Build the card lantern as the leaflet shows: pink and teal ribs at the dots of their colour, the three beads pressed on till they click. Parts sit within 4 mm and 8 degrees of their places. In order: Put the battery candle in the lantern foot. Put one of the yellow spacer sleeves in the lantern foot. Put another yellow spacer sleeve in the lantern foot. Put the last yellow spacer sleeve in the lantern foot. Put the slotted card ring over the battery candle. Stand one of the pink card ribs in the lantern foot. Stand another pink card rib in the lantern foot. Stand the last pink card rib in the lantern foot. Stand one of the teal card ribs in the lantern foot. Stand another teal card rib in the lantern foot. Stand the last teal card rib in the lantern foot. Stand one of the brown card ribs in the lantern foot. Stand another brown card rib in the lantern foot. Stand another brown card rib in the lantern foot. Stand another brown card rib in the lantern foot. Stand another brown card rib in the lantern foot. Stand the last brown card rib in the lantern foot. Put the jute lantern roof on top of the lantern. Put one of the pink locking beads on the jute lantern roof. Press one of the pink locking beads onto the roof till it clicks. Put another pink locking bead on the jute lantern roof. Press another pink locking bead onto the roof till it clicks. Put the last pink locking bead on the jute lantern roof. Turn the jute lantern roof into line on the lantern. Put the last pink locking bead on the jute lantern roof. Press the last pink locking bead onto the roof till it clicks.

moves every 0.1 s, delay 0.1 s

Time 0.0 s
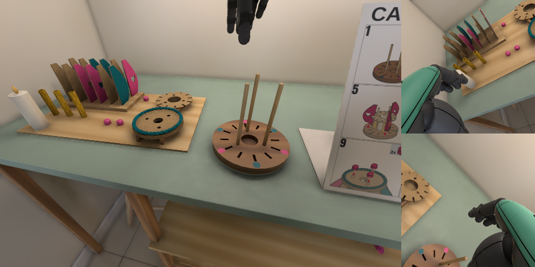C538 R516508326500600501504499600096t515488623i521606624m504606625r487607622l472604602e583497263 L404510292500600499495499400096t515512623i521394624m504394625r487393622l472396602e374520214 E503513

hold
E490497
E466489
E432477
E398466
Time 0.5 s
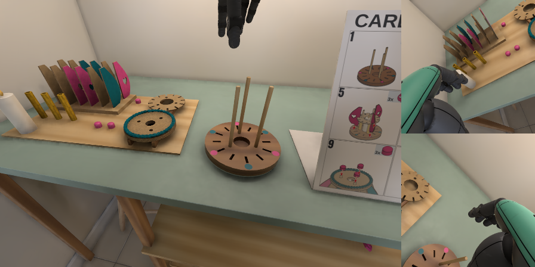C537 R510508326500600501498499600096t515488623i521606624m504606625r487607622l472604602e581497268 L400511285500600499502499400096t515512623i521394624m504394625r487393622l472396602e374521206 E499512

E375458
E368456
E379460
E406469
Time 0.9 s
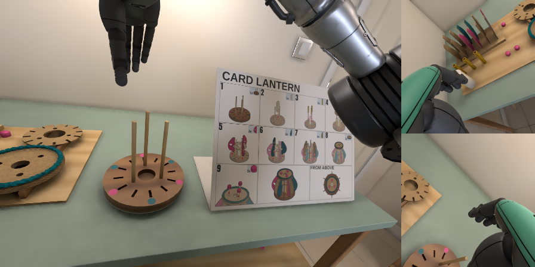C524 R464514318500600501453499588096t515488623i521606624m504606625r487607622l472604602e553503298 L383516233500600499546499411096t515512623i521394624m504394625r487393622l472396602e396526151 E470502

E443481
hold
hold
hold
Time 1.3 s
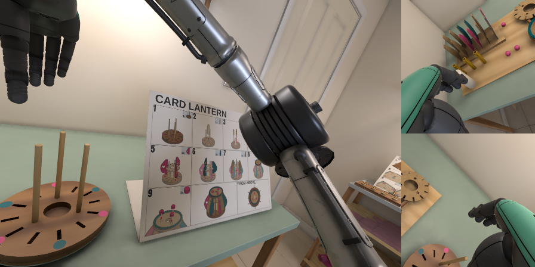C515 R443517306500600500433499574096t515488623i521606624m504606625r487607622l472604602e534506308 L386520204500600499566499425096t515512623i521394624m504394625r487393622l472396602e418529127 E455497

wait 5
R500501500
Re502497500 L500501500e498501500
Le498501500
Re504493500 Le497501500
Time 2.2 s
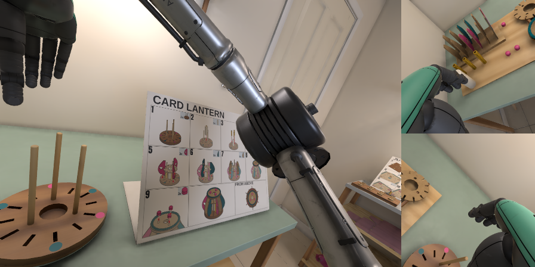C515 R442518306500600500433500574096t515488623i521606624m504606625r487607622l472604602e534507309 L386521203500600499567499426096t515512623i521394624m504394625r487393622l472396602e419530127 E455497

hold
Re505492499 Le496502502
R500503501e505491499 Le495505504
Re506487499 L499499500e494505504
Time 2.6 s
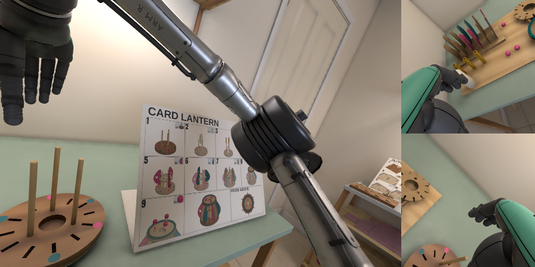C514 R440524308500600500432500573096t515488623i521606624m504606625r487607622l472604602e533509311 L384526205500600499567499426096t515512623i521394624m504394625r487393622l472396602e416536129 E455497

Re505489499 Le495507506
Re506488499 Le495508508
R500503501e505489499 Le496508508
Re506486498 L499500501e499505507
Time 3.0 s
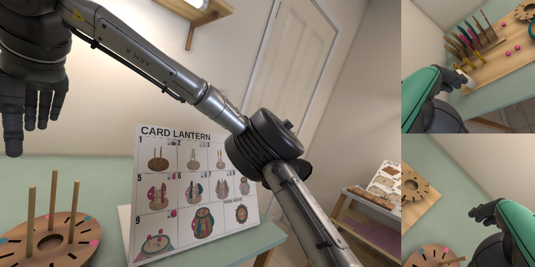C512 R435533311500600501431500573096t515488623i521606624m504606625r487607622l472604602e531514315 L381536208500600500568500427096t515512623i521394624m504394625r487393622l472396602e411549134 E455497

R501502500e506486498 L500502500e501505506
Re506484497 Le504502505
Re505484497 Le506501504
Re505483497 Le508499502
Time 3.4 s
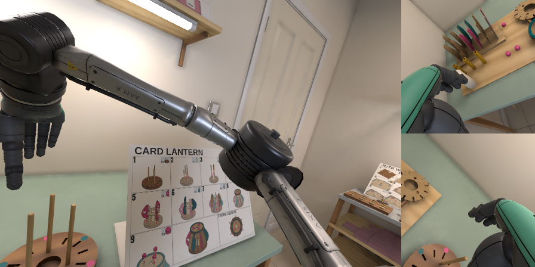C510 R431544315500600500431500572096t515488623i521606624m504606625r487607622l472604602e529518318 L377546211500600500569499427096t515512623i521394624m504394625r487393622l472396602e409561140 E455497

Re505483497 Le509498501
Re505484497 Le510496500
Re504484496 Le511495499
R501500499e504484496 L500500500e512494498
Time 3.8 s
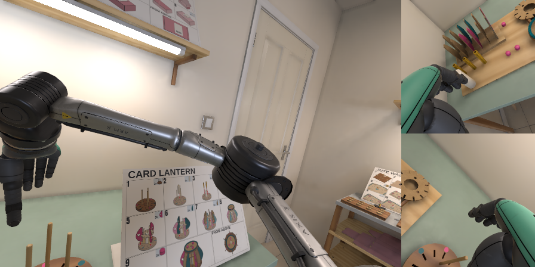C507 R426556319500600501430500572096t515488623i521606624m504606625r487607622l472604602e526524322 L373559215500600500569499428096t515512623i521394624m504394625r487393622l472396602e409573145 E455497

Re504484496 Le512493498
Re503484496 Le512492497
Re503485496 L500500500e512492497
Re502485496 Le512491497
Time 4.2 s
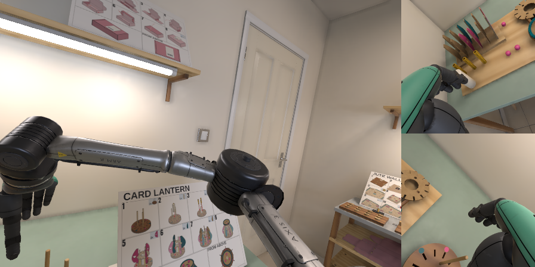C505 R421568323500600500430500571096t515488623i521606624m504606625r487607622l472604602e522529325 L369570218500600499570499428096t515512623i521394624m504394625r487393622l472396602e410582148 E455497

Re502485496 Le512491497
Re502486496 Le512491497
Re502487496 Le512490497
R501500500e501486496 L500499500e512489497
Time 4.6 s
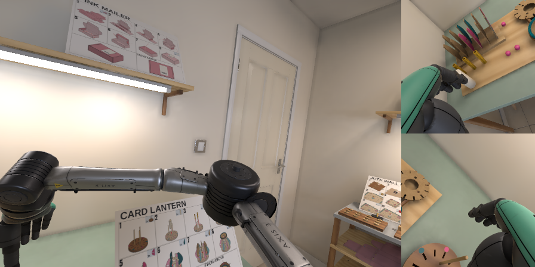C503 R417578327500600500429500571096t515488623i521606624m504606625r487607622l472604602e519533327 L365581221500600499570499428096t515512623i521394624m504394625r487393622l472396602e412589150 E455497

Re501486496 Le512488496
Re501486496 Le512488496
Re500486496 L500500500e512488497
Re500486496 Le512488497
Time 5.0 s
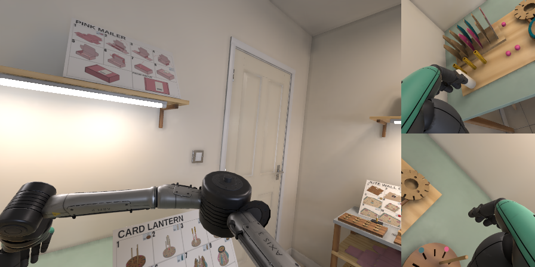C502 R413588330500600500429500571096t515488623i521606624m504606625r487607622l472604602e516537329 L362591225500600499570499428096t515512623i521394624m504394625r487393622l472396602e413594152 E455497

Re500486496 Le512487497
Re500486496 Le512486497
R501499499e500486496 L500499500e512486497
Re499486496 Le511485497
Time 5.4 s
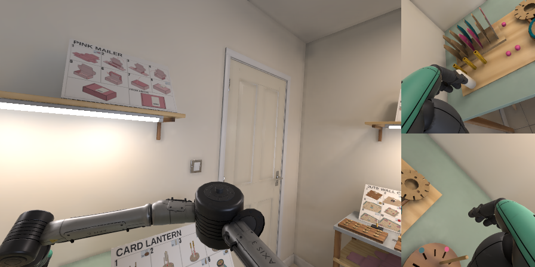C500 R410598333500600500429500570096t515488623i521606624m504606625r487607622l472604602e512541330 L359601227500600499570499429096t515512623i521394624m504394625r487393622l472396602e416599153 E455497

Re499487496 Le511486497
Re499487496 Le511485497
Re498487496 Le511485497
Re498487496 Le510485498
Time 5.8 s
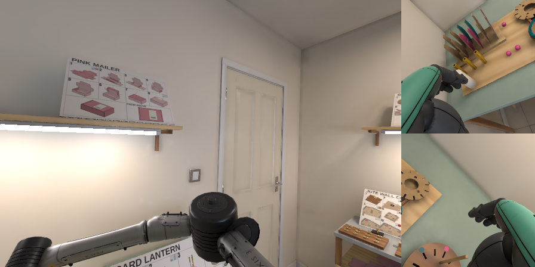C499 R408608335500600500429500570096t515488623i521606624m504606625r487607622l472604602e509546331 L356610230500600499570499429096t515512623i521394624m504394625r487393622l472396602e418603154 E455497

Re498489497 Le509487498
Re499491497 L500499500e507488499
R500499500e499493498 Le506490499
Re499493498 Le505491499
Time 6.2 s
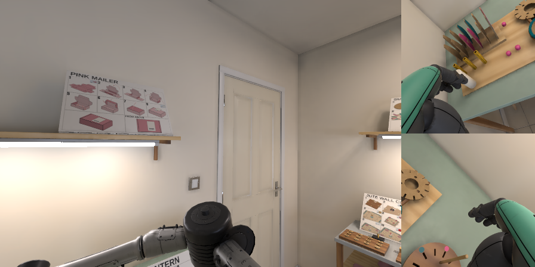C499 R406617337500600500429500570096t515488623i521606624m504606625r487607622l472604602e507550332 L355619231500600499570499429096t515512623i521394624m504394625r487393622l472396602e420605155 E455497

Re499494498 Le504492499
Re499494498 Le504493500
hold
Re500496499 Le502494500
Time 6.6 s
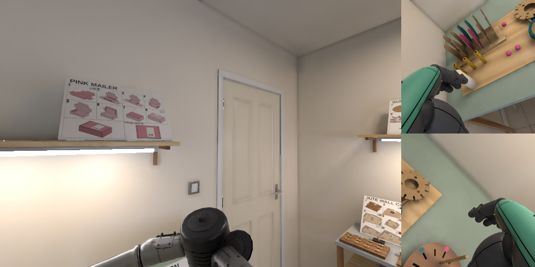C498 R405621338500600500429500570096t515488623i521606624m504606625r487607622l472604602e506552331 L354624232500600499570499429096t515512623i521394624m504394625r487393622l472396602e421607156 E455497

L500499500
R500497500
Re500498500 Le501498500
hold
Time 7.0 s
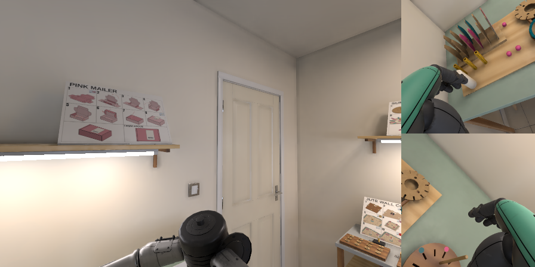C498 R405623338500600500429500570096t515488623i521606624m504606625r487607622l472604602e505553331 L354626232500600499570499429096t515512623i521394624m504394625r487393622l472396602e421607156 E455497

hold
hold
hold
hold
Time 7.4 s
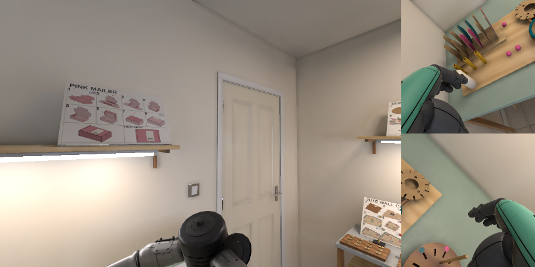C498 R405624338500600500429499570096t515488623i521606624m504606625r487607622l472604602e505553331 L353626233500600499570499429096t515512623i521394624m504394625r487393622l472396602e422608156 E455497

E505504
E523519
E554543
E588571
E618595
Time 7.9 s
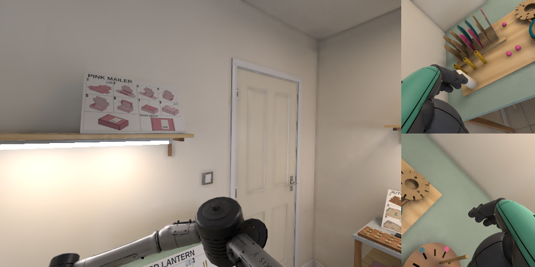C504 R419621348500600500438499578096t515488623i521606624m504606625r487607622l472604602e517551329 L355624249500600499561500421096t515512623i521394624m504394625r487393622l472396602e414605165 E462502

E637610
E644615
E635608
E613591
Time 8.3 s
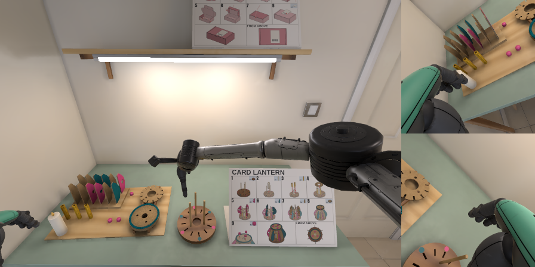C529 R496610373500600501489499599096t515488623i521606624m504606625r487607622l472604602e570539305 L390613323500600500510500400096t515512623i521394624m504394625r487393622l472396602e395594220 E494528

E580564
hold
hold
hold
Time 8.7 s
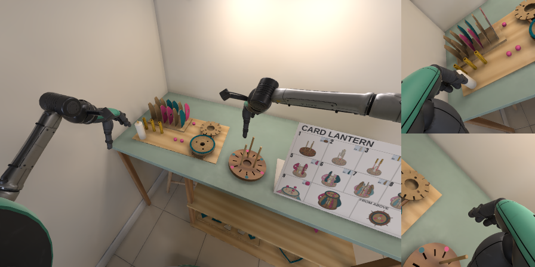C545 R545604368500600501523499597096t515488623i521606624m504606625r487607622l472604602e593533279 L429606356500600500476500403096t515512623i521394624m504394625r487393622l472396602e399587258 E513544

hold
hold
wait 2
L499503508500496499500t500495501i500505501m500505500r500505500l500503502
L498506519500492498500t500490501i500510501m500511500r500511500l500508504
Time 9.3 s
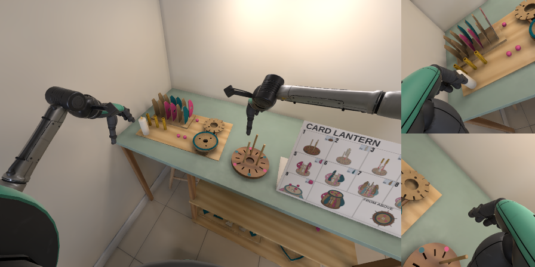C545 R547603368500600501524499597096t515488623i521606624m504606625r487607622l472604602e593532278 L430606357500600500475500403096t515512623i521394624m504394625r487393622l472396602e400587259 E514544

L496512536499486496500t500489501i500512501m500512500r500512500l500509504
L494517550499480495500t500487500i500512500m500512500r500512500l501508504
L493519557500477495500t500488500i500511500m500512500r500512500l501506503
L493520558501476495500t500488500i500511500m500512500r500512500l500509503
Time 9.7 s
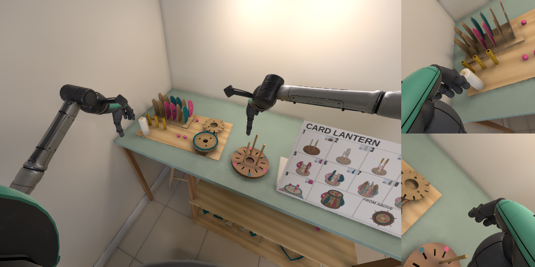C545 R547603368500600501524499597096t515488623i521606624m504606625r487607622l472604602e593532278 L429611371505600498494499400078t515500624i521408626m504406625r488406622l472405607e405588270 E514544

L494520559502476495500t500495500i500502500m500502500r500507500l500508502
L494520558503476495500t500491500i500504500m500502500r500504500l500507500
L494520554503477495500t500498500m500503500l500499499
L495520547503480496500t500496500m500503500l500500498
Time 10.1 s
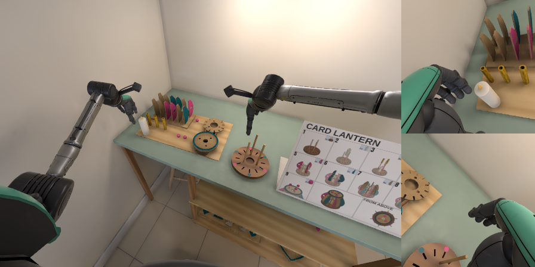C545 R547603368500600501524499597096t515488623i521606624m504606625r487607622l472604602e593532278 L426619395512599502527498404059t515489624i521416626m504414625r488417622l473416611e419585287 E514544

L498517532503486498500t500501500l500498499
L499512517503492500500m500501500l500501500
L499506506
R500499499 L500502501501499500500
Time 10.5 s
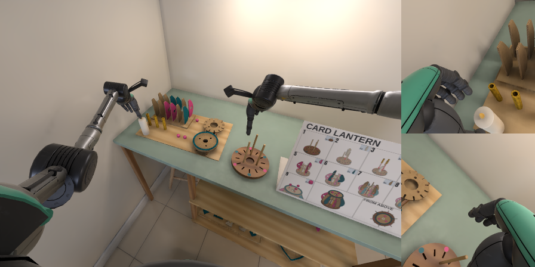C546 R547603368500600501524499597096t515488623i521606624m504606625r487607622l472604602e593532278 L425626409515599507546499411054t515487624i521419626m504418625r488418622l473415609e429577298 E514544

hold
hold
L500504499
L500510498
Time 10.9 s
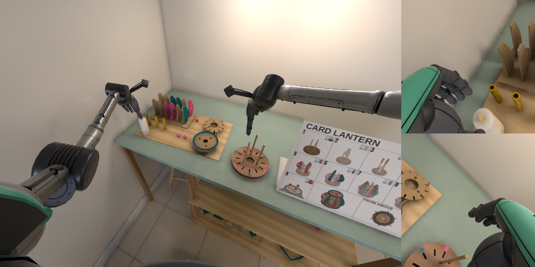C545 R547603368500600501524499597096t515488623i521606624m504606625r487607622l472604602e593532278 L425627410515598508547500412054t515487624i521419626m504419625r488418622l473416609e429577299 E514544

L500515497
L500516497
L500517498
L501516500t500498500i500503500m500503500r500503500l500502500
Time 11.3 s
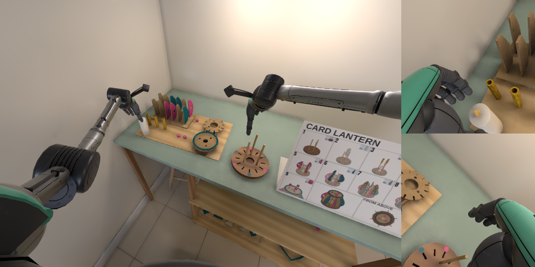C545 R547603368500600501524499597096t515488623i521606624m504606625r487607622l472604602e593532278 L425632409515598508547500412054t515487624i521419626m504419625r488418622l473416609e430578298 E514544

L501514500t500495500i500505500m500505500r500505500l500504500
L501511500t500493500i500507500m500507500r500507500l500507500
L500507499t500489500i500511500m500511500r500511500l500511500
Lt500489500i500511500m500511500r500511500l500511500
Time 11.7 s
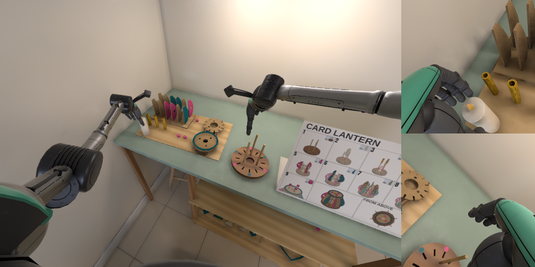C545 R547603368500600501524499597096t515488623i521606624m504606625r487607622l472604602e593532278 L425638409515598508547500412045t515483624i521423626m504423625r488422622l473420609e431578299 E514544

Lt500498500i500502500m500501500r500506500l500506500
Lt500494498i500504498m500500499r500504500l500504500
Lt501489497i500507498m500500499
Lt501487497
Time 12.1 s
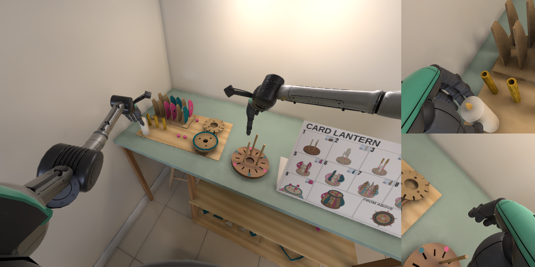C545 R547603368500600501524499597096t515488623i521606624m504606625r487607622l472604602e593532278 L425639409515598508547500412033t515478625i521429626m504430625r488432622l473430609e431578299 E514544

L500499500t501488497i499509498m500503499r500502500l500502500
Li499511498
Lt502489498m500503500r500502500
L500499500m500503500
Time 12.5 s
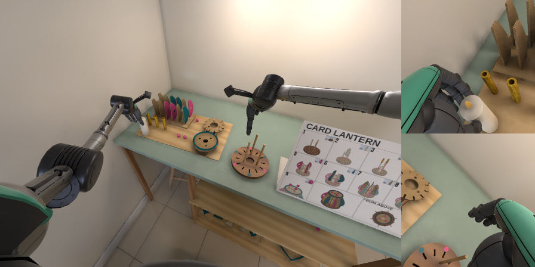C545 R547603368500600501524499597096t515488623i521606624m504606625r487607622l472604602e593532278 L425639409515598508547500412030t515475624i521428625m504431624r488435622l473433609e431578299 E514544

R502499499 L500498500
R509496496500501500500 L500492500
R520492492500503500500 L502485499500502500500
R536486485500506500500 L513479493500507500500
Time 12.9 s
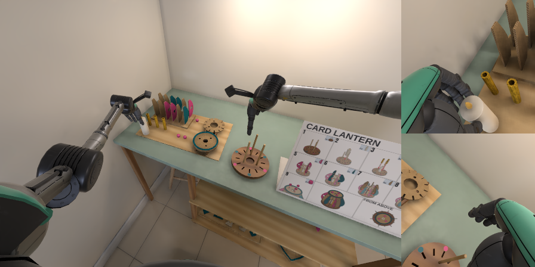C545 R549603367500600501524499597096t515488623i521606624m504606625r487607622l472604602e595532277 L425638409515598508547500412030t515475624i521429626m504433625r488436622l472433609e431578298 E514544

R550482479500508500500 L526476485500514500500
R557479476500509500500 L540478477500522500500
R559478475499509500500 L550483472500527500500
R558478476499509500500 L555487469500530500500
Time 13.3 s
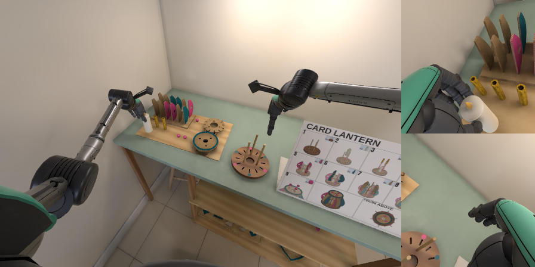C545 R567596360500600501534499594096t515488623i521606624m504606625r487607622l472604602e607528267 L435629403516599505530500405029t515475624i521429626m504433625r488436622l472433609e428584293 E514544

R558478477499510500500 L556488469500531500500
R558478477499510500500 L556488469500531500500
R559478476499509500500 L556488469499531499500
R558478476499509500500 L556487469499531499500
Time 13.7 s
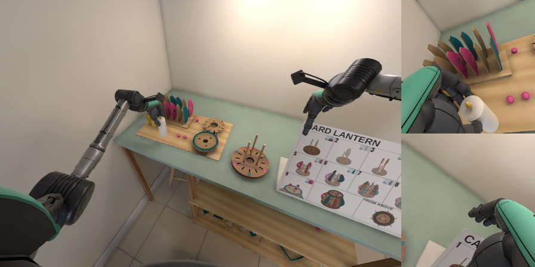C545 R591587350500600501547499588096t515488623i521606624m504606625r487607622l472604602e619526252 L458624390516599499488501401029t515475624i521429626m504433625r488436622l472433609e426589286 E514544

R558478476500510500500e514496465 L557487470499531499500
R558478477500510500500 L557487470500531499500
R558479477499509499500 L557487470500531499500
R557479477499509499500 L556487469500531500500
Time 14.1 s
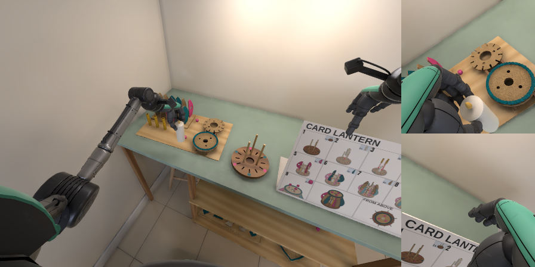C545 R615578340500600501559499581096t515488623i521606624m504606625r487607622l472604602e625525237 L481619378514599491447500415029t515475624i521429626m504433625r488436622l472433609e429590287 E514544

R555480478500509500500 L553488471499529500500
R543484483500507500500 L542490477499523499500
R529489488499505500500 L528493485500515499500
R514494494 L514497493500508500500
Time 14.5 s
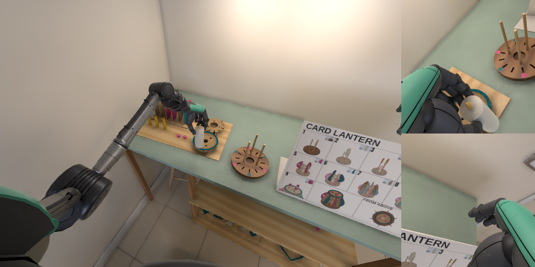C545 R637570331500600500568500574096t515488623i521606624m504606625r487607622l472604602e627526227 L501614366510599486418500442030t515475624i521429626m504433625r488436622l473433609e435588291 E514544

hold
L500499500
hold
L500499500500500499500
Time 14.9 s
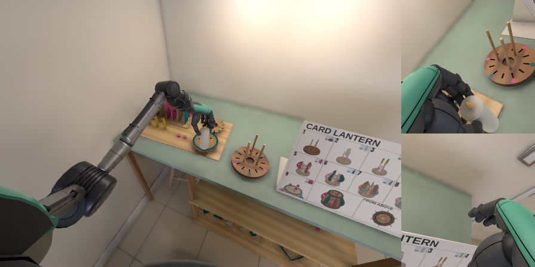C545 R641569330500600500569500572096t515488623i521606624m504606625r487607622l472604602e628526226 L505614364508599486414500448030t515475624i521429626m504433625r488436622l473433609e437588292 E514544

B503502498
B509505495
L500500501 B517509491
B523513487
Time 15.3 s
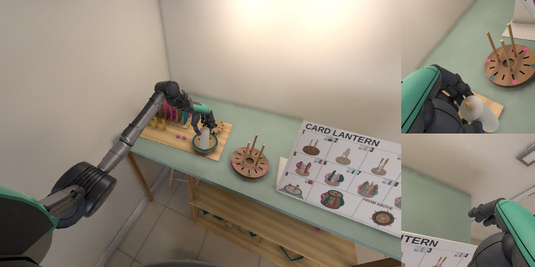C545 R641569330500600500569500572096t515488623i521606624m504606625r487607622l472604602e627526227 L505613364509599486414501448030t515475624i521429626m504433625r488436622l473433609e437588293 E514544

B529516484
B533518481
B537520479
B539521477
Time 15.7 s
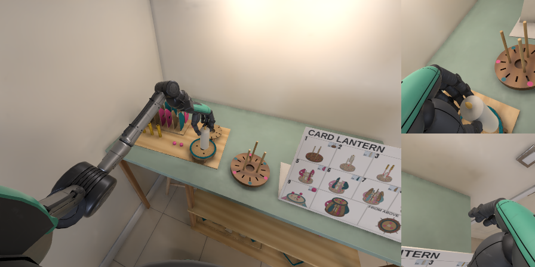C545 R641569330500600500569500572096t515488623i521606624m504606625r487607622l472604602e628526226 L505614364509599486415501448030t515475624i521429626m504433625r488436622l473433609e437588291 E514544

B540521477
B539521478
B538521479
B536519480
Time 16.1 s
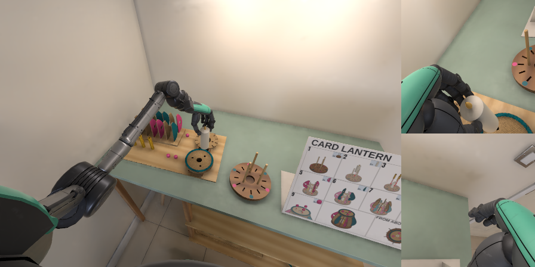C545 R641569330500600500569500572096t515488623i521606624m504606625r487607622l472604602e627526226 L505614364509598485414500448029t515475624i521429626m504433625r488436622l473433609e437588291 E514544

R500499499 B531517482
B526514485
B520511489
B513507493
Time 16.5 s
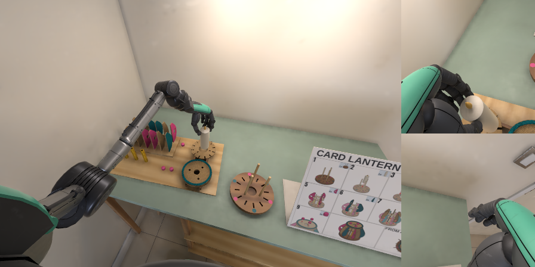C546 R641569330500600499569501572096t515488623i521606624m504606625r487607622l472604602e628526225 L505614363509598485414500448029t515475624i521429626m504433625r488436622l473433609e437588291 E514544

hold
hold
R500499496501500500500
R500499498
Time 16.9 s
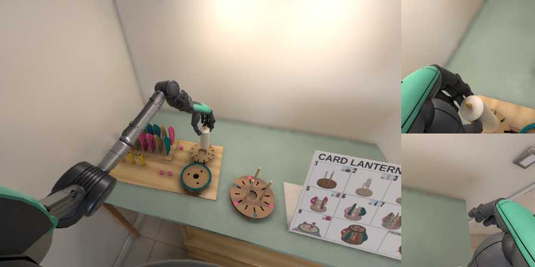C546 R641569330500600499569501572096t515488623i521606624m504606625r487607622l472604602e628526226 L505614364509598485414500448030t515475624i521429626m504433625r488436622l473433609e437588291 E514544

R500500501
hold
hold
hold
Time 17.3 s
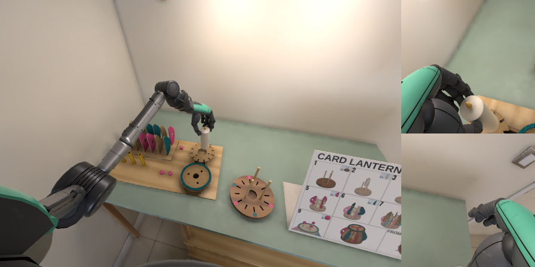C545 R641569330500600500569500572096t515488623i521606624m504606625r487607622l472604602e628526226 L505614364509598485414500448030t515475624i521429626m504433625r488436622l473433609e437588291 E514544

hold
L500491499
L501482499
L506471495500502500500
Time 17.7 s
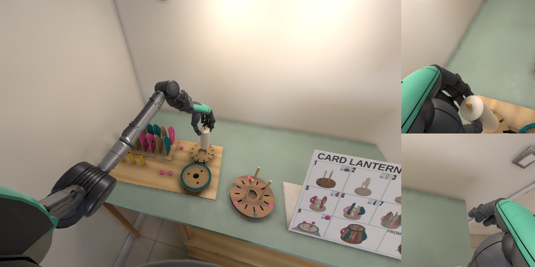C545 R641569330500600500569500572096t515488623i521606624m504606625r487607622l472604602e627526226 L505613364509599486414500448030t515475624i521429626m504433625r488436622l473433609e437588292 E514544

L513467488500504500500
L525472476499508500500
L535483466499512500500
L541490461499514500500
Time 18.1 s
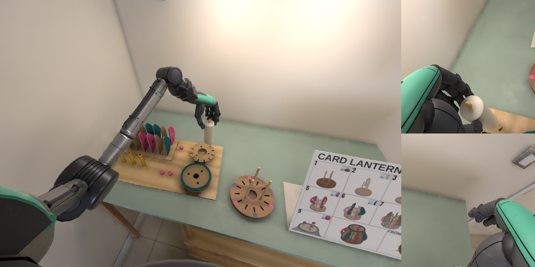C545 R641569330500600500569500572096t515488623i521606624m504606625r487607622l472604602e628526226 L510601359509598485412501453029t515475624i521429626m504433625r488436622l473433609e439585294 E514544

L542491461499514500500
L543492461499514500500
L543492460499514500500e517495505
L543492459499514500500e513490510
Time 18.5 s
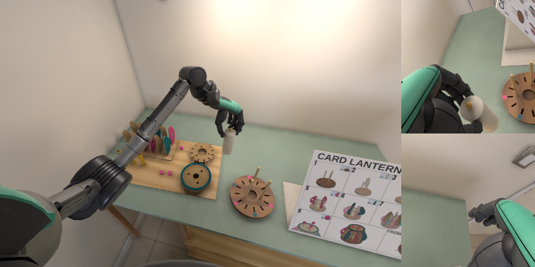C545 R641569330500600500569500572096t515488623i521606624m504606625r487607622l472604602e627526226 L528597342505598483404500472029t515475624i521429626m504433625r488436622l473433609e447586295 E514544

L542491460499513499500e510484514
L539494463499512499500e508480516
L533498469499511500500e510482513
L521502480499507500500e509491506
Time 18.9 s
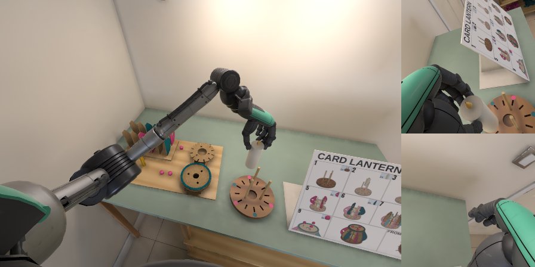C545 R641569330500600500569500572096t515488623i521606624m504606625r487607622l472604602e627526226 L545594326501598481400500491029t515475624i521429626m504433625r488436622l473433609e452580300 E514544

L511504490499503499500t501488498m500503499
L504503497499501499500
hold
hold
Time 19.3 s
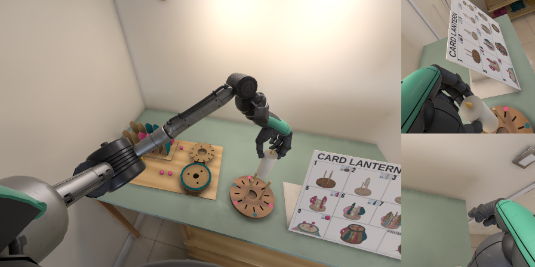C545 R641569330500600500569500572096t515488623i521606624m504606625r487607622l472604602e627526226 L551596320500598480400499498029t515476624i521429626m504433625r488436622l473433609e455578301 E514544

hold
L500507500
L501517501
L501530501
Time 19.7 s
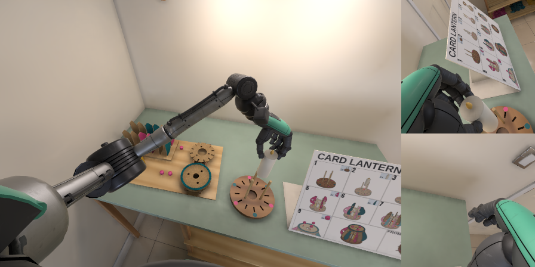C545 R641569330500600500569500572096t515488623i521606624m504606625r487607622l472604602e627526226 L551596320500598480400500498029t515476625i521429626m504433625r488436622l473433609e455578301 E514544

L501539501501500501500
L500546501
L500549500
L500551500
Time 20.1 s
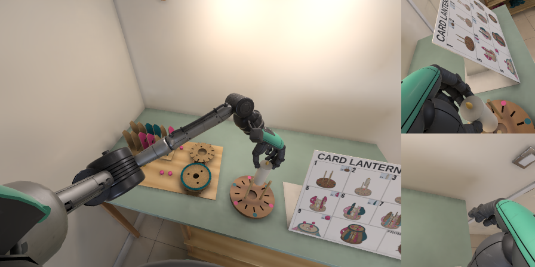C545 R641569330500600500569500572096t515488623i521606624m504606625r487607622l472604602e627526226 L551612320499598480400499498029t515476625i521429626m504433625r488436622l473433609e454583297 E514544

L500549500
L500537500
L500522500
L500509500
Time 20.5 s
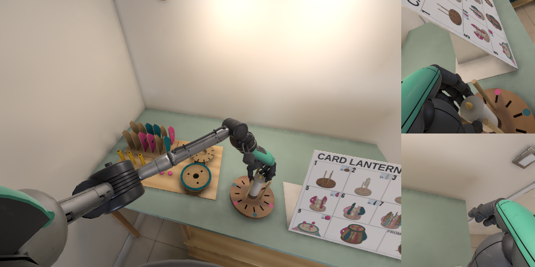C545 R641569330500600500569500572096t515488623i521606624m504606625r487607622l472604602e627526226 L551631320499598480400499498029t515476625i521429626m504433625r488436622l473433609e454588293 E514544

hold
hold
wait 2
L499500499
L499501498
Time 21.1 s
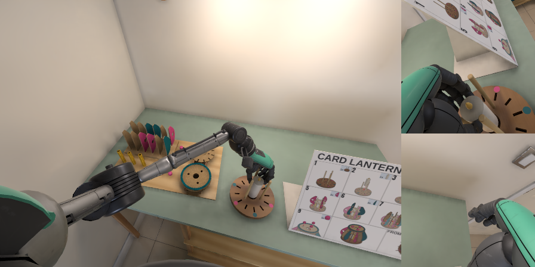C545 R641569330500600500569500572096t515488623i521606624m504606625r487607622l472604602e627526226 L551634320499598481400499498029t515476625i521429626m504433625r488436622l473433609e454588292 E514544

L499502498
L500503499
L500504500
L500505500
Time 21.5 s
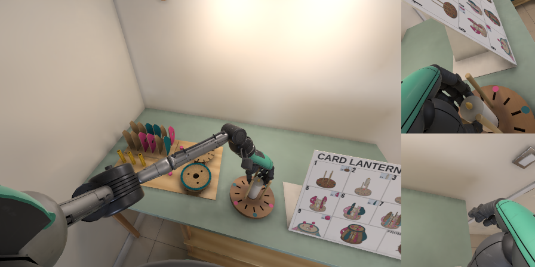C545 R641569330500600500569500572096t515488623i521606624m504606625r487607622l472604602e627526226 L551635320499598481400499498029t515476625i521429626m504433625r488436622l473433609e454589292 E514544

hold
hold
hold
L500504500
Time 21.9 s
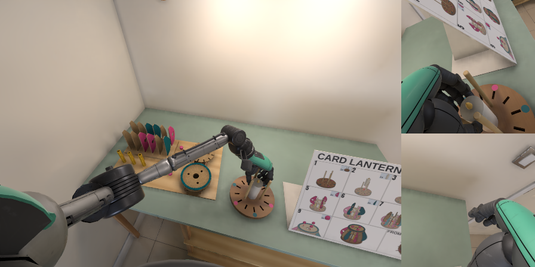C545 R641569330500600500569500572096t515488623i521606624m504606625r487607622l472604602e627526226 L551636320499598481400499498029t515476625i521429626m504433625r488436622l473433609e454589291 E514544

L500507500
L500506500
hold
hold
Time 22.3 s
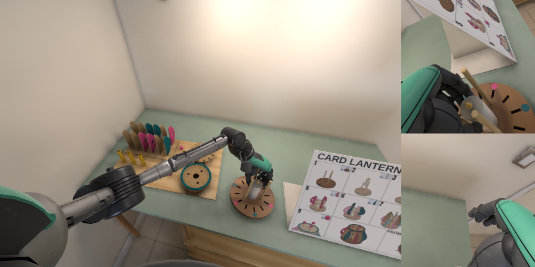C545 R641569330500600500569500572096t515488623i521606624m504606625r487607622l472604602e628526226 L551638320499598481400499498029t515476625i521429626m504433625r488436622l473433609e455589291 E514544

Lt500494499i500505499m500501499
Lt500501500i500501500m500501500
Li500499500m500499500r500499500l500499500
Lt500501500i500498500m500498500r500498500l500498500
Lt500502500i500497500m500497500r500497500l500497500
Lt500503500i500497500m500496500r500496500l500496500
Lt500506500i500495500m500493501r500489500l500489500
L500500499i500497500
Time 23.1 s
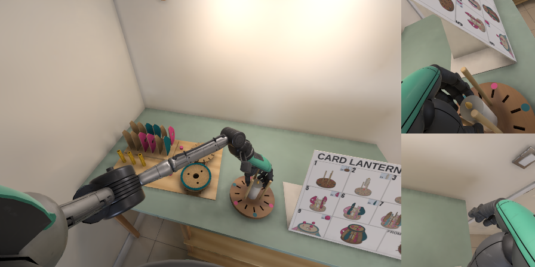C545 R641569330500600500569500572096t515488623i521606624m504606625r487607622l472604602e627526226 L551638320499598481400499498037t515479625i521425626m504429625r488432622l472429610e455589291 E514544

Lt500503500i500499500
Lm500498500
hold
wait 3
L500476500
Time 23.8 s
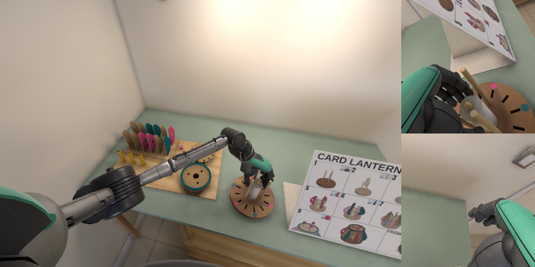C545 R641569330500600500569500572096t515488623i521606624m504606625r487607622l472604602e627526226 L551638320499598481400499498045t515483625i521423626m504424625r488423622l472421609e455589291 E514544

L500452500
L500440500
L499446500
L499465500
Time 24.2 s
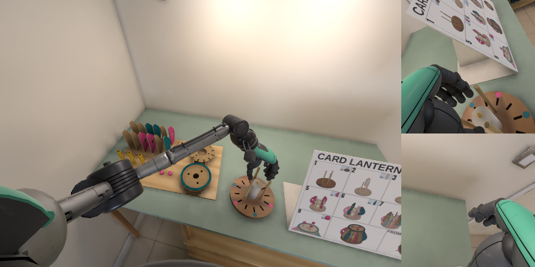C545 R641569330500600500569500572096t515488623i521606624m504606625r487607622l472604602e627526226 L551623320499598481400499498045t515483625i521423626m504424625r488423622l472421609e453586294 E514544

L500486500
hold
hold
hold
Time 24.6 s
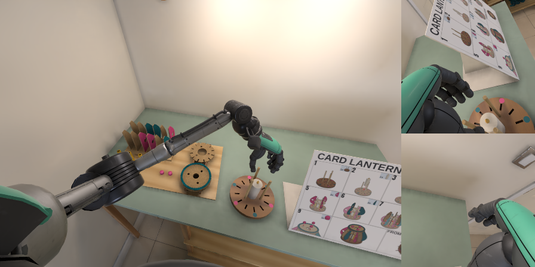C545 R641569330500600500569500572096t515488623i521606624m504606625r487607622l472604602e627526226 L551614320499598481400499498045t515483625i521423626m504424625r488423622l472421609e454584296 E514544

Lt500503500i500496500m500498500r500501500
Lt500511501i501486501m501491501r500514494l501505500
Lt500522500i502478500m502480501r501533475l504524491
Lt500525498i502479499m502475500r502535456l507540471
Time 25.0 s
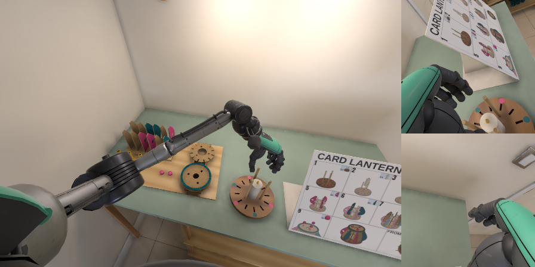C545 R641569330500600500569500572096t515488623i521606624m504606625r487607622l472604602e627526226 L551614320499598481400499498058t515490625i522414627m504418626r488432618l473424609e454584296 E514544

Lm502479499r501521453l505533456
Lt500510498i501492498r500504472l502516462
Lr501500490l501502480
Lr501500498
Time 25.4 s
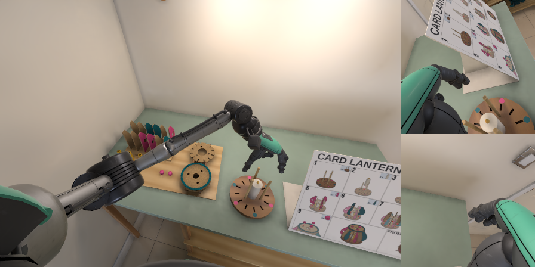C545 R641569330500600500569500572096t515488623i521606624m504606625r487607622l472604602e627526226 L551614320499598481400499498096t515512623i523396625m506394626r489460569l478462565e454584296 E514544

Lr501500498l501500498
L499499500t500497501i500507501m500503500r500500497l500499497
L497494500t500492501i500512501m500508500
L493490502500499500500t500489501i500515501m500512500
L478492507501496500500t500489501i500513500m500512500
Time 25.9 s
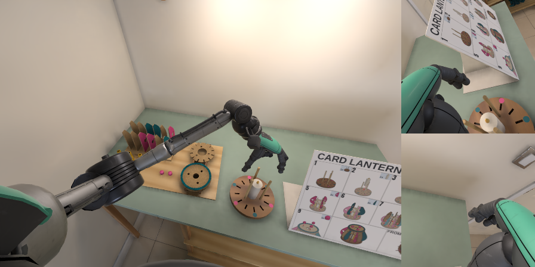C545 R641569330500600500569500572096t515488623i521606624m504606625r487607622l472604602e627526226 L551613320499598481400499498095t515510624i524402625m506397625r490460567l479461560e453584296 E514544

L461498511502493500500t500488500i500512500m500512500
L447504515502490500500t500488500i500512500m500512500
L440509517502489500500t500489500i500512500m500512500
L437512518502489501500t500488500i500512500m500512500
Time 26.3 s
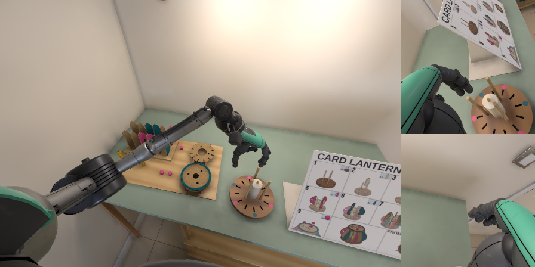C545 R641569330500600500569500572096t515488623i521606624m504606625r487607622l472604602e627526226 L537612324501599483401499489064t515494624i524418625m506413625r490460566l479461560e440585295 E514544

L438513518503489501500t500489500i500507500m500512500e447496483
L438512518503489501500t500490500i500505500m500512500
L438512519503489501500t500491500i500503500m500505500
L438512519502489501500t500497500m500504500
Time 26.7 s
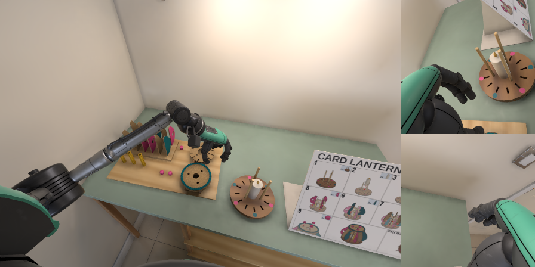C545 R641569330500600500569500572096t515488623i521606624m504606625r487607622l472604602e628526226 L511617332503599488404500473038t515481624i524429625m506428626r490460566l479461560e418584287 E514544

L438512518502489502500t500496500
L438512518502489502500t500498499i500502499m500503499l500500499
L439512518503489502500t501496499i500503499m500503499r500499498l500500498
L439512518503489502500t500499500i500500501m500500499r500499500l501500500
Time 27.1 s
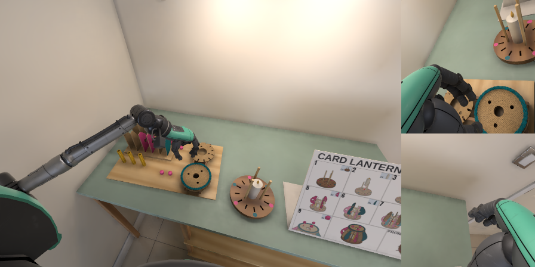C545 R641568330500600500569500572096t515488623i521606624m504606625r487607622l472604602e628526226 L485622340503600491409499457029t515476624i524431625m506432625r490460566l479461560e401578278 E514544

L439512518502489502500i500499501m500499501l500500501
L438512519502489502500r500500501
L438512519502489502500
L439512518503489502500
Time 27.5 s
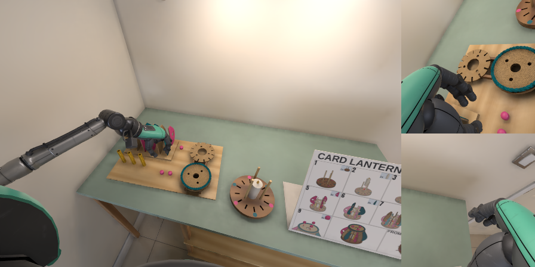C545 R641568330500600500569500572096t515488623i521606624m504606625r487607622l472604602e628526226 L460627348502600495417499444028t515475624i524432626m506432625r490459566l478461560e390570270 E514544

L440512518503489502500l501500500
L443513517502489502500
L448514516501490502500
L464513511501493502500
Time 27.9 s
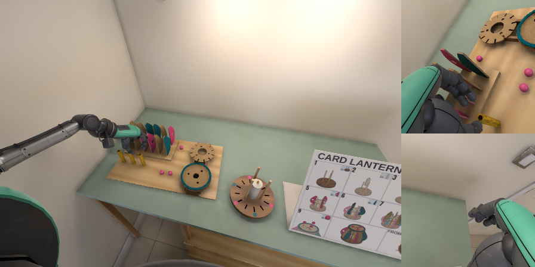C545 R641568330500600500569500572096t515488623i521606624m504606625r487607622l472604602e628526226 L435632356500600499428500431028t515475624i524432626m506432626r490460566l479461560e385564266 E514544

L481510506
L494505501
L499502500
hold
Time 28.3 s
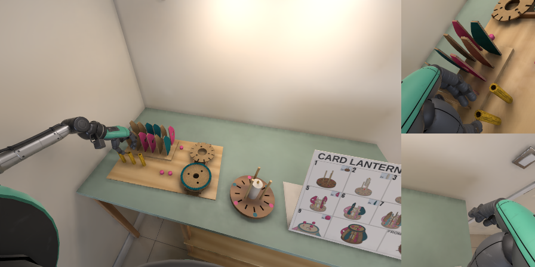C545 R641568330500600500569500572096t515488623i521606624m504606625r487607622l472604602e628526226 L424637359499600500432499427028t515475624i524432626m506432626r490460566l479461560e386565265 E514544

hold
L500502499
L499506499
L499510499500499500500
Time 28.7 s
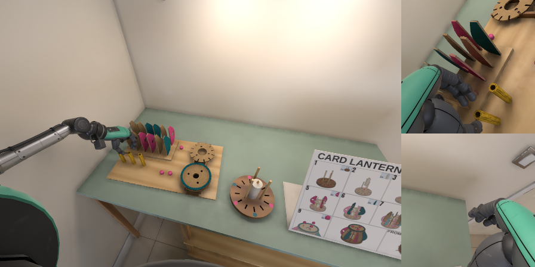C545 R641568330500600500569500572096t515488623i521606624m504606625r487607622l472604602e628526226 L424637359498600500432499427028t515475624i524432626m506432626r490460566l479461560e386565265 E514544

L499512499t500497500i500503500m500503500
L499513499t500496499i500503499m500503499r500500499l500500499
L500512499t500495499i500503499m500503499r500500497l500500498
L500508500t500496500i500505500m500505500r500501500l500501500
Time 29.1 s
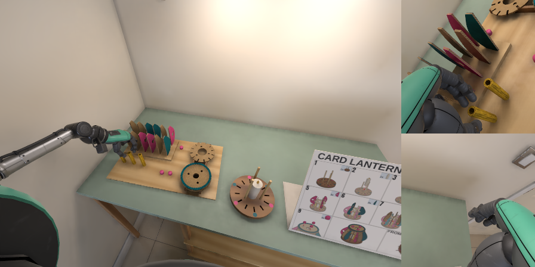C545 R641568330500600500569500572096t515488623i521606624m504606625r487607622l472604602e628526226 L424642358498600500433499426024t515473624i524434625m506434626r490460566l479461560e387568265 E514544

Li500503500r500500501l500500501
Lt500498500i500503500m500505500
Lt500497500i500504500m500504500
Lt500496500
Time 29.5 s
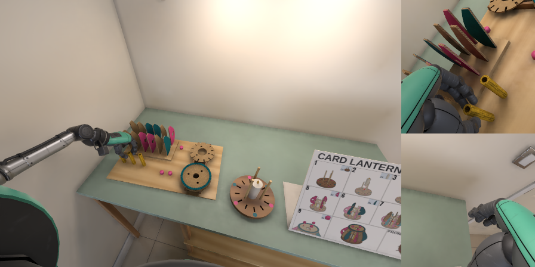C545 R641568330500600500569500572096t515488623i521606624m504606625r487607622l472604602e628526226 L424644358498600500433499426016t515469624i524438625m506439625r490460566l479461560e388569265 E514544

hold
Lt500499500i500501500m500502500
Lt500498499i500501499m500503499r500500498l501500498
Lt500496499i500503499m500504499r500500497
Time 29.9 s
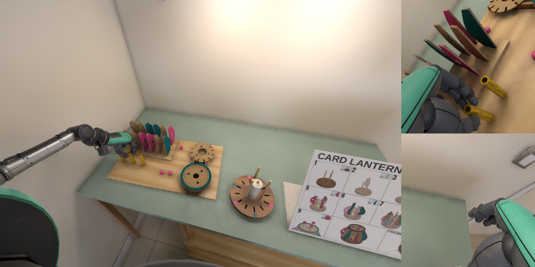C545 R641568330500600500569500572096t515488623i521606624m504606625r487607622l472604602e628526226 L424644358498600500433499426011t515467624i524440626m506441626r490460566l478461560e388569265 E514544

Ll501500497
Lr500500497
Li499502500m500502499l500500498
L500498500r500499498l500499498
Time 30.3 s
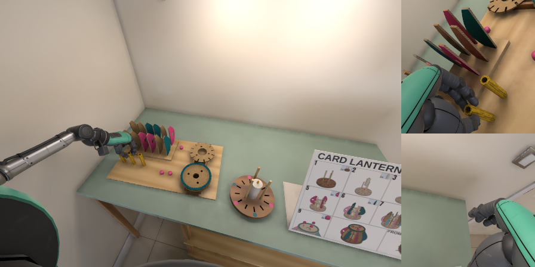C545 R641568330500600500569500572096t515488623i521606624m504606625r487607622l472604602e628526226 L424644358498600500433499426010t515467624i524442625m506443626r490460563l479461557e388569265 E514544

L500494500r500499498
L500487500
L500475500
L500466499
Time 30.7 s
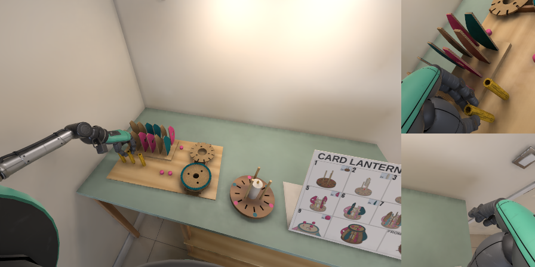C545 R641568330500600500569500572096t515488623i521606624m504606625r487607622l472604602e628526226 L424640358498600500433499426010t515467624i524441626m506443625r490459561l479460555e387568265 E514544

L500475499
L500490499
L500499500
hold
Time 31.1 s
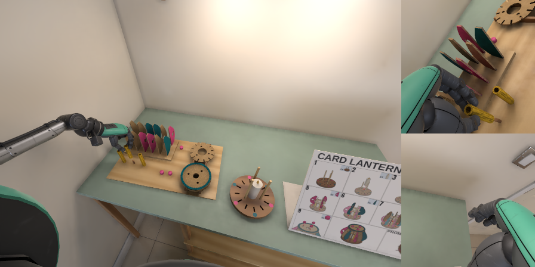C545 R641568330500600500569500572096t515488623i521606624m504606625r487607622l472604602e627526226 L424632358498600500433499426010t515467624i524441626m506443625r490459561l479460555e384562265 E514544

hold
Le503508497
Le507519494
Le511527492
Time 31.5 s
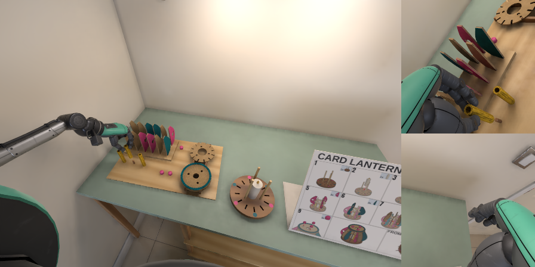C545 R641569330500600500569500572096t515488623i521606624m504606625r487607622l472604602e628526226 L424632358499600500433499426010t515467624i524441626m506443625r490459561l479460555e384563264 E514544

Le514529492
L499500500e516529493
Le514523495
hold
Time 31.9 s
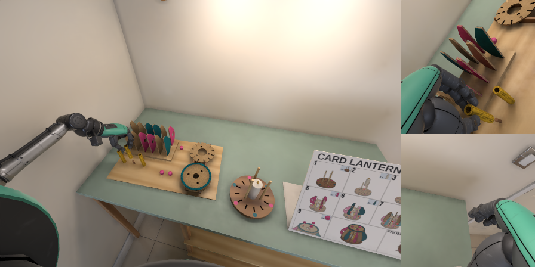C545 R641569330500600500569500572096t515488623i521606624m504606625r487607622l472604602e628526226 L424632358499600500433499426010t515467624i524442626m506443625r490459561l479460555e390575261 E514544

hold
hold
hold
L500490499
L501478499
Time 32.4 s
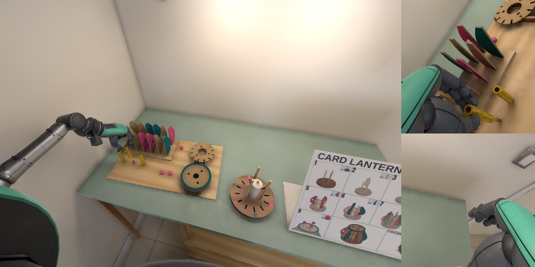C545 R641568330500600500569500572096t515488623i521606624m504606625r487607622l472604602e628526226 L424632358498600500433499426010t515467624i524442626m506443625r490459561l479460555e391577261 E514544

L503462499500501500500
L509454497500502500500
L524461493500504500500
L541475489500506500500
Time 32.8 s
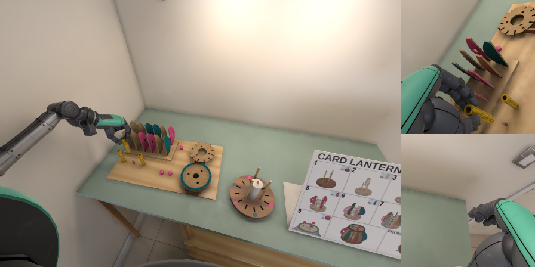C545 R641568330500600500569500572096t515488623i521606624m504606625r487607622l472604602e628526226 L425618358498600501432499427010t515467624i524442626m506443625r490459561l479460555e388573261 E514544

L554486487499508500500
L560491486500509500500
L562494485500509499500
L562494484500509499500
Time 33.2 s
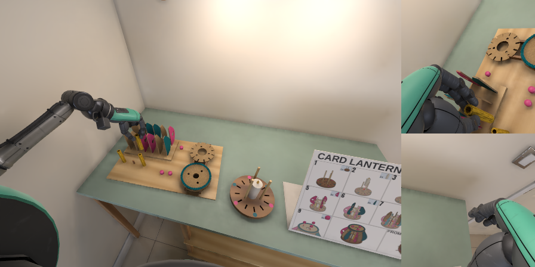C545 R641569330500600500569500572096t515488623i521606624m504606625r487607622l472604602e628526226 L446611353498600500424499435010t515467624i524442626m506443625r490459561l479460555e389572265 E514544

L562494485500509499500
L562494485500509500500
L562493485500509500500e531519522
L562493485500509500500
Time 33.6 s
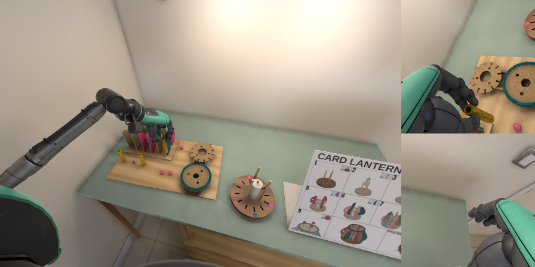C545 R641568330500600500569500572096t515488623i521606624m504606625r487607622l472604602e628526226 L472609346498600501417499445010t515467624i524442626m506443625r490459561l479460555e398578273 E514544

L562494484500509499500
L562494484500509499500
L562493485500509499500
L562493485500509500500
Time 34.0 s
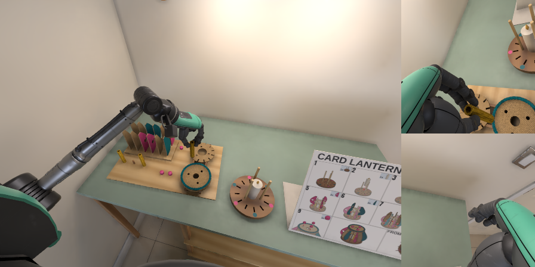C545 R641569330500600500569500572096t515488623i521606624m504606625r487607622l472604602e627526226 L497606340498600501410499456010t515467624i524442626m506443625r490459561l479460555e413585283 E514544

L562494485500509500500
L562494484500509499500
L562493484500509499500
L561493485501509499500
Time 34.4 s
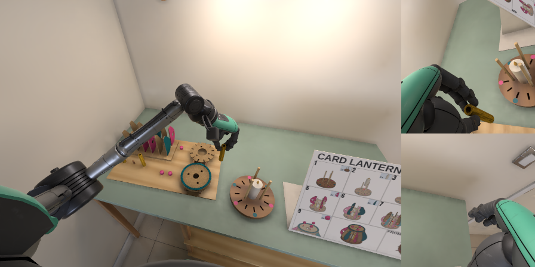C545 R641569330500600500569500572096t515488623i521606624m504606625r487607622l472604602e627526226 L523604333498600500405498468010t515467624i524442626m506443625r490459561l479460555e432586292 E514544

L558495486501508499500
L551498487500507499500e537488512
L535502491500505499500e522489509
L517505496500503499500
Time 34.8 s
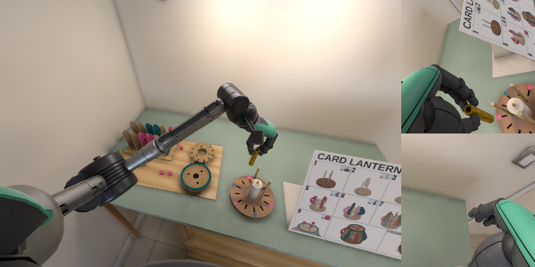C545 R641569330500600500569500572096t515488623i521606624m504606625r487607622l472604602e627526226 L547602327498600501402499480010t515467624i524441626m506443625r490459561l479460555e451583297 E514544

L505504499
hold
hold
hold
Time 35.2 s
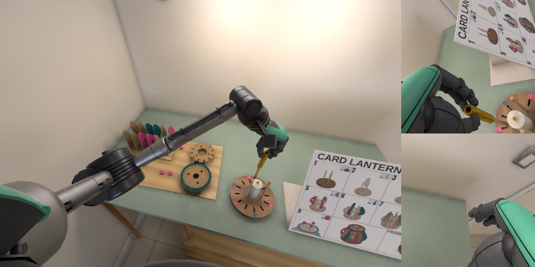C545 R641569330500600500569500572096t515488623i521606624m504606625r487607622l472604602e628526226 L552603326499600501401499483010t515467624i524442626m506443625r490459561l479460555e454582298 E514544

hold
hold
L500502503498500499500
L500504505495500499500
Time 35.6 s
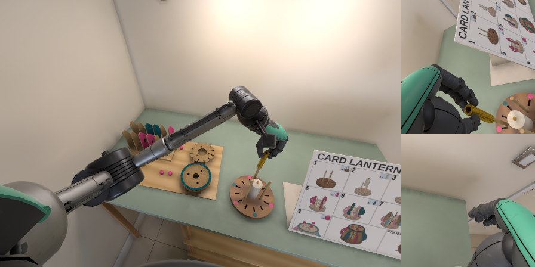C545 R641569330500600500569500572096t515488623i521606624m504606625r487607622l472604602e627526226 L552603326499600501402499483010t515467624i524442626m506443625r490459561l479460555e454582298 E514544

L500503503496500499500
L500501501
hold
hold
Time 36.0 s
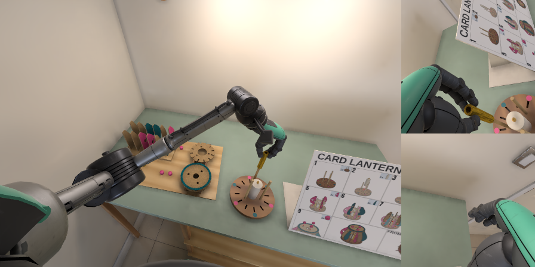C545 R641569330500600500569500572096t515488623i521606624m504606625r487607622l472604602e627526226 L552604327500600497401500483010t515467624i524442626m506443625r490459561l479460555e454582297 E514544

hold
L500500501
L500502501
L500503500
L500504500
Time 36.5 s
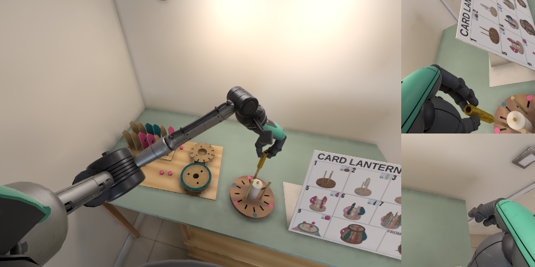C545 R641569330500600500569500572096t515488623i521606624m504606625r487607622l472604602e627526226 L552605328500600497402500483010t515467624i524442626m506443625r490459561l479460555e454582298 E514544

L500504500
L500504499
Lt501495499m500501500
hold
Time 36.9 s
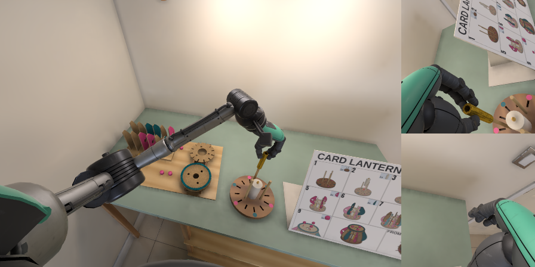C545 R641569330500600500569500572096t515488623i521606624m504606625r487607622l472604602e628526226 L552606328500600497402500483009t515467624i524441626m506443625r490459561l479460555e454583297 E514544

hold
L500496500
L499493500t501498499i500502499m500501500
Lr500500501l500500501
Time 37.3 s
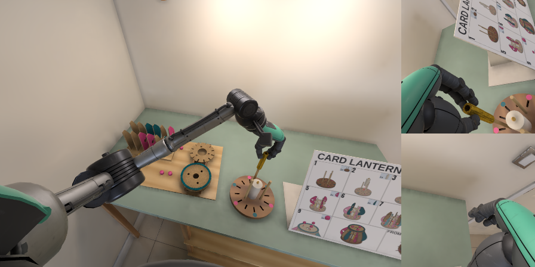C545 R641569330500600500569500572096t515488623i521606624m504606625r487607622l472604602e627526226 L552606328500600497402500483009t515466624i524441626m506443626r490459561l479460555e454583297 E514544

L500498500t500499499
Lt500497499
Lt500496499i499503499m500501499
hold
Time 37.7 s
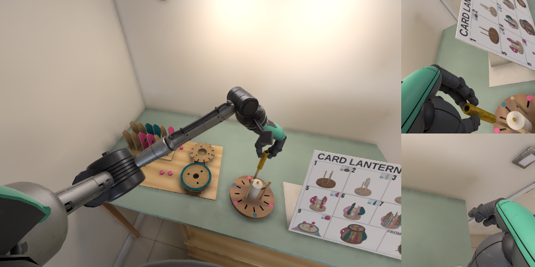C545 R641569330500600500569500572096t515488623i521606624m504606625r487607622l472604602e627526226 L552605328500600497402500483010t515467624i524441625m506443626r490459562l478460556e454582297 E514544

L499500499503500498500t501496499r500500499l500500499
L498501499506500497500
L498501499505500497500
hold
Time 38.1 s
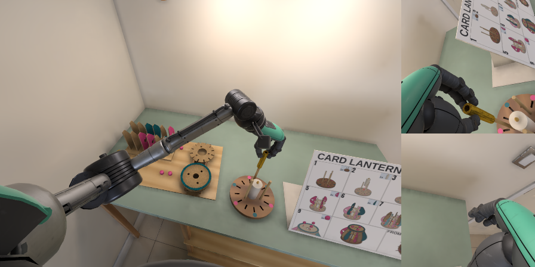C545 R641569330500600500569500572096t515488623i521606624m504606625r487607622l472604602e627526226 L552605327503600502402503483009t515466624i524441625m506443625r490459561l478460555e452583297 E514544

L500500500
hold
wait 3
L499500499
L500502499
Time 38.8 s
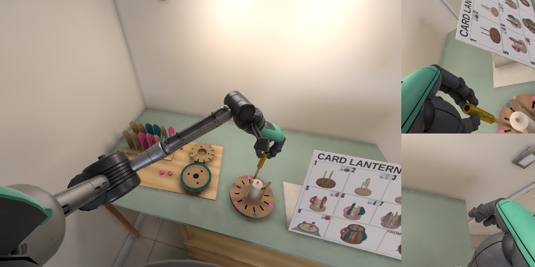C545 R641569330500600500569500572096t515488623i521606624m504606625r487607622l472604602e627526226 L552605327504600502402504483009t515466624i524441625m506443625r490459561l478460555e452584296 E514544

L500504499
L500505500
L499505500
hold
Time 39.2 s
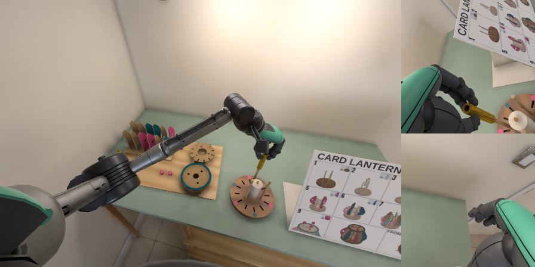C545 R641569330500600500569500572096t515488623i521606624m504606625r487607622l472604602e627526226 L552607327504600502402504483009t515466624i524441625m506443625r490459561l478460555e451585296 E514544

hold
L500500500
hold
L500502500
L500512500
L500524500
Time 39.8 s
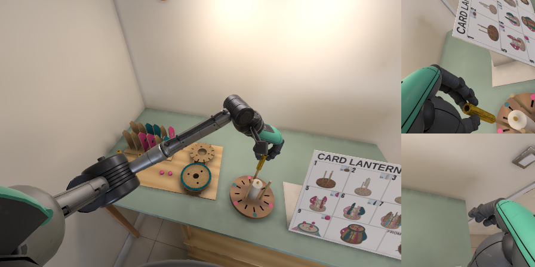C545 R641569330500600500569500572096t515488623i521606624m504606625r487607622l472604602e627526226 L552608327504600502402504483009t515466624i524441625m506443625r490459561l478460555e451585296 E514544

L500535500
L500540500
L500542500
L500542500500500500500
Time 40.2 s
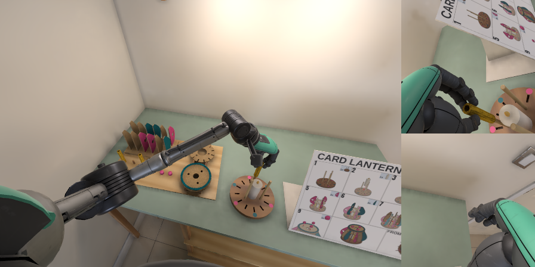C545 R641569330500600500569500572096t515488623i521606624m504606625r487607622l472604602e627526226 L552621327504600502402504483009t515466624i524441625m506443625r490459561l478460555e450588292 E514544

L500540500
L500536500
L500525501
L500514501
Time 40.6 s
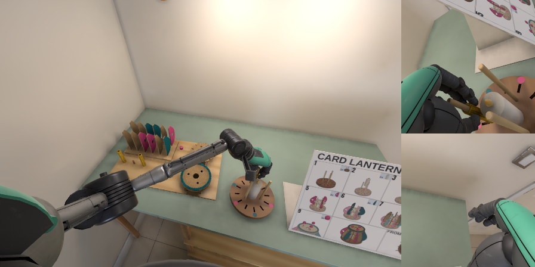C545 R641569330500600500569500572096t515488623i521606624m504606625r487607622l472604602e627526226 L552637327504600502402504483009t516466624i524441625m506443625r490459561l478460555e451592288 E514544

hold
hold
L500500500t499496499m500499500
hold
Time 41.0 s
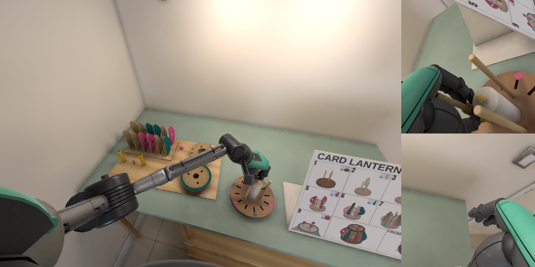C545 R641569330500600500569500572096t515488623i521606624m504606625r487607622l472604602e628526226 L552641328504600502402504483009t516467624i524441625m506444625r490459561l478460555e451592288 E514544

Lt499497499i500502499
Lt500499500i500501500m500501500
Lt501501500i500499500m500501500
Lt501502500i500498500m500499500
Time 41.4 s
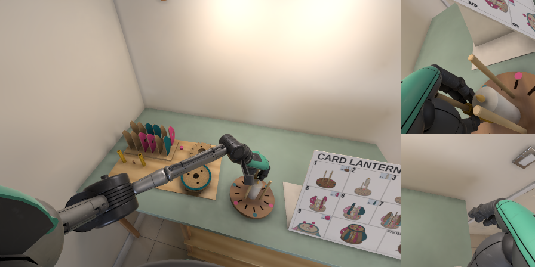C545 R641569330500600500569500572096t515488623i521606624m504606625r487607622l472604602e628526226 L552641327504600502402504483010t515467624i524441625m506443625r490459561l478460555e451592288 E514544

Lt501502500i500498500m500498500
Lt500503500i500497500m500497500
Lt500503500i500496500m500495500r500500501
Lt500501500m500494500r500500502l500500502
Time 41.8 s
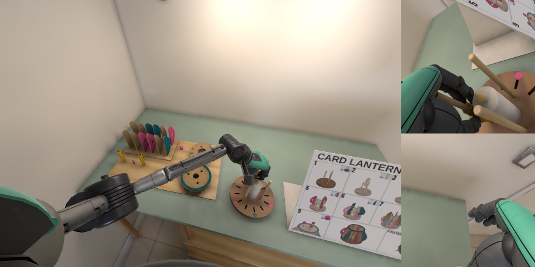C545 R641569330500600500569500572096t515488623i521606624m504606625r487607622l472604602e627526226 L552641327504600502402504483015t516470624i524438625m506441625r490459561l478460555e451592287 E514544

Lt500501500l501501503
Lr500500502
Lr500500502l501501503
Lr500500502l500500502
Lr500500502
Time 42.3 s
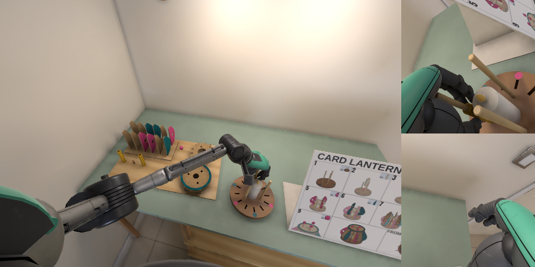C545 R641569330500600500569500572096t515488623i521606624m504606625r487607622l472604602e627526226 L552641327504600502402504483020t516471624i524435625m506435625r490459564l479461559e451592287 E514544

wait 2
L500492500
L500483500
L500469500
L499459500t499504500i500496500m500496500
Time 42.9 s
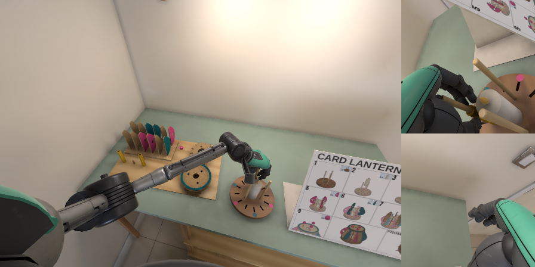C545 R641569330500600500569500572096t515488623i521606624m504606625r487607622l472604602e627526226 L552638327504600502402504483021t516471624i524435625m506435625r490459565l479461560e451592288 E514544

L497453500
L491455501
L475467505499499501500
L458480510
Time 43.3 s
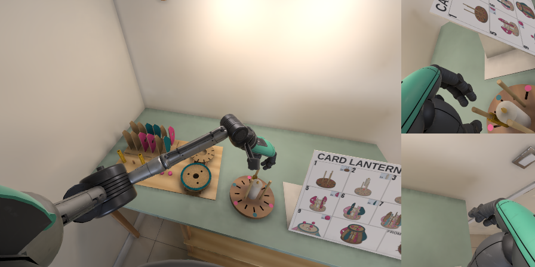C545 R641569330500600500569500572096t515488623i521606624m504606625r487607622l472604602e627526226 L551620328504600503402504483028t515475624i524432625m506432625r490459565l479461560e449588292 E514544

L444491514499498500500
L436497515500498500500
L434501515499498501500
L434501516499498501500
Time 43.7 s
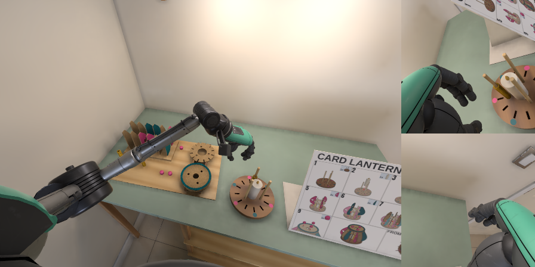C545 R641569330500600500569500572096t515488623i521606624m504606625r487607622l472604602e627526226 L530614333504600502402504480028t515475624i524432625m506431625r490459565l479461560e432587291 E514544

L434500516499498501500
L434500516499498501500
L434501516499498501500
L434501516500498501500
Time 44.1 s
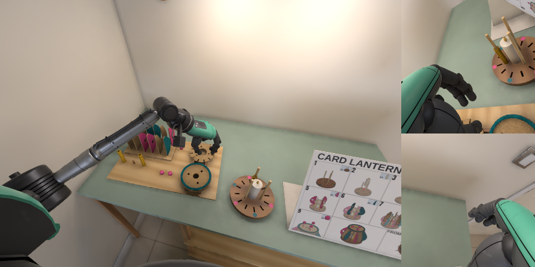C545 R641569330500600500569500572096t515488623i521606624m504606625r487607622l472604602e627526226 L503614339503600502403503477028t515475624i524432625m506431625r490459565l479461560e412582285 E514544

L435502515500498501500
L436504515499498501500
L438512515499498501500
L440520515
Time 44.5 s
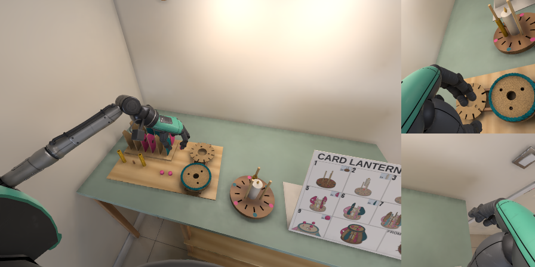C545 R641569330500600500569500572096t515488623i521606624m504606625r487607622l472604602e628526226 L476615346502600502403502474028t515475624i524432625m506431625r490459565l479461560e398574278 E514544

L442528514500498501500
L443531514500498501500
L446532513500498502500
L452530512500498501500
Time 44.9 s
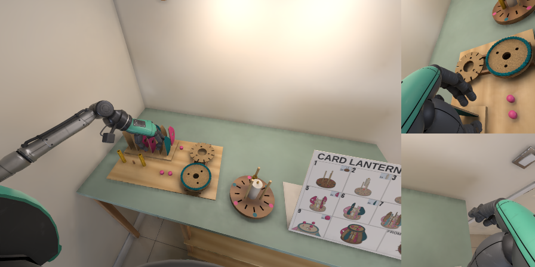C545 R641569330500600500569500572096t515488623i521606624m504606625r487607622l472604602e628526226 L451626352501600501404501472028t515475624i524432625m506431625r490459565l479461560e392571272 E514544

L467524508
L483517504500499501500
L494508502
hold
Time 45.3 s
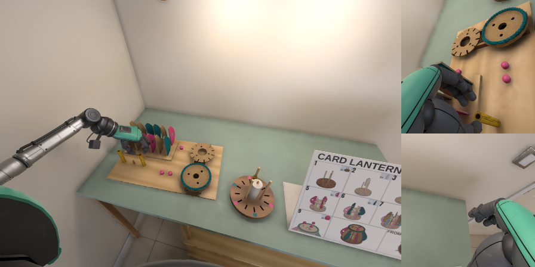C545 R641569330500600500569500572096t515488623i521606624m504606625r487607622l472604602e628526226 L436636355500600501405501470028t515475624i524432625m506431625r490459565l479461560e393573272 E514544

hold
hold
L500503500
L500506500
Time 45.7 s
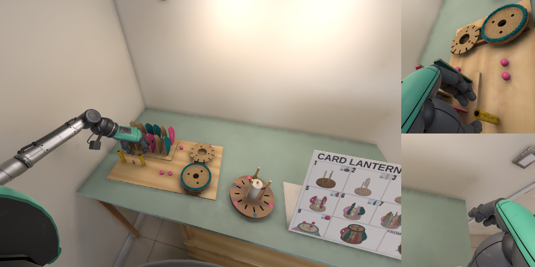C545 R641569330500600500569500572096t515488623i521606624m504606625r487607622l472604602e627526226 L436637356500600501405500470028t515475624i524432625m506431625r490459565l479461560e393573272 E514544

L501509500
L501511500t500498500i500502500m500502500
L500513500i500501500m500501500
L500512500t501496500i500502500m500502500r500500498l500500498
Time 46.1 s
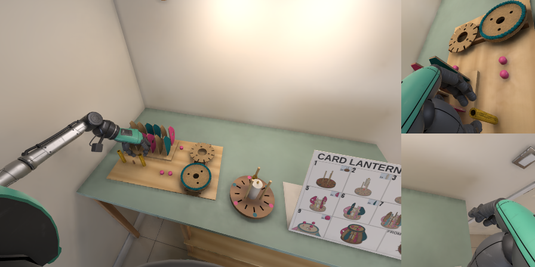C545 R641569330500600500569500572096t515488623i521606624m504606625r487607622l472604602e628526226 L436640356500600501405500470028t515475624i524432625m506432625r490459565l479461560e394574272 E514544

L500507500t500497500i500504500m500504500r500500501l501500500
Lt500497500m500505500
Lt500497500i500505500m500505500l500500501
Lt500497500i500505500m500505500
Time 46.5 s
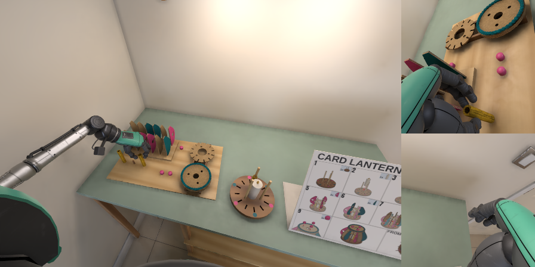C545 R641569330500600500569500572096t515488623i521606624m504606625r487607622l472604602e628526226 L436644356500600501405500470020t515471624i524436625m506436625r490459566l479461559e395576272 E514544

Lt500497500i500505500m500504500
Lt500497500
L500500500t500497500
Lt500499500r500500499
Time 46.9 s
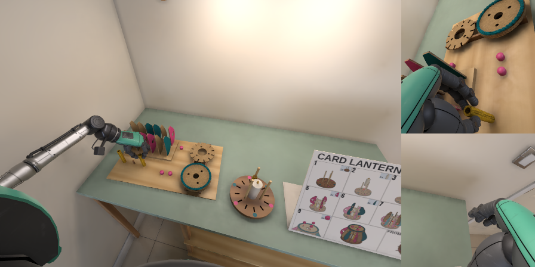C545 R641569330500600500569500572096t515488623i521606624m504606625r487607622l472604602e628526226 L436644356499600501405500470012t515468624i524441625m506440625r490459566l479461560e395576272 E514544

Lt500498499i499501499m500502499r500500497l500500498
Lt500497499i499502499m500504499
Lr500500497l501500497
Li500502500r500500497
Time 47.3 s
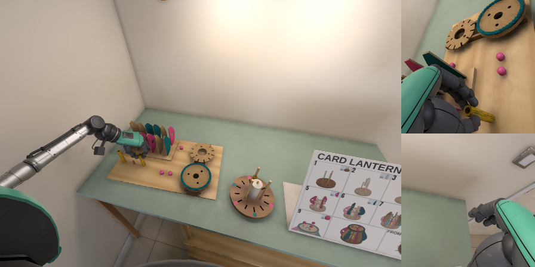C545 R641569330500600500569500572096t515488623i521606624m504606625r487607622l472604602e628526226 L436644356499600501405500470011t515467624i523442625m507441625r490459564l478461558e395576272 E514544

Ll500499498
hold
L500499500t500496499i500501500
L500495500
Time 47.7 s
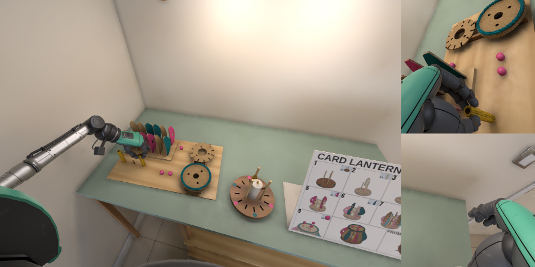C545 R641569330500600500569500572096t515488623i521606624m504606625r487607622l472604602e628526226 L436644356499600501405500470010t515467624i523443625m507442625r490459561l479460556e395576272 E514544

L501488500
L504478498e491488499
L509469496e488484498
L520461492500499500500
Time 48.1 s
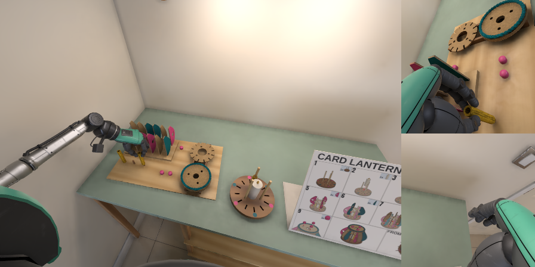C545 R641569330500600500569500572096t515488623i521606624m504606625r487607622l472604602e628526226 L437639355499600501405500469010t515467624i524443625m507442625r490459561l478460555e394574272 E514544

L531457489499498500500
L538455486499497500500
L541454485500497500500
L542455485
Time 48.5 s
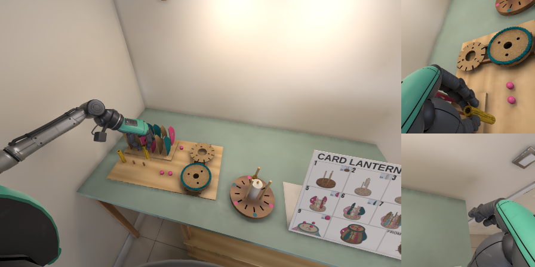C545 R641569330500600500569500572096t515488623i521606624m504606625r487607622l472604602e628526226 L448622351499600501406499467010t515467624i524443625m507442625r490459561l478460555e389567271 E514544

L542455485500498499500
L542457485500497499500
L544461485500497500500
L548472483500497500500
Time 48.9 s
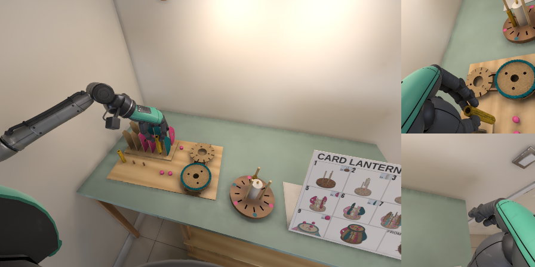C545 R641569330500600500569500572096t515488623i521606624m504606625r487607622l472604602e628526226 L466603345499600501407500464010t515467624i524443625m507442625r490459561l478460555e389564275 E514544

L553483481499497499500
L557493480500497499500
L559498480500498500500
L560500480500498500500
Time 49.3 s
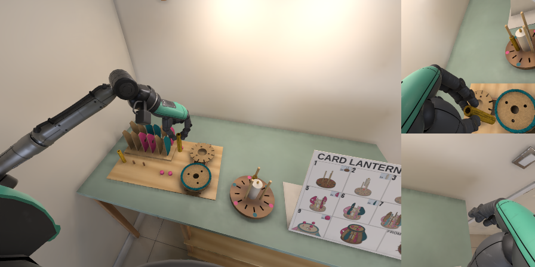C545 R641569330500600500569500572096t515488623i521606624m504606625r487607622l472604602e628526226 L487595338499600501409500460010t515467624i524443625m507442625r490459561l478460555e399571283 E514544

L560500480500497500500
L560500479501497499500
L560501479501497499500
L560503479500497500500
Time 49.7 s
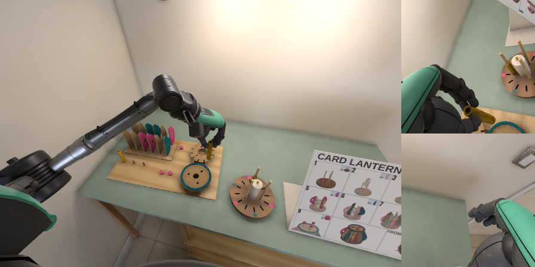C545 R641569330500600500569500572096t515488623i521606624m504606625r487607622l472604602e627526226 L512595329499600501410500456010t515467624i524443625m507442625r490459561l478460555e417578292 E514544

L559506479500498500500
L559507479500498500500
L559508480501497499500
L555509481501497499500
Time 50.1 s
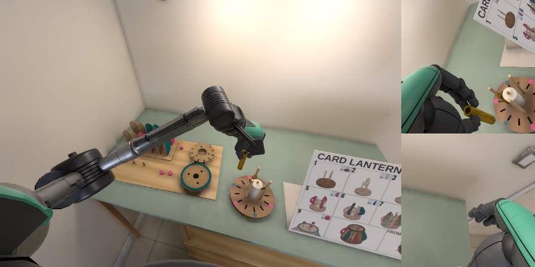C545 R641569330500600500569500572096t515488623i521606624m504606625r487607622l472604602e627526226 L537597320499600501412499453010t515467624i524443625m507442625r490459561l478460555e439582297 E514544

L548510483
L532510488500499500500
L517509494
L505506499
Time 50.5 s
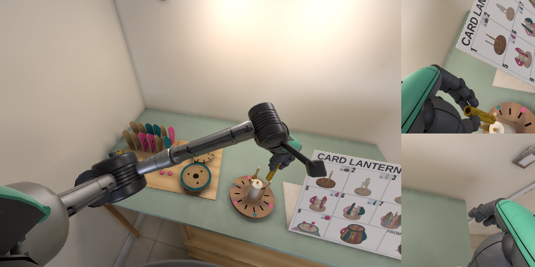C545 R641569330500600500569500572096t515488623i521606624m504606625r487607622l472604602e627526226 L557601313498600502413499451010t515467624i524443625m507442625r490459561l478460555e457583297 E514544

hold
hold
L500500500
L500500500500500499500
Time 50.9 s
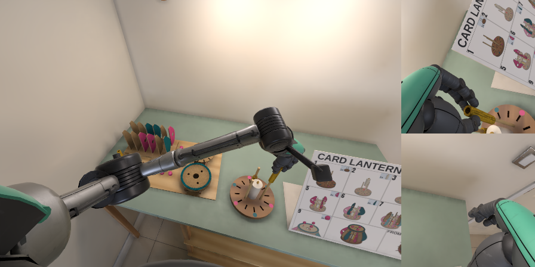C545 R641569330500600500569500572096t515488623i521606624m504606625r487607622l472604602e628526226 L558603313499600502413500450010t515467624i524443625m507442625r490459561l478460555e458584296 E514544

L500503502500500498500
L499505504501500497500
L499504503
L499501501500500499500
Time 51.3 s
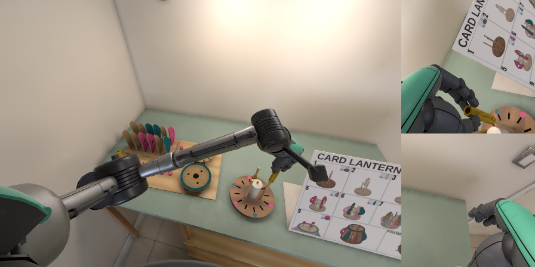C545 R641569330500600500569500572096t515488623i521606624m504606625r487607622l472604602e627526226 L558604314501600502413502450010t515467624i524443625m507442625r490459561l478460555e456584295 E514544

hold
hold
L501500499
hold
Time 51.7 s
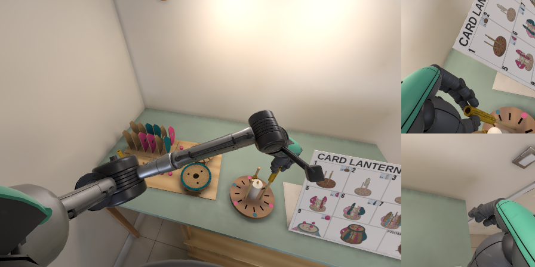C545 R641569330500600500569500572096t515488623i521606624m504606625r487607622l472604602e627526226 L558604314502600502413503450010t515467624i524443625m507442625r490459561l478460555e456585295 E514544

L500501499
L500502499
L500504500
L500505500
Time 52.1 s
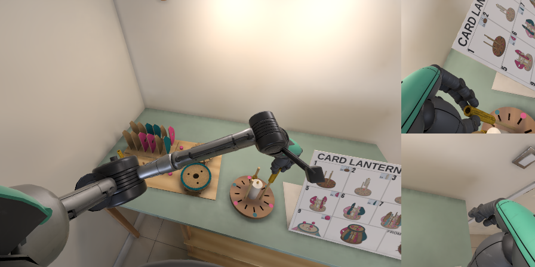C545 R641569330500600500569500572096t515488623i521606624m504606625r487607622l472604602e627526226 L558605314502600502413503450010t515467624i524443625m507442625r490459561l478460555e456585295 E514544

hold
hold
L500500500
hold
L500502500
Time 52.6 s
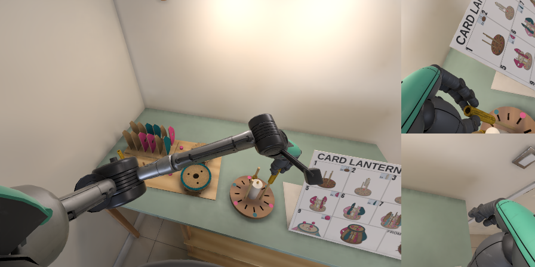C545 R641569330500600500569500572096t515488623i521606624m504606625r487607622l472604602e627526226 L559606314502600502413503450010t515467624i524443625m507442625r490459561l478460555e456585295 E514544

L500512500
L500525500
L499535501
L499540501
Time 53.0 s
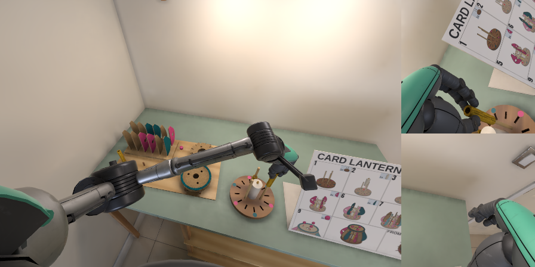C545 R641569330500600500569500572096t515488623i521606624m504606625r487607622l472604602e627526226 L559613314502600502413503451010t515467624i524443625m507442625r490459561l478460555e455587293 E514544

L499543501
L500542501
L500540501
L500536501
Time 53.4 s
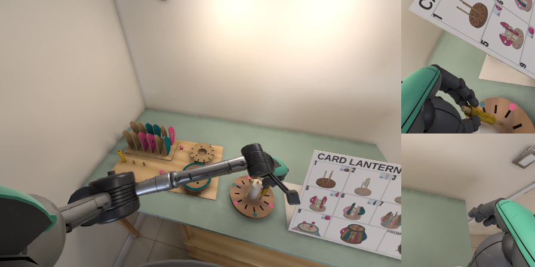C545 R641569330500600500569500572096t515488623i521606624m504606625r487607622l472604602e628526226 L559630314502600502413502451010t515467624i524443625m507443625r490459561l478460555e453591289 E514544

L500525501
L500513501
L500505501
hold
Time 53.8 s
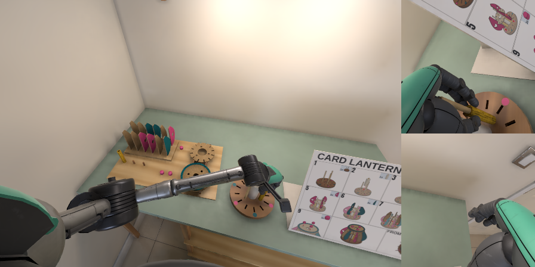C545 R641569330500600500569500572096t515488623i521606624m504606625r487607622l472604602e628526226 L559639314502600502413503451010t516468624i524443625m507443625r490459561l478460555e453593286 E514544

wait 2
Lt500498500m499500500
Lt500499500i500501500m500499500
Lt500501500i500499500
L500500500t500502500i500498500m501498500
Lt500502500i500497500m500497500
Lt500503500i500497500m500497500
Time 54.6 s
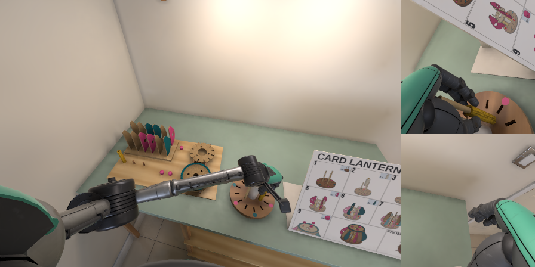C545 R641569330500600500569500572096t515488623i521606624m504606625r487607622l472604602e627526226 L558640314502600502413503451013t515470624i524442625m507442625r490459561l478460555e453593286 E514544

Li500495500m500495500r500500501l500500501
Lt500501500m500495500r500500502l500500502
Lt500499500i500497500l501501503
Lr500500502
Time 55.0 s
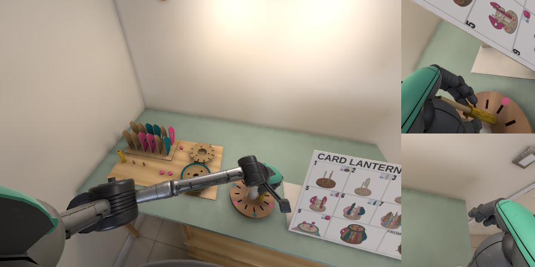C545 R641569330500600500569500572096t515488623i521606624m504606625r487607622l472604602e627526226 L558640314502600502413503451020t515472624i524437625m507437625r491459562l478460556e453593286 E514544

Lr500500502l500501502
Ll500500501
Lr499500502l500500501
hold
Lr500500501
L500496500
L500488500
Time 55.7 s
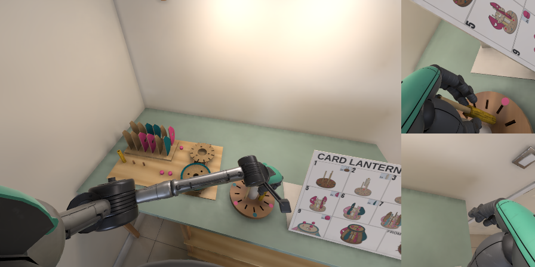C545 R641569330500600500569500572096t515488623i521606624m504606625r487607622l472604602e627526226 L559640314502600502413503451020t515471624i524436625m507435625r490460566l479461560e453593286 E514544

L500476500e499494508
L500464500e500491512
L496457502500499500500t500504500i500496500m500496500
L491457506500498500500
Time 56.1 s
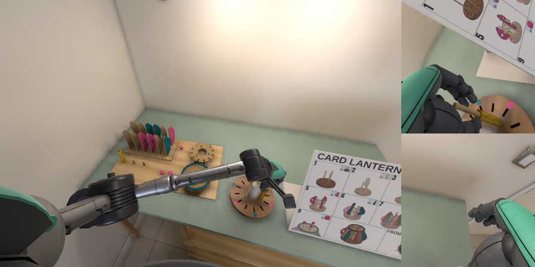C545 R641569330500600500569500572096t515488623i521606624m504606625r487607622l472604602e627526226 L559631314502600502413503450020t515471624i524436625m507435625r490459566l479461560e452591289 E514544

L480463516499496500500
L465471528499494500500
L454477535500492501500
L450480538500491501500
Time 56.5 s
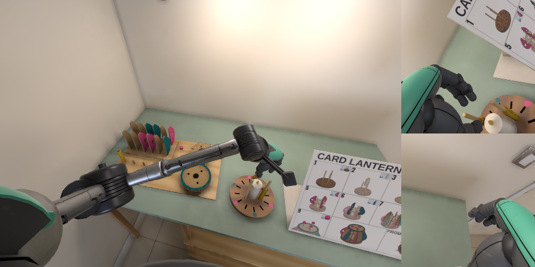C545 R641569330500600500569500572096t515488623i521606624m504606625r487607622l472604602e627526226 L550615321502600502416503446028t515475624i524432625m507431625r490459566l479461560e447588293 E514544

L450480539500490500500
L449480540499490500500
L448482537499491501500
L445487533500491501500e464485499
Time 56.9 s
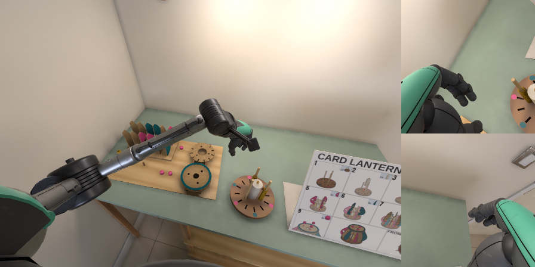C545 R641569330500600500569500572096t515488623i521606624m504606625r487607622l472604602e628526226 L530607337502600502424503435028t515475625i524432625m507431625r490459566l479461560e433584294 E514544

L442492528500491501500
L438496524500491500500
L436499520500491500500
L436500519500490501500
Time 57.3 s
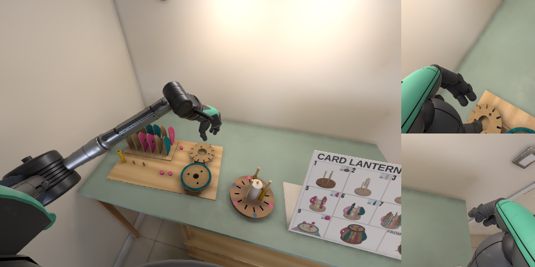C545 R641569330500600500569500572096t515488623i521606624m504606625r487607622l472604602e627526226 L506603349501600502434502425028t515475625i524432625m507431625r490459566l479461560e417578292 E514544

L437500520499490501500
L437499520499491500500
L437501519500491500500
L437505517500490501500
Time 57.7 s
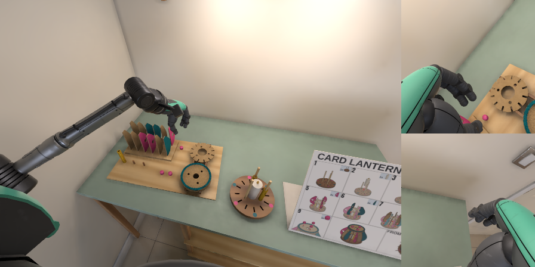C545 R641569330500600500569500572096t515488623i521606624m504606625r487607622l472604602e628526226 L479603358501600501444502417028t515475625i524432625m507431625r490459566l479461560e401572284 E514544

L439512512500490501500
L441522505500491500500e473475477
L442530500500491500500
L443534498499490500500
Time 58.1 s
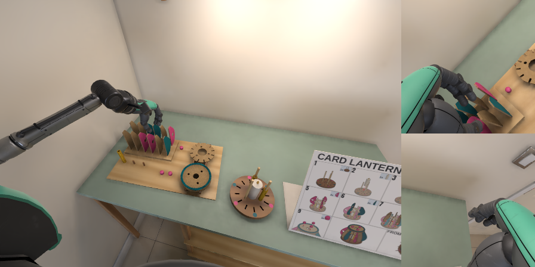C545 R641569330500600500569500572096t515488623i521606624m504606625r487607622l472604602e628526226 L454609363500600502456501410028t515475624i524432625m507431625r490459566l479461560e389563275 E514544

L444535498499490500500
L444535498500491500500
L445535497500491501500
L448535497500491501500
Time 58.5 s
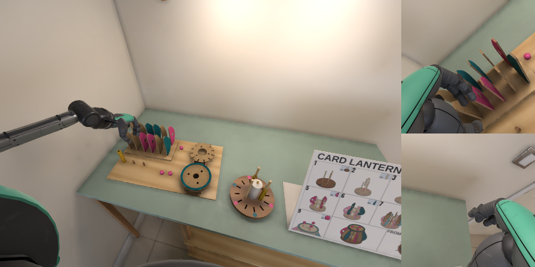C545 R641569330500600500569500572096t515488623i521606624m504606625r487607622l472604602e628526226 L430623362500600501469501405028t515475624i524432625m507431625r490459566l479461560e382553267 E514544

L459530498500493501500
L475522498500496500500
L488513499
hold
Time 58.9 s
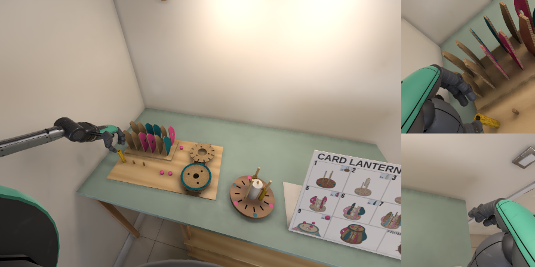C545 R641569330500600500569500572096t515488623i521606624m504606625r487607622l472604602e628526226 L413635361500600501478501402028t515475625i524432625m507431625r490460566l479461560e381551265 E514544

hold
hold
hold
hold
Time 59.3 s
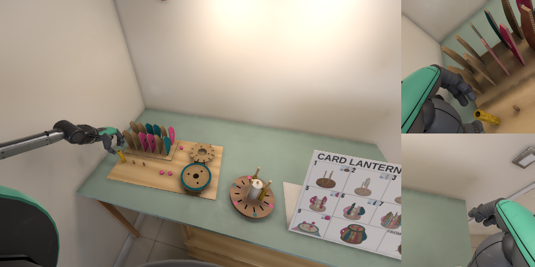C545 R641569330500600500569500572096t515488623i521606624m504606625r487607622l472604602e628526226 L412637361500600501479501402028t515475625i524432625m507431625r490460566l479461560e381552265 E514544

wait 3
Le501511495
Le503521491
Le505527488
Le508530487
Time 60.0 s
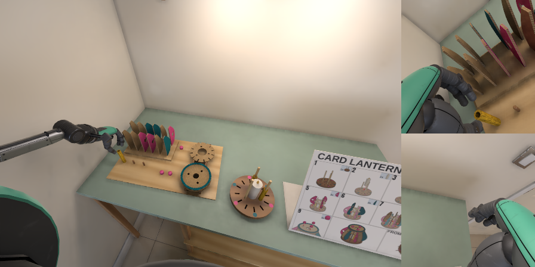C545 R641569330500600500569500572096t515488623i521606624m504606625r487607622l472604602e627526226 L412636361500600500478500402028t515475625i524432625m507431625r490460566l479461560e381556263 E514544

Le511534487
Le514535488
Le517536489
Le521536490
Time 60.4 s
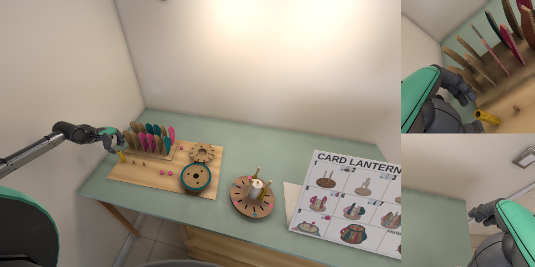C545 R641569330500600500569500572096t515488623i521606624m504606625r487607622l472604602e628526226 L412636361500600501479501402028t515475625i524432625m507431625r490459566l479461560e385569258 E514544

L499500500e524535492
Le518524496
hold
hold
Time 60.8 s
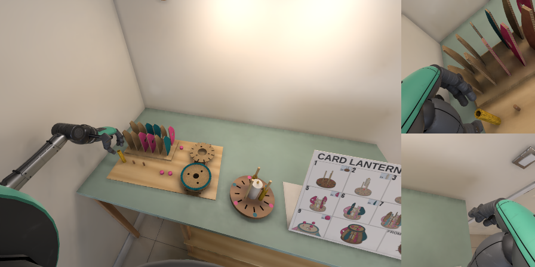C545 R641569330500600500569500572096t515488623i521606624m504606625r487607622l472604602e628526226 L412636361500600501479501402028t515475625i524432625m507431625r490459566l479461560e394582255 E514544

hold
L500503499
L500506499
L500510500
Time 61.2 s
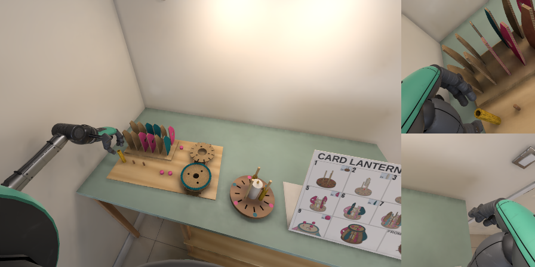C545 R641568330500600500569500572096t515488623i521606624m504606625r487607622l472604602e628526226 L412637361500600501479501402028t515475625i524432625m507431625r490460566l479461560e394583254 E514544

L500512501t500497500i500503500m500502500
L500514500t500496499i500502500m500501500
L500512500t500494499m500501500r500500498l500500498
L500507500t500495500i500504500m500504500r500500501l501500500
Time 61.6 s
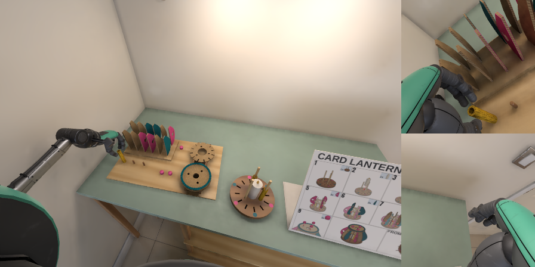C545 R641568330500600500569500572096t515488623i521606624m504606625r487607622l472604602e628526226 L412642361500600501478500402024t515472624i524434625m507432625r490460566l479461560e395584255 E514544

Lt500497500i500505500r500500501
Lt500498501i500505500m500504501l500500501
L500500499t500497500i500505500m500504500
Lm500505500
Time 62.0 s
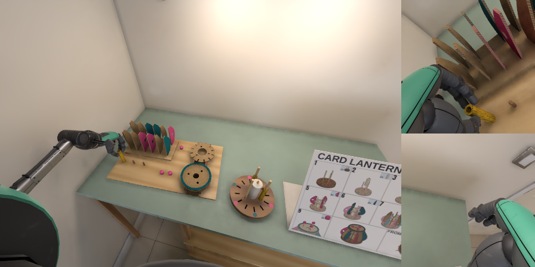C545 R641568330500600500569500572096t515488623i521606624m504606625r487607622l472604602e628526226 L412643361500600501478501402016t515468624i524439625m507436625r490460566l479461560e396584255 E514544

Lm500502499
Lt500496499i499502499m500502499r500500498l500500498
Li499502499r500500497
Ll501500497
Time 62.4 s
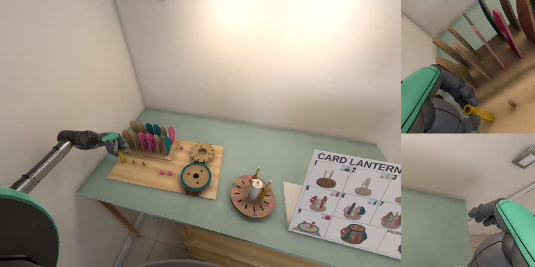C545 R641568330500600500569500572096t515488623i521606624m504606625r487607622l472604602e628526226 L412643361500600501478501402011t515466624i524441625m507439625r490460565l478461559e396584255 E514544

Lr500500497
Ll500499498
Lr499499498
L500499500l500499499
L500494500
L500487500
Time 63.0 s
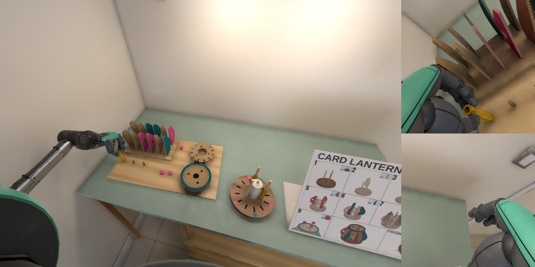C545 R641568330500600500569500572096t515488623i521606624m504606625r487607622l472604602e628526226 L412643361500600501478501402010t515466624i523442625m507439625r490459561l478460555e396584255 E514544

L504477498500503500500
L511468496500508500500
L522461492500518500500
L533459488499526500500
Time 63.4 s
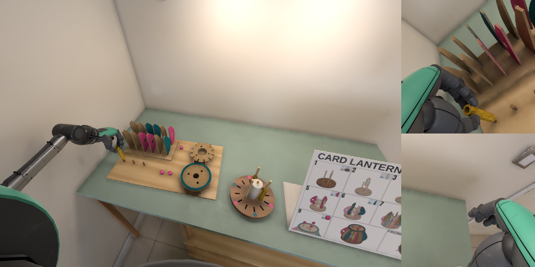C545 R641568330500600500569500572096t515488623i521606624m504606625r487607622l472604602e628526226 L414635360499600501474501404010t515466624i523442625m507439625r490459561l479460555e393582254 E514544

L539457486499531501500
L542457486500533500500
L543457485500534500500
L542457485500534500500
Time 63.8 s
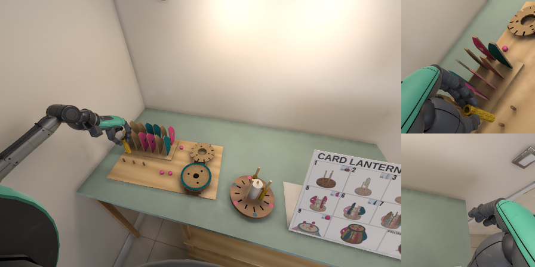C545 R641568330500600500569500572096t515488623i521606624m504606625r487607622l472604602e628526226 L428617355499600501438500422010t515466624i523442625m507439625r490459561l479460555e388574257 E514544

L542456485499534500500
L543459485499534499500
L546467484500534499500
L550478482500534499500
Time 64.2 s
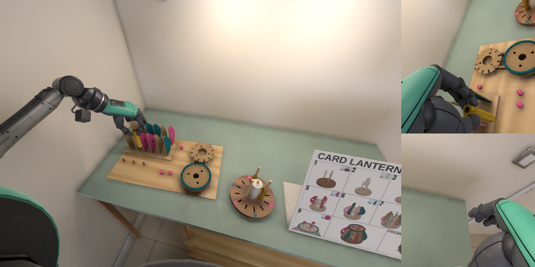C545 R641568330500600500569500572096t515488623i521606624m504606625r487607622l472604602e628526226 L446600349499600502408499460010t515466624i523442625m507439625r490459561l479460555e388568268 E514544

L554489481500534500500
L557496481500534500500
L559499480500533500500
L559500480499533499500
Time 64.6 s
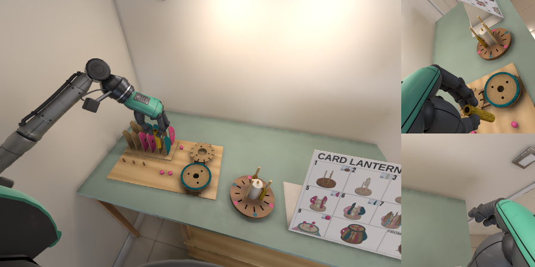C545 R641568330500600500569500572096t515488623i521606624m504606625r487607622l472604602e628526226 L468594341499600502400499507010t515466624i523442625m507439625r490459561l479460555e398572281 E514544

L558500480499533499500
L558500480500533500500
L558500480501533500500e549498529
L558501480500533499500e546488529
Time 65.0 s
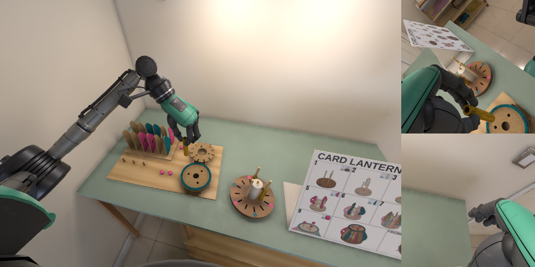C545 R641568330500600500569500572096t515488623i521606624m504606625r487607622l472604602e628526226 L492594332500600502415499553010t515466624i523442625m507439625r490459561l479460555e418576295 E514544

L558503480500533499500e548483527
L557505480500533499500e552480524
L558506480500533499500e556476520
L557507480500532499500e560475514
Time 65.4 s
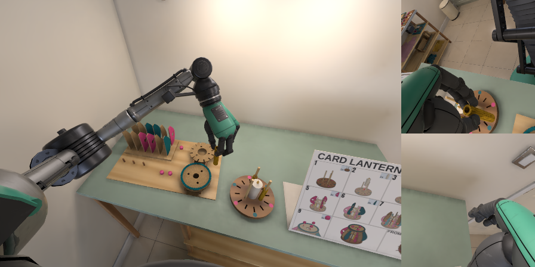C545 R641569330500600500569500572096t515488623i521606624m504606625r487607622l472604602e628526226 L516596324502600501450500586010t515466624i523442625m507439625r490459561l479460555e438569306 E514544

L554508480500530499500e561473508
L548509482501527499500e557472503
L533509488501519499500e541479499
L517508494500510499500e523489498
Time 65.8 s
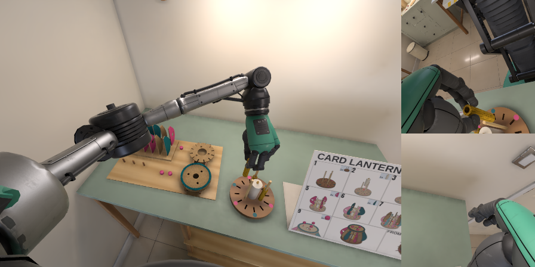C545 R641569330500600500569500572096t515488623i521606624m504606625r487607622l472604602e627526226 L538600316502600500491500600010t515466624i523442625m507439625r490459561l479460555e463558310 E514544

L505504499
L500502500
L500500500501500500500
hold
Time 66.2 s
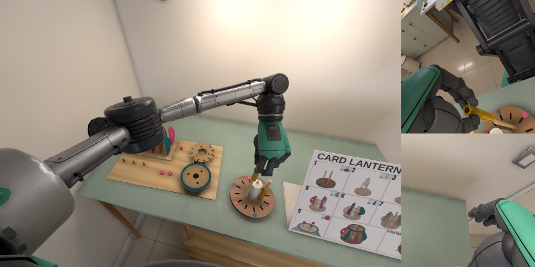C545 R641569330500600500569500572096t515488623i521606624m504606625r487607622l472604602e628526226 L543602315503600500500500600010t515466624i523442625m507439625r490459561l479460555e469555309 E514544

hold
hold
hold
L499503502499500499500
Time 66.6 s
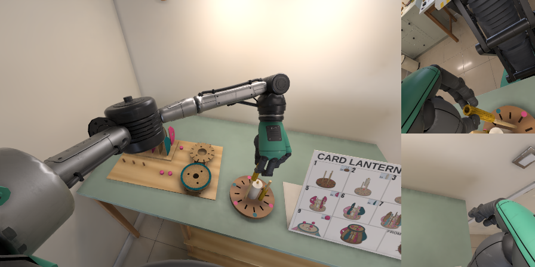C545 R641569330500600500569500572096t515488623i521606624m504606625r487607622l472604602e627526226 L543602315502600501500499600010t515466624i523442625m507439625r490459561l479460555e470555309 E514544

L500507504
L501506503499500500500
L501502501
hold
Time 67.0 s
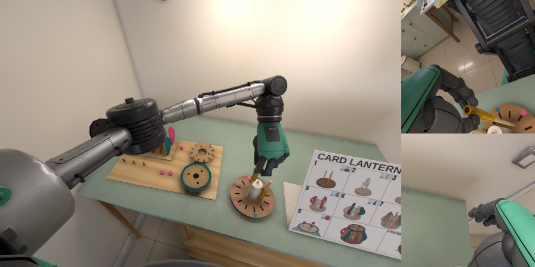C545 R641569330500600500569500572096t515488623i521606624m504606625r487607622l472604602e628526226 L544604316503600500500500600010t515466624i523442625m507439625r490459561l479460555e471556309 E514544

hold
hold
L499500501
L499501501
L499503500
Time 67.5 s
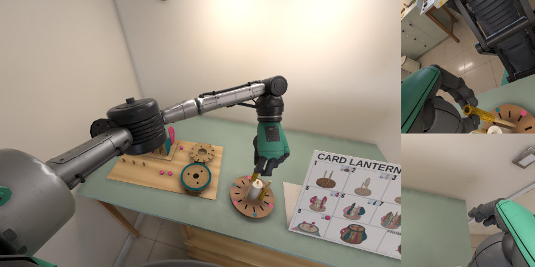C545 R641569330500600500569500572096t515488623i521606624m504606625r487607622l472604602e628526226 L544604316503600500501500600010t515466624i523442625m507439625r490459561l479460555e471556309 E514544

L500504500
L500505500
hold
hold
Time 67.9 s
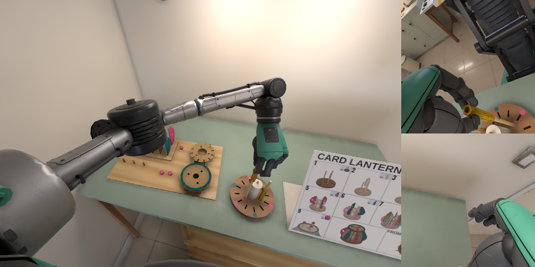C545 R641569330500600500569500572096t515488623i521606624m504606625r487607622l472604602e627526226 L543606316503600500500500600010t515466624i523442625m507439625r490459561l479460555e471556308 E514544

hold
L500512500
L500526500
L500537499
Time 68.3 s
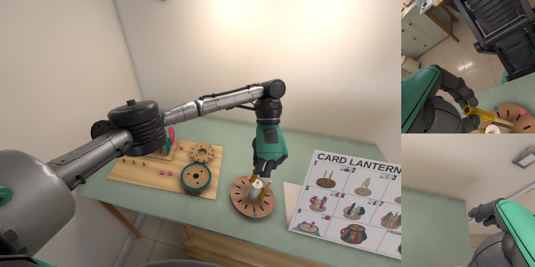C545 R641569330500600500569500572096t515488623i521606624m504606625r487607622l472604602e627526226 L543608316503600500500500600010t515466624i523442625m507439625r490459561l479460555e471557308 E514544

L500540499
L500542500e508511493
L500542500e510506494
L500540500e512506492
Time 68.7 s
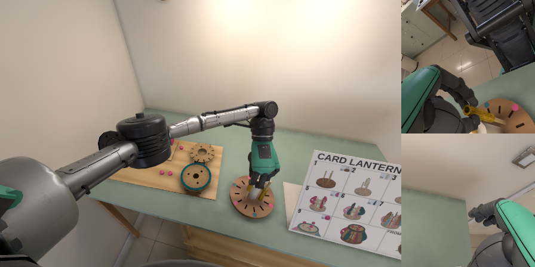C545 R641569330500600500569500572096t515488623i521606624m504606625r487607622l472604602e627526226 L543624316503600499501501600010t515466624i523442625m507439625r490459561l479460555e473563305 E514544

L500536500e513509490
L500525500
L500514500
hold
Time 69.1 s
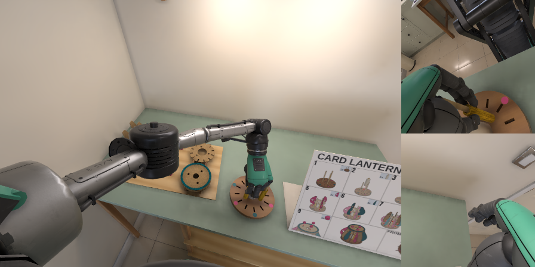C545 R641569330500600500569500572096t515488623i521606624m504606625r487607622l472604602e627526226 L543639316503600499501501600010t515466624i523442625m507439625r490459561l479460555e479566301 E514544

L500501500
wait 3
Lt500497499i500501500
Lt500499500i500501500m500501500
Lt500501500i500499500m500499500
Lt500502500m500498500
Lt500502500i500497500m500498500
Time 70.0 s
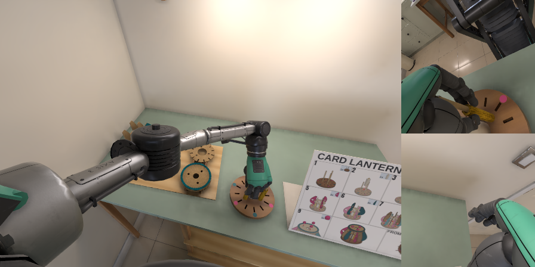C545 R641569330500600500569500572096t515488623i521606624m504606625r487607622l472604602e628526226 L543640316503600500501500600011t515466624i523441625m507439625r490459561l479460555e479566301 E514544

Lt500503500i500497500m500497500
Li500497500
Lt500503500i500497500m500499500r500500502l500500502
hold
Li500498500
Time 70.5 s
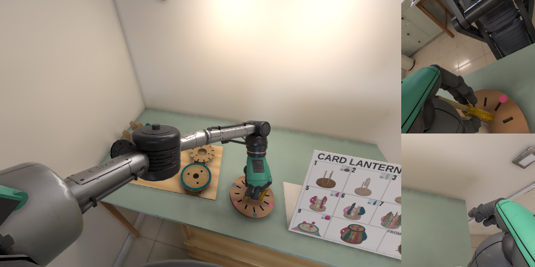C545 R641569330500600500569500572096t515488623i521606624m504606625r487607622l472604602e627526226 L543640316503600500501500600018t515469624i523437625m507436625r490459562l478460556e479566301 E514544

Lr500500502l500500501
Lm500499500l500500501
Lr500500502
L500495500
L500475500r500501501l501501501
L500451500e481481518
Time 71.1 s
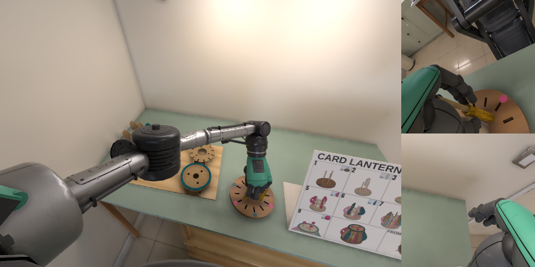C545 R641569330500600500569500572096t515488623i521606624m504606625r487607622l472604602e627526226 L543639316503600500501500600020t515471624i523436625m507435625r490459565l478460558e479566301 E514544

L499439500e481472520
L499442499l500501501e486473516
L499462499
hold
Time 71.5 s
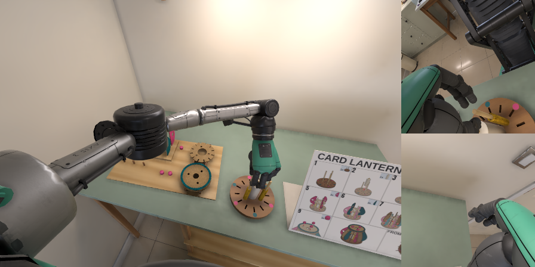C545 R641569330500600500569500572096t515488623i521606624m504606625r487607622l472604602e628526226 L544617316503600500501500600020t515471624i523436625m507435625r490460566l479461559e472557308 E514544

hold
hold
hold
hold
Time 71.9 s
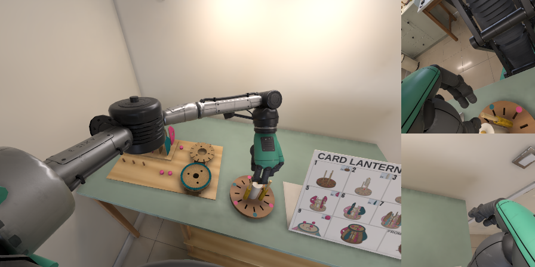C545 R641568330500600500569500572096t515488623i521606624m504606625r487607622l472604602e627526226 L543614316503600500501500600020t515471624i523436625m507435625r490460566l478461560e471555309 E514544

hold
L500500499
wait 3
Lt500503501i501496501
Lt500517503i501479501m500489502r500500506l501500501
Lt500541498i500456494m499468499r499493527l501500515
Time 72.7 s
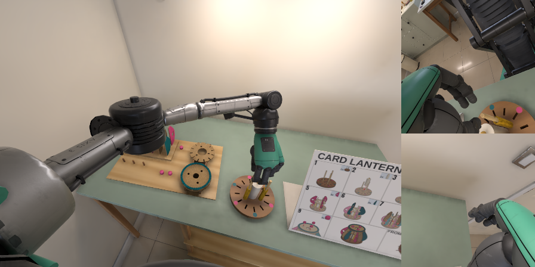C545 R641568330500600500569500572096t515488623i521606624m504606625r487607622l472604602e627526226 L543614316503600500501500600021t515471624i524435625m507435625r490460566l478461560e471555309 E514544

Lt500555487i499449487m498447490r497455548l497478541
Lt500546482i497458483m498452485r496422537l490439539
Lt499529483m498465484r496423513l490415507
Lt500512490i498488492r502450492l493435485
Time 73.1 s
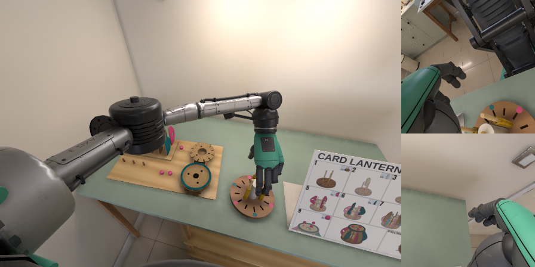C545 R641568330500600500569500572096t515488623i521606624m504606625r487607622l472604602e627526226 L543614316503600500501500600096t515524617i523382615m505386618r485422615l475442600e471555309 E514544

Lt500505495r502483493l500473484
Lm500498498r502491495l501494494
L497499504500497500500t500496504i500505504m500505504r501501502l502500501
L491496511500493500500
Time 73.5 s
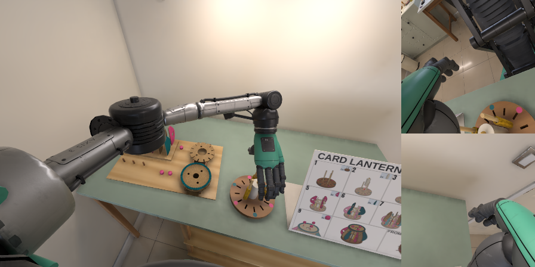C545 R641568330500600500569500572096t515488623i521606624m504606625r487607622l472604602e627526226 L543614316503600500501500600096t515536606i521371608m504370609r487373607l470379587e471555309 E514544

L483493522500485500500
L474489534500476500500t500499500i500501501m500501500
L468489543500470500500t500496502i500503501m500501500
L465491547500469500500t500499500i499500500m500499500e460493507
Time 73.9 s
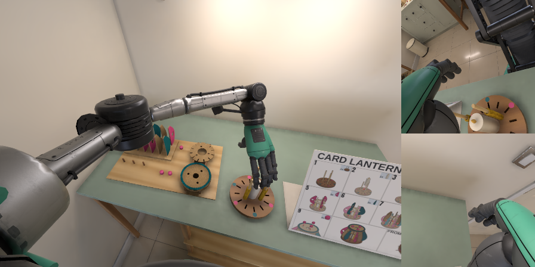C545 R641568330500600500569500572096t515488623i521606624m504606625r487607622l472604602e627526226 L537611324503600500480500598096t515532611i521376612m504375613r488375610l471379588e462555311 E514544

L465495547500468500500t500498502i500502501m500501501
L465497548500468501500t500498501i500501501
L467506545500468501500t500498502m500502501
L471518539500468500500t500501500i500499500m500500501
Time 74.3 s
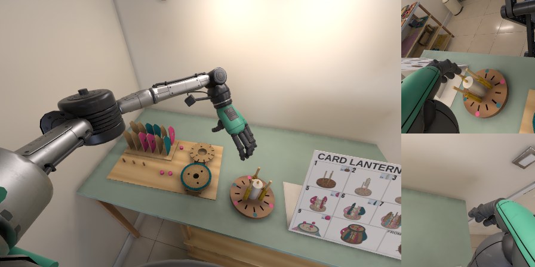C545 R641569330500600500569500572096t515488623i521606624m504606625r487607622l472604602e628526226 L523609344501600501438500579096t515530612i521378613m504376613r488375610l471379588e446553313 E514544

L476532532500468500500t500501500i500499500
L481544527500468500500t500502499i500498499m500499500
L484552523500468500500e486519491
L485554521500468500500e490518491
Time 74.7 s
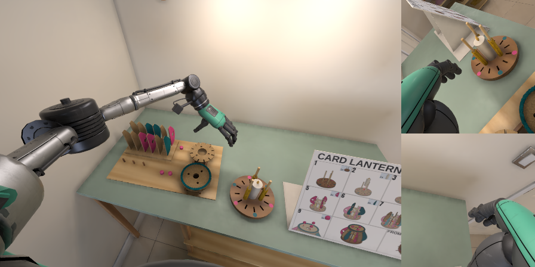C545 R641569330500600500569500572096t515488623i521606624m504606625r487607622l472604602e628526226 L512621358500600501410500543096t515530612i521377613m504376614r488375610l471379588e437559311 E514544

L485553521500469501500e495519491
L486552520501471501500e501520491
L490544515501478500500e505517493
L495529509501487500500
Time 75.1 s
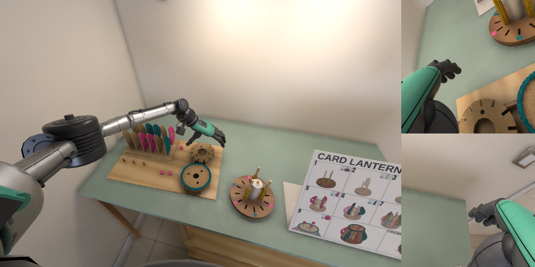C545 R641569330500600500569500572096t515488623i521606624m504606625r487607622l472604602e628526226 L506643367499600500400499499096t515530612i521376612m504375614r488375610l471379588e436566307 E514544

L499516503501494500500
L500507500
hold
hold
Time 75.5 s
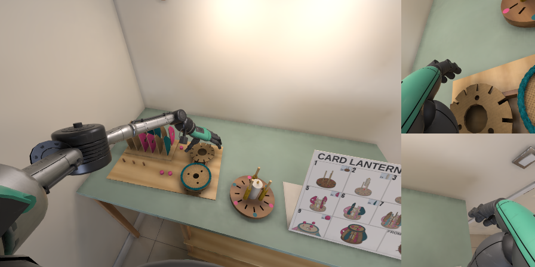C545 R641569330500600500569500572096t515488623i521606624m504606625r487607622l472604602e627526226 L504651370499600500401499486096t515530612i521376612m504375614r488375610l471379588e438570306 E514544

hold
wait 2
L501499500
hold
hold
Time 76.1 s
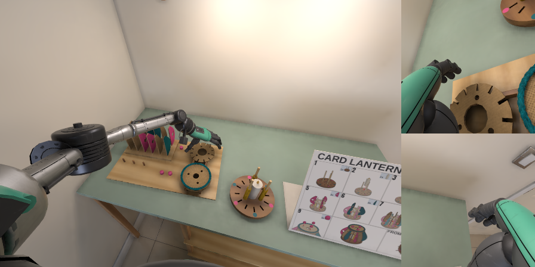C545 R641569330500600500569500572096t515488623i521606624m504606625r487607622l472604602e627526226 L504651370499600500401499487096t515530612i521376612m504375614r488375610l471379588e438570306 E514544

hold
L500501501
L500503502
L500507502
L500510501501500499500t500498501i500503502m500504502r500502502l501502502
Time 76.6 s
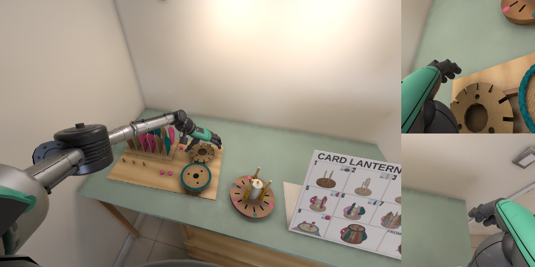C545 R641569330500600500569500572096t515488623i521606624m504606625r487607622l472604602e628526226 L504652370499600500401499487096t515530612i521376612m504375614r488375610l471379588e439570306 E514544

L499513501t500495503i500505504m500506504r500505504l501504504
L499513500t500493505i500508506m500508506r500507505l501506506
L500508500t500490506i500512508m500511508r500511508l501510509
Lt500492505i500513508m500512508r500512508l500511509
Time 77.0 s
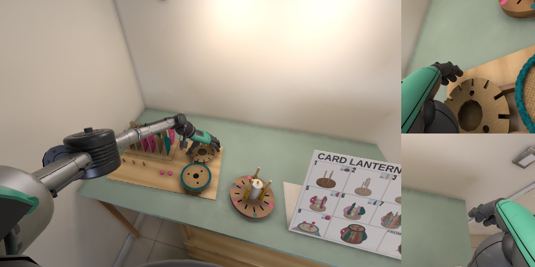C545 R641569330500600500569500572096t515488623i521606624m504606625r487607622l472604602e628526226 L504657370500600501401500487096t515525616i521382617m504382618r488381614l472384593e442572305 E514544

Lt500494503i500512506m500512505r500512506l500511508
Lt500498502i500501501m500506503r500507503l500507505
Lt500502498i500502500m500500499r500504501
Lt500498499i500503500
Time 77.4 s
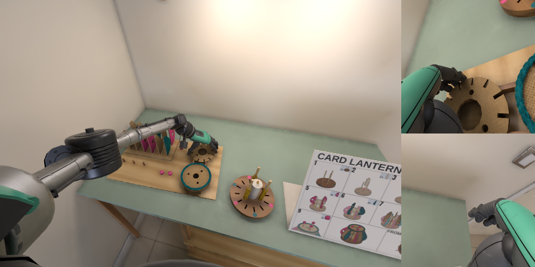C545 R641569330500600500569500572096t515488623i521606624m504606625r487607622l472604602e627526226 L504657371500600501401500487096t515522619i521390622m504391624r488394621l472396602e443572305 E514544

Lm500500499
Lt500493502i500504502m500505501r500504500l500503501
Lm500505502
Lr500501500
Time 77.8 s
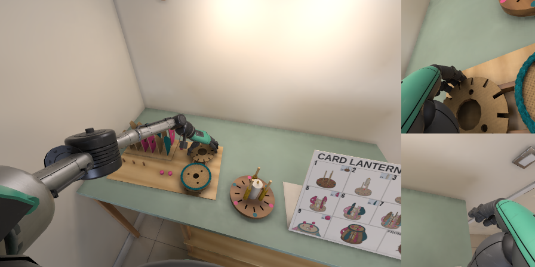C545 R641569330500600500569500572096t515488623i521606624m504606625r487607622l472604602e628526226 L504657371500600501401500487096t516521617i521391622m504391624r488395621l472399604e443572305 E514544

Lt498496501i500505502r500502501
Lt497496502
L500499500
L500495500
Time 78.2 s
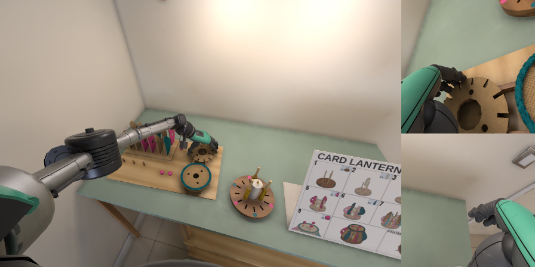C545 R641569330500600500569500572096t515488623i521606624m504606625r487607622l472604602e627526226 L504657371500600501401500487096t515521617i521391623m504391624r487395621l472400604e443572305 E514544

L501488499
L505475495500501500500
L509462489500502500500t500495502i499503502m500503501r501501500
L513453483499503500500e472478506
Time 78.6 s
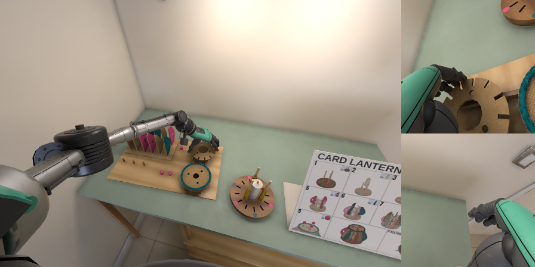C545 R641569330500600500569500572096t515488623i521606624m504606625r487607622l472604602e627526226 L505650369500600502401500488096t515521618i521391623m504391624r487395621l472400604e439571305 E514544

L517448480499504500500e477475506
L519446478499504499500e481476505
L520445478499504499500r500503501e486477505
L521449476499504500500
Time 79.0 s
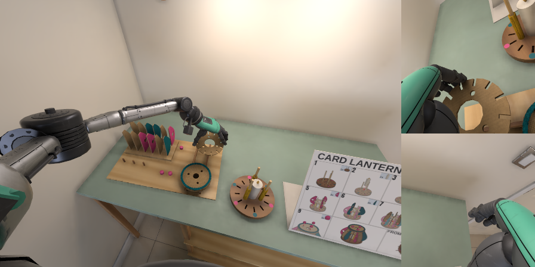C545 R641569330500600500569500572096t515488623i521606624m504606625r487607622l472604602e628526226 L512629361501600501400501493096t515520618i521391623m504391625r488394621l472400604e428561308 E514544

L523455474499504500500
L529469468499504499500
L535484462499504499500
L539495456500505500500e515497505
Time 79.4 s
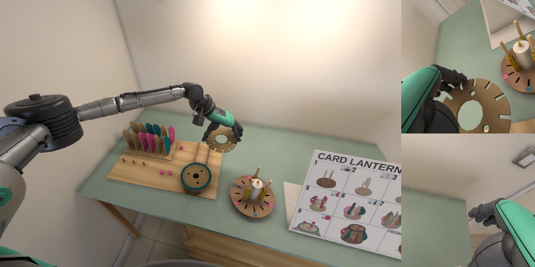C545 R641568330500600500569500572096t515488623i521606624m504606625r487607622l472604602e628526226 L523613349501600501400501498096t516521618i521391623m504391625r488395621l472399604e426554309 E514544

L541500455500505500500e519499505
L541504455499504499500e523502505
L540508456499504499500
L537511459500504499500
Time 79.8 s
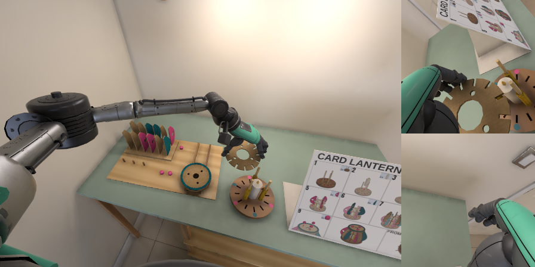C545 R641569330500600500569500572096t515488623i521606624m504606625r487607622l472604602e627526226 L540614331501600500400501504096t516521618i521391623m504391625r488395621l472400604e434554311 E514544

L532514464500503499500
L522513476500502499500
L511510488
L503505496
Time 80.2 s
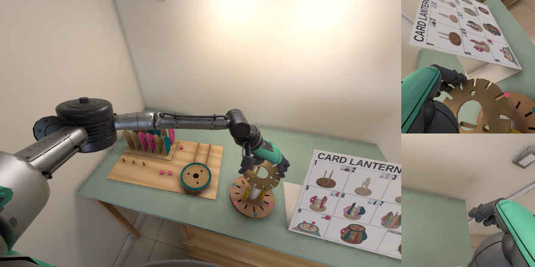C545 R641569330500600500569500572096t515488623i521606624m504606625r487607622l472604602e627526226 L551619318502600500400502509096t516521618i521391623m504391625r488395621l472399604e443558312 E514544

L500502499
hold
hold
L500503502494500500500
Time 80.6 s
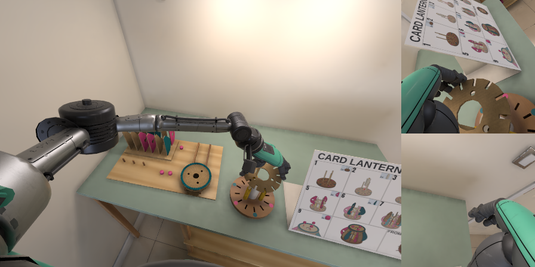C545 R641568330500600500569500572096t515488623i521606624m504606625r487607622l472604602e628526226 L552620317503600500400503509096t516521618i521391623m504391625r488395621l472399604e445558311 E514544

L500506503489500500500t498495501m501503500
L500505502491500500500
hold
hold
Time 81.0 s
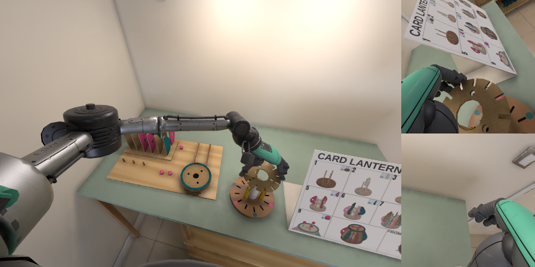C545 R641569330500600500569500572096t515488623i521606624m504606625r487607622l472604602e627526226 L552621318502599489400503508096t515521618i521391623m504391624r488395621l472399604e446561311 E514544

hold
hold
hold
L499500500
hold
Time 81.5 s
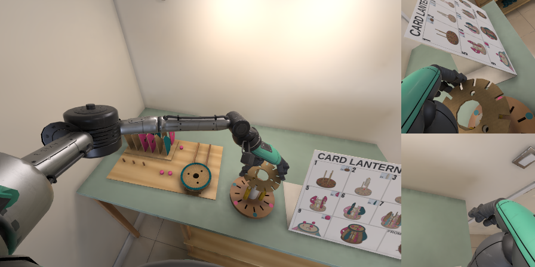C545 R641568330500600500569500572096t515488623i521606624m504606625r487607622l472604602e627526226 L552621318502599490400503508096t515520617i521391623m504391624r488395621l472399604e446561311 E514544

L499500500
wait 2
L500502500
L500505500
L500506499t500496502
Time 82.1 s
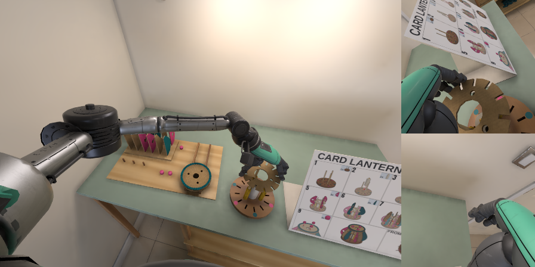C545 R641568330500600500569500572096t515488623i521606624m504606625r487607622l472604602e627526226 L552622318502599490400503508096t515520617i521391623m504391624r488395621l472399604e445561311 E514544

L500505499
L499503500
hold
hold
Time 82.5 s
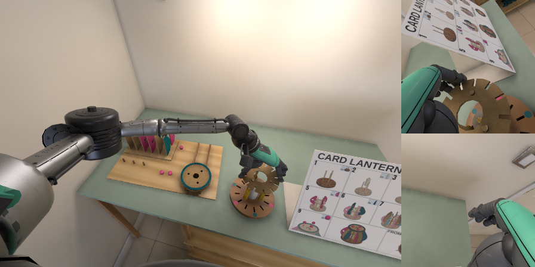C545 R641568330500600500569500572096t515488623i521606624m504606625r487607622l472604602e627526226 L552624318502599489400503508096t516521618i521391623m504391624r488395621l472399604e446562310 E514544

hold
L500510500
L500521500e505506497
L500528500
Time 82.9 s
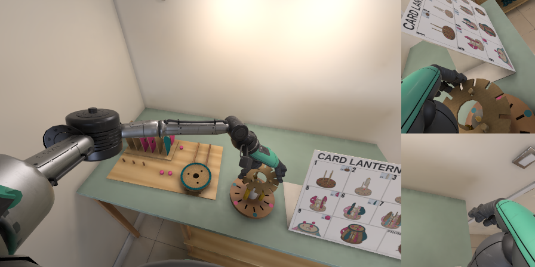C545 R641568330500600500569500572096t515488623i521606624m504606625r487607622l472604602e627526226 L552627318502599490400503508096t516521618i521391623m504391624r488395621l472399604e446563310 E514544

L501526500
L500520500
L500511500
L500504500
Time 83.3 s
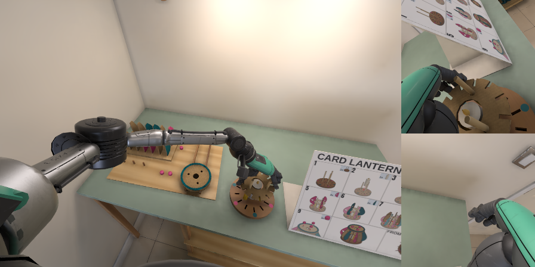C545 R641569330500600500569500572096t515488623i521606624m504606625r487607622l472604602e627526226 L552637318502599489400503508096t516521618i521391623m504391624r488395621l472399604e448567308 E514544

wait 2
Lt499498501i500501500m500501500r500501500
Lt501500500i500499500m500501500r500501500
Lt500501499m500499499r500499500l500499499
Lt500502499i500498499m500498499r500498500l500498499
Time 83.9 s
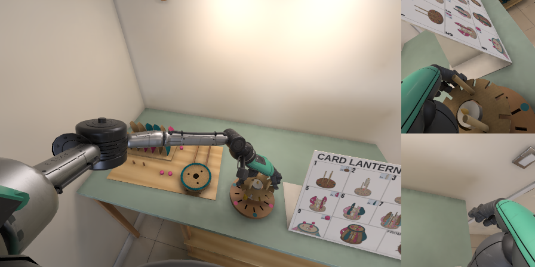C545 R641569330500600500569500572096t515488623i521606624m504606625r487607622l472604602e627526226 L552637318502599490400503508096t516522618i521391623m504391624r488395621l472399604e448568308 E514544

Lt500503498i500496498m500497498r500497500l500497498
Lm500497498r500497499l500496498
Lt500507495i500488492m500490494r500491495l500489493
Lt499507495i500484487m500489492r500487491l500489493
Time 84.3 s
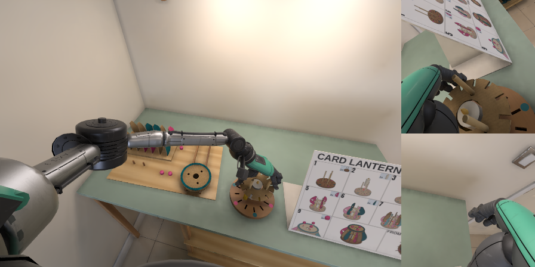C545 R641569330500600500569500572096t515488623i521606624m504606625r487607622l472604602e627526226 L552637318502599490400503508096t516525615i521390623m504388622r487392621l472397602e448568308 E514544

Li500487490m500492494l500489492
Lt499501499i500496496r500492494l500493494
Lt500499501i500501501
Lt500498502r500498499
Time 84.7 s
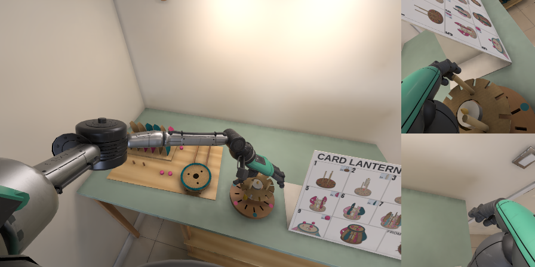C545 R641569330500600500569500572096t515488623i521606624m504606625r487607622l472604602e627526226 L552637318502599490400503508096t515532611i521375612m504378615r487379612l472384593e448568308 E514544

Lt500498502
Lt500498501
hold
E507507
E524522
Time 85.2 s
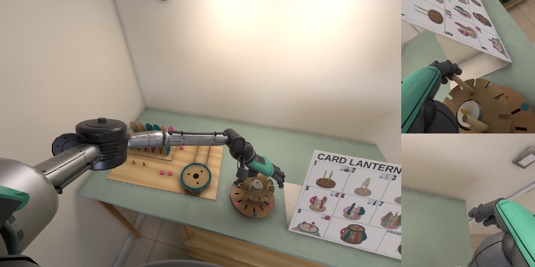C545 R641569330500600500569500572096t515488623i521606624m504606625r487607622l472604602e627526226 L552637318502599490400503508096t515529613i521378613m504378615r487377611l471382591e448568308 E514544

E541537
E544539
hold
hold
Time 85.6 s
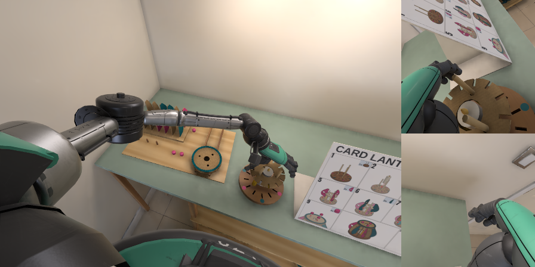C552 R653566313500600500578500563096t515488623i521606624m504606625r487607622l472604602e626524212 L563635312501599489402503521096t515528613i521378613m504378615r487377611l471382591e459565315 E521551

hold
hold
hold
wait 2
L500477500
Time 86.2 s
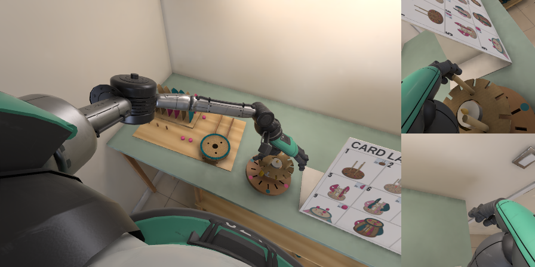C555 R657565305500600500581500558096t515488623i521606624m504606625r487607622l472604602e625523206 L567634309501599489403503526096t515528613i521378613m504378615r487377611l471382591e464564318 E524553

L500454500
L500441500e493473513
L499446499e495474511
L499466499
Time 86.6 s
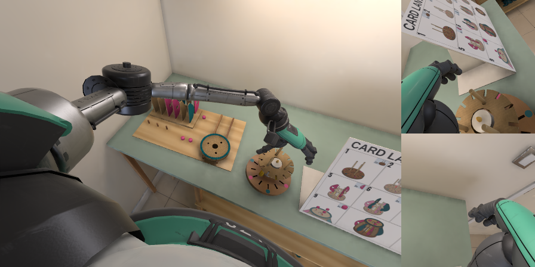C555 R657565305500600500581500559096t515488623i521606624m504606625r487607622l472604602e625523205 L567619309501599490403504526096t515528613i521378613m504378615r487377611l471382591e461558321 E524553

L500487500
L500499500
hold
hold
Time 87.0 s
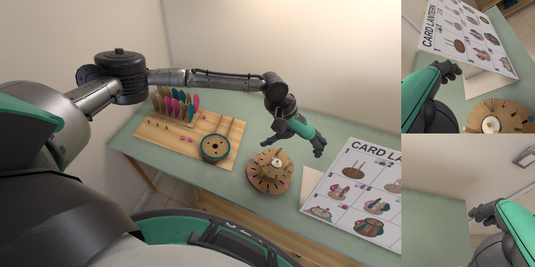C555 R657565305500600500581500558096t515488623i521606624m504606625r487607622l472604602e625523206 L567610309501599489403503526096t515528613i521378613m504378615r487377611l471382591e461553323 E524553

Lt500499501i499503502m500507502r500502501
Lt500494505i497507506m500537502r499518504l500506505
Lt500489508i495513509m501567483r500563495l503539516
Lt501487508i495514508m502566463r502576470l506571499
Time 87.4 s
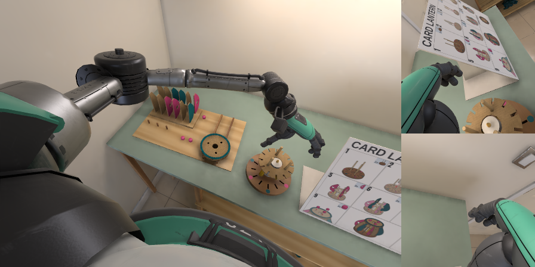C555 R657565305500600500581500558096t515488623i521606624m504606625r487607622l472604602e625523206 L567610309500599489403503526096t515525616i519381617m504401618r487389615l472385594e461553323 E524553

Lt500489505i497511505m502541460r503558453l507570467
Lm501514475r502524460l505541456
Lm501503490r501505481l502510468
Lm500501496l500500491
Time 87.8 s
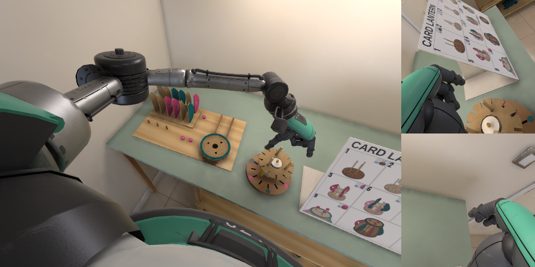C555 R657565305500600500581500558096t515488623i521606624m504606625r487607622l472604602e625523205 L567610309500599489403503526072t516512623i515394624m506456577r489460570l478462567e461553323 E524553

Lr501500498l501500498
Lr500500498l501500498
L499498500t500491502i500509502
L498493501500499500500t500485502i500515502
L494489505500495500500t500484501i500516501
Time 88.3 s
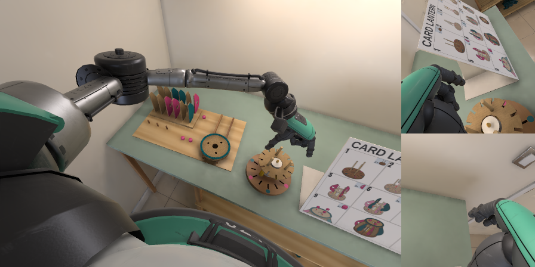C555 R657565305500600500581500558096t515488623i521606624m504606625r487607622l472604602e625523205 L567610309500599489403503526069t515510623i515396624m506456574r490460566l479461560e461553323 E524553

L483489512500486500500t500489500i500512500
L472493519501478500500t500491500i500511500
L464498525501471500500t500488500i500512500
L461502528501468500500t500488500i500512500
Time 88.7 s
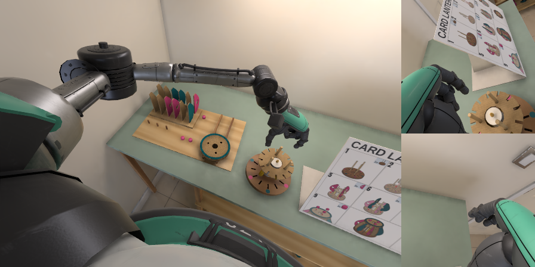C555 R657565305500600500581500558096t515488623i521606624m504606625r487607622l472604602e625523206 L561606314502599490400503508043t516494625i515415625m506457574r490460566l479461560e452550324 E524553

L460504528501467500500t500490500i500512500
L460504528501467500500t500491500i500512500
L461504528501466500500t499491500i500512500
L461504528501466500500t500490500i500506500e472500491
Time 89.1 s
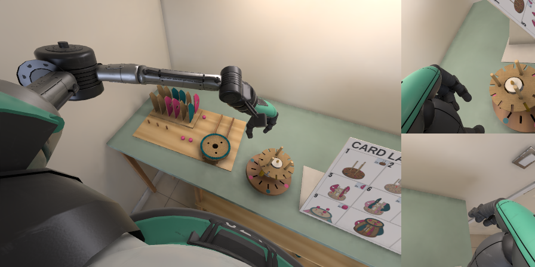C555 R657565305500600500581500559096t515488623i521606624m504606625r487607622l472604602e625523205 L545607326507600494407504463022t515481625i515430626m506457574r490460566l479461560e434550322 E524553

L460504528501467501500i500504500
L460504529501467501500t500496499i500506499m500500499r500500499l500499499
L460504529501466501500t500497500i500503500m500499500r500499500
L460505528500466501500t500498499i500503499m500499500
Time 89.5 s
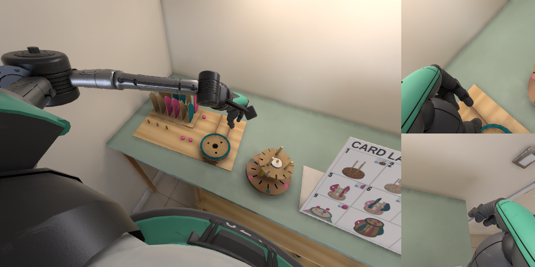C555 R657565305500600500581500558096t515488623i521606624m504606625r487607622l472604602e625523205 L529609338509600499435505424009t515471625i515438626m506457574r490460566l479461560e423550318 E524553

L461505528500466502500t500496499i500503499m500500498r500500499l500500499
L461504528500466502500t500498500i500499500m500501500r500500501l500501500
L461504529500466502500e497499499
L460505529500467502500r500500501
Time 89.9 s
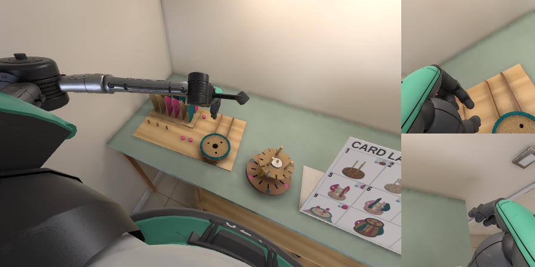C555 R657565305500600500581500558096t515488623i521606624m504606625r487607622l472604602e625523206 L512610350507600503478505403004t515468624i516441625m506456573r490460565l479461559e418552315 E524553

L460504528500467502500m500500501
L460504528500466502500
L461504528499466502500
L462505528499466502500
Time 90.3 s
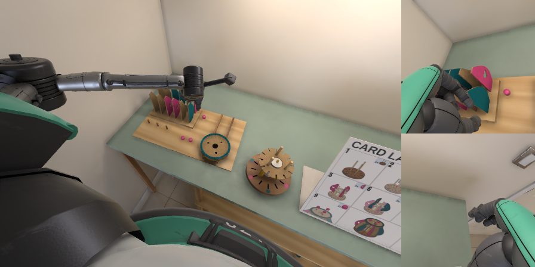C555 R657565305500600500581500558096t515488623i521606624m504606625r487607622l472604602e625523205 L496612362504600506525505403005t515468624i516439625m506457574r490460566l478461559e417552315 E524553

L462505529499466501500e509501504
L461505529499467501500e510500505
L461504528499467501500e511501505
L462504527499467501500e514503506
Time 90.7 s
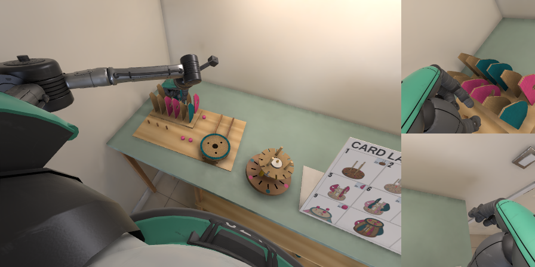C555 R657565305500600500581500558096t515488623i521606624m504606625r487607622l472604602e625523205 L479614374499600506567505426005t515468624i516439625m506457575r490460566l478461559e420553316 E524553

L464505527499469501500
L469506523499474501500
L480508514500483501500
L490507507500491501500
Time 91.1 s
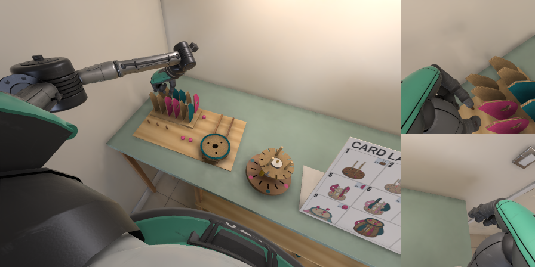C555 R657565305500600500581500558096t515488623i521606624m504606625r487607622l472604602e625523205 L464616385496600503592505461005t515468624i516439625m506457575r490460566l478461559e426554318 E524553

L496504502
hold
hold
hold
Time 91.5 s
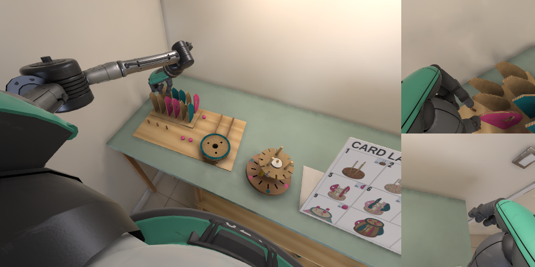C555 R657565305500600500581500558096t515488623i521606624m504606625r487607622l472604602e625523205 L461618387495600503595505469005t515468624i516439625m506457575r490460566l478461559e428555319 E524553

hold
L500505500
L499509499499500500500
L499513499
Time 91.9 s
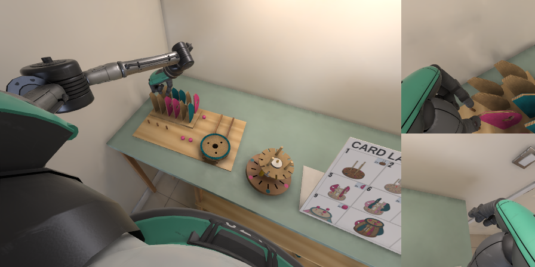C555 R657565305500600500581500558096t515488623i521606624m504606625r487607622l472604602e625523205 L461619387495600503595506469005t515468624i516439625m506457575r490460566l478461559e428555319 E524553

L499514500t500497500i500502500
L500515500t499495500i500504500
L500513500i500504500
L500508500t500495500i501505500
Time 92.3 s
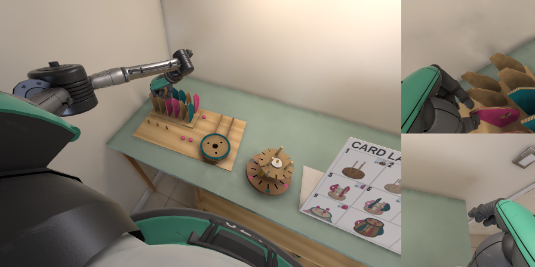C555 R657565305500600500581500558096t515488623i521606624m504606625r487607622l472604602e625523205 L461625386495600502595505469001t515465625i516441625m506457575r490460566l478461559e430557318 E524553

Lt500495500i500505500
Lt500495500i500505500
Lt500499500i500503500
Lt501496498i501505498m500500498r500500498l501499499
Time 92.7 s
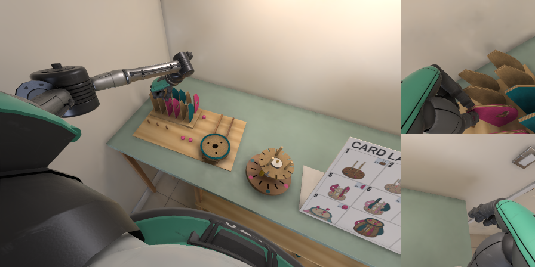C555 R657565305500600500581500558096t515488623i521606624m504606625r487607622l472604602e625523206 L461626387495600502595505469000t515461625i516445626m506457575r490460566l478461559e430558318 E524553

Lm500500497r500500497l501499498
Lt501492498i501506498m500500497
L500496500m500500497r500500497l500500498
L500490499
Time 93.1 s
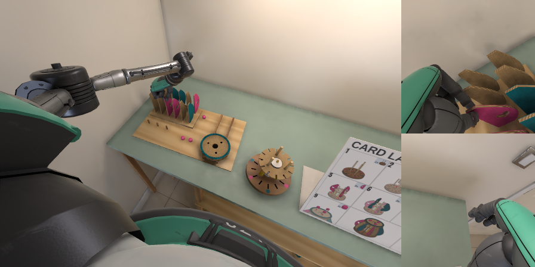C555 R657565305500600500581500558096t515488623i521606624m504606625r487607622l472604602e625523205 L461626386495600502595505469000t515461625i516446626m506457572r490460564l479460557e430558318 E524553

L500479499i501507498m500500497r500499498l500499498
L500470500
L500457500e491482503
L500447500499501500500
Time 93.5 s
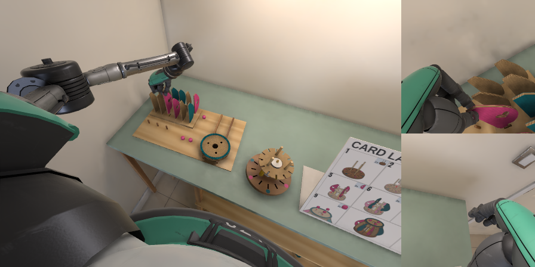C555 R657565305500600500581500558096t515488623i521606624m504606625r487607622l472604602e625523205 L461617386495600502595505469000t515461625i516446626m506457569r490459561l479460555e428556318 E524553

L500439499
L500437499
L503440497500501500500e496471505
L509446493500504500500e496461505
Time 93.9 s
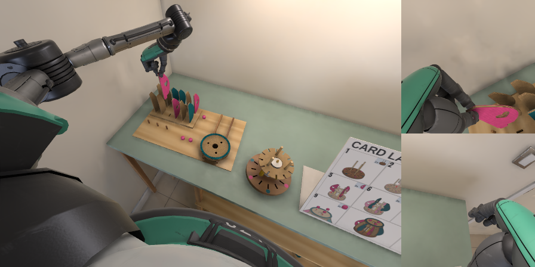C555 R657565305500600500581500558096t515488623i521606624m504606625r487607622l472604602e625523206 L461592386495600502595505468000t515461625i516446626m506457568r490459561l479459555e425547320 E524553

L521463483500510500500e495466502
L535480473500516500500e500479502
L545493465500521501500e503482502
L550498462500524501500e506478503
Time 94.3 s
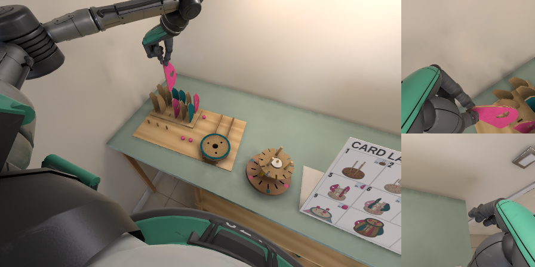C555 R657565305500600500581500558096t515488623i521606624m504606625r487607622l472604602e625522206 L472579378496600503588506452000t515461625i516446626m506457568r490459561l479459555e423534321 E524553

L552499462499524500500e510479504
L552502461499524500500e516482506
L552500461500524500500e520486505
L551500461500525500500e523491506
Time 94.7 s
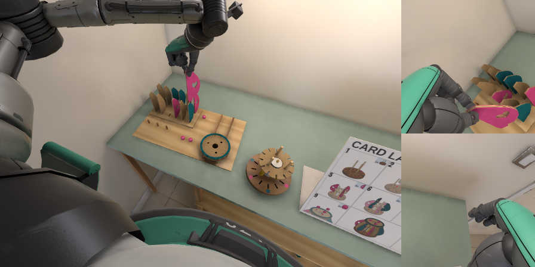C555 R657565305500600500581500558096t515488623i521606624m504606625r487607622l472604602e625523205 L493578362496600505566507425000t515461625i516446626m506457568r490459561l479459555e428526323 E524553

L551500461499525499500e525495506
L551500462499524499500e528497506
L551500462500524500500e531499506
L551500461500524500500e534498504
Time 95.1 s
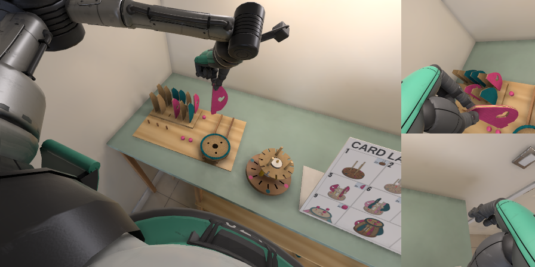C555 R657565305500600500581500558096t515488623i521606624m504606625r487607622l472604602e625523206 L514579346498600506537506407000t515461625i516446626m506457568r490459561l479459555e438524325 E524553

L551500461500524499500e533498503
L550501461500524499500e534499501
L551499462500524499500e536497499
L550500462500524500500e537497497
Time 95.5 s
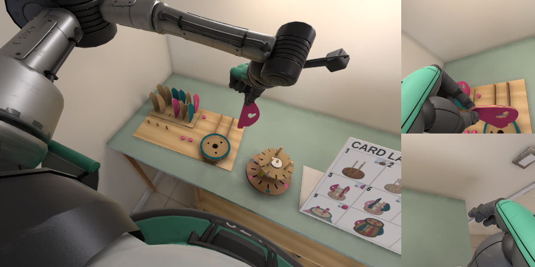C555 R657565305500600500581500558096t515488623i521606624m504606625r487607622l472604602e625522205 L536579330500600507503507400000t515461625i516446626m506457568r490459561l479459555e453523326 E524553

L551499462500525499500
L551499462500525499500
L551500462500524499500
L550500462500524499500
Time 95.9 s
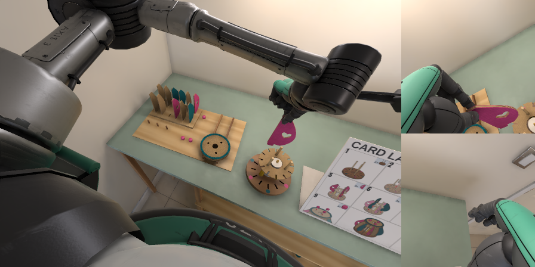C555 R657565305500600500581500558096t515488623i521606624m504606625r487607622l472604602e625523206 L557579314502600506468507406000t515461625i516446626m506457568r490459561l479459555e469522324 E524553

L549502464499523499500
L545507467499521499500
L533521476500516499500
L520538486500510499500
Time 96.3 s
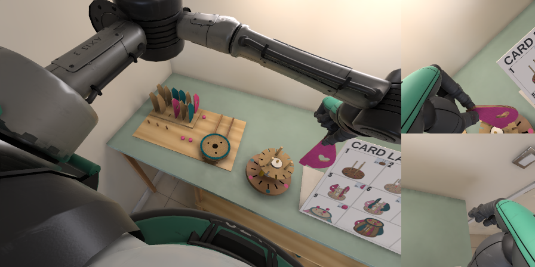C555 R657565305500600500581500558096t515488623i521606624m504606625r487607622l472604602e625523206 L576581299504600505440506420000t515461625i516446626m506457568r490459561l479459555e483525320 E524553

L509553495e509525496
L503561500e506527496
L500562503e504529496
L499557502e503528495
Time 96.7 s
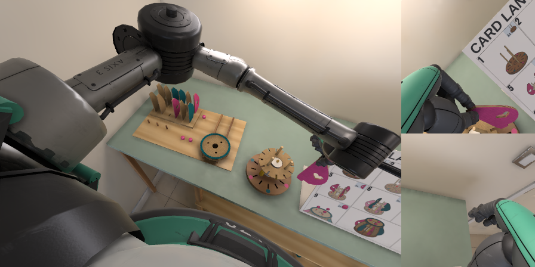C555 R657565305500600500581500558096t515488623i521606624m504606625r487607622l472604602e625523205 L580603296504600504435506424000t515461625i516446626m506457568r490459561l479459555e489534317 E524553

L498544502
L499526502e499519497
L499512501e497513499
hold
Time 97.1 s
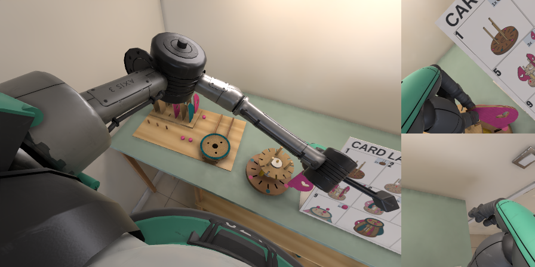C555 R657565305500600500581500558096t515488623i521606624m504606625r487607622l472604602e625523206 L580618296505600504435506424000t515461625i516446626m506457568r490459561l479459555e490544315 E524553

hold
hold
L498504504501501499500
L497508506
L497506505
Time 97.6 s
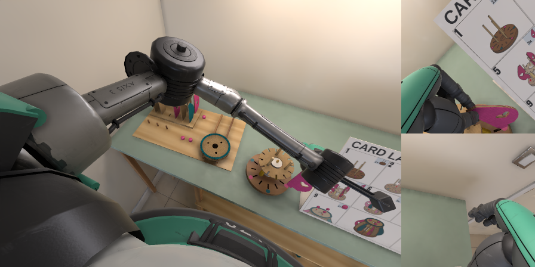C555 R657565305500600500581500558096t515488623i521606624m504606625r487607622l472604602e625523206 L580619297505600505435507424000t515461625i516446626m506457568r490459561l479459555e489546315 E524553

hold
hold
hold
L500500500
hold
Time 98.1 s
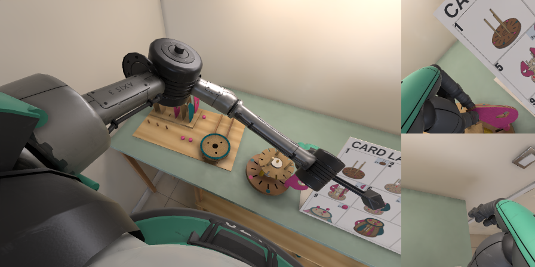C555 R657565305500600500581500558096t515488623i521606624m504606625r487607622l472604602e625523206 L579621298506600505435507424000t515461625i516446626m506457568r490459561l479459555e488547316 E524553

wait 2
L499499501
L498499502
L497500503
L497500503
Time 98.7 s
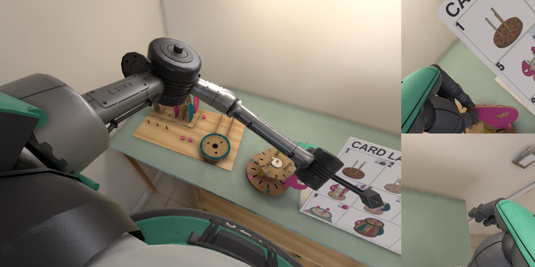C555 R657565305500600500581500558096t515488623i521606624m504606625r487607622l472604602e625523206 L578621299506600505435507424000t515461625i516446626m506457568r490459561l479459555e487547316 E524553

hold
L499499501
hold
hold
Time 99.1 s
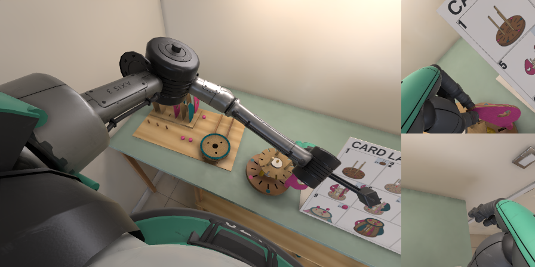C555 R657565305500600500581500558096t515488623i521606624m504606625r487607622l472604602e625523205 L578621299506600505435507424000t515461625i516446626m506457568r490459561l479459555e486546316 E524553

L502500497
L504500495500501500500
hold
hold
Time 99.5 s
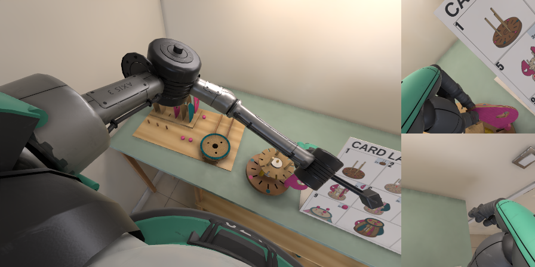C555 R657565305500600500581500558096t515488623i521606624m504606625r487607622l472604602e625523205 L579621298506600505434507425000t515461625i516446626m506457568r490459561l479459555e487547316 E524553

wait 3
L499500500t499494498r500500499
L498500501
L497500502
L497499503
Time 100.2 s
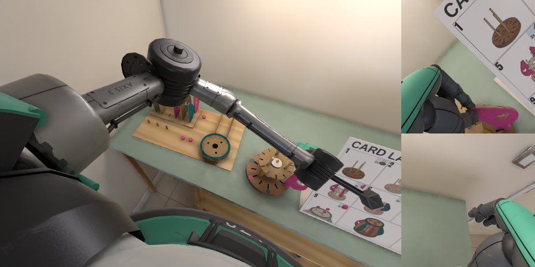C555 R657565305500600500581500558096t515488623i521606624m504606625r487607622l472604602e625523206 L579621298506600505434507425000t514461625i516446626m506457568r490459561l479459555e487547316 E524553

hold
L499500501
Lt501494498
hold
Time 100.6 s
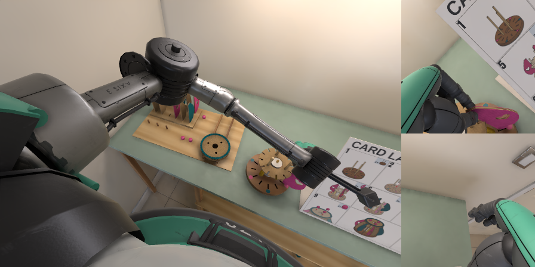C555 R657565305500600500581500558096t515488623i521606624m504606625r487607622l472604602e625523205 L578621299506600505434507425000t514461625i516446626m506457568r490459561l479459555e486547316 E524553

L499500500500499500500
L497501502500497499500
L495502504500495499500
L496502503500496499500
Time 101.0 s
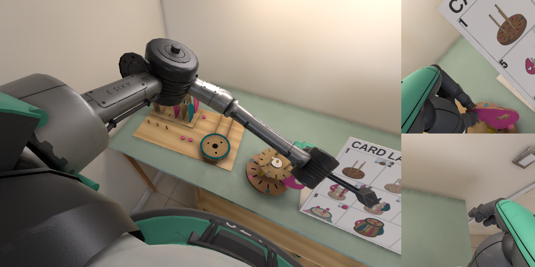C555 R657565305500600500581500558096t515488623i521606624m504606625r487607622l472604602e625523206 L577621300507600505436508423000t514461625i516446626m506457568r490459561l479459555e486547316 E524553

hold
L500500500
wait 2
L499500501
L498500502
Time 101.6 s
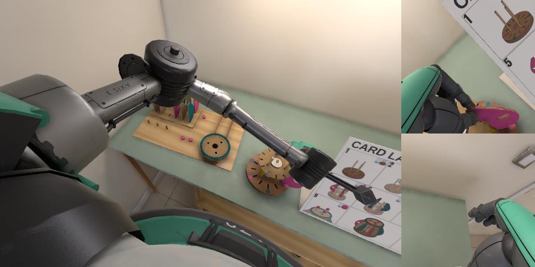C555 R657565305500600500581500558096t515488623i521606624m504606625r487607622l472604602e625523205 L576622300507600505438508422000t514461625i516446626m506457568r490459561l479459555e485548317 E524553

L498502502
L499503500
L500504500
L500503500t502493498e503498499
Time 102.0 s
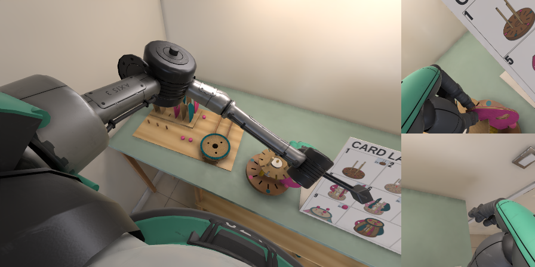C555 R657565305500600500581500558096t515488623i521606624m504606625r487607622l472604602e625523205 L576623301507600505438508422000t514461625i516446626m506457568r490459561l479459555e485548317 E524553

L500502500
hold
hold
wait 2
L500502500
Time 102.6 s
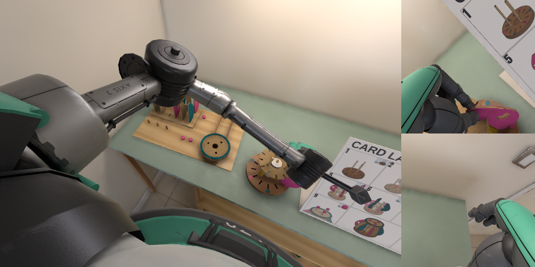C555 R657565305500600500581500558096t515488623i521606624m504606625r487607622l472604602e625523205 L576624301507600505438508422000t515461625i516446626m506457568r490459561l479459555e486548317 E524553

L500504500
L500505500
L500503500
L499502500
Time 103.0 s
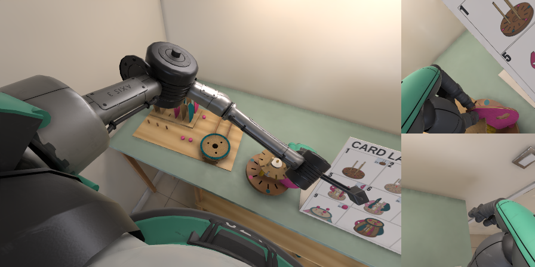C555 R657565305500600500581500558096t515488623i521606624m504606625r487607622l472604602e625523205 L576625301507600505438508422000t515461625i516446626m506457568r490459561l479459555e486548316 E524553

hold
hold
L500500500
Lt501495499i501505499
Lt500498500i500502500
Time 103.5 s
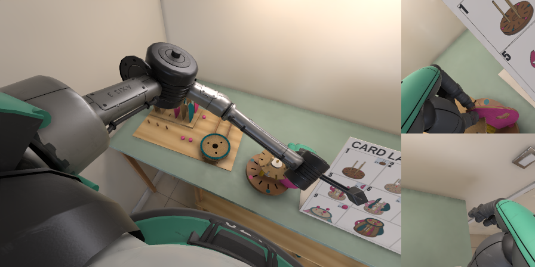C555 R657565305500600500581500558096t515488623i521606624m504606625r487607622l472604602e625523206 L576625301507600505438508422000t515461625i516446626m506457568r490459561l479459555e486549316 E524553

Lt500501500i500499500
Lt500502500
Lt500502499i500498499
Lt500502499i499495500
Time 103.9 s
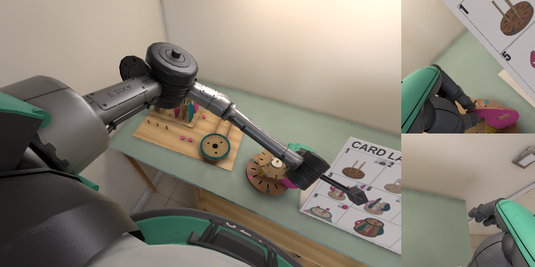C555 R657565305500600500581500558096t515488623i521606624m504606625r487607622l472604602e625523206 L576625301507600505438508422000t514463625i516447626m506457568r490459561l479459555e486549316 E524553

Lt500504499i498488500m500500501r500500501l500500501
Lt501505500i498485500m500500503r500500502l500501502
Lt501503500i500493498m500500504r500501503l500502503
Li500500499m500501503r500501503
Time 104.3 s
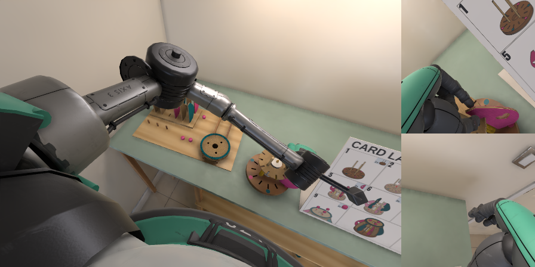C555 R657565305500600500581500558096t515488623i521606624m504606625r487607622l472604602e625523205 L576626301507600505438508422006t515468624i515436626m506457570r490459562l478460556e486549316 E524553

Lt500499500m500500502r500500502l500500502
Lm500500502r500500502
Ll501500501
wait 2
L500492500
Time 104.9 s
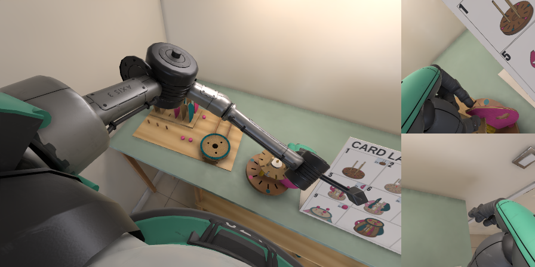C555 R657565305500600500581500558096t515488623i521606624m504606625r487607622l472604602e625523205 L576625301507600505438508422004t515467624i515439625m506457574r490460566l479461559e486549316 E524553

L499483500
L495470503500501500500
L489463507499503500500e485477512
L476470519500508501500e467475518
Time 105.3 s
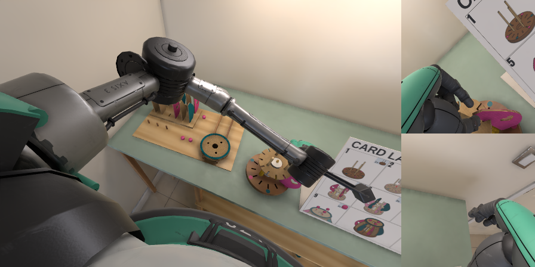C555 R657565305500600500581500558096t515488623i521606624m504606625r487607622l472604602e625523205 L575619301507600505438508422004t515467624i515439625m506457574r490460566l479461559e484546318 E524553

L463484529500512501500e450479520
L453494537499515501500e436483518
L449498539499517501500e432484512
L449499540500517500500e432484505
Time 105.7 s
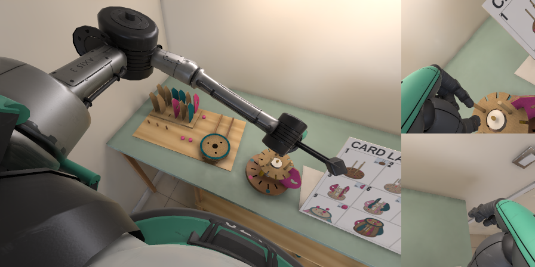C555 R657565305500600500581500559096t515488623i521606624m504606625r487607622l472604602e625523206 L562611312507600504427507432004t515467624i515439625m506457574r490460566l479461559e465537326 E524553

L449500539500517500500e436483498
L449500539499517501500e441480493
L450500538499517501500e451476490
Re500501501 L453501536499516501500e461481489
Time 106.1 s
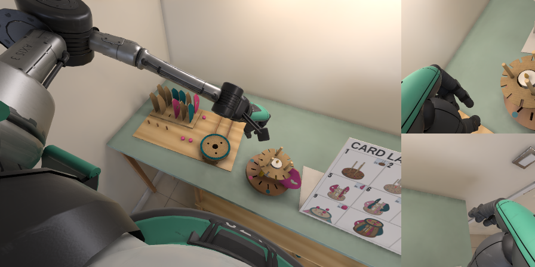C555 R657565305500600500581500559096t515488623i521606624m504606625r487607622l472604602e625523205 L541611328507600502412507452004t515467624i515439625m506457574r490460566l479461559e438530326 E524553

L457499534500514501500e470482488
L461500531500513501500e478485490
L466500528500512501500e479499491
L469498525500511500500e474516491
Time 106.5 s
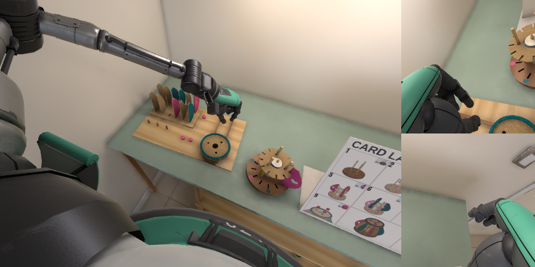C555 R657565305500600500581500558096t515488623i521606624m504606625r487607622l472604602e625522205 L522611342506600500404506471004t515467624i515439625m506457574r490460566l479461559e424522321 E524553

L465500525500512501500e473528488
L457501532500515501500e478527489
L452502537500517501500
L450503539500517500500
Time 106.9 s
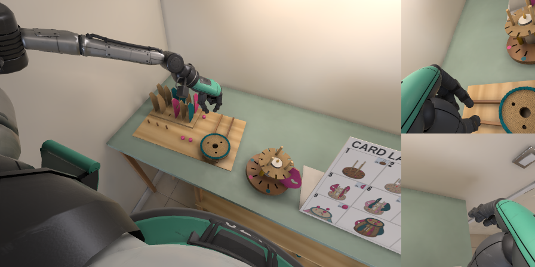C555 R657565305500600500581500558096t515488623i521606624m504606625r487607622l472604602e625522206 L507610354505600499401505488004t515467624i515439625m506457574r490460566l479461559e414530316 E524553

L450506538500517500500
L450507539500518500500e512510507
L452508538501517501500
L455509536501516501500
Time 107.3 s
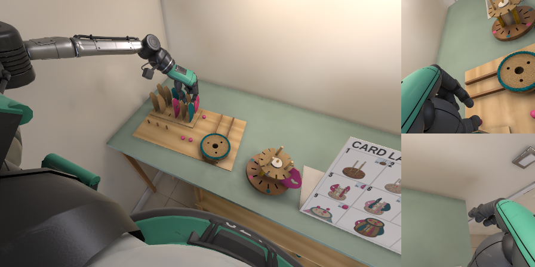C555 R657565305500600500581500558096t515488623i521606624m504606625r487607622l472604602e625522205 L486613370505600497401505512004t515467624i515439625m506457574r490460566l479461559e414536316 E524553

L463511529501513501500
L477510519500508501500
L489508509500504501500
L496504503
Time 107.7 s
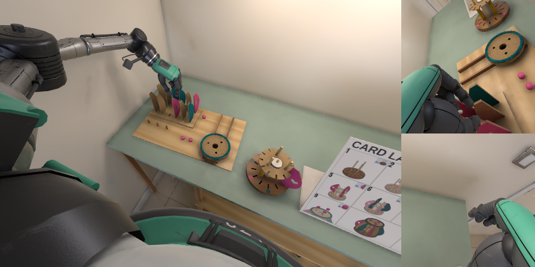C555 R657565305500600500581500558096t515488623i521606624m504606625r487607622l472604602e625522205 L471617382504600497405505530004t515467624i515439625m506457574r490460566l479461559e424542320 E524553

hold
hold
hold
hold
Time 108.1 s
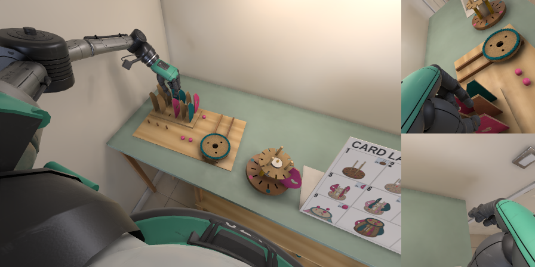C555 R657565305500600500581500558096t515488623i521606624m504606625r487607622l472604602e625522206 L470618383504600497405505531004t515467624i515439625m506457574r490460566l479461559e425543321 E524553

Le499504499
Le498509497
Le498512496
Le498513496
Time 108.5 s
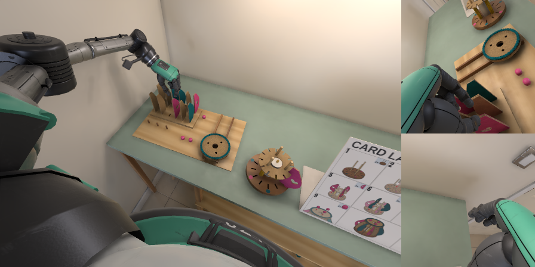C555 R657565305500600500581500559096t515488623i521606624m504606625r487607622l472604602e625522205 L470618383504600497405504531004t515467624i515439625m506457574r490460566l479461559e425545320 E524553

Le499513496
Le500513497
Le501512497
Le502513496
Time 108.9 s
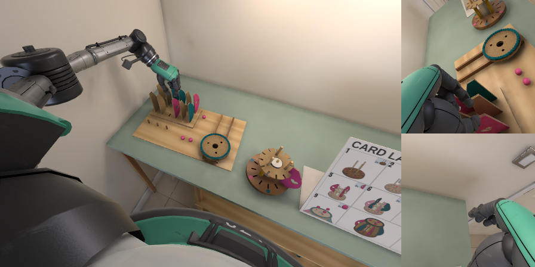C555 R657565305500600500581500559096t515488623i521606624m504606625r487607622l472604602e625522205 L470618383504600497405504531004t515467624i515439625m506457574r490460566l479461559e424550319 E524553

Le503513496
Le503513496
Le504513497
Le505513497
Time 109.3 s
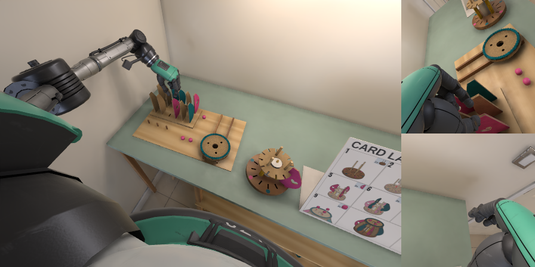C555 R657565305500600500581500558096t515488623i521606624m504606625r487607622l472604602e625522205 L470618383504600497405505531004t515467624i515439625m506457574r490460566l479461559e426555318 E524553

L499500500
hold
hold
L500499500
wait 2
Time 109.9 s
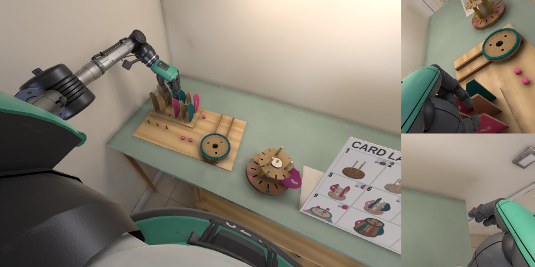C555 R657565305500600500581500558096t515488623i521606624m504606625r487607622l472604602e625522205 L470618383504600497405505531004t515467624i515439625m506457574r490460566l479461559e427559317 E524553

L500504500501500500500
L499509501
L499513501501500500500
L500515501t500498500i500502500
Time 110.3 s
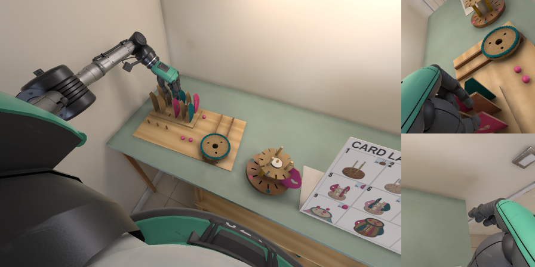C555 R657565305500600500581500558096t515488623i521606624m504606625r487607622l472604602e625522205 L470620384504600498405504531004t515467624i515439625m506457574r490460566l479461559e427559317 E524553

L500516500t500495500i501505500
L500514499
L500508499t500495500i501505500
Lt500495500i500505500
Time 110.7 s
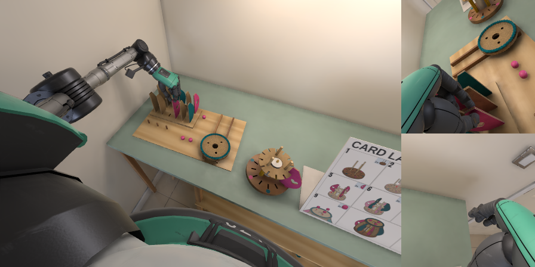C555 R657565305500600500581500558096t515488623i521606624m504606625r487607622l472604602e625522205 L470626383504600498405504531000t515463624i516443626m506457574r490460566l479461559e430561317 E524553

L500500500t500495500i500505500
Lt500498499i500502499
Lt500496498i501505498m500500498r500500499l500499499
Lm500500497r500500497l500500498
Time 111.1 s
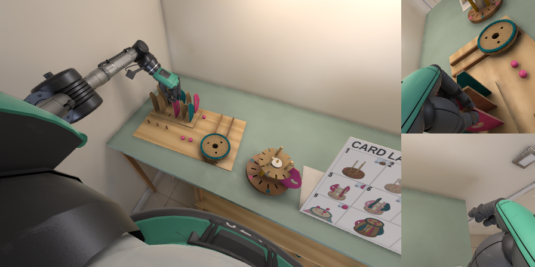C555 R657565305500600500581500558096t515488623i521606624m504606625r487607622l472604602e625522206 L470627384504600499405504531000t515461625i516445626m506457574r490460566l479461559e430561317 E524553

Lt500493498i501507498m500500497
L500496500m500500497r500500497l500500498
L500490500
L500480500
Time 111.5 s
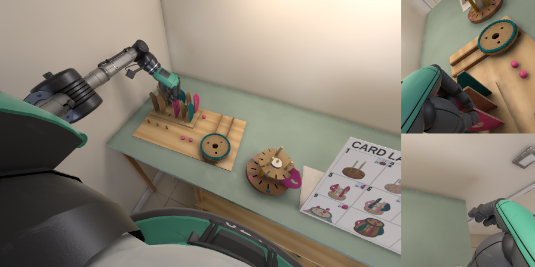C555 R657565305500600500581500558096t515488623i521606624m504606625r487607622l472604602e625522205 L470626383504600499405504531000t515461624i516446626m506457570r490460562l479461557e430561317 E524553

L499471500m500499498r500499499l500499499
L499457500
L500446499
L500439499
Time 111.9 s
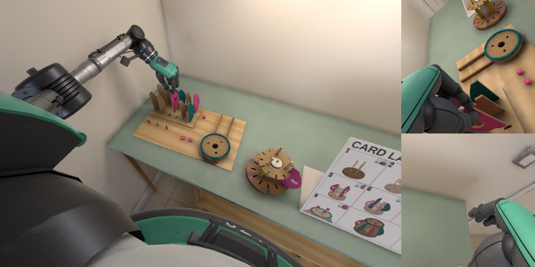C555 R657565305500600500581500558096t515488623i521606624m504606625r487607622l472604602e625522205 L470612384504600499405504531000t515461624i516446626m506456568r490459561l478460556e425558316 E524553

L501438498
L509446494
L520458489
L536476482500499500500
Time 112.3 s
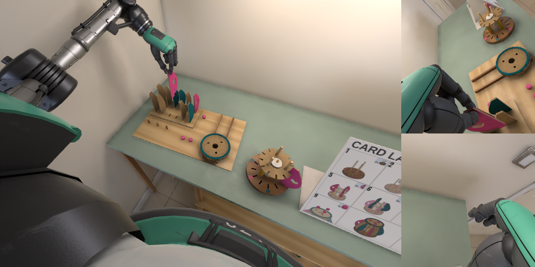C555 R657565305500600500581500558096t515488623i521606624m504606625r487607622l472604602e625522206 L473588382504600499405504531000t515461624i516446626m506456568r490459561l478460555e421551317 E524553

L549490476500498500500
L556499472e505507500
L558500472500498500500e509506502
L559500472e514506504
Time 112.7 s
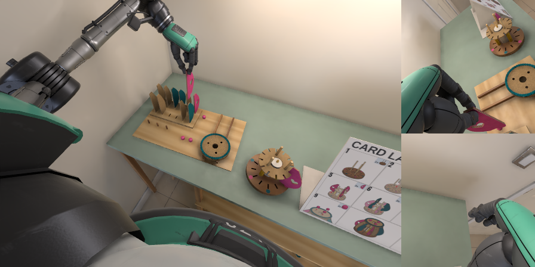C555 R657565305500600500581500558096t515488623i521606624m504606625r487607622l472604602e625523206 L493584372503600499404503529000t515461624i516446626m506456568r490459561l478460555e422553317 E524553

L558501471500498499500
L558500471500498499500
L558500471500498500500
L558499472500498500500
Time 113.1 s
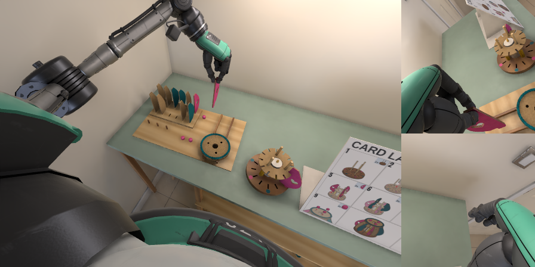C555 R657565305500600500581500558096t515488623i521606624m504606625r487607622l472604602e625522205 L517584360503600500404503526000t515461624i516446626m506456568r490459561l478460555e429556319 E524553

L557501472500498499500
L555507473500498499500
L552516474
L548528476500498500500t502494498e529510498
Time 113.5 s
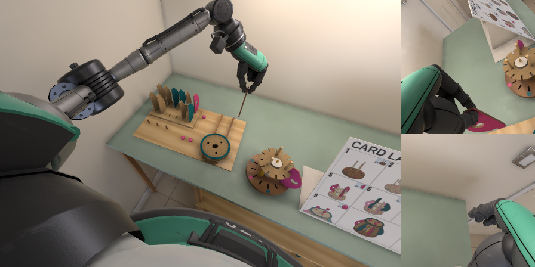C555 R657565305500600500581500558096t515488623i521606624m504606625r487607622l472604602e625522206 L540586349503600499403503524000t515461624i516446626m506456568r490459561l478460555e442559321 E524553

L544538478
L542543480501498500500
L542544480501498500500
L540543480501498499500
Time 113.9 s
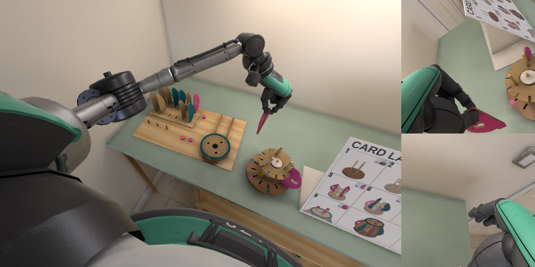C555 R657565305500600500581500558096t515488623i521606624m504606625r487607622l472604602e625522205 L559601339503600499402503522000t515461624i516446626m506456568r490459561l478460555e456563319 E524553

L536541482500498499500
L525532488
L513522494
L504511499
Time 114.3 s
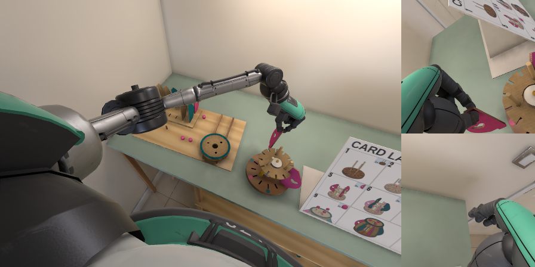C555 R657565305500600500581500558096t515488623i521606624m504606625r487607622l472604602e625522206 L572616333503600499402503520000t515461624i516446626m506456568r490459561l478460555e468569314 E524553

hold
hold
L499500500501499500500
hold
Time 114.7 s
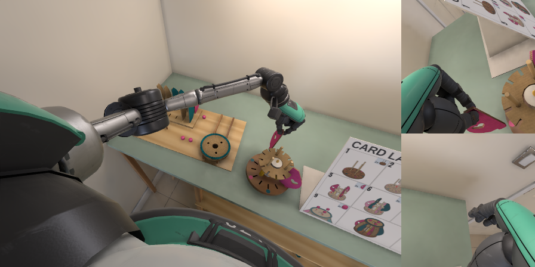C555 R657565305500600500581500559096t515488623i521606624m504606625r487607622l472604602e625522205 L573618332503600500402503520000t515461624i516446626m506456568r490459561l478460555e469570313 E524553

L499500500500500500500t500494499
hold
hold
L499503496500500499500
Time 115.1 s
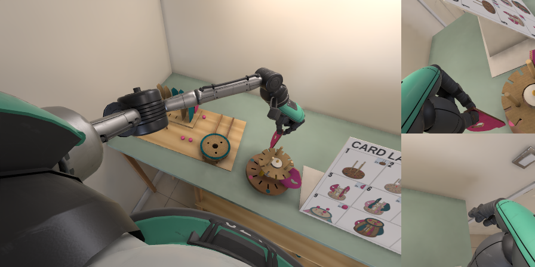C555 R657565305500600500581500558096t515488623i521606624m504606625r487607622l472604602e625522205 L573618332503600500402503519000t515461625i516446626m506456568r490459561l478460555e469570313 E524553

L497506491500500498500
L496508488499501497500
L496507489499501497500
L497504493
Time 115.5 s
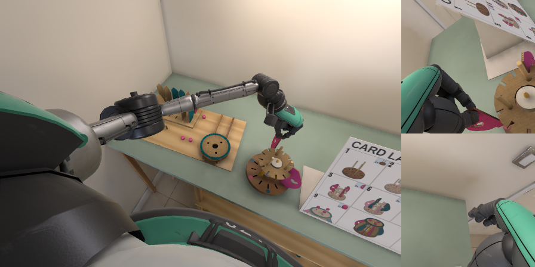C555 R657565305500600500581500558096t515488623i521606624m504606625r487607622l472604602e625522205 L572620329506600499402506520000t515461625i516446626m506456568r490459561l478460555e466572313 E524553

L499501497500500499500
L500500500
hold
hold
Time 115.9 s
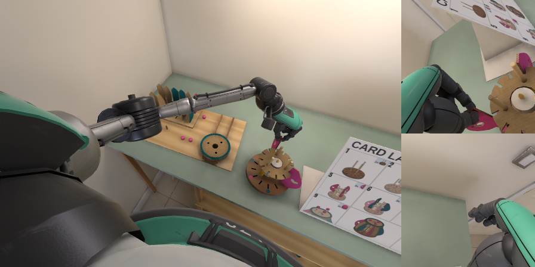C555 R657565305500600500581500558096t515488623i521606624m504606625r487607622l472604602e625522205 L571621328508600499402508520000t515461625i516446626m506456568r490459561l478460555e464574312 E524553

L500500499500498502500
L501499499501497503500
hold
hold
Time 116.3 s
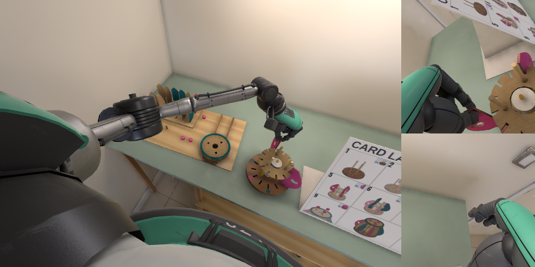C555 R657565305500600500581500558096t515488623i521606624m504606625r487607622l472604602e625522205 L571621328505600500402505518000t515461625i516446626m506456568r490459561l478460555e465573312 E524553

hold
L500500500500499501500
L500499500500499502500
hold
hold
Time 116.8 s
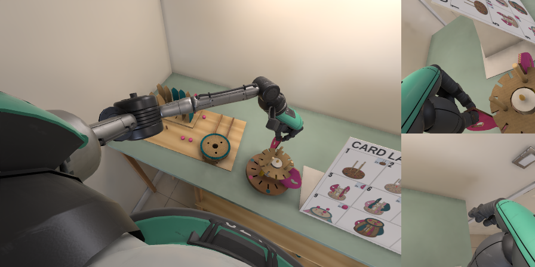C555 R657565305500600500581500558096t515488623i521606624m504606625r487607622l472604602e625522205 L571621328504600500401504517000t515461625i516446626m506456568r490459561l478460555e466573312 E524553

hold
L500500499
L500500498
L499500497
L499499496
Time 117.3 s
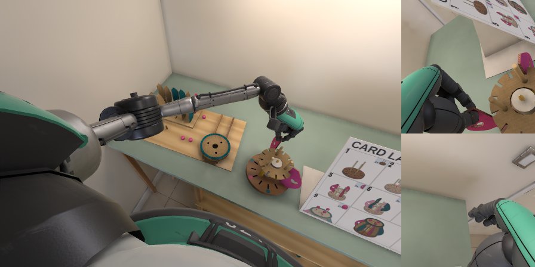C555 R657565305500600500581500558096t515488623i521606624m504606625r487607622l472604602e625522205 L572621327503600500401503517000t515461625i516446626m506456568r490459561l478460555e466573312 E524553

L499499496
L499500496
L499500497
hold
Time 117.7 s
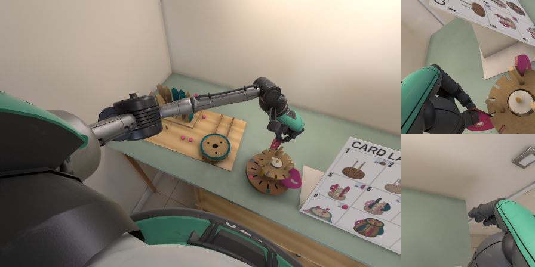C555 R657565305500600500581500558096t515488623i521606624m504606625r487607622l472604602e625522205 L571621326503600500401503517000t515461625i516446626m506456568r490459561l478460555e465573312 E524553

hold
hold
L499501497
L498502494
L498503494
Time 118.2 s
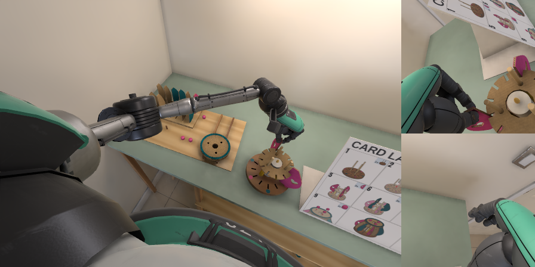C555 R657565305500600500581500558096t515488623i521606624m504606625r487607622l472604602e625522205 L571621325503600500401503517000t515461625i516446626m506456568r490459561l478460555e465573312 E524553

L499502496
L499502498
L500503500
L500504500
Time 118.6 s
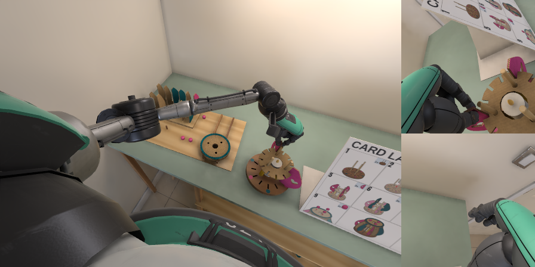C555 R657565305500600500581500558096t515488623i521606624m504606625r487607622l472604602e625522206 L570622323503600500401503517000t515461625i516446626m506456568r490459561l478460555e464574312 E524553

L500503500e500498502
hold
hold
hold
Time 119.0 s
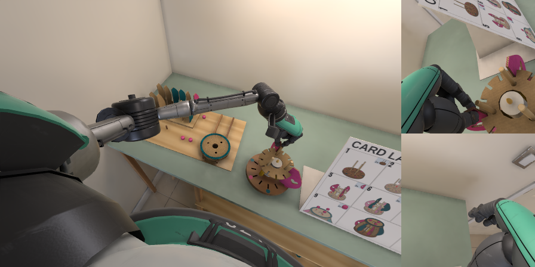C555 R657565305500600500581500558096t515488623i521606624m504606625r487607622l472604602e625522205 L570623323503600500401503517000t515461625i516446626m506456568r490459561l478460555e464574312 E524553

L500503500
L500505500
L500505499
L500503500
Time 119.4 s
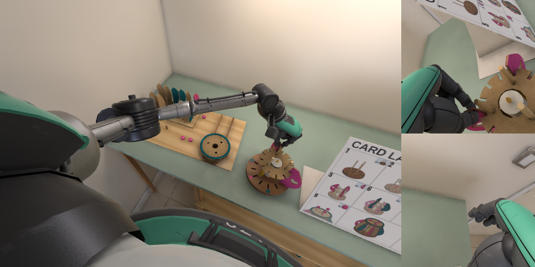C555 R657565305500600500581500558096t515488623i521606624m504606625r487607622l472604602e625522205 L570624323503600500401503517000t515461625i516446626m506456568r490459561l478460555e464574312 E524553

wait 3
Lt500497499i500503499
Lt500499500i500501500
Lt500501500i500499500
Lt500502500i500498500
Lt500503500
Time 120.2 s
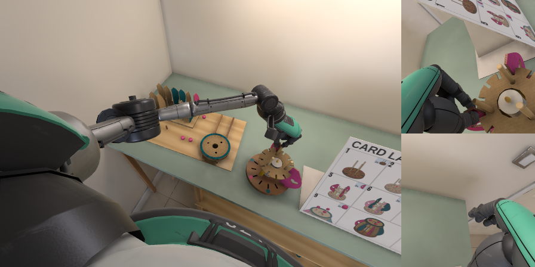C555 R657565305500600500581500558096t515488623i521606624m504606625r487607622l472604602e625522205 L571625323503600500401503517000t515461625i516444626m506456568r490459561l478460555e464574312 E524553

Lt500503500i499497500
Lt500506500i499495500m500500502r500500502l500500501
Lt500504499m500501504l500501502
Lr500501503l501501503
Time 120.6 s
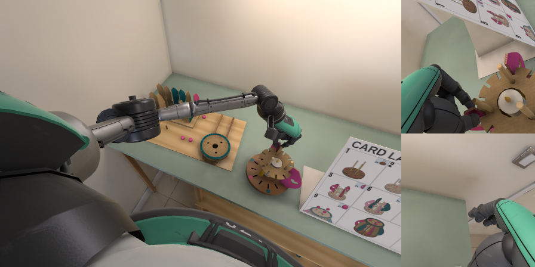C555 R657565305500600500581500558096t515488623i521606624m504606625r487607622l472604602e625522205 L570625323503600500401503517001t515465625i516442626m506456568r490459561l478460556e464574312 E524553

Lm500501503r500500502
Lm500500502r500500502l500500502
Li500500499m500500502r499500502
Ll500500501
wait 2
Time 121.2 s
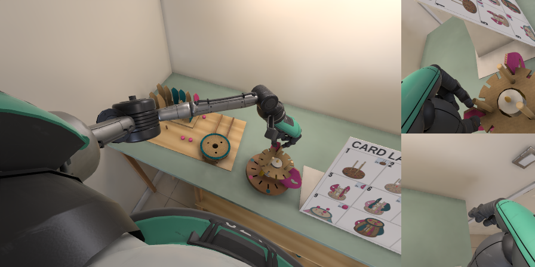C555 R657565305500600500581500558096t515488623i521606624m504606625r487607622l472604602e625522205 L571625323503600500401503517005t515468624i516439625m507457574r490460566l479461560e464574312 E524553

hold
L499494500500499500500
L497486502500497500500
L491477508500489500500
L484472513500480500500
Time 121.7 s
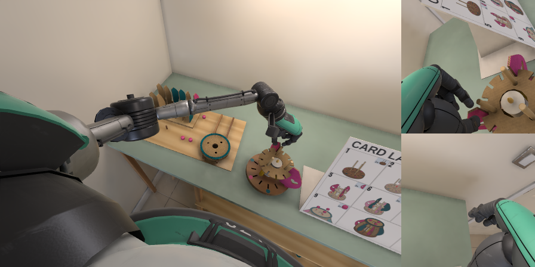C555 R657565305500600500581500558096t515488623i521606624m504606625r487607622l472604602e625522205 L570622324503600500401503513005t515468624i516439625m507457574r490460566l479461560e463574312 E524553

L478471518500473500500
L475472521500470500500
L474473522500468500500
L474473522500467500500
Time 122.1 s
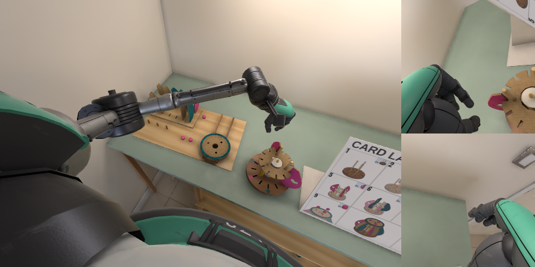C555 R657565305500600500581500559096t515488623i521606624m504606625r487607622l472604602e625522205 L561610332503600502403504475005t515468624i516439625m507457574r490460566l479461560e453572314 E524553

L474473522500467500500
L474474522500468500500
L473478523500468500500
L471484525499468501500
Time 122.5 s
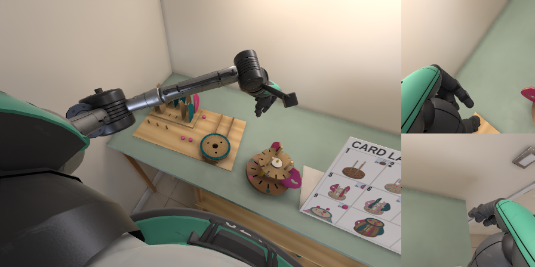C555 R657565305500600500581500558096t515488623i521606624m504606625r487607622l472604602e625522205 L550599341504600503425505434005t515468624i516439625m507457574r490460566l479461560e447571315 E524553

L469492526499467501500
L468498528500467501500
L467501529500467501500e497498500
L467501529500468500500
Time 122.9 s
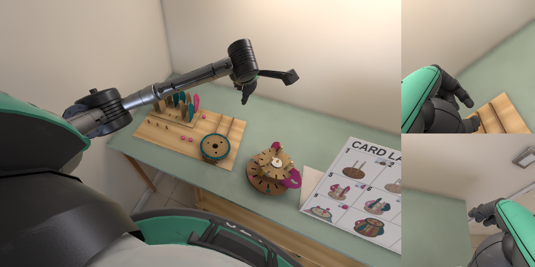C555 R657565305500600500581500558096t515488623i521606624m504606625r487607622l472604602e625522205 L537596353502600504463504407005t515468624i516439625m507457574r490460566l479461560e445571315 E524553

L467500528500468500500
L467502528500467501500
L468502528500467501500
L468505528499468501500
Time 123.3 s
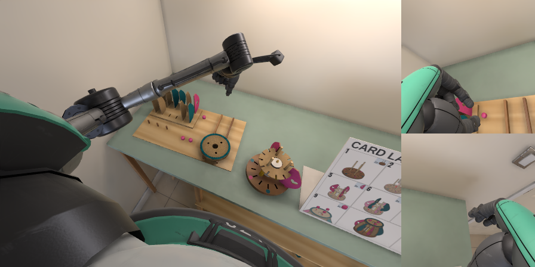C555 R657565305500600500581500559096t515488623i521606624m504606625r487607622l472604602e625523206 L523596365501600505509505401005t515468624i516439625m507457574r490460566l479461560e445571315 E524553

L470511526499468500500
L471517525500468500500e511500501
L472522524500467501500e514500501
L473524524500467501500e517499501
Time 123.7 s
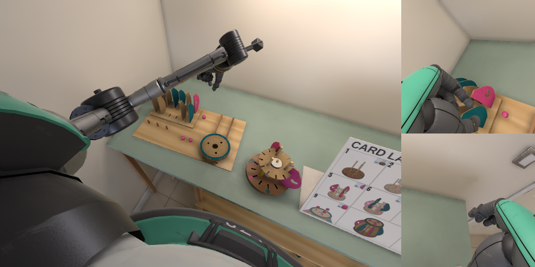C555 R657565305500600500581500558096t515488623i521606624m504606625r487607622l472604602e625522206 L511601376499600504553504415005t515468624i516439625m507457574r490460566l479461560e449571315 E524553

L473525524500468501500
L473523524500468500500
L475523522500470500500
L478524519500473500500
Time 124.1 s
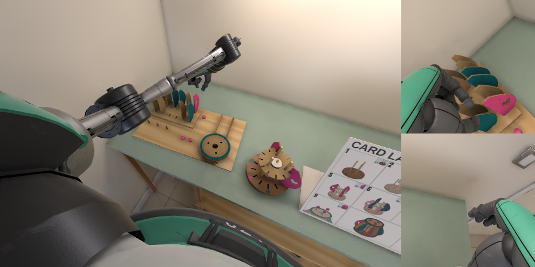C555 R657565305500600500581500558096t515488623i521606624m504606625r487607622l472604602e625522205 L499611386497600503586504448005t515468624i516439625m507457574r490460566l479461560e457570315 E524553

L485519513500482501500
L492513506501491501500
L497507502501497500500
hold
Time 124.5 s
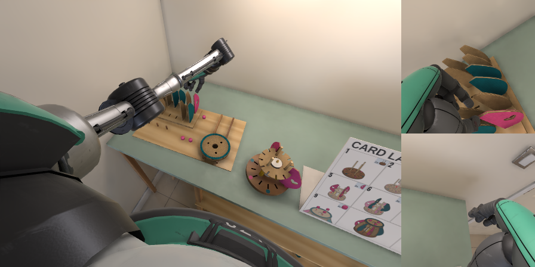C555 R657565305500600500581500558096t515488623i521606624m504606625r487607622l472604602e625522205 L494618391496600502595505469005t515468624i516439625m507457574r490460566l479461560e465567316 E524553

hold
hold
L501503500
L501507500499500501500
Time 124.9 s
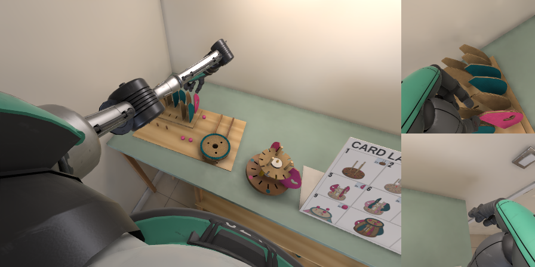C555 R657565305500600500581500558096t515488623i521606624m504606625r487607622l472604602e625522205 L494619391496600502595504469005t515468624i516439625m507457574r490460566l479461560e465567316 E524553

L501512500
L501514500t500498500i500501500
L500514500t500496500i500503500
L500512500t500496500
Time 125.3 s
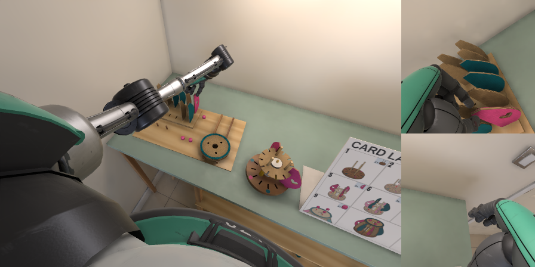C555 R657565305500600500581500558096t515488623i521606624m504606625r487607622l472604602e625522205 L494624391495600501595505469004t515467624i516440625m507457574r490460566l479461560e468567315 E524553

L500507500t500496500i500503500
L500503500t500496500i500503500
Lt500496500i500503500
Lt500496500i500504500
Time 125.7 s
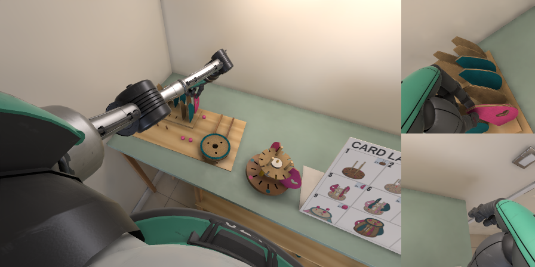C555 R657565305500600500581500558096t515488623i521606624m504606625r487607622l472604602e625522205 L494627391495600502595505469000t515462624i516443625m507457574r490460566l479461560e469567315 E524553

Li500503500
Lt501497499i501503499m500500499r500500499l500500499
L499499500i501503498m500500497r500500497l500500498
L500495500t501494498i501505498
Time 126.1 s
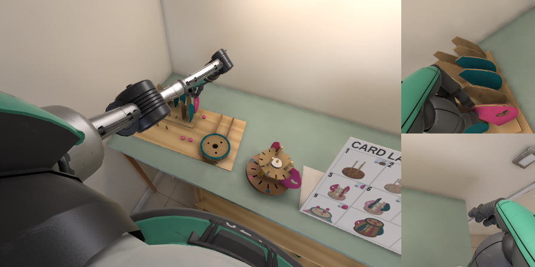C555 R657565305500600500581500558096t515488623i521606624m504606625r487607622l472604602e625522206 L494626391495600502595505469000t515461625i516445626m507457574r490460566l478461559e469567315 E524553

L500490500500501500500t500494499m500500497r500500497l501500497
L503482499500503500500m500500497r500499498
L506477498500507500500
L516474497500516500500
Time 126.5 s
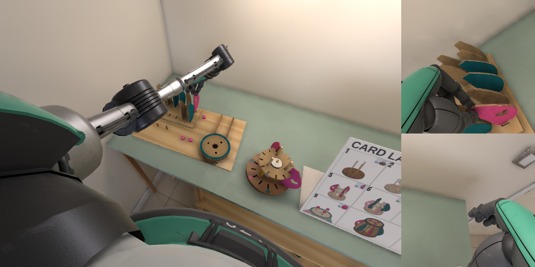C555 R657565305500600500581500558096t515488623i521606624m504606625r487607622l472604602e625522205 L495621391495600502594505466000t515460625i516444625m507456570r490460562l479461556e467567315 E524553

L525475496500525500500
L532475495500530500500e485500503
L533475495500532500500m500500499r500500499l500499499
L533474495500533500500
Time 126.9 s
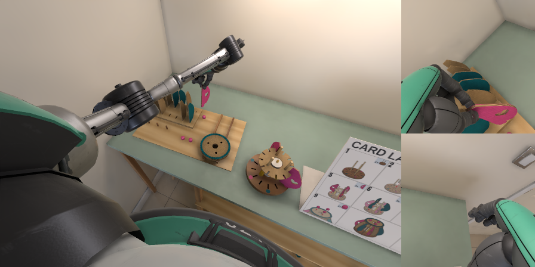C555 R657565305500600500581500558096t515488623i521606624m504606625r487607622l472604602e625522206 L506611389496600504576505435000t515460625i516444625m507456569r490459562l479461556e462568316 E524553

L534475495500534500500
L534475495500534500500
L534475495500534499500
L533475495500533499500
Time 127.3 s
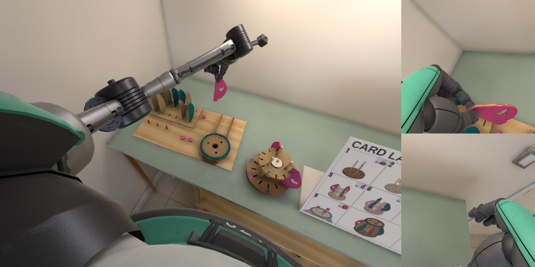C555 R657565305500600500581500558096t515488623i521606624m504606625r487607622l472604602e625522205 L520600387497600505537505407000t515460625i516444625m507456568r490459561l479460555e458567317 E524553

L533475495500533499500
L534475495500534499500e498488506
L534475494500534499500
L531479489500533499500
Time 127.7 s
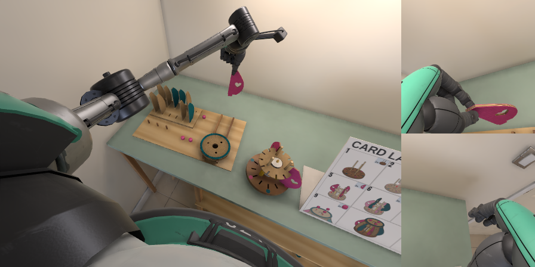C555 R657565305500600500581500558096t515488623i521606624m504606625r487607622l472604602e625522205 L534590385500600505489505401000t515460625i516444625m507456568r490459561l479460555e457563319 E524553

L529484483500533499500
L525491475500533499500
L522496468500534499500
L520500464500534500500
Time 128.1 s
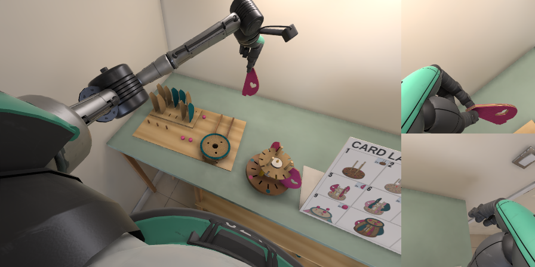C555 R657565305500600500581500558096t515488623i521606624m504606625r487607622l472604602e625522205 L546585376502600505445505417000t515460625i516444625m507456568r490459561l479460555e457561320 E524553

L521501463500533500500
L522501463499533500500
L521501463499534500500e504499500
L520501463499534500500
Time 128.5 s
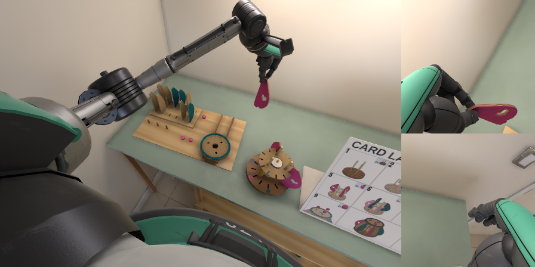C555 R657565305500600500581500558096t515488623i521606624m504606625r487607622l472604602e625522205 L555585361504600504412505452000t515460625i516444625m507456568r490459561l479460555e456563320 E524553

L516501463499533500500
L507504463498533500500
L497507463499534500500
L489510463499534500500
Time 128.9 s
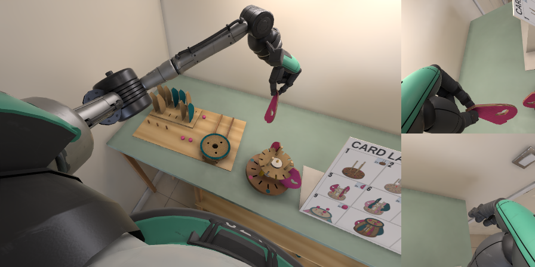C555 R657565305500600500581500558096t515488623i521606624m504606625r487607622l472604602e625522205 L559586345504600501400504498000t515460625i516444625m507456568r490459561l479460555e458563319 E524553

L485511462499533500500
L485511462499533500500
L485512462499534501500
L485511461499534501500
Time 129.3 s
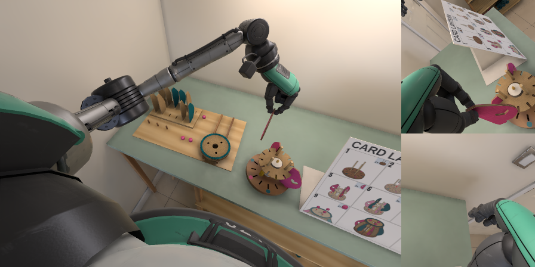C555 R657565305500600500581500559096t515488623i521606624m504606625r487607622l472604602e625522205 L554590330505600500411505545000t515460625i516444625m507456568r490459561l479460555e456566318 E524553

L485511461499534501500
L485512462499534501500
L485513463499533502500
L486519467499529502500
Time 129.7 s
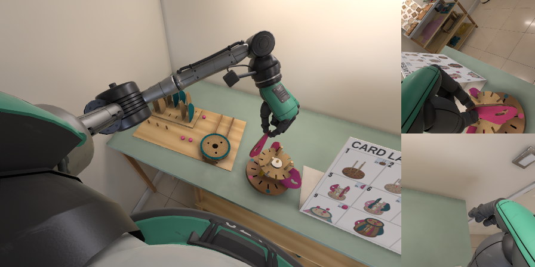C555 R657565305500600500581500558096t515488623i521606624m504606625r487607622l472604602e625522205 L548595314504600498442504581000t515460625i516444625m507456568r490459561l479460555e457568316 E524553

L489529474499523501500
L494542484499514501500
L497550494e499512492
L499543499
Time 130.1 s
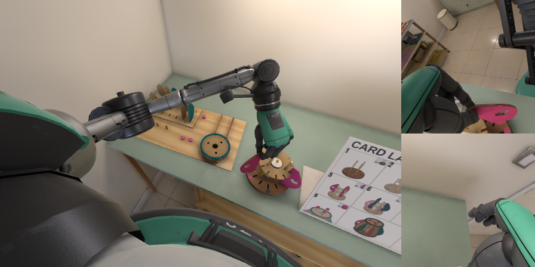C555 R657565305500600500581500558096t515488623i521606624m504606625r487607622l472604602e625522206 L544609304502600496467504594000t515460625i516444625m507456568r490459561l479460555e459573314 E524553

L499527501500500500500
L500512500
hold
hold
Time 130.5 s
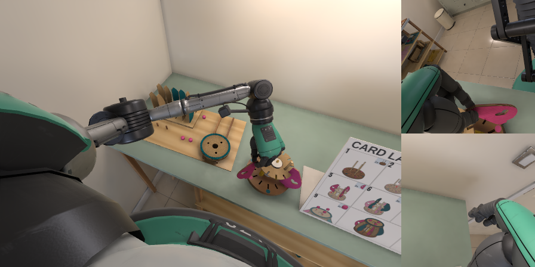C555 R657565305500600500581500558096t515488623i521606624m504606625r487607622l472604602e625522205 L544619304502600496467505594000t515460625i516444625m507456568r490459561l479460555e459576311 E524553

hold
L499500500
L500500500
L506502502500499501500
L512504504501498501500
L515505504501498502500
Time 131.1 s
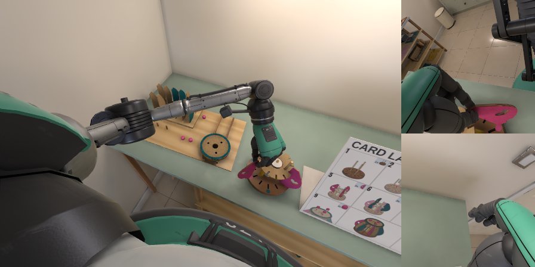C555 R657565305500600500581500558096t515488623i521606624m504606625r487607622l472604602e625522205 L546620305501600496466504594000t515460625i516444625m507456568r490459561l479460555e460576311 E524553

L514505504
L509503502t501495498i500505499
hold
hold
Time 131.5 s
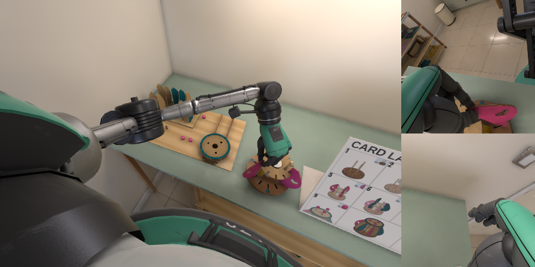C555 R657565305500600500581500558096t515488623i521606624m504606625r487607622l472604602e625522205 L550621306499600497465503594000t515459625i516444626m507456568r490459561l479460555e465575311 E524553

hold
hold
L499500501496501499500
L499500502493503499500
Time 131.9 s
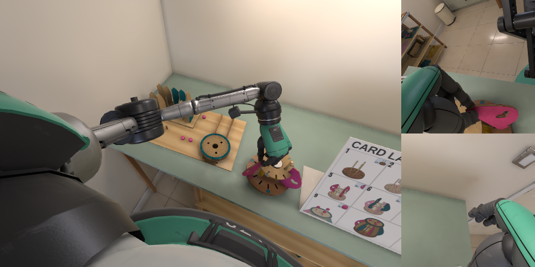C555 R657565305500600500581500558096t515488623i521606624m504606625r487607622l472604602e625522206 L550621306500600496465503594000t515460624i516444626m507456568r490459561l479460555e466575311 E524553

L499500502494503499500
hold
hold
hold
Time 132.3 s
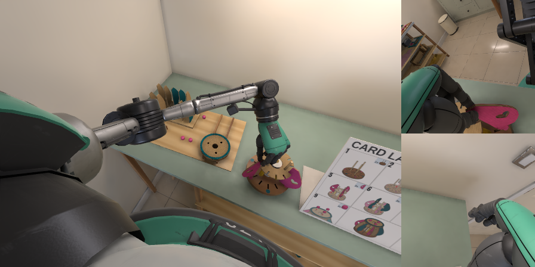C555 R657565305500600500581500558096t515488623i521606624m504606625r487607622l472604602e625522205 L550621307501599490468510594000t515460624i516444626m507456568r490459561l479460555e467575310 E524553

L500499500499500500500
L501499500498501499500
hold
hold
hold
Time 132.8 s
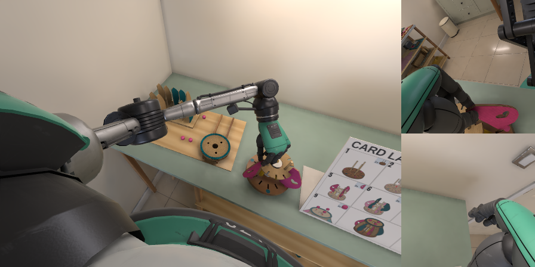C555 R657565305500600500581500558096t515488623i521606624m504606625r487607622l472604602e625522205 L550621307501599488469512594000t515460624i516444626m507456568r490459561l479460555e467575310 E524553

L500500500
L502500500
L503500500
L503499501
L503499501
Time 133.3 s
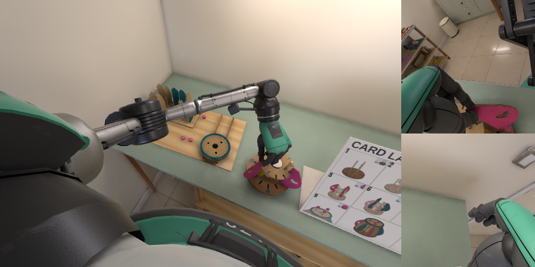C555 R657565305500600500581500558096t515488623i521606624m504606625r487607622l472604602e625522205 L551621307501599488469512594000t515460624i516444626m507456568r490459561l479460555e468575310 E524553

L504499501
hold
L501500500
hold
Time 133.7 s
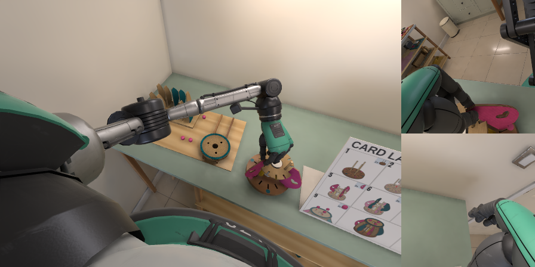C555 R657565305500600500581500558096t515488623i521606624m504606625r487607622l472604602e625522205 L552621307501599488469512594000t515460624i516444626m507456568r490459561l479460555e470574310 E524553

hold
L503501501
L505502502
L505502502
L503502501
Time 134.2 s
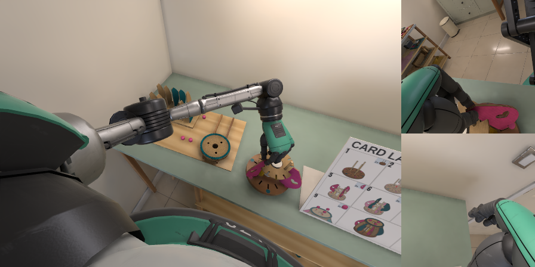C555 R657565305500600500581500558096t515488623i521606624m504606625r487607622l472604602e625522205 L554622308501599488469512594000t515460624i516444626m507456568r490459561l479460555e471574310 E524553

L502503500
L500503500
L500504500
L500504500
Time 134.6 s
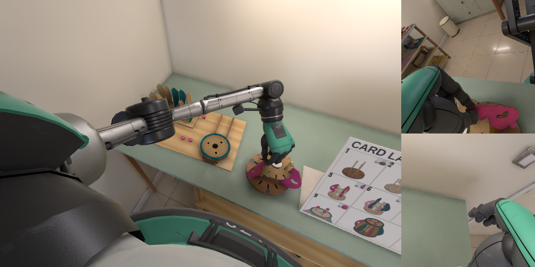C555 R657565305500600500581500558096t515488623i521606624m504606625r487607622l472604602e625522205 L554623308501599488469512594000t515460624i516444626m507456568r490459561l479460555e472574310 E524553

hold
hold
hold
L499502500
L499505500
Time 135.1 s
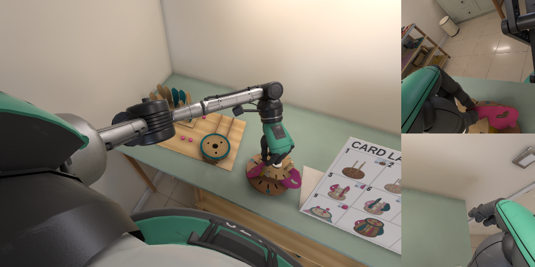C555 R657565305500600500581500558096t515488623i521606624m504606625r487607622l472604602e625522205 L554624308501599488469512594000t515460624i516444626m507456568r490459561l479460555e473574309 E524553

L500505500
L500503500
L500502500
hold
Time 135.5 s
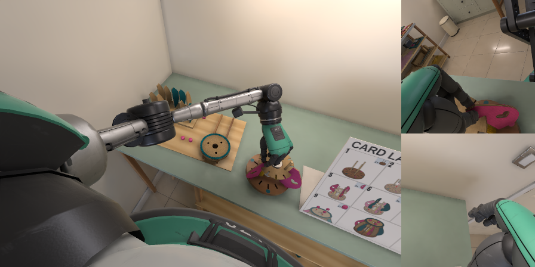C555 R657565305500600500581500558096t515488623i521606624m504606625r487607622l472604602e625522206 L554626308501599488469512594000t515459624i516444626m507456568r490459561l479460555e473574309 E524553

hold
Lt500497499i501504499
Lt500499500i500501500
Lt500501500i500499500
Li500499500
Lt500502500i500498500
Lt500503500i499497500
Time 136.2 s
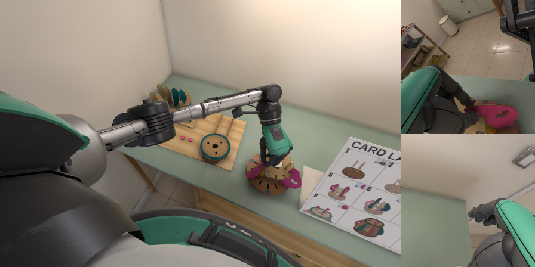C555 R657565305500600500581500558096t515488623i521606624m504606625r487607622l472604602e625522205 L554626308501599488469512594000t515461624i516443626m507456568r490459561l479460555e473574309 E524553

Lt500506500i499495500m500500501r500500501l500500501
L500499500i499497500m500500502r500500502l500500502
Li500498499m500499503r500501503
Lm500500502r500501503l500500502
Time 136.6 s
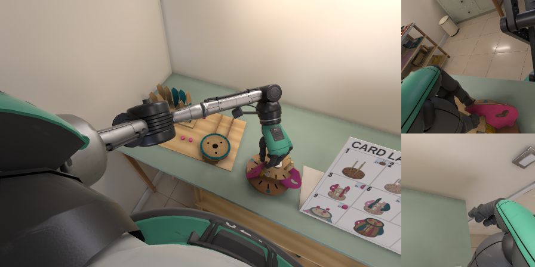C555 R657565305500600500581500558096t515488623i521606624m504606625r487607622l472604602e625522205 L554626308501599488469512594003t515465624i515439626m507456569r490459562l478460556e473575309 E524553

Lm500500502r500500502
Lm499500502r500500502l500500501
Lm499500502l500500501
Lm500500502
Lm500500502
Li500501500m500500502l501501501
Lm500500502
L500499500t500501500i500500501
L499494500500499500500
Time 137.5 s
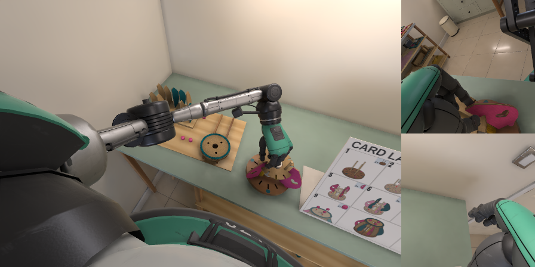C555 R657565305500600500581500558096t515488623i521606624m504606625r487607622l472604602e625522205 L554626308501599488469512594004t515467624i516439625m506456574r490460566l479461559e473574309 E524553

L496487501500496500500
L488479505500488500500i500500499
L480474508501479500500m500500499
L473472511501472500500
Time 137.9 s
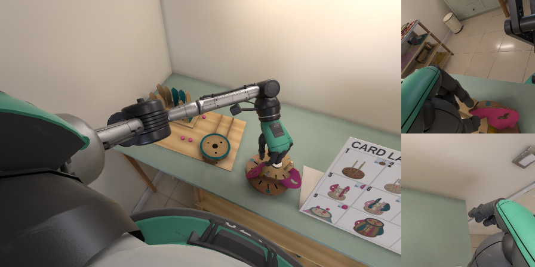C555 R657565305500600500581500558096t515488623i521606624m504606625r487607622l472604602e625522206 L552621309502599488462512592005t515468624i516439626m506456575r490460566l479461559e467575310 E524553

L470473511500469500500
L469475512500467500500e441498499
L469475512500466500500
L469475512500466500500
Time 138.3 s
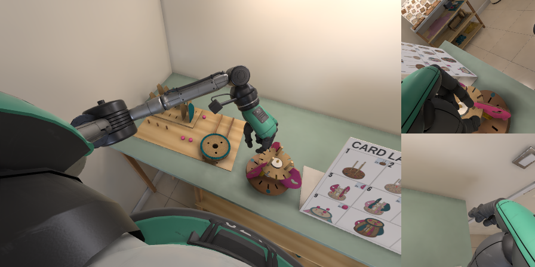C555 R657565305500600500581500559096t515488623i521606624m504606625r487607622l472604602e625522205 L541610314507599492427510567005t515468624i516439625m506456574r490460566l479461559e445576311 E524553

L470475511499467500500
L470475512499467500500
L470476512500467501500
L470477513500467501500
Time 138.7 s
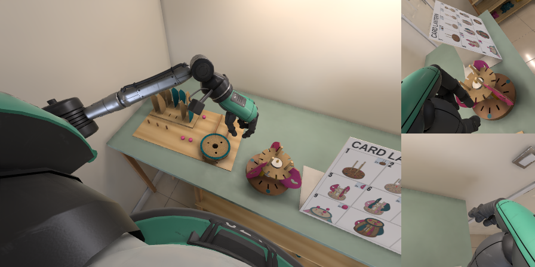C555 R657565305500600500581500559096t515488623i521606624m504606625r487607622l472604602e625522205 L528599319510599496404511525005t515468624i516439625m506456574r490460566l479461559e423572307 E524553

L471479515500467501500
L472486520500467500500
L472493525500466500500
L473497528500466501500
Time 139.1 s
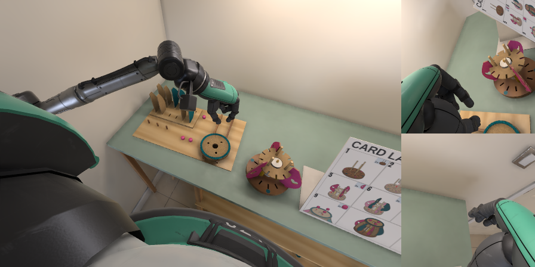C555 R657565305500600500581500559096t515488623i521606624m504606625r487607622l472604602e625522206 L516591326510599501403510478005t515468624i516439625m506456574r490460566l479461559e408563303 E524553

L473499530500467501500
L474500531499467501500
L474500531500466500500
L473500531500466501500
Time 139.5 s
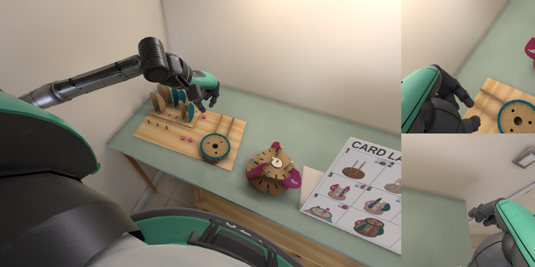C555 R657565305500600500581500558096t515488623i521606624m504606625r487607622l472604602e625522205 L505590338508600505424509436005t515468624i516439625m506456574r490460566l479461559e401558299 E524553

L473500531500466501500
L473500531499466501500
L474501532499466501500
L477504532499466501500
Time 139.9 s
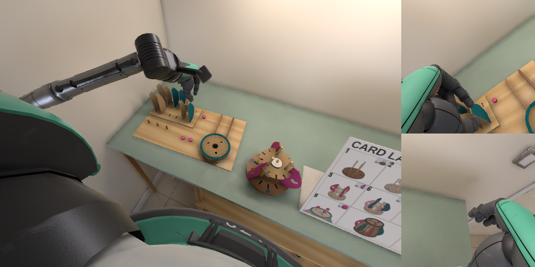C555 R657565305500600500581500558096t515488623i521606624m504606625r487607622l472604602e625522206 L494590351505600508462509408005t515468624i516439625m506456574r490460566l479461559e402560299 E524553

L481509532499466501500
L486516533499466501500
L490520534499466501500
L492523534499467501500
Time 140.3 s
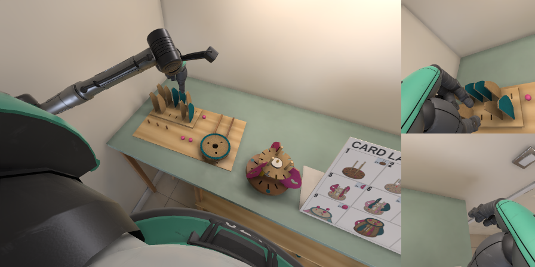C555 R657565305500600500581500558096t515488623i521606624m504606625r487607622l472604602e625522206 L485593365501600508510507401005t515468624i516439625m506456574r490460566l479461559e411567303 E524553

L492523533499467501500
L493523533499466501500
L493523533499466500500
L493523534499467500500
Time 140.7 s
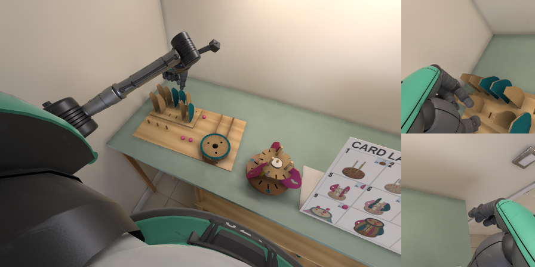C555 R657565305500600500581500558096t515488623i521606624m504606625r487607622l472604602e625522205 L481602379497600506555506417005t515468624i516439625m506456574r490460566l479461559e427573308 E524553

L493523533499467500500e547494516
L494523531499468500500e549487517
L495522528500472500500
L498519518500481501500
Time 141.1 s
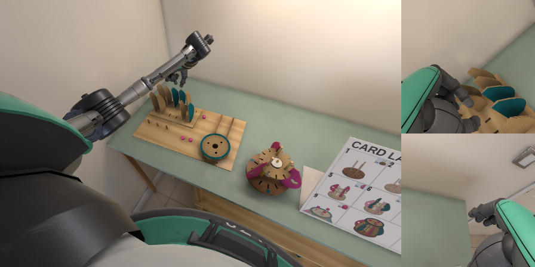C555 R657565305500600500581500558096t515488623i521606624m504606625r487607622l472604602e625522205 L478612393496600503587505451005t515468624i516439625m506456574r490460566l479461559e446571315 E524553

L500514508500490501500
L501507502500496500500
hold
L500500500
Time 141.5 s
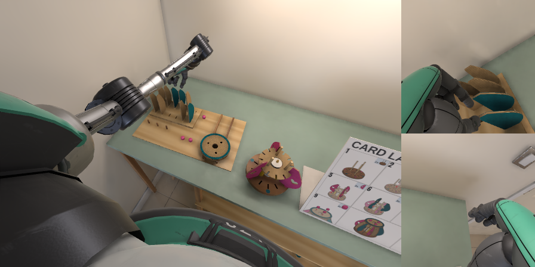C555 R657565305500600500581500558096t515488623i521606624m504606625r487607622l472604602e625522205 L476618398495600502595506468005t515468624i516439625m506456574r490460566l479461559e457567317 E524553

hold
L500501500
L500504499
L499509498
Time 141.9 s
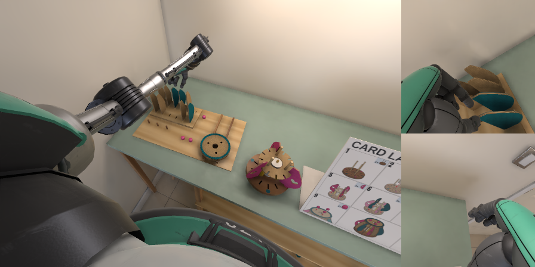C555 R657565305500600500581500558096t515488623i521606624m504606625r487607622l472604602e625522205 L477618398495600502595506468005t515468624i516439625m506456574r490460566l479461559e457567317 E524553

L499513499
L499515499t500497500i500501501
L500515499t500495500i500503501
L500514500t500495500i500504500
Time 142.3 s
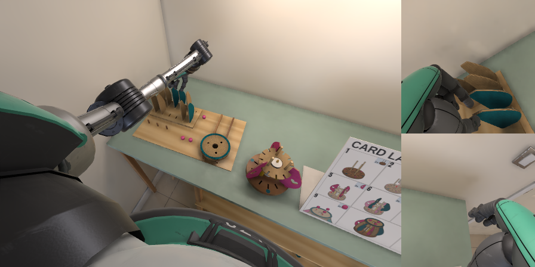C555 R657565305500600500581500558096t515488623i521606624m504606625r487607622l472604602e625522206 L476622398495600502595506468005t515467624i516439625m506456574r490460566l479461559e458568317 E524553

L501508500t500495500i501507500
L500502500t500495500i501506500
Lt500496500i501506500
Lt500499499i500503499
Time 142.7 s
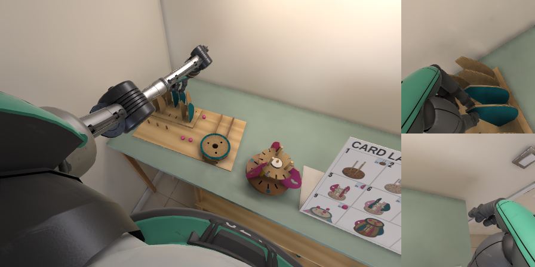C555 R657565305500600500581500558096t515488623i521606624m504606625r487607622l472604602e625522205 L476626398495600502595506468000t515462625i516444626m506456574r490460566l479461559e459569316 E524553

Lt501496498i501506498m500500498r500499499l500500499
Lm500500497r500500497l500500498
L500499500i500502498m500500497l500500497
L500495500i500501499m500500497r500500497
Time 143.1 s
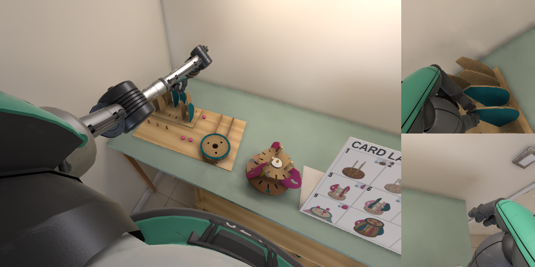C555 R657565305500600500581500558096t515488623i521606624m504606625r487607622l472604602e625522205 L476626398495600502595506468000t515464625i517449626m506456572r490460565l479461558e459569316 E524553

L500489500
L500478500i500501499m500500498r500499498l500499498
L500467500
L500453500
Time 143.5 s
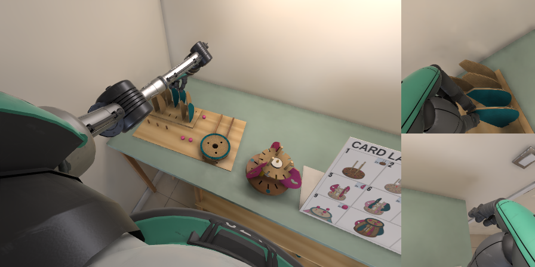C555 R657565305500600500581500558096t515488623i521606624m504606625r487607622l472604602e625522205 L476622398495600502595506468000t515464625i517449625m506456569r490460562l478460556e457568316 E524553

L499444499
L500448499
L500459499e495485507
L502464499500501500500e487474512
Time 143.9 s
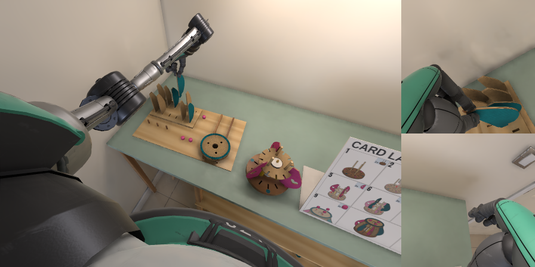C555 R657565305500600500581500558096t515488623i521606624m504606625r487607622l472604602e625522205 L476601398495600502595506468000t515464625i517449625m506456569r490459561l478460555e454564319 E524553

L502464498500502500500e475457516
L502464488500507500500e462449514
L503465477499512500500e457454506
L507467464499519500500e456463499
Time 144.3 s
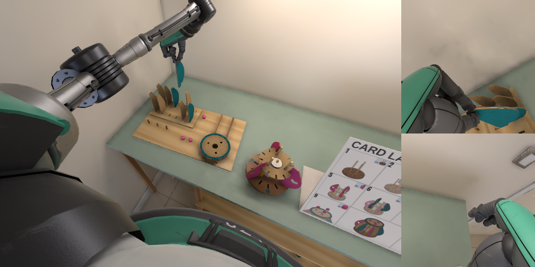C555 R657565305500600500581500559096t515488623i521606624m504606625r487607622l472604602e625522205 L477586396494600504593507464000t515464625i517449625m506456569r490459561l478460555e444549324 E524553

L511468453499526499500e455472493
L514469444499531500500e457479489
L515470440499533500500e462479487
L516471440499533500500e469482487
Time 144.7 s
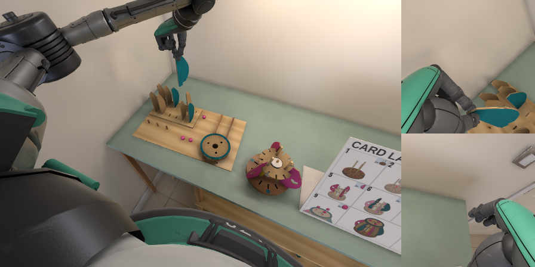C555 R657565305500600500581500558096t515488623i521606624m504606625r487607622l472604602e625522206 L481573378496600505576507435000t515464625i517449625m506456569r490459561l478460555e426537322 E524553

L518472441499533500500e475486488
L523478443499533500500
L531487444499533500500
L537495446499533500500
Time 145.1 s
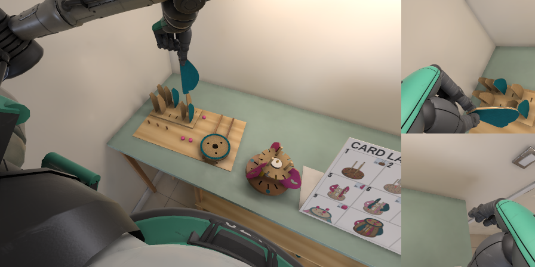C555 R657565305500600500581500559096t515488623i521606624m504606625r487607622l472604602e625523206 L489563354498600507538507408000t515464625i517449625m506456569r490459561l478460555e416532318 E524553

L541499446499534500500
L542500446499534500500e515499508
L543500446499534500500e521497510
L542502447500534500500e523500511
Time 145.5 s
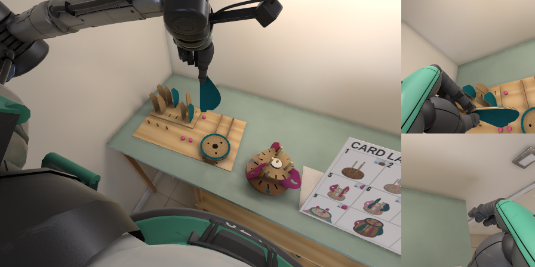C555 R657565305500600500581500558096t515488623i521606624m504606625r487607622l472604602e625523206 L505561332501600507492507401000t515464625i517449625m506456569r490459561l478460555e419531319 E524553

L542504450500534499500e525503510
L541516456499533499500e525509508
L540530465499533499500e519520505
L539543473499534499500e515530501
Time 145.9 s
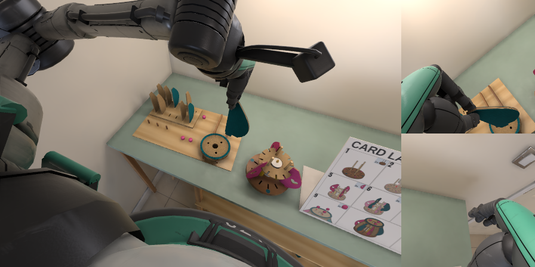C555 R657565305500600500581500558096t515488623i521606624m504606625r487607622l472604602e625522206 L521564312503600506447507415000t515464625i517449625m506456569r490459561l478460555e430532324 E524553

L539549478499534499500e511531500
L539552479499534499500e513528499
L539552479500533499500e515525500
L539552479500533498500
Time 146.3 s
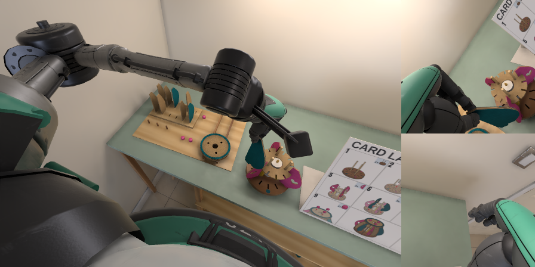C555 R657565305500600500581500558096t515488623i521606624m504606625r487607622l472604602e625522205 L537583301504600503414505449000t515464625i517449625m506456569r490459561l478460555e436543324 E524553

L539553479500533498500
L537552480499533498500
L535550481499531498500
L528542485499524498500e531510497
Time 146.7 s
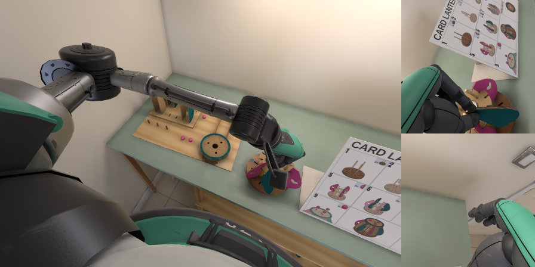C555 R657565305500600500581500558096t515488623i521606624m504606625r487607622l472604602e625522206 L552605292505600500400505493000t515464625i517449625m506456569r490459561l478460555e447552324 E524553

L518530490500515498500
L509516496500507499500
L503507498500503499500
hold
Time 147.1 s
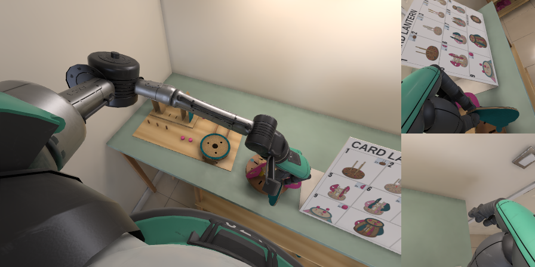C555 R657565305500600500581500558096t515488623i521606624m504606625r487607622l472604602e625522205 L560618288505600498402506517000t515464625i517449625m506456569r490459561l478460555e456555323 E524553

hold
hold
hold
hold
L501499500
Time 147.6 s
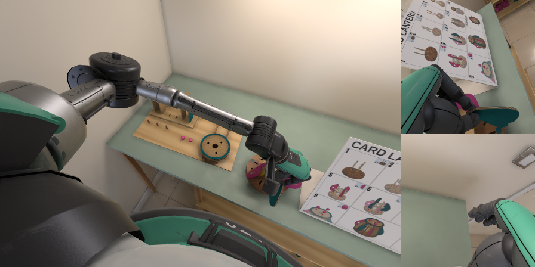C555 R657565305500600500581500558096t515488623i521606624m504606625r487607622l472604602e625522205 L561619288506600498402506518000t515464625i517449625m506456569r490459561l478460555e456555323 E524553

hold
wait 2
L502502505500499500500
L504504511500499501500
L505506513499499502500
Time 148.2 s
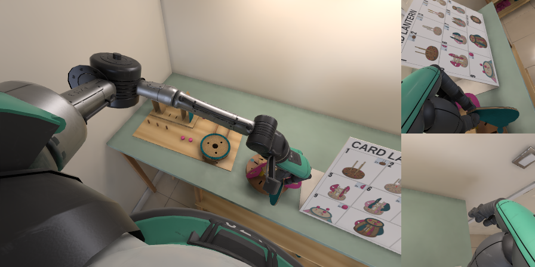C555 R657565305500600500581500558096t515488623i521606624m504606625r487607622l472604602e625522206 L561619289506600498402506517000t515464625i517449625m506456569r490459561l478460555e456555323 E524553

L505505513
L503503509500499501500
L501501503
hold
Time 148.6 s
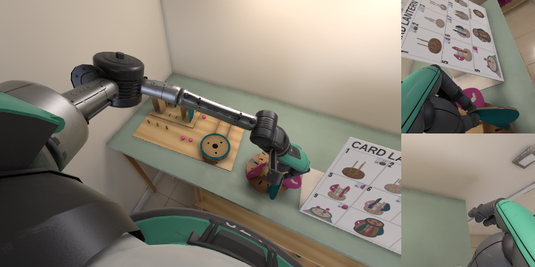C555 R657565305500600500581500558096t515488623i521606624m504606625r487607622l472604602e625522205 L563621293504600498401504516000t515464625i517449625m506456569r490459561l478460555e458555323 E524553

hold
hold
L499500501
L499500502
L500500502
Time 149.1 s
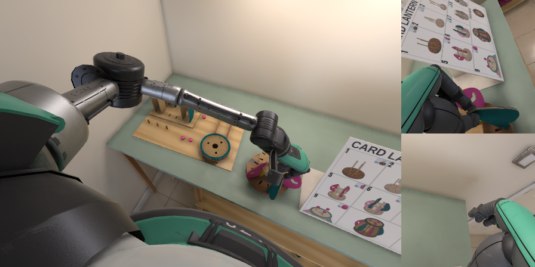C555 R657565305500600500581500558096t515488623i521606624m504606625r487607622l472604602e625522206 L563621293504600498401504516000t515464625i517449625m506456569r490459561l478460555e458555323 E524553

L500499503
L501499504
L501499504
hold
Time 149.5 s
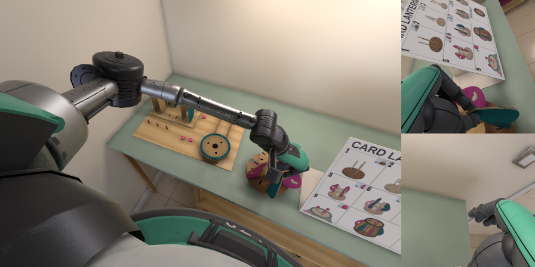C555 R657565305500600500581500558096t515488623i521606624m504606625r487607622l472604602e625522206 L563621295504600498401504516000t515464625i517449625m506456569r490459561l478460555e458555323 E524553

L500500501
hold
hold
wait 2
L501500503
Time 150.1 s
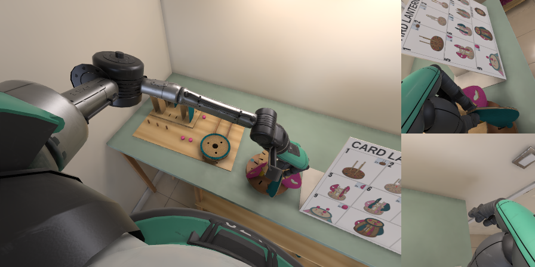C555 R657565305500600500581500558096t515488623i521606624m504606625r487607622l472604602e625522205 L563621295504600498401504516000t515464625i517449625m506456569r490459561l478460555e458555323 E524553

L502501506
L502501506
L501502503
L500502501
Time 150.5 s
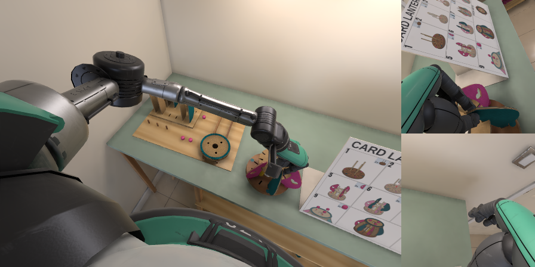C555 R657565305500600500581500558096t515488623i521606624m504606625r487607622l472604602e625522205 L564621297504600498401504516000t515464625i517449625m506456569r490459561l478460555e458554323 E524553

L500503500
L500504500
L500504500
hold
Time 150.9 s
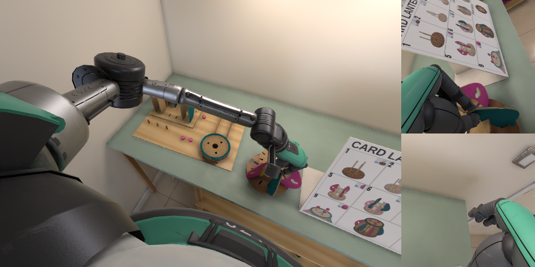C555 R657565305500600500581500558096t515488623i521606624m504606625r487607622l472604602e625522206 L564623297504600498401504516000t515464625i517449625m506456569r490459561l478460555e458555323 E524553

hold
hold
L499498500
L500496500
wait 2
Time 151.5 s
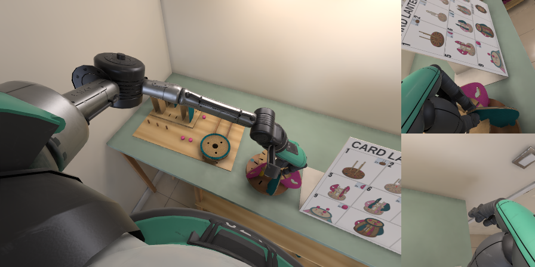C555 R657565305500600500581500558096t515488623i521606624m504606625r487607622l472604602e625522205 L564623298504600498401504516000t515464625i517449625m506456569r490459561l478460555e458555323 E524553

hold
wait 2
L501500500
L501501500
L500502500
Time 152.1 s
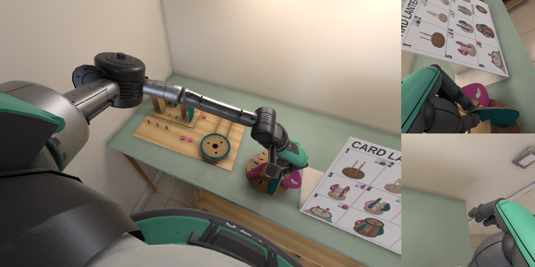C555 R657565305500600500581500558096t515488623i521606624m504606625r487607622l472604602e625522205 L564623298504600498401504516000t515464625i517449625m506456569r490459561l478460555e459555323 E524553

L499502500
L499502500
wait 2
L500499500
L500496500
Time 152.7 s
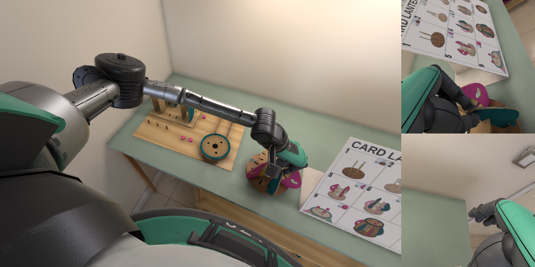C555 R657565305500600500581500558096t515488623i521606624m504606625r487607622l472604602e625522206 L564623298504600498401505516000t515463625i517449625m506456569r490459561l478460555e459555323 E524553

hold
hold
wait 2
L499499500
L499500500
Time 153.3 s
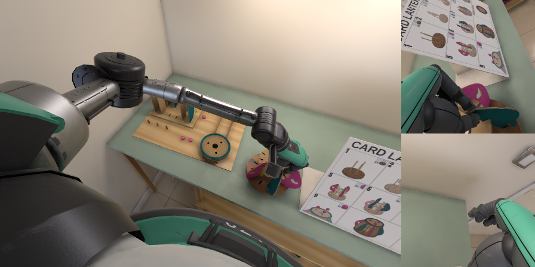C555 R657565305500600500581500558096t515488623i521606624m504606625r487607622l472604602e625522205 L564622298504600498401504516000t515464625i517449625m506456569r490459561l478460555e459555323 E524553

L500502500
L500503500
L500503500
hold
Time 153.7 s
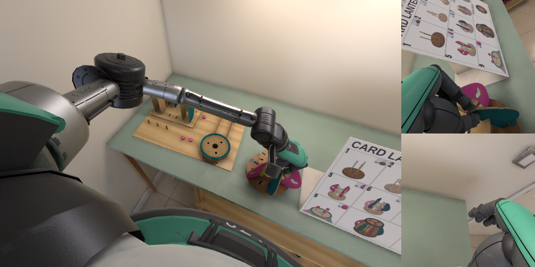C555 R657565305500600500581500558096t515488623i521606624m504606625r487607622l472604602e625522205 L564623298504600498401504516000t515464625i517449625m506456569r490459561l478460555e459555322 E524553

hold
L499498499
L499496499
hold
hold
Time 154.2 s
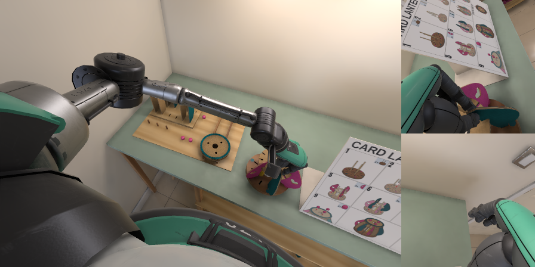C555 R657565305500600500581500558096t515488623i521606624m504606625r487607622l472604602e625522205 L564622297504600498401504516000t515464625i517449625m506456569r490459561l478460555e458555323 E524553

hold
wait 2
L501501501
L501502501
L500502500
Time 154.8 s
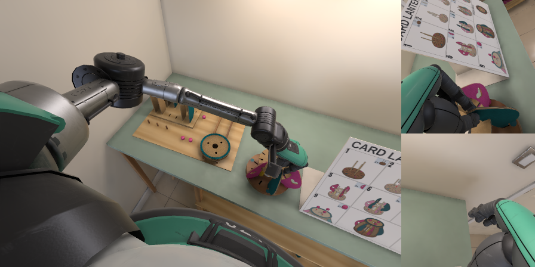C555 R657565305500600500581500558096t515488623i521606624m504606625r487607622l472604602e625522205 L564622298504600498401504516000t515464625i517449625m506456569r490459561l478460555e458555323 E524553

L499502499
hold
hold
L500501500
hold
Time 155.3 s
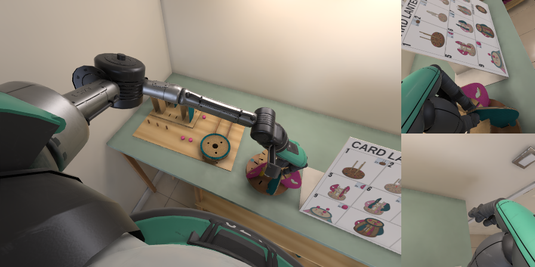C555 R657565305500600500581500558096t515488623i521606624m504606625r487607622l472604602e625522206 L564623298504600498401504516000t515464625i517449625m506456569r490459561l478460555e458555322 E524553

hold
L500498500
L500496500
L500496500e500495502
hold
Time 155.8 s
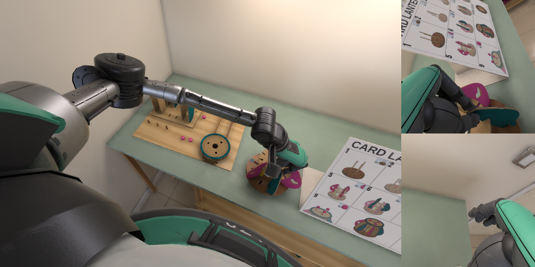C555 R657565305500600500581500558096t515488623i521606624m504606625r487607622l472604602e625522205 L564622298504600498401504516000t515464625i517449625m506456569r490459561l478460555e458555323 E524553

hold
hold
hold
L499501500
hold
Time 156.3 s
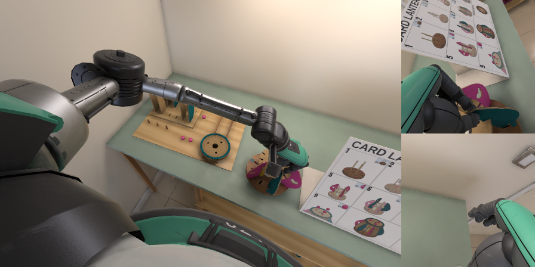C555 R657565305500600500581500558096t515488623i521606624m504606625r487607622l472604602e625522205 L564622298504600498401504516000t515464625i517449625m506456569r490459561l478460555e459554323 E524553

L499502500
L500503500
L500503500
L500503499
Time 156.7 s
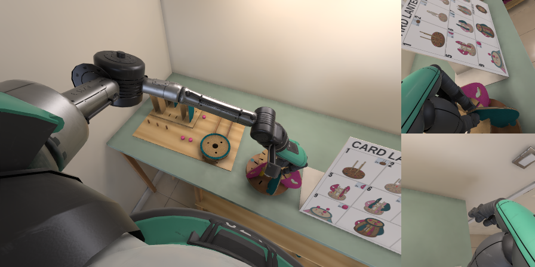C555 R657565305500600500581500558096t515488623i521606624m504606625r487607622l472604602e625522205 L564623298504600498401504516000t515464625i517449625m506456569r490459561l478460555e459554323 E524553

hold
hold
hold
L500502500
L500506500
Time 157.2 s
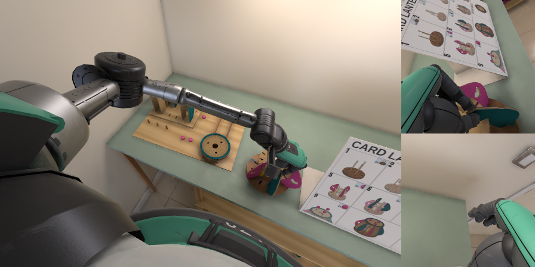C555 R657565305500600500581500558096t515488623i521606624m504606625r487607622l472604602e625522205 L564623297504600498401504516000t515464625i517449625m506456569r490459561l478460555e459555323 E524553

L500507500
L500504500
hold
L499501500
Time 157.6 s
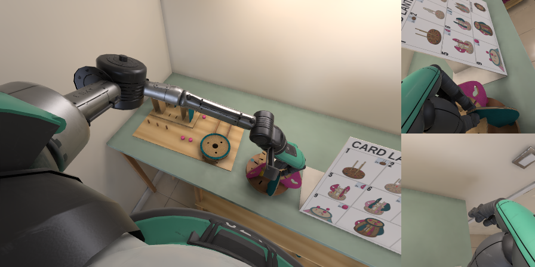C555 R657565305500600500581500558096t515488623i521606624m504606625r487607622l472604602e625522205 L564625297504600498401504516000t515464625i517449625m506456569r490459561l478460555e459556322 E524553

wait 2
L500501500t501495499i500500499
Lt500498499
Lt500501500i500499500
Lt500501500i500498501
Lt500501500i499497501
Lt500502500i499496501
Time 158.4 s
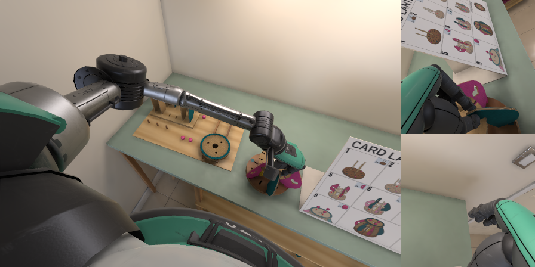C555 R657565305500600500581500558096t515488623i521606624m504606625r487607622l472604602e625522205 L564626298504600498401504516000t515466625i517449626m506456569r490459561l478460555e459556322 E524553

Lt501505500i499492501m500500501r500500501l500500501
Lt500506500i499490500m500500503r500500502l500501502
Lt500502499m500500504l501501503
Lt500499500i500495499m500500504r500500502l501501503
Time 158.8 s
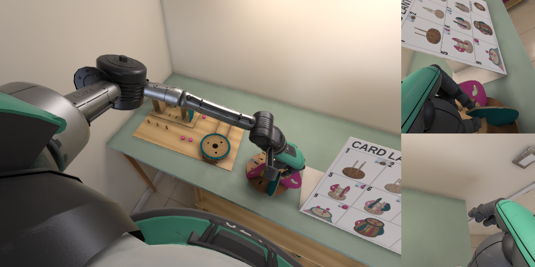C555 R657565305500600500581500558096t515488623i521606624m504606625r487607622l472604602e625522205 L564626297504600498401504516007t515471625i516442627m506456571r490459562l478460556e459556322 E524553

Lt500496499i500499499r500500502
Lt500497500r500500502l500500502
Lr500500502
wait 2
L498493501500499500500i500499500
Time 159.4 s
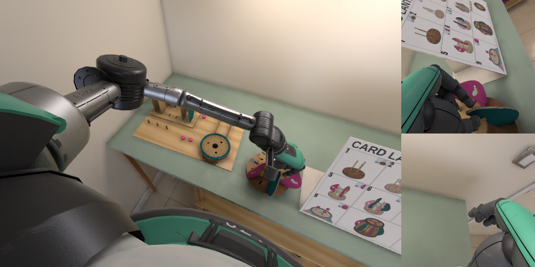C555 R657565305500600500581500558096t515488623i521606624m504606625r487607622l472604602e625522205 L564626297504600498401504516004t515467624i516440625m506456574r490459566l479461559e459556322 E524553

L495485502500496500500
L484473507500489500500
L472465513499481500500
L462460518499474499500
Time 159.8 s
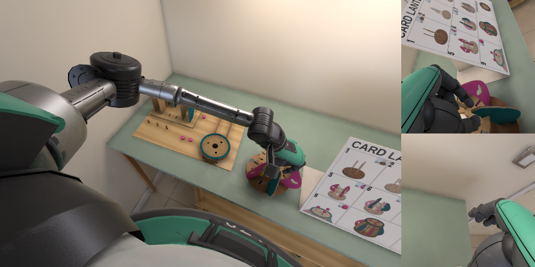C555 R657565305500600500581500558096t515488623i521606624m504606625r487607622l472604602e625522205 L561620299504600498401504509005t515467624i516439625m506456574r490459566l479461559e454554323 E524553

L456459519499469500500
L453459520499468500500e455486496
L454459521499468500500e459483494
L454460521499467500500e463482493
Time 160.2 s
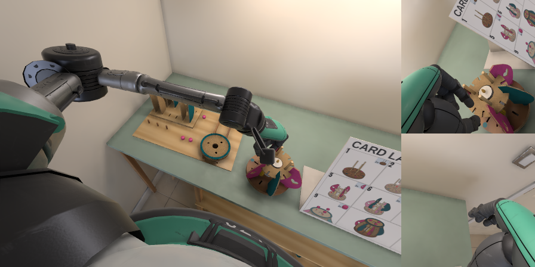C555 R657565305500600500581500559096t515488623i521606624m504606625r487607622l472604602e625522205 L544603307506600499405505469005t515467624i516439625m506456574r490459566l479461559e436550323 E524553

L454461521499467500500e466480492
L454467525499468500500
L455473530499468500500
L455485537499467500500
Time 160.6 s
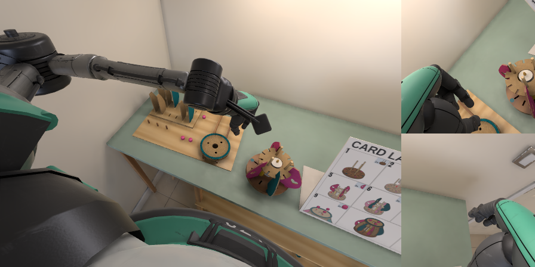C555 R657565305500600500581500559096t515488623i521606624m504606625r487607622l472604602e625522206 L526587316508600501429506429005t515467624i516439625m506456574r490459566l479461559e420543319 E524553

L455494543499467500500
L455499546499468500500
L456500547499468500500
L456500548499467499500e485492490
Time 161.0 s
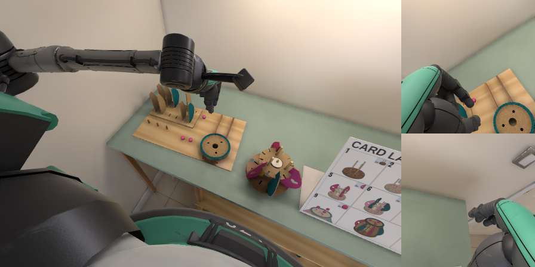C555 R657565305500600500581500559096t515488623i521606624m504606625r487607622l472604602e625522205 L507583333508600503468505405005t515467624i516439625m506456574r490459566l479461559e409540313 E524553

L456500548500467499500
L458503548500467500500
L462509547500467500500
L470518548500468499500
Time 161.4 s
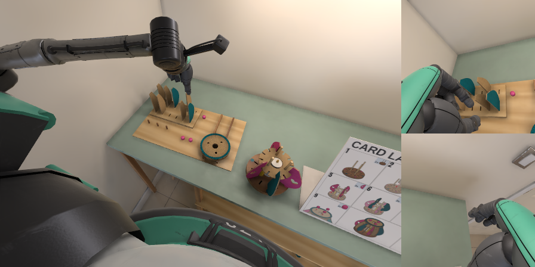C555 R657565305500600500581500558096t515488623i521606624m504606625r487607622l472604602e625522206 L490584353508600506515504401005t515467624i516439625m506456574r490459566l479461559e405538309 E524553

L476528550501468499500
L480534550501468500500
L482536550501467500500
L483537549501467500500
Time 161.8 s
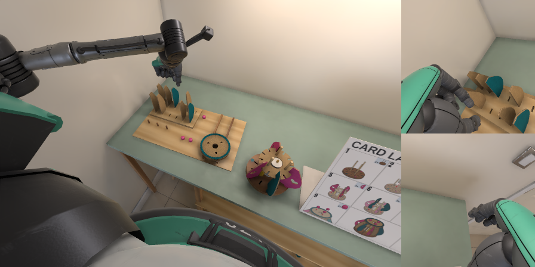C555 R657565305500600500581500558096t515488623i521606624m504606625r487607622l472604602e625522205 L478594374506599509557504418005t515467624i516439625m506456574r490459566l479461559e412542314 E524553

L483537549501468499500e542515517
L484536546501470499500e546513516
L486534541501473500500
L491528527501482500500
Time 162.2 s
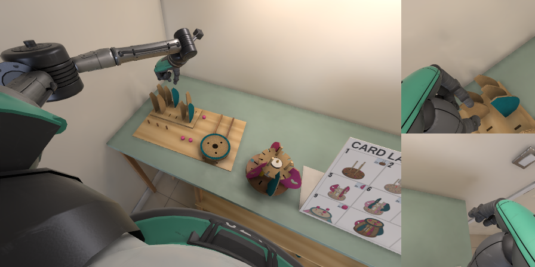C555 R657565305500600500581500558096t515488623i521606624m504606625r487607622l472604602e625522205 L471609394502599511588504452005t515467624i516439625m506456574r490459566l479461559e428549321 E524553

L496518514501490500500
L498509505
hold
hold
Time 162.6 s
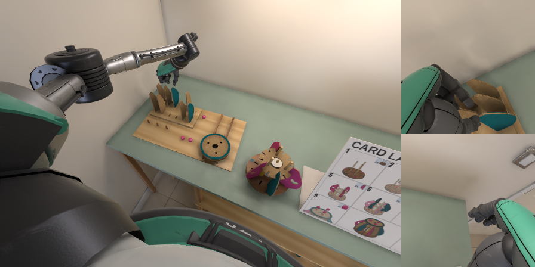C555 R657565305500600500581500558096t515488623i521606624m504606625r487607622l472604602e625522205 L468617402500599512595504469005t515467624i516439625m506456574r490459566l479461559e440552323 E524553

hold
L500505500
L500509499
L500513499
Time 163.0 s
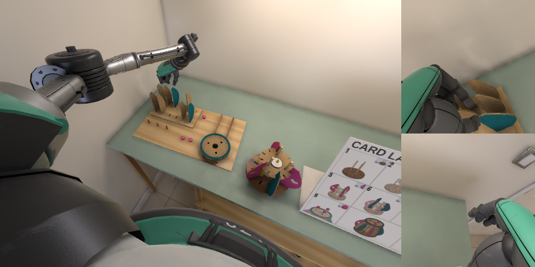C555 R657565305500600500581500558096t515488623i521606624m504606625r487607622l472604602e625522205 L468618402500599513595504469005t515467624i516439625m506456574r490459566l479461559e440552323 E524553

L500515499t500497500i500502500
L500516499t500495500i500504500
L499513500t500495500i500504500
L500508500t500495500i500505500
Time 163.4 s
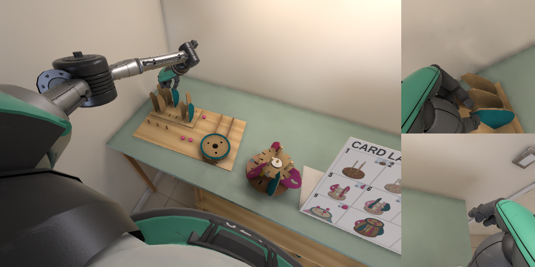C555 R657565305500600500581500558096t515488623i521606624m504606625r487607622l472604602e625522205 L468624402500599512595504469002t515465625i516440625m506456574r490459566l479461559e441555322 E524553

Lt500495500i501505500
Lt500495500i501505500
Lt500498499i500502499
Lt500496498i500505498m500500498r500500498l500500499
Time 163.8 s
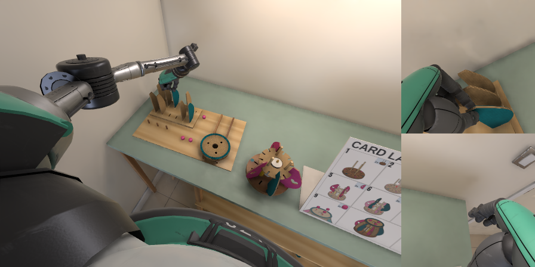C555 R657565305500600500581500558096t515488623i521606624m504606625r487607622l472604602e625522205 L468626402500599513595504468000t515461625i516444626m506456574r490459566l479461559e442556322 E524553

Lm500500497r500500497l500500497
Lt500493498i501506498m500500497
Li501506499m500500497r500500497
L500496500m500500497l500499498
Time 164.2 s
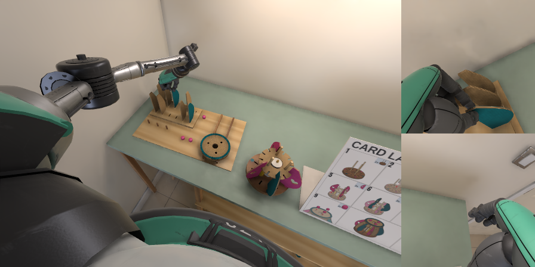C555 R657565305500600500581500558096t515488623i521606624m504606625r487607622l472604602e625522205 L468626402500599513595504469000t515461624i516445626m506456571r490459563l478461557e442556322 E524553

L500490500
L500477500
L500463500
L499451500e486479503
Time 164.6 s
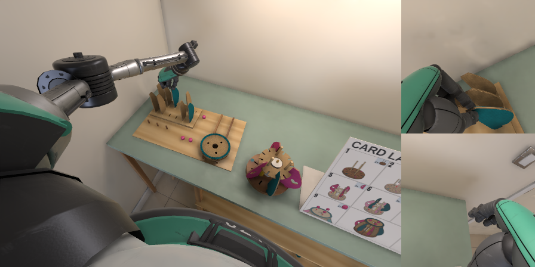C555 R657565305500600500581500558096t515488623i521606624m504606625r487607622l472604602e625522205 L468622401500599513595504468000t515460625i516445626m506456568r490459561l478460555e441554322 E524553

L499444499e487476504
L501441498500501500500e489476503
L503442497500502500500
L511449492500508500500t502494499i501506498r500499499
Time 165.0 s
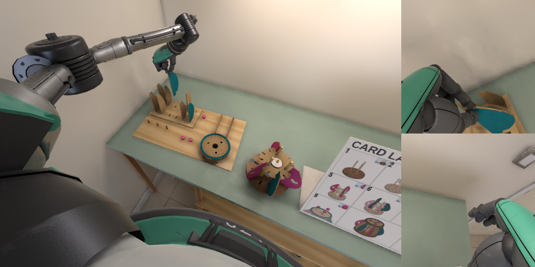C555 R657565305500600500581500558096t515488623i521606624m504606625r487607622l472604602e625522205 L468600401500599513595505468000t515460625i516445626m506456568r490459561l478460555e435545324 E524553

L521462484500516500500
L530471477500523501500
L536476473500528501500
L539479472499530500500e488491497
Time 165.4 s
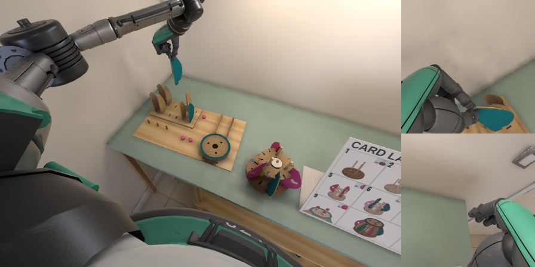C555 R657565305500600500581500559096t515488623i521606624m504606625r487607622l472604602e625523205 L476583396502599513586505450000t516460625i516445626m506456568r490458560l478460555e430540323 E524553

L540481471499530500500e491491498
L541481471500531500500e493494498
L541480471500531500500e496494499
L540480472500530500500
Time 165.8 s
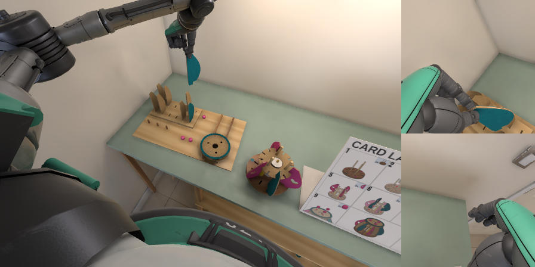C555 R657565305500600500581500558096t515488623i521606624m504606625r487607622l472604602e625522206 L493574383507599511557505418000t516460625i516445626m506456568r490458560l478460555e426537322 E524553

L539481472499530500500
L533483476499526499500
L524488483500518499500
L513494490500510500500
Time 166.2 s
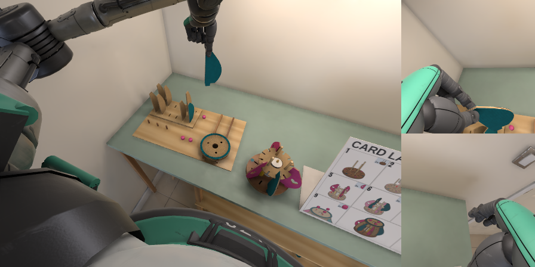C555 R657565305500600500581500558096t515488623i521606624m504606625r487607622l472604602e625522206 L508566372510599507519505402000t516460625i516445626m506456568r490458560l478460555e426535322 E524553

L505497496
hold
L500500500500500499500
hold
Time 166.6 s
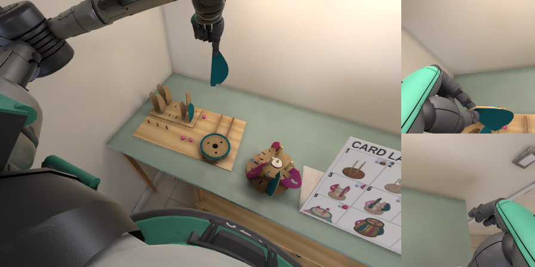C555 R657565305500600500581500558096t515488623i521606624m504606625r487607622l472604602e625522205 L512564369511599506510505401000t516460625i516445626m506456568r490458560l478460555e427534322 E524553

hold
B498499498
B493495493
B486489487
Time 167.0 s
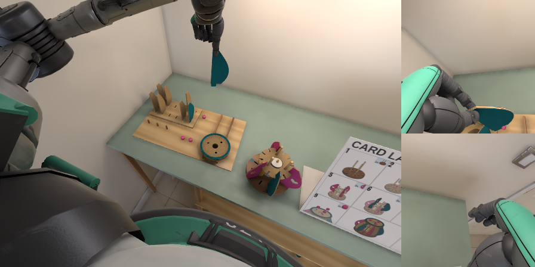C555 R657565305500600500581500558096t515488623i521606624m504606625r487607622l472604602e625522205 L512565369512599506510505401000t516460625i516445626m506456568r490458560l478460555e427535322 E524553

B478483480
B470479473
B465475468
B462473465
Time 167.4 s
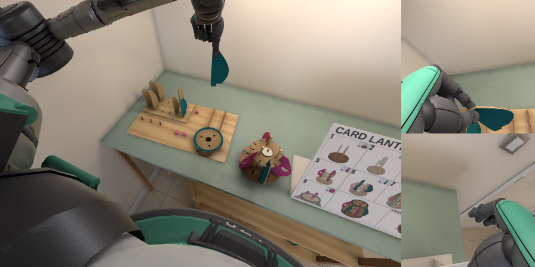C555 R657565305500600499581500558096t515488623i521606624m504606625r487607622l472604602e625522204 L512565369512599506510505401000t516460625i516445626m506456568r490458560l478460555e427535321 E524553

L499499499 B460472463
B459472463
B461472465
B464474468
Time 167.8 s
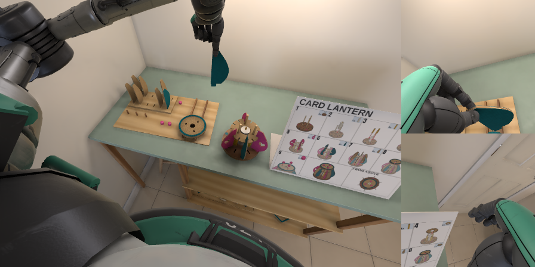C555 R657565305500600500581500558096t515488623i521606624m504606625r487607622l472604602e625522205 L512565369512599506510505401000t516460625i516445626m506456568r490458560l478460555e426535322 E524553

B469478472
B476483477
B483488484
B491494492
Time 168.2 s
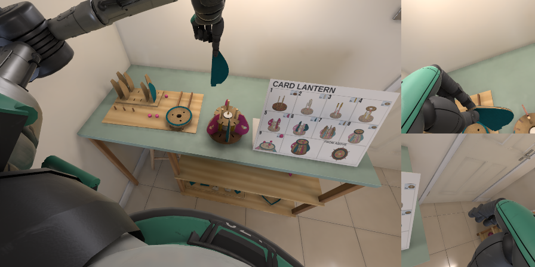C554 R657565305500600501581500558096t515488623i521606624m504606625r487607622l472604602e625523207 L512564370511599507510506401000t516460625i516445626m506456568r490458560l478460555e426535324 E524553

hold
hold
hold
hold
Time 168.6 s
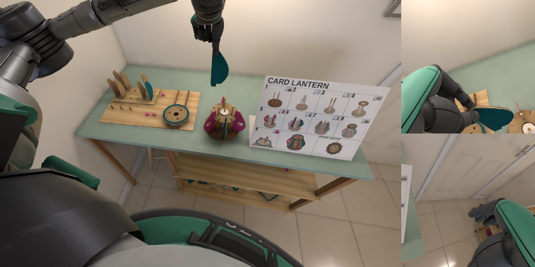C555 R657565305500600500581500559096t515488623i521606624m504606625r487607622l472604602e625522205 L512565369512599506510505401000t516460625i516445626m506456568r490458560l478460555e427535322 E524553

hold
hold
hold
hold
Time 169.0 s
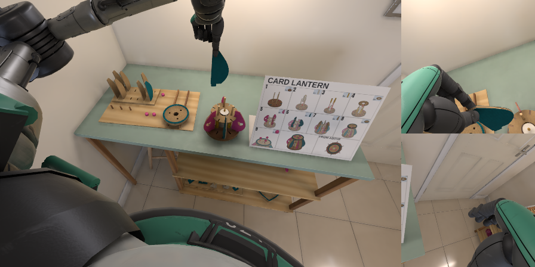C555 R657565305500600500581500558096t515488623i521606624m504606625r487607622l472604602e625522206 L512564370512599506510505401000t516460625i516445626m506456568r490458560l478460555e426535323 E524553

hold
hold
E504498
E521487
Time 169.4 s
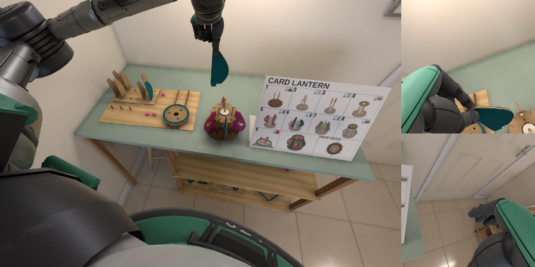C555 R657565305500600500581500558096t515488623i521606624m504606625r487607622l472604602e625522205 L512565369512599506510505401000t516460625i516445626m506456568r490458560l478460555e427535322 E524553

E544472
E559462
E553466
hold
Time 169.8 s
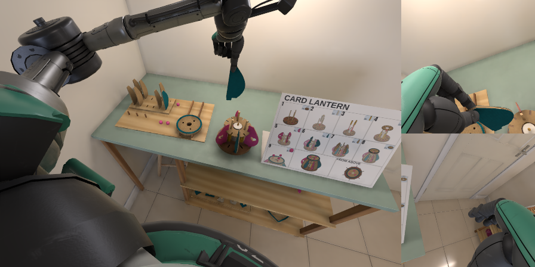C550 R666567283500600500588500547096t515488623i521606624m504606625r487607622l472604602e621524188 L531566366512599505497505400000t516460625i516445626m506456568r490458560l478460555e440536330 E532549

hold
hold
hold
hold
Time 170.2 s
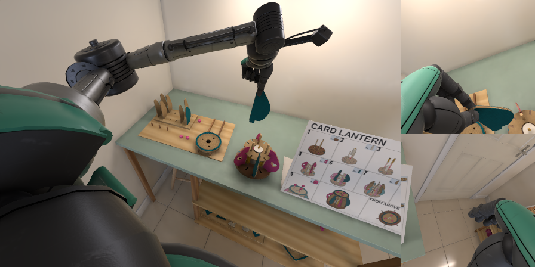C545 R671569262500600500593500537096t515488623i521606624m504606625r487607622l472604602e616526173 L547568360513599503485505401000t516460625i516445626m506456568r490458560l478460555e452538336 E539544

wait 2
L508504501500497500500
L519510502500493500500
L535520503499487500500
L547527504499481499500
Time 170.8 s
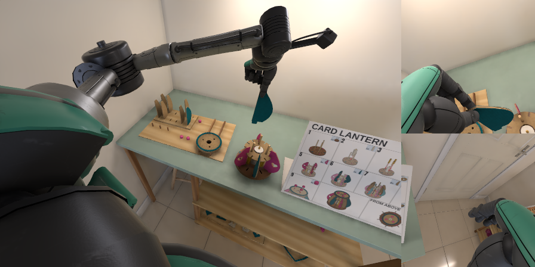C545 R671568262500600500593500537096t515488623i521606624m504606625r487607622l472604602e616526173 L550570361513599504489505401000t516460625i516445626m506456568r490458560l478460555e457539336 E539544

L554531504499479499500
L554533504499479500500
L548536503500481500500
L538541502500484499500e554509474
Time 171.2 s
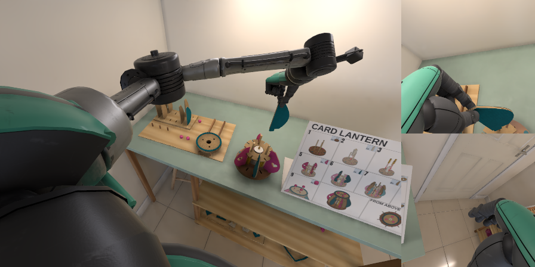C545 R671569262500600500593500536096t515488623i521606624m504606625r487607622l472604602e615526173 L570582363512599505517503401000t516460625i516445626m506456568r490458560l478460555e483543332 E539544

L523550502501490499500
L510557502501496499500
L502561501
L499557501
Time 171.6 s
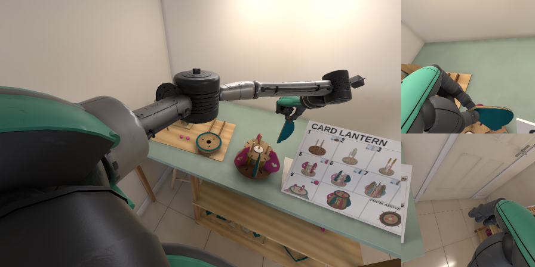C545 R671568262500600500593500536096t515488623i521606624m504606625r487607622l472604602e615526174 L581602364511599506532503405000t516460625i516445626m506456568r490458560l478460555e499549323 E539544

L499542501
L500526500
L500511500
hold
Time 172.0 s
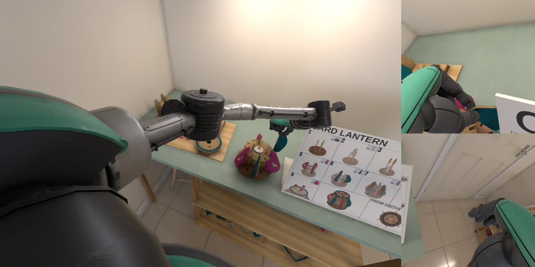C545 R671568262500600500593500537096t515488623i521606624m504606625r487607622l472604602e615526173 L581620364511599507532503405000t516460625i516445626m506456568r490458560l478460555e501557319 E539544

hold
hold
hold
L494505498502500500500
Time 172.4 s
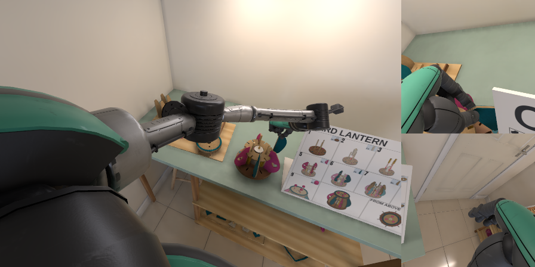C545 R671568262500600500593500537096t515488623i521606624m504606625r487607622l472604602e616526173 L581621364511599507532503405000t516460625i516445626m506456568r490458560l478460555e501558319 E539544

L489509495504501501500
L490508496
hold
hold
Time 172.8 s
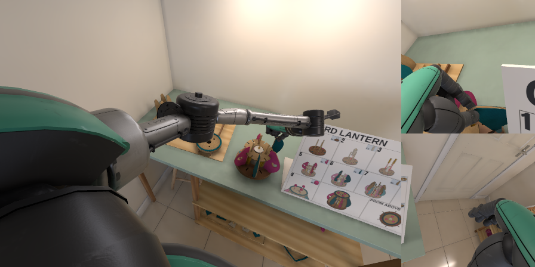C545 R671568262500600500593500537096t515488623i521606624m504606625r487607622l472604602e616526173 L578623362511599510531506405000t516460625i516445626m506456568r490458560l478460555e498560320 E539544

hold
L499500500
L498499500e498497502
L497499499e497497503
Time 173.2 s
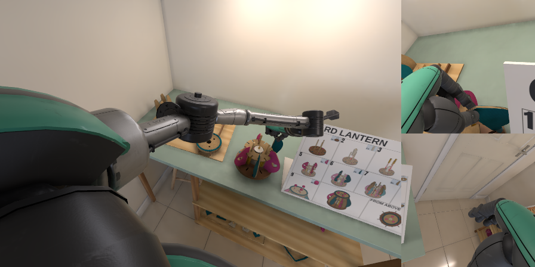C545 R671568262500600500593500537096t515488623i521606624m504606625r487607622l472604602e615526173 L578624362511599510531506405000t516460625i516445626m506456568r490458560l478460555e497560320 E539544

L497499499e496498503
L496500498
L496499499
hold
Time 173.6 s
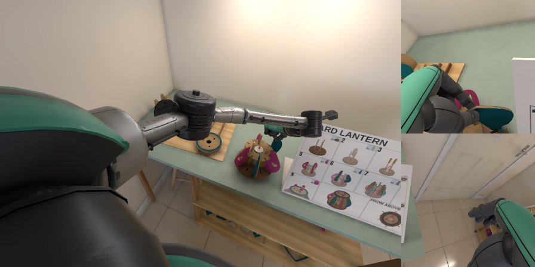C545 R671568262500600500593500537096t515488623i521606624m504606625r487607622l472604602e616526173 L577623362511599510531506405000t516460625i516445626m506456568r490458560l478460555e496559322 E539544

hold
hold
L496501499
L493502498
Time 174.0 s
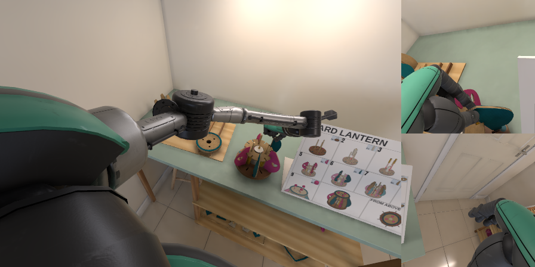C545 R671568262500600500593500537096t515488623i521606624m504606625r487607622l472604602e616526173 L576623362511599510531506405000t516460625i516445626m506456568r490458560l478460555e496559322 E539544

L493503498
L496503499
L498503499
L499503500
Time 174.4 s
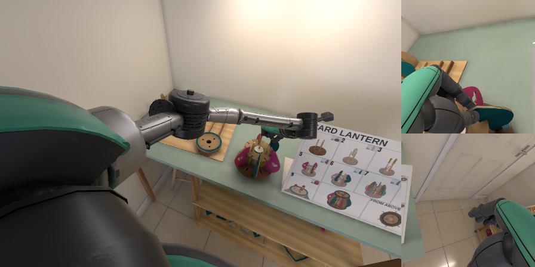C545 R671568262500600500593500537096t515488623i521606624m504606625r487607622l472604602e616526173 L574625361511599510531506405000t516460625i516445626m506456568r490458560l478460555e493560323 E539544

L500503500
L500503500
hold
hold
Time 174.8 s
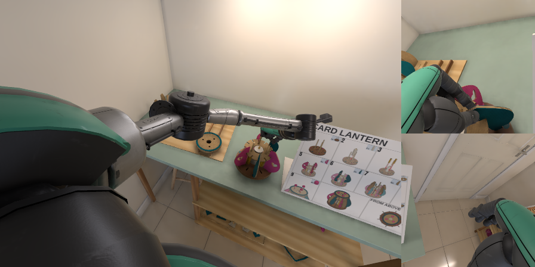C545 R671568262500600500593500537096t515488623i521606624m504606625r487607622l472604602e615526173 L574626361511599510531506405000t516460625i516445626m506456568r490458560l478460555e493561323 E539544

hold
L500502500
L500505500
L500505500
L500503500
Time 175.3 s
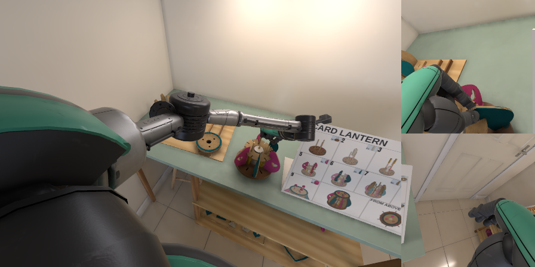C545 R671568262500600500593500537096t515488623i521606624m504606625r487607622l472604602e616526173 L574627361511599510531506405000t516460625i516445626m506456568r490458560l478460555e493561322 E539544

L499502500
hold
hold
L500500500
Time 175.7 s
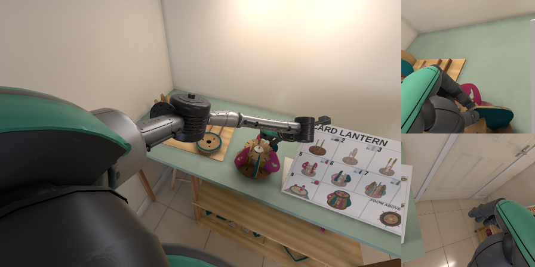C545 R671568262500600500593500537096t515488623i521606624m504606625r487607622l472604602e616526173 L574628361511599510531506405000t516460625i516445626m506456568r490458560l478460555e494561322 E539544

Lt500496498i501504498
Lt500499500i500502500
Lt500501500i500499500
Lt500501500i500499500
Lt500502500i500499499
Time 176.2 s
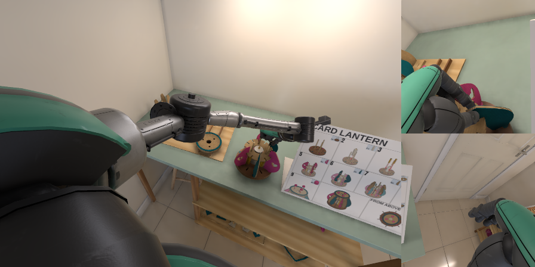C545 R671568262500600500593500537096t515488623i521606624m504606625r487607622l472604602e615526173 L574628361511599510531506405000t515461625i516444627m506456568r490458560l478460555e494562322 E539544

Lt500502500i499495500
Lt500505499i498489500m500500501r500500501l500500501
Lt500506499i499489498m500500503r500501503l500500502
Lt500504499i500494498m500500504r500502503
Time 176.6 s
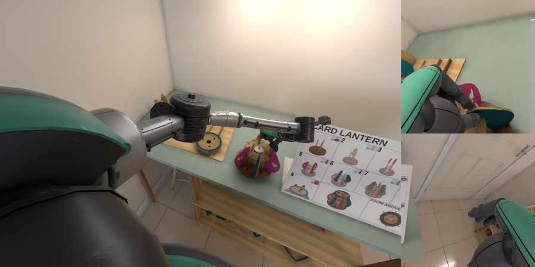C545 R671568262500600500593500537096t515488623i521606624m504606625r487607622l472604602e616526173 L574628361511599510531506405000t515464625i516443627m506456568r490458561l478460555e494562322 E539544

Lt500501500i500499499m500500502r500501503l500500502
Li500502501m500500502
Lm500500502r500500502
Ll501501502
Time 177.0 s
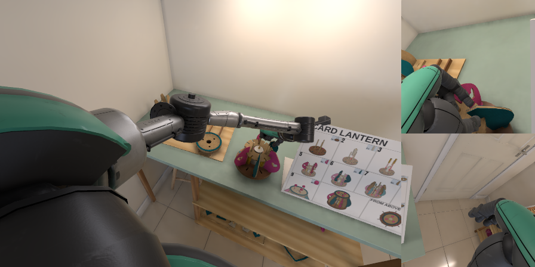C545 R671568262500600500593500537096t515488623i521606624m504606625r487607622l472604602e616526173 L574628361511599510531506405006t515468625i516438625m507456572r490460564l478460558e494562322 E539544

hold
hold
L500495500
L499488499500501500500
L496477497500504501500
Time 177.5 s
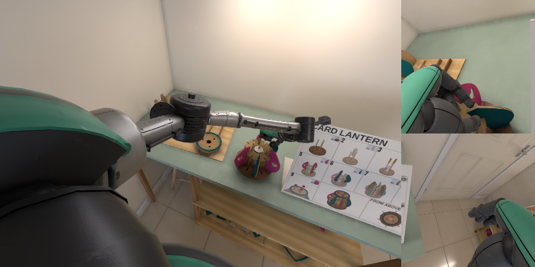C545 R671568262500600500593500537096t515488623i521606624m504606625r487607622l472604602e615526173 L574628361511599510531506405005t515468625i516439626m507456574r490460566l479461560e494561322 E539544

L492467493499508502500
L486460489497514504500e472480519
L481459483496520506500e466477520
L478458481496523506500e464478518
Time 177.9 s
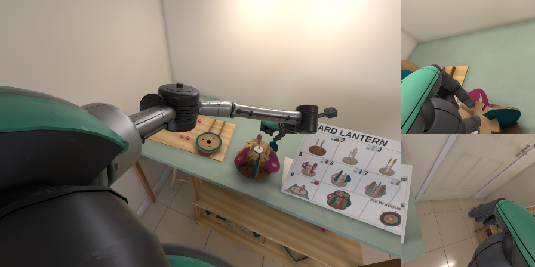C545 R671568262500600500593500537096t515488623i521606624m504606625r487607622l472604602e615526173 L571616358509599507520506402005t515467625i516439626m507456574r490460566l479461560e486556328 E539544

L478462481496523507500e467481514
L484471485497517506500e476485509
L490481490498511504500
L496491495498506502500
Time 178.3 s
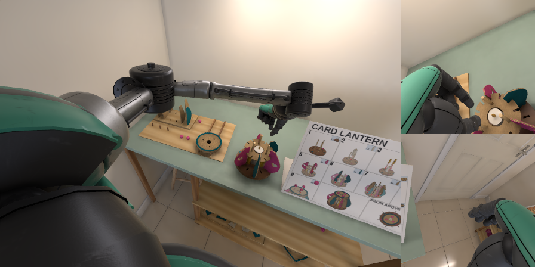C545 R671568262500600500593500537096t515488623i521606624m504606625r487607622l472604602e616526173 L562601351502600502490502401005t515467625i516439626m507456574r490460566l479461560e473548334 E539544

hold
hold
hold
hold
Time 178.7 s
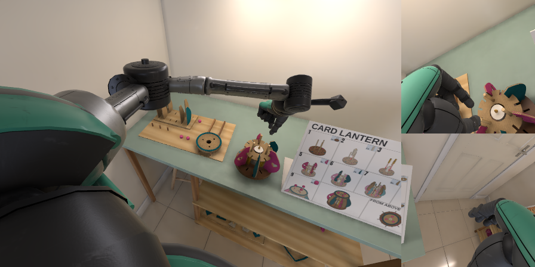C545 R671568262500600500593500537096t515488623i521606624m504606625r487607622l472604602e615526173 L561598350500600500485500401005t515467625i516439626m507456574r490460566l479461560e471547334 E539544

B503501503
B509504508
L500500501 B517507514
L500502504500500500500 B523509519
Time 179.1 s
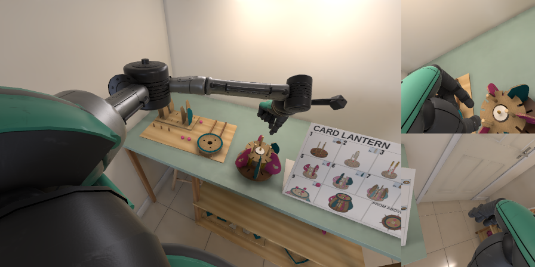C545 R671568262500600501593500536096t515488623i521606624m504606625r487607622l472604602e615526173 L561598350500600500485500401005t515467625i516439626m507456574r490460566l479461560e472547335 E539544

B529512524
B533514528
L500500501 B536515531
B538516533
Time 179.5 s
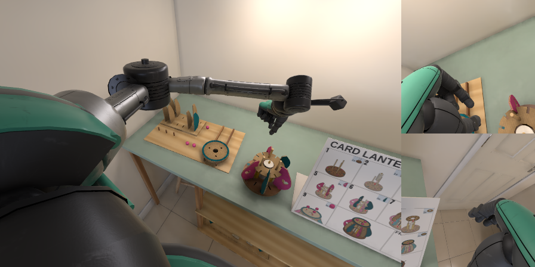C545 R671569262500600500593500537096t515488623i521606624m504606625r487607622l472604602e614526170 L561598350500600500485500401005t515467625i516439626m507456574r490460566l479461560e472547333 E539544

B539517533
B538516532
B535515530
B531513527
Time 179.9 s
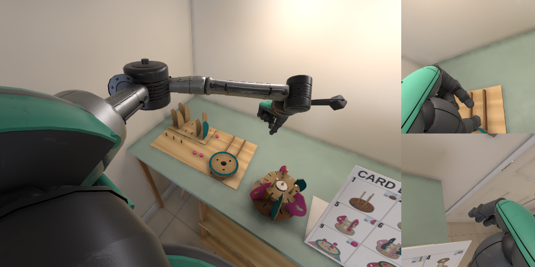C545 R671569262500600500593500537096t515488623i521606624m504606625r487607622l472604602e614526170 L561598350500600500485500401005t515467625i516439626m507456574r490460566l479461560e472547332 E539544

B527511523
B521508519
B515506513
hold
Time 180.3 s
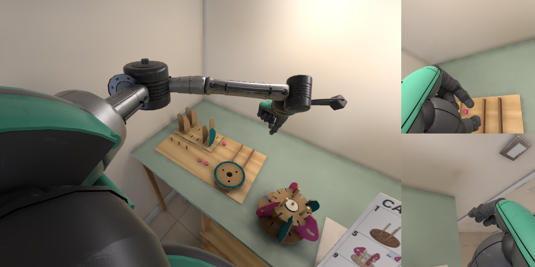C546 R671569262500600500593500537096t515488623i521606624m504606625r487607622l472604602e615526171 L561599350500600500485500401005t515467625i516439626m507456574r490460566l479461560e472547333 E539544

hold
hold
hold
hold
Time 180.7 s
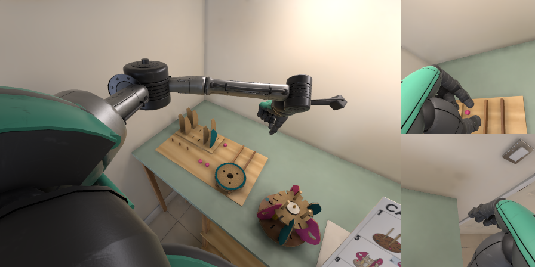C545 R671568262500600500593500536096t515488623i521606624m504606625r487607622l472604602e616526174 L561598350500600500485500401005t515467625i516439626m507456574r490460566l479461560e472547335 E539544

hold
hold
hold
hold
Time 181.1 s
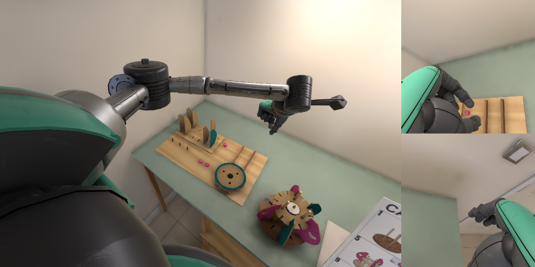C545 R671568262500600500593500537096t515488623i521606624m504606625r487607622l472604602e615526173 L561598350500600500485500401005t515467625i516439626m507456574r490460566l479461560e471547334 E539544

hold
E489507
E467521
E446534
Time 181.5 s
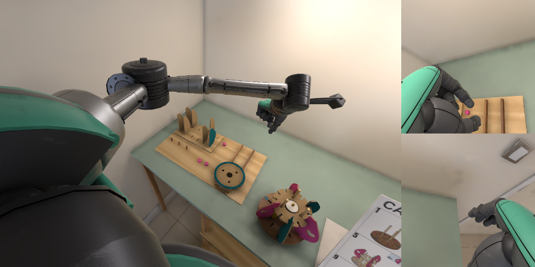C546 R670568265500600500592500538096t515488623i521606624m504606625r487607622l472604602e617526176 L559598351500600500487500401005t515467625i516439626m507456574r490460566l479461560e469547334 E538545

E442537
E458527
hold
hold
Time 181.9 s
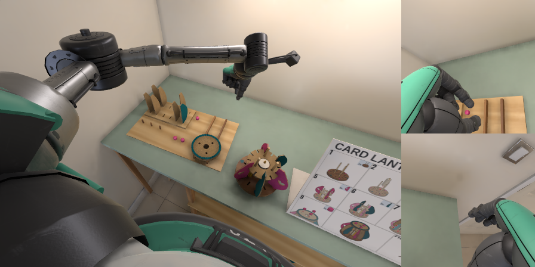C554 R659565302500600500582500557096t515488623i521606624m504606625r487607622l472604602e625523203 L532595362500600500508500400005t515467625i516439626m507456574r490460566l479461560e448544327 E525553

hold
hold
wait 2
L495501501500505500500
L489504503500511500500
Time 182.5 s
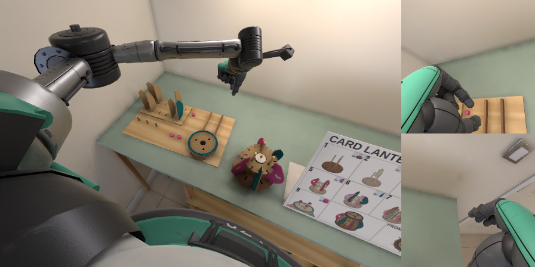C555 R657565304500600500581500558096t515488623i521606624m504606625r487607622l472604602e625522205 L529595363500600500509500400005t515467625i516439626m507456574r490460566l479461560e446544326 E525553

L479508507501520500500
L472510509501528500500
L468511510501532499500
L467511510500533499500
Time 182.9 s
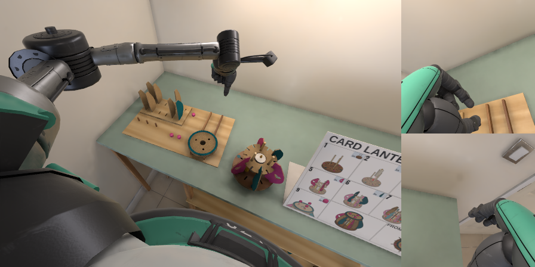C555 R657565304500600500581500558096t515488623i521606624m504606625r487607622l472604602e625522205 L522598365500600501483501401005t515467625i516439626m507456574r490460566l479461560e433544324 E525553

L467511510500533499500e457493482
L468512511500533499500e465493483
L468512511500533499500e471493484
L468512511500533499500
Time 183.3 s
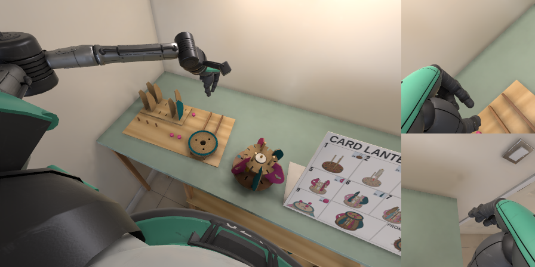C555 R658565304500600500581500558096t515488623i521606624m504606625r487607622l472604602e625522205 L509603369501600501440501420005t515467625i516439626m507456574r490460566l479461560e416542317 E525553

L468511511500533499500
L468511511500532499500
L469511511500532498500
L469512511500533498500
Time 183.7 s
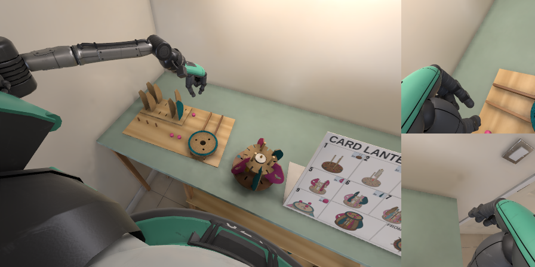C554 R658565304500600500581500558096t515488623i521606624m504606625r487607622l472604602e625523205 L496608374501600500411501455005t515467625i516439626m507456574r490460566l479461560e409542313 E525553

L469511511500533499500
L469511511500533499500
L471512510500532499500
L474514509500529499500
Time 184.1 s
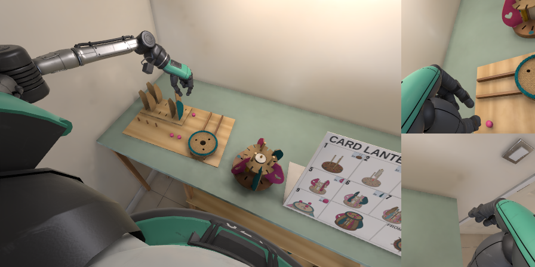C554 R658565304500600500581500558096t515488623i521606624m504606625r487607622l472604602e625522205 L483613378503600499400503500005t515467625i516439626m507456574r490460566l479461560e413546314 E525553

L482513505500521500500
L490510503500511500500
L496506501500505501500
hold
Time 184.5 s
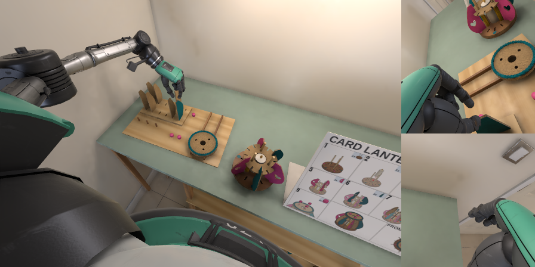C555 R657565304500600500581500558096t515488623i521606624m504606625r487607622l472604602e625522205 L475618381504600497405505530005t515467625i516439626m507456574r490460566l479461560e422550318 E525553

hold
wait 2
L499500500
hold
L499500501
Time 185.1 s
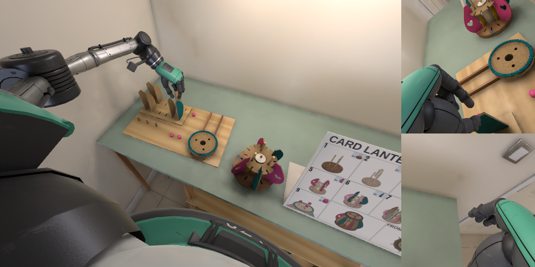C555 R658565304500600500581500558096t515488623i521606624m504606625r487607622l472604602e625522205 L474618381503600497405504531005t515467625i516439626m507456574r490460566l479461560e423550318 E525553

hold
L500500500
hold
hold
L500504500
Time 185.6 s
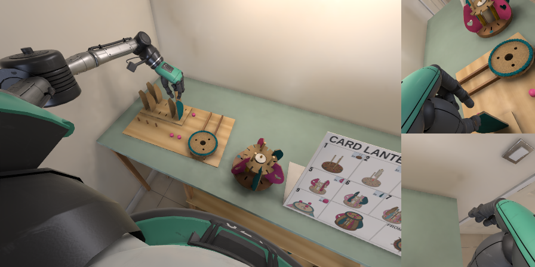C555 R657565304500600500581500558096t515488623i521606624m504606625r487607622l472604602e625522205 L474618381503600497405504531005t515467625i516439626m507456574r490460566l479461560e423550319 E525553

L501509500501499499500
L501513500
L501515500501500500500t499497500i500503500
L501515500t500494500i501506500
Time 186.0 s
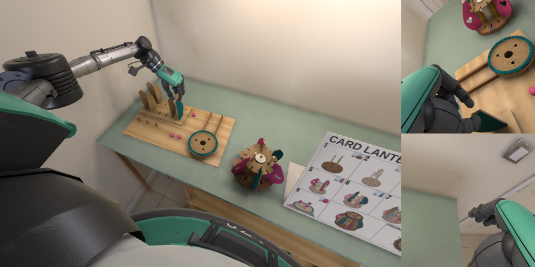C554 R658565304500600500581500558096t515488623i521606624m504606625r487607622l472604602e625522205 L474622381504600498405504531005t515467625i516439626m507456574r490460566l479461560e424552318 E525553

L500513500i501506500e505502502
L500508500t500494500i501507500
Lt500494499i501506499
Lt500498499i500503499
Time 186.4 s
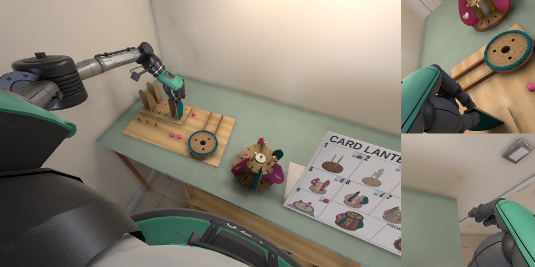C555 R657565304500600500581500558096t515488623i521606624m504606625r487607622l472604602e625522205 L474627381504600498405504531000t515462625i516445626m507456574r490460566l479461560e426553319 E525553

Lt500495498i500505498m500500498r500499499l500500498
Lm500500497r500500497
Lt501493498i501506498m500500497l500500497
L500499500m500500497r500500497
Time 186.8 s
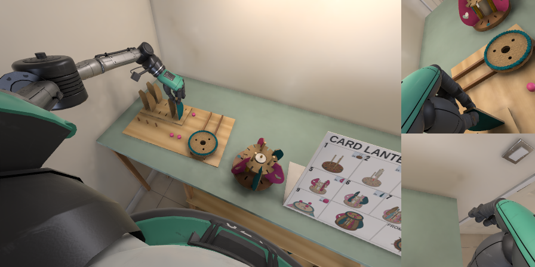C555 R658565304500600500581500558096t515488623i521606624m504606625r487607622l472604602e625522205 L474627381504600499405504531000t515461624i516446626m507456572r491460564l479461558e426553319 E525553

L500495500
L500491500m500500498l500499498
L502484498500498500500
L507478494500495500500r499499499
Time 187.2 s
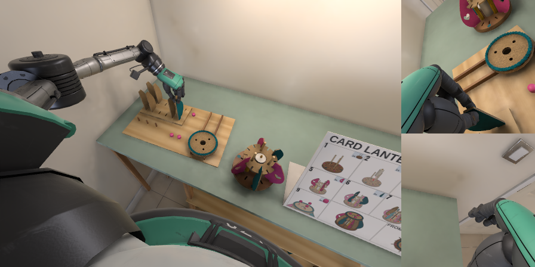C555 R657565304500600500581500558096t515488623i521606624m504606625r487607622l472604602e625522205 L474625381503600499405504531000t515461624i516446626m507456569r491460562l479460556e425552319 E525553

L520475484500488500500
L533476473500482500500
L542479465500477500500
L546482462500474500500e476485487
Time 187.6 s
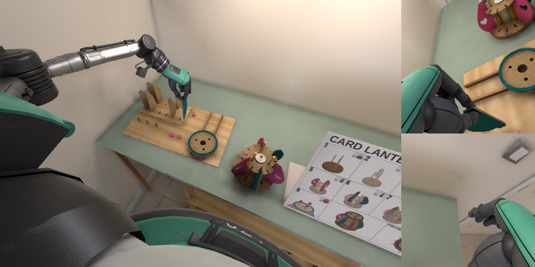C555 R658565304500600500581500558096t515488623i521606624m504606625r487607622l472604602e625522205 L484615373503600500401503512000t515461624i516446626m507456569r490459561l478460555e415548315 E525553

L547488462500474499500e486486493
L546494463500475499500
L545499464500476499500
L544500465500477499500e510507506
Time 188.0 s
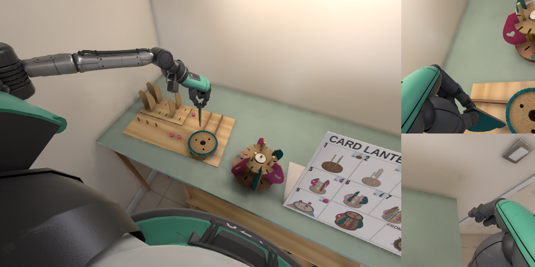C554 R658565304500600500581500558096t515488623i521606624m504606625r487607622l472604602e625522205 L503611358503600502403503476000t515461624i516446626m507456569r490459561l478460555e408543312 E525553

L543502465500476500500e517521507
L546505464500474500500e527531509
L548508464501473500500
L547511466501474500500
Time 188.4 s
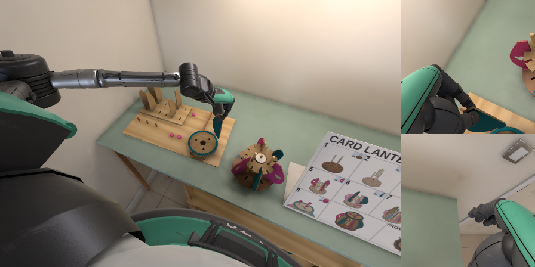C555 R658565304500600500581500558096t515488623i521606624m504606625r487607622l472604602e625523205 L522612343502600502417503445000t515461624i516446626m507456569r490459561l478460555e415550315 E525553

L540513471501477500500
L526513480501485500500
L512510490501492500500
L503505497
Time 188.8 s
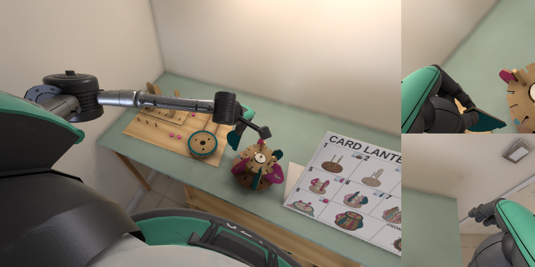C555 R657565304500600500581500558096t515488623i521606624m504606625r487607622l472604602e625522205 L536617332502600504434504425000t515461624i516446626m507456569r490459561l478460555e432562318 E525553

L500502499
hold
hold
L504503496
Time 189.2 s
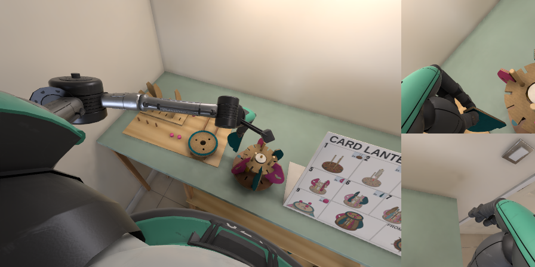C555 R658565304500600500581500558096t515488623i521606624m504606625r487607622l472604602e625522205 L537618332502600504436504424000t515461624i516446626m507456569r490459561l478460555e434563317 E525553

L508507492
L510509490501500499500
L510508491
L506505494
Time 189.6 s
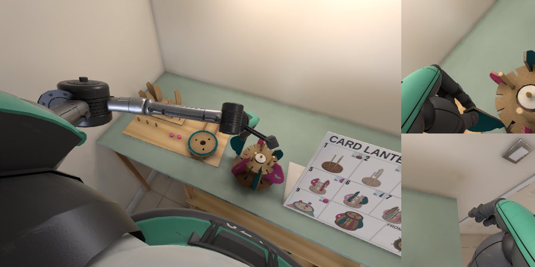C555 R657565304500600500581500558096t515488623i521606624m504606625r487607622l472604602e625522205 L540621329503600505435505424000t515461624i516446626m507456569r490459561l478460555e437565317 E525553

hold
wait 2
L501499499
L502499499
L503500498
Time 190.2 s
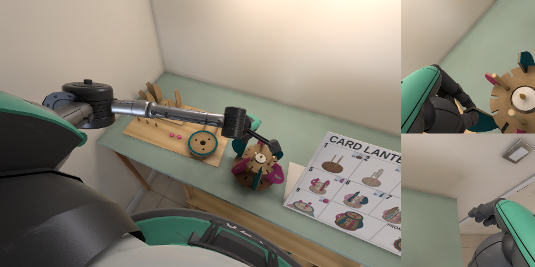C555 R658565304500600500581500558096t515488623i521606624m504606625r487607622l472604602e625522205 L541622328503600505436506424000t515461624i516446626m507456569r490459561l478460555e439567317 E525553

L502500498
L502500497
L503499497
hold
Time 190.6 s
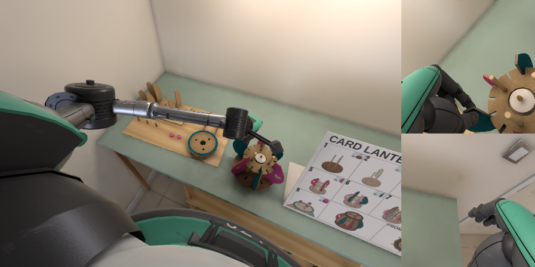C555 R657565304500600500581500558096t515488623i521606624m504606625r487607622l472604602e625522205 L542622327503600505436506424000t515461624i516446626m507456569r490459561l478460555e439567317 E525553

hold
hold
L502500497
L505501495
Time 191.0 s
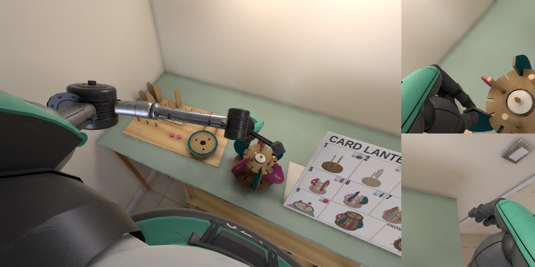C555 R657565304500600500581500558096t515488623i521606624m504606625r487607622l472604602e625522205 L543622326503600505436506424000t515461624i516446626m507456569r490459561l478460555e440567317 E525553

L505502495
L503502497
L501502499e501498501
L500503500e500498501
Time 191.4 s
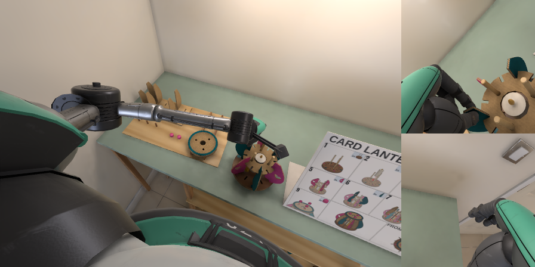C555 R657565304500600500581500558096t515488623i521606624m504606625r487607622l472604602e625522205 L544622325503600505436506424000t515461624i516446626m507456569r490459561l478460555e442568316 E525553

L500503500
L500504499
hold
L499502500
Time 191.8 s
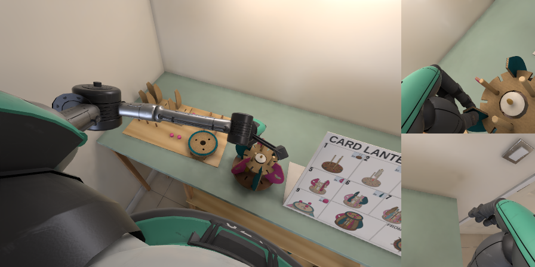C554 R658565304500600500581500558096t515488623i521606624m504606625r487607622l472604602e625523205 L545623325503600505435506424000t515461624i516446626m507456569r490459561l478460555e442568317 E525553

hold
hold
L499499500
L499496500
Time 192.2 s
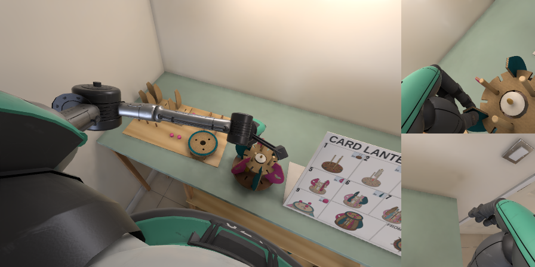C554 R658565304500600500581500558096t515488623i521606624m504606625r487607622l472604602e625523205 L545623325503600505435506424000t515461624i516446626m507456569r490459561l478460555e442568316 E525553

L500496500
hold
hold
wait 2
L498500501500500499500
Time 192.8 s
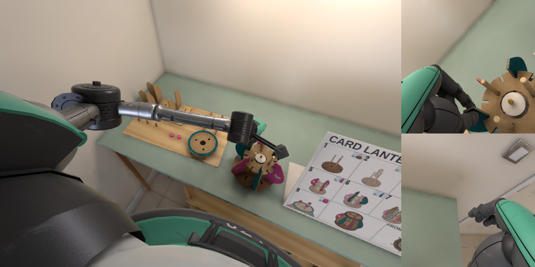C554 R658565304500600500581500558096t515488623i521606624m504606625r487607622l472604602e625523205 L544622325503600505436506424000t515461624i516446626m507456569r490459561l478460555e442568317 E525553

L497499502501501499500
L497499502
hold
hold
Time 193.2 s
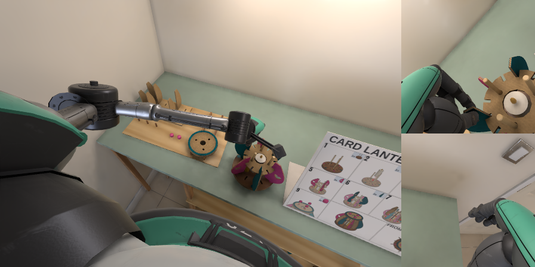C554 R658565304500600500581500558096t515488623i521606624m504606625r487607622l472604602e625522205 L544622325504600506435507424000t515461624i516446626m507456569r490459561l478460555e441568317 E525553

hold
L500501499
L501502498
L501502498
L500502499
L500503500
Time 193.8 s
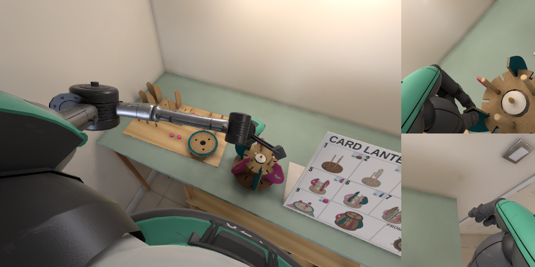C554 R658565304500600500581500558096t515488623i521606624m504606625r487607622l472604602e625523205 L544623325504600506435507424000t515461624i516446626m507456569r490459561l478460555e441568316 E525553

L500503500
L500502500
hold
hold
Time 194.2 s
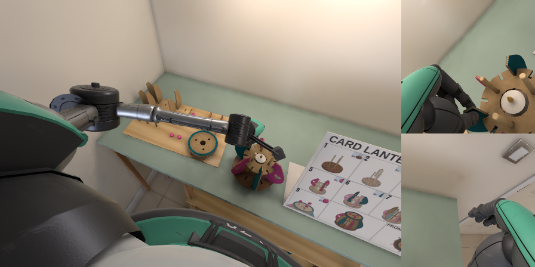C554 R658565304500600500581500558096t515488623i521606624m504606625r487607622l472604602e625523205 L544624325504600506435507424000t515461624i516446626m507456569r490459561l478460555e441568316 E525553

hold
L500503500t502494499
L500505500
L500506500
L500504500
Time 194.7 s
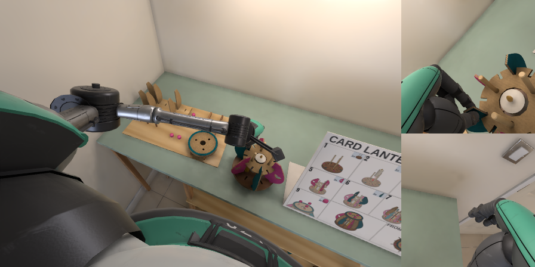C554 R658565304500600500581500558096t515488623i521606624m504606625r487607622l472604602e625523205 L544625325503600506435507424000t515461625i516446626m507456569r490459561l478460555e441569316 E525553

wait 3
Lt500497499i500503499
Lt500501500i500501500
Li500499500
Lt500502500i500498500
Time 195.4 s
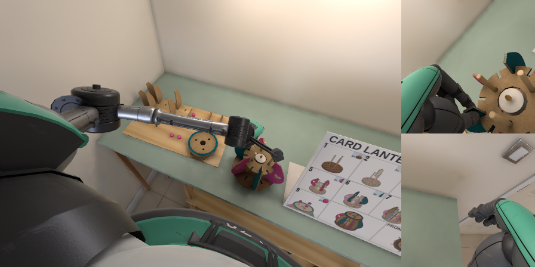C554 R658565304500600500581500558096t515488623i521606624m504606625r487607622l472604602e625523205 L544626325504600506435507424000t515462625i516445626m507456569r490459561l478460555e441569316 E525553

Lt500502500i500498500
L500500500t500503500i499497500
Lt500505500i499495500m500500502r500500502l500500502
Lm500501503r500501503
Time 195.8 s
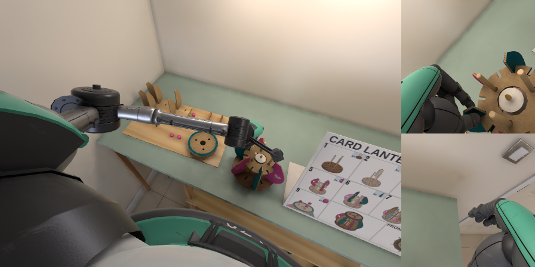C554 R658565304500600500581500558096t515488623i521606624m504606625r487607622l472604602e625523205 L544626325503600506435507424000t515464625i516443626m507456569r490459561l478460555e441569316 E525553

Lt500502499m500501504
Lr500500502l500500502
Lm500500502r500500502
Lr500500502
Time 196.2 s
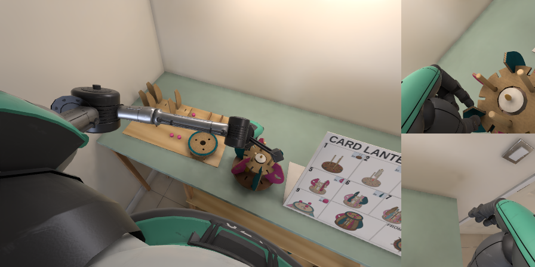C554 R658565304500600500581500558096t515488623i521606624m504606625r487607622l472604602e625522205 L544626325504600506435507424004t515467624i515439626m507457573r490459564l478460558e441569316 E525553

Lm500499501
Li500500499l501501501
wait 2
Ll500500501
L500496500
L499488499
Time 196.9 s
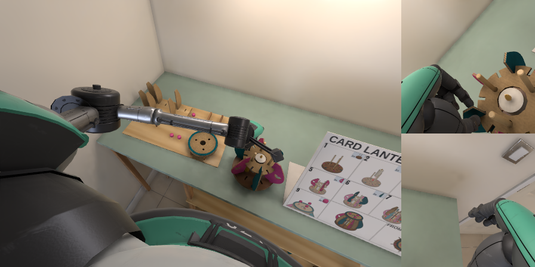C554 R658565304500600500581500558096t515488623i521606624m504606625r487607622l472604602e625522205 L544626325504600506435507424004t515467624i516439625m507456574r490460566l478461559e441569316 E525553

L495480504500496500500
L489474511500491500500e494489506
L479477522499484500500e490489504
L468487532499476500500e486494501
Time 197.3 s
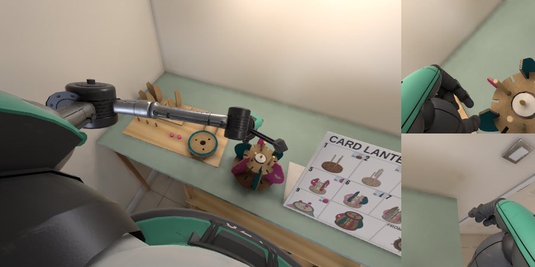C554 R657565304500600500581500558096t515488623i521606624m504606625r487607622l472604602e625522205 L541618328503600506442507419004t515467624i515439625m507456574r490460566l478461560e440567317 E525553

L461496539499470500500e485497498
L459500542500468500500e487499498
L459500543500467500500e490498498
L458501542500467500500e493498498
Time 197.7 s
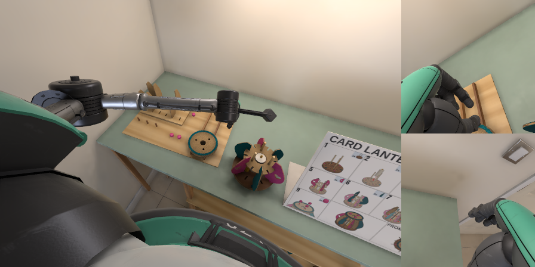C555 R658565304500600500581500558096t515488623i521606624m504606625r487607622l472604602e625522205 L525615344501600506480506402004t515467624i515439625m507456574r490460566l478461560e434564317 E525553

L459499542500467500500e495498499
L458500542500468500500e498498500
L458501542499468500500e501499501
L459500543500468500500e504498502
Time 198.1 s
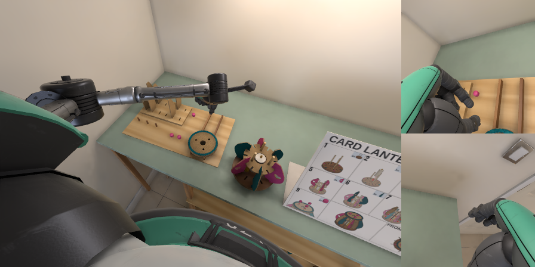C554 R658565304500600500581500558096t515488623i521606624m504606625r487607622l472604602e625523205 L508616362499600505526506404004t515467624i515439625m507456574r490460566l478461560e431564316 E525553

L459500542500468500500e507498504
L459499542500468500500
L459499542500467500500
L460499542500467500500
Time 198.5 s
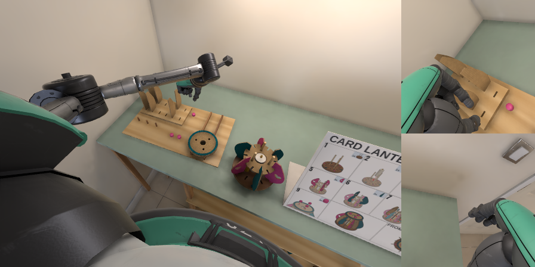C555 R657565304500600500581500558096t515488623i521606624m504606625r487607622l472604602e625522205 L491616379497600504567505426004t515467624i515439625m507456574r490460566l478461560e433563317 E525553

L461501540500469500500
L463502538500472500500
L471504530501478500500
L483506518501486500500
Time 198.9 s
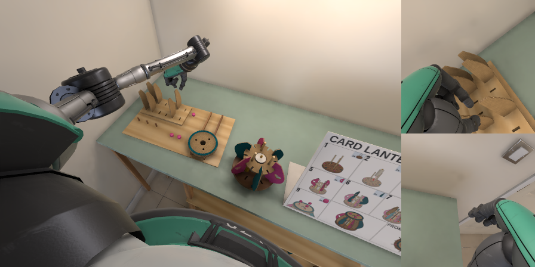C555 R657565304500600500581500558096t515488623i521606624m504606625r487607622l472604602e625522205 L475616396497600501592504461005t515467624i515439625m507456574r490460566l478461560e443561320 E525553

L493505508501494501500
hold
hold
hold
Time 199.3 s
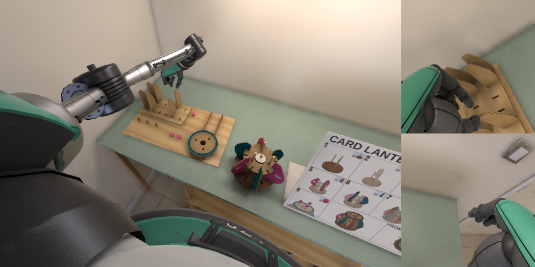C555 R657565304500600500581500558096t515488623i521606624m504606625r487607622l472604602e625522205 L472618399496600502595505469005t515467624i515439625m507456574r490460566l478461560e449560321 E525553

L500500500500500500500
hold
L500500500
L500502500
L500506500500501501500
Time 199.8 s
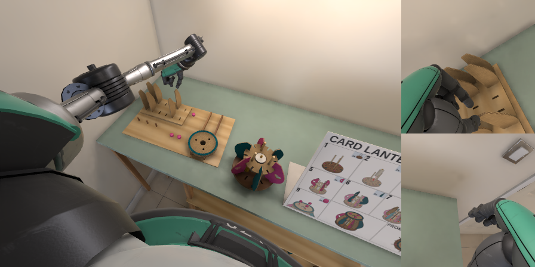C555 R657565304500600500581500558096t515488623i521606624m504606625r487607622l472604602e625522205 L472618399496600502595505469005t515467624i515439625m507456574r490460566l478461560e449560321 E525553

L500510500
L500514500499501501500
L501515500t500496500i501503500
L501514499
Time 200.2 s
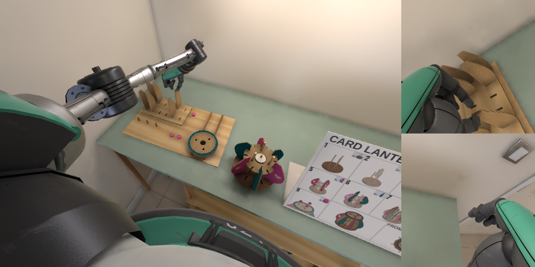C555 R657565304500600500581500558096t515488623i521606624m504606625r487607622l472604602e625522205 L472623399494600501595506468004t515467624i516439625m507456574r490460566l478461560e450561321 E525553

L500510499t500496500i500503500
L500505500t500496500i500503500
Lt500496500i500503500
Li500504500
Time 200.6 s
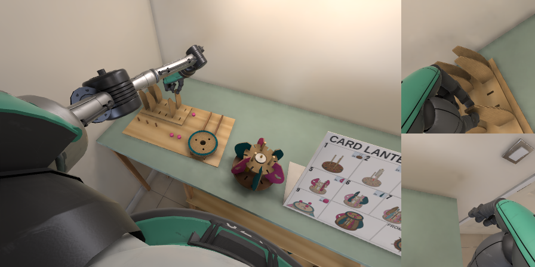C555 R657565304500600500581500558096t515488623i521606624m504606625r487607622l472604602e625522205 L472627399494600501595506468000t515462624i516443625m507456574r490460566l478461560e452562320 E525553

Lt499496500i500504500
Lt500498499i500502499l501500499
Lt500496498i500503498m500500497r500500498l501500498
L500497500t501494498i501506498r500500497l501500497
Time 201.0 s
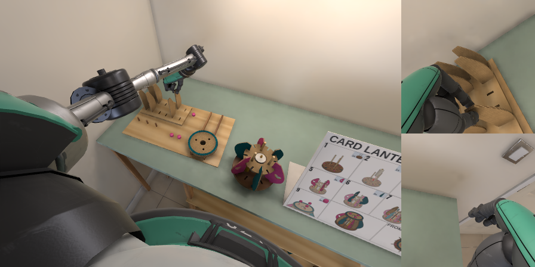C555 R657565304500600500581500558096t515488623i521606624m504606625r487607622l472604602e625522205 L472627399494600501595506468000t515461625i516444626m507456574r490460566l479461559e452562320 E525553

L500493500m500500497
L502485499500501500500m500500497r500500497l500500498e491492502
L505476497500503500500e487491503
L513466492500509500500
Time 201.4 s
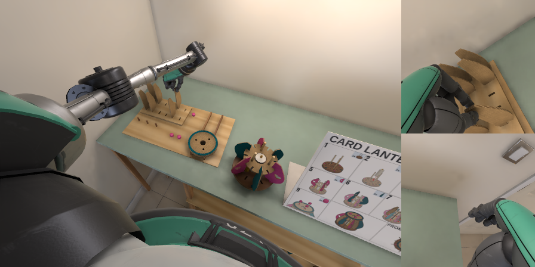C555 R657565304500600500581500558096t515488623i521606624m504606625r487607622l472604602e625522205 L472622399494600502594506467000t515460624i516445625m507456570r490460562l479460556e451561321 E525553

L524459486500517500500
L533454482500523500500
L539451479500526500500m500500499r500499499l500499499
L541451478500527501500
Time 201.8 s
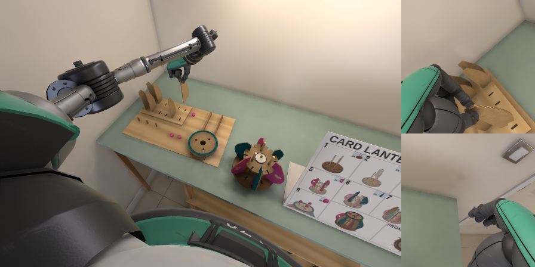C555 R658565304500600500581500558096t515488623i521606624m504606625r487607622l472604602e625522205 L483605393495600503583506444000t515460624i516445626m507456569r490460562l479460556e443558321 E525553

L541451478500528501500e495484505
L540451478499528500500
L540451478499527500500
L541456475500527500500
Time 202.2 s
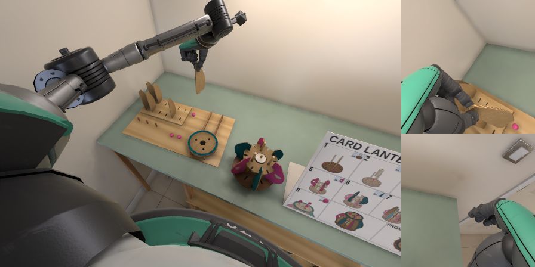C555 R657565304500600500581500558096t515488623i521606624m504606625r487607622l472604602e625522205 L500585384496600505555506417000t515460624i516445625m507456568r490459561l478459555e440552323 E525553

L541463471500527500500
L541474464500527500500e505492503
L542487456500527500500e504498501
L542497451500527500500e507503500
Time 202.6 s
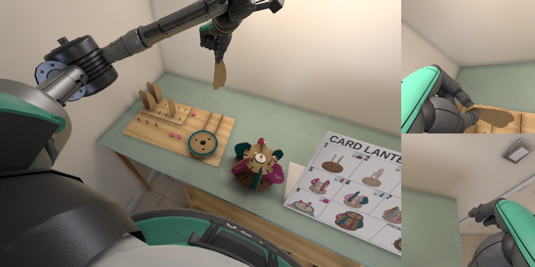C555 R657565304500600500581500558096t515488623i521606624m504606625r487607622l472604602e625522205 L517571371497600507519507402000t515460624i516445625m507456568r490459561l478459555e442548324 E525553

L542500449499527500500e510504500
L542501449499527500500e513505500
L542500448500527500500e518505500
L540503448500527500500e517504500
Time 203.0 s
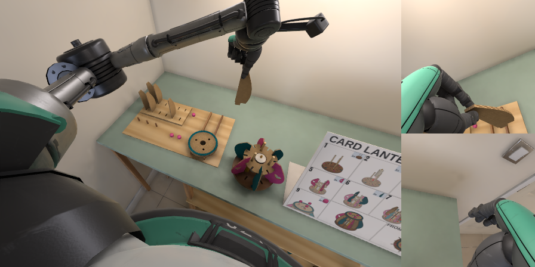C554 R658565304500600500581500558096t515488623i521606624m504606625r487607622l472604602e625523205 L535572349500600507480507402000t515460624i516445625m507456568r490459561l478459555e447549325 E525553

L536506447500527500500
L530512445499527499500
L523519443499527499500
L518523442500527500500
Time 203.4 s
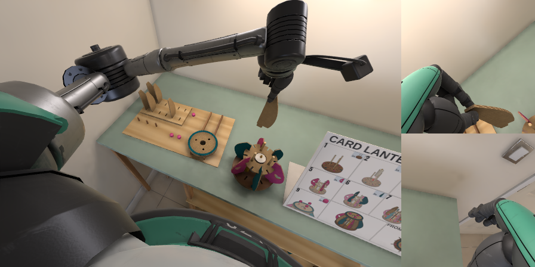C555 R657565304500600500581500558096t515488623i521606624m504606625r487607622l472604602e625522205 L549575327503600507444507417000t515460624i516445625m507456568r490459561l478459555e453552324 E525553

L517525441500527500500
L517527442500527500500e508513495
L516528445499526499500e508512495
L513535457499520499500e505515493
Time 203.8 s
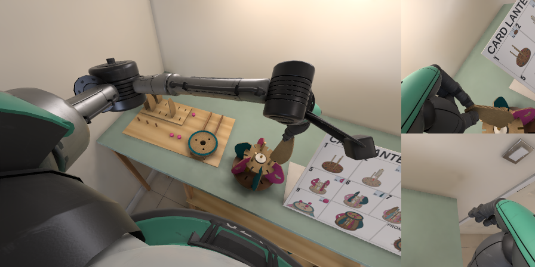C555 R658565304500600500581500558096t515488623i521606624m504606625r487607622l472604602e625522205 L556585302505600506417507445000t515460624i516445625m507456568r490459561l478459555e457558322 E525553

L508547473499512500500e499520491
L504556488500506500500e494522489
L501561497e490524488
L500554501e490520490
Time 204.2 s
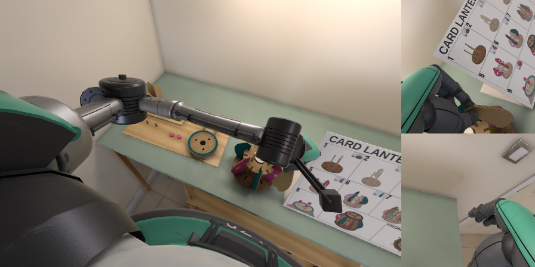C554 R657565304500600500581500558096t515488623i521606624m504606625r487607622l472604602e625523205 L559605292506600505409507459000t515460624i516445625m507456568r490459561l478459555e458565319 E525553

L499538502
L499520501
L499508501
hold
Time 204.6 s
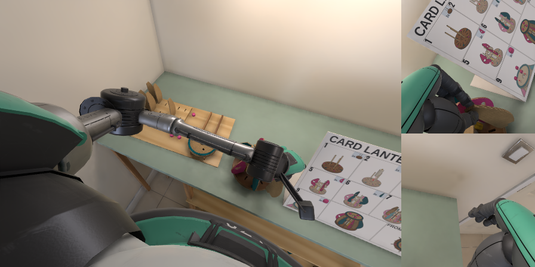C555 R657565304500600500581500558096t515488623i521606624m504606625r487607622l472604602e625522205 L559619291506600504409507459000t515460624i516445625m507456568r490459561l478459555e456571315 E525553

L500500501
hold
L500501503499502499500
L499503509499504499500
L497505515499505499500
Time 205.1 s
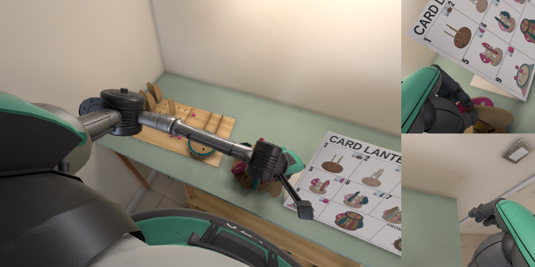C555 R657565304500600500581500558096t515488623i521606624m504606625r487607622l472604602e625522205 L559619292506600504409507460000t515460624i516445625m507456568r490459561l478459555e455571315 E525553

L497505516498506499500
L498504513499505499500
hold
L499500501500501499500
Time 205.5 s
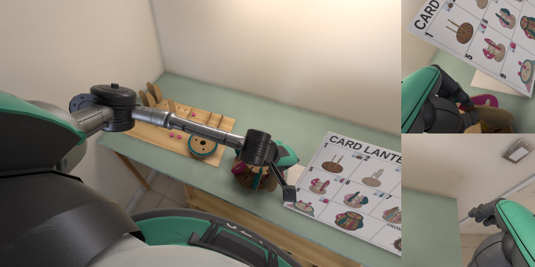C555 R658565304500600500581500558096t515488623i521606624m504606625r487607622l472604602e625522205 L558621298508600502406508467000t515460624i516445625m507456568r490459561l478459555e450569316 E525553

hold
hold
L500500500
hold
L499500500
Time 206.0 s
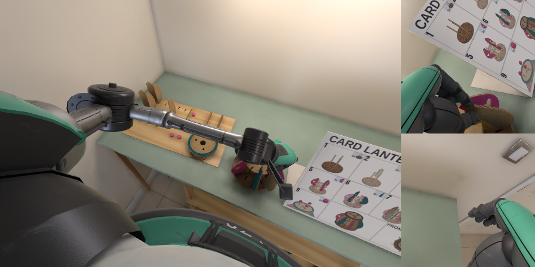C555 R658565304500600500581500558096t515488623i521606624m504606625r487607622l472604602e625522205 L558621298509600502406509468000t515460624i516445626m507456568r490459561l478459555e450569317 E525553

L499500501
L499500503
L499500504
L498499504
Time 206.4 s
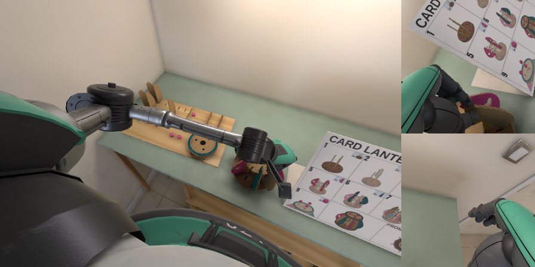C554 R657565304500600500581500558096t515488623i521606624m504606625r487607622l472604602e625522205 L558621299509600502406509468000t515460624i516445625m507456568r490459561l478459555e449569317 E525553

L499499503
hold
hold
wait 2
L498501503
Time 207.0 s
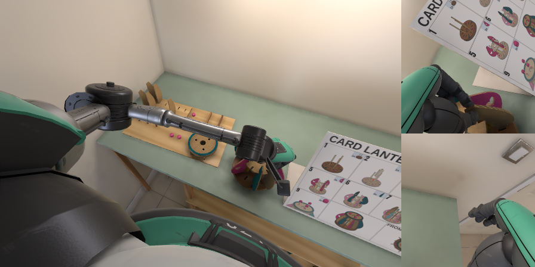C555 R657565304500600500581500558096t515488623i521606624m504606625r487607622l472604602e625522205 L558621300509600502406509468000t515460624i516445626m507456568r490459561l478459555e449568317 E525553

L497502506
L497502506
L499502504
L500503501
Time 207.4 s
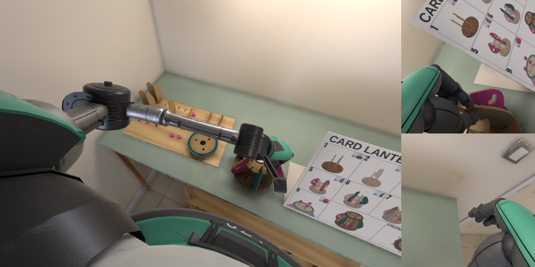C555 R657565304500600500581500558096t515488623i521606624m504606625r487607622l472604602e625522205 L557622302509600502406509468000t515460624i516445625m507456568r490459561l478459555e447568317 E525553

L500503500
L500503499
L500503500
hold
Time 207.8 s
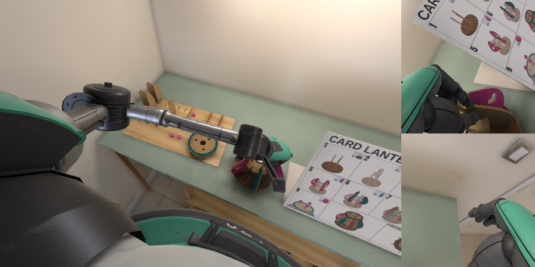C555 R657565304500600500581500558096t515488623i521606624m504606625r487607622l472604602e625522205 L557623302509600502406509468000t515460624i516445626m507456568r490459561l478459555e447569317 E525553

L499501500
hold
Lt502495499
L500500500
L500502500
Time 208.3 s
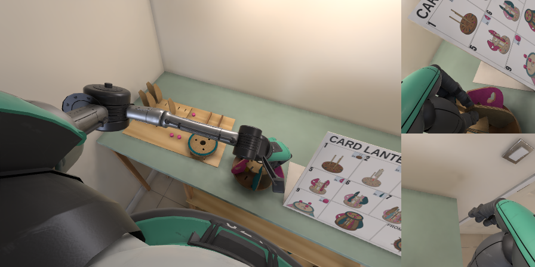C555 R657565304500600500581500558096t515488623i521606624m504606625r487607622l472604602e625522205 L557624302509600502406509468000t515460624i516445625m507456568r490459561l478459555e447569317 E525553

L500505500
L500506500
L500504500
hold
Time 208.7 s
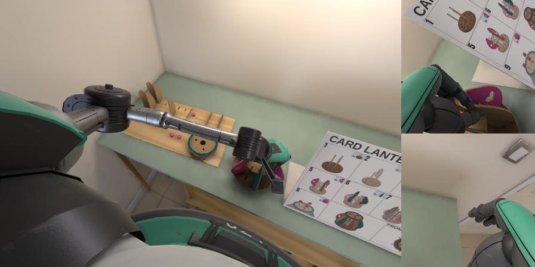C555 R657565304500600500581500558096t515488623i521606624m504606625r487607622l472604602e625522205 L557626302509600502406509468000t516460625i516445625m507456568r490459561l478459555e447570316 E525553

hold
L500501500t500497499i500502499
Lt501500500i500501500
Lt500501500i500499500
Lt500502500i500499500
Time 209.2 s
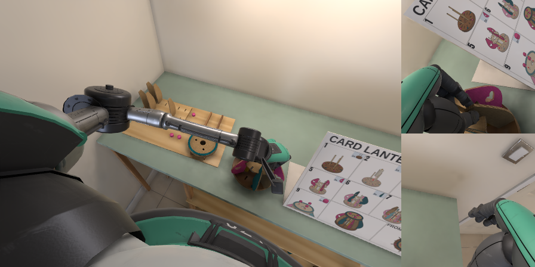C555 R658565304500600500581500558096t515488623i521606624m504606625r487607622l472604602e625522205 L557626302509600502406509468000t516460625i516444626m507456568r490459561l478459555e447570316 E525553

Lt500503500i500498500
Lt500503500i500497500
Lt499505500i499495500m500500502r500500502l500500501
Li499497500r500501503l500500502
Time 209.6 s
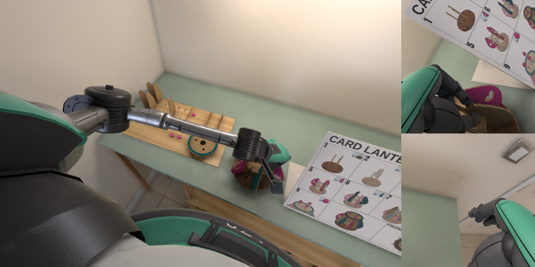C555 R657565304500600500581500558096t515488623i521606624m504606625r487607622l472604602e625522205 L557626302509600502406509468000t516464625i516442626m507456568r490459561l478459555e447570316 E525553

hold
Lm499500502r500500502l500500502
Li500499500r500500502
Lm500500502r500500502
Lt499502500m500500502
Lm500500502r500500501l501501501
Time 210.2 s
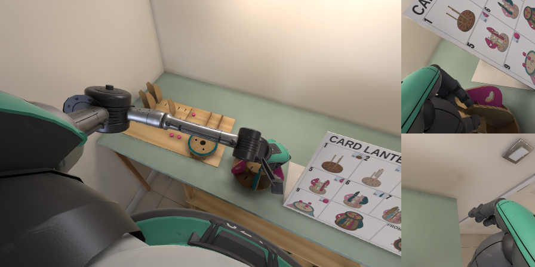C555 R657565304500600500581500558096t515488623i521606624m504606625r487607622l472604602e625522205 L557626302509600502406509468003t516466625i516440625m506456572r490460565l478460558e447570316 E525553

hold
L500496500t499503500i500498500m500500501
L499488500l500501501e501492505
L497476502500498500500
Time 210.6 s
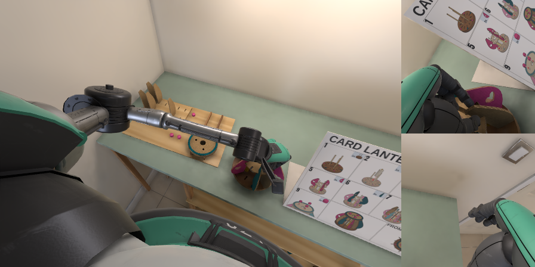C555 R657565304500600500581500558096t515488623i521606624m504606625r487607622l472604602e625522205 L557625302509600502406509468006t515468624i516439625m506456574r490460566l479460559e447570316 E525553

L493464506500496500500t500499500i499500500
L484462514499491500500
L470472527498483500500i500501500
L459483537498476500500
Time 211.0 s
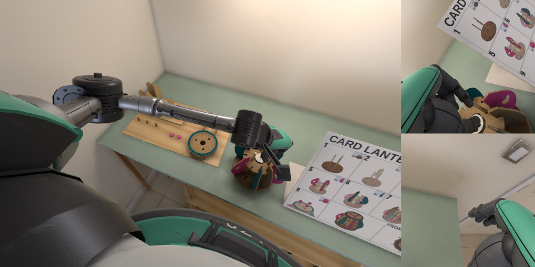C555 R657565304500600500581500558096t515488623i521606624m504606625r487607622l472604602e625522205 L552611306509600502409509458006t515468624i515438625m506456574r490460566l478461560e444564319 E525553

L453489542498473500500e460489495
L452491544498472499500e461487494
L452491544498472499500e463487492
L452493544498471499500e467488491
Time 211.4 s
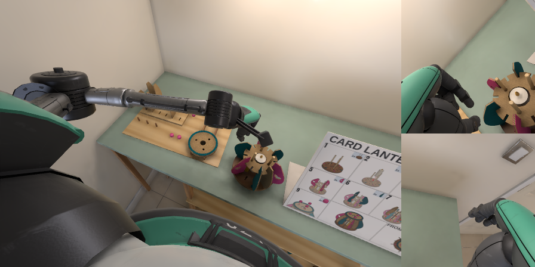C555 R658565304500600500581500558096t515488623i521606624m504606625r487607622l472604602e625522205 L533607324510600502432508427005t515468624i516439625m506456574r490460566l478461560e429560317 E525553

L452494544498471499500
L451497544499471499500
L451498544499472499500
L451499545499472498500
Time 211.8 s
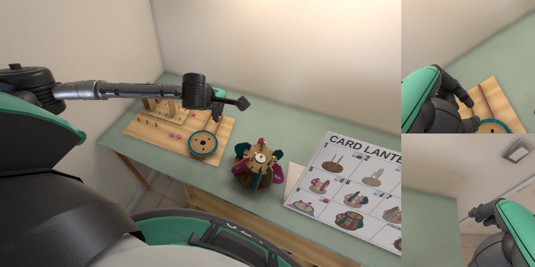C555 R657565304500600500581500558096t515488623i521606624m504606625r487607622l472604602e625522205 L513604342510599504467507406005t515468624i516439625m506456574r490460566l478461560e415555313 E525553

L452500545499471498500
L452500544500471498500e488490494
L452500543500472498500e491490496
L452499544500472498500e494493497
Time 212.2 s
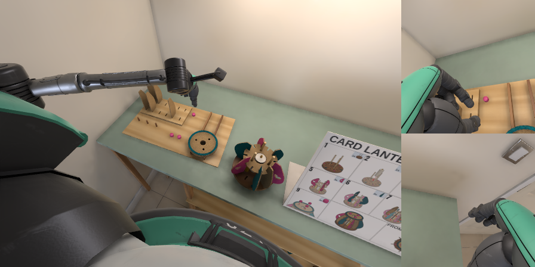C555 R658565304500600500581500558096t515488623i521606624m504606625r487607622l472604602e625523205 L493605361511599507508506401005t515468624i516439625m506456574r490460566l478461560e408551309 E525553

L452500544500472498500e498497499
L452501544501472498500e501499501
L453505543501472498500e504502503
L454508543501472499500e509504506
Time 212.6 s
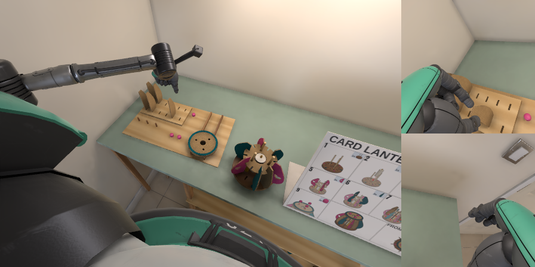C555 R658565304500600500581500558096t515488623i521606624m504606625r487607622l472604602e625522205 L473605380511599512547505412005t515468624i516439625m506456574r490460566l478461560e406549308 E525553

L454511543501472499500
L454512543501471499500
L454513542502471498500
L456514541502473499500
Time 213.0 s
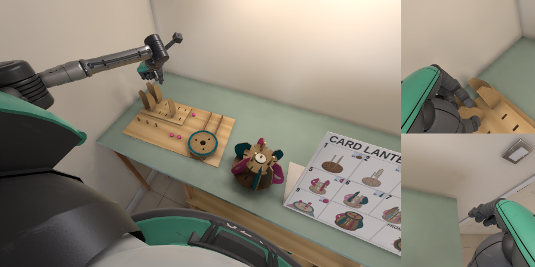C555 R658565304500600500581500558096t515488623i521606624m504606625r487607622l472604602e625522205 L454610398508598516578504438005t515468624i516439625m506456574r490460566l478461560e411551311 E525553

L458515539502474499500
L468514531502480499500
L481512518502488500500
L492508508501495501500
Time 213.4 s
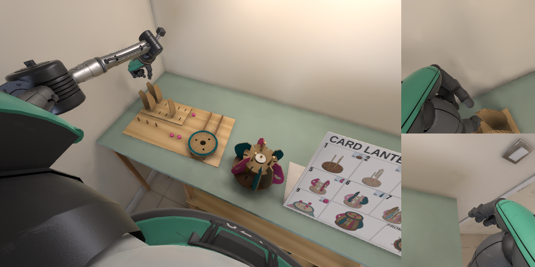C555 R657565304500600500581500558096t515488623i521606624m504606625r487607622l472604602e625522205 L438616412504598520594503466005t515468624i516439625m506456574r490460566l478461560e423555317 E525553

L498503502501498501500
hold
hold
hold
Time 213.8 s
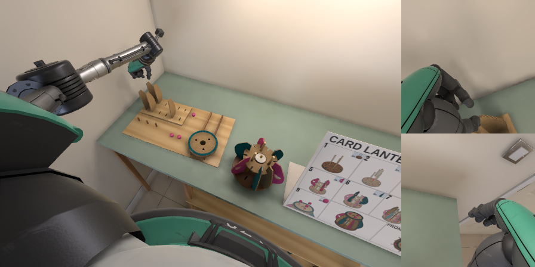C554 R658565304500600500581500558096t515488623i521606624m504606625r487607622l472604602e625522205 L437617414502598521595504469005t515468624i516439625m506456574r490460566l478461560e427556318 E525553

L500506499
L499511499500499500500
L499515499
L499516499t500497500i500502500
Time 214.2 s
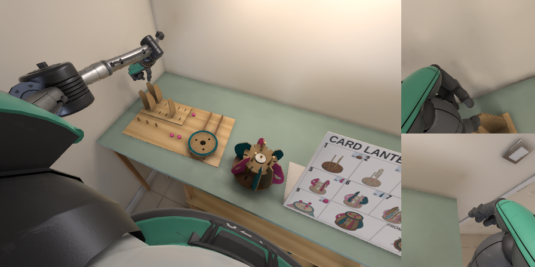C555 R658565304500600500581500558096t515488623i521606624m504606625r487607622l472604602e625522205 L436620413502598521595504470005t515468624i516439625m506456574r490460566l478461560e427557318 E525553

L500516499t500495500i500505500
L500513499t500495500e504501501
L499507499t500495500i500505500
L500502500t500495500i501505500
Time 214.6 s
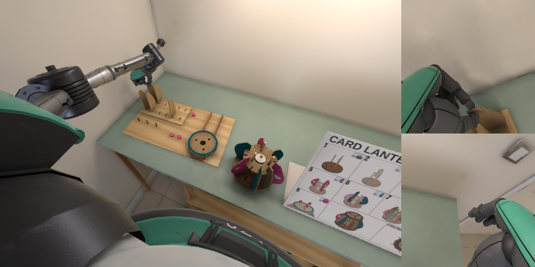C555 R657565304500600500581500558096t515488623i521606624m504606625r487607622l472604602e625523205 L436626413502598521595504470000t515463624i516443626m506456574r490460566l478461560e429559318 E525553

Lt500495500i501505500
Lt500498499i500503499
Lt501496498i501505498m500501498r500499498l501499498
Lm500500497r500500497
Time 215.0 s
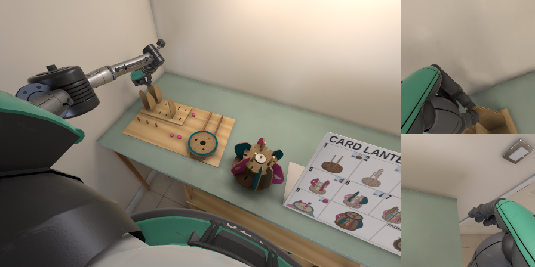C554 R658565304500600500581500558096t515488623i521606624m504606625r487607622l472604602e625523205 L436626413502598521595504470000t515461625i516445626m506456574r490460566l478461560e429559318 E525553

L500499500t501492498i501507498m500500497l501500497
L500495500m500500497r500500497l500500498
L500489500
L500479500
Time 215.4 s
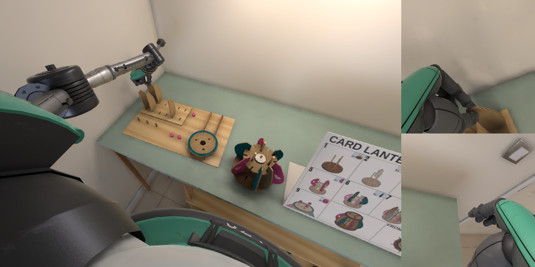C555 R658565304500600500581500558096t515488623i521606624m504606625r487607622l472604602e625523205 L436625413502598521595504470000t515461625i516446626m506456570r490460562l479461556e429558318 E525553

L499468500
L499454500t501494498m500500499r500499499l500499499
L500445499
L503440497499501499500
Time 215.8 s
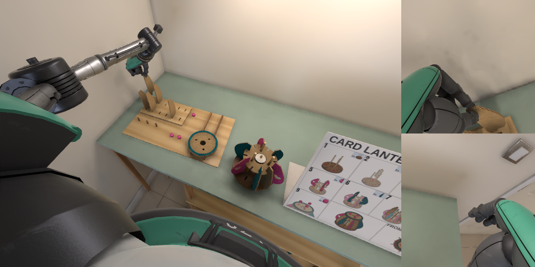C555 R658565304500600500581500558096t515488623i521606624m504606625r487607622l472604602e625523205 L436610413502598521595505470000t515461625i516446626m506456569r490459561l478460556e425554318 E525553

L507442494499502499500e487480499
L519451485500506500500e485483497
L532463475500511501500
L542471467500514501500
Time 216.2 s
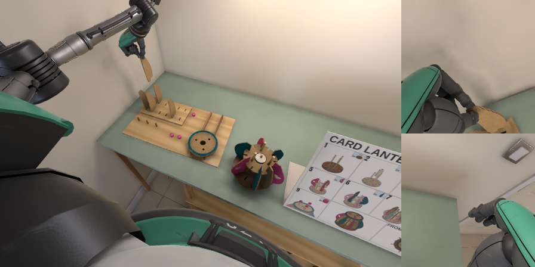C555 R658565304500600500581500558096t515488623i521606624m504606625r487607622l472604602e625523205 L442588409504598521593504465000t515461625i516446626m506456569r490459561l478459555e419547317 E525553

L547476464500515500500
L549477463499515500500
L549478463499516500500
L550479462499516500500e503495503
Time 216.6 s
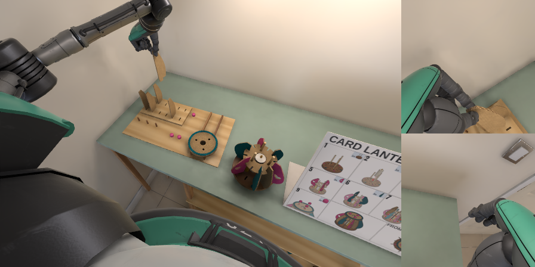C554 R658565304500600500581500558096t515488623i521606624m504606625r487607622l472604602e625522205 L461578394507598521584505446000t515461625i516446626m506456569r490459561l478459555e414545315 E525553

L550481462500516500500
L551486462500516500500
L552493461499516500500
L553498460499516500500
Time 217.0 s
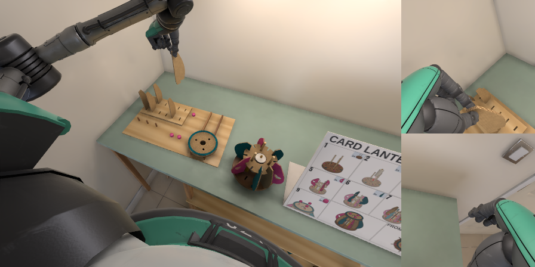C555 R657565304500600500581500558096t515488623i521606624m504606625r487607622l472604602e625522205 L482570378512597519570506429000t515461625i516446626m506456569r490459561l478459555e417544317 E525553

L552500461500516500500e521504509
L552501461500516500500e525503510
L552500461500515500500e529502511
L553500460500515500500e531492512
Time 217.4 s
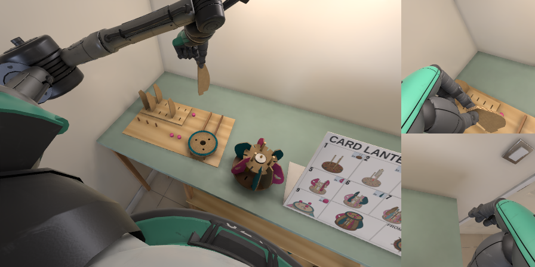C555 R658565304500600500581500558096t515488623i521606624m504606625r487607622l472604602e625522205 L503570362515598516552506415000t515461625i516446626m506456569r490459561l478459555e426546321 E525553

L553499460500516500500e530479512
L552500461500516500500e532470511
L551503461500516500500e534476509
L550509462500515500500e537492506
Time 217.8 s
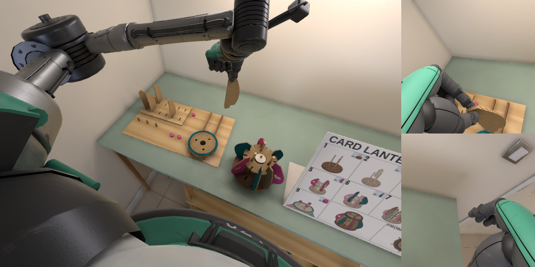C554 R658565304500600500581500558096t515488623i521606624m504606625r487607622l472604602e625522205 L525571345518598513532507405000t515461625i516446626m506456569r490459561l478459555e439539325 E525553

L549515462499515500500e540505502
L549518463499516499500e539509499
L549520463500516499500e538509497
L549522463501516499500e540510494
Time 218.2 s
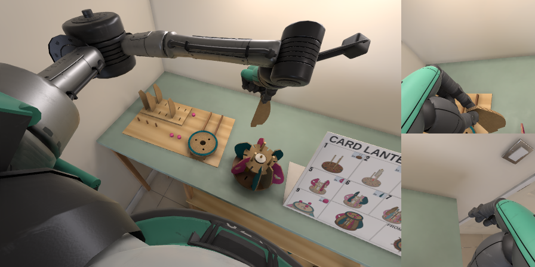C555 R657565304500600500581500558096t515488623i521606624m504606625r487607622l472604602e625522205 L546577329520598509510507401000t515461625i516446626m506456569r490459561l478459555e456538327 E525553

L549522464500515499500e539510492
L546524466500514500500e539510489
L541528469500513500500e534512488
L529539479500509499500e521519489
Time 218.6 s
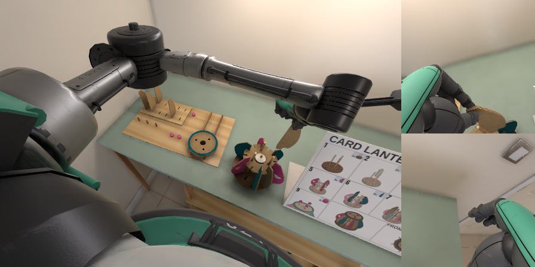C554 R657565304500600500581500558096t515488623i521606624m504606625r487607622l472604602e625522205 L565587314521598505489507401000t515461625i516446626m506456569r490459561l478459555e473542323 E525553

L515551489500505499500e509529490
L505558497e501531491
L500558500e499529491
L499543501e498519494
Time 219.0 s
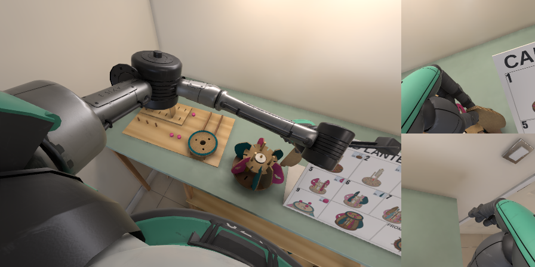C555 R657565304500600500581500558096t515488623i521606624m504606625r487607622l472604602e625523205 L572608309521598503482507402000t515461625i516446626m506456569r490459561l478459555e479552319 E525553

L499527501e498511496
L500512501
hold
L499501500
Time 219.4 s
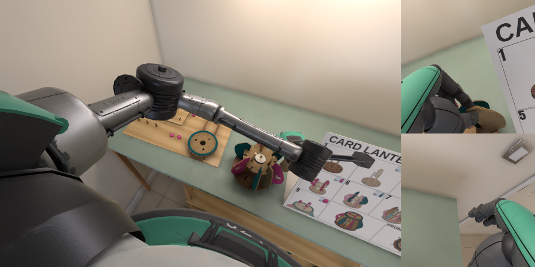C554 R657565304500600500581500558096t515488623i521606624m504606625r487607622l472604602e625523205 L572618309522597503482507402000t515461625i516446626m506456569r490459561l478459555e479558317 E525553

hold
L498501501
L496507502500500499500
L494512503501499498500
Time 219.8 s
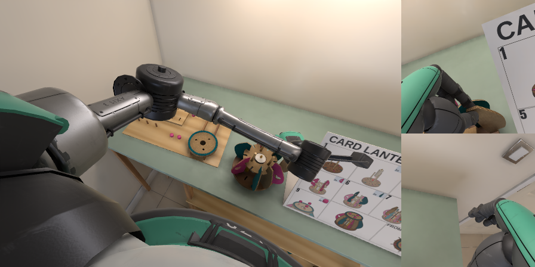C554 R658565304500600500581500558096t515488623i521606624m504606625r487607622l472604602e625523205 L571618310522597503482507402000t515461625i516446626m506456569r490459561l478459555e479558317 E525553

L496509502
hold
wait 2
L499500500
L498500500
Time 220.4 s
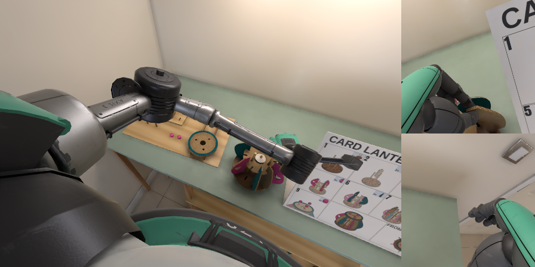C554 R658565304500600500581500558096t515488623i521606624m504606625r487607622l472604602e625523205 L570621310524597504483508402000t515461625i516446626m506456569r490459561l478459555e477560316 E525553

L497500501
L496499501
L496499501
L496499501
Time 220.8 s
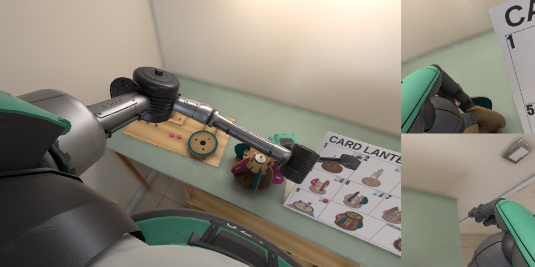C554 R658565304500600500581500558096t515488623i521606624m504606625r487607622l472604602e625523205 L569622310524597504483508402000t515461625i516446626m506456569r490459561l478459555e476560317 E525553

hold
hold
hold
L496501500
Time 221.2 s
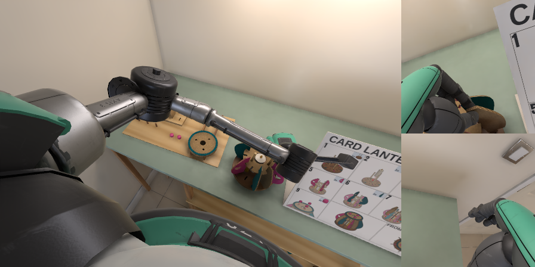C554 R658565304500600500581500558096t515488623i521606624m504606625r487607622l472604602e625523205 L568621311524597504483508402000t515461625i516446626m506456569r490459561l478459555e475560317 E525553

L493501501
L493502501
L496502501
L498503500
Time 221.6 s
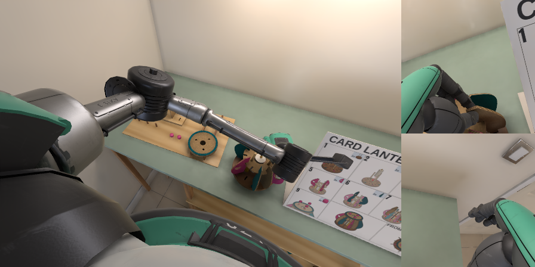C554 R658565304500600500581500558096t515488623i521606624m504606625r487607622l472604602e625523205 L566622311524597504483508402000t515461625i516446626m506456569r490459561l478459555e473560318 E525553

L500503500
L500503500
L500503500
hold
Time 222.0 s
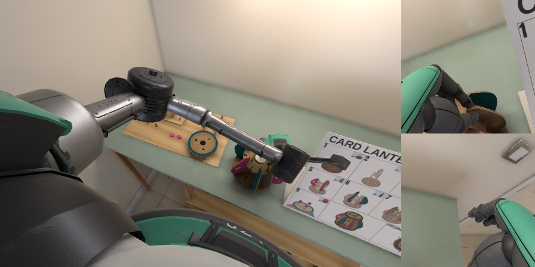C554 R657565304500600500581500558096t515488623i521606624m504606625r487607622l472604602e625523205 L566623311524597504483508402000t515461625i516446626m506456569r490459561l478459555e473561318 E525553

hold
hold
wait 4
L500501499
L500503499
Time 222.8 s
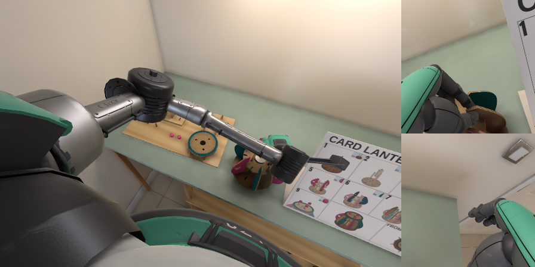C554 R658565304500600500581500558096t515488623i521606624m504606625r487607622l472604602e625523205 L566624311524597504483508402000t515461625i516446626m506456569r490459561l478459555e473561317 E525553

L500504500
L500503500e502498501
hold
hold
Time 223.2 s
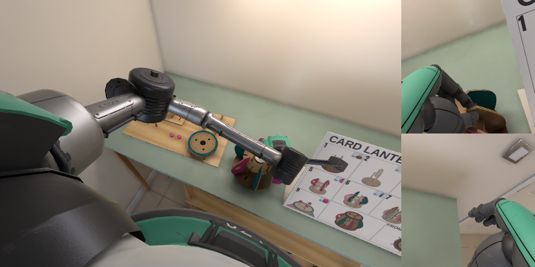C555 R657565304500600500581500558096t515488623i521606624m504606625r487607622l472604602e625522205 L566625311524597504483508402000t515461625i516446626m506456569r490459561l478459555e473561317 E525553

hold
hold
Lt501495499i501506498
Lt500498500i500502500
Lt500501500i500499500
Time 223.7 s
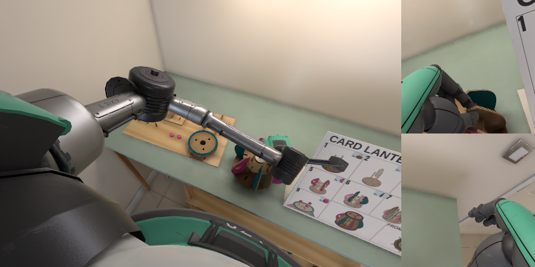C555 R657565304500600500581500558096t515488623i521606624m504606625r487607622l472604602e625522205 L566625311524597504483508402000t515461625i516446626m506456569r490459561l478459555e474560318 E525553

Lt500501500i500499500
Lt500502499i500498499
Lt500502500i499495500
Lt500505499i498489500m500500501r500500501l500500501
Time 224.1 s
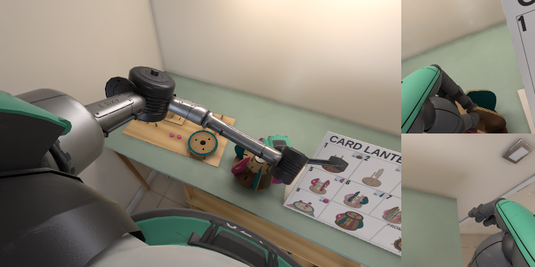C555 R657565304500600500581500558096t515488623i521606624m504606625r487607622l472604602e625522205 L566625311524597504483508402000t515463625i516446626m506456569r490459561l478459555e474560317 E525553

Li498486500m500500503r500500502l500501502
Li499494498m500500504r500501503l501501503
Lt500501500i500500499m500501503r500501503l501501503
Lm500500502r500500502l500500502
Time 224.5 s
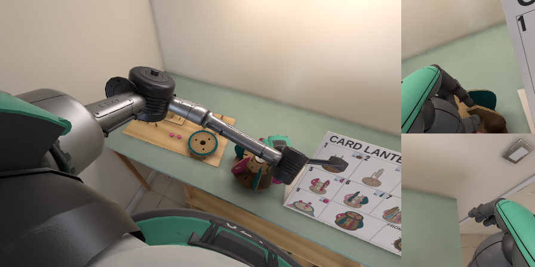C555 R657565304500600500581500558096t515488623i521606624m504606625r487607622l472604602e625522205 L566625311524597504483508402005t515466624i515436626m506456571r490459563l478460557e474560318 E525553

Lt500502501i500502500m500500502r500500502l500500501
hold
hold
L500492500
L499483500t500502500
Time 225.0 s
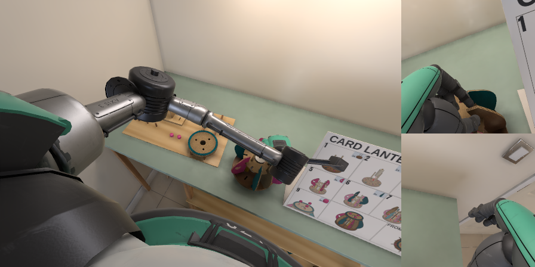C555 R657565304500600500581500558096t515488623i521606624m504606625r487607622l472604602e625522205 L566625311524597504483508402004t515467624i515439625m506457574r490460566l479461559e474560317 E525553

L495471503500499500500l500500501
L488464507500496501500t500500499
L473471517500492502500t500499500e481485511
L459485525500488502500e470488511
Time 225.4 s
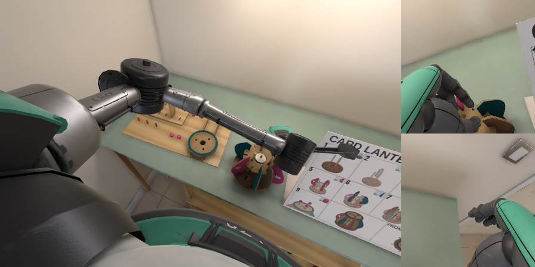C555 R657565304500600500581500558096t515488623i521606624m504606625r487607622l472604602e625522205 L562613313523597505487508401005t515468624i515439625m506457574r490460566l478461560e471557320 E525553

L451495532500485502500e463493509
L447498534499484503500e460495506
L446500534499483503500e459496504
L446500534499483503500e460495501
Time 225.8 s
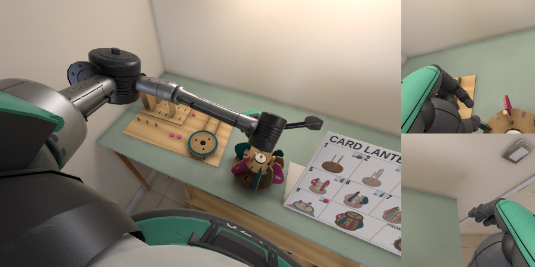C555 R658565304500600500581500558096t515488623i521606624m504606625r487607622l472604602e625522205 L542610326518598509507507401005t515467624i515439625m506457574r490460566l478461560e457553324 E525553

L446500534499483503500e460494499
L447500534499484503500e461492497
L446500534499484503500e463493495
L446500535499483503500e465492494
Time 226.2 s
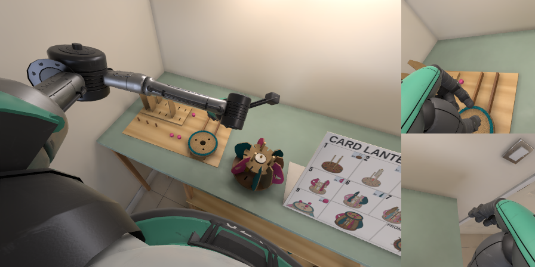C554 R658565304500600500581500558096t515488623i521606624m504606625r487607622l472604602e625523205 L520611341513599511530507405005t515467624i515439625m506457574r490460566l478461560e440551323 E525553

L446500535499483503500e466493492
L447499534499484502500e469492491
L447499534499484502500e471492490
L447500534498483502500e475492490
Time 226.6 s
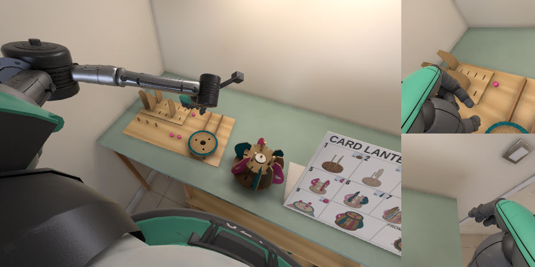C555 R657565304500600500581500558096t515488623i521606624m504606625r487607622l472604602e625522205 L497610355507599511552506415005t515467624i515439625m506457574r490460566l478461560e425547320 E525553

L447500534498483502500e479492491
L447500534498484502500e483493492
L446502534498484502500e484494492
L447502535498484502500
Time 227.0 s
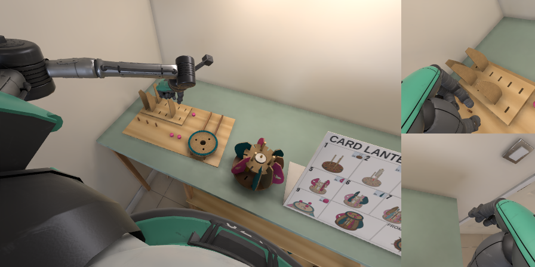C555 R657565304500600500581500558096t515488623i521606624m504606625r487607622l472604602e625523205 L475611369502600509570506429005t515467624i515439625m506457574r490460566l478461560e416544316 E525553

L447504535498484502500
L447506534498484502500
L446506534498483501500
L447506534498483501500
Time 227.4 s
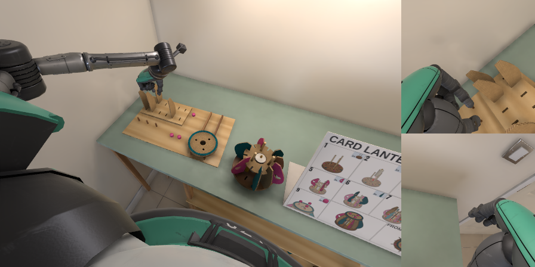C555 R658565304500600500581500558096t515488623i521606624m504606625r487607622l472604602e625522205 L452613384497600506585505447005t515467624i515439625m506457574r490460566l478461560e412543314 E525553

L451508532498485501500e509502505
L457509528498487501500e513503507
L471508519499491501500e512503506
L485508510500495501500
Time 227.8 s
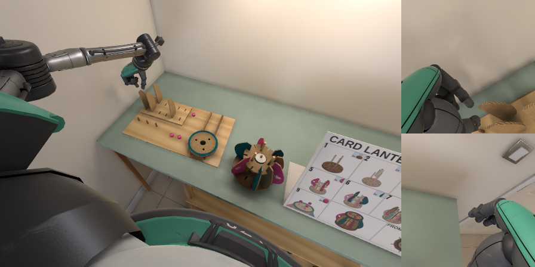C555 R658565304500600500581500558096t515488623i521606624m504606625r487607622l472604602e625522205 L432616396496600501594504466005t515467624i515439625m506457574r490460566l478461560e416544316 E525553

L495505503
hold
hold
hold
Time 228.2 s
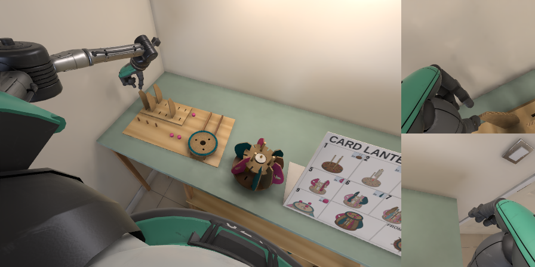C554 R658565304500600500581500558096t515488623i521606624m504606625r487607622l472604602e625523205 L430618398495600501595505468005t515467624i515439625m506457574r490460566l478461560e418546317 E525553

hold
Le499506498
Le499514496
L500500500e500518495
Le501518495
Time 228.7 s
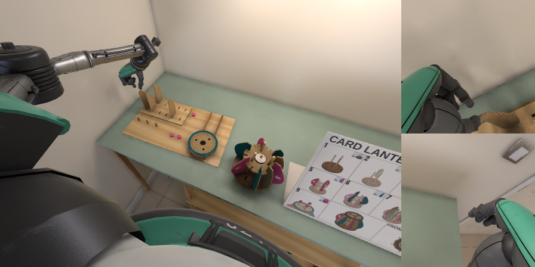C555 R657565304500600500581500558096t515488623i521606624m504606625r487607622l472604602e625522205 L430618398495600501595505468005t515467624i515439625m506457574r490460566l478461560e417548316 E525553

Le502518495
Le502519494
Le504519494
Le505520494
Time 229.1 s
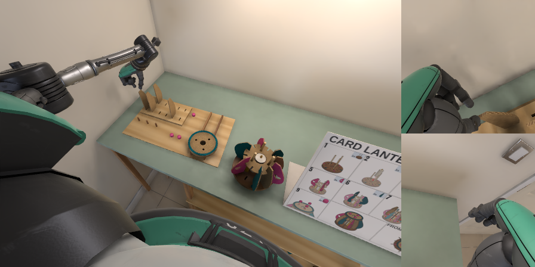C555 R658565304500600500581500558096t515488623i521606624m504606625r487607622l472604602e625522205 L430618398495600501595505468005t515467624i515439625m506457574r490460566l478461560e418556314 E525553

Le507520494
Le508520494
Le510520494
Le511520494
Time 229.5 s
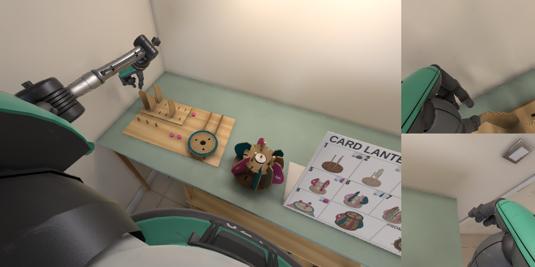C555 R657565304500600500581500558096t515488623i521606624m504606625r487607622l472604602e625522205 L430618398495600501595505468005t515467624i515439625m506457574r490460566l478461560e421564312 E525553

Le513520494
L500500500e515519494
Le517519493
Le518517494
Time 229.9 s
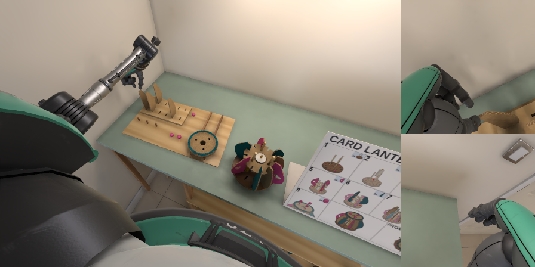C555 R657565304500600500581500558096t515488623i521606624m504606625r487607622l472604602e625522205 L430618398495600501595505468005t515467624i515439625m506457574r490460566l478461560e426572309 E525553

L500501499
hold
hold
L500504501
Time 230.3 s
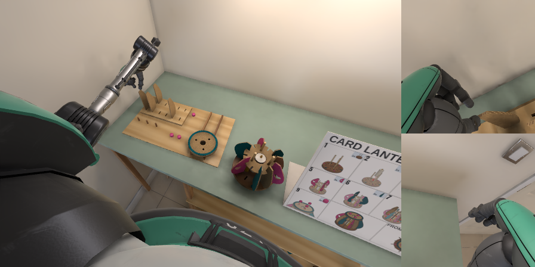C555 R657565304500600500581500558096t515488623i521606624m504606625r487607622l472604602e625522205 L430618398495600501595505468005t515467624i515439625m506457574r490460566l478461560e430576308 E525553

L500508501500499500500
L501513500
L501515500t500497500i500503500
L501515500500500501500t500495500i501505500
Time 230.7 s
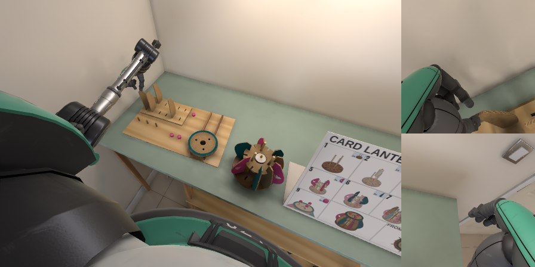C555 R658565304500600500581500558096t515488623i521606624m504606625r487607622l472604602e625522205 L430621398495600501595505469005t515467624i515439625m506457574r490460566l478461560e431577308 E525553

L500512500t500495500i501505500
L500507500t500495500i501505500
Lt500495500i500505500
Lt500495500i500505500
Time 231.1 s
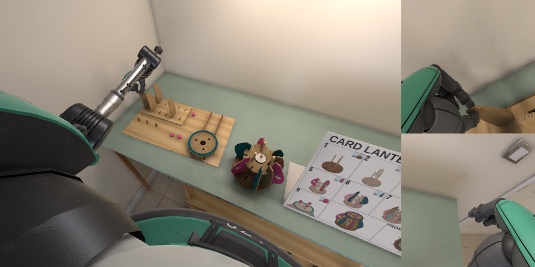C555 R657565304500600500581500558096t515488623i521606624m504606625r487607622l472604602e625522205 L431626398494600501595506469000t515462625i516444626m506457574r490460566l478461560e433577307 E525553

Lt500497499i500504499l500500499
Lt501496498i501505498m500500497r500500498l501500498
Li501504498r500500497l501500497
Li500501499m500500497
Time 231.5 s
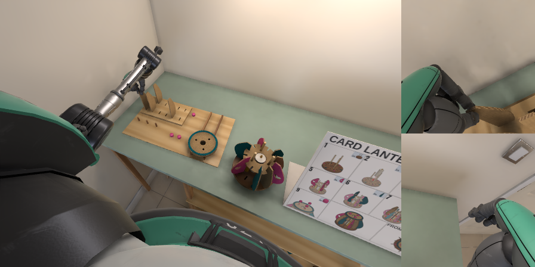C554 R657565304500600500581500558096t515488623i521606624m504606625r487607622l472604602e625522205 L431626398494600501595506469000t515463625i516447626m506457574r490460566l479461559e433577307 E525553

Li500500499m500500497r500500497l500500498
L500498500
L500494500
L500485500i500500499m500500499r499499499l500499499
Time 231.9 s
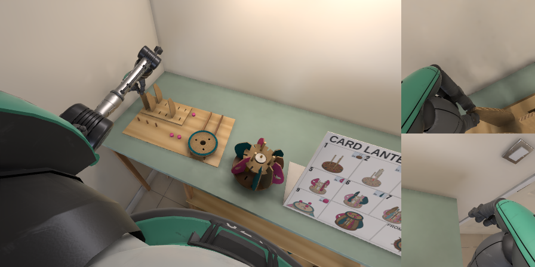C555 R657565304500600500581500558096t515488623i521606624m504606625r487607622l472604602e625522205 L431626398494600501595506469000t515463625i517448626m506457569r490460562l479460556e433577307 E525553

L500474500
L500461500
L499449500
L500442499500501500500
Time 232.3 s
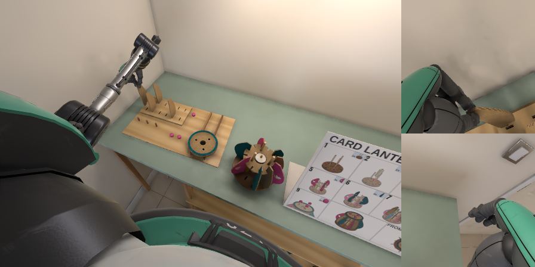C555 R658565304500600500581500558096t515488623i521606624m504606625r487607622l472604602e625522205 L431613398494600502595506469000t515463625i517448626m506456569r490459561l478459555e431576308 E525553

L502440497499502500500
L508447491499508500500
L517458483500517500500
L525470476500526500500
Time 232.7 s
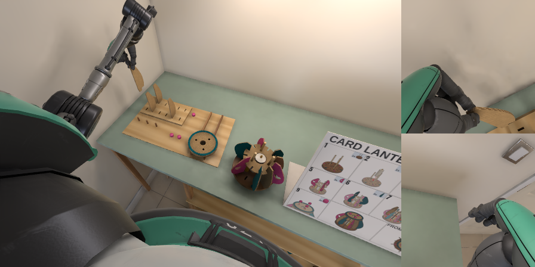C555 R657565304500600500581500558096t515488623i521606624m504606625r487607622l472604602e625522205 L433590396494600502592506462000t515463625i517448626m506456569r490459561l478459555e428571311 E525553

L530477471500531500500
L532480469499532500500
L533480469499533500500e479502485
L533480469499533499500e481500487
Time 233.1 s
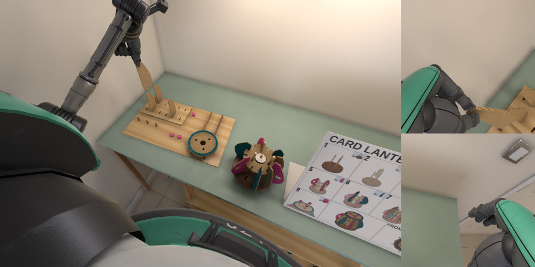C554 R658565304500600500581500558096t515488623i521606624m504606625r487607622l472604602e625522205 L445580384495600504568506427000t515463625i517448626m506457569r490459561l478459555e420573304 E525553

L534481469499534499500
L534482468499534499500
L534484468499533500500
L534489468499533500500
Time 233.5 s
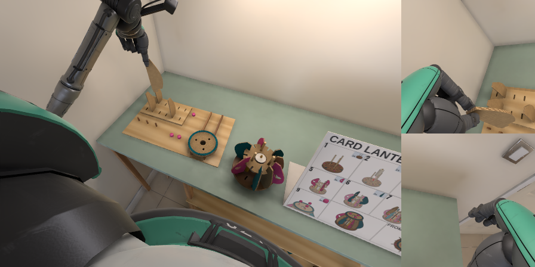C555 R657565304500600500581500558096t515488623i521606624m504606625r487607622l472604602e625522205 L459572371498600505527506404000t515463625i517448626m506457569r490459561l478459555e413573300 E525553

L536494468499534499500
L537499467499534499500
L537500466499533499500
L536501466499533499500
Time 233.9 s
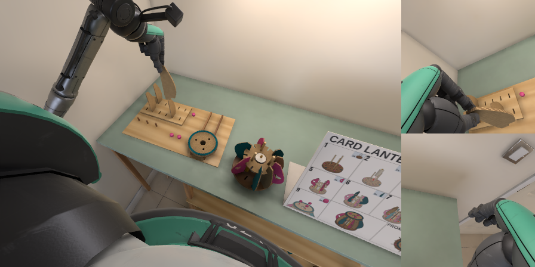C555 R657565304500600500581500558096t515488623i521606624m504606625r487607622l472604602e625522205 L474570357500600505480505402000t515463625i517448626m506456569r490459561l478459555e412575297 E525553

L537501466499534499500
L537501466499534499500
L537500467499533499500
L537500467499533499500
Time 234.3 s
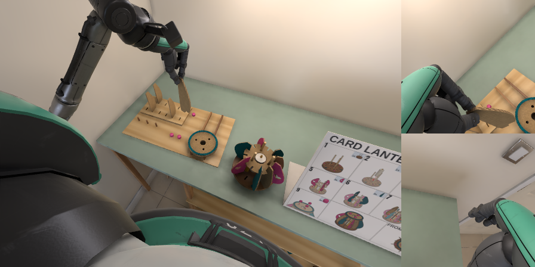C555 R657565304500600500581500558096t515488623i521606624m504606625r487607622l472604602e625522205 L489570343502600504437504422000t515463625i517448626m506457569r490459561l478459555e414577296 E525553

L538500467499533499500
L537503467499534499500
L537507467499534500500
L536512468499533500500
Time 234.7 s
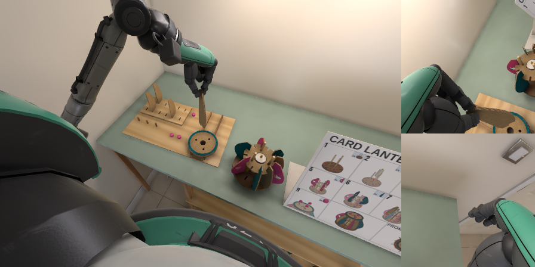C555 R657565304500600500581500558096t515488623i521606624m504606625r487607622l472604602e625522205 L504571329503600502409504460000t515463625i517448626m506456569r490459561l478459555e419578299 E525553

L535515468499533499500
L535518469499533499500
L535519469499533499500
L535519469499533500500
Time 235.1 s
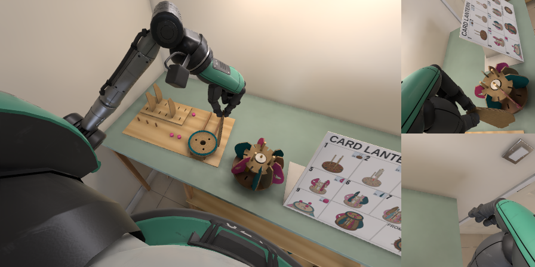C555 R657565304500600500581500558096t515488623i521606624m504606625r487607622l472604602e625522205 L518577316503600501400503506000t515463625i517448626m506457569r490459561l478459555e428580302 E525553

L535519469499533500500e536508504
L534520470499532500500
L532523471499530500500
L525531477499524499500
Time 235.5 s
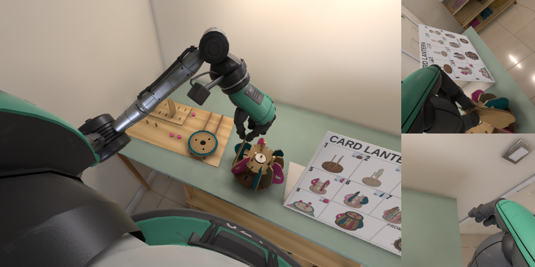C555 R657565304500600500581500558096t515488623i521606624m504606625r487607622l472604602e625522205 L532586304502600498413502550000t515463625i517448626m506456569r490459561l478459555e442583304 E525553

L515544486500515499500
L506555494500506499500
L501559499
L499550500
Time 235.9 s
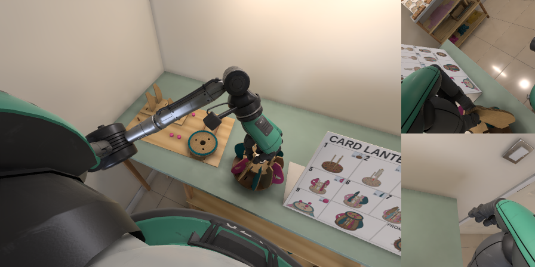C555 R657565304500600500581500558096t515488623i521606624m504606625r487607622l472604602e625522205 L538605298502600498425503566000t515463625i517448626m506456569r490459561l478459555e446587301 E525553

L499534500500500500500
L500518500
L501507501
hold
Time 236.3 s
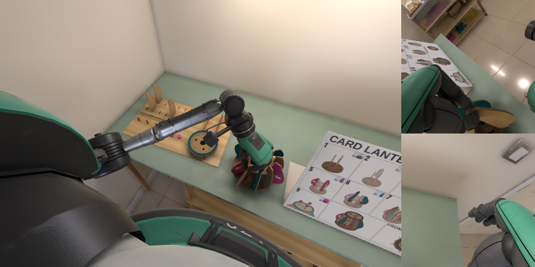C555 R657565304500600500581500558096t515488623i521606624m504606625r487607622l472604602e625522205 L537618298502600497425503566000t515463625i517448626m506456569r490459561l478459555e443590297 E525553

hold
hold
L504502504499499499500
L509505509498498499500
L511507511498498499500
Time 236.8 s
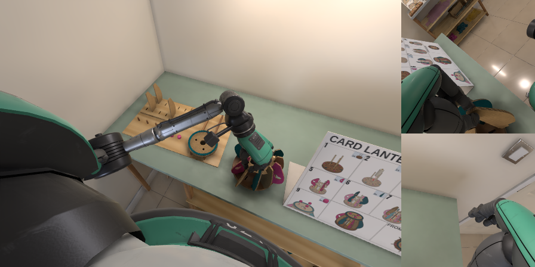C555 R658565304500600500581500558096t515488623i521606624m504606625r487607622l472604602e625522205 L539618299503600496424504565000t515463625i517448626m506456569r490459561l478459555e443590297 E525553

L510506511498498499500
L507503507
hold
L500500500
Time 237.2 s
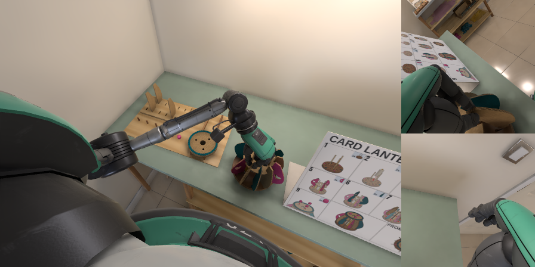C555 R657565304500600500581500558096t515488623i521606624m504606625r487607622l472604602e625522205 L542620303504600494423507563000t515463625i517448626m506456569r490459561l478459555e447590297 E525553

hold
hold
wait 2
L501500501
L501499502
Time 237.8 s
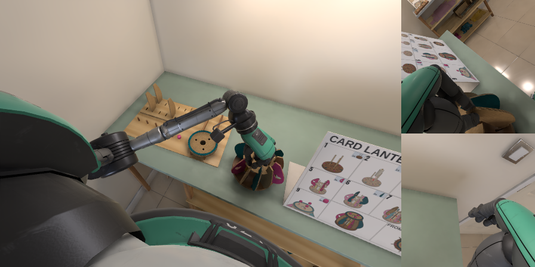C555 R657565304500600500581500558096t515488623i521606624m504606625r487607622l472604602e625522205 L542621303504600494423506563000t515463625i517448626m506456569r490459561l478459555e447590297 E525553

L502499502
L503499502
L503500502
L502500502
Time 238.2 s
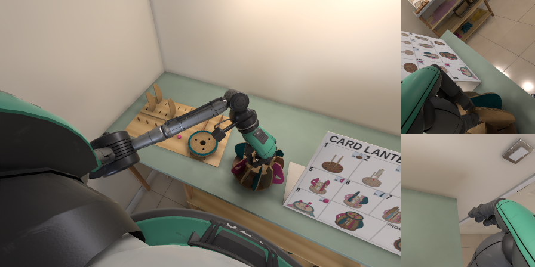C555 R657565304500600500581500558096t515488623i521606624m504606625r487607622l472604602e625522205 L543620304504600494423507563000t515463625i517448626m506456569r490459561l478459555e448590298 E525553

hold
hold
hold
L502501503
L505503505
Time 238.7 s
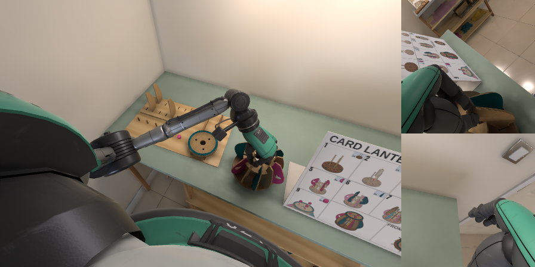C555 R657565304500600500581500558096t515488623i521606624m504606625r487607622l472604602e625522205 L544621304504600494423506563000t515463625i517448626m506457569r490459561l478459555e449590298 E525553

L505503504
L503503502
L501502501
L500502500
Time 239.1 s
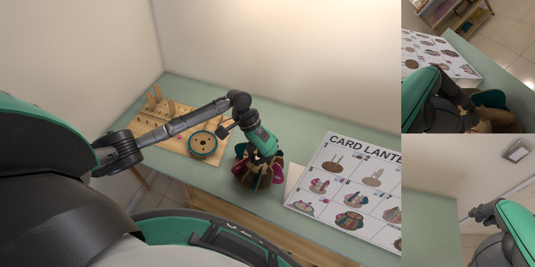C555 R657565304500600500581500558096t515488623i521606624m504606625r487607622l472604602e625522205 L545622306504600494423506563000t515463625i517448626m506456569r490459561l478459555e450589298 E525553

L500503499
L500504499
L500503500
hold
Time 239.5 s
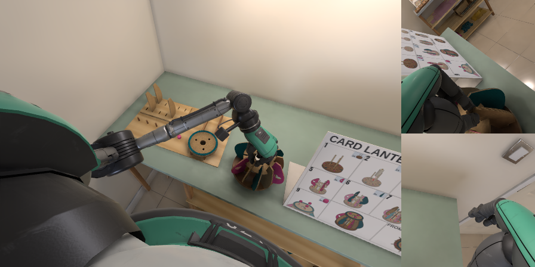C555 R657565304500600500581500558096t515488623i521606624m504606625r487607622l472604602e625522205 L546623306504600494423506563000t515463625i517448626m506456569r490459561l478459555e450590298 E525553

hold
hold
L500502500
L500505500
L500505500
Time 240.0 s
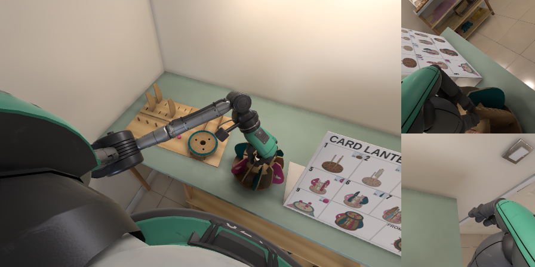C555 R657565304500600500581500558096t515488623i521606624m504606625r487607622l472604602e625522205 L546624306504600494423506563000t515463625i517448626m506456569r490459561l478459555e450590298 E525553

L500503500
L500502500
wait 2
Lt501495499
Lt500498499
Lt500501500i500499500
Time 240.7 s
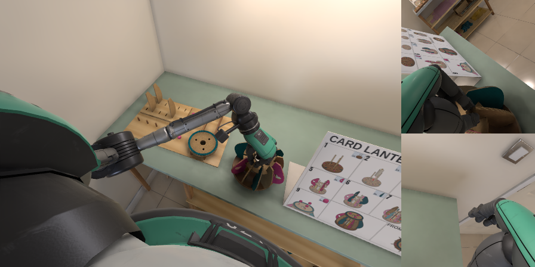C554 R657565304500600500581500558096t515488623i521606624m504606625r487607622l472604602e625522205 L546625306504600494423507563000t515463625i517448626m506456569r490459561l478459555e450590298 E525553

Lt500501500i500498501
Lt500501500i499497501
Lt500502500i499495501
Lt501505499i499491500m500500501r500500501l500500501
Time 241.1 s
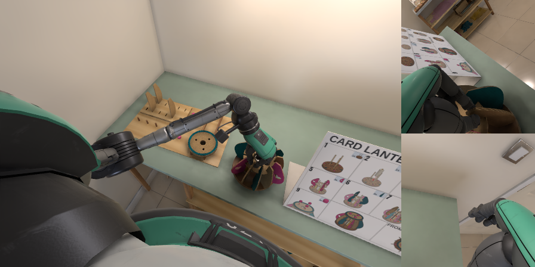C555 R657565304500600500581500558096t515488623i521606624m504606625r487607622l472604602e625522205 L546626306504600494423506563000t515466625i517448626m506456569r490459561l478459555e450590297 E525553

Lt500505500i499491500m500500503r500500502l500500502
Lt500502499i499493499m500500504
Lt500499500m500500502r500500502
Lt499498500m500500502r500500502l500500501
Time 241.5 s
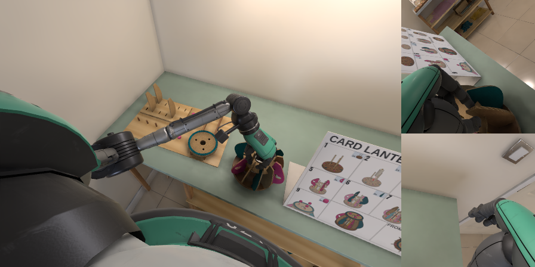C555 R657565304500600500581500558096t515488623i521606624m504606625r487607622l472604602e625522205 L545626306504600494423506563005t516469624i516441625m507457571r490459563l478459557e450590297 E525553

Lm500500502r500500502
Lr500500502
Li499497500l501501501
Li499497501r500501501
L500498500t499501500i499496501
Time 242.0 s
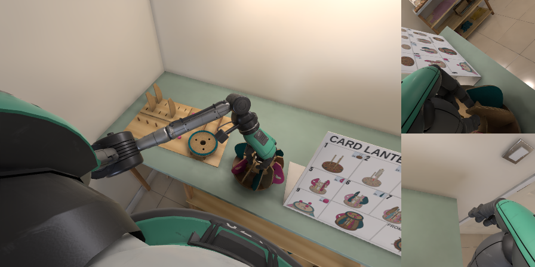C555 R658565304500600500581500558096t515488623i521606624m504606625r487607622l472604602e625522205 L545626306504600494423506563003t515467624i516441625m507456574r490459565l478460558e450590298 E525553

L499493500500499500500t499502500l500501501
L496485502500496500500
L486474506500488500500t500501500i500499500
L475465510500480500500i500501500
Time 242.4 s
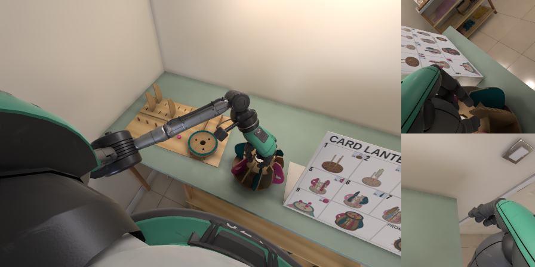C555 R657565304500600500581500558096t515488623i521606624m504606625r487607622l472604602e625522205 L544621306504600495420507560006t514468624i515437626m507456574r490460566l478461559e449590298 E525553

L466461514499473500500l501500500e463498493
L461460516499470501500
L460461517499468501500i500501500
L461461517499467501500
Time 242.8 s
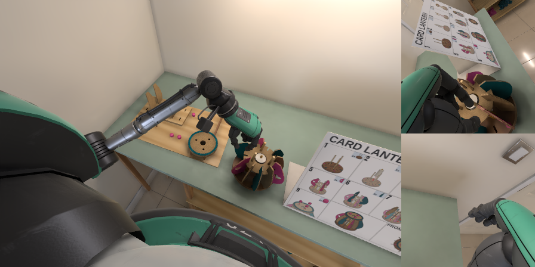C554 R658565304500600500581500558096t515488623i521606624m504606625r487607622l472604602e625522205 L530605313506600496403507525006t514468624i515438626m507456574r490460566l479461560e435589296 E525553

L461461517498467500500
L460460517498467500500e471490493
L460461517499467501500e477490495
L460463518499467501500e481490497
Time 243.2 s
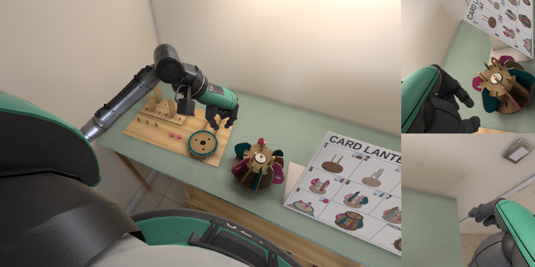C555 R658565304500600500581500558096t515488623i521606624m504606625r487607622l472604602e625522205 L514589320508600497403507478006t514468624i515439626m507456574r490460566l479461559e420585292 E525553

L460471523499467501500e482490496
L459480530499467500500e484492494
L459490536498467500500e486495492
L459497540498467500500e489497492
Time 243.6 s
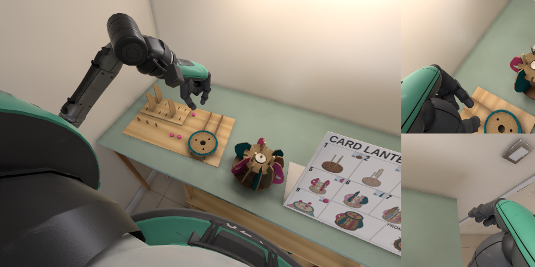C555 R657565304500600500581500558096t515488623i521606624m504606625r487607622l472604602e625522205 L498578331509600500424507436006t514468624i515439626m507456574r490460566l479461559e412581290 E525553

L459500543499467500500e492497494
L458500543499467500500e495498497
L458500543499467500500
L459501543500467500500
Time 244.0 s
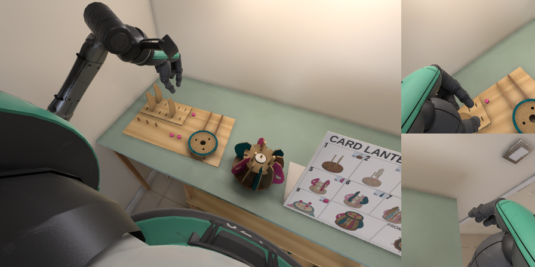C555 R657565304500600500581500558096t515488623i521606624m504606625r487607622l472604602e625522205 L481577348510600502461506408006t514468624i515439626m507456574r490460566l479461559e408580287 E525553

L460502543500467500500
L461506543500467500500
L467515543499466500500
L474525543499466500500
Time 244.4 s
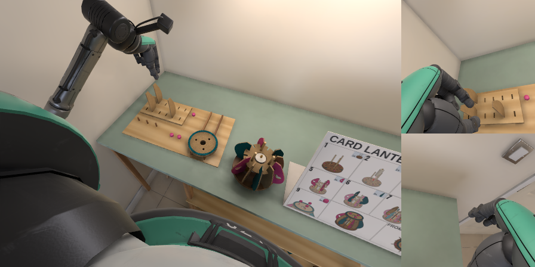C555 R657565304500600500581500558096t515488623i521606624m504606625r487607622l472604602e625522205 L465579366509599506507505400006t514468624i515439626m507456574r490460566l479461559e409579290 E525553

L480532543500467500500
L482537543501467500500
L484539542501467500500
L484539542500466499500
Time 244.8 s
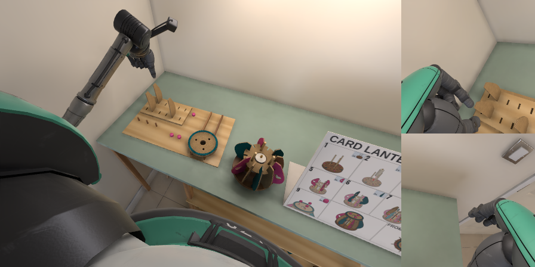C555 R657565304500600500581500558096t515488623i521606624m504606625r487607622l472604602e625522205 L456592383506599509551505414006t514468624i515439626m507456574r490460566l479461559e416580295 E525553

L484538542500466499500
L484538542501467500500
L485538539501470501500
L488536534501473500500
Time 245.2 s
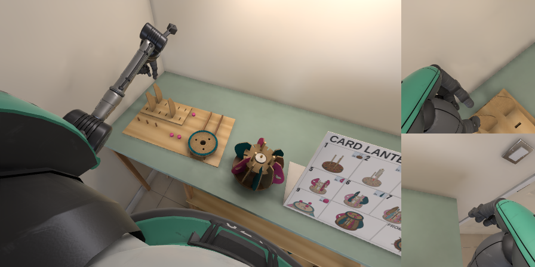C555 R657565304500600500581500558096t515488623i521606624m504606625r487607622l472604602e625522205 L449607401503599512585504447006t514468624i515439626m507456574r490460566l479461559e432580305 E525553

L492528523500481500500
L496519512500489501500
L499510504
hold
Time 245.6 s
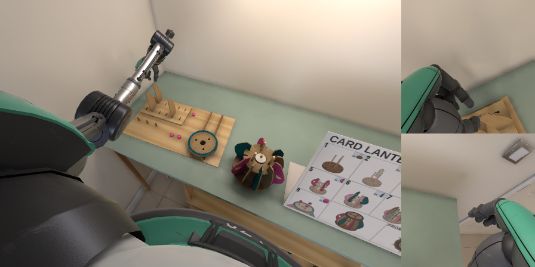C555 R657565304500600500581500558096t515488623i521606624m504606625r487607622l472604602e625522205 L446617410500599512595504469006t514468624i515439626m507456574r490460566l479461559e445573313 E525553

hold
hold
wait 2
L499504500
L499508501
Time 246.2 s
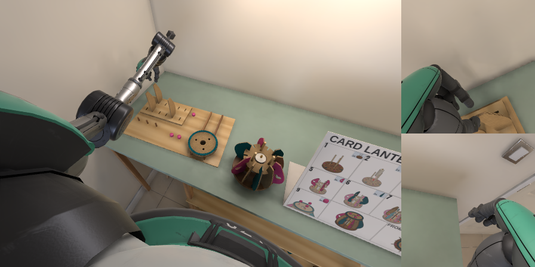C555 R657565304500600500581500558096t515488623i521606624m504606625r487607622l472604602e625522205 L446617410499599512595505469006t514468624i515439626m507456574r490460566l479461559e445573314 E525553

L499513501500501500500
L500514501t501497500i501505500
L500515500t501495500i501507500
L501513500i501507500
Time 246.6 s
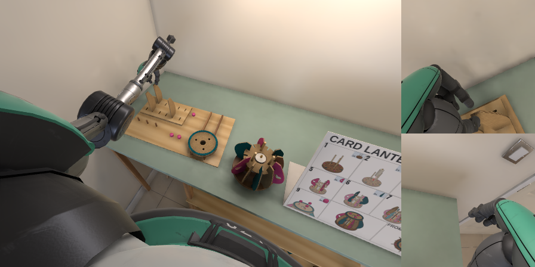C555 R657565304500600500581500558096t515488623i521606624m504606625r487607622l472604602e625522205 L446622410499599512595505468005t515468624i515439626m507456574r490460566l479461559e446573313 E525553

L500508499t500495500i501507499
Lt500496500
Lt500499500i500503499
Lt500496498i500505498m500500499r500500499l500500499
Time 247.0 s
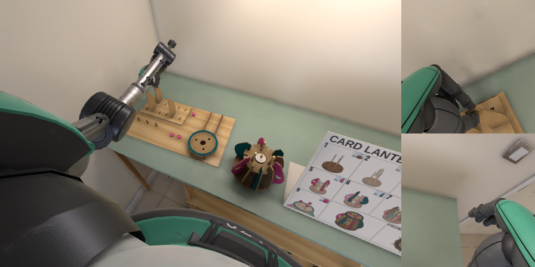C555 R657565304500600500581500558096t515488623i521606624m504606625r487607622l472604602e625522205 L446626410499599512595505468000t515463625i517447626m507456574r490460566l479461559e447574313 E525553

L500500500m500500497r500500497l500500498
Lt500495498i501506498l500500497
L500498500i501505499m500500497r500500497
L500492500m500500497r500499498l501499498
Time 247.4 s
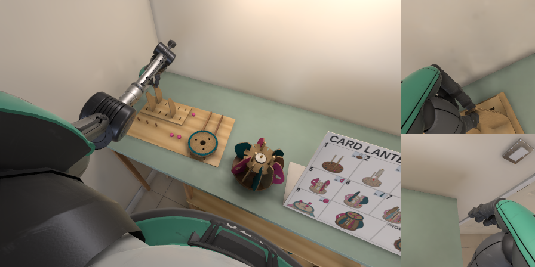C555 R657565304500600500581500558096t515488623i521606624m504606625r487607622l472604602e625522205 L446626410499599512595505468000t515463624i516447625m507456572r490460564l479461558e447574313 E525553

L500483500
L500468500
L500456500
L499458500
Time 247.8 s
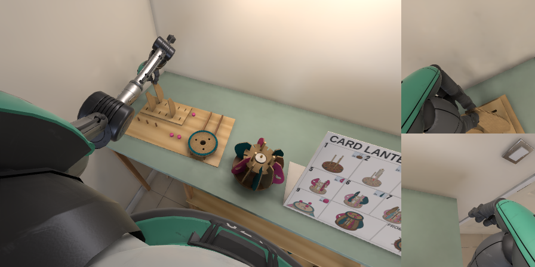C555 R657565304500600500581500558096t515488623i521606624m504606625r487607622l472604602e625522205 L446619410499599512595505468000t515463624i517448626m507456569r490459562l479460556e446573313 E525553

L499470500
L500485500t501495499m500500499r500499499l500500499
hold
hold
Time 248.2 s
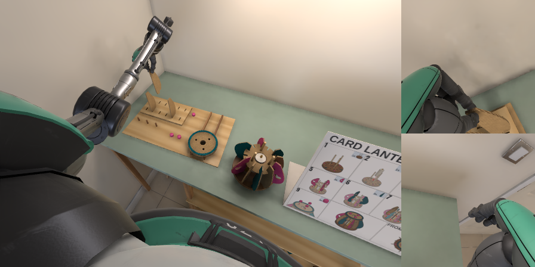C555 R657565304500600500581500558096t515488623i521606624m504606625r487607622l472604602e625522205 L446606410499599513595505468000t515463624i517448626m507456569r490459562l479460555e444571315 E525553

L500500499
hold
hold
hold
B498496493
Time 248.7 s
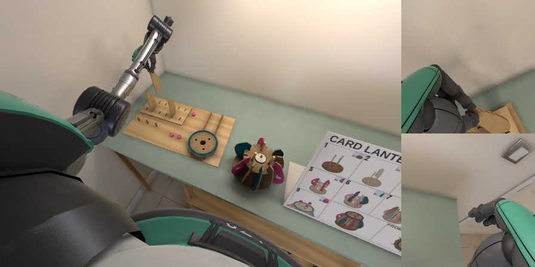C555 R657565304500600500581500558096t515488623i521606624m504606625r487607622l472604602e625522205 L446606410499599512595505468000t515463624i517448626m507456568r490459561l479460555e444571315 E525553

B493489480
B488481465
B483475452
B478469440
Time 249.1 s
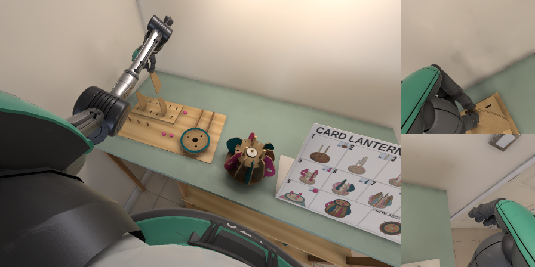C555 R658564304500600499581500558096t515488623i521606624m504606625r487607622l472604602e626522207 L446607409500599512595504468000t515463624i517447626m507456568r490459561l479460555e443571314 E525553

B475465432
B473463427
B472462425
B473462426
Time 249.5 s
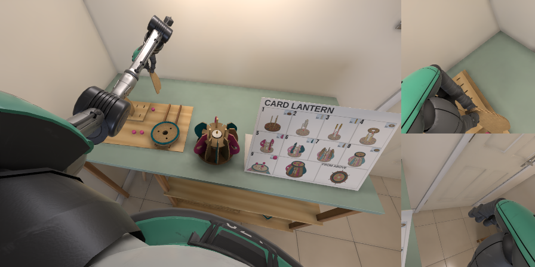C555 R657565304500600500581500558096t515488623i521606624m504606625r487607622l472604602e624522210 L446606410499599512595505468000t515463624i517448626m507456568r490459561l479460555e440571315 E525553

B475464431
B478468438
B482474449
B487480462
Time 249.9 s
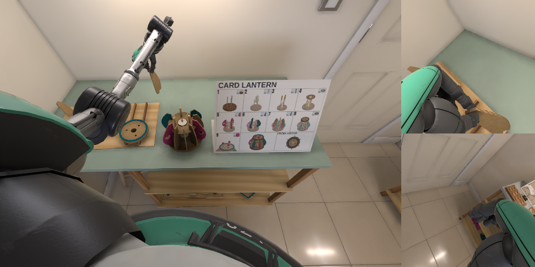C554 R657565304500600500581500558096t515488623i521606624m504606625r487607622l472604602e624523209 L445605410499599512595505468000t515463624i517448626m507456568r490459561l479460555e441571316 E525553

B492487477
Lt502495499
hold
hold
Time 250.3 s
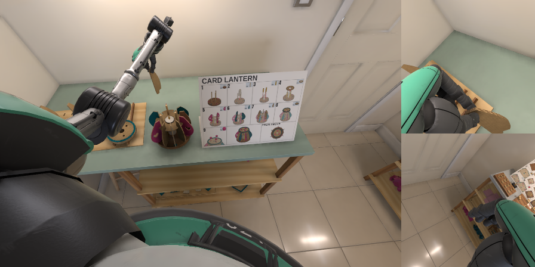C554 R657565304500600501581500558096t515488623i521606624m504606625r487607622l472604602e625523205 L446605410499599513595505468000t516463624i517447626m507456568r490459561l479460555e444571316 E525553

hold
hold
hold
hold
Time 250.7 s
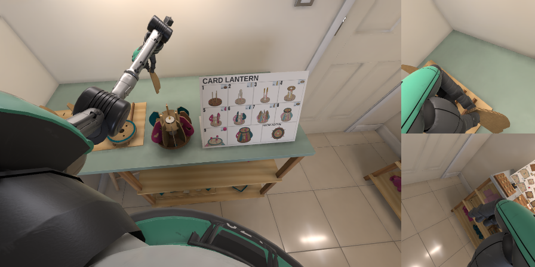C555 R657565304500600500581500558096t515488623i521606624m504606625r487607622l472604602e625522205 L446606410499599512595505468000t516463625i517447626m507456568r490459561l479460555e444571315 E525553

hold
hold
hold
L511499501500499500500
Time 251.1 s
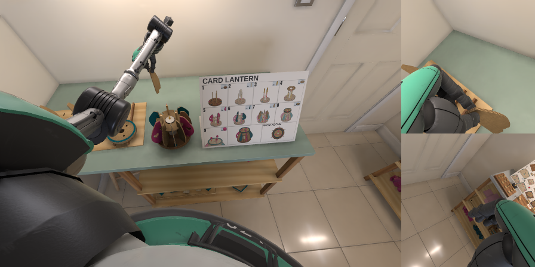C555 R658565304500600500581500558096t515488623i521606624m504606625r487607622l472604602e625522205 L446606410499599512595505468000t516463625i517447626m507456568r490459561l479460555e444571315 E525553

L524499502500497500500
L542499503500495500500
L555500501500493500500
L558500489500492500500
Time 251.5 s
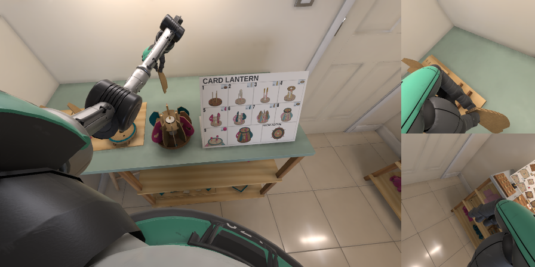C555 R658565304500600500581500558096t515488623i521606624m504606625r487607622l472604602e625522205 L458606411499599512596504473000t516463625i517447626m507456568r490459561l479460555e452568317 E525553

L551501473500492500500
L533507458500492500500
L516513448500492499500
L501521446500493499500
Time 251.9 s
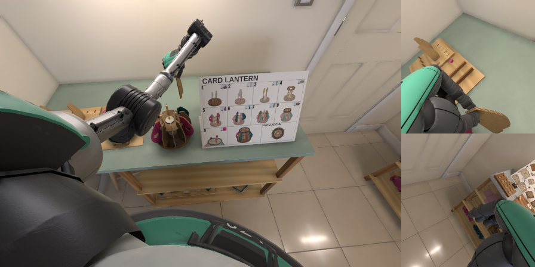C555 R657565304500600500581500558096t515488623i521606624m504606625r487607622l472604602e625522205 L476607398497599513599505484000t516463625i517447626m507456568r490459561l479460555e463570315 E525553

L493525449500493499500e499544459
L491522464499495500500e507533465
L494516479499497500500
L497508493
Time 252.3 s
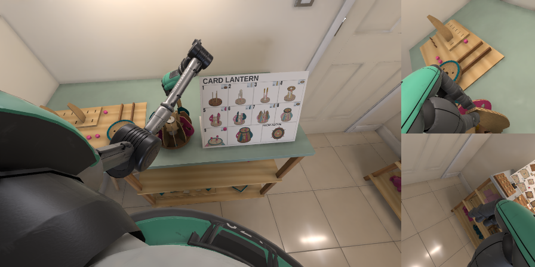C554 R658565304500600500581500558096t515488623i521606624m504606625r487607622l472604602e625522205 L475616381498599513600503492000t516463625i517447626m507456568r490459561l479460555e462587300 E525553

hold
L499501500
hold
hold
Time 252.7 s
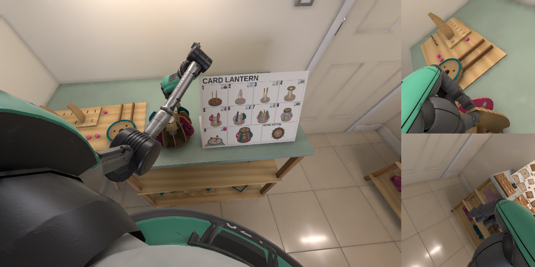C555 R657565304500600500581500558096t515488623i521606624m504606625r487607622l472604602e625522205 L474617380498599513600503493000t516463625i517447626m507456568r490459561l479460555e461589298 E525553

hold
hold
L500500499
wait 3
L498504497501507504500
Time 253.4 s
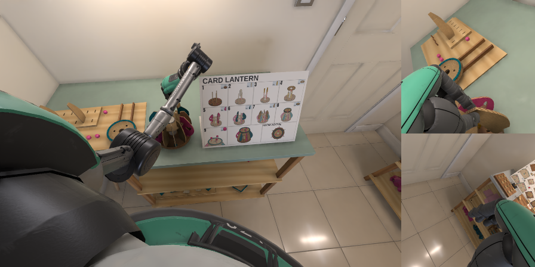C555 R657565304500600500581500558096t515488623i521606624m504606625r487607622l472604602e625522205 L474618379498599513600503493000t516463625i517447626m507456568r490459561l479460555e461589298 E525553

L497509494501514507500
L497508495501512506500
hold
hold
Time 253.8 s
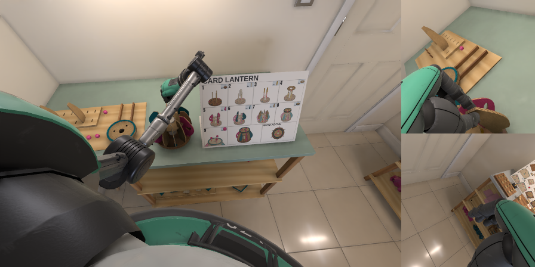C555 R657565304500600500581500558096t515488623i521606624m504606625r487607622l472604602e625522205 L473620378492599515597511479000t516463625i517447626m507456568r490459561l479460555e457592295 E525553

hold
hold
hold
L500500499
hold
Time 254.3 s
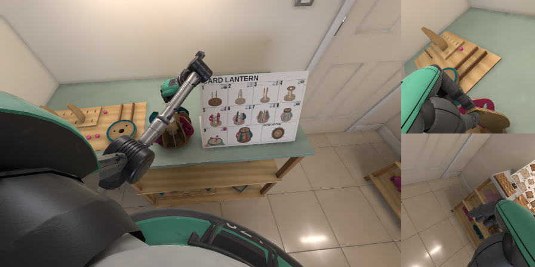C555 R657565304500600500581500558096t515488623i521606624m504606625r487607622l472604602e625522205 L473620378492599515597511479000t516463625i517447626m507456568r490459561l479460555e457592295 E525553

L500500498
L500499497
L499499496
L498500496
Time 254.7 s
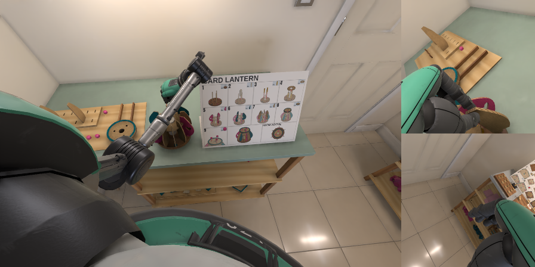C555 R657565304500600500581500558096t515488623i521606624m504606625r487607622l472604602e625522205 L473620377493599515597510479000t516463625i517447626m507456568r490459561l479460555e457592294 E525553

L498500497
hold
hold
hold
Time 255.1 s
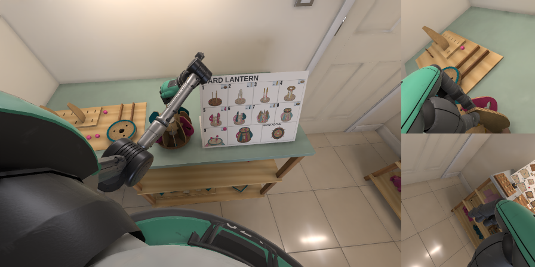C555 R657565304500600500581500558096t515488623i521606624m504606625r487607622l472604602e625522205 L473620376493599515597510479000t516463625i517447626m507456568r490459561l479460555e456593293 E525553

L500500497
L499501493t500495498
L498502493
L498502496
L499502499
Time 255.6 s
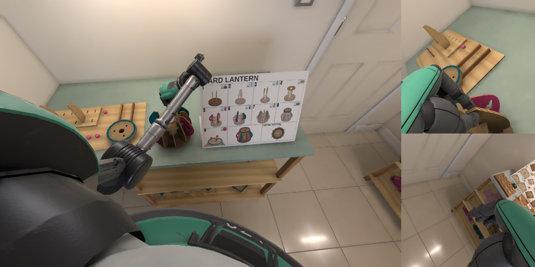C555 R657565304500600500581500558096t515488623i521606624m504606625r487607622l472604602e625522205 L472621374493599515597510479000t516463624i517447626m507456568r490459561l479460555e455594292 E525553

L500503500
L501504500
L500504500
hold
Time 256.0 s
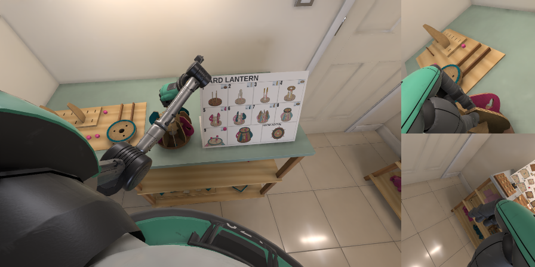C555 R657565304500600500581500558096t515488623i521606624m504606625r487607622l472604602e625522205 L472622374493599515597510479000t516463624i517447626m507456568r490459561l479460555e455594291 E525553

hold
L500502500
hold
L500501500
L500498500
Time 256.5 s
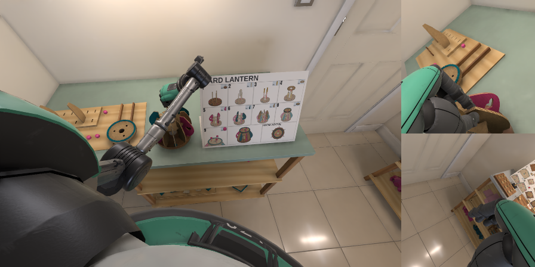C555 R657565304500600500581500558096t515488623i521606624m504606625r487607622l472604602e625522205 L472622374493599515597510479000t516462624i517447626m507456568r490459561l479460555e455594291 E525553

L500496500
L500496500
hold
hold
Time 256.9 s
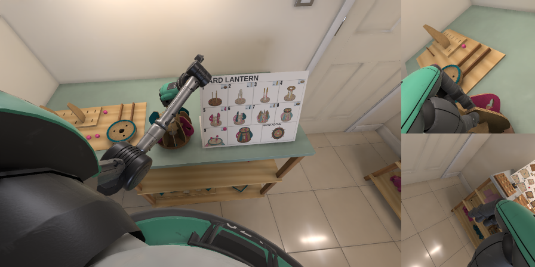C555 R657565304500600500581500558096t515488623i521606624m504606625r487607622l472604602e625522205 L472621374493599515597510479000t516463624i517447626m507456568r490459561l479460555e455594291 E525553

hold
L501500501501499501500
L502499502
L501499502501499501500
hold
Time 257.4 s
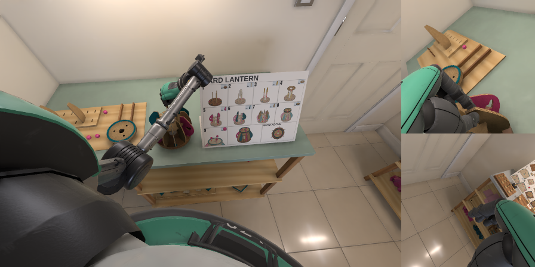C555 R657565304500600500581500558096t515488623i521606624m504606625r487607622l472604602e625522205 L473621374492598516597512480000t516463624i517447626m507456568r490459561l479460555e456594292 E525553

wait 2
L499501499
L498502498
L498503498
L499503499
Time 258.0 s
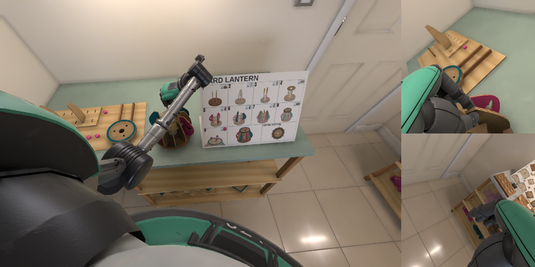C555 R657565304500600500581500558096t515488623i521606624m504606625r487607622l472604602e625522205 L472621374491598516597512480000t516463624i517447626m507456568r490459561l479460555e456594292 E525553

L500503500
L500503500
hold
hold
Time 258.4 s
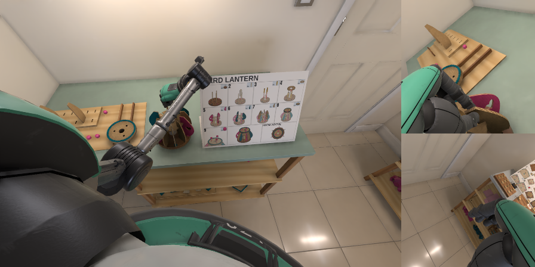C554 R657565304500600500581500558096t515488623i521606624m504606625r487607622l472604602e625522205 L472622374491598516597512481000t516462624i517447626m507456568r490459561l479460555e455594291 E525553

L500499500
L500496500
L500496500
hold
hold
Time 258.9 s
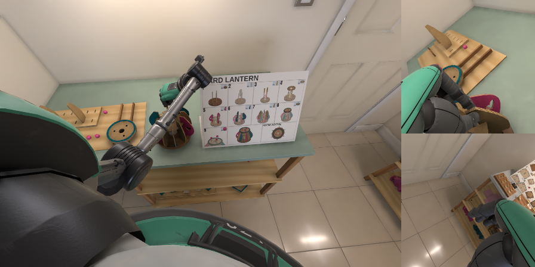C555 R657565304500600500581500558096t515488623i521606624m504606625r487607622l472604602e625522205 L472621374491598516597512481000t516462624i517447626m507456568r490459561l479460555e456594291 E525553

hold
L500500500
L501501500
L501502499
L501502499
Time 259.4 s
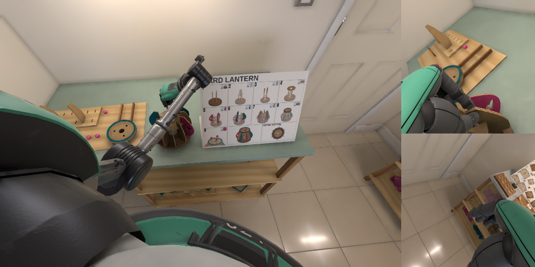C555 R657565304500600500581500558096t515488623i521606624m504606625r487607622l472604602e625522205 L472621374491598516597512480000t516462624i517447626m507456568r490459561l479460555e456594291 E525553

L500503500
L500503500
hold
hold
hold
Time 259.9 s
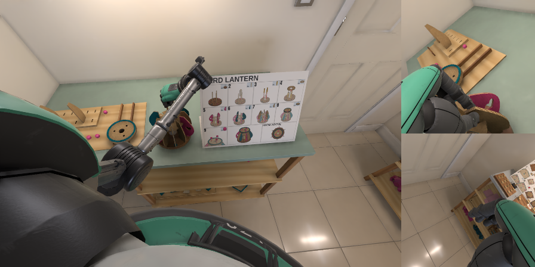C555 R657565304500600500581500558096t515488623i521606624m504606625r487607622l472604602e625522205 L472622374491598516597512481000t516462624i517447626m507456568r490459561l479460555e456594291 E525553

L499499500
L499496500
hold
L500498500
hold
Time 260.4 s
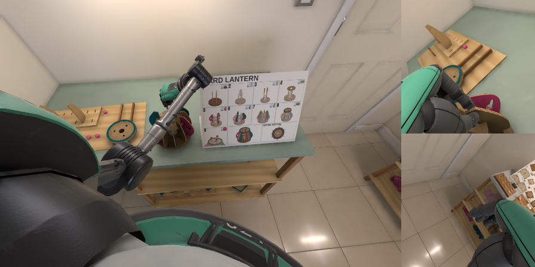C555 R657565304500600500581500558096t515488623i521606624m504606625r487607622l472604602e625522205 L472621374491598516597512481000t516462624i517447626m507456568r490459561l479460555e456594291 E525553

hold
L500500500
L500501500
L500502500
L500502500
L500503500
hold
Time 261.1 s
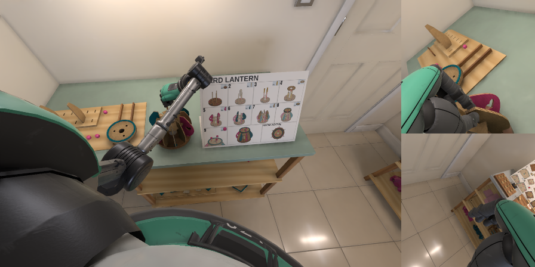C555 R657565304500600500581500558096t515488623i521606624m504606625r487607622l472604602e625522205 L472622374491598516597512480000t516462624i517447626m507456568r490459561l479460555e456594291 E525553

L499502499
hold
L500500500
hold
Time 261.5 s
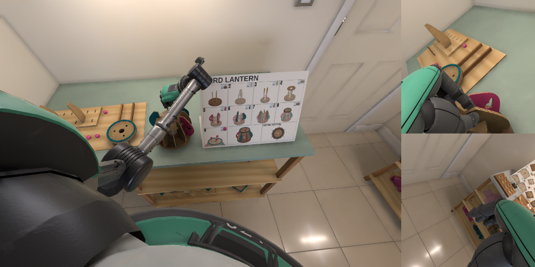C555 R657565304500600500581500558096t515488623i521606624m504606625r487607622l472604602e625522205 L472623374491598516597512481000t516462624i517447626m507456568r490459561l479460555e456594291 E525553

hold
L500502500
L499504500
L499505500
L500504500
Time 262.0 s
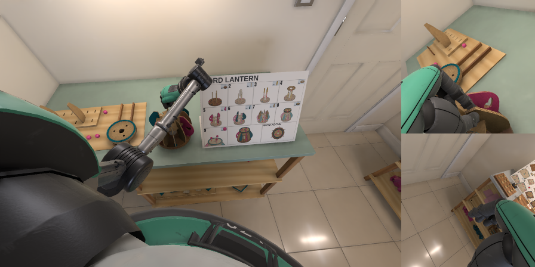C555 R657565304500600500581500558096t515488623i521606624m504606625r487607622l472604602e625522205 L472624374491598516597512481000t516462624i517447626m507456568r490459561l479460555e456594291 E525553

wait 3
Lt500498500i500503499
Lt500499500i500501500
Lt500501500i500499500
Lt500502500i500498500
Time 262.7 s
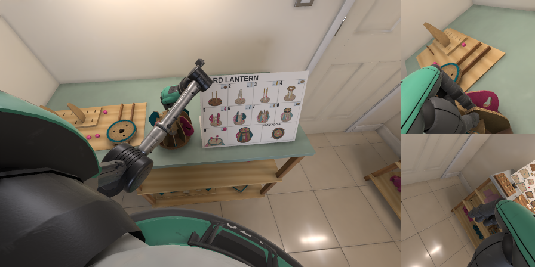C555 R657565304500600500581500558096t515488623i521606624m504606625r487607622l472604602e625522205 L472625374491598516597512480000t515463624i516446626m507456568r490459561l479460555e456595291 E525553

Lt500502500i500497500
Lt500502499i499495500
Lt500505500i498487500m500500502r500500502l500500502
Lt500506500i498485499m500500504r500501503l500501502
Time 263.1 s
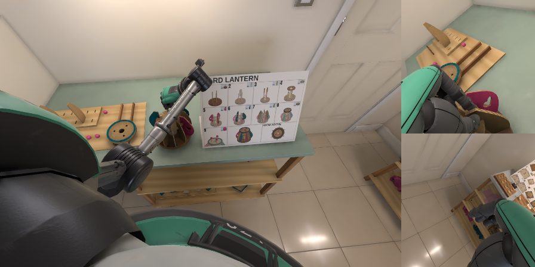C555 R657565304500600500581500558096t515488623i521606624m504606625r487607622l472604602e625522205 L472625374491598516597512480000t515466624i517447626m507456568r490459561l479460555e456595290 E525553

Lt500503500i499492498m500500505l500501503
Lt500499500i500499499m500500502r500501503
Lm500500502r500500502l500500502
Li500502501r500500502
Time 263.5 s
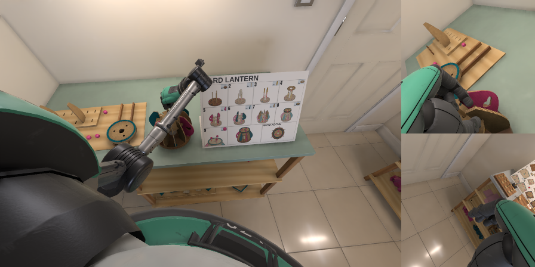C555 R657565304500600500581500558096t515488623i521606624m504606625r487607622l472604602e625522205 L472625374491598516597512480007t515469624i515437625m507456572r490460565l478461558e456595290 E525553

Lt500498500l501500501
Lt500499500
hold
L500495500
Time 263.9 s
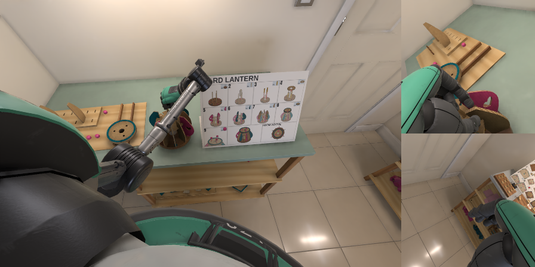C555 R657565304500600500581500558096t515488623i521606624m504606625r487607622l472604602e625522205 L472625374491598516597512480005t515467624i515439626m507456574r490460566l479461559e456595290 E525553

L500487500
L496476500
L489465500500499500500e503498503
L474467501499497500500e504500499
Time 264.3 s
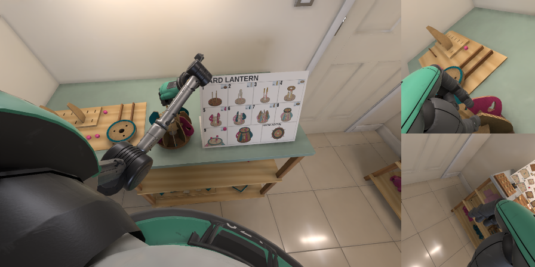C555 R657565304500600500581500558096t515488623i521606624m504606625r487607622l472604602e625522205 L471618374491598516597512481005t515467624i515439626m507456574r490460566l479461559e456594291 E525553

L455480501498495500500
L441493501497494500500
L434498502498494499500e481502496
L433500503498493499500e487502496
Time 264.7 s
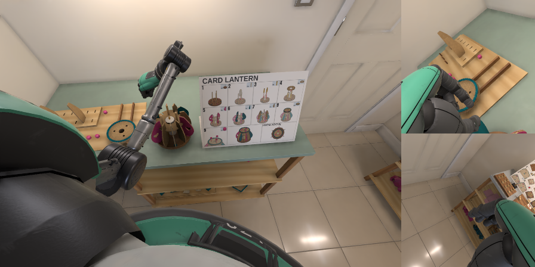C555 R657565304500600500581500558096t515488623i521606624m504606625r487607622l472604602e625522205 L452610374491599512599511487005t515467624i515439626m507456574r490460566l479461559e452594291 E525553

L433500502498493499500e493501498
L434500501497493500500e497499502
L434500501498493500500e491496505
L434501502498493500500
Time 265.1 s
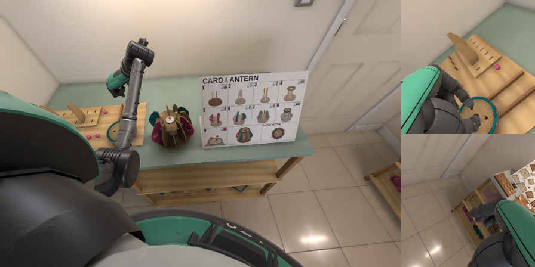C555 R657565304500600500581500558096t515488623i521606624m504606625r487607622l472604602e625522205 L424610375492599508600509496005t515467624i515439626m507456574r490460566l479461559e448595290 E525553

L432501502498493499500
L432501503498493499500
L433502503498493499500
L434504502498493499500
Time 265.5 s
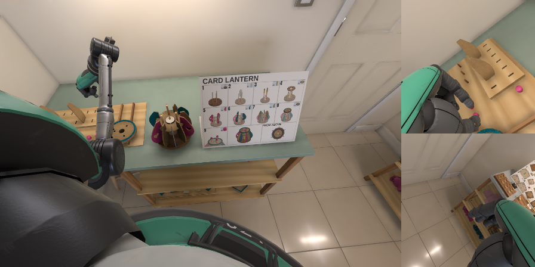C555 R658565304500600500581500558096t515488623i521606624m504606625r487607622l472604602e625522205 L396611376493600504600507506005t515467624i515439626m507456574r490460566l479461559e440591295 E525553

L435507502498493499500
L437509502499493499500
L440511503499494499500
L452511502499495500500
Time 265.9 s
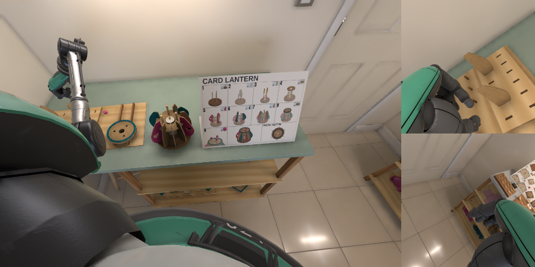C555 R657565304500600500581500558096t515488623i521606624m504606625r487607622l472604602e625522205 L369614377495600500599505516005t515467624i515439626m507456574r490460566l479461559e429582301 E525553

L470510501
L487507501500499501500
hold
L500501500
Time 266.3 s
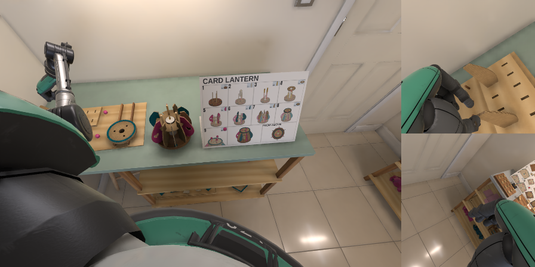C555 R658565304500600500581500558096t515488623i521606624m504606625r487607622l472604602e625522205 L358618377495600498598505519005t515467624i515439626m507456574r490460566l479461559e423574305 E525553

hold
hold
hold
L500503500
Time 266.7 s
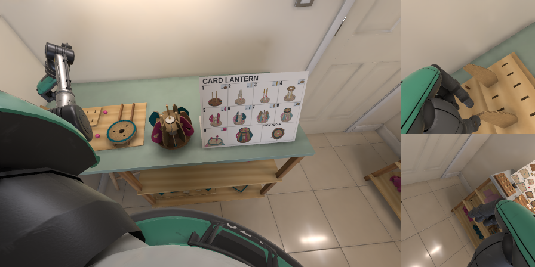C555 R658565304500600500581500558096t515488623i521606624m504606625r487607622l472604602e625522205 L358618377495600499598506519005t515467624i515439626m507456574r490460566l479461559e423574305 E525553

L500507500
L500511499
L500514500500500501500t500498500i501504500
L500515500t500496500i501506500
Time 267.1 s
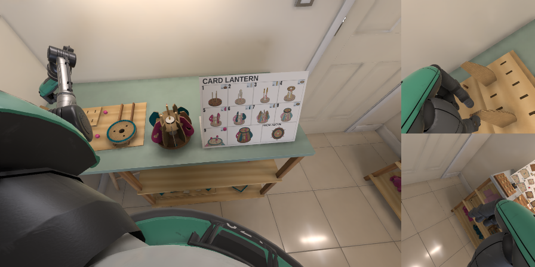C555 R657565304500600500581500558096t515488623i521606624m504606625r487607622l472604602e625522205 L358622377495600499598506519005t515467624i515439626m507456574r490460566l479461559e423574305 E525553

L500513500t500496500i501506500
Lt500496500i501506500
L500503500t500496500i501506499
L500500500
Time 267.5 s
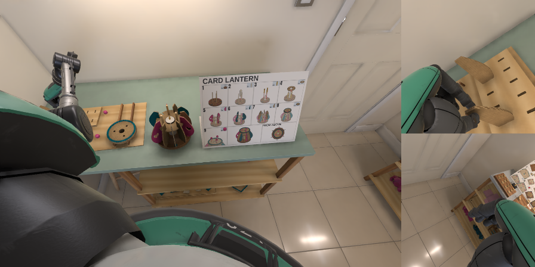C555 R657565304500600500581500558096t515488623i521606624m504606625r487607622l472604602e625522205 L358626377494600498598506519000t515463624i517445626m507456574r490460566l479461559e423574305 E525553

Lt500498500
Lt500496498i500505498m500500498r500500498l500500499
Lm500500497r500500497l500500498
L500499500t500495498i500506498m500500497l500500497
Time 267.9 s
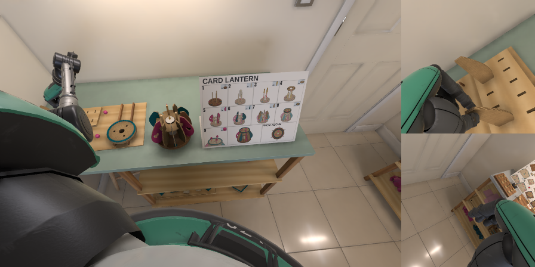C555 R657565304500600500581500558096t515488623i521606624m504606625r487607622l472604602e625522205 L358626377494600498598506519000t515463624i517447626m507456573r490460565l479461559e423574305 E525553

L500495500i501505499m500500497r500500497
L501490500
L505483499500499500500t501495499m500500498r500499498l500499499
L512479499500498500500
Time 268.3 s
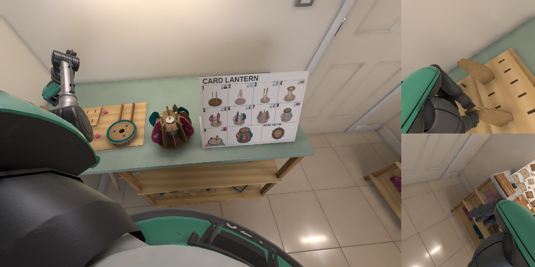C555 R658565304500600500581500558096t515488623i521606624m504606625r487607622l472604602e625522205 L358623377494600498598506519000t515463624i517448626m507456569r490460562l479461556e423575305 E525553

L528478500500494500500
L545480500499490499500
L557482500499488499500
L562484500500487500500
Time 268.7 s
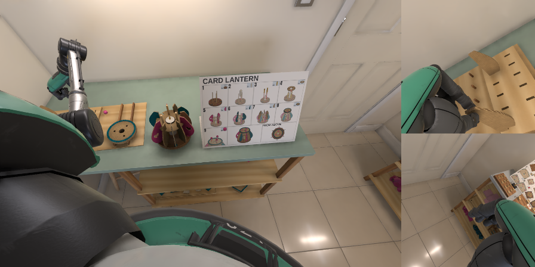C555 R658565304500600500581500558096t515488623i521606624m504606625r487607622l472604602e625522205 L372615377494600498596506529000t515463624i517448626m507456568r490459561l479460555e428577306 E525553

L564489500500486500500
L565494500500486499500e539500510
L566498501499486499500e550495512
L566500501499486499500e553491512
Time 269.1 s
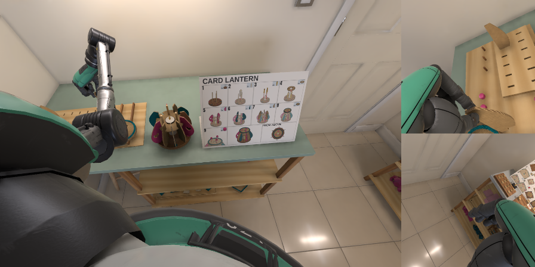C555 R658565304500600500581500558096t515488623i521606624m504606625r487607622l472604602e625522205 L398611377495600498588505547000t515463624i517448626m507456568r490459561l479460555e442580308 E525553

L567501501499486500500e550487510
L567502500499486500500e550482508
L566505500500486500500e548477507
L565508500500487500500e542475506
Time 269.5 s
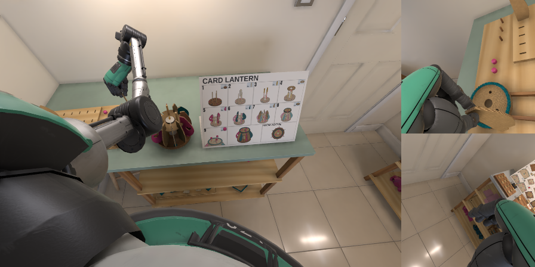C555 R657565304500600500581500558096t515488623i521606624m504606625r487607622l472604602e625522205 L426611377496600497577505564000t515463624i517448626m507456568r490459561l479460555e463575312 E525553

L561511500500488500500e531476507
L554512500500489499500e521478506
L536511500500492499500e509485505
L519509500e502494504
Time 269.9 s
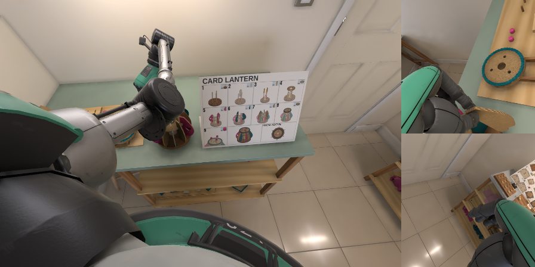C555 R657565304500600500581500558096t515488623i521606624m504606625r487607622l472604602e625523205 L449616377496600497565504576000t515463624i517448626m507456568r490459561l479460555e477565314 E525553

L506506500500498499500
hold
L499499500500500500500
hold
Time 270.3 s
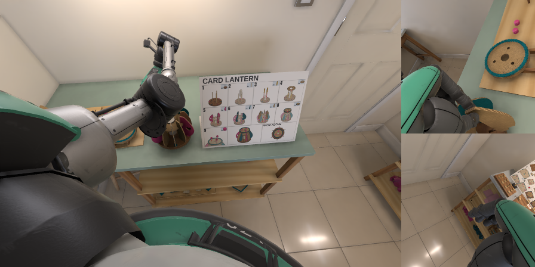C555 R657565304500600500581500558096t515488623i521606624m504606625r487607622l472604602e625522205 L452618377497600497563504577000t515463624i517448626m507456568r490459561l479460555e477563314 E525553

L500501499
L503503496499499502500
L507504493498499504500
L509505491497499505500
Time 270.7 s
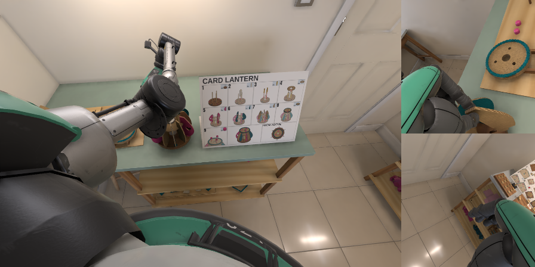C555 R657565304500600500581500558096t515488623i521606624m504606625r487607622l472604602e625522205 L453619376495600496563506578000t515463624i517448626m507456568r490459561l479460555e478564314 E525553

L509505492497499504500
L505504495498499503500
L502501498
hold
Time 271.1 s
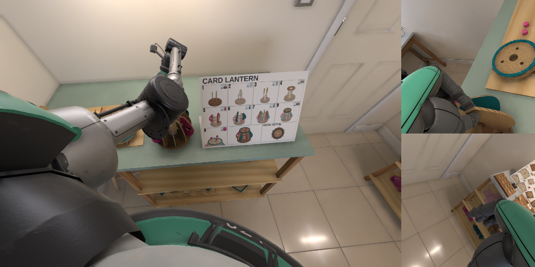C555 R657565304500600500581500558096t515488623i521606624m504606625r487607622l472604602e625522205 L456621373489599493561512578000t515463624i517448626m507456568r490459561l479460555e479564313 E525553

hold
L500500499
L501500499
L503500498
L503500497
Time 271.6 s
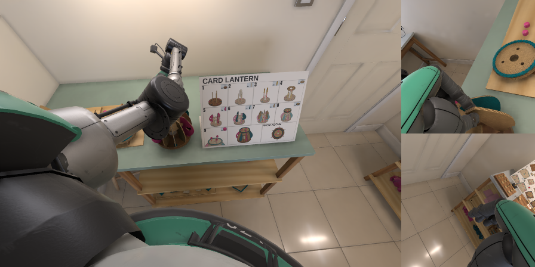C555 R657565304500600500581500558096t515488623i521606624m504606625r487607622l472604602e625522205 L456621373489599493561512578000t515463624i517448626m507456568r490459561l479460555e480564313 E525553

L503500497
L502500497
hold
hold
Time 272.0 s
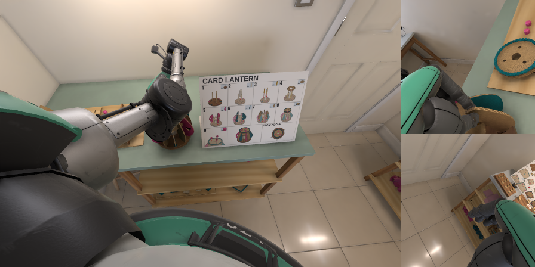C555 R657565304500600500581500558096t515488623i521606624m504606625r487607622l472604602e625522205 L457621372489599493561512578000t515463624i517448626m507456568r490459561l479460555e481565312 E525553

L500499500
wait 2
L502501497
L504501495
L504502496
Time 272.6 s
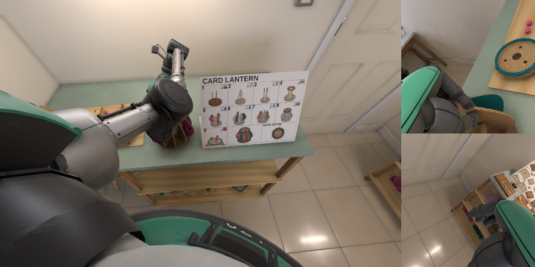C555 R657565304500600500581500558096t515488623i521606624m504606625r487607622l472604602e625522205 L458621371489599493561512578000t515463624i517448626m507456568r490459561l479460555e482565311 E525553

L503502498
L501503499
L500503499
L500504500
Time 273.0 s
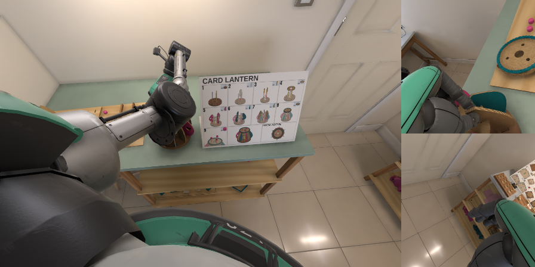C555 R657565304500600500581500558096t515488623i521606624m504606625r487607622l472604602e625522205 L459622370489599493561512578000t515463624i517448626m507456568r490459561l479460555e483566310 E525553

L500504500
hold
hold
hold
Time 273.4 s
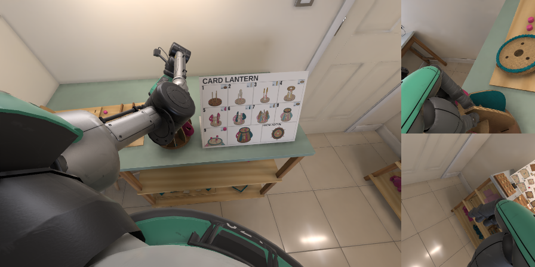C554 R657565304500600500581500558096t515488623i521606624m504606625r487607622l472604602e625522205 L459623370489599493561512578000t515463624i517448626m507456568r490459561l479460555e483566311 E525553

hold
L500498500
L500497500
L500497500
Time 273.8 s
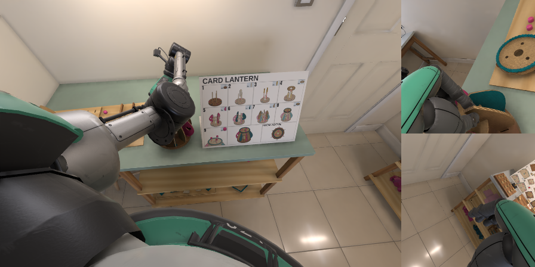C555 R657565304500600500581500558096t515488623i521606624m504606625r487607622l472604602e625522205 L459623370490599493561512578000t515463624i517448626m507456568r490459561l479460555e483566311 E525553

hold
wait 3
L500500500
L500501501
L500502501
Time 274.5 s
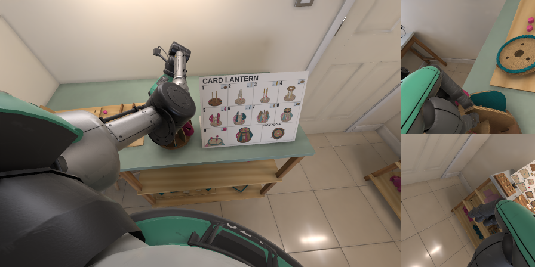C555 R657565304500600500581500558096t515488623i521606624m504606625r487607622l472604602e625522205 L459622370489599493561512578000t515463624i517448626m507456568r490459561l479460555e483566310 E525553

L500503500
L500503499
hold
L500500500
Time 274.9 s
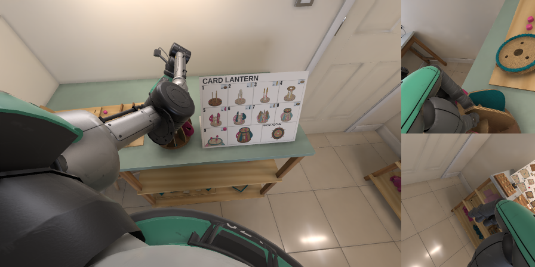C555 R657565304500600500581500558096t515488623i521606624m504606625r487607622l472604602e625522205 L459623370489599493561512578000t515463624i517448626m507456568r490459561l479460555e483566311 E525553

hold
hold
L500503500
L499505500
L499506500
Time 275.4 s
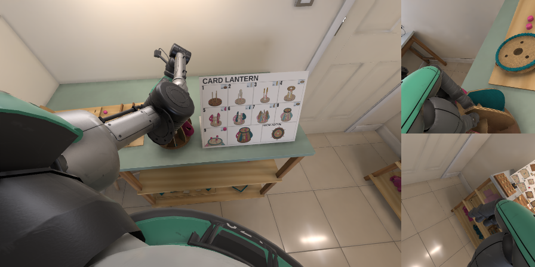C555 R657565304500600500581500558096t515488623i521606624m504606625r487607622l472604602e625522205 L459624370489599493561512578000t515463624i517448626m507456568r490459561l479460555e482566311 E525553

L500504500
hold
L500501500
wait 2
Lt501496499i500503499
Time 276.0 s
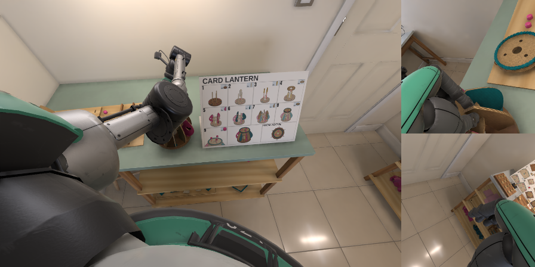C555 R657565304500600500581500558096t515488623i521606624m504606625r487607622l472604602e625522205 L459626371489599493561512578000t515463624i516447626m507456568r490459561l479460555e481566311 E525553

Lt500499500i500501500
Lt500501500i500499500
Lt500502500i500499500
Lt500502500i500498500
Lt500502500i499496501
Lt500505499i499489500m500500501r500500501l500500501
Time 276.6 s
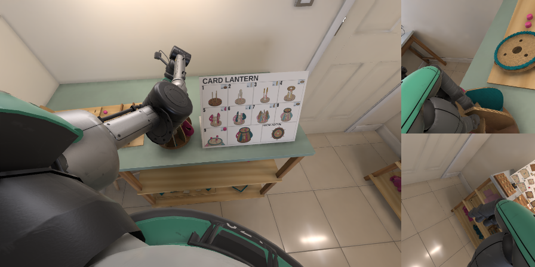C555 R657565304500600500581500558096t515488623i521606624m504606625r487607622l472604602e625522205 L459626371489599493561512578000t515466625i517448626m507456568r490459561l479460555e482566311 E525553

Lt501505499i498484500m500500503r500500502l500500502
Lt500504500i499492499m500500504r500501503
Lt500505501i500497500m500501503r500501503l500500502
Lm499500502r500500502
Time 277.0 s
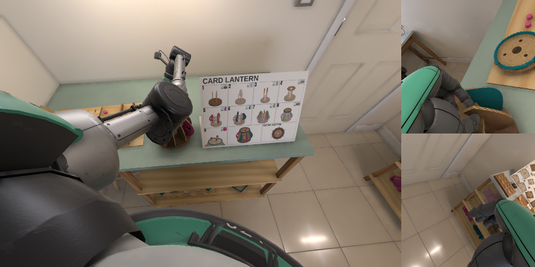C555 R658565304500600500581500558096t515488623i521606624m504606625r487607622l472604602e625522205 L459626371490599493561512578003t516466623i516441625m507456572r490459564l478460557e482566311 E525553

Lt499507501i499497501m499500502r500500502l500500501
hold
Lt498507501l501500501
Lt498508502i499496501l501501501
L501499500
L501496500i499495501
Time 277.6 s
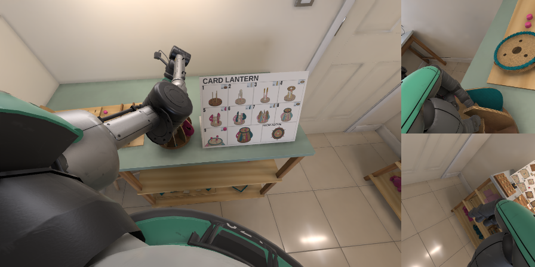C555 R658565304500600500581500558096t515488623i521606624m504606625r487607622l472604602e625522205 L459626371490599493561512578004t516468624i516441625m506457574r490460566l479460559e482566311 E525553

L501491500t498507501
L501484499e510495498
L500478499i499499500e513491498
L500480499t500497499i500501499e512490499
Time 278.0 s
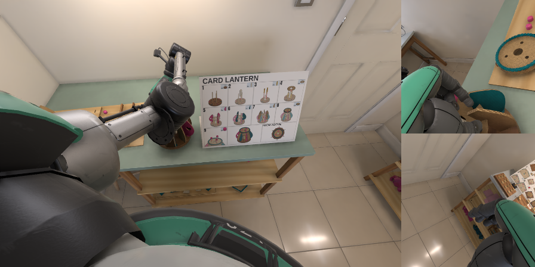C555 R657565304500600500581500558096t515488623i521606624m504606625r487607622l472604602e625522205 L459622370490599493561512578013t514475625i515437626m506456574r490460566l479461559e484565311 E525553

L500485500t501493499i500502500e507492500
L500493500t501492499
hold
hold
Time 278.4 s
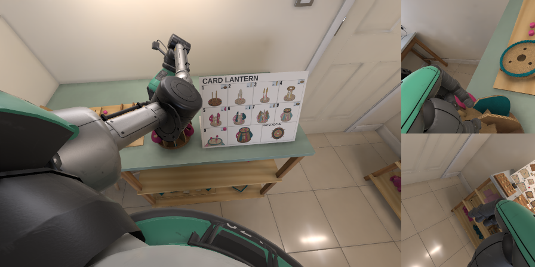C555 R657565304500600500581500558096t515488623i521606624m504606625r487607622l472604602e625522205 L459616370490599493561512578007t515470625i515439626m506456574r490460566l479461559e487562310 E525553

hold
B500500501
B503501508
B509504520
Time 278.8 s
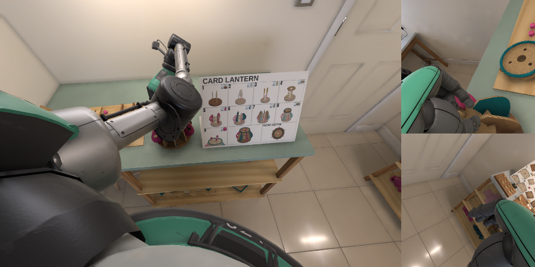C555 R657565304500600500581500558096t515488623i521606624m504606625r487607622l472604602e625522205 L459616370489599493561512578005t515467624i515439626m506457574r490460566l479461559e487562310 E525553

B515508535
B520511549
B525514561
B529516569
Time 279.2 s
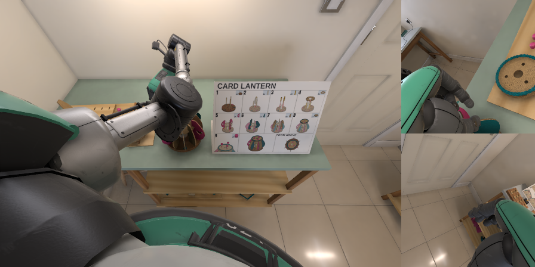C554 R657565304500600500581500558096t515488623i521606624m504606625r487607622l472604602e624523201 L459616371489599493561512578005t515467624i515439626m506457574r490460566l479461559e489562310 E525553

B531517574
B531517576
B530517575
B528516570
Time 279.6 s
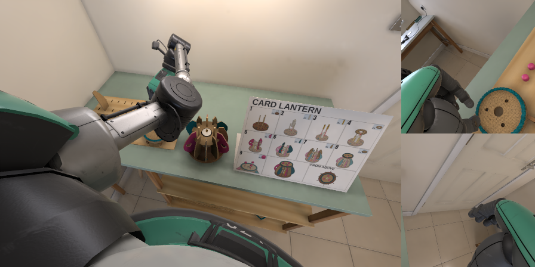C555 R657565304500600500581500558096t515488623i521606624m504606625r487607622l472604602e624522199 L459616370489599493561512578005t515467624i515439626m506457574r490460566l479461559e489562309 E525553

B525514562
B521512551
B516508537
B510505522
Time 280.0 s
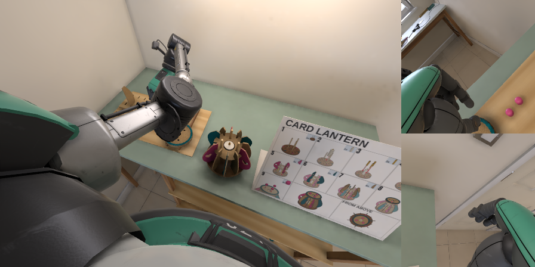C555 R657565304500600500581500558096t515488623i521606624m504606625r487607622l472604602e625522201 L459616370490599493561512578005t515467624i515439626m506457574r490460566l479461559e488562309 E525553

hold
hold
hold
hold
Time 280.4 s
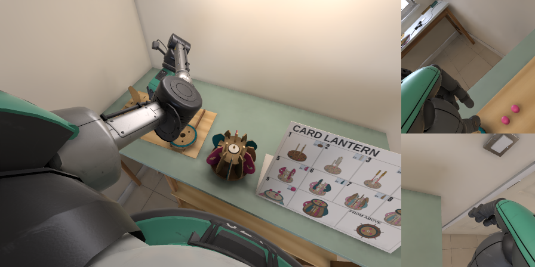C555 R658565304500600500581500558096t515488623i521606624m504606625r487607622l472604602e625522205 L459616370489599493561512578005t515467624i515439626m506457574r490460566l479461559e487562310 E525553

hold
hold
hold
hold
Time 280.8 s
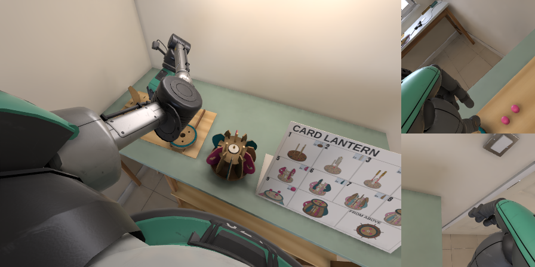C555 R657565304500600500581500558096t515488623i521606624m504606625r487607622l472604602e625522204 L459616370489599493561512578005t515467624i515439626m506457574r490460566l479461559e487562310 E525553

hold
hold
L494500505500505500500
L487500511500511499500e492508500
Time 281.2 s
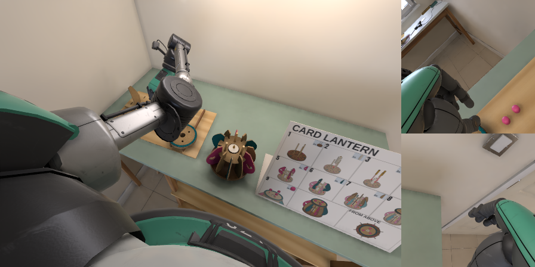C554 R657565304500600500581500558096t515488623i521606624m504606625r487607622l472604602e625522205 L459616371489599493562512578005t515467624i515439626m506457574r490460566l479461559e487562310 E525553

L476499519500519499500e485515500
L468498525501526498500e480519500
L463498530501530498500e475520499
L462498531501532498500e474519499
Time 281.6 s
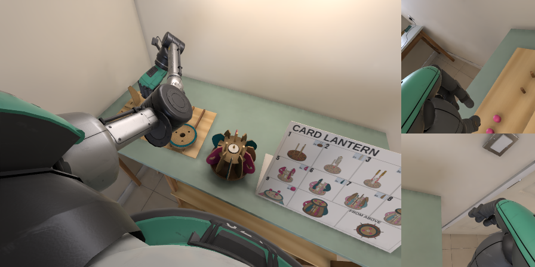C555 R657565304500600500581500558096t515488623i521606624m504606625r487607622l472604602e625523205 L448615379490599496582511556005t515467624i515439626m506457574r490460566l479461559e481567311 E525553

L462499531500533498500e475516499
L462498532500533498500e478512499
L462498532501532498500
L462499532501532498500
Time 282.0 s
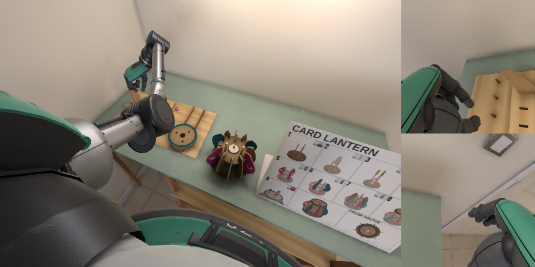C555 R658565304500600500581500558096t515488623i521606624m504606625r487607622l472604602e625522205 L433615392491600499599509513005t515467624i515439626m506457574r490460566l479461559e471573311 E525553

L464500530500530499500
L468501526500527499500
L478504518501518499500
L488505509501510499500
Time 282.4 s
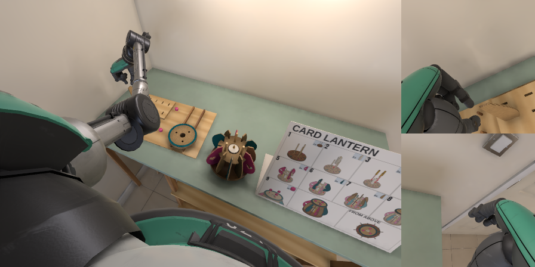C555 R658565304500600500581500558096t515488623i521606624m504606625r487607622l472604602e625522205 L419616404493600500596506474005t515467624i515439626m506457574r490460566l479461559e462574312 E525553

L496504503
L499502501501501500500
hold
hold
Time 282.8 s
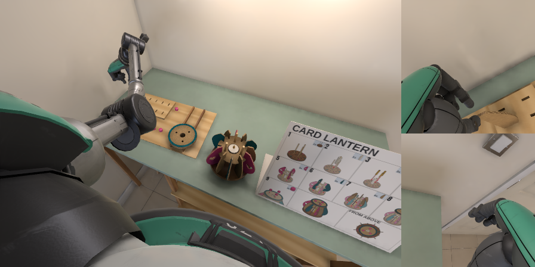C555 R657565304500600500581500558096t515488623i521606624m504606625r487607622l472604602e625522205 L417617406494600501595506468005t515467624i515439626m506457574r490460566l479461559e459574313 E525553

hold
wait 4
L499504500
L498509501500501500500
L498514500
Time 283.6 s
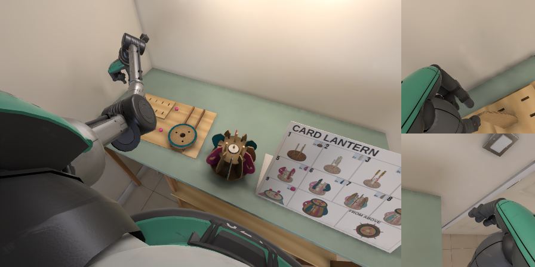C555 R657565304500600500581500558096t515488623i521606624m504606625r487607622l472604602e625522205 L417618406494600502595506468005t515467624i515439626m506457574r490460566l479461559e459574313 E525553

L499515500t500498500i501505500
L500515500t500496500i501507500
L500513500t500495500i501507500
L500508500t500495500i501507499
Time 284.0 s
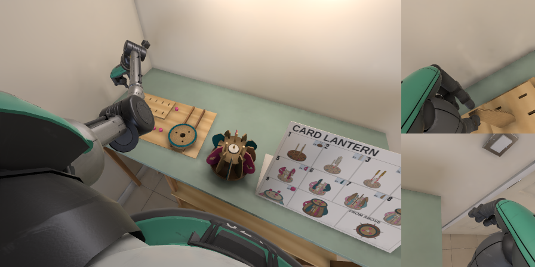C555 R657565304500600500581500558096t515488623i521606624m504606625r487607622l472604602e625522205 L417624406494600501594506468001t515466624i516443626m506457574r490460566l479461559e458575312 E525553

Lt500495500
Lt500499500
Lt501496498i501506498m500500498r500500498l500500499
Lm501500497r500500497l500500498
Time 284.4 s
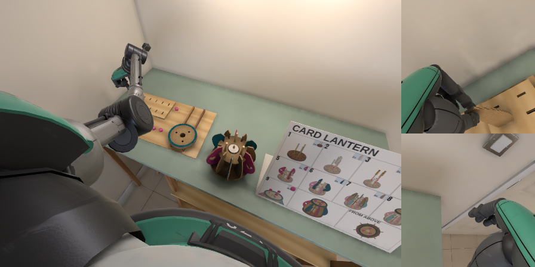C555 R657565304500600500581500558096t515488623i521606624m504606625r487607622l472604602e625522205 L417626406494600502594506468000t515463625i517446626m506457574r490460566l479461559e457575312 E525553

Lt500494498i501507498l500500497
L500499499m500500497r500500497
L500495499
L500490499500501500500m500500498r499499498l500499499
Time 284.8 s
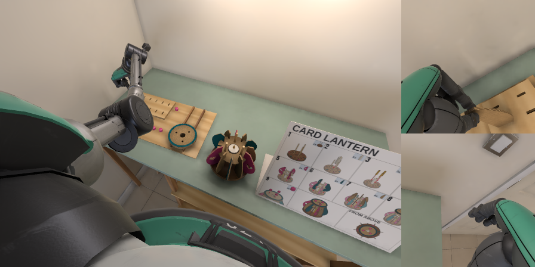C555 R657565304500600500581500558096t515488623i521606624m504606625r487607622l472604602e625522205 L417626406494600501594506468000t515463624i517448626m507456571r491460563l479461557e457575312 E525553

L501484499500503500500
L504480497500506500500
L510481492500515500500
L515485486500524500500e505529473
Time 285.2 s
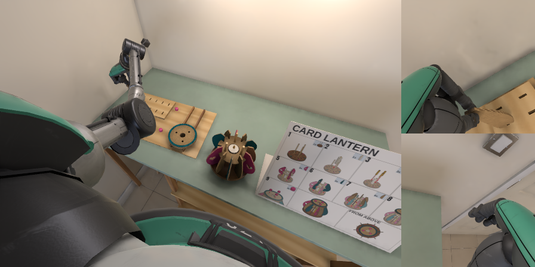C555 R658565304500600500581500558096t515488623i521606624m504606625r487607622l472604602e625522205 L418620405494600502593506464000t515463625i517448626m506456569r490459561l478460556e459577311 E525553

L519488483500529500500e491535466
L520488482500532500500e476532466
L521488482500533499500e466526468
L522489482500534499500e460519471
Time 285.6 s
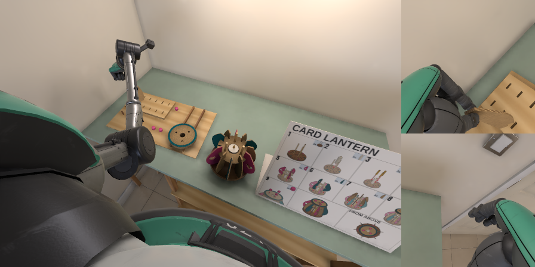C555 R657565304500600500581500558096t515488623i521606624m504606625r487607622l472604602e625522205 L425614399495600504573507432000t515463625i517448626m507457569r490459561l478460556e457589299 E525553

L523490482500534499500e467514475
L522489482500534499500e477510480
L522489482500533499500t502493498i501505498m500500499l501500499e483506484
L522489482499533499500
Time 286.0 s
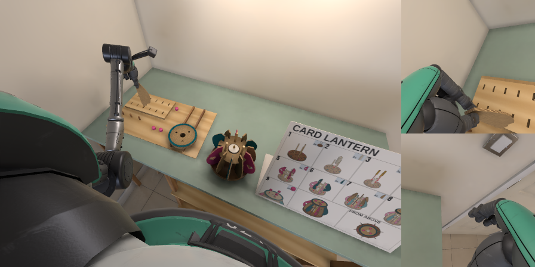C555 R658565304500600500581500558096t515488623i521606624m504606625r487607622l472604602e625522205 L435610391497600506533506406000t515463625i517448626m507457569r490459561l478460556e444596288 E525553

L522490482499533499500
L521492482500534499500
L522495482500534499500
L522497482499533499500
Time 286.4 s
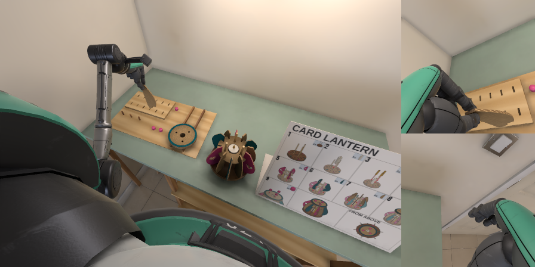C555 R657565304500600500581500558096t515488623i521606624m504606625r487607622l472604602e625522205 L444606384500600506486506401000t515464625i517450625m507457568r490459561l479460555e438597283 E525553

L523499481499533499500
L523500481499533499500
L523500481499533499500
L522500482499533499500
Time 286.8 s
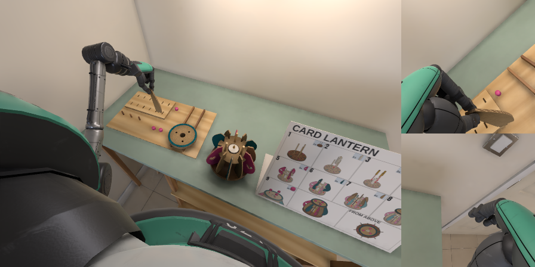C555 R657565304500600500581500558096t515488623i521606624m504606625r487607622l472604602e625522205 L454605376502600504442505418000t515464625i517450625m507457568r490459561l479460555e433596282 E525553

L523500482499533499500e497495508
L523499482499533499500e499495510
L524500481499533500500e499494512
L523500482500533500500e497493513
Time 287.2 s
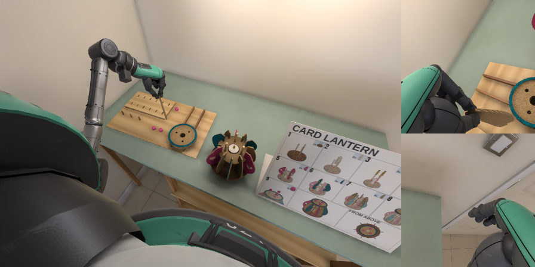C555 R658565304500600500581500558096t515488623i521606624m504606625r487607622l472604602e625522205 L464605368504600502412505454000t515464625i517450625m507457568r490459561l479460555e431594285 E525553

L523499482500533500500e488487515
L523499482499533500500e479481517
L523500482499533500500e477476520
L523501482499533500500e481475521
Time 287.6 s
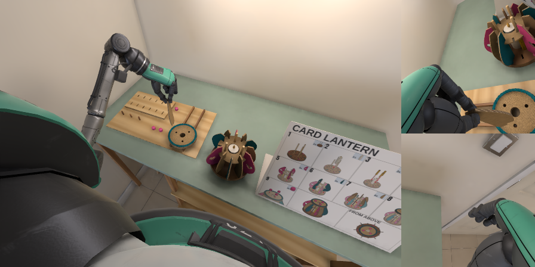C555 R657565304500600500581500558096t515488623i521606624m504606625r487607622l472604602e625522205 L474605360504600500400504500000t515464625i517450625m507457568r490459561l479460555e426589290 E525553

L522502482499532500500e489476522
L522504482499532500500e498480522
L523507482499533500500e503480523
L523508483499533500500e507480524
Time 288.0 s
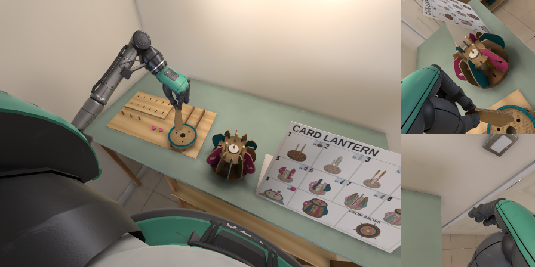C555 R658565304500600500581500558096t515488623i521606624m504606625r487607622l472604602e625522205 L483606352503600498411503545000t515464625i517450625m507457568r490459561l479460555e421580299 E525553

L522508483499532500500e510480523
L522508483499532500500e514481522
L523507482500532500500e518482522
L523507482500532500500e522483520
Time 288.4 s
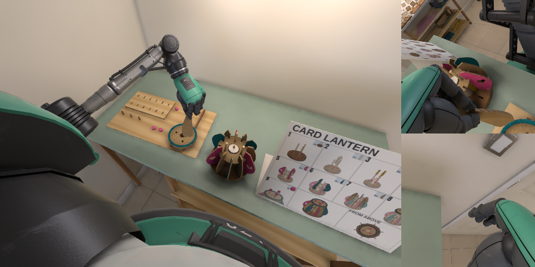C555 R657565304500600500581500558096t515488623i521606624m504606625r487607622l472604602e625522205 L493610344501600496442504581000t515464625i517450625m507457568r490459561l479460555e426572309 E525553

L523508482500532500500e525483519
L523508482500532500500e527483518
L522509483500531500500e528485515
L519510484500527500500e527488512
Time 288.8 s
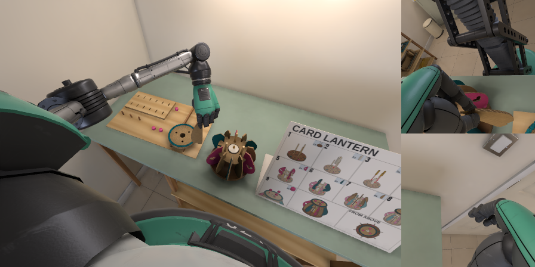C555 R657565304500600500581500558096t515488623i521606624m504606625r487607622l472604602e625522205 L502613337499600496485504599000t515464625i517450625m507457568r490459561l479460555e436565317 E525553

L513509489500519500500e519491507
L507509494500510500500e511495504
L502505498
hold
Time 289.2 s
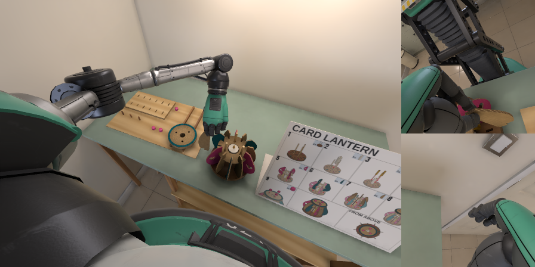C555 R657565304500600500581500558096t515488623i521606624m504606625r487607622l472604602e625522205 L508617332498600497514504599000t515464625i517450625m507457568r490459561l479460555e444561320 E525553

hold
hold
L506503497
L511506495500499500500
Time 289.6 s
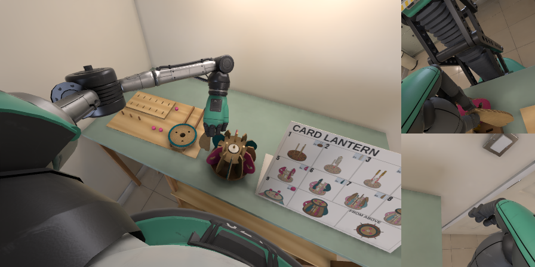C555 R657565304500600500581500558096t515488623i521606624m504606625r487607622l472604602e625522205 L508618332498600497514504599000t515464625i517450625m507457568r490459561l479460555e444561320 E525553

L514508493
L513507493500499499500
L508504496
L503501499
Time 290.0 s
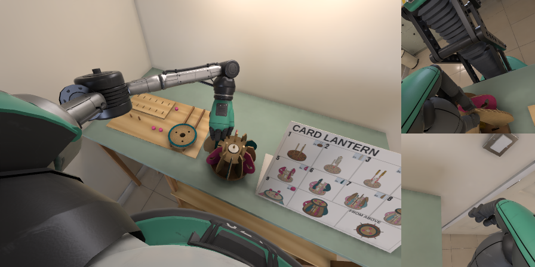C555 R657565304500600500581500558096t515488623i521606624m504606625r487607622l472604602e625522205 L513621329498600497513504599000t515464625i517450625m507457568r490459561l479460555e448563320 E525553

hold
hold
L501500500
L502500500
L503500499
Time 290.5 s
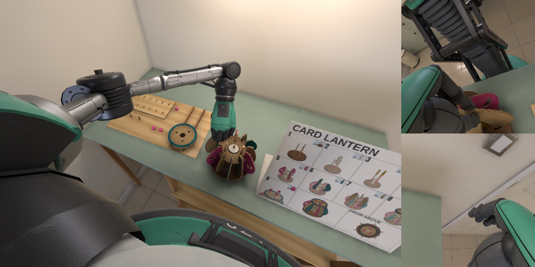C555 R657565304500600500581500558096t515488623i521606624m504606625r487607622l472604602e625522205 L514621329499600497513504599000t515464625i517450625m507457568r490459561l479460555e449563320 E525553

L504499499
L504499499
L503499499
L502500499
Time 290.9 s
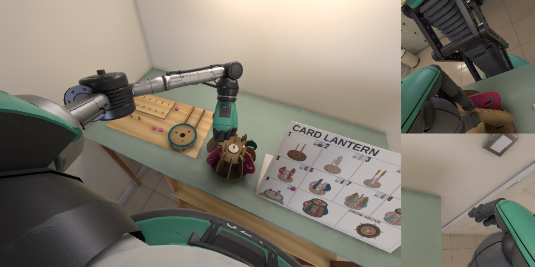C555 R657565304500600500581500558096t515488623i521606624m504606625r487607622l472604602e625522205 L515621329499600497513504599000t515464625i517450625m507457568r490459561l479460555e450563320 E525553

hold
hold
hold
L503501499
L506502498
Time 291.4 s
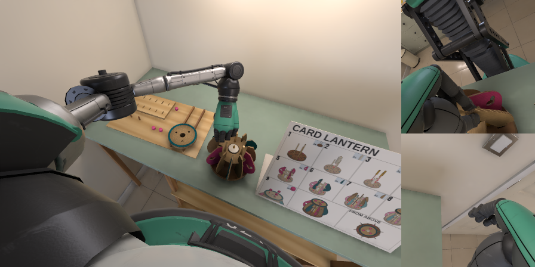C555 R657565304500600500581500558096t515488623i521606624m504606625r487607622l472604602e625522205 L516621329499600497513503599000t515464625i517450625m507457568r490459561l479460555e450563320 E525553

L506502498
L503502499
L501503499
L500503500
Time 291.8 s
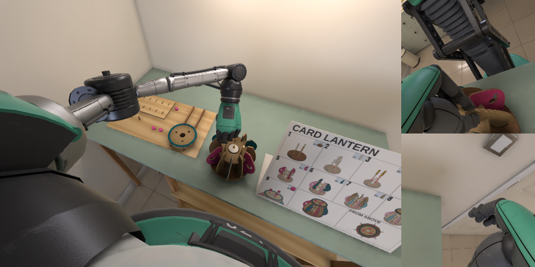C555 R657565304500600500581500558096t515488623i521606624m504606625r487607622l472604602e625522205 L518622328499600497513504599000t515464625i517450625m507457568r490459561l479460555e452563320 E525553

L500503500
L500503500
hold
L500501500
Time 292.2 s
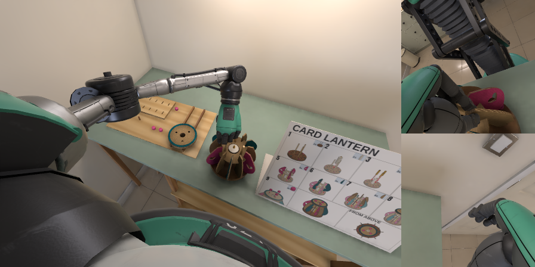C555 R657565304500600500581500558096t515488623i521606624m504606625r487607622l472604602e625522205 L518623328499600497513503599000t515464625i517450625m507457568r490459561l479460555e453564319 E525553

hold
hold
L499502499
L500504499
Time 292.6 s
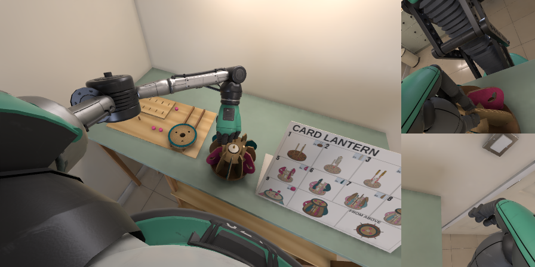C555 R657565304500600500581500558096t515488623i521606624m504606625r487607622l472604602e625522205 L518624328499600497513503599000t515464625i517450625m507457568r490459561l479460555e453564319 E525553

L500505500
L500504500
hold
hold
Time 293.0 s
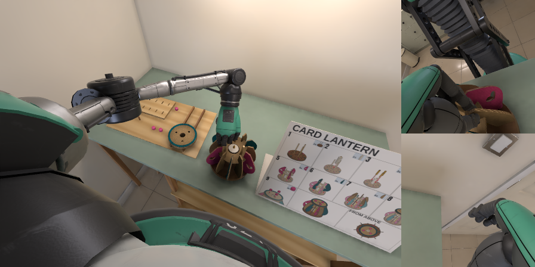C555 R657565304500600500581500558096t515488623i521606624m504606625r487607622l472604602e625522205 L518626328499600497513504599000t515464625i517450625m507457568r490459561l479460555e453565319 E525553

hold
Lt500496499i500501500
Lt501500500i500499500
Lt500501500
Lt500502500i500499500
Lt500502500i499497501
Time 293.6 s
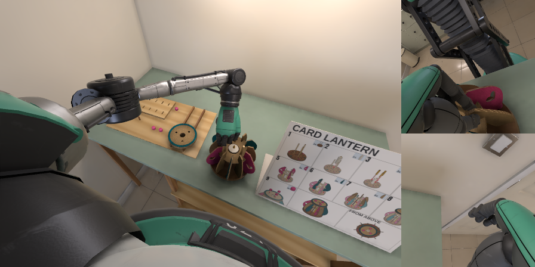C555 R657565304500600500581500558096t515488623i521606624m504606625r487607622l472604602e625522205 L518626328499600497513503599000t515466625i517450625m507457568r490459561l479460555e453565319 E525553

Lt500502499i499495501
Lt500507499i498485501m500500502r500500502l500500502
Lt500505499i498488500m500500504r500501503l500501502
Lt500502500i499492499m500500505l500501503
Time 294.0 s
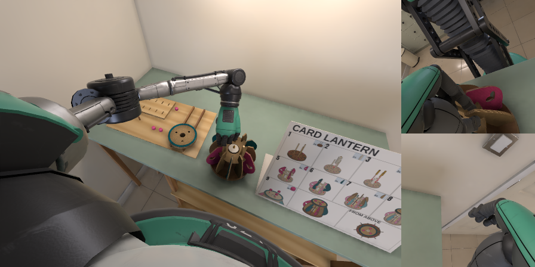C555 R657565304500600500581500558096t515488623i521606624m504606625r487607622l472604602e625522205 L518626328499600497513503599003t515469624i516446626m507457568r490459561l479460555e453565319 E525553

Lt500498500i500499499m500500502r500500502
Lt500498500m500500502r500500502l500500502
Lt499498500i499498500r500500502
hold
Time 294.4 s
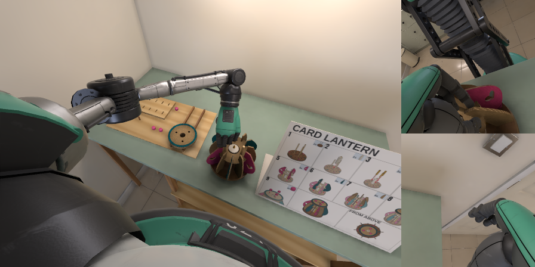C555 R657565304500600500581500558096t515488623i521606624m504606625r487607622l472604602e625522205 L518626328499600497513503599007t515470624i516440625m507457573r490460564l478461558e453565319 E525553

Li499498501l501500501
Lt500498500i499497501
L500491499m500500501
L500476499
L500464500i500499500e494486506
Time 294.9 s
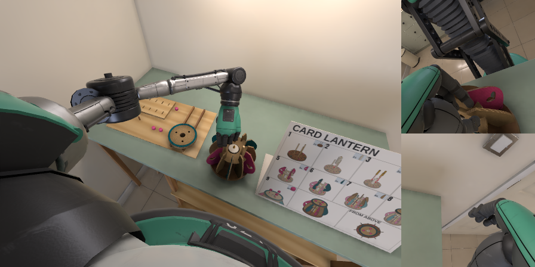C555 R657565304500600500581500558096t515488623i521606624m504606625r487607622l472604602e625522205 L518623328499600497513503599005t515467624i515438626m507457574r490460566l479461560e453565319 E525553

L500460500i500501500e494479509
L499468500e495479508
L499484500
hold
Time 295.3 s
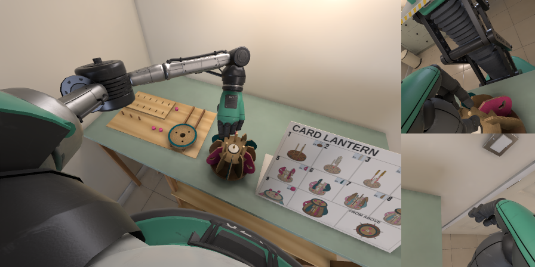C554 R658565304500600500581500558096t515488623i521606624m504606625r487607622l472604602e625523205 L518610328499600497513503599005t515467624i515439626m507457575r490460566l479461560e450558322 E525553

hold
hold
Lt500502501i500496500
Lt500518503i499480501m499498508r500501505l500500501
Lt500542499i500455495m497474534r499491529l500500515
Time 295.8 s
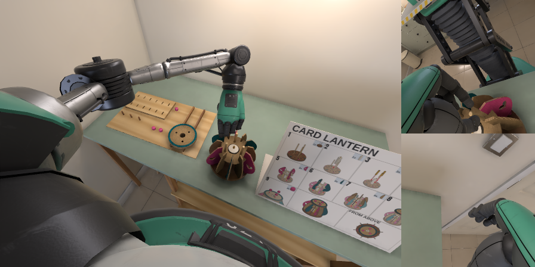C555 R657565304500600500581500558096t515488623i521606624m504606625r487607622l472604602e625522205 L518610328499600497513504599005t515467624i515438626m507457575r490460566l479461560e450557322 E525553

Lt500558487i505441484m497436539r496455548l497480540
Lt499551481i505453482m497421524r496421537l492438539
Lt498531483i505475486m500441503r499419509l490416509
Lt500512491i503490493m501473494l492434485
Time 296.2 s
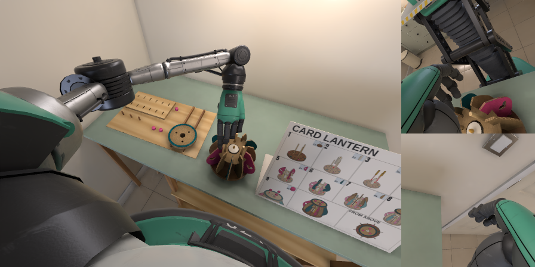C555 R657565304500600500581500558096t515488623i521606624m504606625r487607622l472604602e625522205 L518610328499600497513504599096t515523617i518380614m503401617r488422615l476442600e450557322 E525553

Lt501504495m501488494r501480491l498470480
Lr500494496l500492491
L497498502501497500500
L491496506501493500500
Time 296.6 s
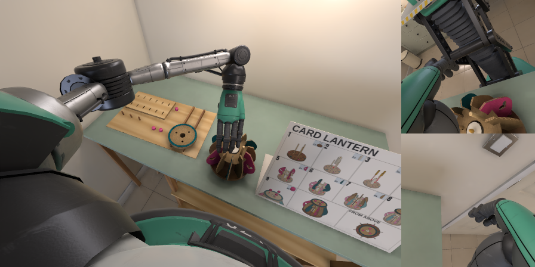C554 R658565304500600500581500558096t515488623i521606624m504606625r487607622l472604602e625522205 L518610328499600497513504599096t515536606i521371607m504371609r487370605l469377586e450557322 E525553

L479492513500486500500
L467488520500479500500
L458488526501473500500
L454493528501470500500
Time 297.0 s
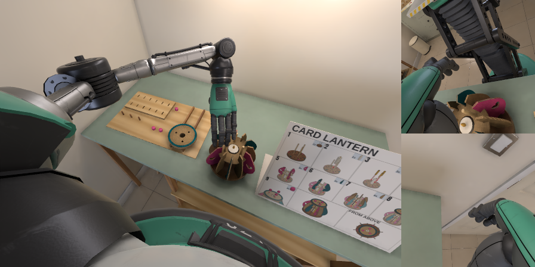C554 R657565304500600500581500558096t515488623i521606624m504606625r487607622l472604602e625522205 L510607333499600497494503600096t515536606i521370607m504369608r487369604l469375583e440556322 E525553

L456503527501469500500e453492487
L462515523500470500500e459494485
L470528519501470500500
L478541514501470500500
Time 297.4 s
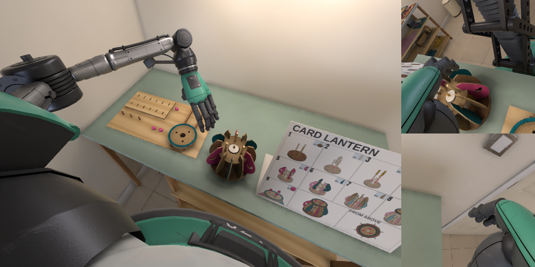C555 R658565304500600500581500558096t515488623i521606624m504606625r487607622l472604602e625522205 L493607344500600498452501588096t515536606i521370607m504369608r487369604l469375583e421553317 E525553

L482550512501470500500
L484553511501470501500
L485551510501471501500
L487549509501473500500
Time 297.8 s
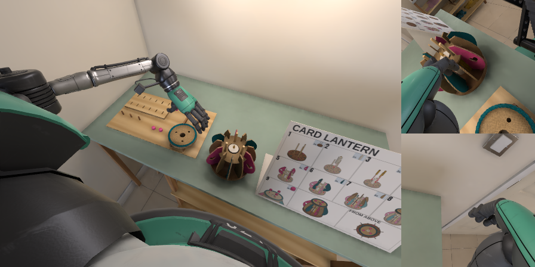C555 R657565304500600500581500558096t515488623i521606624m504606625r487607622l472604602e625522205 L484626350499600499419500559096t515536606i521370607m504369608r487369604l469375583e412556310 E525553

L489541507501479500500
L494528504501488500500
L499514501501495500500
L500505500
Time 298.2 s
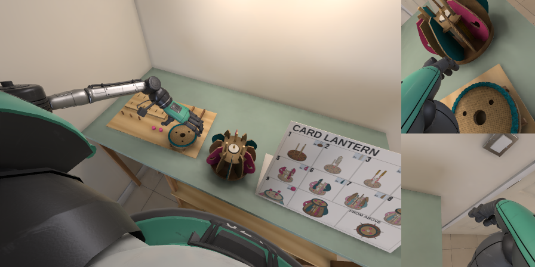C555 R658565304500600500581500558096t515488623i521606624m504606625r487607622l472604602e625522205 L480643353499600499405499532096t515536606i521370607m504369608r487369604l469375583e410560306 E525553

hold
hold
L501502500
L502504501501500499500
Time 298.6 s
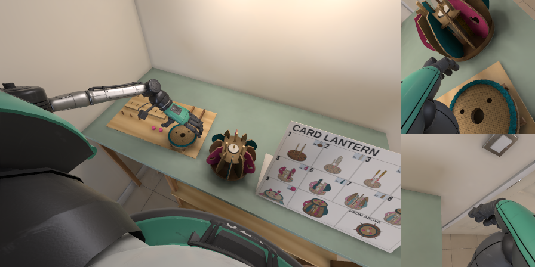C555 R657565304500600500581500558096t515488623i521606624m504606625r487607622l472604602e625522205 L480644353499600500405499531096t515536606i521370607m504369608r487369604l469375583e410561306 E525553

L502507501
L502509501e504502502
L502513501e506503502
L501515501501499500500t500498503i500503503m500503503r500502503l501503503
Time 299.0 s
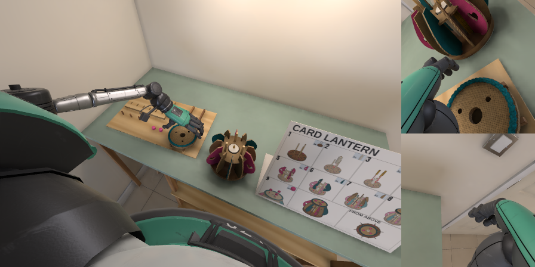C555 R657565304500600500581500558096t515488623i521606624m504606625r487607622l472604602e625522205 L480648353499600500405499531096t515536606i521370607m504369608r487369604l469375583e411562306 E525553

L500515500t500496506i500505505m500505505r500505505l502504505
L500513499500500500500t500493507i500508507m500508507r500507507l502506507
L500507500t500489508i500512509m500511509r500511509l502508508
L500502500t500489507i500514510m500512509r500513509l501511510
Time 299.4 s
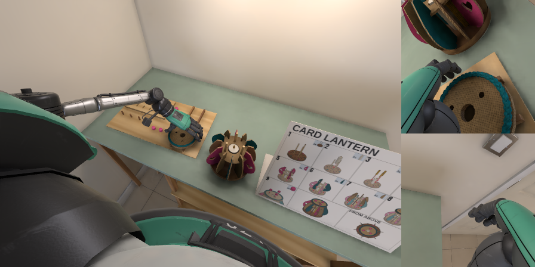C555 R657565304500600500581500558096t515488623i521606624m504606625r487607622l472604602e625522205 L481654353499600501405499530096t515531612i521377613m504376614r487375610l471380589e414565307 E525553

Lt500498502i500508505m500512508r500512508l501510509
Lt500503497i499503500m500498498r500504502l500503503
Lt500498499i499502499
Lt500495501i499499498m500496495
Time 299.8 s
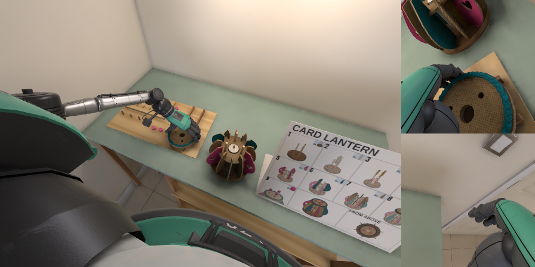C555 R657565304500600500581500558096t515488623i521606624m504606625r487607622l472604602e625522205 L480654353499600501405499530096t515531612i521384618m504383620r487387618l472389598e414565307 E525553

Lt500494504i500504503m500502501r500502502l500502501
Li500505503
Lt500498502i500507504
Lt500496502i500508504m500503502r500503501l500502501
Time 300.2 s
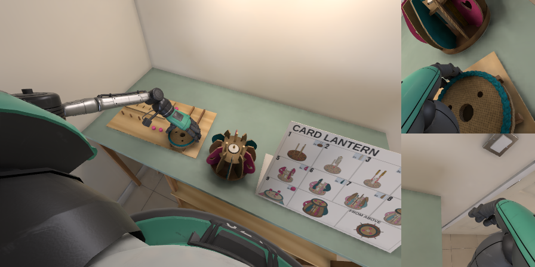C555 R657565304500600500581500558096t515488623i521606624m504606625r487607622l472604602e625522205 L481654353499600501405499530096t515527615i521383618m504383619r487387619l472391599e414565307 E525553

L500499500t499496501i500509504m500503501r500504501
L500494500
L502486500500499500500i500508503
L507469498500495500500
L512454496500490500500t497499501l500500501
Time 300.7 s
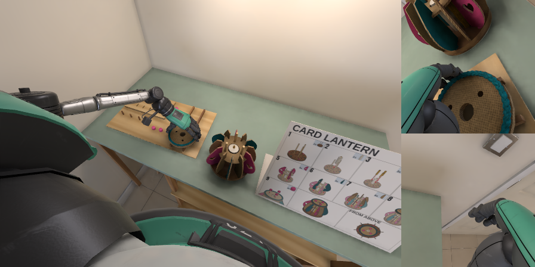C555 R657565304500600500581500558096t515488623i521606624m504606625r487607622l472604602e625522205 L481651353499600501405499530096t516525615i521383618m504384619r487388619l472392599e413564306 E525553

L518444494500486500500
L521439493499484501500
L523438493499483501500
L526440493499482501500e493478502
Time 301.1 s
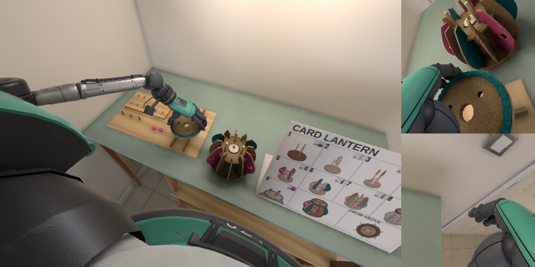C555 R658565304500600500581500558096t515488623i521606624m504606625r487607622l472604602e625522205 L488630351498600501401498513096t515526616i521384618m504384619r487388619l472392600e405554305 E525553

L534453490499482501500e502486507
L544468488499482500500
L554487485499483500500
L560499484499483500500
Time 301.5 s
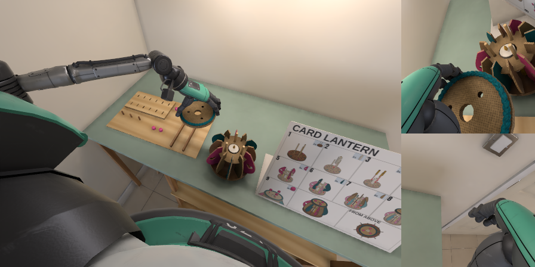C555 R658565304500600500581500558096t515488623i521606624m504606625r487607622l472604602e625522205 L502610347497600500401497487096t515526616i521384618m504384619r487388619l472392600e406549308 E525553

L560510483499483501500
L554515485499484500500t500498500i499508503m500503501r501503501
L537516490499489500500
L520514494500494500500
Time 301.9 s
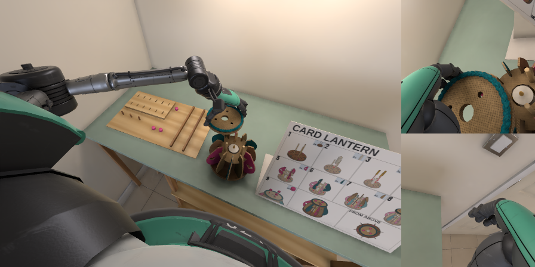C555 R657565304500600500581500558096t515488623i521606624m504606625r487607622l472604602e625522205 L525612341496600497407496464096t515526616i521384618m504384619r487388619l472392600e422557315 E525553

L507508498
hold
L499501500
hold
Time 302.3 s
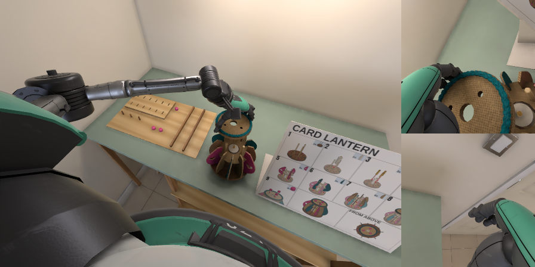C555 R657565304500600500581500558096t515488623i521606624m504606625r487607622l472604602e625522205 L531616339496600497409496459096t517526615i521384618m504384619r487388619l472392600e427560316 E525553

hold
Lt497498501i500507503m501502501r501503501
L500500498
L500500494
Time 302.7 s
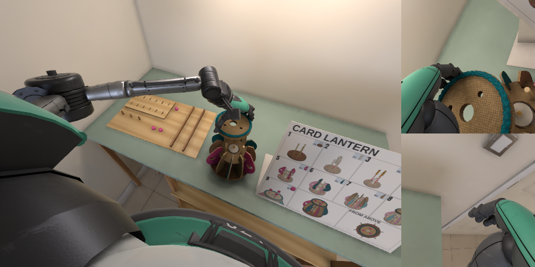C555 R657565304500600500581500558096t515488623i521606624m504606625r487607622l472604602e625522205 L531616339497600497409496460096t516526615i521384618m504384620r488388619l472392600e426561316 E525553

L500501490
L500501489501500500500
L501501490
L501501490
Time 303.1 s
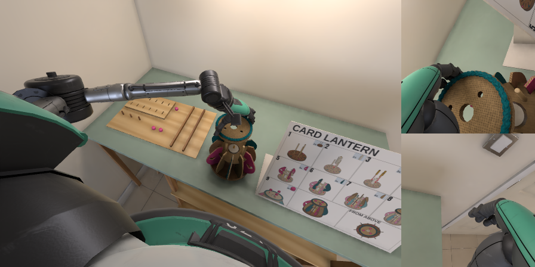C555 R657565304500600500581500558096t515488623i521606624m504606625r487607622l472604602e625522205 L531616335497600498409496460096t515526615i521384618m505384620r488388619l472392600e426561315 E525553

L501502490
L500502489
L501501489501501500500
L501501490t500498501i500508504m499503501r500503501
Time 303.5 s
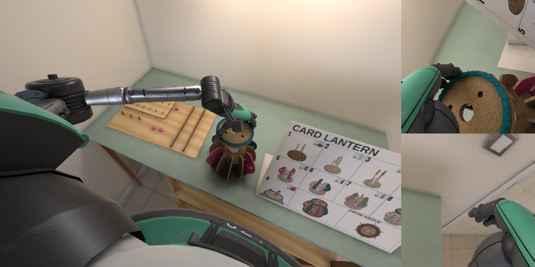C555 R657565304500600500581500558096t515488623i521606624m504606625r487607622l472604602e625522205 L531617331497600498409496460096t515526615i521384618m505384620r488388619l472392600e426562315 E525553

L501501490
L500501490500500499500
L501501489
L501502489
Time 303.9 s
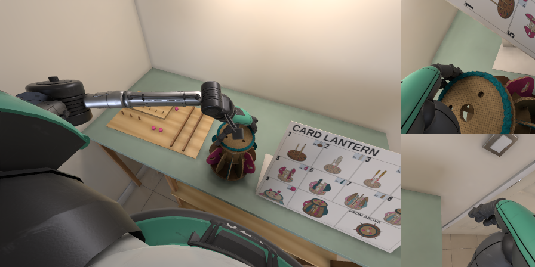C555 R657565304500600500581500558096t515488623i521606624m504606625r487607622l472604602e625522205 L531618327497600499408497460096t516526615i522384619m504385620r488389619l472392600e425563314 E525553

L500501492
L500500496
hold
hold
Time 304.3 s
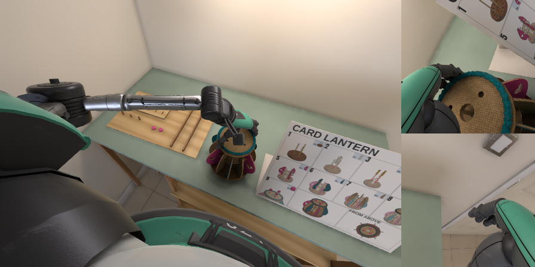C555 R657565304500600500581500558096t515488623i521606624m504606625r487607622l472604602e625522205 L532618324498600499408498460096t516526615i522384619m504385620r488389619l472392600e425564314 E525553

hold
L500502500
L500504500
L500506500
L500506500t498498500i499508503m501502500e500499501
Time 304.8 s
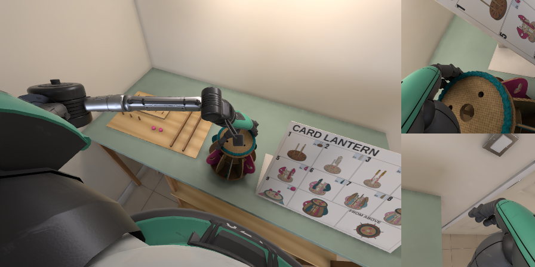C555 R657565304500600500581500558096t515488623i521606624m504606625r487607622l472604602e625522205 L532619324498600499408497460096t516526615i522384619m504385620r488389619l472392600e425564314 E525553

hold
L499501500501500500500
hold
hold
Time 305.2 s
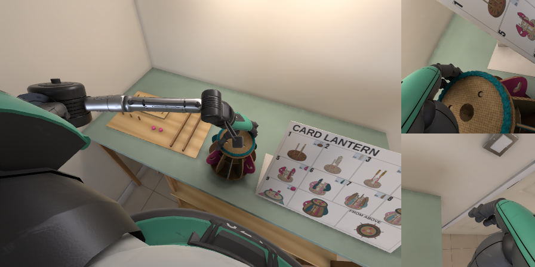C555 R657565304500600500581500558096t515488623i521606624m504606625r487607622l472604602e625522205 L532621324498600500408498460096t516526615i521384618m504384619r487389619l472392600e425564314 E525553

L500503500
L500506500
L500508500
L499507500
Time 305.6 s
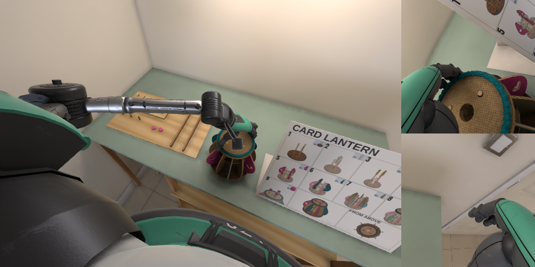C555 R657565304500600500581500558096t515488623i521606624m504606625r487607622l472604602e625522205 L532622324498600500408498460096t516526615i521384618m504384619r487389619l472392600e426565314 E525553

L499505500
hold
hold
Li500506503m500502501r500502501
Lt499499500i500502501m500501500r500501500
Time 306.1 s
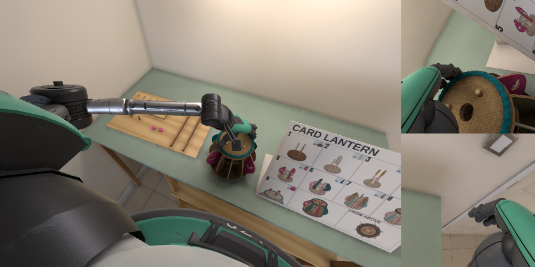C555 R657565304500600500581500558096t515488623i521606624m504606625r487607622l472604602e625522205 L532624325497600500408497460096t516526615i521384618m504384619r487389619l472392600e426565313 E525553

Lt500501500i500499500m500499500r500499500
Lt500502499i500499499m500499499r500499499l500499499
Lt500503498i500499499m500498498r500498499l500498498
Lt500503498i500499499m500497498r500498498l500496497
Lt500506495i500494495m500493495r500493495l500491493
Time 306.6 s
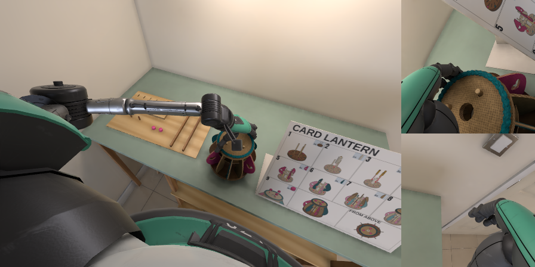C555 R657565304500600500581500558096t515488623i521606624m504606625r487607622l472604602e625522205 L532624324497600500408497460096t516528614i522381617m504383618r487387618l472393601e426565313 E525553

Lt500508492i499489490m500490493r500488491l499487489
Lt499506494i499492492l498486486
Lt499501498i500496496r500492493
Lt500499502r500495496l499496495
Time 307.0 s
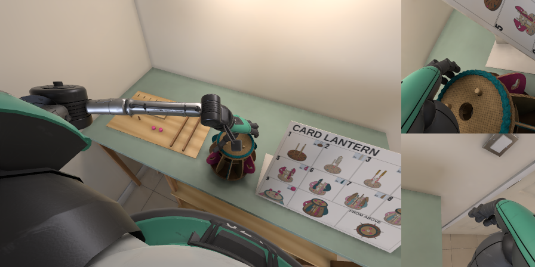C555 R657565304500600500581500558096t515488623i521606624m504606625r487607622l472604602e625522205 L532624324498600500408498460096t516536606i521372609m504373612r487376610l471381591e426565313 E525553

Lt500498502m500500499l499497497
hold
hold
L500485499
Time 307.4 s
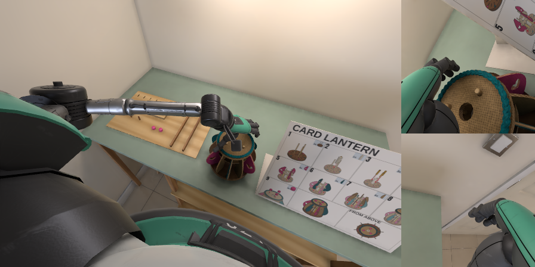C555 R657565304500600500581500558096t515488623i521606624m504606625r487607622l472604602e625522205 L532624324498600500408498460096t515535608i521372608m504372610r487371607l470378587e425565313 E525553

L500471499
L500464500
L500467500
L500479499
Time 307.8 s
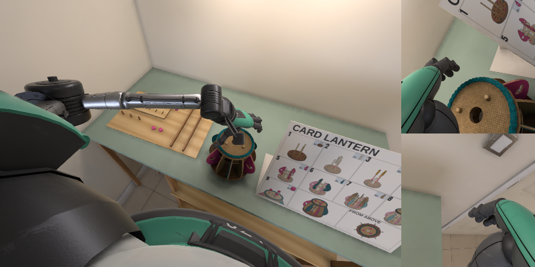C555 R657565304500600500581500558096t515488623i521606624m504606625r487607622l472604602e625522205 L532615324498600500408498460096t515534608i521372608m504372610r487371606l470377586e425562314 E525553

L500491500
hold
hold
Li500501501
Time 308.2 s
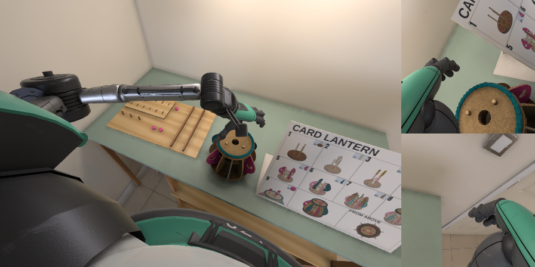C555 R657565304500600500581500558096t515488623i521606624m504606625r487607622l472604602e625522205 L532609324498600500408498460096t515534608i521372608m504372610r487371606l470377586e425561315 E525553

Lt500498502i499503503m499507503r500502501
Lt501492507i497510509m499535506r500524509l500506506
Lt501485511i495517512m500571489r500564502l504542520
Lt497481512i495519512m502571470r502579474l507575504
L500500500t500485509m503547463r503561452l508574469
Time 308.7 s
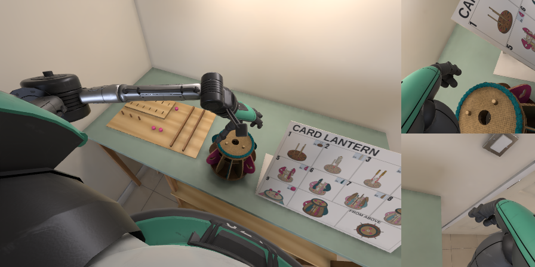C555 R657565304500600500581500558096t515488623i521606624m504606625r487607622l472604602e625522205 L532609324498600500408498460096t516527614i518380616m503409615r487398615l471388597e425561315 E525553

Ll506542455
Lt501497501l502511468
Lt500499500m500502494r500501495l500500489
Lr500500498
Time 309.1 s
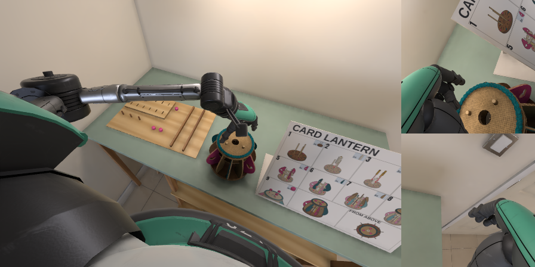C555 R657565304500600500581500558096t515488623i521606624m504606625r487607622l472604602e625522205 L532609324498600500408498460073t515512623i515394623m506456579r490459568l478461563e425561315 E525553

Lr500500499
L499498500t500491502i500509502
L498494501t500485502i500515502
L492490504500499500500t500483501i500516501
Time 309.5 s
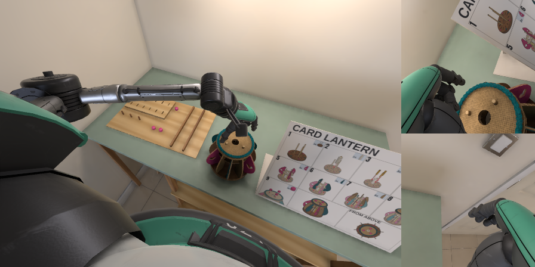C555 R657565304500600500581500558096t515488623i521606624m504606625r487607622l472604602e625522205 L532609324498600500408498460069t515511623i515396624m506457575r490459567l478461560e425561315 E525553

L479492511500498500500t500488500i500512500
L464497518500497500500t500490500i500511500
L453504524500496500500t500488500i500512500e458480483
L446509527500495500500t500487500i500512500e457476479
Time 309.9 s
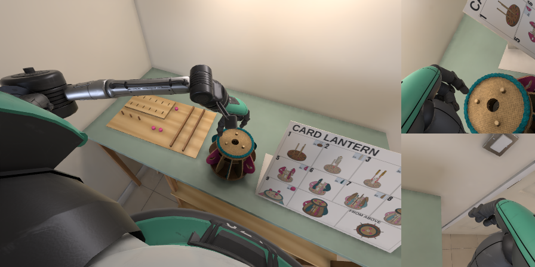C555 R657565304500600500581500558096t515488623i521606624m504606625r487607622l472604602e625522205 L523606328498600500409498458042t515493624i515414625m506457575r490459567l478461560e417557313 E525553

L444512529500495499500t500489500i500510500
L445512528500495499500t500493500i500505500
L446511529500495500500t500499500i500504500
L445511529500495500500t500502500i500501500
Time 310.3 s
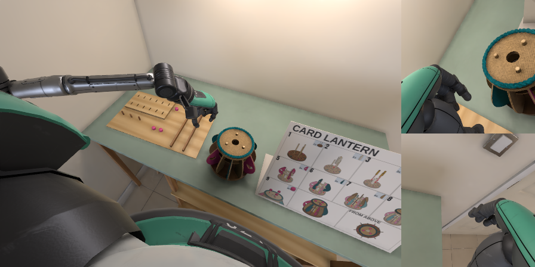C555 R658565304500600500581500558096t515488623i521606624m504606625r487607622l472604602e625522205 L501611340499600500412499452022t515479625i516427626m506457574r490459567l478461560e401548304 E525553

L445512528500495500500t500497499i500506499m500500499r500500499l501500499
L445511528501495500500t500499500i499500500m501500500
L445511528501496500500t500495499i500504499m500500499
L446512528500496499500t499500500i500498500m500499501
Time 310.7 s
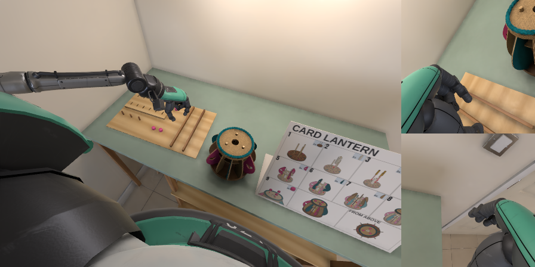C555 R657565304500600500581500558096t515488623i521606624m504606625r487607622l472604602e625522205 L478616352499600500416499446019t515478624i516430625m506457574r490459566l479461560e392539295 E525553

L449515527500495499500i500499500
L456521524500496500500t500501501
L470534516500497501500
L484546509
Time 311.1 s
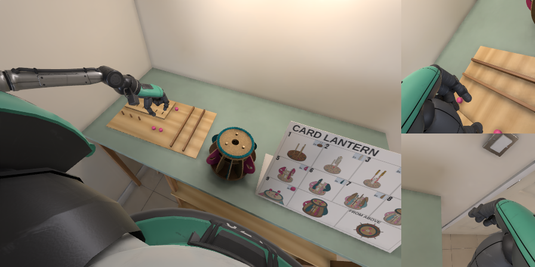C555 R658565304500600500581500558096t515488623i521606624m504606625r487607622l472604602e625522205 L457622363500600500420500440020t515478624i515429625m506456574r490459566l479461559e390537292 E525553

L494554503
L499552500501500500500
L501538499
L501522499
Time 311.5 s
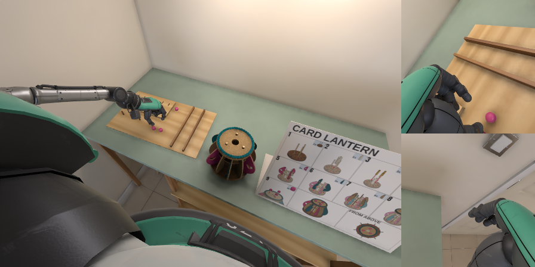C555 R657565304500600500581500558096t515488623i521606624m504606625r487607622l472604602e625522205 L453643365499600500420500439020t515478625i515428625m506456574r490459566l479461559e394546296 E525553

L500509500
hold
hold
hold
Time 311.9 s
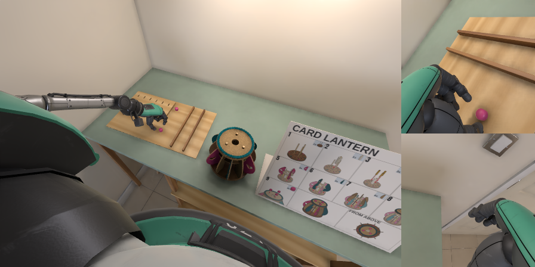C555 R658565304500600500581500558096t515488623i521606624m504606625r487607622l472604602e625522205 L453649365499600501420500440020t515478625i515428625m506456574r490459566l479461559e396550297 E525553

hold
hold
Le499507496
Le498511492
Le498513491
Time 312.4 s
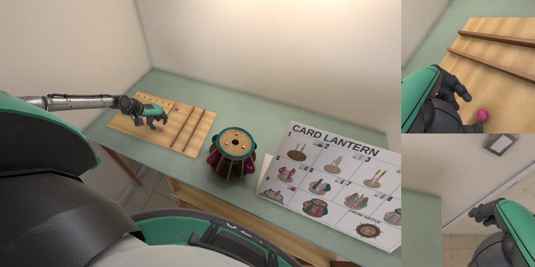C555 R657565304500600500581500558096t515488623i521606624m504606625r487607622l472604602e625522205 L453649365499600501420500440020t515478625i515428625m506456574r490459566l479461559e395550296 E525553

Le498512490
Le499514491
Le500515490
Le501516490
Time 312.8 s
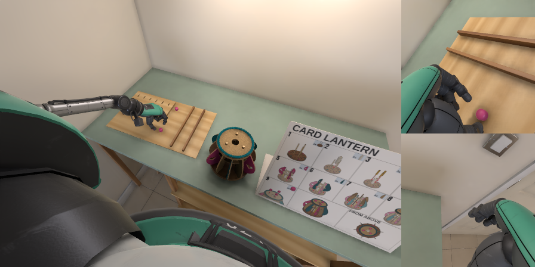C555 R657565304500600500581500558096t515488623i521606624m504606625r487607622l472604602e625522205 L453649365499600501420500440020t515478625i515428625m506456574r490459566l479461559e395556292 E525553

Le502518488
Le503522486
Le505524485
Le507526484
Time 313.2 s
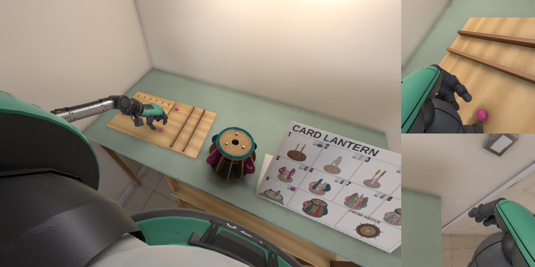C555 R658565304500600500581500558096t515488623i521606624m504606625r487607622l472604602e625522205 L453649365499600501420500439020t515478625i515428625m506456574r490459566l479461559e395563287 E525553

Le510528483
Le514530483
L499499500e517529483
Le513521488
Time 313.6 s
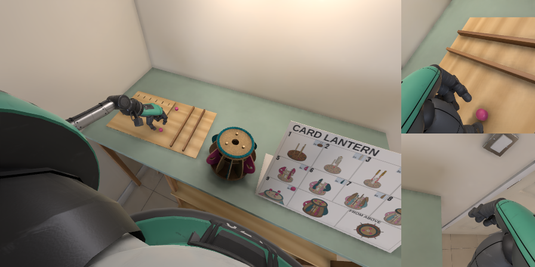C555 R657565304500600500581500558096t515488623i521606624m504606625r487607622l472604602e625522205 L453649365500600501420500439020t515478625i515428625m506456574r490459566l479461559e399575280 E525553

hold
hold
L500500500
hold
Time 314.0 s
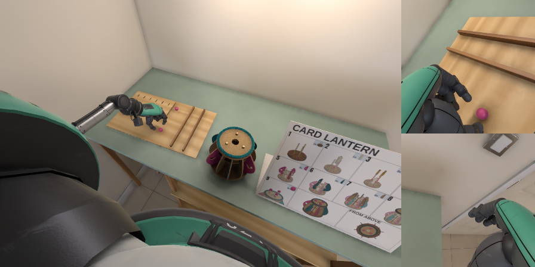C555 R657565304500600500581500558096t515488623i521606624m504606625r487607622l472604602e625522205 L453648365499600501420500440020t515478625i515428625m506456574r490459566l479461559e402580277 E525553

hold
L501502500
L501505501
L500509501
L500512500t500495499i500502500
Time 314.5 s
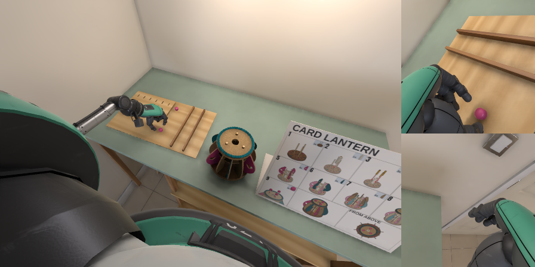C555 R657565304500600500581500558096t515488623i521606624m504606625r487607622l472604602e625522205 L453650366499600501420500439020t515478625i515428625m506456574r490459566l479461559e403580277 E525553

L500513500i500504500
L500511500t500493500i500507500
L500507500t500490500i500511500
Lt500493500
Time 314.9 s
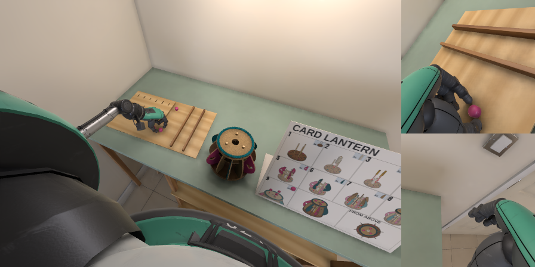C555 R657565304500600500581500558096t515488623i521606624m504606625r487607622l472604602e625522205 L453655366499600501420500440013t515473624i516433625m506456574r490459566l479461559e405582278 E525553

Lt500494499i500504499m500500499
Lt500488497i501508498m500500497r500500497l500500498
Lt501485496i502510497
Lm500500497r500500497l501500497
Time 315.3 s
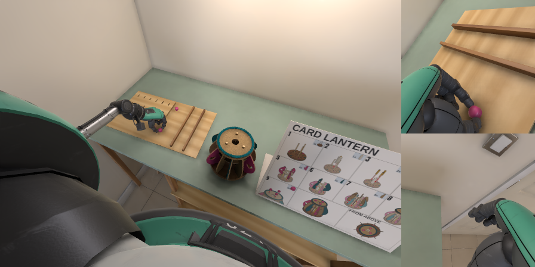C554 R657565304500600500581500558096t515488623i521606624m504606625r487607622l472604602e625522205 L453655366499600501420500440007t515470625i516441625m506456573r490459564l479461558e405582278 E525553

Lm500500497r500500497
Lt501485496m500500497l501499498
Lm500500497r500500497l500500498
Lm500500497l500500498
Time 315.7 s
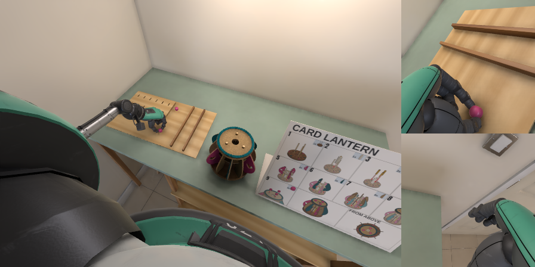C554 R657565304500600500581500558096t515488623i521606624m504606625r487607622l472604602e625522205 L453655366499600501420500440006t515470625i517442625m506456569r490460561l479460556e405582278 E525553

L501501501m500500497r500499497l500500498
L501496500
L503488499m500500497r500499497l500499498
L509472495t501489497m500500497
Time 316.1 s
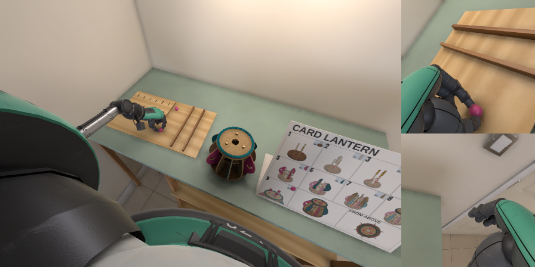C555 R657565304500600500581500558096t515488623i521606624m504606625r487607622l472604602e625522205 L453653365499600501420500440004t515467624i516441625m506456566r490459558l479460553e405582278 E525553

L517457491500501500500t501493498i500505498r500499498
L523448486500502500500t501494499m500499500r500499500l500499500
L528444484499502500500t501493498i500506498m500500501
L531444483499503500500t501492498i501508498
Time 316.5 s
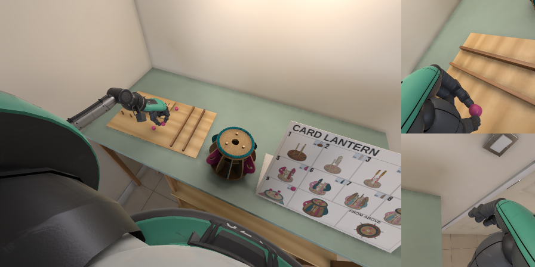C555 R657564304500600500581500558096t515488623i521606624m504606625r487607622l472604602e625522205 L461636361499600502419500441005t515467625i516440625m506455564r490458557l478459552e400577277 E525553

L531444483t501490497i501509497m500500499
L532445482499502500500i502510497r499499499l500500499
L533448482499502500500t502489497i502511497
L540461478499503500500
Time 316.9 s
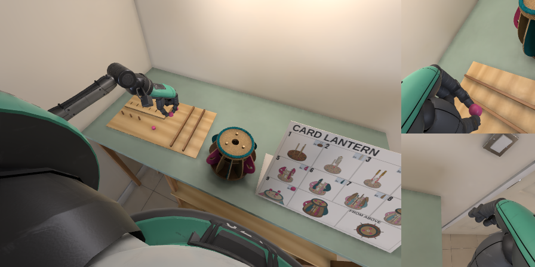C555 R657565304500600500581500558096t515488623i521606624m504606625r487607622l472604602e625522205 L474613354499600501418500443004t515467624i516440625m506455563r490457557l478459552e397572280 E525553

L547476474e517509516
L553490471499502499500t501490497i501509497e525518515
L557497470500503499500t500489497i501510497e532523515
L559501469t500490497i501509497
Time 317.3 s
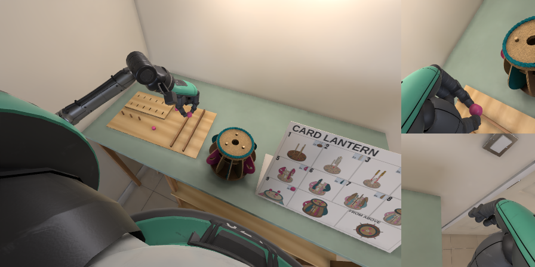C555 R658565304500600500581500558096t515488623i521606624m504606625r487607622l472604602e625522205 L494604343499600500416499446004t516467624i516440625m506455563r490457556l478459551e403575287 E525553

L559501468500502500500t500494498i501506498
L558505468500502500500t501495499i501505499m500500501r500500501l501500501
L557508469500503500500m500500502r500501502
L555511470i501506498l501501502
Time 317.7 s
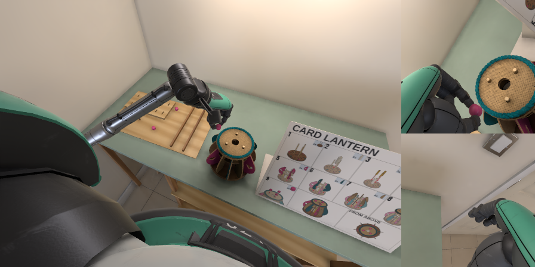C555 R657565304500600500581500558096t515488623i521606624m504606625r487607622l472604602e625522205 L518606330499600501414499449005t515467625i516440626m506455563r490457557l478459552e420585292 E525553

L549512473500502499500t501493498i501507497
L534512481t500492498i501508497l501500500
L517510490t500490497i501509497m500500499r500499499l500499499
L505506496i501510497r500499498
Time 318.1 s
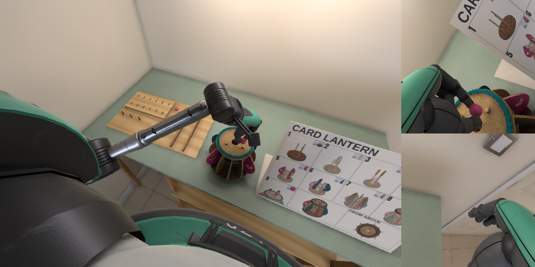C555 R657565304500600500581500558096t515488623i521606624m504606625r487607622l472604602e625522205 L535610320499600501413499451004t516467625i516440625m506455565r490458558l479459553e436591293 E525553

Lt501493498i501506498
L500500500t501495499i501505499r500501500
Lm500500501r500501501l501501501
Lm500501502r500501502
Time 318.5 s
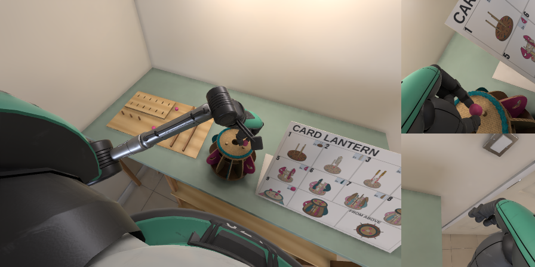C555 R658565304500600500581500558096t515488623i521606624m504606625r487607622l472604602e625522205 L537611320499600501413500451004t516467625i516440625m506455564r490458557l478458552e438592292 E525553

L500500501
L500501501
L499503501
L499505500
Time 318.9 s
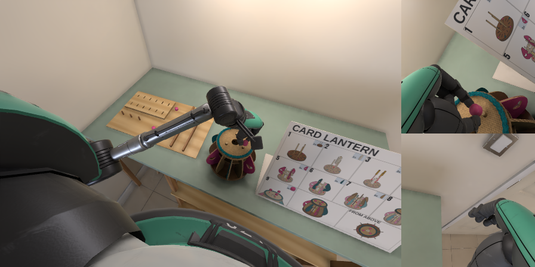C555 R657565304500600500581500558096t515488623i521606624m504606625r487607622l472604602e625522205 L537612320499600501413500451004t516467625i516440625m507456566r490458559l479459553e437592292 E525553

L500506500
L500507500
L500507500
L500507500
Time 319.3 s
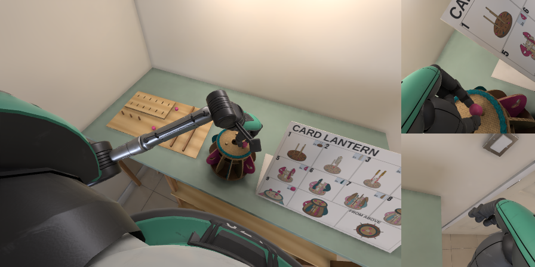C555 R657565304500600500581500558096t515488623i521606624m504606625r487607622l472604602e625522205 L536615320499600501413500451004t516467625i516440625m507456566r490458559l479459553e437592292 E525553

L500506500
L500505500
L500503500
hold
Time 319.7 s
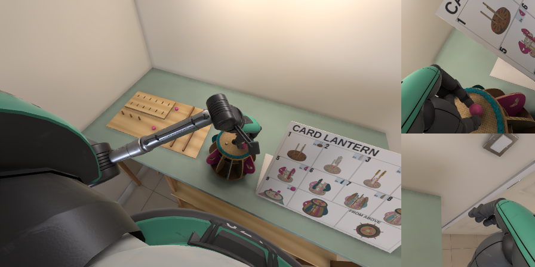C555 R657565304500600500581500558096t515488623i521606624m504606625r487607622l472604602e625522205 L537617320499600500413500451004t516467625i516440625m507456566r490458559l479459553e436593291 E525553

hold
hold
L499500500t500494498i501506498l500500501
L500501500t500495499i500505499
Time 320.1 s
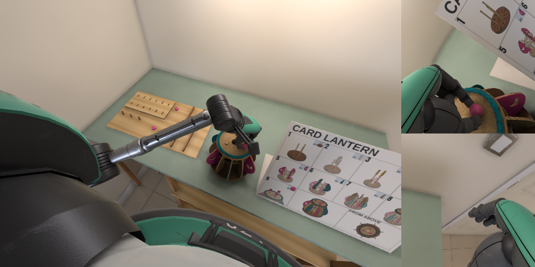C555 R657565304500600500581500558096t515488623i521606624m504606625r487607622l472604602e625522205 L537617320499600501413500451004t516467625i516440625m507456566r490458559l479459553e436593291 E525553

Lt500499500i500502500l501500500
L500500500t500501500i500499500l500500499
Lt500501500i500499500
Lt500502500i500498500
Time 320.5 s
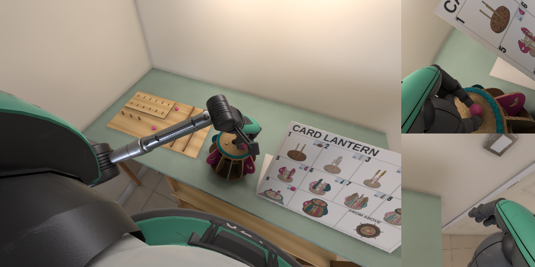C555 R657565304500600500581500558096t515488623i521606624m504606625r487607622l472604602e625522205 L537617320499600501413500451006t515468625i516439626m507456566r490458559l478460553e436593291 E525553

Lt500503500i500497500
Lt500505500i500495500m500500501r500500501l501500501
Li499497500m500499503r500502503l500500503
Lt500502500i499498500m500499504r500501505
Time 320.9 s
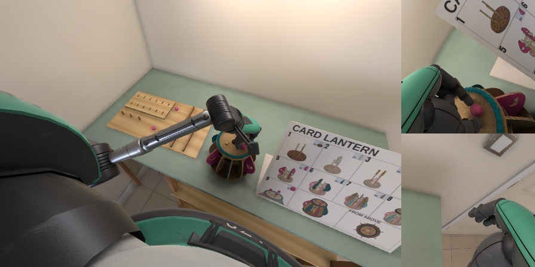C555 R657565304500600500581500558096t515488623i521606624m504606625r487607622l472604602e625522205 L537617320499600501413500451011t515472625i516435626m507456566r490458559l478460553e436593291 E525553

Lm500499504r500501505l500500503
Lm500500502r500499503
L500496500m500500502r500500502l500500502
L500493500t500495500i500504500m500501504r500500502l501501503
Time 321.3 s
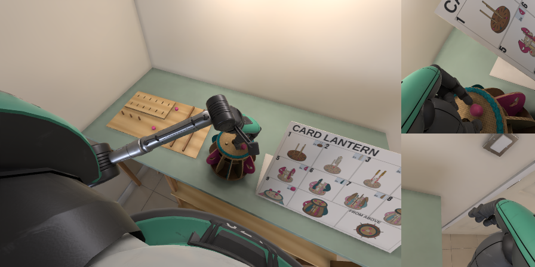C555 R657565304500600500581500558096t515488623i521606624m504606625r487607622l472604602e625522205 L537617320499600501413500451014t515473625i515434626m507455570r490459565l478460557e436593291 E525553

L500492500t500496499i500503499
L500493500t500491498i501508498m500501501r500500499l501501500
Lt500495500i501505500m499500501r500501500l500500501
Lt500497500r500501500
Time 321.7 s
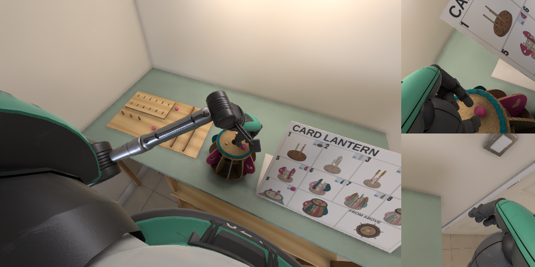C555 R657565304500600500581500558096t515488623i521606624m504606625r487607622l472604602e625522205 L537614320499600501413500451004t515467624i516439624m507457574r490460566l479461559e437592291 E525553

Lt500498501i500502501r500500501l500500501
Lt500496500i500505500
Lt500496500i500505500
Lt500495500i501505500
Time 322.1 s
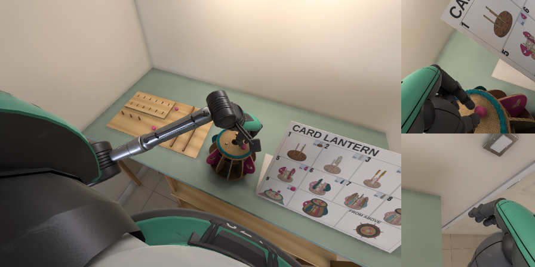C555 R657565304500600500581500558096t515488623i521606624m504606625r487607622l472604602e625522205 L537614320499600501413500451000t515463625i516443626m506456574r490460566l478461560e437592292 E525553

Lt500495500i501505500
Lt500495500
L500503500t500495498i501507498m500500499r500500499l500500499
L500506500t501489496i502513496m501500497r500500497l500500497
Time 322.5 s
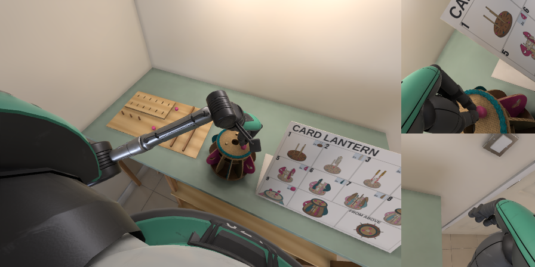C555 R657565304500600500581500558096t515488623i521606624m504606625r487607622l472604602e625522205 L537614320499600501413500451000t515459625i517447626m506456574r490460566l479461560e437592292 E525553

L499508499t500495498i501507498l501500497
L499509499t501492497i501509497m500500497r500500497
L499511499m500500497r500500497l501499498
L499513499t501491497i501509497m500500497
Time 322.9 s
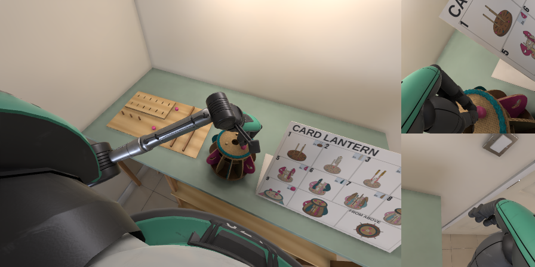C554 R658565304500600500581500558096t515488623i521606624m504606625r487607622l472604602e625522205 L537615321500600501413501451000t515460624i517449625m506456571r490460563l479461557e437592291 E525553

Lt502489497i502510497m500500497r500499498l500499498
Lt502488496i502511496m500500497r500499498l500500498
Lt502486496i502512496m500500497r500499498l500500498
Lt502486495i502513495r500499498l500499498
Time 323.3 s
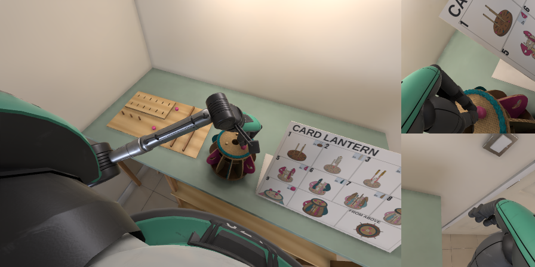C554 R658565304500600500581500558096t515488623i521606624m504606625r487607622l472604602e625522205 L537616321501600501413501451000t515460625i517449625m506456567r490459560l479460554e437592291 E525553

L499511499m500499498r500499498l500499498
L499507499t502489496i502510496m500499498r500499498
L498503499t501490497i501508497l500500499
L499500499t501494498i500504499m500501501r500500501l500500501
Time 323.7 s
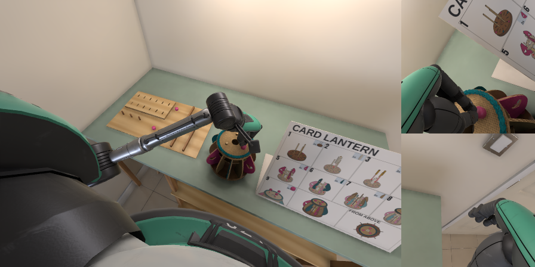C554 R658565304500600500581500558096t515488623i521606624m504606625r487607622l472604602e625522205 L537615321500600501413501451000t514460625i517450625m506455564r490458558l478459552e437592291 E525553

L499498499t501496499i500501500m500501506r500502503
L499498499t501504500i499492501m500499507r500501506l500501504
Lt501510500i499486501m500500506
Lt501513500i498482501m500500505r500500504l500501503
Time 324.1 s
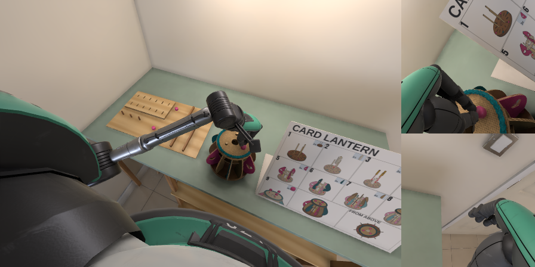C555 R657565304500600500581500558096t515488623i521606624m504606625r487607622l472604602e625522205 L537615320499600501413500451000t515462625i516447626m506456570r490460562l478459555e437592291 E525553

Lt500510500
Li500495499r500500502l500500502
Li500500499
Ll501501503
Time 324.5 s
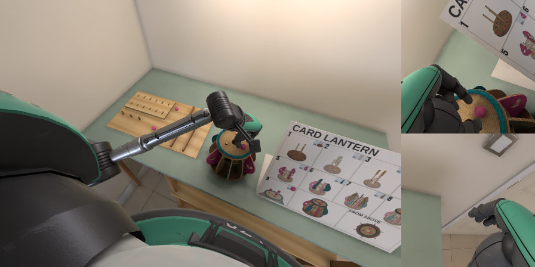C555 R657565304500600500581500558096t515488623i521606624m504606625r487607622l472604602e625522205 L537615320499600501413500451013t515473625i515433626m506456574r490460565l478460557e437592291 E525553

Ll501501502
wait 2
L500506500
L500511500t500496500i500504500
L499509500t500494500i500506500
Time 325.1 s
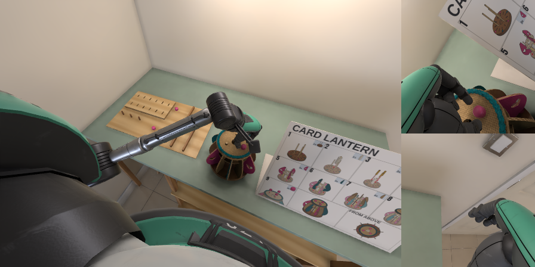C555 R657565304500600500581500558096t515488623i521606624m504606625r487607622l472604602e625522205 L537616320499600500413500451013t515473625i515433626m506456574r490460566l479461560e437592291 E525553

L499503500i500506500
Lt500495500i501505500
Lt500497499i501504499l500500499
Lt500498499m500500499r500500499
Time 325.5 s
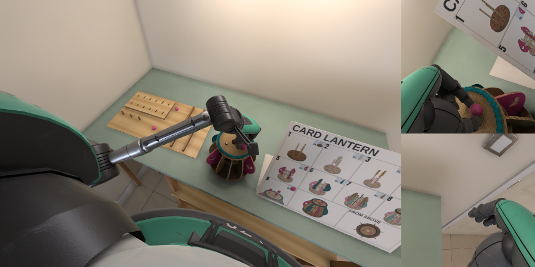C555 R657565304500600500581500558096t515488623i521606624m504606625r487607622l472604602e625522205 L536618320499600501413500451005t515468625i516439626m506456574r490460566l479461560e436593290 E525553

Lt500497499i500505499m500500498r500500498l500500498
L500498499i500504499
L500497499m500500498
L500496500
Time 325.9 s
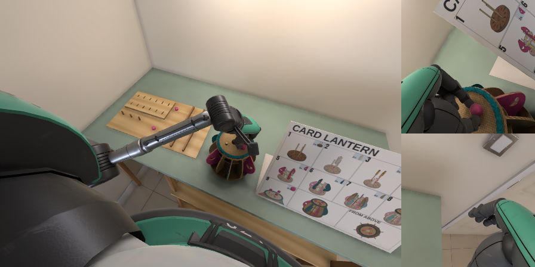C555 R657565304500600500581500558096t515488623i521606624m504606625r487607622l472604602e625522205 L536618320499600501413500451004t515467624i515439626m506456572r490460564l479461558e436593290 E525553

L500496500
L500497499
hold
Lt501498500
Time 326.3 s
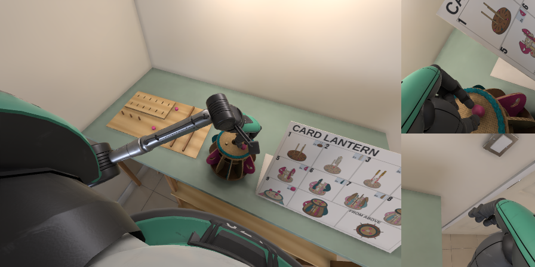C555 R657565304500600500581500558096t515488623i521606624m504606625r487607622l472604602e625522205 L537616320499600501413500451003t515466624i516441626m506456572r491460564l479461558e436593291 E525553

hold
L500500500t501499500
L500498500t500500499i500501500
L499496500t500500499i500499500
L498492500t500501500
L494488502t500503501i500498500
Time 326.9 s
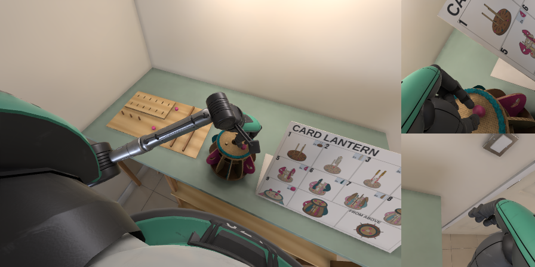C555 R657565304500600500581500558096t515488623i521606624m504606625r487607622l472604602e625522205 L536615320499600501413500451002t515466624i516441625m506456571r491460564l479461558e436592291 E525553

L482484509t500507501i499493500m500500501r500500501l500500501
L468483517t500511500i499489500m500500502r500500502
L456485523500501500500t500509500l500500502
L448489526
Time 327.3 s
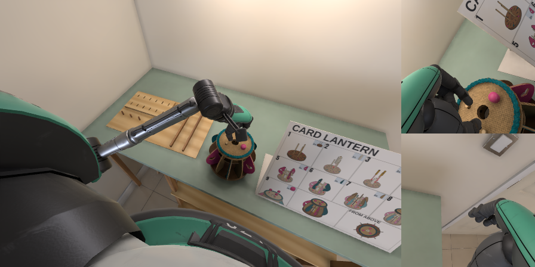C555 R657565304500600500581500558096t515488623i521606624m504606625r487607622l472604602e625522205 L527609325500600501413500451014t515474624i515433625m507456573r491460565l479461558e431590293 E525553

L445491528m500500501
L445493528
L446495528499501500500e460474490
L445498528e463474487
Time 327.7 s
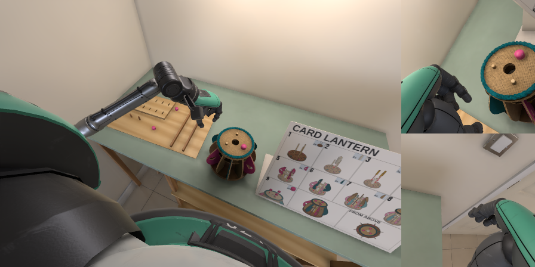C555 R658565304500600500581500558096t515488623i521606624m504606625r487607622l472604602e625522205 L505606337500600501412500452020t515477624i515429625m507456574r491460566l478461560e412580291 E525553

L445499528500501501500
L445501528
L447503528
L449508527500500500500
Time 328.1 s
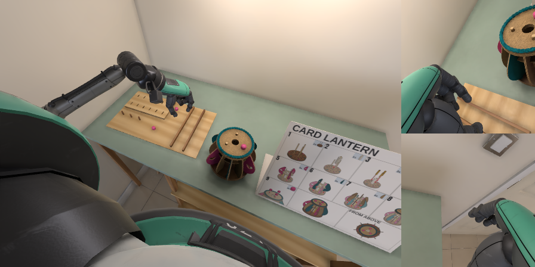C555 R657565304500600500581500558096t515488623i521606624m504606625r487607622l472604602e625522205 L482606348499600501412500453020t515477624i515429625m507456574r491460566l478461560e398569286 E525553

L454521524500501500500
L460534521
L464543519
L465547518
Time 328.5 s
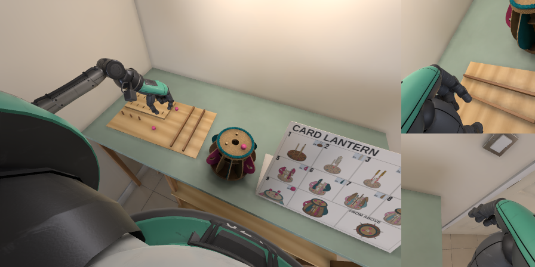C555 R658565304500600500581500558096t515488623i521606624m504606625r487607622l472604602e625522205 L464616358500600500411500453020t515477624i515429625m507456574r491460566l478461560e394566281 E525553

L466549518
L467549518
L469547516501501500500
L472543514
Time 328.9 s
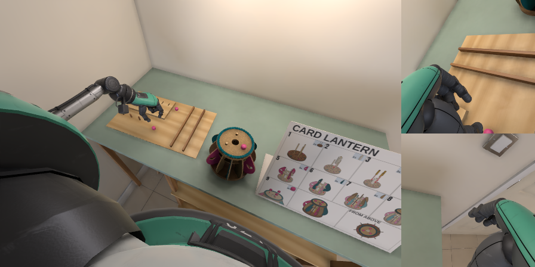C555 R658565304500600500581500558096t515488623i521606624m504606625r487607622l472604602e625522205 L449637366500600500411500454020t515477624i515429625m507456574r491460566l478461560e397572280 E525553

L481532509
L491519505
L497508502
hold
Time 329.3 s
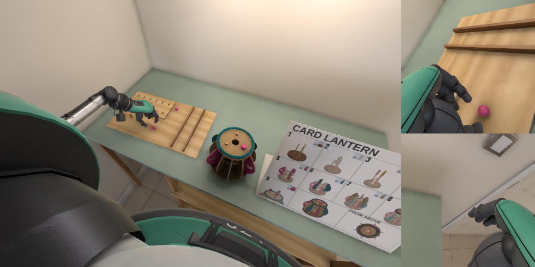C555 R658565304500600500581500558096t515488623i521606624m504606625r487607622l472604602e625522205 L443648369500600501411500454020t515477624i515429625m507456574r491460566l478461560e403578282 E525553

hold
hold
L503502499
L505504498
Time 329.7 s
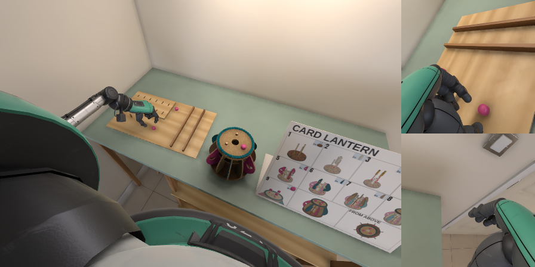C555 R658565304500600500581500558096t515488623i521606624m504606625r487607622l472604602e625522205 L442649369499600501411500454020t515477624i515429625m507456574r491460566l478461560e403578282 E525553

L505509498
L503513499t500496500i500503500
L502516500
L500514501t501492499i501508499m500501498r500500498l500500498
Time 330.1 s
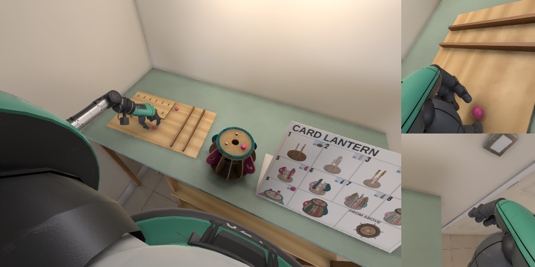C555 R657565304500600500581500558096t515488623i521606624m504606625r487607622l472604602e625522205 L444653368499600501411500454018t515476624i515430626m507456574r491460566l478461560e405579282 E525553

L500509500t500496500i500504500m500501500r499500500l501500500
Lt500491500i501509500
Lt499491500i500504500l500500501
Lt499495500i500506500r500500501
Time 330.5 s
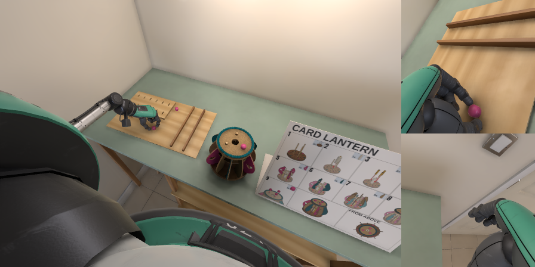C554 R657565304500600500581500558096t515488623i521606624m504606625r487607622l472604602e625522205 L444655369499600501411500454011t515472625i515436626m507457574r490460566l479461559e406581284 E525553

Lt499492499i500504500
Lt500493498i501504499
Lt500488497i501508497m500499498r500500498l501500498
Lt501484495i502511496m500500497r500500497
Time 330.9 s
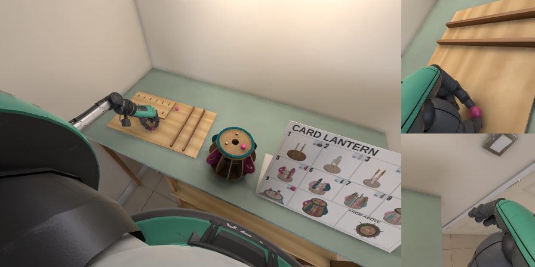C554 R657565304500600500581500558096t515488623i521606624m504606625r487607622l472604602e625522205 L444655369499600501411499454007t515471625i516441625m507457574r490460566l478461560e406580283 E525553

Lm500500497l501499497
Lm500500497r500500497
Li501508498m500500497r500500497l501500497
Lm500500497l500500498
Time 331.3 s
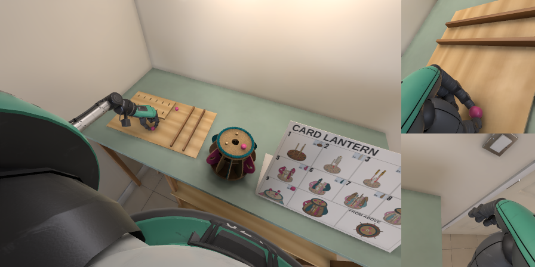C554 R658565304500600500581500558096t515488623i521606624m504606625r487607622l472604602e625522205 L444655369499600501411499454006t516470625i516443625m507456570r490460562l479460556e406580284 E525553

L502503500i501508497m500500497r500500497l500500498
L502499500m500500497l500500498
L503492500
L507477498500501499500t501488497m500500497r500499497l500499498
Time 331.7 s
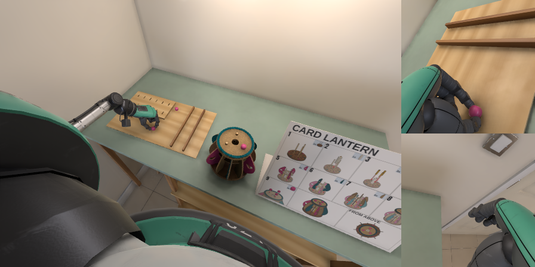C555 R658565304500600500581500558096t515488623i521606624m504606625r487607622l472604602e625522205 L444655368499600501411499454004t515468624i516441625m507456567r490460559l479460554e406580283 E525553

L514463494t500493498i501507498r500499498
L522453490500502500500t500495499i501506498m500499499
L527449488500503500500t500493498i501507498r500498500
L529447488500504500500t500491498i501508498
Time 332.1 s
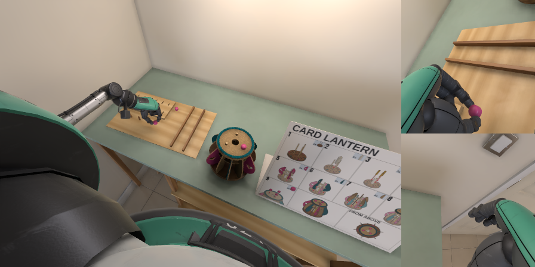C555 R658565304500600500581500558096t515488623i521606624m504606625r487607622l472604602e625522205 L451639366499600501410500456005t515469624i516441625m507456564r490459557l478459552e401576281 E525553

L530447488499504500500t501490497i502509497
L530447489499503500500t501489497i502510497m500500499r500499499l500499499
L531448488499503500500t501488497i502512496
L534454486500503500500
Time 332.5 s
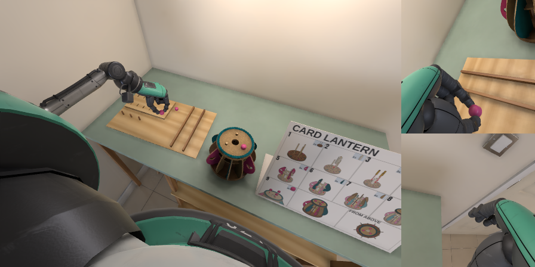C555 R657565304500600500581500558096t515488623i521606624m504606625r487607622l472604602e625522205 L464617361499600501408499461005t515468624i516441625m507455564r490457557l478459552e396569283 E525553

L538463484500504500500m500500499r499500499
L546478482499504500500t501490497i501510496
L553490481499503500500t501493498i501507498
L557498479500503500500t501494499i501506499m500500501r500500501l501501501
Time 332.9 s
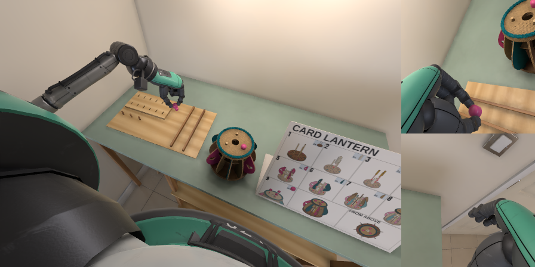C554 R658565304500600500581500558096t515488623i521606624m504606625r487607622l472604602e625522205 L481604354498600501406499466005t515468625i516441625m507455563r490457556l478458551e398567289 E525553

L557500478500503499500t501493498i501507498m500500502r500501502
L557501477500503499500t501492498i501509497
L557503478500503500500t501493498i501508497
L557506478501504500500i501506498l500500501e543523511
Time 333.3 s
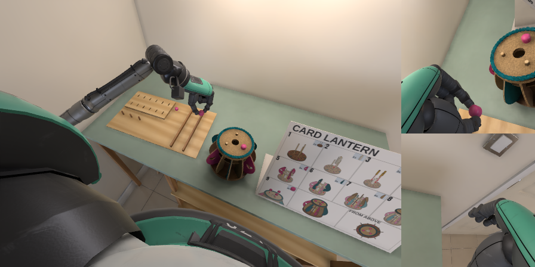C555 R657565304500600500581500558096t515488623i521606624m504606625r487607622l472604602e625522205 L505604345498600501405499470005t516468625i516441625m507455565r490458558l479459552e411575296 E525553

L556509478t501492498i501507498
L553511480500503499500t500491498i501509498r500499499
L546512482500503500500t501490497i502510497m499500499l500499499
L531511488t501489497i502511496r500499498
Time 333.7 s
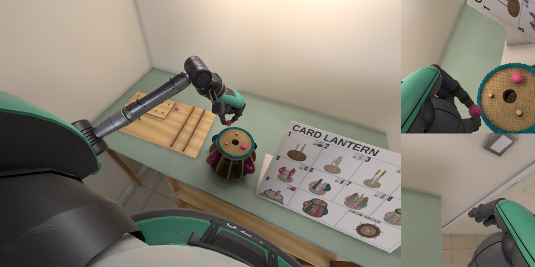C555 R657565304500600500581500558096t515488623i521606624m504606625r487607622l472604602e625522205 L527608336498600501403498474005t516468625i516441626m507455565r490458558l478459553e429583300 E525553

L515509494t501488497i502512496m500500498
L504505498l500500499
L500502499500500499500t501491498i501508498
Lt501495498i501506498m500500501l501500500
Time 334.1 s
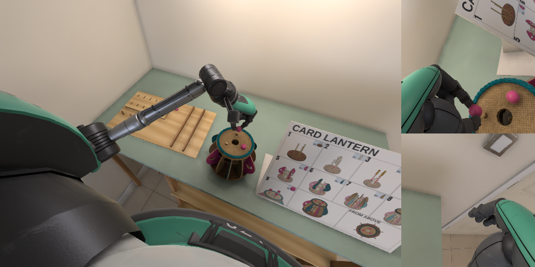C555 R657565304500600500581500558096t515488623i521606624m504606625r487607622l472604602e625522205 L534611334498600501403498475004t516468625i516441625m507455563r490457556l478458551e436585300 E525553

Lt500495499m500500502r500501501l501501501
Lm500500503r500501502l501501502
L499500501r500501502
L498501501
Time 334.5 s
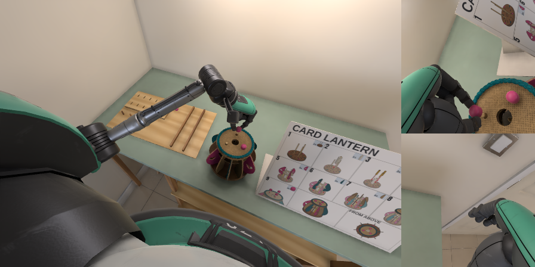C555 R657565304500600500581500558096t515488623i521606624m504606625r487607622l472604602e625522205 L534611334498600501403499475006t516469625i516441625m507455565r490458558l478459553e435585300 E525553

L498503501
L499505500
L500506500
L500507500t501493498i501505499m500501501r500500501l501500501
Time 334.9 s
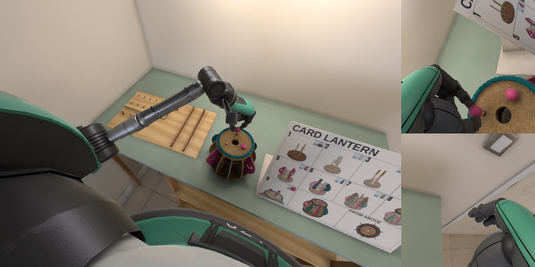C555 R657565304500600500581500558096t515488623i521606624m504606625r487607622l472604602e625522205 L533613334498600501403499475006t515469625i516441625m507455566r490458559l478459553e435586300 E525553

L500507500
L500507499
L500506499
L500506500
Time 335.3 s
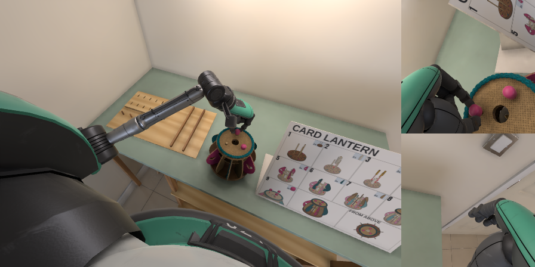C555 R657565304500600500581500558096t515488623i521606624m504606625r487607622l472604602e625522205 L533616334498600501403499475005t516468625i516440626m507456567r490458560l479459554e434586299 E525553

hold
hold
hold
L500500500i501508498
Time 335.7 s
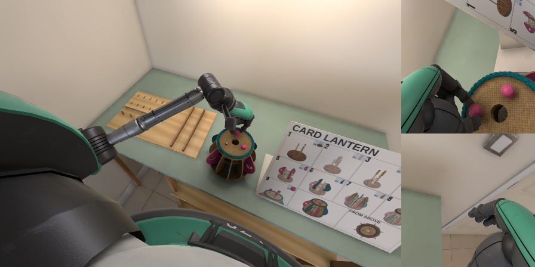C555 R657565304500600500581500558096t515488623i521606624m504606625r487607622l472604602e625522205 L533617334498600501403499475004t516468625i516440626m507456567r490458560l479459554e434587299 E525553

L500501500t500495499i500506498
Lt500498500i500502500
Lt500501500i500499500
Lt500501500i500498500
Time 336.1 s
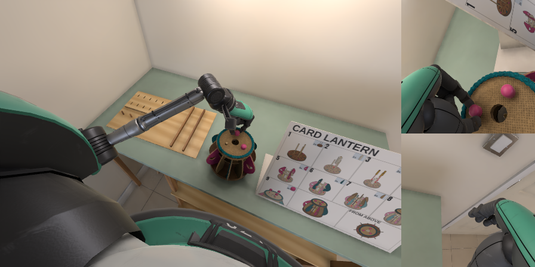C555 R657565304500600500581500558096t515488623i521606624m504606625r487607622l472604602e625522205 L533617334498600501403499475005t516468625i516440626m507456567r490458560l479459554e434587298 E525553

Lt500502500i500498500
Lt500502500i500497500
Lt500505500i500494500m500500501r500500501l500500501
L500500500t500503499i500496499m500500502r500501503
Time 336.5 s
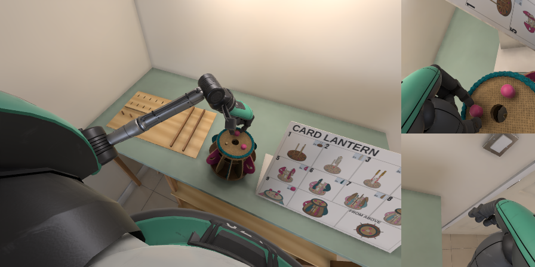C555 R657565304500600500581500558096t515488623i521606624m504606625r487607622l472604602e625522205 L533617334498600501403499475009t515471625i516437626m507456567r490458560l479459554e434587298 E525553

Li499497499r500502503l500500503
Lm499500502r500502503l500500503
Li499500500m499500502r500501503l500500502
L500496499m500500502l500500502
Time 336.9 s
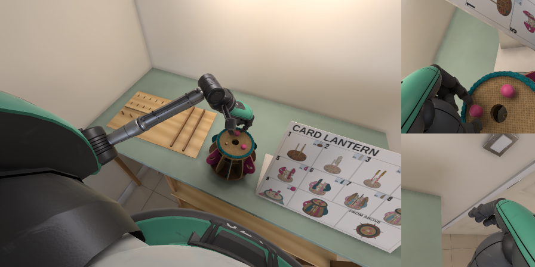C555 R657565304500600500581500558096t515488623i521606624m504606625r487607622l472604602e625522205 L533617334498600501403499475013t515473624i515433625m506456569r490460563l478460557e434587298 E525553

L500492499t500498500i500502500m500500505r500499502l501501502
L499491500t499496500i500505500
L499493500
L500496500t499497500i500505500r500500501
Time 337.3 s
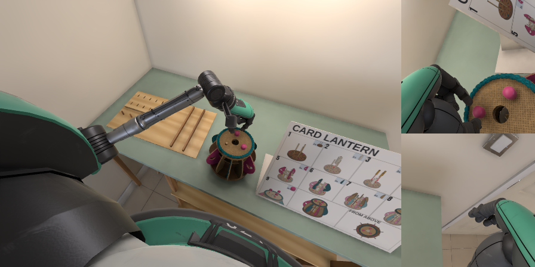C555 R657565304500600500581500558096t515488623i521606624m504606625r487607622l472604602e625522205 L533615334498600501403499475009t515471624i515436625m506457574r490460566l479460559e435586299 E525553

Lt500497500i501505500
Li500505500
Lt500497500i500505500
Lt500497500i500505500
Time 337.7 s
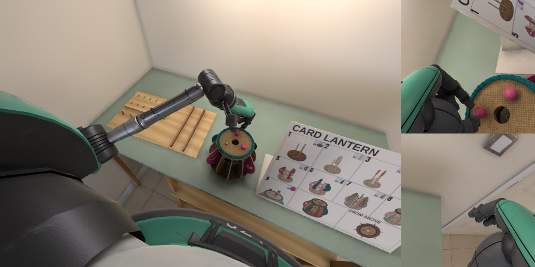C555 R657565304500600500581500558096t515488623i521606624m504606625r487607622l472604602e625522205 L533614334498600501403499475003t515467624i516442626m506456574r490460566l479461559e435586299 E525553

Lt500497500i501505500
Lt500497501i501506500
Lt500497500
Lt500496500
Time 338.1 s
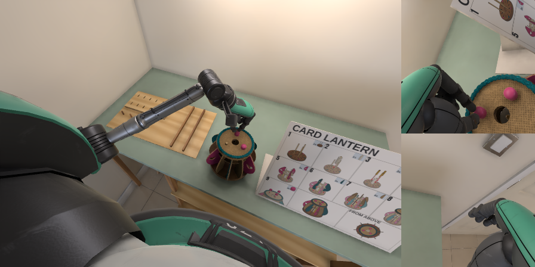C555 R657565304500600500581500558096t515488623i521606624m504606625r487607622l472604602e625522205 L533614334498600501403499475000t515464625i517447626m506456574r490460566l479461559e435586299 E525553

Lt500495500
L500503500t500495500
L500506500
L500508500t501495498i501506498m500500499r500500499
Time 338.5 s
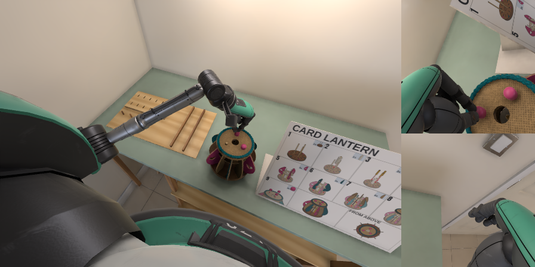C555 R657565304500600500581500558096t515488623i521606624m504606625r487607622l472604602e625522205 L533615334498600501403499475000t515461625i517448626m506456574r490460566l479461559e435586299 E525553

L499509500t501492497i501510497m500500497r500500497l500500498
L499511499
L499512499m500500497r500500497l500500497
Lm500500497r500499498
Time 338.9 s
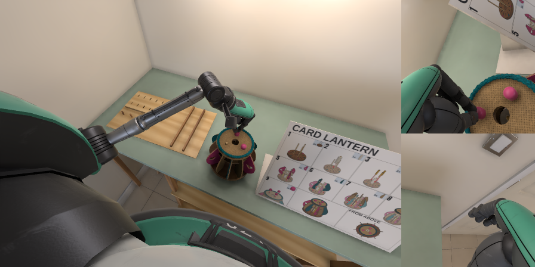C554 R658565304500600500581500558096t515488623i521606624m504606625r487607622l472604602e625522205 L534616334500600502403500475000t514461625i517450625m506456572r490460564l479460558e435586299 E525553

L498511499
hold
Lm500500499r500499498l500499499
L498510499m500500499
L498507499m500500498l500499499
L498502499l500500499
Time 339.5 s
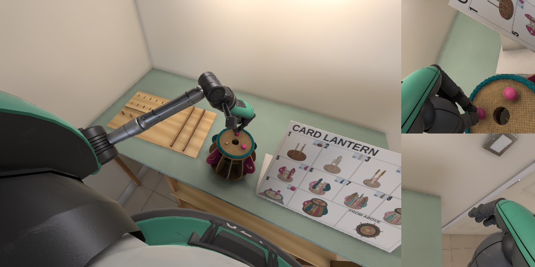C554 R658565304500600500581500558096t515488623i521606624m504606625r487607622l472604602e625522205 L534616334499600502403500475000t514461625i517451625m506456569r490459561l479460555e435586299 E525553

L498499499t501495498i500503499m500500501r500500501l500501500
L498497499t501496499i500499500m500500504r500500502l500500502
Lt501503500i499491501m500500506r499499503l500500502
L499498500t501509500i498485501m500500505r499500503l500500502
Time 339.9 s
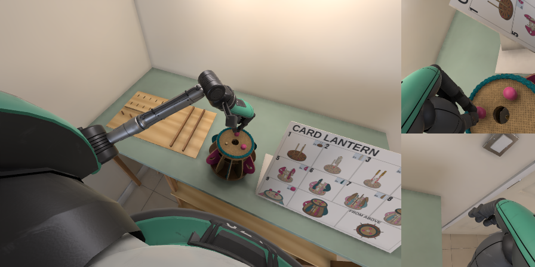C555 R657565304500600500581500558096t515488623i521606624m504606625r487607622l472604602e625522205 L533615334498600501403499475000t515462625i517450625m506457570r490459562l478460556e434586299 E525553

L500499500t501511500i498481502r500500502l500500502
Lt500509500i498485500
Li500494499r500501501
hold
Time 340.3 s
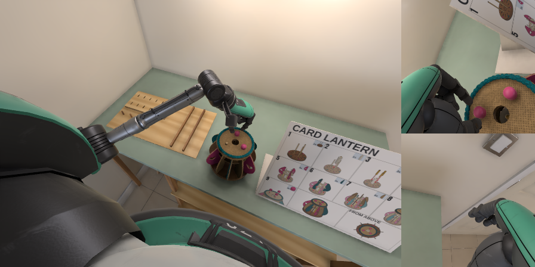C555 R657565304500600500581500558096t515488623i521606624m504606625r487607622l472604602e625522205 L533615334498600501403499475013t515472625i515432627m506456574r490458564l478460558e435586299 E525553

Li500501499r500501501l501501501
Lr500501501
hold
L500501500r500500501
L500506500
L500511500t500496500i500503500
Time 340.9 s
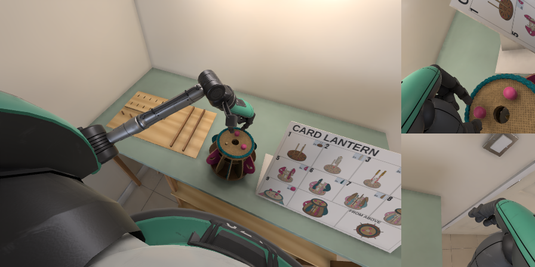C555 R657565304500600500581500558096t515488623i521606624m504606625r487607622l472604602e625522205 L533615334498600501403499475013t515473625i515434625m506456574r490460566l479461559e435586299 E525553

L500508500t500494500i500505500
L499503500
Lt500495500i501505500
Lt500498499i500502499r500500499
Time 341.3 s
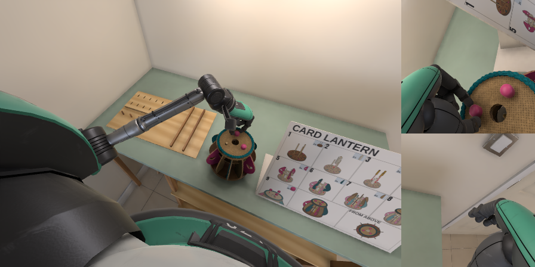C555 R657565304500600500581500558096t515488623i521606624m504606625r487607622l472604602e625522205 L533618334498600501403499475006t515468625i515438626m506456574r490460566l479461559e434587298 E525553

Lm500500499l500500499
Lm500500498r500500498
L500498500t500498500
L500497500m500500498l500500499
L500495500r500500499
L500496499
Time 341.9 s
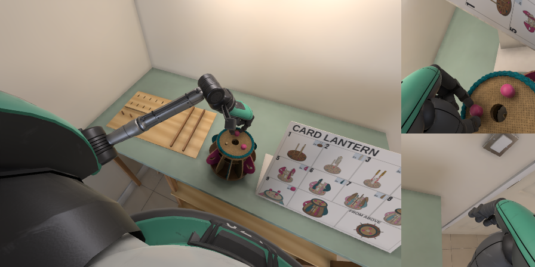C555 R657565304500600500581500558096t515488623i521606624m504606625r487607622l472604602e625522205 L533617334498600501403499475006t515468625i515438625m506456572r490460564l479461558e434587298 E525553

Lt500498499i500501500
L500499500
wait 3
Lt500500501i500500501m500500503r500500502l501500502
Lt500500501i500499500m500500502
Lt500499500i500501500m500500501r500500501l500500501
Lm500500499r500500499l500500499
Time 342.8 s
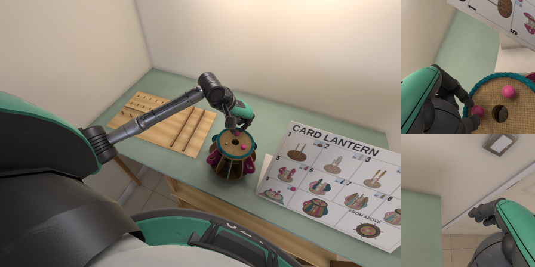C555 R657565304500600500581500558096t515488623i521606624m504606625r487607622l472604602e625522205 L533616334498600501403499475003t515466625i516439625m506456573r490460565l479461559e434586299 E525553

L500499500t500501499i500499500r500500499l500500499
L500497500t500502500i500498500m500500501r500500501l501500500
L499492501t500509500i499491500l500500501
L495487504500499500500t500511501i499489501
L485483515500495500500i499491500
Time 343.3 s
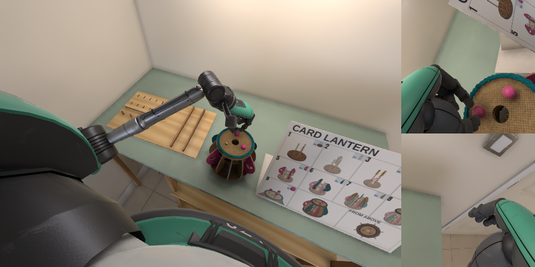C555 R657565304500600500581500558096t515488623i521606624m504606625r487607622l472604602e625522205 L533615334498600501403499475006t515468624i516438625m507456574r490460566l479461559e434586299 E525553

L473482526500491500500t500505500i500496500
L463484537500488500500
L458488542499487500500
L456491544499486499500
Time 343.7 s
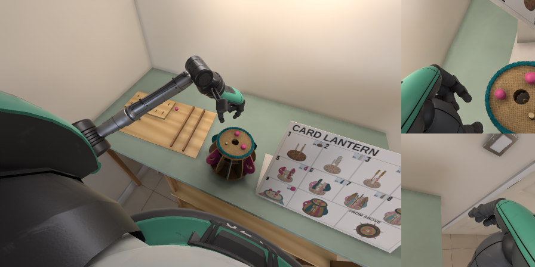C555 R657565304500600500581500558096t515488623i521606624m504606625r487607622l472604602e625522205 L523608344498600501407499464019t515477624i515429625m507456574r490460566l478461559e429583301 E525553

L455494544500485499500
L455497545500485500500
L456499544500486500500
L456501544500486500500
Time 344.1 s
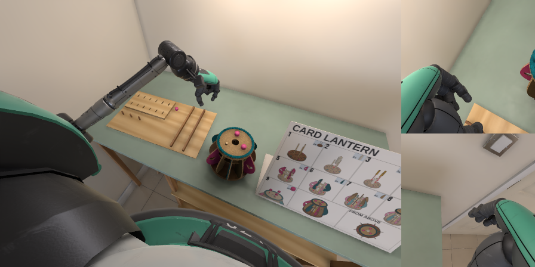C555 R657565304500600500581500558096t515488623i521606624m504606625r487607622l472604602e625522205 L505606362499600500416499446020t515477624i515429625m507456574r490460566l478461559e420578301 E525553

L457505543500486500500
L462517539500485500500
L467530534500485500500
L471543528500485500500
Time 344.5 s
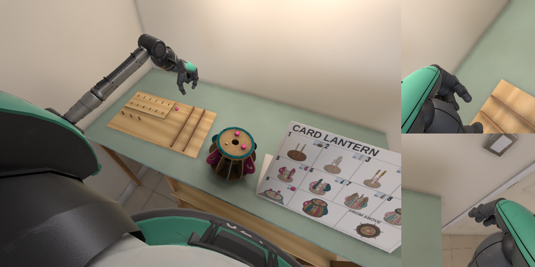C555 R658565304500600500581500558096t515488623i521606624m504606625r487607622l472604602e625522205 L488609380500600499429499430020t515477624i515429625m507456574r490460566l478461559e417575301 E525553

L473549526501486500500
L475553525501486500500
L476553525501485500500
L478552523501486500500
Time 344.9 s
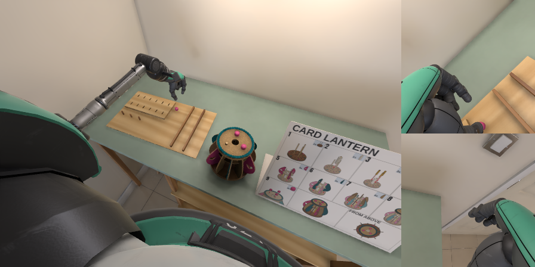C555 R657565304500600500581500558096t515488623i521606624m504606625r487607622l472604602e625522205 L476628392501600498445499417020t515477624i515429625m507456574r490460566l478461559e420579300 E525553

L481548520501488500500
L487536513501492500500
L494522507501496500500
L499510503
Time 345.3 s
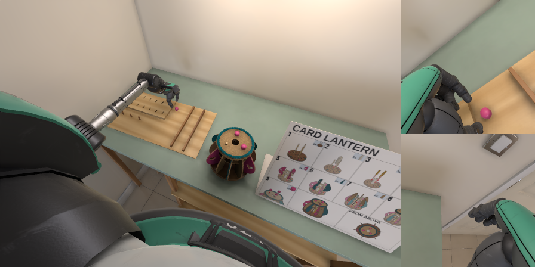C555 R657565304500600500581500558096t515488623i521606624m504606625r487607622l472604602e625522205 L468647400501600498460499409020t515477624i515429625m507456574r490460566l478461559e428581301 E525553

hold
hold
L500500499
hold
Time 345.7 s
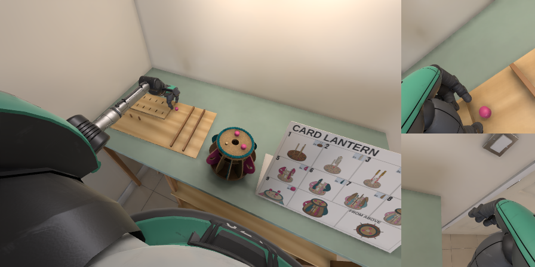C555 R657565304500600500581500558096t515488623i521606624m504606625r487607622l472604602e625522205 L467649401501600499460500408020t515477624i515429625m507456574r490460566l478461559e430582302 E525553

L502501500
L505503500
L506508499
L504513499t500497500i500502500
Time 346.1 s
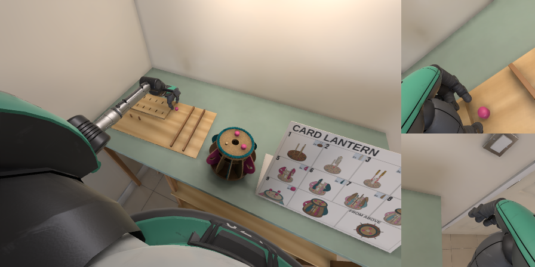C555 R657565304500600500581500558096t515488623i521606624m504606625r487607622l472604602e625522205 L468650401501600499460500408020t515477624i515429625m507456574r490460566l478461559e430582302 E525553

L502515499t500495500i500504500
L500514499t500493500i500507500
L500509500500499500500t500489500i501511500
Lt500497500i500502500
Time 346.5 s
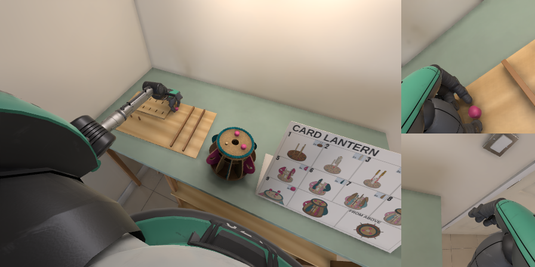C555 R657565304500600500581500558096t515488623i521606624m504606625r487607622l472604602e625522205 L469655401501600500460500408015t515474624i515433625m507456574r490460566l478461559e433583303 E525553

Lt500491498i500507498m500500499r500500499l501500499
Lt501485496i501510497m500500497r500500497l501500497
Lt501484496i501511497
Lm500500497r500500497
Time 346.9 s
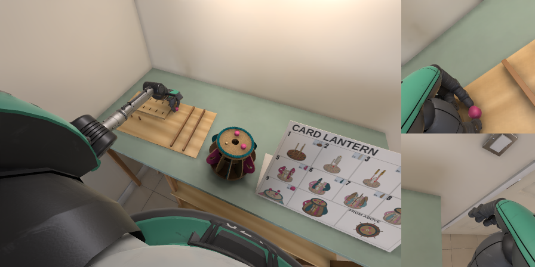C554 R657565304500600500581500558096t515488623i521606624m504606625r487607622l472604602e625522205 L469655401501600499461499408008t515472625i516441624m507456573r490460565l479461558e434583304 E525553

Li501505498m500500497r500500497l501500498
Lm500500497l501500498
Lm500500497r500500497l500500498
Lm500500497r500500497l500500498
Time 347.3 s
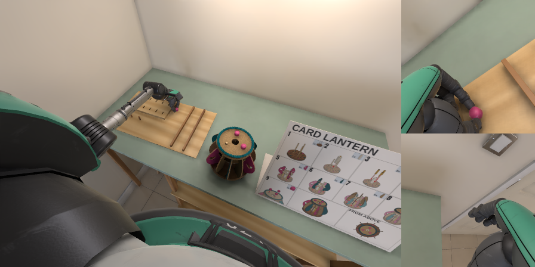C554 R657565304500600500581500558096t515488623i521606624m504606625r487607622l472604602e625522206 L469655401501600499461499408007t515471625i516443624m507456569r490460561l479461555e434583304 E525553

Lm500500497l500500498
Lm500500497r500499497l500499498
L500505501m500500497
L500500500l500499499
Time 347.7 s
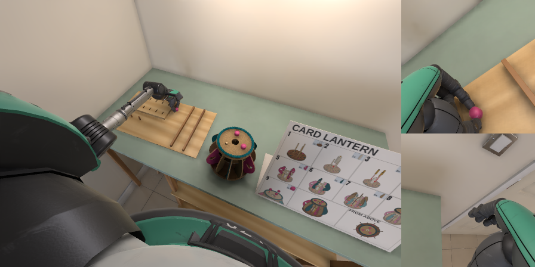C554 R657565304500600500581500558096t515488623i521606624m504606625r487607622l472604602e625522206 L469655401501600499461499408007t515471625i516443624m507456565r490460558l479460553e434583304 E525553

L501491499m500499498r499499499l500499499
L506474494t502488497i501507498
L510457485500499500500t501494499i501506499r500498499l500499499
L515447477t501496499i501505499m500500501r500498500l500499500
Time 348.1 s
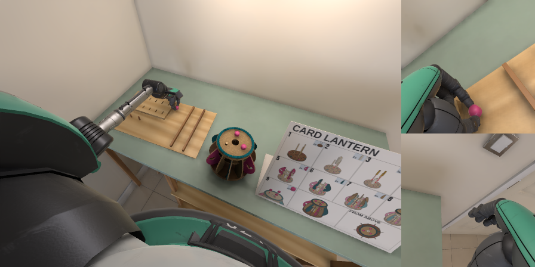C555 R657565304500600500581500558096t515488623i521606624m504606625r487607622l472604602e625522204 L470651399501600499461499408005t515467624i516440624m507455563r490459557l478459551e430583301 E525553

L517443473500498500500t501495499i501507498
L519442472500498499500t501493498i501508497
L519442472499498499500t501491498i501509497
L520443471499498500500t501490497i501510497m500500499r500500499
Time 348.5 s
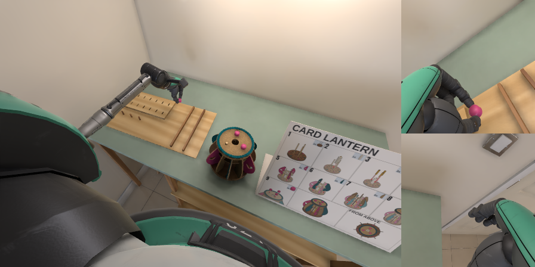C554 R658565304500600500581500558096t515488623i521606624m504606625r487607622l472604602e625522205 L477628389502600500464501407005t515468624i516440625m507455564r490457557l478458551e421582296 E525553

L521446470499498500500i501509497
L525458464t501489497i502510497
L530473457499498499500
L535488450
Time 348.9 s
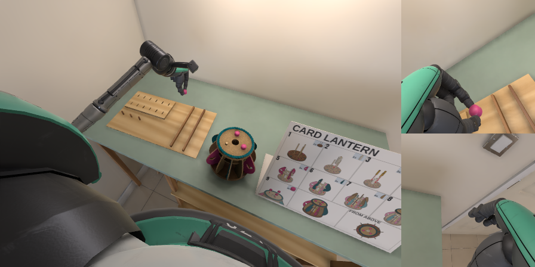C555 R657565304500600500581500558096t515488623i521606624m504606625r487607622l472604602e625522205 L486607376502600500466501406005t515468624i516441625m507455563r490457556l478458551e418581296 E525553

L537496446499498500500
L539501445499498500500
L539502445499498500500
L539506445499498500500
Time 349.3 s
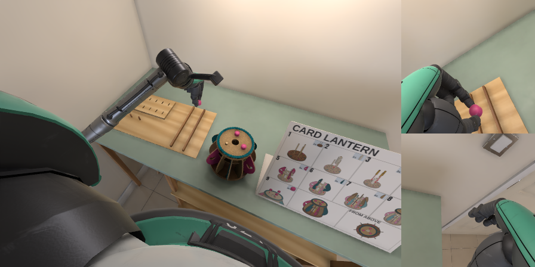C555 R657565304500600500581500558096t515488623i521606624m504606625r487607622l472604602e625522205 L501604355503600500469501405005t515467624i516440625m507455563r490457556l478458551e422586292 E525553

L538509447499498500500
L536512449
L532513455500499499500
L522512469500499499500
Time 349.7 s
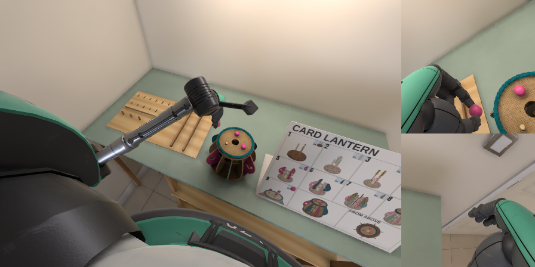C555 R657565304500600500581500558096t515488623i521606624m504606625r487607622l472604602e625522205 L516607333503600500472501404005t515467624i516440625m507455563r490457556l478458551e432593288 E525553

L511510483
L504506494
L501503498499500500500t500494499i500507498
L500500500t500496499i500504499m500500501r500500501l501501500
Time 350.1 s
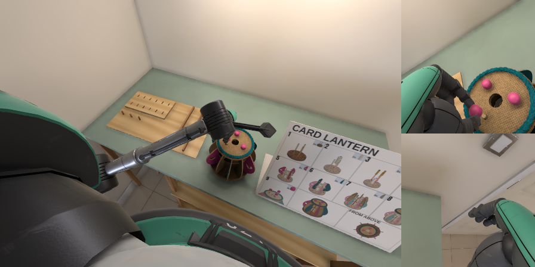C555 R657565304500600500581500558096t515488623i521606624m504606625r487607622l472604602e625522205 L522611324504600500473501404005t515467624i516440625m507455563r490457556l478458551e436596285 E525553

Lm500500502r500501502l501501501
Lm500501503l501501502
L500500500r500501502
L499501499499500500500
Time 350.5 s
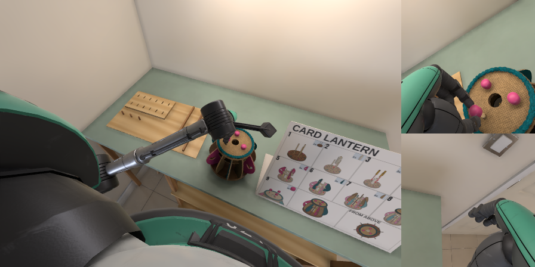C555 R657565304500600500581500558096t515488623i521606624m504606625r487607622l472604602e625522205 L523611324504600499473500404005t515468625i516440625m507456564r490458558l479459552e436596285 E525553

L499504499
L499507499499500500500
L500508499
L500506499
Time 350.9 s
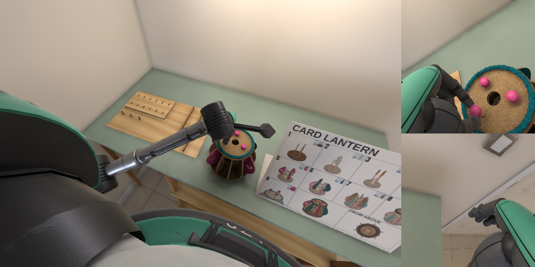C555 R657565304500600500581500558096t515488623i521606624m504606625r487607622l472604602e625522205 L522613323504600498473499404005t515468624i516440625m507456565r490459559l479459553e436596284 E525553

L500504500t501496499m499500501l500500501
hold
hold
hold
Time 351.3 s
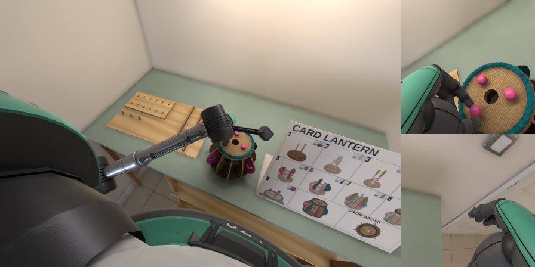C555 R657565304500600500581500558096t515488623i521606624m504606625r487607622l472604602e625522205 L522615323504600498473499404005t515468625i516440625m506456566r490459559l478459554e435596283 E525553

L500501500
L500502499
L500504499
L500505500
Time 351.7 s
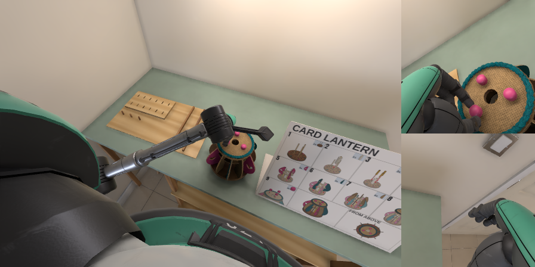C555 R657565304500600500581500558096t515488623i521606624m504606625r487607622l472604602e625522205 L522615323504600498473499404005t516469625i516440625m506456566r490459559l478459554e435596283 E525553

hold
Lt500494498i500503499
hold
Lt500496499
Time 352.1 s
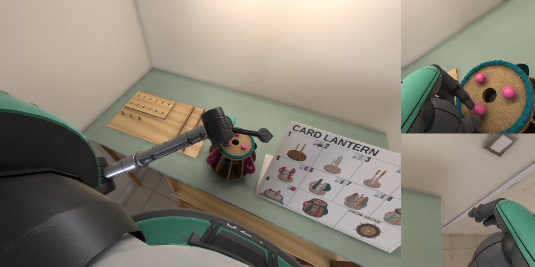C555 R657565304500600500581500558096t515488623i521606624m504606625r487607622l472604602e625522205 L523616323504600498473499404002t516466624i516442624m506456566r490459559l478459554e435596283 E525553

Lt500498500
L499501500t500499500i500501500m500500501r500500501
hold
L499501500
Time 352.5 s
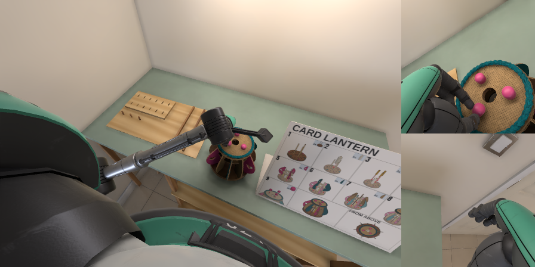C555 R657565304500600500581500558096t515488623i521606624m504606625r487607622l472604602e625522205 L522617323504600498473499404001t515465624i516442624m506456566r490459559l478459554e434596283 E525553

L499501500i500502500m500500501
hold
Li500503499
Lt500498500l501501501
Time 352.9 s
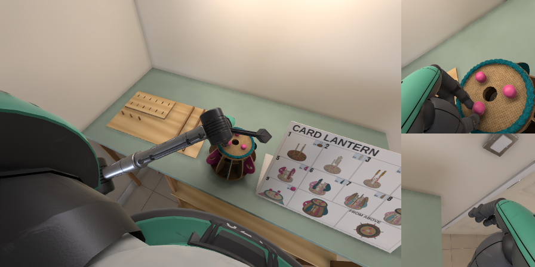C555 R657565304500600500581500558096t515488623i521606624m504606625r487607622l472604602e625522205 L522617323504600498473499404001t515465624i516441625m506457567r490459560l478459554e434596283 E525553

hold
L500500500
L499501500
Lt501498499
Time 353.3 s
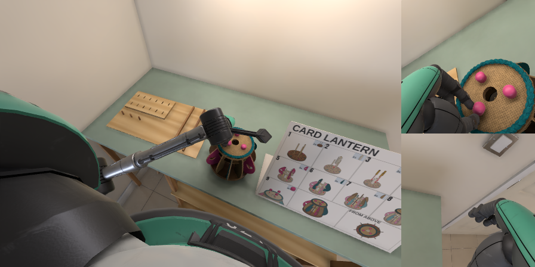C555 R657565304500600500581500558096t515488623i521606624m504606625r487607622l472604602e625522205 L522617323504600498473499404000t515465624i516442625m506457568r490459560l479460555e434596283 E525553

L499501501
L499501501t500498500
Li500501500
Lt500499500
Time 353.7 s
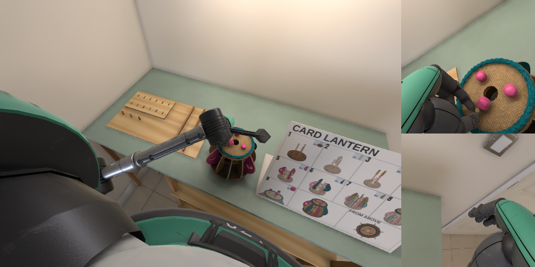C555 R657565304500600500581500558096t515488623i521606624m504606625r487607622l472604602e625522205 L522617323504600498473499404000t516463623i516444624m506457568r490459560l479460555e433596282 E525553

Lt500501501i500497502m500500507r500501506l500501505
Lt500499500i500499500m500500506l500501504
L499499500t500502501i500499501m500500505
L499496500i500501500l500500501e500498504
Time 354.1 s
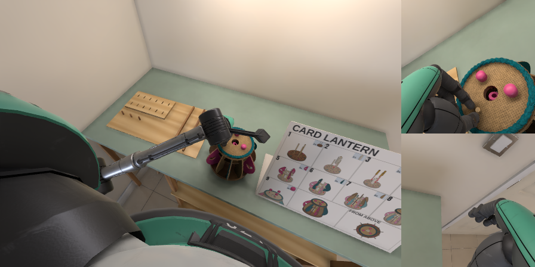C555 R657565304500600500581500558096t515488623i521606624m504606625r487607622l472604602e625522205 L521617323504600498473499404000t515463624i516442625m506457573r490460565l479461559e433596282 E525553

L500495499e501498505
L500496500
hold
hold
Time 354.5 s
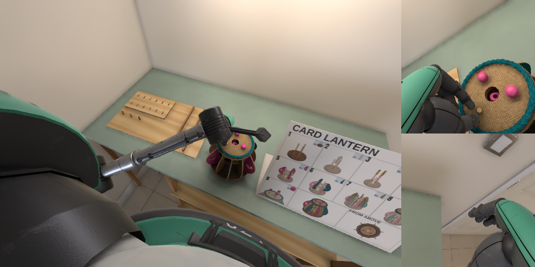C555 R657565304500600500581500558096t515488623i521606624m504606625r487607622l472604602e625522205 L521616323504600498473499404000t515464624i516443625m506457574r490460566l479461560e433595284 E525553

hold
L500499500
L501498499t499503500i499497500
L502493499500502500500t500508500i499492500
L502490500500505501500t500511500i499488500
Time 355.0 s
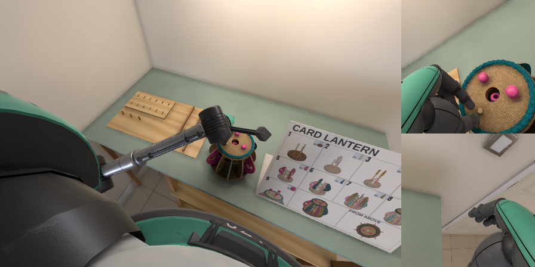C555 R657565304500600500581500558096t515488623i521606624m504606625r487607622l472604602e625522205 L521615323504600498473499404001t515465625i516442625m506457574r490460566l479461560e433595284 E525553

L503491501500510501500t500509500
L504496501500515500500
L505499501500518500500
L505499501501519500500
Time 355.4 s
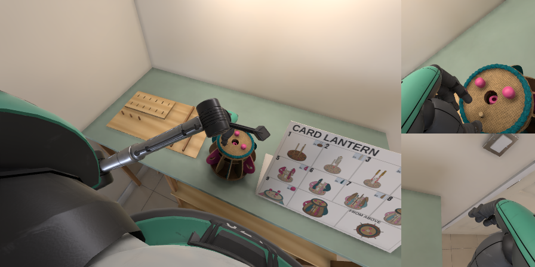C555 R657565304500600500581500558096t515488623i521606624m504606625r487607622l472604602e625522205 L523613323503600497457499410016t515475625i515431625m506457574r490460566l479461560e432594286 E525553

L505499501501519501500
L505499501500519500500
L505499501500519500500
L505499500501519500500
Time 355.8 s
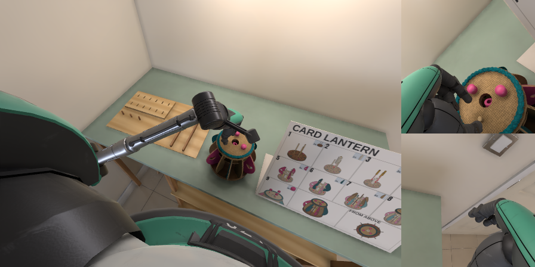C555 R657565304500600500581500558096t515488623i521606624m504606625r487607622l472604602e625522205 L525612324501600498434499425017t515475625i515430625m506457574r490460566l479461560e429591290 E525553

L505499501501519500500
L506499501500519500500
L506499501500519500500
L505499500501519500500
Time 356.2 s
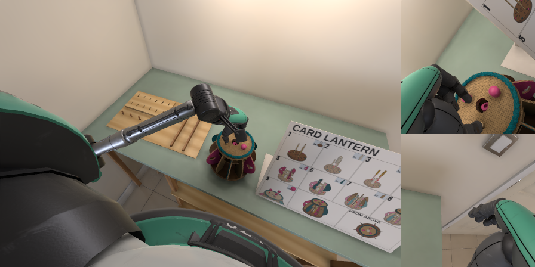C555 R657565304500600500581500558096t515488623i521606624m504606625r487607622l472604602e625522205 L527612324500600498416499446017t515475625i515430625m506457574r490460566l479461560e427588293 E525553

L505499500501519499500
L505499500500519499500
L505499501500519500500
L505499501501518500500
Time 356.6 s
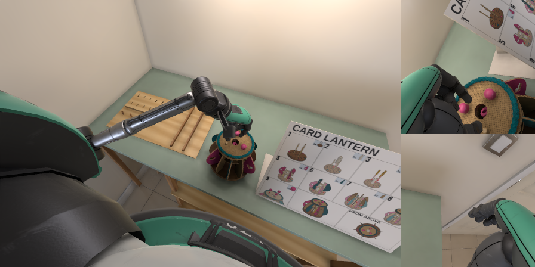C555 R657565304500600500581500558096t515488623i521606624m504606625r487607622l472604602e625522205 L530612324500600499404500471017t515475625i515430625m506457574r490460566l479461560e427585297 E525553

L504499501501514500500
L503499500500510500500
hold
L500500500500502500500
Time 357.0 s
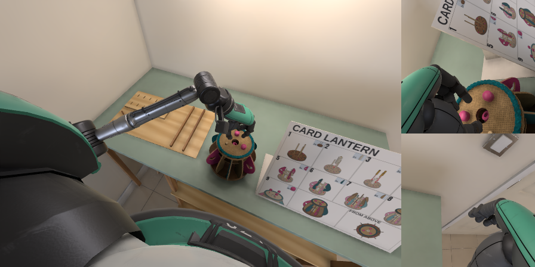C555 R657565304500600500581500558096t515488623i521606624m504606625r487607622l472604602e625522205 L531612325500600500401500489017t515475625i515430625m506457574r490460566l479461560e429583300 E525553

hold
hold
L498500500t500502500i500498500
L497500499t500508500i500492500
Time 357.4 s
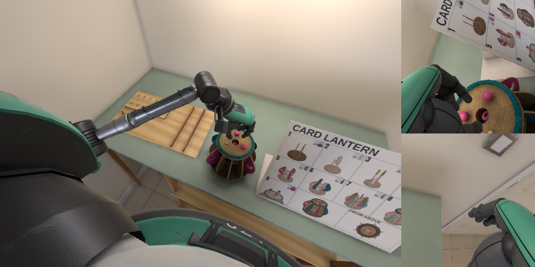C555 R657565304500600500581500558096t515488623i521606624m504606625r487607622l472604602e625522205 L531612325500600500401500490017t515475625i515430625m506457574r490460566l479461560e429583301 E525553

L495500499500499500500t500513500i500487500
L494500499t500517500i500484500
L493500499500499500500t500518500i500483500
L492499498t500519500i500482500
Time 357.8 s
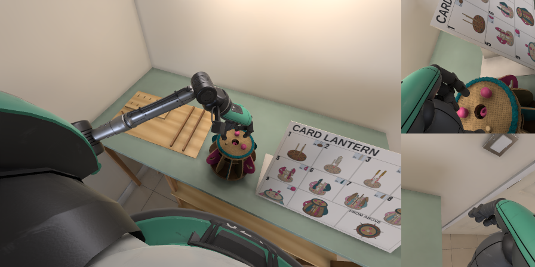C555 R657565304500600500581500558096t515488623i521606624m504606625r487607622l472604602e625522205 L529612324500600500401500489039t515490625i515415626m506457574r490460566l479461560e427582300 E525553

L492499498500499500500t500518499i500484499
L493500499t500513498i500488498
L493500499500499500500
L493500499500499500500
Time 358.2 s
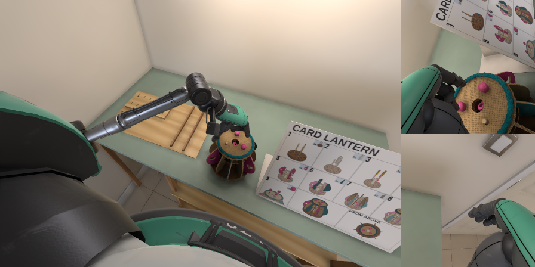C555 R657565304500600500581500558096t515488623i521606624m504606625r487607622l472604602e625522205 L526612324500600501401500488069t515510624i515396624m506457574r490460566l479461560e424582299 E525553

L493500498500498500500
L493500498
L492500499
L492500499499499500500
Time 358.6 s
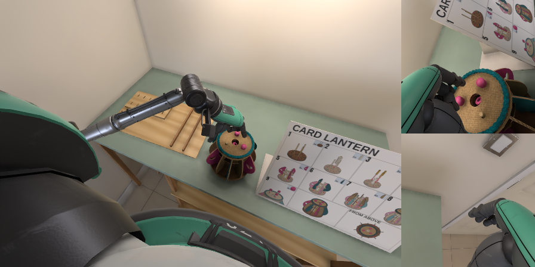C555 R657565304500600500581500558096t515488623i521606624m504606625r487607622l472604602e625522205 L523612323500600501401500486071t515512623i515396624m506457574r490460566l479461560e421581298 E525553

L493500499
L493499499500499500500
L493499498
L493500498500499500500
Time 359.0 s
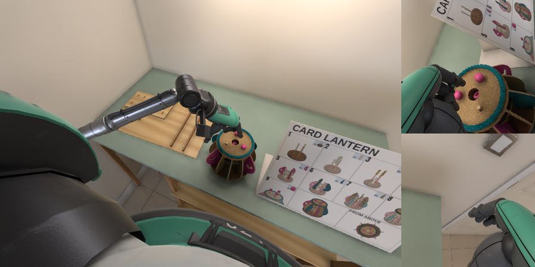C555 R657565304500600500581500558096t515488623i521606624m504606625r487607622l472604602e625522205 L520612323500600500401500484071t515512623i515396624m506457574r490460566l479461560e418580297 E525553

L493501499500499500500
L494501499500499500500
L496502499
L498503500
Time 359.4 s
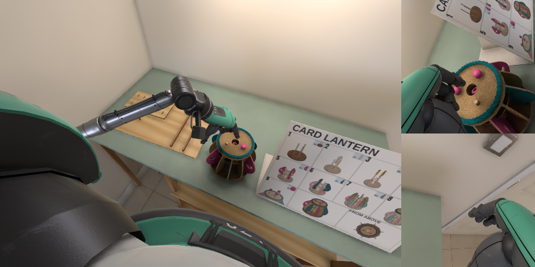C555 R657565304500600500581500558096t515488623i521606624m504606625r487607622l472604602e625522205 L517612322500600500401500483071t515512623i515396624m506457574r490460566l479461560e415579295 E525553

L500503500
L500504500
L500503500
L500502500
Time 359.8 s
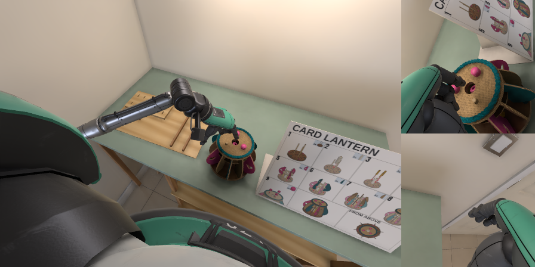C555 R657565304500600500581500558096t515488623i521606624m504606625r487607622l472604602e625522205 L517614322500600500401500483071t515512623i515396624m506457574r490460566l479461560e414579295 E525553

L500501500
hold
hold
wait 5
L500505499
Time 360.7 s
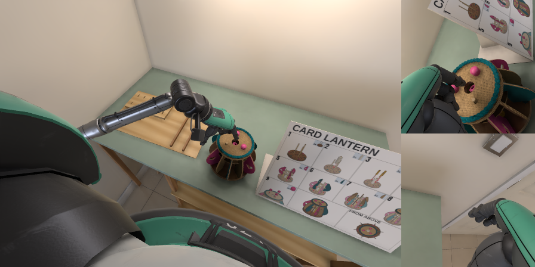C555 R657565304500600500581500558096t515488623i521606624m504606625r487607622l472604602e625522205 L517614322500600500401500483071t515512623i515396624m506457574r490460566l479461560e414579295 E525553

L501510498
L501512498
L501511499
L500509500
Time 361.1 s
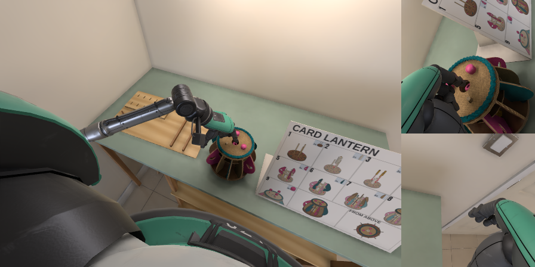C555 R657565304500600500581500558096t515488623i521606624m504606625r487607622l472604602e625522205 L517618322500600500401500483071t515512623i515396624m506457574r490460566l479461560e414580294 E525553

L500506500
L500504500
L500504500
L499503500
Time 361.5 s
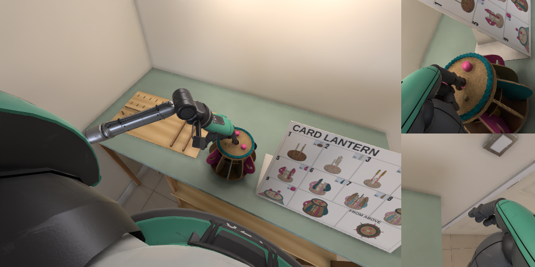C555 R657565304500600500581500558096t515488623i521606624m504606625r487607622l472604602e625522205 L517621322500600500401500483071t515512623i515396624m506457574r490460566l479461560e414580293 E525553

L499503499
L499503499
L499503500
hold
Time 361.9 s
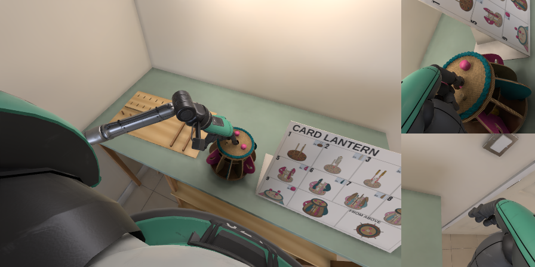C555 R657565304500600500581500558096t515488623i521606624m504606625r487607622l472604602e625522205 L517622321500600500401500483071t515512623i515395624m506457574r490460566l479461560e414581292 E525553

hold
L500500500
hold
hold
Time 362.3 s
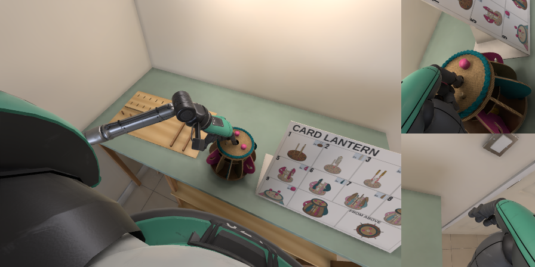C555 R657565304500600500581500558096t515488623i521606624m504606625r487607622l472604602e625522205 L517623321500600500401500483071t515512623i515396624m506457574r490460566l479461560e414581292 E525553

hold
hold
hold
hold
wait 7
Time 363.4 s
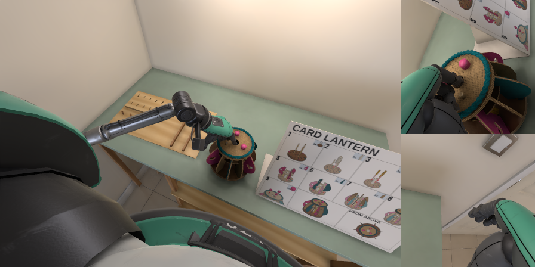C555 R657565304500600500581500558096t515488623i521606624m504606625r487607622l472604602e625522205 L517622321500600500401500483071t515512623i515396624m506457574r490460566l479461560e414581292 E525553

hold
hold
hold
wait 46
L500496501
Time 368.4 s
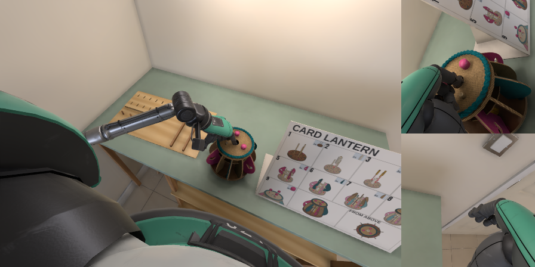C555 R657565304500600500581500558096t515488623i521606624m504606625r487607622l472604602e625522205 L517622321500600500401500483071t515512623i515396624m506457574r490460566l479461560e414581292 E525553

L500491501
L500487501
L500485500
L500484500
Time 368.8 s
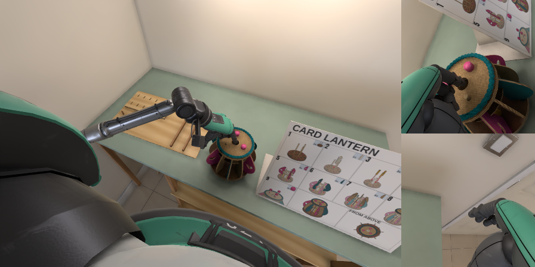C555 R657565304500600500581500558096t515488623i521606624m504606625r487607622l472604602e625522205 L517619322500600500401500483071t515512623i515396624m506457574r490460566l479461560e414580293 E525553

L500486500
L500491501
hold
L500499500
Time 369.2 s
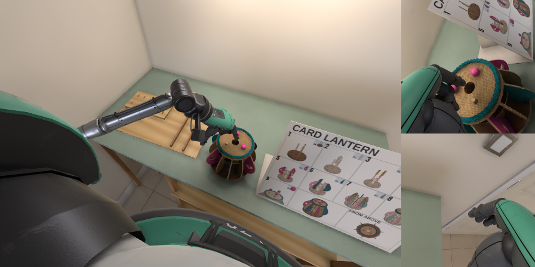C555 R657565304500600500581500558096t515488623i521606624m504606625r487607622l472604602e625522205 L517614322500600500401500483071t515512623i515396624m506457574r490460566l479461560e414579295 E525553

hold
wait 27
L491499502
L482499505
L470498510
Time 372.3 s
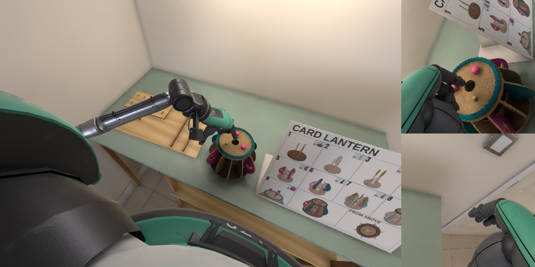C555 R657565304500600500581500558096t515488623i521606624m504606625r487607622l472604602e625522205 L515614323500600500401500483071t515512623i515396624m506457574r490460566l479461560e413578295 E525553

L462498512
L460500512500499498500
L465505511501498495500
L474515508502497491500
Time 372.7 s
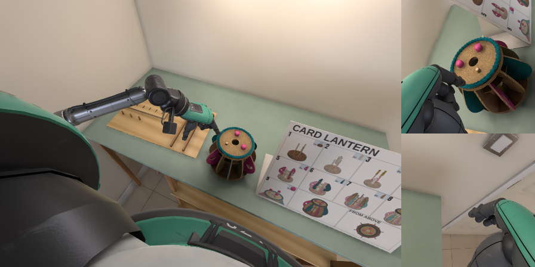C555 R658565304500600500581500558096t515488623i521606624m504606625r487607622l472604602e625522205 L500614327502600501402502482071t515512623i515396624m506457574r490460566l479461560e401568291 E525553

L483524505503495486500e477474484
L488528502504493483500
L489529502504493482500
L490528501505494483500e493504482
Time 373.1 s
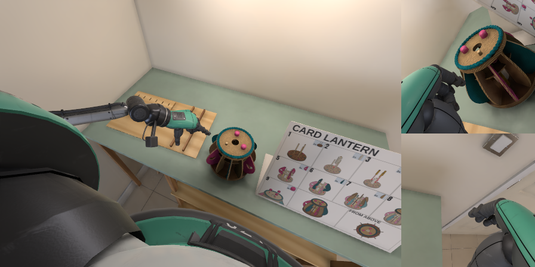C555 R657565304500600500581500558096t515488623i521606624m504606625r487607622l472604602e625522205 L494623329522597506406523475071t515512623i515396624m506457574r490460566l479461560e391557285 E525553

L490527503505493484500e499530465
L491524502505494487500
L491519501504495490500
L495510500503497494500
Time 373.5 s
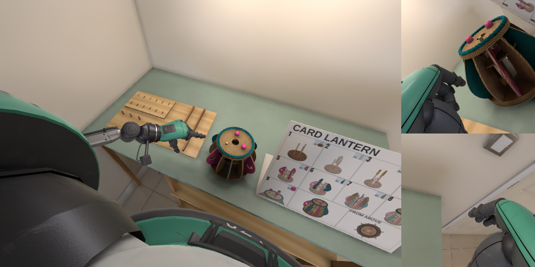C555 R657564304500600500581500558096t515488623i521606624m504606625r487607622l472604602e625522205 L491633330541590514415543469071t515512623i515396624m506457574r490460566l479461560e390566271 E525553

L498504500
hold
hold
hold
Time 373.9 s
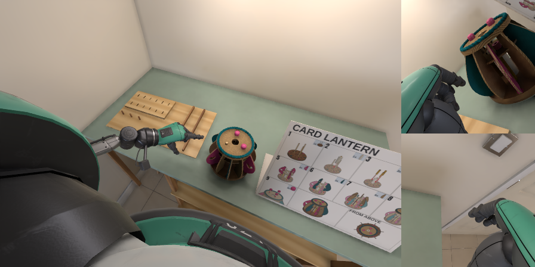C555 R657564304500600500581500558096t515488623i521606624m504606625r487607622l472604602e625522205 L490635331544588517418547468071t515512623i515396624m506457574r490460566l479461560e392573263 E525553

hold
hold
L501499499
hold
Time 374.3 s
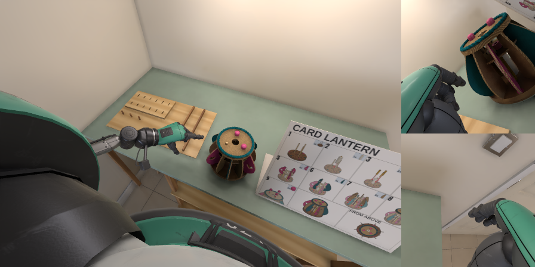C555 R657564304500600500581500558096t515488623i521606624m504606625r487607622l472604602e625522205 L490635331544588517418547468071t515512623i515396624m506457574r490460566l479461560e393573263 E525553

hold
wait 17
Le503504496
Le508512487
Le513519479
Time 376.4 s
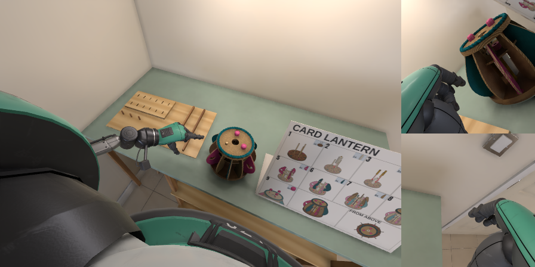C555 R657564304500600500581500558096t515488623i521606624m504606625r487607622l472604602e625522205 L490635331544588517417547468071t515512623i515396624m506457574r490460566l479461560e393574263 E525553

Le517523476
Le521524476
Le524523476
L499500500e527523477
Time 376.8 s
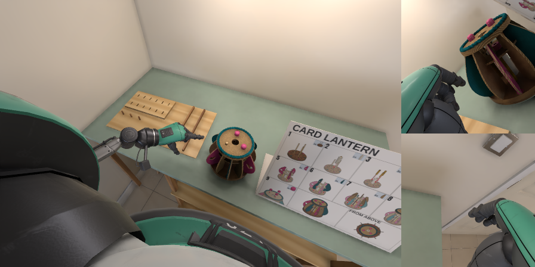C555 R657565304500600500581500558096t515488623i521606624m504606625r487607622l472604602e625522205 L490635331544588517418547468071t515512623i515396624m506457574r490460566l479461560e400582254 E525553

Le529522478
Le521515486
hold
L500500500
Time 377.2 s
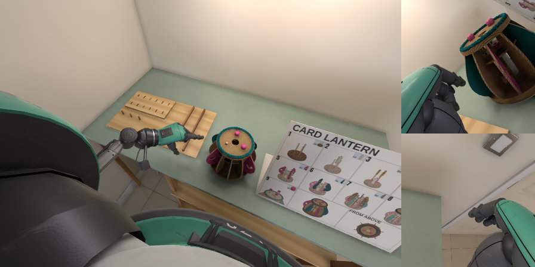C555 R657565304500600500581500558096t515488623i521606624m504606625r487607622l472604602e625522205 L490635331544588517418547468071t515512623i515396624m506457574r490460566l479461560e410591245 E525553

hold
hold
hold
hold
L501492499500499500500
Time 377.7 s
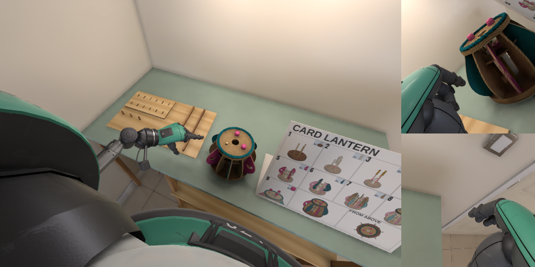C555 R657565304500600500581500558096t515488623i521606624m504606625r487607622l472604602e625522205 L490635331544588517418547468071t515512623i515396624m506457574r490460566l479461560e410591245 E525553

L503483499499497502500
L510468498497490505500e496496495
L518456497496483508500e509504490
L522450496495478509500e530517486
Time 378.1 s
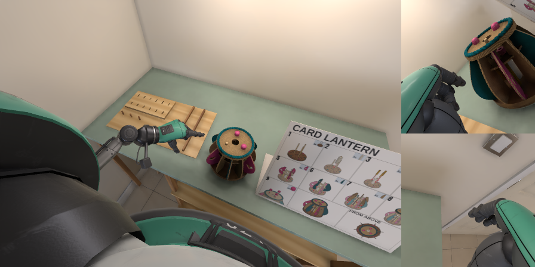C555 R658565304500600500581500558096t515488623i521606624m504606625r487607622l472604602e625522205 L492629330540590518418543463071t515512623i515396624m506457574r490460566l479461560e409590244 E525553

L523451497494475509500e548526491
L527457498492472510500e560529505
L535462498490470510500e560526528
L545474498489469509500e557519548
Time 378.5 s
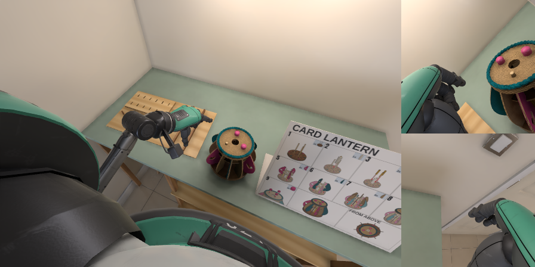C554 R657565304500600500581500558096t515488623i521606624m504606625r487607622l472604602e625522205 L501609329521596520431529434071t515512623i515396624m506457574r490460566l479461560e426599242 E525553

L553490497488469508500e556511557
L556504497488471506500e555503554
L553512496489473505500e550496547
L540515496491479503500e536494533
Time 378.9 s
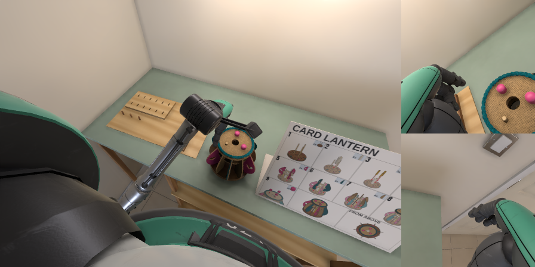C555 R657565304500600500581500558096t515488623i521606624m504606625r487607622l472604602e625522205 L521604327504600508464509407071t515512623i515396624m506457574r490460566l479461560e450604262 E525553

L523513498495488502500e519495518
L509509499498495501500e506498507
Le501499502
hold
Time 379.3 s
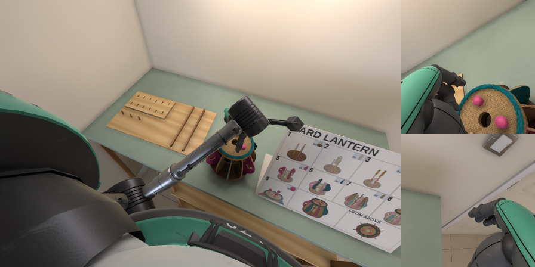C555 R657565304500600500581500558096t515488623i521606624m504606625r487607622l472604602e625522205 L532609326499600501484501401071t515512623i515396624m506457574r490460566l479461560e459602271 E525553

hold
hold
hold
L500500500
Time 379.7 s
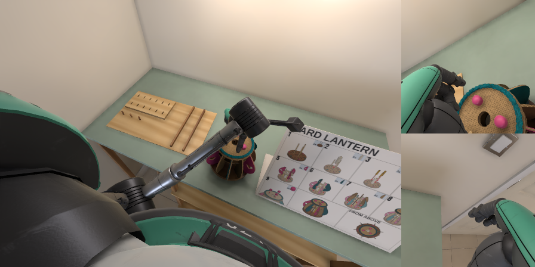C555 R657565304500600500581500558096t515488623i521606624m504606625r487607622l472604602e625522205 L532610325500600501484501401071t515512623i515396624m506457574r490460566l479461560e460602271 E525553

L499501501
hold
hold
hold
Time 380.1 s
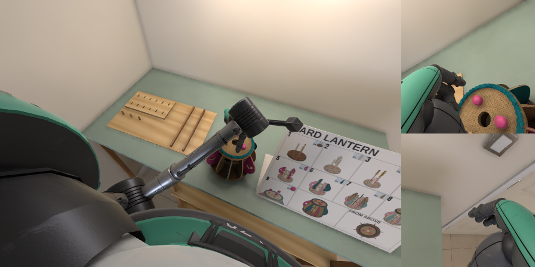C555 R657565304500600500581500558096t515488623i521606624m504606625r487607622l472604602e625522205 L532610326500600501484500401071t515512623i515396624m506457574r490460566l479461560e459602271 E525553

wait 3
Lt500503499i501494498m500499505r500500501
Lt499511495i502486493m499488524r499499515l500501505
Lt499518490i504480488m497454540r497477541l499493530
Lt501520486i505481486m498423530r495436545l495459545
Lt499514489i504487489m499425509r496412522l489422525
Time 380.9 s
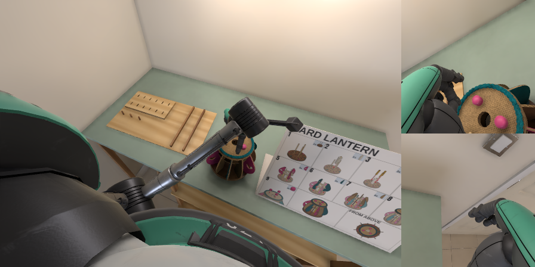C555 R657565304500600500581500558096t515488623i521606624m504606625r487607622l472604602e625522205 L532610326500600501484501401092t514522619i517384619m505445599r489458584l479463568e459602271 E525553

Lt501507493i502493492r500431498l490422495
Lt500503496l496452479
Lr502490494l501485487
L500501500l501495494
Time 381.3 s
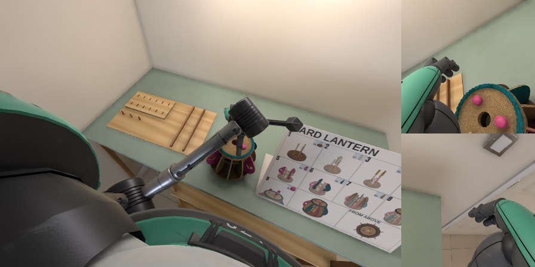C555 R657565304500600500581500558096t515488623i521606624m504606625r487607622l472604602e625522205 L532610326500600501484500401096t515536607i521371607m504371609r487372606l468380589e459602271 E525553

L500506500i500499500
L499512500l500498498e491500504
L499516501e485499510
L499518502e484498513
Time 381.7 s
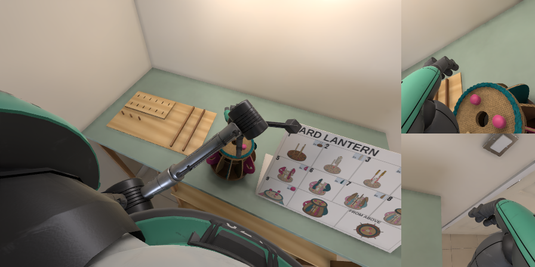C555 R657565304500600500581500558096t515488623i521606624m504606625r487607622l472604602e625522205 L532612326500600501484501401096t515536606i521370607m504370608r488369604l469375583e458602272 E525553

L500518501e485497512
L500516500t500497503i500503503m500502503r500503503l501502503e486497512
L500514500t500495505i500505505m500504505r500506505l501504505e490498507
L499511500t500493506i500508506m500507506r500508507l502506507
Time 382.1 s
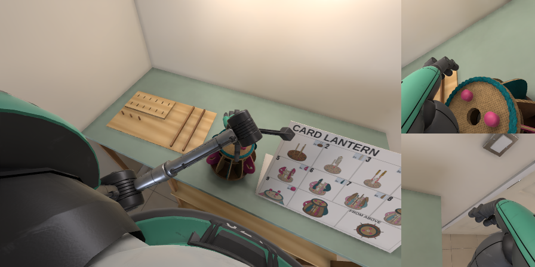C555 R657565304500600500581500558096t515488623i521606624m504606625r487607622l472604602e625522205 L532620326499600501484501401096t515536607i521370607m504370609r488369605l469375584e452601277 E525553

L499506500t500489508i500512508m500511508r500511509l502510510
Lt500491507i500513509m500513509r500513509l501511510
Lt500500502i500511508m500512509r500512508l501510508
Lt500502498i500499500m500499499r500503502l500502501
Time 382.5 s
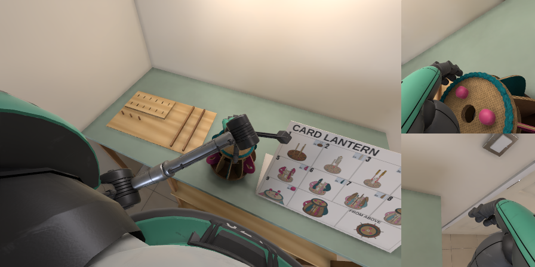C555 R657564304500600500581500558096t515488623i521606624m504606625r487607622l472604602e625522205 L532622326500600500484500401096t515529613i521383617m504381618r488381615l472386595e450601277 E525553

Lt500498499i500497497m500496496
L500501500t500495501m500496496l500497498
Lt500491505i500504502m500504502r500504502l500503503
Li500505503
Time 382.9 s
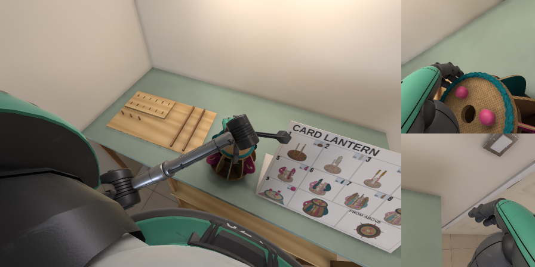C555 R657565304500600500581500558096t515488623i521606624m504606625r487607622l472604602e625522205 L532623326500600500484500401096t515530611i521382616m504382618r488385617l472388596e450601277 E525553

Lr500504502
hold
Li500505502m500503501r500502501
L500499503t499496501i500506502m500504501r500503501
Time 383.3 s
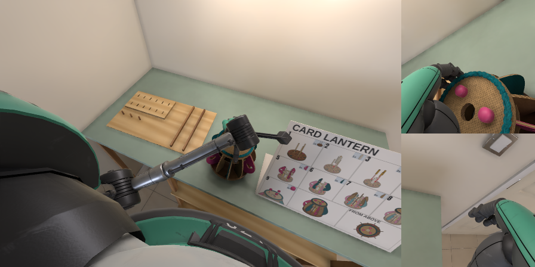C554 R657564304500600500581500558096t515488623i521606624m504606625r487607622l472604602e625522205 L532622326500600500483500401096t516525616i521384618m504384620r488388619l472392600e450601277 E525553

L500497503t499495502i500506503
L500496503500499499500
L500495503t497494502i499508503m500505501r500503501
L500495502t495494502i499509503m500506501
hold
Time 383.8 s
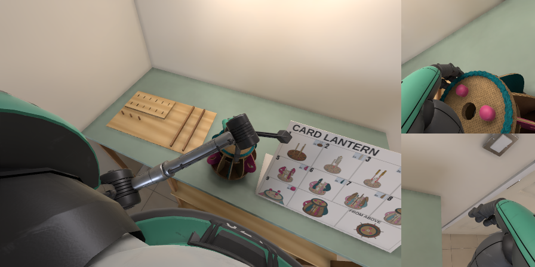C555 R657565304500600500581500558096t515488623i521606624m504606625r487607622l472604602e625522205 L532622326500600500484500401096t519523617i521383618m504384620r488389619l472392600e450601277 E525553

Lt494493502i500510504m501507502r501504501
hold
Lt496491503i500511504m501508502r501505501
hold
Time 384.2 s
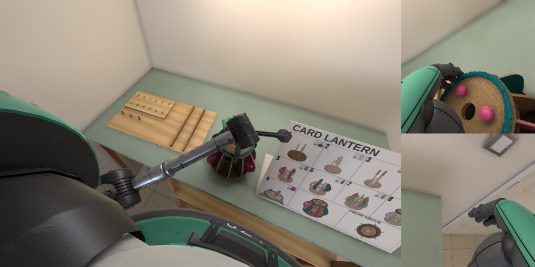C555 R657565304500600500581500558096t515488623i521606624m504606625r487607622l472604602e625522204 L532622326500600500484500401096t516523617i522384618m504384620r488388619l472392600e450601277 E525553

Lt497489503i499512504
hold
Lt497487504i499512504m501508501
L500499499t497486505i499513505r501505502
L500500499t497485505i499514505m501509502
L500502499t497484505r501506502
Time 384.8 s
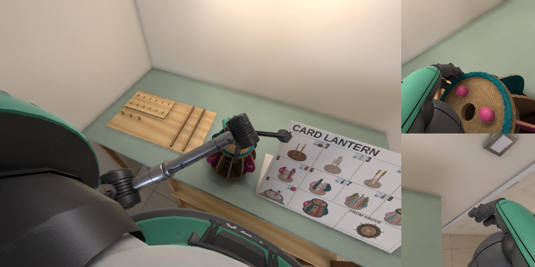C555 R657565304500600500581500558096t515488623i521606624m504606625r487607622l472604602e625522205 L532622326501600500484500401096t515524617i522385619m504385620r488389619l472392600e450601277 E525553

L500502499t502486506i499510504m500507502r501505501
L499502499t498496502i500503501m500502500r500501500
Lt500501500i500499500m500499500r500499500
Lt501501500i500498499m500498499r500498499l500499499
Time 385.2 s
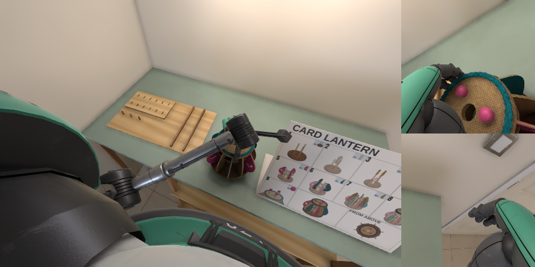C555 R657565304500600500581500558096t515488623i521606624m504606625r487607622l472604602e625522205 L532622326501600500484500401096t516525617i522384618m504385620r488389619l472392600e450601277 E525553

Lt503501498i500498498m500498498r500498499l500498498
Lt500501498i500498498m500498498r500498498l500496497
Lt498504497i500495496m500494495r500493495l501496497
Lt497508492i499489491m500489491r500485488l499487489
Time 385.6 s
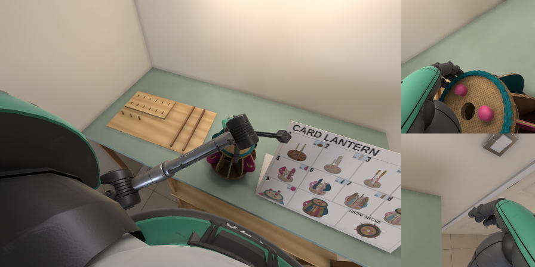C555 R657565304500600500581500558096t515488623i521606624m504606625r487607622l472604602e625522205 L532622326500600500484500401096t517527615i522381616m504381618r488386618l472391599e450601277 E525553

Li499492493m500491493
Lt500503496i499496496m500495496
L500500500500499500500t500500499r500497498l498495494
L500501501500493500500
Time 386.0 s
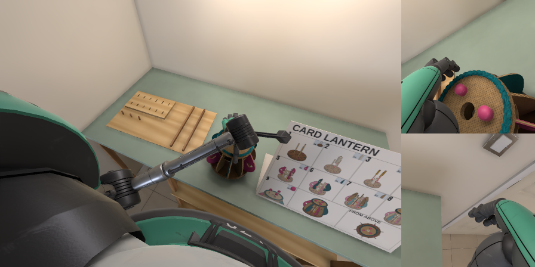C555 R657565304500600500581500558096t515488623i521606624m504606625r487607622l472604602e625522205 L532623326500600500484500401096t515534608i521373609m504372610r487372606l471380589e450601277 E525553

L501503502500488500500l499497497
L501503502500491500500
L500503501t500498503i500502502m500503503r500503503
L499502500500499500500t500492507i500507506m500509507r500509507l502505506
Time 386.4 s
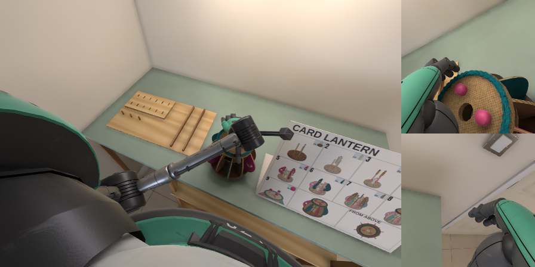C555 R657565304500600500581500558096t515488623i521606624m504606625r487607622l472604602e625522205 L532624327500600500496500400096t515534608i521373609m504372610r487371607l470376585e453601275 E525553

Lt501488509i500511509m500513509r500513510l502510510
Lt501488508i500512509m500513509r500513509l502510510
Lt501495505i500512508m500507505r500508505l501511509
Lt500497500i500501499m500499498r500502501l500503502
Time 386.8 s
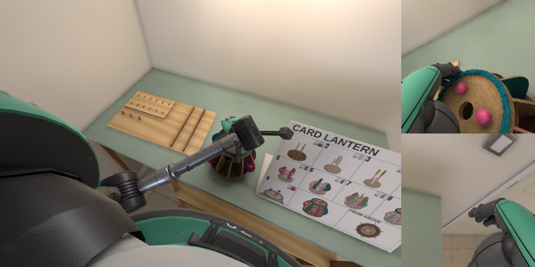C554 R658564304500600500581500558096t515488623i521606624m504606625r487607622l472604602e625522205 L532624327501600500496500400096t515529613i521381617m504383620r488385617l472386595e454601276 E525553

hold
Lt500497500
Lt500494503i500505503m500504502r500503502l500503502
Li500506504m500506503
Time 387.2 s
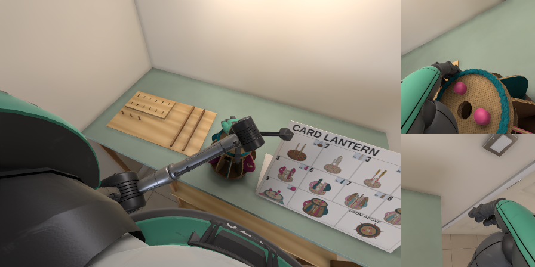C555 R657565304500600500581500558096t515488623i521606624m504606625r487607622l472604602e625522205 L532624326500600500496500400096t514527614i521381615m504381617r488385617l471388596e454601275 E525553

Li500507504
Lt500497502i500508504m500506502r500503501
Lt499496502i500509504r500504501
L500499502m500506502
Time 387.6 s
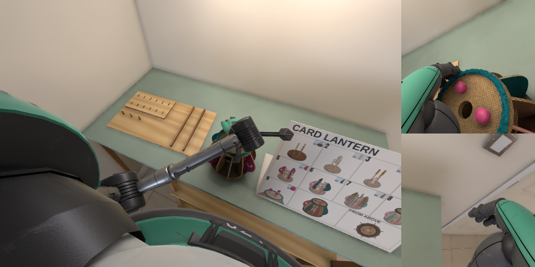C554 R657564304500600500581500558096t515488623i521606624m504606625r487607622l472604602e625522205 L532624326500600500496500400096t515524616i521382617m504383619r488387618l472392599e454601275 E525553

L500497502t499495502i500509504
L500496503t499495501i500510504m500507502
L500495503t498494502i500511505
L500493502
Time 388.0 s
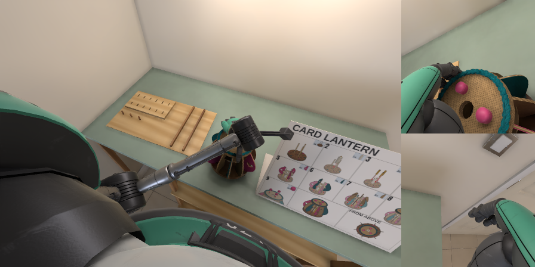C555 R657565304500600500581500558096t515488623i521606624m504606625r487607622l472604602e625522205 L532623326500600500496500400096t516523617i521382617m504383619r487387618l472392599e454601275 E525553

L500493501t496493502i499512505m501508502
L500493500501501500500
L500494500500503500500t497491503i499513505m501509502r501504501
L500495500500505500500
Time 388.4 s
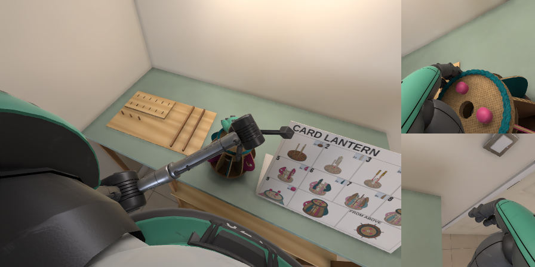C555 R657565304500600500581500558096t515488623i521606624m504606625r487607622l472604602e625522204 L532622327500600500495500400096t515523617i521382617m504383619r487387618l472392599e454601275 E525553

L500496501500507500500t497490503i499515505m500510502
L500497502501509500500t497489504
L500496502500511500500t496487504i499515505
L499496502500514500500
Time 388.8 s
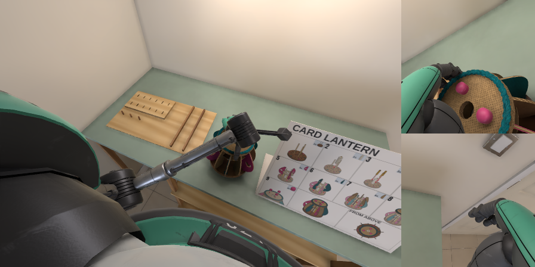C555 R657565304500600500581500558096t515488623i521606624m504606625r487607622l472604602e625522205 L532622327500600500484500401096t515523617i521383618m504384620r487388618l472392599e451601276 E525553

L499493503500516500500t497485505i499515505m501510502
L499493503500518500500e482494511
L499494504500520499500t497484505i499516505r501504502e481493512
L499496504500521499500e480493512
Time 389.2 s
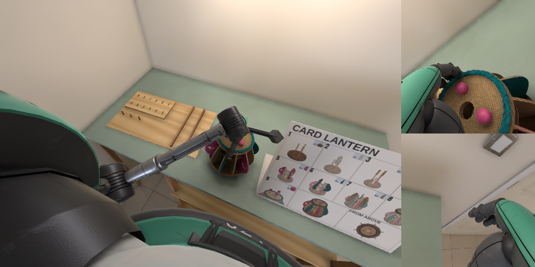C555 R657565304500600500581500558096t515488623i521606624m504606625r487607622l472604602e625523205 L532622329499600500461500408096t514524617i521384618m504384620r487388618l472392599e446600280 E525553

L499497505500522500500e482492513
L499496505501523500500t498485505m500510502r501506502e482491514
L498496505500525499500
L498496505500525499500
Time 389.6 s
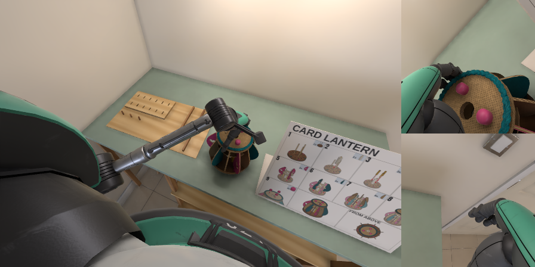C555 R657565304500600500581500558096t515488623i521606624m504606625r487607622l472604602e625522204 L532622331500600500433500425096t514524617i521384618m505385620r488389619l472392599e438596285 E525553

L498496505500526500500
L498498505500526500500t498480506i499515506m500510503l500503503
L497500506500526499500r499499501
L498500508501526498500t494478506i499514505r499499501
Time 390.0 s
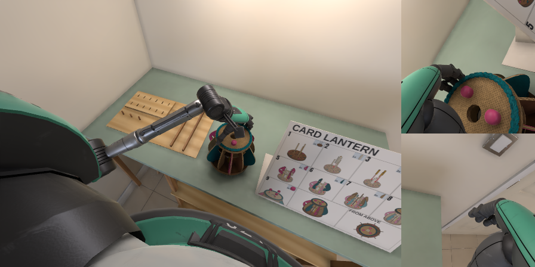C554 R657565304500600500581500558096t515488623i521606624m504606625r487607622l472604602e625522205 L531621333498600499411498455096t518524617i521389621m504390622r488394621l471393600e433591293 E525553

L498500508501526498500t492477506i499516505m501509503r499505501l500503502
L498499507500525498500i500517505r500505501
L498500506500524499500
L498500505500523499500t491482504i500515505r501504501
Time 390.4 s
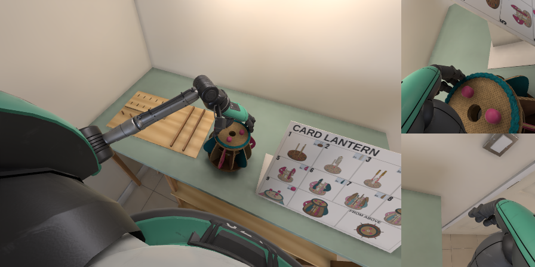C555 R657565304500600500581500558096t515488623i521606624m504606625r487607622l472604602e625522205 L530620335499600500401499488096t518522619i521388621m503388624r487394621l471396603e432586298 E525553

L498501504500522499500t491486503i500513504m502509501
L498504503499520500500t494492502i501508503m502507501
L497508503499518500500t498496501i501503501m500501500r500499500
L496510503499516501500t500498500i501503502m500502501r500499499l501502501
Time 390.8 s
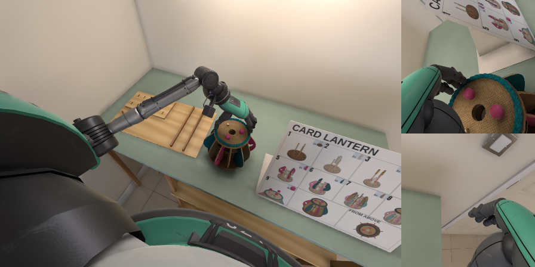C554 R658565304500600500581500558096t515488623i521606624m504606625r487607622l472604602e625522205 L531618338501600501401500517096t515514621i520393623m504393624r488398622l471396603e435583304 E525553

L496510503499515501500
L496509502499513501500r500499500
L496509500499510501500t497500500i501504502r500501500
L497509499499507502500t497501499m501503501r500501500
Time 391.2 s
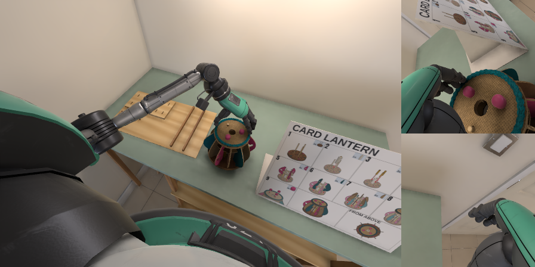C555 R657565304500600500581500558096t515488623i521606624m504606625r487607622l472604602e625522205 L530618339502600501406501534096t518514621i519390622m503392624r488396622l472398604e438581306 E525553

Lt498502499i502504501r500499500
L496508497499503503500m501502501r499500500
Lt499501500
Lt499499501m501502501r500501500
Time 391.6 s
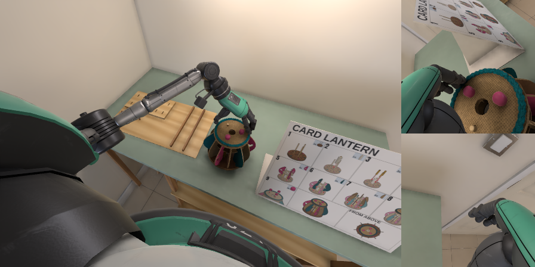C555 R657565304500600500581500558096t515488623i521606624m504606625r487607622l472604602e625522205 L530619339503600501408502539096t516516620i518392623m503392624r487396622l472398604e439581306 E525553

L496511497t500500501i503498499m502498499r500492498l500494496
Lt500500501i503497498m502497498
Li504497498m502497498l499494496
L497509497t500502499i505494496m502497498r500496498l499496497
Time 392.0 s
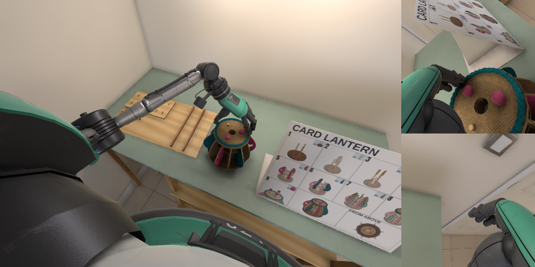C555 R657565304500600500581500558096t515488623i521606624m504606625r487607622l472604602e625522205 L530619340503600501408503539096t515517621i518389622m504389623r487390620l472393600e439581306 E525553

L500504498t500506496i505495493m501491494r501492495l500492494
L502498499t500505498i506495495m501497498r501499499l500498499
L502496500t500504497i504490489m500494496r500495496l500495496
Lt499508495i500489492m499493495r500492494l499493494
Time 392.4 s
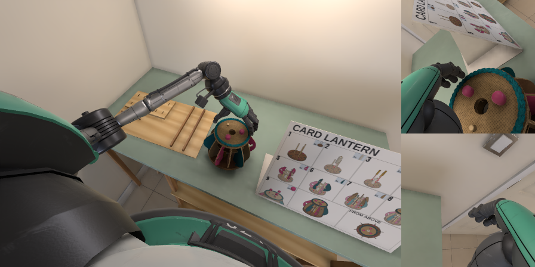C555 R657565304500600500581500558096t515488623i521606624m504606625r487607622l472604602e625522205 L531618339501600500408501539096t515522618i523384617m505383619r488385617l472387596e440580307 E525553

Lt499512490i498489492m499489491r500487490l498489489
Lt499512491i497493495m499489491
Lt501507494i498496497m500493494r500492493
Lt501503496l499497496
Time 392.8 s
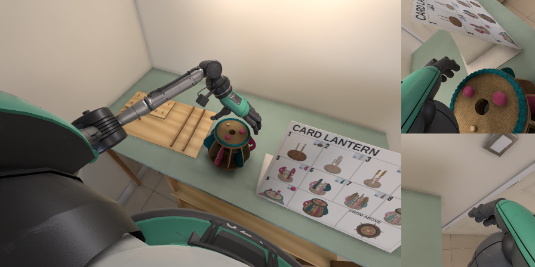C555 R657564304500600500581500558096t515488623i521606624m504606625r487607622l472604602e625522205 L530618339500600500408500540096t514534609i522371607m504371610r488373608l470377586e440580307 E525553

hold
hold
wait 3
L499501496500505500500
L498503492500511500500
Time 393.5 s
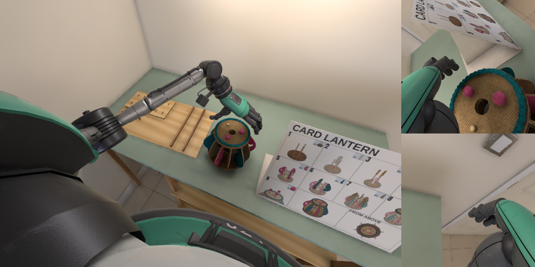C555 R657565304500600500581500558096t515488623i521606624m504606625r487607622l472604602e625522205 L530618339500600500408500540096t515536606i521370607m504369608r487369605l470377586e440580307 E525553

L498505489500514500500
L498506490500514500500
L499510493500509500500
L499513497
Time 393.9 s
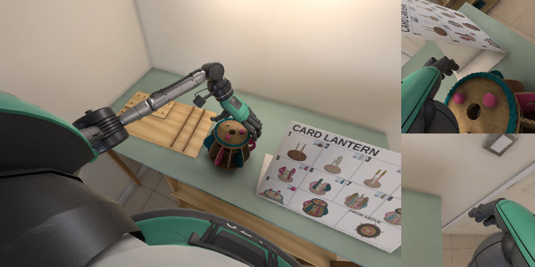C555 R657565304500600500581500558096t515488623i521606624m504606625r487607622l472604602e625522205 L530620336500600500416500555096t515536606i521370607m504369608r488369605l470377586e442580308 E525553

L499513500
L500511500t500498503i500503503m500503503r500503502l501503504
Lt500496505i500505505m500505505r500505504l502505506
Lm500505504
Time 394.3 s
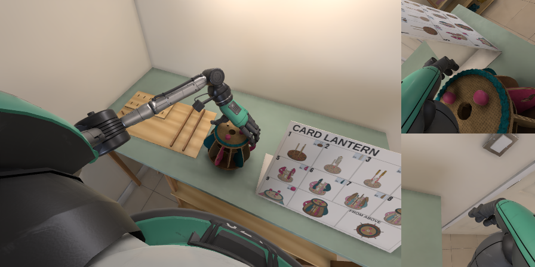C555 R657565304500600500581500558096t515488623i521606624m504606625r487607622l472604602e625522205 L530625335500600501418500557096t515537606i521371607m504370609r488370605l470377586e442581307 E525553

L500504500t500500499i500505504m500506504r500504504
L500504500t499498500i500501500m500501500r500506505l500502502
Lt499495503i500502501m500501500l500501501
Li500501500
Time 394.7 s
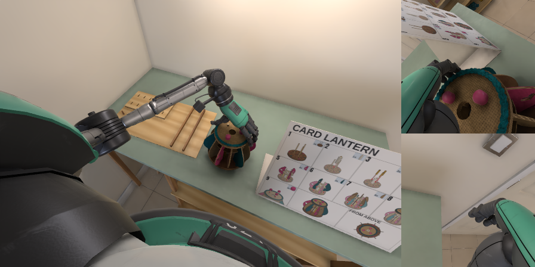C555 R657565304500600500581500558096t515488623i521606624m504606625r487607622l472604602e625522205 L530625335499600501418499557096t516536606i521377612m504376614r488376610l471382591e443581307 E525553

hold
Lt500493504i500502501m500501501r500499499l500499499
Lt500493504m500502501
Lt500492505i500502501
Lt500492505i500502501r500499500
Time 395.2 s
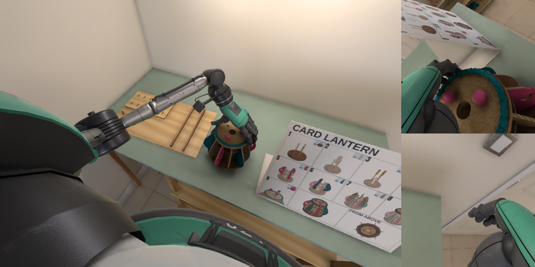C554 R658564304500600500581500558096t515488623i521606624m504606625r487607622l472604602e625522205 L529625335499600502418499557096t515533609i521378613m504377614r488379612l471382591e442581307 E525553

Lt500491506m500501501
Lt500491506i500503502m500502501r500503502l501502502
Lt499490506
Lt499491505i500504502m500502501r500504503l500503503
Lt499495503i500503502r500503502l500503503
Lt499499501i500501501m500500501
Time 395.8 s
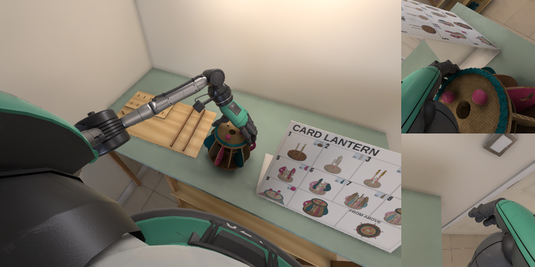C555 R658564304500600500581500558096t515488623i521606624m504606625r487607622l472604602e625522205 L529625335499600501418499557096t516528614i521381614m504380615r488381614l472384594e442581307 E525553

hold
Lt498499500
L499501501498501499500
L497500502498501498500t498500499i500501501
L496499503497500496500t498502499m500499500
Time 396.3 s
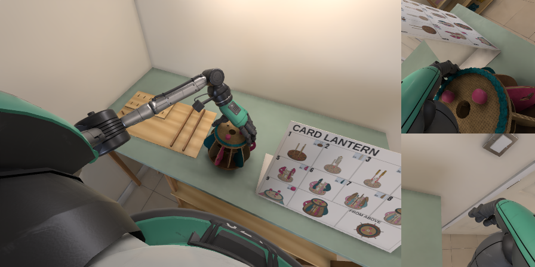C555 R657564304500600500581500558096t515488623i521606624m504606625r487607622l472604602e625522205 L529625335500600500418500558096t516527614i521379614m504379616r488383615l472386595e442581307 E525553

L494498504497500495500t499503498i500501500
L492496506496500495500t501503498r500499500
L490495507496500494500
L488494508495500493500t501496502i499505503m500501500
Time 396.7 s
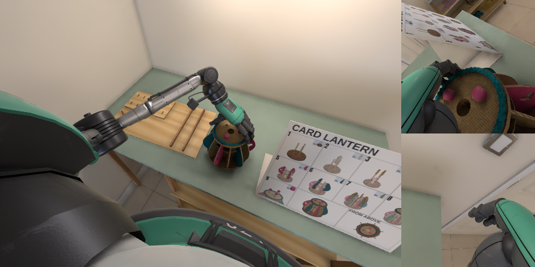C555 R657565304500600500581500558096t515488623i521606624m504606625r487607622l472604602e625522205 L527624337506600496419507558096t515531612i522378613m504378616r487382615l472386595e440581306 E525553

L488495508494500493500t500492505i499507504m500503501r500502501
L492497506496500495500t500491506i499509505m500504501r500503501
Lm500505501
L498500502t500494503i499509504m500505501r501503501
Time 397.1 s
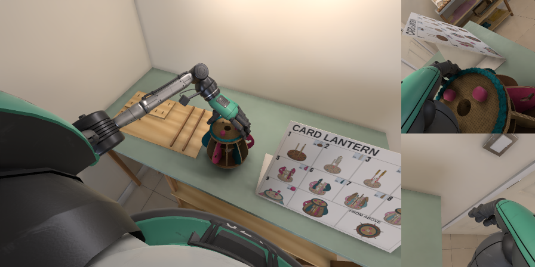C555 R657565304500600500581500558096t515488623i521606624m504606625r487607622l472604602e625522205 L524622339514599490420517557096t516526615i521379614m504379616r487382615l472386595e438581306 E525553

Lt500497501i499507503
L497500502t500501499i499504502m500502501r501501500
L494499504498500497500t499502499m500501501
L490498506497499495500t499503498i499502501
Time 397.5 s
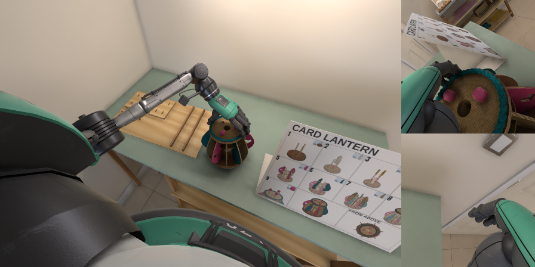C555 R657565304500600500581500558096t515488623i521606624m504606625r487607622l472604602e625522205 L524622339514598490420517557096t516525615i521379614m504380616r487383615l472386595e438581306 E525553

L487497508496499493500r500499500
L486498509495500492500i500501501m500501500
L485498511494500491500i500501501r500499500
L485498510494500491500t499501499m500501500
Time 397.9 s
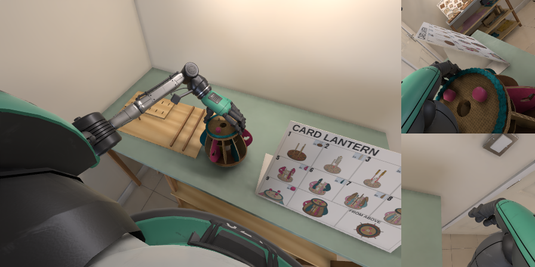C555 R657565304500600500581500558096t515488623i521606624m504606625r487607622l472604602e625522205 L520621341524596484422529555096t516528614i521378614m504378616r487382615l472386595e436582305 E525553

L489498507496500494500r500501500
L494500503498500497500m500501500
Lt502501499i500502501
L498500501r501500500
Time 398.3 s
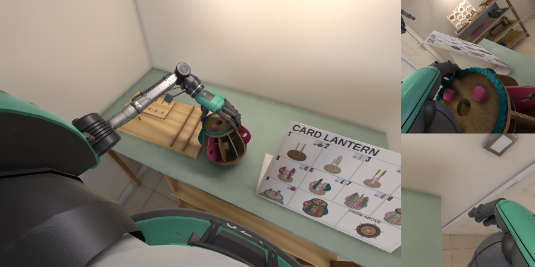C555 R657565304500600500581500558096t515488623i521606624m504606625r487607622l472604602e625522205 L517621343531593479424538554096t513528613i521377614m504378615r487382615l472386595e436582304 E525553

Lt502500500
Lt501494504i500504502m500502501
Lt501490506i499506503m500504501r500501500
L495500503498500498500t500488507i499508504m500505502r500502501
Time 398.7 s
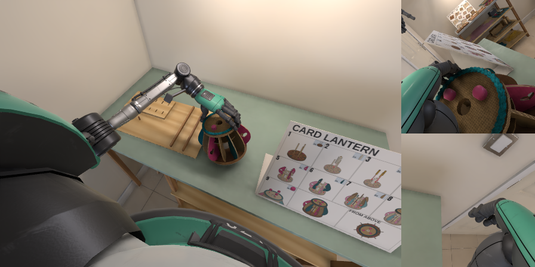C555 R657565304500600500581500558096t515488623i521606624m504606625r487607622l472604602e625522205 L517621343531593479424537554096t516528614i521377613m503377615r488381614l472386595e436582304 E525553

L491500505497500495500t500492504
L487500508495500492500t500496502m501504502l500502501
L485501509494500490500t500499500i500505503
L483502510493500490500t500502499i500504502m501503501
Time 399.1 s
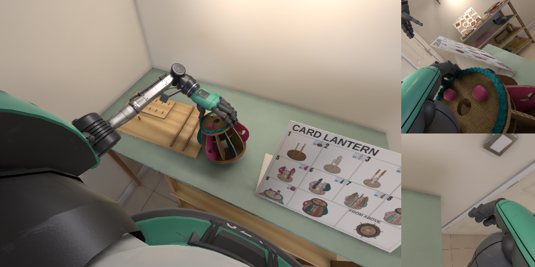C554 R657565304500600500581500558096t515488623i521606624m504606625r487607622l472604602e625522205 L514620345538589475428546552096t516524616i521378614m503378616r487382615l472388596e436582304 E525553

L484502510493500490500t500503499
L489502507495500493500t500503499i500503502m500502501
L495502504t500502499
Lt499501498i500503501
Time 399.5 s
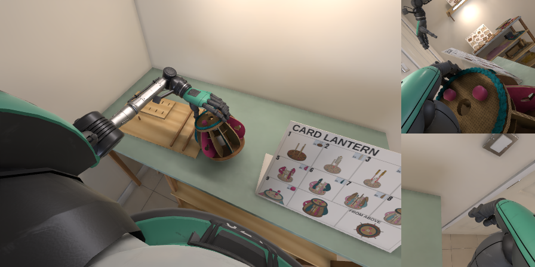C555 R657565304500600500581500558096t515488623i521606624m504606625r487607622l472604602e625522205 L510620348548582468434558548096t516527615i521377614m504378616r487382615l472388596e438582305 E525553

Lt499501499
hold
L498501501i499503502
hold
L495502503499500499500
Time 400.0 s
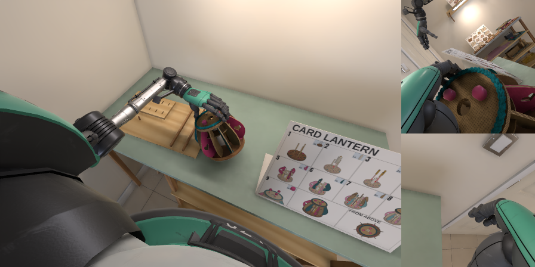C554 R657565304500600500581500558096t515488623i521606624m504606625r487607622l472604602e625522205 L510620348548582468434558548096t515528614i521378613m504378616r487382615l472388596e438582305 E525553

L491502506497500496500m500502500
L487503508495500493500
L485505510494500491500r500501500
L484506511493500490500
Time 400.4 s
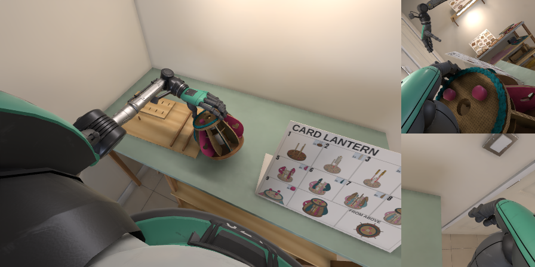C554 R657565304500600500581500558096t515488623i521606624m504606625r487607622l472604602e625522205 L508620350552578465437563546096t515529614i521377614m503378616r487382615l472388596e440581307 E525553

L485506510493500490500
L490505506496500494500r501500500
L495503503498500498500
hold
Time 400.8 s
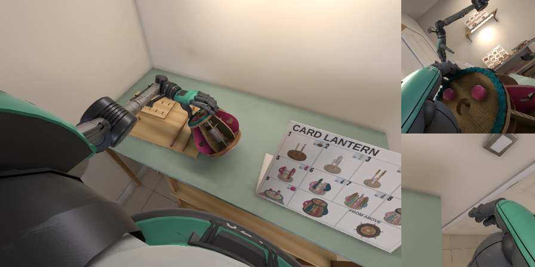C555 R657565304500600500581500558096t515488623i521606624m504606625r487607622l472604602e625522205 L503622353562567459446574540096t515529614i521377613m503378615r487381614l472388596e447576312 E525553

L499501500
Lt500500499
hold
Lt500499500r500501500
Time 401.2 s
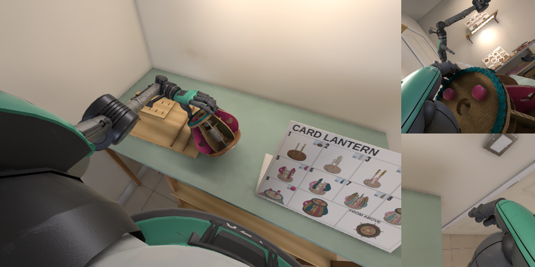C554 R657565304500600500581500558096t515488623i521606624m504606625r487607622l472604602e625522205 L502622353562567459446575539096t515530613i521377613m503378615r488381614l472388596e448575313 E525553

L498500501501500502500t500494503i500505502
L498499501502500504500t500491506i500506503m501504502
L498498500502500504500i500507503
L500498499t500496502m500504502
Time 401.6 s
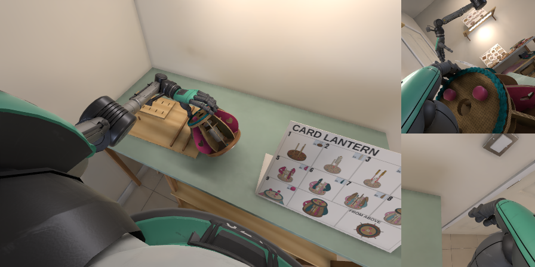C555 R657565304500600500581500558096t515488623i521606624m504606625r487607622l472604602e625522205 L502621353560569460444572541096t515525616i521377614m504378616r487381614l472388596e446576312 E525553

Li499506503
hold
Lt500498501r500499500
hold
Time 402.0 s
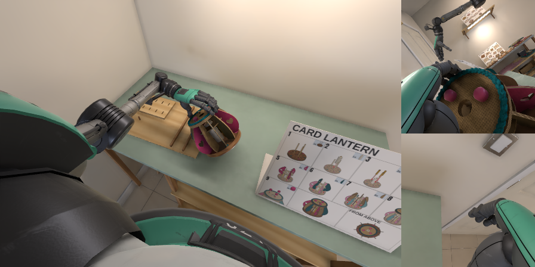C555 R657565304500600500581500558096t515488623i521606624m504606625r487607622l472604602e625522205 L502621353559570460443571541096t515524616i521379614m504379616r488382614l472388596e445577311 E525553

hold
L498500499502502499500t500497501i500506503r500501501
L497500497504504498500t501496502m500504501
L496500496505506497500t500494503i500508505m500506503r500502501l500501501
L495501495505506496500r500502501
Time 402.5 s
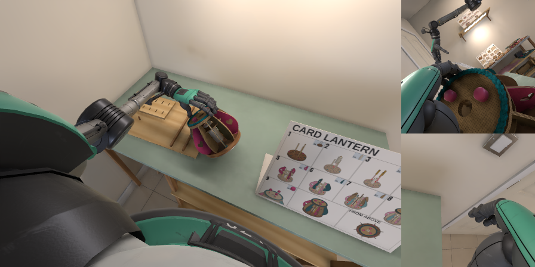C555 R657565304500600500581500558096t515488623i521606624m504606625r487607622l472604602e625522205 L502621352559570461446571546096t516523616i521379614m503379616r488382615l472388596e445577311 E525553

L495501494506507496500t499494502m501505502
L495501493507508496500l500501501
L496501494507509496500
L496501495506508497500r500502501
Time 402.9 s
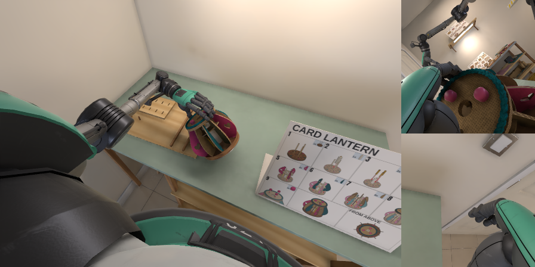C554 R657565304500600500581500558096t515488623i521606624m504606625r487607622l472604602e625522205 L500621350559570461456569557096t516522617i521379615m503380617r487383615l472389598e445577311 E525553

L497501497t499496502i500509504
hold
hold
L499501501501500500500
hold
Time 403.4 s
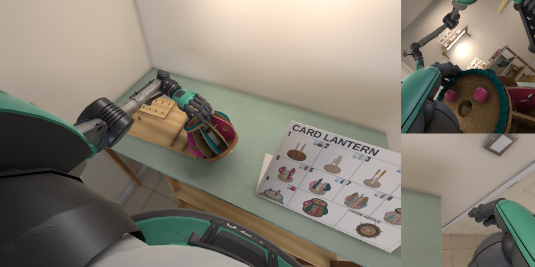C554 R657565304500600500581500558096t515488623i521606624m504606625r487607622l472604602e625522205 L499621348559570460461568562096t515522617i521380616m504380617r487383616l472390598e445577311 E525553

L500501500500500500500i499507503r500502501
hold
hold
L499501501
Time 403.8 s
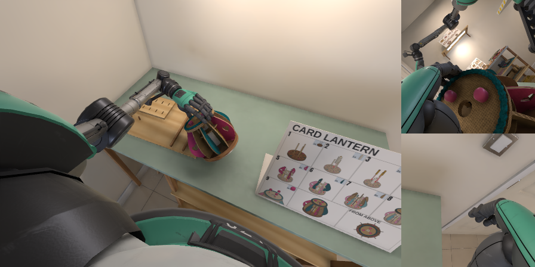C555 R657565304500600500581500558096t515488623i521606624m504606625r487607622l472604602e625522205 L499621348559570460461568562096t515522617i521380615m504380617r487384616l472390598e445577311 E525553

hold
L498501499502502499500
L497501497504504498500
L496501495506506497500e495498501
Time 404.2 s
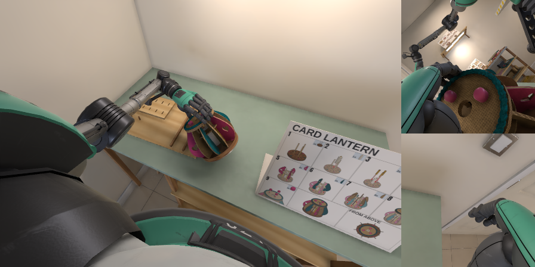C555 R657565304500600500581500558096t515488623i521606624m504606625r487607622l472604602e625522205 L499621348559570460463568564096t515522617i521380615m503380617r487384616l472390598e445577311 E525553

L495501494507508496500e493496502
L495501493507509496500e492495502
L495501494507509496500e492495502
L496501494507508496500e492496502
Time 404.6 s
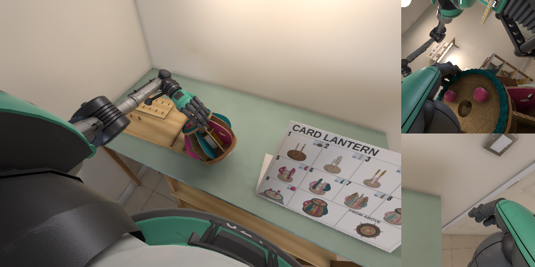C554 R657565304500600500581500558096t515488623i521606624m504606625r487607622l472604602e625522205 L497621345559570460474563573096t515522617i521380615m503380617r487384616l472390598e442576312 E525553

L496501495506507496500t501496501i500507503r501503501e492497501
L497501496504505498500e495498501
hold
L500501500
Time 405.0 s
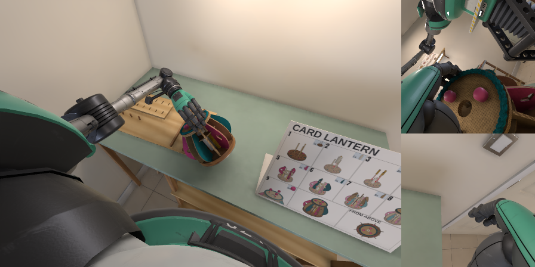C555 R657564304500600500581500558096t515488623i521606624m504606625r487607622l472604602e625522205 L496621343558571460483559579096t516521617i521380615m503380617r487384616l472390598e439574312 E525553

hold
Lt498497501
hold
hold
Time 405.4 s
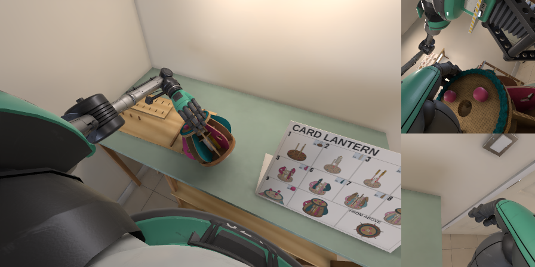C555 R657565304500600500581500558096t515488623i521606624m504606625r487607622l472604602e625522205 L496621343558571460483559579096t516521617i521380615m503380617r487384616l472390598e439574312 E525553

L501501502499498501500
L502501504497495502500
L503501506495493503500
L503501507494492504500
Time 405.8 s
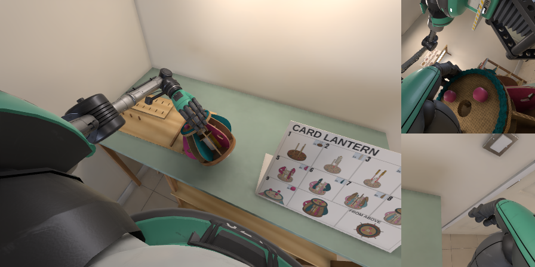C555 R657565304500600500581500558096t515488623i521606624m504606625r487607622l472604602e625522205 L496621344559571460479561576096t515521617i521380615m503380617r487384616l472390598e440574312 E525553

L504501508493491505500
L504501508493491505500
L504501507494492504500t501498501r500504502
L503501506494493503500
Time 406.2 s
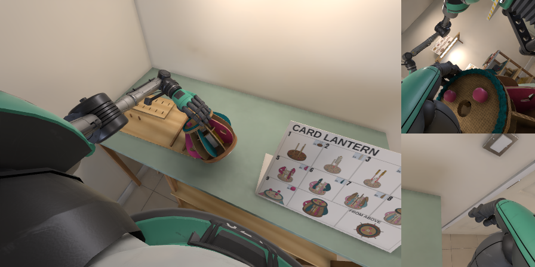C555 R657565304500600500581500558096t515488623i521606624m504606625r487607622l472604602e625522205 L498621347559570460466566567096t514521617i521379615m504380617r487384616l472390598e441574313 E525553

L502501504496495502500
hold
hold
hold
hold
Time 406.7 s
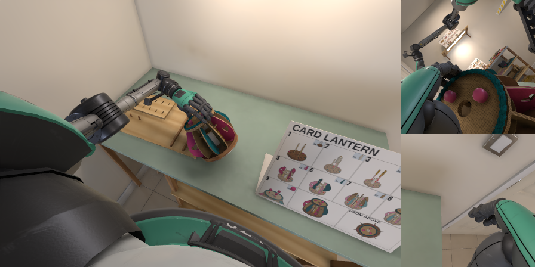C555 R657565304500600500581500558096t515488623i521606624m504606625r487607622l472604602e625522205 L499621348559570460461568562096t515521617i521380615m504380617r487384616l472390598e442574313 E525553

L501501502498498501500
L502501504497496503500
L503501506495493504500
L504501507493491504500
L504501507493491504500
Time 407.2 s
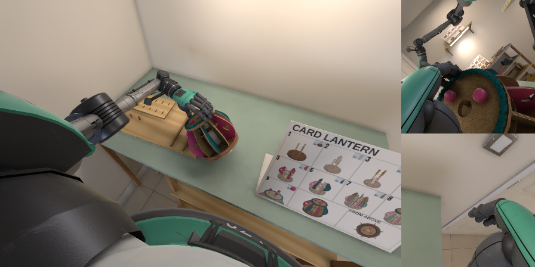C555 R657565304500600500581500558096t515488623i521606624m504606625r487607622l472604602e625522205 L500621350559570460456569557096t515521617i521380615m504380617r487384616l472390598e442574313 E525553

L504501507493491505500
L504501507493492505500
L504501506494492504500
L505500503498495504500
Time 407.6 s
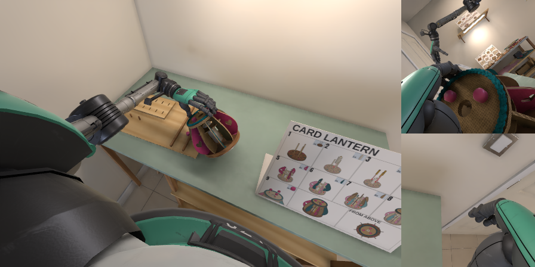C555 R657565304500600500581500558096t515488623i521606624m504606625r487607622l472604602e625522205 L502621352559570461446571544096t515521617i521380615m504380617r487384616l472390598e442575312 E525553

L505499498501498504500
L509498494503499507500
L513497491505499509500
L516497489507500511500
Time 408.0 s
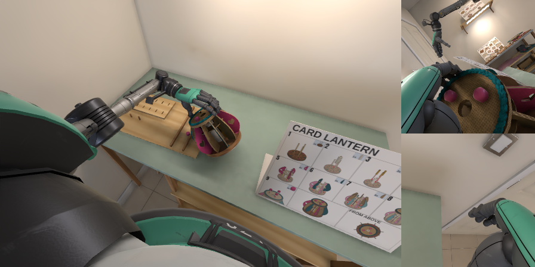C555 R657565304500600500581500558096t515488623i521606624m504606625r487607622l472604602e625522205 L504620352556574463439567542096t515521617i521380615m504380617r487384616l472390598e438576310 E525553

L517498489508500512500e484497497
L518499488508499512500
L517500489507499511500
L510500493
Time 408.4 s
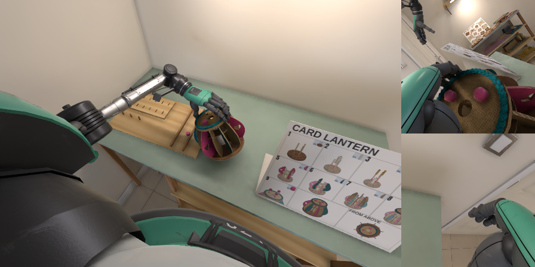C554 R657565304500600500581500558096t515488623i521606624m504606625r487607622l472604602e625522205 L511619348543586472429551549096t515521617i521380615m504380617r487384616l472390598e431576308 E525553

L503500498501500502500
Lt500498501i500507503m499504501r500504502
hold
L500500500500499500500
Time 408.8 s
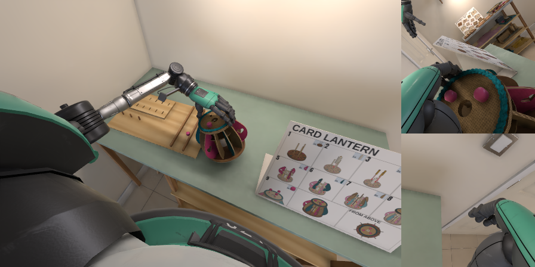C555 R657565304500600500581500558096t515488623i521606624m504606625r487607622l472604602e625522205 L514620346537590476426544551096t516521617i521380615m504380617r487384617l472390598e430575308 E525553

L503501498501499502500
L507501496503500505500
L512502493505500508500t499498501r501505502
L516503491506500511500
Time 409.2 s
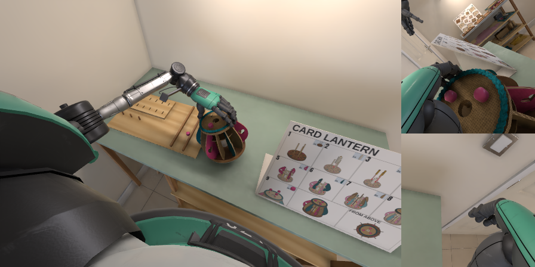C555 R657565304500600500581500558096t515488623i521606624m504606625r487607622l472604602e625522205 L515620345534591478425540552096t516522617i521380615m503380617r487385617l472390598e430575308 E525553

L518505490507499512500
L518506490507499512500
L515506491506500510500
L512506492505500509500
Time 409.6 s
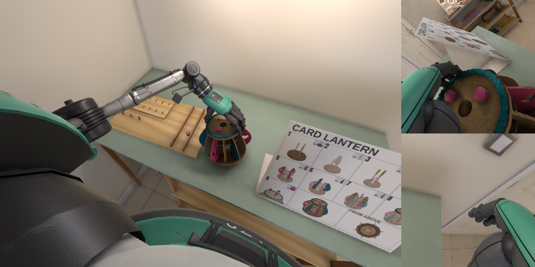C554 R657565304500600500581500558096t515488623i521606624m504606625r487607622l472604602e625522205 L522622341518598488419522554096t516522617i521380615m503381617r487385617l472390598e432574310 E525553

L509505494504500506500t498497501m501503501
L506504497503500504500
L503503498501500503500
L502503498500499502500t499498501i500505503r500503501
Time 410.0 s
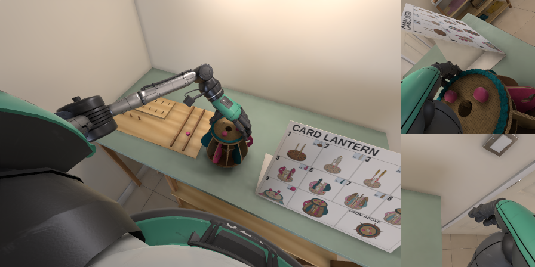C555 R657565304500600500581500558096t515488623i521606624m504606625r487607622l472604602e625522205 L526624339508600494418509556096t516522617i522380615m504380617r488385617l472390598e436574312 E525553

Lt500499500i500502501m500501500r500501501
L499501500500500499500t501501500i500500499m500500499r500499500
Lt499501499i500499499m500499499r500499499l500498499
Lt501503498i500499498m500499498r500499499l500497498
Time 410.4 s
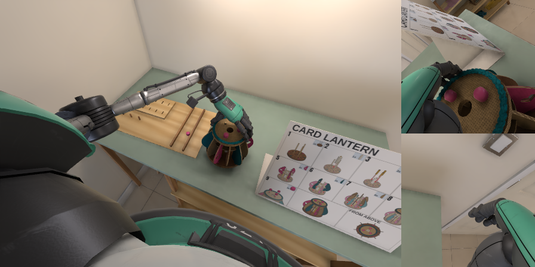C555 R657565304500600500581500558096t515488623i521606624m504606625r487607622l472604602e625522205 L527624338505600495417507556096t516522617i522379615m504379617r487383617l472390598e436574312 E525553

L499499501t503504497i500498498m500498498r500499498l500497498
Lt498507496i500495496m500495496r500494495l500495495
Lt498510492i499492493m500492492r501489490l499491491
Lt498508494
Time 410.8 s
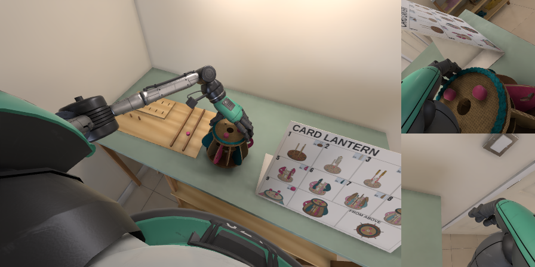C555 R657565304500600500581500558096t515488623i521606624m504606625r487607622l472604602e625522205 L527625338506600495417507556096t518525615i522376611m504376614r487380614l472386595e436574312 E525553

Li499498498m500498497r500494495
Lt500501499i500502502m500501501r500499499l499496496
Ll499496496
hold
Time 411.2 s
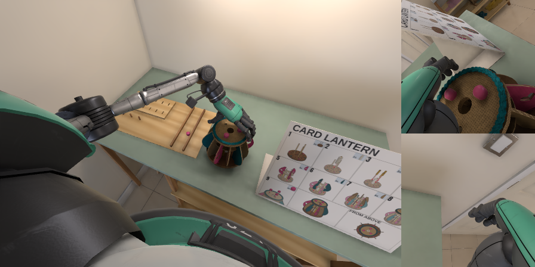C555 R657565304500600500581500558096t515488623i521606624m504606625r487607622l472604602e625522205 L527624338506600495417508556096t515533609i521370607m503371608r488371606l471380589e436574311 E525553

hold
L500496500
L500491500
L500485500
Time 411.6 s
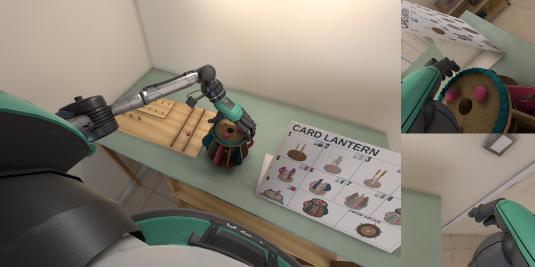C555 R657565304500600500581500558096t515488623i521606624m504606625r487607622l472604602e625522205 L527623338506600495417508556096t515534608i521372609m503371609r488371606l470378587e436574312 E525553

L500481499
L500476499e497490506
L499475500
L499478500
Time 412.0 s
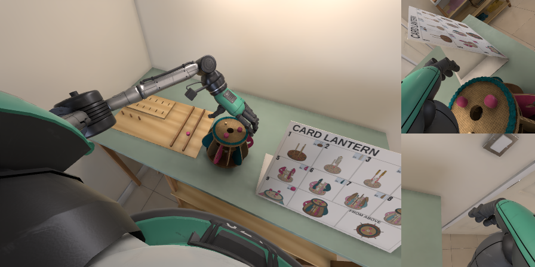C555 R657565304500600500581500558096t515488623i521606624m504606625r487607622l472604602e625522205 L527615338506600495417508556096t515534608i521372609m503371609r488371606l470378587e435571313 E525553

L500484500
L500491500
hold
hold
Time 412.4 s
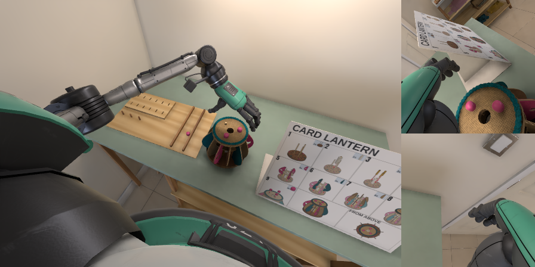C555 R657565304500600500581500558096t515488623i521606624m504606625r487607622l472604602e625522205 L527609338506600495417508556096t515534608i521372609m503371609r488371606l470378587e435569314 E525553

hold
Li499501501m500501501
Lt500496504i498506506m500515506r500509505l500500501
Lt503489509i496514511m501558500r499544509l501520515
Lt501483512i495518512m502574480r501579486l506558516
Lt500482511i496517510m502564460r502575464l508579488
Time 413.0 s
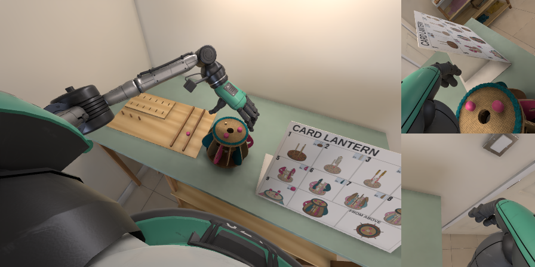C555 R657565304500600500581500558096t515488623i521606624m504606625r487607622l472604602e625522205 L527610338506600495417508556096t516528614i518381617m504409615r487399615l471388596e435569314 E525553

Lt501488506m503531465r500544454l507561460
Lt501494503l503527458
Lt499498501m500502494r501502491
Lm500501498r501500498l501500497
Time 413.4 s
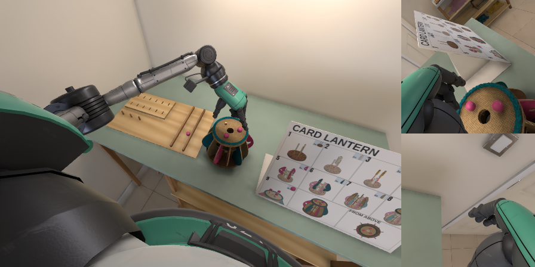C555 R657565304500600500581500558096t515488623i521606624m504606625r487607622l472604602e625522205 L527610338506600495417508555072t517513623i515396624m506456576r489460569l478461563e435569314 E525553

Lr501500498l501500498
L499496500t500494502i500505501r500500496
L498491501500499501500t500489501i500511501r500500497
L491485505500494501500t500487501i500512500l500500499
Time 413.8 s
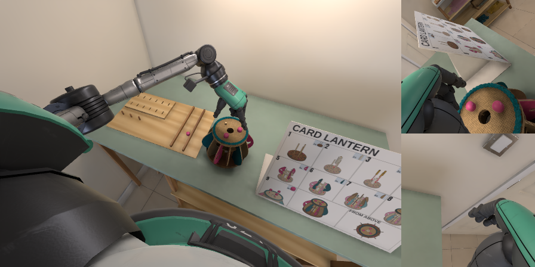C555 R657565304500600500581500558096t515488623i521606624m504606625r487607622l472604602e625522205 L526609338506600495417508555066t515510624i515400626m506457574r490460567l479461560e434569314 E525553

L481480510500486501500t500489500i500507499
L469480515500478501500i500508499
L461484519501472501500i500511500
L457491522501470501500t500498498i500513500
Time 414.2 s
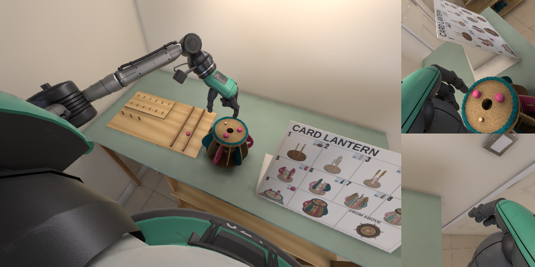C555 R657565304500600500581500558096t515488623i521606624m504606625r487607622l472604602e625522205 L517601343505600497406506535046t515496626i515413625m506457574r490460566l479461559e426565313 E525553

L456496523500469501500t500492499i500512500
L460504521500469501500t500488500i500505500
L466514518500469501500t500488500i500505500
L474527514500469501500t500489500i500504500
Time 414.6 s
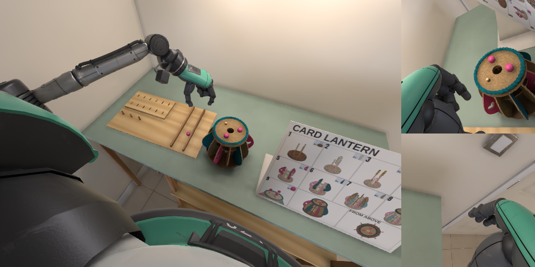C555 R658565304500600500581500558096t515488623i521606624m504606625r487607622l472604602e625522205 L500601352505600499401505490032t515488624i515425625m506457574r490460566l479461559e408559305 E525553

L481539511500469502500t500501500i500502500
L485546508499469502500t500497500i500507499m500500498r500500499l500500499
L487548508499468501500t500498500i500501500m500499500r499500500l500499500
L487549508500468501500t500495500m500500501r500500501l500500501
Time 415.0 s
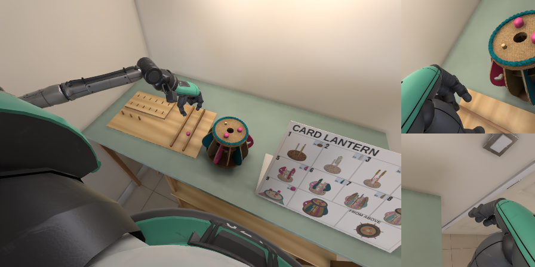C555 R657565304500600500581500558096t515488623i521606624m504606625r487607622l472604602e625522205 L492617357503600500414502448024t515483624i515430625m506457573r490460566l479461559e400557299 E525553

L487549508500469501500t500499500i499500500m500500501r500500501l500500501
L487549507500470501500t500495499i500505499m500500499r500500499l500500499
L488547506499472501500t500499500i500501500m500500499r500500499l501500500e513528492
L491539505500478501500t500494499i501504499r500500499l501500499e513524493
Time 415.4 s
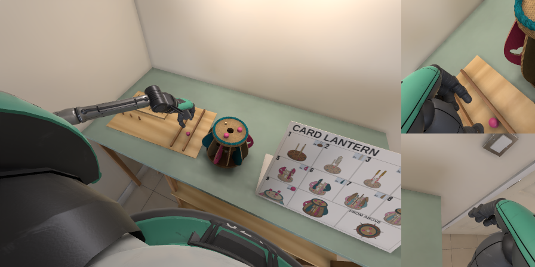C555 R657565304500600500581500558096t515488623i521606624m504606625r487607622l472604602e625522205 L486637360502600499444501417019t515478624i515432625m506457573r490460566l478461559e402565295 E525553

L495527503500486501500t500500501i500497501m500500501l500500501
L498515501
L499506500500498501500
Lt500501500
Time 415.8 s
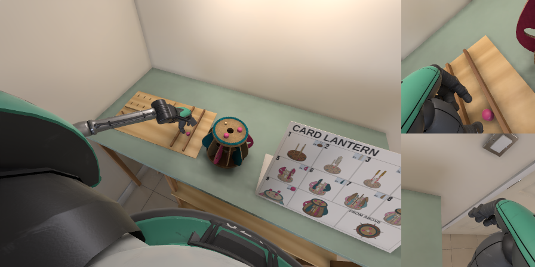C555 R657565304500600500581500558096t515488623i521606624m504606625r487607622l472604602e625522205 L484647361501600499459500409019t515477625i516430626m506457574r490460566l478461560e406573293 E525553

hold
L501500500
L502501499
L504502497
L504505496
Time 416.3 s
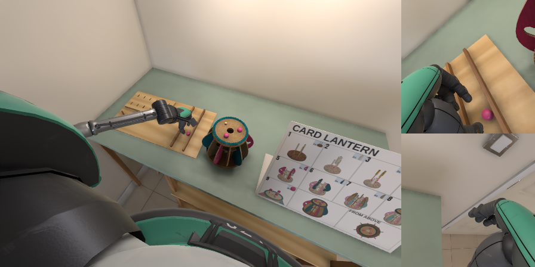C555 R657565304500600500581500558096t515488623i521606624m504606625r487607622l472604602e625522205 L485647361501600499460500409020t515478625i515429626m506457574r490460566l478461560e407573293 E525553

L504509496
L502513498
L500514499
L500511500
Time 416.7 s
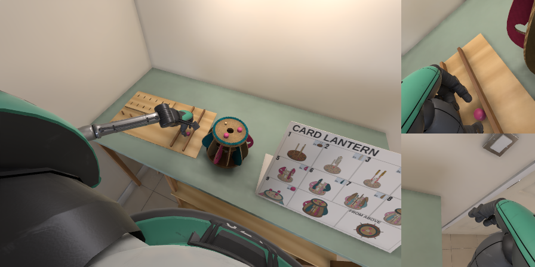C555 R657565304500600500581500558096t515488623i521606624m504606625r487607622l472604602e625522205 L486651359501600499459500409020t515478625i515429626m506457574r490460566l478461560e408575292 E525553

L500506500
hold
hold
hold
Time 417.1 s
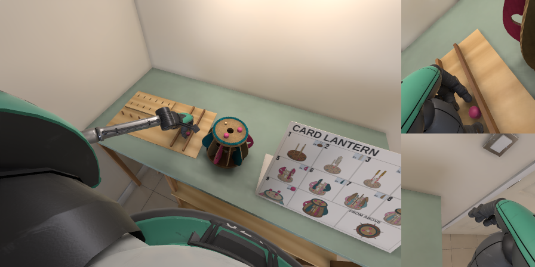C555 R657565304500600500581500558096t515488623i521606624m504606625r487607622l472604602e625522205 L486654359501600499459500409020t515478625i515429626m506457574r490460566l478461560e409577292 E525553

L500501500t500498500i500502500
L500503500t500496500i500504500
L500504500t500496499i500504499l501500500
L500503500t500492498i500508498m500500498r500500499l501500498
L499502499t500499500i500502500m500500501r500500501l501500500
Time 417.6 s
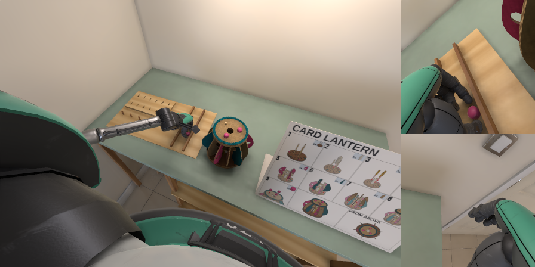C555 R657565304500600500581500558096t515488623i521606624m504606625r487607622l472604602e625522205 L486655359501600499459500409015t515474624i515432625m506457574r490460566l479461560e409577292 E525553

Lt500497499i500506499m500500499r500500499l500500499
Lt500494499i501508498m500500497r500499498l500500498
Lt500491498i501511497r500500497
Lt500496500i501505499m500500497r500500497l501500497
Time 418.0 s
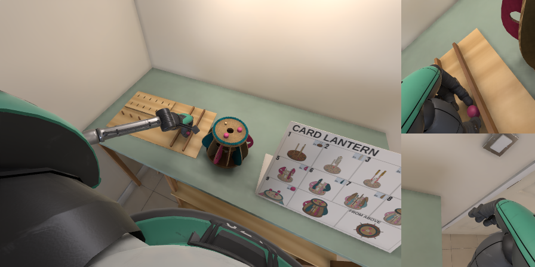C555 R657565304500600500581500558096t515488623i521606624m504606625r487607622l472604602e625522205 L486655359501600499459500409006t515469623i516438624m506457571r490460564l479461558e409577292 E525553

Lt501494499i501506499m500500497r500500497
L500500500m500500497r500500497l501499498
Lt501493498i501508498m500500497r500500497l500500498
L500500500t500492498i501509498m500500497l500500498
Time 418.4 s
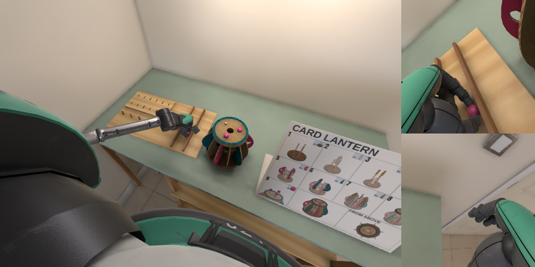C555 R657565304500600500581500558096t515488623i521606624m504606625r487607622l472604602e625522205 L486655359501600499460500409005t516468623i516439624m507457568r490460561l479460555e409577292 E525553

Lm500500497r500499497l500500498
hold
Lt501491498m500499498l500499498
hold
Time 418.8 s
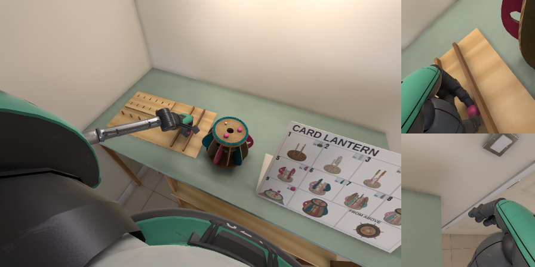C555 R657565304500600500581500558096t515488623i521606624m504606625r487607622l472604602e625522205 L486655359501600499459500409005t515467623i516439625m507456565r490459558l479460553e409577292 E525553

Li501510497m500499498r499499499
hold
L500500500r500499499l500499499
L500498500
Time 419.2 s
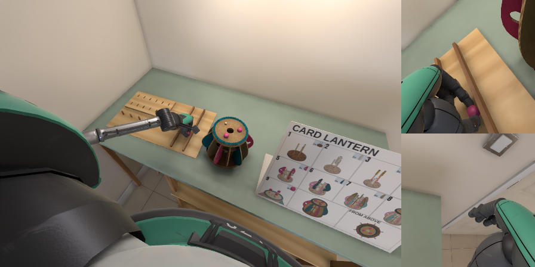C555 R657565304500600500581500558096t515488623i521606624m504606625r487607622l472604602e625522205 L486655359501600499459500409005t515467624i516439625m507455563r490458557l478459552e409577292 E525553

L500494500
L500487500r500499499
L500481500
L500481500
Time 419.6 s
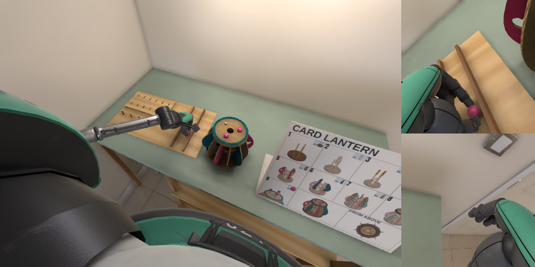C555 R657565304500600500581500558096t515488623i521606624m504606625r487607622l472604602e625522205 L486651359501600499459500409005t515468624i516439625m507455562r490458556l478458551e409576292 E525553

L500485500
L500491500
hold
hold
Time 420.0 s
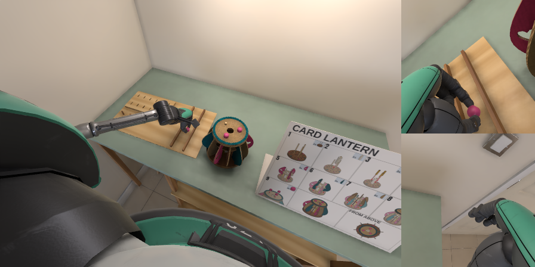C555 R657565304500600500581500558096t515488623i521606624m504606625r487607622l472604602e625522205 L486646359501600499460500409005t515468624i516439625m507455562r490457556l478458551e407574293 E525553

hold
L500495500
L501488499
L504475498500501500500
L508463497500502500500
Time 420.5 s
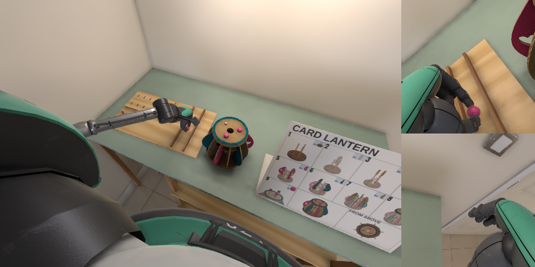C555 R657565304500600500581500558096t515488623i521606624m504606625r487607622l472604602e625522205 L486643359501600499460500409005t515468624i516439625m507455562r490457556l478458551e406573293 E525553

L512451495500503500500
L516445494500504500500
L518443493500505500500e500485513
L519445492500505500500
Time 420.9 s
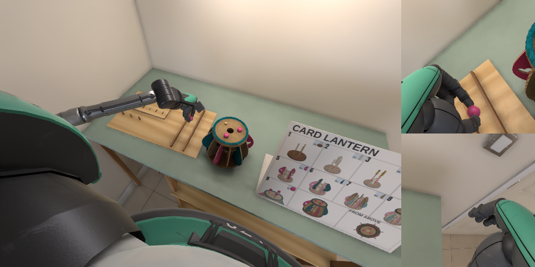C555 R657565304500600500581500558096t515488623i521606624m504606625r487607622l472604602e625522205 L492623357501600500455500411005t515468624i516439625m507455562r490457556l478458551e404568296 E525553

L525454491499505500500
L533466488499505500500
L543483484500505500500
L550497482500505500500
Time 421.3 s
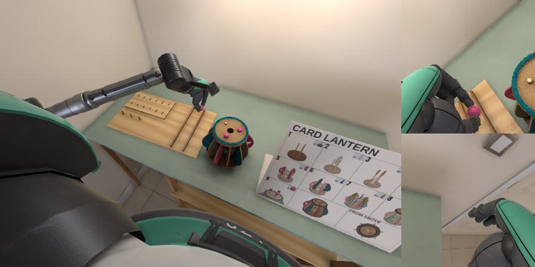C555 R658565304500600500581500558096t515488623i521606624m504606625r487607622l472604602e625522205 L503605353501600500449500414005t515468624i516439625m507455562r490457556l478458551e409566302 E525553

L550510483500504500500
L543516485500503500500
L528516490500502500500
L514512494
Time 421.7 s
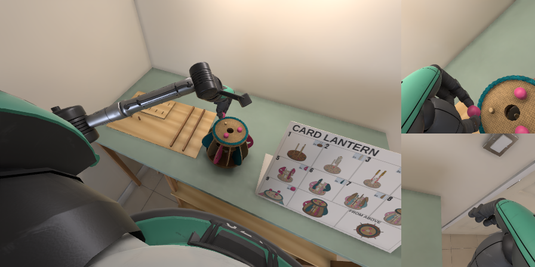C555 R657565304500600500581500558096t515488623i521606624m504606625r487607622l472604602e625522205 L522609346501600499444500417005t515468624i516439625m507455562r490457556l478458551e425576305 E525553

L504506498500501499500
hold
hold
hold
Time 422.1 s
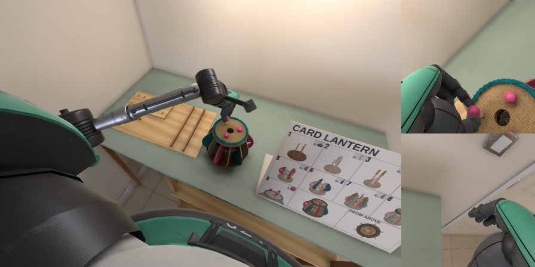C555 R657565304500600500581500558096t515488623i521606624m504606625r487607622l472604602e625522205 L525612345501600499443500418005t515468624i516439625m507455562r490457556l478458551e428578305 E525553

L500503500
L499505500
L499507499
L499506500
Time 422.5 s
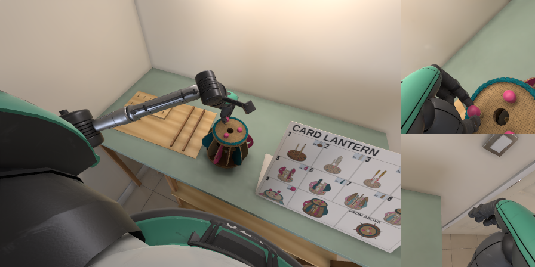C555 R657565304500600500581500558096t515488623i521606624m504606625r487607622l472604602e625522205 L524613345501600499443500418005t515468624i516439625m507455562r490457556l478458551e428578305 E525553

L500505500
L500503500
hold
hold
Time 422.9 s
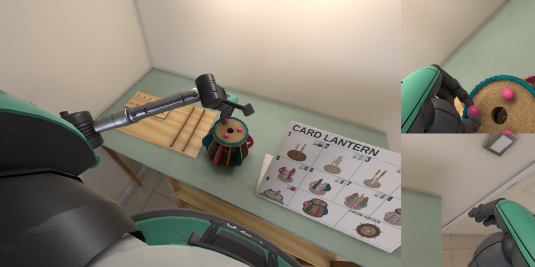C555 R657565304500600500581500558096t515488623i521606624m504606625r487607622l472604602e625522205 L524615345501600499443500418005t515468624i516439625m507455562r490457556l478458551e427578304 E525553

hold
L500500500
L500501500
L500502500
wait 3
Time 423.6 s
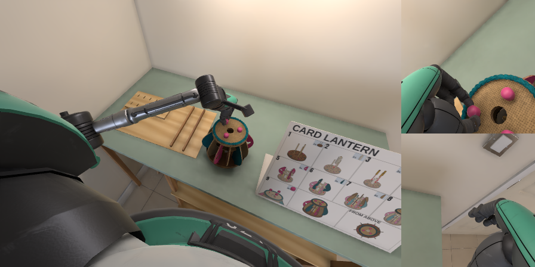C555 R657565304500600500581500558096t515488623i521606624m504606625r487607622l472604602e625522205 L524616345501600499443500417005t515468624i516440625m507455562r490457556l478458551e427579304 E525553

L501501499
hold
L500501500
L500501500
hold
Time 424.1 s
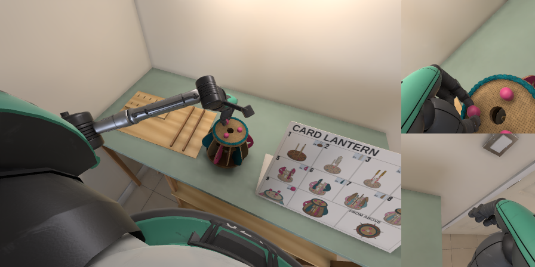C555 R657565304500600500581500558096t515488623i521606624m504606625r487607622l472604602e625522205 L525616345501600499443500418005t515468624i516439625m507455562r490457556l478458551e428579304 E525553

hold
hold
L500500500
L500501500
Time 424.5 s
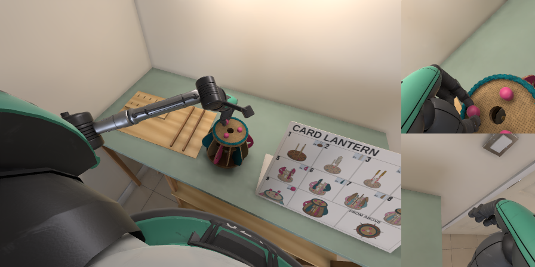C555 R657565304500600500581500558096t515488623i521606624m504606625r487607622l472604602e625522205 L525616345501600499443500417005t515468624i516439625m507455562r490457556l478458551e428579304 E525553

L500502500
hold
Lt500490497i501509497
hold
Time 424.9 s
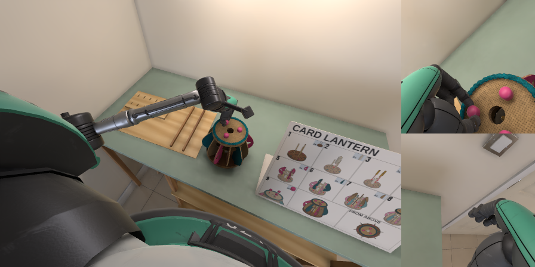C555 R657565304500600500581500558096t515488623i521606624m504606625r487607622l472604602e625522205 L525617345501600499443500418005t515468624i516439625m507455562r490457556l478458551e428579304 E525553

hold
L500501500t501488496i502511496
Lt501491497i501509497
Lt500497499i500503499
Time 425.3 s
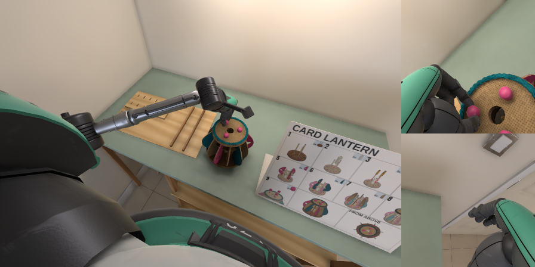C555 R657565304500600500581500558096t515488623i521606624m504606625r487607622l472604602e625522205 L525617345501600499443500418005t515467624i516439625m507455562r490457556l478458551e428579304 E525553

Lt500501500i500499500
Lt500501500i500499500
Lt500502500i500498500
Lt500502500i500498500
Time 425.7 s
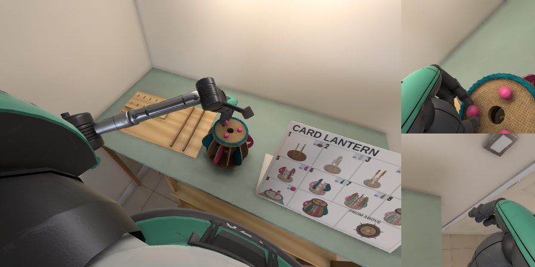C555 R657565304500600500581500558096t515488623i521606624m504606625r487607622l472604602e625522205 L525617345501600499443500418008t515469624i515438625m507455562r490457556l478458551e428579304 E525553

hold
L499496500t500502500m500500502r500501502l500501501
L499493500t501498501i500501501m500501512r500503510l501503509
L500491500t501497501i500503501r500502510
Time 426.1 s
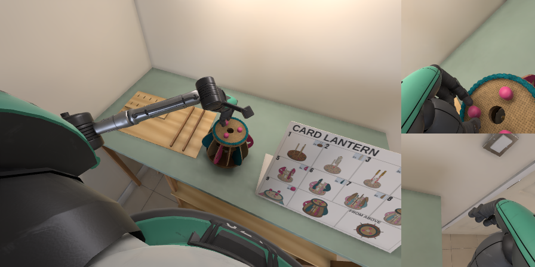C555 R657565304500600500581500558096t515488623i521606624m504606625r487607622l472604602e625522205 L524617345501600499444500417010t514471624i515436625m507455563r490458557l478459551e427579304 E525553

L500493499i500504500
L500496499t500495500i500506500
L500498500t500495500i501506500
Lt500495500i501505500
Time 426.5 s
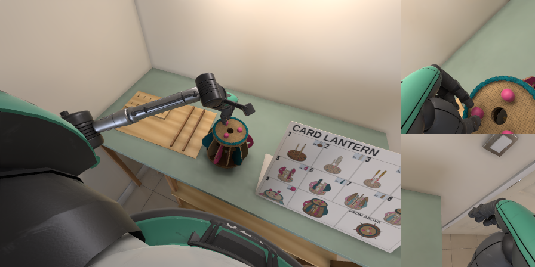C555 R657565304500600500581500558096t515488623i521606624m504606625r487607622l472604602e625522205 L524614345501600499443500418003t515466625i516440626m507456574r490460566l479461560e428578304 E525553

Lt500495500i501506500
Lt500495500i501506500
L500500500t500495500
L500503500t500498499i500504499
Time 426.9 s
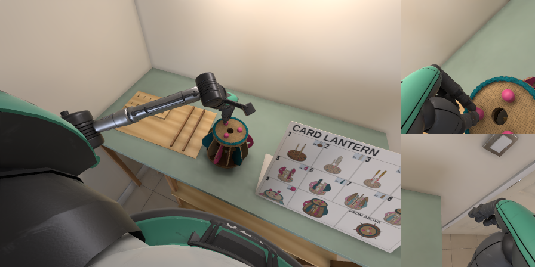C555 R657565304500600500581500558096t515488623i521606624m504606625r487607622l472604602e625522205 L525614345501600499443500418000t515461625i517447626m507456574r490460566l479461560e428578304 E525553

L500507500t500492497i501508497m500500499r500500499l500499499e498499501
L500508500t500494498i500506498m500500497r500500497l500500498
L499509500t501491497i502509497l501500497
L499511499m500500497r500500497l500500497
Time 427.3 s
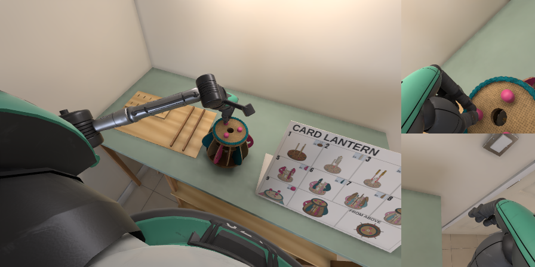C554 R657565304500600500581500558096t515488623i521606624m504606625r487607622l472604602e625522205 L525615345502600500443501418000t515460624i517449626m507456572r490459564l479461558e427578305 E525553

L498513499m500500497r500499498
Li501508497r500499498
L499512499m500500498l500499499
hold
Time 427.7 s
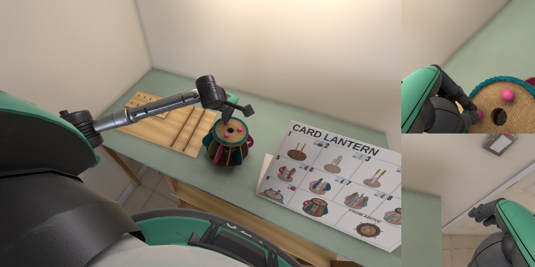C554 R658564304500600500581500558096t515488623i521606624m504606625r487607622l472604602e625522205 L525615346502600501443502418000t515460624i517449626m507456569r490459561l478461556e427578305 E525553

hold
L498508499
L498504499
L499500499t501495498i501505498m500500501r500500501
L499498499t500499499i500500499m500500504r500501503l501501502
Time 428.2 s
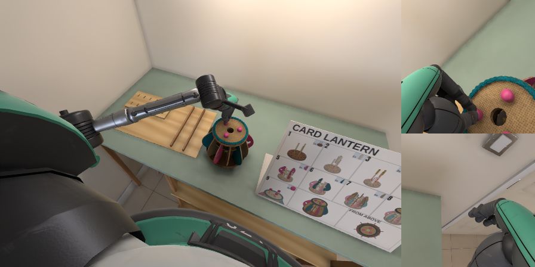C554 R657564304500600500581500558096t515488623i521606624m504606625r487607622l472604602e625522205 L525615345502600500443501418000t515460624i517449626m507456568r490459561l478460555e427578305 E525553

L499498499t500507500i499491500m499500506r500502504l501502503
Lt500513501i498485500
Lr500500502l500500502
L500499500t500508500i499492500
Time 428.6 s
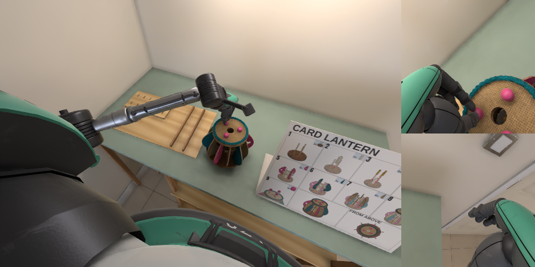C555 R657564304500600500581500558096t515488623i521606624m504606625r487607622l472604602e625522205 L525615345501600499443500418001t515465624i516441625m506456574r490460565l479462558e427578305 E525553

hold
Ll500500501
hold
L500501500
L500506500
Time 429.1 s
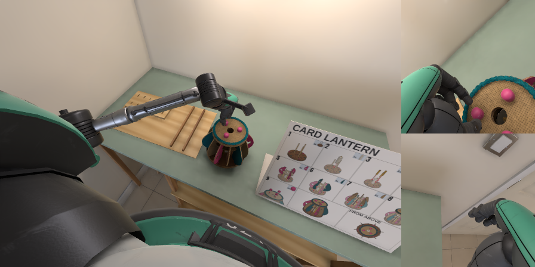C555 R657564304500600500581500558096t515488623i521606624m504606625r487607622l472604602e625522205 L525615345501600499443500418013t515473624i515434625m506456575r490460566l479461559e427578305 E525553

L500511500t500498500i500502500
L500508500t500496500i500505500
L500503500
Lt500496500i500505500
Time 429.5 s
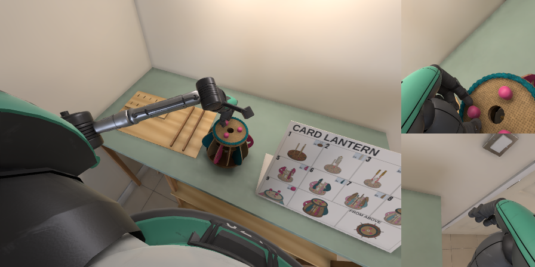C555 R657564304500600500581500558096t515488623i521606624m504606625r487607622l472604602e625522205 L525618345501600499443500418010t515471624i515436625m506456574r490460566l479461560e427579304 E525553

Lt500497500i500504500
Lt500500499i500502499
Li500502499m500500498r500500499l500499499
L499499500l500499498
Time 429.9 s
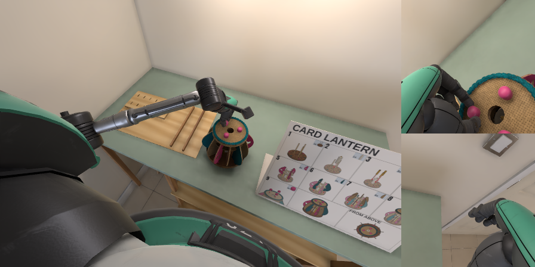C555 R657564304500600500581500558096t515488623i521606624m504606625r487607622l472604602e625522205 L525618345501600499443500418007t515469624i515439626m506456574r490460566l479461560e427579304 E525553

L499497500t500499500m500500497r500500498
L500496499
L500495499
hold
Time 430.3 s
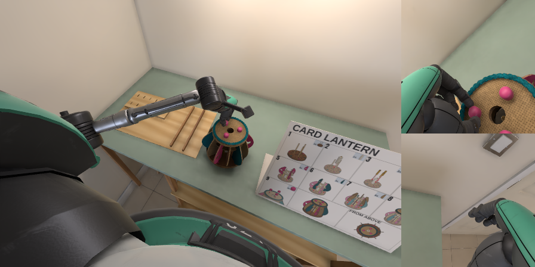C555 R657565304500600500581500558096t515488623i521606624m504606625r487607622l472604602e625522205 L525617345501600499444500417007t515469624i515439625m506456572r491460564l478460558e427578304 E525553

hold
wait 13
L500498500
L500496500t500501500i500498500m500501501r500500501
L500492500t500508501i500491501m500500502r500500502l500500501
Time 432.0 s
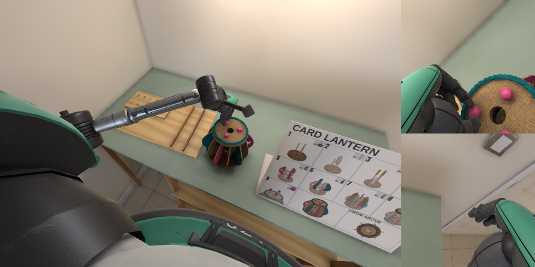C555 R657564304500600500581500558096t515488623i521606624m504606625r487607622l472604602e625522205 L525616345501600499443500418006t515469624i516440625m506456572r491460564l478460558e427578304 E525553

L498486498t500515501i500483501
L493478492t500519500i499480500m500500502l500500501
L487472484t500516500i499484499l500500501
L479471473
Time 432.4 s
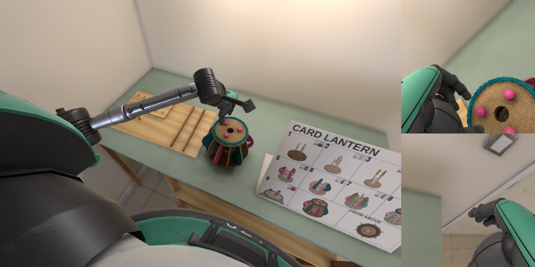C555 R657565304500600500581500558096t515488623i521606624m504606625r487607622l472604602e625522205 L523609343502600499443500417030t515484624i515422626m506456574r491460565l478460559e426577305 E525553

L471472464t500504500i500496500
L468474460
L469476461500500501500e469480492
L477483470
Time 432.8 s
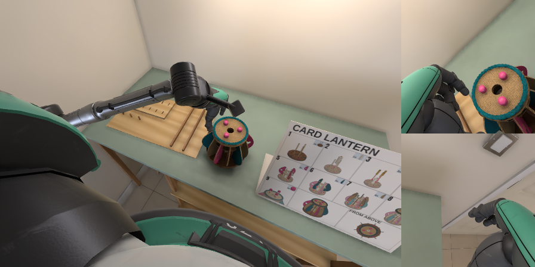C555 R657564304500600500581500558096t515488623i521606624m504606625r487607622l472604602e625522205 L511597329502600500444501417040t515491624i515416625m506456575r491460566l478460559e415572303 E525553

L487490483
L496497494
L499499499
hold
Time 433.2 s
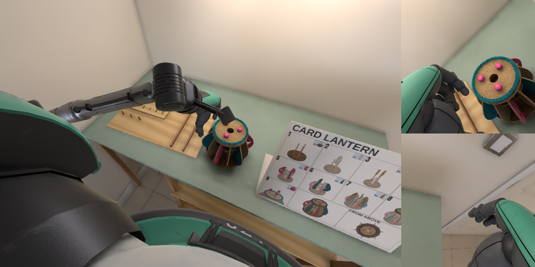C555 R657565304500600500581500558096t515488623i521606624m504606625r487607622l472604602e625522205 L507594322501600500444501417040t515491624i515416625m506456575r491460566l478460559e409567301 E525553

hold
hold
hold
hold
hold
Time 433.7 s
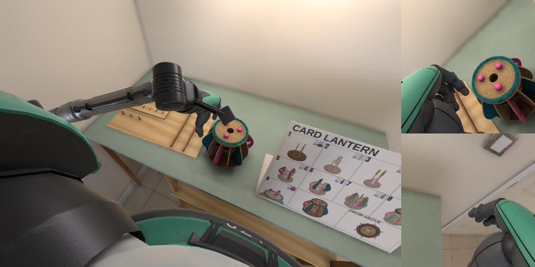C555 R657565304500600500581500558096t515488623i521606624m504606625r487607622l472604602e625522205 L506594322501600500444500417040t515491624i515416625m506456575r491460566l478460559e409567301 E525553

hold
hold
hold
hold
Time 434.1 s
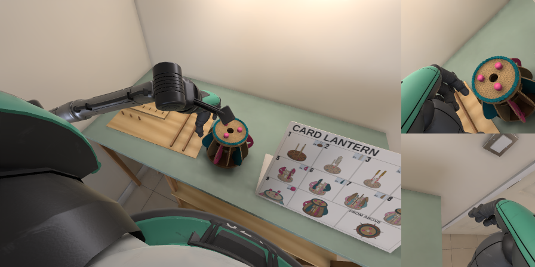C555 R657565304500600500581500558096t515488623i521606624m504606625r487607622l472604602e625522205 L506594322501600500444500417040t515491624i515416625m506456575r491460566l478460559e409567301 E525553

hold
hold
hold
hold
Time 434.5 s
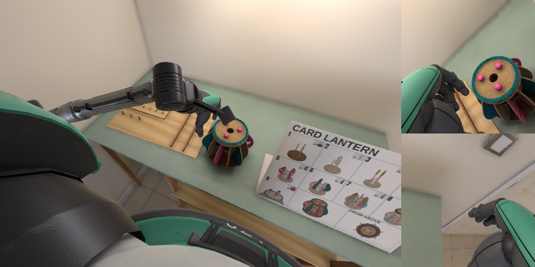C555 R657565304500600500581500558096t515488623i521606624m504606625r487607622l472604602e625522205 L506594322501600500444500417040t515491624i515416625m506456575r491460566l478460559e409567301 E525553

done
